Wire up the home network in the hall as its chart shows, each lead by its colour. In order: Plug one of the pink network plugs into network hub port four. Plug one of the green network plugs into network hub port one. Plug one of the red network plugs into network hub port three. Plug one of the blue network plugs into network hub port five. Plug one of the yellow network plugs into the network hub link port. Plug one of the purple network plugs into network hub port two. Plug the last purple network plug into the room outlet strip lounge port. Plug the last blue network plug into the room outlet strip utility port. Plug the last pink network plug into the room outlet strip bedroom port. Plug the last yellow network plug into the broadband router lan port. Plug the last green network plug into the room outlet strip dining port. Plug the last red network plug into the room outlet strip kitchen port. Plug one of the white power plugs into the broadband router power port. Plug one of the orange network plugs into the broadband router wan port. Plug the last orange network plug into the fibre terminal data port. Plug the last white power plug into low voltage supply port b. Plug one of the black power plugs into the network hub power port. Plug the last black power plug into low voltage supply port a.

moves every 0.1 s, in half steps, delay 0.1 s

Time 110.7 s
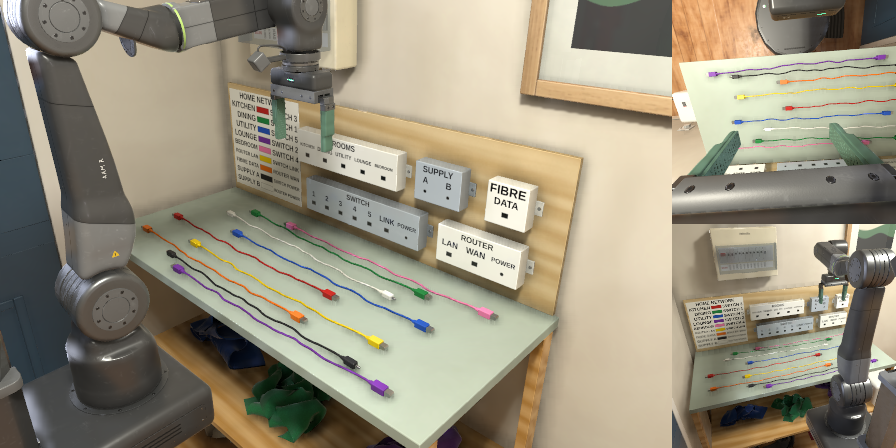C524 R483574500500600500428500569110e403514454

hold
B498505500
B494517500
B489530500
R491498504 B486537500
B488533500
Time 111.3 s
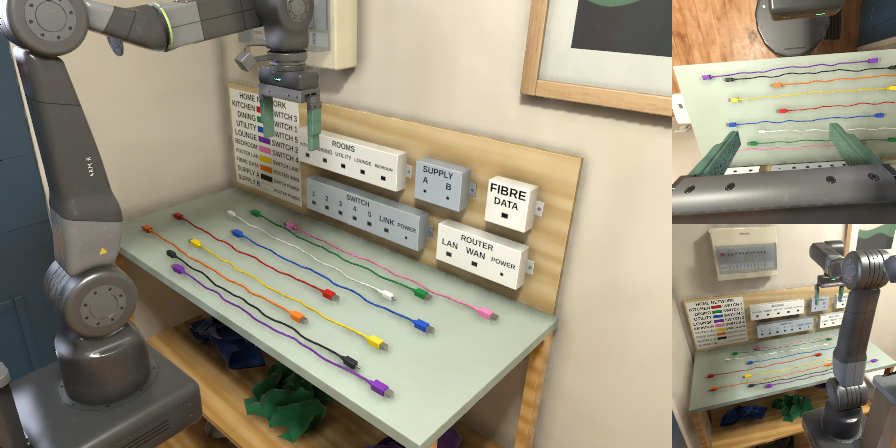C524 R472574505500600500428500569110e393514458

B493520500
hold
hold
hold
hold
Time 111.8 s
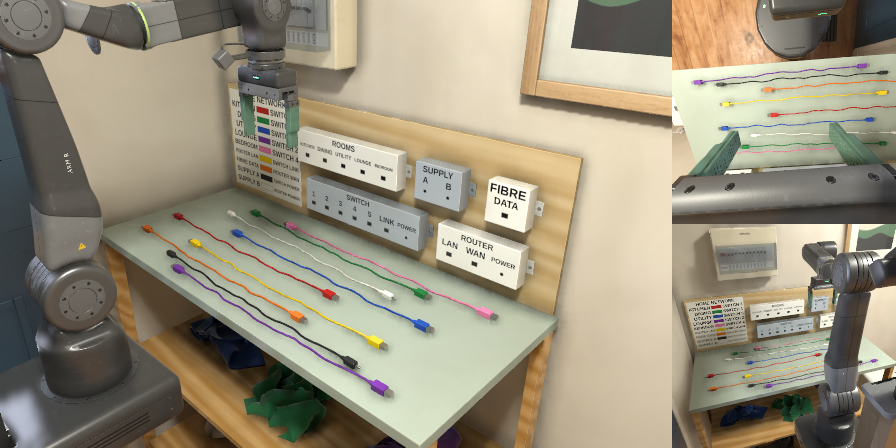C524 R468574507500600500428500569110e388514461

hold
hold
hold
hold
R500508500e500508500
R498522499e500522500
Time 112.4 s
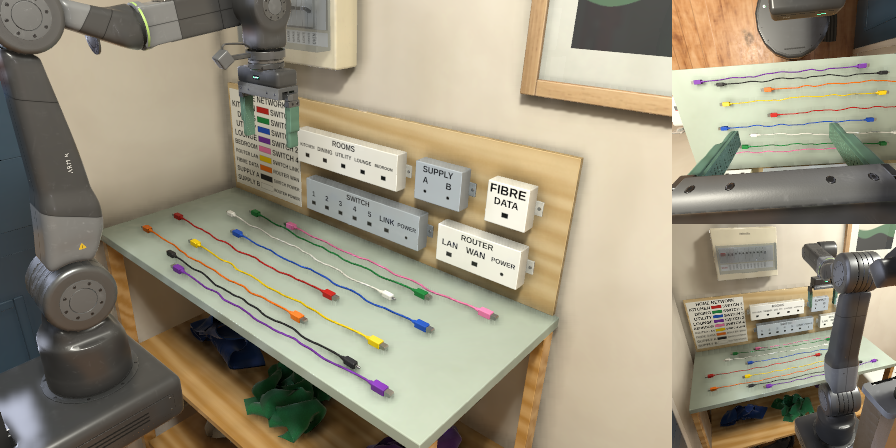C524 R468574507500600500428500569110e388515461

R498536499e500536500
R500546500e500542500
R500550500e500542500
R498548499e500540500
R498540499e500540500
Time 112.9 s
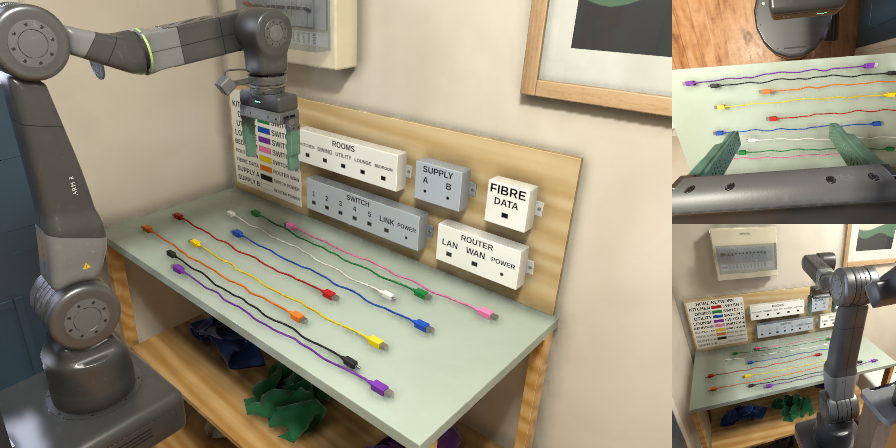C524 R468588507500600500428500569110e388526461

R500536500e500540500
R500538500e500540500
R500540500e500540500
R498538499e500540500
R498532499e500540500
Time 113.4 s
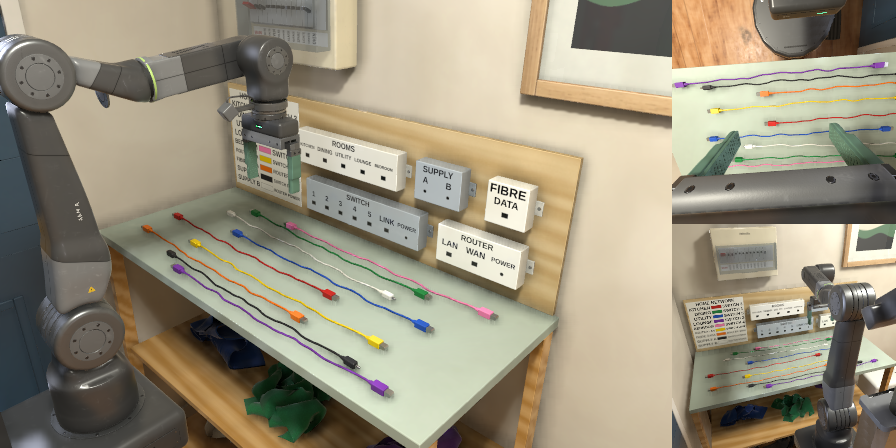C524 R468598507500600500428500569110e388537461

R498520499e500536500
hold
hold
hold
hold
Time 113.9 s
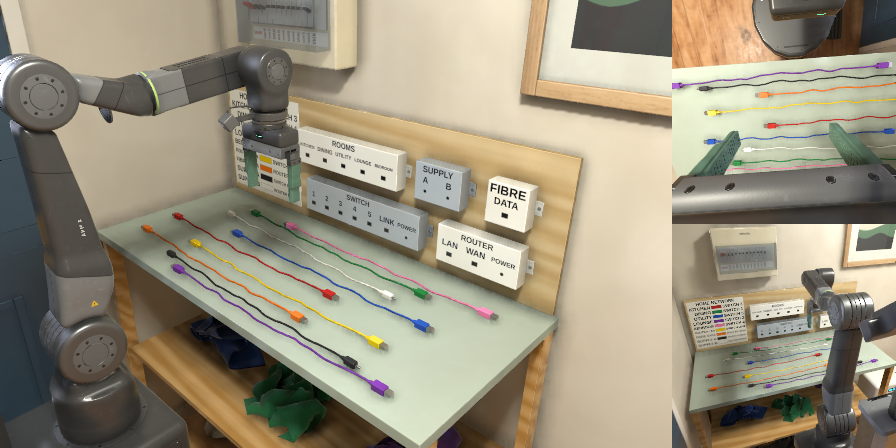C524 R468600507500600500428500569110e388541461

hold
R494504511504500497467
R488506523505500494460
R475512539510500489460
R466518557515500485460
R458522571518500482460
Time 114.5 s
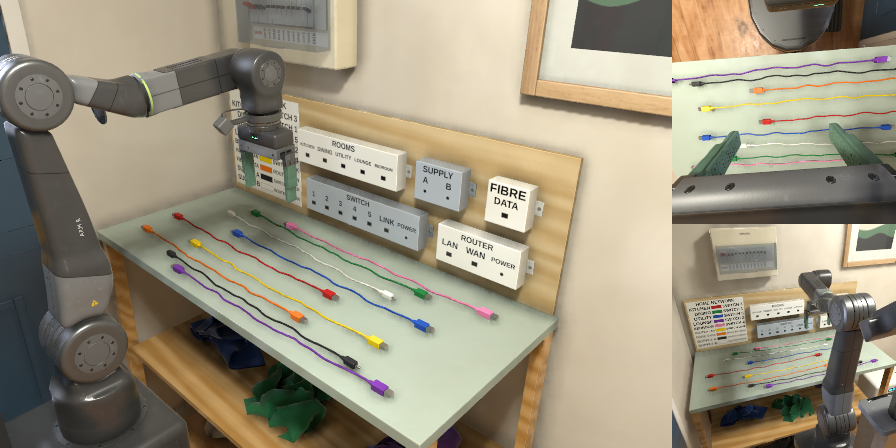C524 R464602514506600506428500569089e384541457

R453524581522502480460
R451526585523502478466
R449526584525500479500
R451526585525500479500
R451526585523500478500
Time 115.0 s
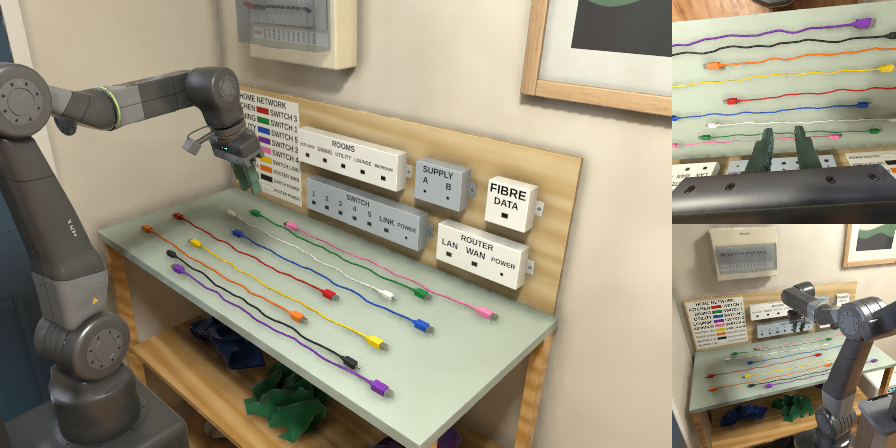C524 R450610538527593527429500570026e381542449

R453528586523500478500
R454528584522500480500
R458524575521500482500
R464520565518500482500
R473514547513500489500
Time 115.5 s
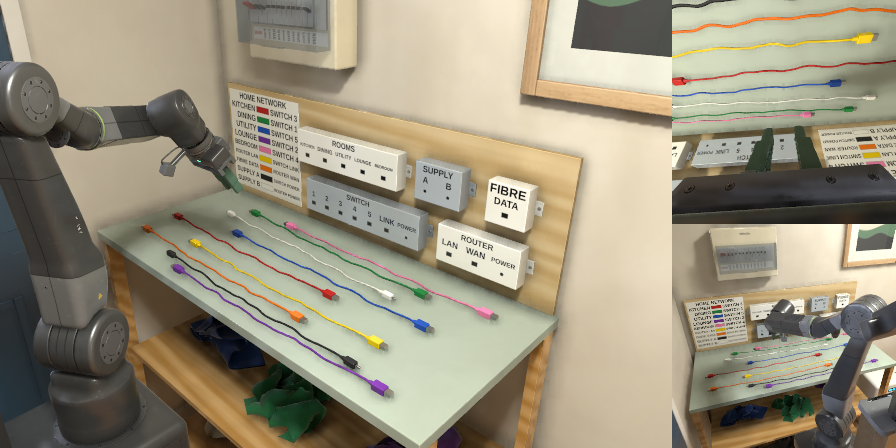C524 R438617559543580542429501570026e385541452

R482510529508500493500
R494504512
hold
R501498498502498501500
hold
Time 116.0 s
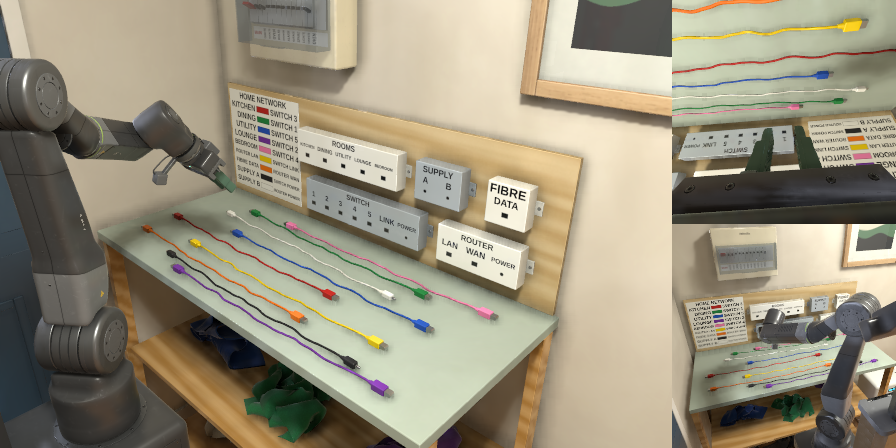C524 R435618563545577546429500570026e385541454

R501500498500500500500
R502502501
R504504505500496500500
R507506508500492500500
R512512515498484499500
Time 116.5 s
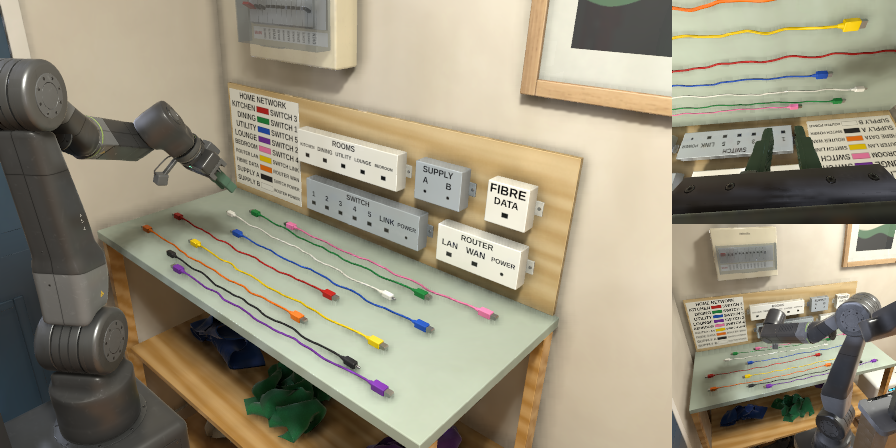C524 R436619564544577547427500569026e385541455

R519520524499476497500
R524524531499472497500
R525526534498468499500
R528526537497466496500
R529526535497464496500
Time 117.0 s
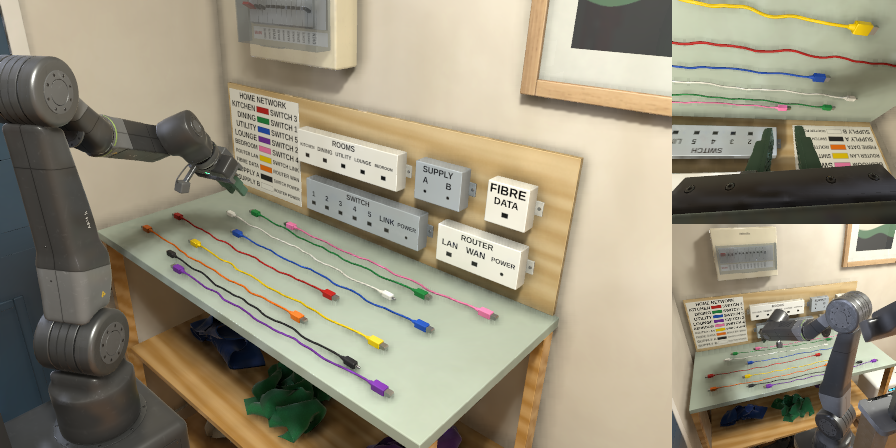C524 R442625571533577555413502549026e388541465

R529526535499464497500
R529524535500466496500
R529524535500466496500
R529524535499464497500
R529526535499464497500
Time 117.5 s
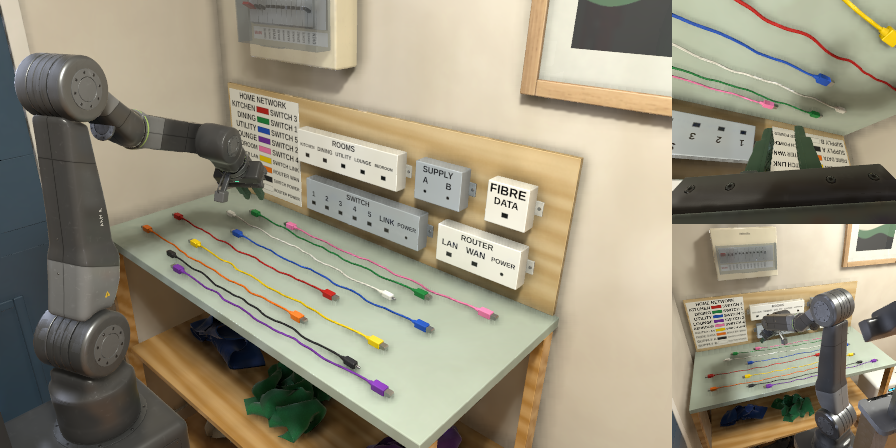C524 R450632582516576563402506518026e395543479

R527526534500464496500
R527526534500464496500
R527526534500466496500
R528528533500466496500
R528528533502464496500
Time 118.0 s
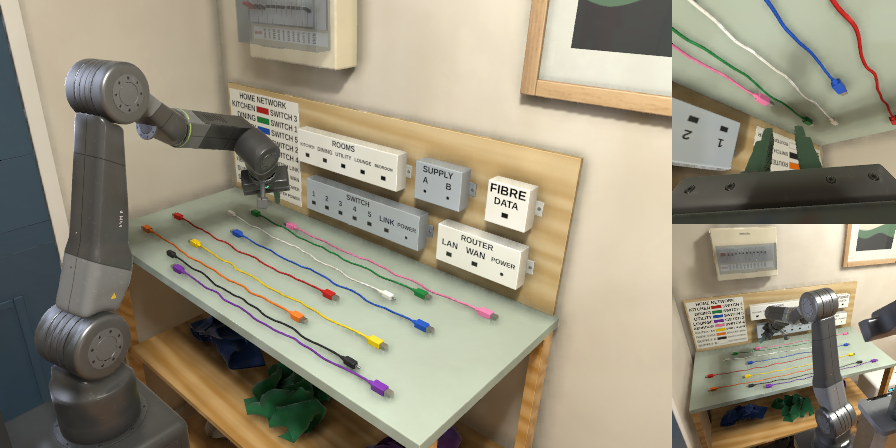C524 R457640592497576564402509485026e407549493

R528528533502464496500
R527530530502466496500
R525532529502466496500
R524534528502466496500
R521530525501470498500
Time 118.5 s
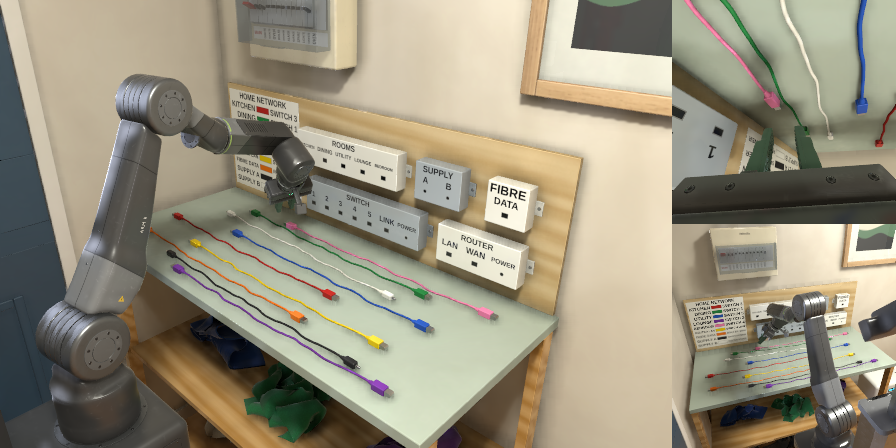C524 R466649602476576560414513451026e421559507

R518526518501474498500
R511518513501482498500
R507512508501488498500
hold
hold
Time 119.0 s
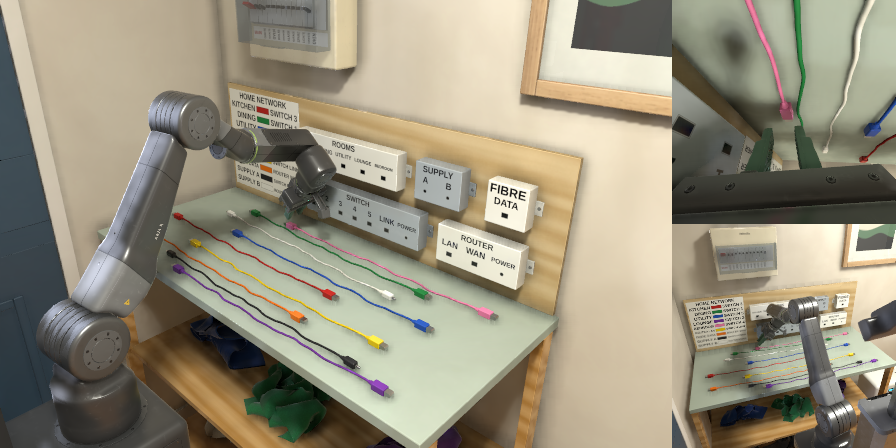C524 R469654605468576556423514438026e428566514

R499498497
hold
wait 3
R499496497
hold
hold
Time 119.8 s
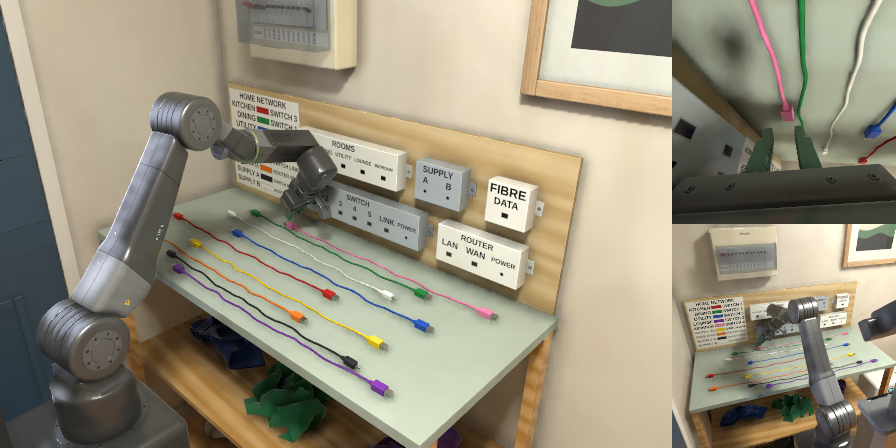C524 R469654605468576556423514438026e428566513

hold
R496504498
R496510500
R495518502498500499500
R494524503
R494524503
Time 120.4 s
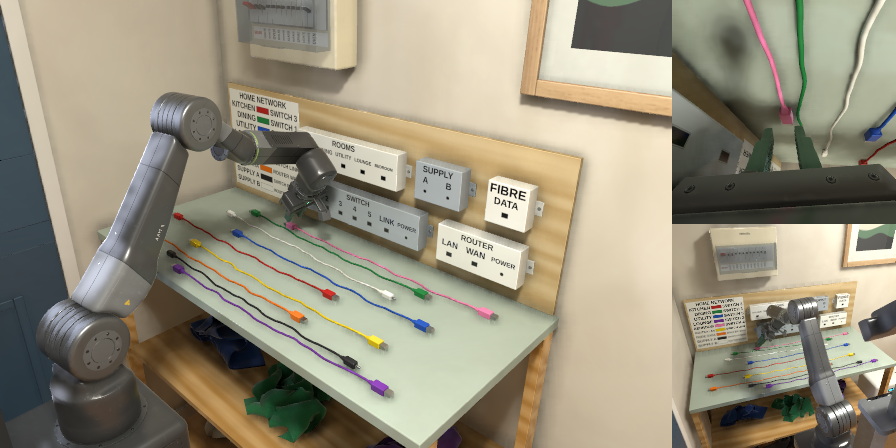C524 R468657605469577556423514438026e428567515

R495520502501502498500
R496514500
R498508499500500500500
hold
hold
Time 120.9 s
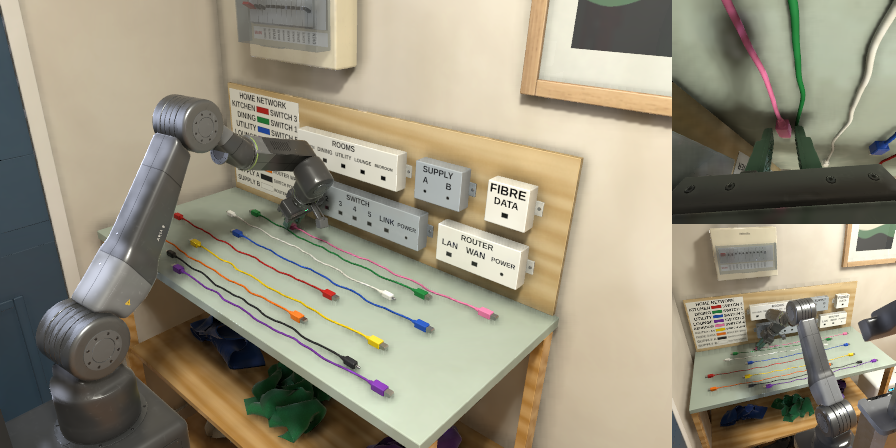C524 R467662606469577556422514438026e428568516

hold
R498498499500500500474
hold
hold
hold
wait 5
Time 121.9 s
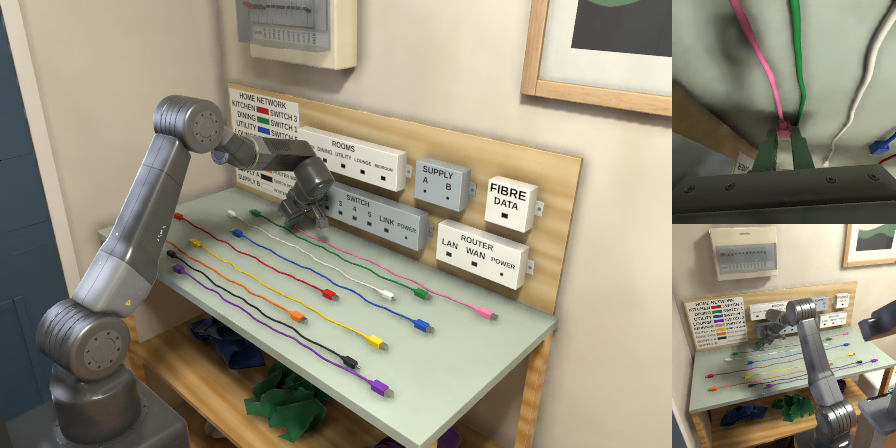C524 R467662606469577556423514438015e428568516

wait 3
R500494500
R497486501
R495472504
R493466505
R494470503
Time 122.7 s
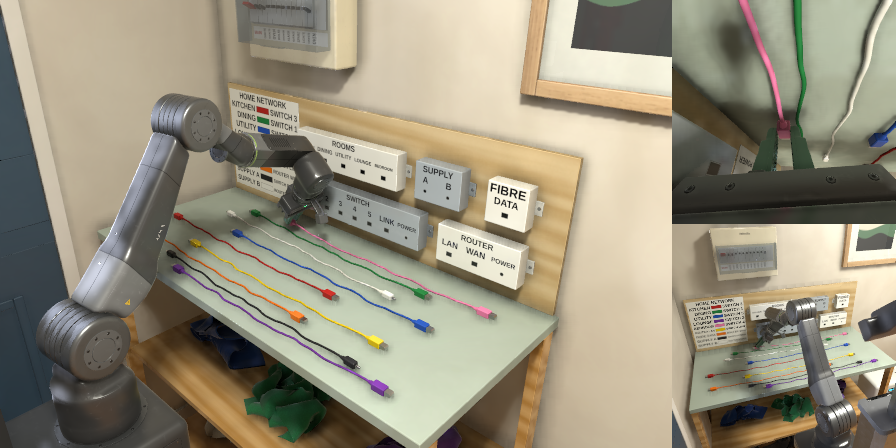C524 R467657607469577556423514438015e427567515

R496478503
hold
hold
hold
R501494494500504500500
R501490489500510500500
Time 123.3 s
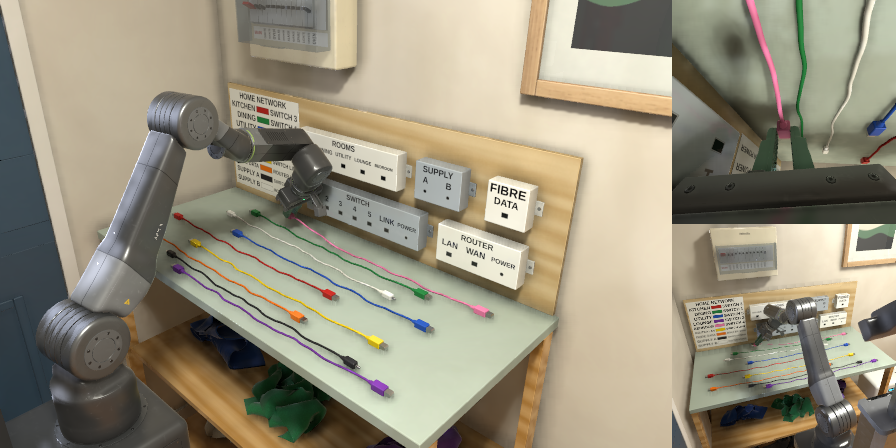C524 R466654607470577556422514439015e426565514

R504486479500518500500
R507482470499526502500
R511478463498532504500
R515478458498536504500
R520482458498538504500
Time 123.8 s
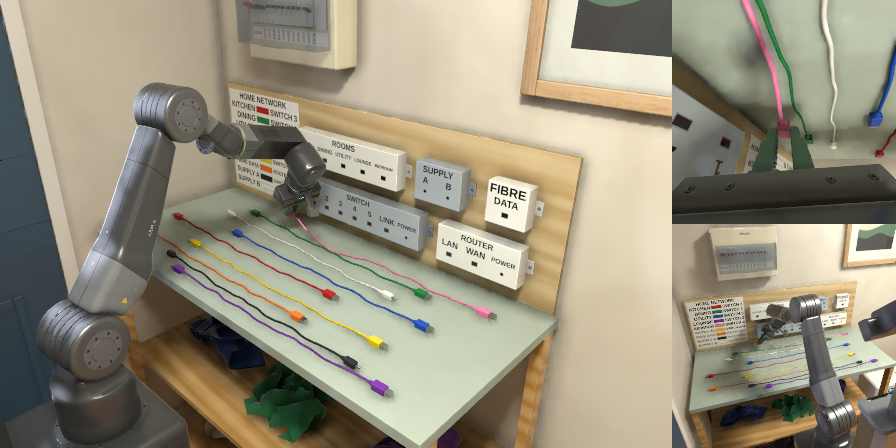C524 R468650601481577561410512458015e420558506

R522484457498538504500
R524486458499538502500
R526486459501538503500
R528488460501538503500
R530490459500538504500
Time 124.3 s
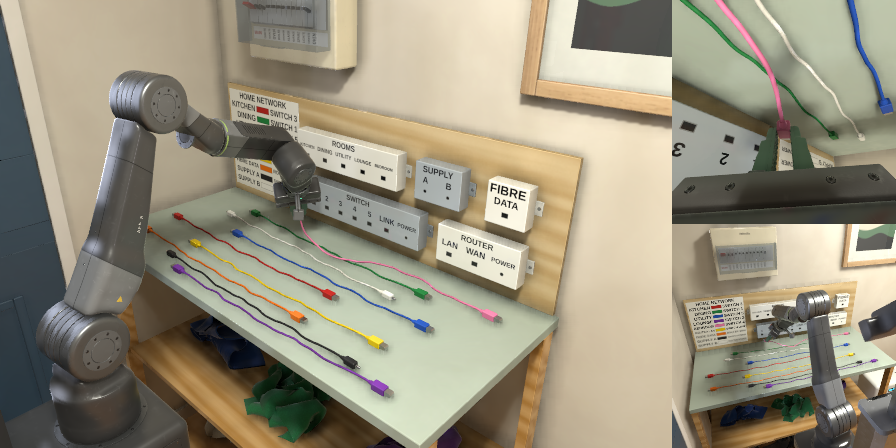C524 R475646590502577564401508492015e415552497

R532492460500538504500
R531492462501538503500
R533494463501538503500
R534494466501538503500
R537496468501538503500
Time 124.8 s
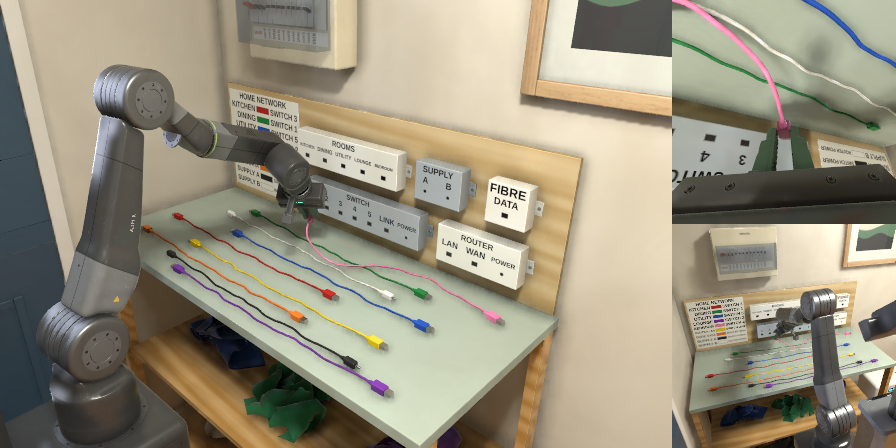C524 R485645580521577560404504528015e412550492

R536498469501538503500
R540498471502538501500
R541500474504538502500
R539502482504534502500
R534502486502530501500
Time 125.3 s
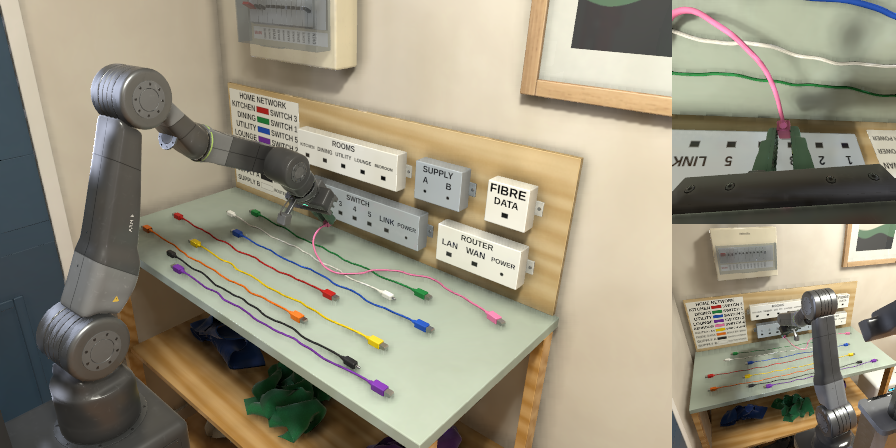C524 R496645572539577551420501560015e413550493

R523502490502522501500
R513500493502512501500
R505500496500506500500
R501498498
hold
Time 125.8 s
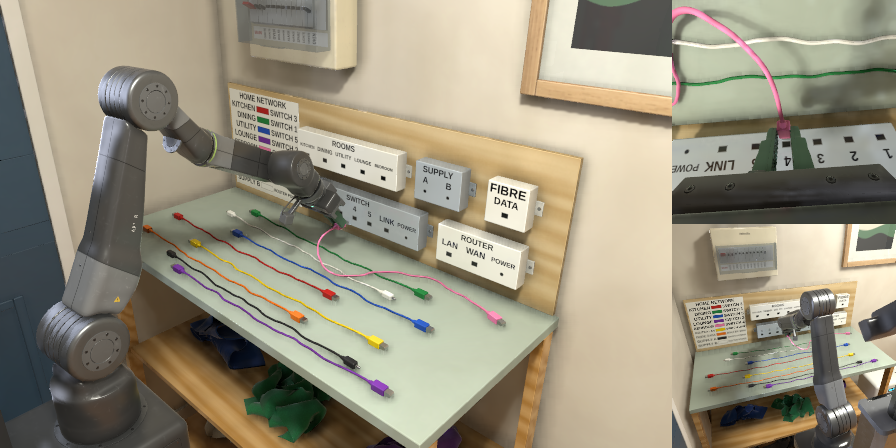C524 R500645571545577545429500570015e414551494

hold
R502498501
R505498503501500498500
R510500507499502497500
R511500513499504497500
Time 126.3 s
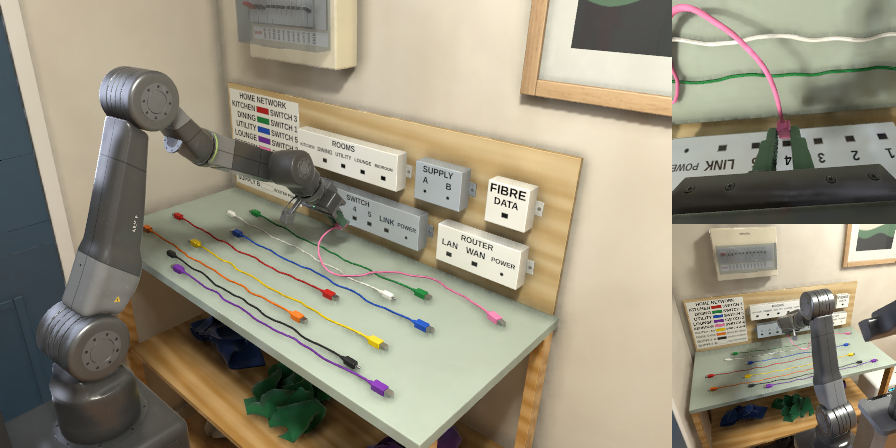C524 R501645571546576545429501571015e415552495

R512498515500504496500
R513496514
R512498511
R513498509
R511498510
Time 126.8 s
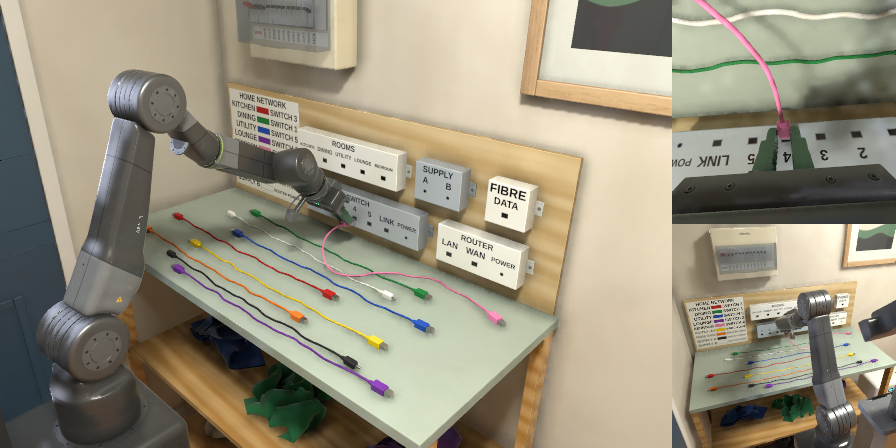C524 R505645576548576544431502572015e417554499

R512498511
R516498513
R518498514
R518498516
R520500517
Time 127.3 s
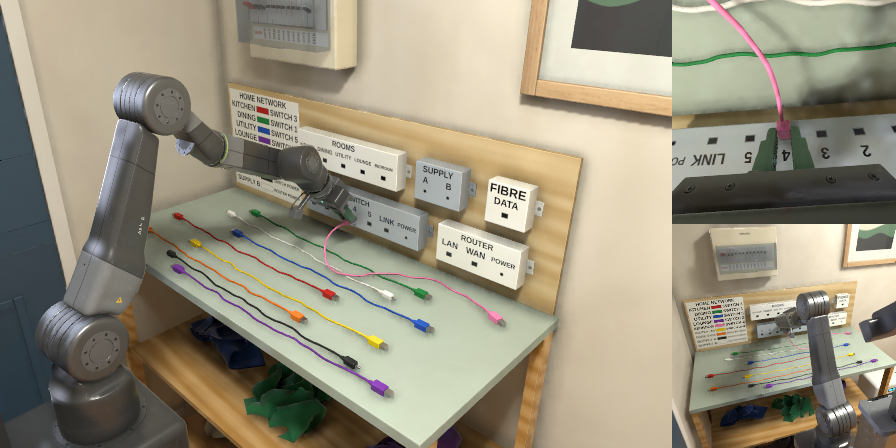C524 R507645578547577543431502572015e419555500

R519500515
R518500514
hold
hold
R514502512
R511502508
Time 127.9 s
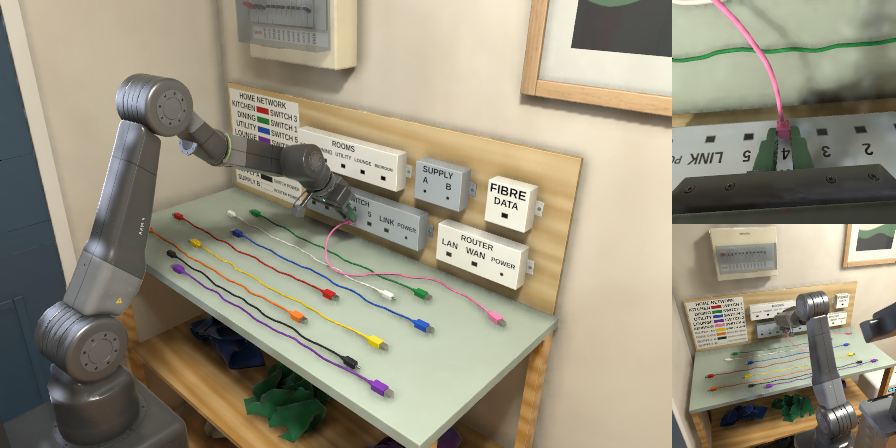C524 R507645578547577543430502572015e419555501

R507502504
R503500499
R501500498502502496500
R498500495
hold
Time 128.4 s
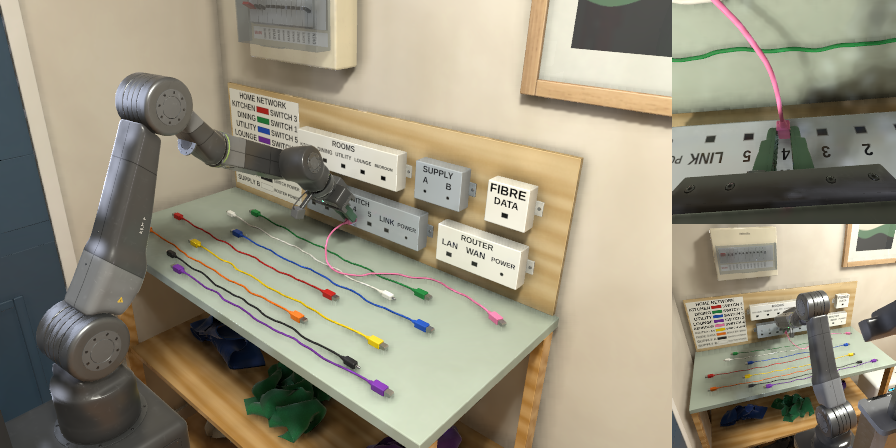C524 R507645578548576544430503572015e418555500

R498500495
hold
hold
R499498497500500500500
hold
hold
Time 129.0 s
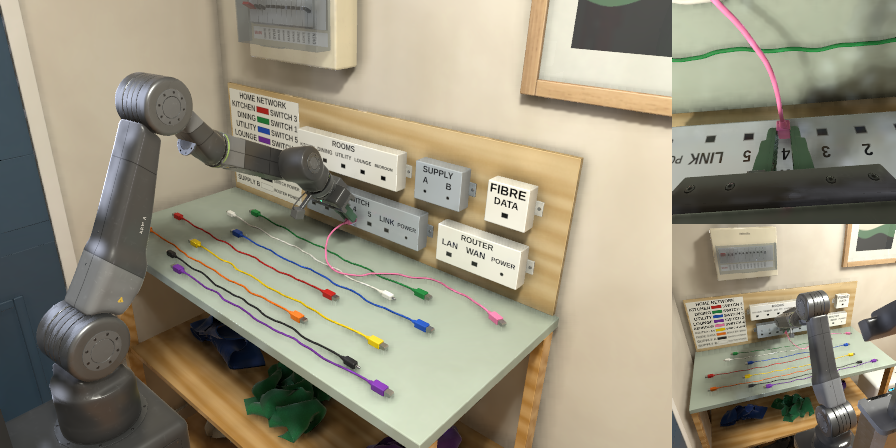C524 R507645578548576544430502572015e418555500

hold
R499498497
hold
hold
hold
R498498499500500500511
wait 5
R499498497
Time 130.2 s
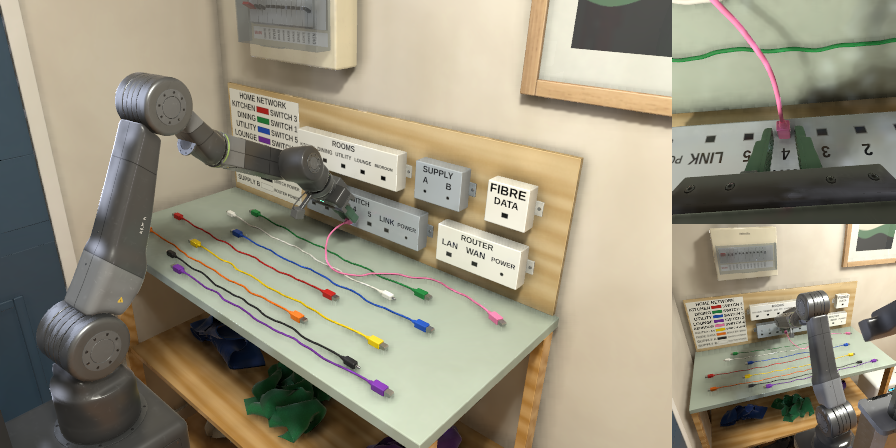C524 R507645578548576544430503572026e418555500

R495494493
R490486488501502498500
R487476482501504498500
R487470477500506500500
R490468468500512500500
R495474459500520500500
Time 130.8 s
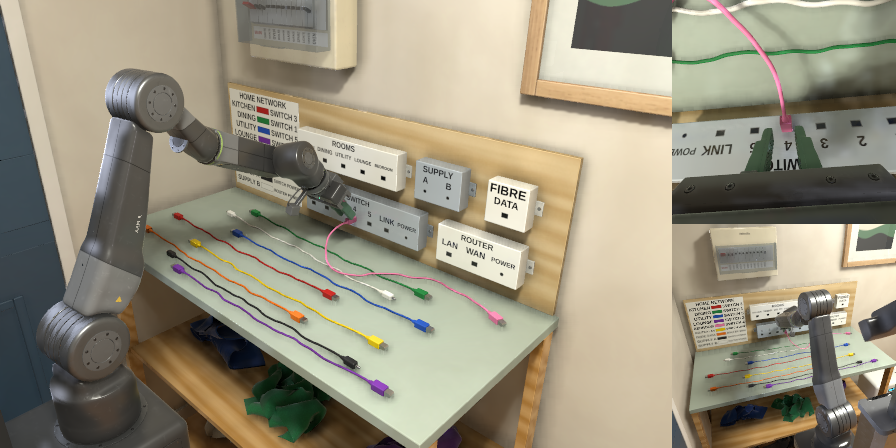C524 R505639573551575542434503575026e414551495

R504484453500528500500
R513494448500532500500
R521500448500534500500
R522504449500536500500
R526506450502536501500
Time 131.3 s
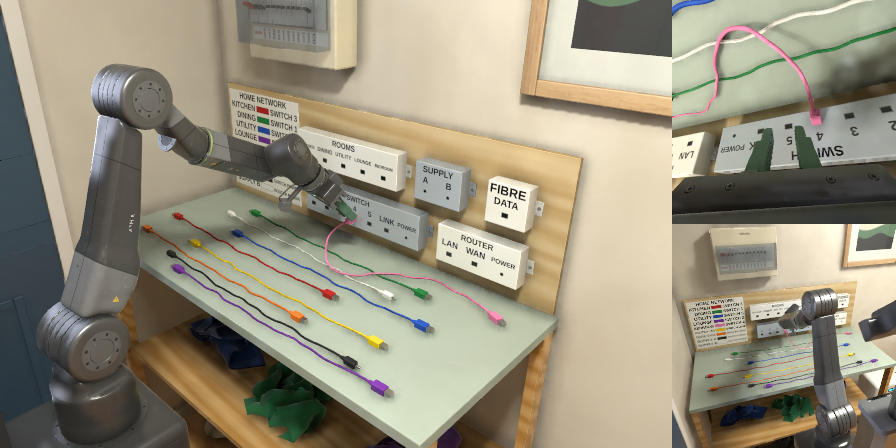C524 R508637561560576527456502590026e413550492

R530506450502536501500
R532508451500536500500
R532508456500536500500
R532510456500536500500
R535512455500536500500
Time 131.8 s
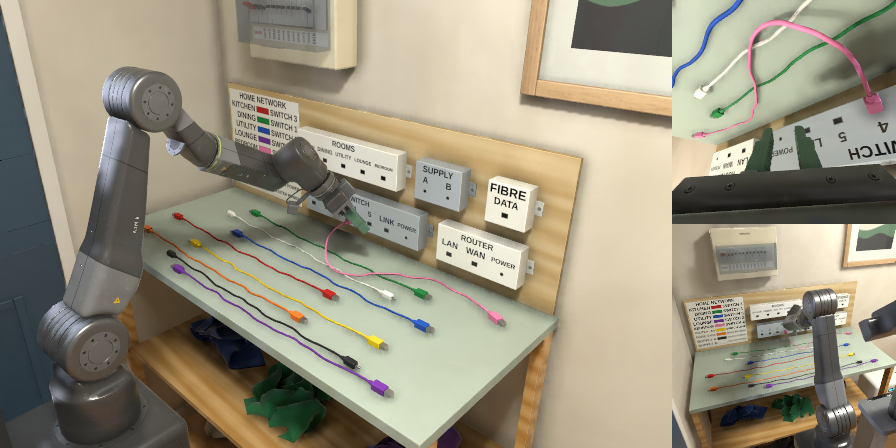C524 R517640548565576506489501599026e418552494

R534510457500536500500
R534512457500536500500
R535512459500536500500
R535516459500536500500
R535516459502536501500
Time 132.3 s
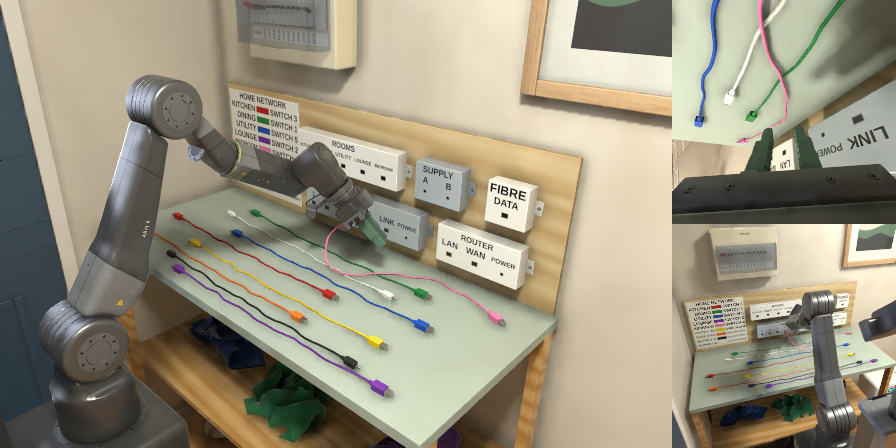C524 R528644536562576482527501596026e426557498

R533516459502536501500
R533518459500536500500
R535520459501534498500
R532522460501534498500
R529522461500536500500
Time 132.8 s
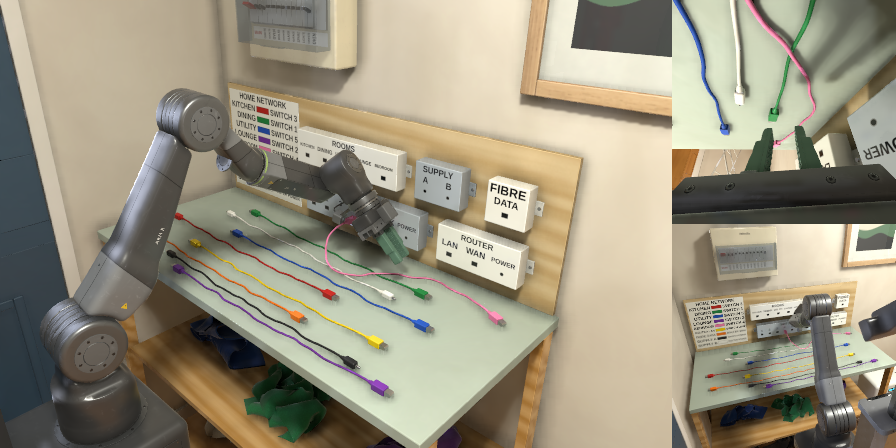C524 R537649526554577465554500584026e437565502

R525520466500532500500
R520518470500526500500
R514512478500518500500
R506508488500510500500
R501502494
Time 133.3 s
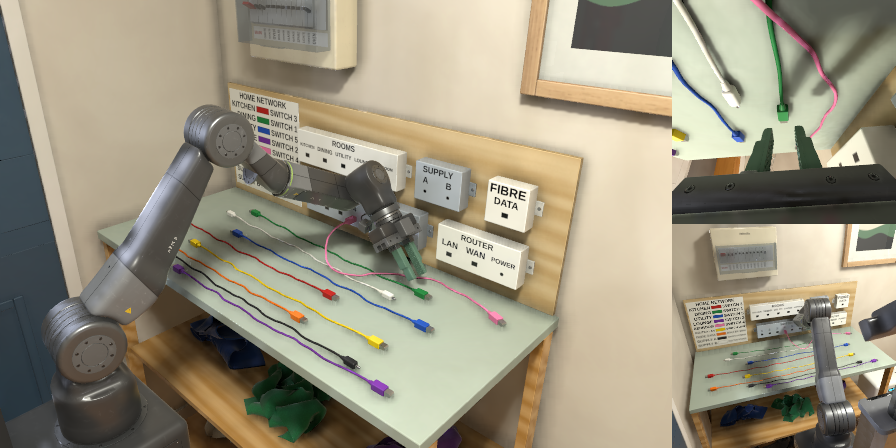C524 R543655518543577453574500568026e445571505

R499498497499502497500
hold
R497498501500500500500
hold
R498500499
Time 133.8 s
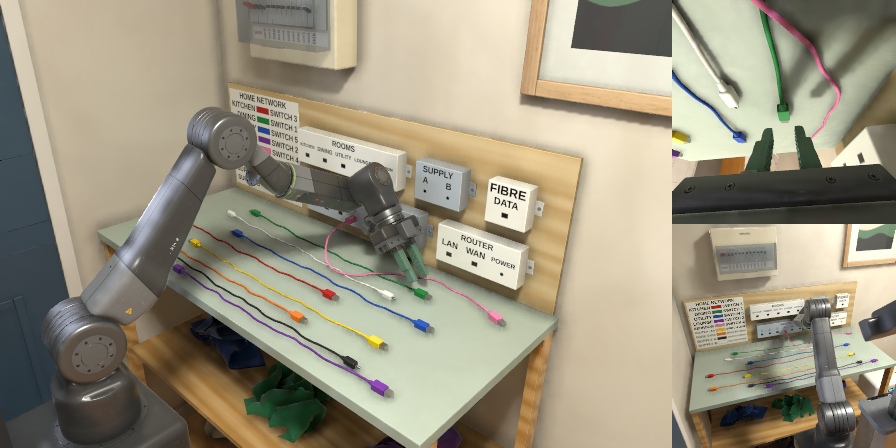C524 R543654518543577452574500567026e445571505

R501506498
R502512496500498500500
R502520496
R502526496
R502526496
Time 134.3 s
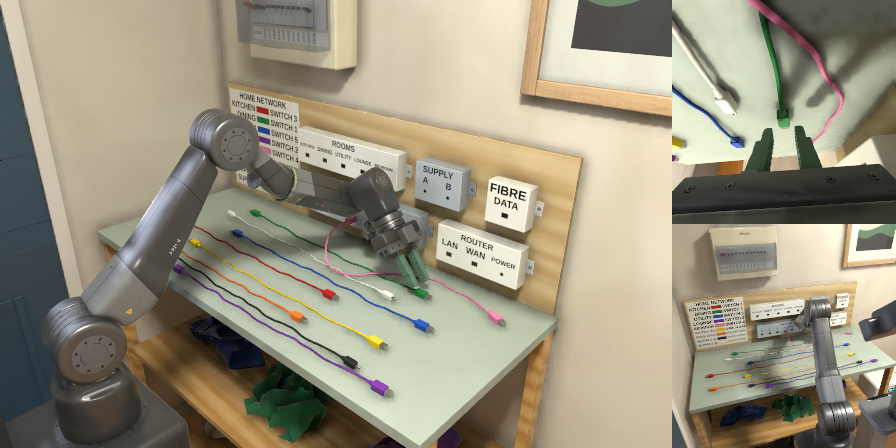C524 R544659517543577453574500568026e447573505

R502522496
R499514497
R498508499
hold
R498500499
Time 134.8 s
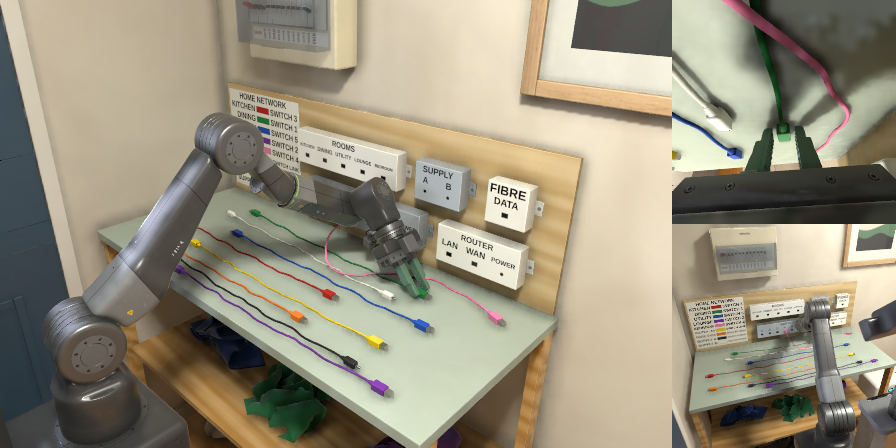C524 R544663517543577453574500568026e448574506

R498498499500498500474
hold
R498498499
hold
hold
hold
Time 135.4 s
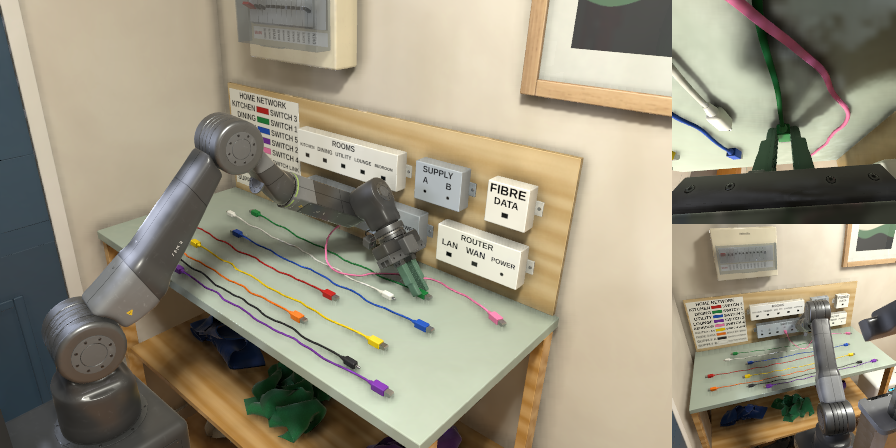C524 R544663517544577453573500568015e448574506

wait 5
R496498500
hold
hold
hold
R500494500
R498488499
R486478497500496500500
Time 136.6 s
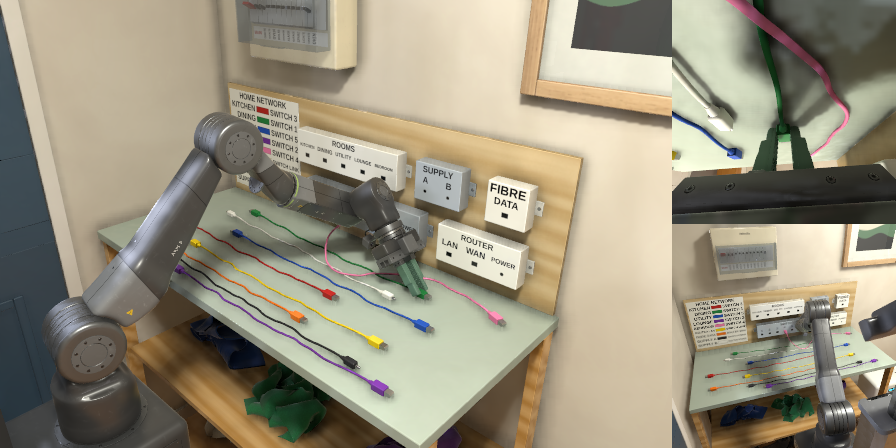C524 R544662517544577453573500568015e448574506

R471470494500492500500
R450466492500484500500
R429470492500476500500
R412472495500470500500
R403478499502468501500
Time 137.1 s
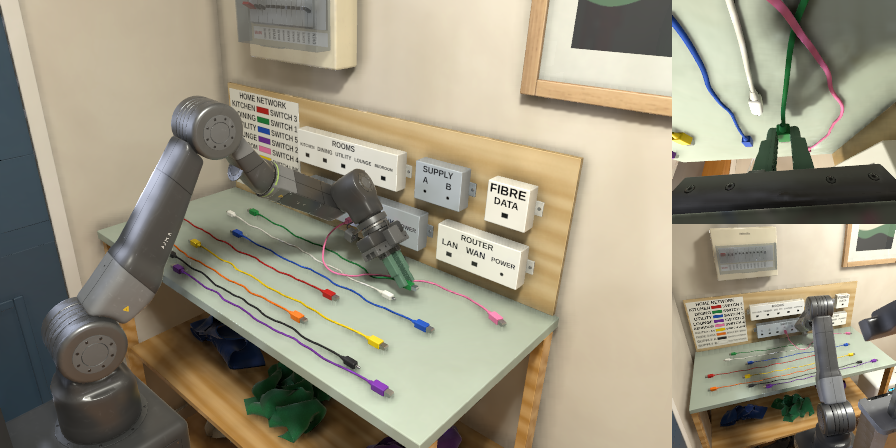C524 R532655515551576460562500579015e433560498

R401480507502466501500
R403482517500466500500
R403486526499466502500
R404488533499466502500
R408488542500466500500
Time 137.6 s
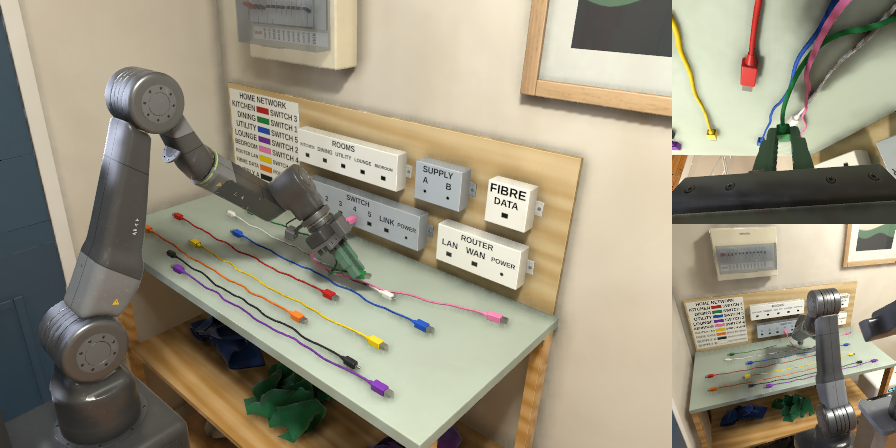C524 R505651520560577478533500594015e412548487

R411488548502466501500
R416490557502466501500
R421492565500464500500
R430494574500464500500
R435494581501464503500
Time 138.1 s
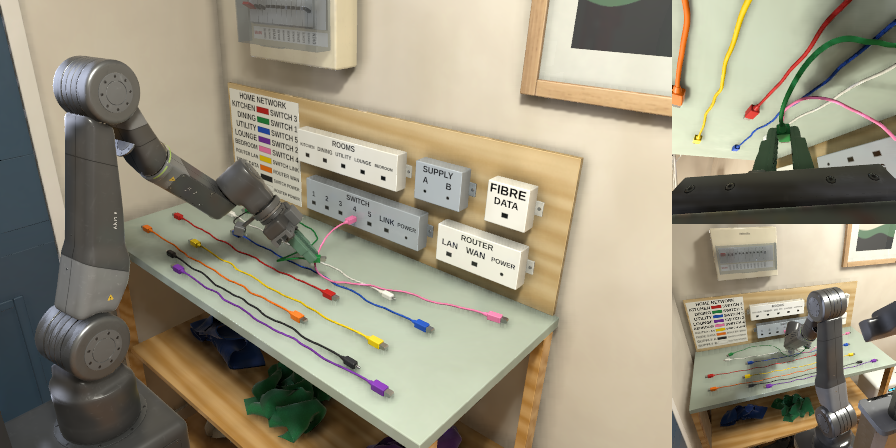C524 R482648535565576499501500600015e399544482

R443496587501464503500
R453496590500464500500
R463498596500464500500
R473496599502466501500
R484496600502466501500
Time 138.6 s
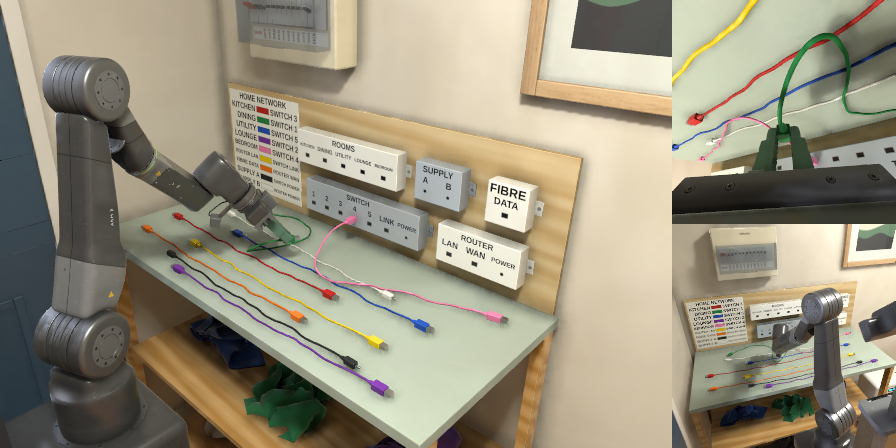C524 R468647562560577522465500594015e397546487

R495496601502464501500
R508496601500464500500
R517496597501464498500
R523496586503468499500
R525494572502472501500
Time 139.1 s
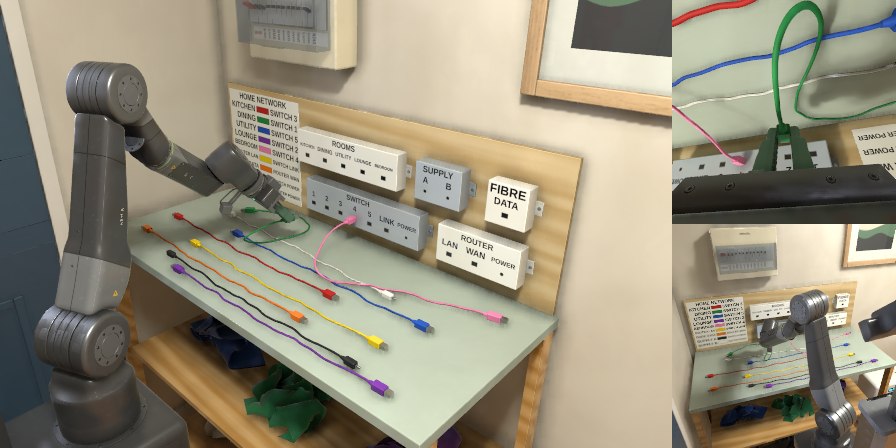C524 R469647587551577539439500579015e402551500

R521496550500480500500
R513498527501488498500
R505496512
hold
hold
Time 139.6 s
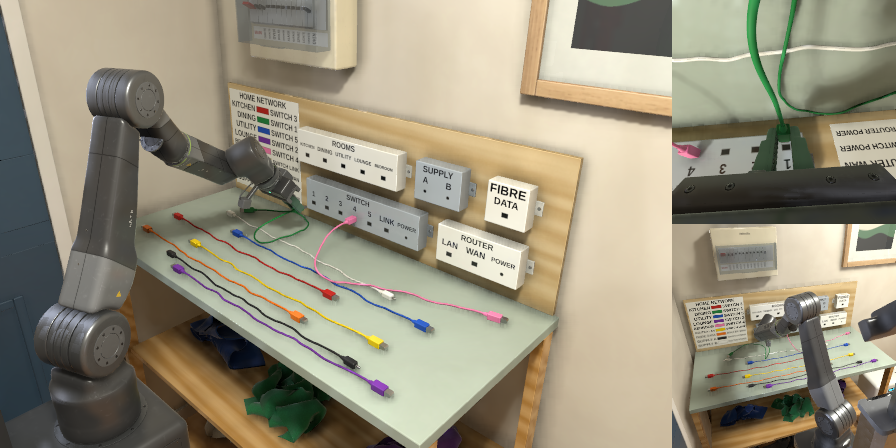C524 R473646597545576546429500570015e405553504

hold
hold
hold
R500498496
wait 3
R503498499
R505498503
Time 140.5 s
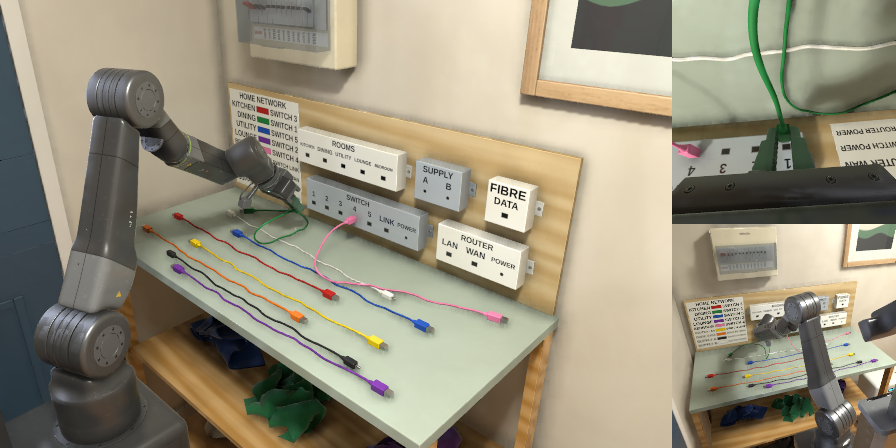C524 R473646597545576546429500570015e405553504

R511498510
R513496514
R516498513
R514498512
R512498511
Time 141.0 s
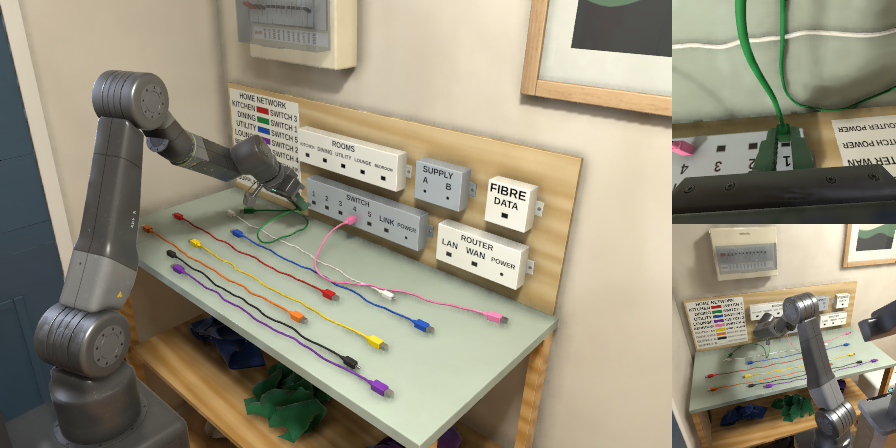C524 R477646600545576546429500570015e407555508

R512496511
R511498508
R511498508
R511498508
R514498512
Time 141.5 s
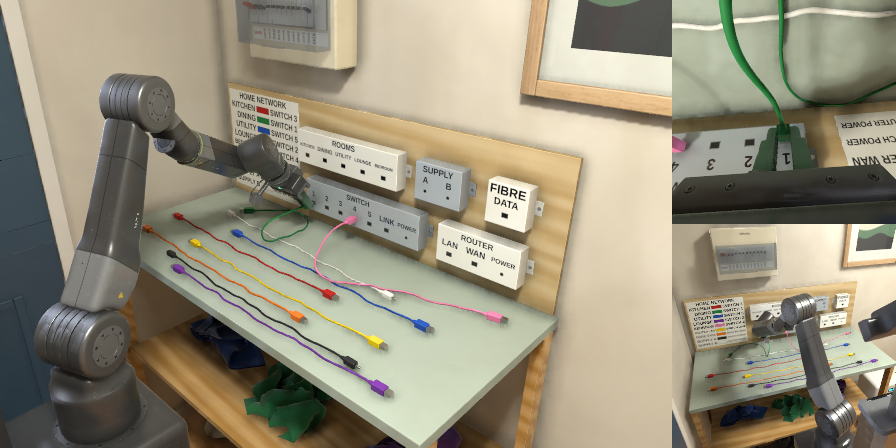C524 R480646603545577546429500570015e408557510

R514498512
R517498516
R517498516
R515498515
R514498512
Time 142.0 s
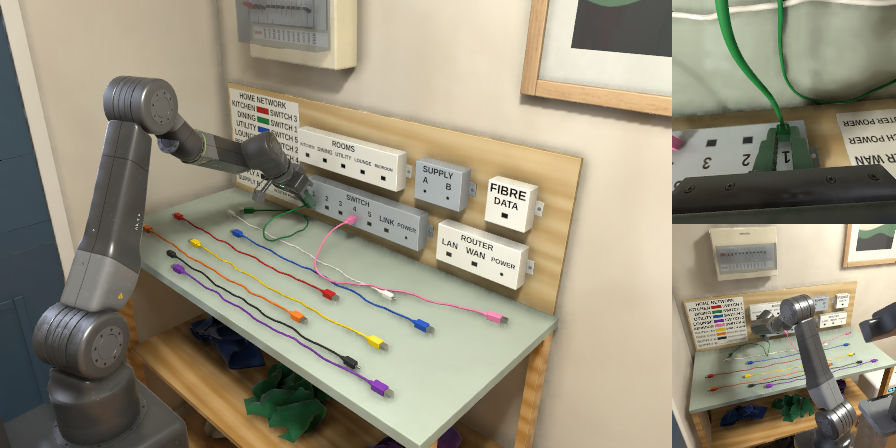C524 R481646605544578545429500570015e409558512

hold
hold
R510498507
R505498503
R501498498
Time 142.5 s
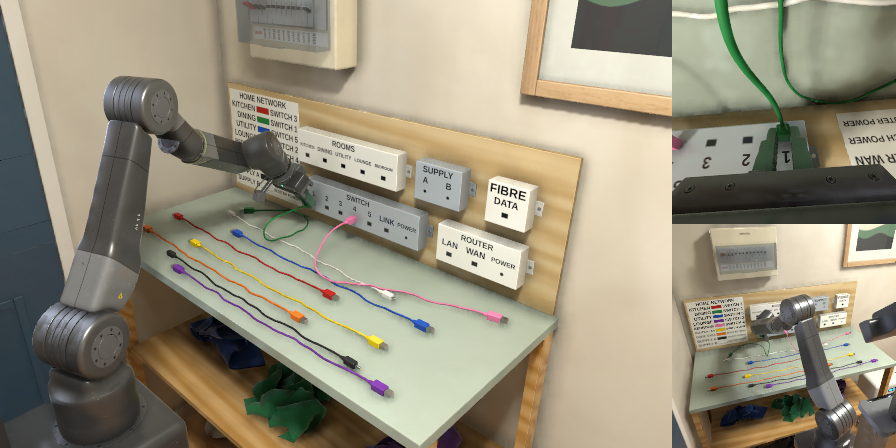C524 R481646604544577545429500570015e409558511

R497498496
R498498495501500498500
hold
hold
R498498495500500500511
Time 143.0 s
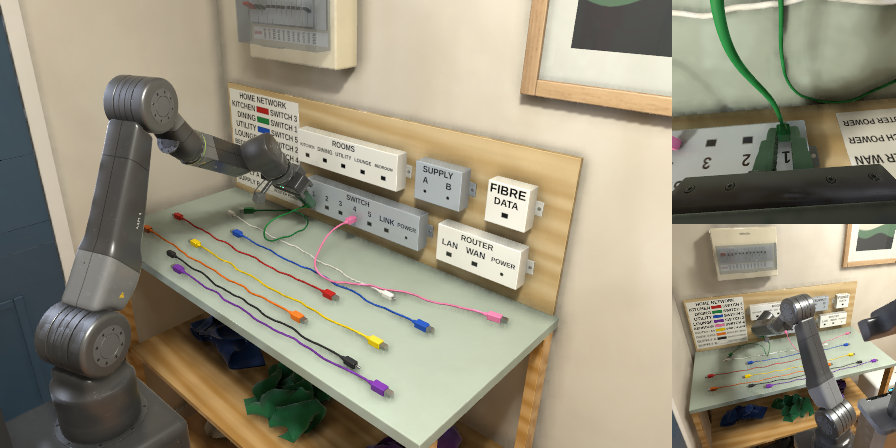C524 R481646604545576546429500570015e409557511

hold
hold
hold
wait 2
R498496499
R496490495
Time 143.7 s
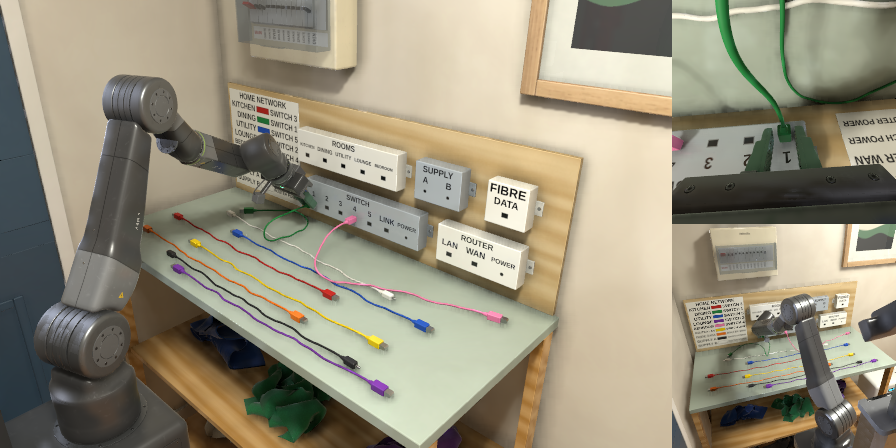C524 R481646604545576546429500570026e409557510

R490480488
R488468480500502500500
R488462471500508500500
R492462460500516500500
R498466447500524500500
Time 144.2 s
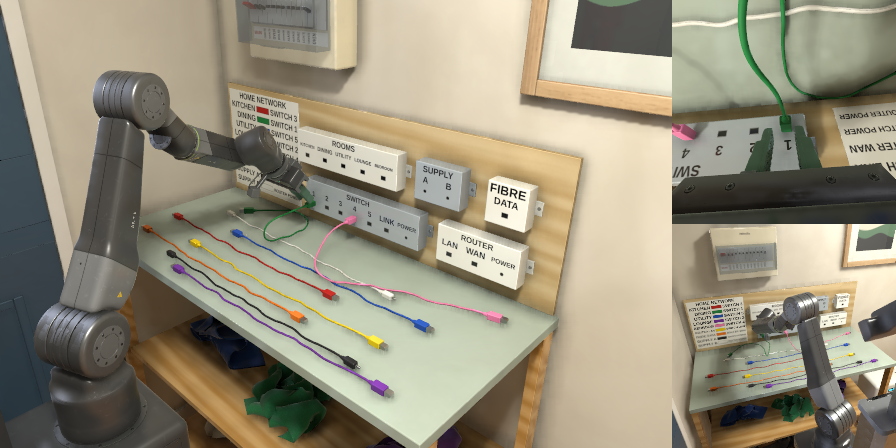C524 R478639599547576544432500573026e405553504

R505474439500530500500
R510482433500534500500
R513490432500536500500
R511494431500536500500
R511500431500536500500
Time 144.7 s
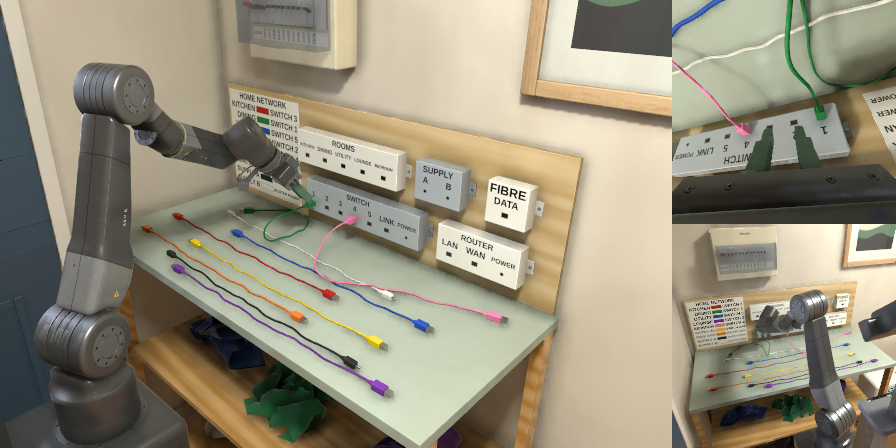C524 R481634581559577526459500591026e402549496

R514502430500536500500
R514506430500536500500
R513510432498536499500
R513512432498536499500
R513514432500536500500
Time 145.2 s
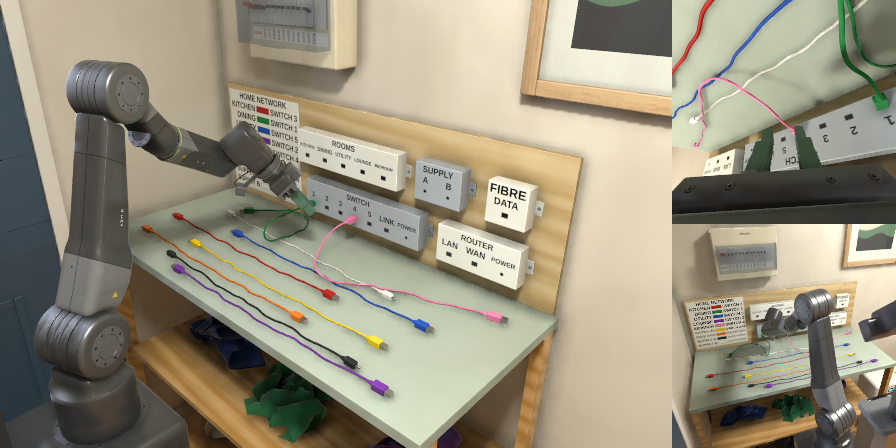C524 R484636564564576507489500599026e402548493

R513514432500536500500
R512516434500536500500
R512520434500536500500
R512522434500536500500
R512522434500536500500
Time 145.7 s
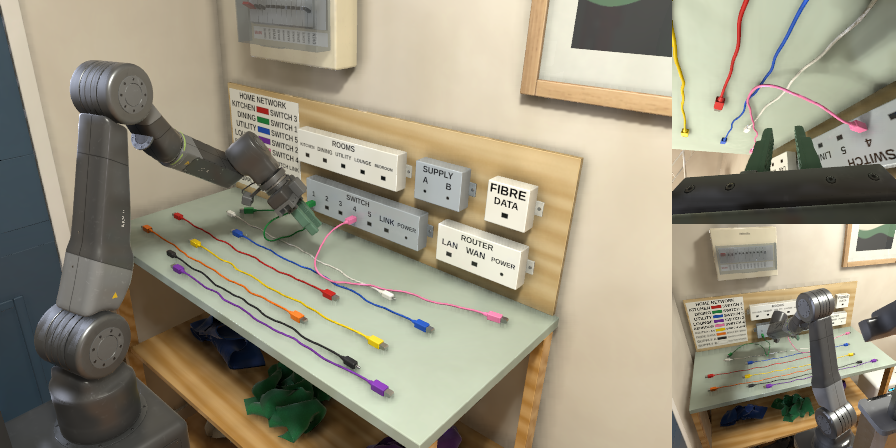C524 R488642544562577483527500596026e405548493

R511524436500536500500
R510526438500536500500
R510528438500536500500
R510528438499536502500
R508528441499534502500
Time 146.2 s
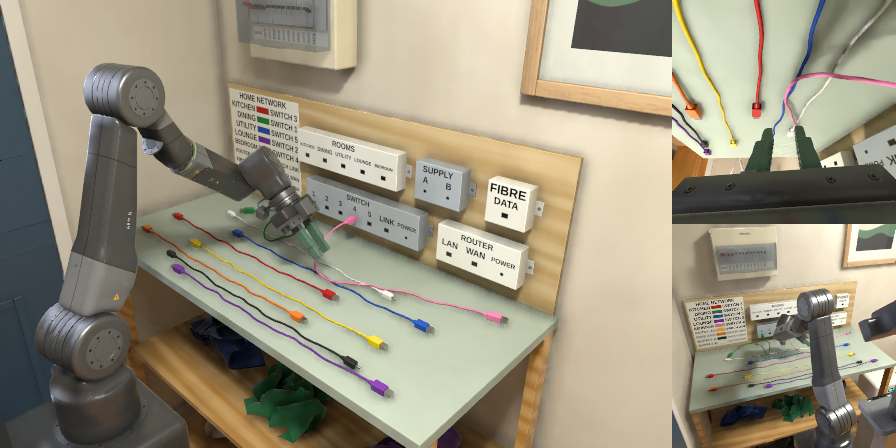C524 R491648529554577465555500584026e410550495

R506526449500530500500
R503520461498524499500
R502514474498516499500
R501506485500508500500
hold
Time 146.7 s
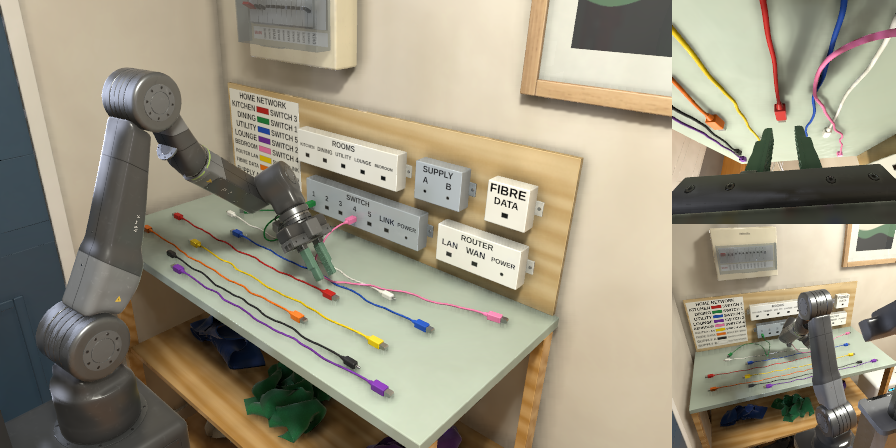C524 R493654518544577454572500569026e415552497

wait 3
R498500499
hold
hold
R498498499
hold
hold
R499504497
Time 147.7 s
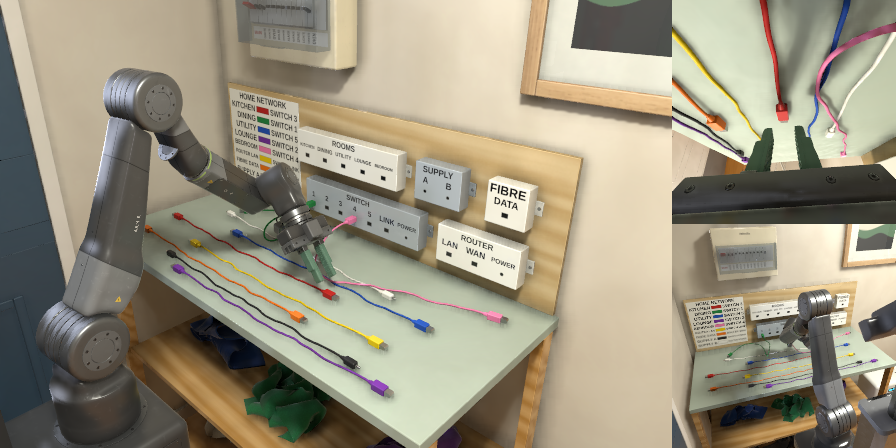C524 R493654518544577454572500569026e415552497

R500512496501498498500
R503522495
R504528493500496500500
R504528493
R501522494
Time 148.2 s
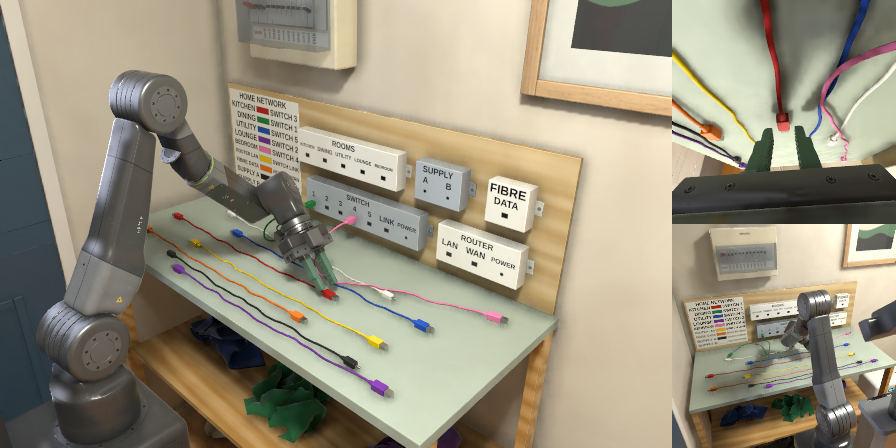C524 R494660517545577455571500571026e417554499

R499516497
R500510500
hold
hold
R499498497501500498474
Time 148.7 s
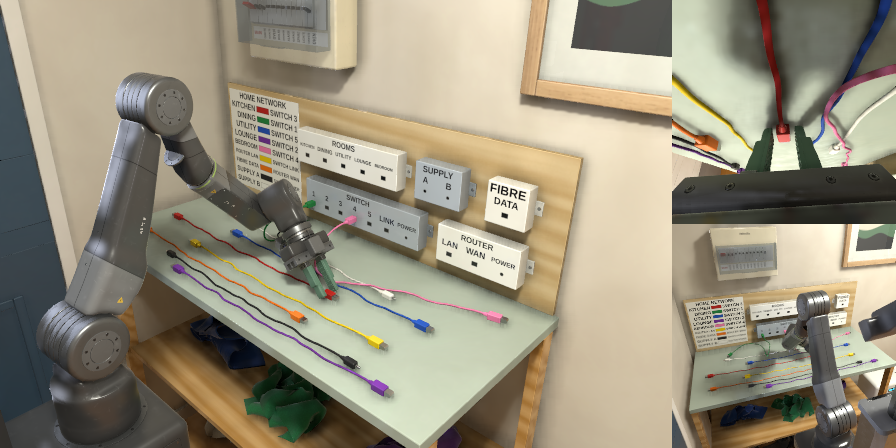C524 R494663517546577455571500571026e418555500

hold
R498498499500500500500
hold
R498500499
hold
hold
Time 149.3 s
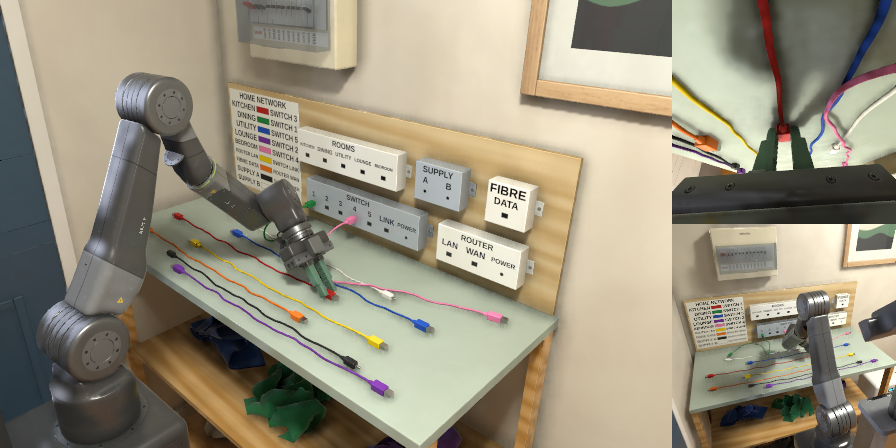C524 R494663517546576455571500571015e418555500

R498494499
R498486499
R498476504500494500500
R496468512500488500500
R493462521500480500500
R493460530500474500500
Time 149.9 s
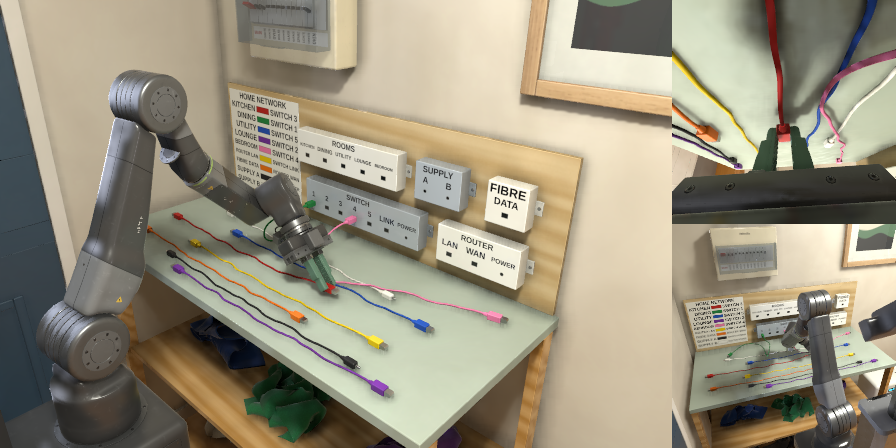C524 R494657519549576458566500575015e414552496

R489464537500468500500
R488468544500464500500
R488472545500464500500
R488474548502464501500
R488476548502462501500
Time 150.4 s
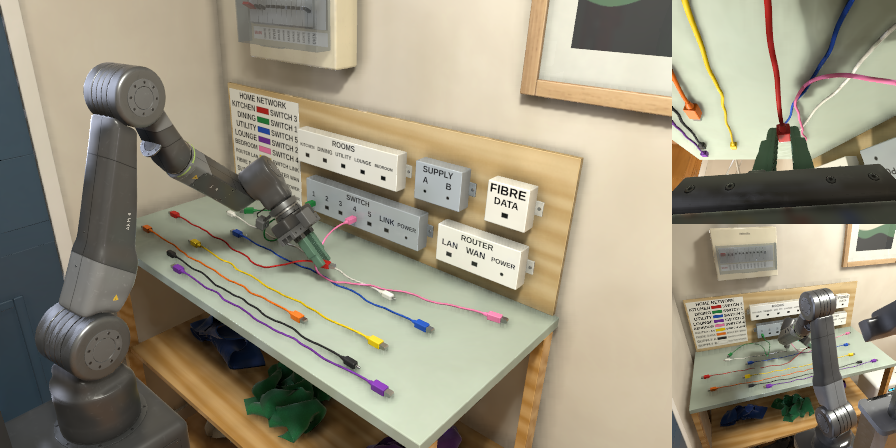C524 R491649530559576474539500592015e407548491

R488480548500462500500
R489482551501462498500
R488484553501464498500
R490486553500464500500
R492488554502462501500
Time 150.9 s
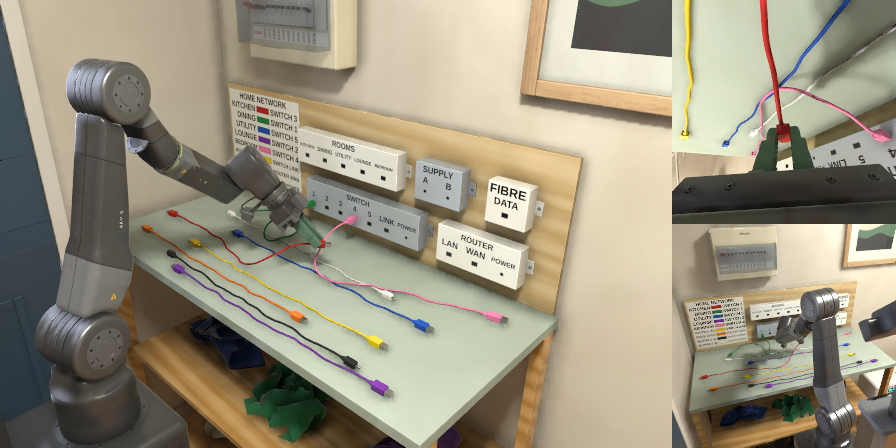C524 R488644544565576497505500600015e403547488

R495492554502462501500
R495494552500464500500
R499496554500464500500
R501498555500462500500
R503502554500462500500
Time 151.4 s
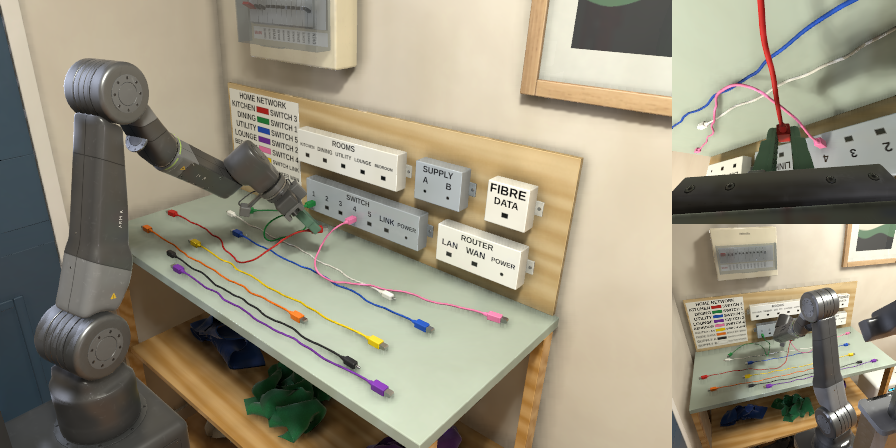C524 R487642560561577519470500595015e404547489

R506504553500464500500
R509506552502464501500
R512508551502464501500
R513510545500466500500
R512508538501470498500
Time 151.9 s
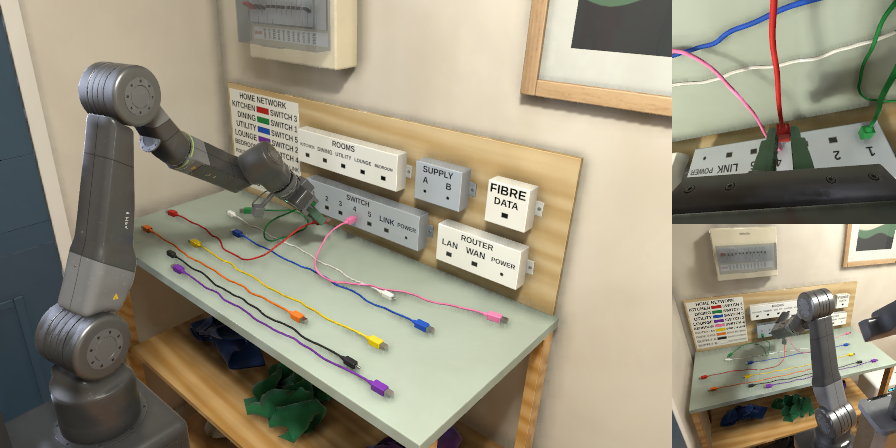C524 R489644574551577539439500580015e409550495

R509506525501480498500
R507502513500488500500
R502500505
R498498499500498500500
hold
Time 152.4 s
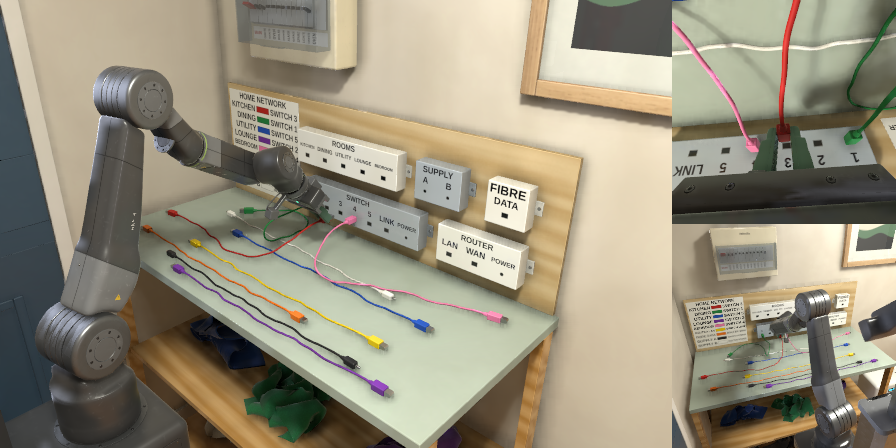C524 R491646580545576546429500570015e411551497

hold
R502500501
R504500505
R509500509
R514498512
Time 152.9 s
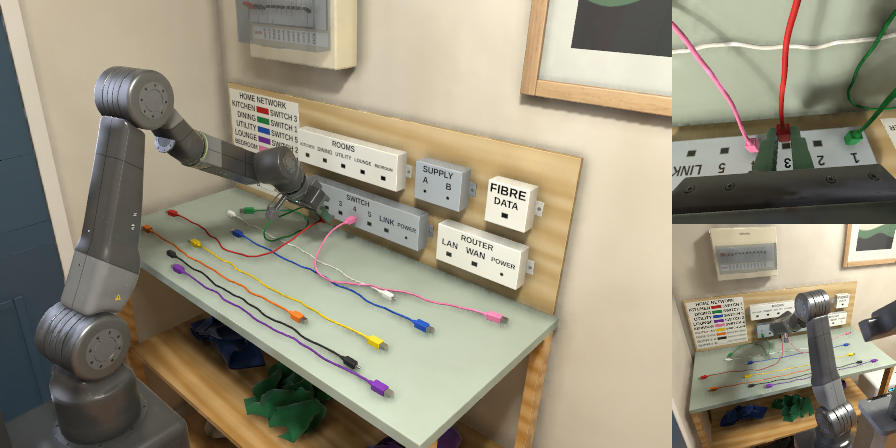C524 R492646580545576546429500570015e412552498

R516498513
R513498514
R511498513501500498500
R511498510
R511498510
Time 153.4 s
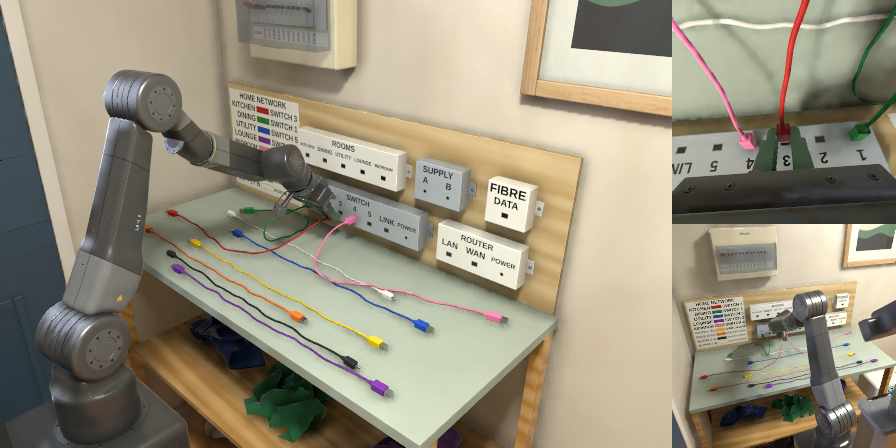C524 R496646585546576546429500570015e414554502

R511498510
R511500510
R512500511
R514500512
R515500515
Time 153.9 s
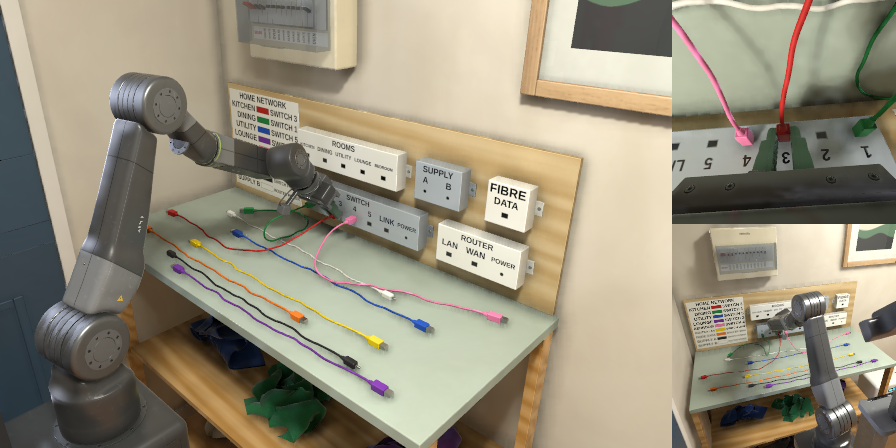C524 R498646587545577546429500570015e416556504

R514500512
R514500512
hold
hold
R509500509
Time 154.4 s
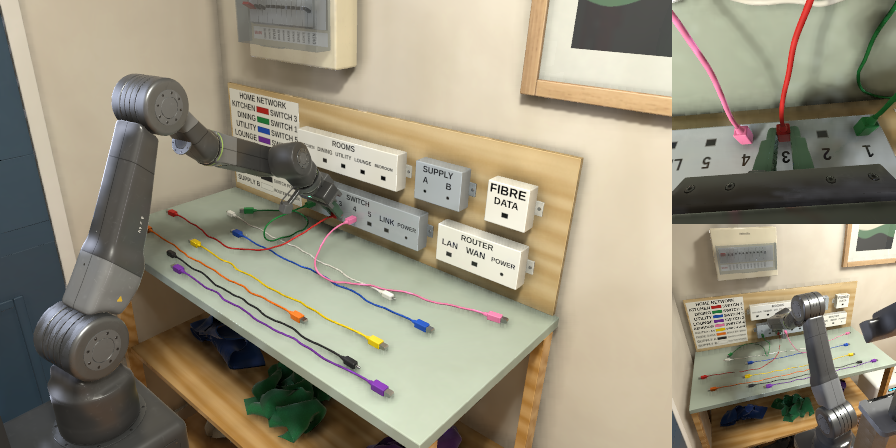C524 R499646587545577545429500570015e416556504

R504500505
R502500501
R497500496
hold
hold
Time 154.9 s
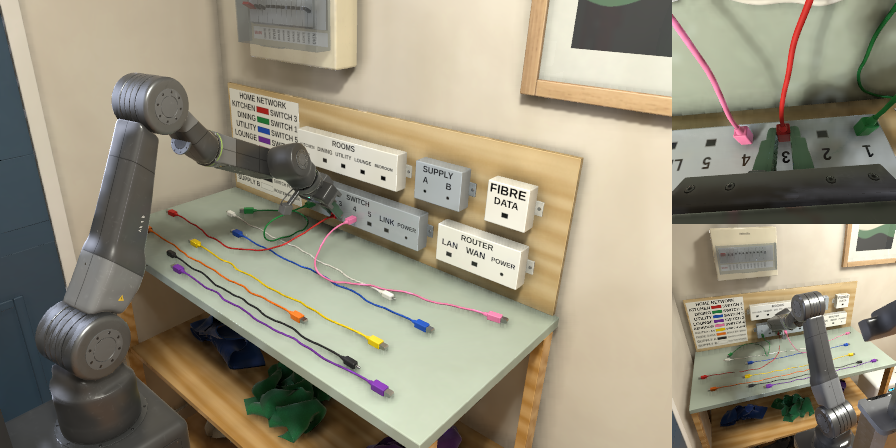C524 R499646587546576546429500570015e416555503

R497500496500500500511
hold
hold
hold
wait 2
R499496497
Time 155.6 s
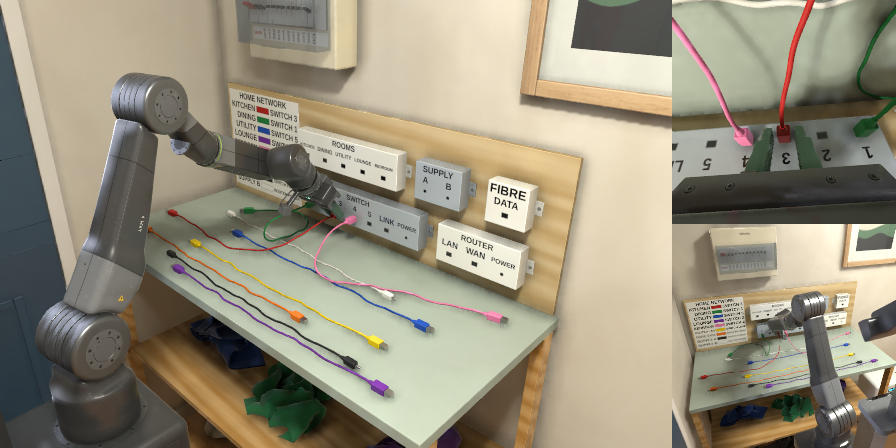C524 R498646587546576546429500570026e415555503

R497492496
R495486493
R490476485500502500500
R486466475500504500500
R490466459500510500500
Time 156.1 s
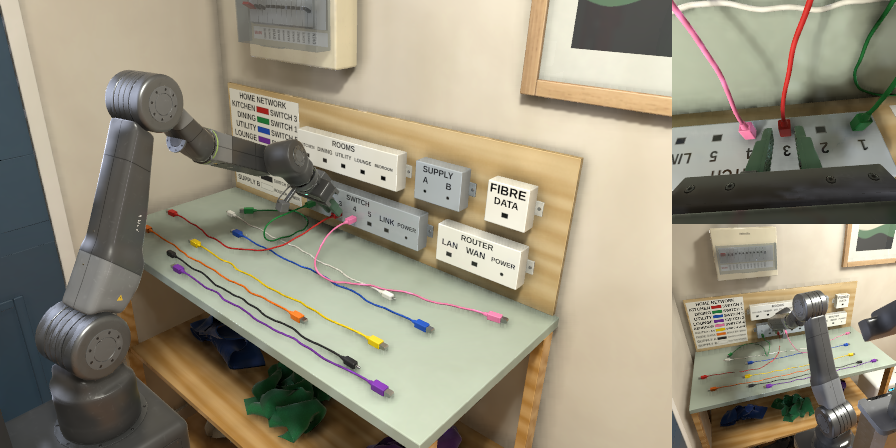C524 R496642584546576545430500571026e413553499

R496470444500518500500
R507480431500528500500
R515488424500534500500
R521496421500534500500
R525498418500534500500
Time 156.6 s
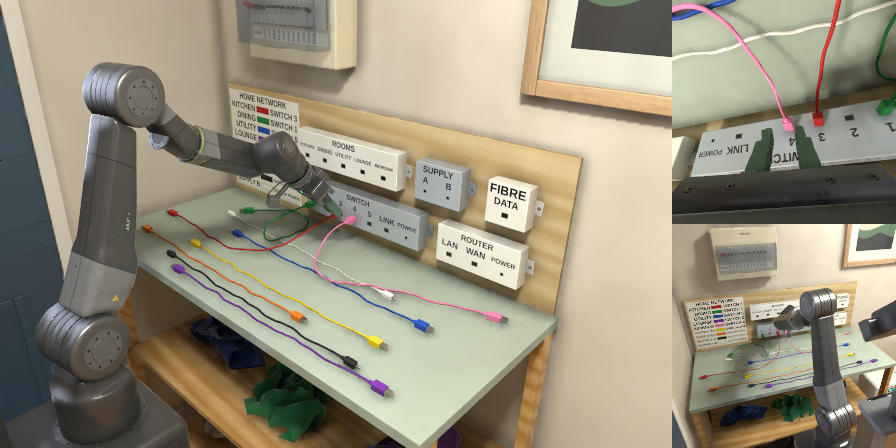C524 R499637565556576532450500587026e409548490

R529502418500536500500
R530502421500536500500
R531504424500536500500
R534508423500536500500
R537510425498536499500
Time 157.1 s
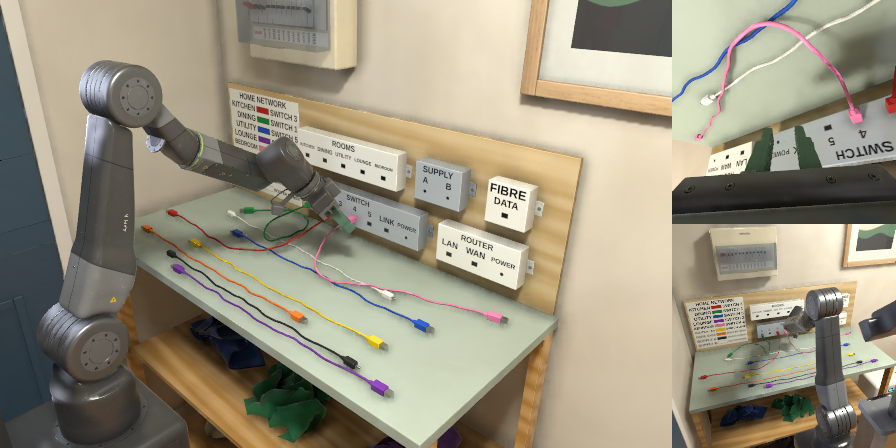C524 R508638544563576512482499598026e410548486

R537510425498536499500
R536510426500536500500
R536512426500536500500
R538514427500536500500
R540516428500536500500
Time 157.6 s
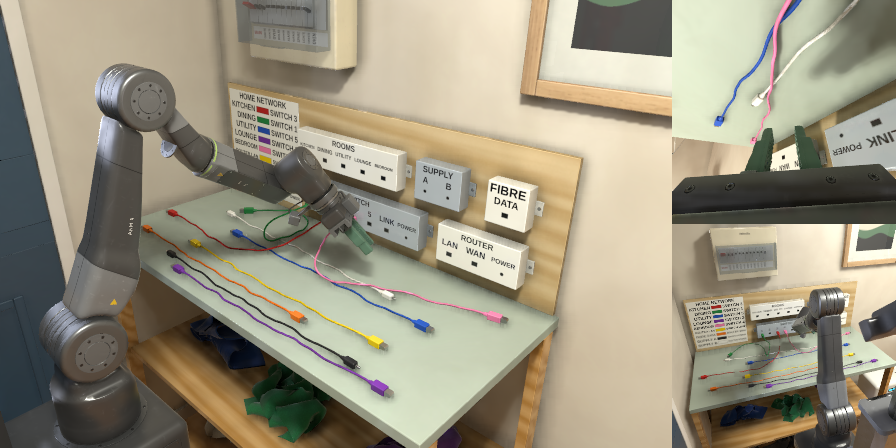C524 R519642524564577490516500599026e417549487

R540516428500536500500
R538518427500536500500
R538520427498536499500
R537520429498534499500
R536522431500534500500
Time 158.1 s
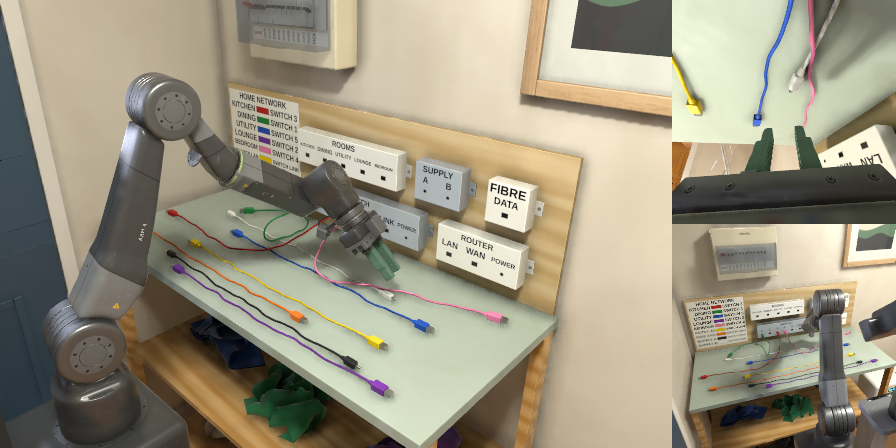C524 R530648505557577469548500588026e428554488

R536524431500534500500
R532524438500532500500
R526520446500528500500
R516514461500520500500
R509508478498512499500
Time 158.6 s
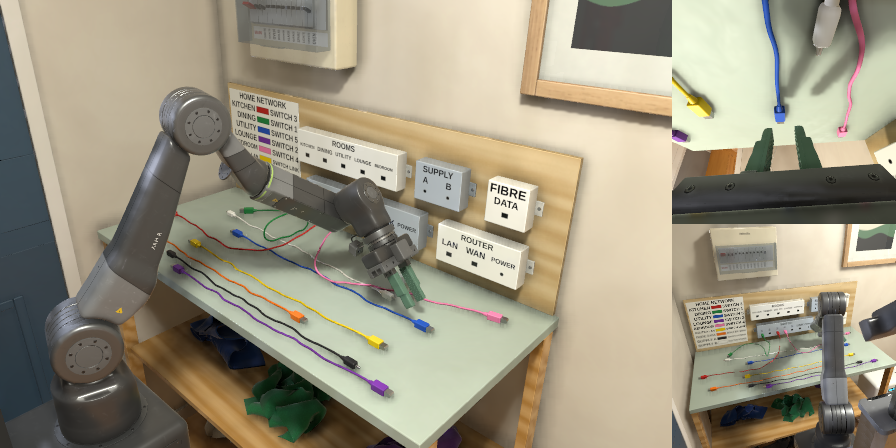C524 R539654489546577456570500572026e439560488

R503504490
hold
hold
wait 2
R497496501
hold
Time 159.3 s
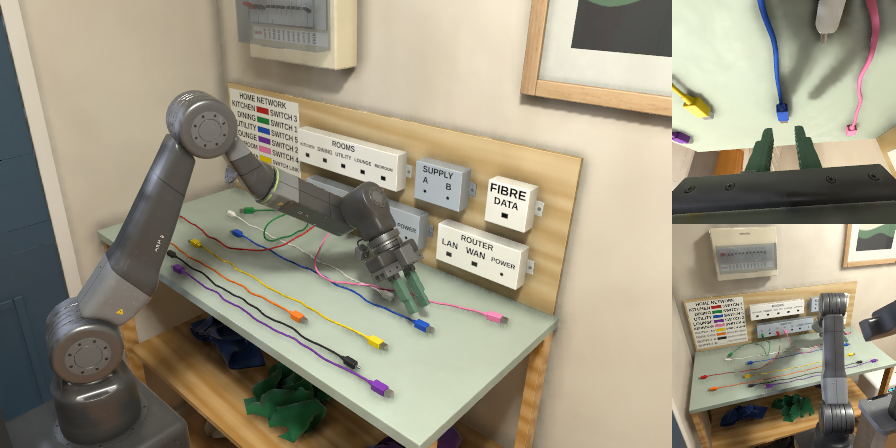C524 R539654488545577454571500570026e440561488

R497498501
hold
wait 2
R499504497
R500512496
R501520494
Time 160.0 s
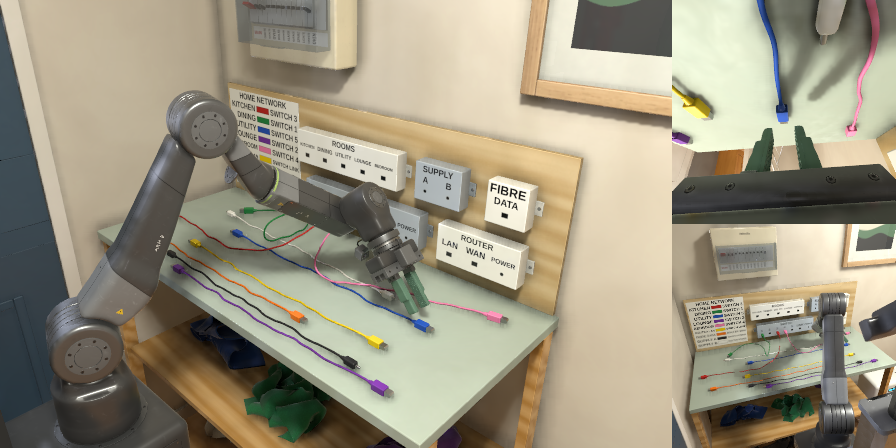C524 R539656488545577454571500570026e441561489

R501526494
R503526495
R502522496
R499516497503500499500
R498510499
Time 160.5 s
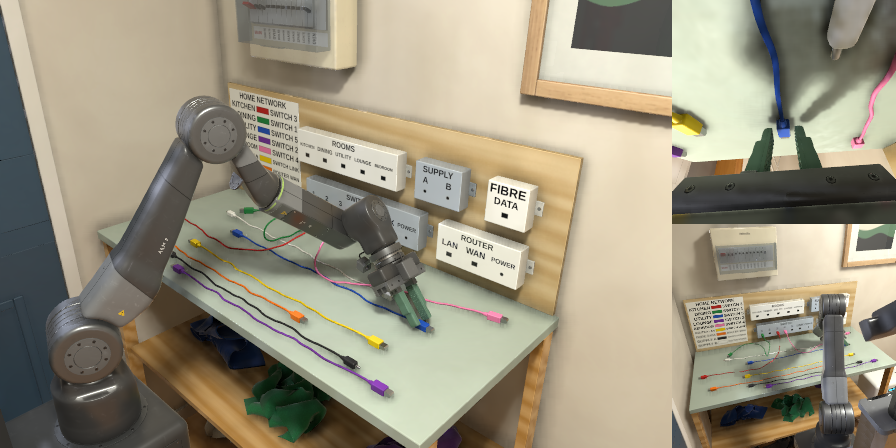C524 R540663487545577455571500570026e444563489

R498504499
hold
hold
R498498499500500500474
hold
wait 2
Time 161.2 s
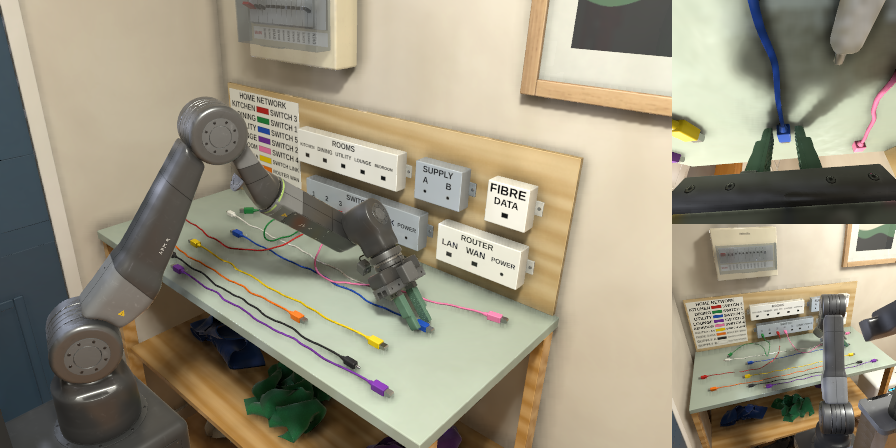C524 R540663487545577455571500570020e445564489

hold
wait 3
R498492499
R496484500500498500500
R489474503500494500500
R482466509500490500500
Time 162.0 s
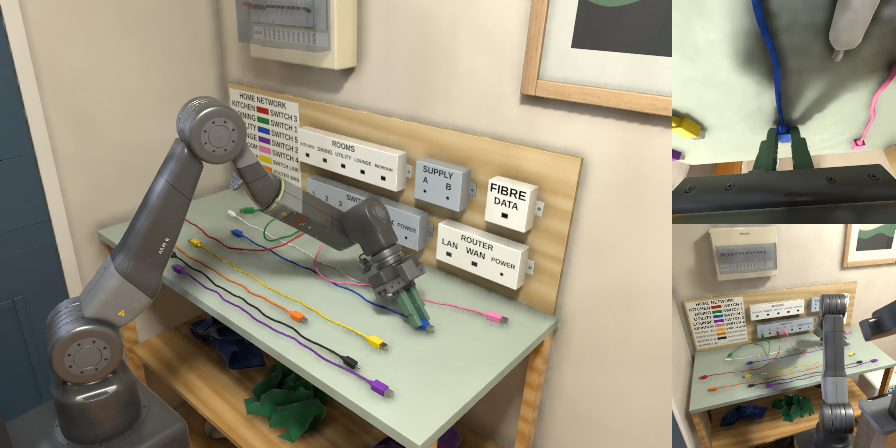C524 R540661487546577455570500571015e443562488

R468460517500480500500
R455462526500472500500
R448464534500468500500
R447468540500466500500
R448472547500464500500
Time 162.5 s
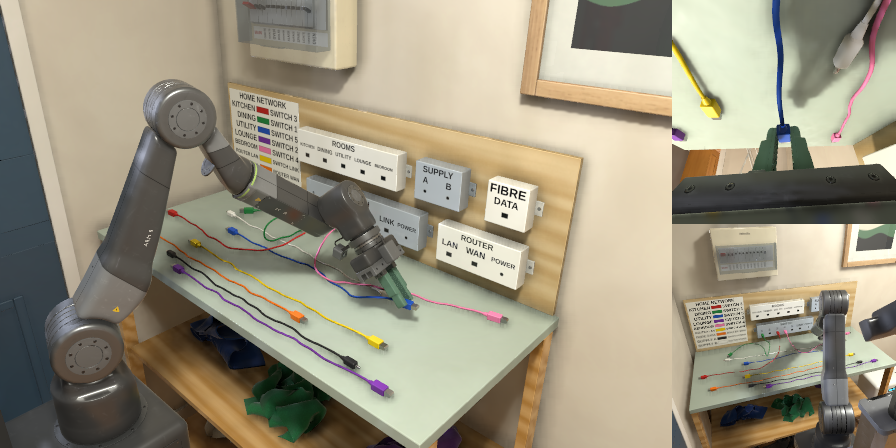C524 R530651493555577467552500585015e428553484

R449478550500462500500
R452482554500462500500
R454482557500462500500
R457484561500464500500
R460488563502464501500
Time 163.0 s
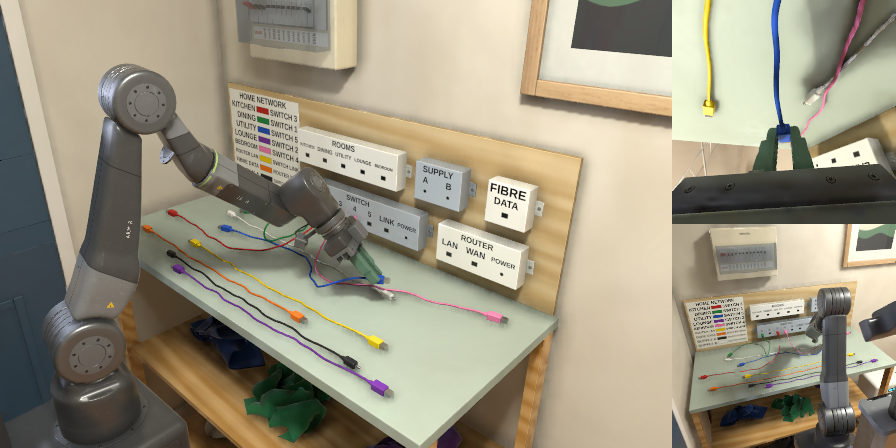C524 R517646508563577488519500598015e414547480

R465492563502462501500
R468492565500462500500
R473494569500464500500
R478496572500464500500
R483498572502462501500
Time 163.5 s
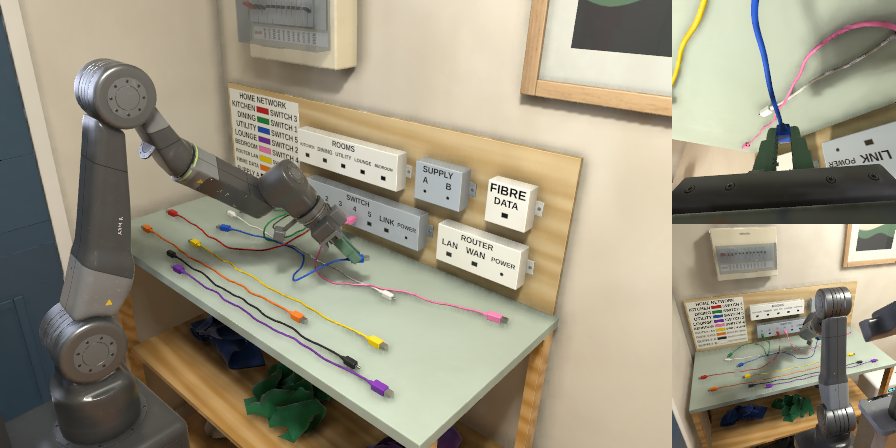C524 R508644527563577510484500599015e409546480

R487500572502462501500
R493500573500462500500
R498502573500462500500
R502504573500464500500
R507504569500464500500
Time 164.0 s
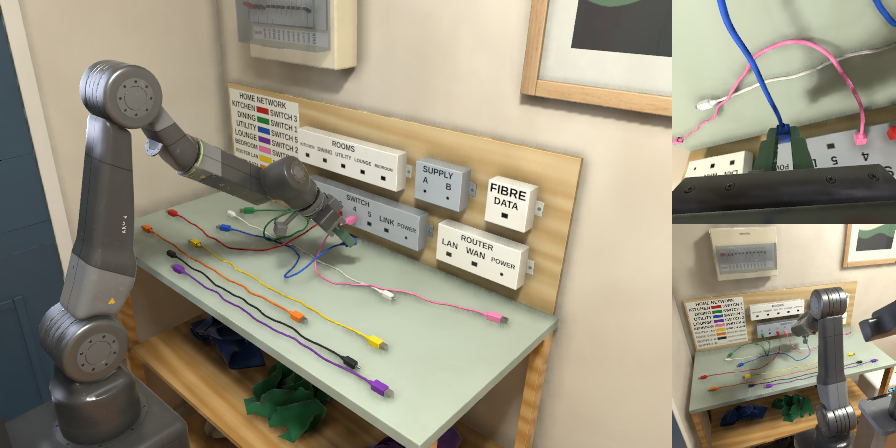C524 R506645549555577533448500585015e412548486

R510504564500466500500
R510504555500470500500
R507502538500480500500
R505500521500488500500
R502498510501494498500
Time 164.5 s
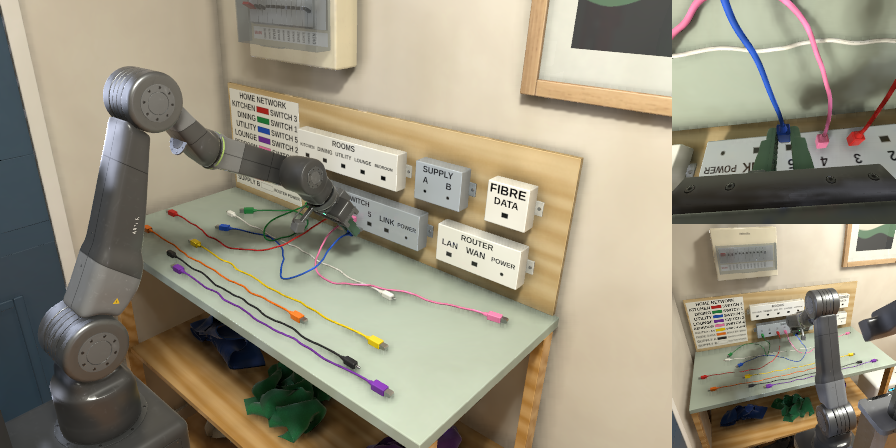C524 R509646561546577545430500572015e417551492

hold
hold
hold
hold
R499498497
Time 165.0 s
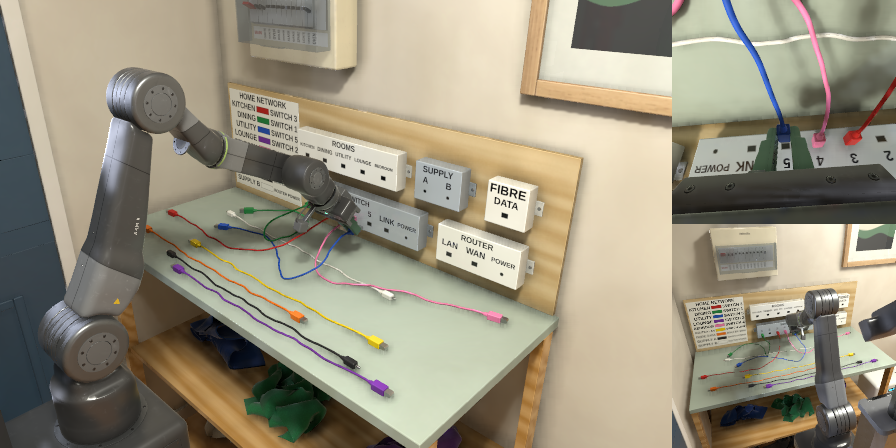C524 R509646562546576546429500571015e418551492

R500500496
hold
R499498497
hold
hold
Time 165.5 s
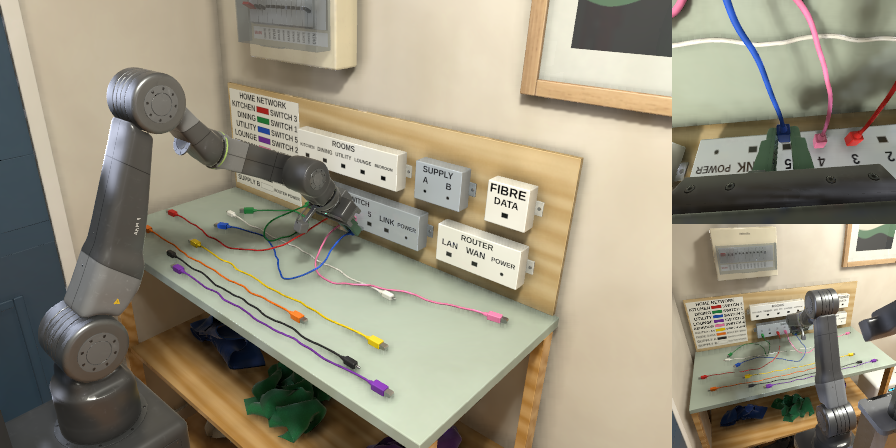C524 R509646562546577546429500571015e418551492

R500498500
R503498504
R509498509
R513498514499498502500
R513498514
R513498514
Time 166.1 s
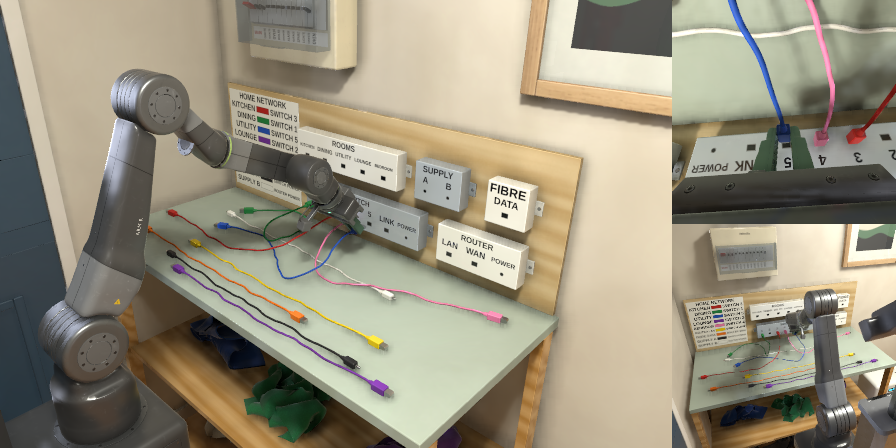C524 R512646565545577546429500570015e420553494

R511498513
R511498510
R511498510
R509498509
R511498510
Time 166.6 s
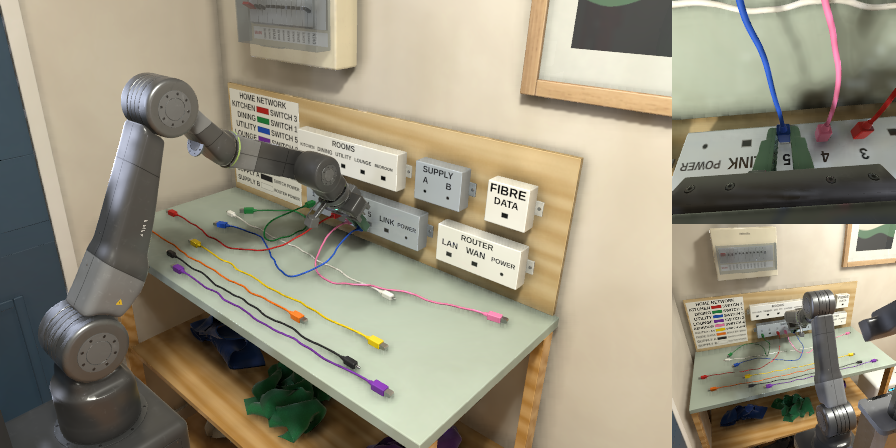C524 R515646568544577546428500570015e422555496

R513498514
R513498514
R517498516
R518500516
R515500515
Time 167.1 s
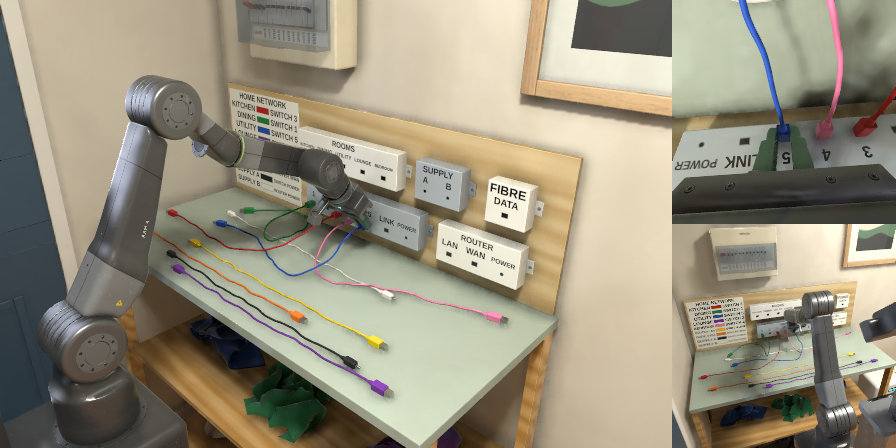C524 R516646569543578545429500570015e424556498

hold
R513500514
hold
hold
R509500509
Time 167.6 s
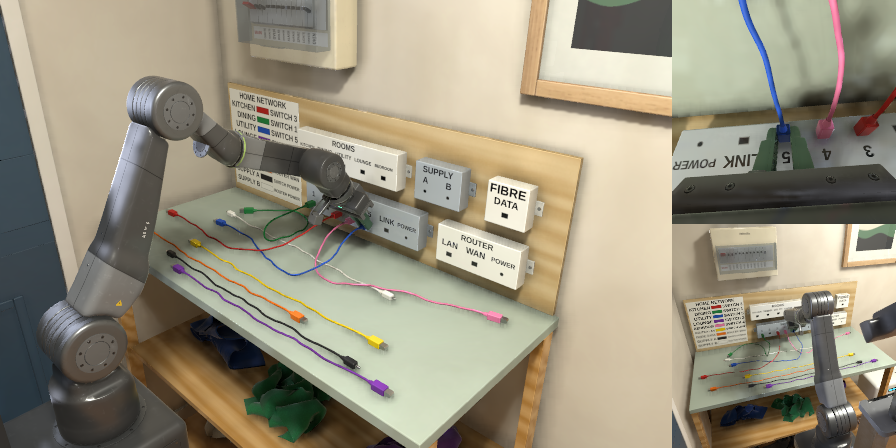C524 R516646569543578545429500570015e424556498

R504500505
R500498500
R497498496
R496498495
hold
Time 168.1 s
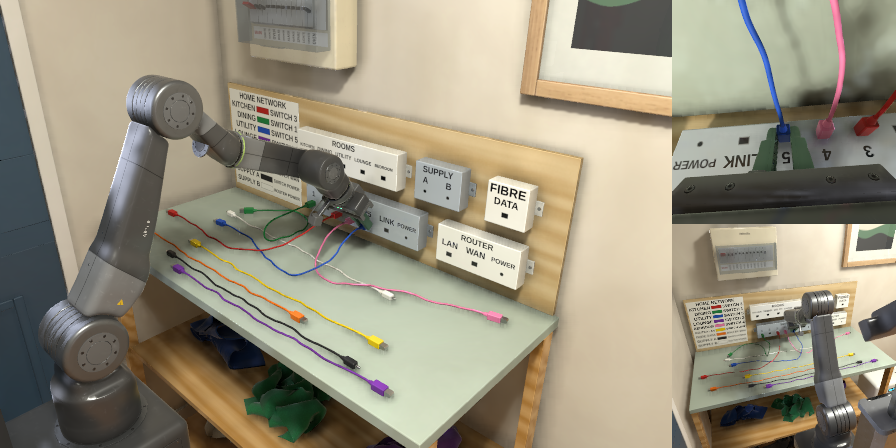C524 R516646569544577546429500570015e423555497

hold
R497498496500500500511
hold
hold
hold
R496496498
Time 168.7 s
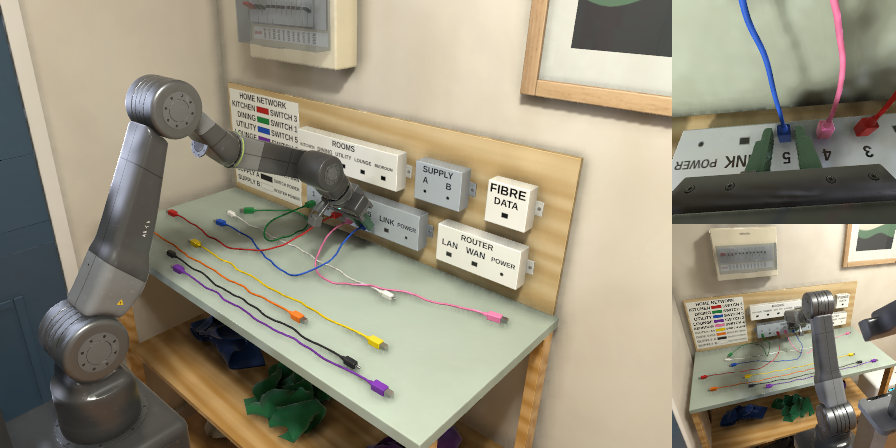C524 R516646569545577546429500570026e423555497

R494490495
R487480491
R478468486500496500500
R463464485500490500500
R445464485500482500500
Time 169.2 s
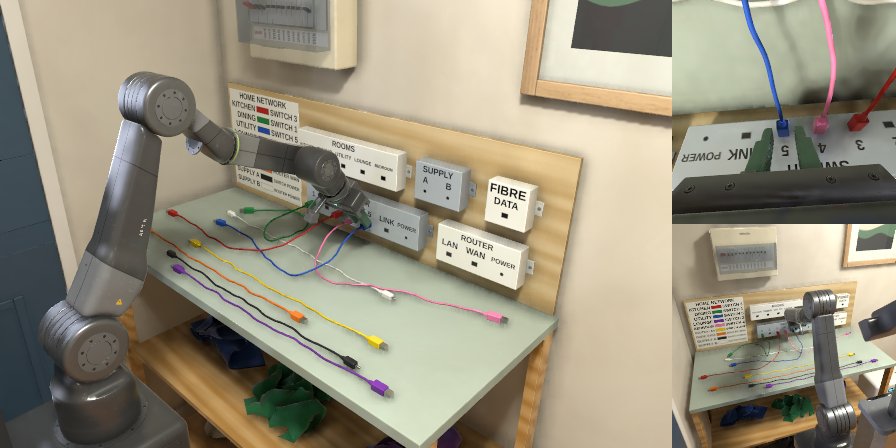C524 R513641567544577547427500568026e418552492

R429474490500474500500
R417482495500468500500
R410490500500464500500
R408494504500462500500
R409498506500460500500
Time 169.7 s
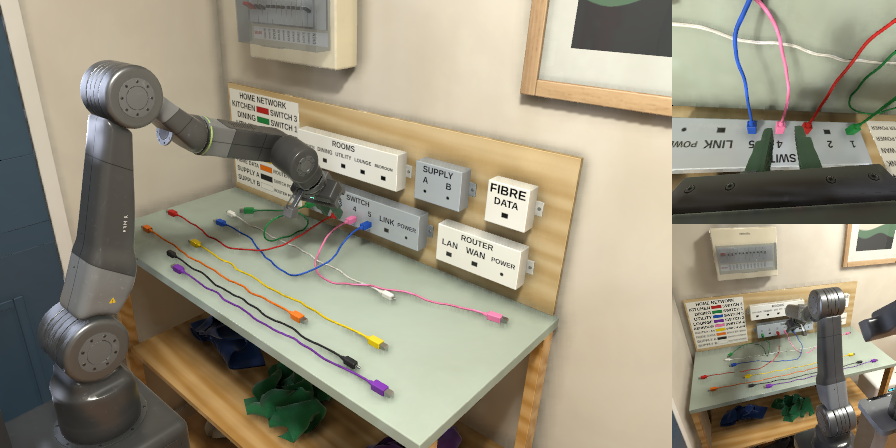C524 R492636565530577557411500546026e407546482

R408502508502460501500
R407506510501462503500
R409506511499462502500
R410508512500460500500
R409512514500460500500
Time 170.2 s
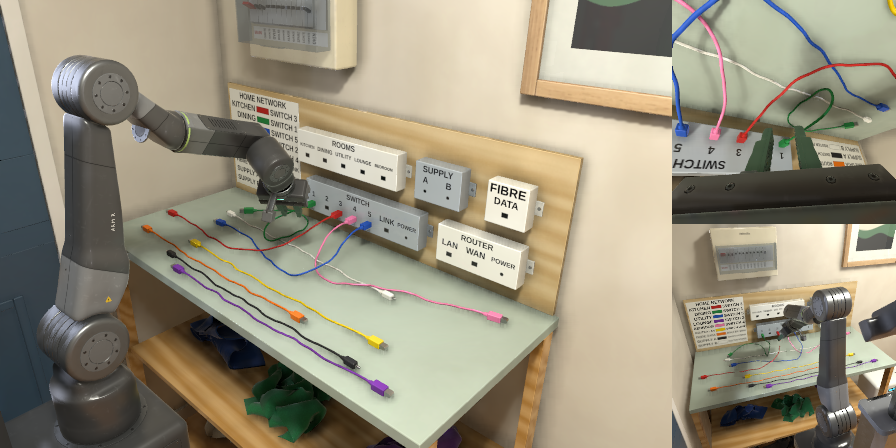C524 R467637568507577564401500511026e401544478

R409514514499462502500
R410516516499462502500
R412518517500462500500
R412520517500462500500
R413522515500460500500
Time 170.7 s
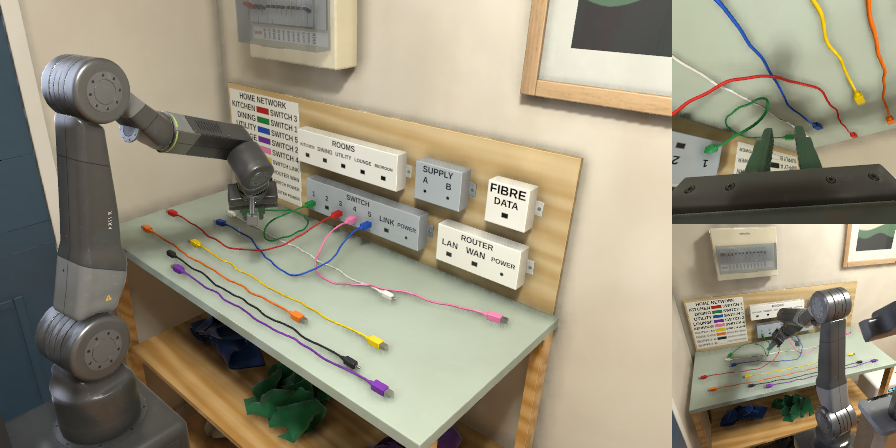C524 R440642573482577561404500471026e399544479

R415524516501460503500
R416526519501462503500
R416528517500462500500
R420528515500464500500
R430528513500468500500
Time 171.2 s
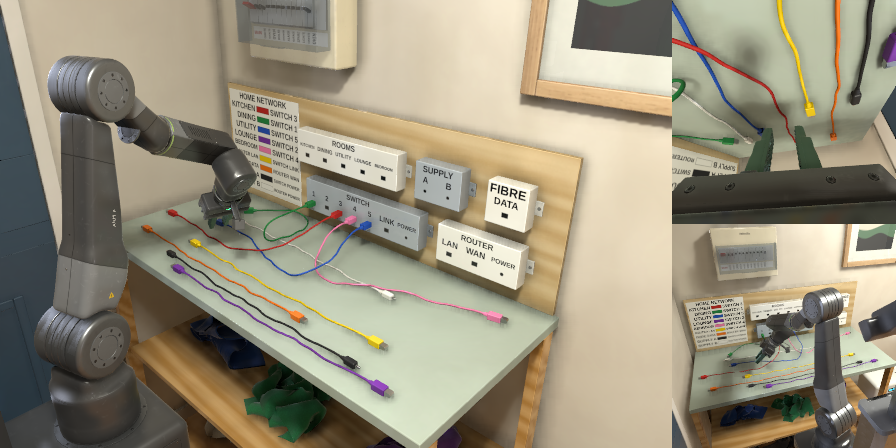C524 R417650577461577551421500439026e399546487

R447524511500474500500
R465516507502484501500
R481508501502492501500
hold
hold
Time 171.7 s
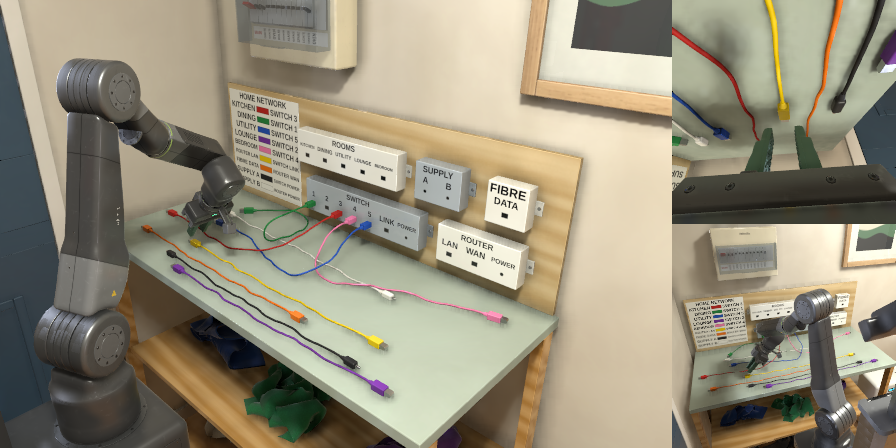C524 R408654579454576545430500429026e399547492

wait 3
R500498500
hold
R501500498
hold
hold
R498504499
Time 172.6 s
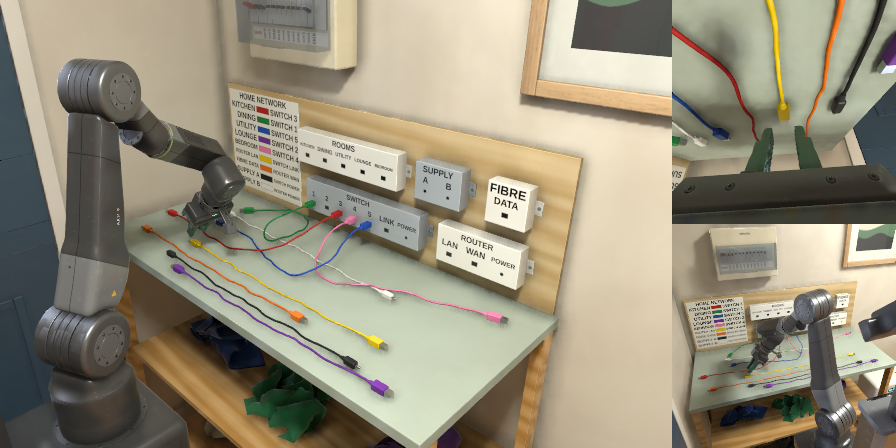C524 R408654579454576545430500429026e399547492

R497512501
R495520502498498499500
R494526503
R496528503500500500500
R497524501
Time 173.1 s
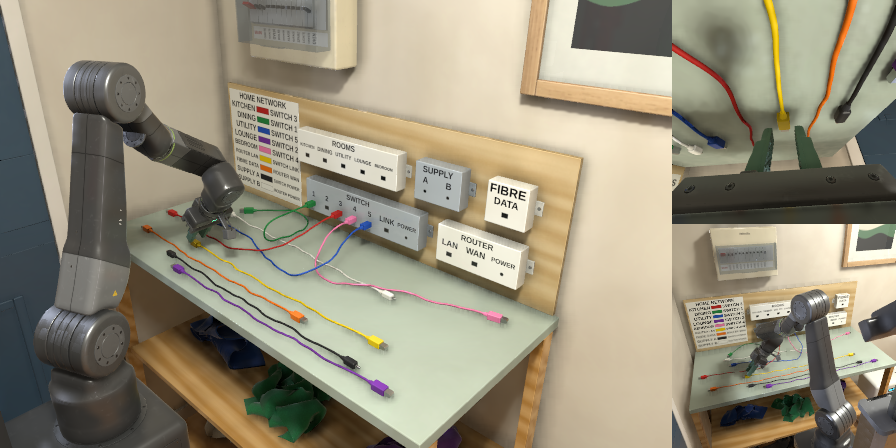C524 R407661580454577544430500428026e400549496

R497516501
R498510499
hold
hold
R498498499500500500474
hold
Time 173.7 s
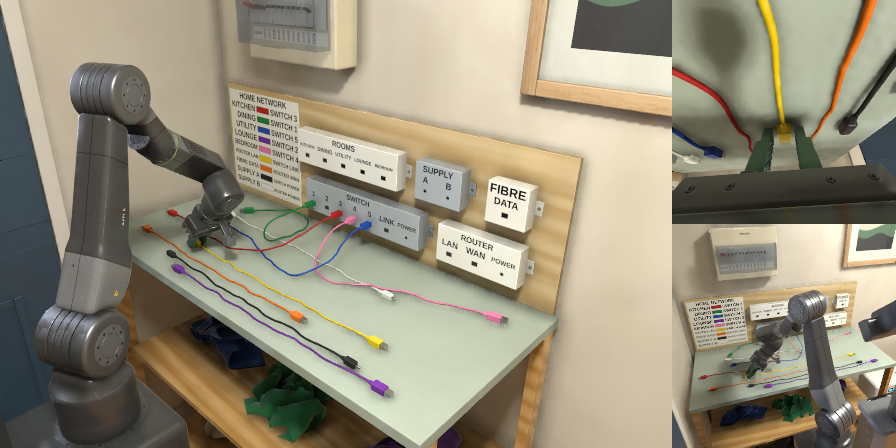C524 R407663581454577545430500428026e401550498

hold
hold
hold
hold
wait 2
R498492499
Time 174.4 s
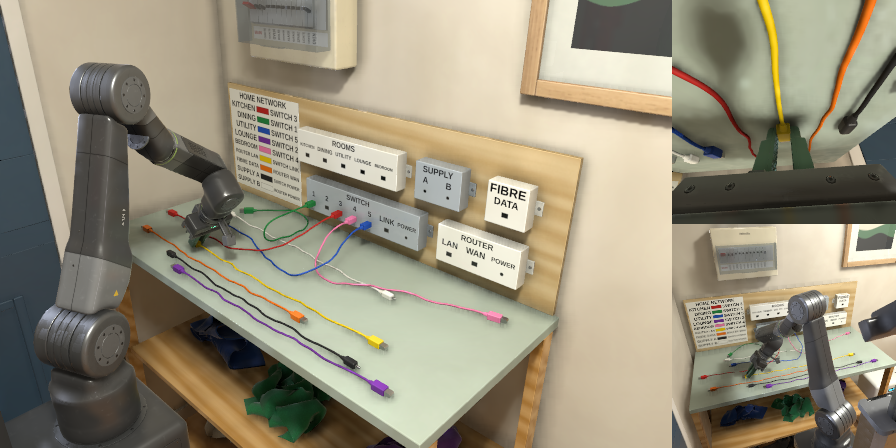C524 R407663581454577544430500428015e401550498

R497484501
R496474503
R495466504
R494470503
R495480502
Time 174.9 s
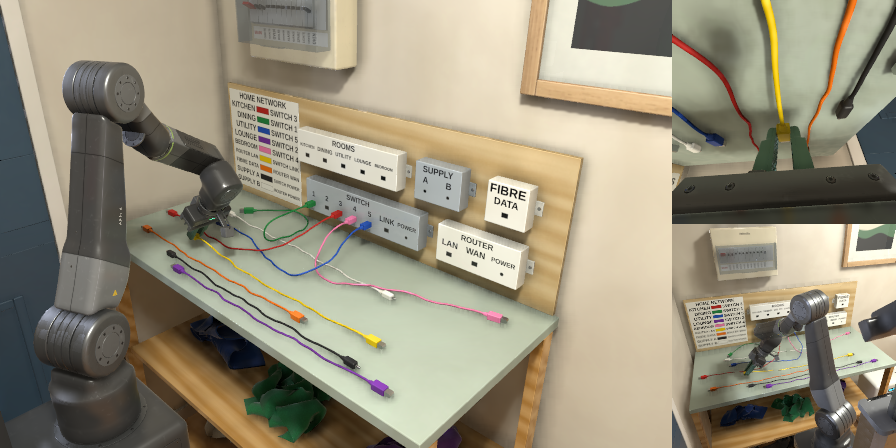C524 R406657582454577544430500428015e399548495

hold
hold
R501498498
hold
R501496498
R509492496500504500500
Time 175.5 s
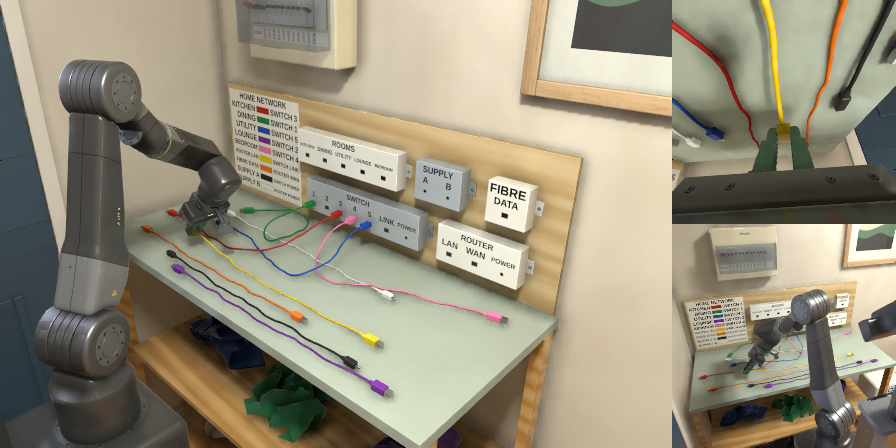C524 R406655582454577544430500428015e398548494

R520486492500510500500
R538474488500518500500
R555464481500524500500
R574458475500532500500
R585458472500536500500
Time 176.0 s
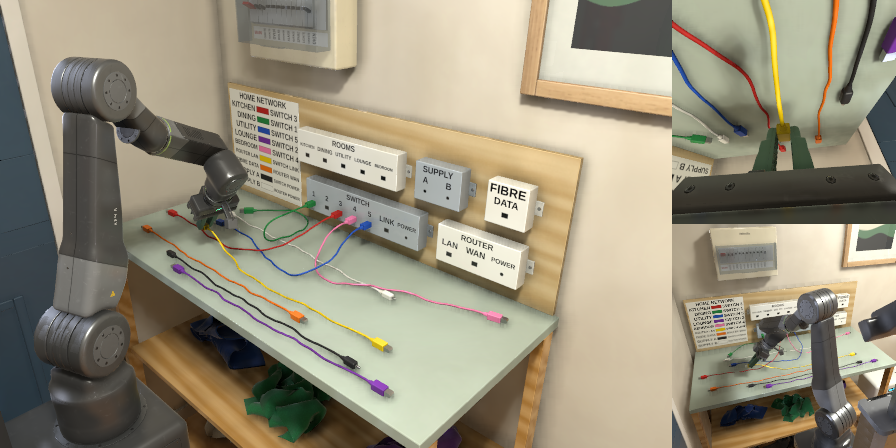C524 R418648579463577552418499443015e398545486

R588460469500538500500
R591464469501538498500
R592470467501538498500
R594472468500538500500
R595476469500538500500
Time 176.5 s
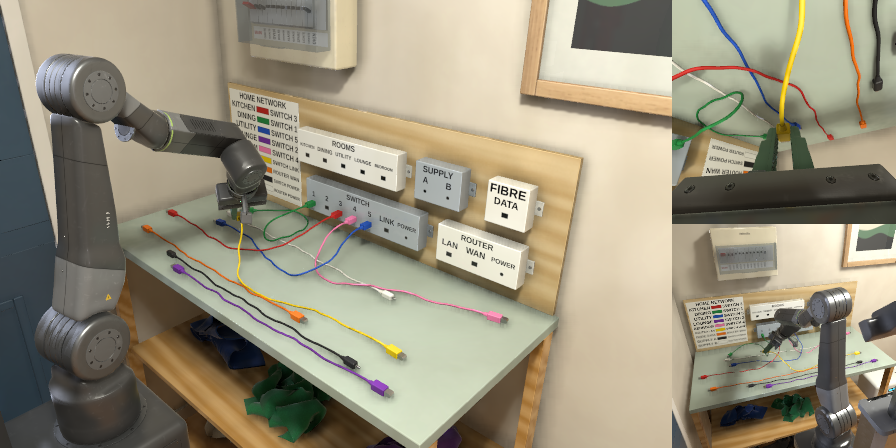C524 R443639570484577562403499475015e398543476

R594480468500538500500
R594484468501538498500
R595486469499538497500
R597490470498538499500
R599494471500538500500
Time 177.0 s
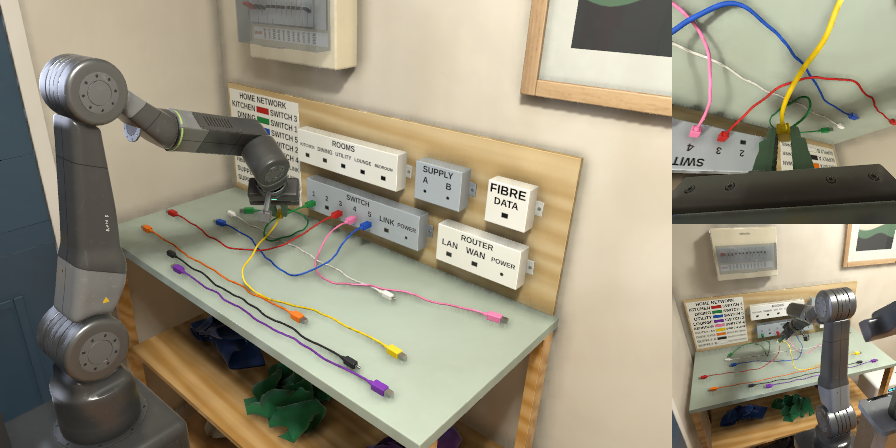C524 R470635562507577564401499511015e401543475

R599500471501538498500
R598504472501538498500
R596510476500538500500
R595516478498538499500
R595524482498538499500
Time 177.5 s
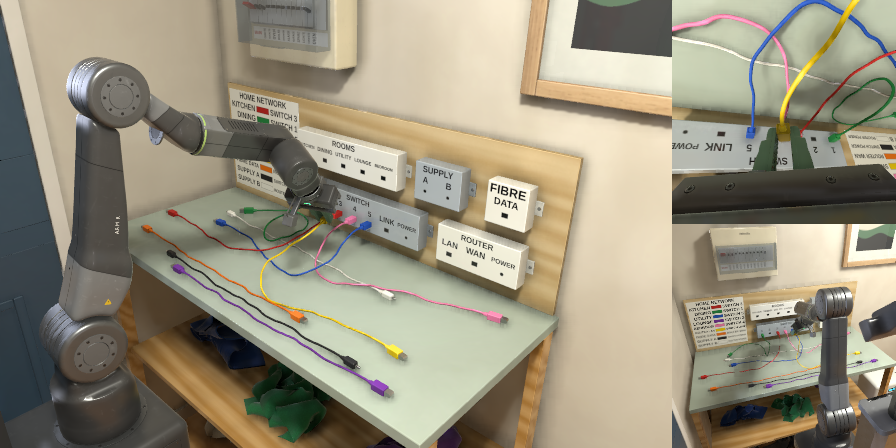C524 R497637555529577557411499545015e410546480

R592530485501536498500
R583534489501534498500
R569532493501530498500
R545524496500520500500
R526516498498512499500
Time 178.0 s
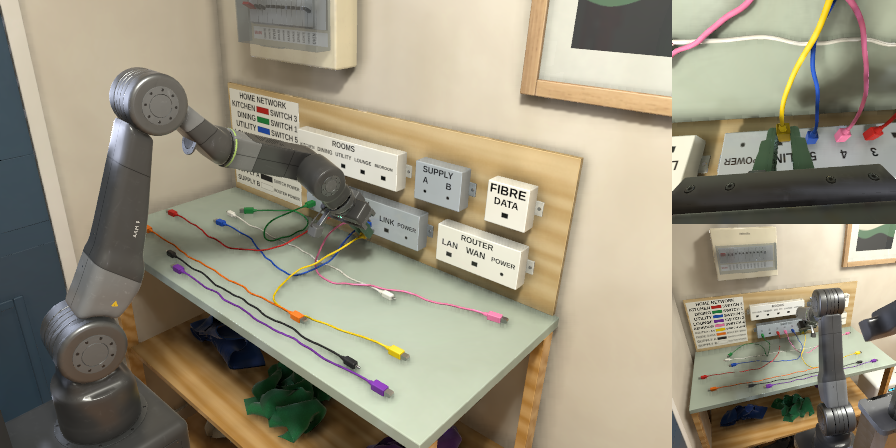C524 R518645553543577547427499568015e422551488

R510506498
hold
hold
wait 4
R496498498
hold
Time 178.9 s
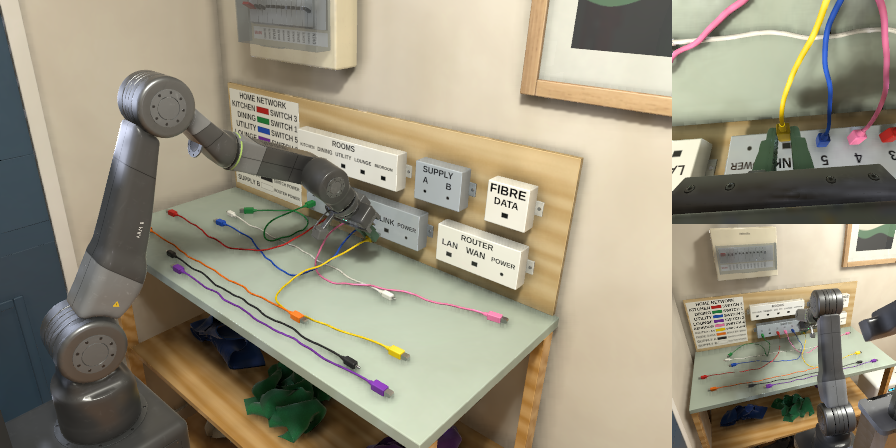C524 R519646552545577546429500570015e422552489

hold
hold
R501498503
R503498506
R509500509503502499500
R511500513
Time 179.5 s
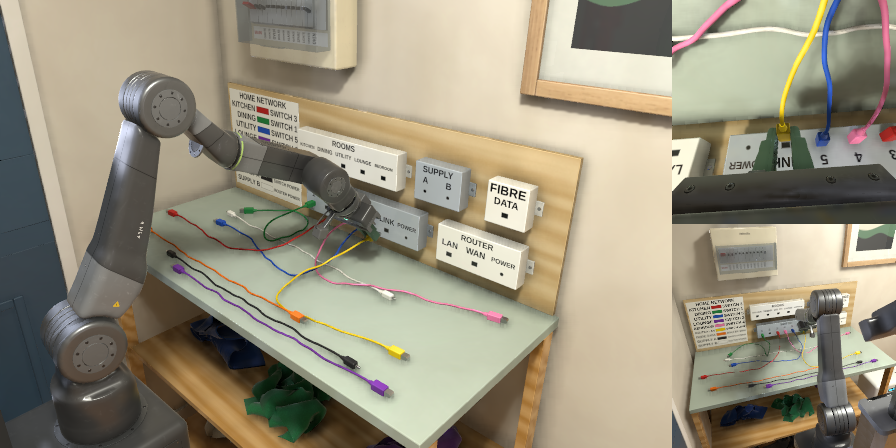C524 R520646554545576546429500570015e423553490

R515500515
R515498515501500498500
R511498513
R510498512
R511498510
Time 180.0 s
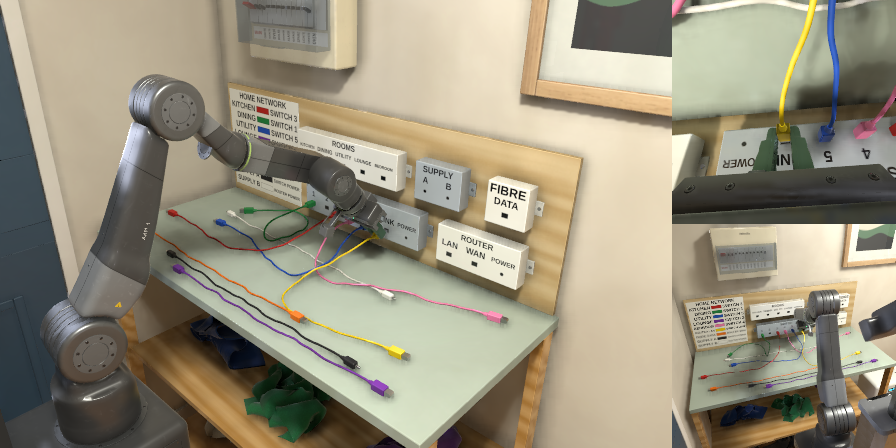C524 R524646558546576546429500571015e426555493

R509498509
R510498512
R511498513
R515498515
R516500517
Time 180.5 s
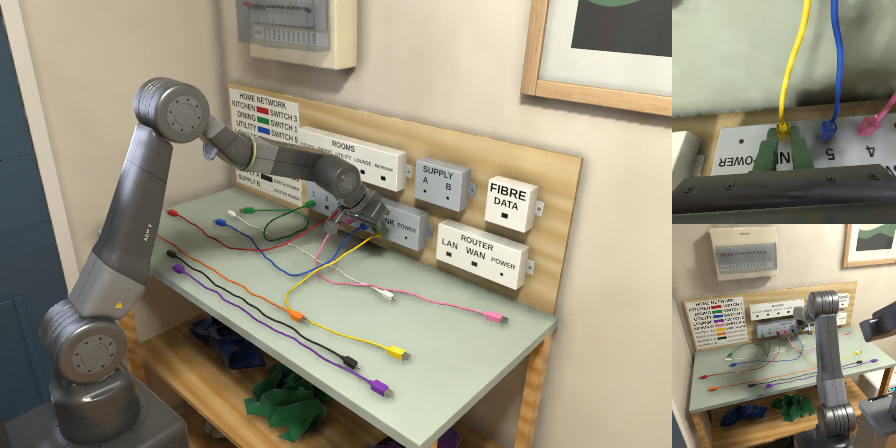C524 R526646559545577545429500571015e428556494

R516500517
hold
R515500515
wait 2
R511500510
R505500507
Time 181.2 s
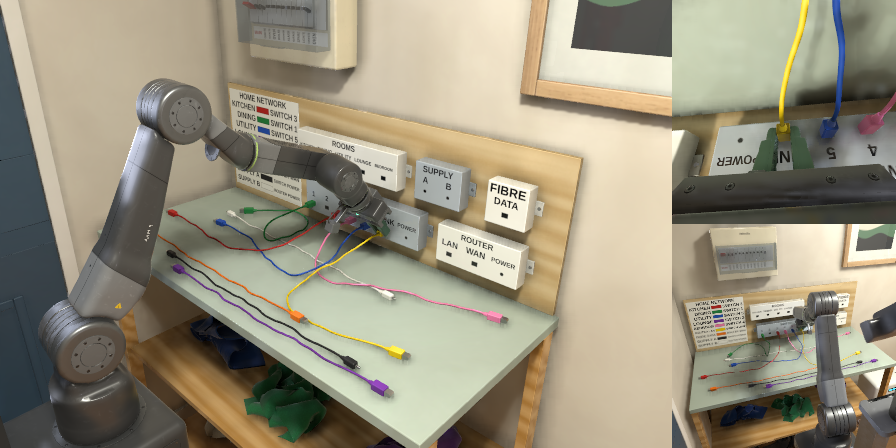C524 R526646560545577545429500571015e429557495

R501500503
R496500498
hold
hold
R496498498500500500511
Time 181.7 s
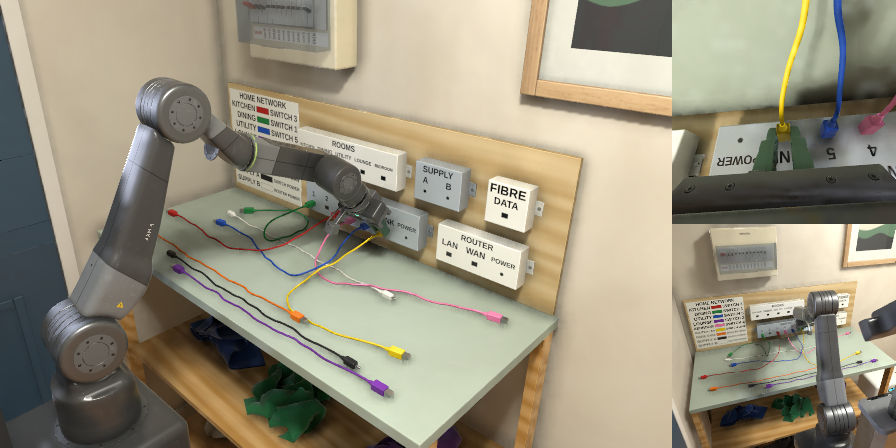C524 R526646560546576546429500571015e428556494

hold
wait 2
R496498498
R498498499
R498498499
R497492496
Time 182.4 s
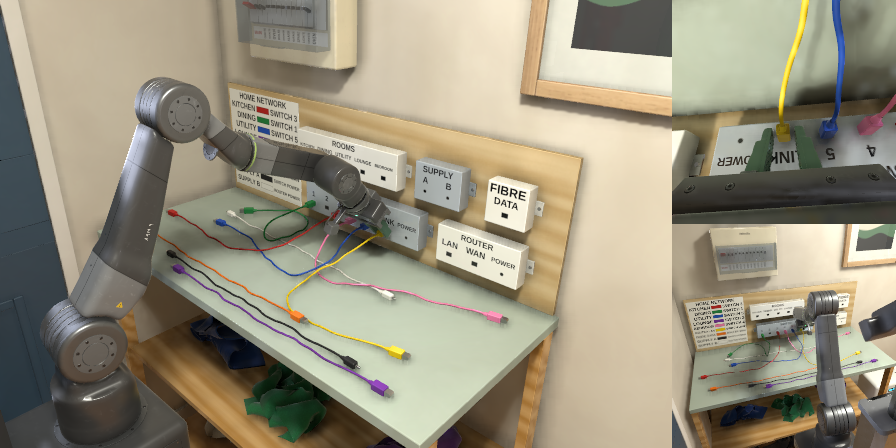C524 R526646560546576546429500571026e428556494

R493486492
R486476484500502500500
R481466472500506500500
R478466452500514500500
R478472434500522500500
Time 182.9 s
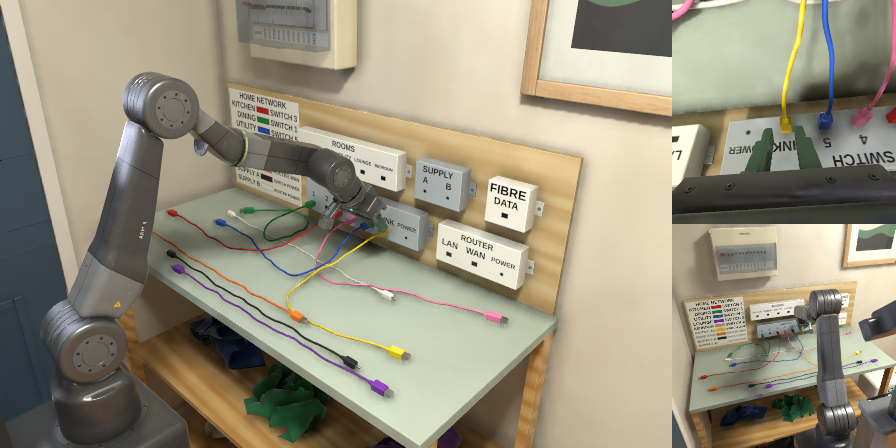C524 R522640553548576544433500574026e422552489

R479482419500528500500
R480492408500534500500
R484498406500538500500
R487500403500538500500
R488502401500538500500
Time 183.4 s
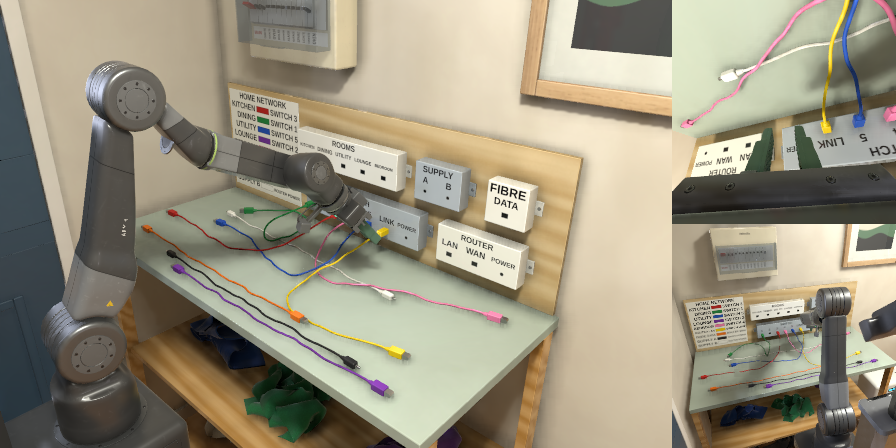C524 R518638526560576525463499593026e412546479

R490504402500538500500
R492508403500538500500
R493510401500538500500
R495510402500538500500
R495512402499540502500
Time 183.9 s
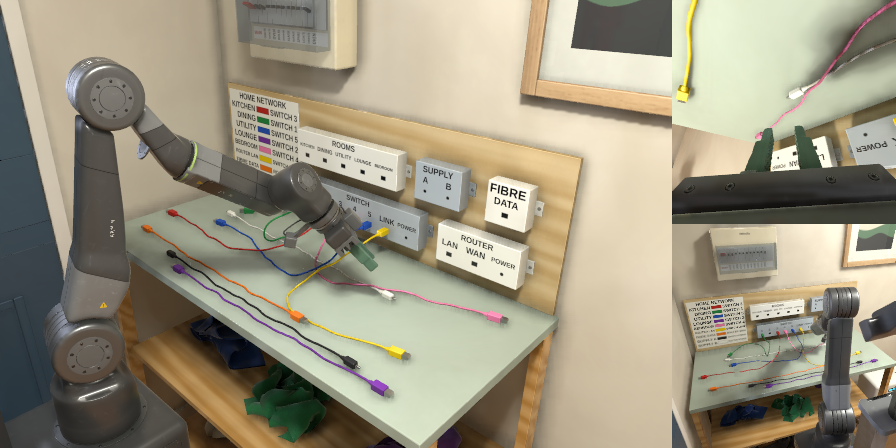C524 R516640502565576505494499600026e408544472

R495514402499540502500
R496516403498538499500
R496518405498538499500
R496518405500538500500
R496520405500538500500
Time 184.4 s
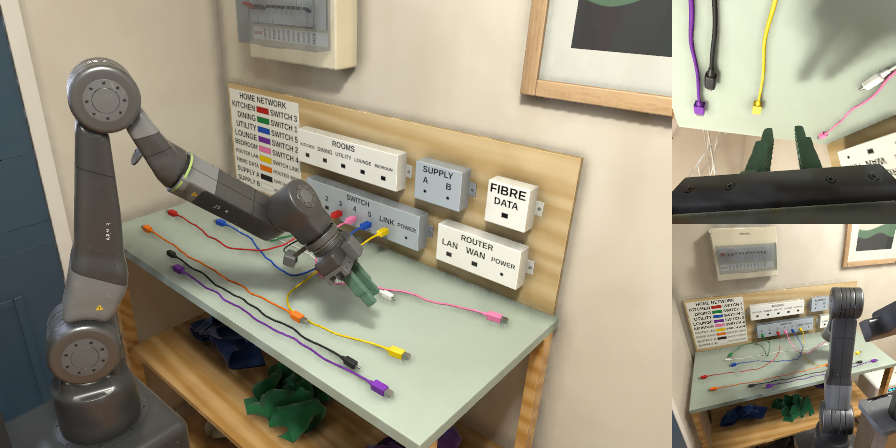C524 R516645476562576481530500595026e410544469

R496522405500538500500
R496524405500538500500
R494524409500536500500
R493526418497534501500
R493524431497530501500
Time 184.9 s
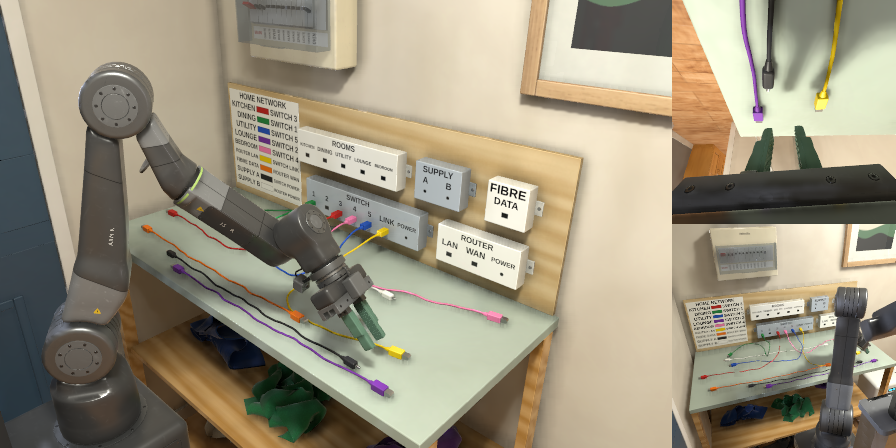C524 R515652450551577461561500580026e418546466

R496516453500520500500
R495508470500512500500
R496502487
R499500497500502500500
hold
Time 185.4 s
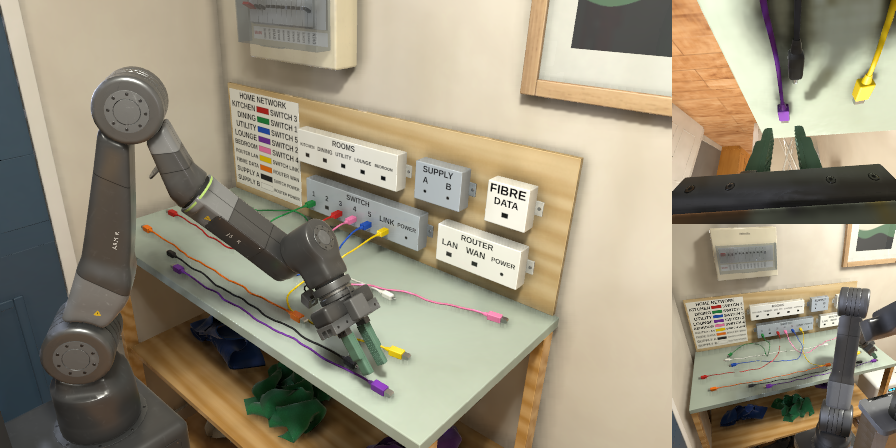C524 R514654443546577456569500573026e421547465

hold
hold
hold
R496500503
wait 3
R501504498
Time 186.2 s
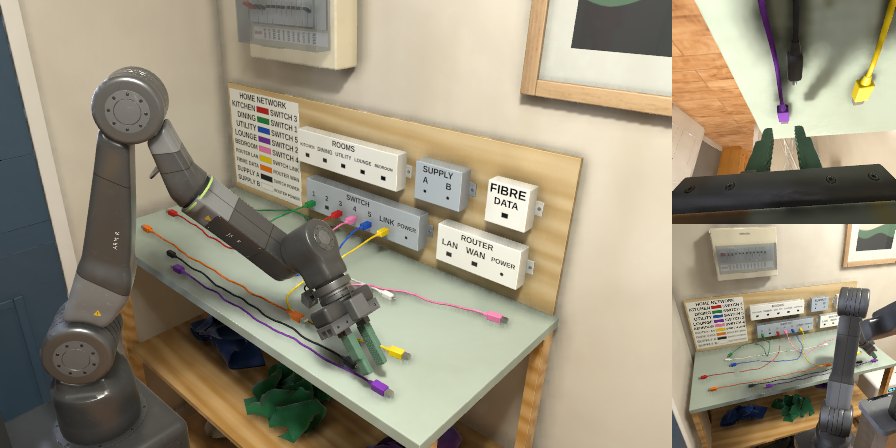C524 R514654443546577456569500572026e421547465

R504510497
R505520496498500499500
R505526494
R505526494
R502524496
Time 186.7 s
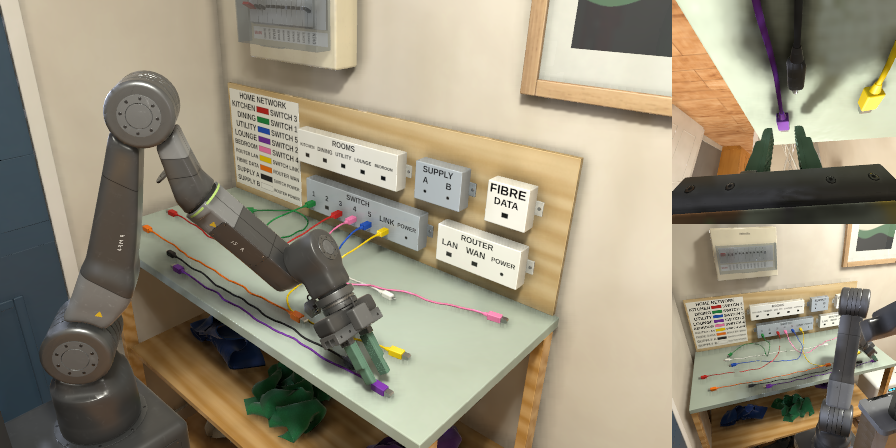C524 R516661442546576455569500572026e427549465

R501516498
R500510500
hold
hold
hold
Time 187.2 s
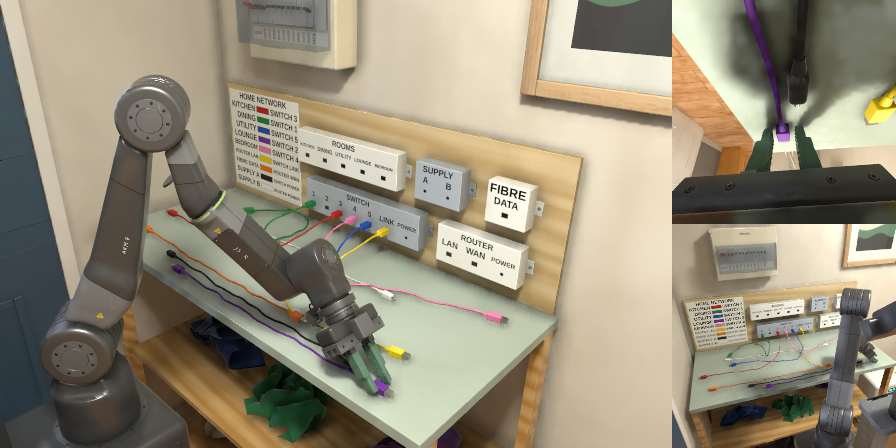C524 R516663441547576455569500572026e429550465

R497500501500500500474
hold
hold
R498498499
hold
hold
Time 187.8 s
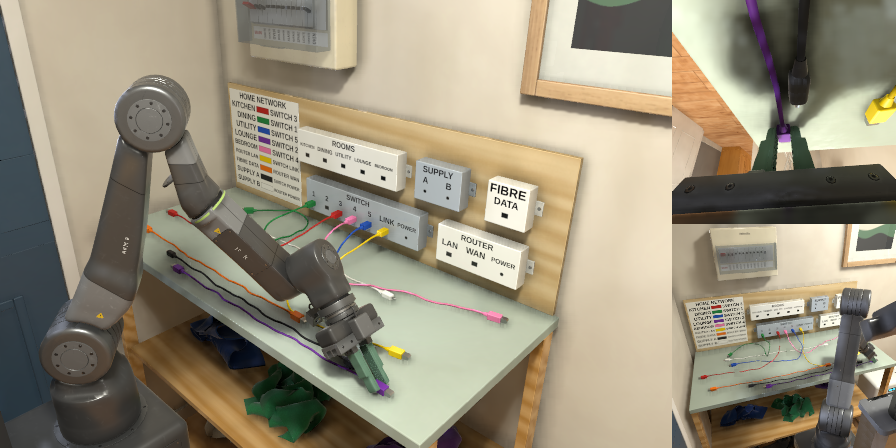C524 R516663441546576455569500572015e429550465

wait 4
R500492500
R501484498
R502472496
R505466496
R505470496
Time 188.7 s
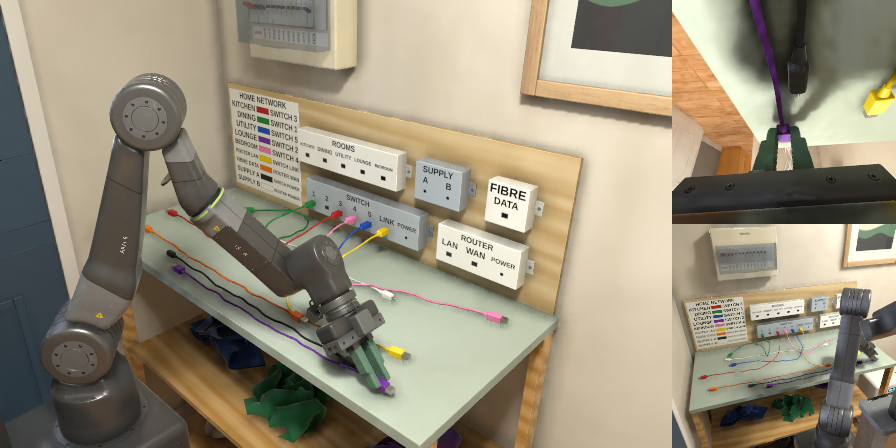C524 R517659441547577455569500572015e426549465

R502480496
R501490498
hold
hold
hold
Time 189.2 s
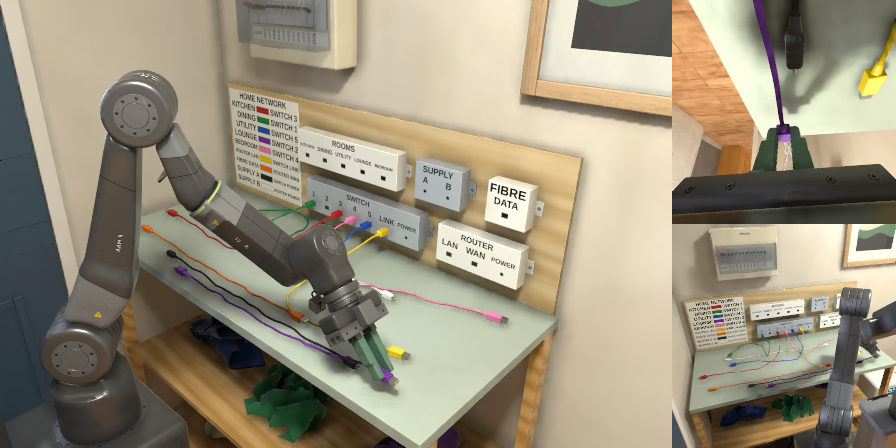C524 R518655440546576455569500572015e424548464

R496496512501498498500
R491492525501492498500
R486486549500486500500
R480482569500480500500
R475480586500474500500
R472478596500470500500
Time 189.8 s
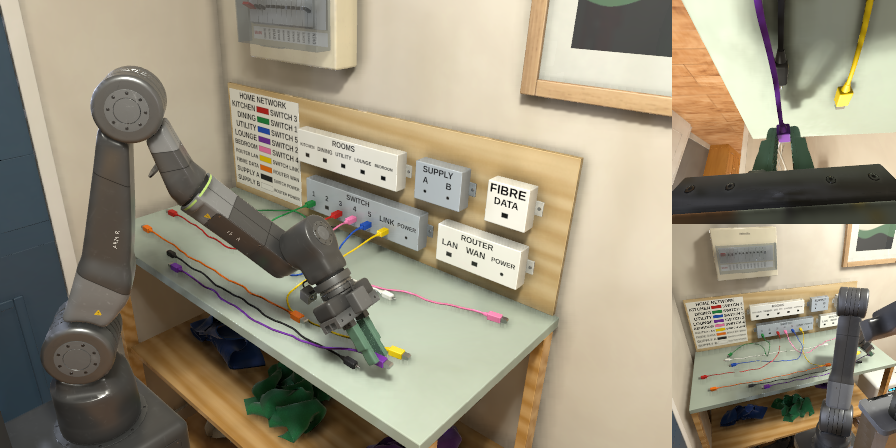C524 R514652455553576463557500582015e417546467

R468480600500468500500
R467480602502468501500
R467482602502468501500
R467482602500468500500
R467484602500468500500
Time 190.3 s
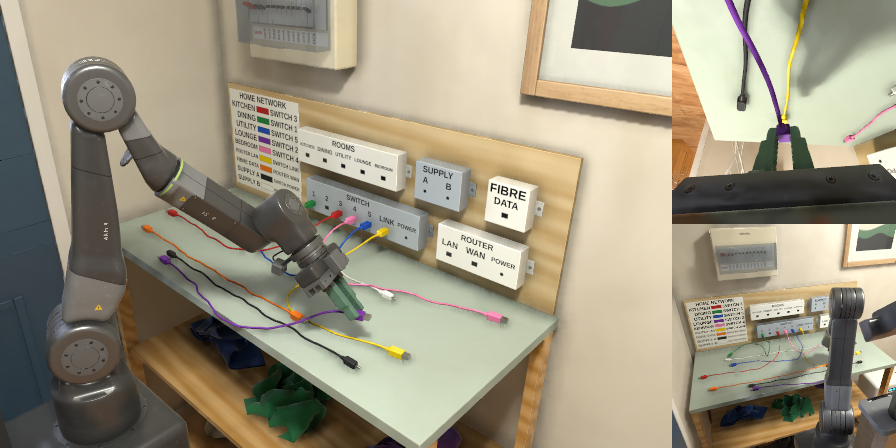C524 R506647480561576478533500594015e405543469

R467486602502468501500
R466488604502468501500
R468488605502468501500
R469488603500468500500
R469488603500468500500
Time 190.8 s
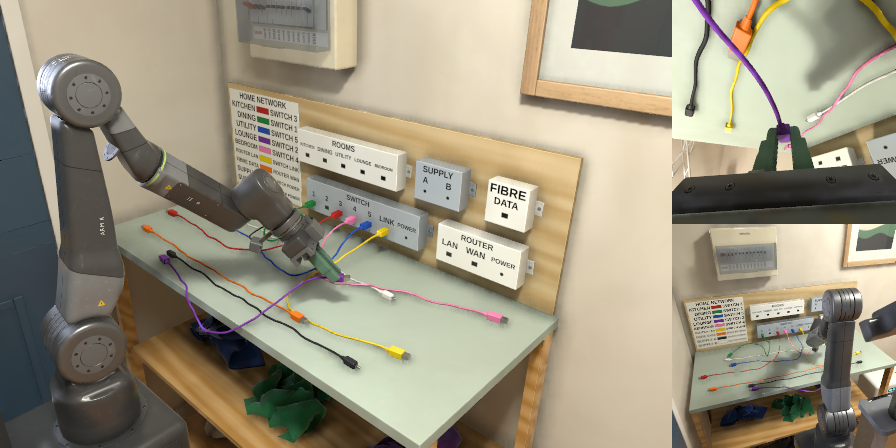C524 R497644508565576497504500600015e399543471

R469490606502468501500
R469492606502468501500
R472494605500468500500
R472496605500468500500
R474498606502468501500
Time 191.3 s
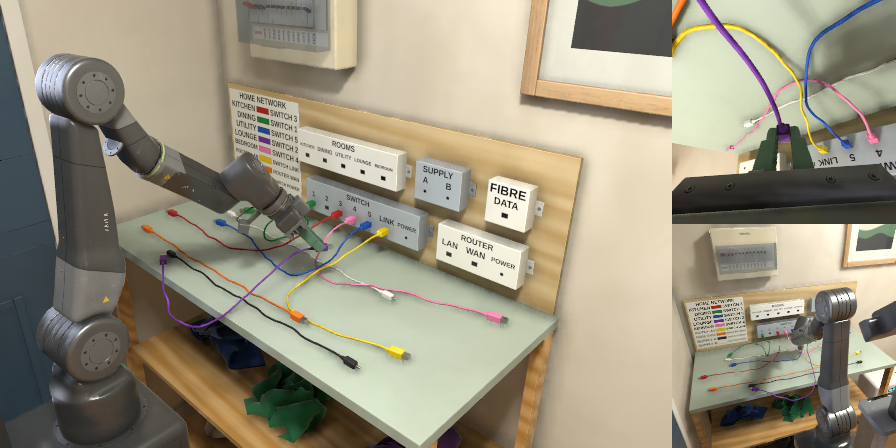C524 R488641537563576516474501597015e399543477

R477500605502468501500
R481502605500468500500
R483504606500468500500
R487508606502468501500
R491512604502470501500
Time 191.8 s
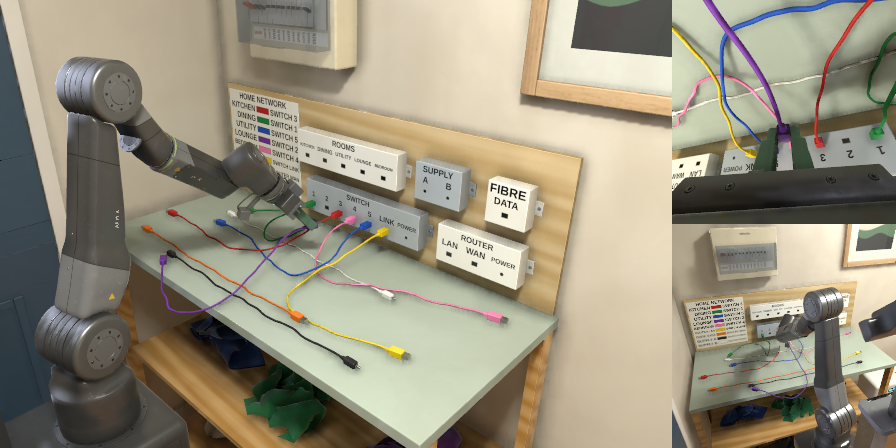C524 R482643569553577536444500583015e403547489

R496512593500472500500
R501512580500476500500
R503510554500482500500
R501506532500490500500
R498500512503496499500
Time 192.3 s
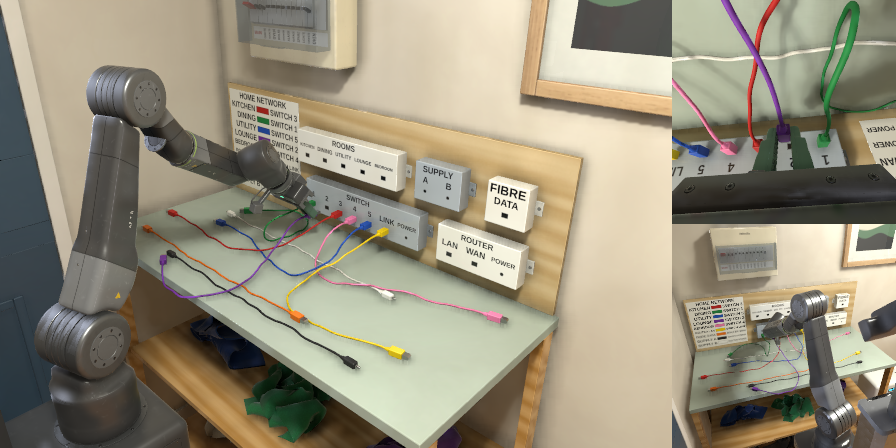C524 R482646588546577545430500571015e408552501

R499498502
R500498496500498500500
hold
hold
hold
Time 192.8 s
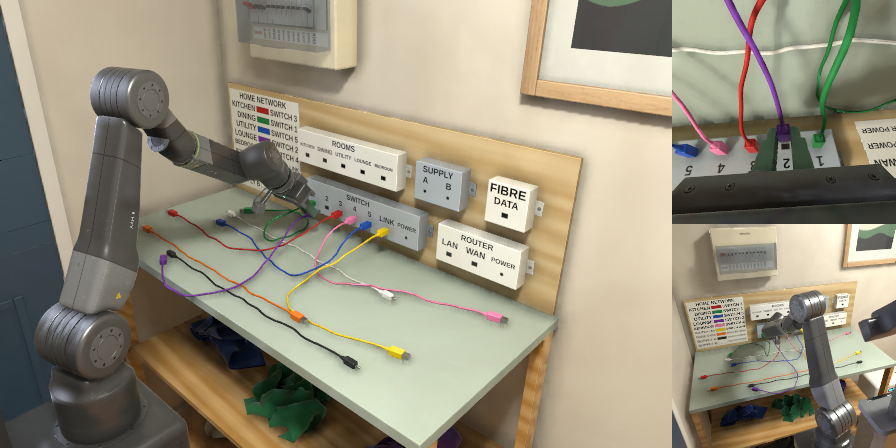C524 R482646589545577546429500570015e408552501

R498498499
R499498497
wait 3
R502498501
R505498503
R510498507500502500500
R512498511
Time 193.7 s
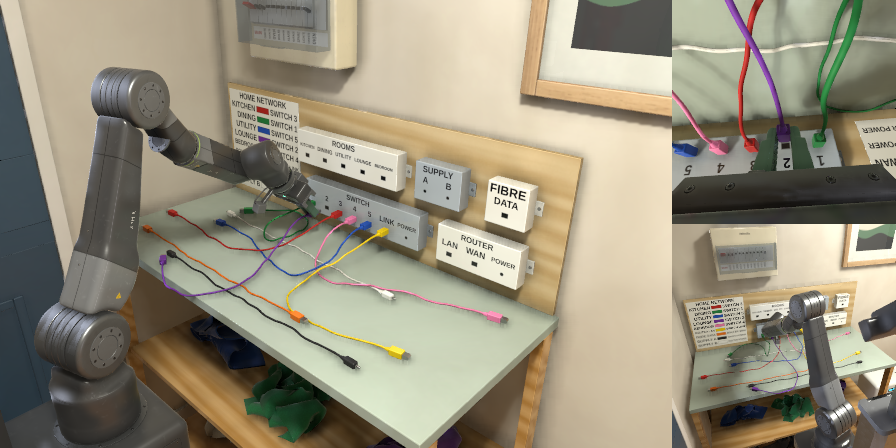C524 R483646589545577546429500570015e409553502

R516498513
R514498512501500498500
R512498511
R511498510
R511498508
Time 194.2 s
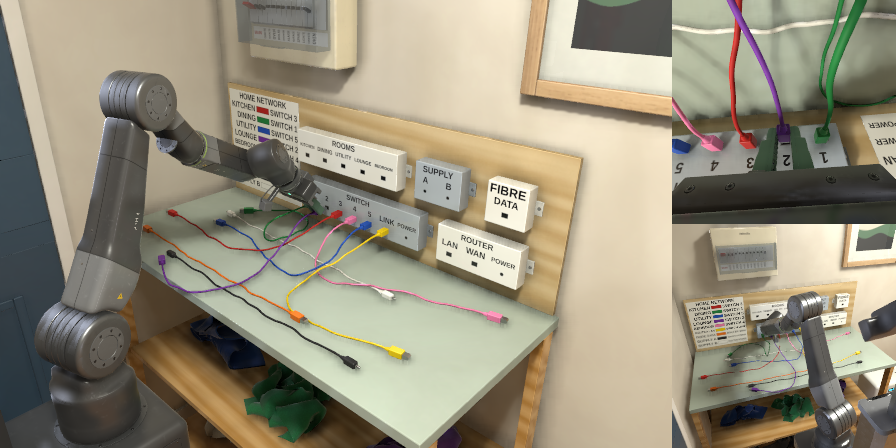C524 R487646593546576546429500571015e411555505

R511498508
R513498509
R514498512
R516498513
R517498516
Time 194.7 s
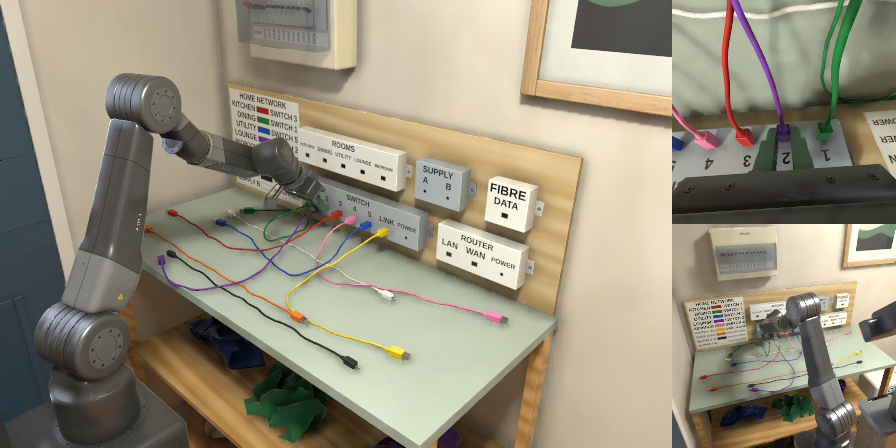C524 R489646595545577545429500571015e412556507

R517498516
R516498513
hold
hold
R511498508
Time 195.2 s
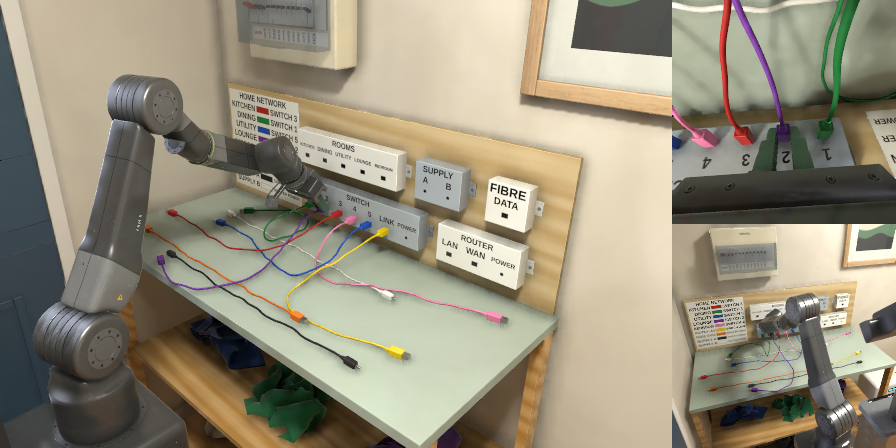C524 R490646596545578545429500570015e413557508

R505498503
R500498500
R497498496
R498498495
R498498495
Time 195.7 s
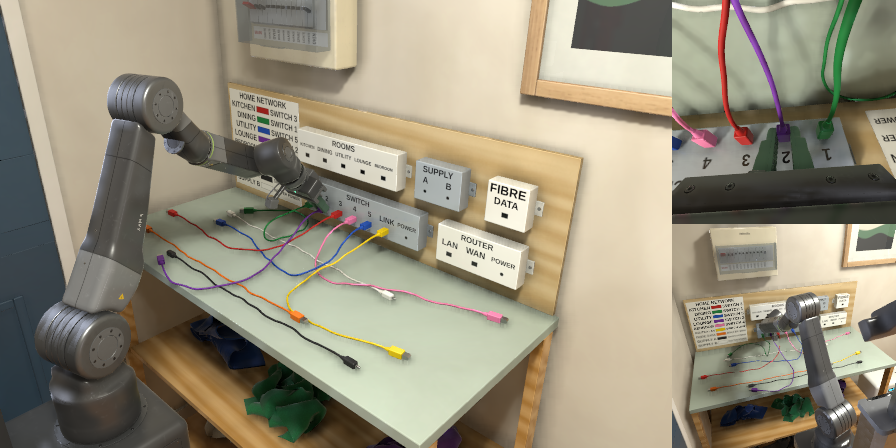C524 R490646596546576546429500570015e412556507

hold
hold
R498498495500500500511
hold
hold
hold
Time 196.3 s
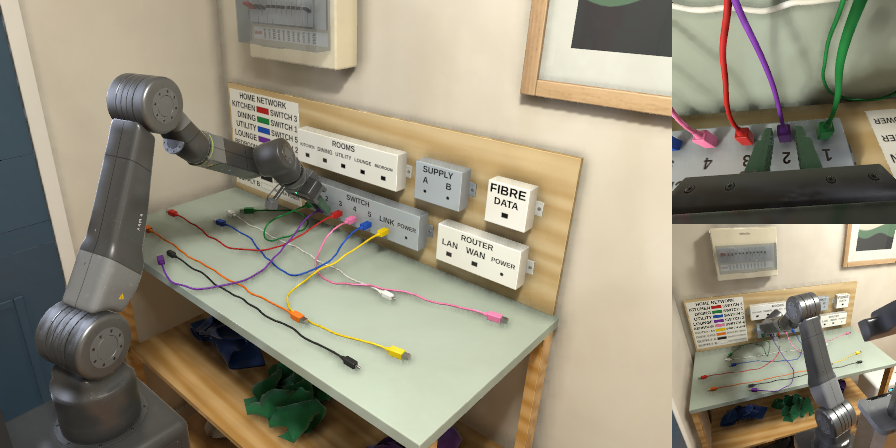C524 R490646595546576546429500570026e412556507

R496496498
R496490495
R489480490
R480470483500498500500
R463466476500492500500
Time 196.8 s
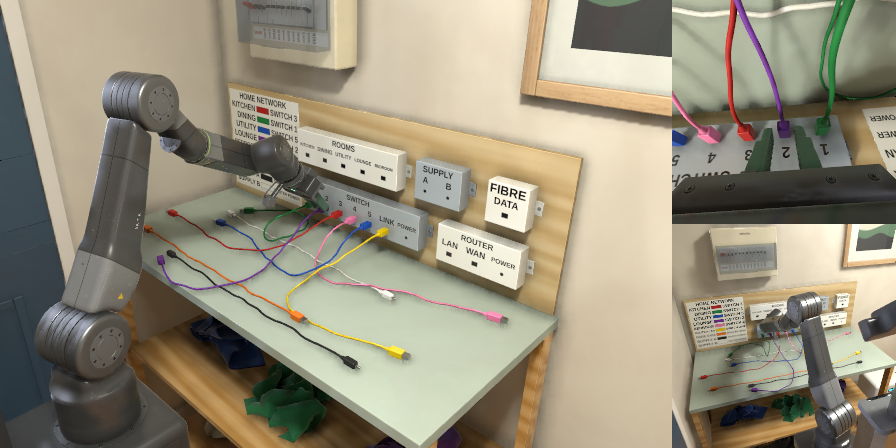C524 R487642593545576546429500570026e410554503

R446468469500486500500
R428474465500478500500
R412484461500470500500
R404494459499466502500
R401500461499466502500
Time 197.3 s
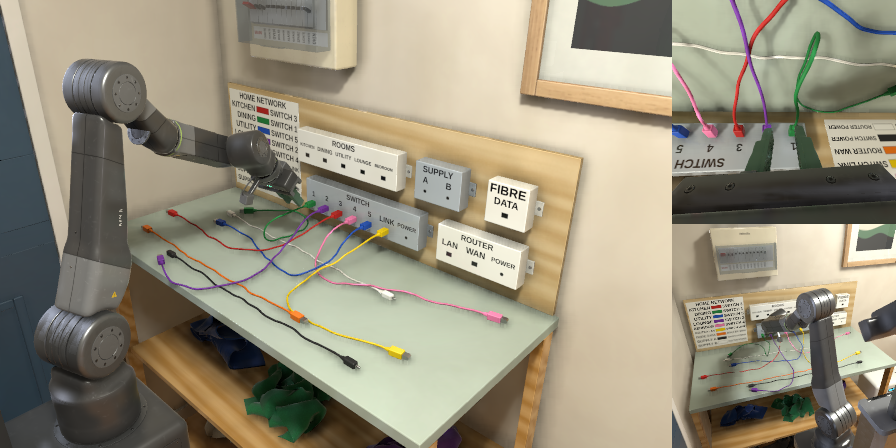C524 R464637583532576556413500549026e399546488

R399504461500466500500
R399510461500464500500
R398514462499464502500
R397516464499464502500
R397518464499464502500
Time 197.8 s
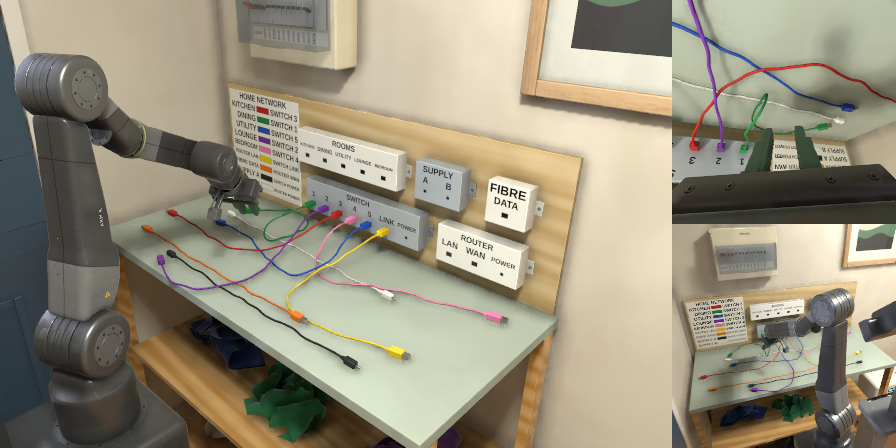C524 R439640573515576563402501522026e391542472

R397522464499464502500
R399526465499464502500
R399528465499464502500
R399528465499462502500
R400530466500462500500
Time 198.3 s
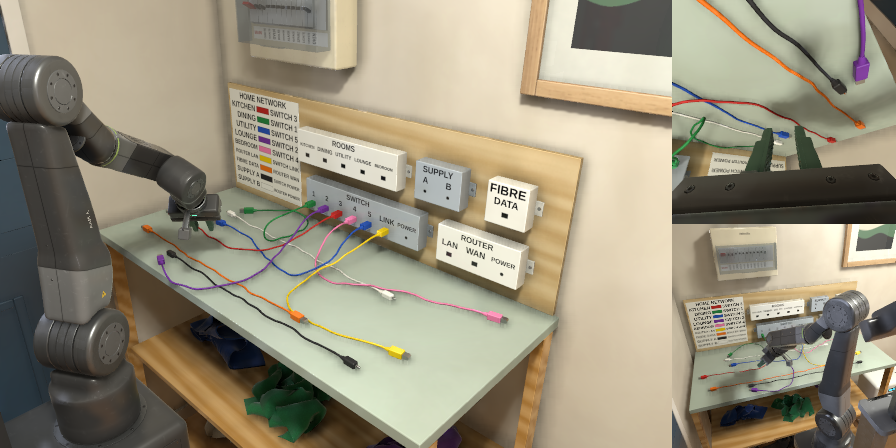C524 R412647564493576564401500488026e386541462

R407530467500466500500
R416528470499470502500
R435522477499476502500
R457516487499482502500
R477510492
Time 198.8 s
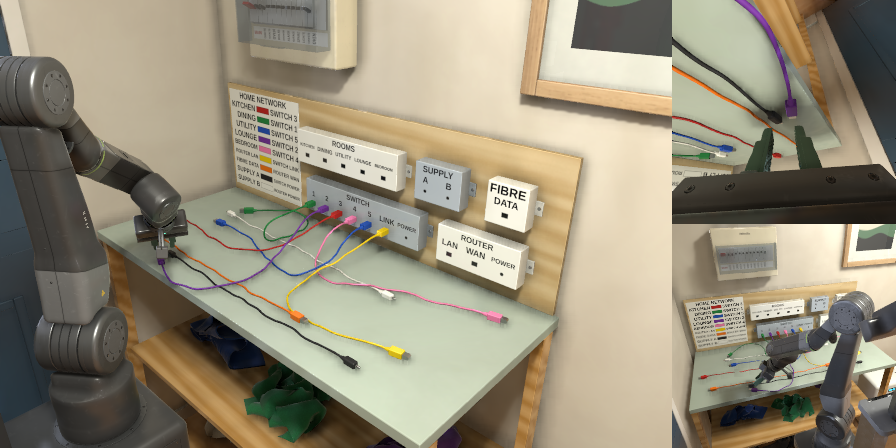C524 R392653557477576561407501464026e386541459

hold
R498500499
hold
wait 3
R502500501
hold
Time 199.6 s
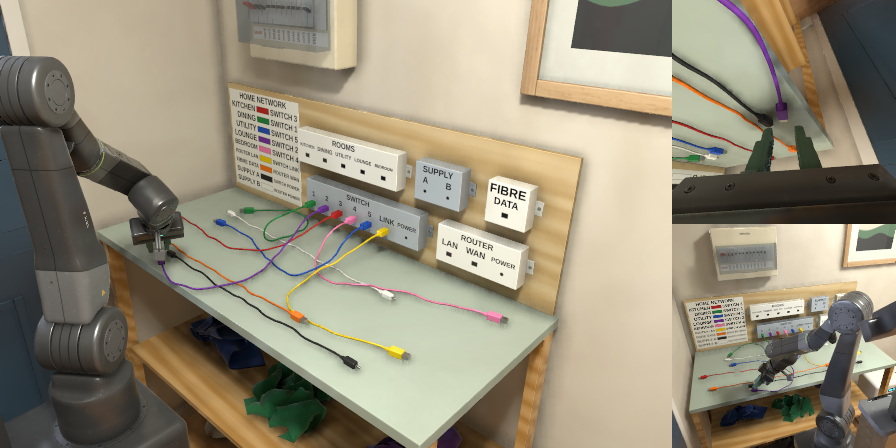C524 R391654556476576560407500463026e386541460

R503500499
R503500499500498500500
hold
R500500500
R499506502
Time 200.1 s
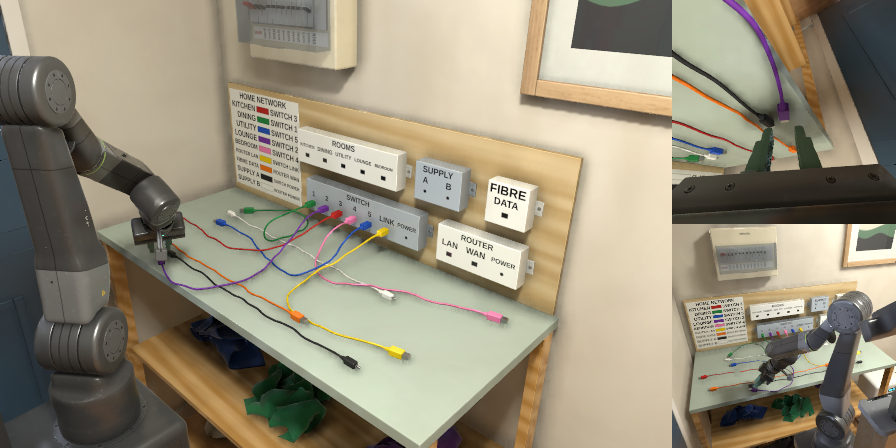C524 R391654556476576560407500462026e386541460

R498514504
R498522504498500499500
R497528505
R497528505500498500500
R501524503
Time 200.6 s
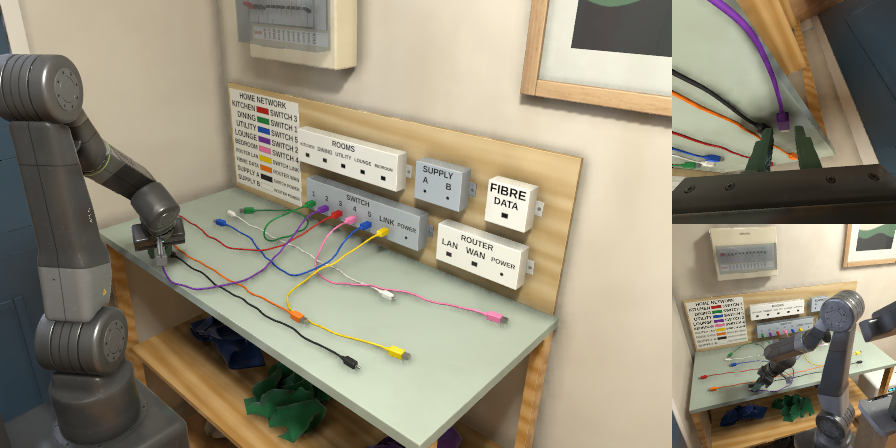C524 R391661558475577559408500462026e387541468

R502516501
R500510500
R498506499
hold
R500500500
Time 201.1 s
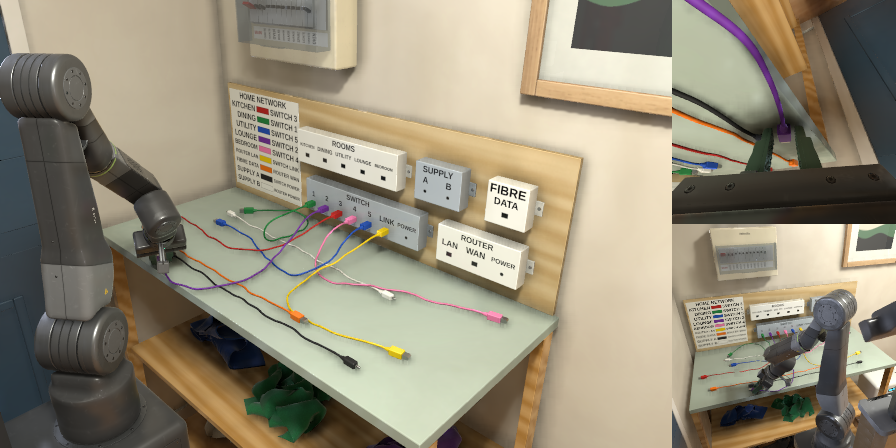C524 R391663558475577559408500461026e388542471

R500498500500500500474
hold
hold
hold
hold
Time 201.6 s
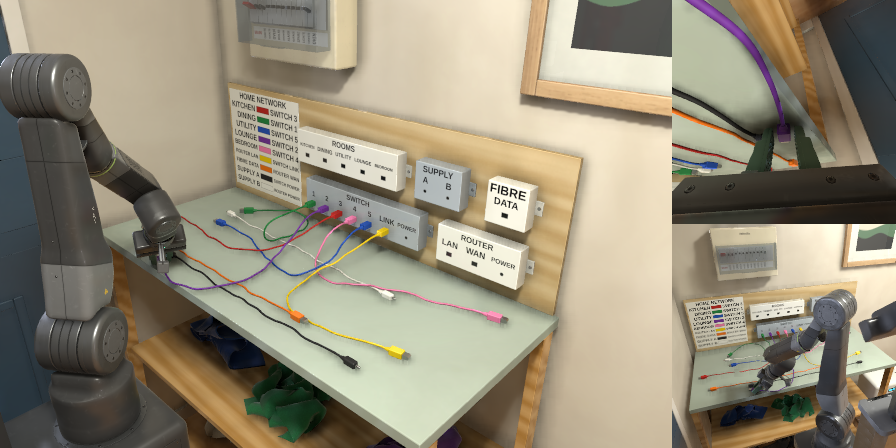C524 R391663558475577559408500461015e388542471

hold
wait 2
R500492500
R501484503
R499474506
R496468507
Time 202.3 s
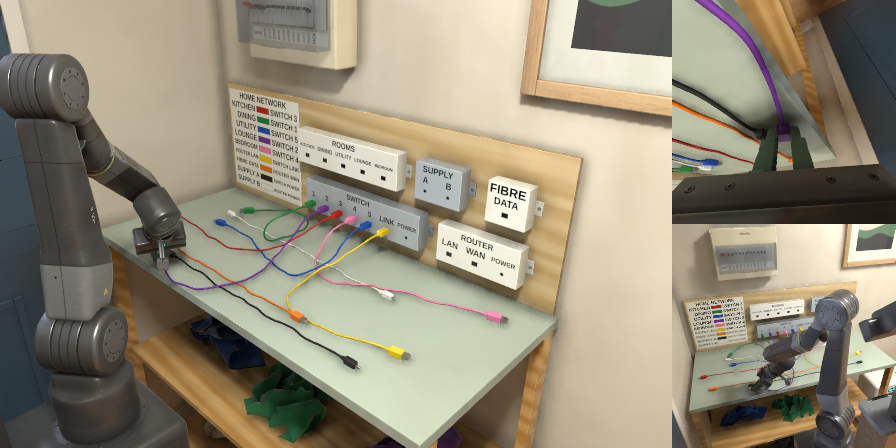C524 R390659559475577559408500461015e387541468

R497472505
R498480504
R499490502
hold
hold
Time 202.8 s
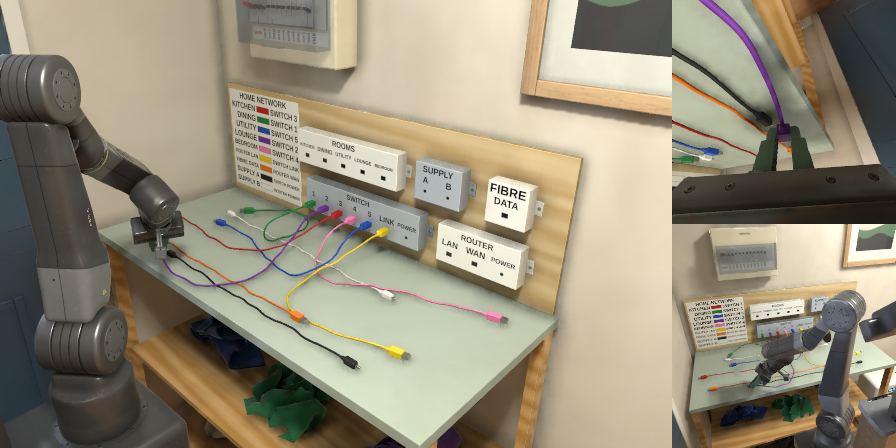C524 R390655560475577559408500461015e386541464

R511494501500504500500
R524486501500508500500
R546474502500514500500
R567464501500522500500
R585454502500526500500
R597452501500530500500
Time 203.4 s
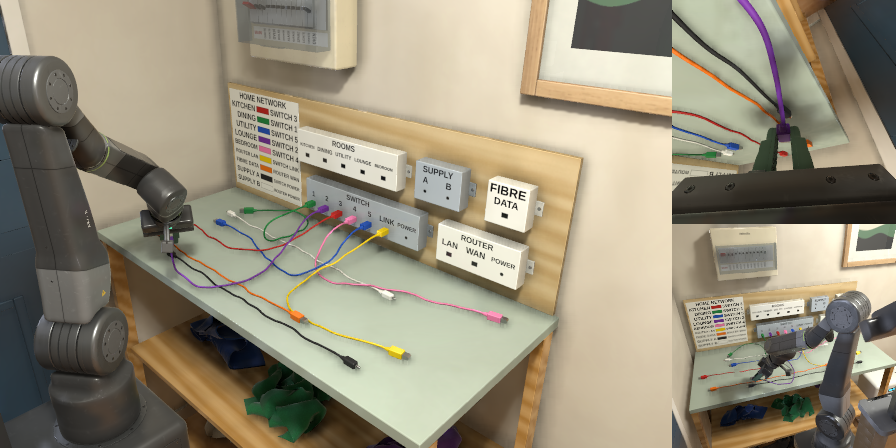C524 R402649560483577562404500474015e386541459

R603452502501532498500
R604454500501532498500
R604456500500532500500
R606458501500532500500
R607460502501532498500
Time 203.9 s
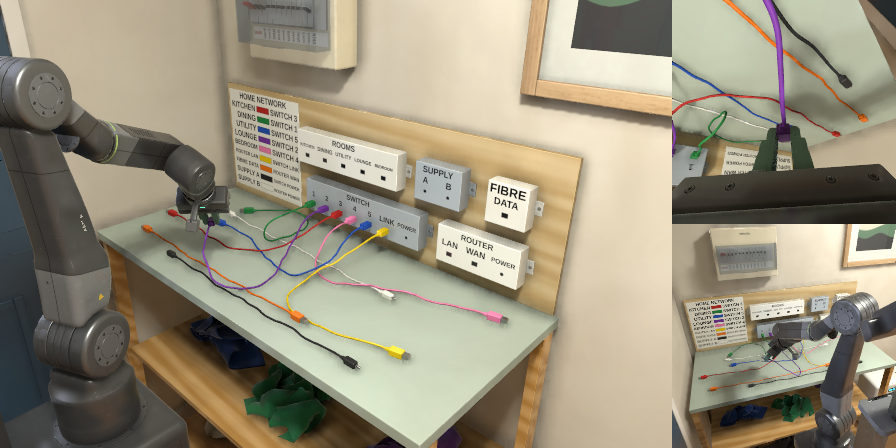C524 R430636561501577564400499503015e385541458

R606460501501532498500
R606462504498530499500
R606464504498530499500
R608466505501532498500
R606466504501532498500
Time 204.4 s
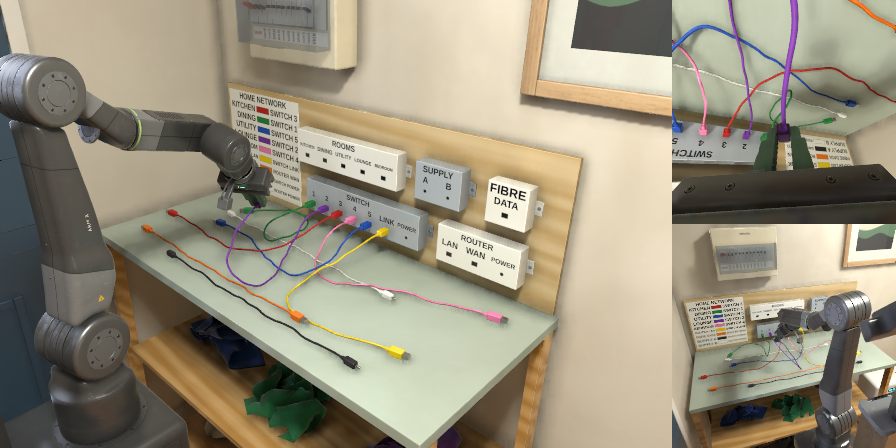C524 R459626562520577561405500531015e390541465

R605468506501532498500
R607468506501532498500
R608470509500532500500
R604472512500530500500
R596476512501526498500
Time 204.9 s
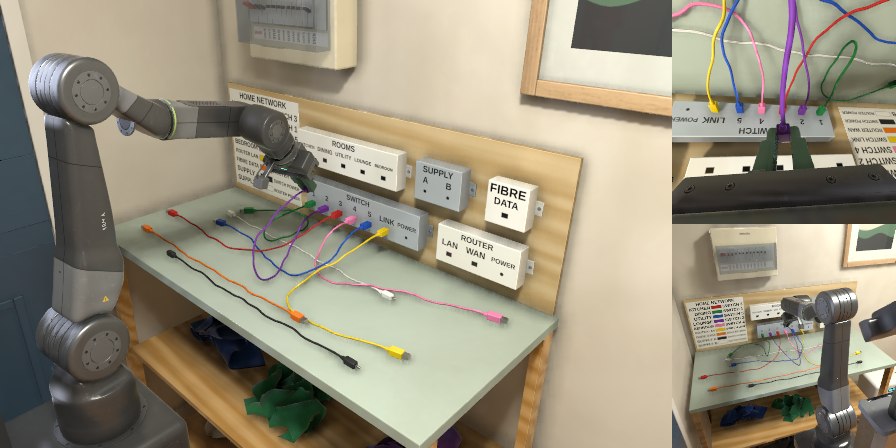C524 R488617564536577552418500558015e401544477

R580480510501524498500
R556486509501518498500
R534492504501510498500
R513494500
hold
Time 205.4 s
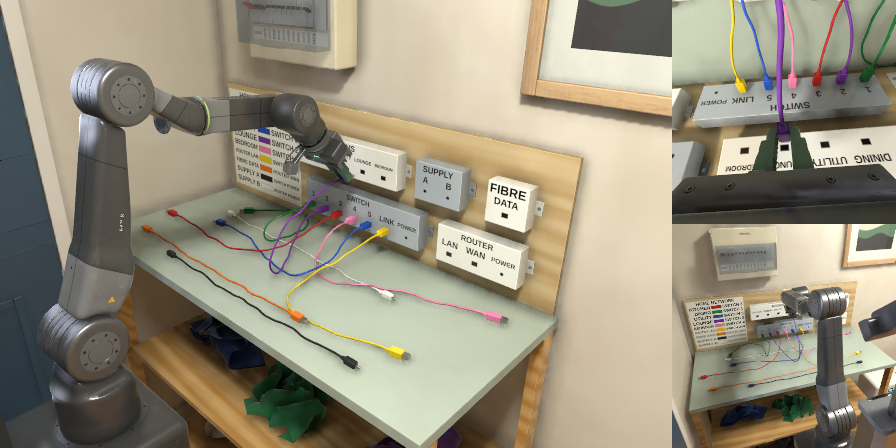C524 R505614567545576546429500570015e408546484

hold
hold
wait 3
R497498496
hold
R496498498
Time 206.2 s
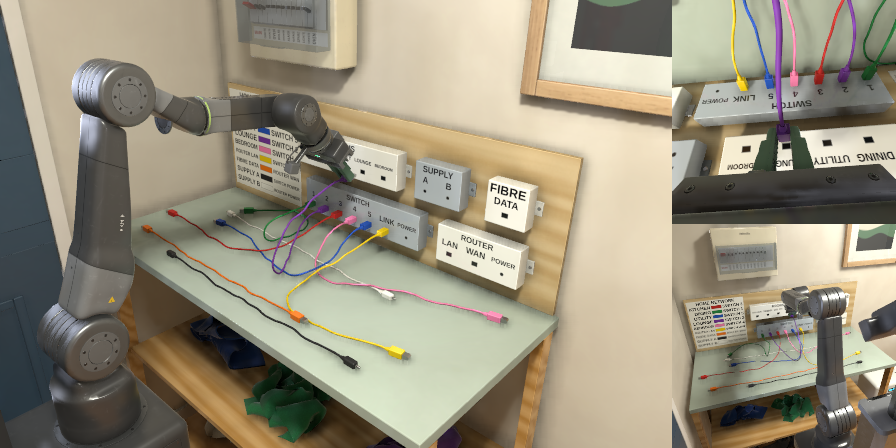C524 R505613566545576546429500570015e408546484

hold
hold
R502498501
R504498505
R509500509500502500500
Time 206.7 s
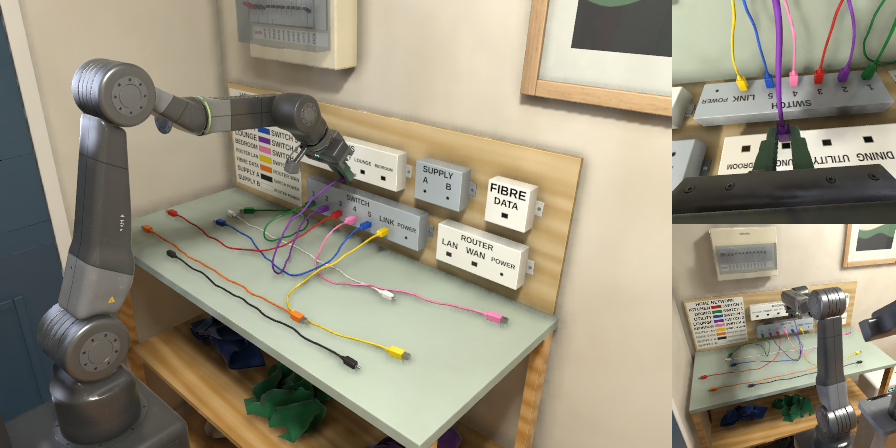C524 R505614567545576546429500570015e408547484

R513498514
R515498515
R513500514
R511498513
R511498510
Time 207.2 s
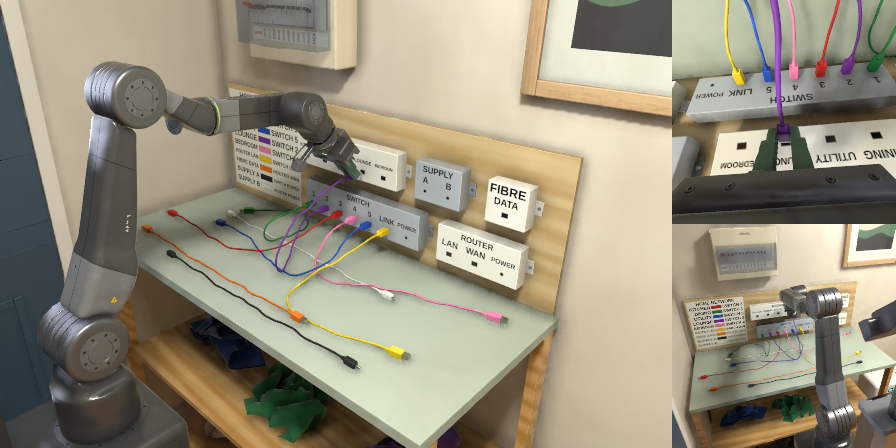C524 R509614571546576546429500571015e412548488

R509498509
R509498509
R511498510
R511498513
R513498514
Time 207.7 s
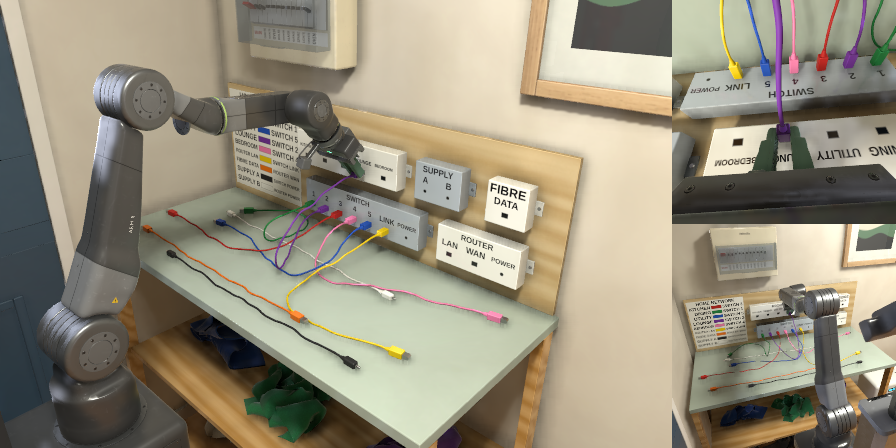C524 R512613573545577545429500571015e414550491

R515500515
R515500515
hold
R513500514
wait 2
R509500509
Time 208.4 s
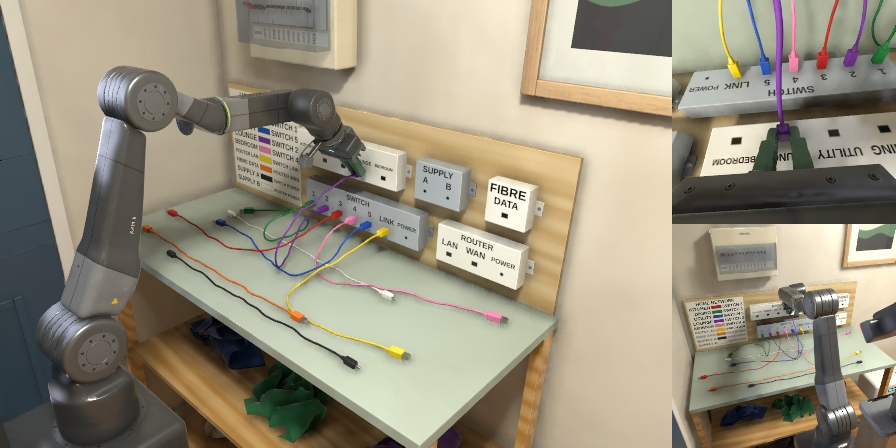C524 R512613574544578545429500571015e415551492

R504500505
R500500500
R497500496
R496498495
hold
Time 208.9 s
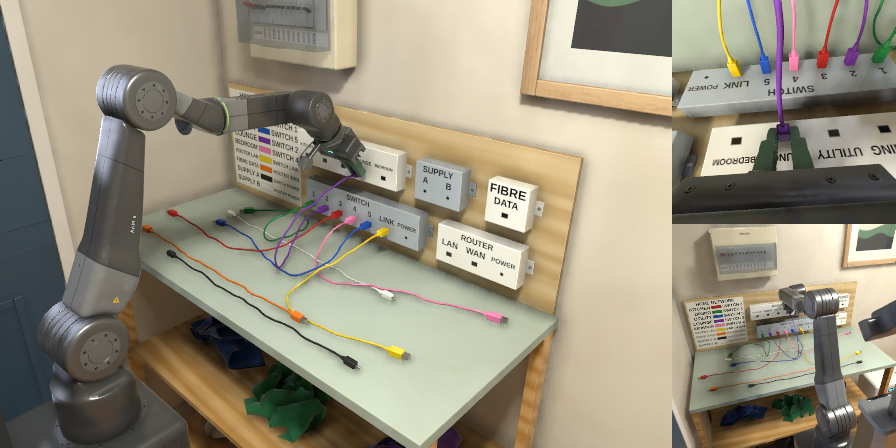C524 R512614574546576546429500571015e414550491

hold
R497498496500500500511
hold
hold
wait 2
R498500499
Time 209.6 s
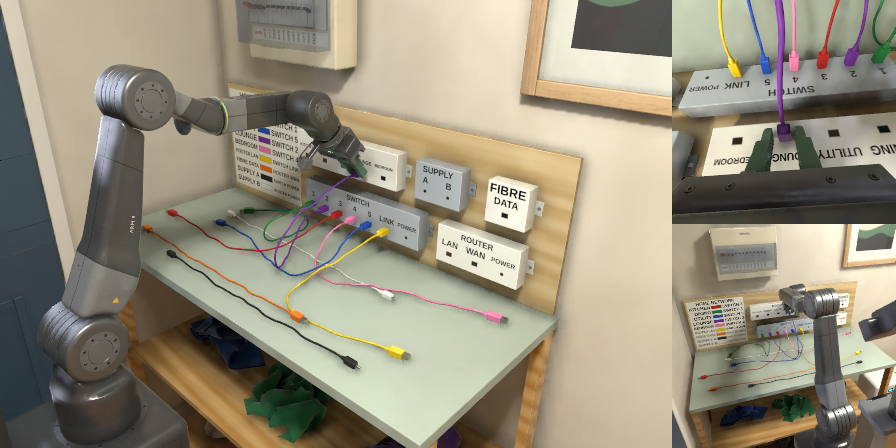C524 R512614574546576546429500571026e414550491

R496496498
R494490495
R487480491
R479470489500496500500
R465466489500490500500
R449470494500484500500
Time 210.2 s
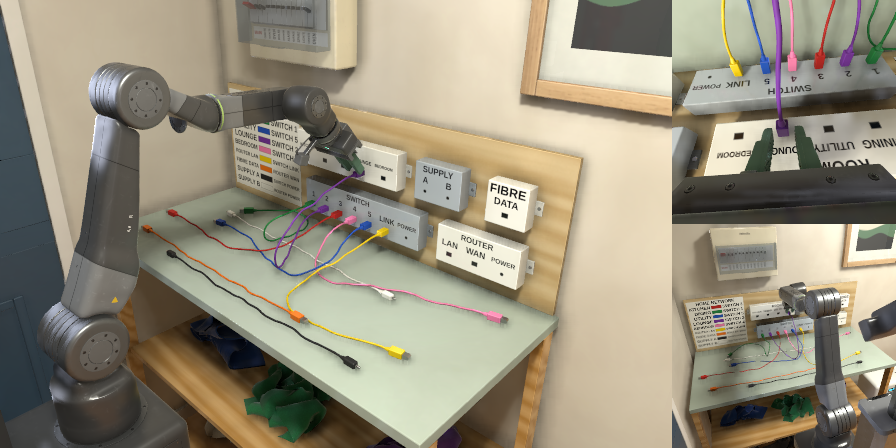C524 R508609572545576547428500569026e410548487

R435480504500476500500
R423494514500468500500
R419508521500464500500
R419514525500464500500
R422522529499464502500
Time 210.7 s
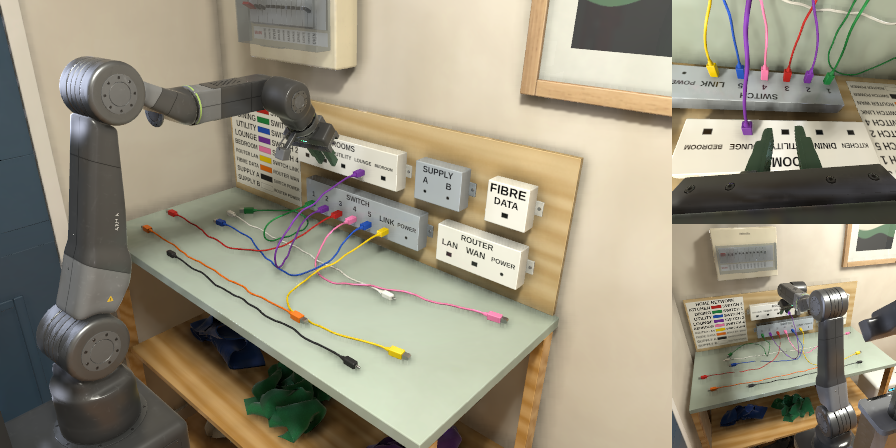C524 R489607575531576557412500548026e403545481

R422526532499462502500
R426530534500462500500
R428534534500462500500
R428538534500464500500
R430540535502464501500
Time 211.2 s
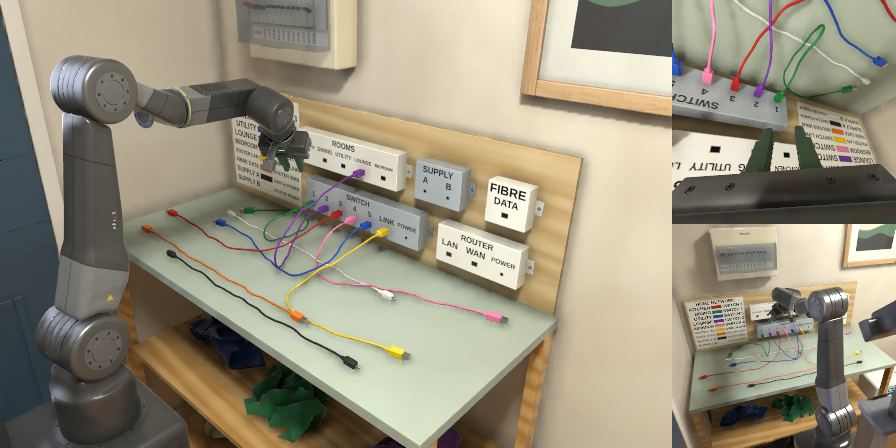C524 R469616584509577563401501514026e401545482

R432540535502462501500
R434542535499462502500
R434544535499464502500
R434546535500464500500
R437546535500462500500
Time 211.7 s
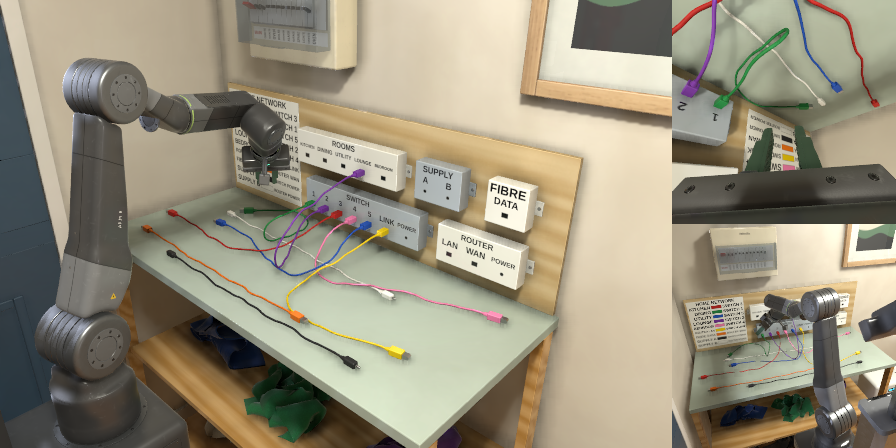C524 R450628594487577563402500480026e404548491

R437546535500462500500
R439546536500464500500
R438548533500464500500
R439550531502462501500
R439552531502462501500
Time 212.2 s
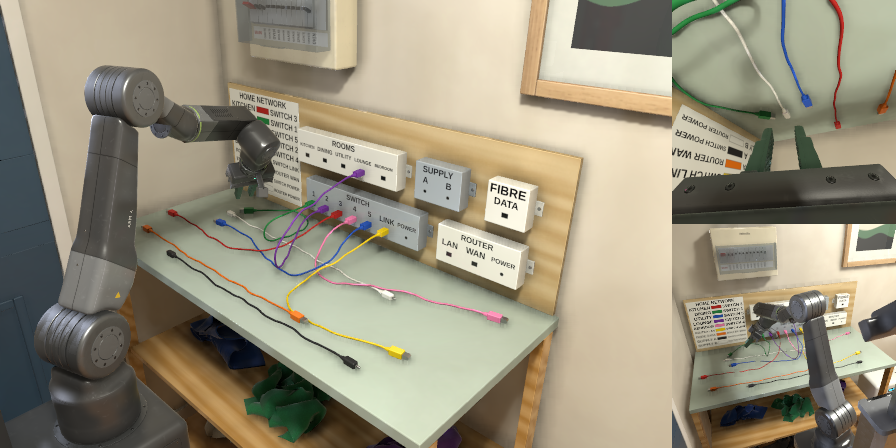C524 R433641604466577554415500447026e407554505

R442548528500466500500
R447542524500470500500
R459532517500476500500
R474522511499484502500
R488510505500492500500
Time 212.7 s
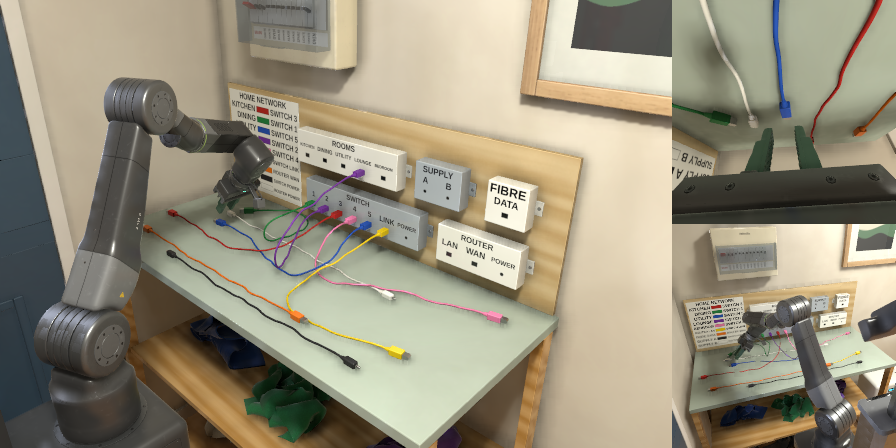C524 R420653611452577542434500425026e408560516

R496504500
hold
hold
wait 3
R502496496
hold
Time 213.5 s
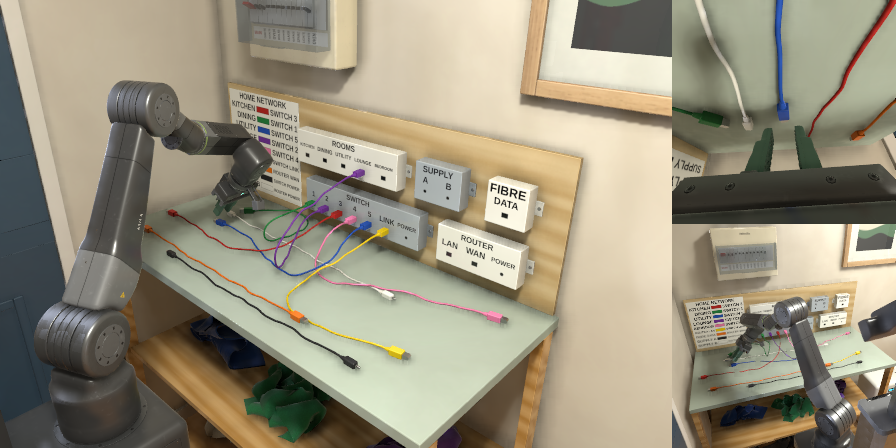C524 R419654612451577541435500424026e408561517

R502498496
hold
hold
R498504499
R496512500502498501500
R493522501
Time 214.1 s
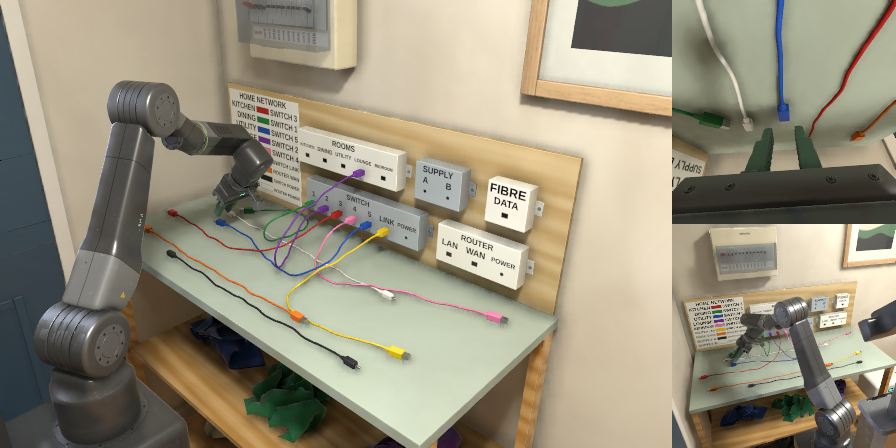C524 R419655612451577542436500423026e408561517

R495528502
R495526502
R496522500
R498516499
R498510499
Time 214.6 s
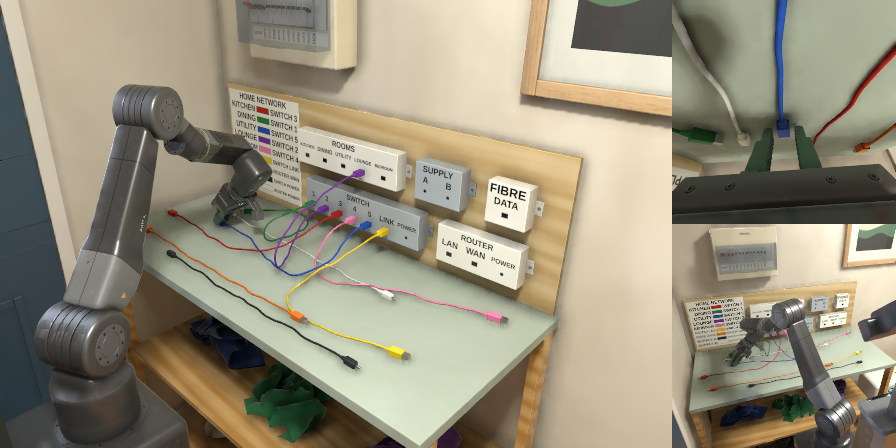C524 R418662613451576541436500423026e409564521

hold
hold
R501498498500500500474
hold
hold
hold
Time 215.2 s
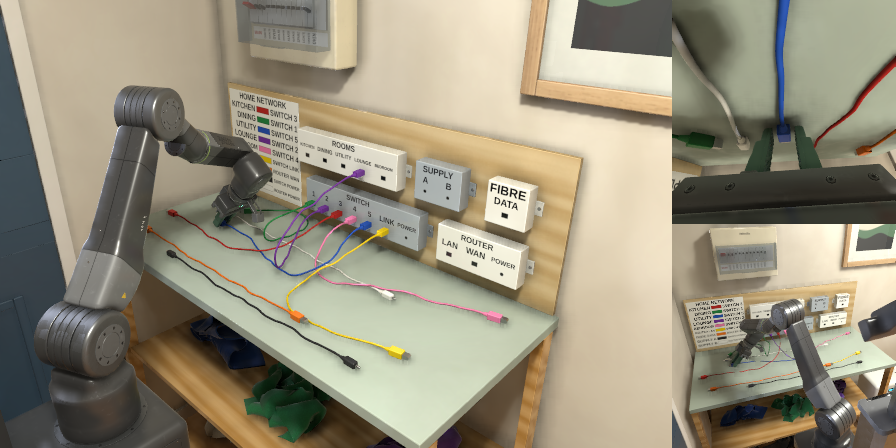C524 R417663613451576541436500423026e409564521

hold
hold
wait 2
R499492497
R501486498
R505474494500504500500
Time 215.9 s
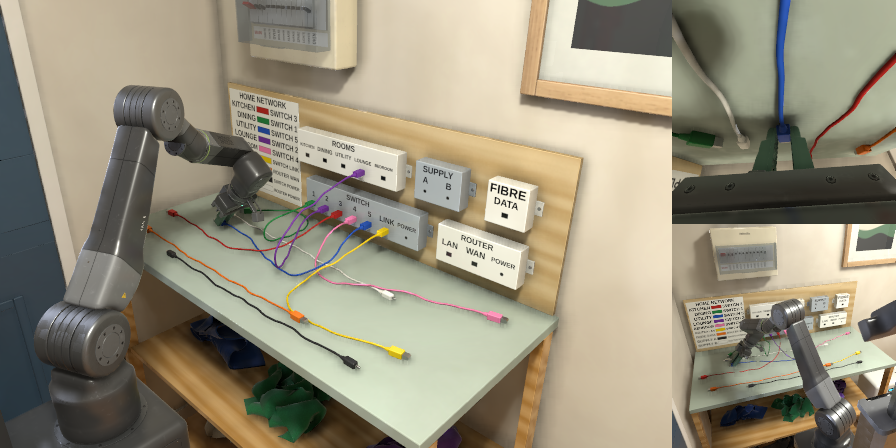C524 R418662613451576541436500423015e409563520

R514464491500510500500
R524454485500518500500
R535452480500526500500
R543450473500532500500
R549452471500534500500
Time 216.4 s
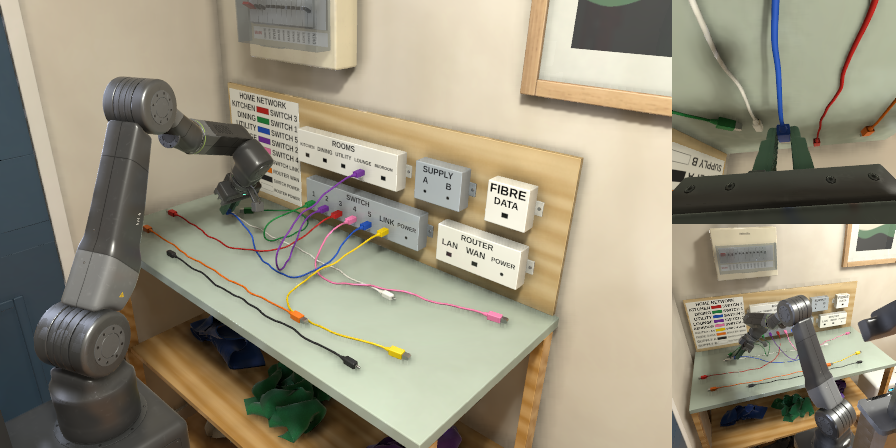C524 R426649608461576551420500440015e407557510

R548454469500536500500
R550456470500536500500
R550454470500536500500
R551456468500536500500
R552458466501536498500
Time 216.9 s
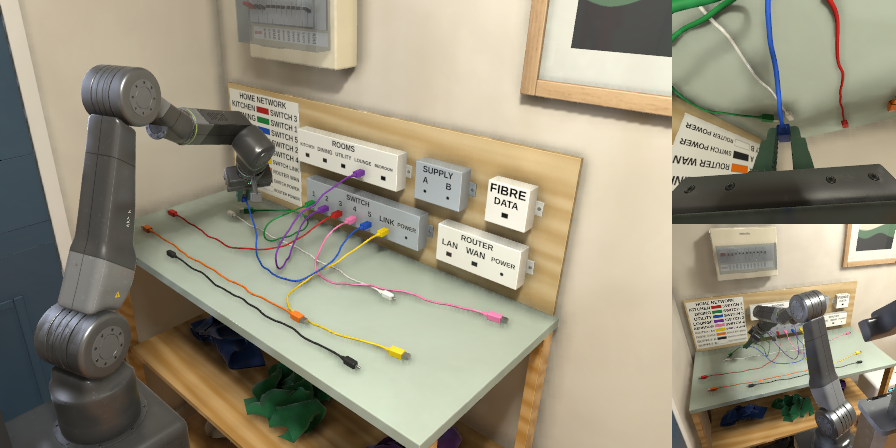C524 R441637600481576562405500470015e404550497

R552460466501536498500
R552460466500536500500
R553462467498536499500
R553462467498536499500
R553464467500534500500
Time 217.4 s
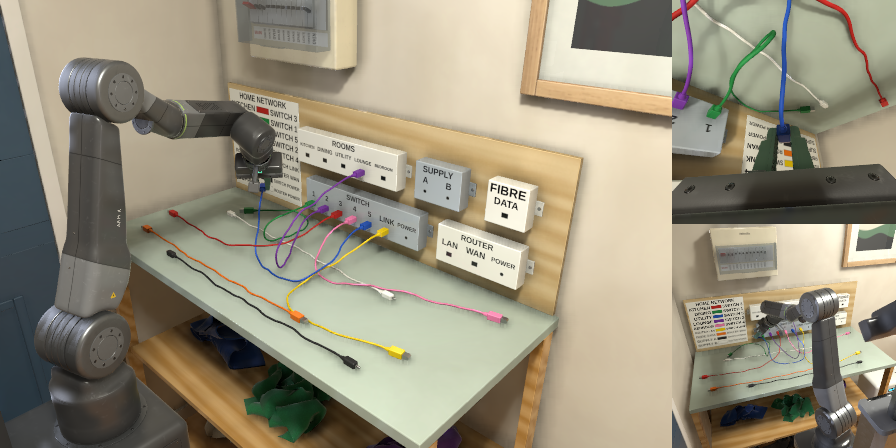C524 R454628592500577564400500501015e401546487

R555466468500534500500
R557466469500536500500
R559468470501536498500
R559470470501536498500
R560472471500536500500
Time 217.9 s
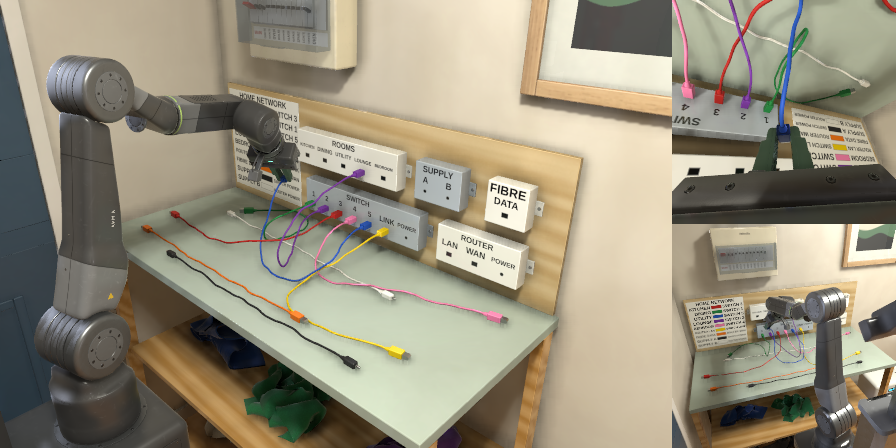C524 R471618583523576560407500537015e399544482

R563474474500536500500
R564478477498536499500
R565482480498536499500
R560486484500534500500
R552492487501528498500
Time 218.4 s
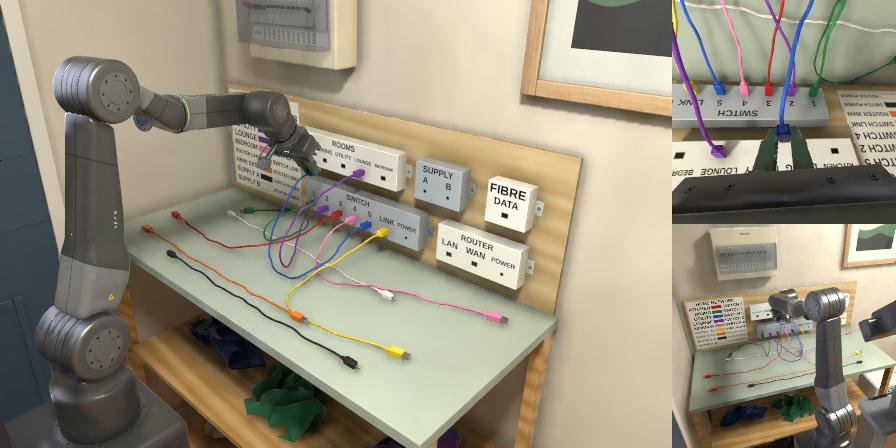C524 R487614579540577550422500563015e402545484

R538496493501520498500
R522496496500512500500
R509498496
hold
hold
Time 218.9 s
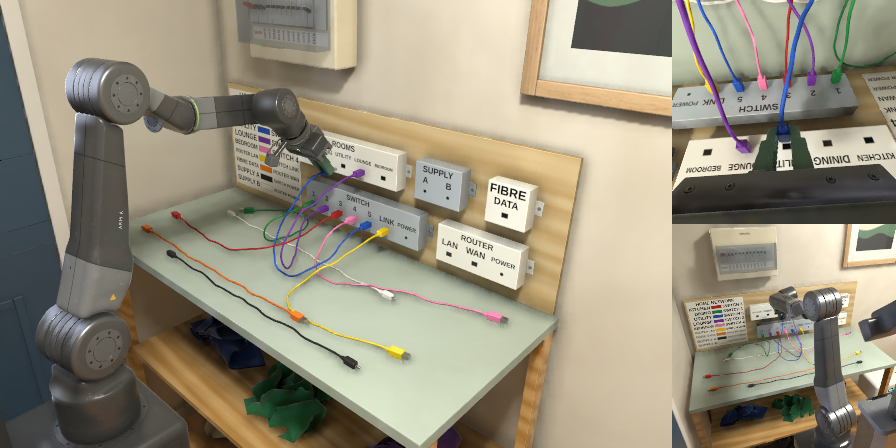C524 R493613578545577546429500570015e404546486

R498498499
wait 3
R498500499
hold
R498498499
hold
hold
R500498500
R503498504
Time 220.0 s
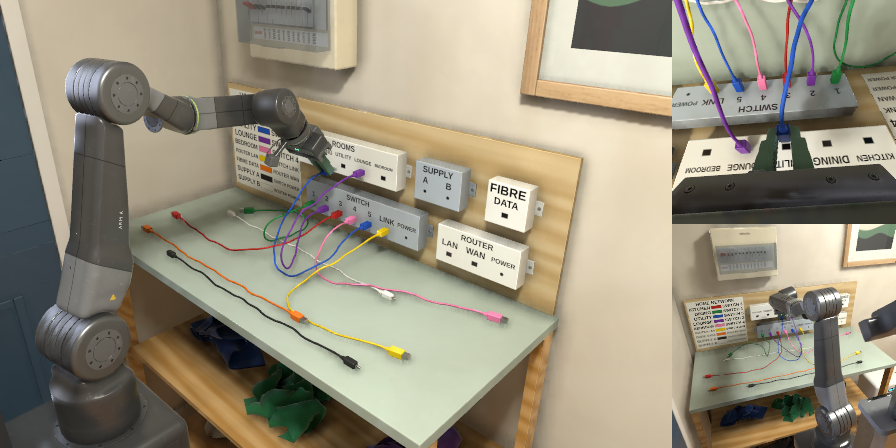C524 R493614578545577546429500570015e405546487

R509498509501502498500
R513498514
R515500515503500499500
R514500512
R512498511
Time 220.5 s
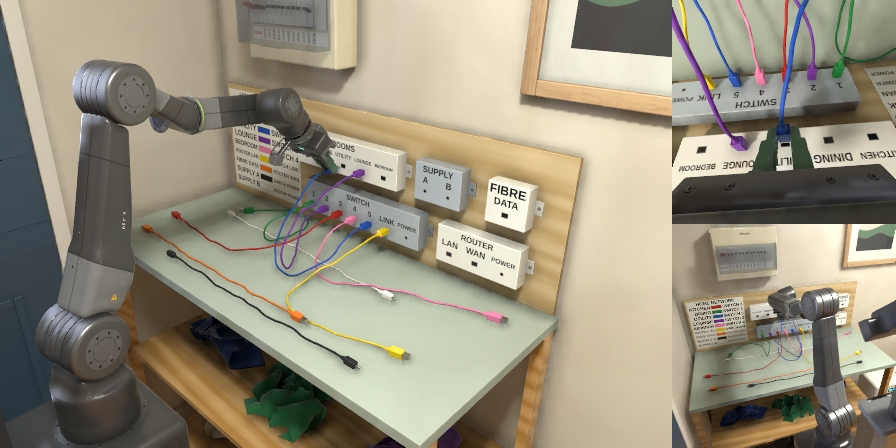C524 R496614581546576546429500571015e407548490

R511496510
R511498510
R510500507
R511498510
R511498513
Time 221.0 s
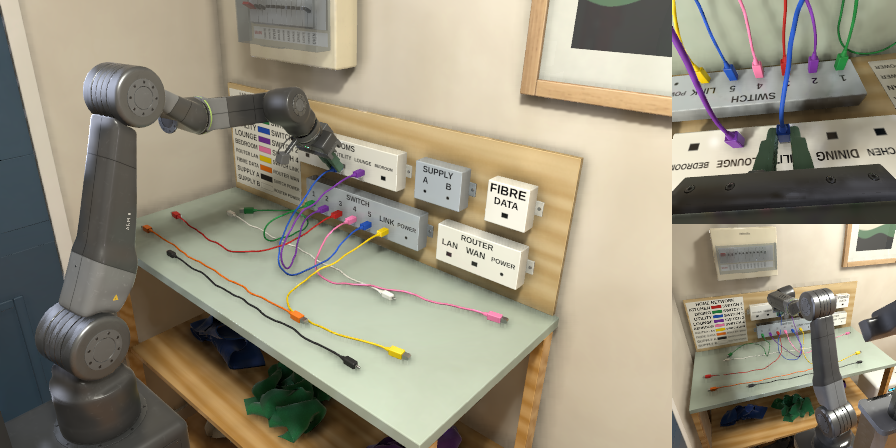C524 R499614584545576546429500571015e409549493

R513498514
R517498516
R515498515
R513498514
hold
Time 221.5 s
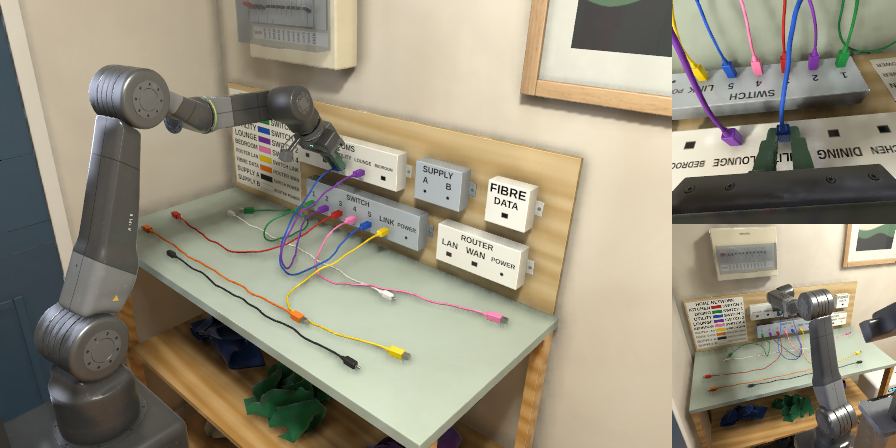C524 R500614585545577545429500571015e411550495

hold
R509498509
R504498505
R500498500
R496498495
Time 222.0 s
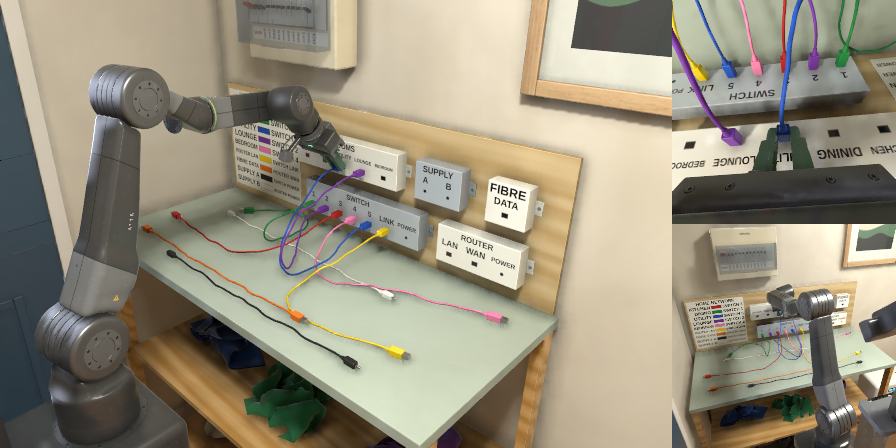C524 R500614585545577546429500571015e410550494

hold
R496498495
hold
hold
R497498496
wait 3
R497498496500500500511
hold
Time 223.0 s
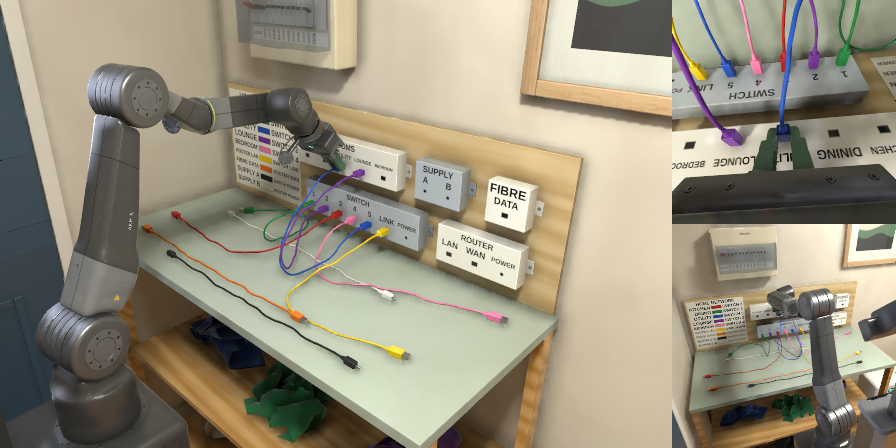C524 R500614585546576546429500571015e410550494

hold
hold
hold
hold
R496496498
R494490495
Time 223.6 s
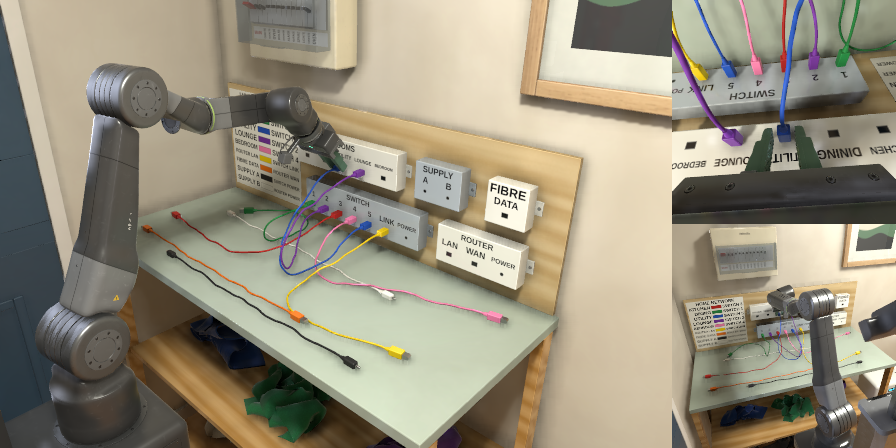C524 R500613585546576546429500571026e410550493

R490482488
R490472477500502500500
R493462462500508500500
R505462444500514500500
R522470428500522500500
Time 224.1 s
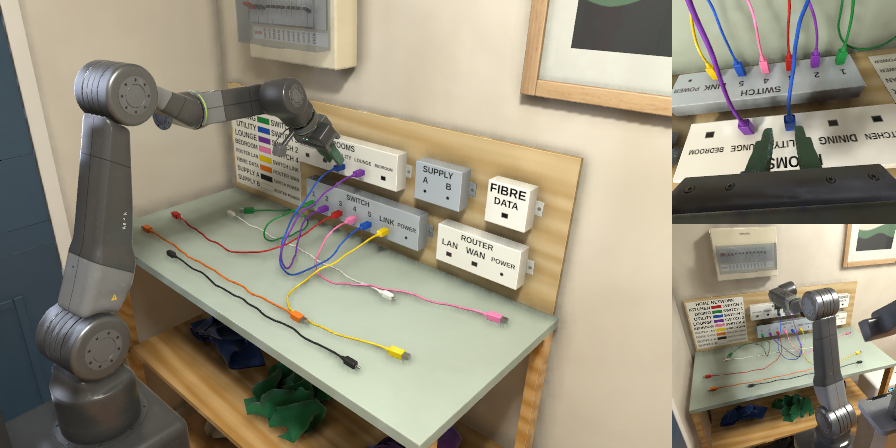C524 R499606577548576544433500574026e406547487

R540484415500528500500
R554498406500532500500
R561510405500534500500
R563522409498534499500
R567530415498534499500
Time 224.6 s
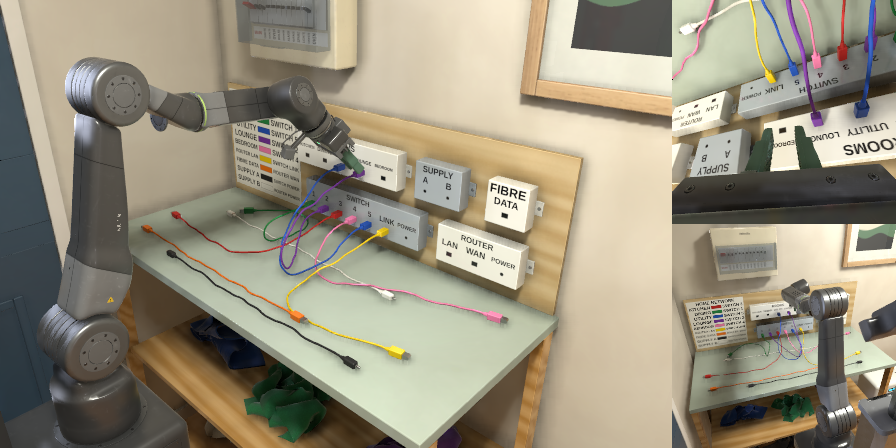C524 R514607553559576528458500591026e407546482

R570538419500536500500
R570542422500534500500
R568544425500534500500
R568548427500534500500
R568550430498534499500
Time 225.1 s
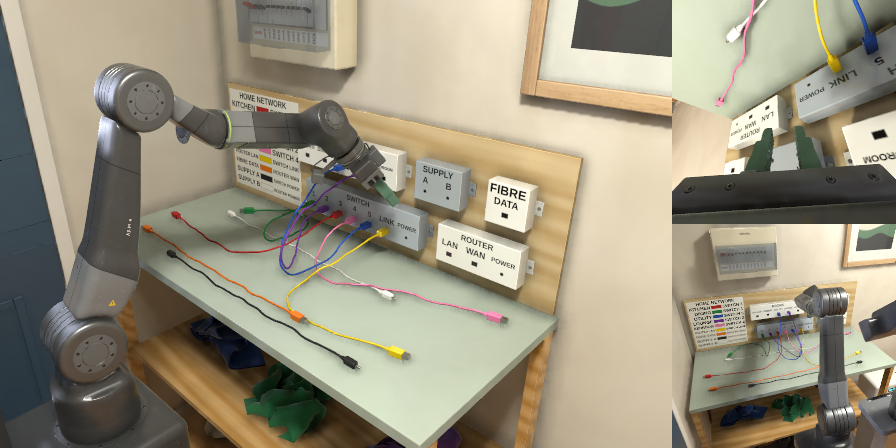C524 R533619532564576508489499599026e418549485

R570550431498534499500
R569552432500534500500
R568554434500532500500
R569556437500532500500
R569556437500534500500
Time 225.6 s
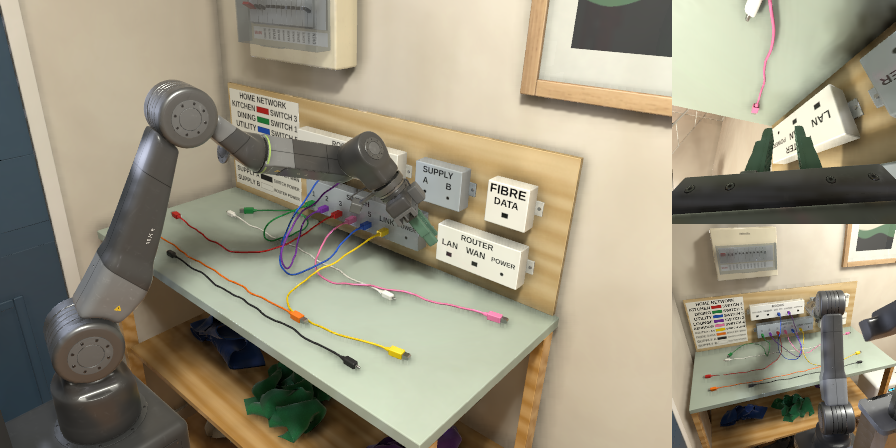C524 R555636512562577485524500597026e436559489

R568558439498534499500
R567558440498532499500
R564556443501530498500
R556550448501528498500
R545540461500524500500
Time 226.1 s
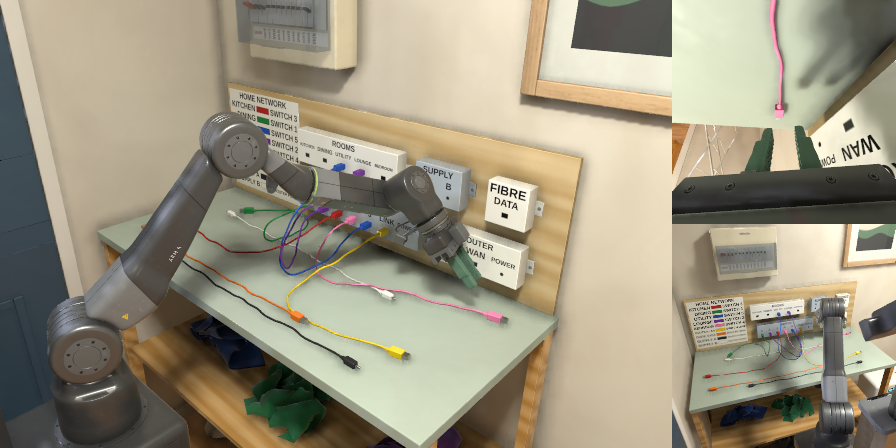C524 R572650498556577469548500587026e456574492

R529526475498516499500
R516514486498508499500
hold
hold
hold
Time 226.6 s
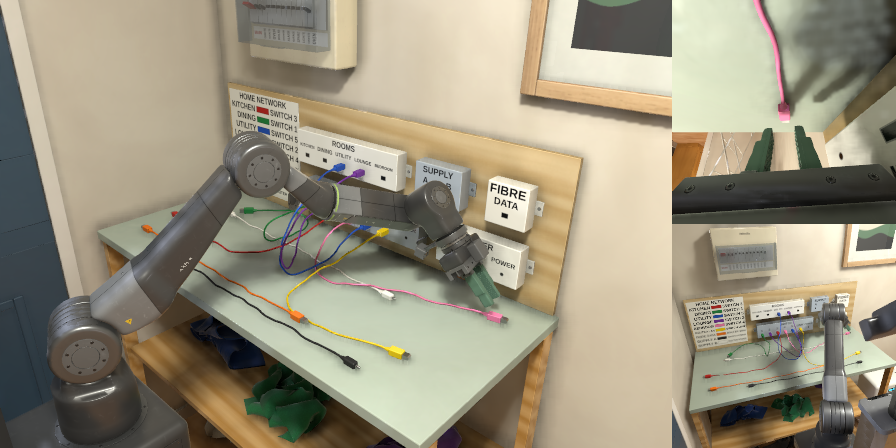C524 R577654495553577464555500583026e462580492

hold
hold
R497498501
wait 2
R500502500501496498500
R502510501501492498500
R504520497500488500500
R505526496500488500500
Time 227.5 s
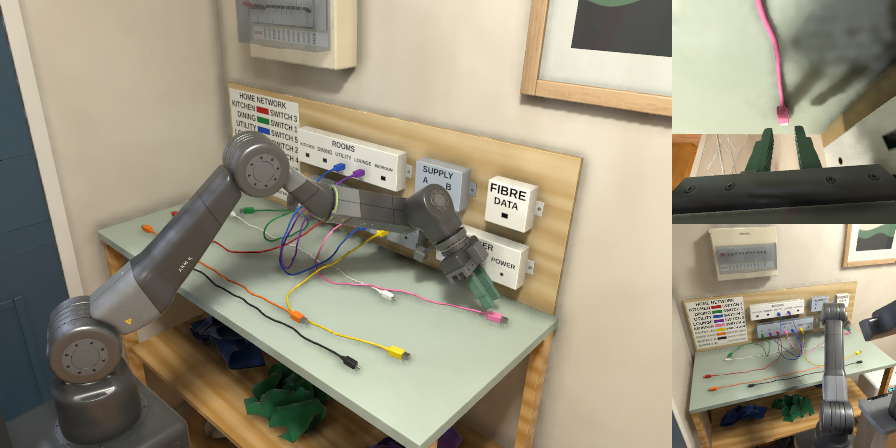C524 R577657495556577467551500586026e462580492

R504526497501492498500
R501522498501496498500
R500516500
R500508500
hold
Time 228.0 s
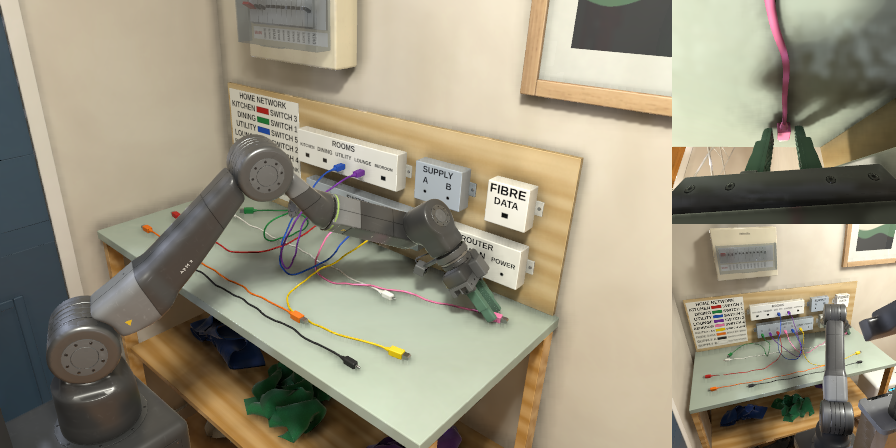C524 R579663494557576470547500588026e464581491

hold
R496498500500500500474
hold
hold
hold
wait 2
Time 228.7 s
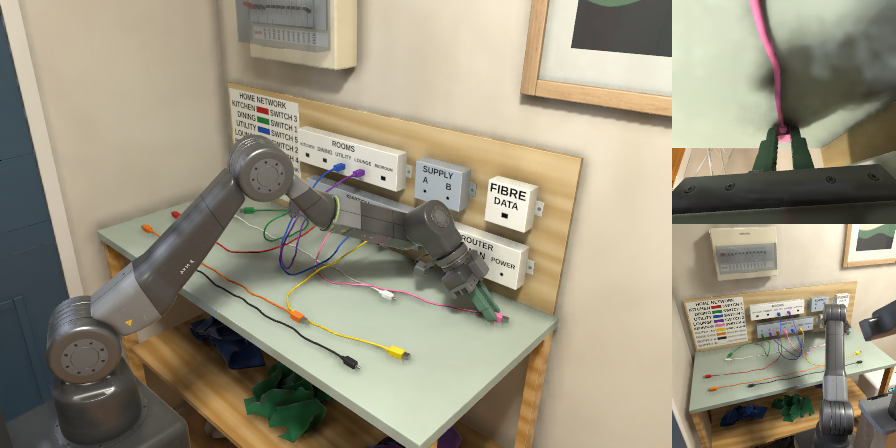C524 R578663494557576470547500588015e464581491

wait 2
R498492499
R497484501500498500500
R488470505500494500500
R477458510500490500500
R460448520500482500500
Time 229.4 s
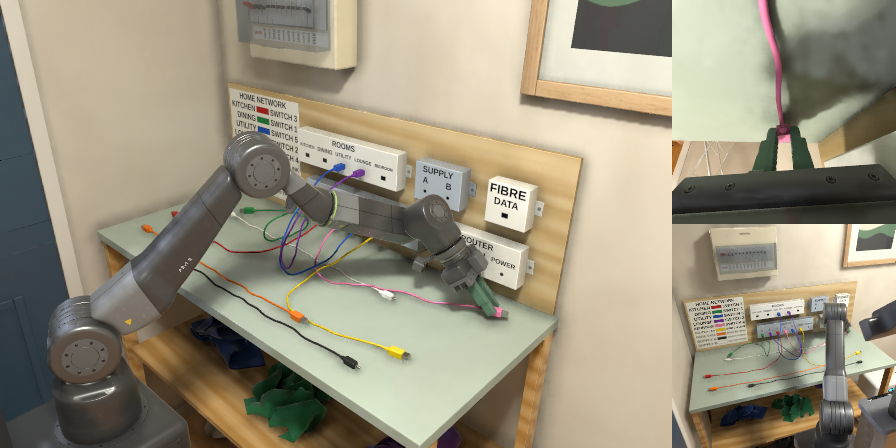C524 R576657495558576472543500590015e460577490

R448442531500474500500
R437438539500468500500
R430440543500464500500
R430444547500462500500
R431446550501464503500
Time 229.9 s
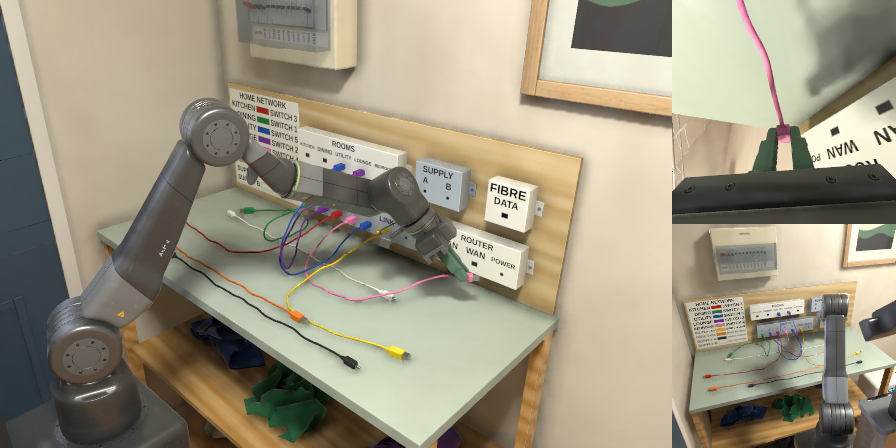C524 R560642506564576491514500599015e442561486

R430446551501464503500
R429446553500464500500
R430450556500464500500
R433452560500462500500
R434454562500462500500
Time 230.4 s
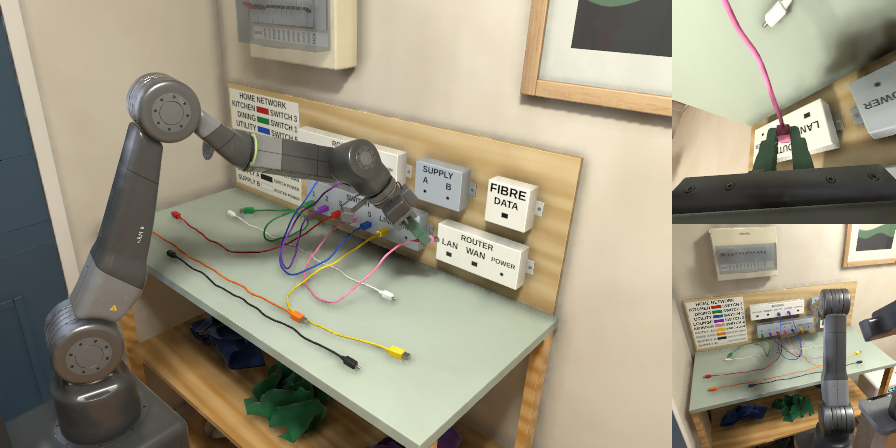C524 R541628521563576513479500598015e424551482

R434454562500464500500
R436456566499464502500
R437460569499464502500
R441466573502462501500
R445470575502462501500
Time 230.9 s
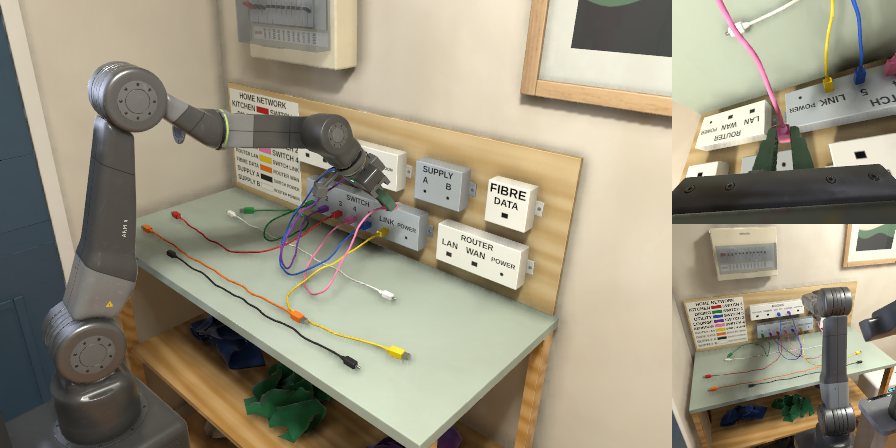C524 R524617539555577534447500585015e413547480

R456474572500466500500
R465482563500472500500
R476490546500480500500
R487494529500488500500
R494498512
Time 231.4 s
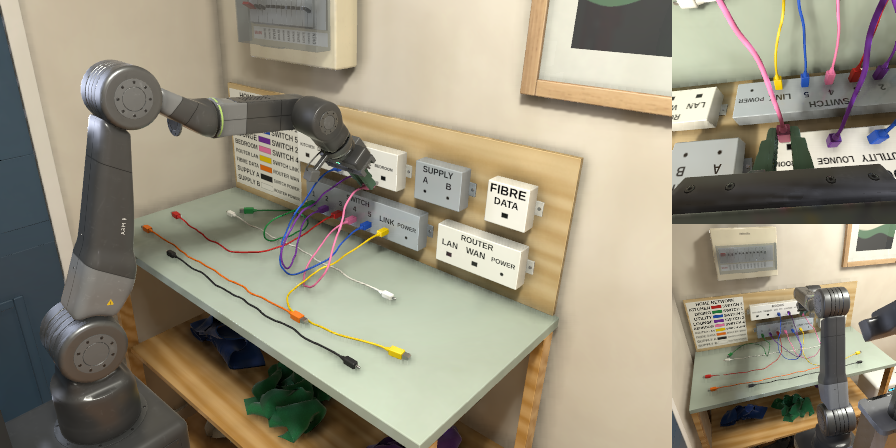C524 R516613555545577545429500571015e412547482

R496498503
hold
hold
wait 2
R500498496
hold
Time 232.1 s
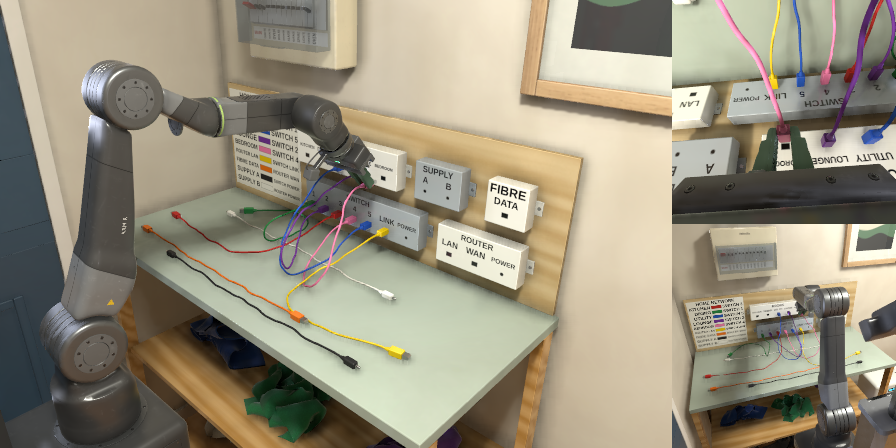C524 R516613555545577545429500570015e412547482

hold
hold
R502498501
R504500505
R509500509503500499500
R511500513
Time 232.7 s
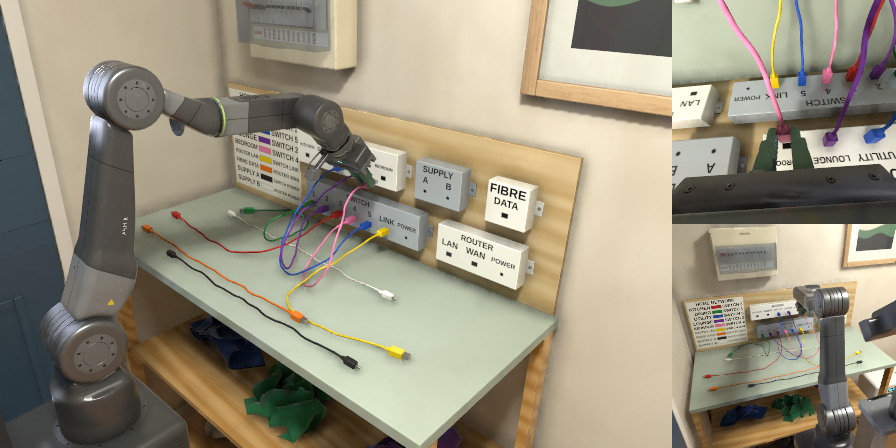C524 R517613556545577546429500570015e413547483

R513500514
R512500515
R511498513
R510498512
R511496510
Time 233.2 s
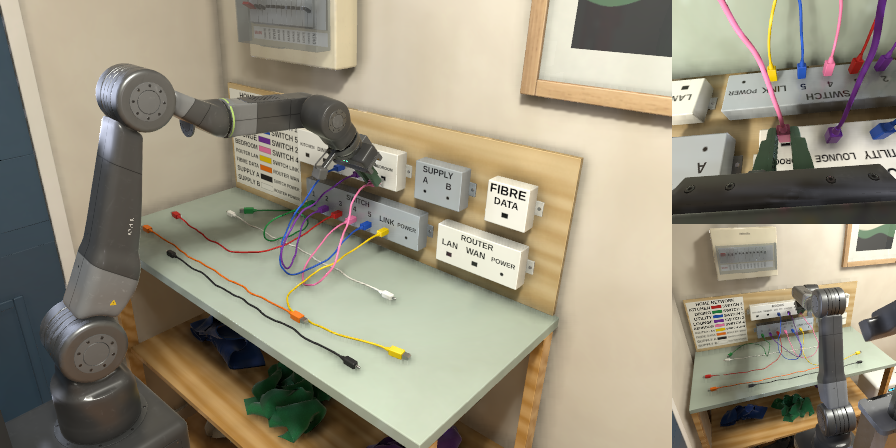C524 R521614560545576546429500570015e417549486

R509498509
R511500510
R511500513
R515500515
R516500517
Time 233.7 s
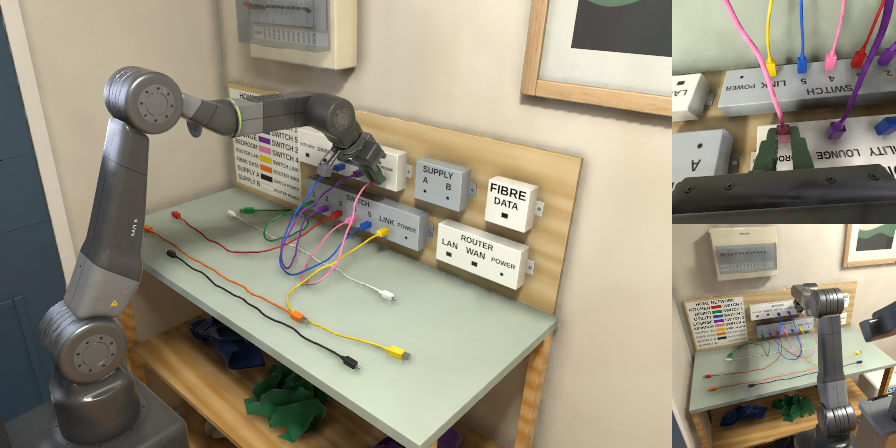C524 R523613561545577546429500570015e419551488

R515500515504500497500
R515500515
hold
hold
R511500510
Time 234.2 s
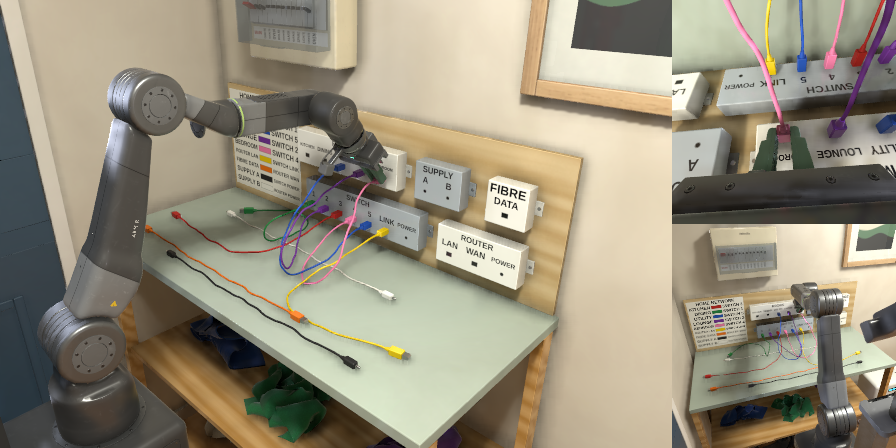C524 R523613562544577545429499570015e420551489

R506500505
R500500500
R496500498
R496500498
hold
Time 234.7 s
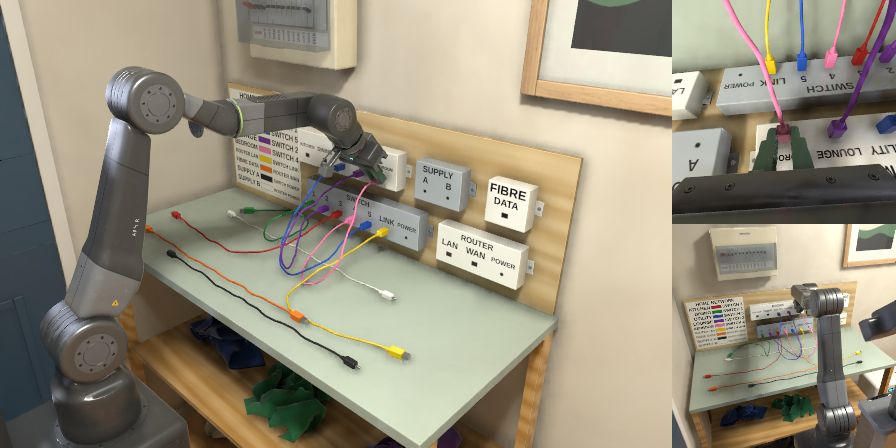C524 R523614562545576547429499570015e419550488

hold
R497498496500500500511
hold
hold
hold
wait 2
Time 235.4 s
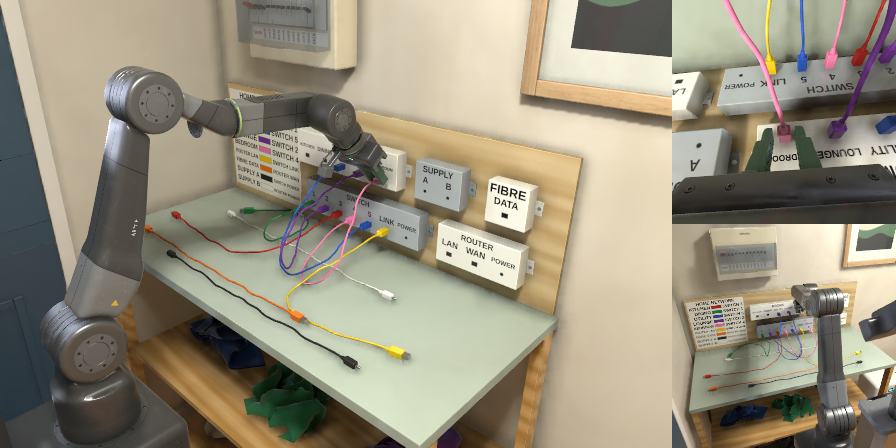C524 R523614562545576547429499570026e418550487

R496496498
R493490496
R490480488
R487470477500502500500
R485466460500508500500
R484468444500516500500
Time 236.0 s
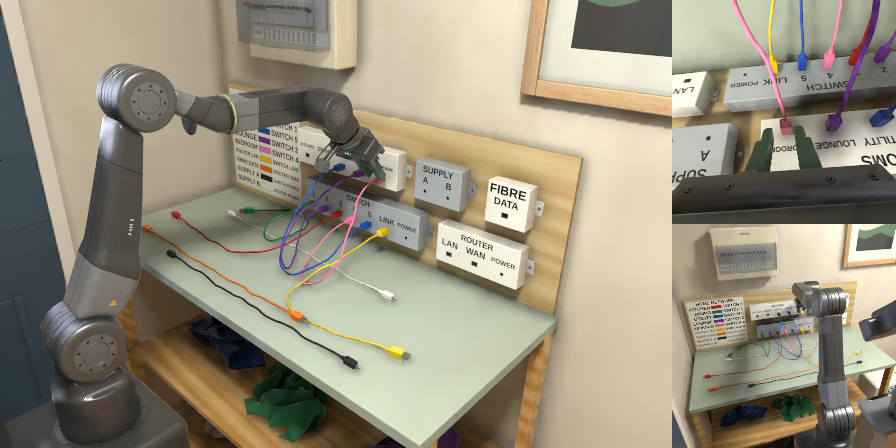C524 R521608557547576545431499572026e414548483

R489478426500526500500
R494496411500532500500
R498512404500536500500
R501524403498538499500
R502532406498538499500
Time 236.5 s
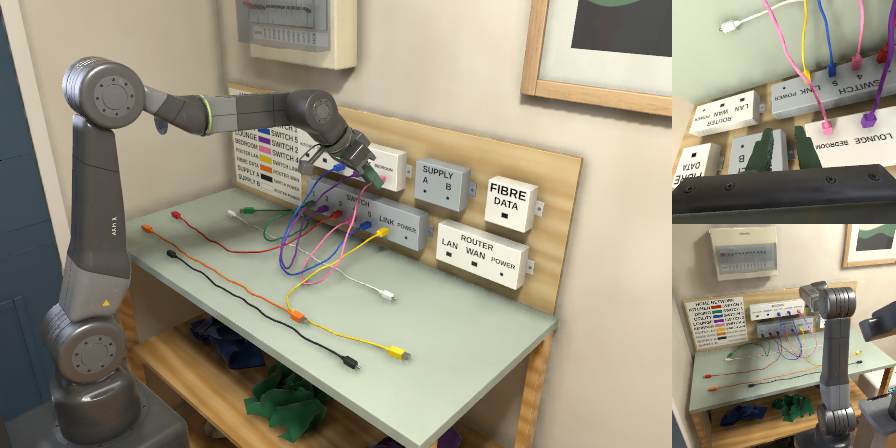C524 R520608533558576530455499589026e406544474

R503540409500538500500
R503544412500536500500
R503548413499536502500
R503552416499538502500
R503554416498538499500
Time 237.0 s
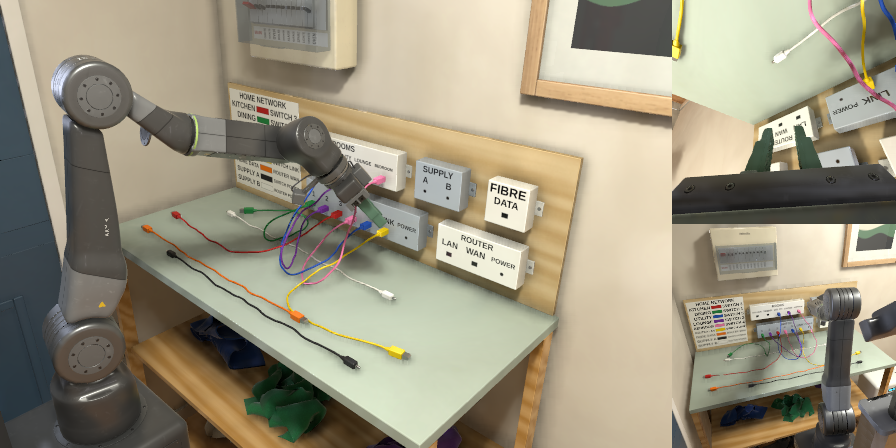C524 R521621509564576508489499599026e405543471

R505556417498538499500
R504558419500538500500
R503560420500538500500
R503560420500538500500
R503560420500536500500
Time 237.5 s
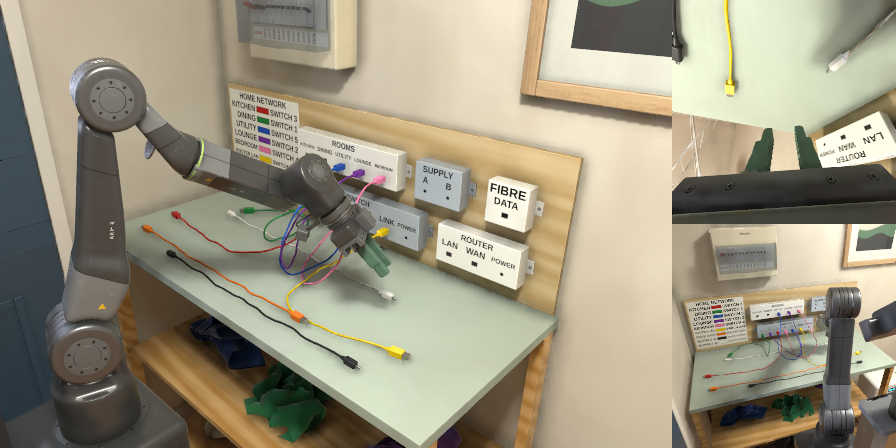C524 R523637487563576485524500597026e412545472

R503560420500536500500
R502558427500536500500
R502554436500532500500
R501540451500524500500
R499524468500516500500
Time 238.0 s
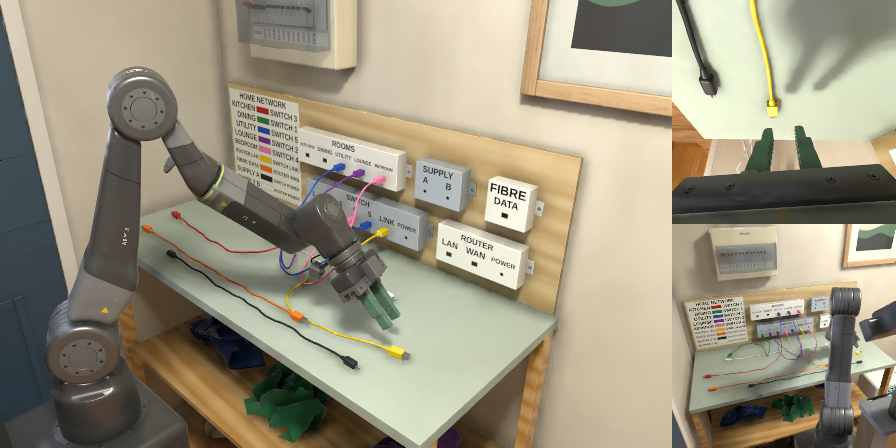C524 R524652469555577467552499586026e424549473

R497512480500510500500
hold
hold
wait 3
R498500504
hold
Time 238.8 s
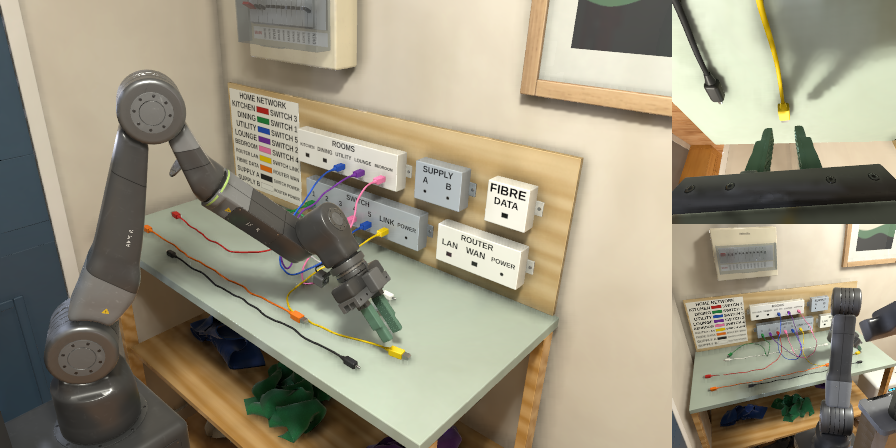C524 R524654466554577465555499583026e425550473

hold
hold
R500504500
R504510497498502499500
R505520496
R505526496
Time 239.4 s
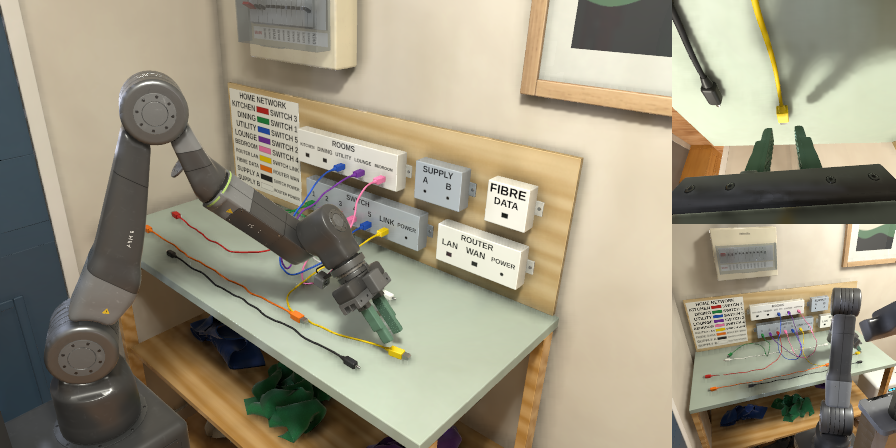C524 R525656466553576464556500583026e428551473

R503526495
R502524496
R501516498500500500500
R500510500
hold
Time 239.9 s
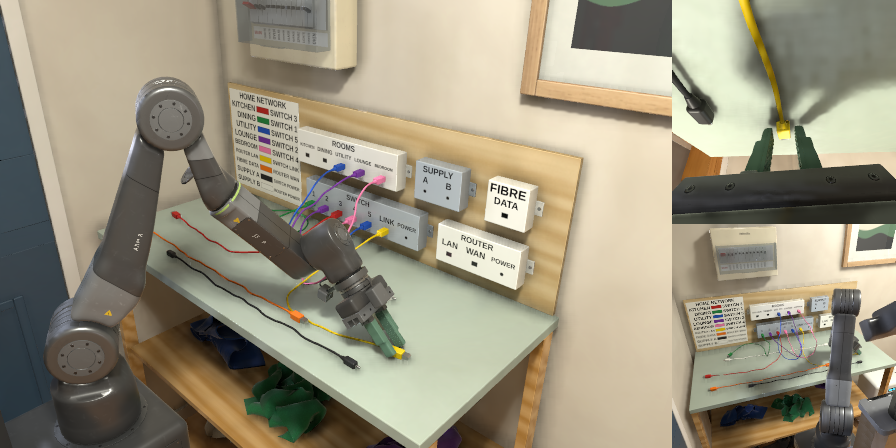C524 R526662465553576464556500583026e433553474

R498500499
R498498499500500500474
hold
hold
hold
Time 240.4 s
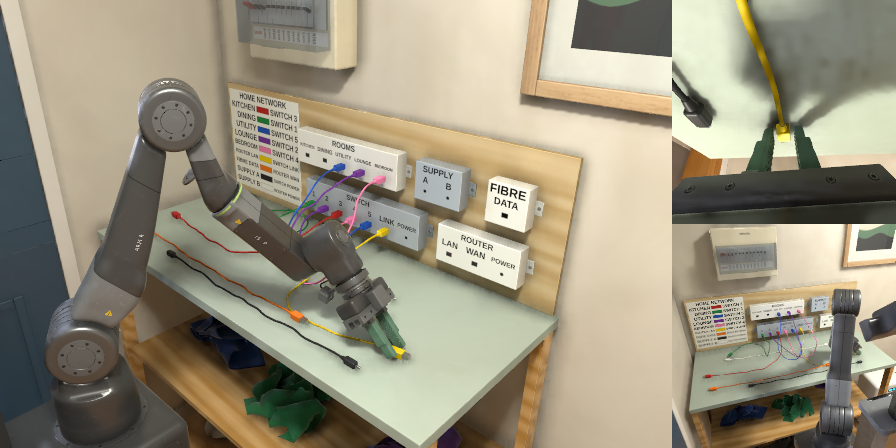C524 R526663465553577464556500583015e433553474

hold
hold
R498492499
R501484498
R505472496
R505466496
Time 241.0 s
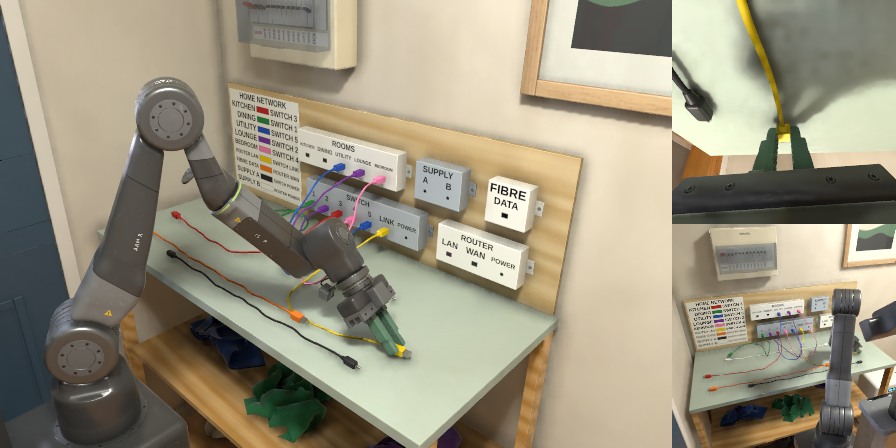C524 R527660465553577464556500583015e431552473

R503470495
R502478496
hold
hold
hold
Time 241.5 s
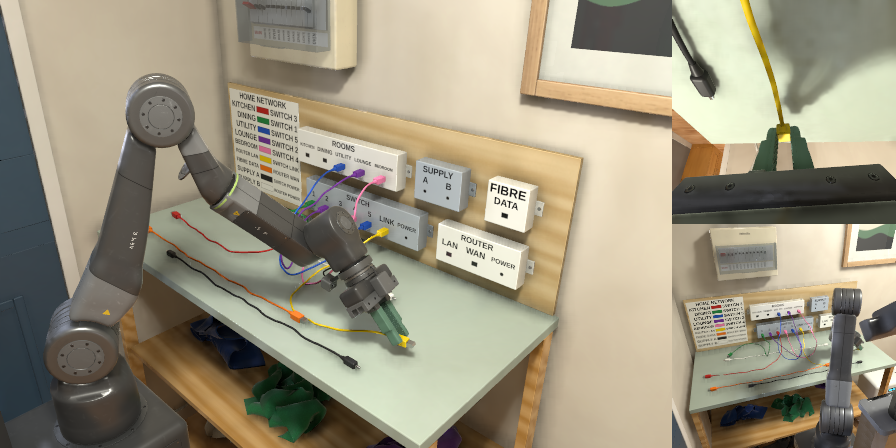C524 R527655464553576464556500583015e429551473

R500496504500496500500
R502490513500492500500
R507484522500484500500
R510478532500476500500
R513474540501468498500
R513474548501466498500
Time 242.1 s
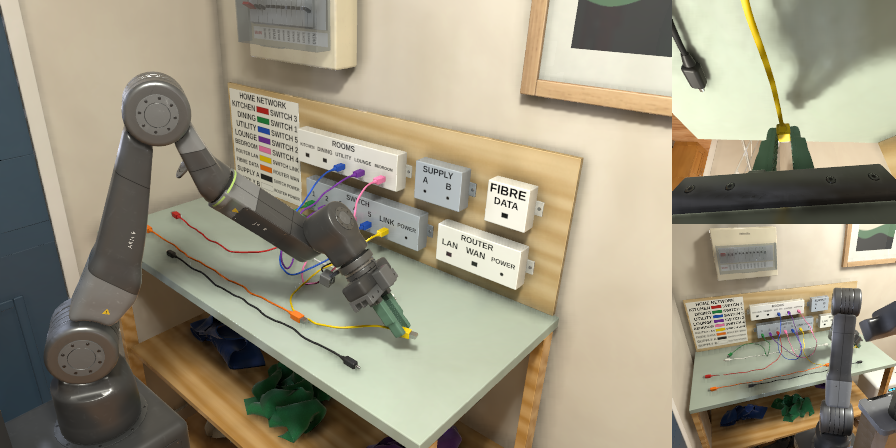C524 R529652470558577472543501590015e426550472

R514478550500464500500
R515482553500464500500
R516484551500464500500
R518484552500462500500
R517488554500462500500
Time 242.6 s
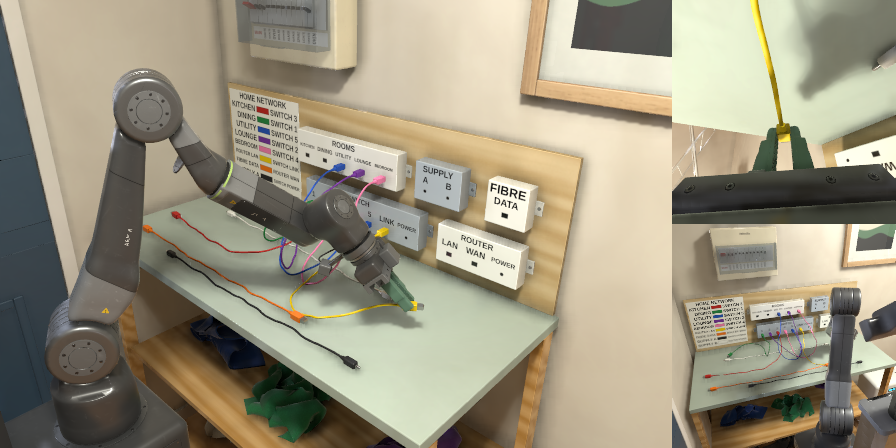C524 R534647484564577493510501599015e424549473

R517492554500464500500
R518494552500464500500
R520494553500464500500
R520494553500462500500
R521496551500462500500
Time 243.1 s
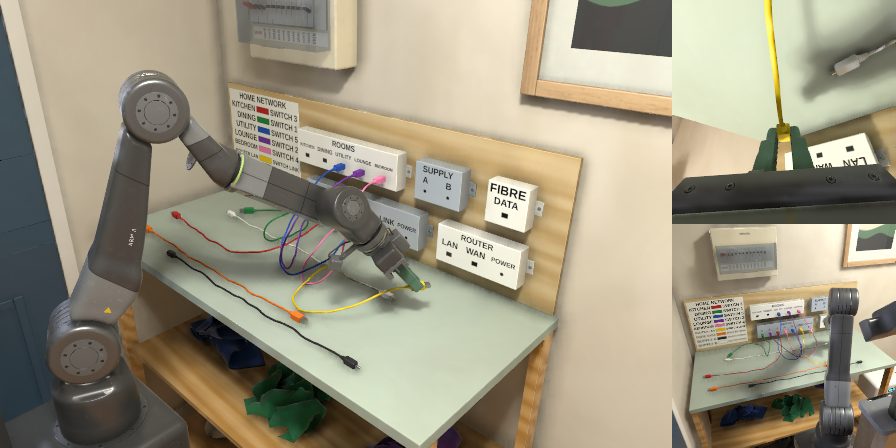C524 R540645500562576517473500596015e427551476

R521498551500464500500
R522500552500464500500
R525500551500462500500
R524502549502462501500
R522500545502466501500
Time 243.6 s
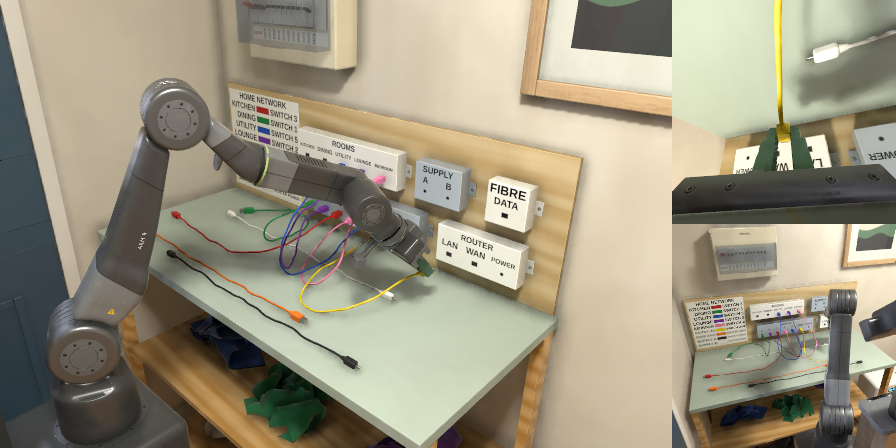C524 R547646514552577538442500581015e436555478

R518498539501472498500
R513500527500480500500
R508500515500488500500
R502498505500494500500
hold
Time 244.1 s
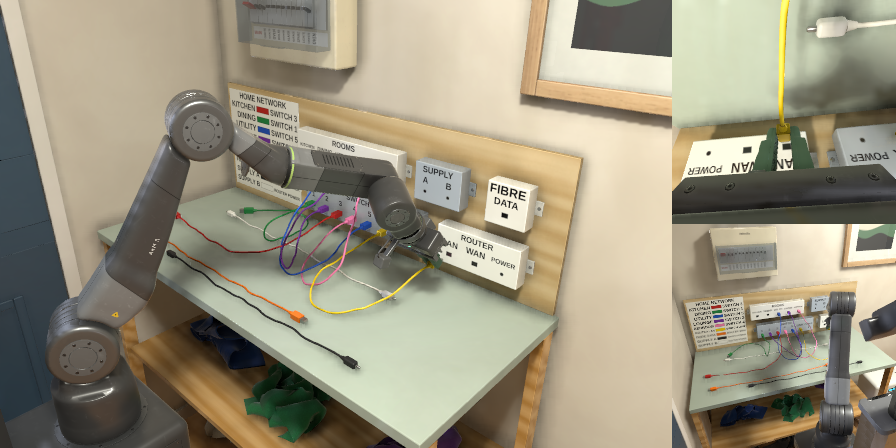C524 R551646521545577546429500570015e442559479

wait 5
R496498498
hold
hold
hold
R501498503
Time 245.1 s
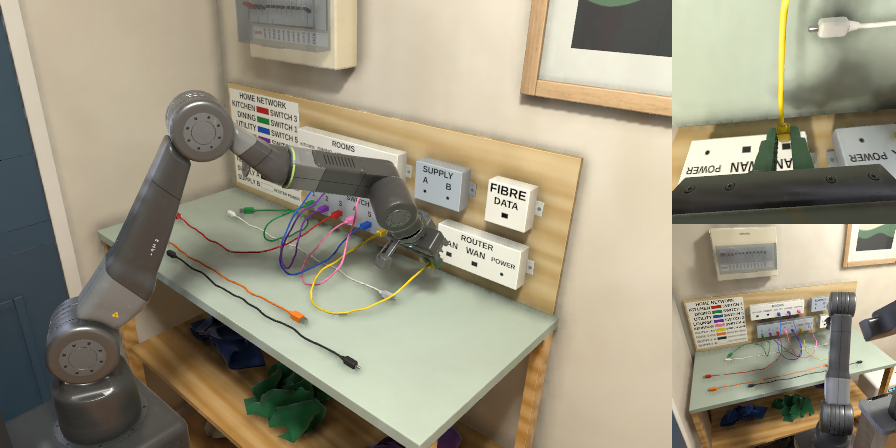C524 R551646521545577546429500570015e442559479

R503498506
R508498511501500498500
R510498515
R512498515501500498500
R512498515
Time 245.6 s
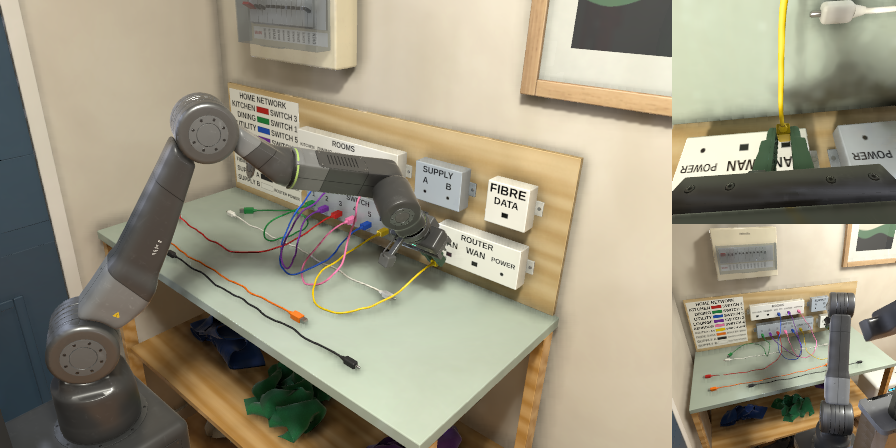C524 R554646524545576546429500570015e444561481

R513496514
R510498512499500497500
R508498511
R508498511
R510498512
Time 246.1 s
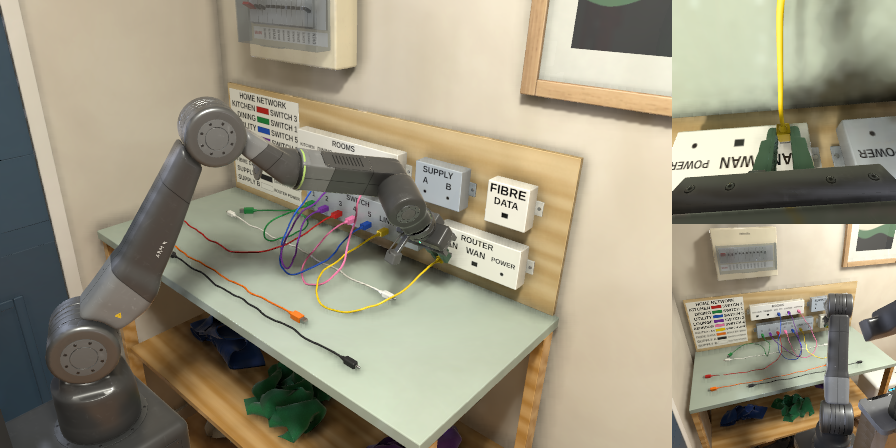C524 R557646527546576546429501570015e446563483

R511498513
R513498514
R516498517
R514498516
R511498513
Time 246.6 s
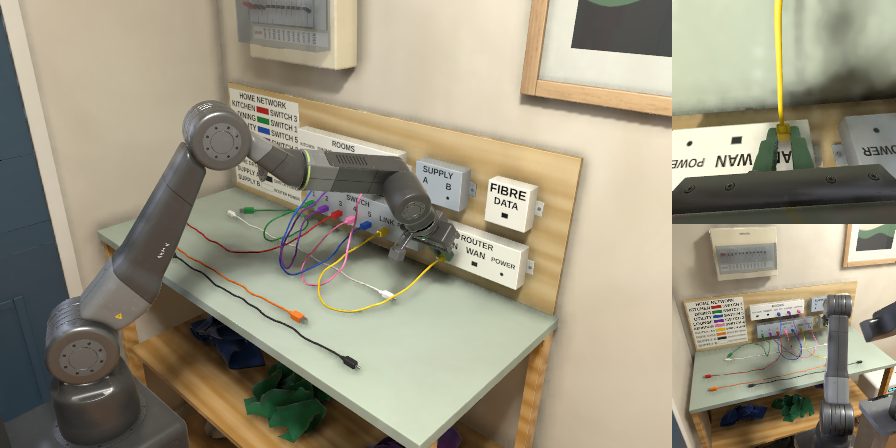C524 R558646528545577545429501570015e448564484

R513498514
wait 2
R509498509
R503498506
R499498502
R496498498
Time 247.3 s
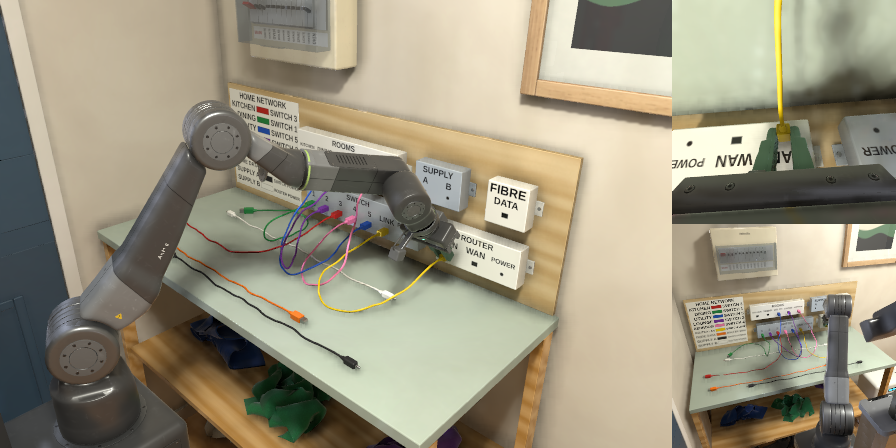C524 R558646528546576545429501570015e447564484

hold
R496498500
hold
hold
R496498500502500501511
hold
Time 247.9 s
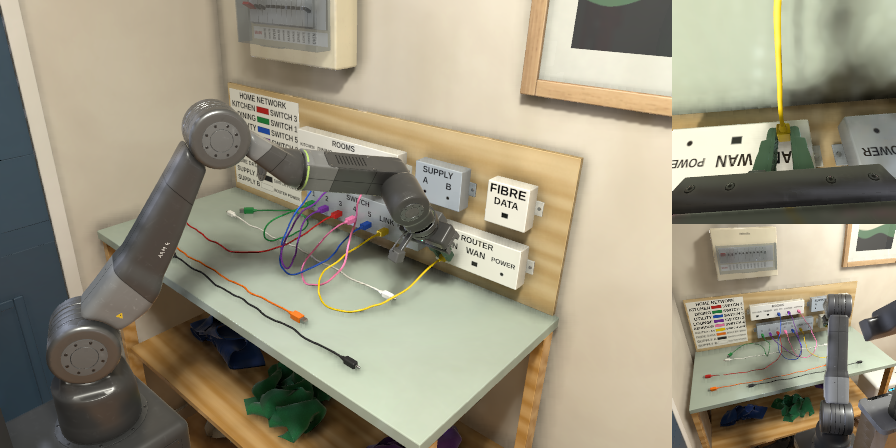C524 R558646528546576546429501570015e447564483

R496498498500500500500
hold
hold
hold
R496494498
R493488496
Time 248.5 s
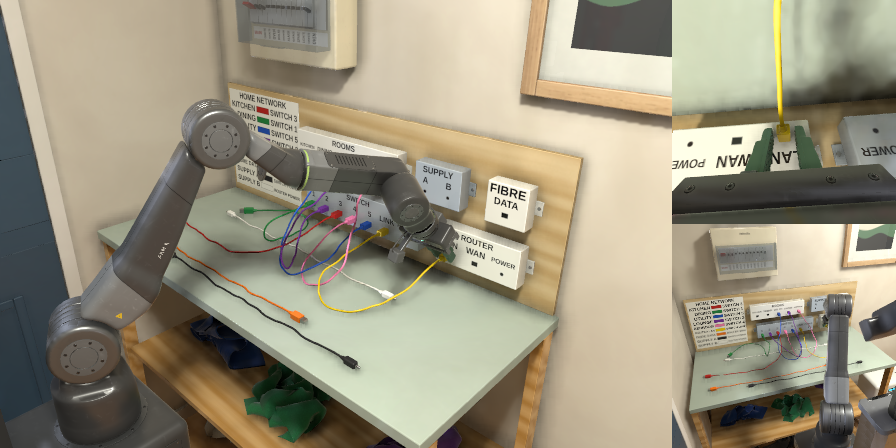C524 R558646528546576546429500570026e447563483

R486478493
R477464488500496500500
R463448485498490499503
R446438487497484501500
R430432495496476503505
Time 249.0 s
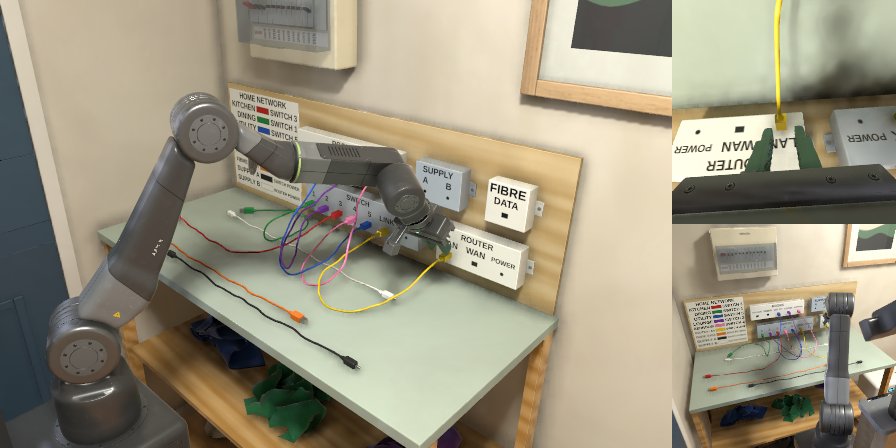C524 R552637525544576548425501567026e439557479

R418430502495470502500
R409434509495466502500
R403438517495464502500
R402444528495464502500
R399452533494464499500
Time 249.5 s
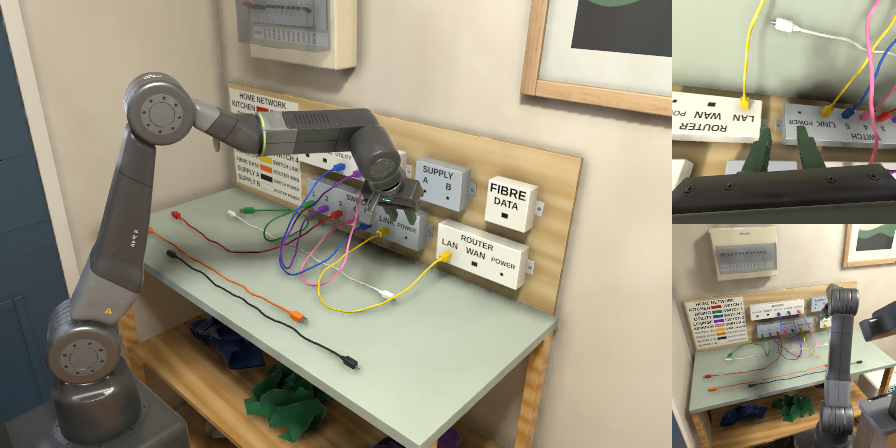C524 R529620527528579555409503542031e423549474

R398460539494464499500
R399468546494464499500
R401476555494464499500
R403484560496464500500
R406490564496464500500
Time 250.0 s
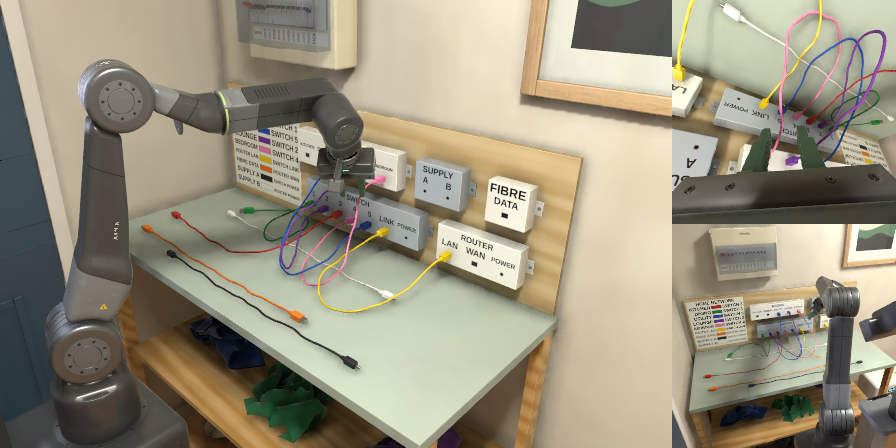C524 R502611539510582557401506509031e409545473

R408496567494464499500
R411504571495464497500
R415510573496464498500
R420514575496464498500
R423520577496464498500
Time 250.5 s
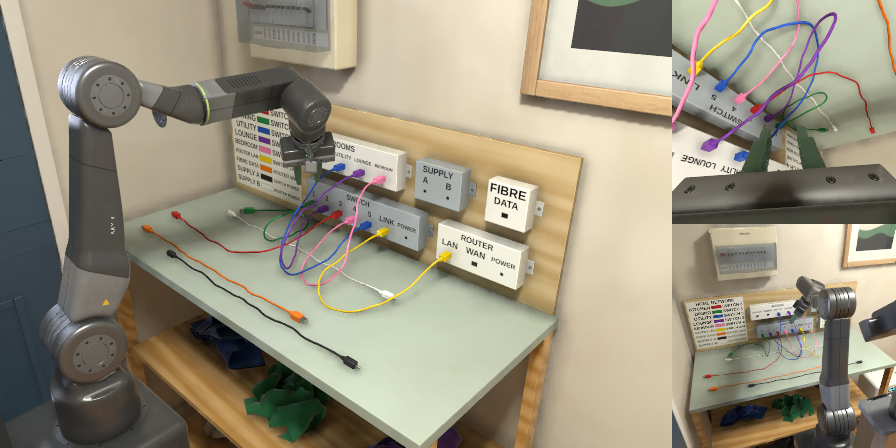C524 R478612559493585553403507475031e405545478

R427526579497466496500
R430528578497466496500
R433532580496466495500
R439534581497466496500
R443538583497466496500
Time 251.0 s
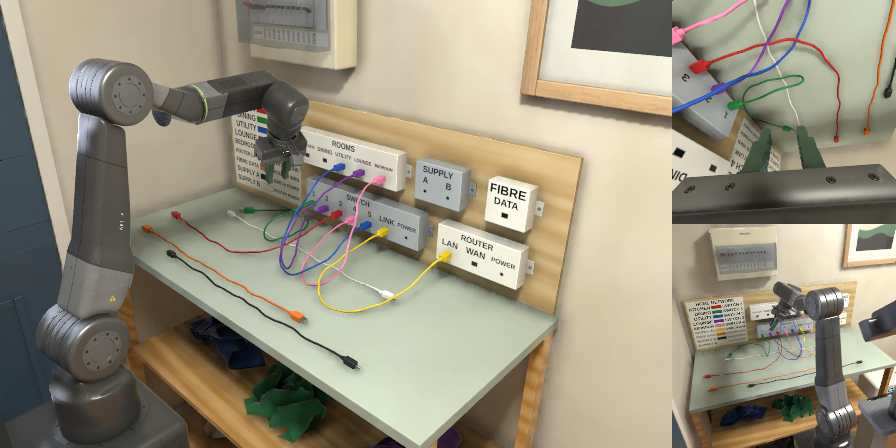C524 R459620581480587545417509445031e407548491

R446542582498466495500
R450546582498466495500
R455548582500466496500
R459550582500466496500
R464552583500466496500
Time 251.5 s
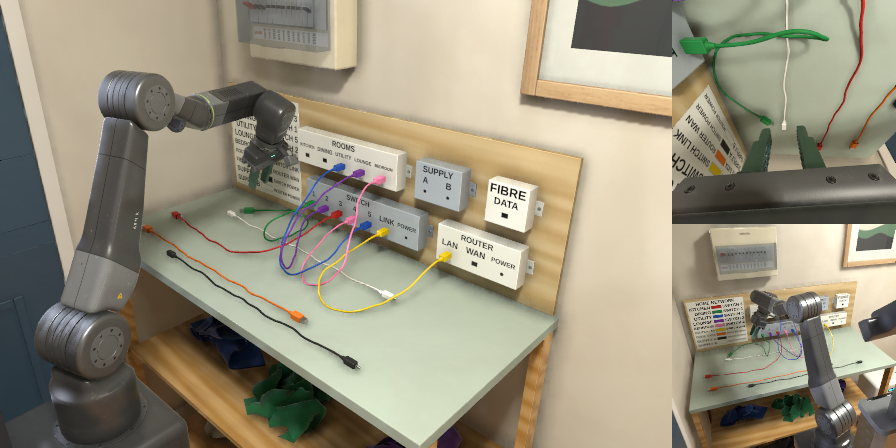C524 R445633604471589535440511421031e410558512

R468556583500466496500
R473560583500466496500
R480558577501470494500
R487554568503472495500
R489540551502478496500
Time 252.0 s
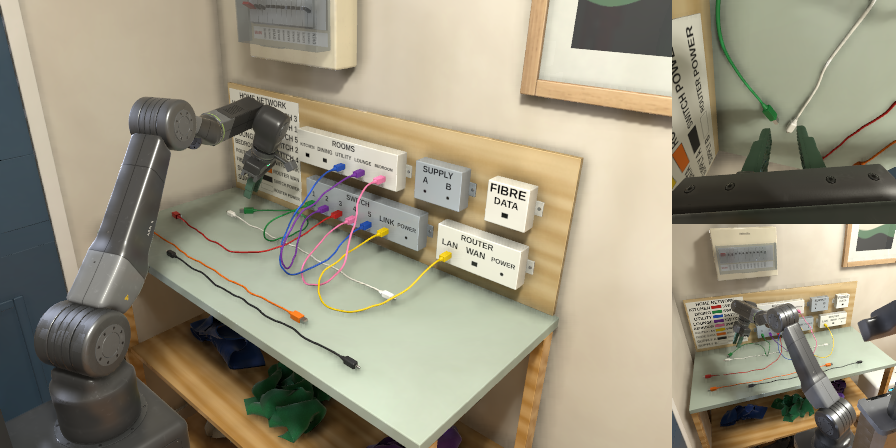C524 R437650628466591523470513405031e413577534

R494526533501486498500
R499512515
hold
R499498497500500500500
hold
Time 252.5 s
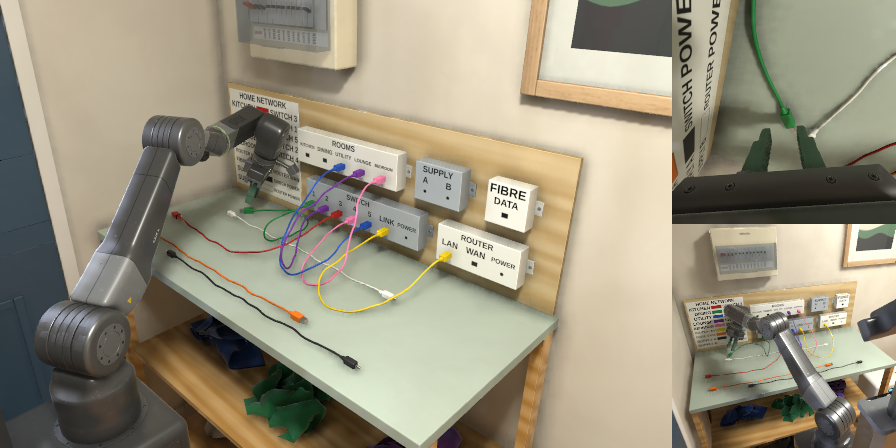C524 R436654633465591521477513404031e413583540

hold
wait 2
R504496497
hold
R502498496
hold
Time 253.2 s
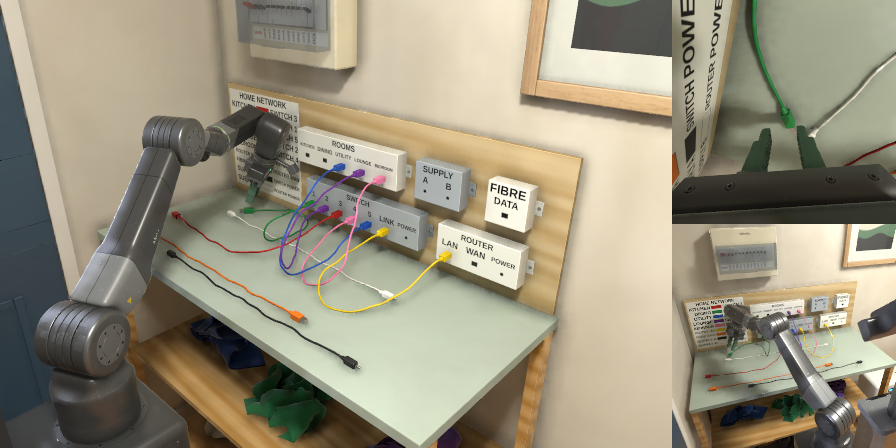C524 R437654633465591521477513404031e414583540

hold
R497504496
R495510497
R492520498502502501500
R492526498502504501500
R492526498
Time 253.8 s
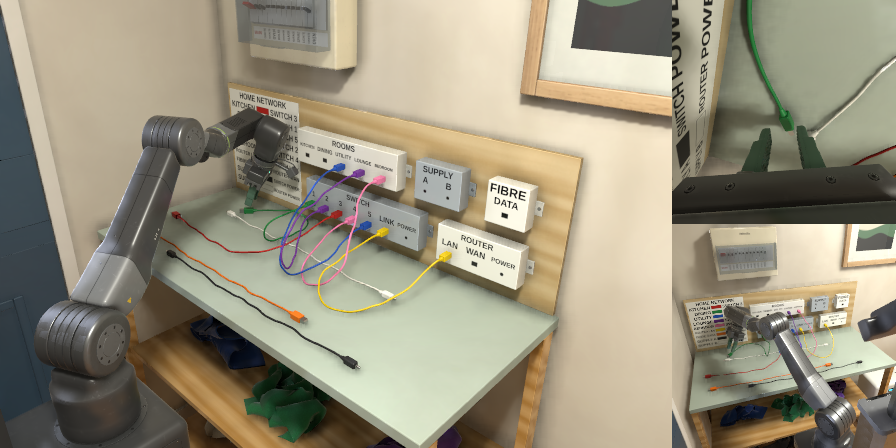C524 R435658633465591521476513404031e413583540

R494524499
R496516498
R499508497
R499502497
hold
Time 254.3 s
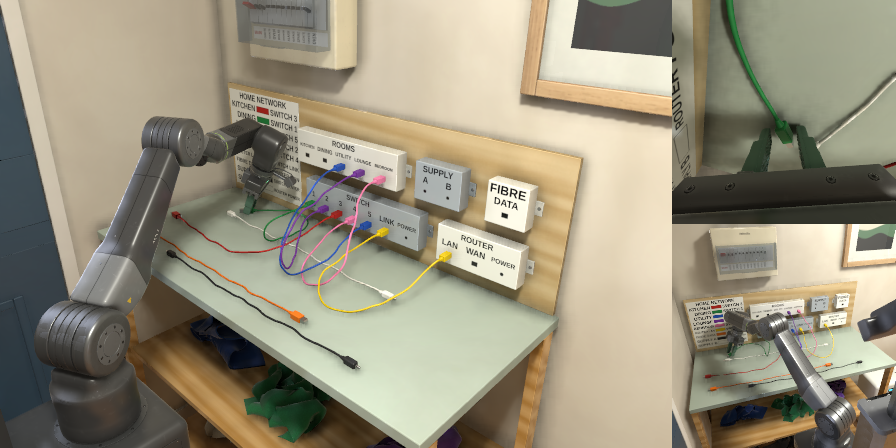C524 R434663633465591522475513404031e413584540

R501498498501500498469
hold
hold
hold
hold
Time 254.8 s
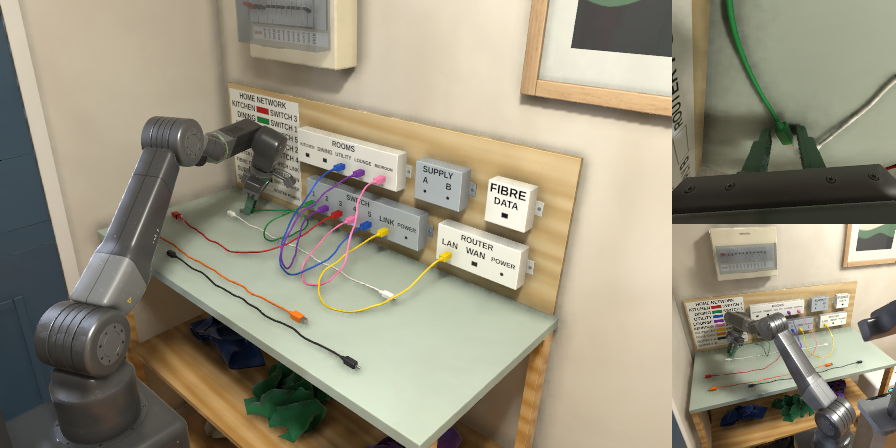C524 R434663633466591522475514404019e413583540

hold
hold
hold
R496496498499504502500
R494496503499510502500
R489494508497520501500
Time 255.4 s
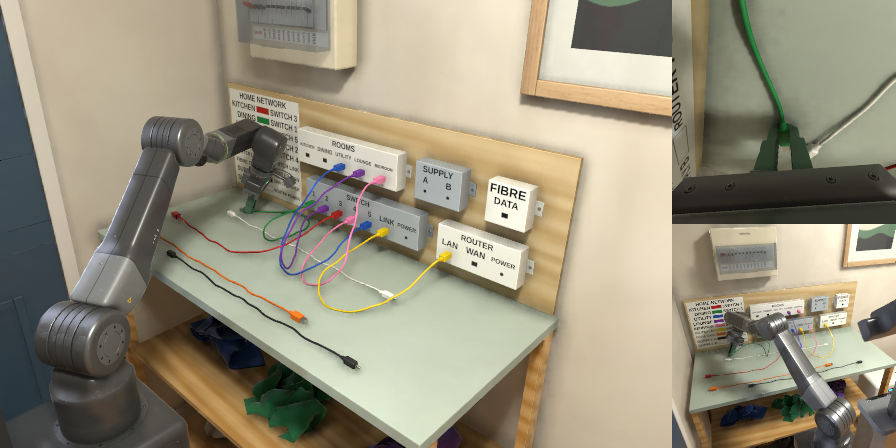C524 R434663634466591522473513405013e412583540

R485494512495528502500
R483494516494532503500
R485496519496532503500
R485498519496532503500
R485498519495534504500
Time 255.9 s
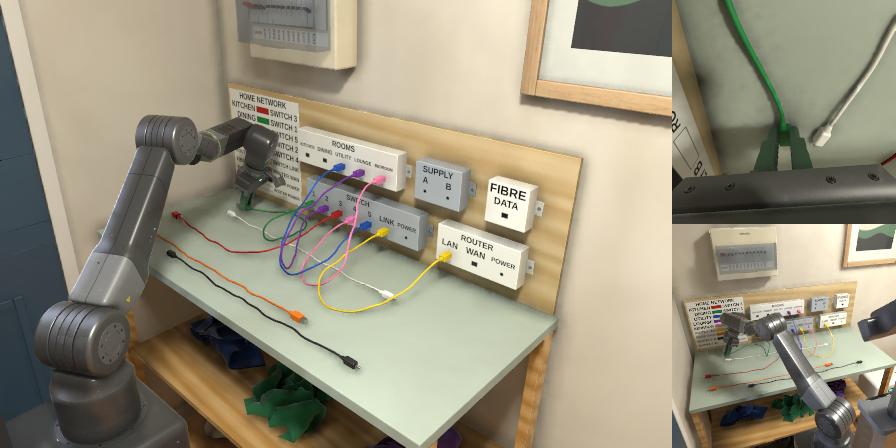C524 R430662638471592527448508415013e408583541

R486500522495534504500
R486500522495532504500
R488500519495530504500
R489500517497530505500
R491502513498522504500
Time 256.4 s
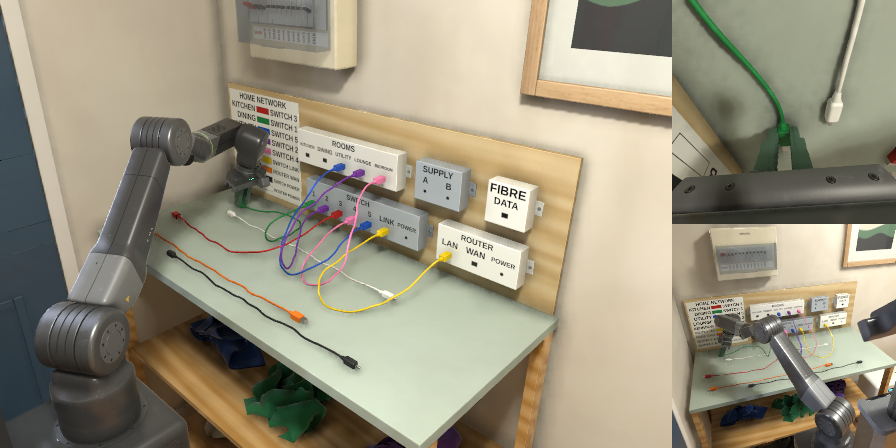C524 R426662644476592531424502435013e405584543

R492502507497514501513
hold
hold
R501498498502500501500
hold
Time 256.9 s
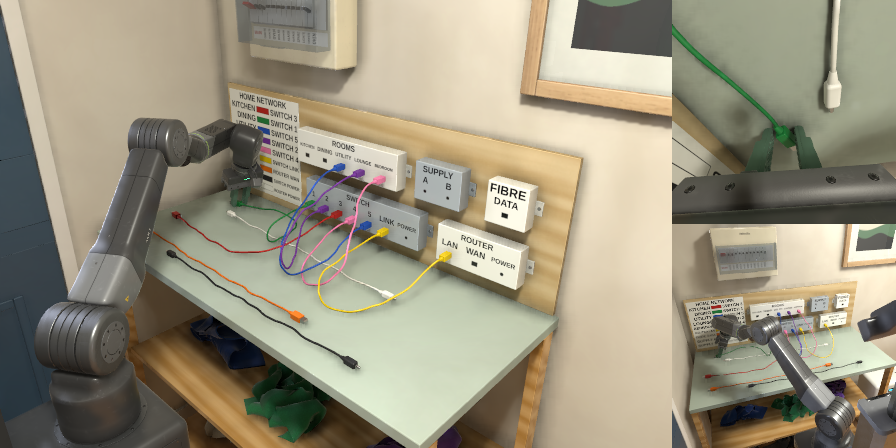C524 R425663646478592532419500442026e404585544

R503492495
R504486493
R506476489502500501500
R506470489505500503500
R504470493511500508500
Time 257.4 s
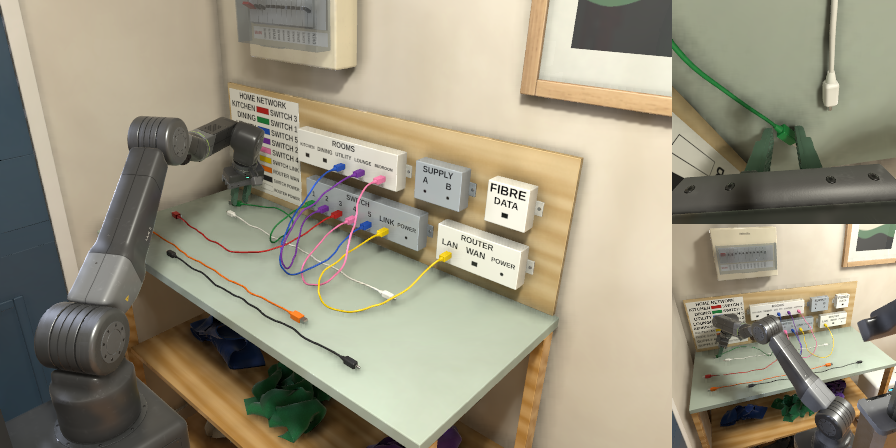C524 R426660645477591533419500442026e405582541

R500476496519500515500
R498480499525500517500
R497484501525500517500
R497488501519500515500
R500492500513500509500
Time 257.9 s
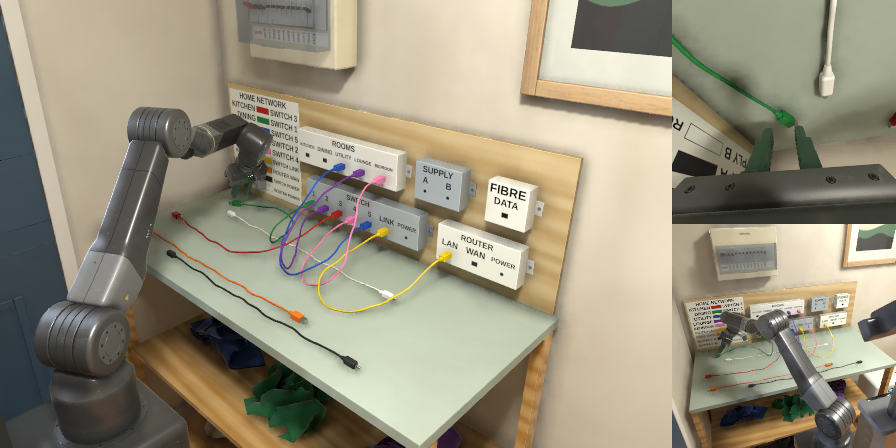C524 R426655645465580549418500442026e409577536

hold
hold
hold
R499498497503496499500
R496502498505492498503
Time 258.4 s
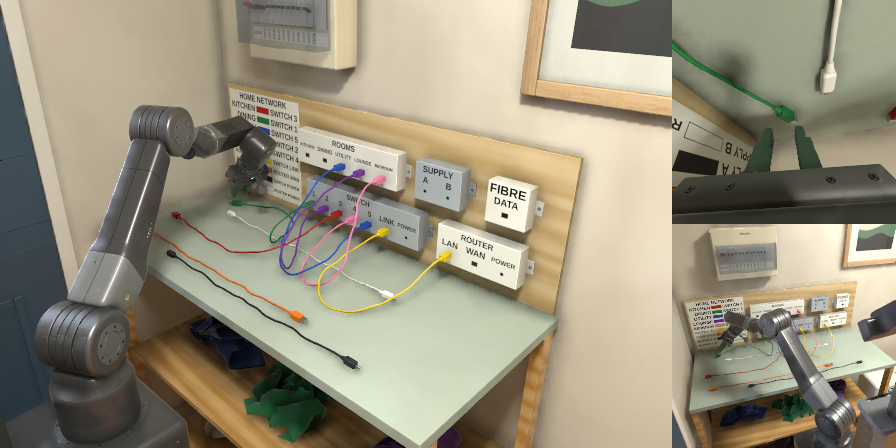C524 R426654645463576552419501441026e409576535

R496504500510484498500
R495506502514478498504
R496508503516476499500
R495508502516474499500
R495510502515478501500
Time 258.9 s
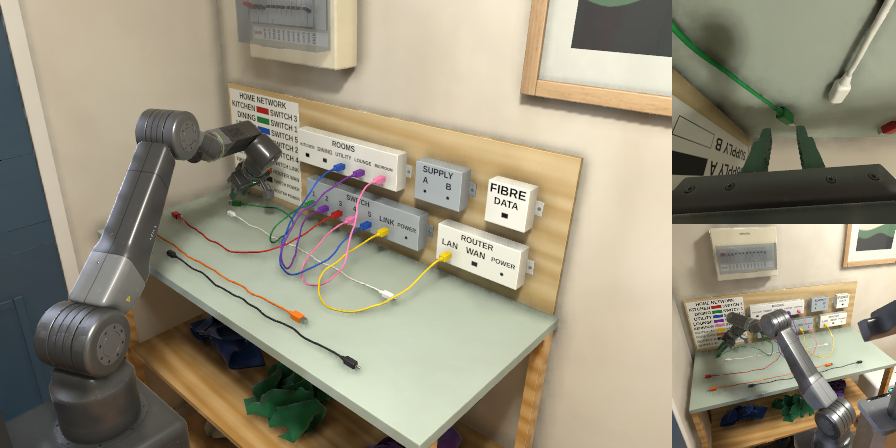C524 R424657646453570553432510427030e413580537

R495512502511484501500
R496518500506490501500
R496518500
R498514499
R498508499
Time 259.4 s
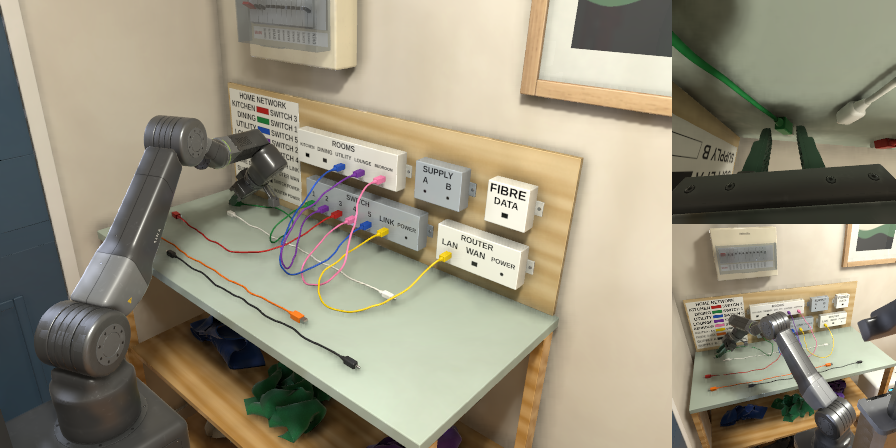C524 R423661647448567553438513422030e414583539

R499504497
hold
hold
R501496498501500498470
hold
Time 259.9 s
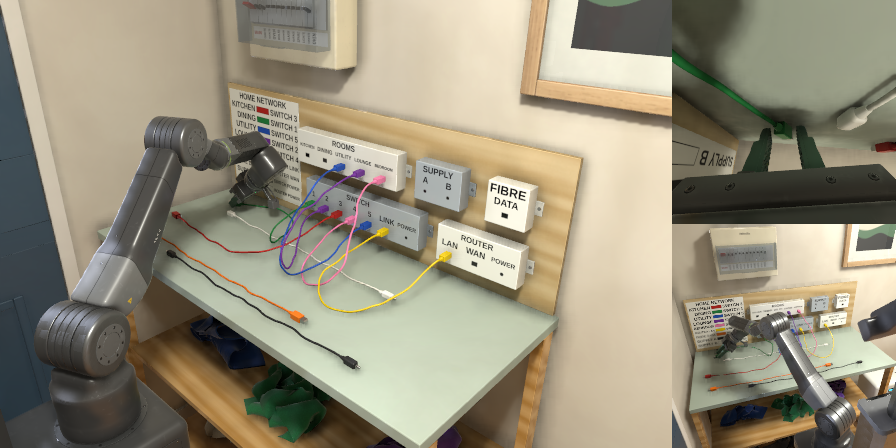C524 R423662647448567553438514422030e414583540

R499498497500500500500
hold
hold
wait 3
R499494497
R500486496
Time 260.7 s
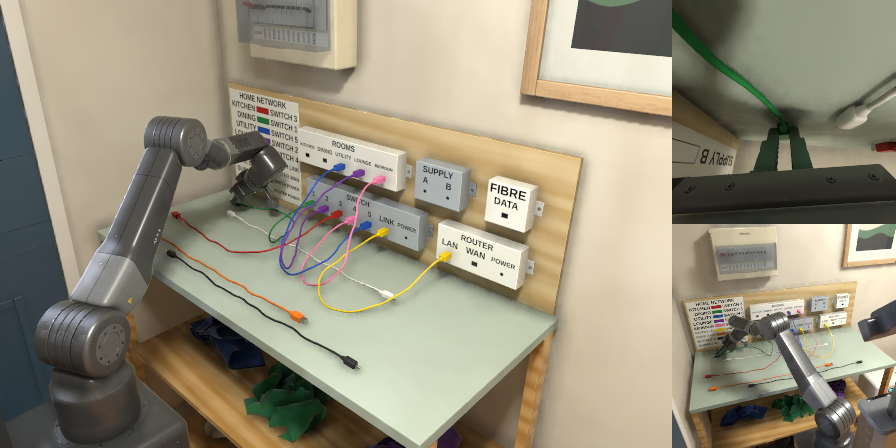C524 R423662647448567553438514422013e414583539

R500474491500506500500
R504464484500512500500
R505458473500520500500
R507458465499526497500
R509458457499532497500
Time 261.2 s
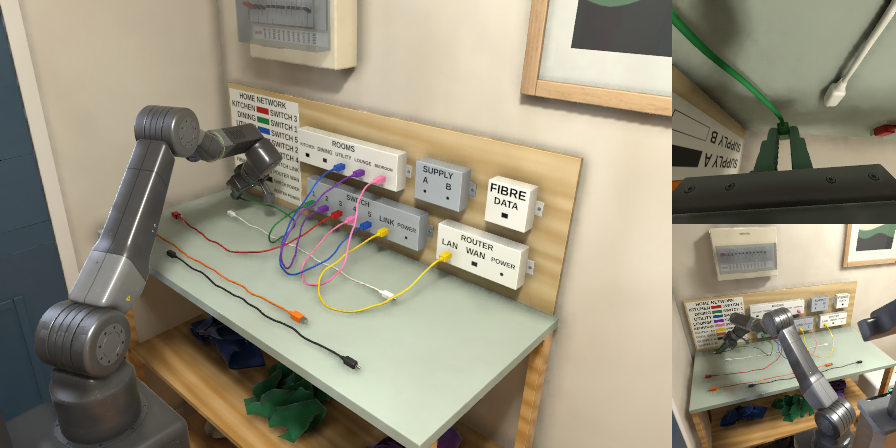C524 R424652641459568561426514434013e411573531

R512460455498536499500
R515462454499536497500
R517464455498536495500
R520466458500536491500
R520468461502536488500
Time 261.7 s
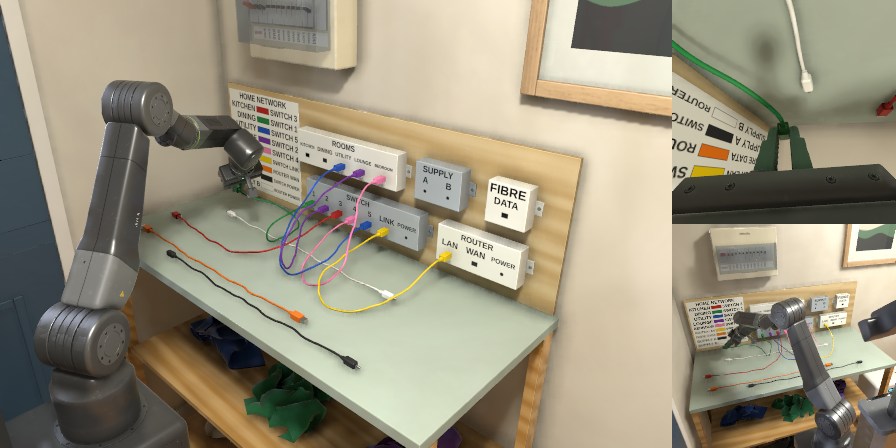C524 R428643631482569570410517460013e403558515

R519470463504534484500
R521472464505530482500
R519476467504528479500
R519480472502526479500
R517480475501524480500
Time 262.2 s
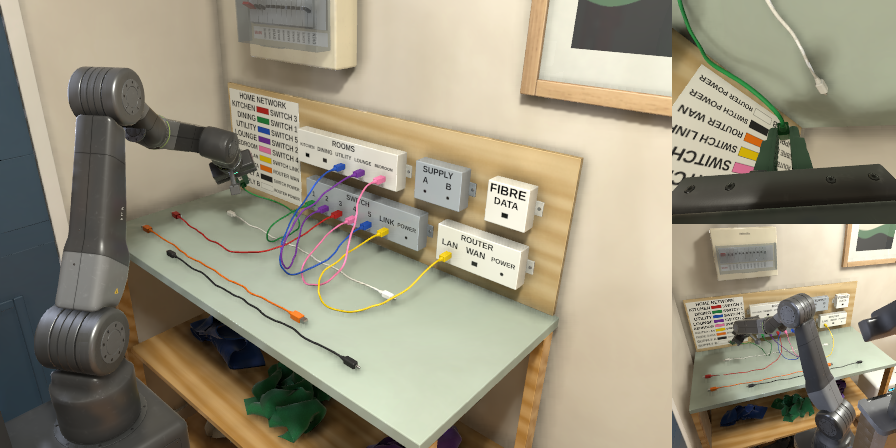C524 R434637622514567573407534487013e395552505

R516482479502520483500
R516482479502518483500
R517482477500520482500
R518480474499524479500
R523480474499526477500
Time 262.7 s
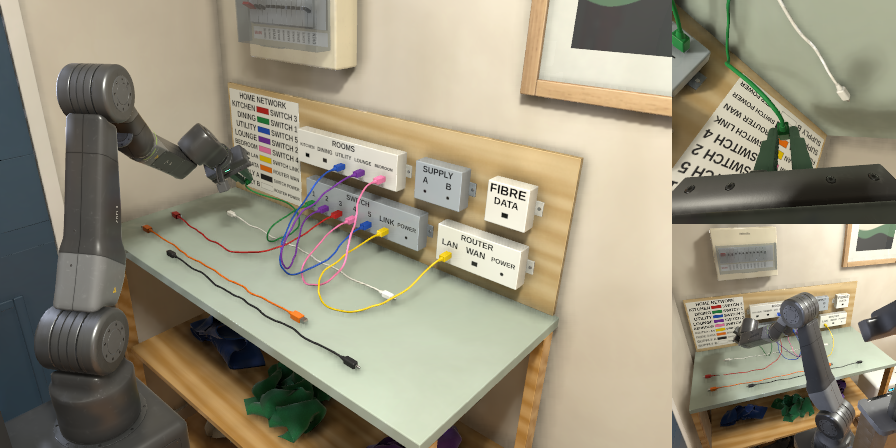C524 R438632616539563567413549504013e393550501

R526478473499528477500
R526476471497528476500
R526478471495528475500
R528480472492530476500
R528480472491530477500
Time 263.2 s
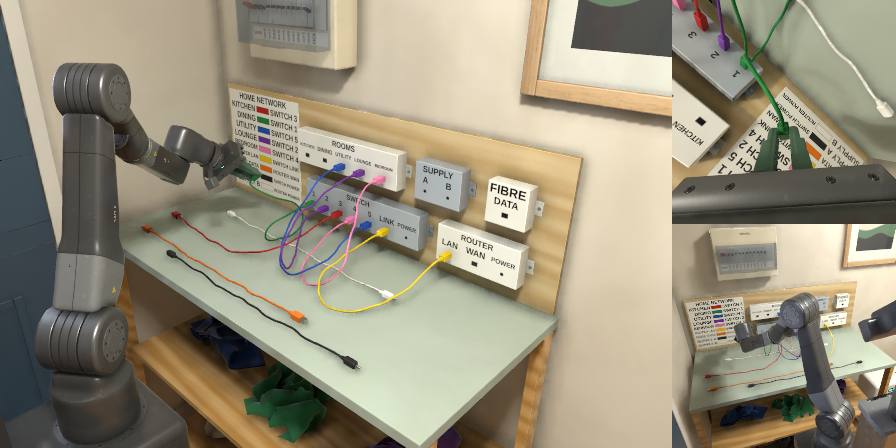C524 R446627609568553551430568523013e392550502

R528480472491528477500
R530480473490528477500
R533482472487528477500
R533482472487528477500
R534482470485526476500
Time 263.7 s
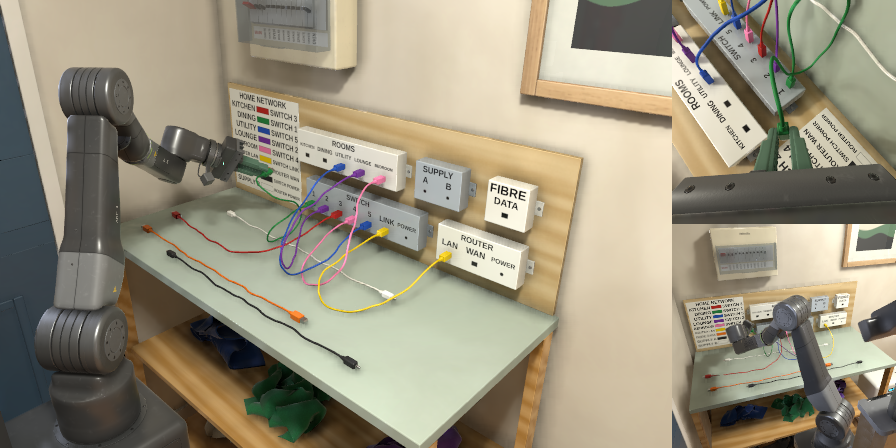C524 R454622602588540525454583530013e391554509

R539480469483522477500
R544480467481516476500
R549478467478510473500
R552480466476506472500
R553482467476504472500
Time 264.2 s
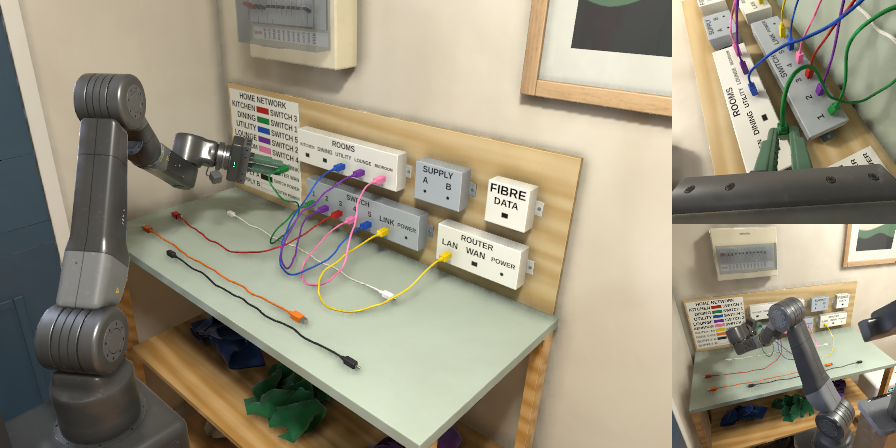C524 R466617594598520507479596518013e395557514

R554482470478502473500
R550486474479500475500
R540490480482500482500
R525492486489500487500
R514494491495500493500
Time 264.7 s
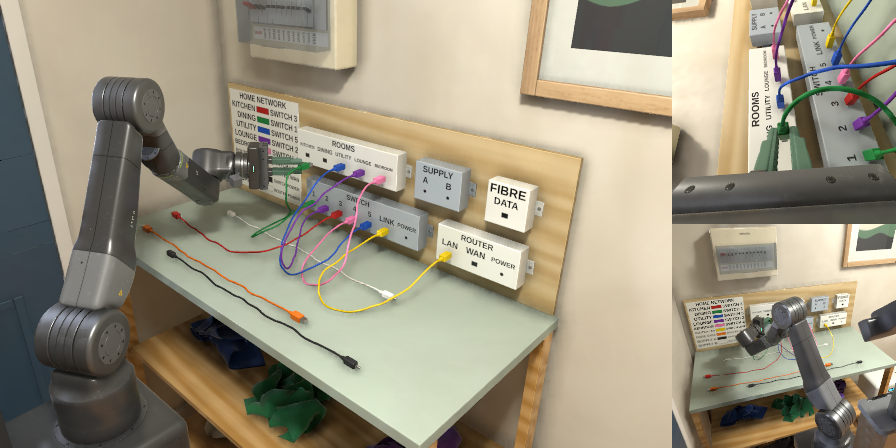C524 R478614589600501504499600501013e402559516

hold
hold
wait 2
R502498501
R505498503
R510498507
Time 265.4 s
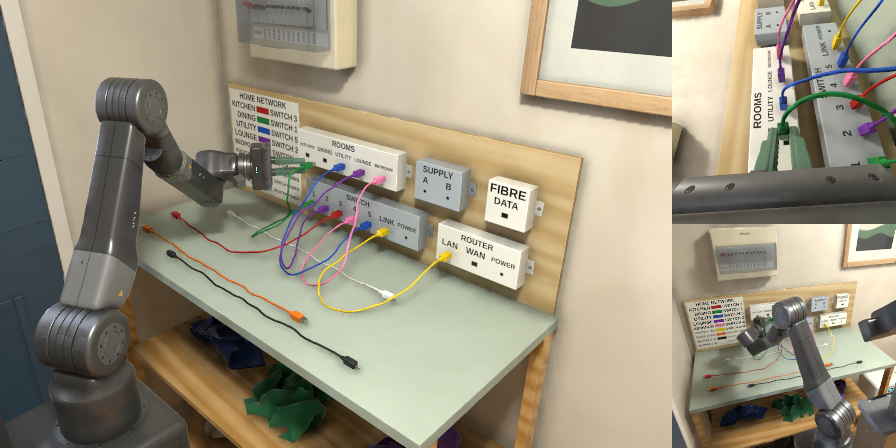C524 R479614589600500504500600500013e403559516

R512498511502502501500
R514500512
R514498512502502501500
R514498512
R514498512
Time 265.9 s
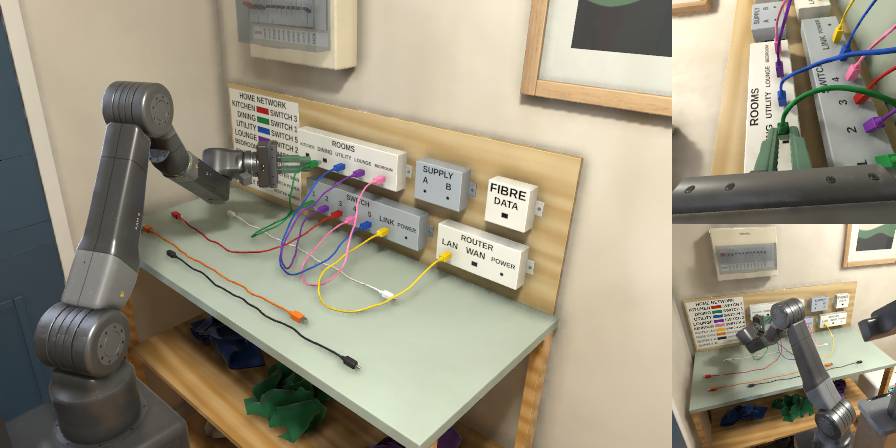C524 R483614593600501502499600501013e405562519

R513500509
R510498507
R510498507
R510498507
R511498510500500500500
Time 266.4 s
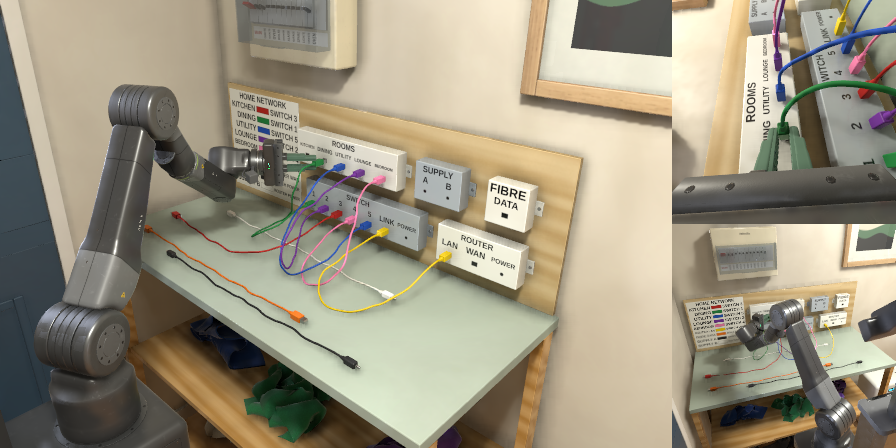C524 R486614596600501502499600501013e407564521

R511498510
R512498511
R514498512
R512498511
R511498510
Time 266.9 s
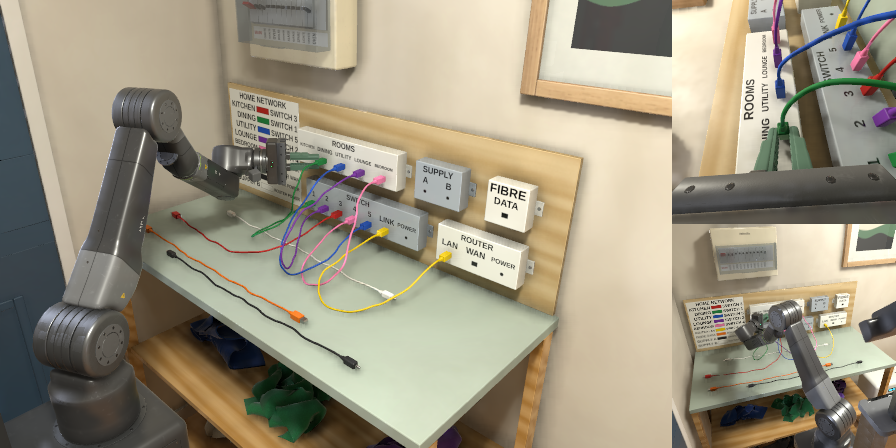C524 R488614597600502501498600501013e407565523

R512498511
hold
hold
R508498506
R505498503
R501498498
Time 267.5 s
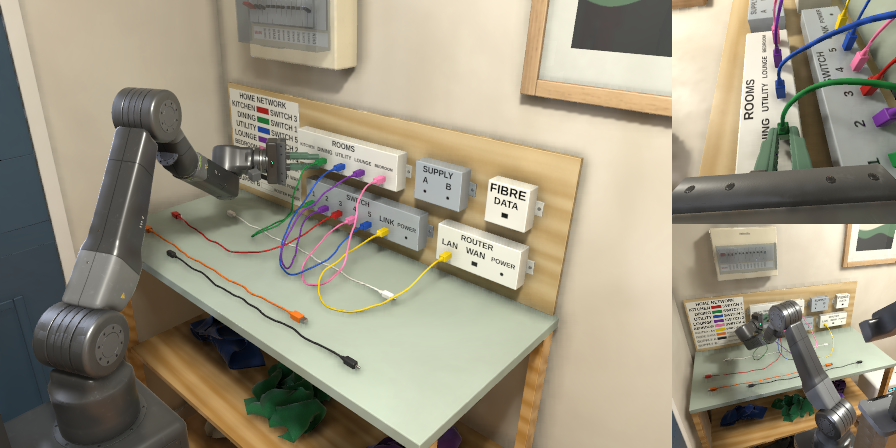C524 R488614597600502501498600501013e407565523

R497498496
R497498496
hold
hold
R497498496500500500513
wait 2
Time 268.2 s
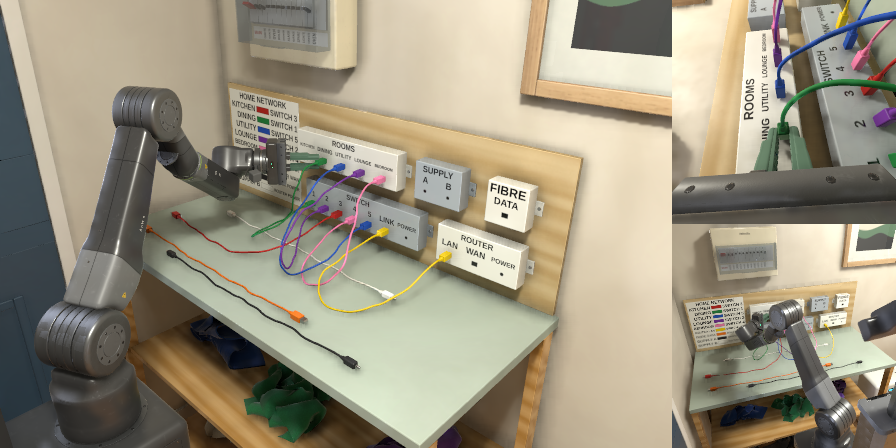C524 R488614597600501502499600501013e407564522

hold
hold
hold
R497498496
R490496497
R479492498502500501500
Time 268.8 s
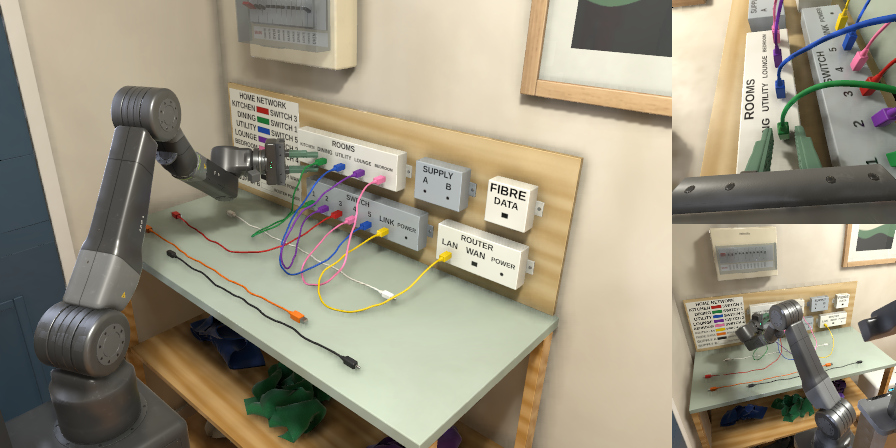C524 R486613597600501502499600501026e407564522

R463492497503498504500
R452494497505494507500
R441498501510488512500
R437504503512482515500
R436510505512478520500
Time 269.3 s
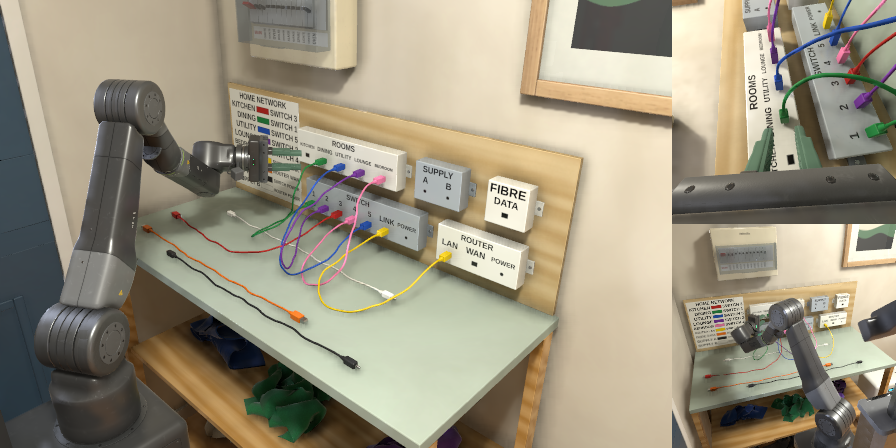C524 R473613597599509511490599507026e399559516

R437514508513478523500
R436514510514478525500
R438518510513476527500
R440518511511476526500
R439518513509476525500
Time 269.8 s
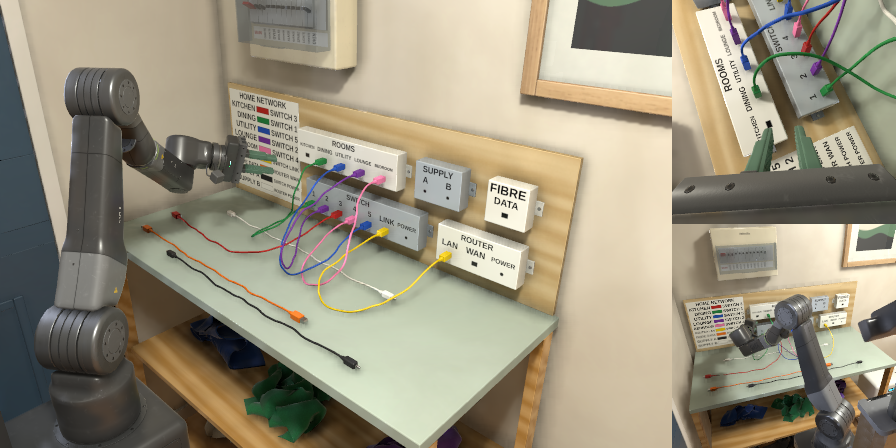C524 R455618600590529534465593513026e393552505

R440520516509476525500
R440522516508476527500
R442520517506476528500
R442522517504476527500
R441522519504476527500
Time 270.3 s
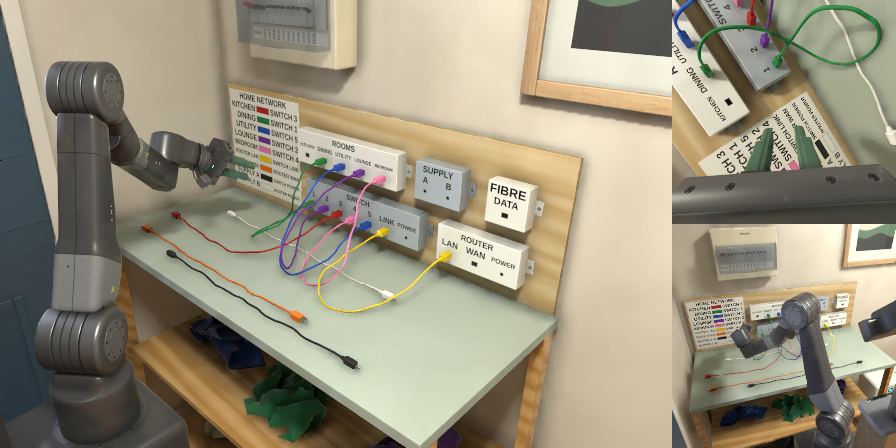C524 R439624605570546555441580509026e390548498

R441524519503476529500
R443524518501476528500
R445524519499476527500
R444526520499476527500
R442526519499476529500
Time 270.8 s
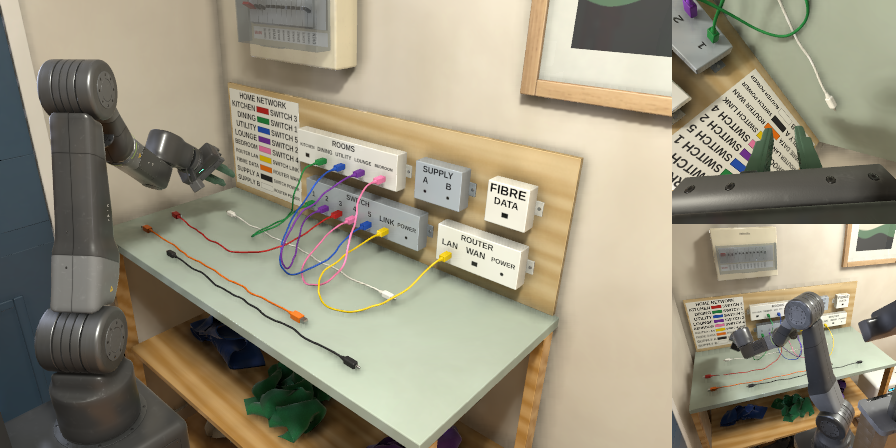C524 R423631611543560568422562494026e389548496

R445526519497476528500
R450524519496478525500
R453524516495480522500
R455524513493480521500
R455526513492480523500
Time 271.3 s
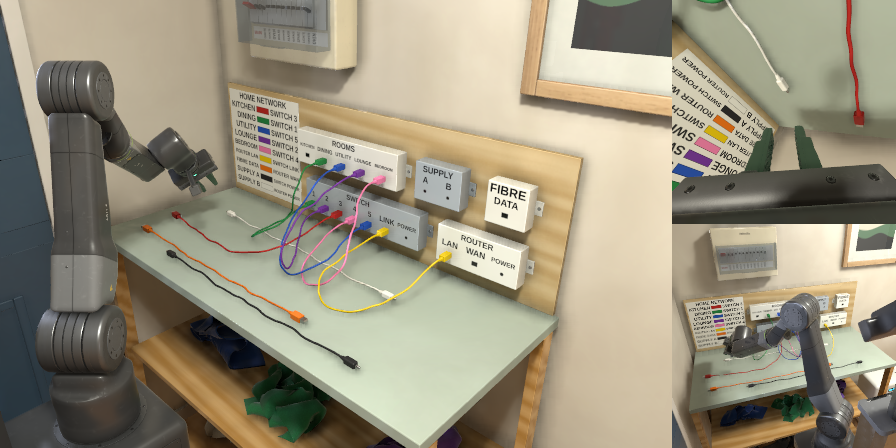C524 R409638616513569571413543475026e386549499

R449530516491480525500
R446530517490478524500
R444532516490476524500
R444532516487476525500
R446534517487476525500
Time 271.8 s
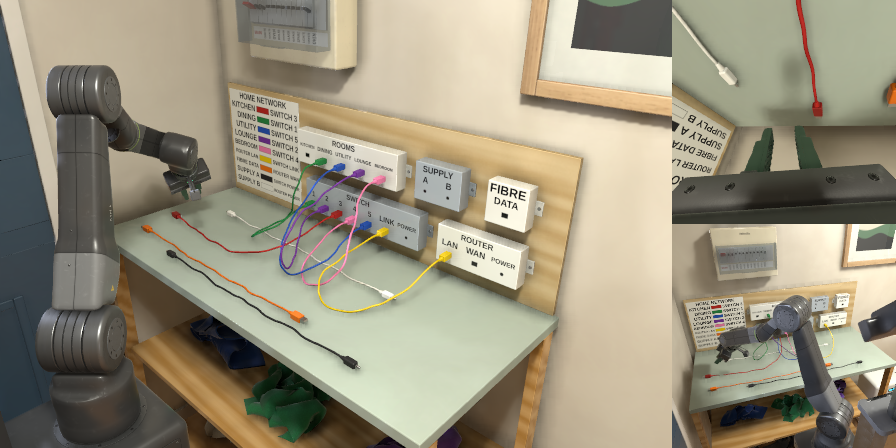C524 R393648622480576562414517452026e387553507

R452530513488476523500
R457528509487480520500
R468520506490484515500
R480514503493490510500
R491506500
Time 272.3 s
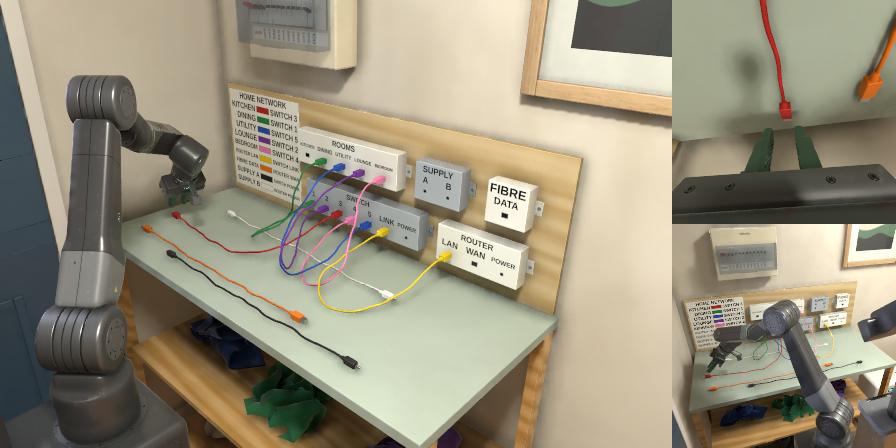C524 R384654625461577551421501439026e389558517

hold
hold
hold
R501504498500498500500
R500510500
R499520502
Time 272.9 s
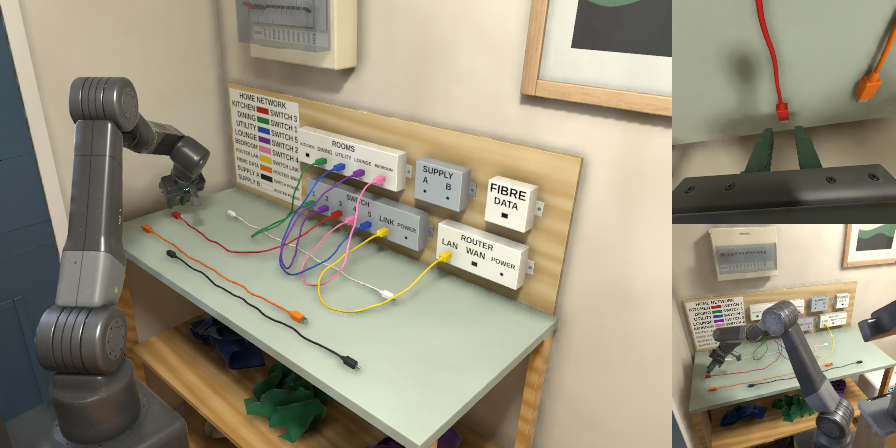C524 R384655625460577550421500438026e390559519

R496526503502498501500
R496528503
R497522501
R498516499
R498510499
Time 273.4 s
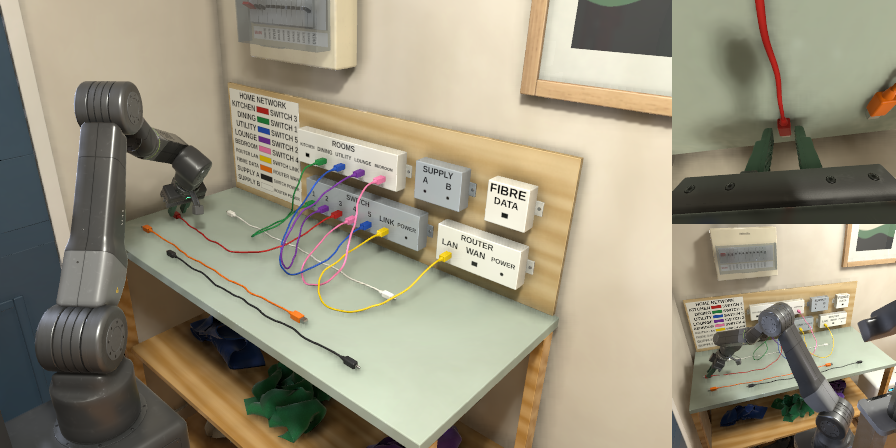C524 R383662626460576550422500437026e390562522

hold
hold
R501496498500500500474
hold
hold
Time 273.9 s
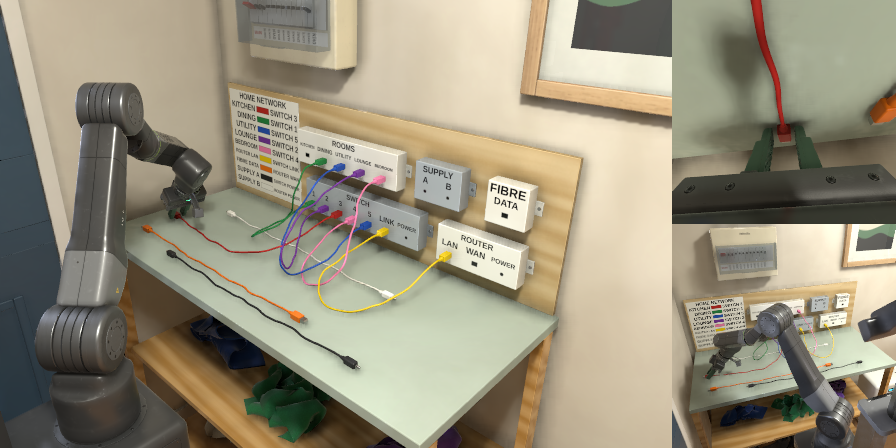C524 R383663627460576550422500437026e390562523

hold
hold
hold
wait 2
R500492496
R502484496
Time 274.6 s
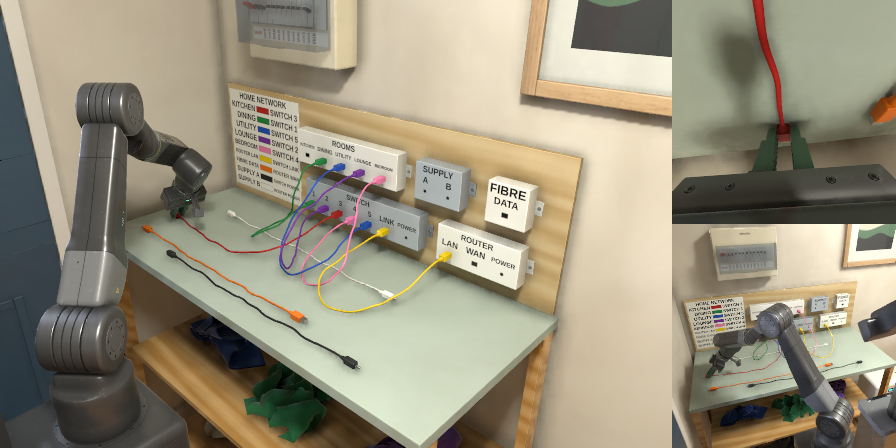C524 R383663626460576550422500437015e390562523

R510472494500506500500
R521460491500512500500
R535448485500520500500
R549442480500528500500
R559442474500532500500
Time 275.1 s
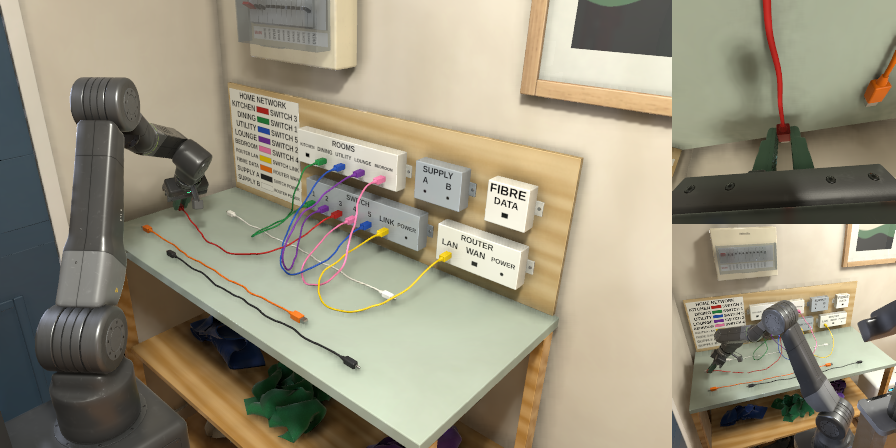C524 R389653624466576554415500447015e390556514

R567442472500536500500
R570444469500538500500
R570446469501538498500
R571448467501538498500
R574450466500538500500
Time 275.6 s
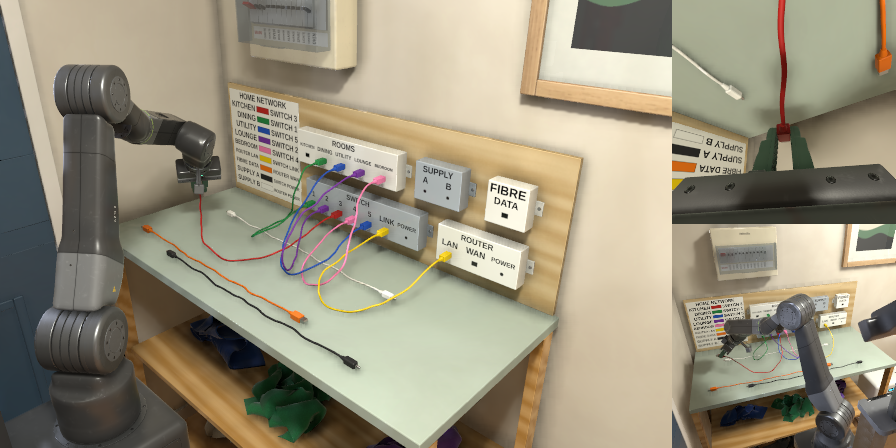C524 R408638617486576563402500479015e391549500

R575452469500538500500
R575454469500538500500
R575456469500538500500
R578458468498538499500
R579460469499538497500
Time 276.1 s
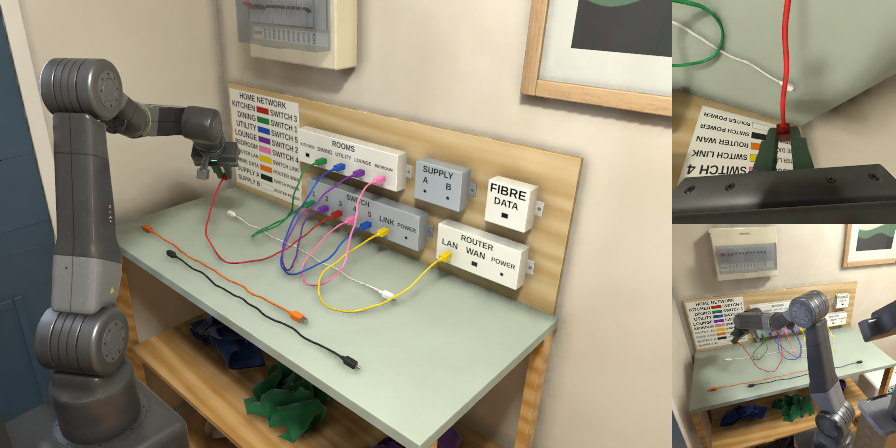C524 R428626609509577564401499514015e392546491

R582462473501538498500
R581464475500538500500
R585468477500538500500
R585472479500538500500
R586478482501538498500
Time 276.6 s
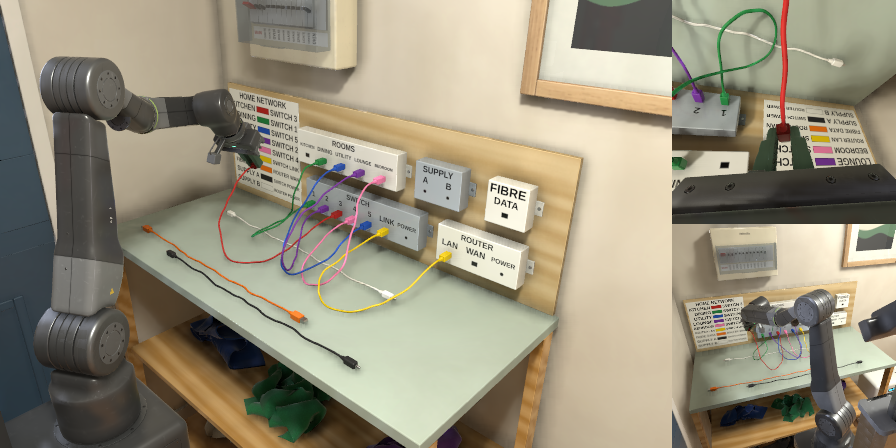C524 R451616602531577556412500548015e395546490

R581484488501534498500
R569490493500528500500
R549494496500520500500
R529498497501512498500
R513496498501506498500
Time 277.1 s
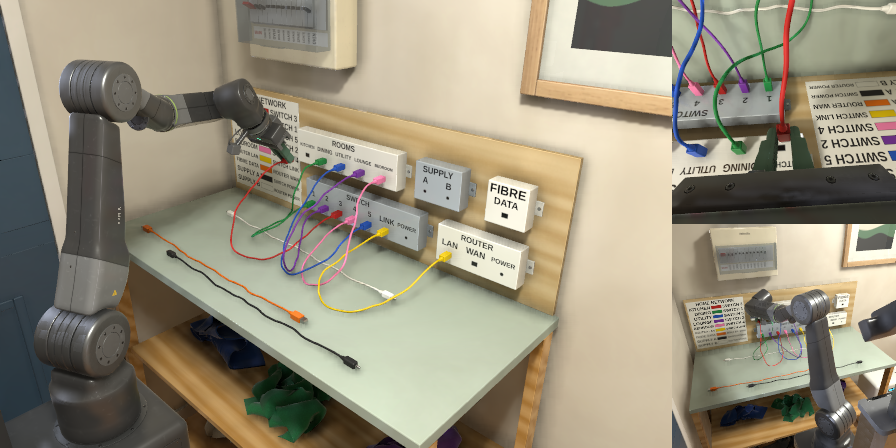C524 R469613601544577546428500569015e399548495

R502498496
hold
hold
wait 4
R498498499
hold
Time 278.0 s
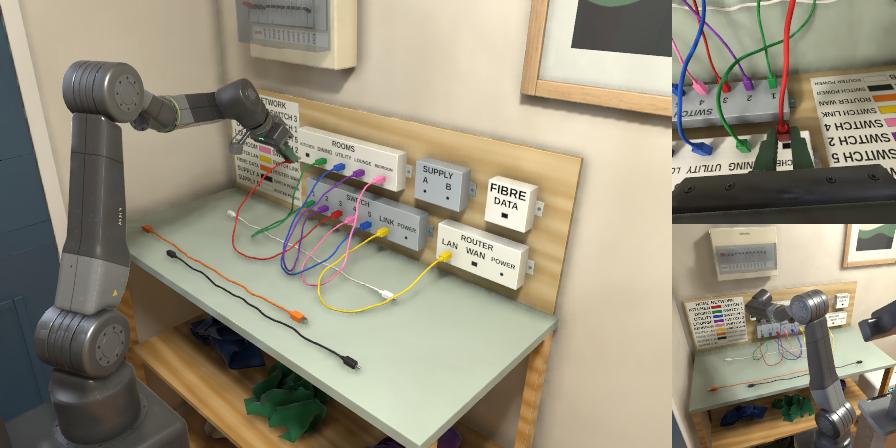C524 R470613601545576546429500570015e399548496

hold
hold
R503498499
R505500503
R510500507
R514498512
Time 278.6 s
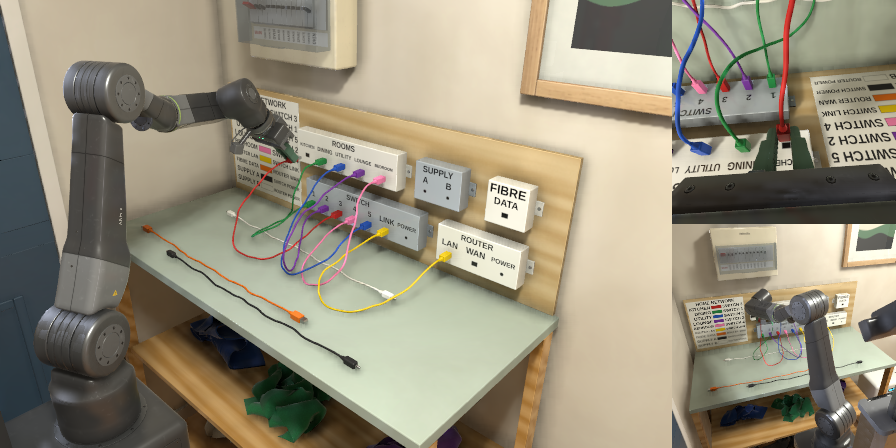C524 R471614601545576546429500570015e400549497

R516498513
R514500512
R512498511
R511496510501500498500
R511496510
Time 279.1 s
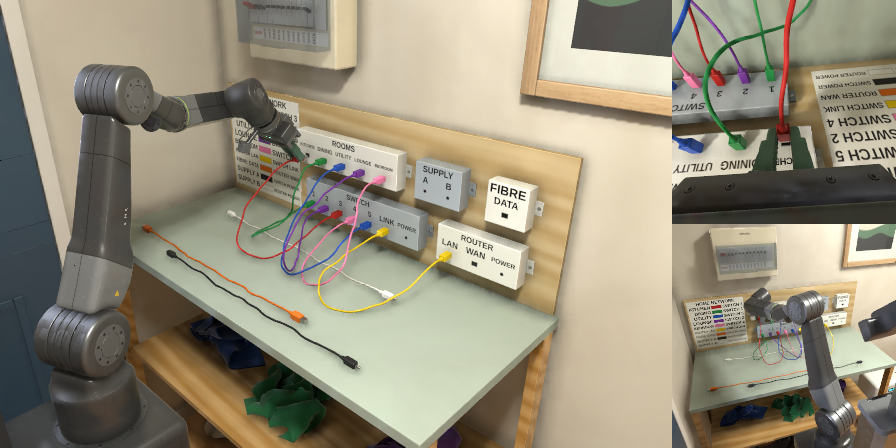C524 R475614605545576546429500570015e402551501

R510498507
R511500508
R512500511
R514500512
R516500513
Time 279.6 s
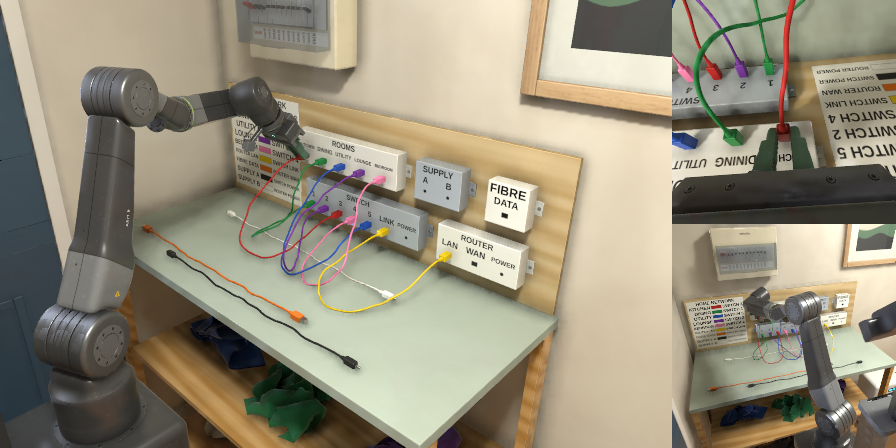C524 R477613608545577545429500570015e404553504

R514500512503500499500
R514500512
hold
hold
R510500507
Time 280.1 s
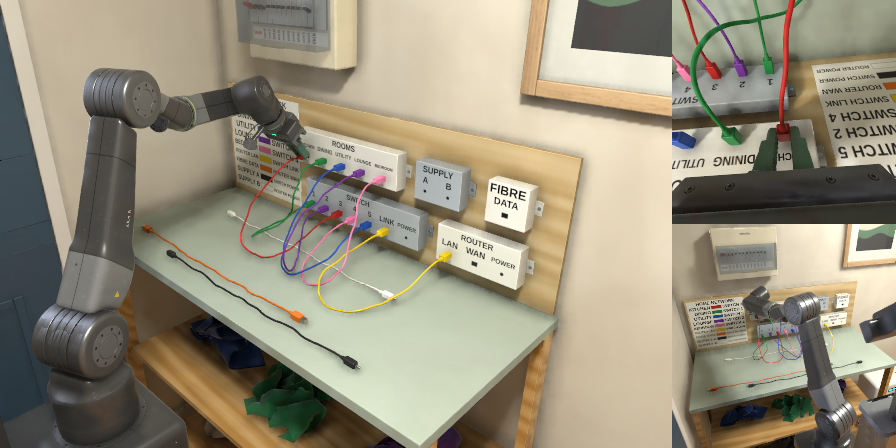C524 R477613608545577545429500570015e404553505

R505500503
R501500498
R498500495
R498500495
hold
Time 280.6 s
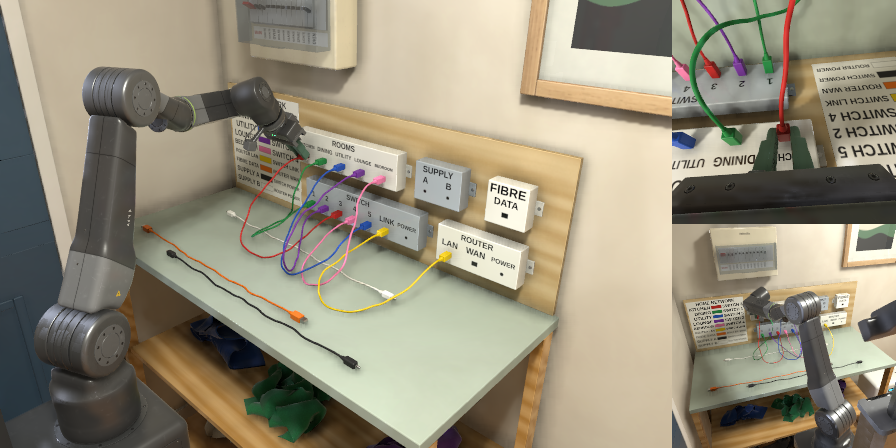C524 R477613608546576546429500570015e403552503

R498498495
hold
R498498495500500500511
hold
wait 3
R496494495
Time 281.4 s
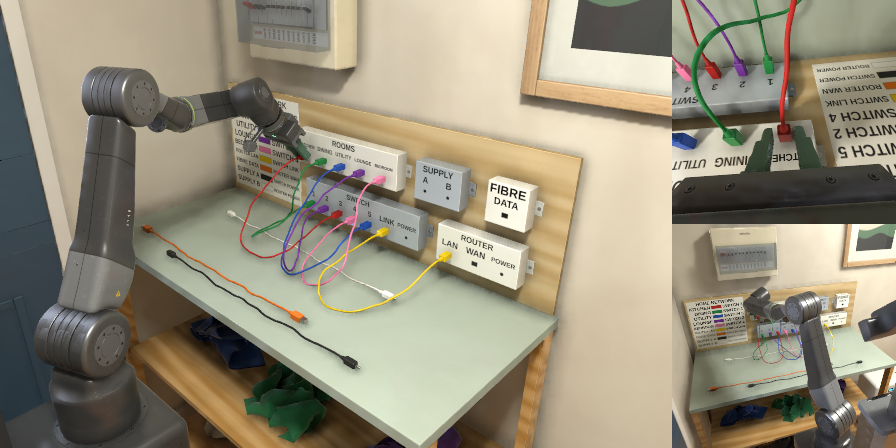C524 R477613608546576546429500570026e403552503

R493486492
R484472487500498500500
R476464485500494500500
R463466489499488502500
R452472497499480502500
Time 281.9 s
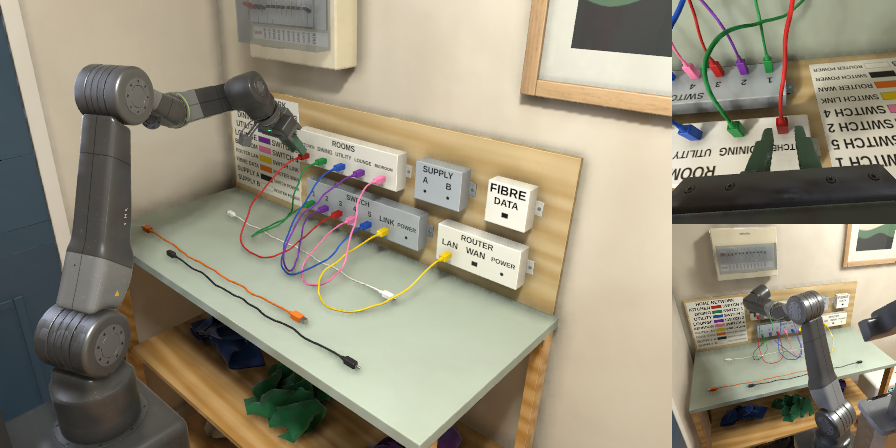C524 R472607605543576548426500567026e400549498

R440482507499472502500
R434494513497466501500
R435506520497464501500
R436516523499462502500
R439522527499462502500
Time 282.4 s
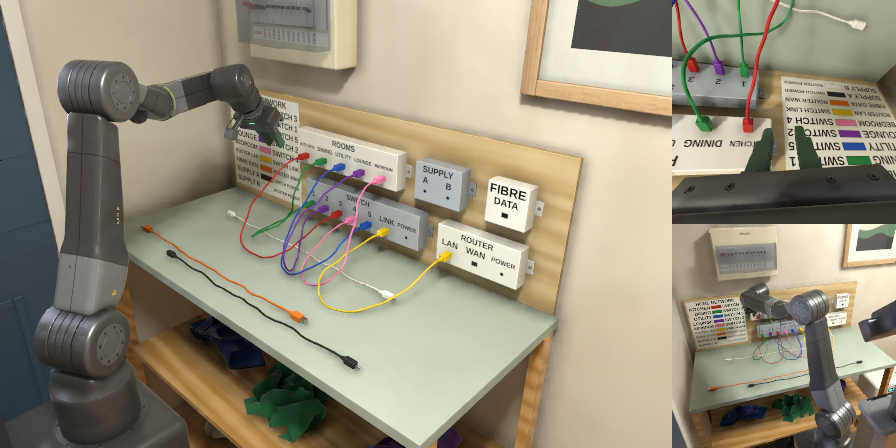C524 R456606609528577557410500544026e397548495

R440528528497462501500
R444534529497462501500
R447536529499464502500
R449540528499464502500
R452544527497462501500
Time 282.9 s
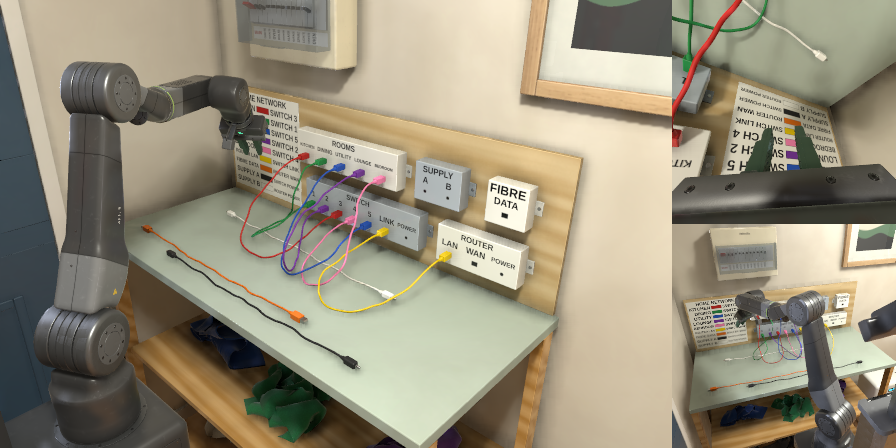C524 R439616618504579562400500507026e397550500

R457548527497462501500
R457548525498464499500
R461552523498464499500
R462554521498462499500
R468558517498462499500
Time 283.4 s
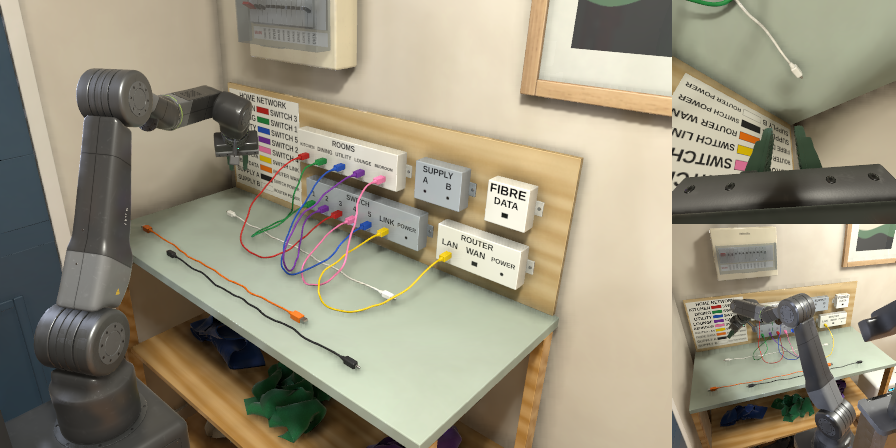C524 R429629625485580558403500475026e400556511

R473562513497462501500
R480564508497464501500
R488564501498464499500
R494558495501466498500
R498550490500472500500
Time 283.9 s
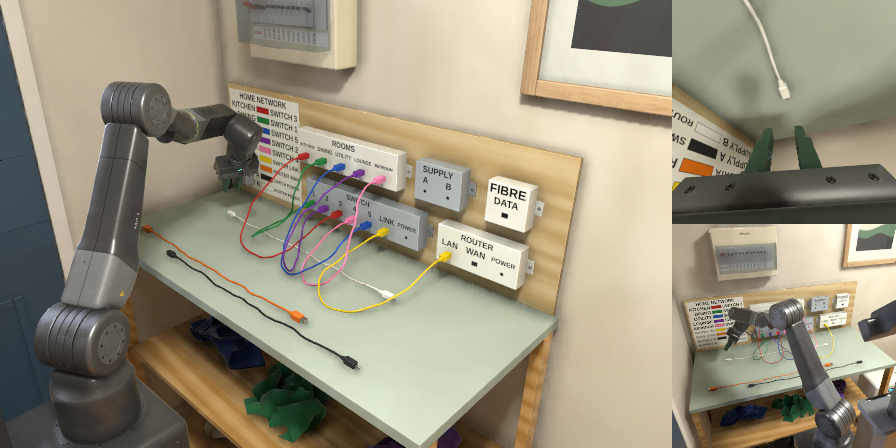C524 R423647628467582548418500443026e405564522

R501534489498480499500
R505520491498488499500
hold
R502500496
hold
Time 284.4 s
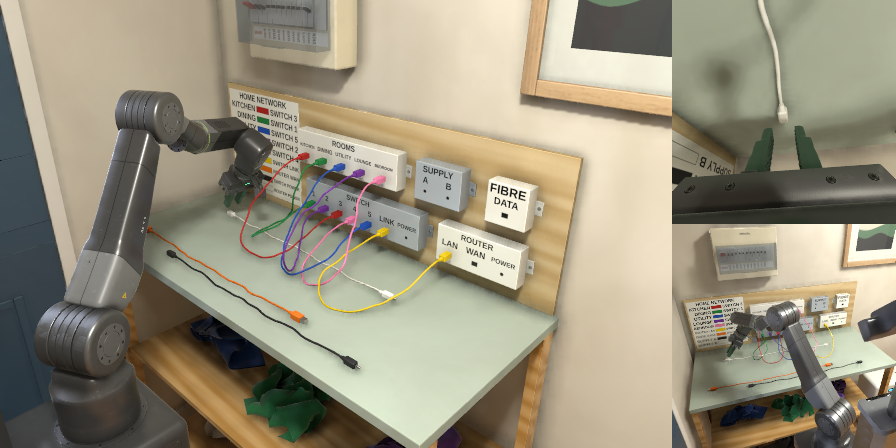C524 R424654626461582542426500433026e407567525

hold
R498504499
R497512501502498501500
R496520503
R498526504
R496528503
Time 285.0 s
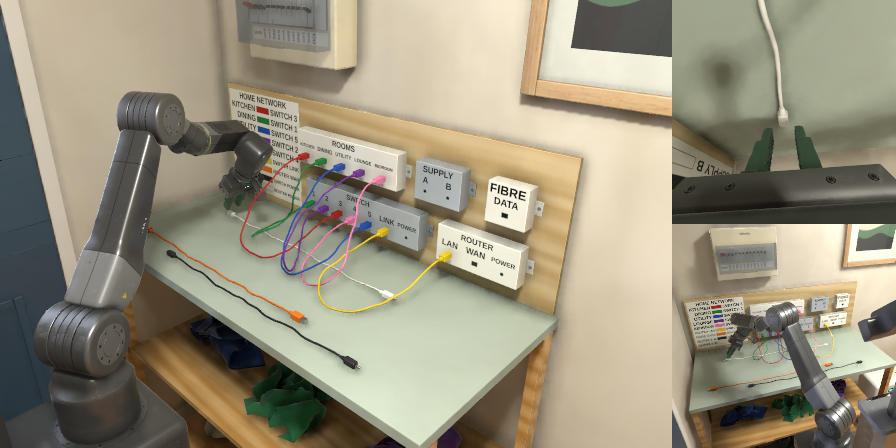C524 R423659627461582542426500432026e408569527

R497524501
R497514501501500498500
R498508499
R499504497
hold
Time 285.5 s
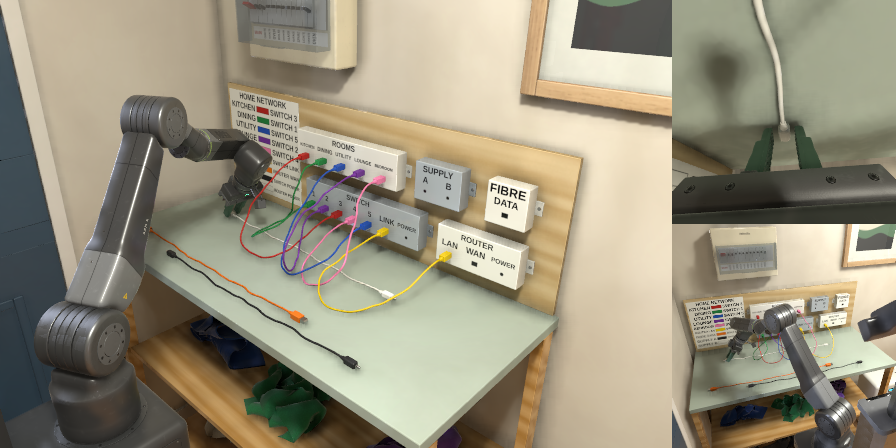C524 R422663628461582542427500432026e408570529

hold
R499498497500500500474
hold
hold
hold
hold
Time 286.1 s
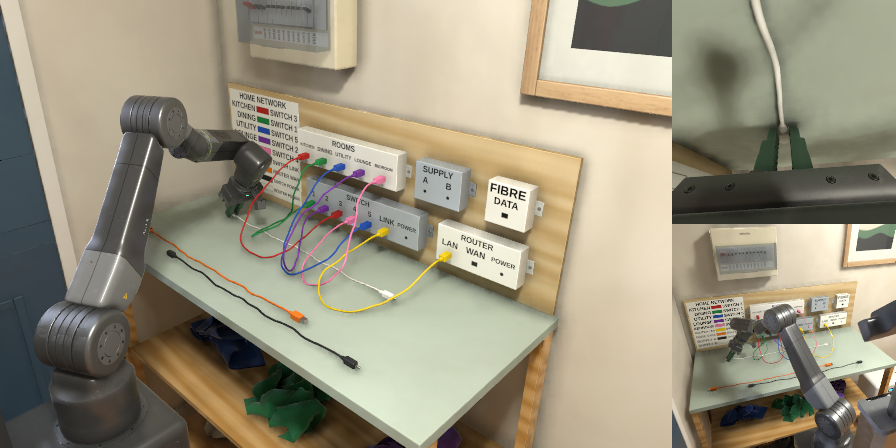C524 R422663628461582542427500432013e408570529

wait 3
R501492498
R500484496
R492478485500502500500
R484474471500504500500
R471472451500508500500
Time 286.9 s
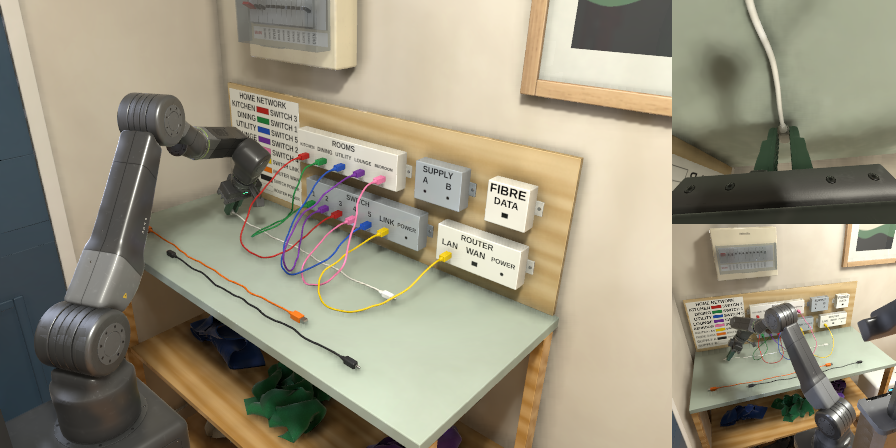C524 R420659624462582543425500434013e406567526

R461476432500512500500
R456482416500514500500
R461486407500516500500
R471488401500516500500
R480488397500516500500
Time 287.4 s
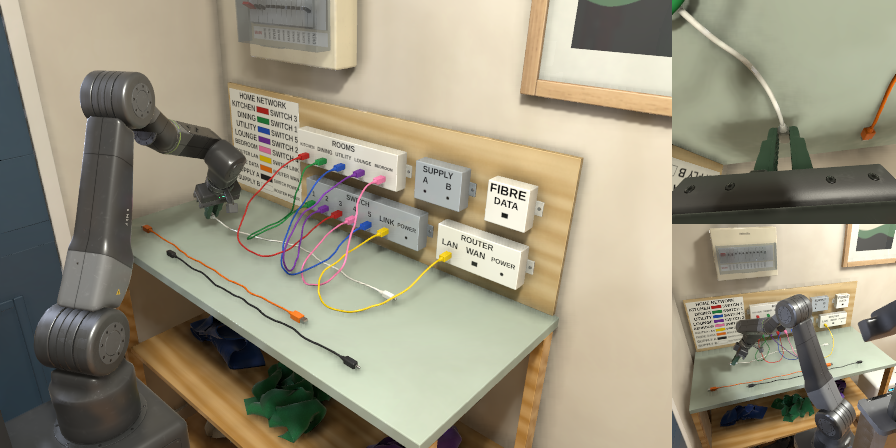C524 R411655603468582548417501444013e398552505

R490490393497514501500
R499490394497514501500
R510492395500516500500
R516492396500516500500
R523492395498516499500
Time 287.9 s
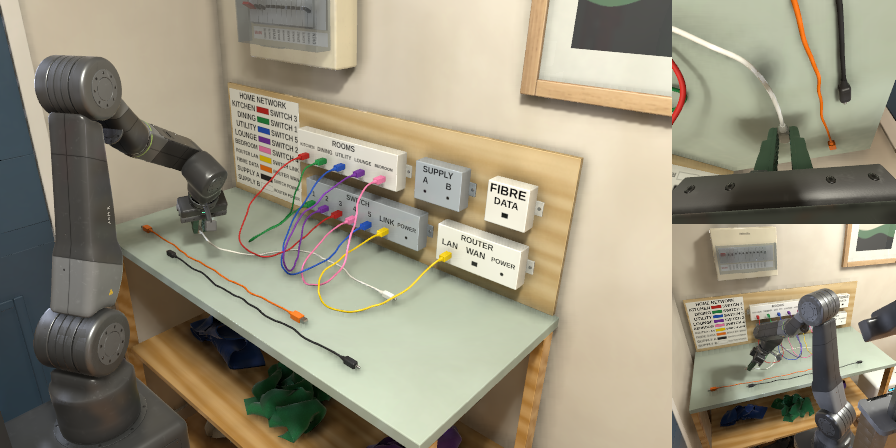C524 R412653574476581553410500457013e393544481

R527494397498516499500
R535496399500516500500
R540496401500516500500
R545496402498516499500
R548496403498516499500
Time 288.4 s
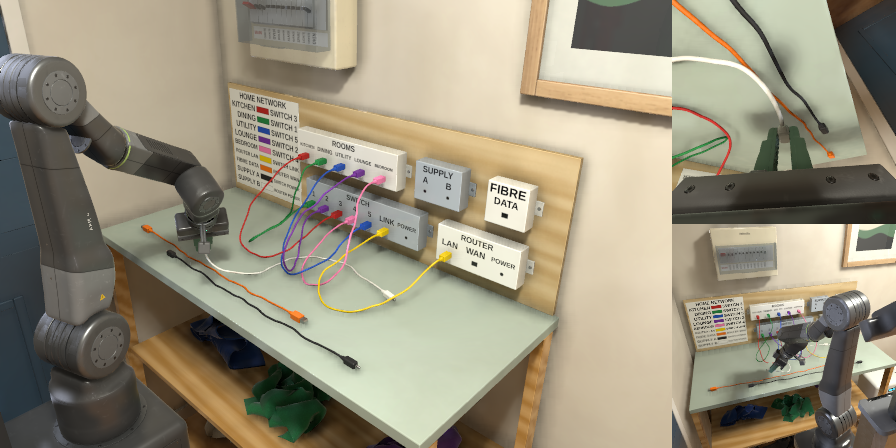C524 R422651546484582556404500472013e386541460

R554496406497518501500
R557496408497518501500
R560498412498516499500
R563498414500516500500
R570498415500516500500
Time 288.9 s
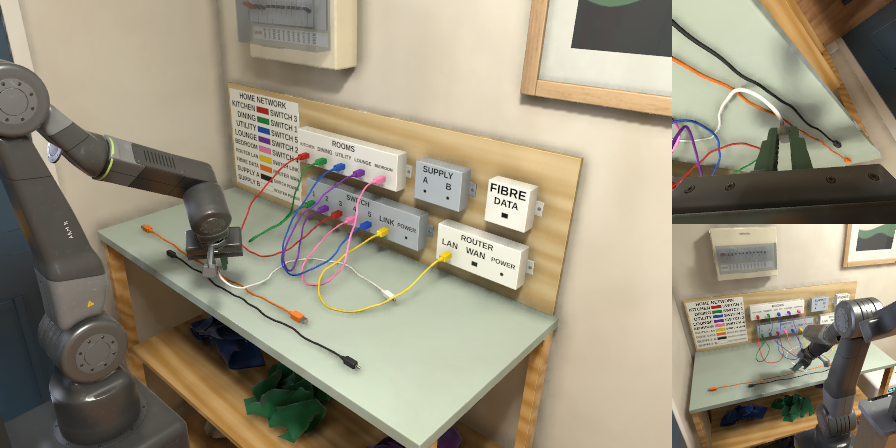C524 R439651519493581558401500489013e379541453

R571496415498516499500
R574498419498516499500
R578498421498518499500
R581498423498518499500
R582498425498516499500
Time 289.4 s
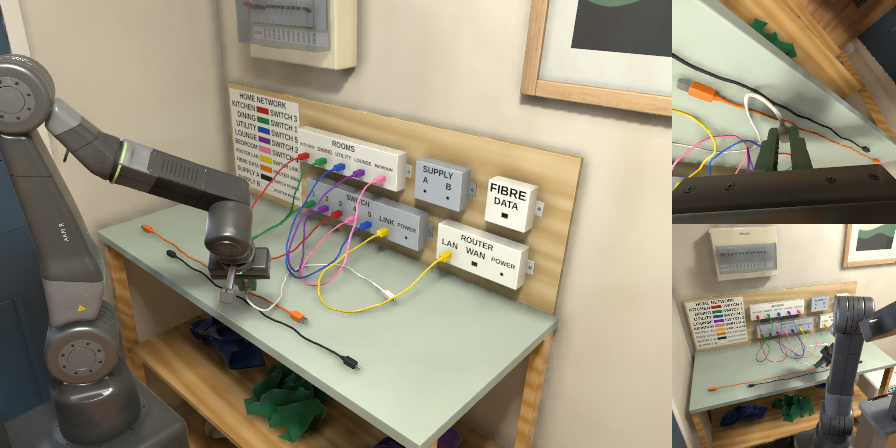C524 R457650499502582558400500503013e385541458

R586498430498516499500
R590498432500518500500
R591498435500518500500
R592498437498516499500
R593498443498516499500
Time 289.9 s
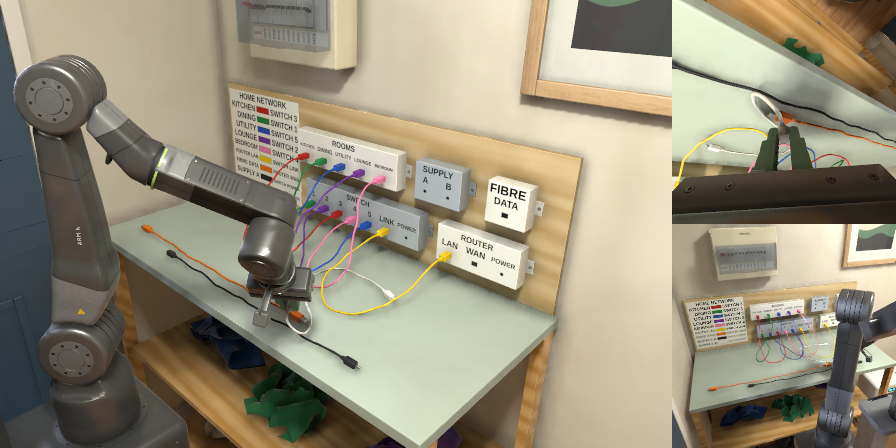C524 R481649481511582557402500519013e402542459

R595498448500518500500
R598498454500518500500
R600498460498518499500
R601498467498518499500
R603498475501518498500
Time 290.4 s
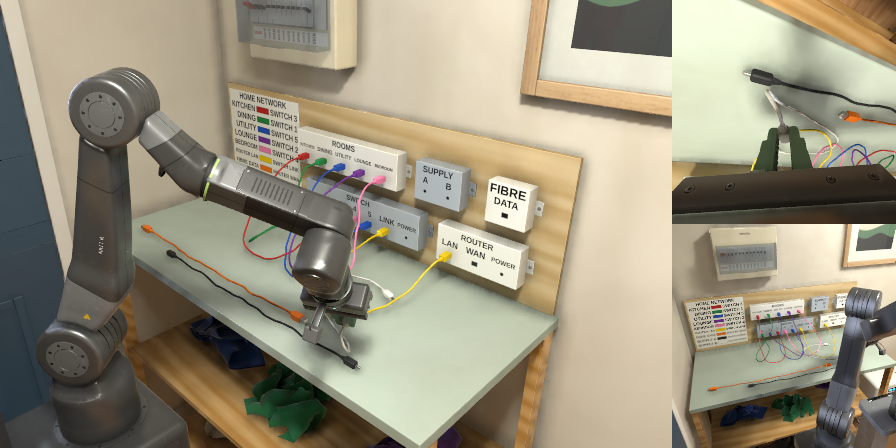C524 R508649469519582554406499535013e422547456

R605496485501516498500
R605496494498516499500
R605496506498518499500
R604494516501518498500
R601494528501518498500
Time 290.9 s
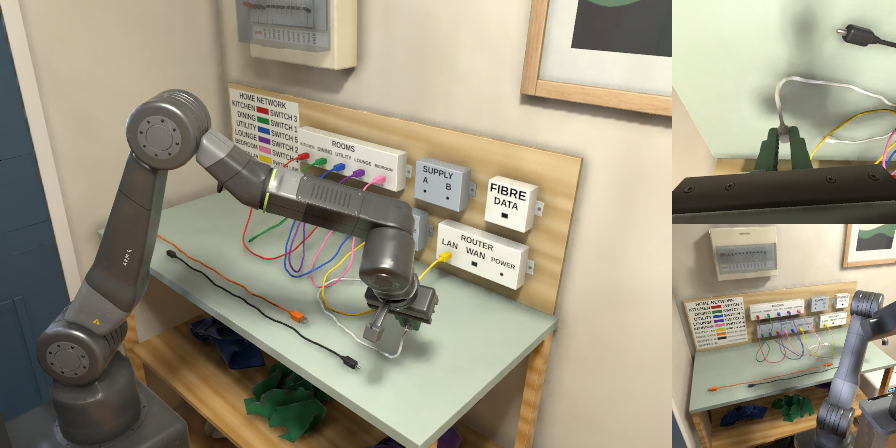C524 R538648468527582550413499549013e440556456

R595494538499518497500
R590494552499516497500
R586494561501516498500
R578494570501518498500
R569492575501518498500
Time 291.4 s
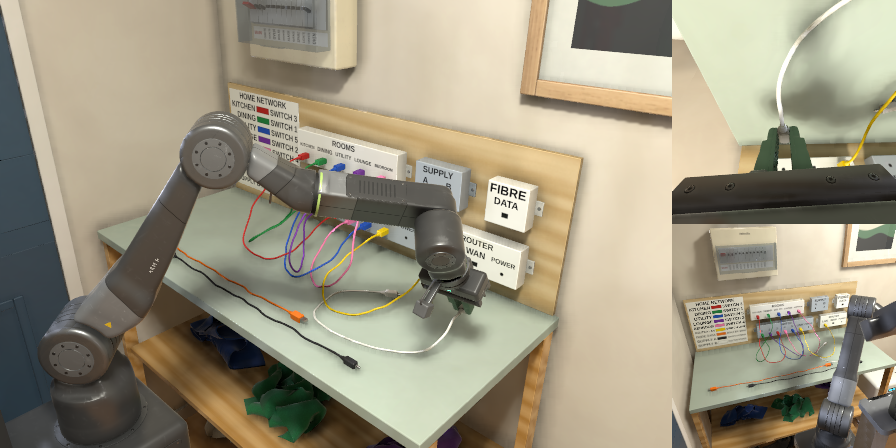C524 R563648483535582545422500562013e454566464

R559492574501514498500
R547494565500512500500
R532494546500510500500
R517494527501506498500
R505496512
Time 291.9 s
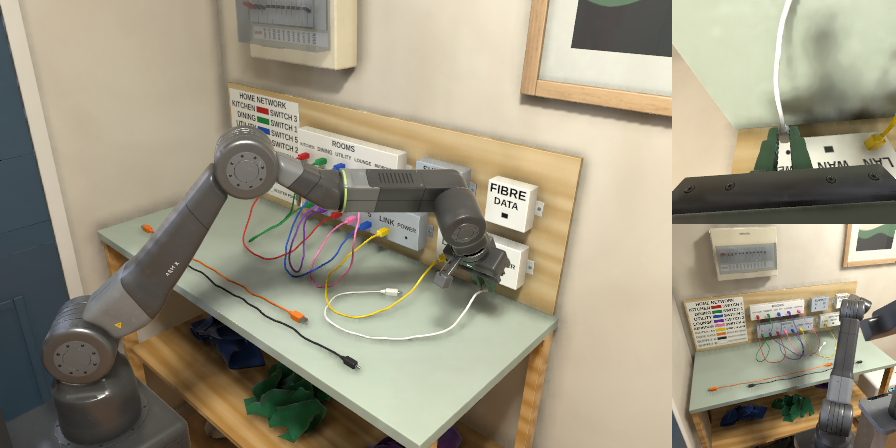C524 R574646498540582541429500570013e461572472

hold
hold
hold
hold
hold
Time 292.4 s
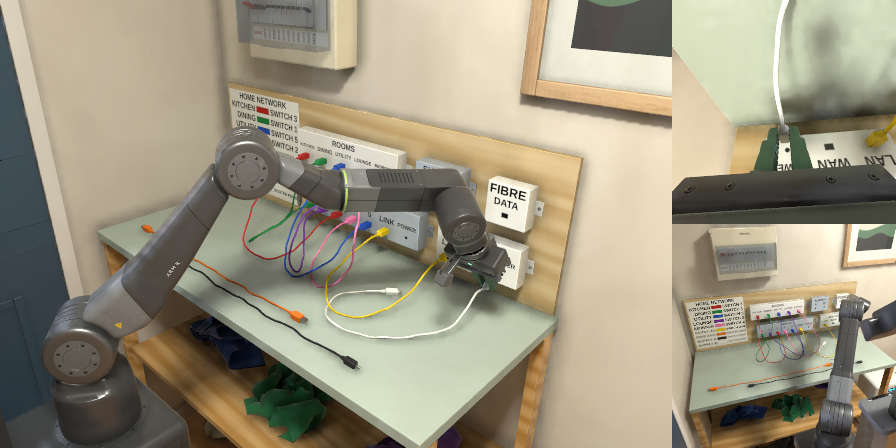C524 R575647498540582541429500570013e461573473

R496496500
hold
hold
R497498501
hold
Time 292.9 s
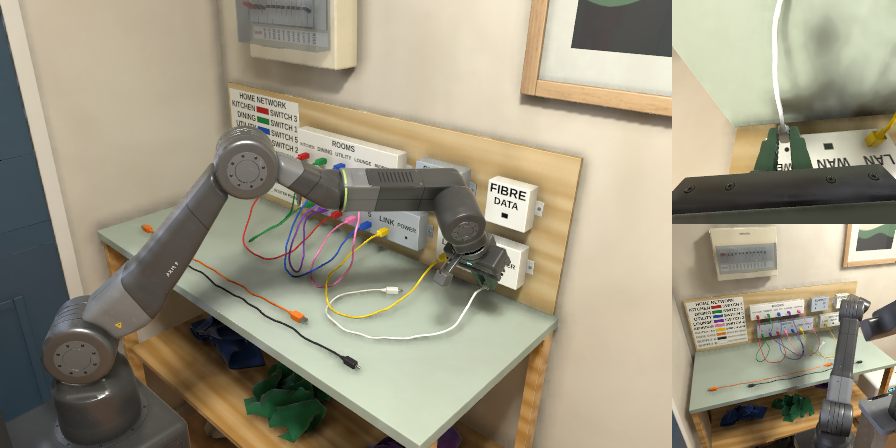C524 R574646498540582541429500570013e461572473

hold
hold
hold
hold
R499498502
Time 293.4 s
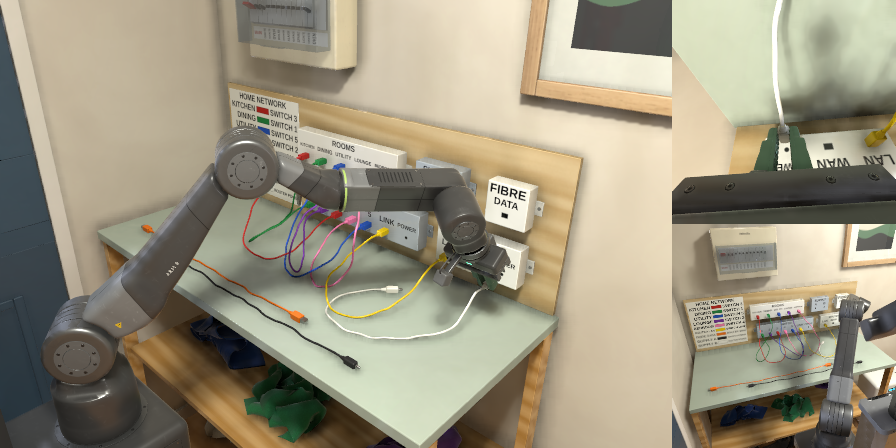C524 R574646498540582541429500570013e461572473

R503498506
R508498511
R510496515
R510496515499500497500
R511498513
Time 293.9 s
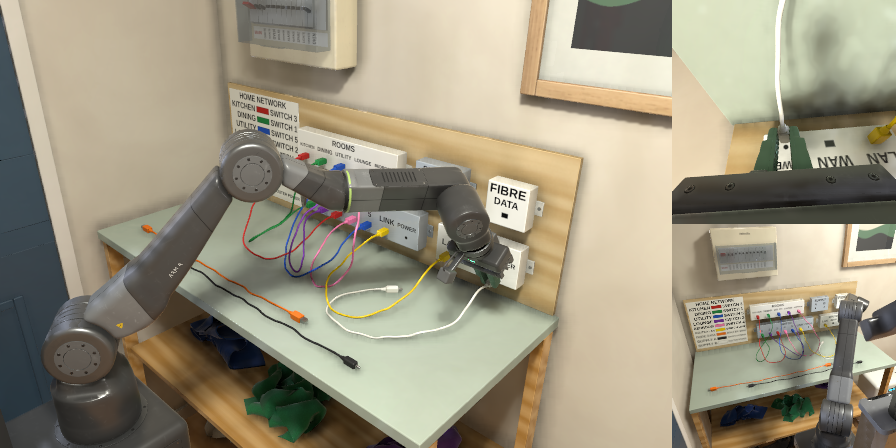C524 R577646501541582541429500570013e463575474

R510498512
R508498511
R508496511
R508498511
R508498511
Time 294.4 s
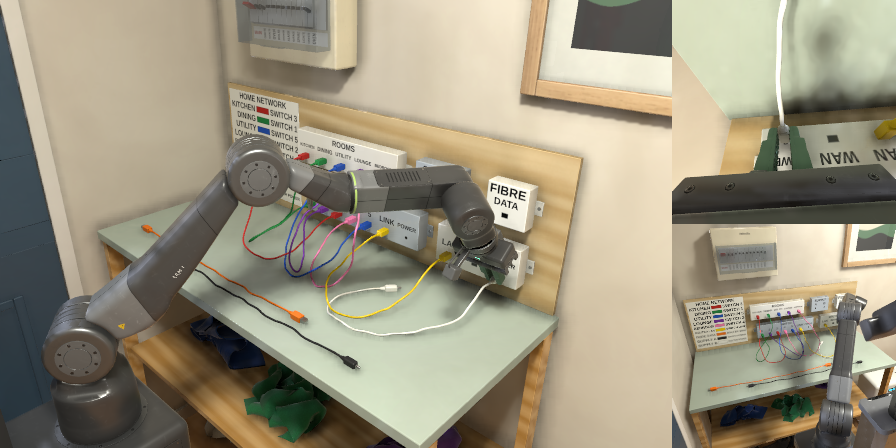C524 R580646504540582541429500570013e465577476

R510498515
R512498515
R516498517
R516500517
R513498514
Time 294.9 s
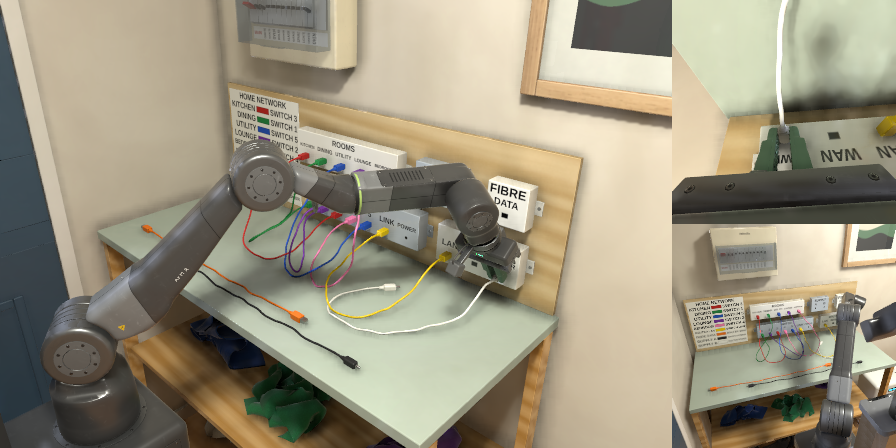C524 R581646505539583540429500570013e467580477

hold
hold
hold
R508498511
R503500506
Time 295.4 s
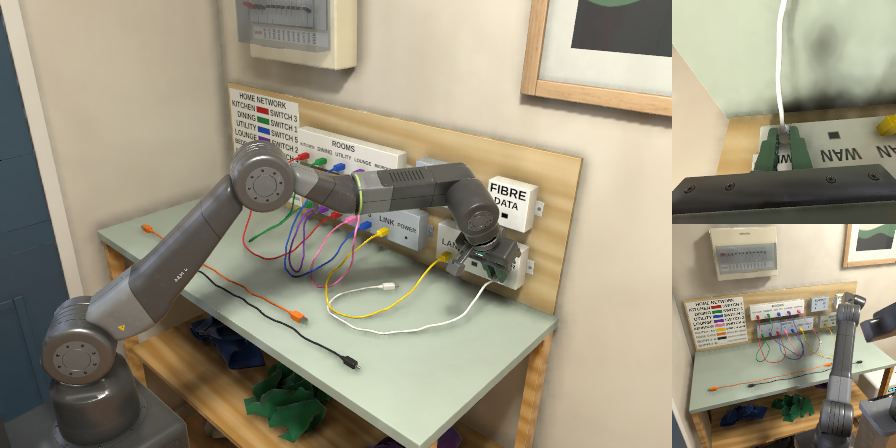C524 R581646505539583540429500570013e467580477

R499498502
R496498500
R496498500
R496498500
hold
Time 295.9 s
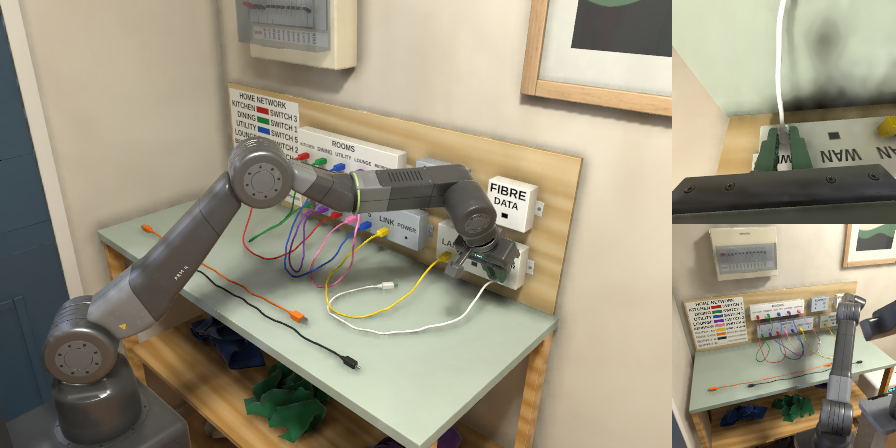C524 R581646505541582541429501570013e466578477

hold
hold
R496498500500500500513
hold
hold
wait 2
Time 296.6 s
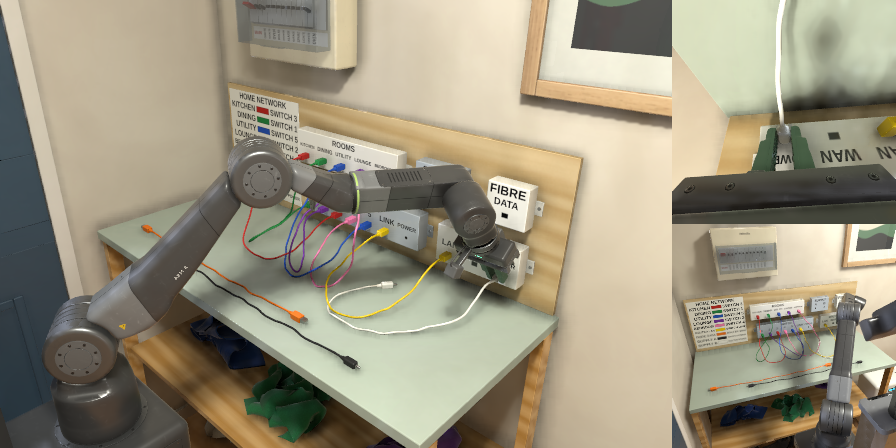C524 R581646505541581541429501570026e465578476

hold
R496496498
R496490495
R490482493
R481472490500502500500
R471464487500506500500
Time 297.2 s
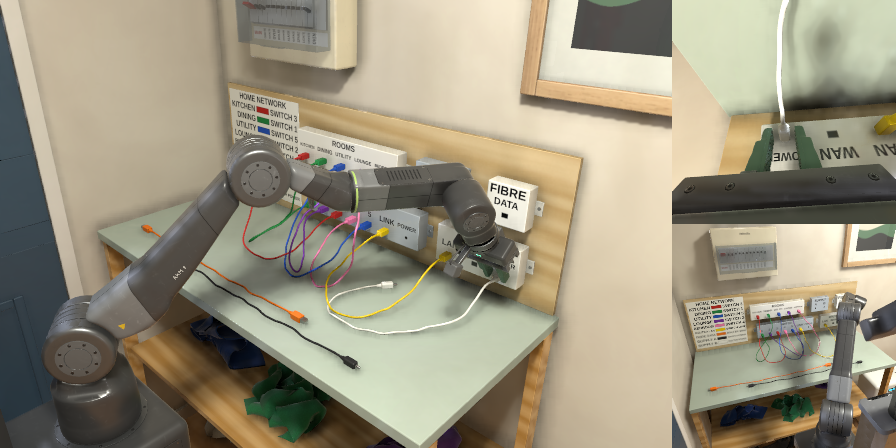C524 R579643503541582541429501571026e463575475

R455462483501514498500
R439468484501522498500
R423476487503530499500
R415488489500536500500
R410494491500538500500
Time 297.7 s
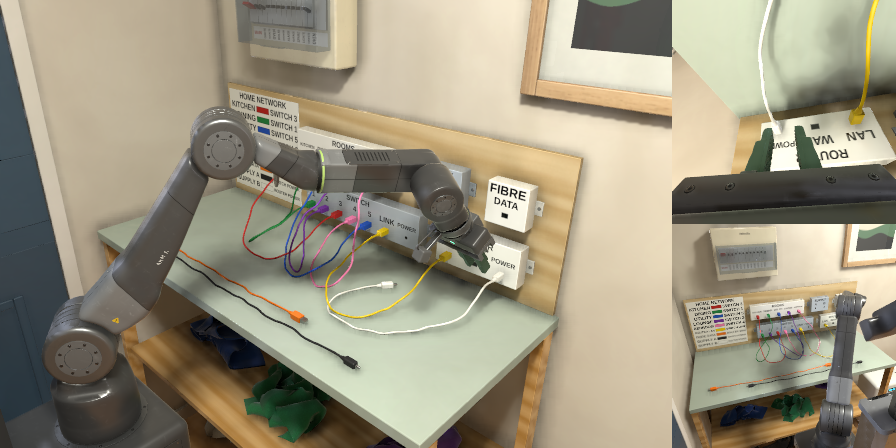C524 R562636499550581531447500585026e444559474

R411498494501538498500
R411500494501538498500
R410504496501538498500
R409506497501538498500
R411508498500538500500
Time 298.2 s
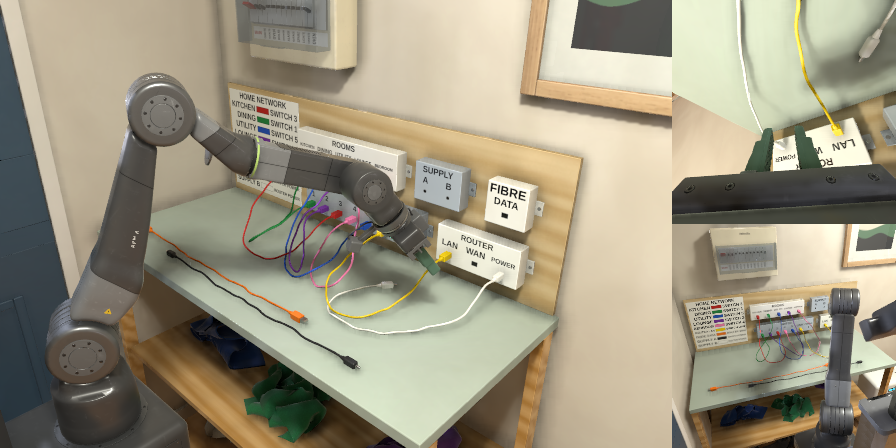C524 R540637498559580514477500597026e422549474

R412512499500538500500
R412514499501538498500
R412514499499538497500
R412516499499540497500
R414520500501540498500
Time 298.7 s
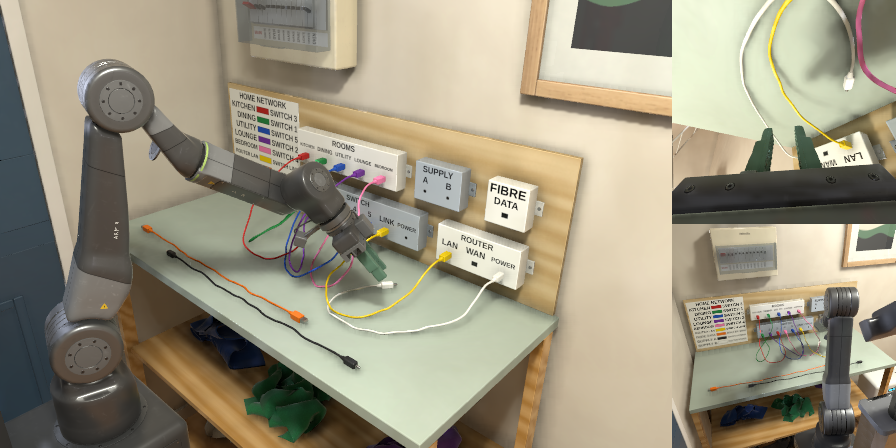C524 R516641498561579492512501599026e409545473

R414522500501538498500
R415524498501538498500
R417524499501538498500
R417528499500540500500
R418530498498538499500
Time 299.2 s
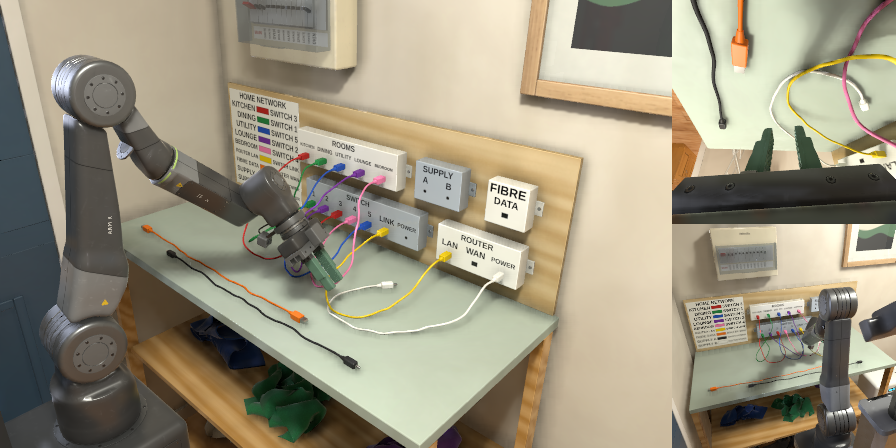C524 R491648497555577468550500586026e403544475

R428530496498534499500
R439526495500530500500
R459518497500520500500
R476512499500512500500
R488506498
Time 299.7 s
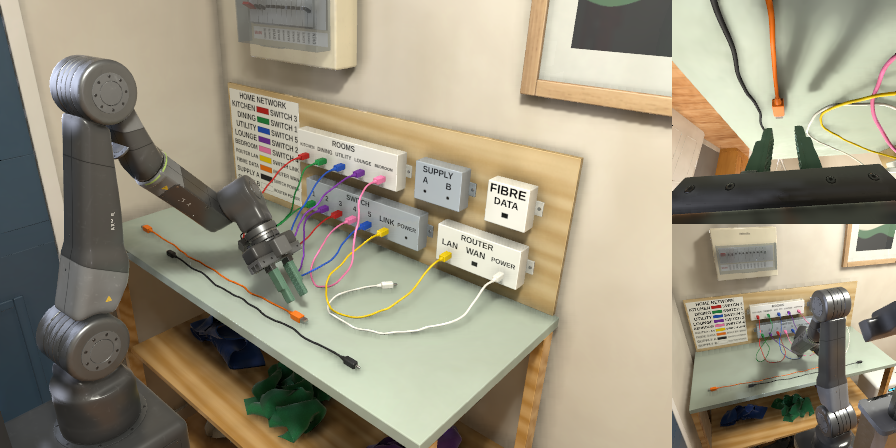C524 R477654497548576456568500573026e402544480

hold
hold
hold
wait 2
R502500501
hold
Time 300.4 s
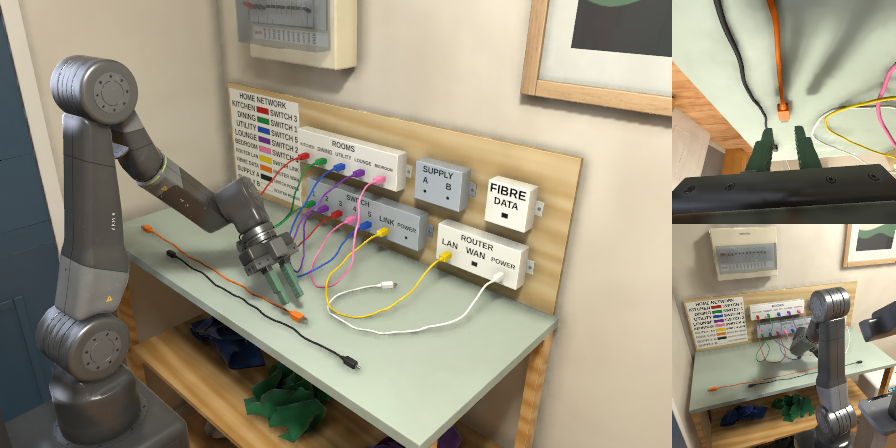C524 R476654497547576455569500572026e402544480

hold
R501500498
hold
hold
R498502499
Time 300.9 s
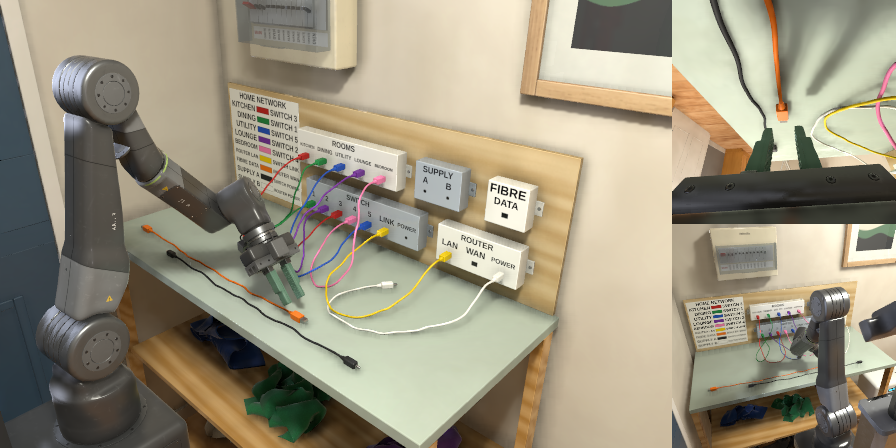C524 R477654497547576455569500572026e402544480

R501508498502502501500
R502516496
R504522493499502502500
R503524495499502502500
R502524496
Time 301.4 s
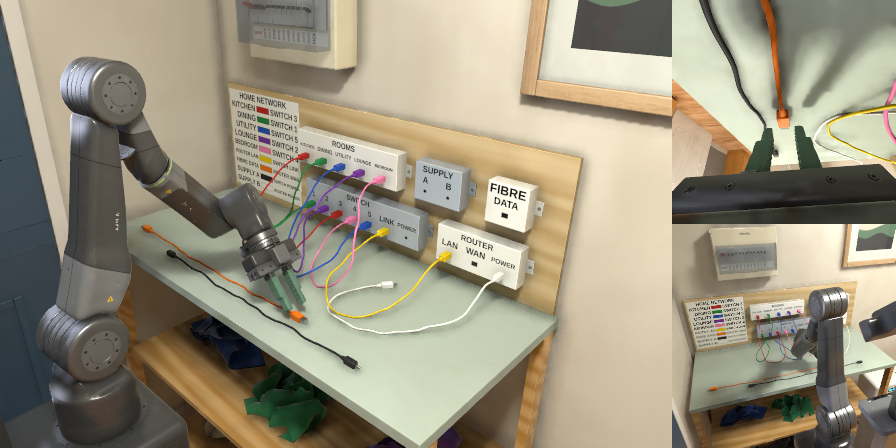C524 R478660496545577455570501571026e406546483

R502518496
R501512498
hold
hold
R499498497501500498474
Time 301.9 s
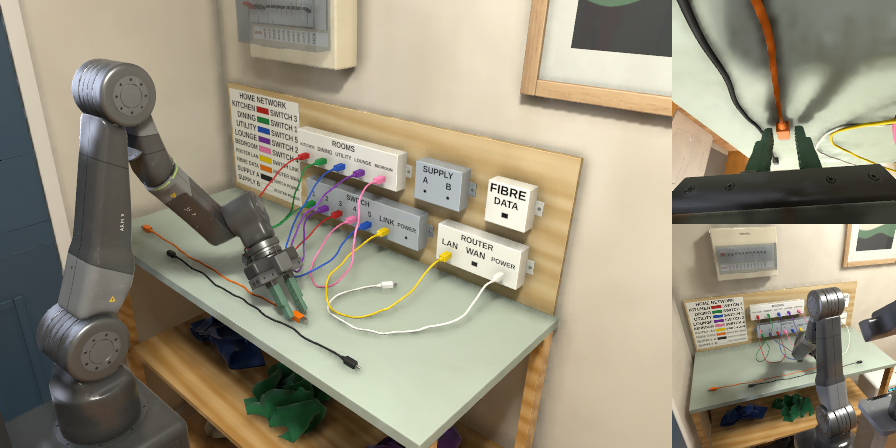C524 R478662496545577455570501571026e407547485

hold
hold
R500500500
hold
hold
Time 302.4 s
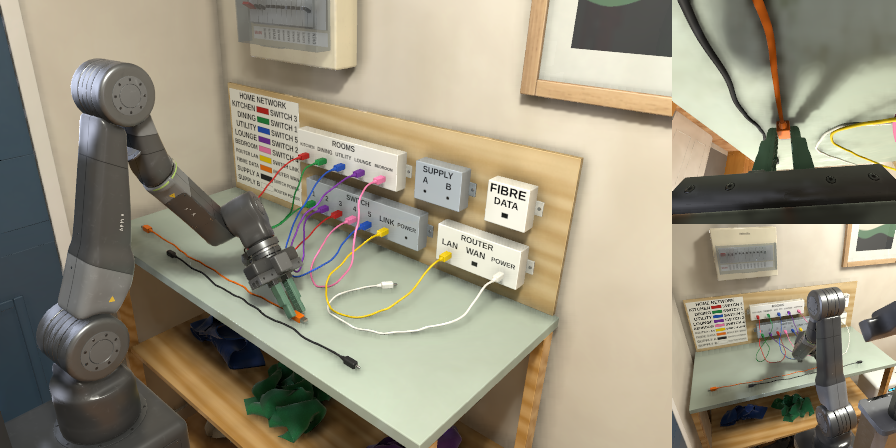C524 R478662495545577455570500571015e407546485

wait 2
R501494498
R502486496
R503474495
R505466494
R505470494
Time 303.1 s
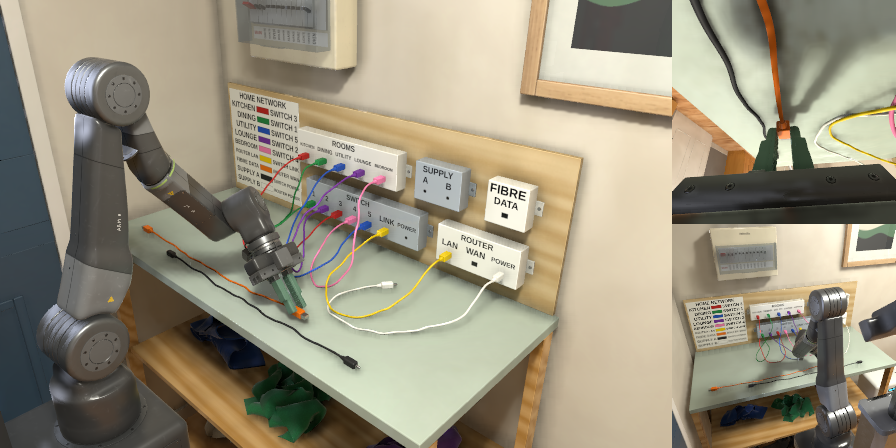C524 R479656494545577455570500571015e405545481

R503480495
hold
hold
hold
R505496494500496500500
R515492485500492500500
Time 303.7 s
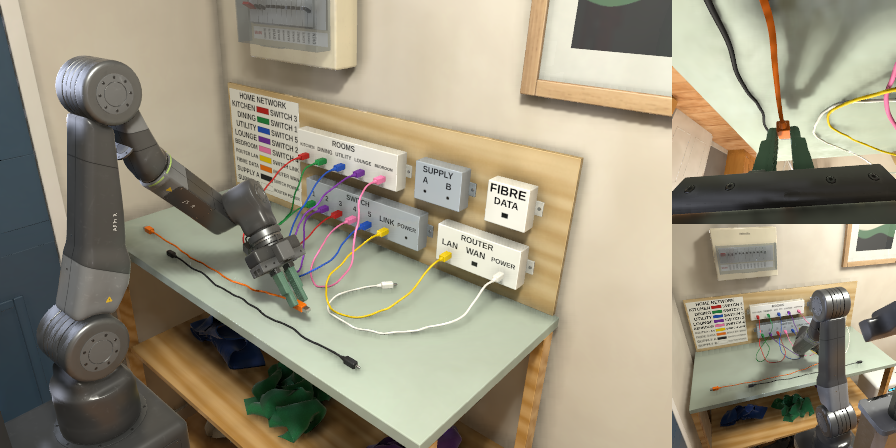C524 R480654494546577455570500572015e404545479

R530486473500484500500
R544482464500474500500
R553478455500468500500
R562474451500464500500
R568472452501462498500
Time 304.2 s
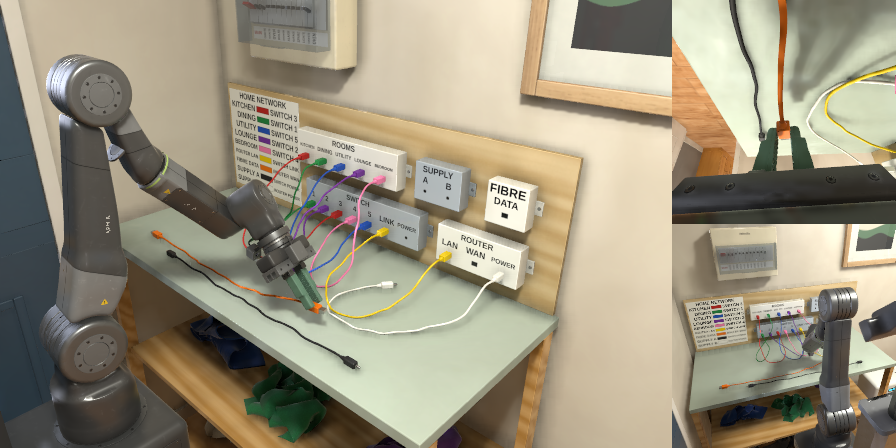C524 R491650485554577466553500585015e402543470

R571474456499462497500
R574476462499462497500
R577476470500462500500
R580478481500464500500
R583482492498464499500
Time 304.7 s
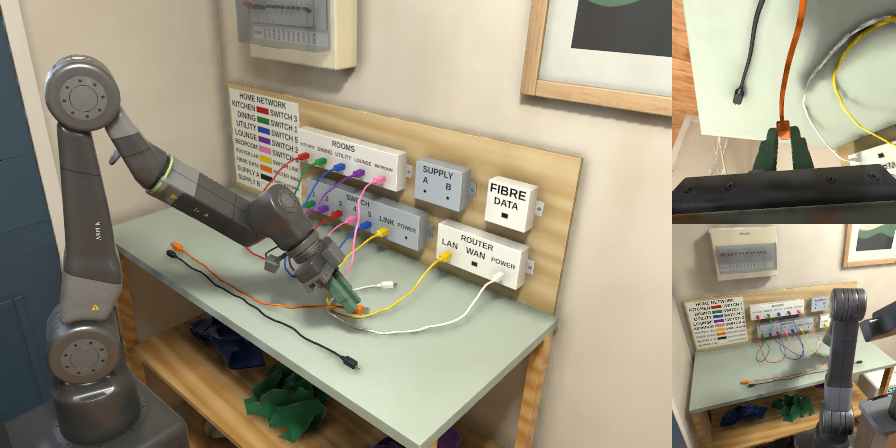C524 R511644475562577488520500598015e406543466

R583488505498462499500
R581490518500462500500
R577494529500462500500
R573498541498462499500
R569500550498462499500
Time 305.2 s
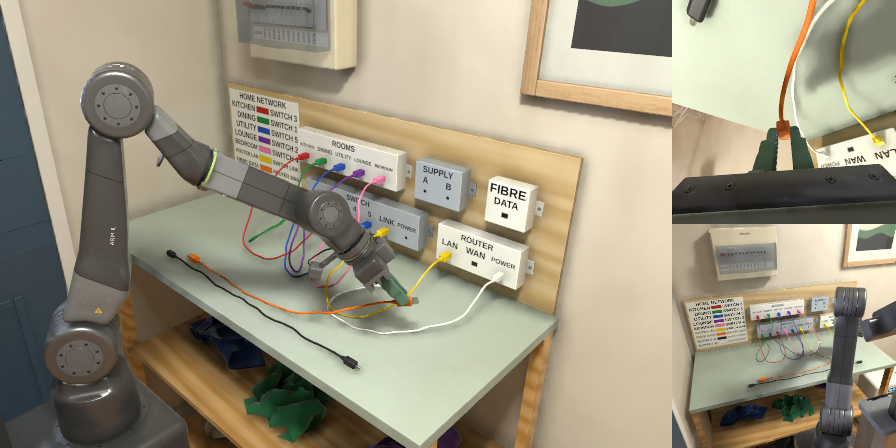C524 R536641480563577512482500598015e421547468

R565502557501460498500
R561504561501460498500
R558506562500462500500
R554508565500462500500
R552508565501462498500
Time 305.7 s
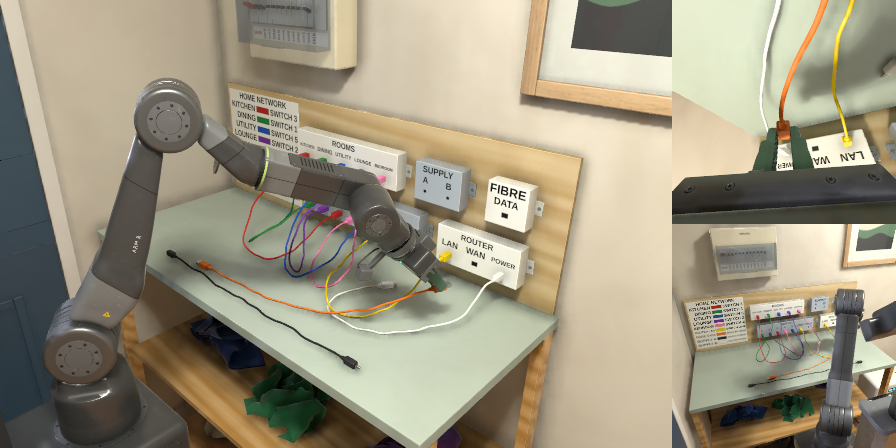C524 R552643495556577531451500587015e438555472

R545506560501466498500
R537506551500470500500
R523504537500478500500
R513500523501488498500
R504496509
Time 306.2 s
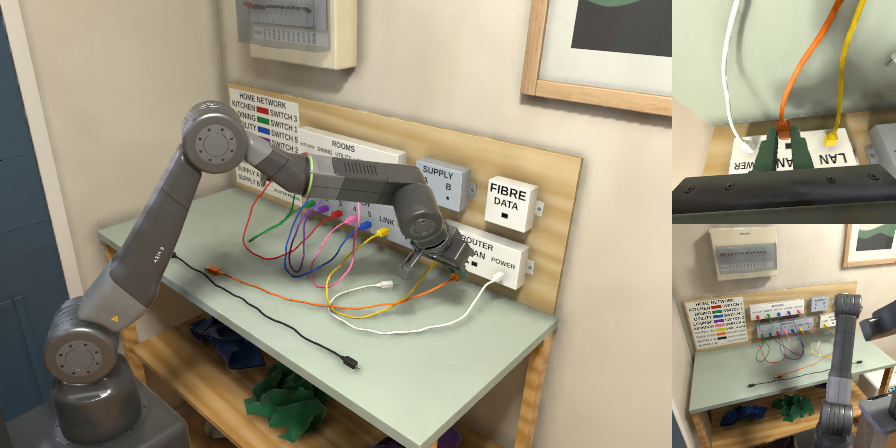C524 R562645509546577545430500571015e450563475

R499498502
hold
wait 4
R496496500
hold
hold
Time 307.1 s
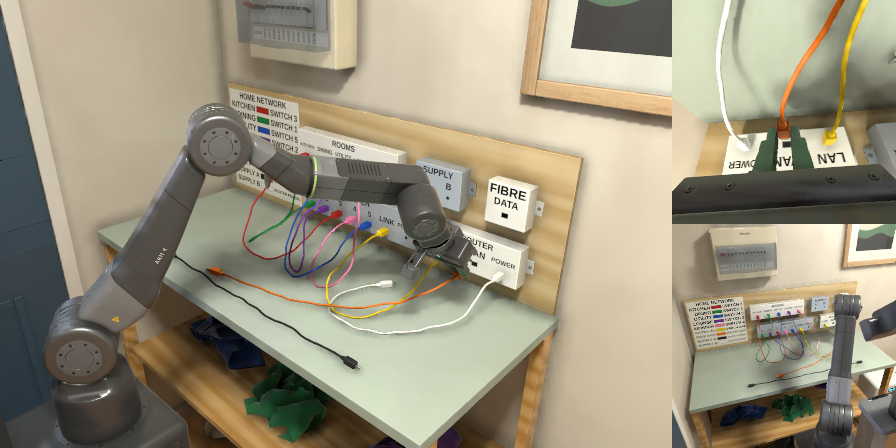C524 R562645509546576546429500571015e450563475

hold
R501498503
R503498506
R508498511
R511496513500498500500
R512496515
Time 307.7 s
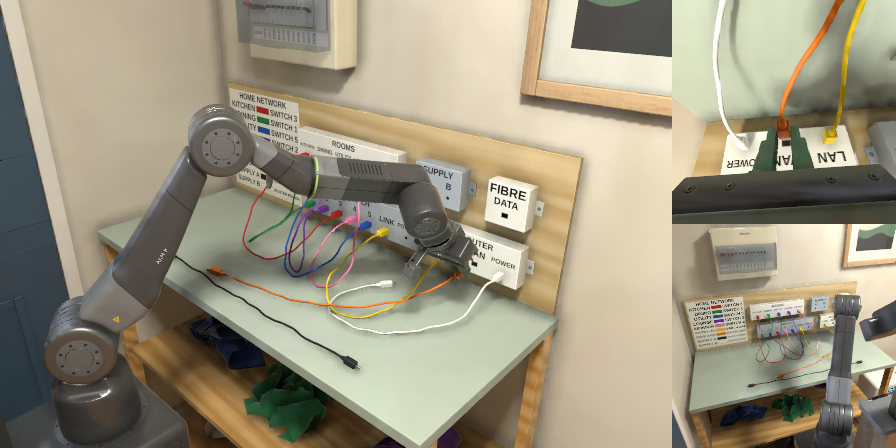C524 R565645511545577546429500570015e451565476

R512496515
R510498515
R510498512
R508496511
R508496511
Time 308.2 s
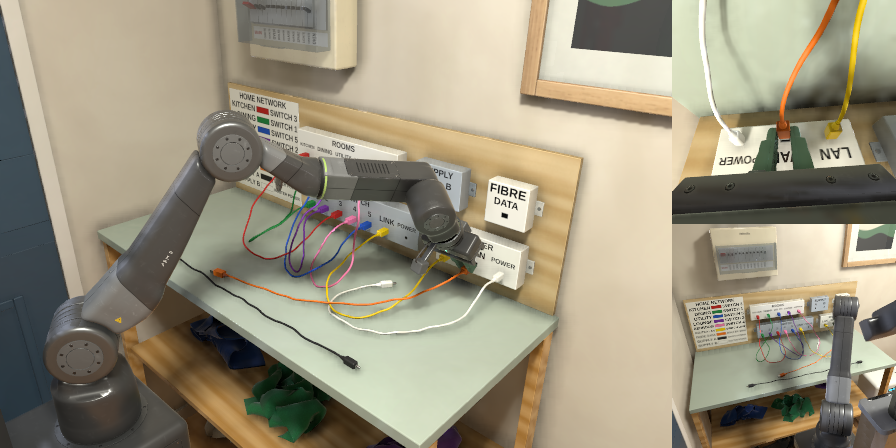C524 R568645515545577546428500570015e454568478

R510498512
R511498513
R511498513
R514498516
R512498515
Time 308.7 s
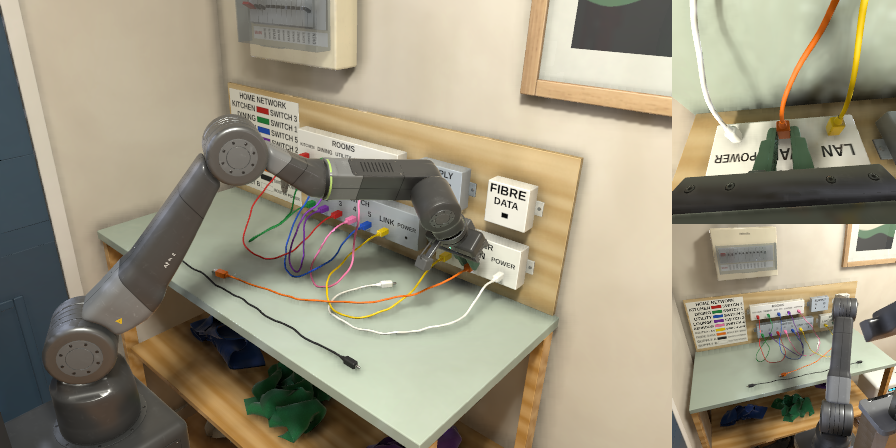C524 R570645517544577545428500570015e456570480

R513498514
hold
hold
R509498509
R503498506
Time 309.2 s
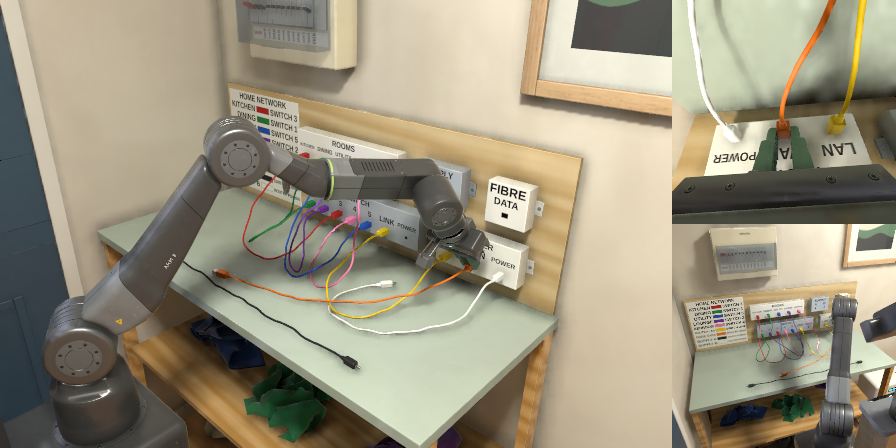C524 R570645517544578545429500570015e456570480

R499498502
R496498498504500497500
R496498498
hold
R496498500
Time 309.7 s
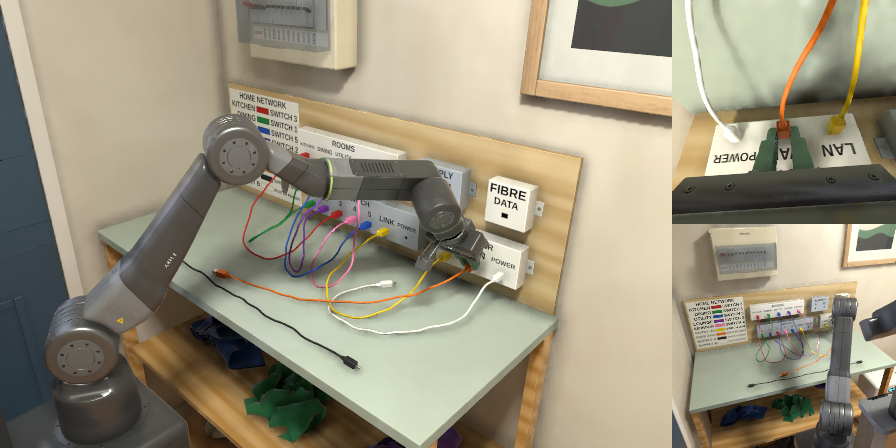C524 R570645517545576546429500570015e456569479

hold
R496498500500500500511
hold
hold
hold
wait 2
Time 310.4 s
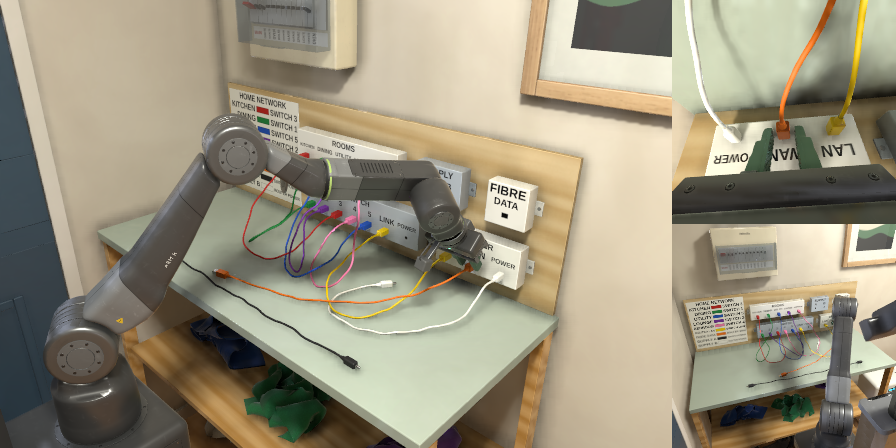C524 R569645517545576546429500570026e455569479

R498496499
R495492497
R490484493
R481474488500498500500
R471466482500494500500
R452462479500488500500
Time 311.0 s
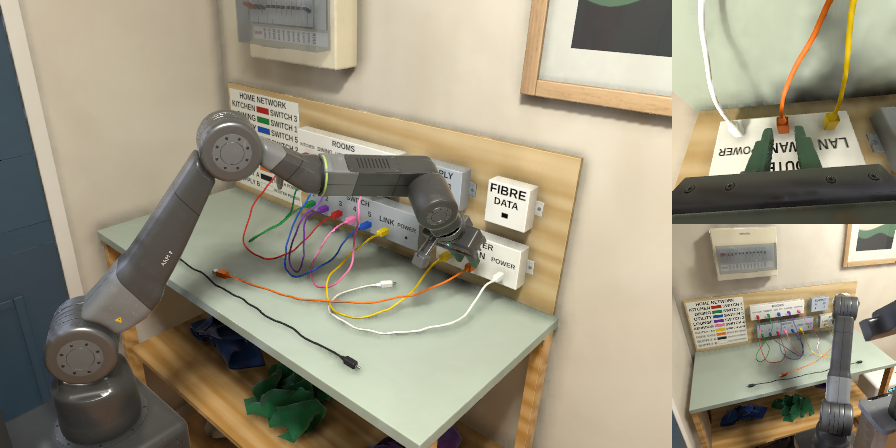C524 R565639513543576548427499568026e452565477

R435464477500480500500
R417472477500472500500
R405480479500466500500
R399484486500464500500
R396488491500464500500
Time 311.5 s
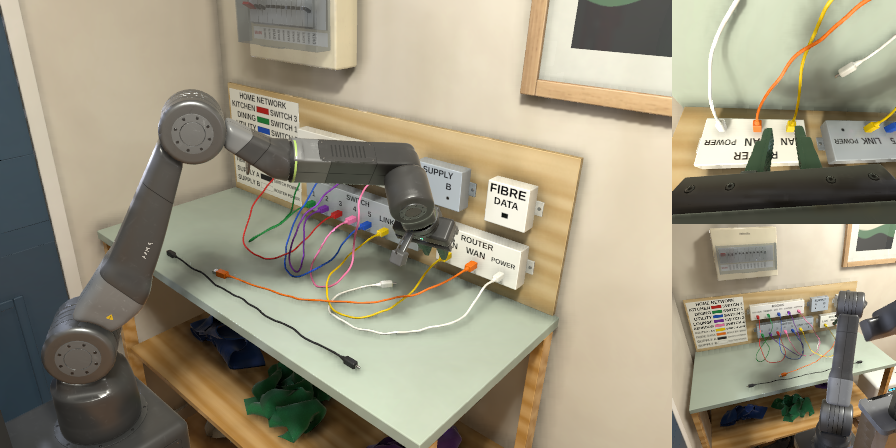C524 R544634508531576557412500548026e438555470

R394492496500462500500
R394496501499462502500
R393498505499462502500
R394500508500462500500
R394502512500464500500
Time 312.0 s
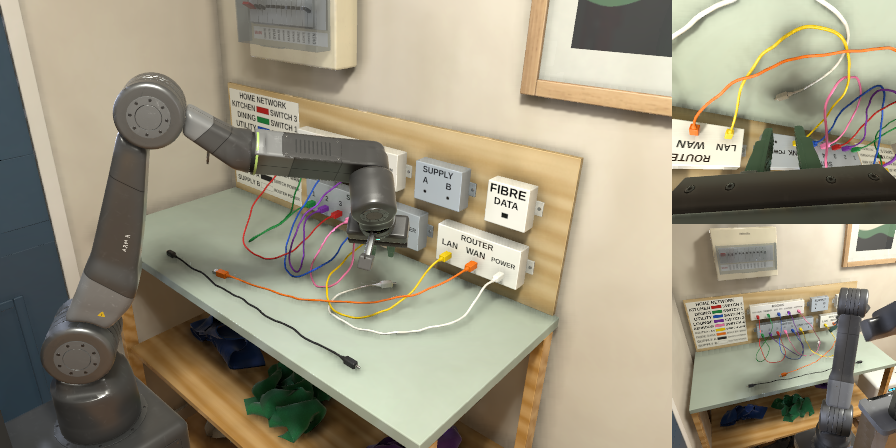C524 R516633508510576564401500515026e425549466

R395506515499464502500
R395508520499462502500
R398510523500462500500
R398512526500462500500
R399512529499462502500
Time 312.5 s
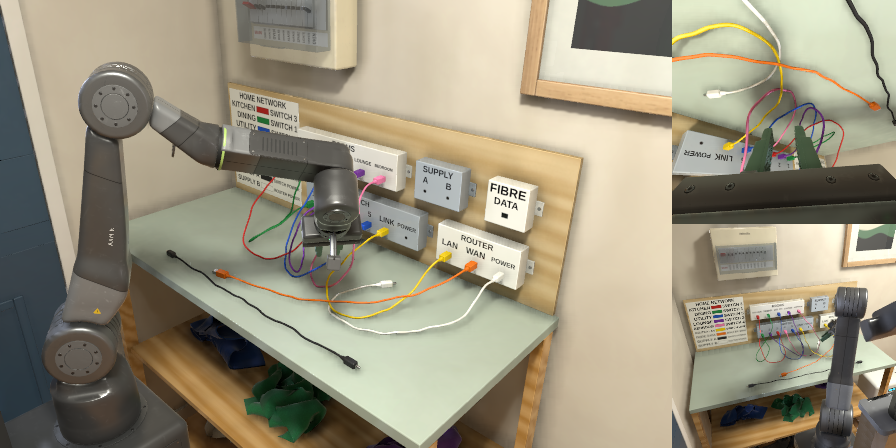C524 R488635514488576563402500480026e413545466

R401516529499464502500
R403518530500464500500
R405520534500464500500
R406522537500464500500
R409526540500462500500
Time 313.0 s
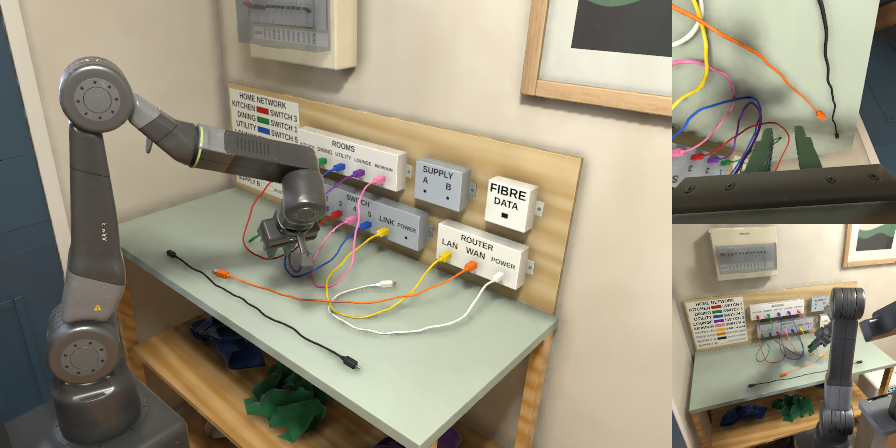C524 R462641523467577555414500448026e406543468

R411530541500462500500
R413534545499464502500
R419536548500466500500
R429536544500468500500
R441532539500472500500
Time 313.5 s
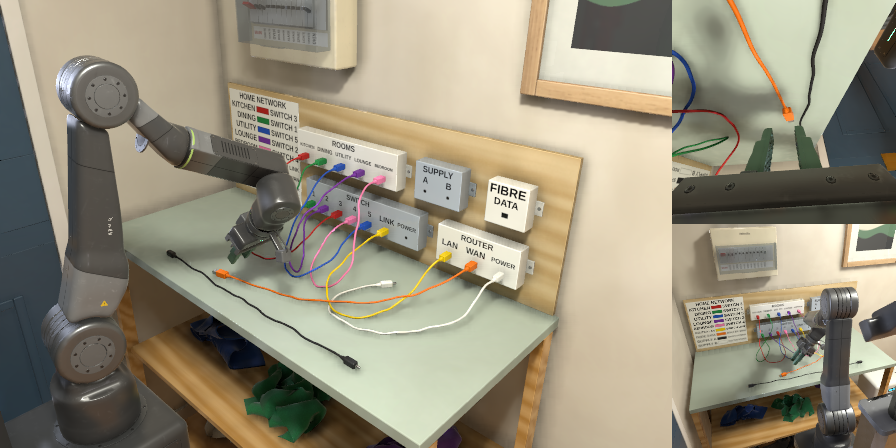C524 R439650535451577541436500423026e406544475

R460524529502480501500
R476514517502488501500
R490506506
hold
hold
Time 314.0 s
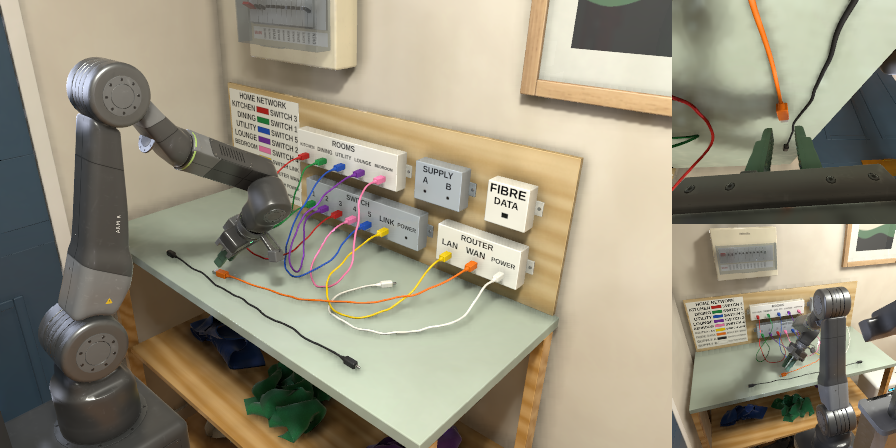C524 R433654539446576536445500417026e407545480

hold
R498498499
hold
R497504501500498500500
R497512501
R496522503498496499500
R494528503
R494528503500498500500
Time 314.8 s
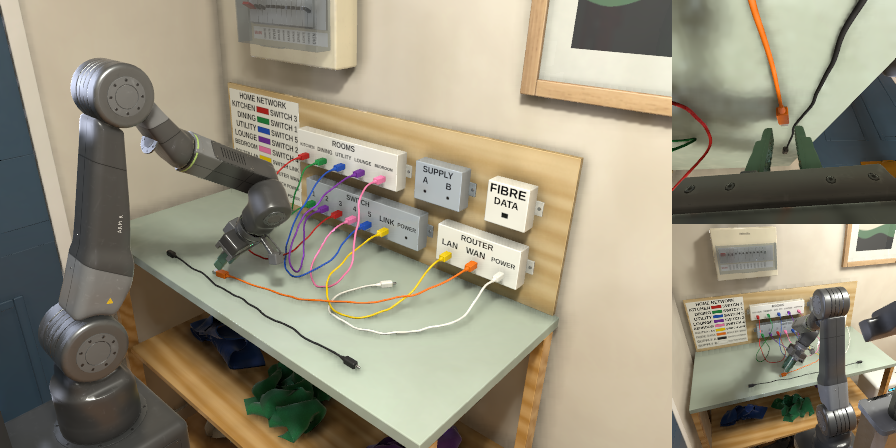C524 R432658540446577534447500415026e410546483

R495524502
R497518501
R498510499
R498504499
hold
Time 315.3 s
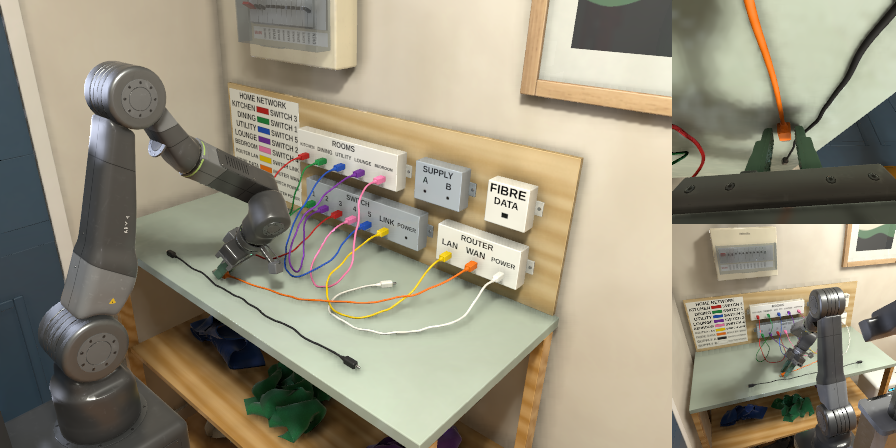C524 R431663540445577534447500415026e412548485

hold
R498498499500500500474
hold
hold
hold
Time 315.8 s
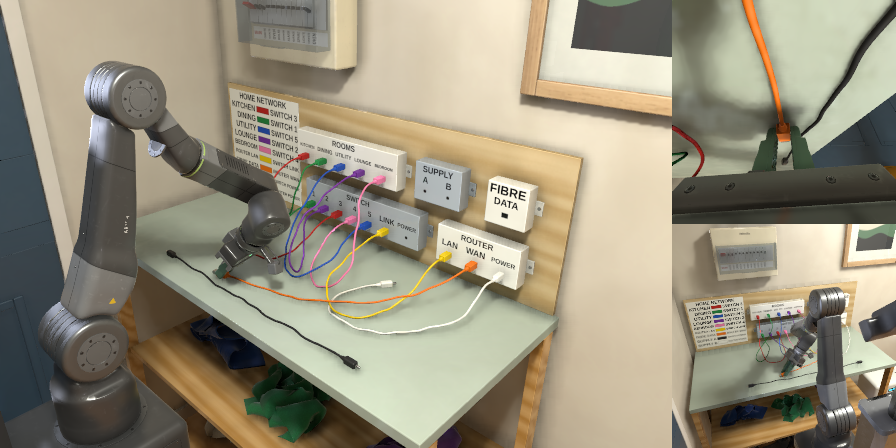C524 R431663540445577534447500415015e412548485

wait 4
R501500498
hold
hold
hold
R498494499
R501488498
R509474491500504500500
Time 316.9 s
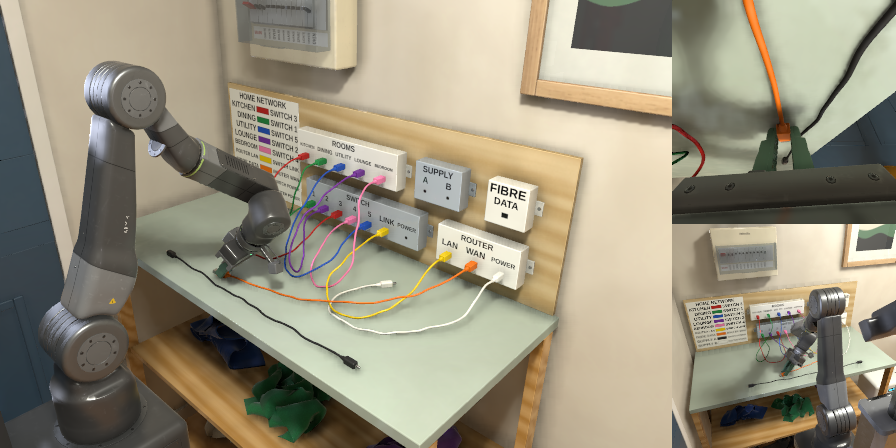C524 R432662540445577534447500415015e411547485

R518464482500510500500
R535454471500518500500
R552448462500524500500
R567446454501530498500
R575450451500534500500
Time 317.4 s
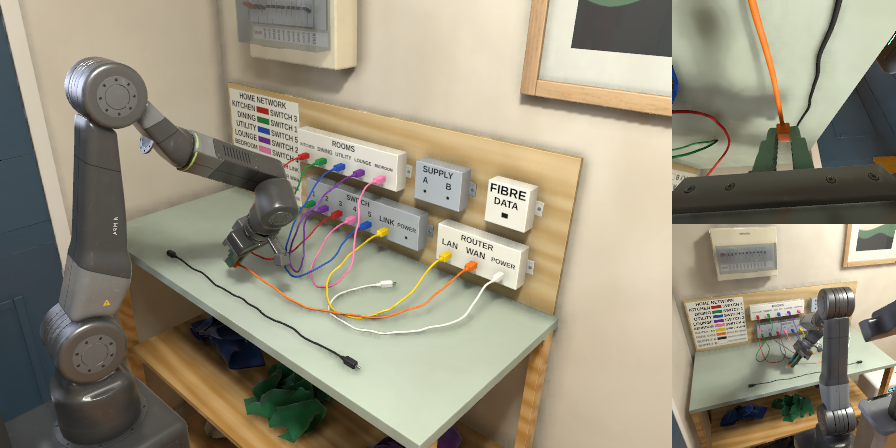C524 R443649532453577544432500427015e406544474

R580454454500536500500
R588458458500536500500
R589460459500534500500
R593462461500534500500
R594464463498536499500
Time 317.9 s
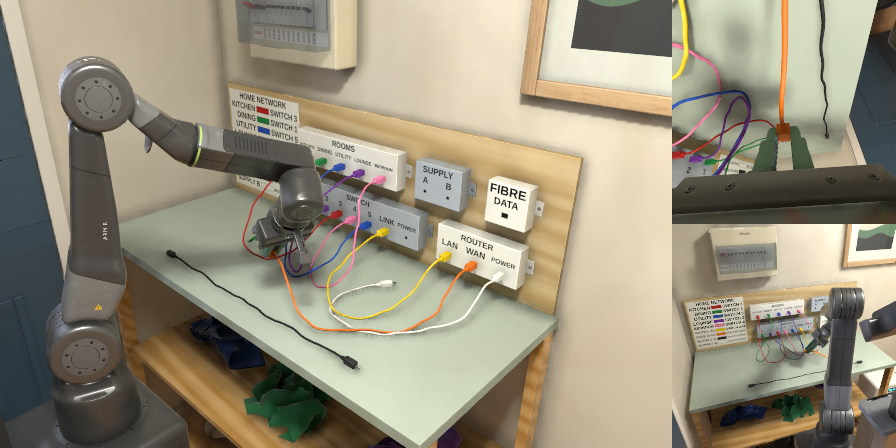C524 R468638520469576557412500453015e408544468

R595466466498536499500
R596468467501536498500
R598468468501536498500
R599470471500536500500
R600472473500536500500
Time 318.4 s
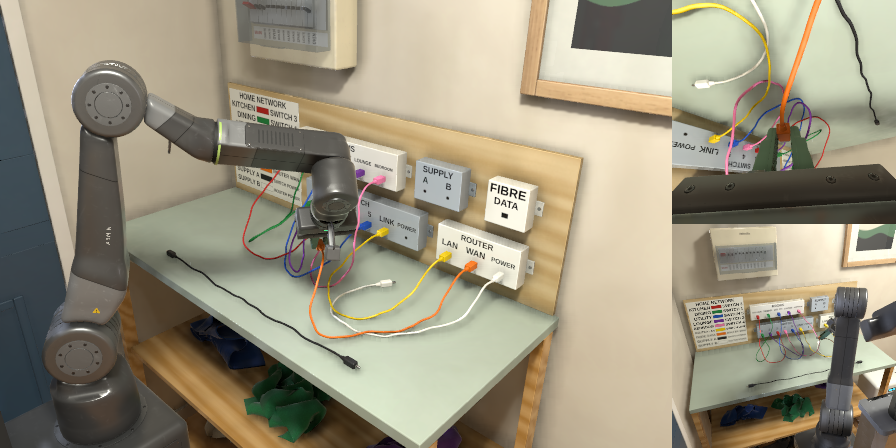C524 R495629511490577563401499486015e415545466

R600474473500536500500
R601472476499538497500
R601474479499538497500
R601474479501536498500
R603476480501536498500
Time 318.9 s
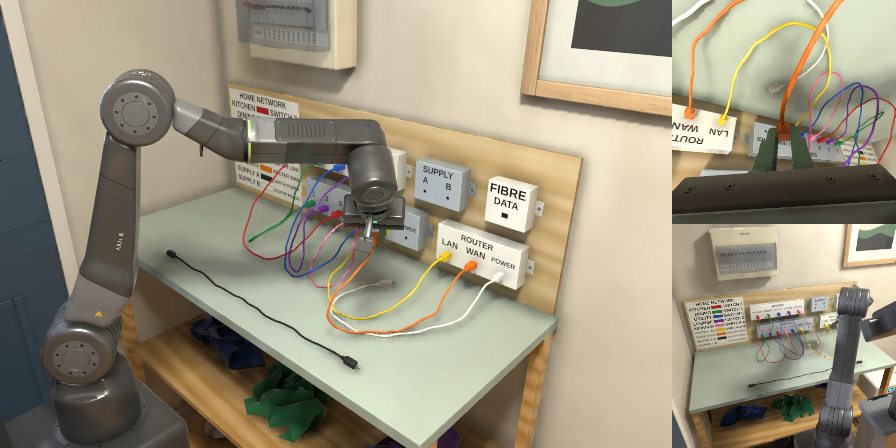C524 R526621504515577562403500523015e426549466

R602478481500536500500
R603478484500536500500
R604478487501536498500
R603480489499538497500
R602482490499536497500
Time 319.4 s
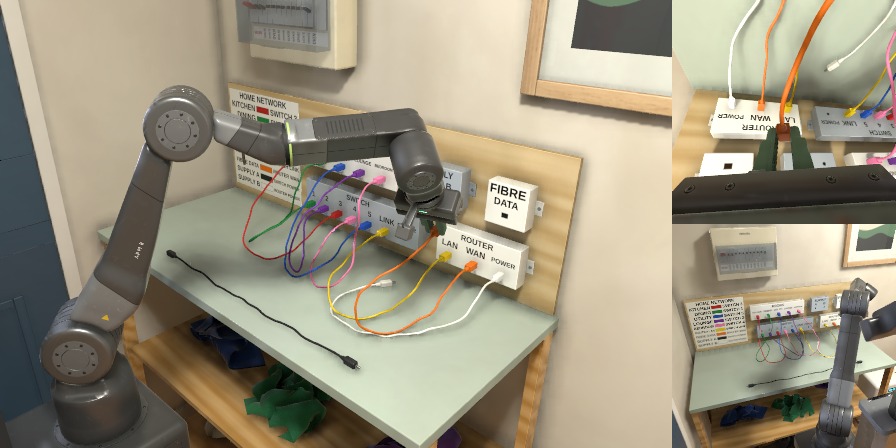C524 R553616500533577555415499552015e441556468

R593484495501532498500
R581486497501528498500
R555488499499520497500
R531492501499512497500
R511494501500506500500
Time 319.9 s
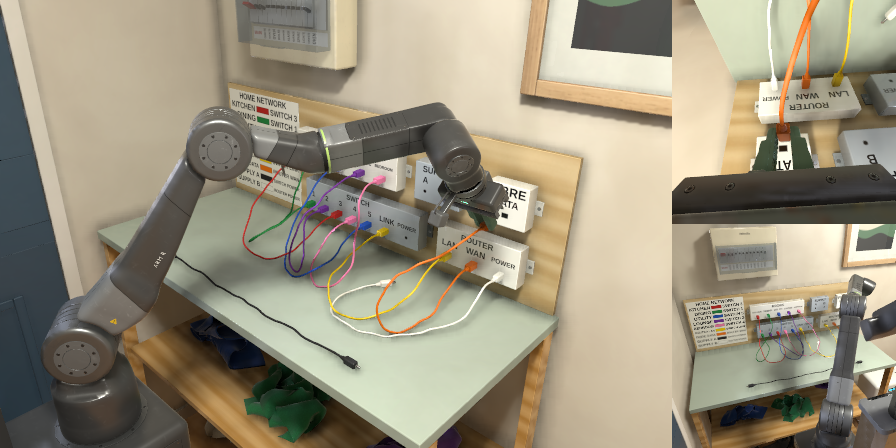C524 R572614499545577546428500570015e452564471

hold
R497498501
hold
hold
hold
R496498500
hold
R496496500
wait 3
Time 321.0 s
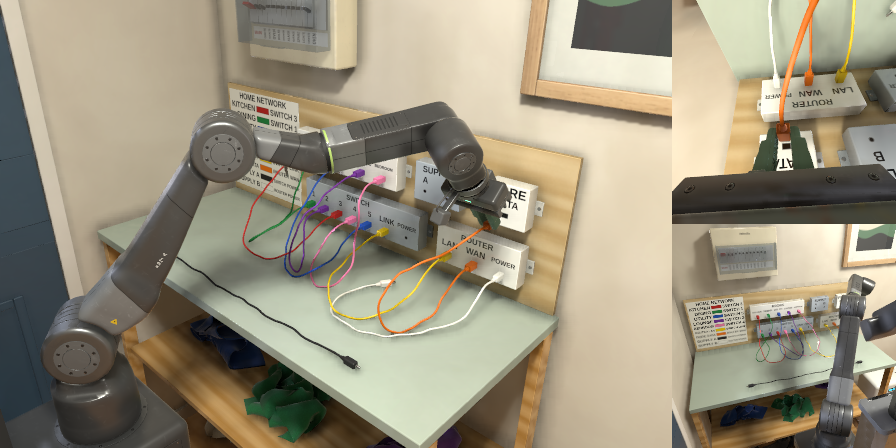C524 R572613500545577546429500570015e452565471

R493500496
R487500491
R480502483
R472506476
R467508469
R464506465
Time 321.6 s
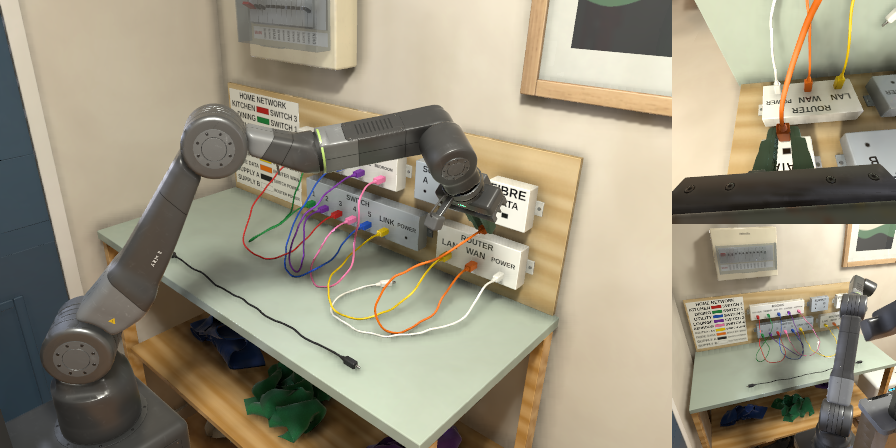C524 R568615495545577546429500570015e447561468

R463498467
R466488471
R470472471
R475460475
R483456489
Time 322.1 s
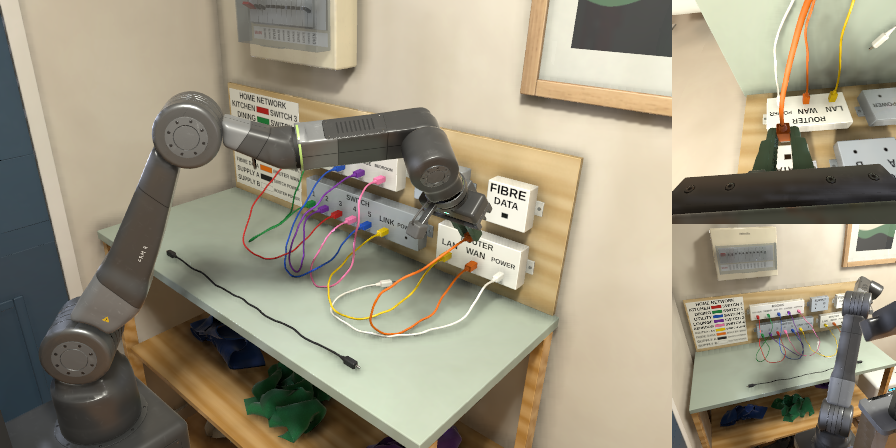C524 R559611486545577546429500570015e439555464

R499460502
R518468518
R531476532
R535484541
R533488540
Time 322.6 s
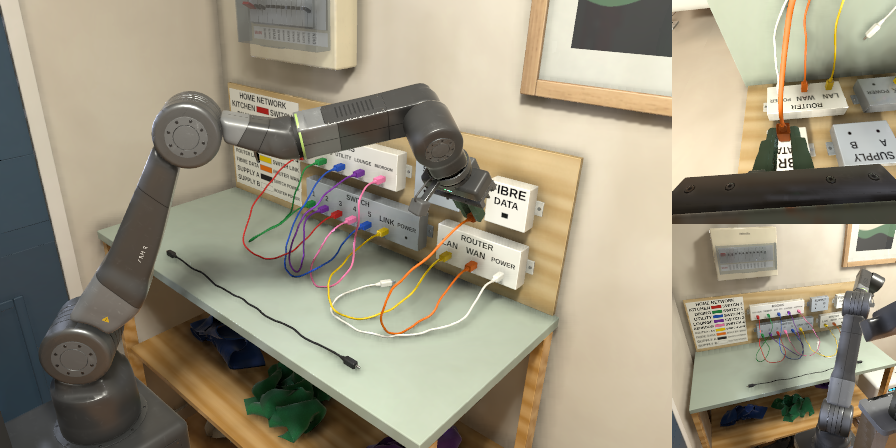C524 R564603492544577546429500570015e445559467

R529500531
R521514525
R516526517
R510534512
R506534510
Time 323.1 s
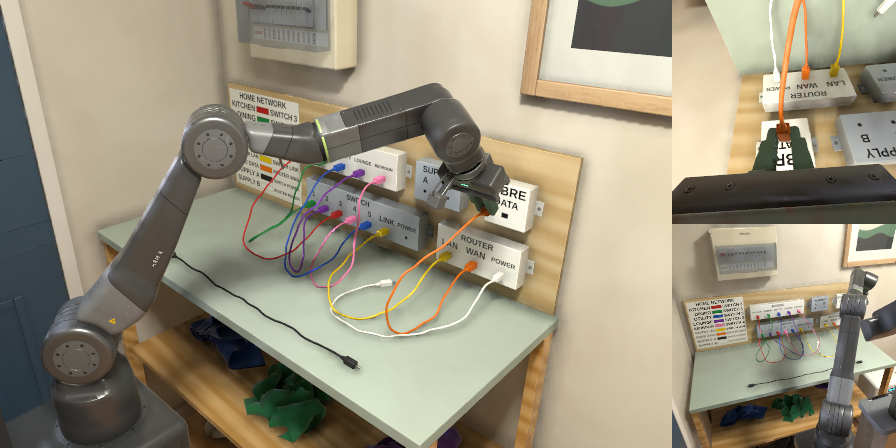C524 R571608498545577546429500570015e451563470

R504528509
R503518506
R500510504
R499504502
hold
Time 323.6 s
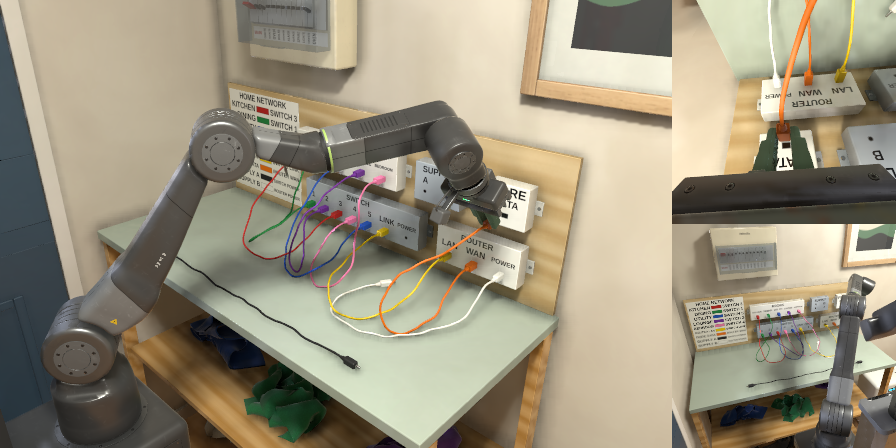C524 R572613500545577546429500570015e452565471

hold
R496496500
hold
R499496502
R503498506
R508498511501500498500
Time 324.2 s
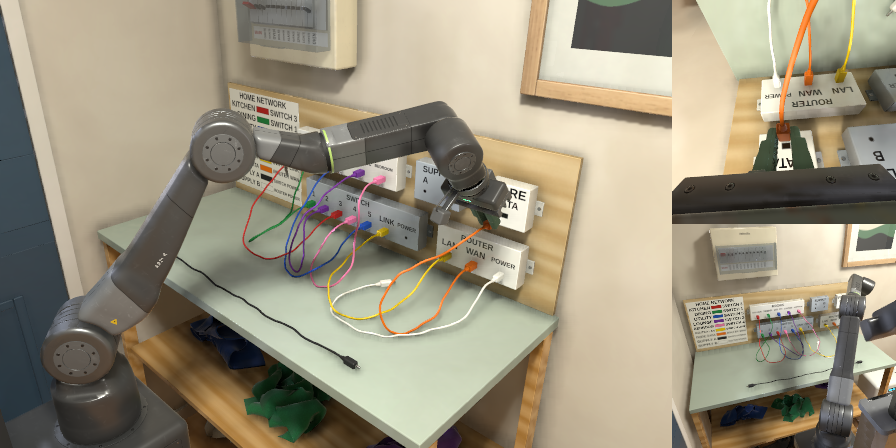C524 R573613500545577546429500570015e453565471

R510496515
R512496515
R510498515
R510496512
R508498511
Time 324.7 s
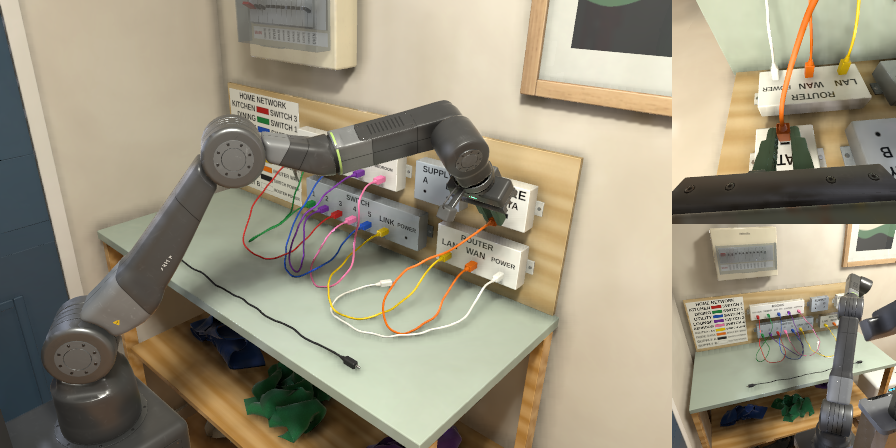C524 R577613504545576546429500570015e456568473

R510498512
R508496511
R508496511501500498500
R509496514
R512496515
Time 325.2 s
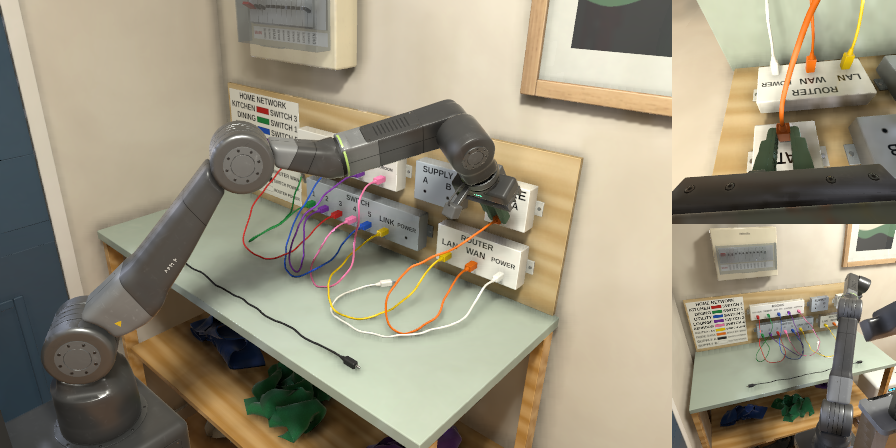C524 R579613506545577545429500570015e459571475

R514496516
R514496516
R514496516
hold
hold
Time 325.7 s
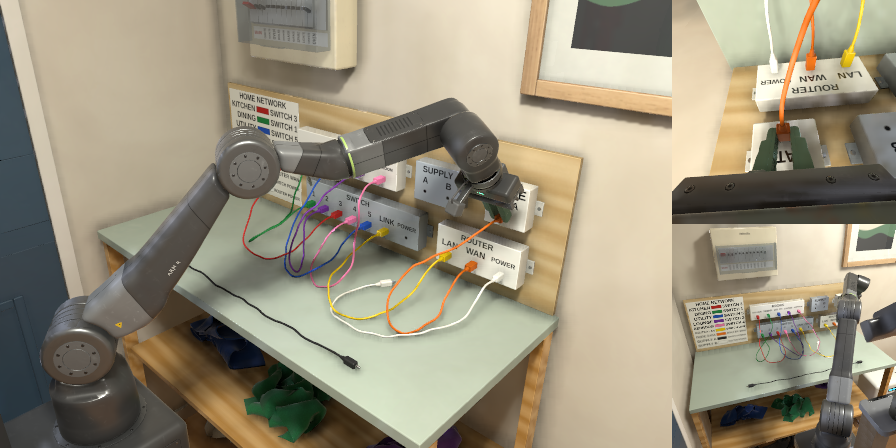C524 R580613507544578545429500570015e461574476

R504496509
R502496505
R497496501
R494496499
R494496499
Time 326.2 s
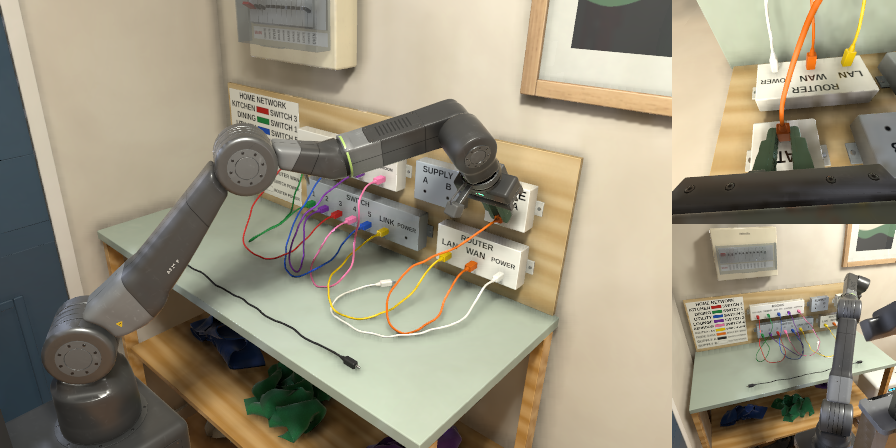C524 R580613507545576546429500570015e459572475

R494496499
hold
hold
R494496499500498500511
hold
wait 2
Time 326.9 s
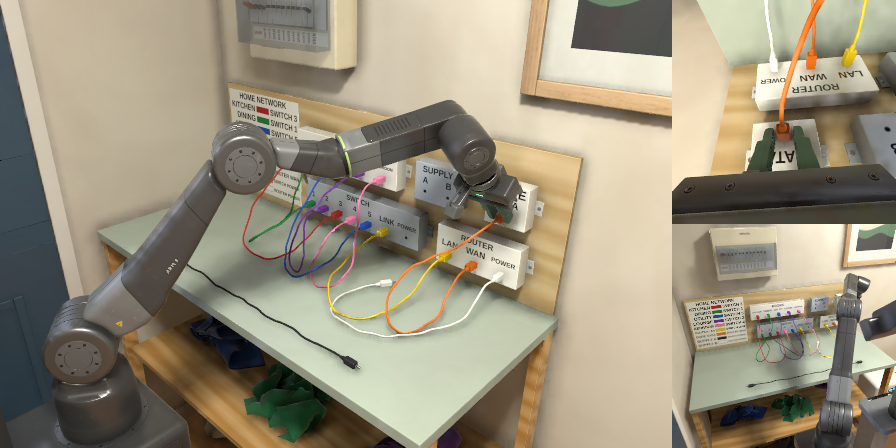C524 R579613507545576546428500570026e459571475

R495494497
R494490495
R486478493
R474468489502502501500
R457466491501504503504
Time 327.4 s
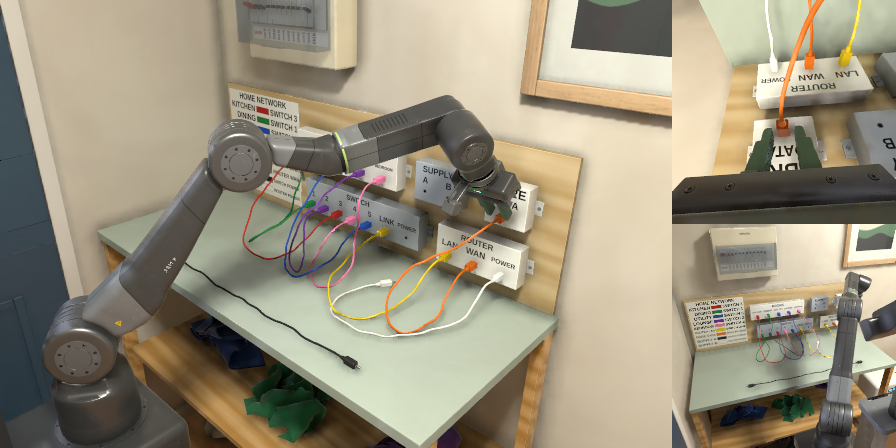C524 R577609505545576546429500570026e456568474

R437472494499504506500
R420488506498506508500
R407510514497508510500
R403532521499510511500
R407550526499510511500
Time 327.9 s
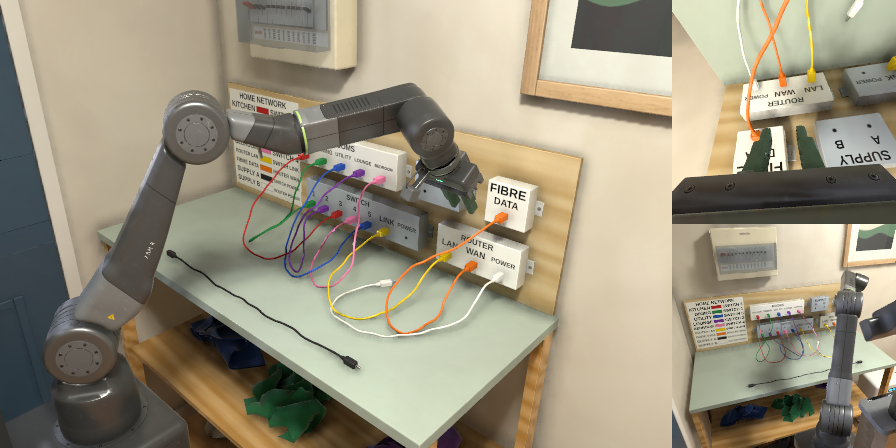C524 R555609507543580543434495575030e438555473

R415564528498510512500
R420572528498510512500
R425576531501510512500
R432578535501510512500
R440582536501510512500
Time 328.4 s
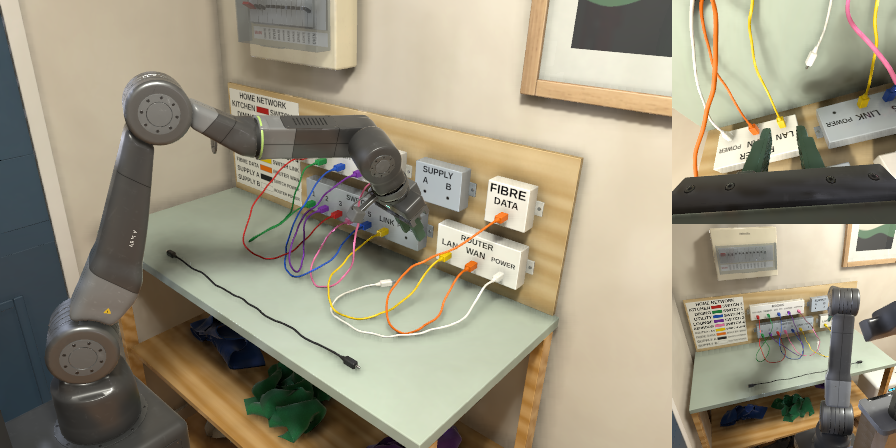C524 R533632517537585538443488582030e426550475

R446586539501510512500
R455584539499510511500
R466576539500508509500
R477558531501506507500
R487538520500504504500
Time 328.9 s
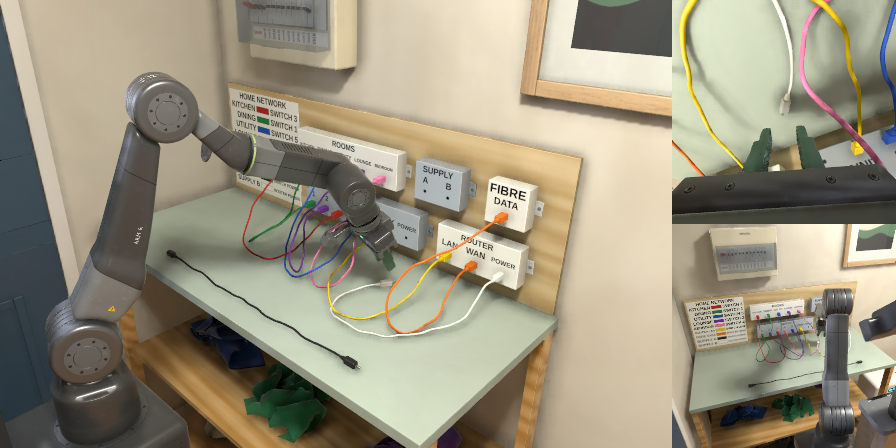C524 R524651526533588535451484586030e428552481

R492518511501502503500
hold
R498498499
hold
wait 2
R498498499
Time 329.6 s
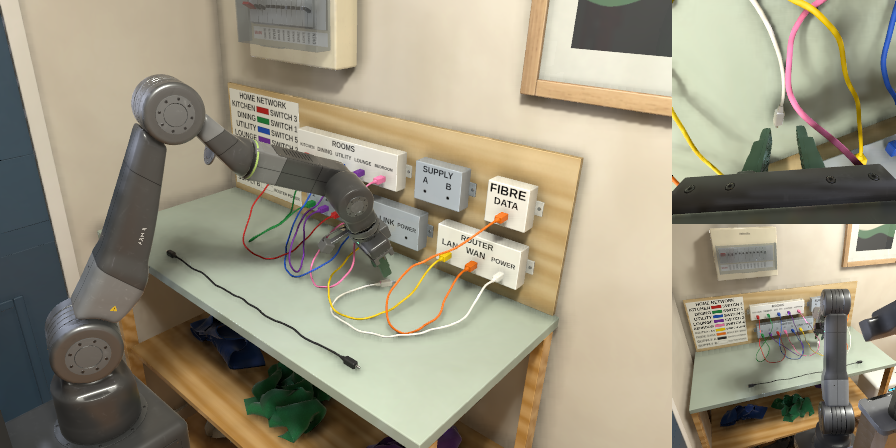C524 R524654527532588535452483586030e429553483

R501498498
hold
R498498499
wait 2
R500504500500502500500
R502512501
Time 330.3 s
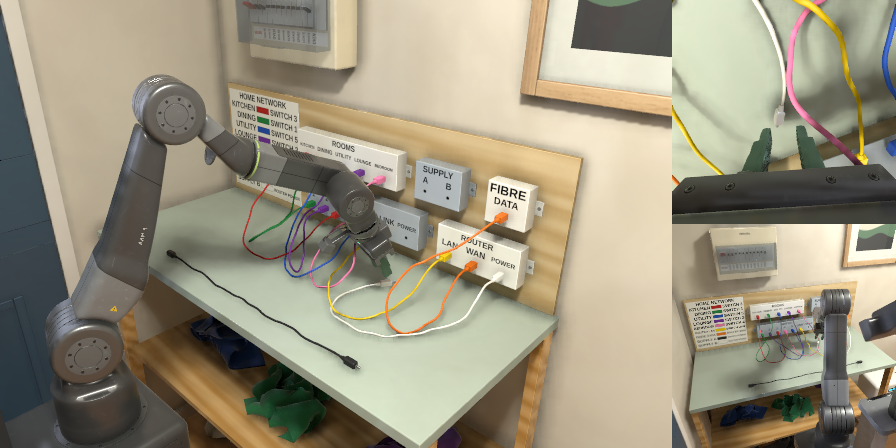C524 R524654527532588535452483586030e429553483

R503520504
R503526504500502500500
R504528502
R502524501
R500516500
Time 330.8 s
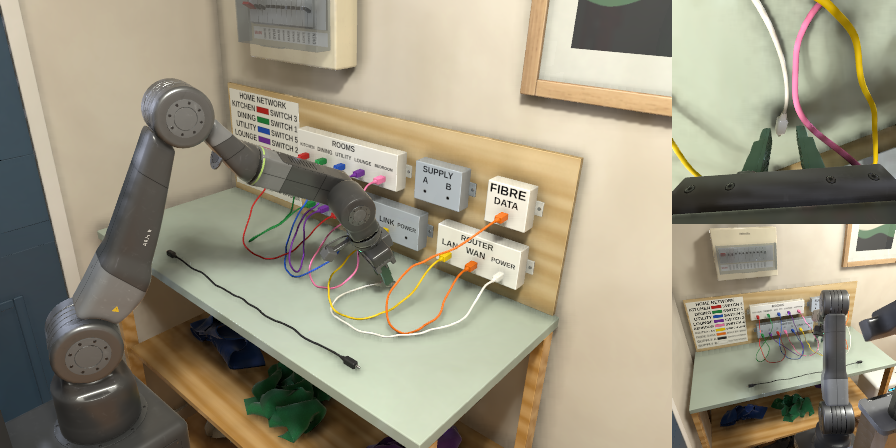C524 R525660528532588535453483587030e433556485

R500508500
hold
R498500499
R497500501500500500470
hold
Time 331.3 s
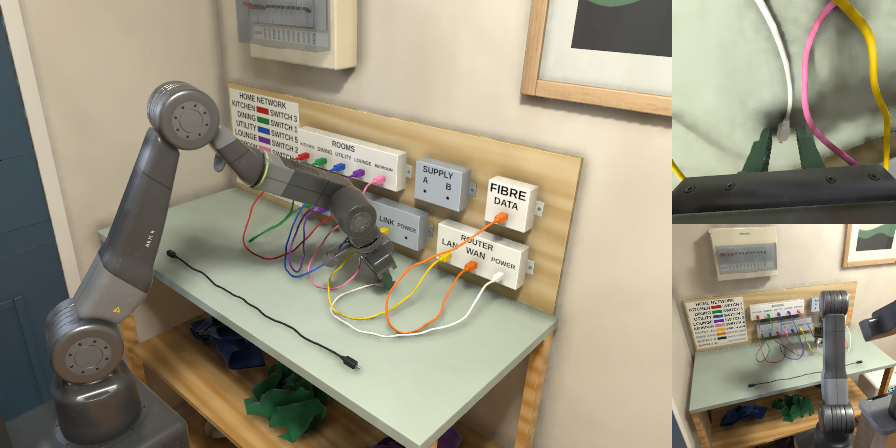C524 R525662528532588535453483587030e434556486

R498498499
hold
hold
hold
hold
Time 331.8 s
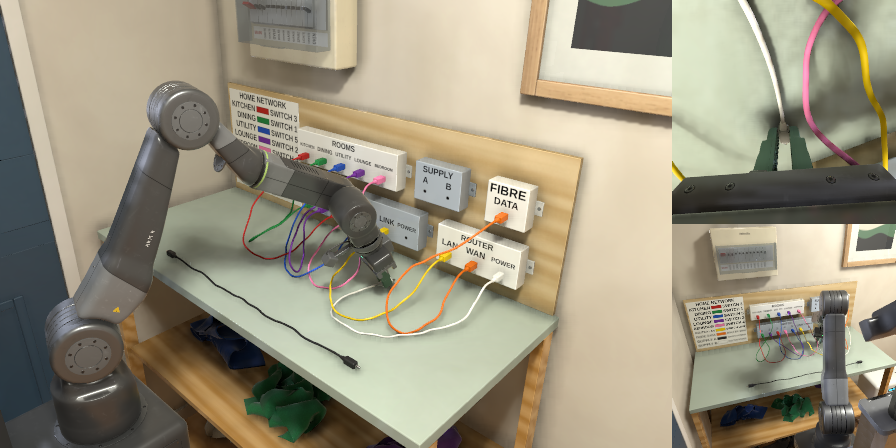C524 R525662528532588535453483587013e434556486

hold
R497492501
R498486499
R497470494498498499500
R496454487496496498500
R495434475496492498500
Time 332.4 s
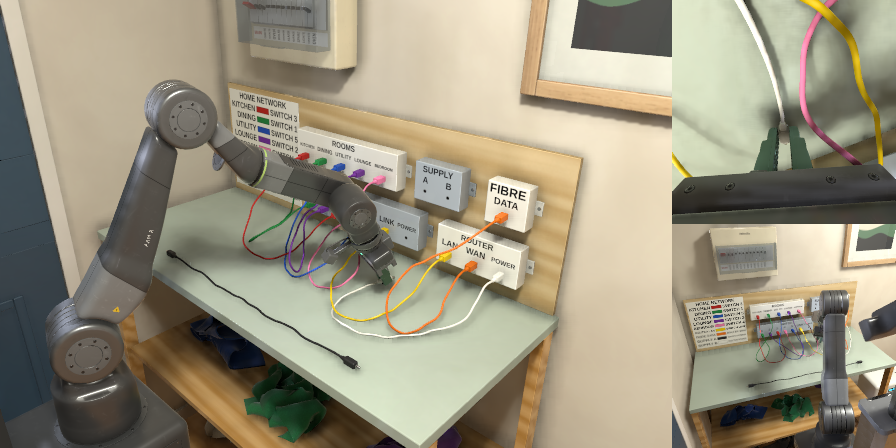C524 R525658527532588534452484586013e431554484

R499420468495490497500
R509412466494486495500
R518410469494484495500
R533410476493484496500
R543412486492486494500
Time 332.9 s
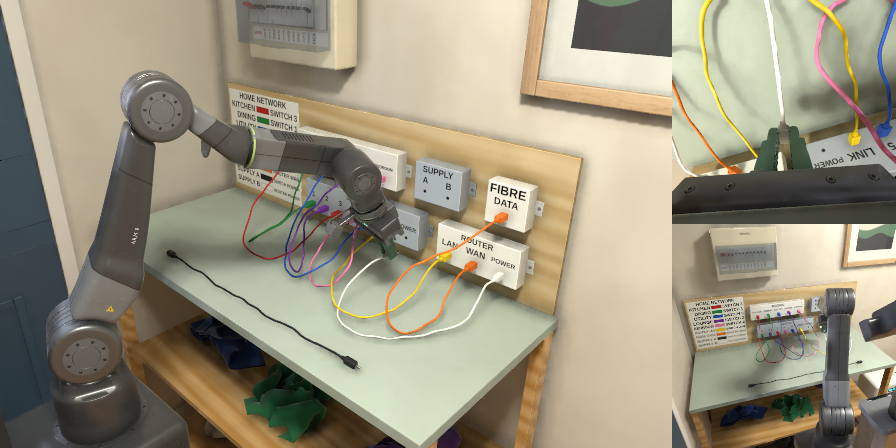C524 R528636519532589534442490581013e426550477

R555420499492486494500
R561426509494484495500
R560440518496486495500
R553450523497488494500
R537466519497492494500
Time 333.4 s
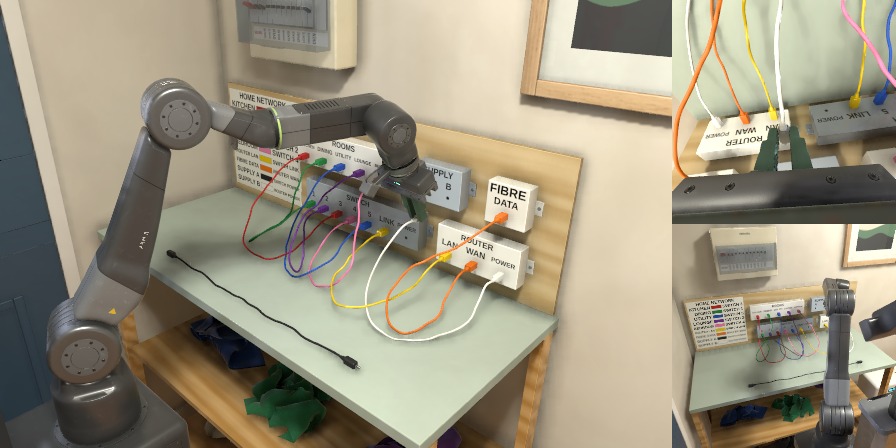C524 R544616521531589532431498573013e436556481

R520480513497496496500
R508490506
hold
hold
hold
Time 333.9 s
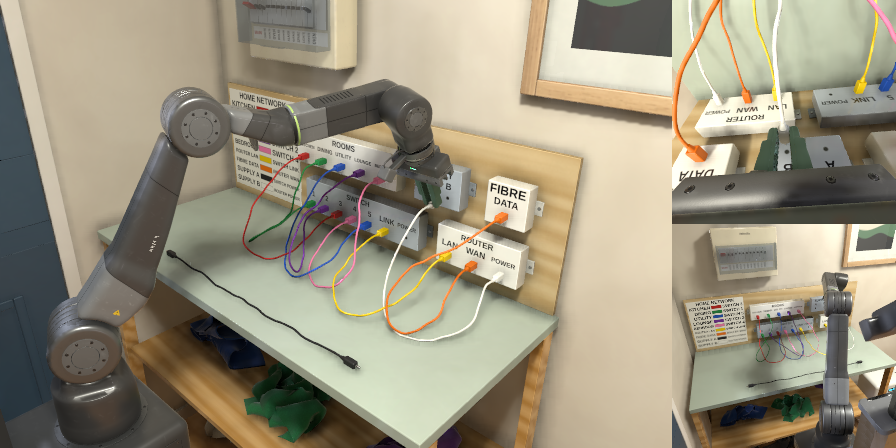C524 R548613524532589532429500571013e439558482

R499498502
R503498506
R508500511
R511500513501498498500
R511498513
R509498514
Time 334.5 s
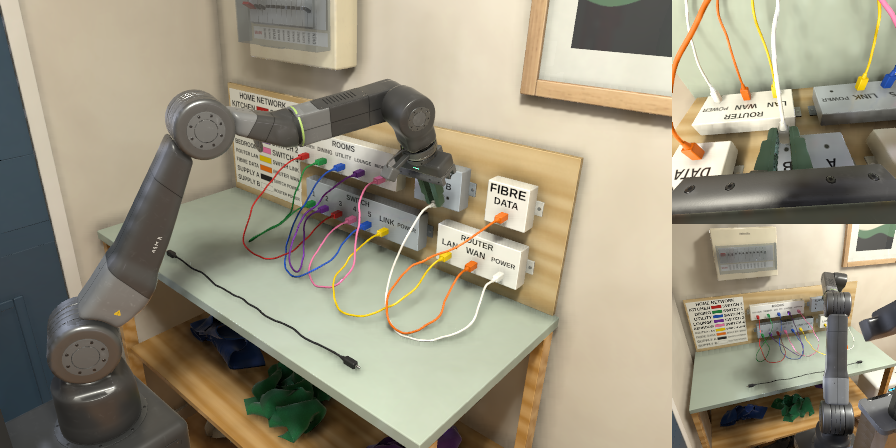C524 R551613526532589532429500570013e442560484

R509498514
R510498512
R510498512
R510498512
R510496515
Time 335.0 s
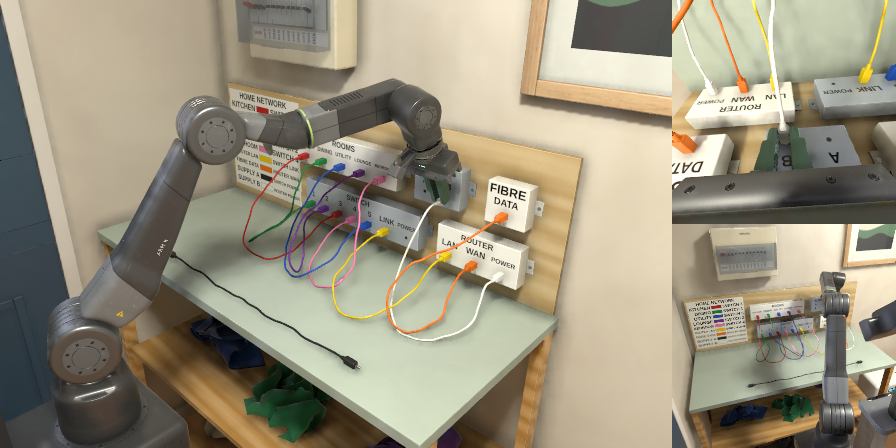C524 R554613529532589532429500570013e446564487

R512498515
R510498512
R510498512504500497500
hold
hold
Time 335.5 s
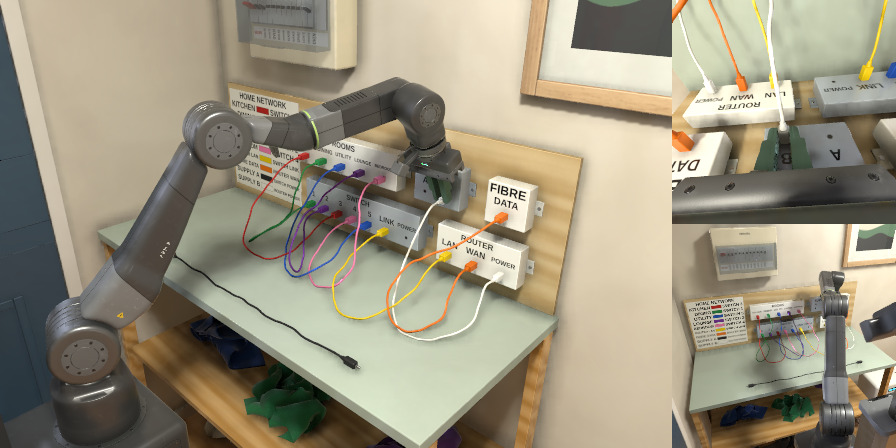C524 R555613530531590531429500570013e448565488

R507498508
R503498504
R497498501
R495498497
R495496497
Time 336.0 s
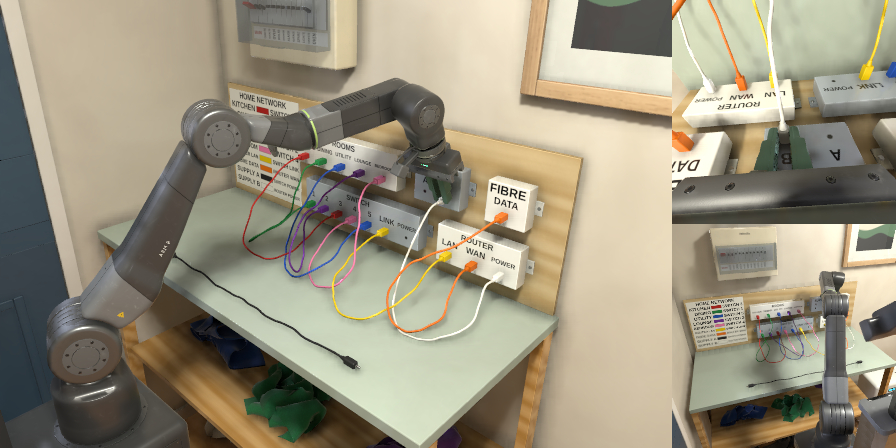C524 R555613530532589533429500570013e446564487

hold
hold
hold
R495496497500500500513
hold
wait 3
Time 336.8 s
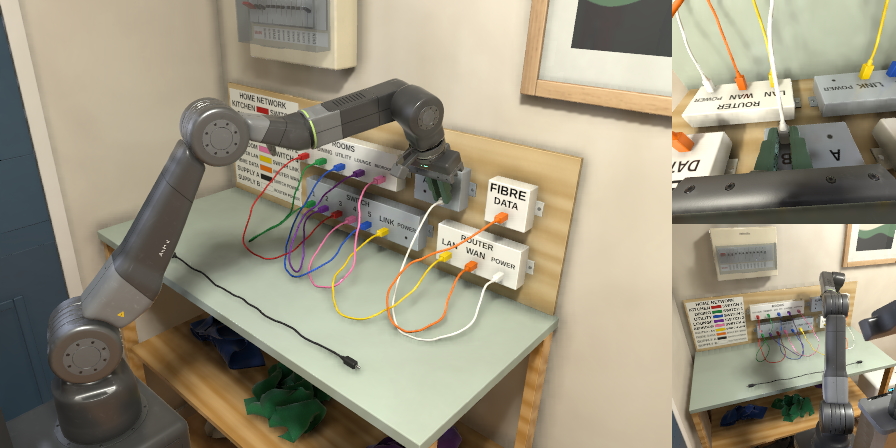C524 R555613530532589533429500570025e446563486

hold
hold
R496494500
R493484496
R488470489500502500500
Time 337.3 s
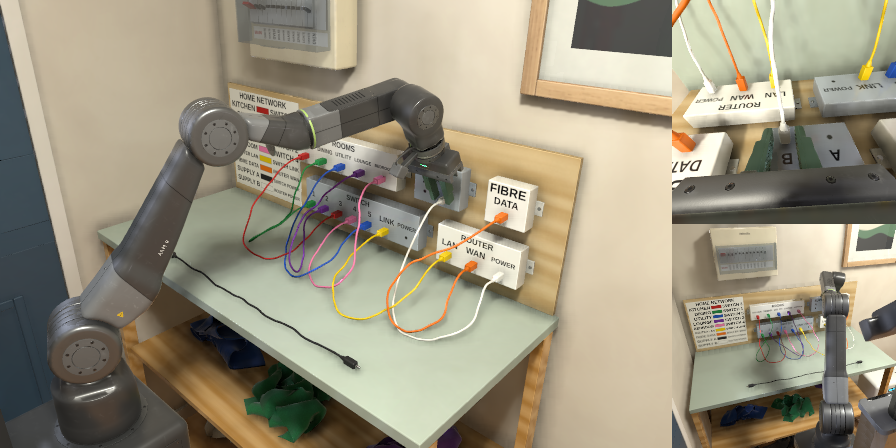C524 R554612529532589533429500570026e445563486

R482462482500504500500
R475458471501512498500
R467462460501518498500
R460474447501526498500
R456488438501532498500
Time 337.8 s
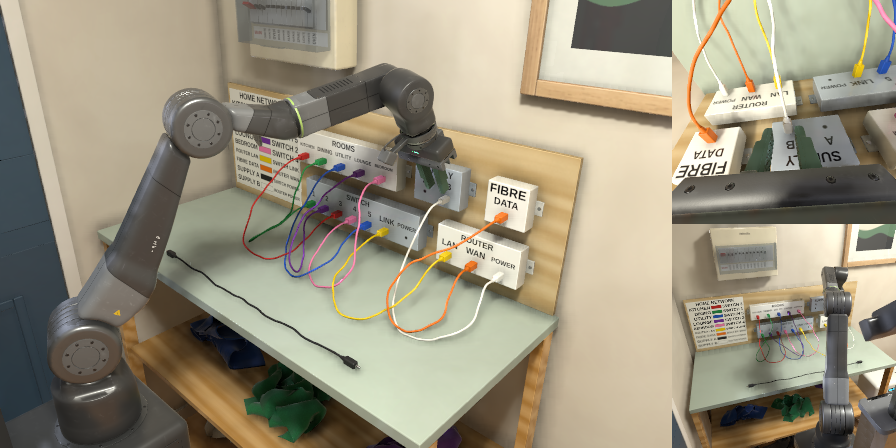C524 R548603522536588530436500577026e435556481

R452500436501534498500
R452508436501536498500
R454518437501536498500
R456526438501536498500
R455532440499536497500
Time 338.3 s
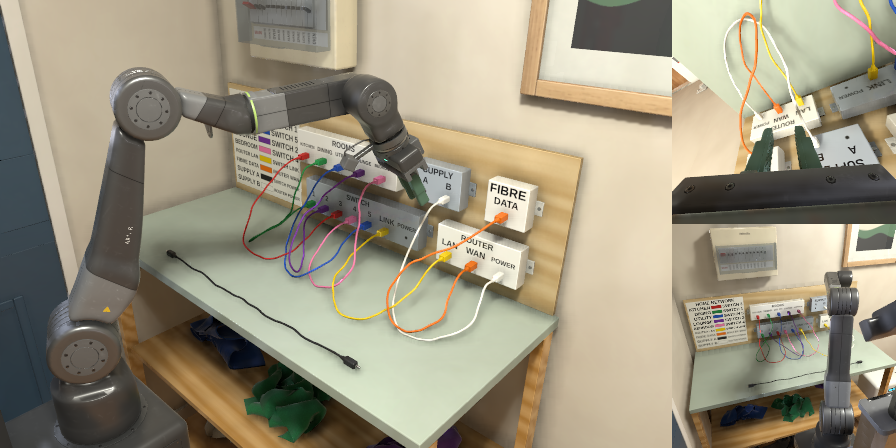C524 R536606504546587517465499594026e418547473

R455536443499534497500
R456540446499534497500
R458544446499536497500
R459548449499536497500
R461550450501536498500
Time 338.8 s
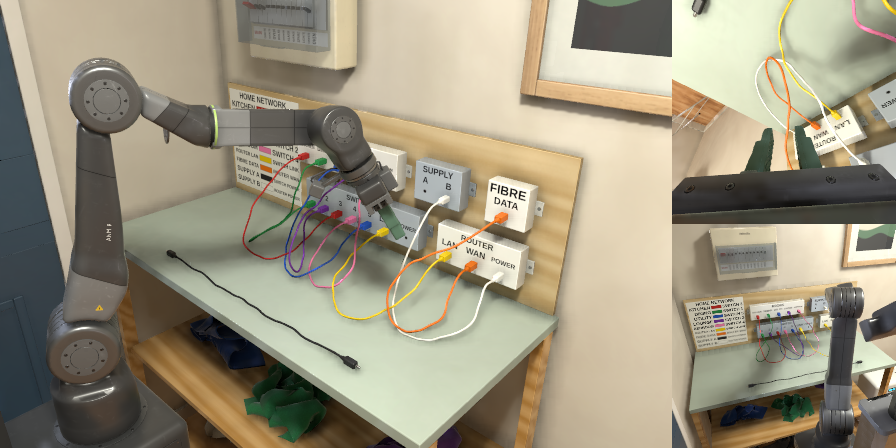C524 R525617489551586501498500600026e408544468

R462550453501536498500
R462552453499536497500
R462554455497536496500
R462556455499536497500
R464558456499536497500
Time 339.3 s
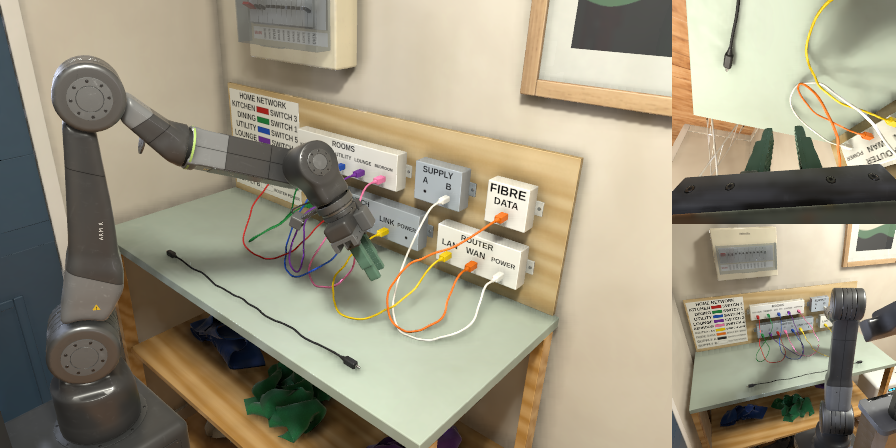C524 R515632476551585483532500595026e405543467

R464558456499536497500
R463558458498536499500
R465558459498534499500
R468554463498532499500
R471544469499528497500
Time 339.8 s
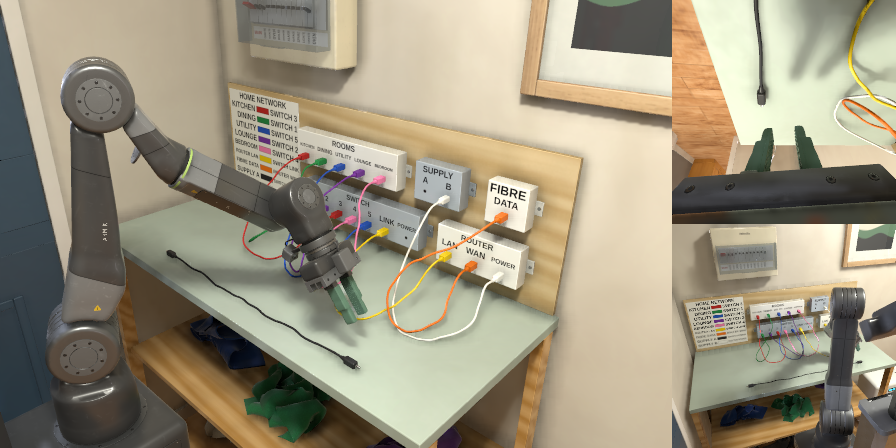C524 R506648464544584466561500579026e410544468

R479530480499520497500
R487520486500512500500
hold
hold
hold
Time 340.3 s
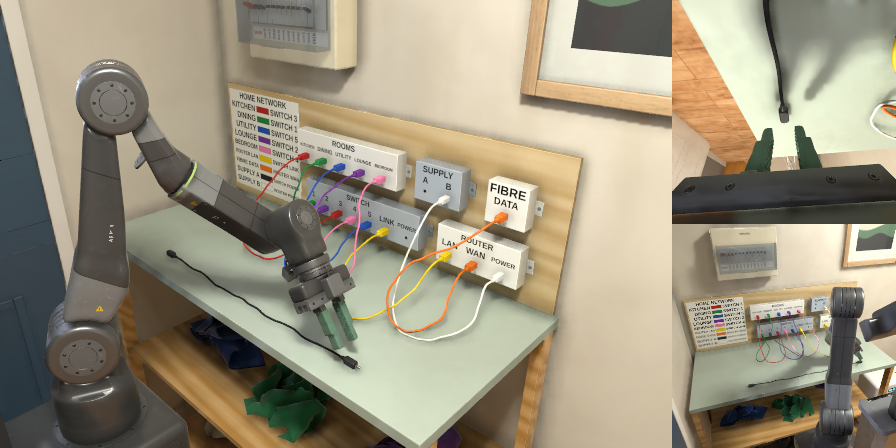C524 R502654460539583461571500571026e412545469

hold
hold
R499500502
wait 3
R500506500
R502514496
R503522495498500499500
R503528495
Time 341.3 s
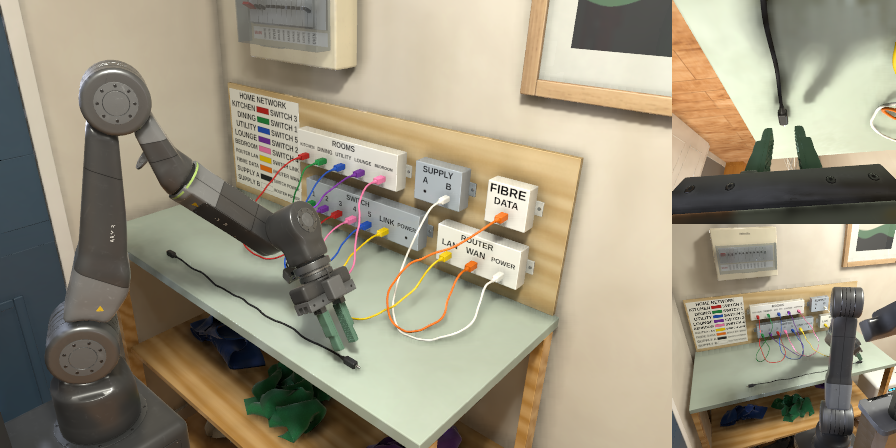C524 R503656460539583461571500571026e415546470

R504528497
R502524496
R501518498
R499510497
R498504499
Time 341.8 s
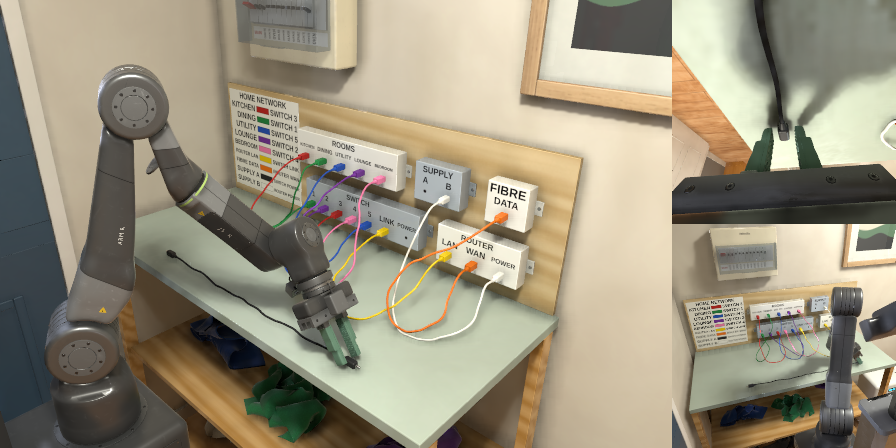C524 R504663459540583460571500571026e420547471

hold
hold
R500498500500500500474
hold
hold
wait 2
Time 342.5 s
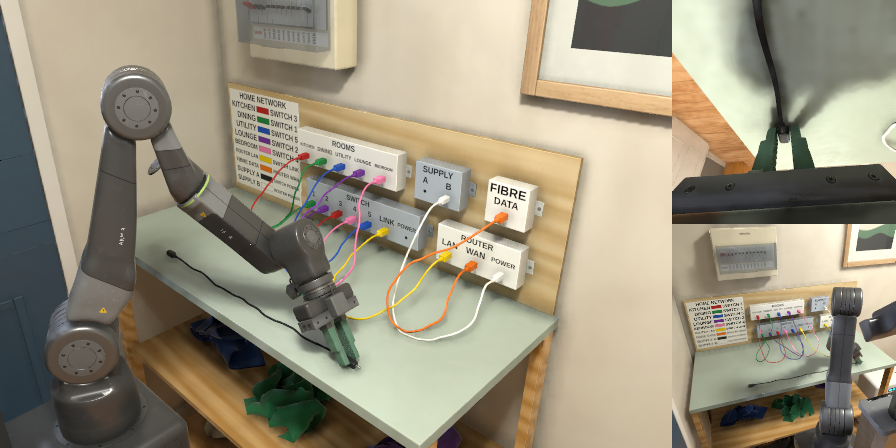C524 R504663459540583460571500571013e420548471

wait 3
R498494499
R497486501
R498472508501496498500
R500458518501488498500
R500446530504480497500
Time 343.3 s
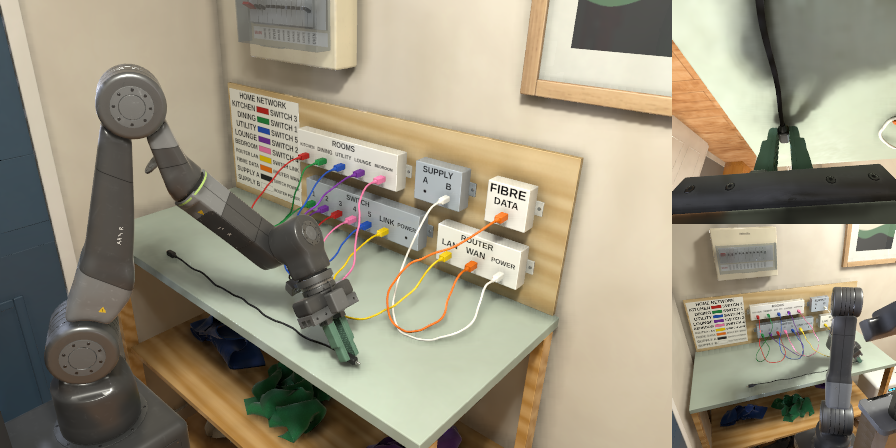C524 R504659460541583461569500572013e415546470

R504440540505472496500
R507438551507468495500
R509440557507464495500
R512444563506462497500
R514446564508462497500
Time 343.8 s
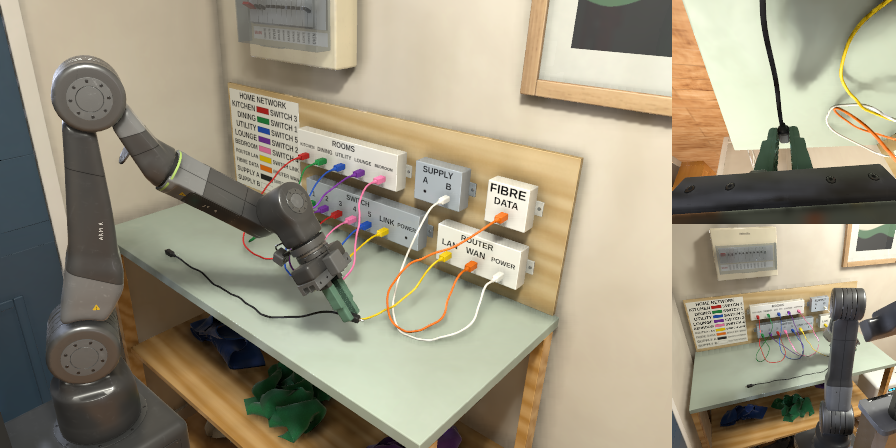C524 R506643473553582480545493589013e401542466

R518450568508464497500
R520456569508464497500
R521462572508462497500
R525468574510462498500
R526476575509462500500
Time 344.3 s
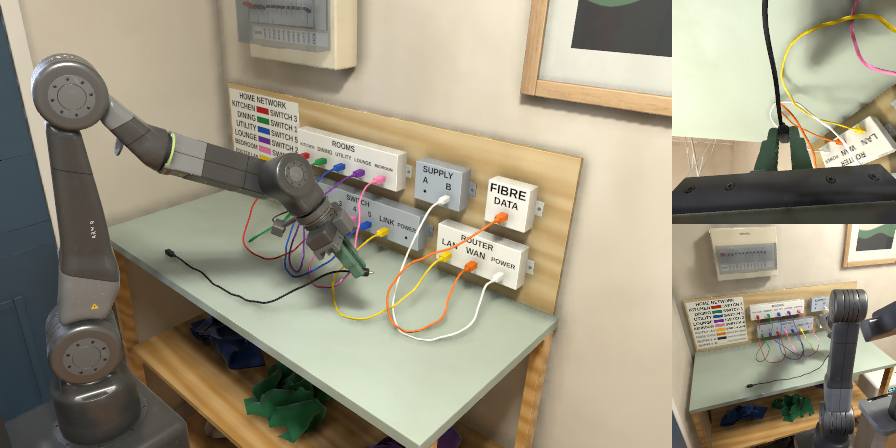C524 R511631492557582505512485598013e399542466

R528484576509462500500
R527492577509462500500
R529500578509462500500
R527510577508462502500
R528518576508462502500
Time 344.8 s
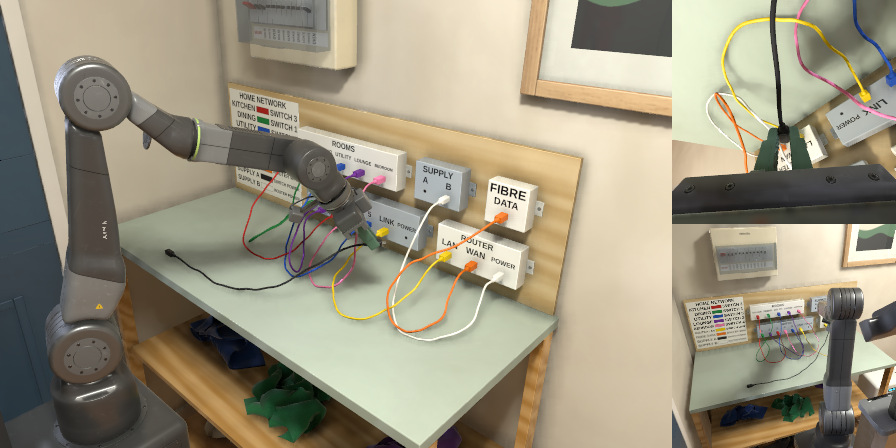C524 R519629513550581531477477595013e410544471

R527526573508462502500
R526532568507464504500
R525540565507464504500
R521544563507462504500
R519544555507466504500
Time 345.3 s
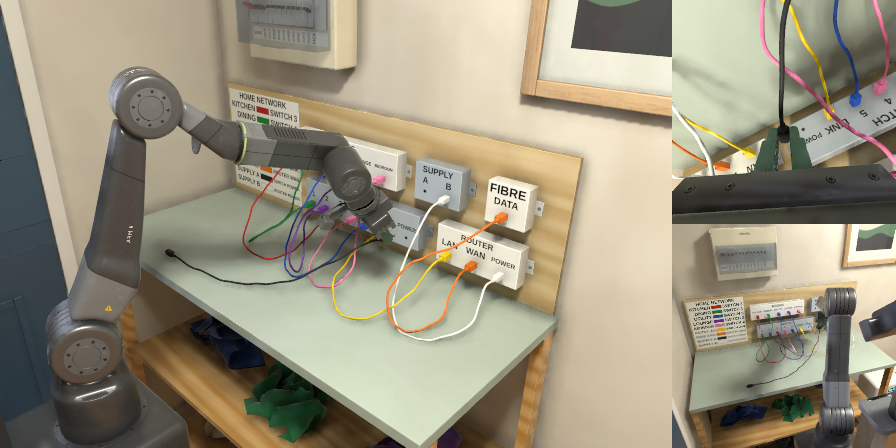C524 R527639534531579553444470577013e428552480

R514538546504472505500
R508528531503480504500
R504516518504488502500
R501506507503494499500
hold
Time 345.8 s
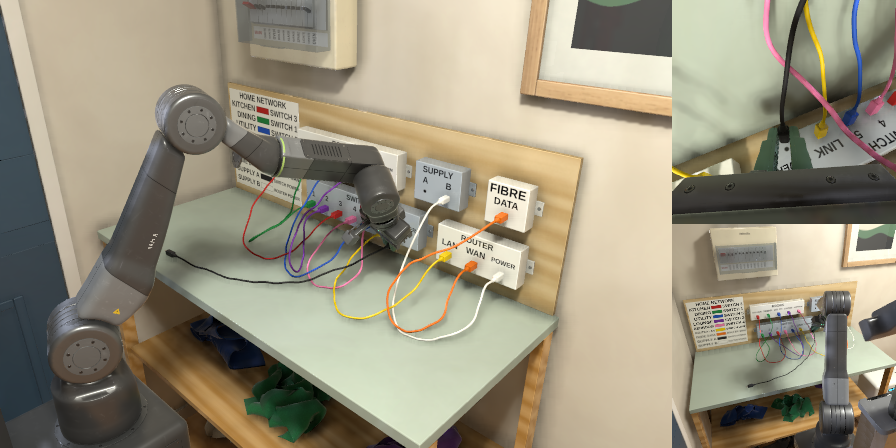C524 R530646542519578560433466566013e438558484

hold
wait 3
R497498496
hold
hold
hold
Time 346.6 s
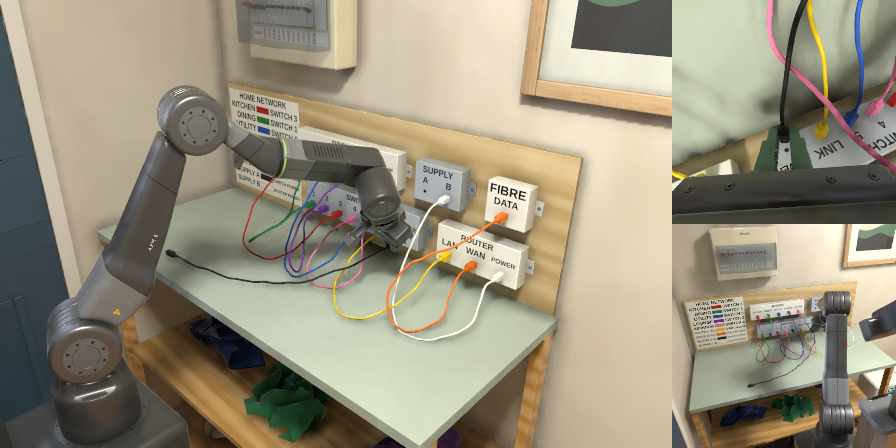C524 R530646542519578560433466566013e438558483

R501498503
R503498506
R506498510
R510496515
R512496515
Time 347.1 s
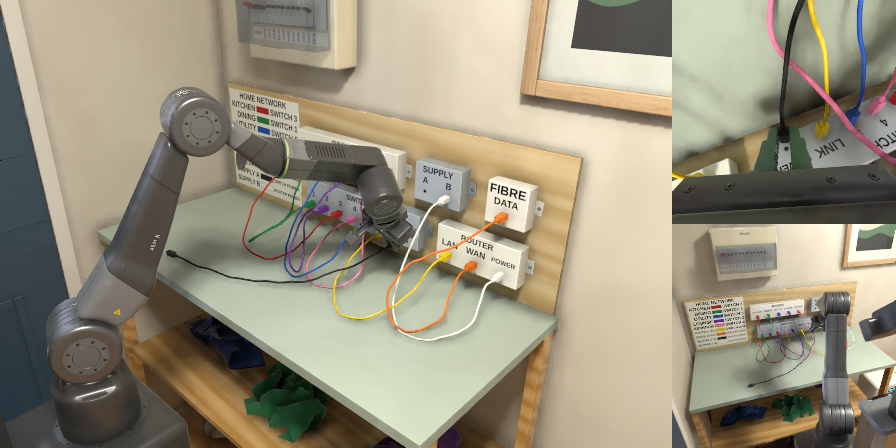C524 R532646545519578560433466566013e439559485

R511498513501500498500
R510498512
R508498511
R508498511
R508498511
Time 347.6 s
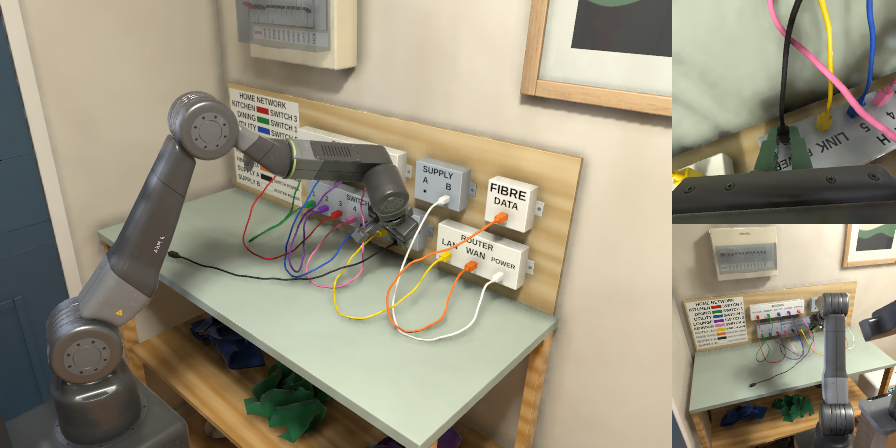C524 R535646547520577560433466566013e442561487

R508498511
R511498513
R514498516
R514498516
R513498514
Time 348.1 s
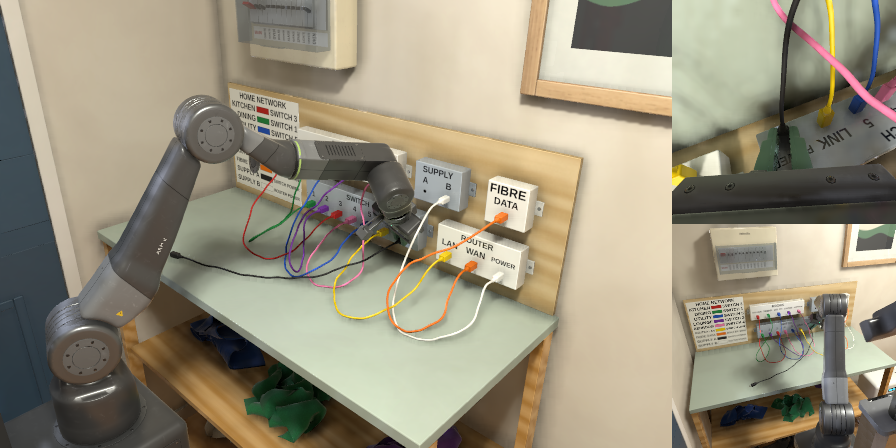C524 R537646549519578559433466566013e444563488

R512498515504502497500
hold
hold
R508498511
R503498506
R499498502
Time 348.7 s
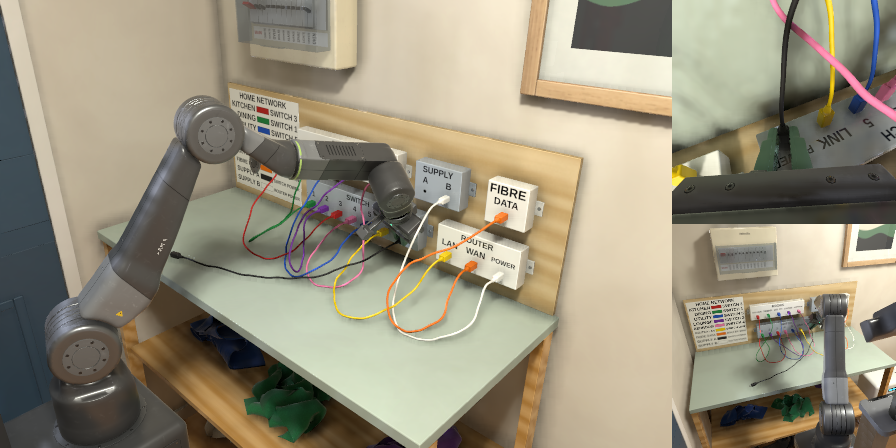C524 R537646549519578560433466566013e444563488

R496498498
hold
R496498500
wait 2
R496498500500500500513
hold
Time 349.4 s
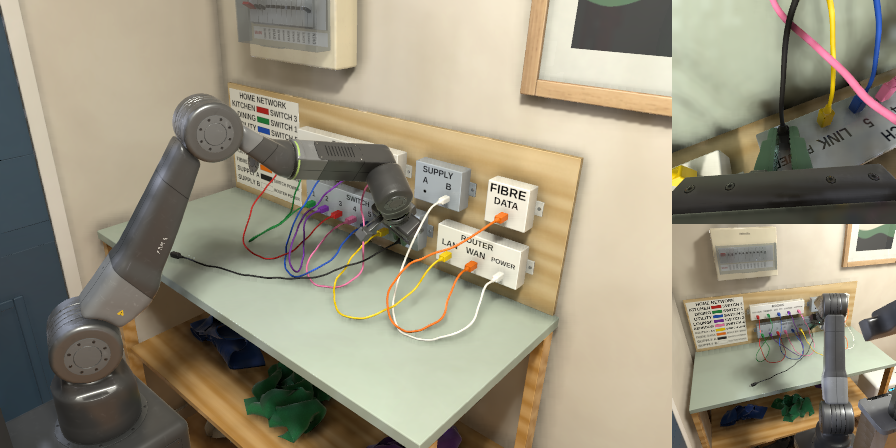C524 R536646549520577560433466566013e443562488

hold
hold
R497494496
R496488491
R492474480
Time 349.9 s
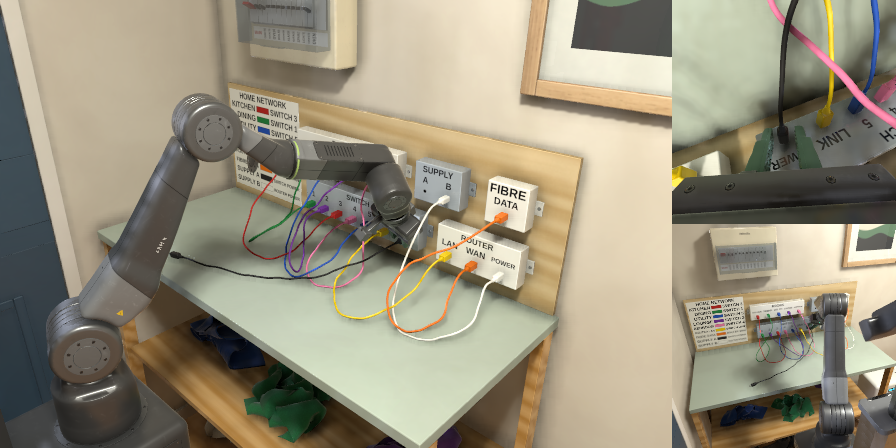C524 R536646548520577560433466566026e442561487

R487460468
R483446459
R479438453
R473436452498496499500
R461440455498490499500
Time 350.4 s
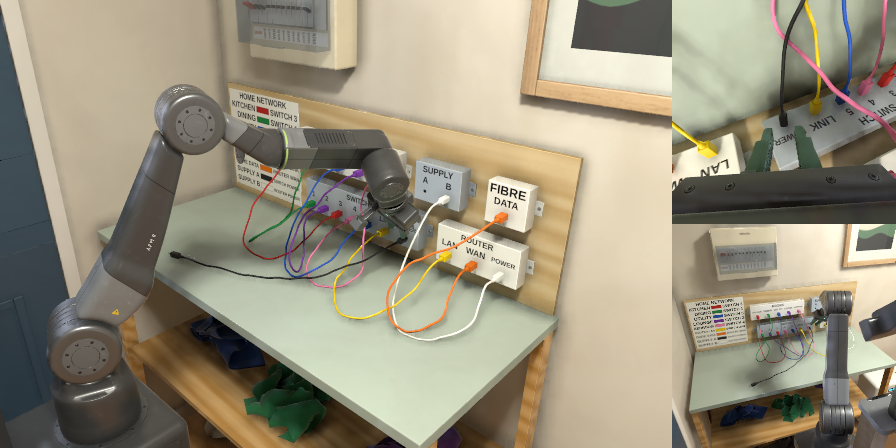C524 R532633538520577560433466566026e434555480

R444446464499482497500
R426454473498472495500
R413464481497468494500
R407474488497466494500
R403480496498464495500
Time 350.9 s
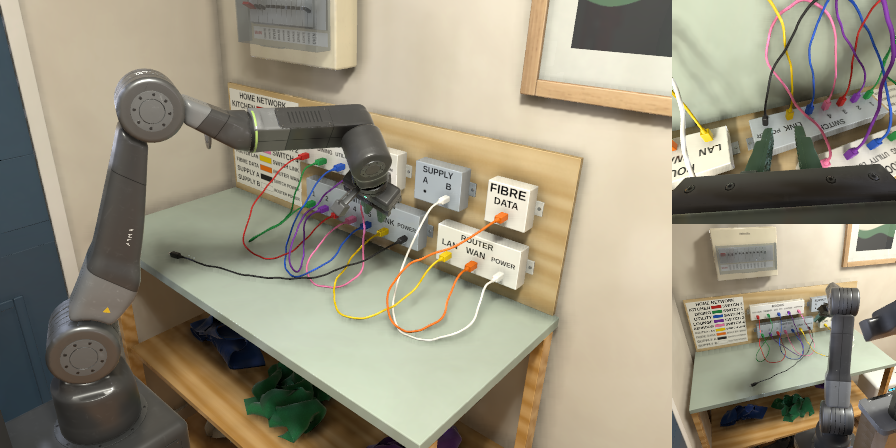C524 R512620530508578562417471547026e419547472

R400486502499464493500
R400492506499464493500
R400498511498464495500
R400504515500464496500
R400508518501462494500
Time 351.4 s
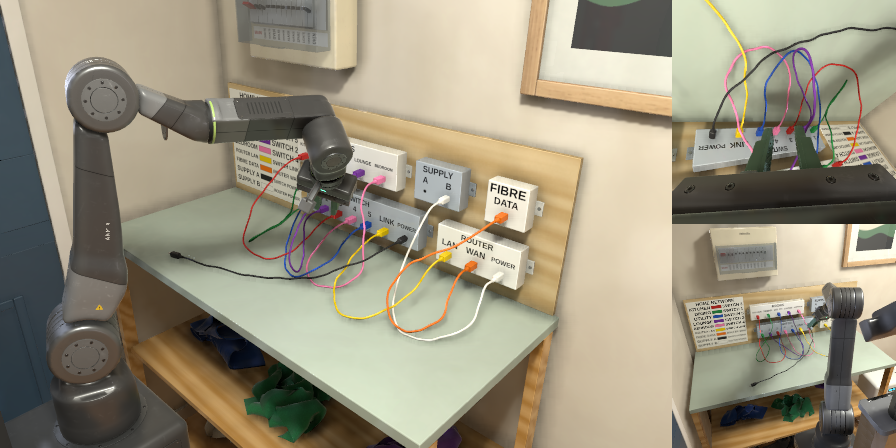C524 R487619532493578562405476520026e405543468

R403512521501462494500
R404516524501464494500
R406520525501466494500
R406522525503464495500
R408526529503464495500
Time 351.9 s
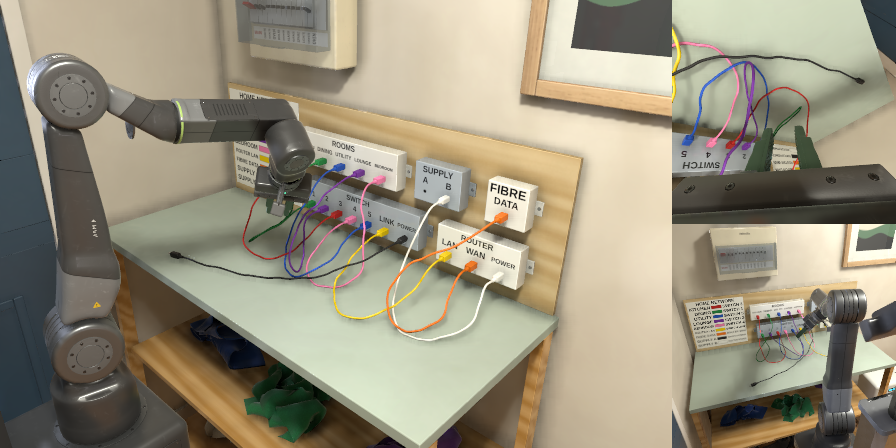C524 R461623538478578558402483486026e395542465

R409528531504464493500
R411530532505464494500
R411534532505464496500
R413536533505464496500
R416538535505464496500
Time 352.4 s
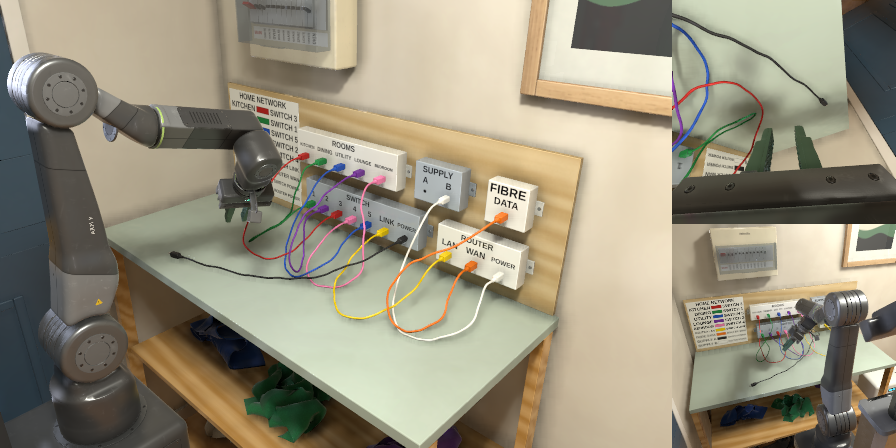C524 R434633547462578550414490450026e392542466

R418540536505464496500
R418544536506466497500
R420546537506466497500
R422548536506464497500
R428548534506466497500
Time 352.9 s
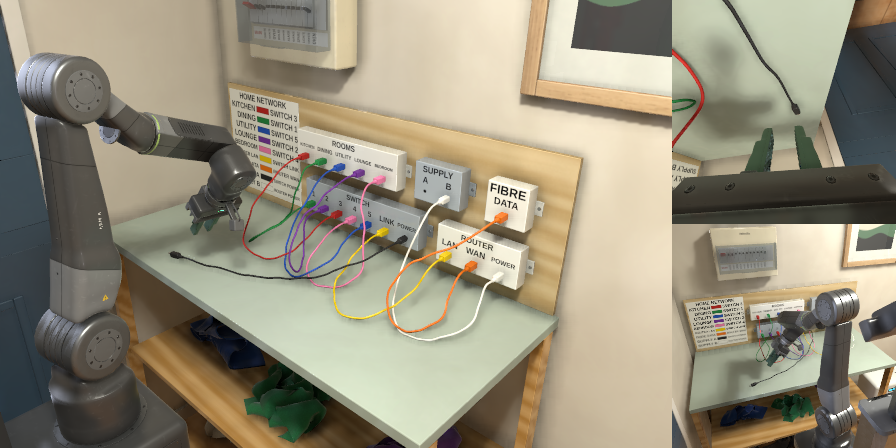C524 R414644556451578540433496426026e395543476

R437544530505470498500
R452536522504478500500
R470524514504486500500
R484512505503492499500
hold
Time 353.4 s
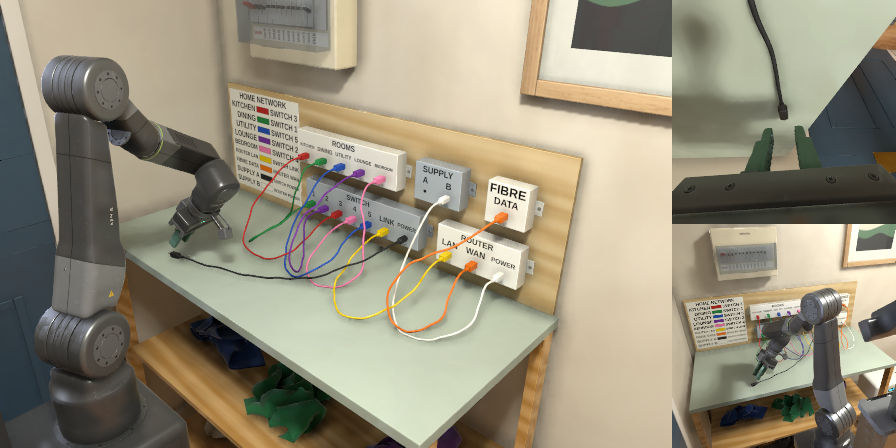C524 R400654563444577532450500413026e397545486

R500500500
hold
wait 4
R501500498
hold
hold
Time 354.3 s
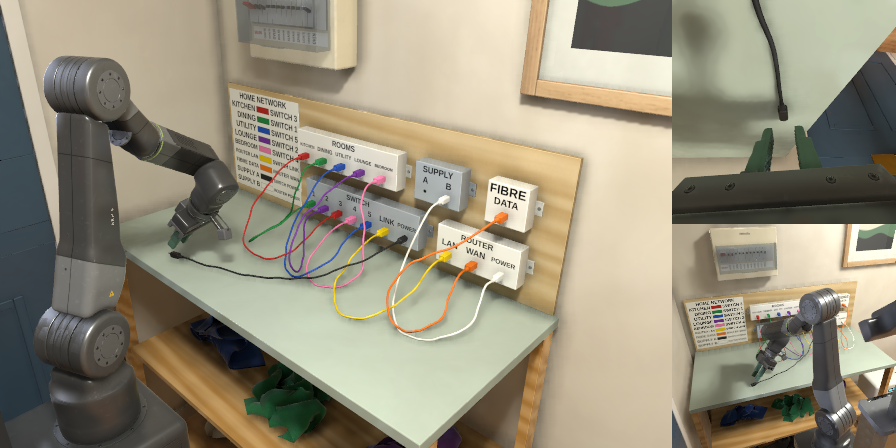C524 R400654563444577532451500413026e397545486

hold
R498504499
R497512501
R495520502500502500500
R494526503
R495526502502502501500
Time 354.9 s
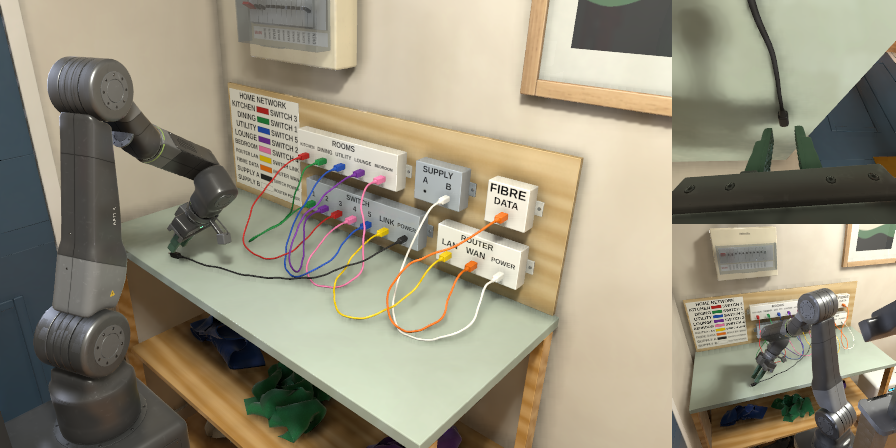C524 R399659564444577532450500413026e398546489

R496524500
R498518499
R498510499
hold
hold
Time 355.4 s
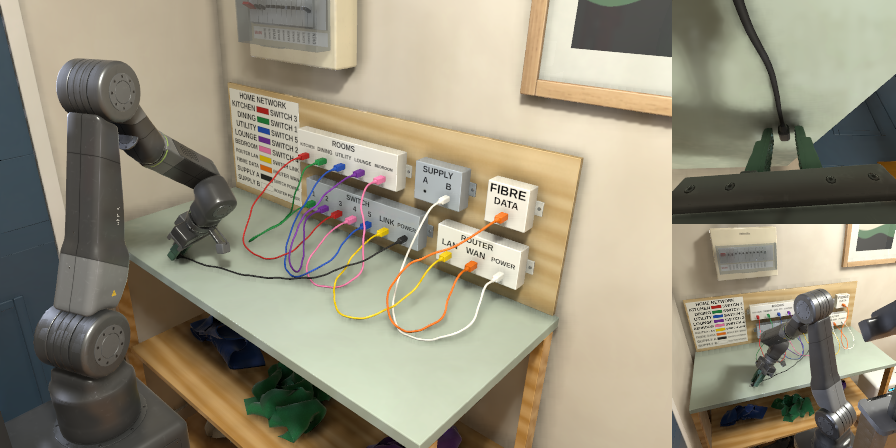C524 R398663564444576533450500414026e399547492

R501500498500500500474
hold
hold
hold
hold
hold
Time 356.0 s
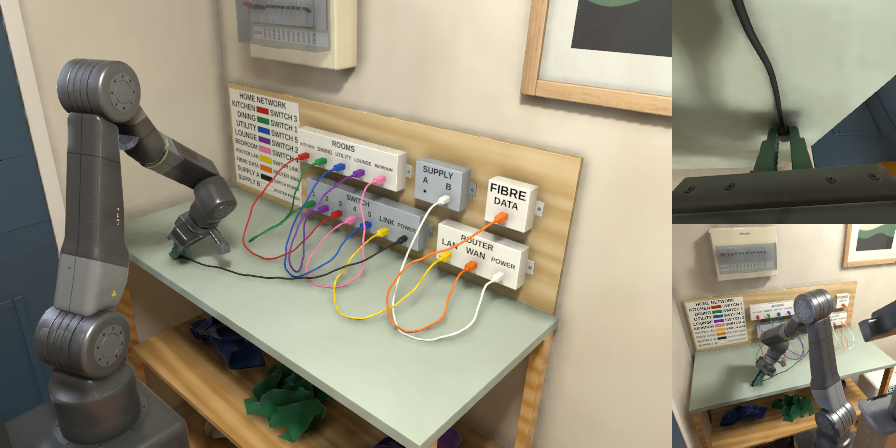C524 R398663564444576533450500414013e399547492

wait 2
R500492500
R501486498
R509474491500504500500
R520460483500510500500
R537450472500518500500
R553444463500526500500
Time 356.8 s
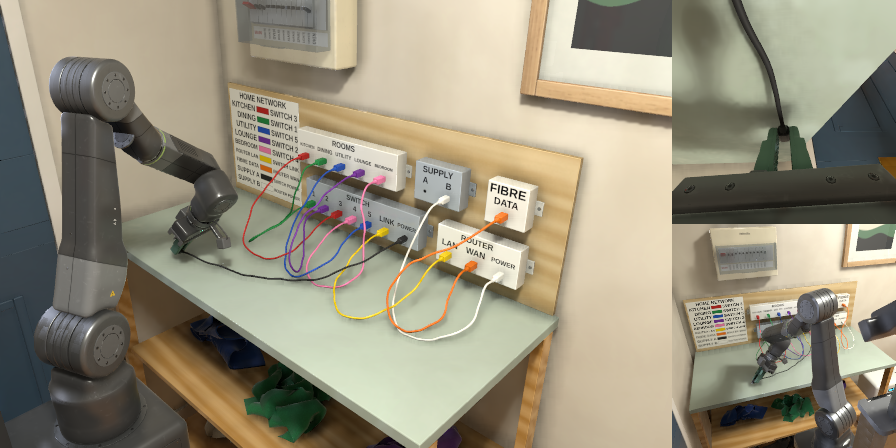C524 R403655561447576537443500418013e397544483

R568444457500532500500
R577446452500534500500
R581450452500536500500
R583452453498536499500
R587456455498536499500
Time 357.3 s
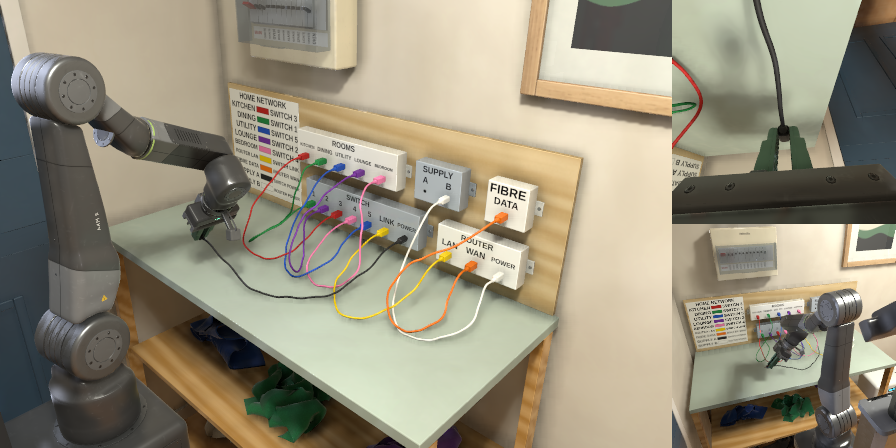C524 R422642550460576551422500438013e391541465

R590458457500536500500
R594460459500536500500
R595460462500538500500
R595464464498538499500
R597466465498536499500
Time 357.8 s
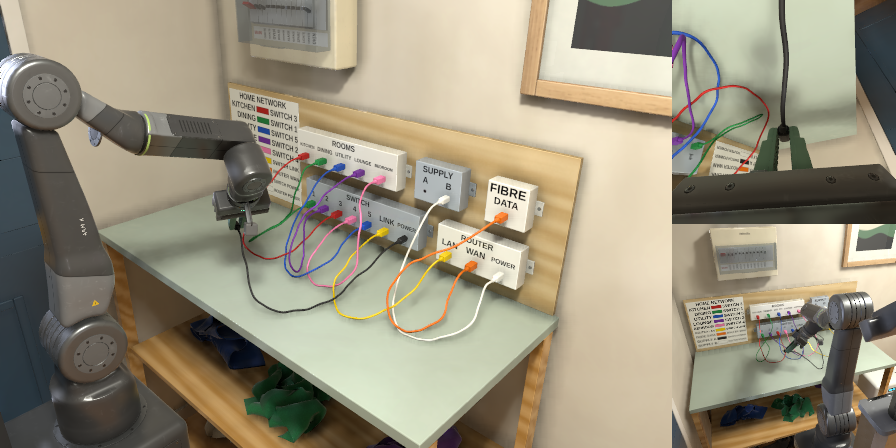C524 R447630539479576561405500468013e388541461

R598468468500536500500
R601468471501536498500
R602470474499536497500
R601472479500538500500
R602476481500538500500
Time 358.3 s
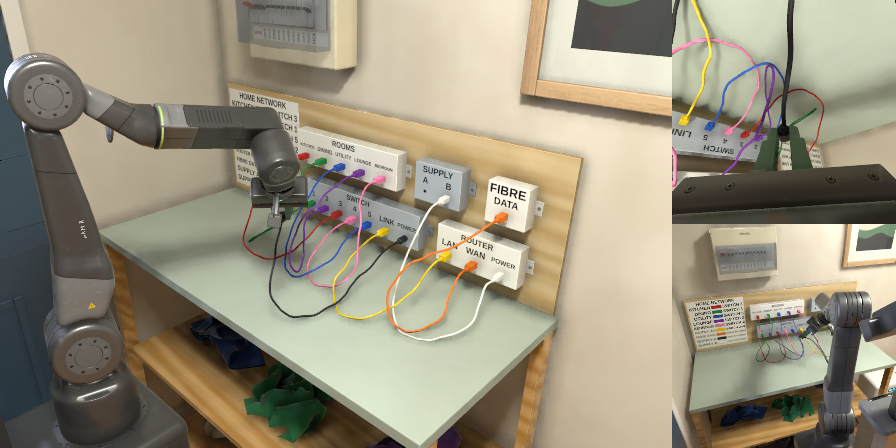C524 R475622530501577564400500502013e394541463

R605476485500536500500
R607478490499536497500
R605482494499538497500
R606484501501538498500
R607484506501536498500
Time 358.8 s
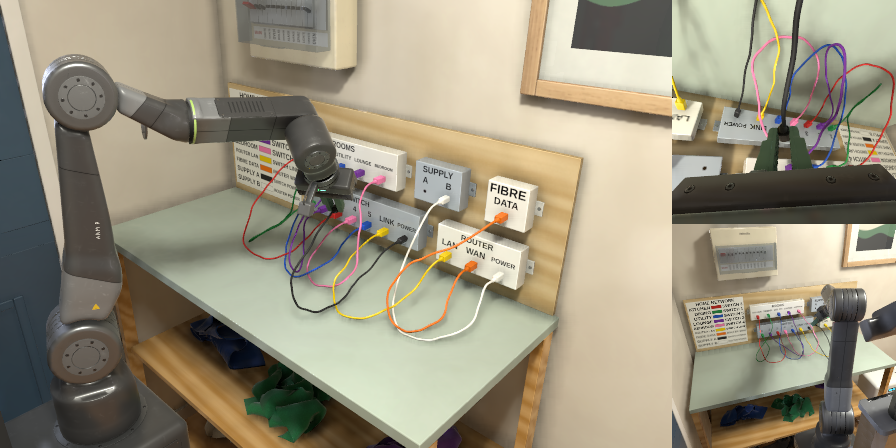C524 R504616528523577560407500536013e406543468

R606488513500536500500
R601490519500536500500
R592494523501534498500
R578496523501528498500
R553498519499520497500
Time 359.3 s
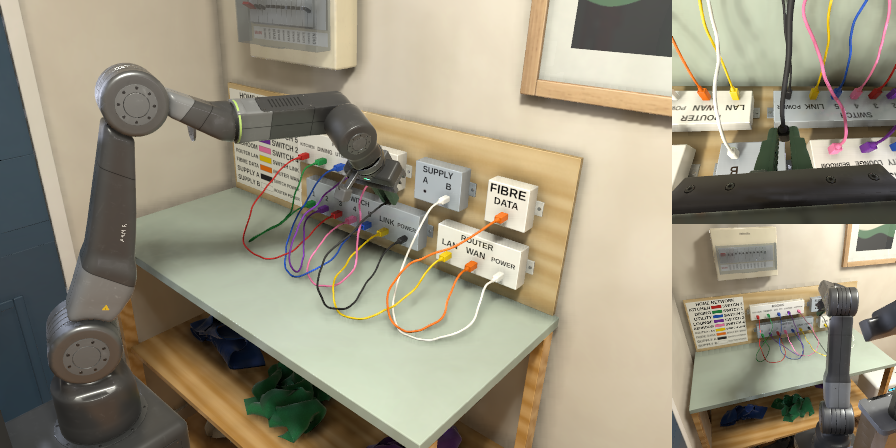C524 R534613533542577549425499566013e422549477

R530498511499512497500
R511498506501506498500
hold
R497498501
hold
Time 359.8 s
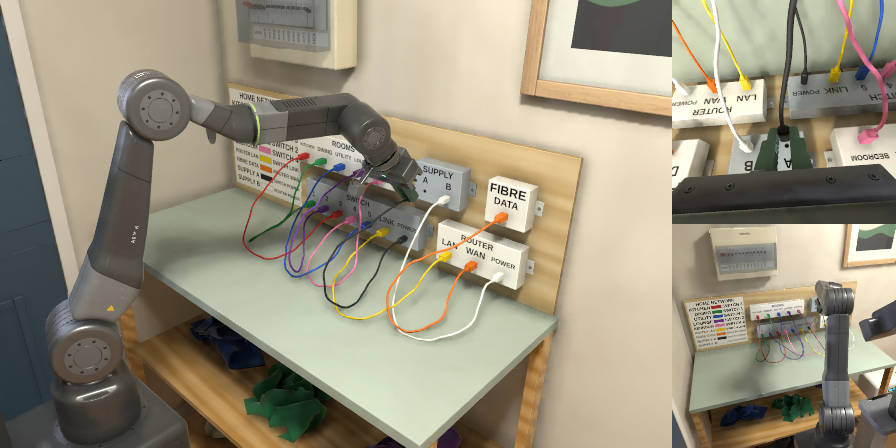C524 R538614534545576546429500570013e424550479

hold
hold
hold
R494496499
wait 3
R501500503
R504500505
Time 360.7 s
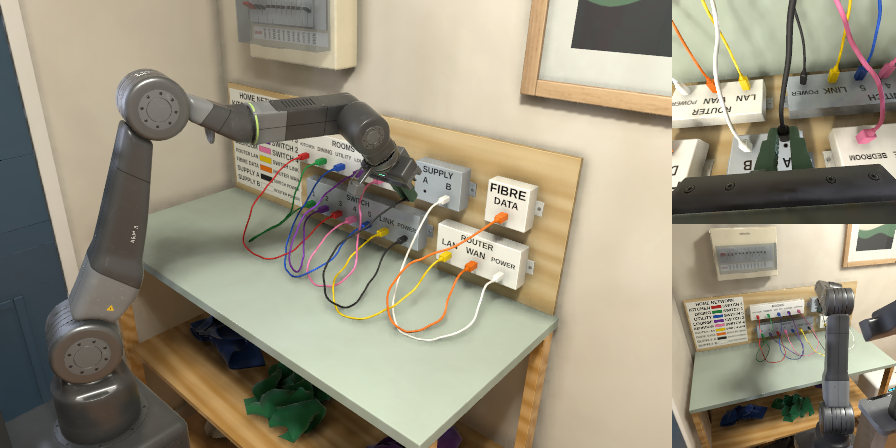C524 R538613535545576546429500570013e424550479

R509500509
R510498512
R511500513501502498500
R511498513
R510498512
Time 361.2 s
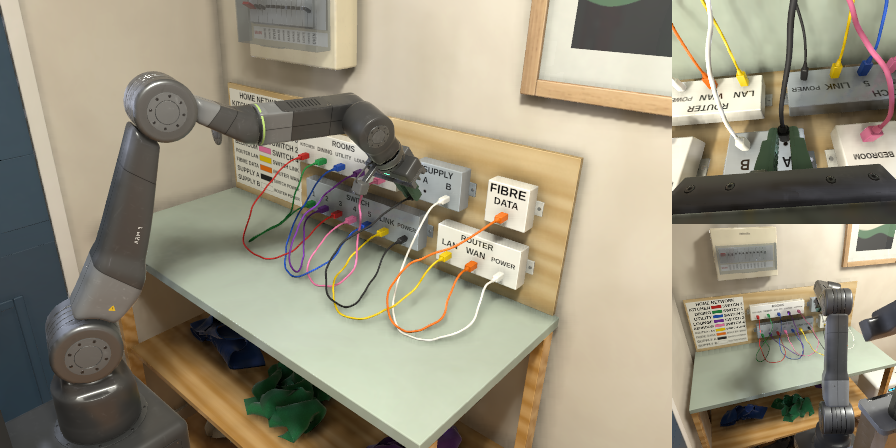C524 R541614537546576546429500571013e427552482

R509498509
R509498509
R509498509
R508498511
R513498514
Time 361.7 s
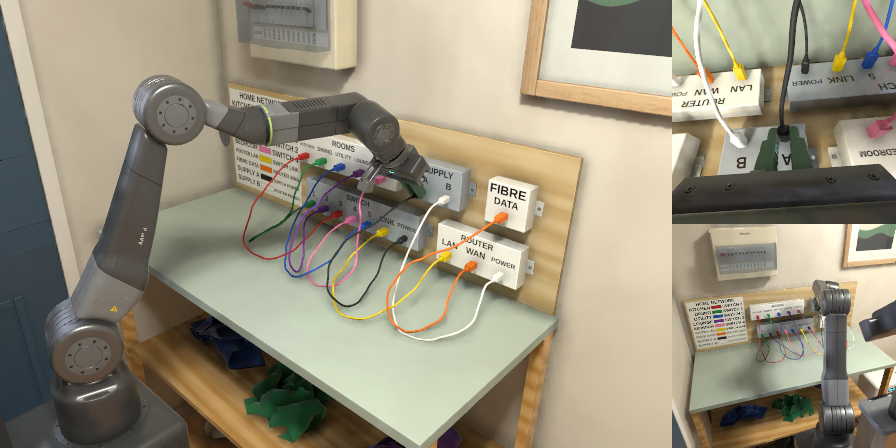C524 R543614540546576546429500571013e430554483

R515500515503500499500
R516500517
R514500516
R513500514
hold
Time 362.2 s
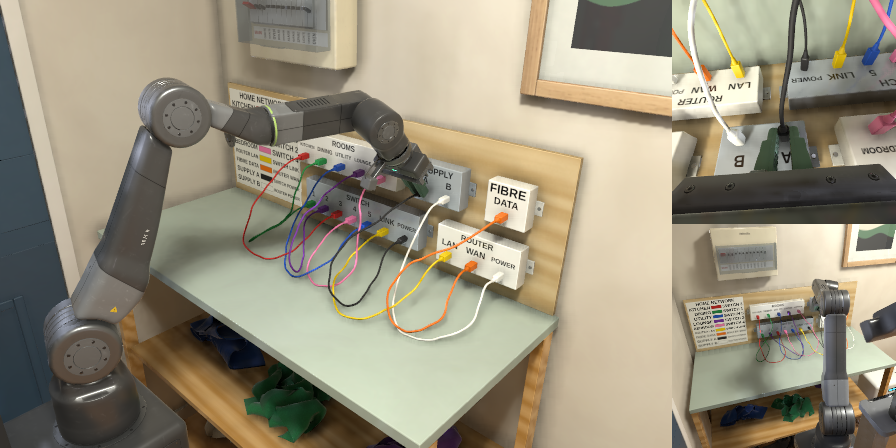C524 R545613541545577545429499571013e432555484

hold
R511500510
R506500505
R501500503
R496500498
R496500498
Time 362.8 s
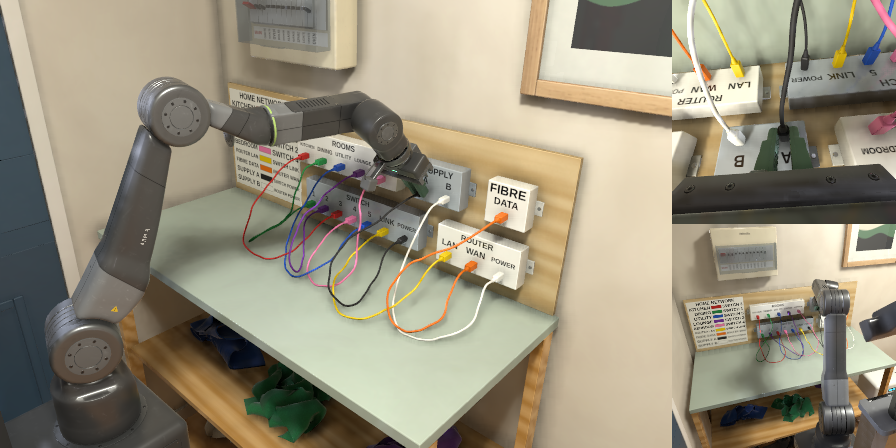C524 R544614541546576546429500571013e431554484

hold
hold
R496500498500500500513
hold
hold
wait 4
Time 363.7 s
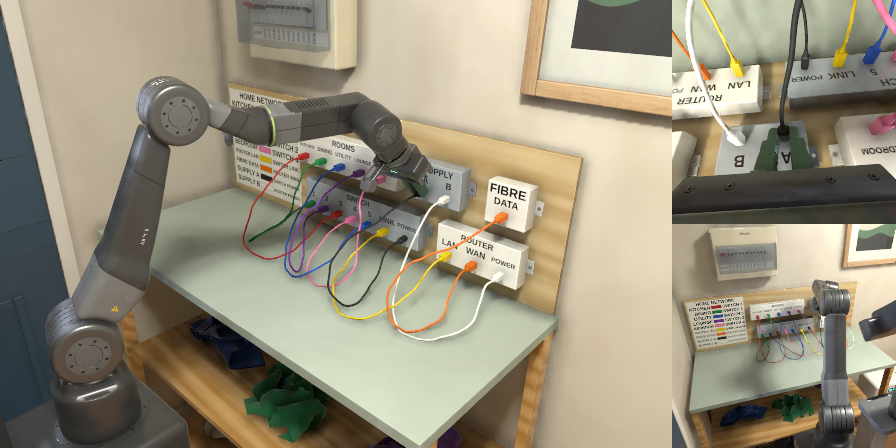C524 R544614541546576546429500571026e430554483

hold
R496494498
R493488496
R487476491500500500508
R478464482
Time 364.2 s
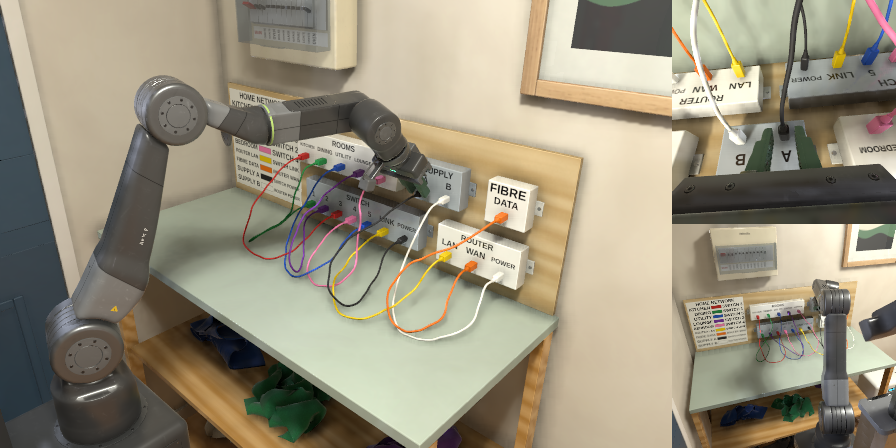C524 R543611539546576546429500571026e429553483

R465452473500500500520
R448446466
R433444460500500500524
R420450454
R411456451
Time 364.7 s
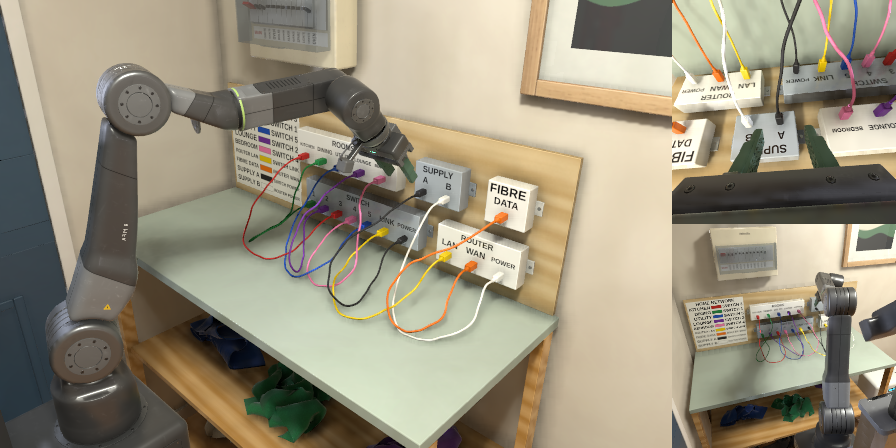C524 R526597528546576546429500571050e413546473

R406462451497498501500
R410470453
R418476459
R435482468
R457490480
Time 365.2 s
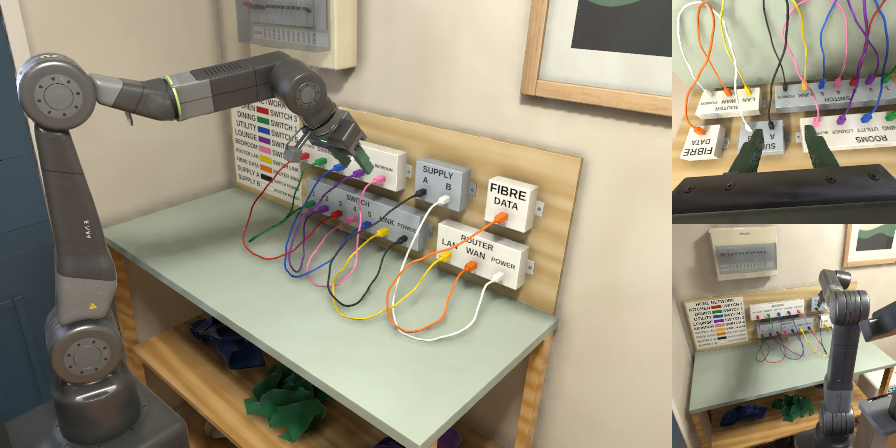C524 R506590518546576546429500570050e391541462

R479496489
R493498496
R498500499
hold
hold
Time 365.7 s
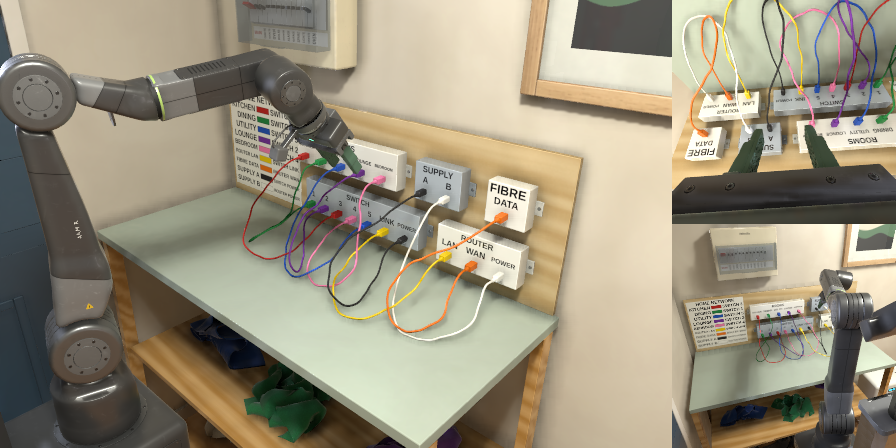C524 R503590516545576546429500570050e389541460

hold
hold
hold
hold
hold
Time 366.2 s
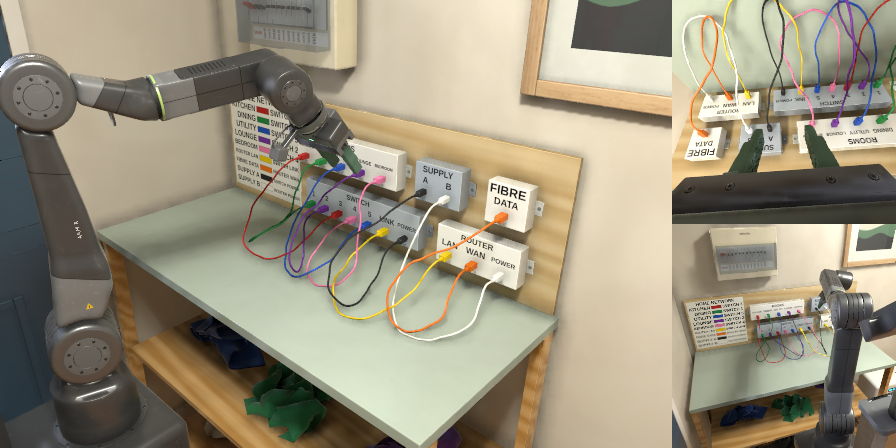C524 R503590516545576546429500570050e389541460

hold
R500500500
done
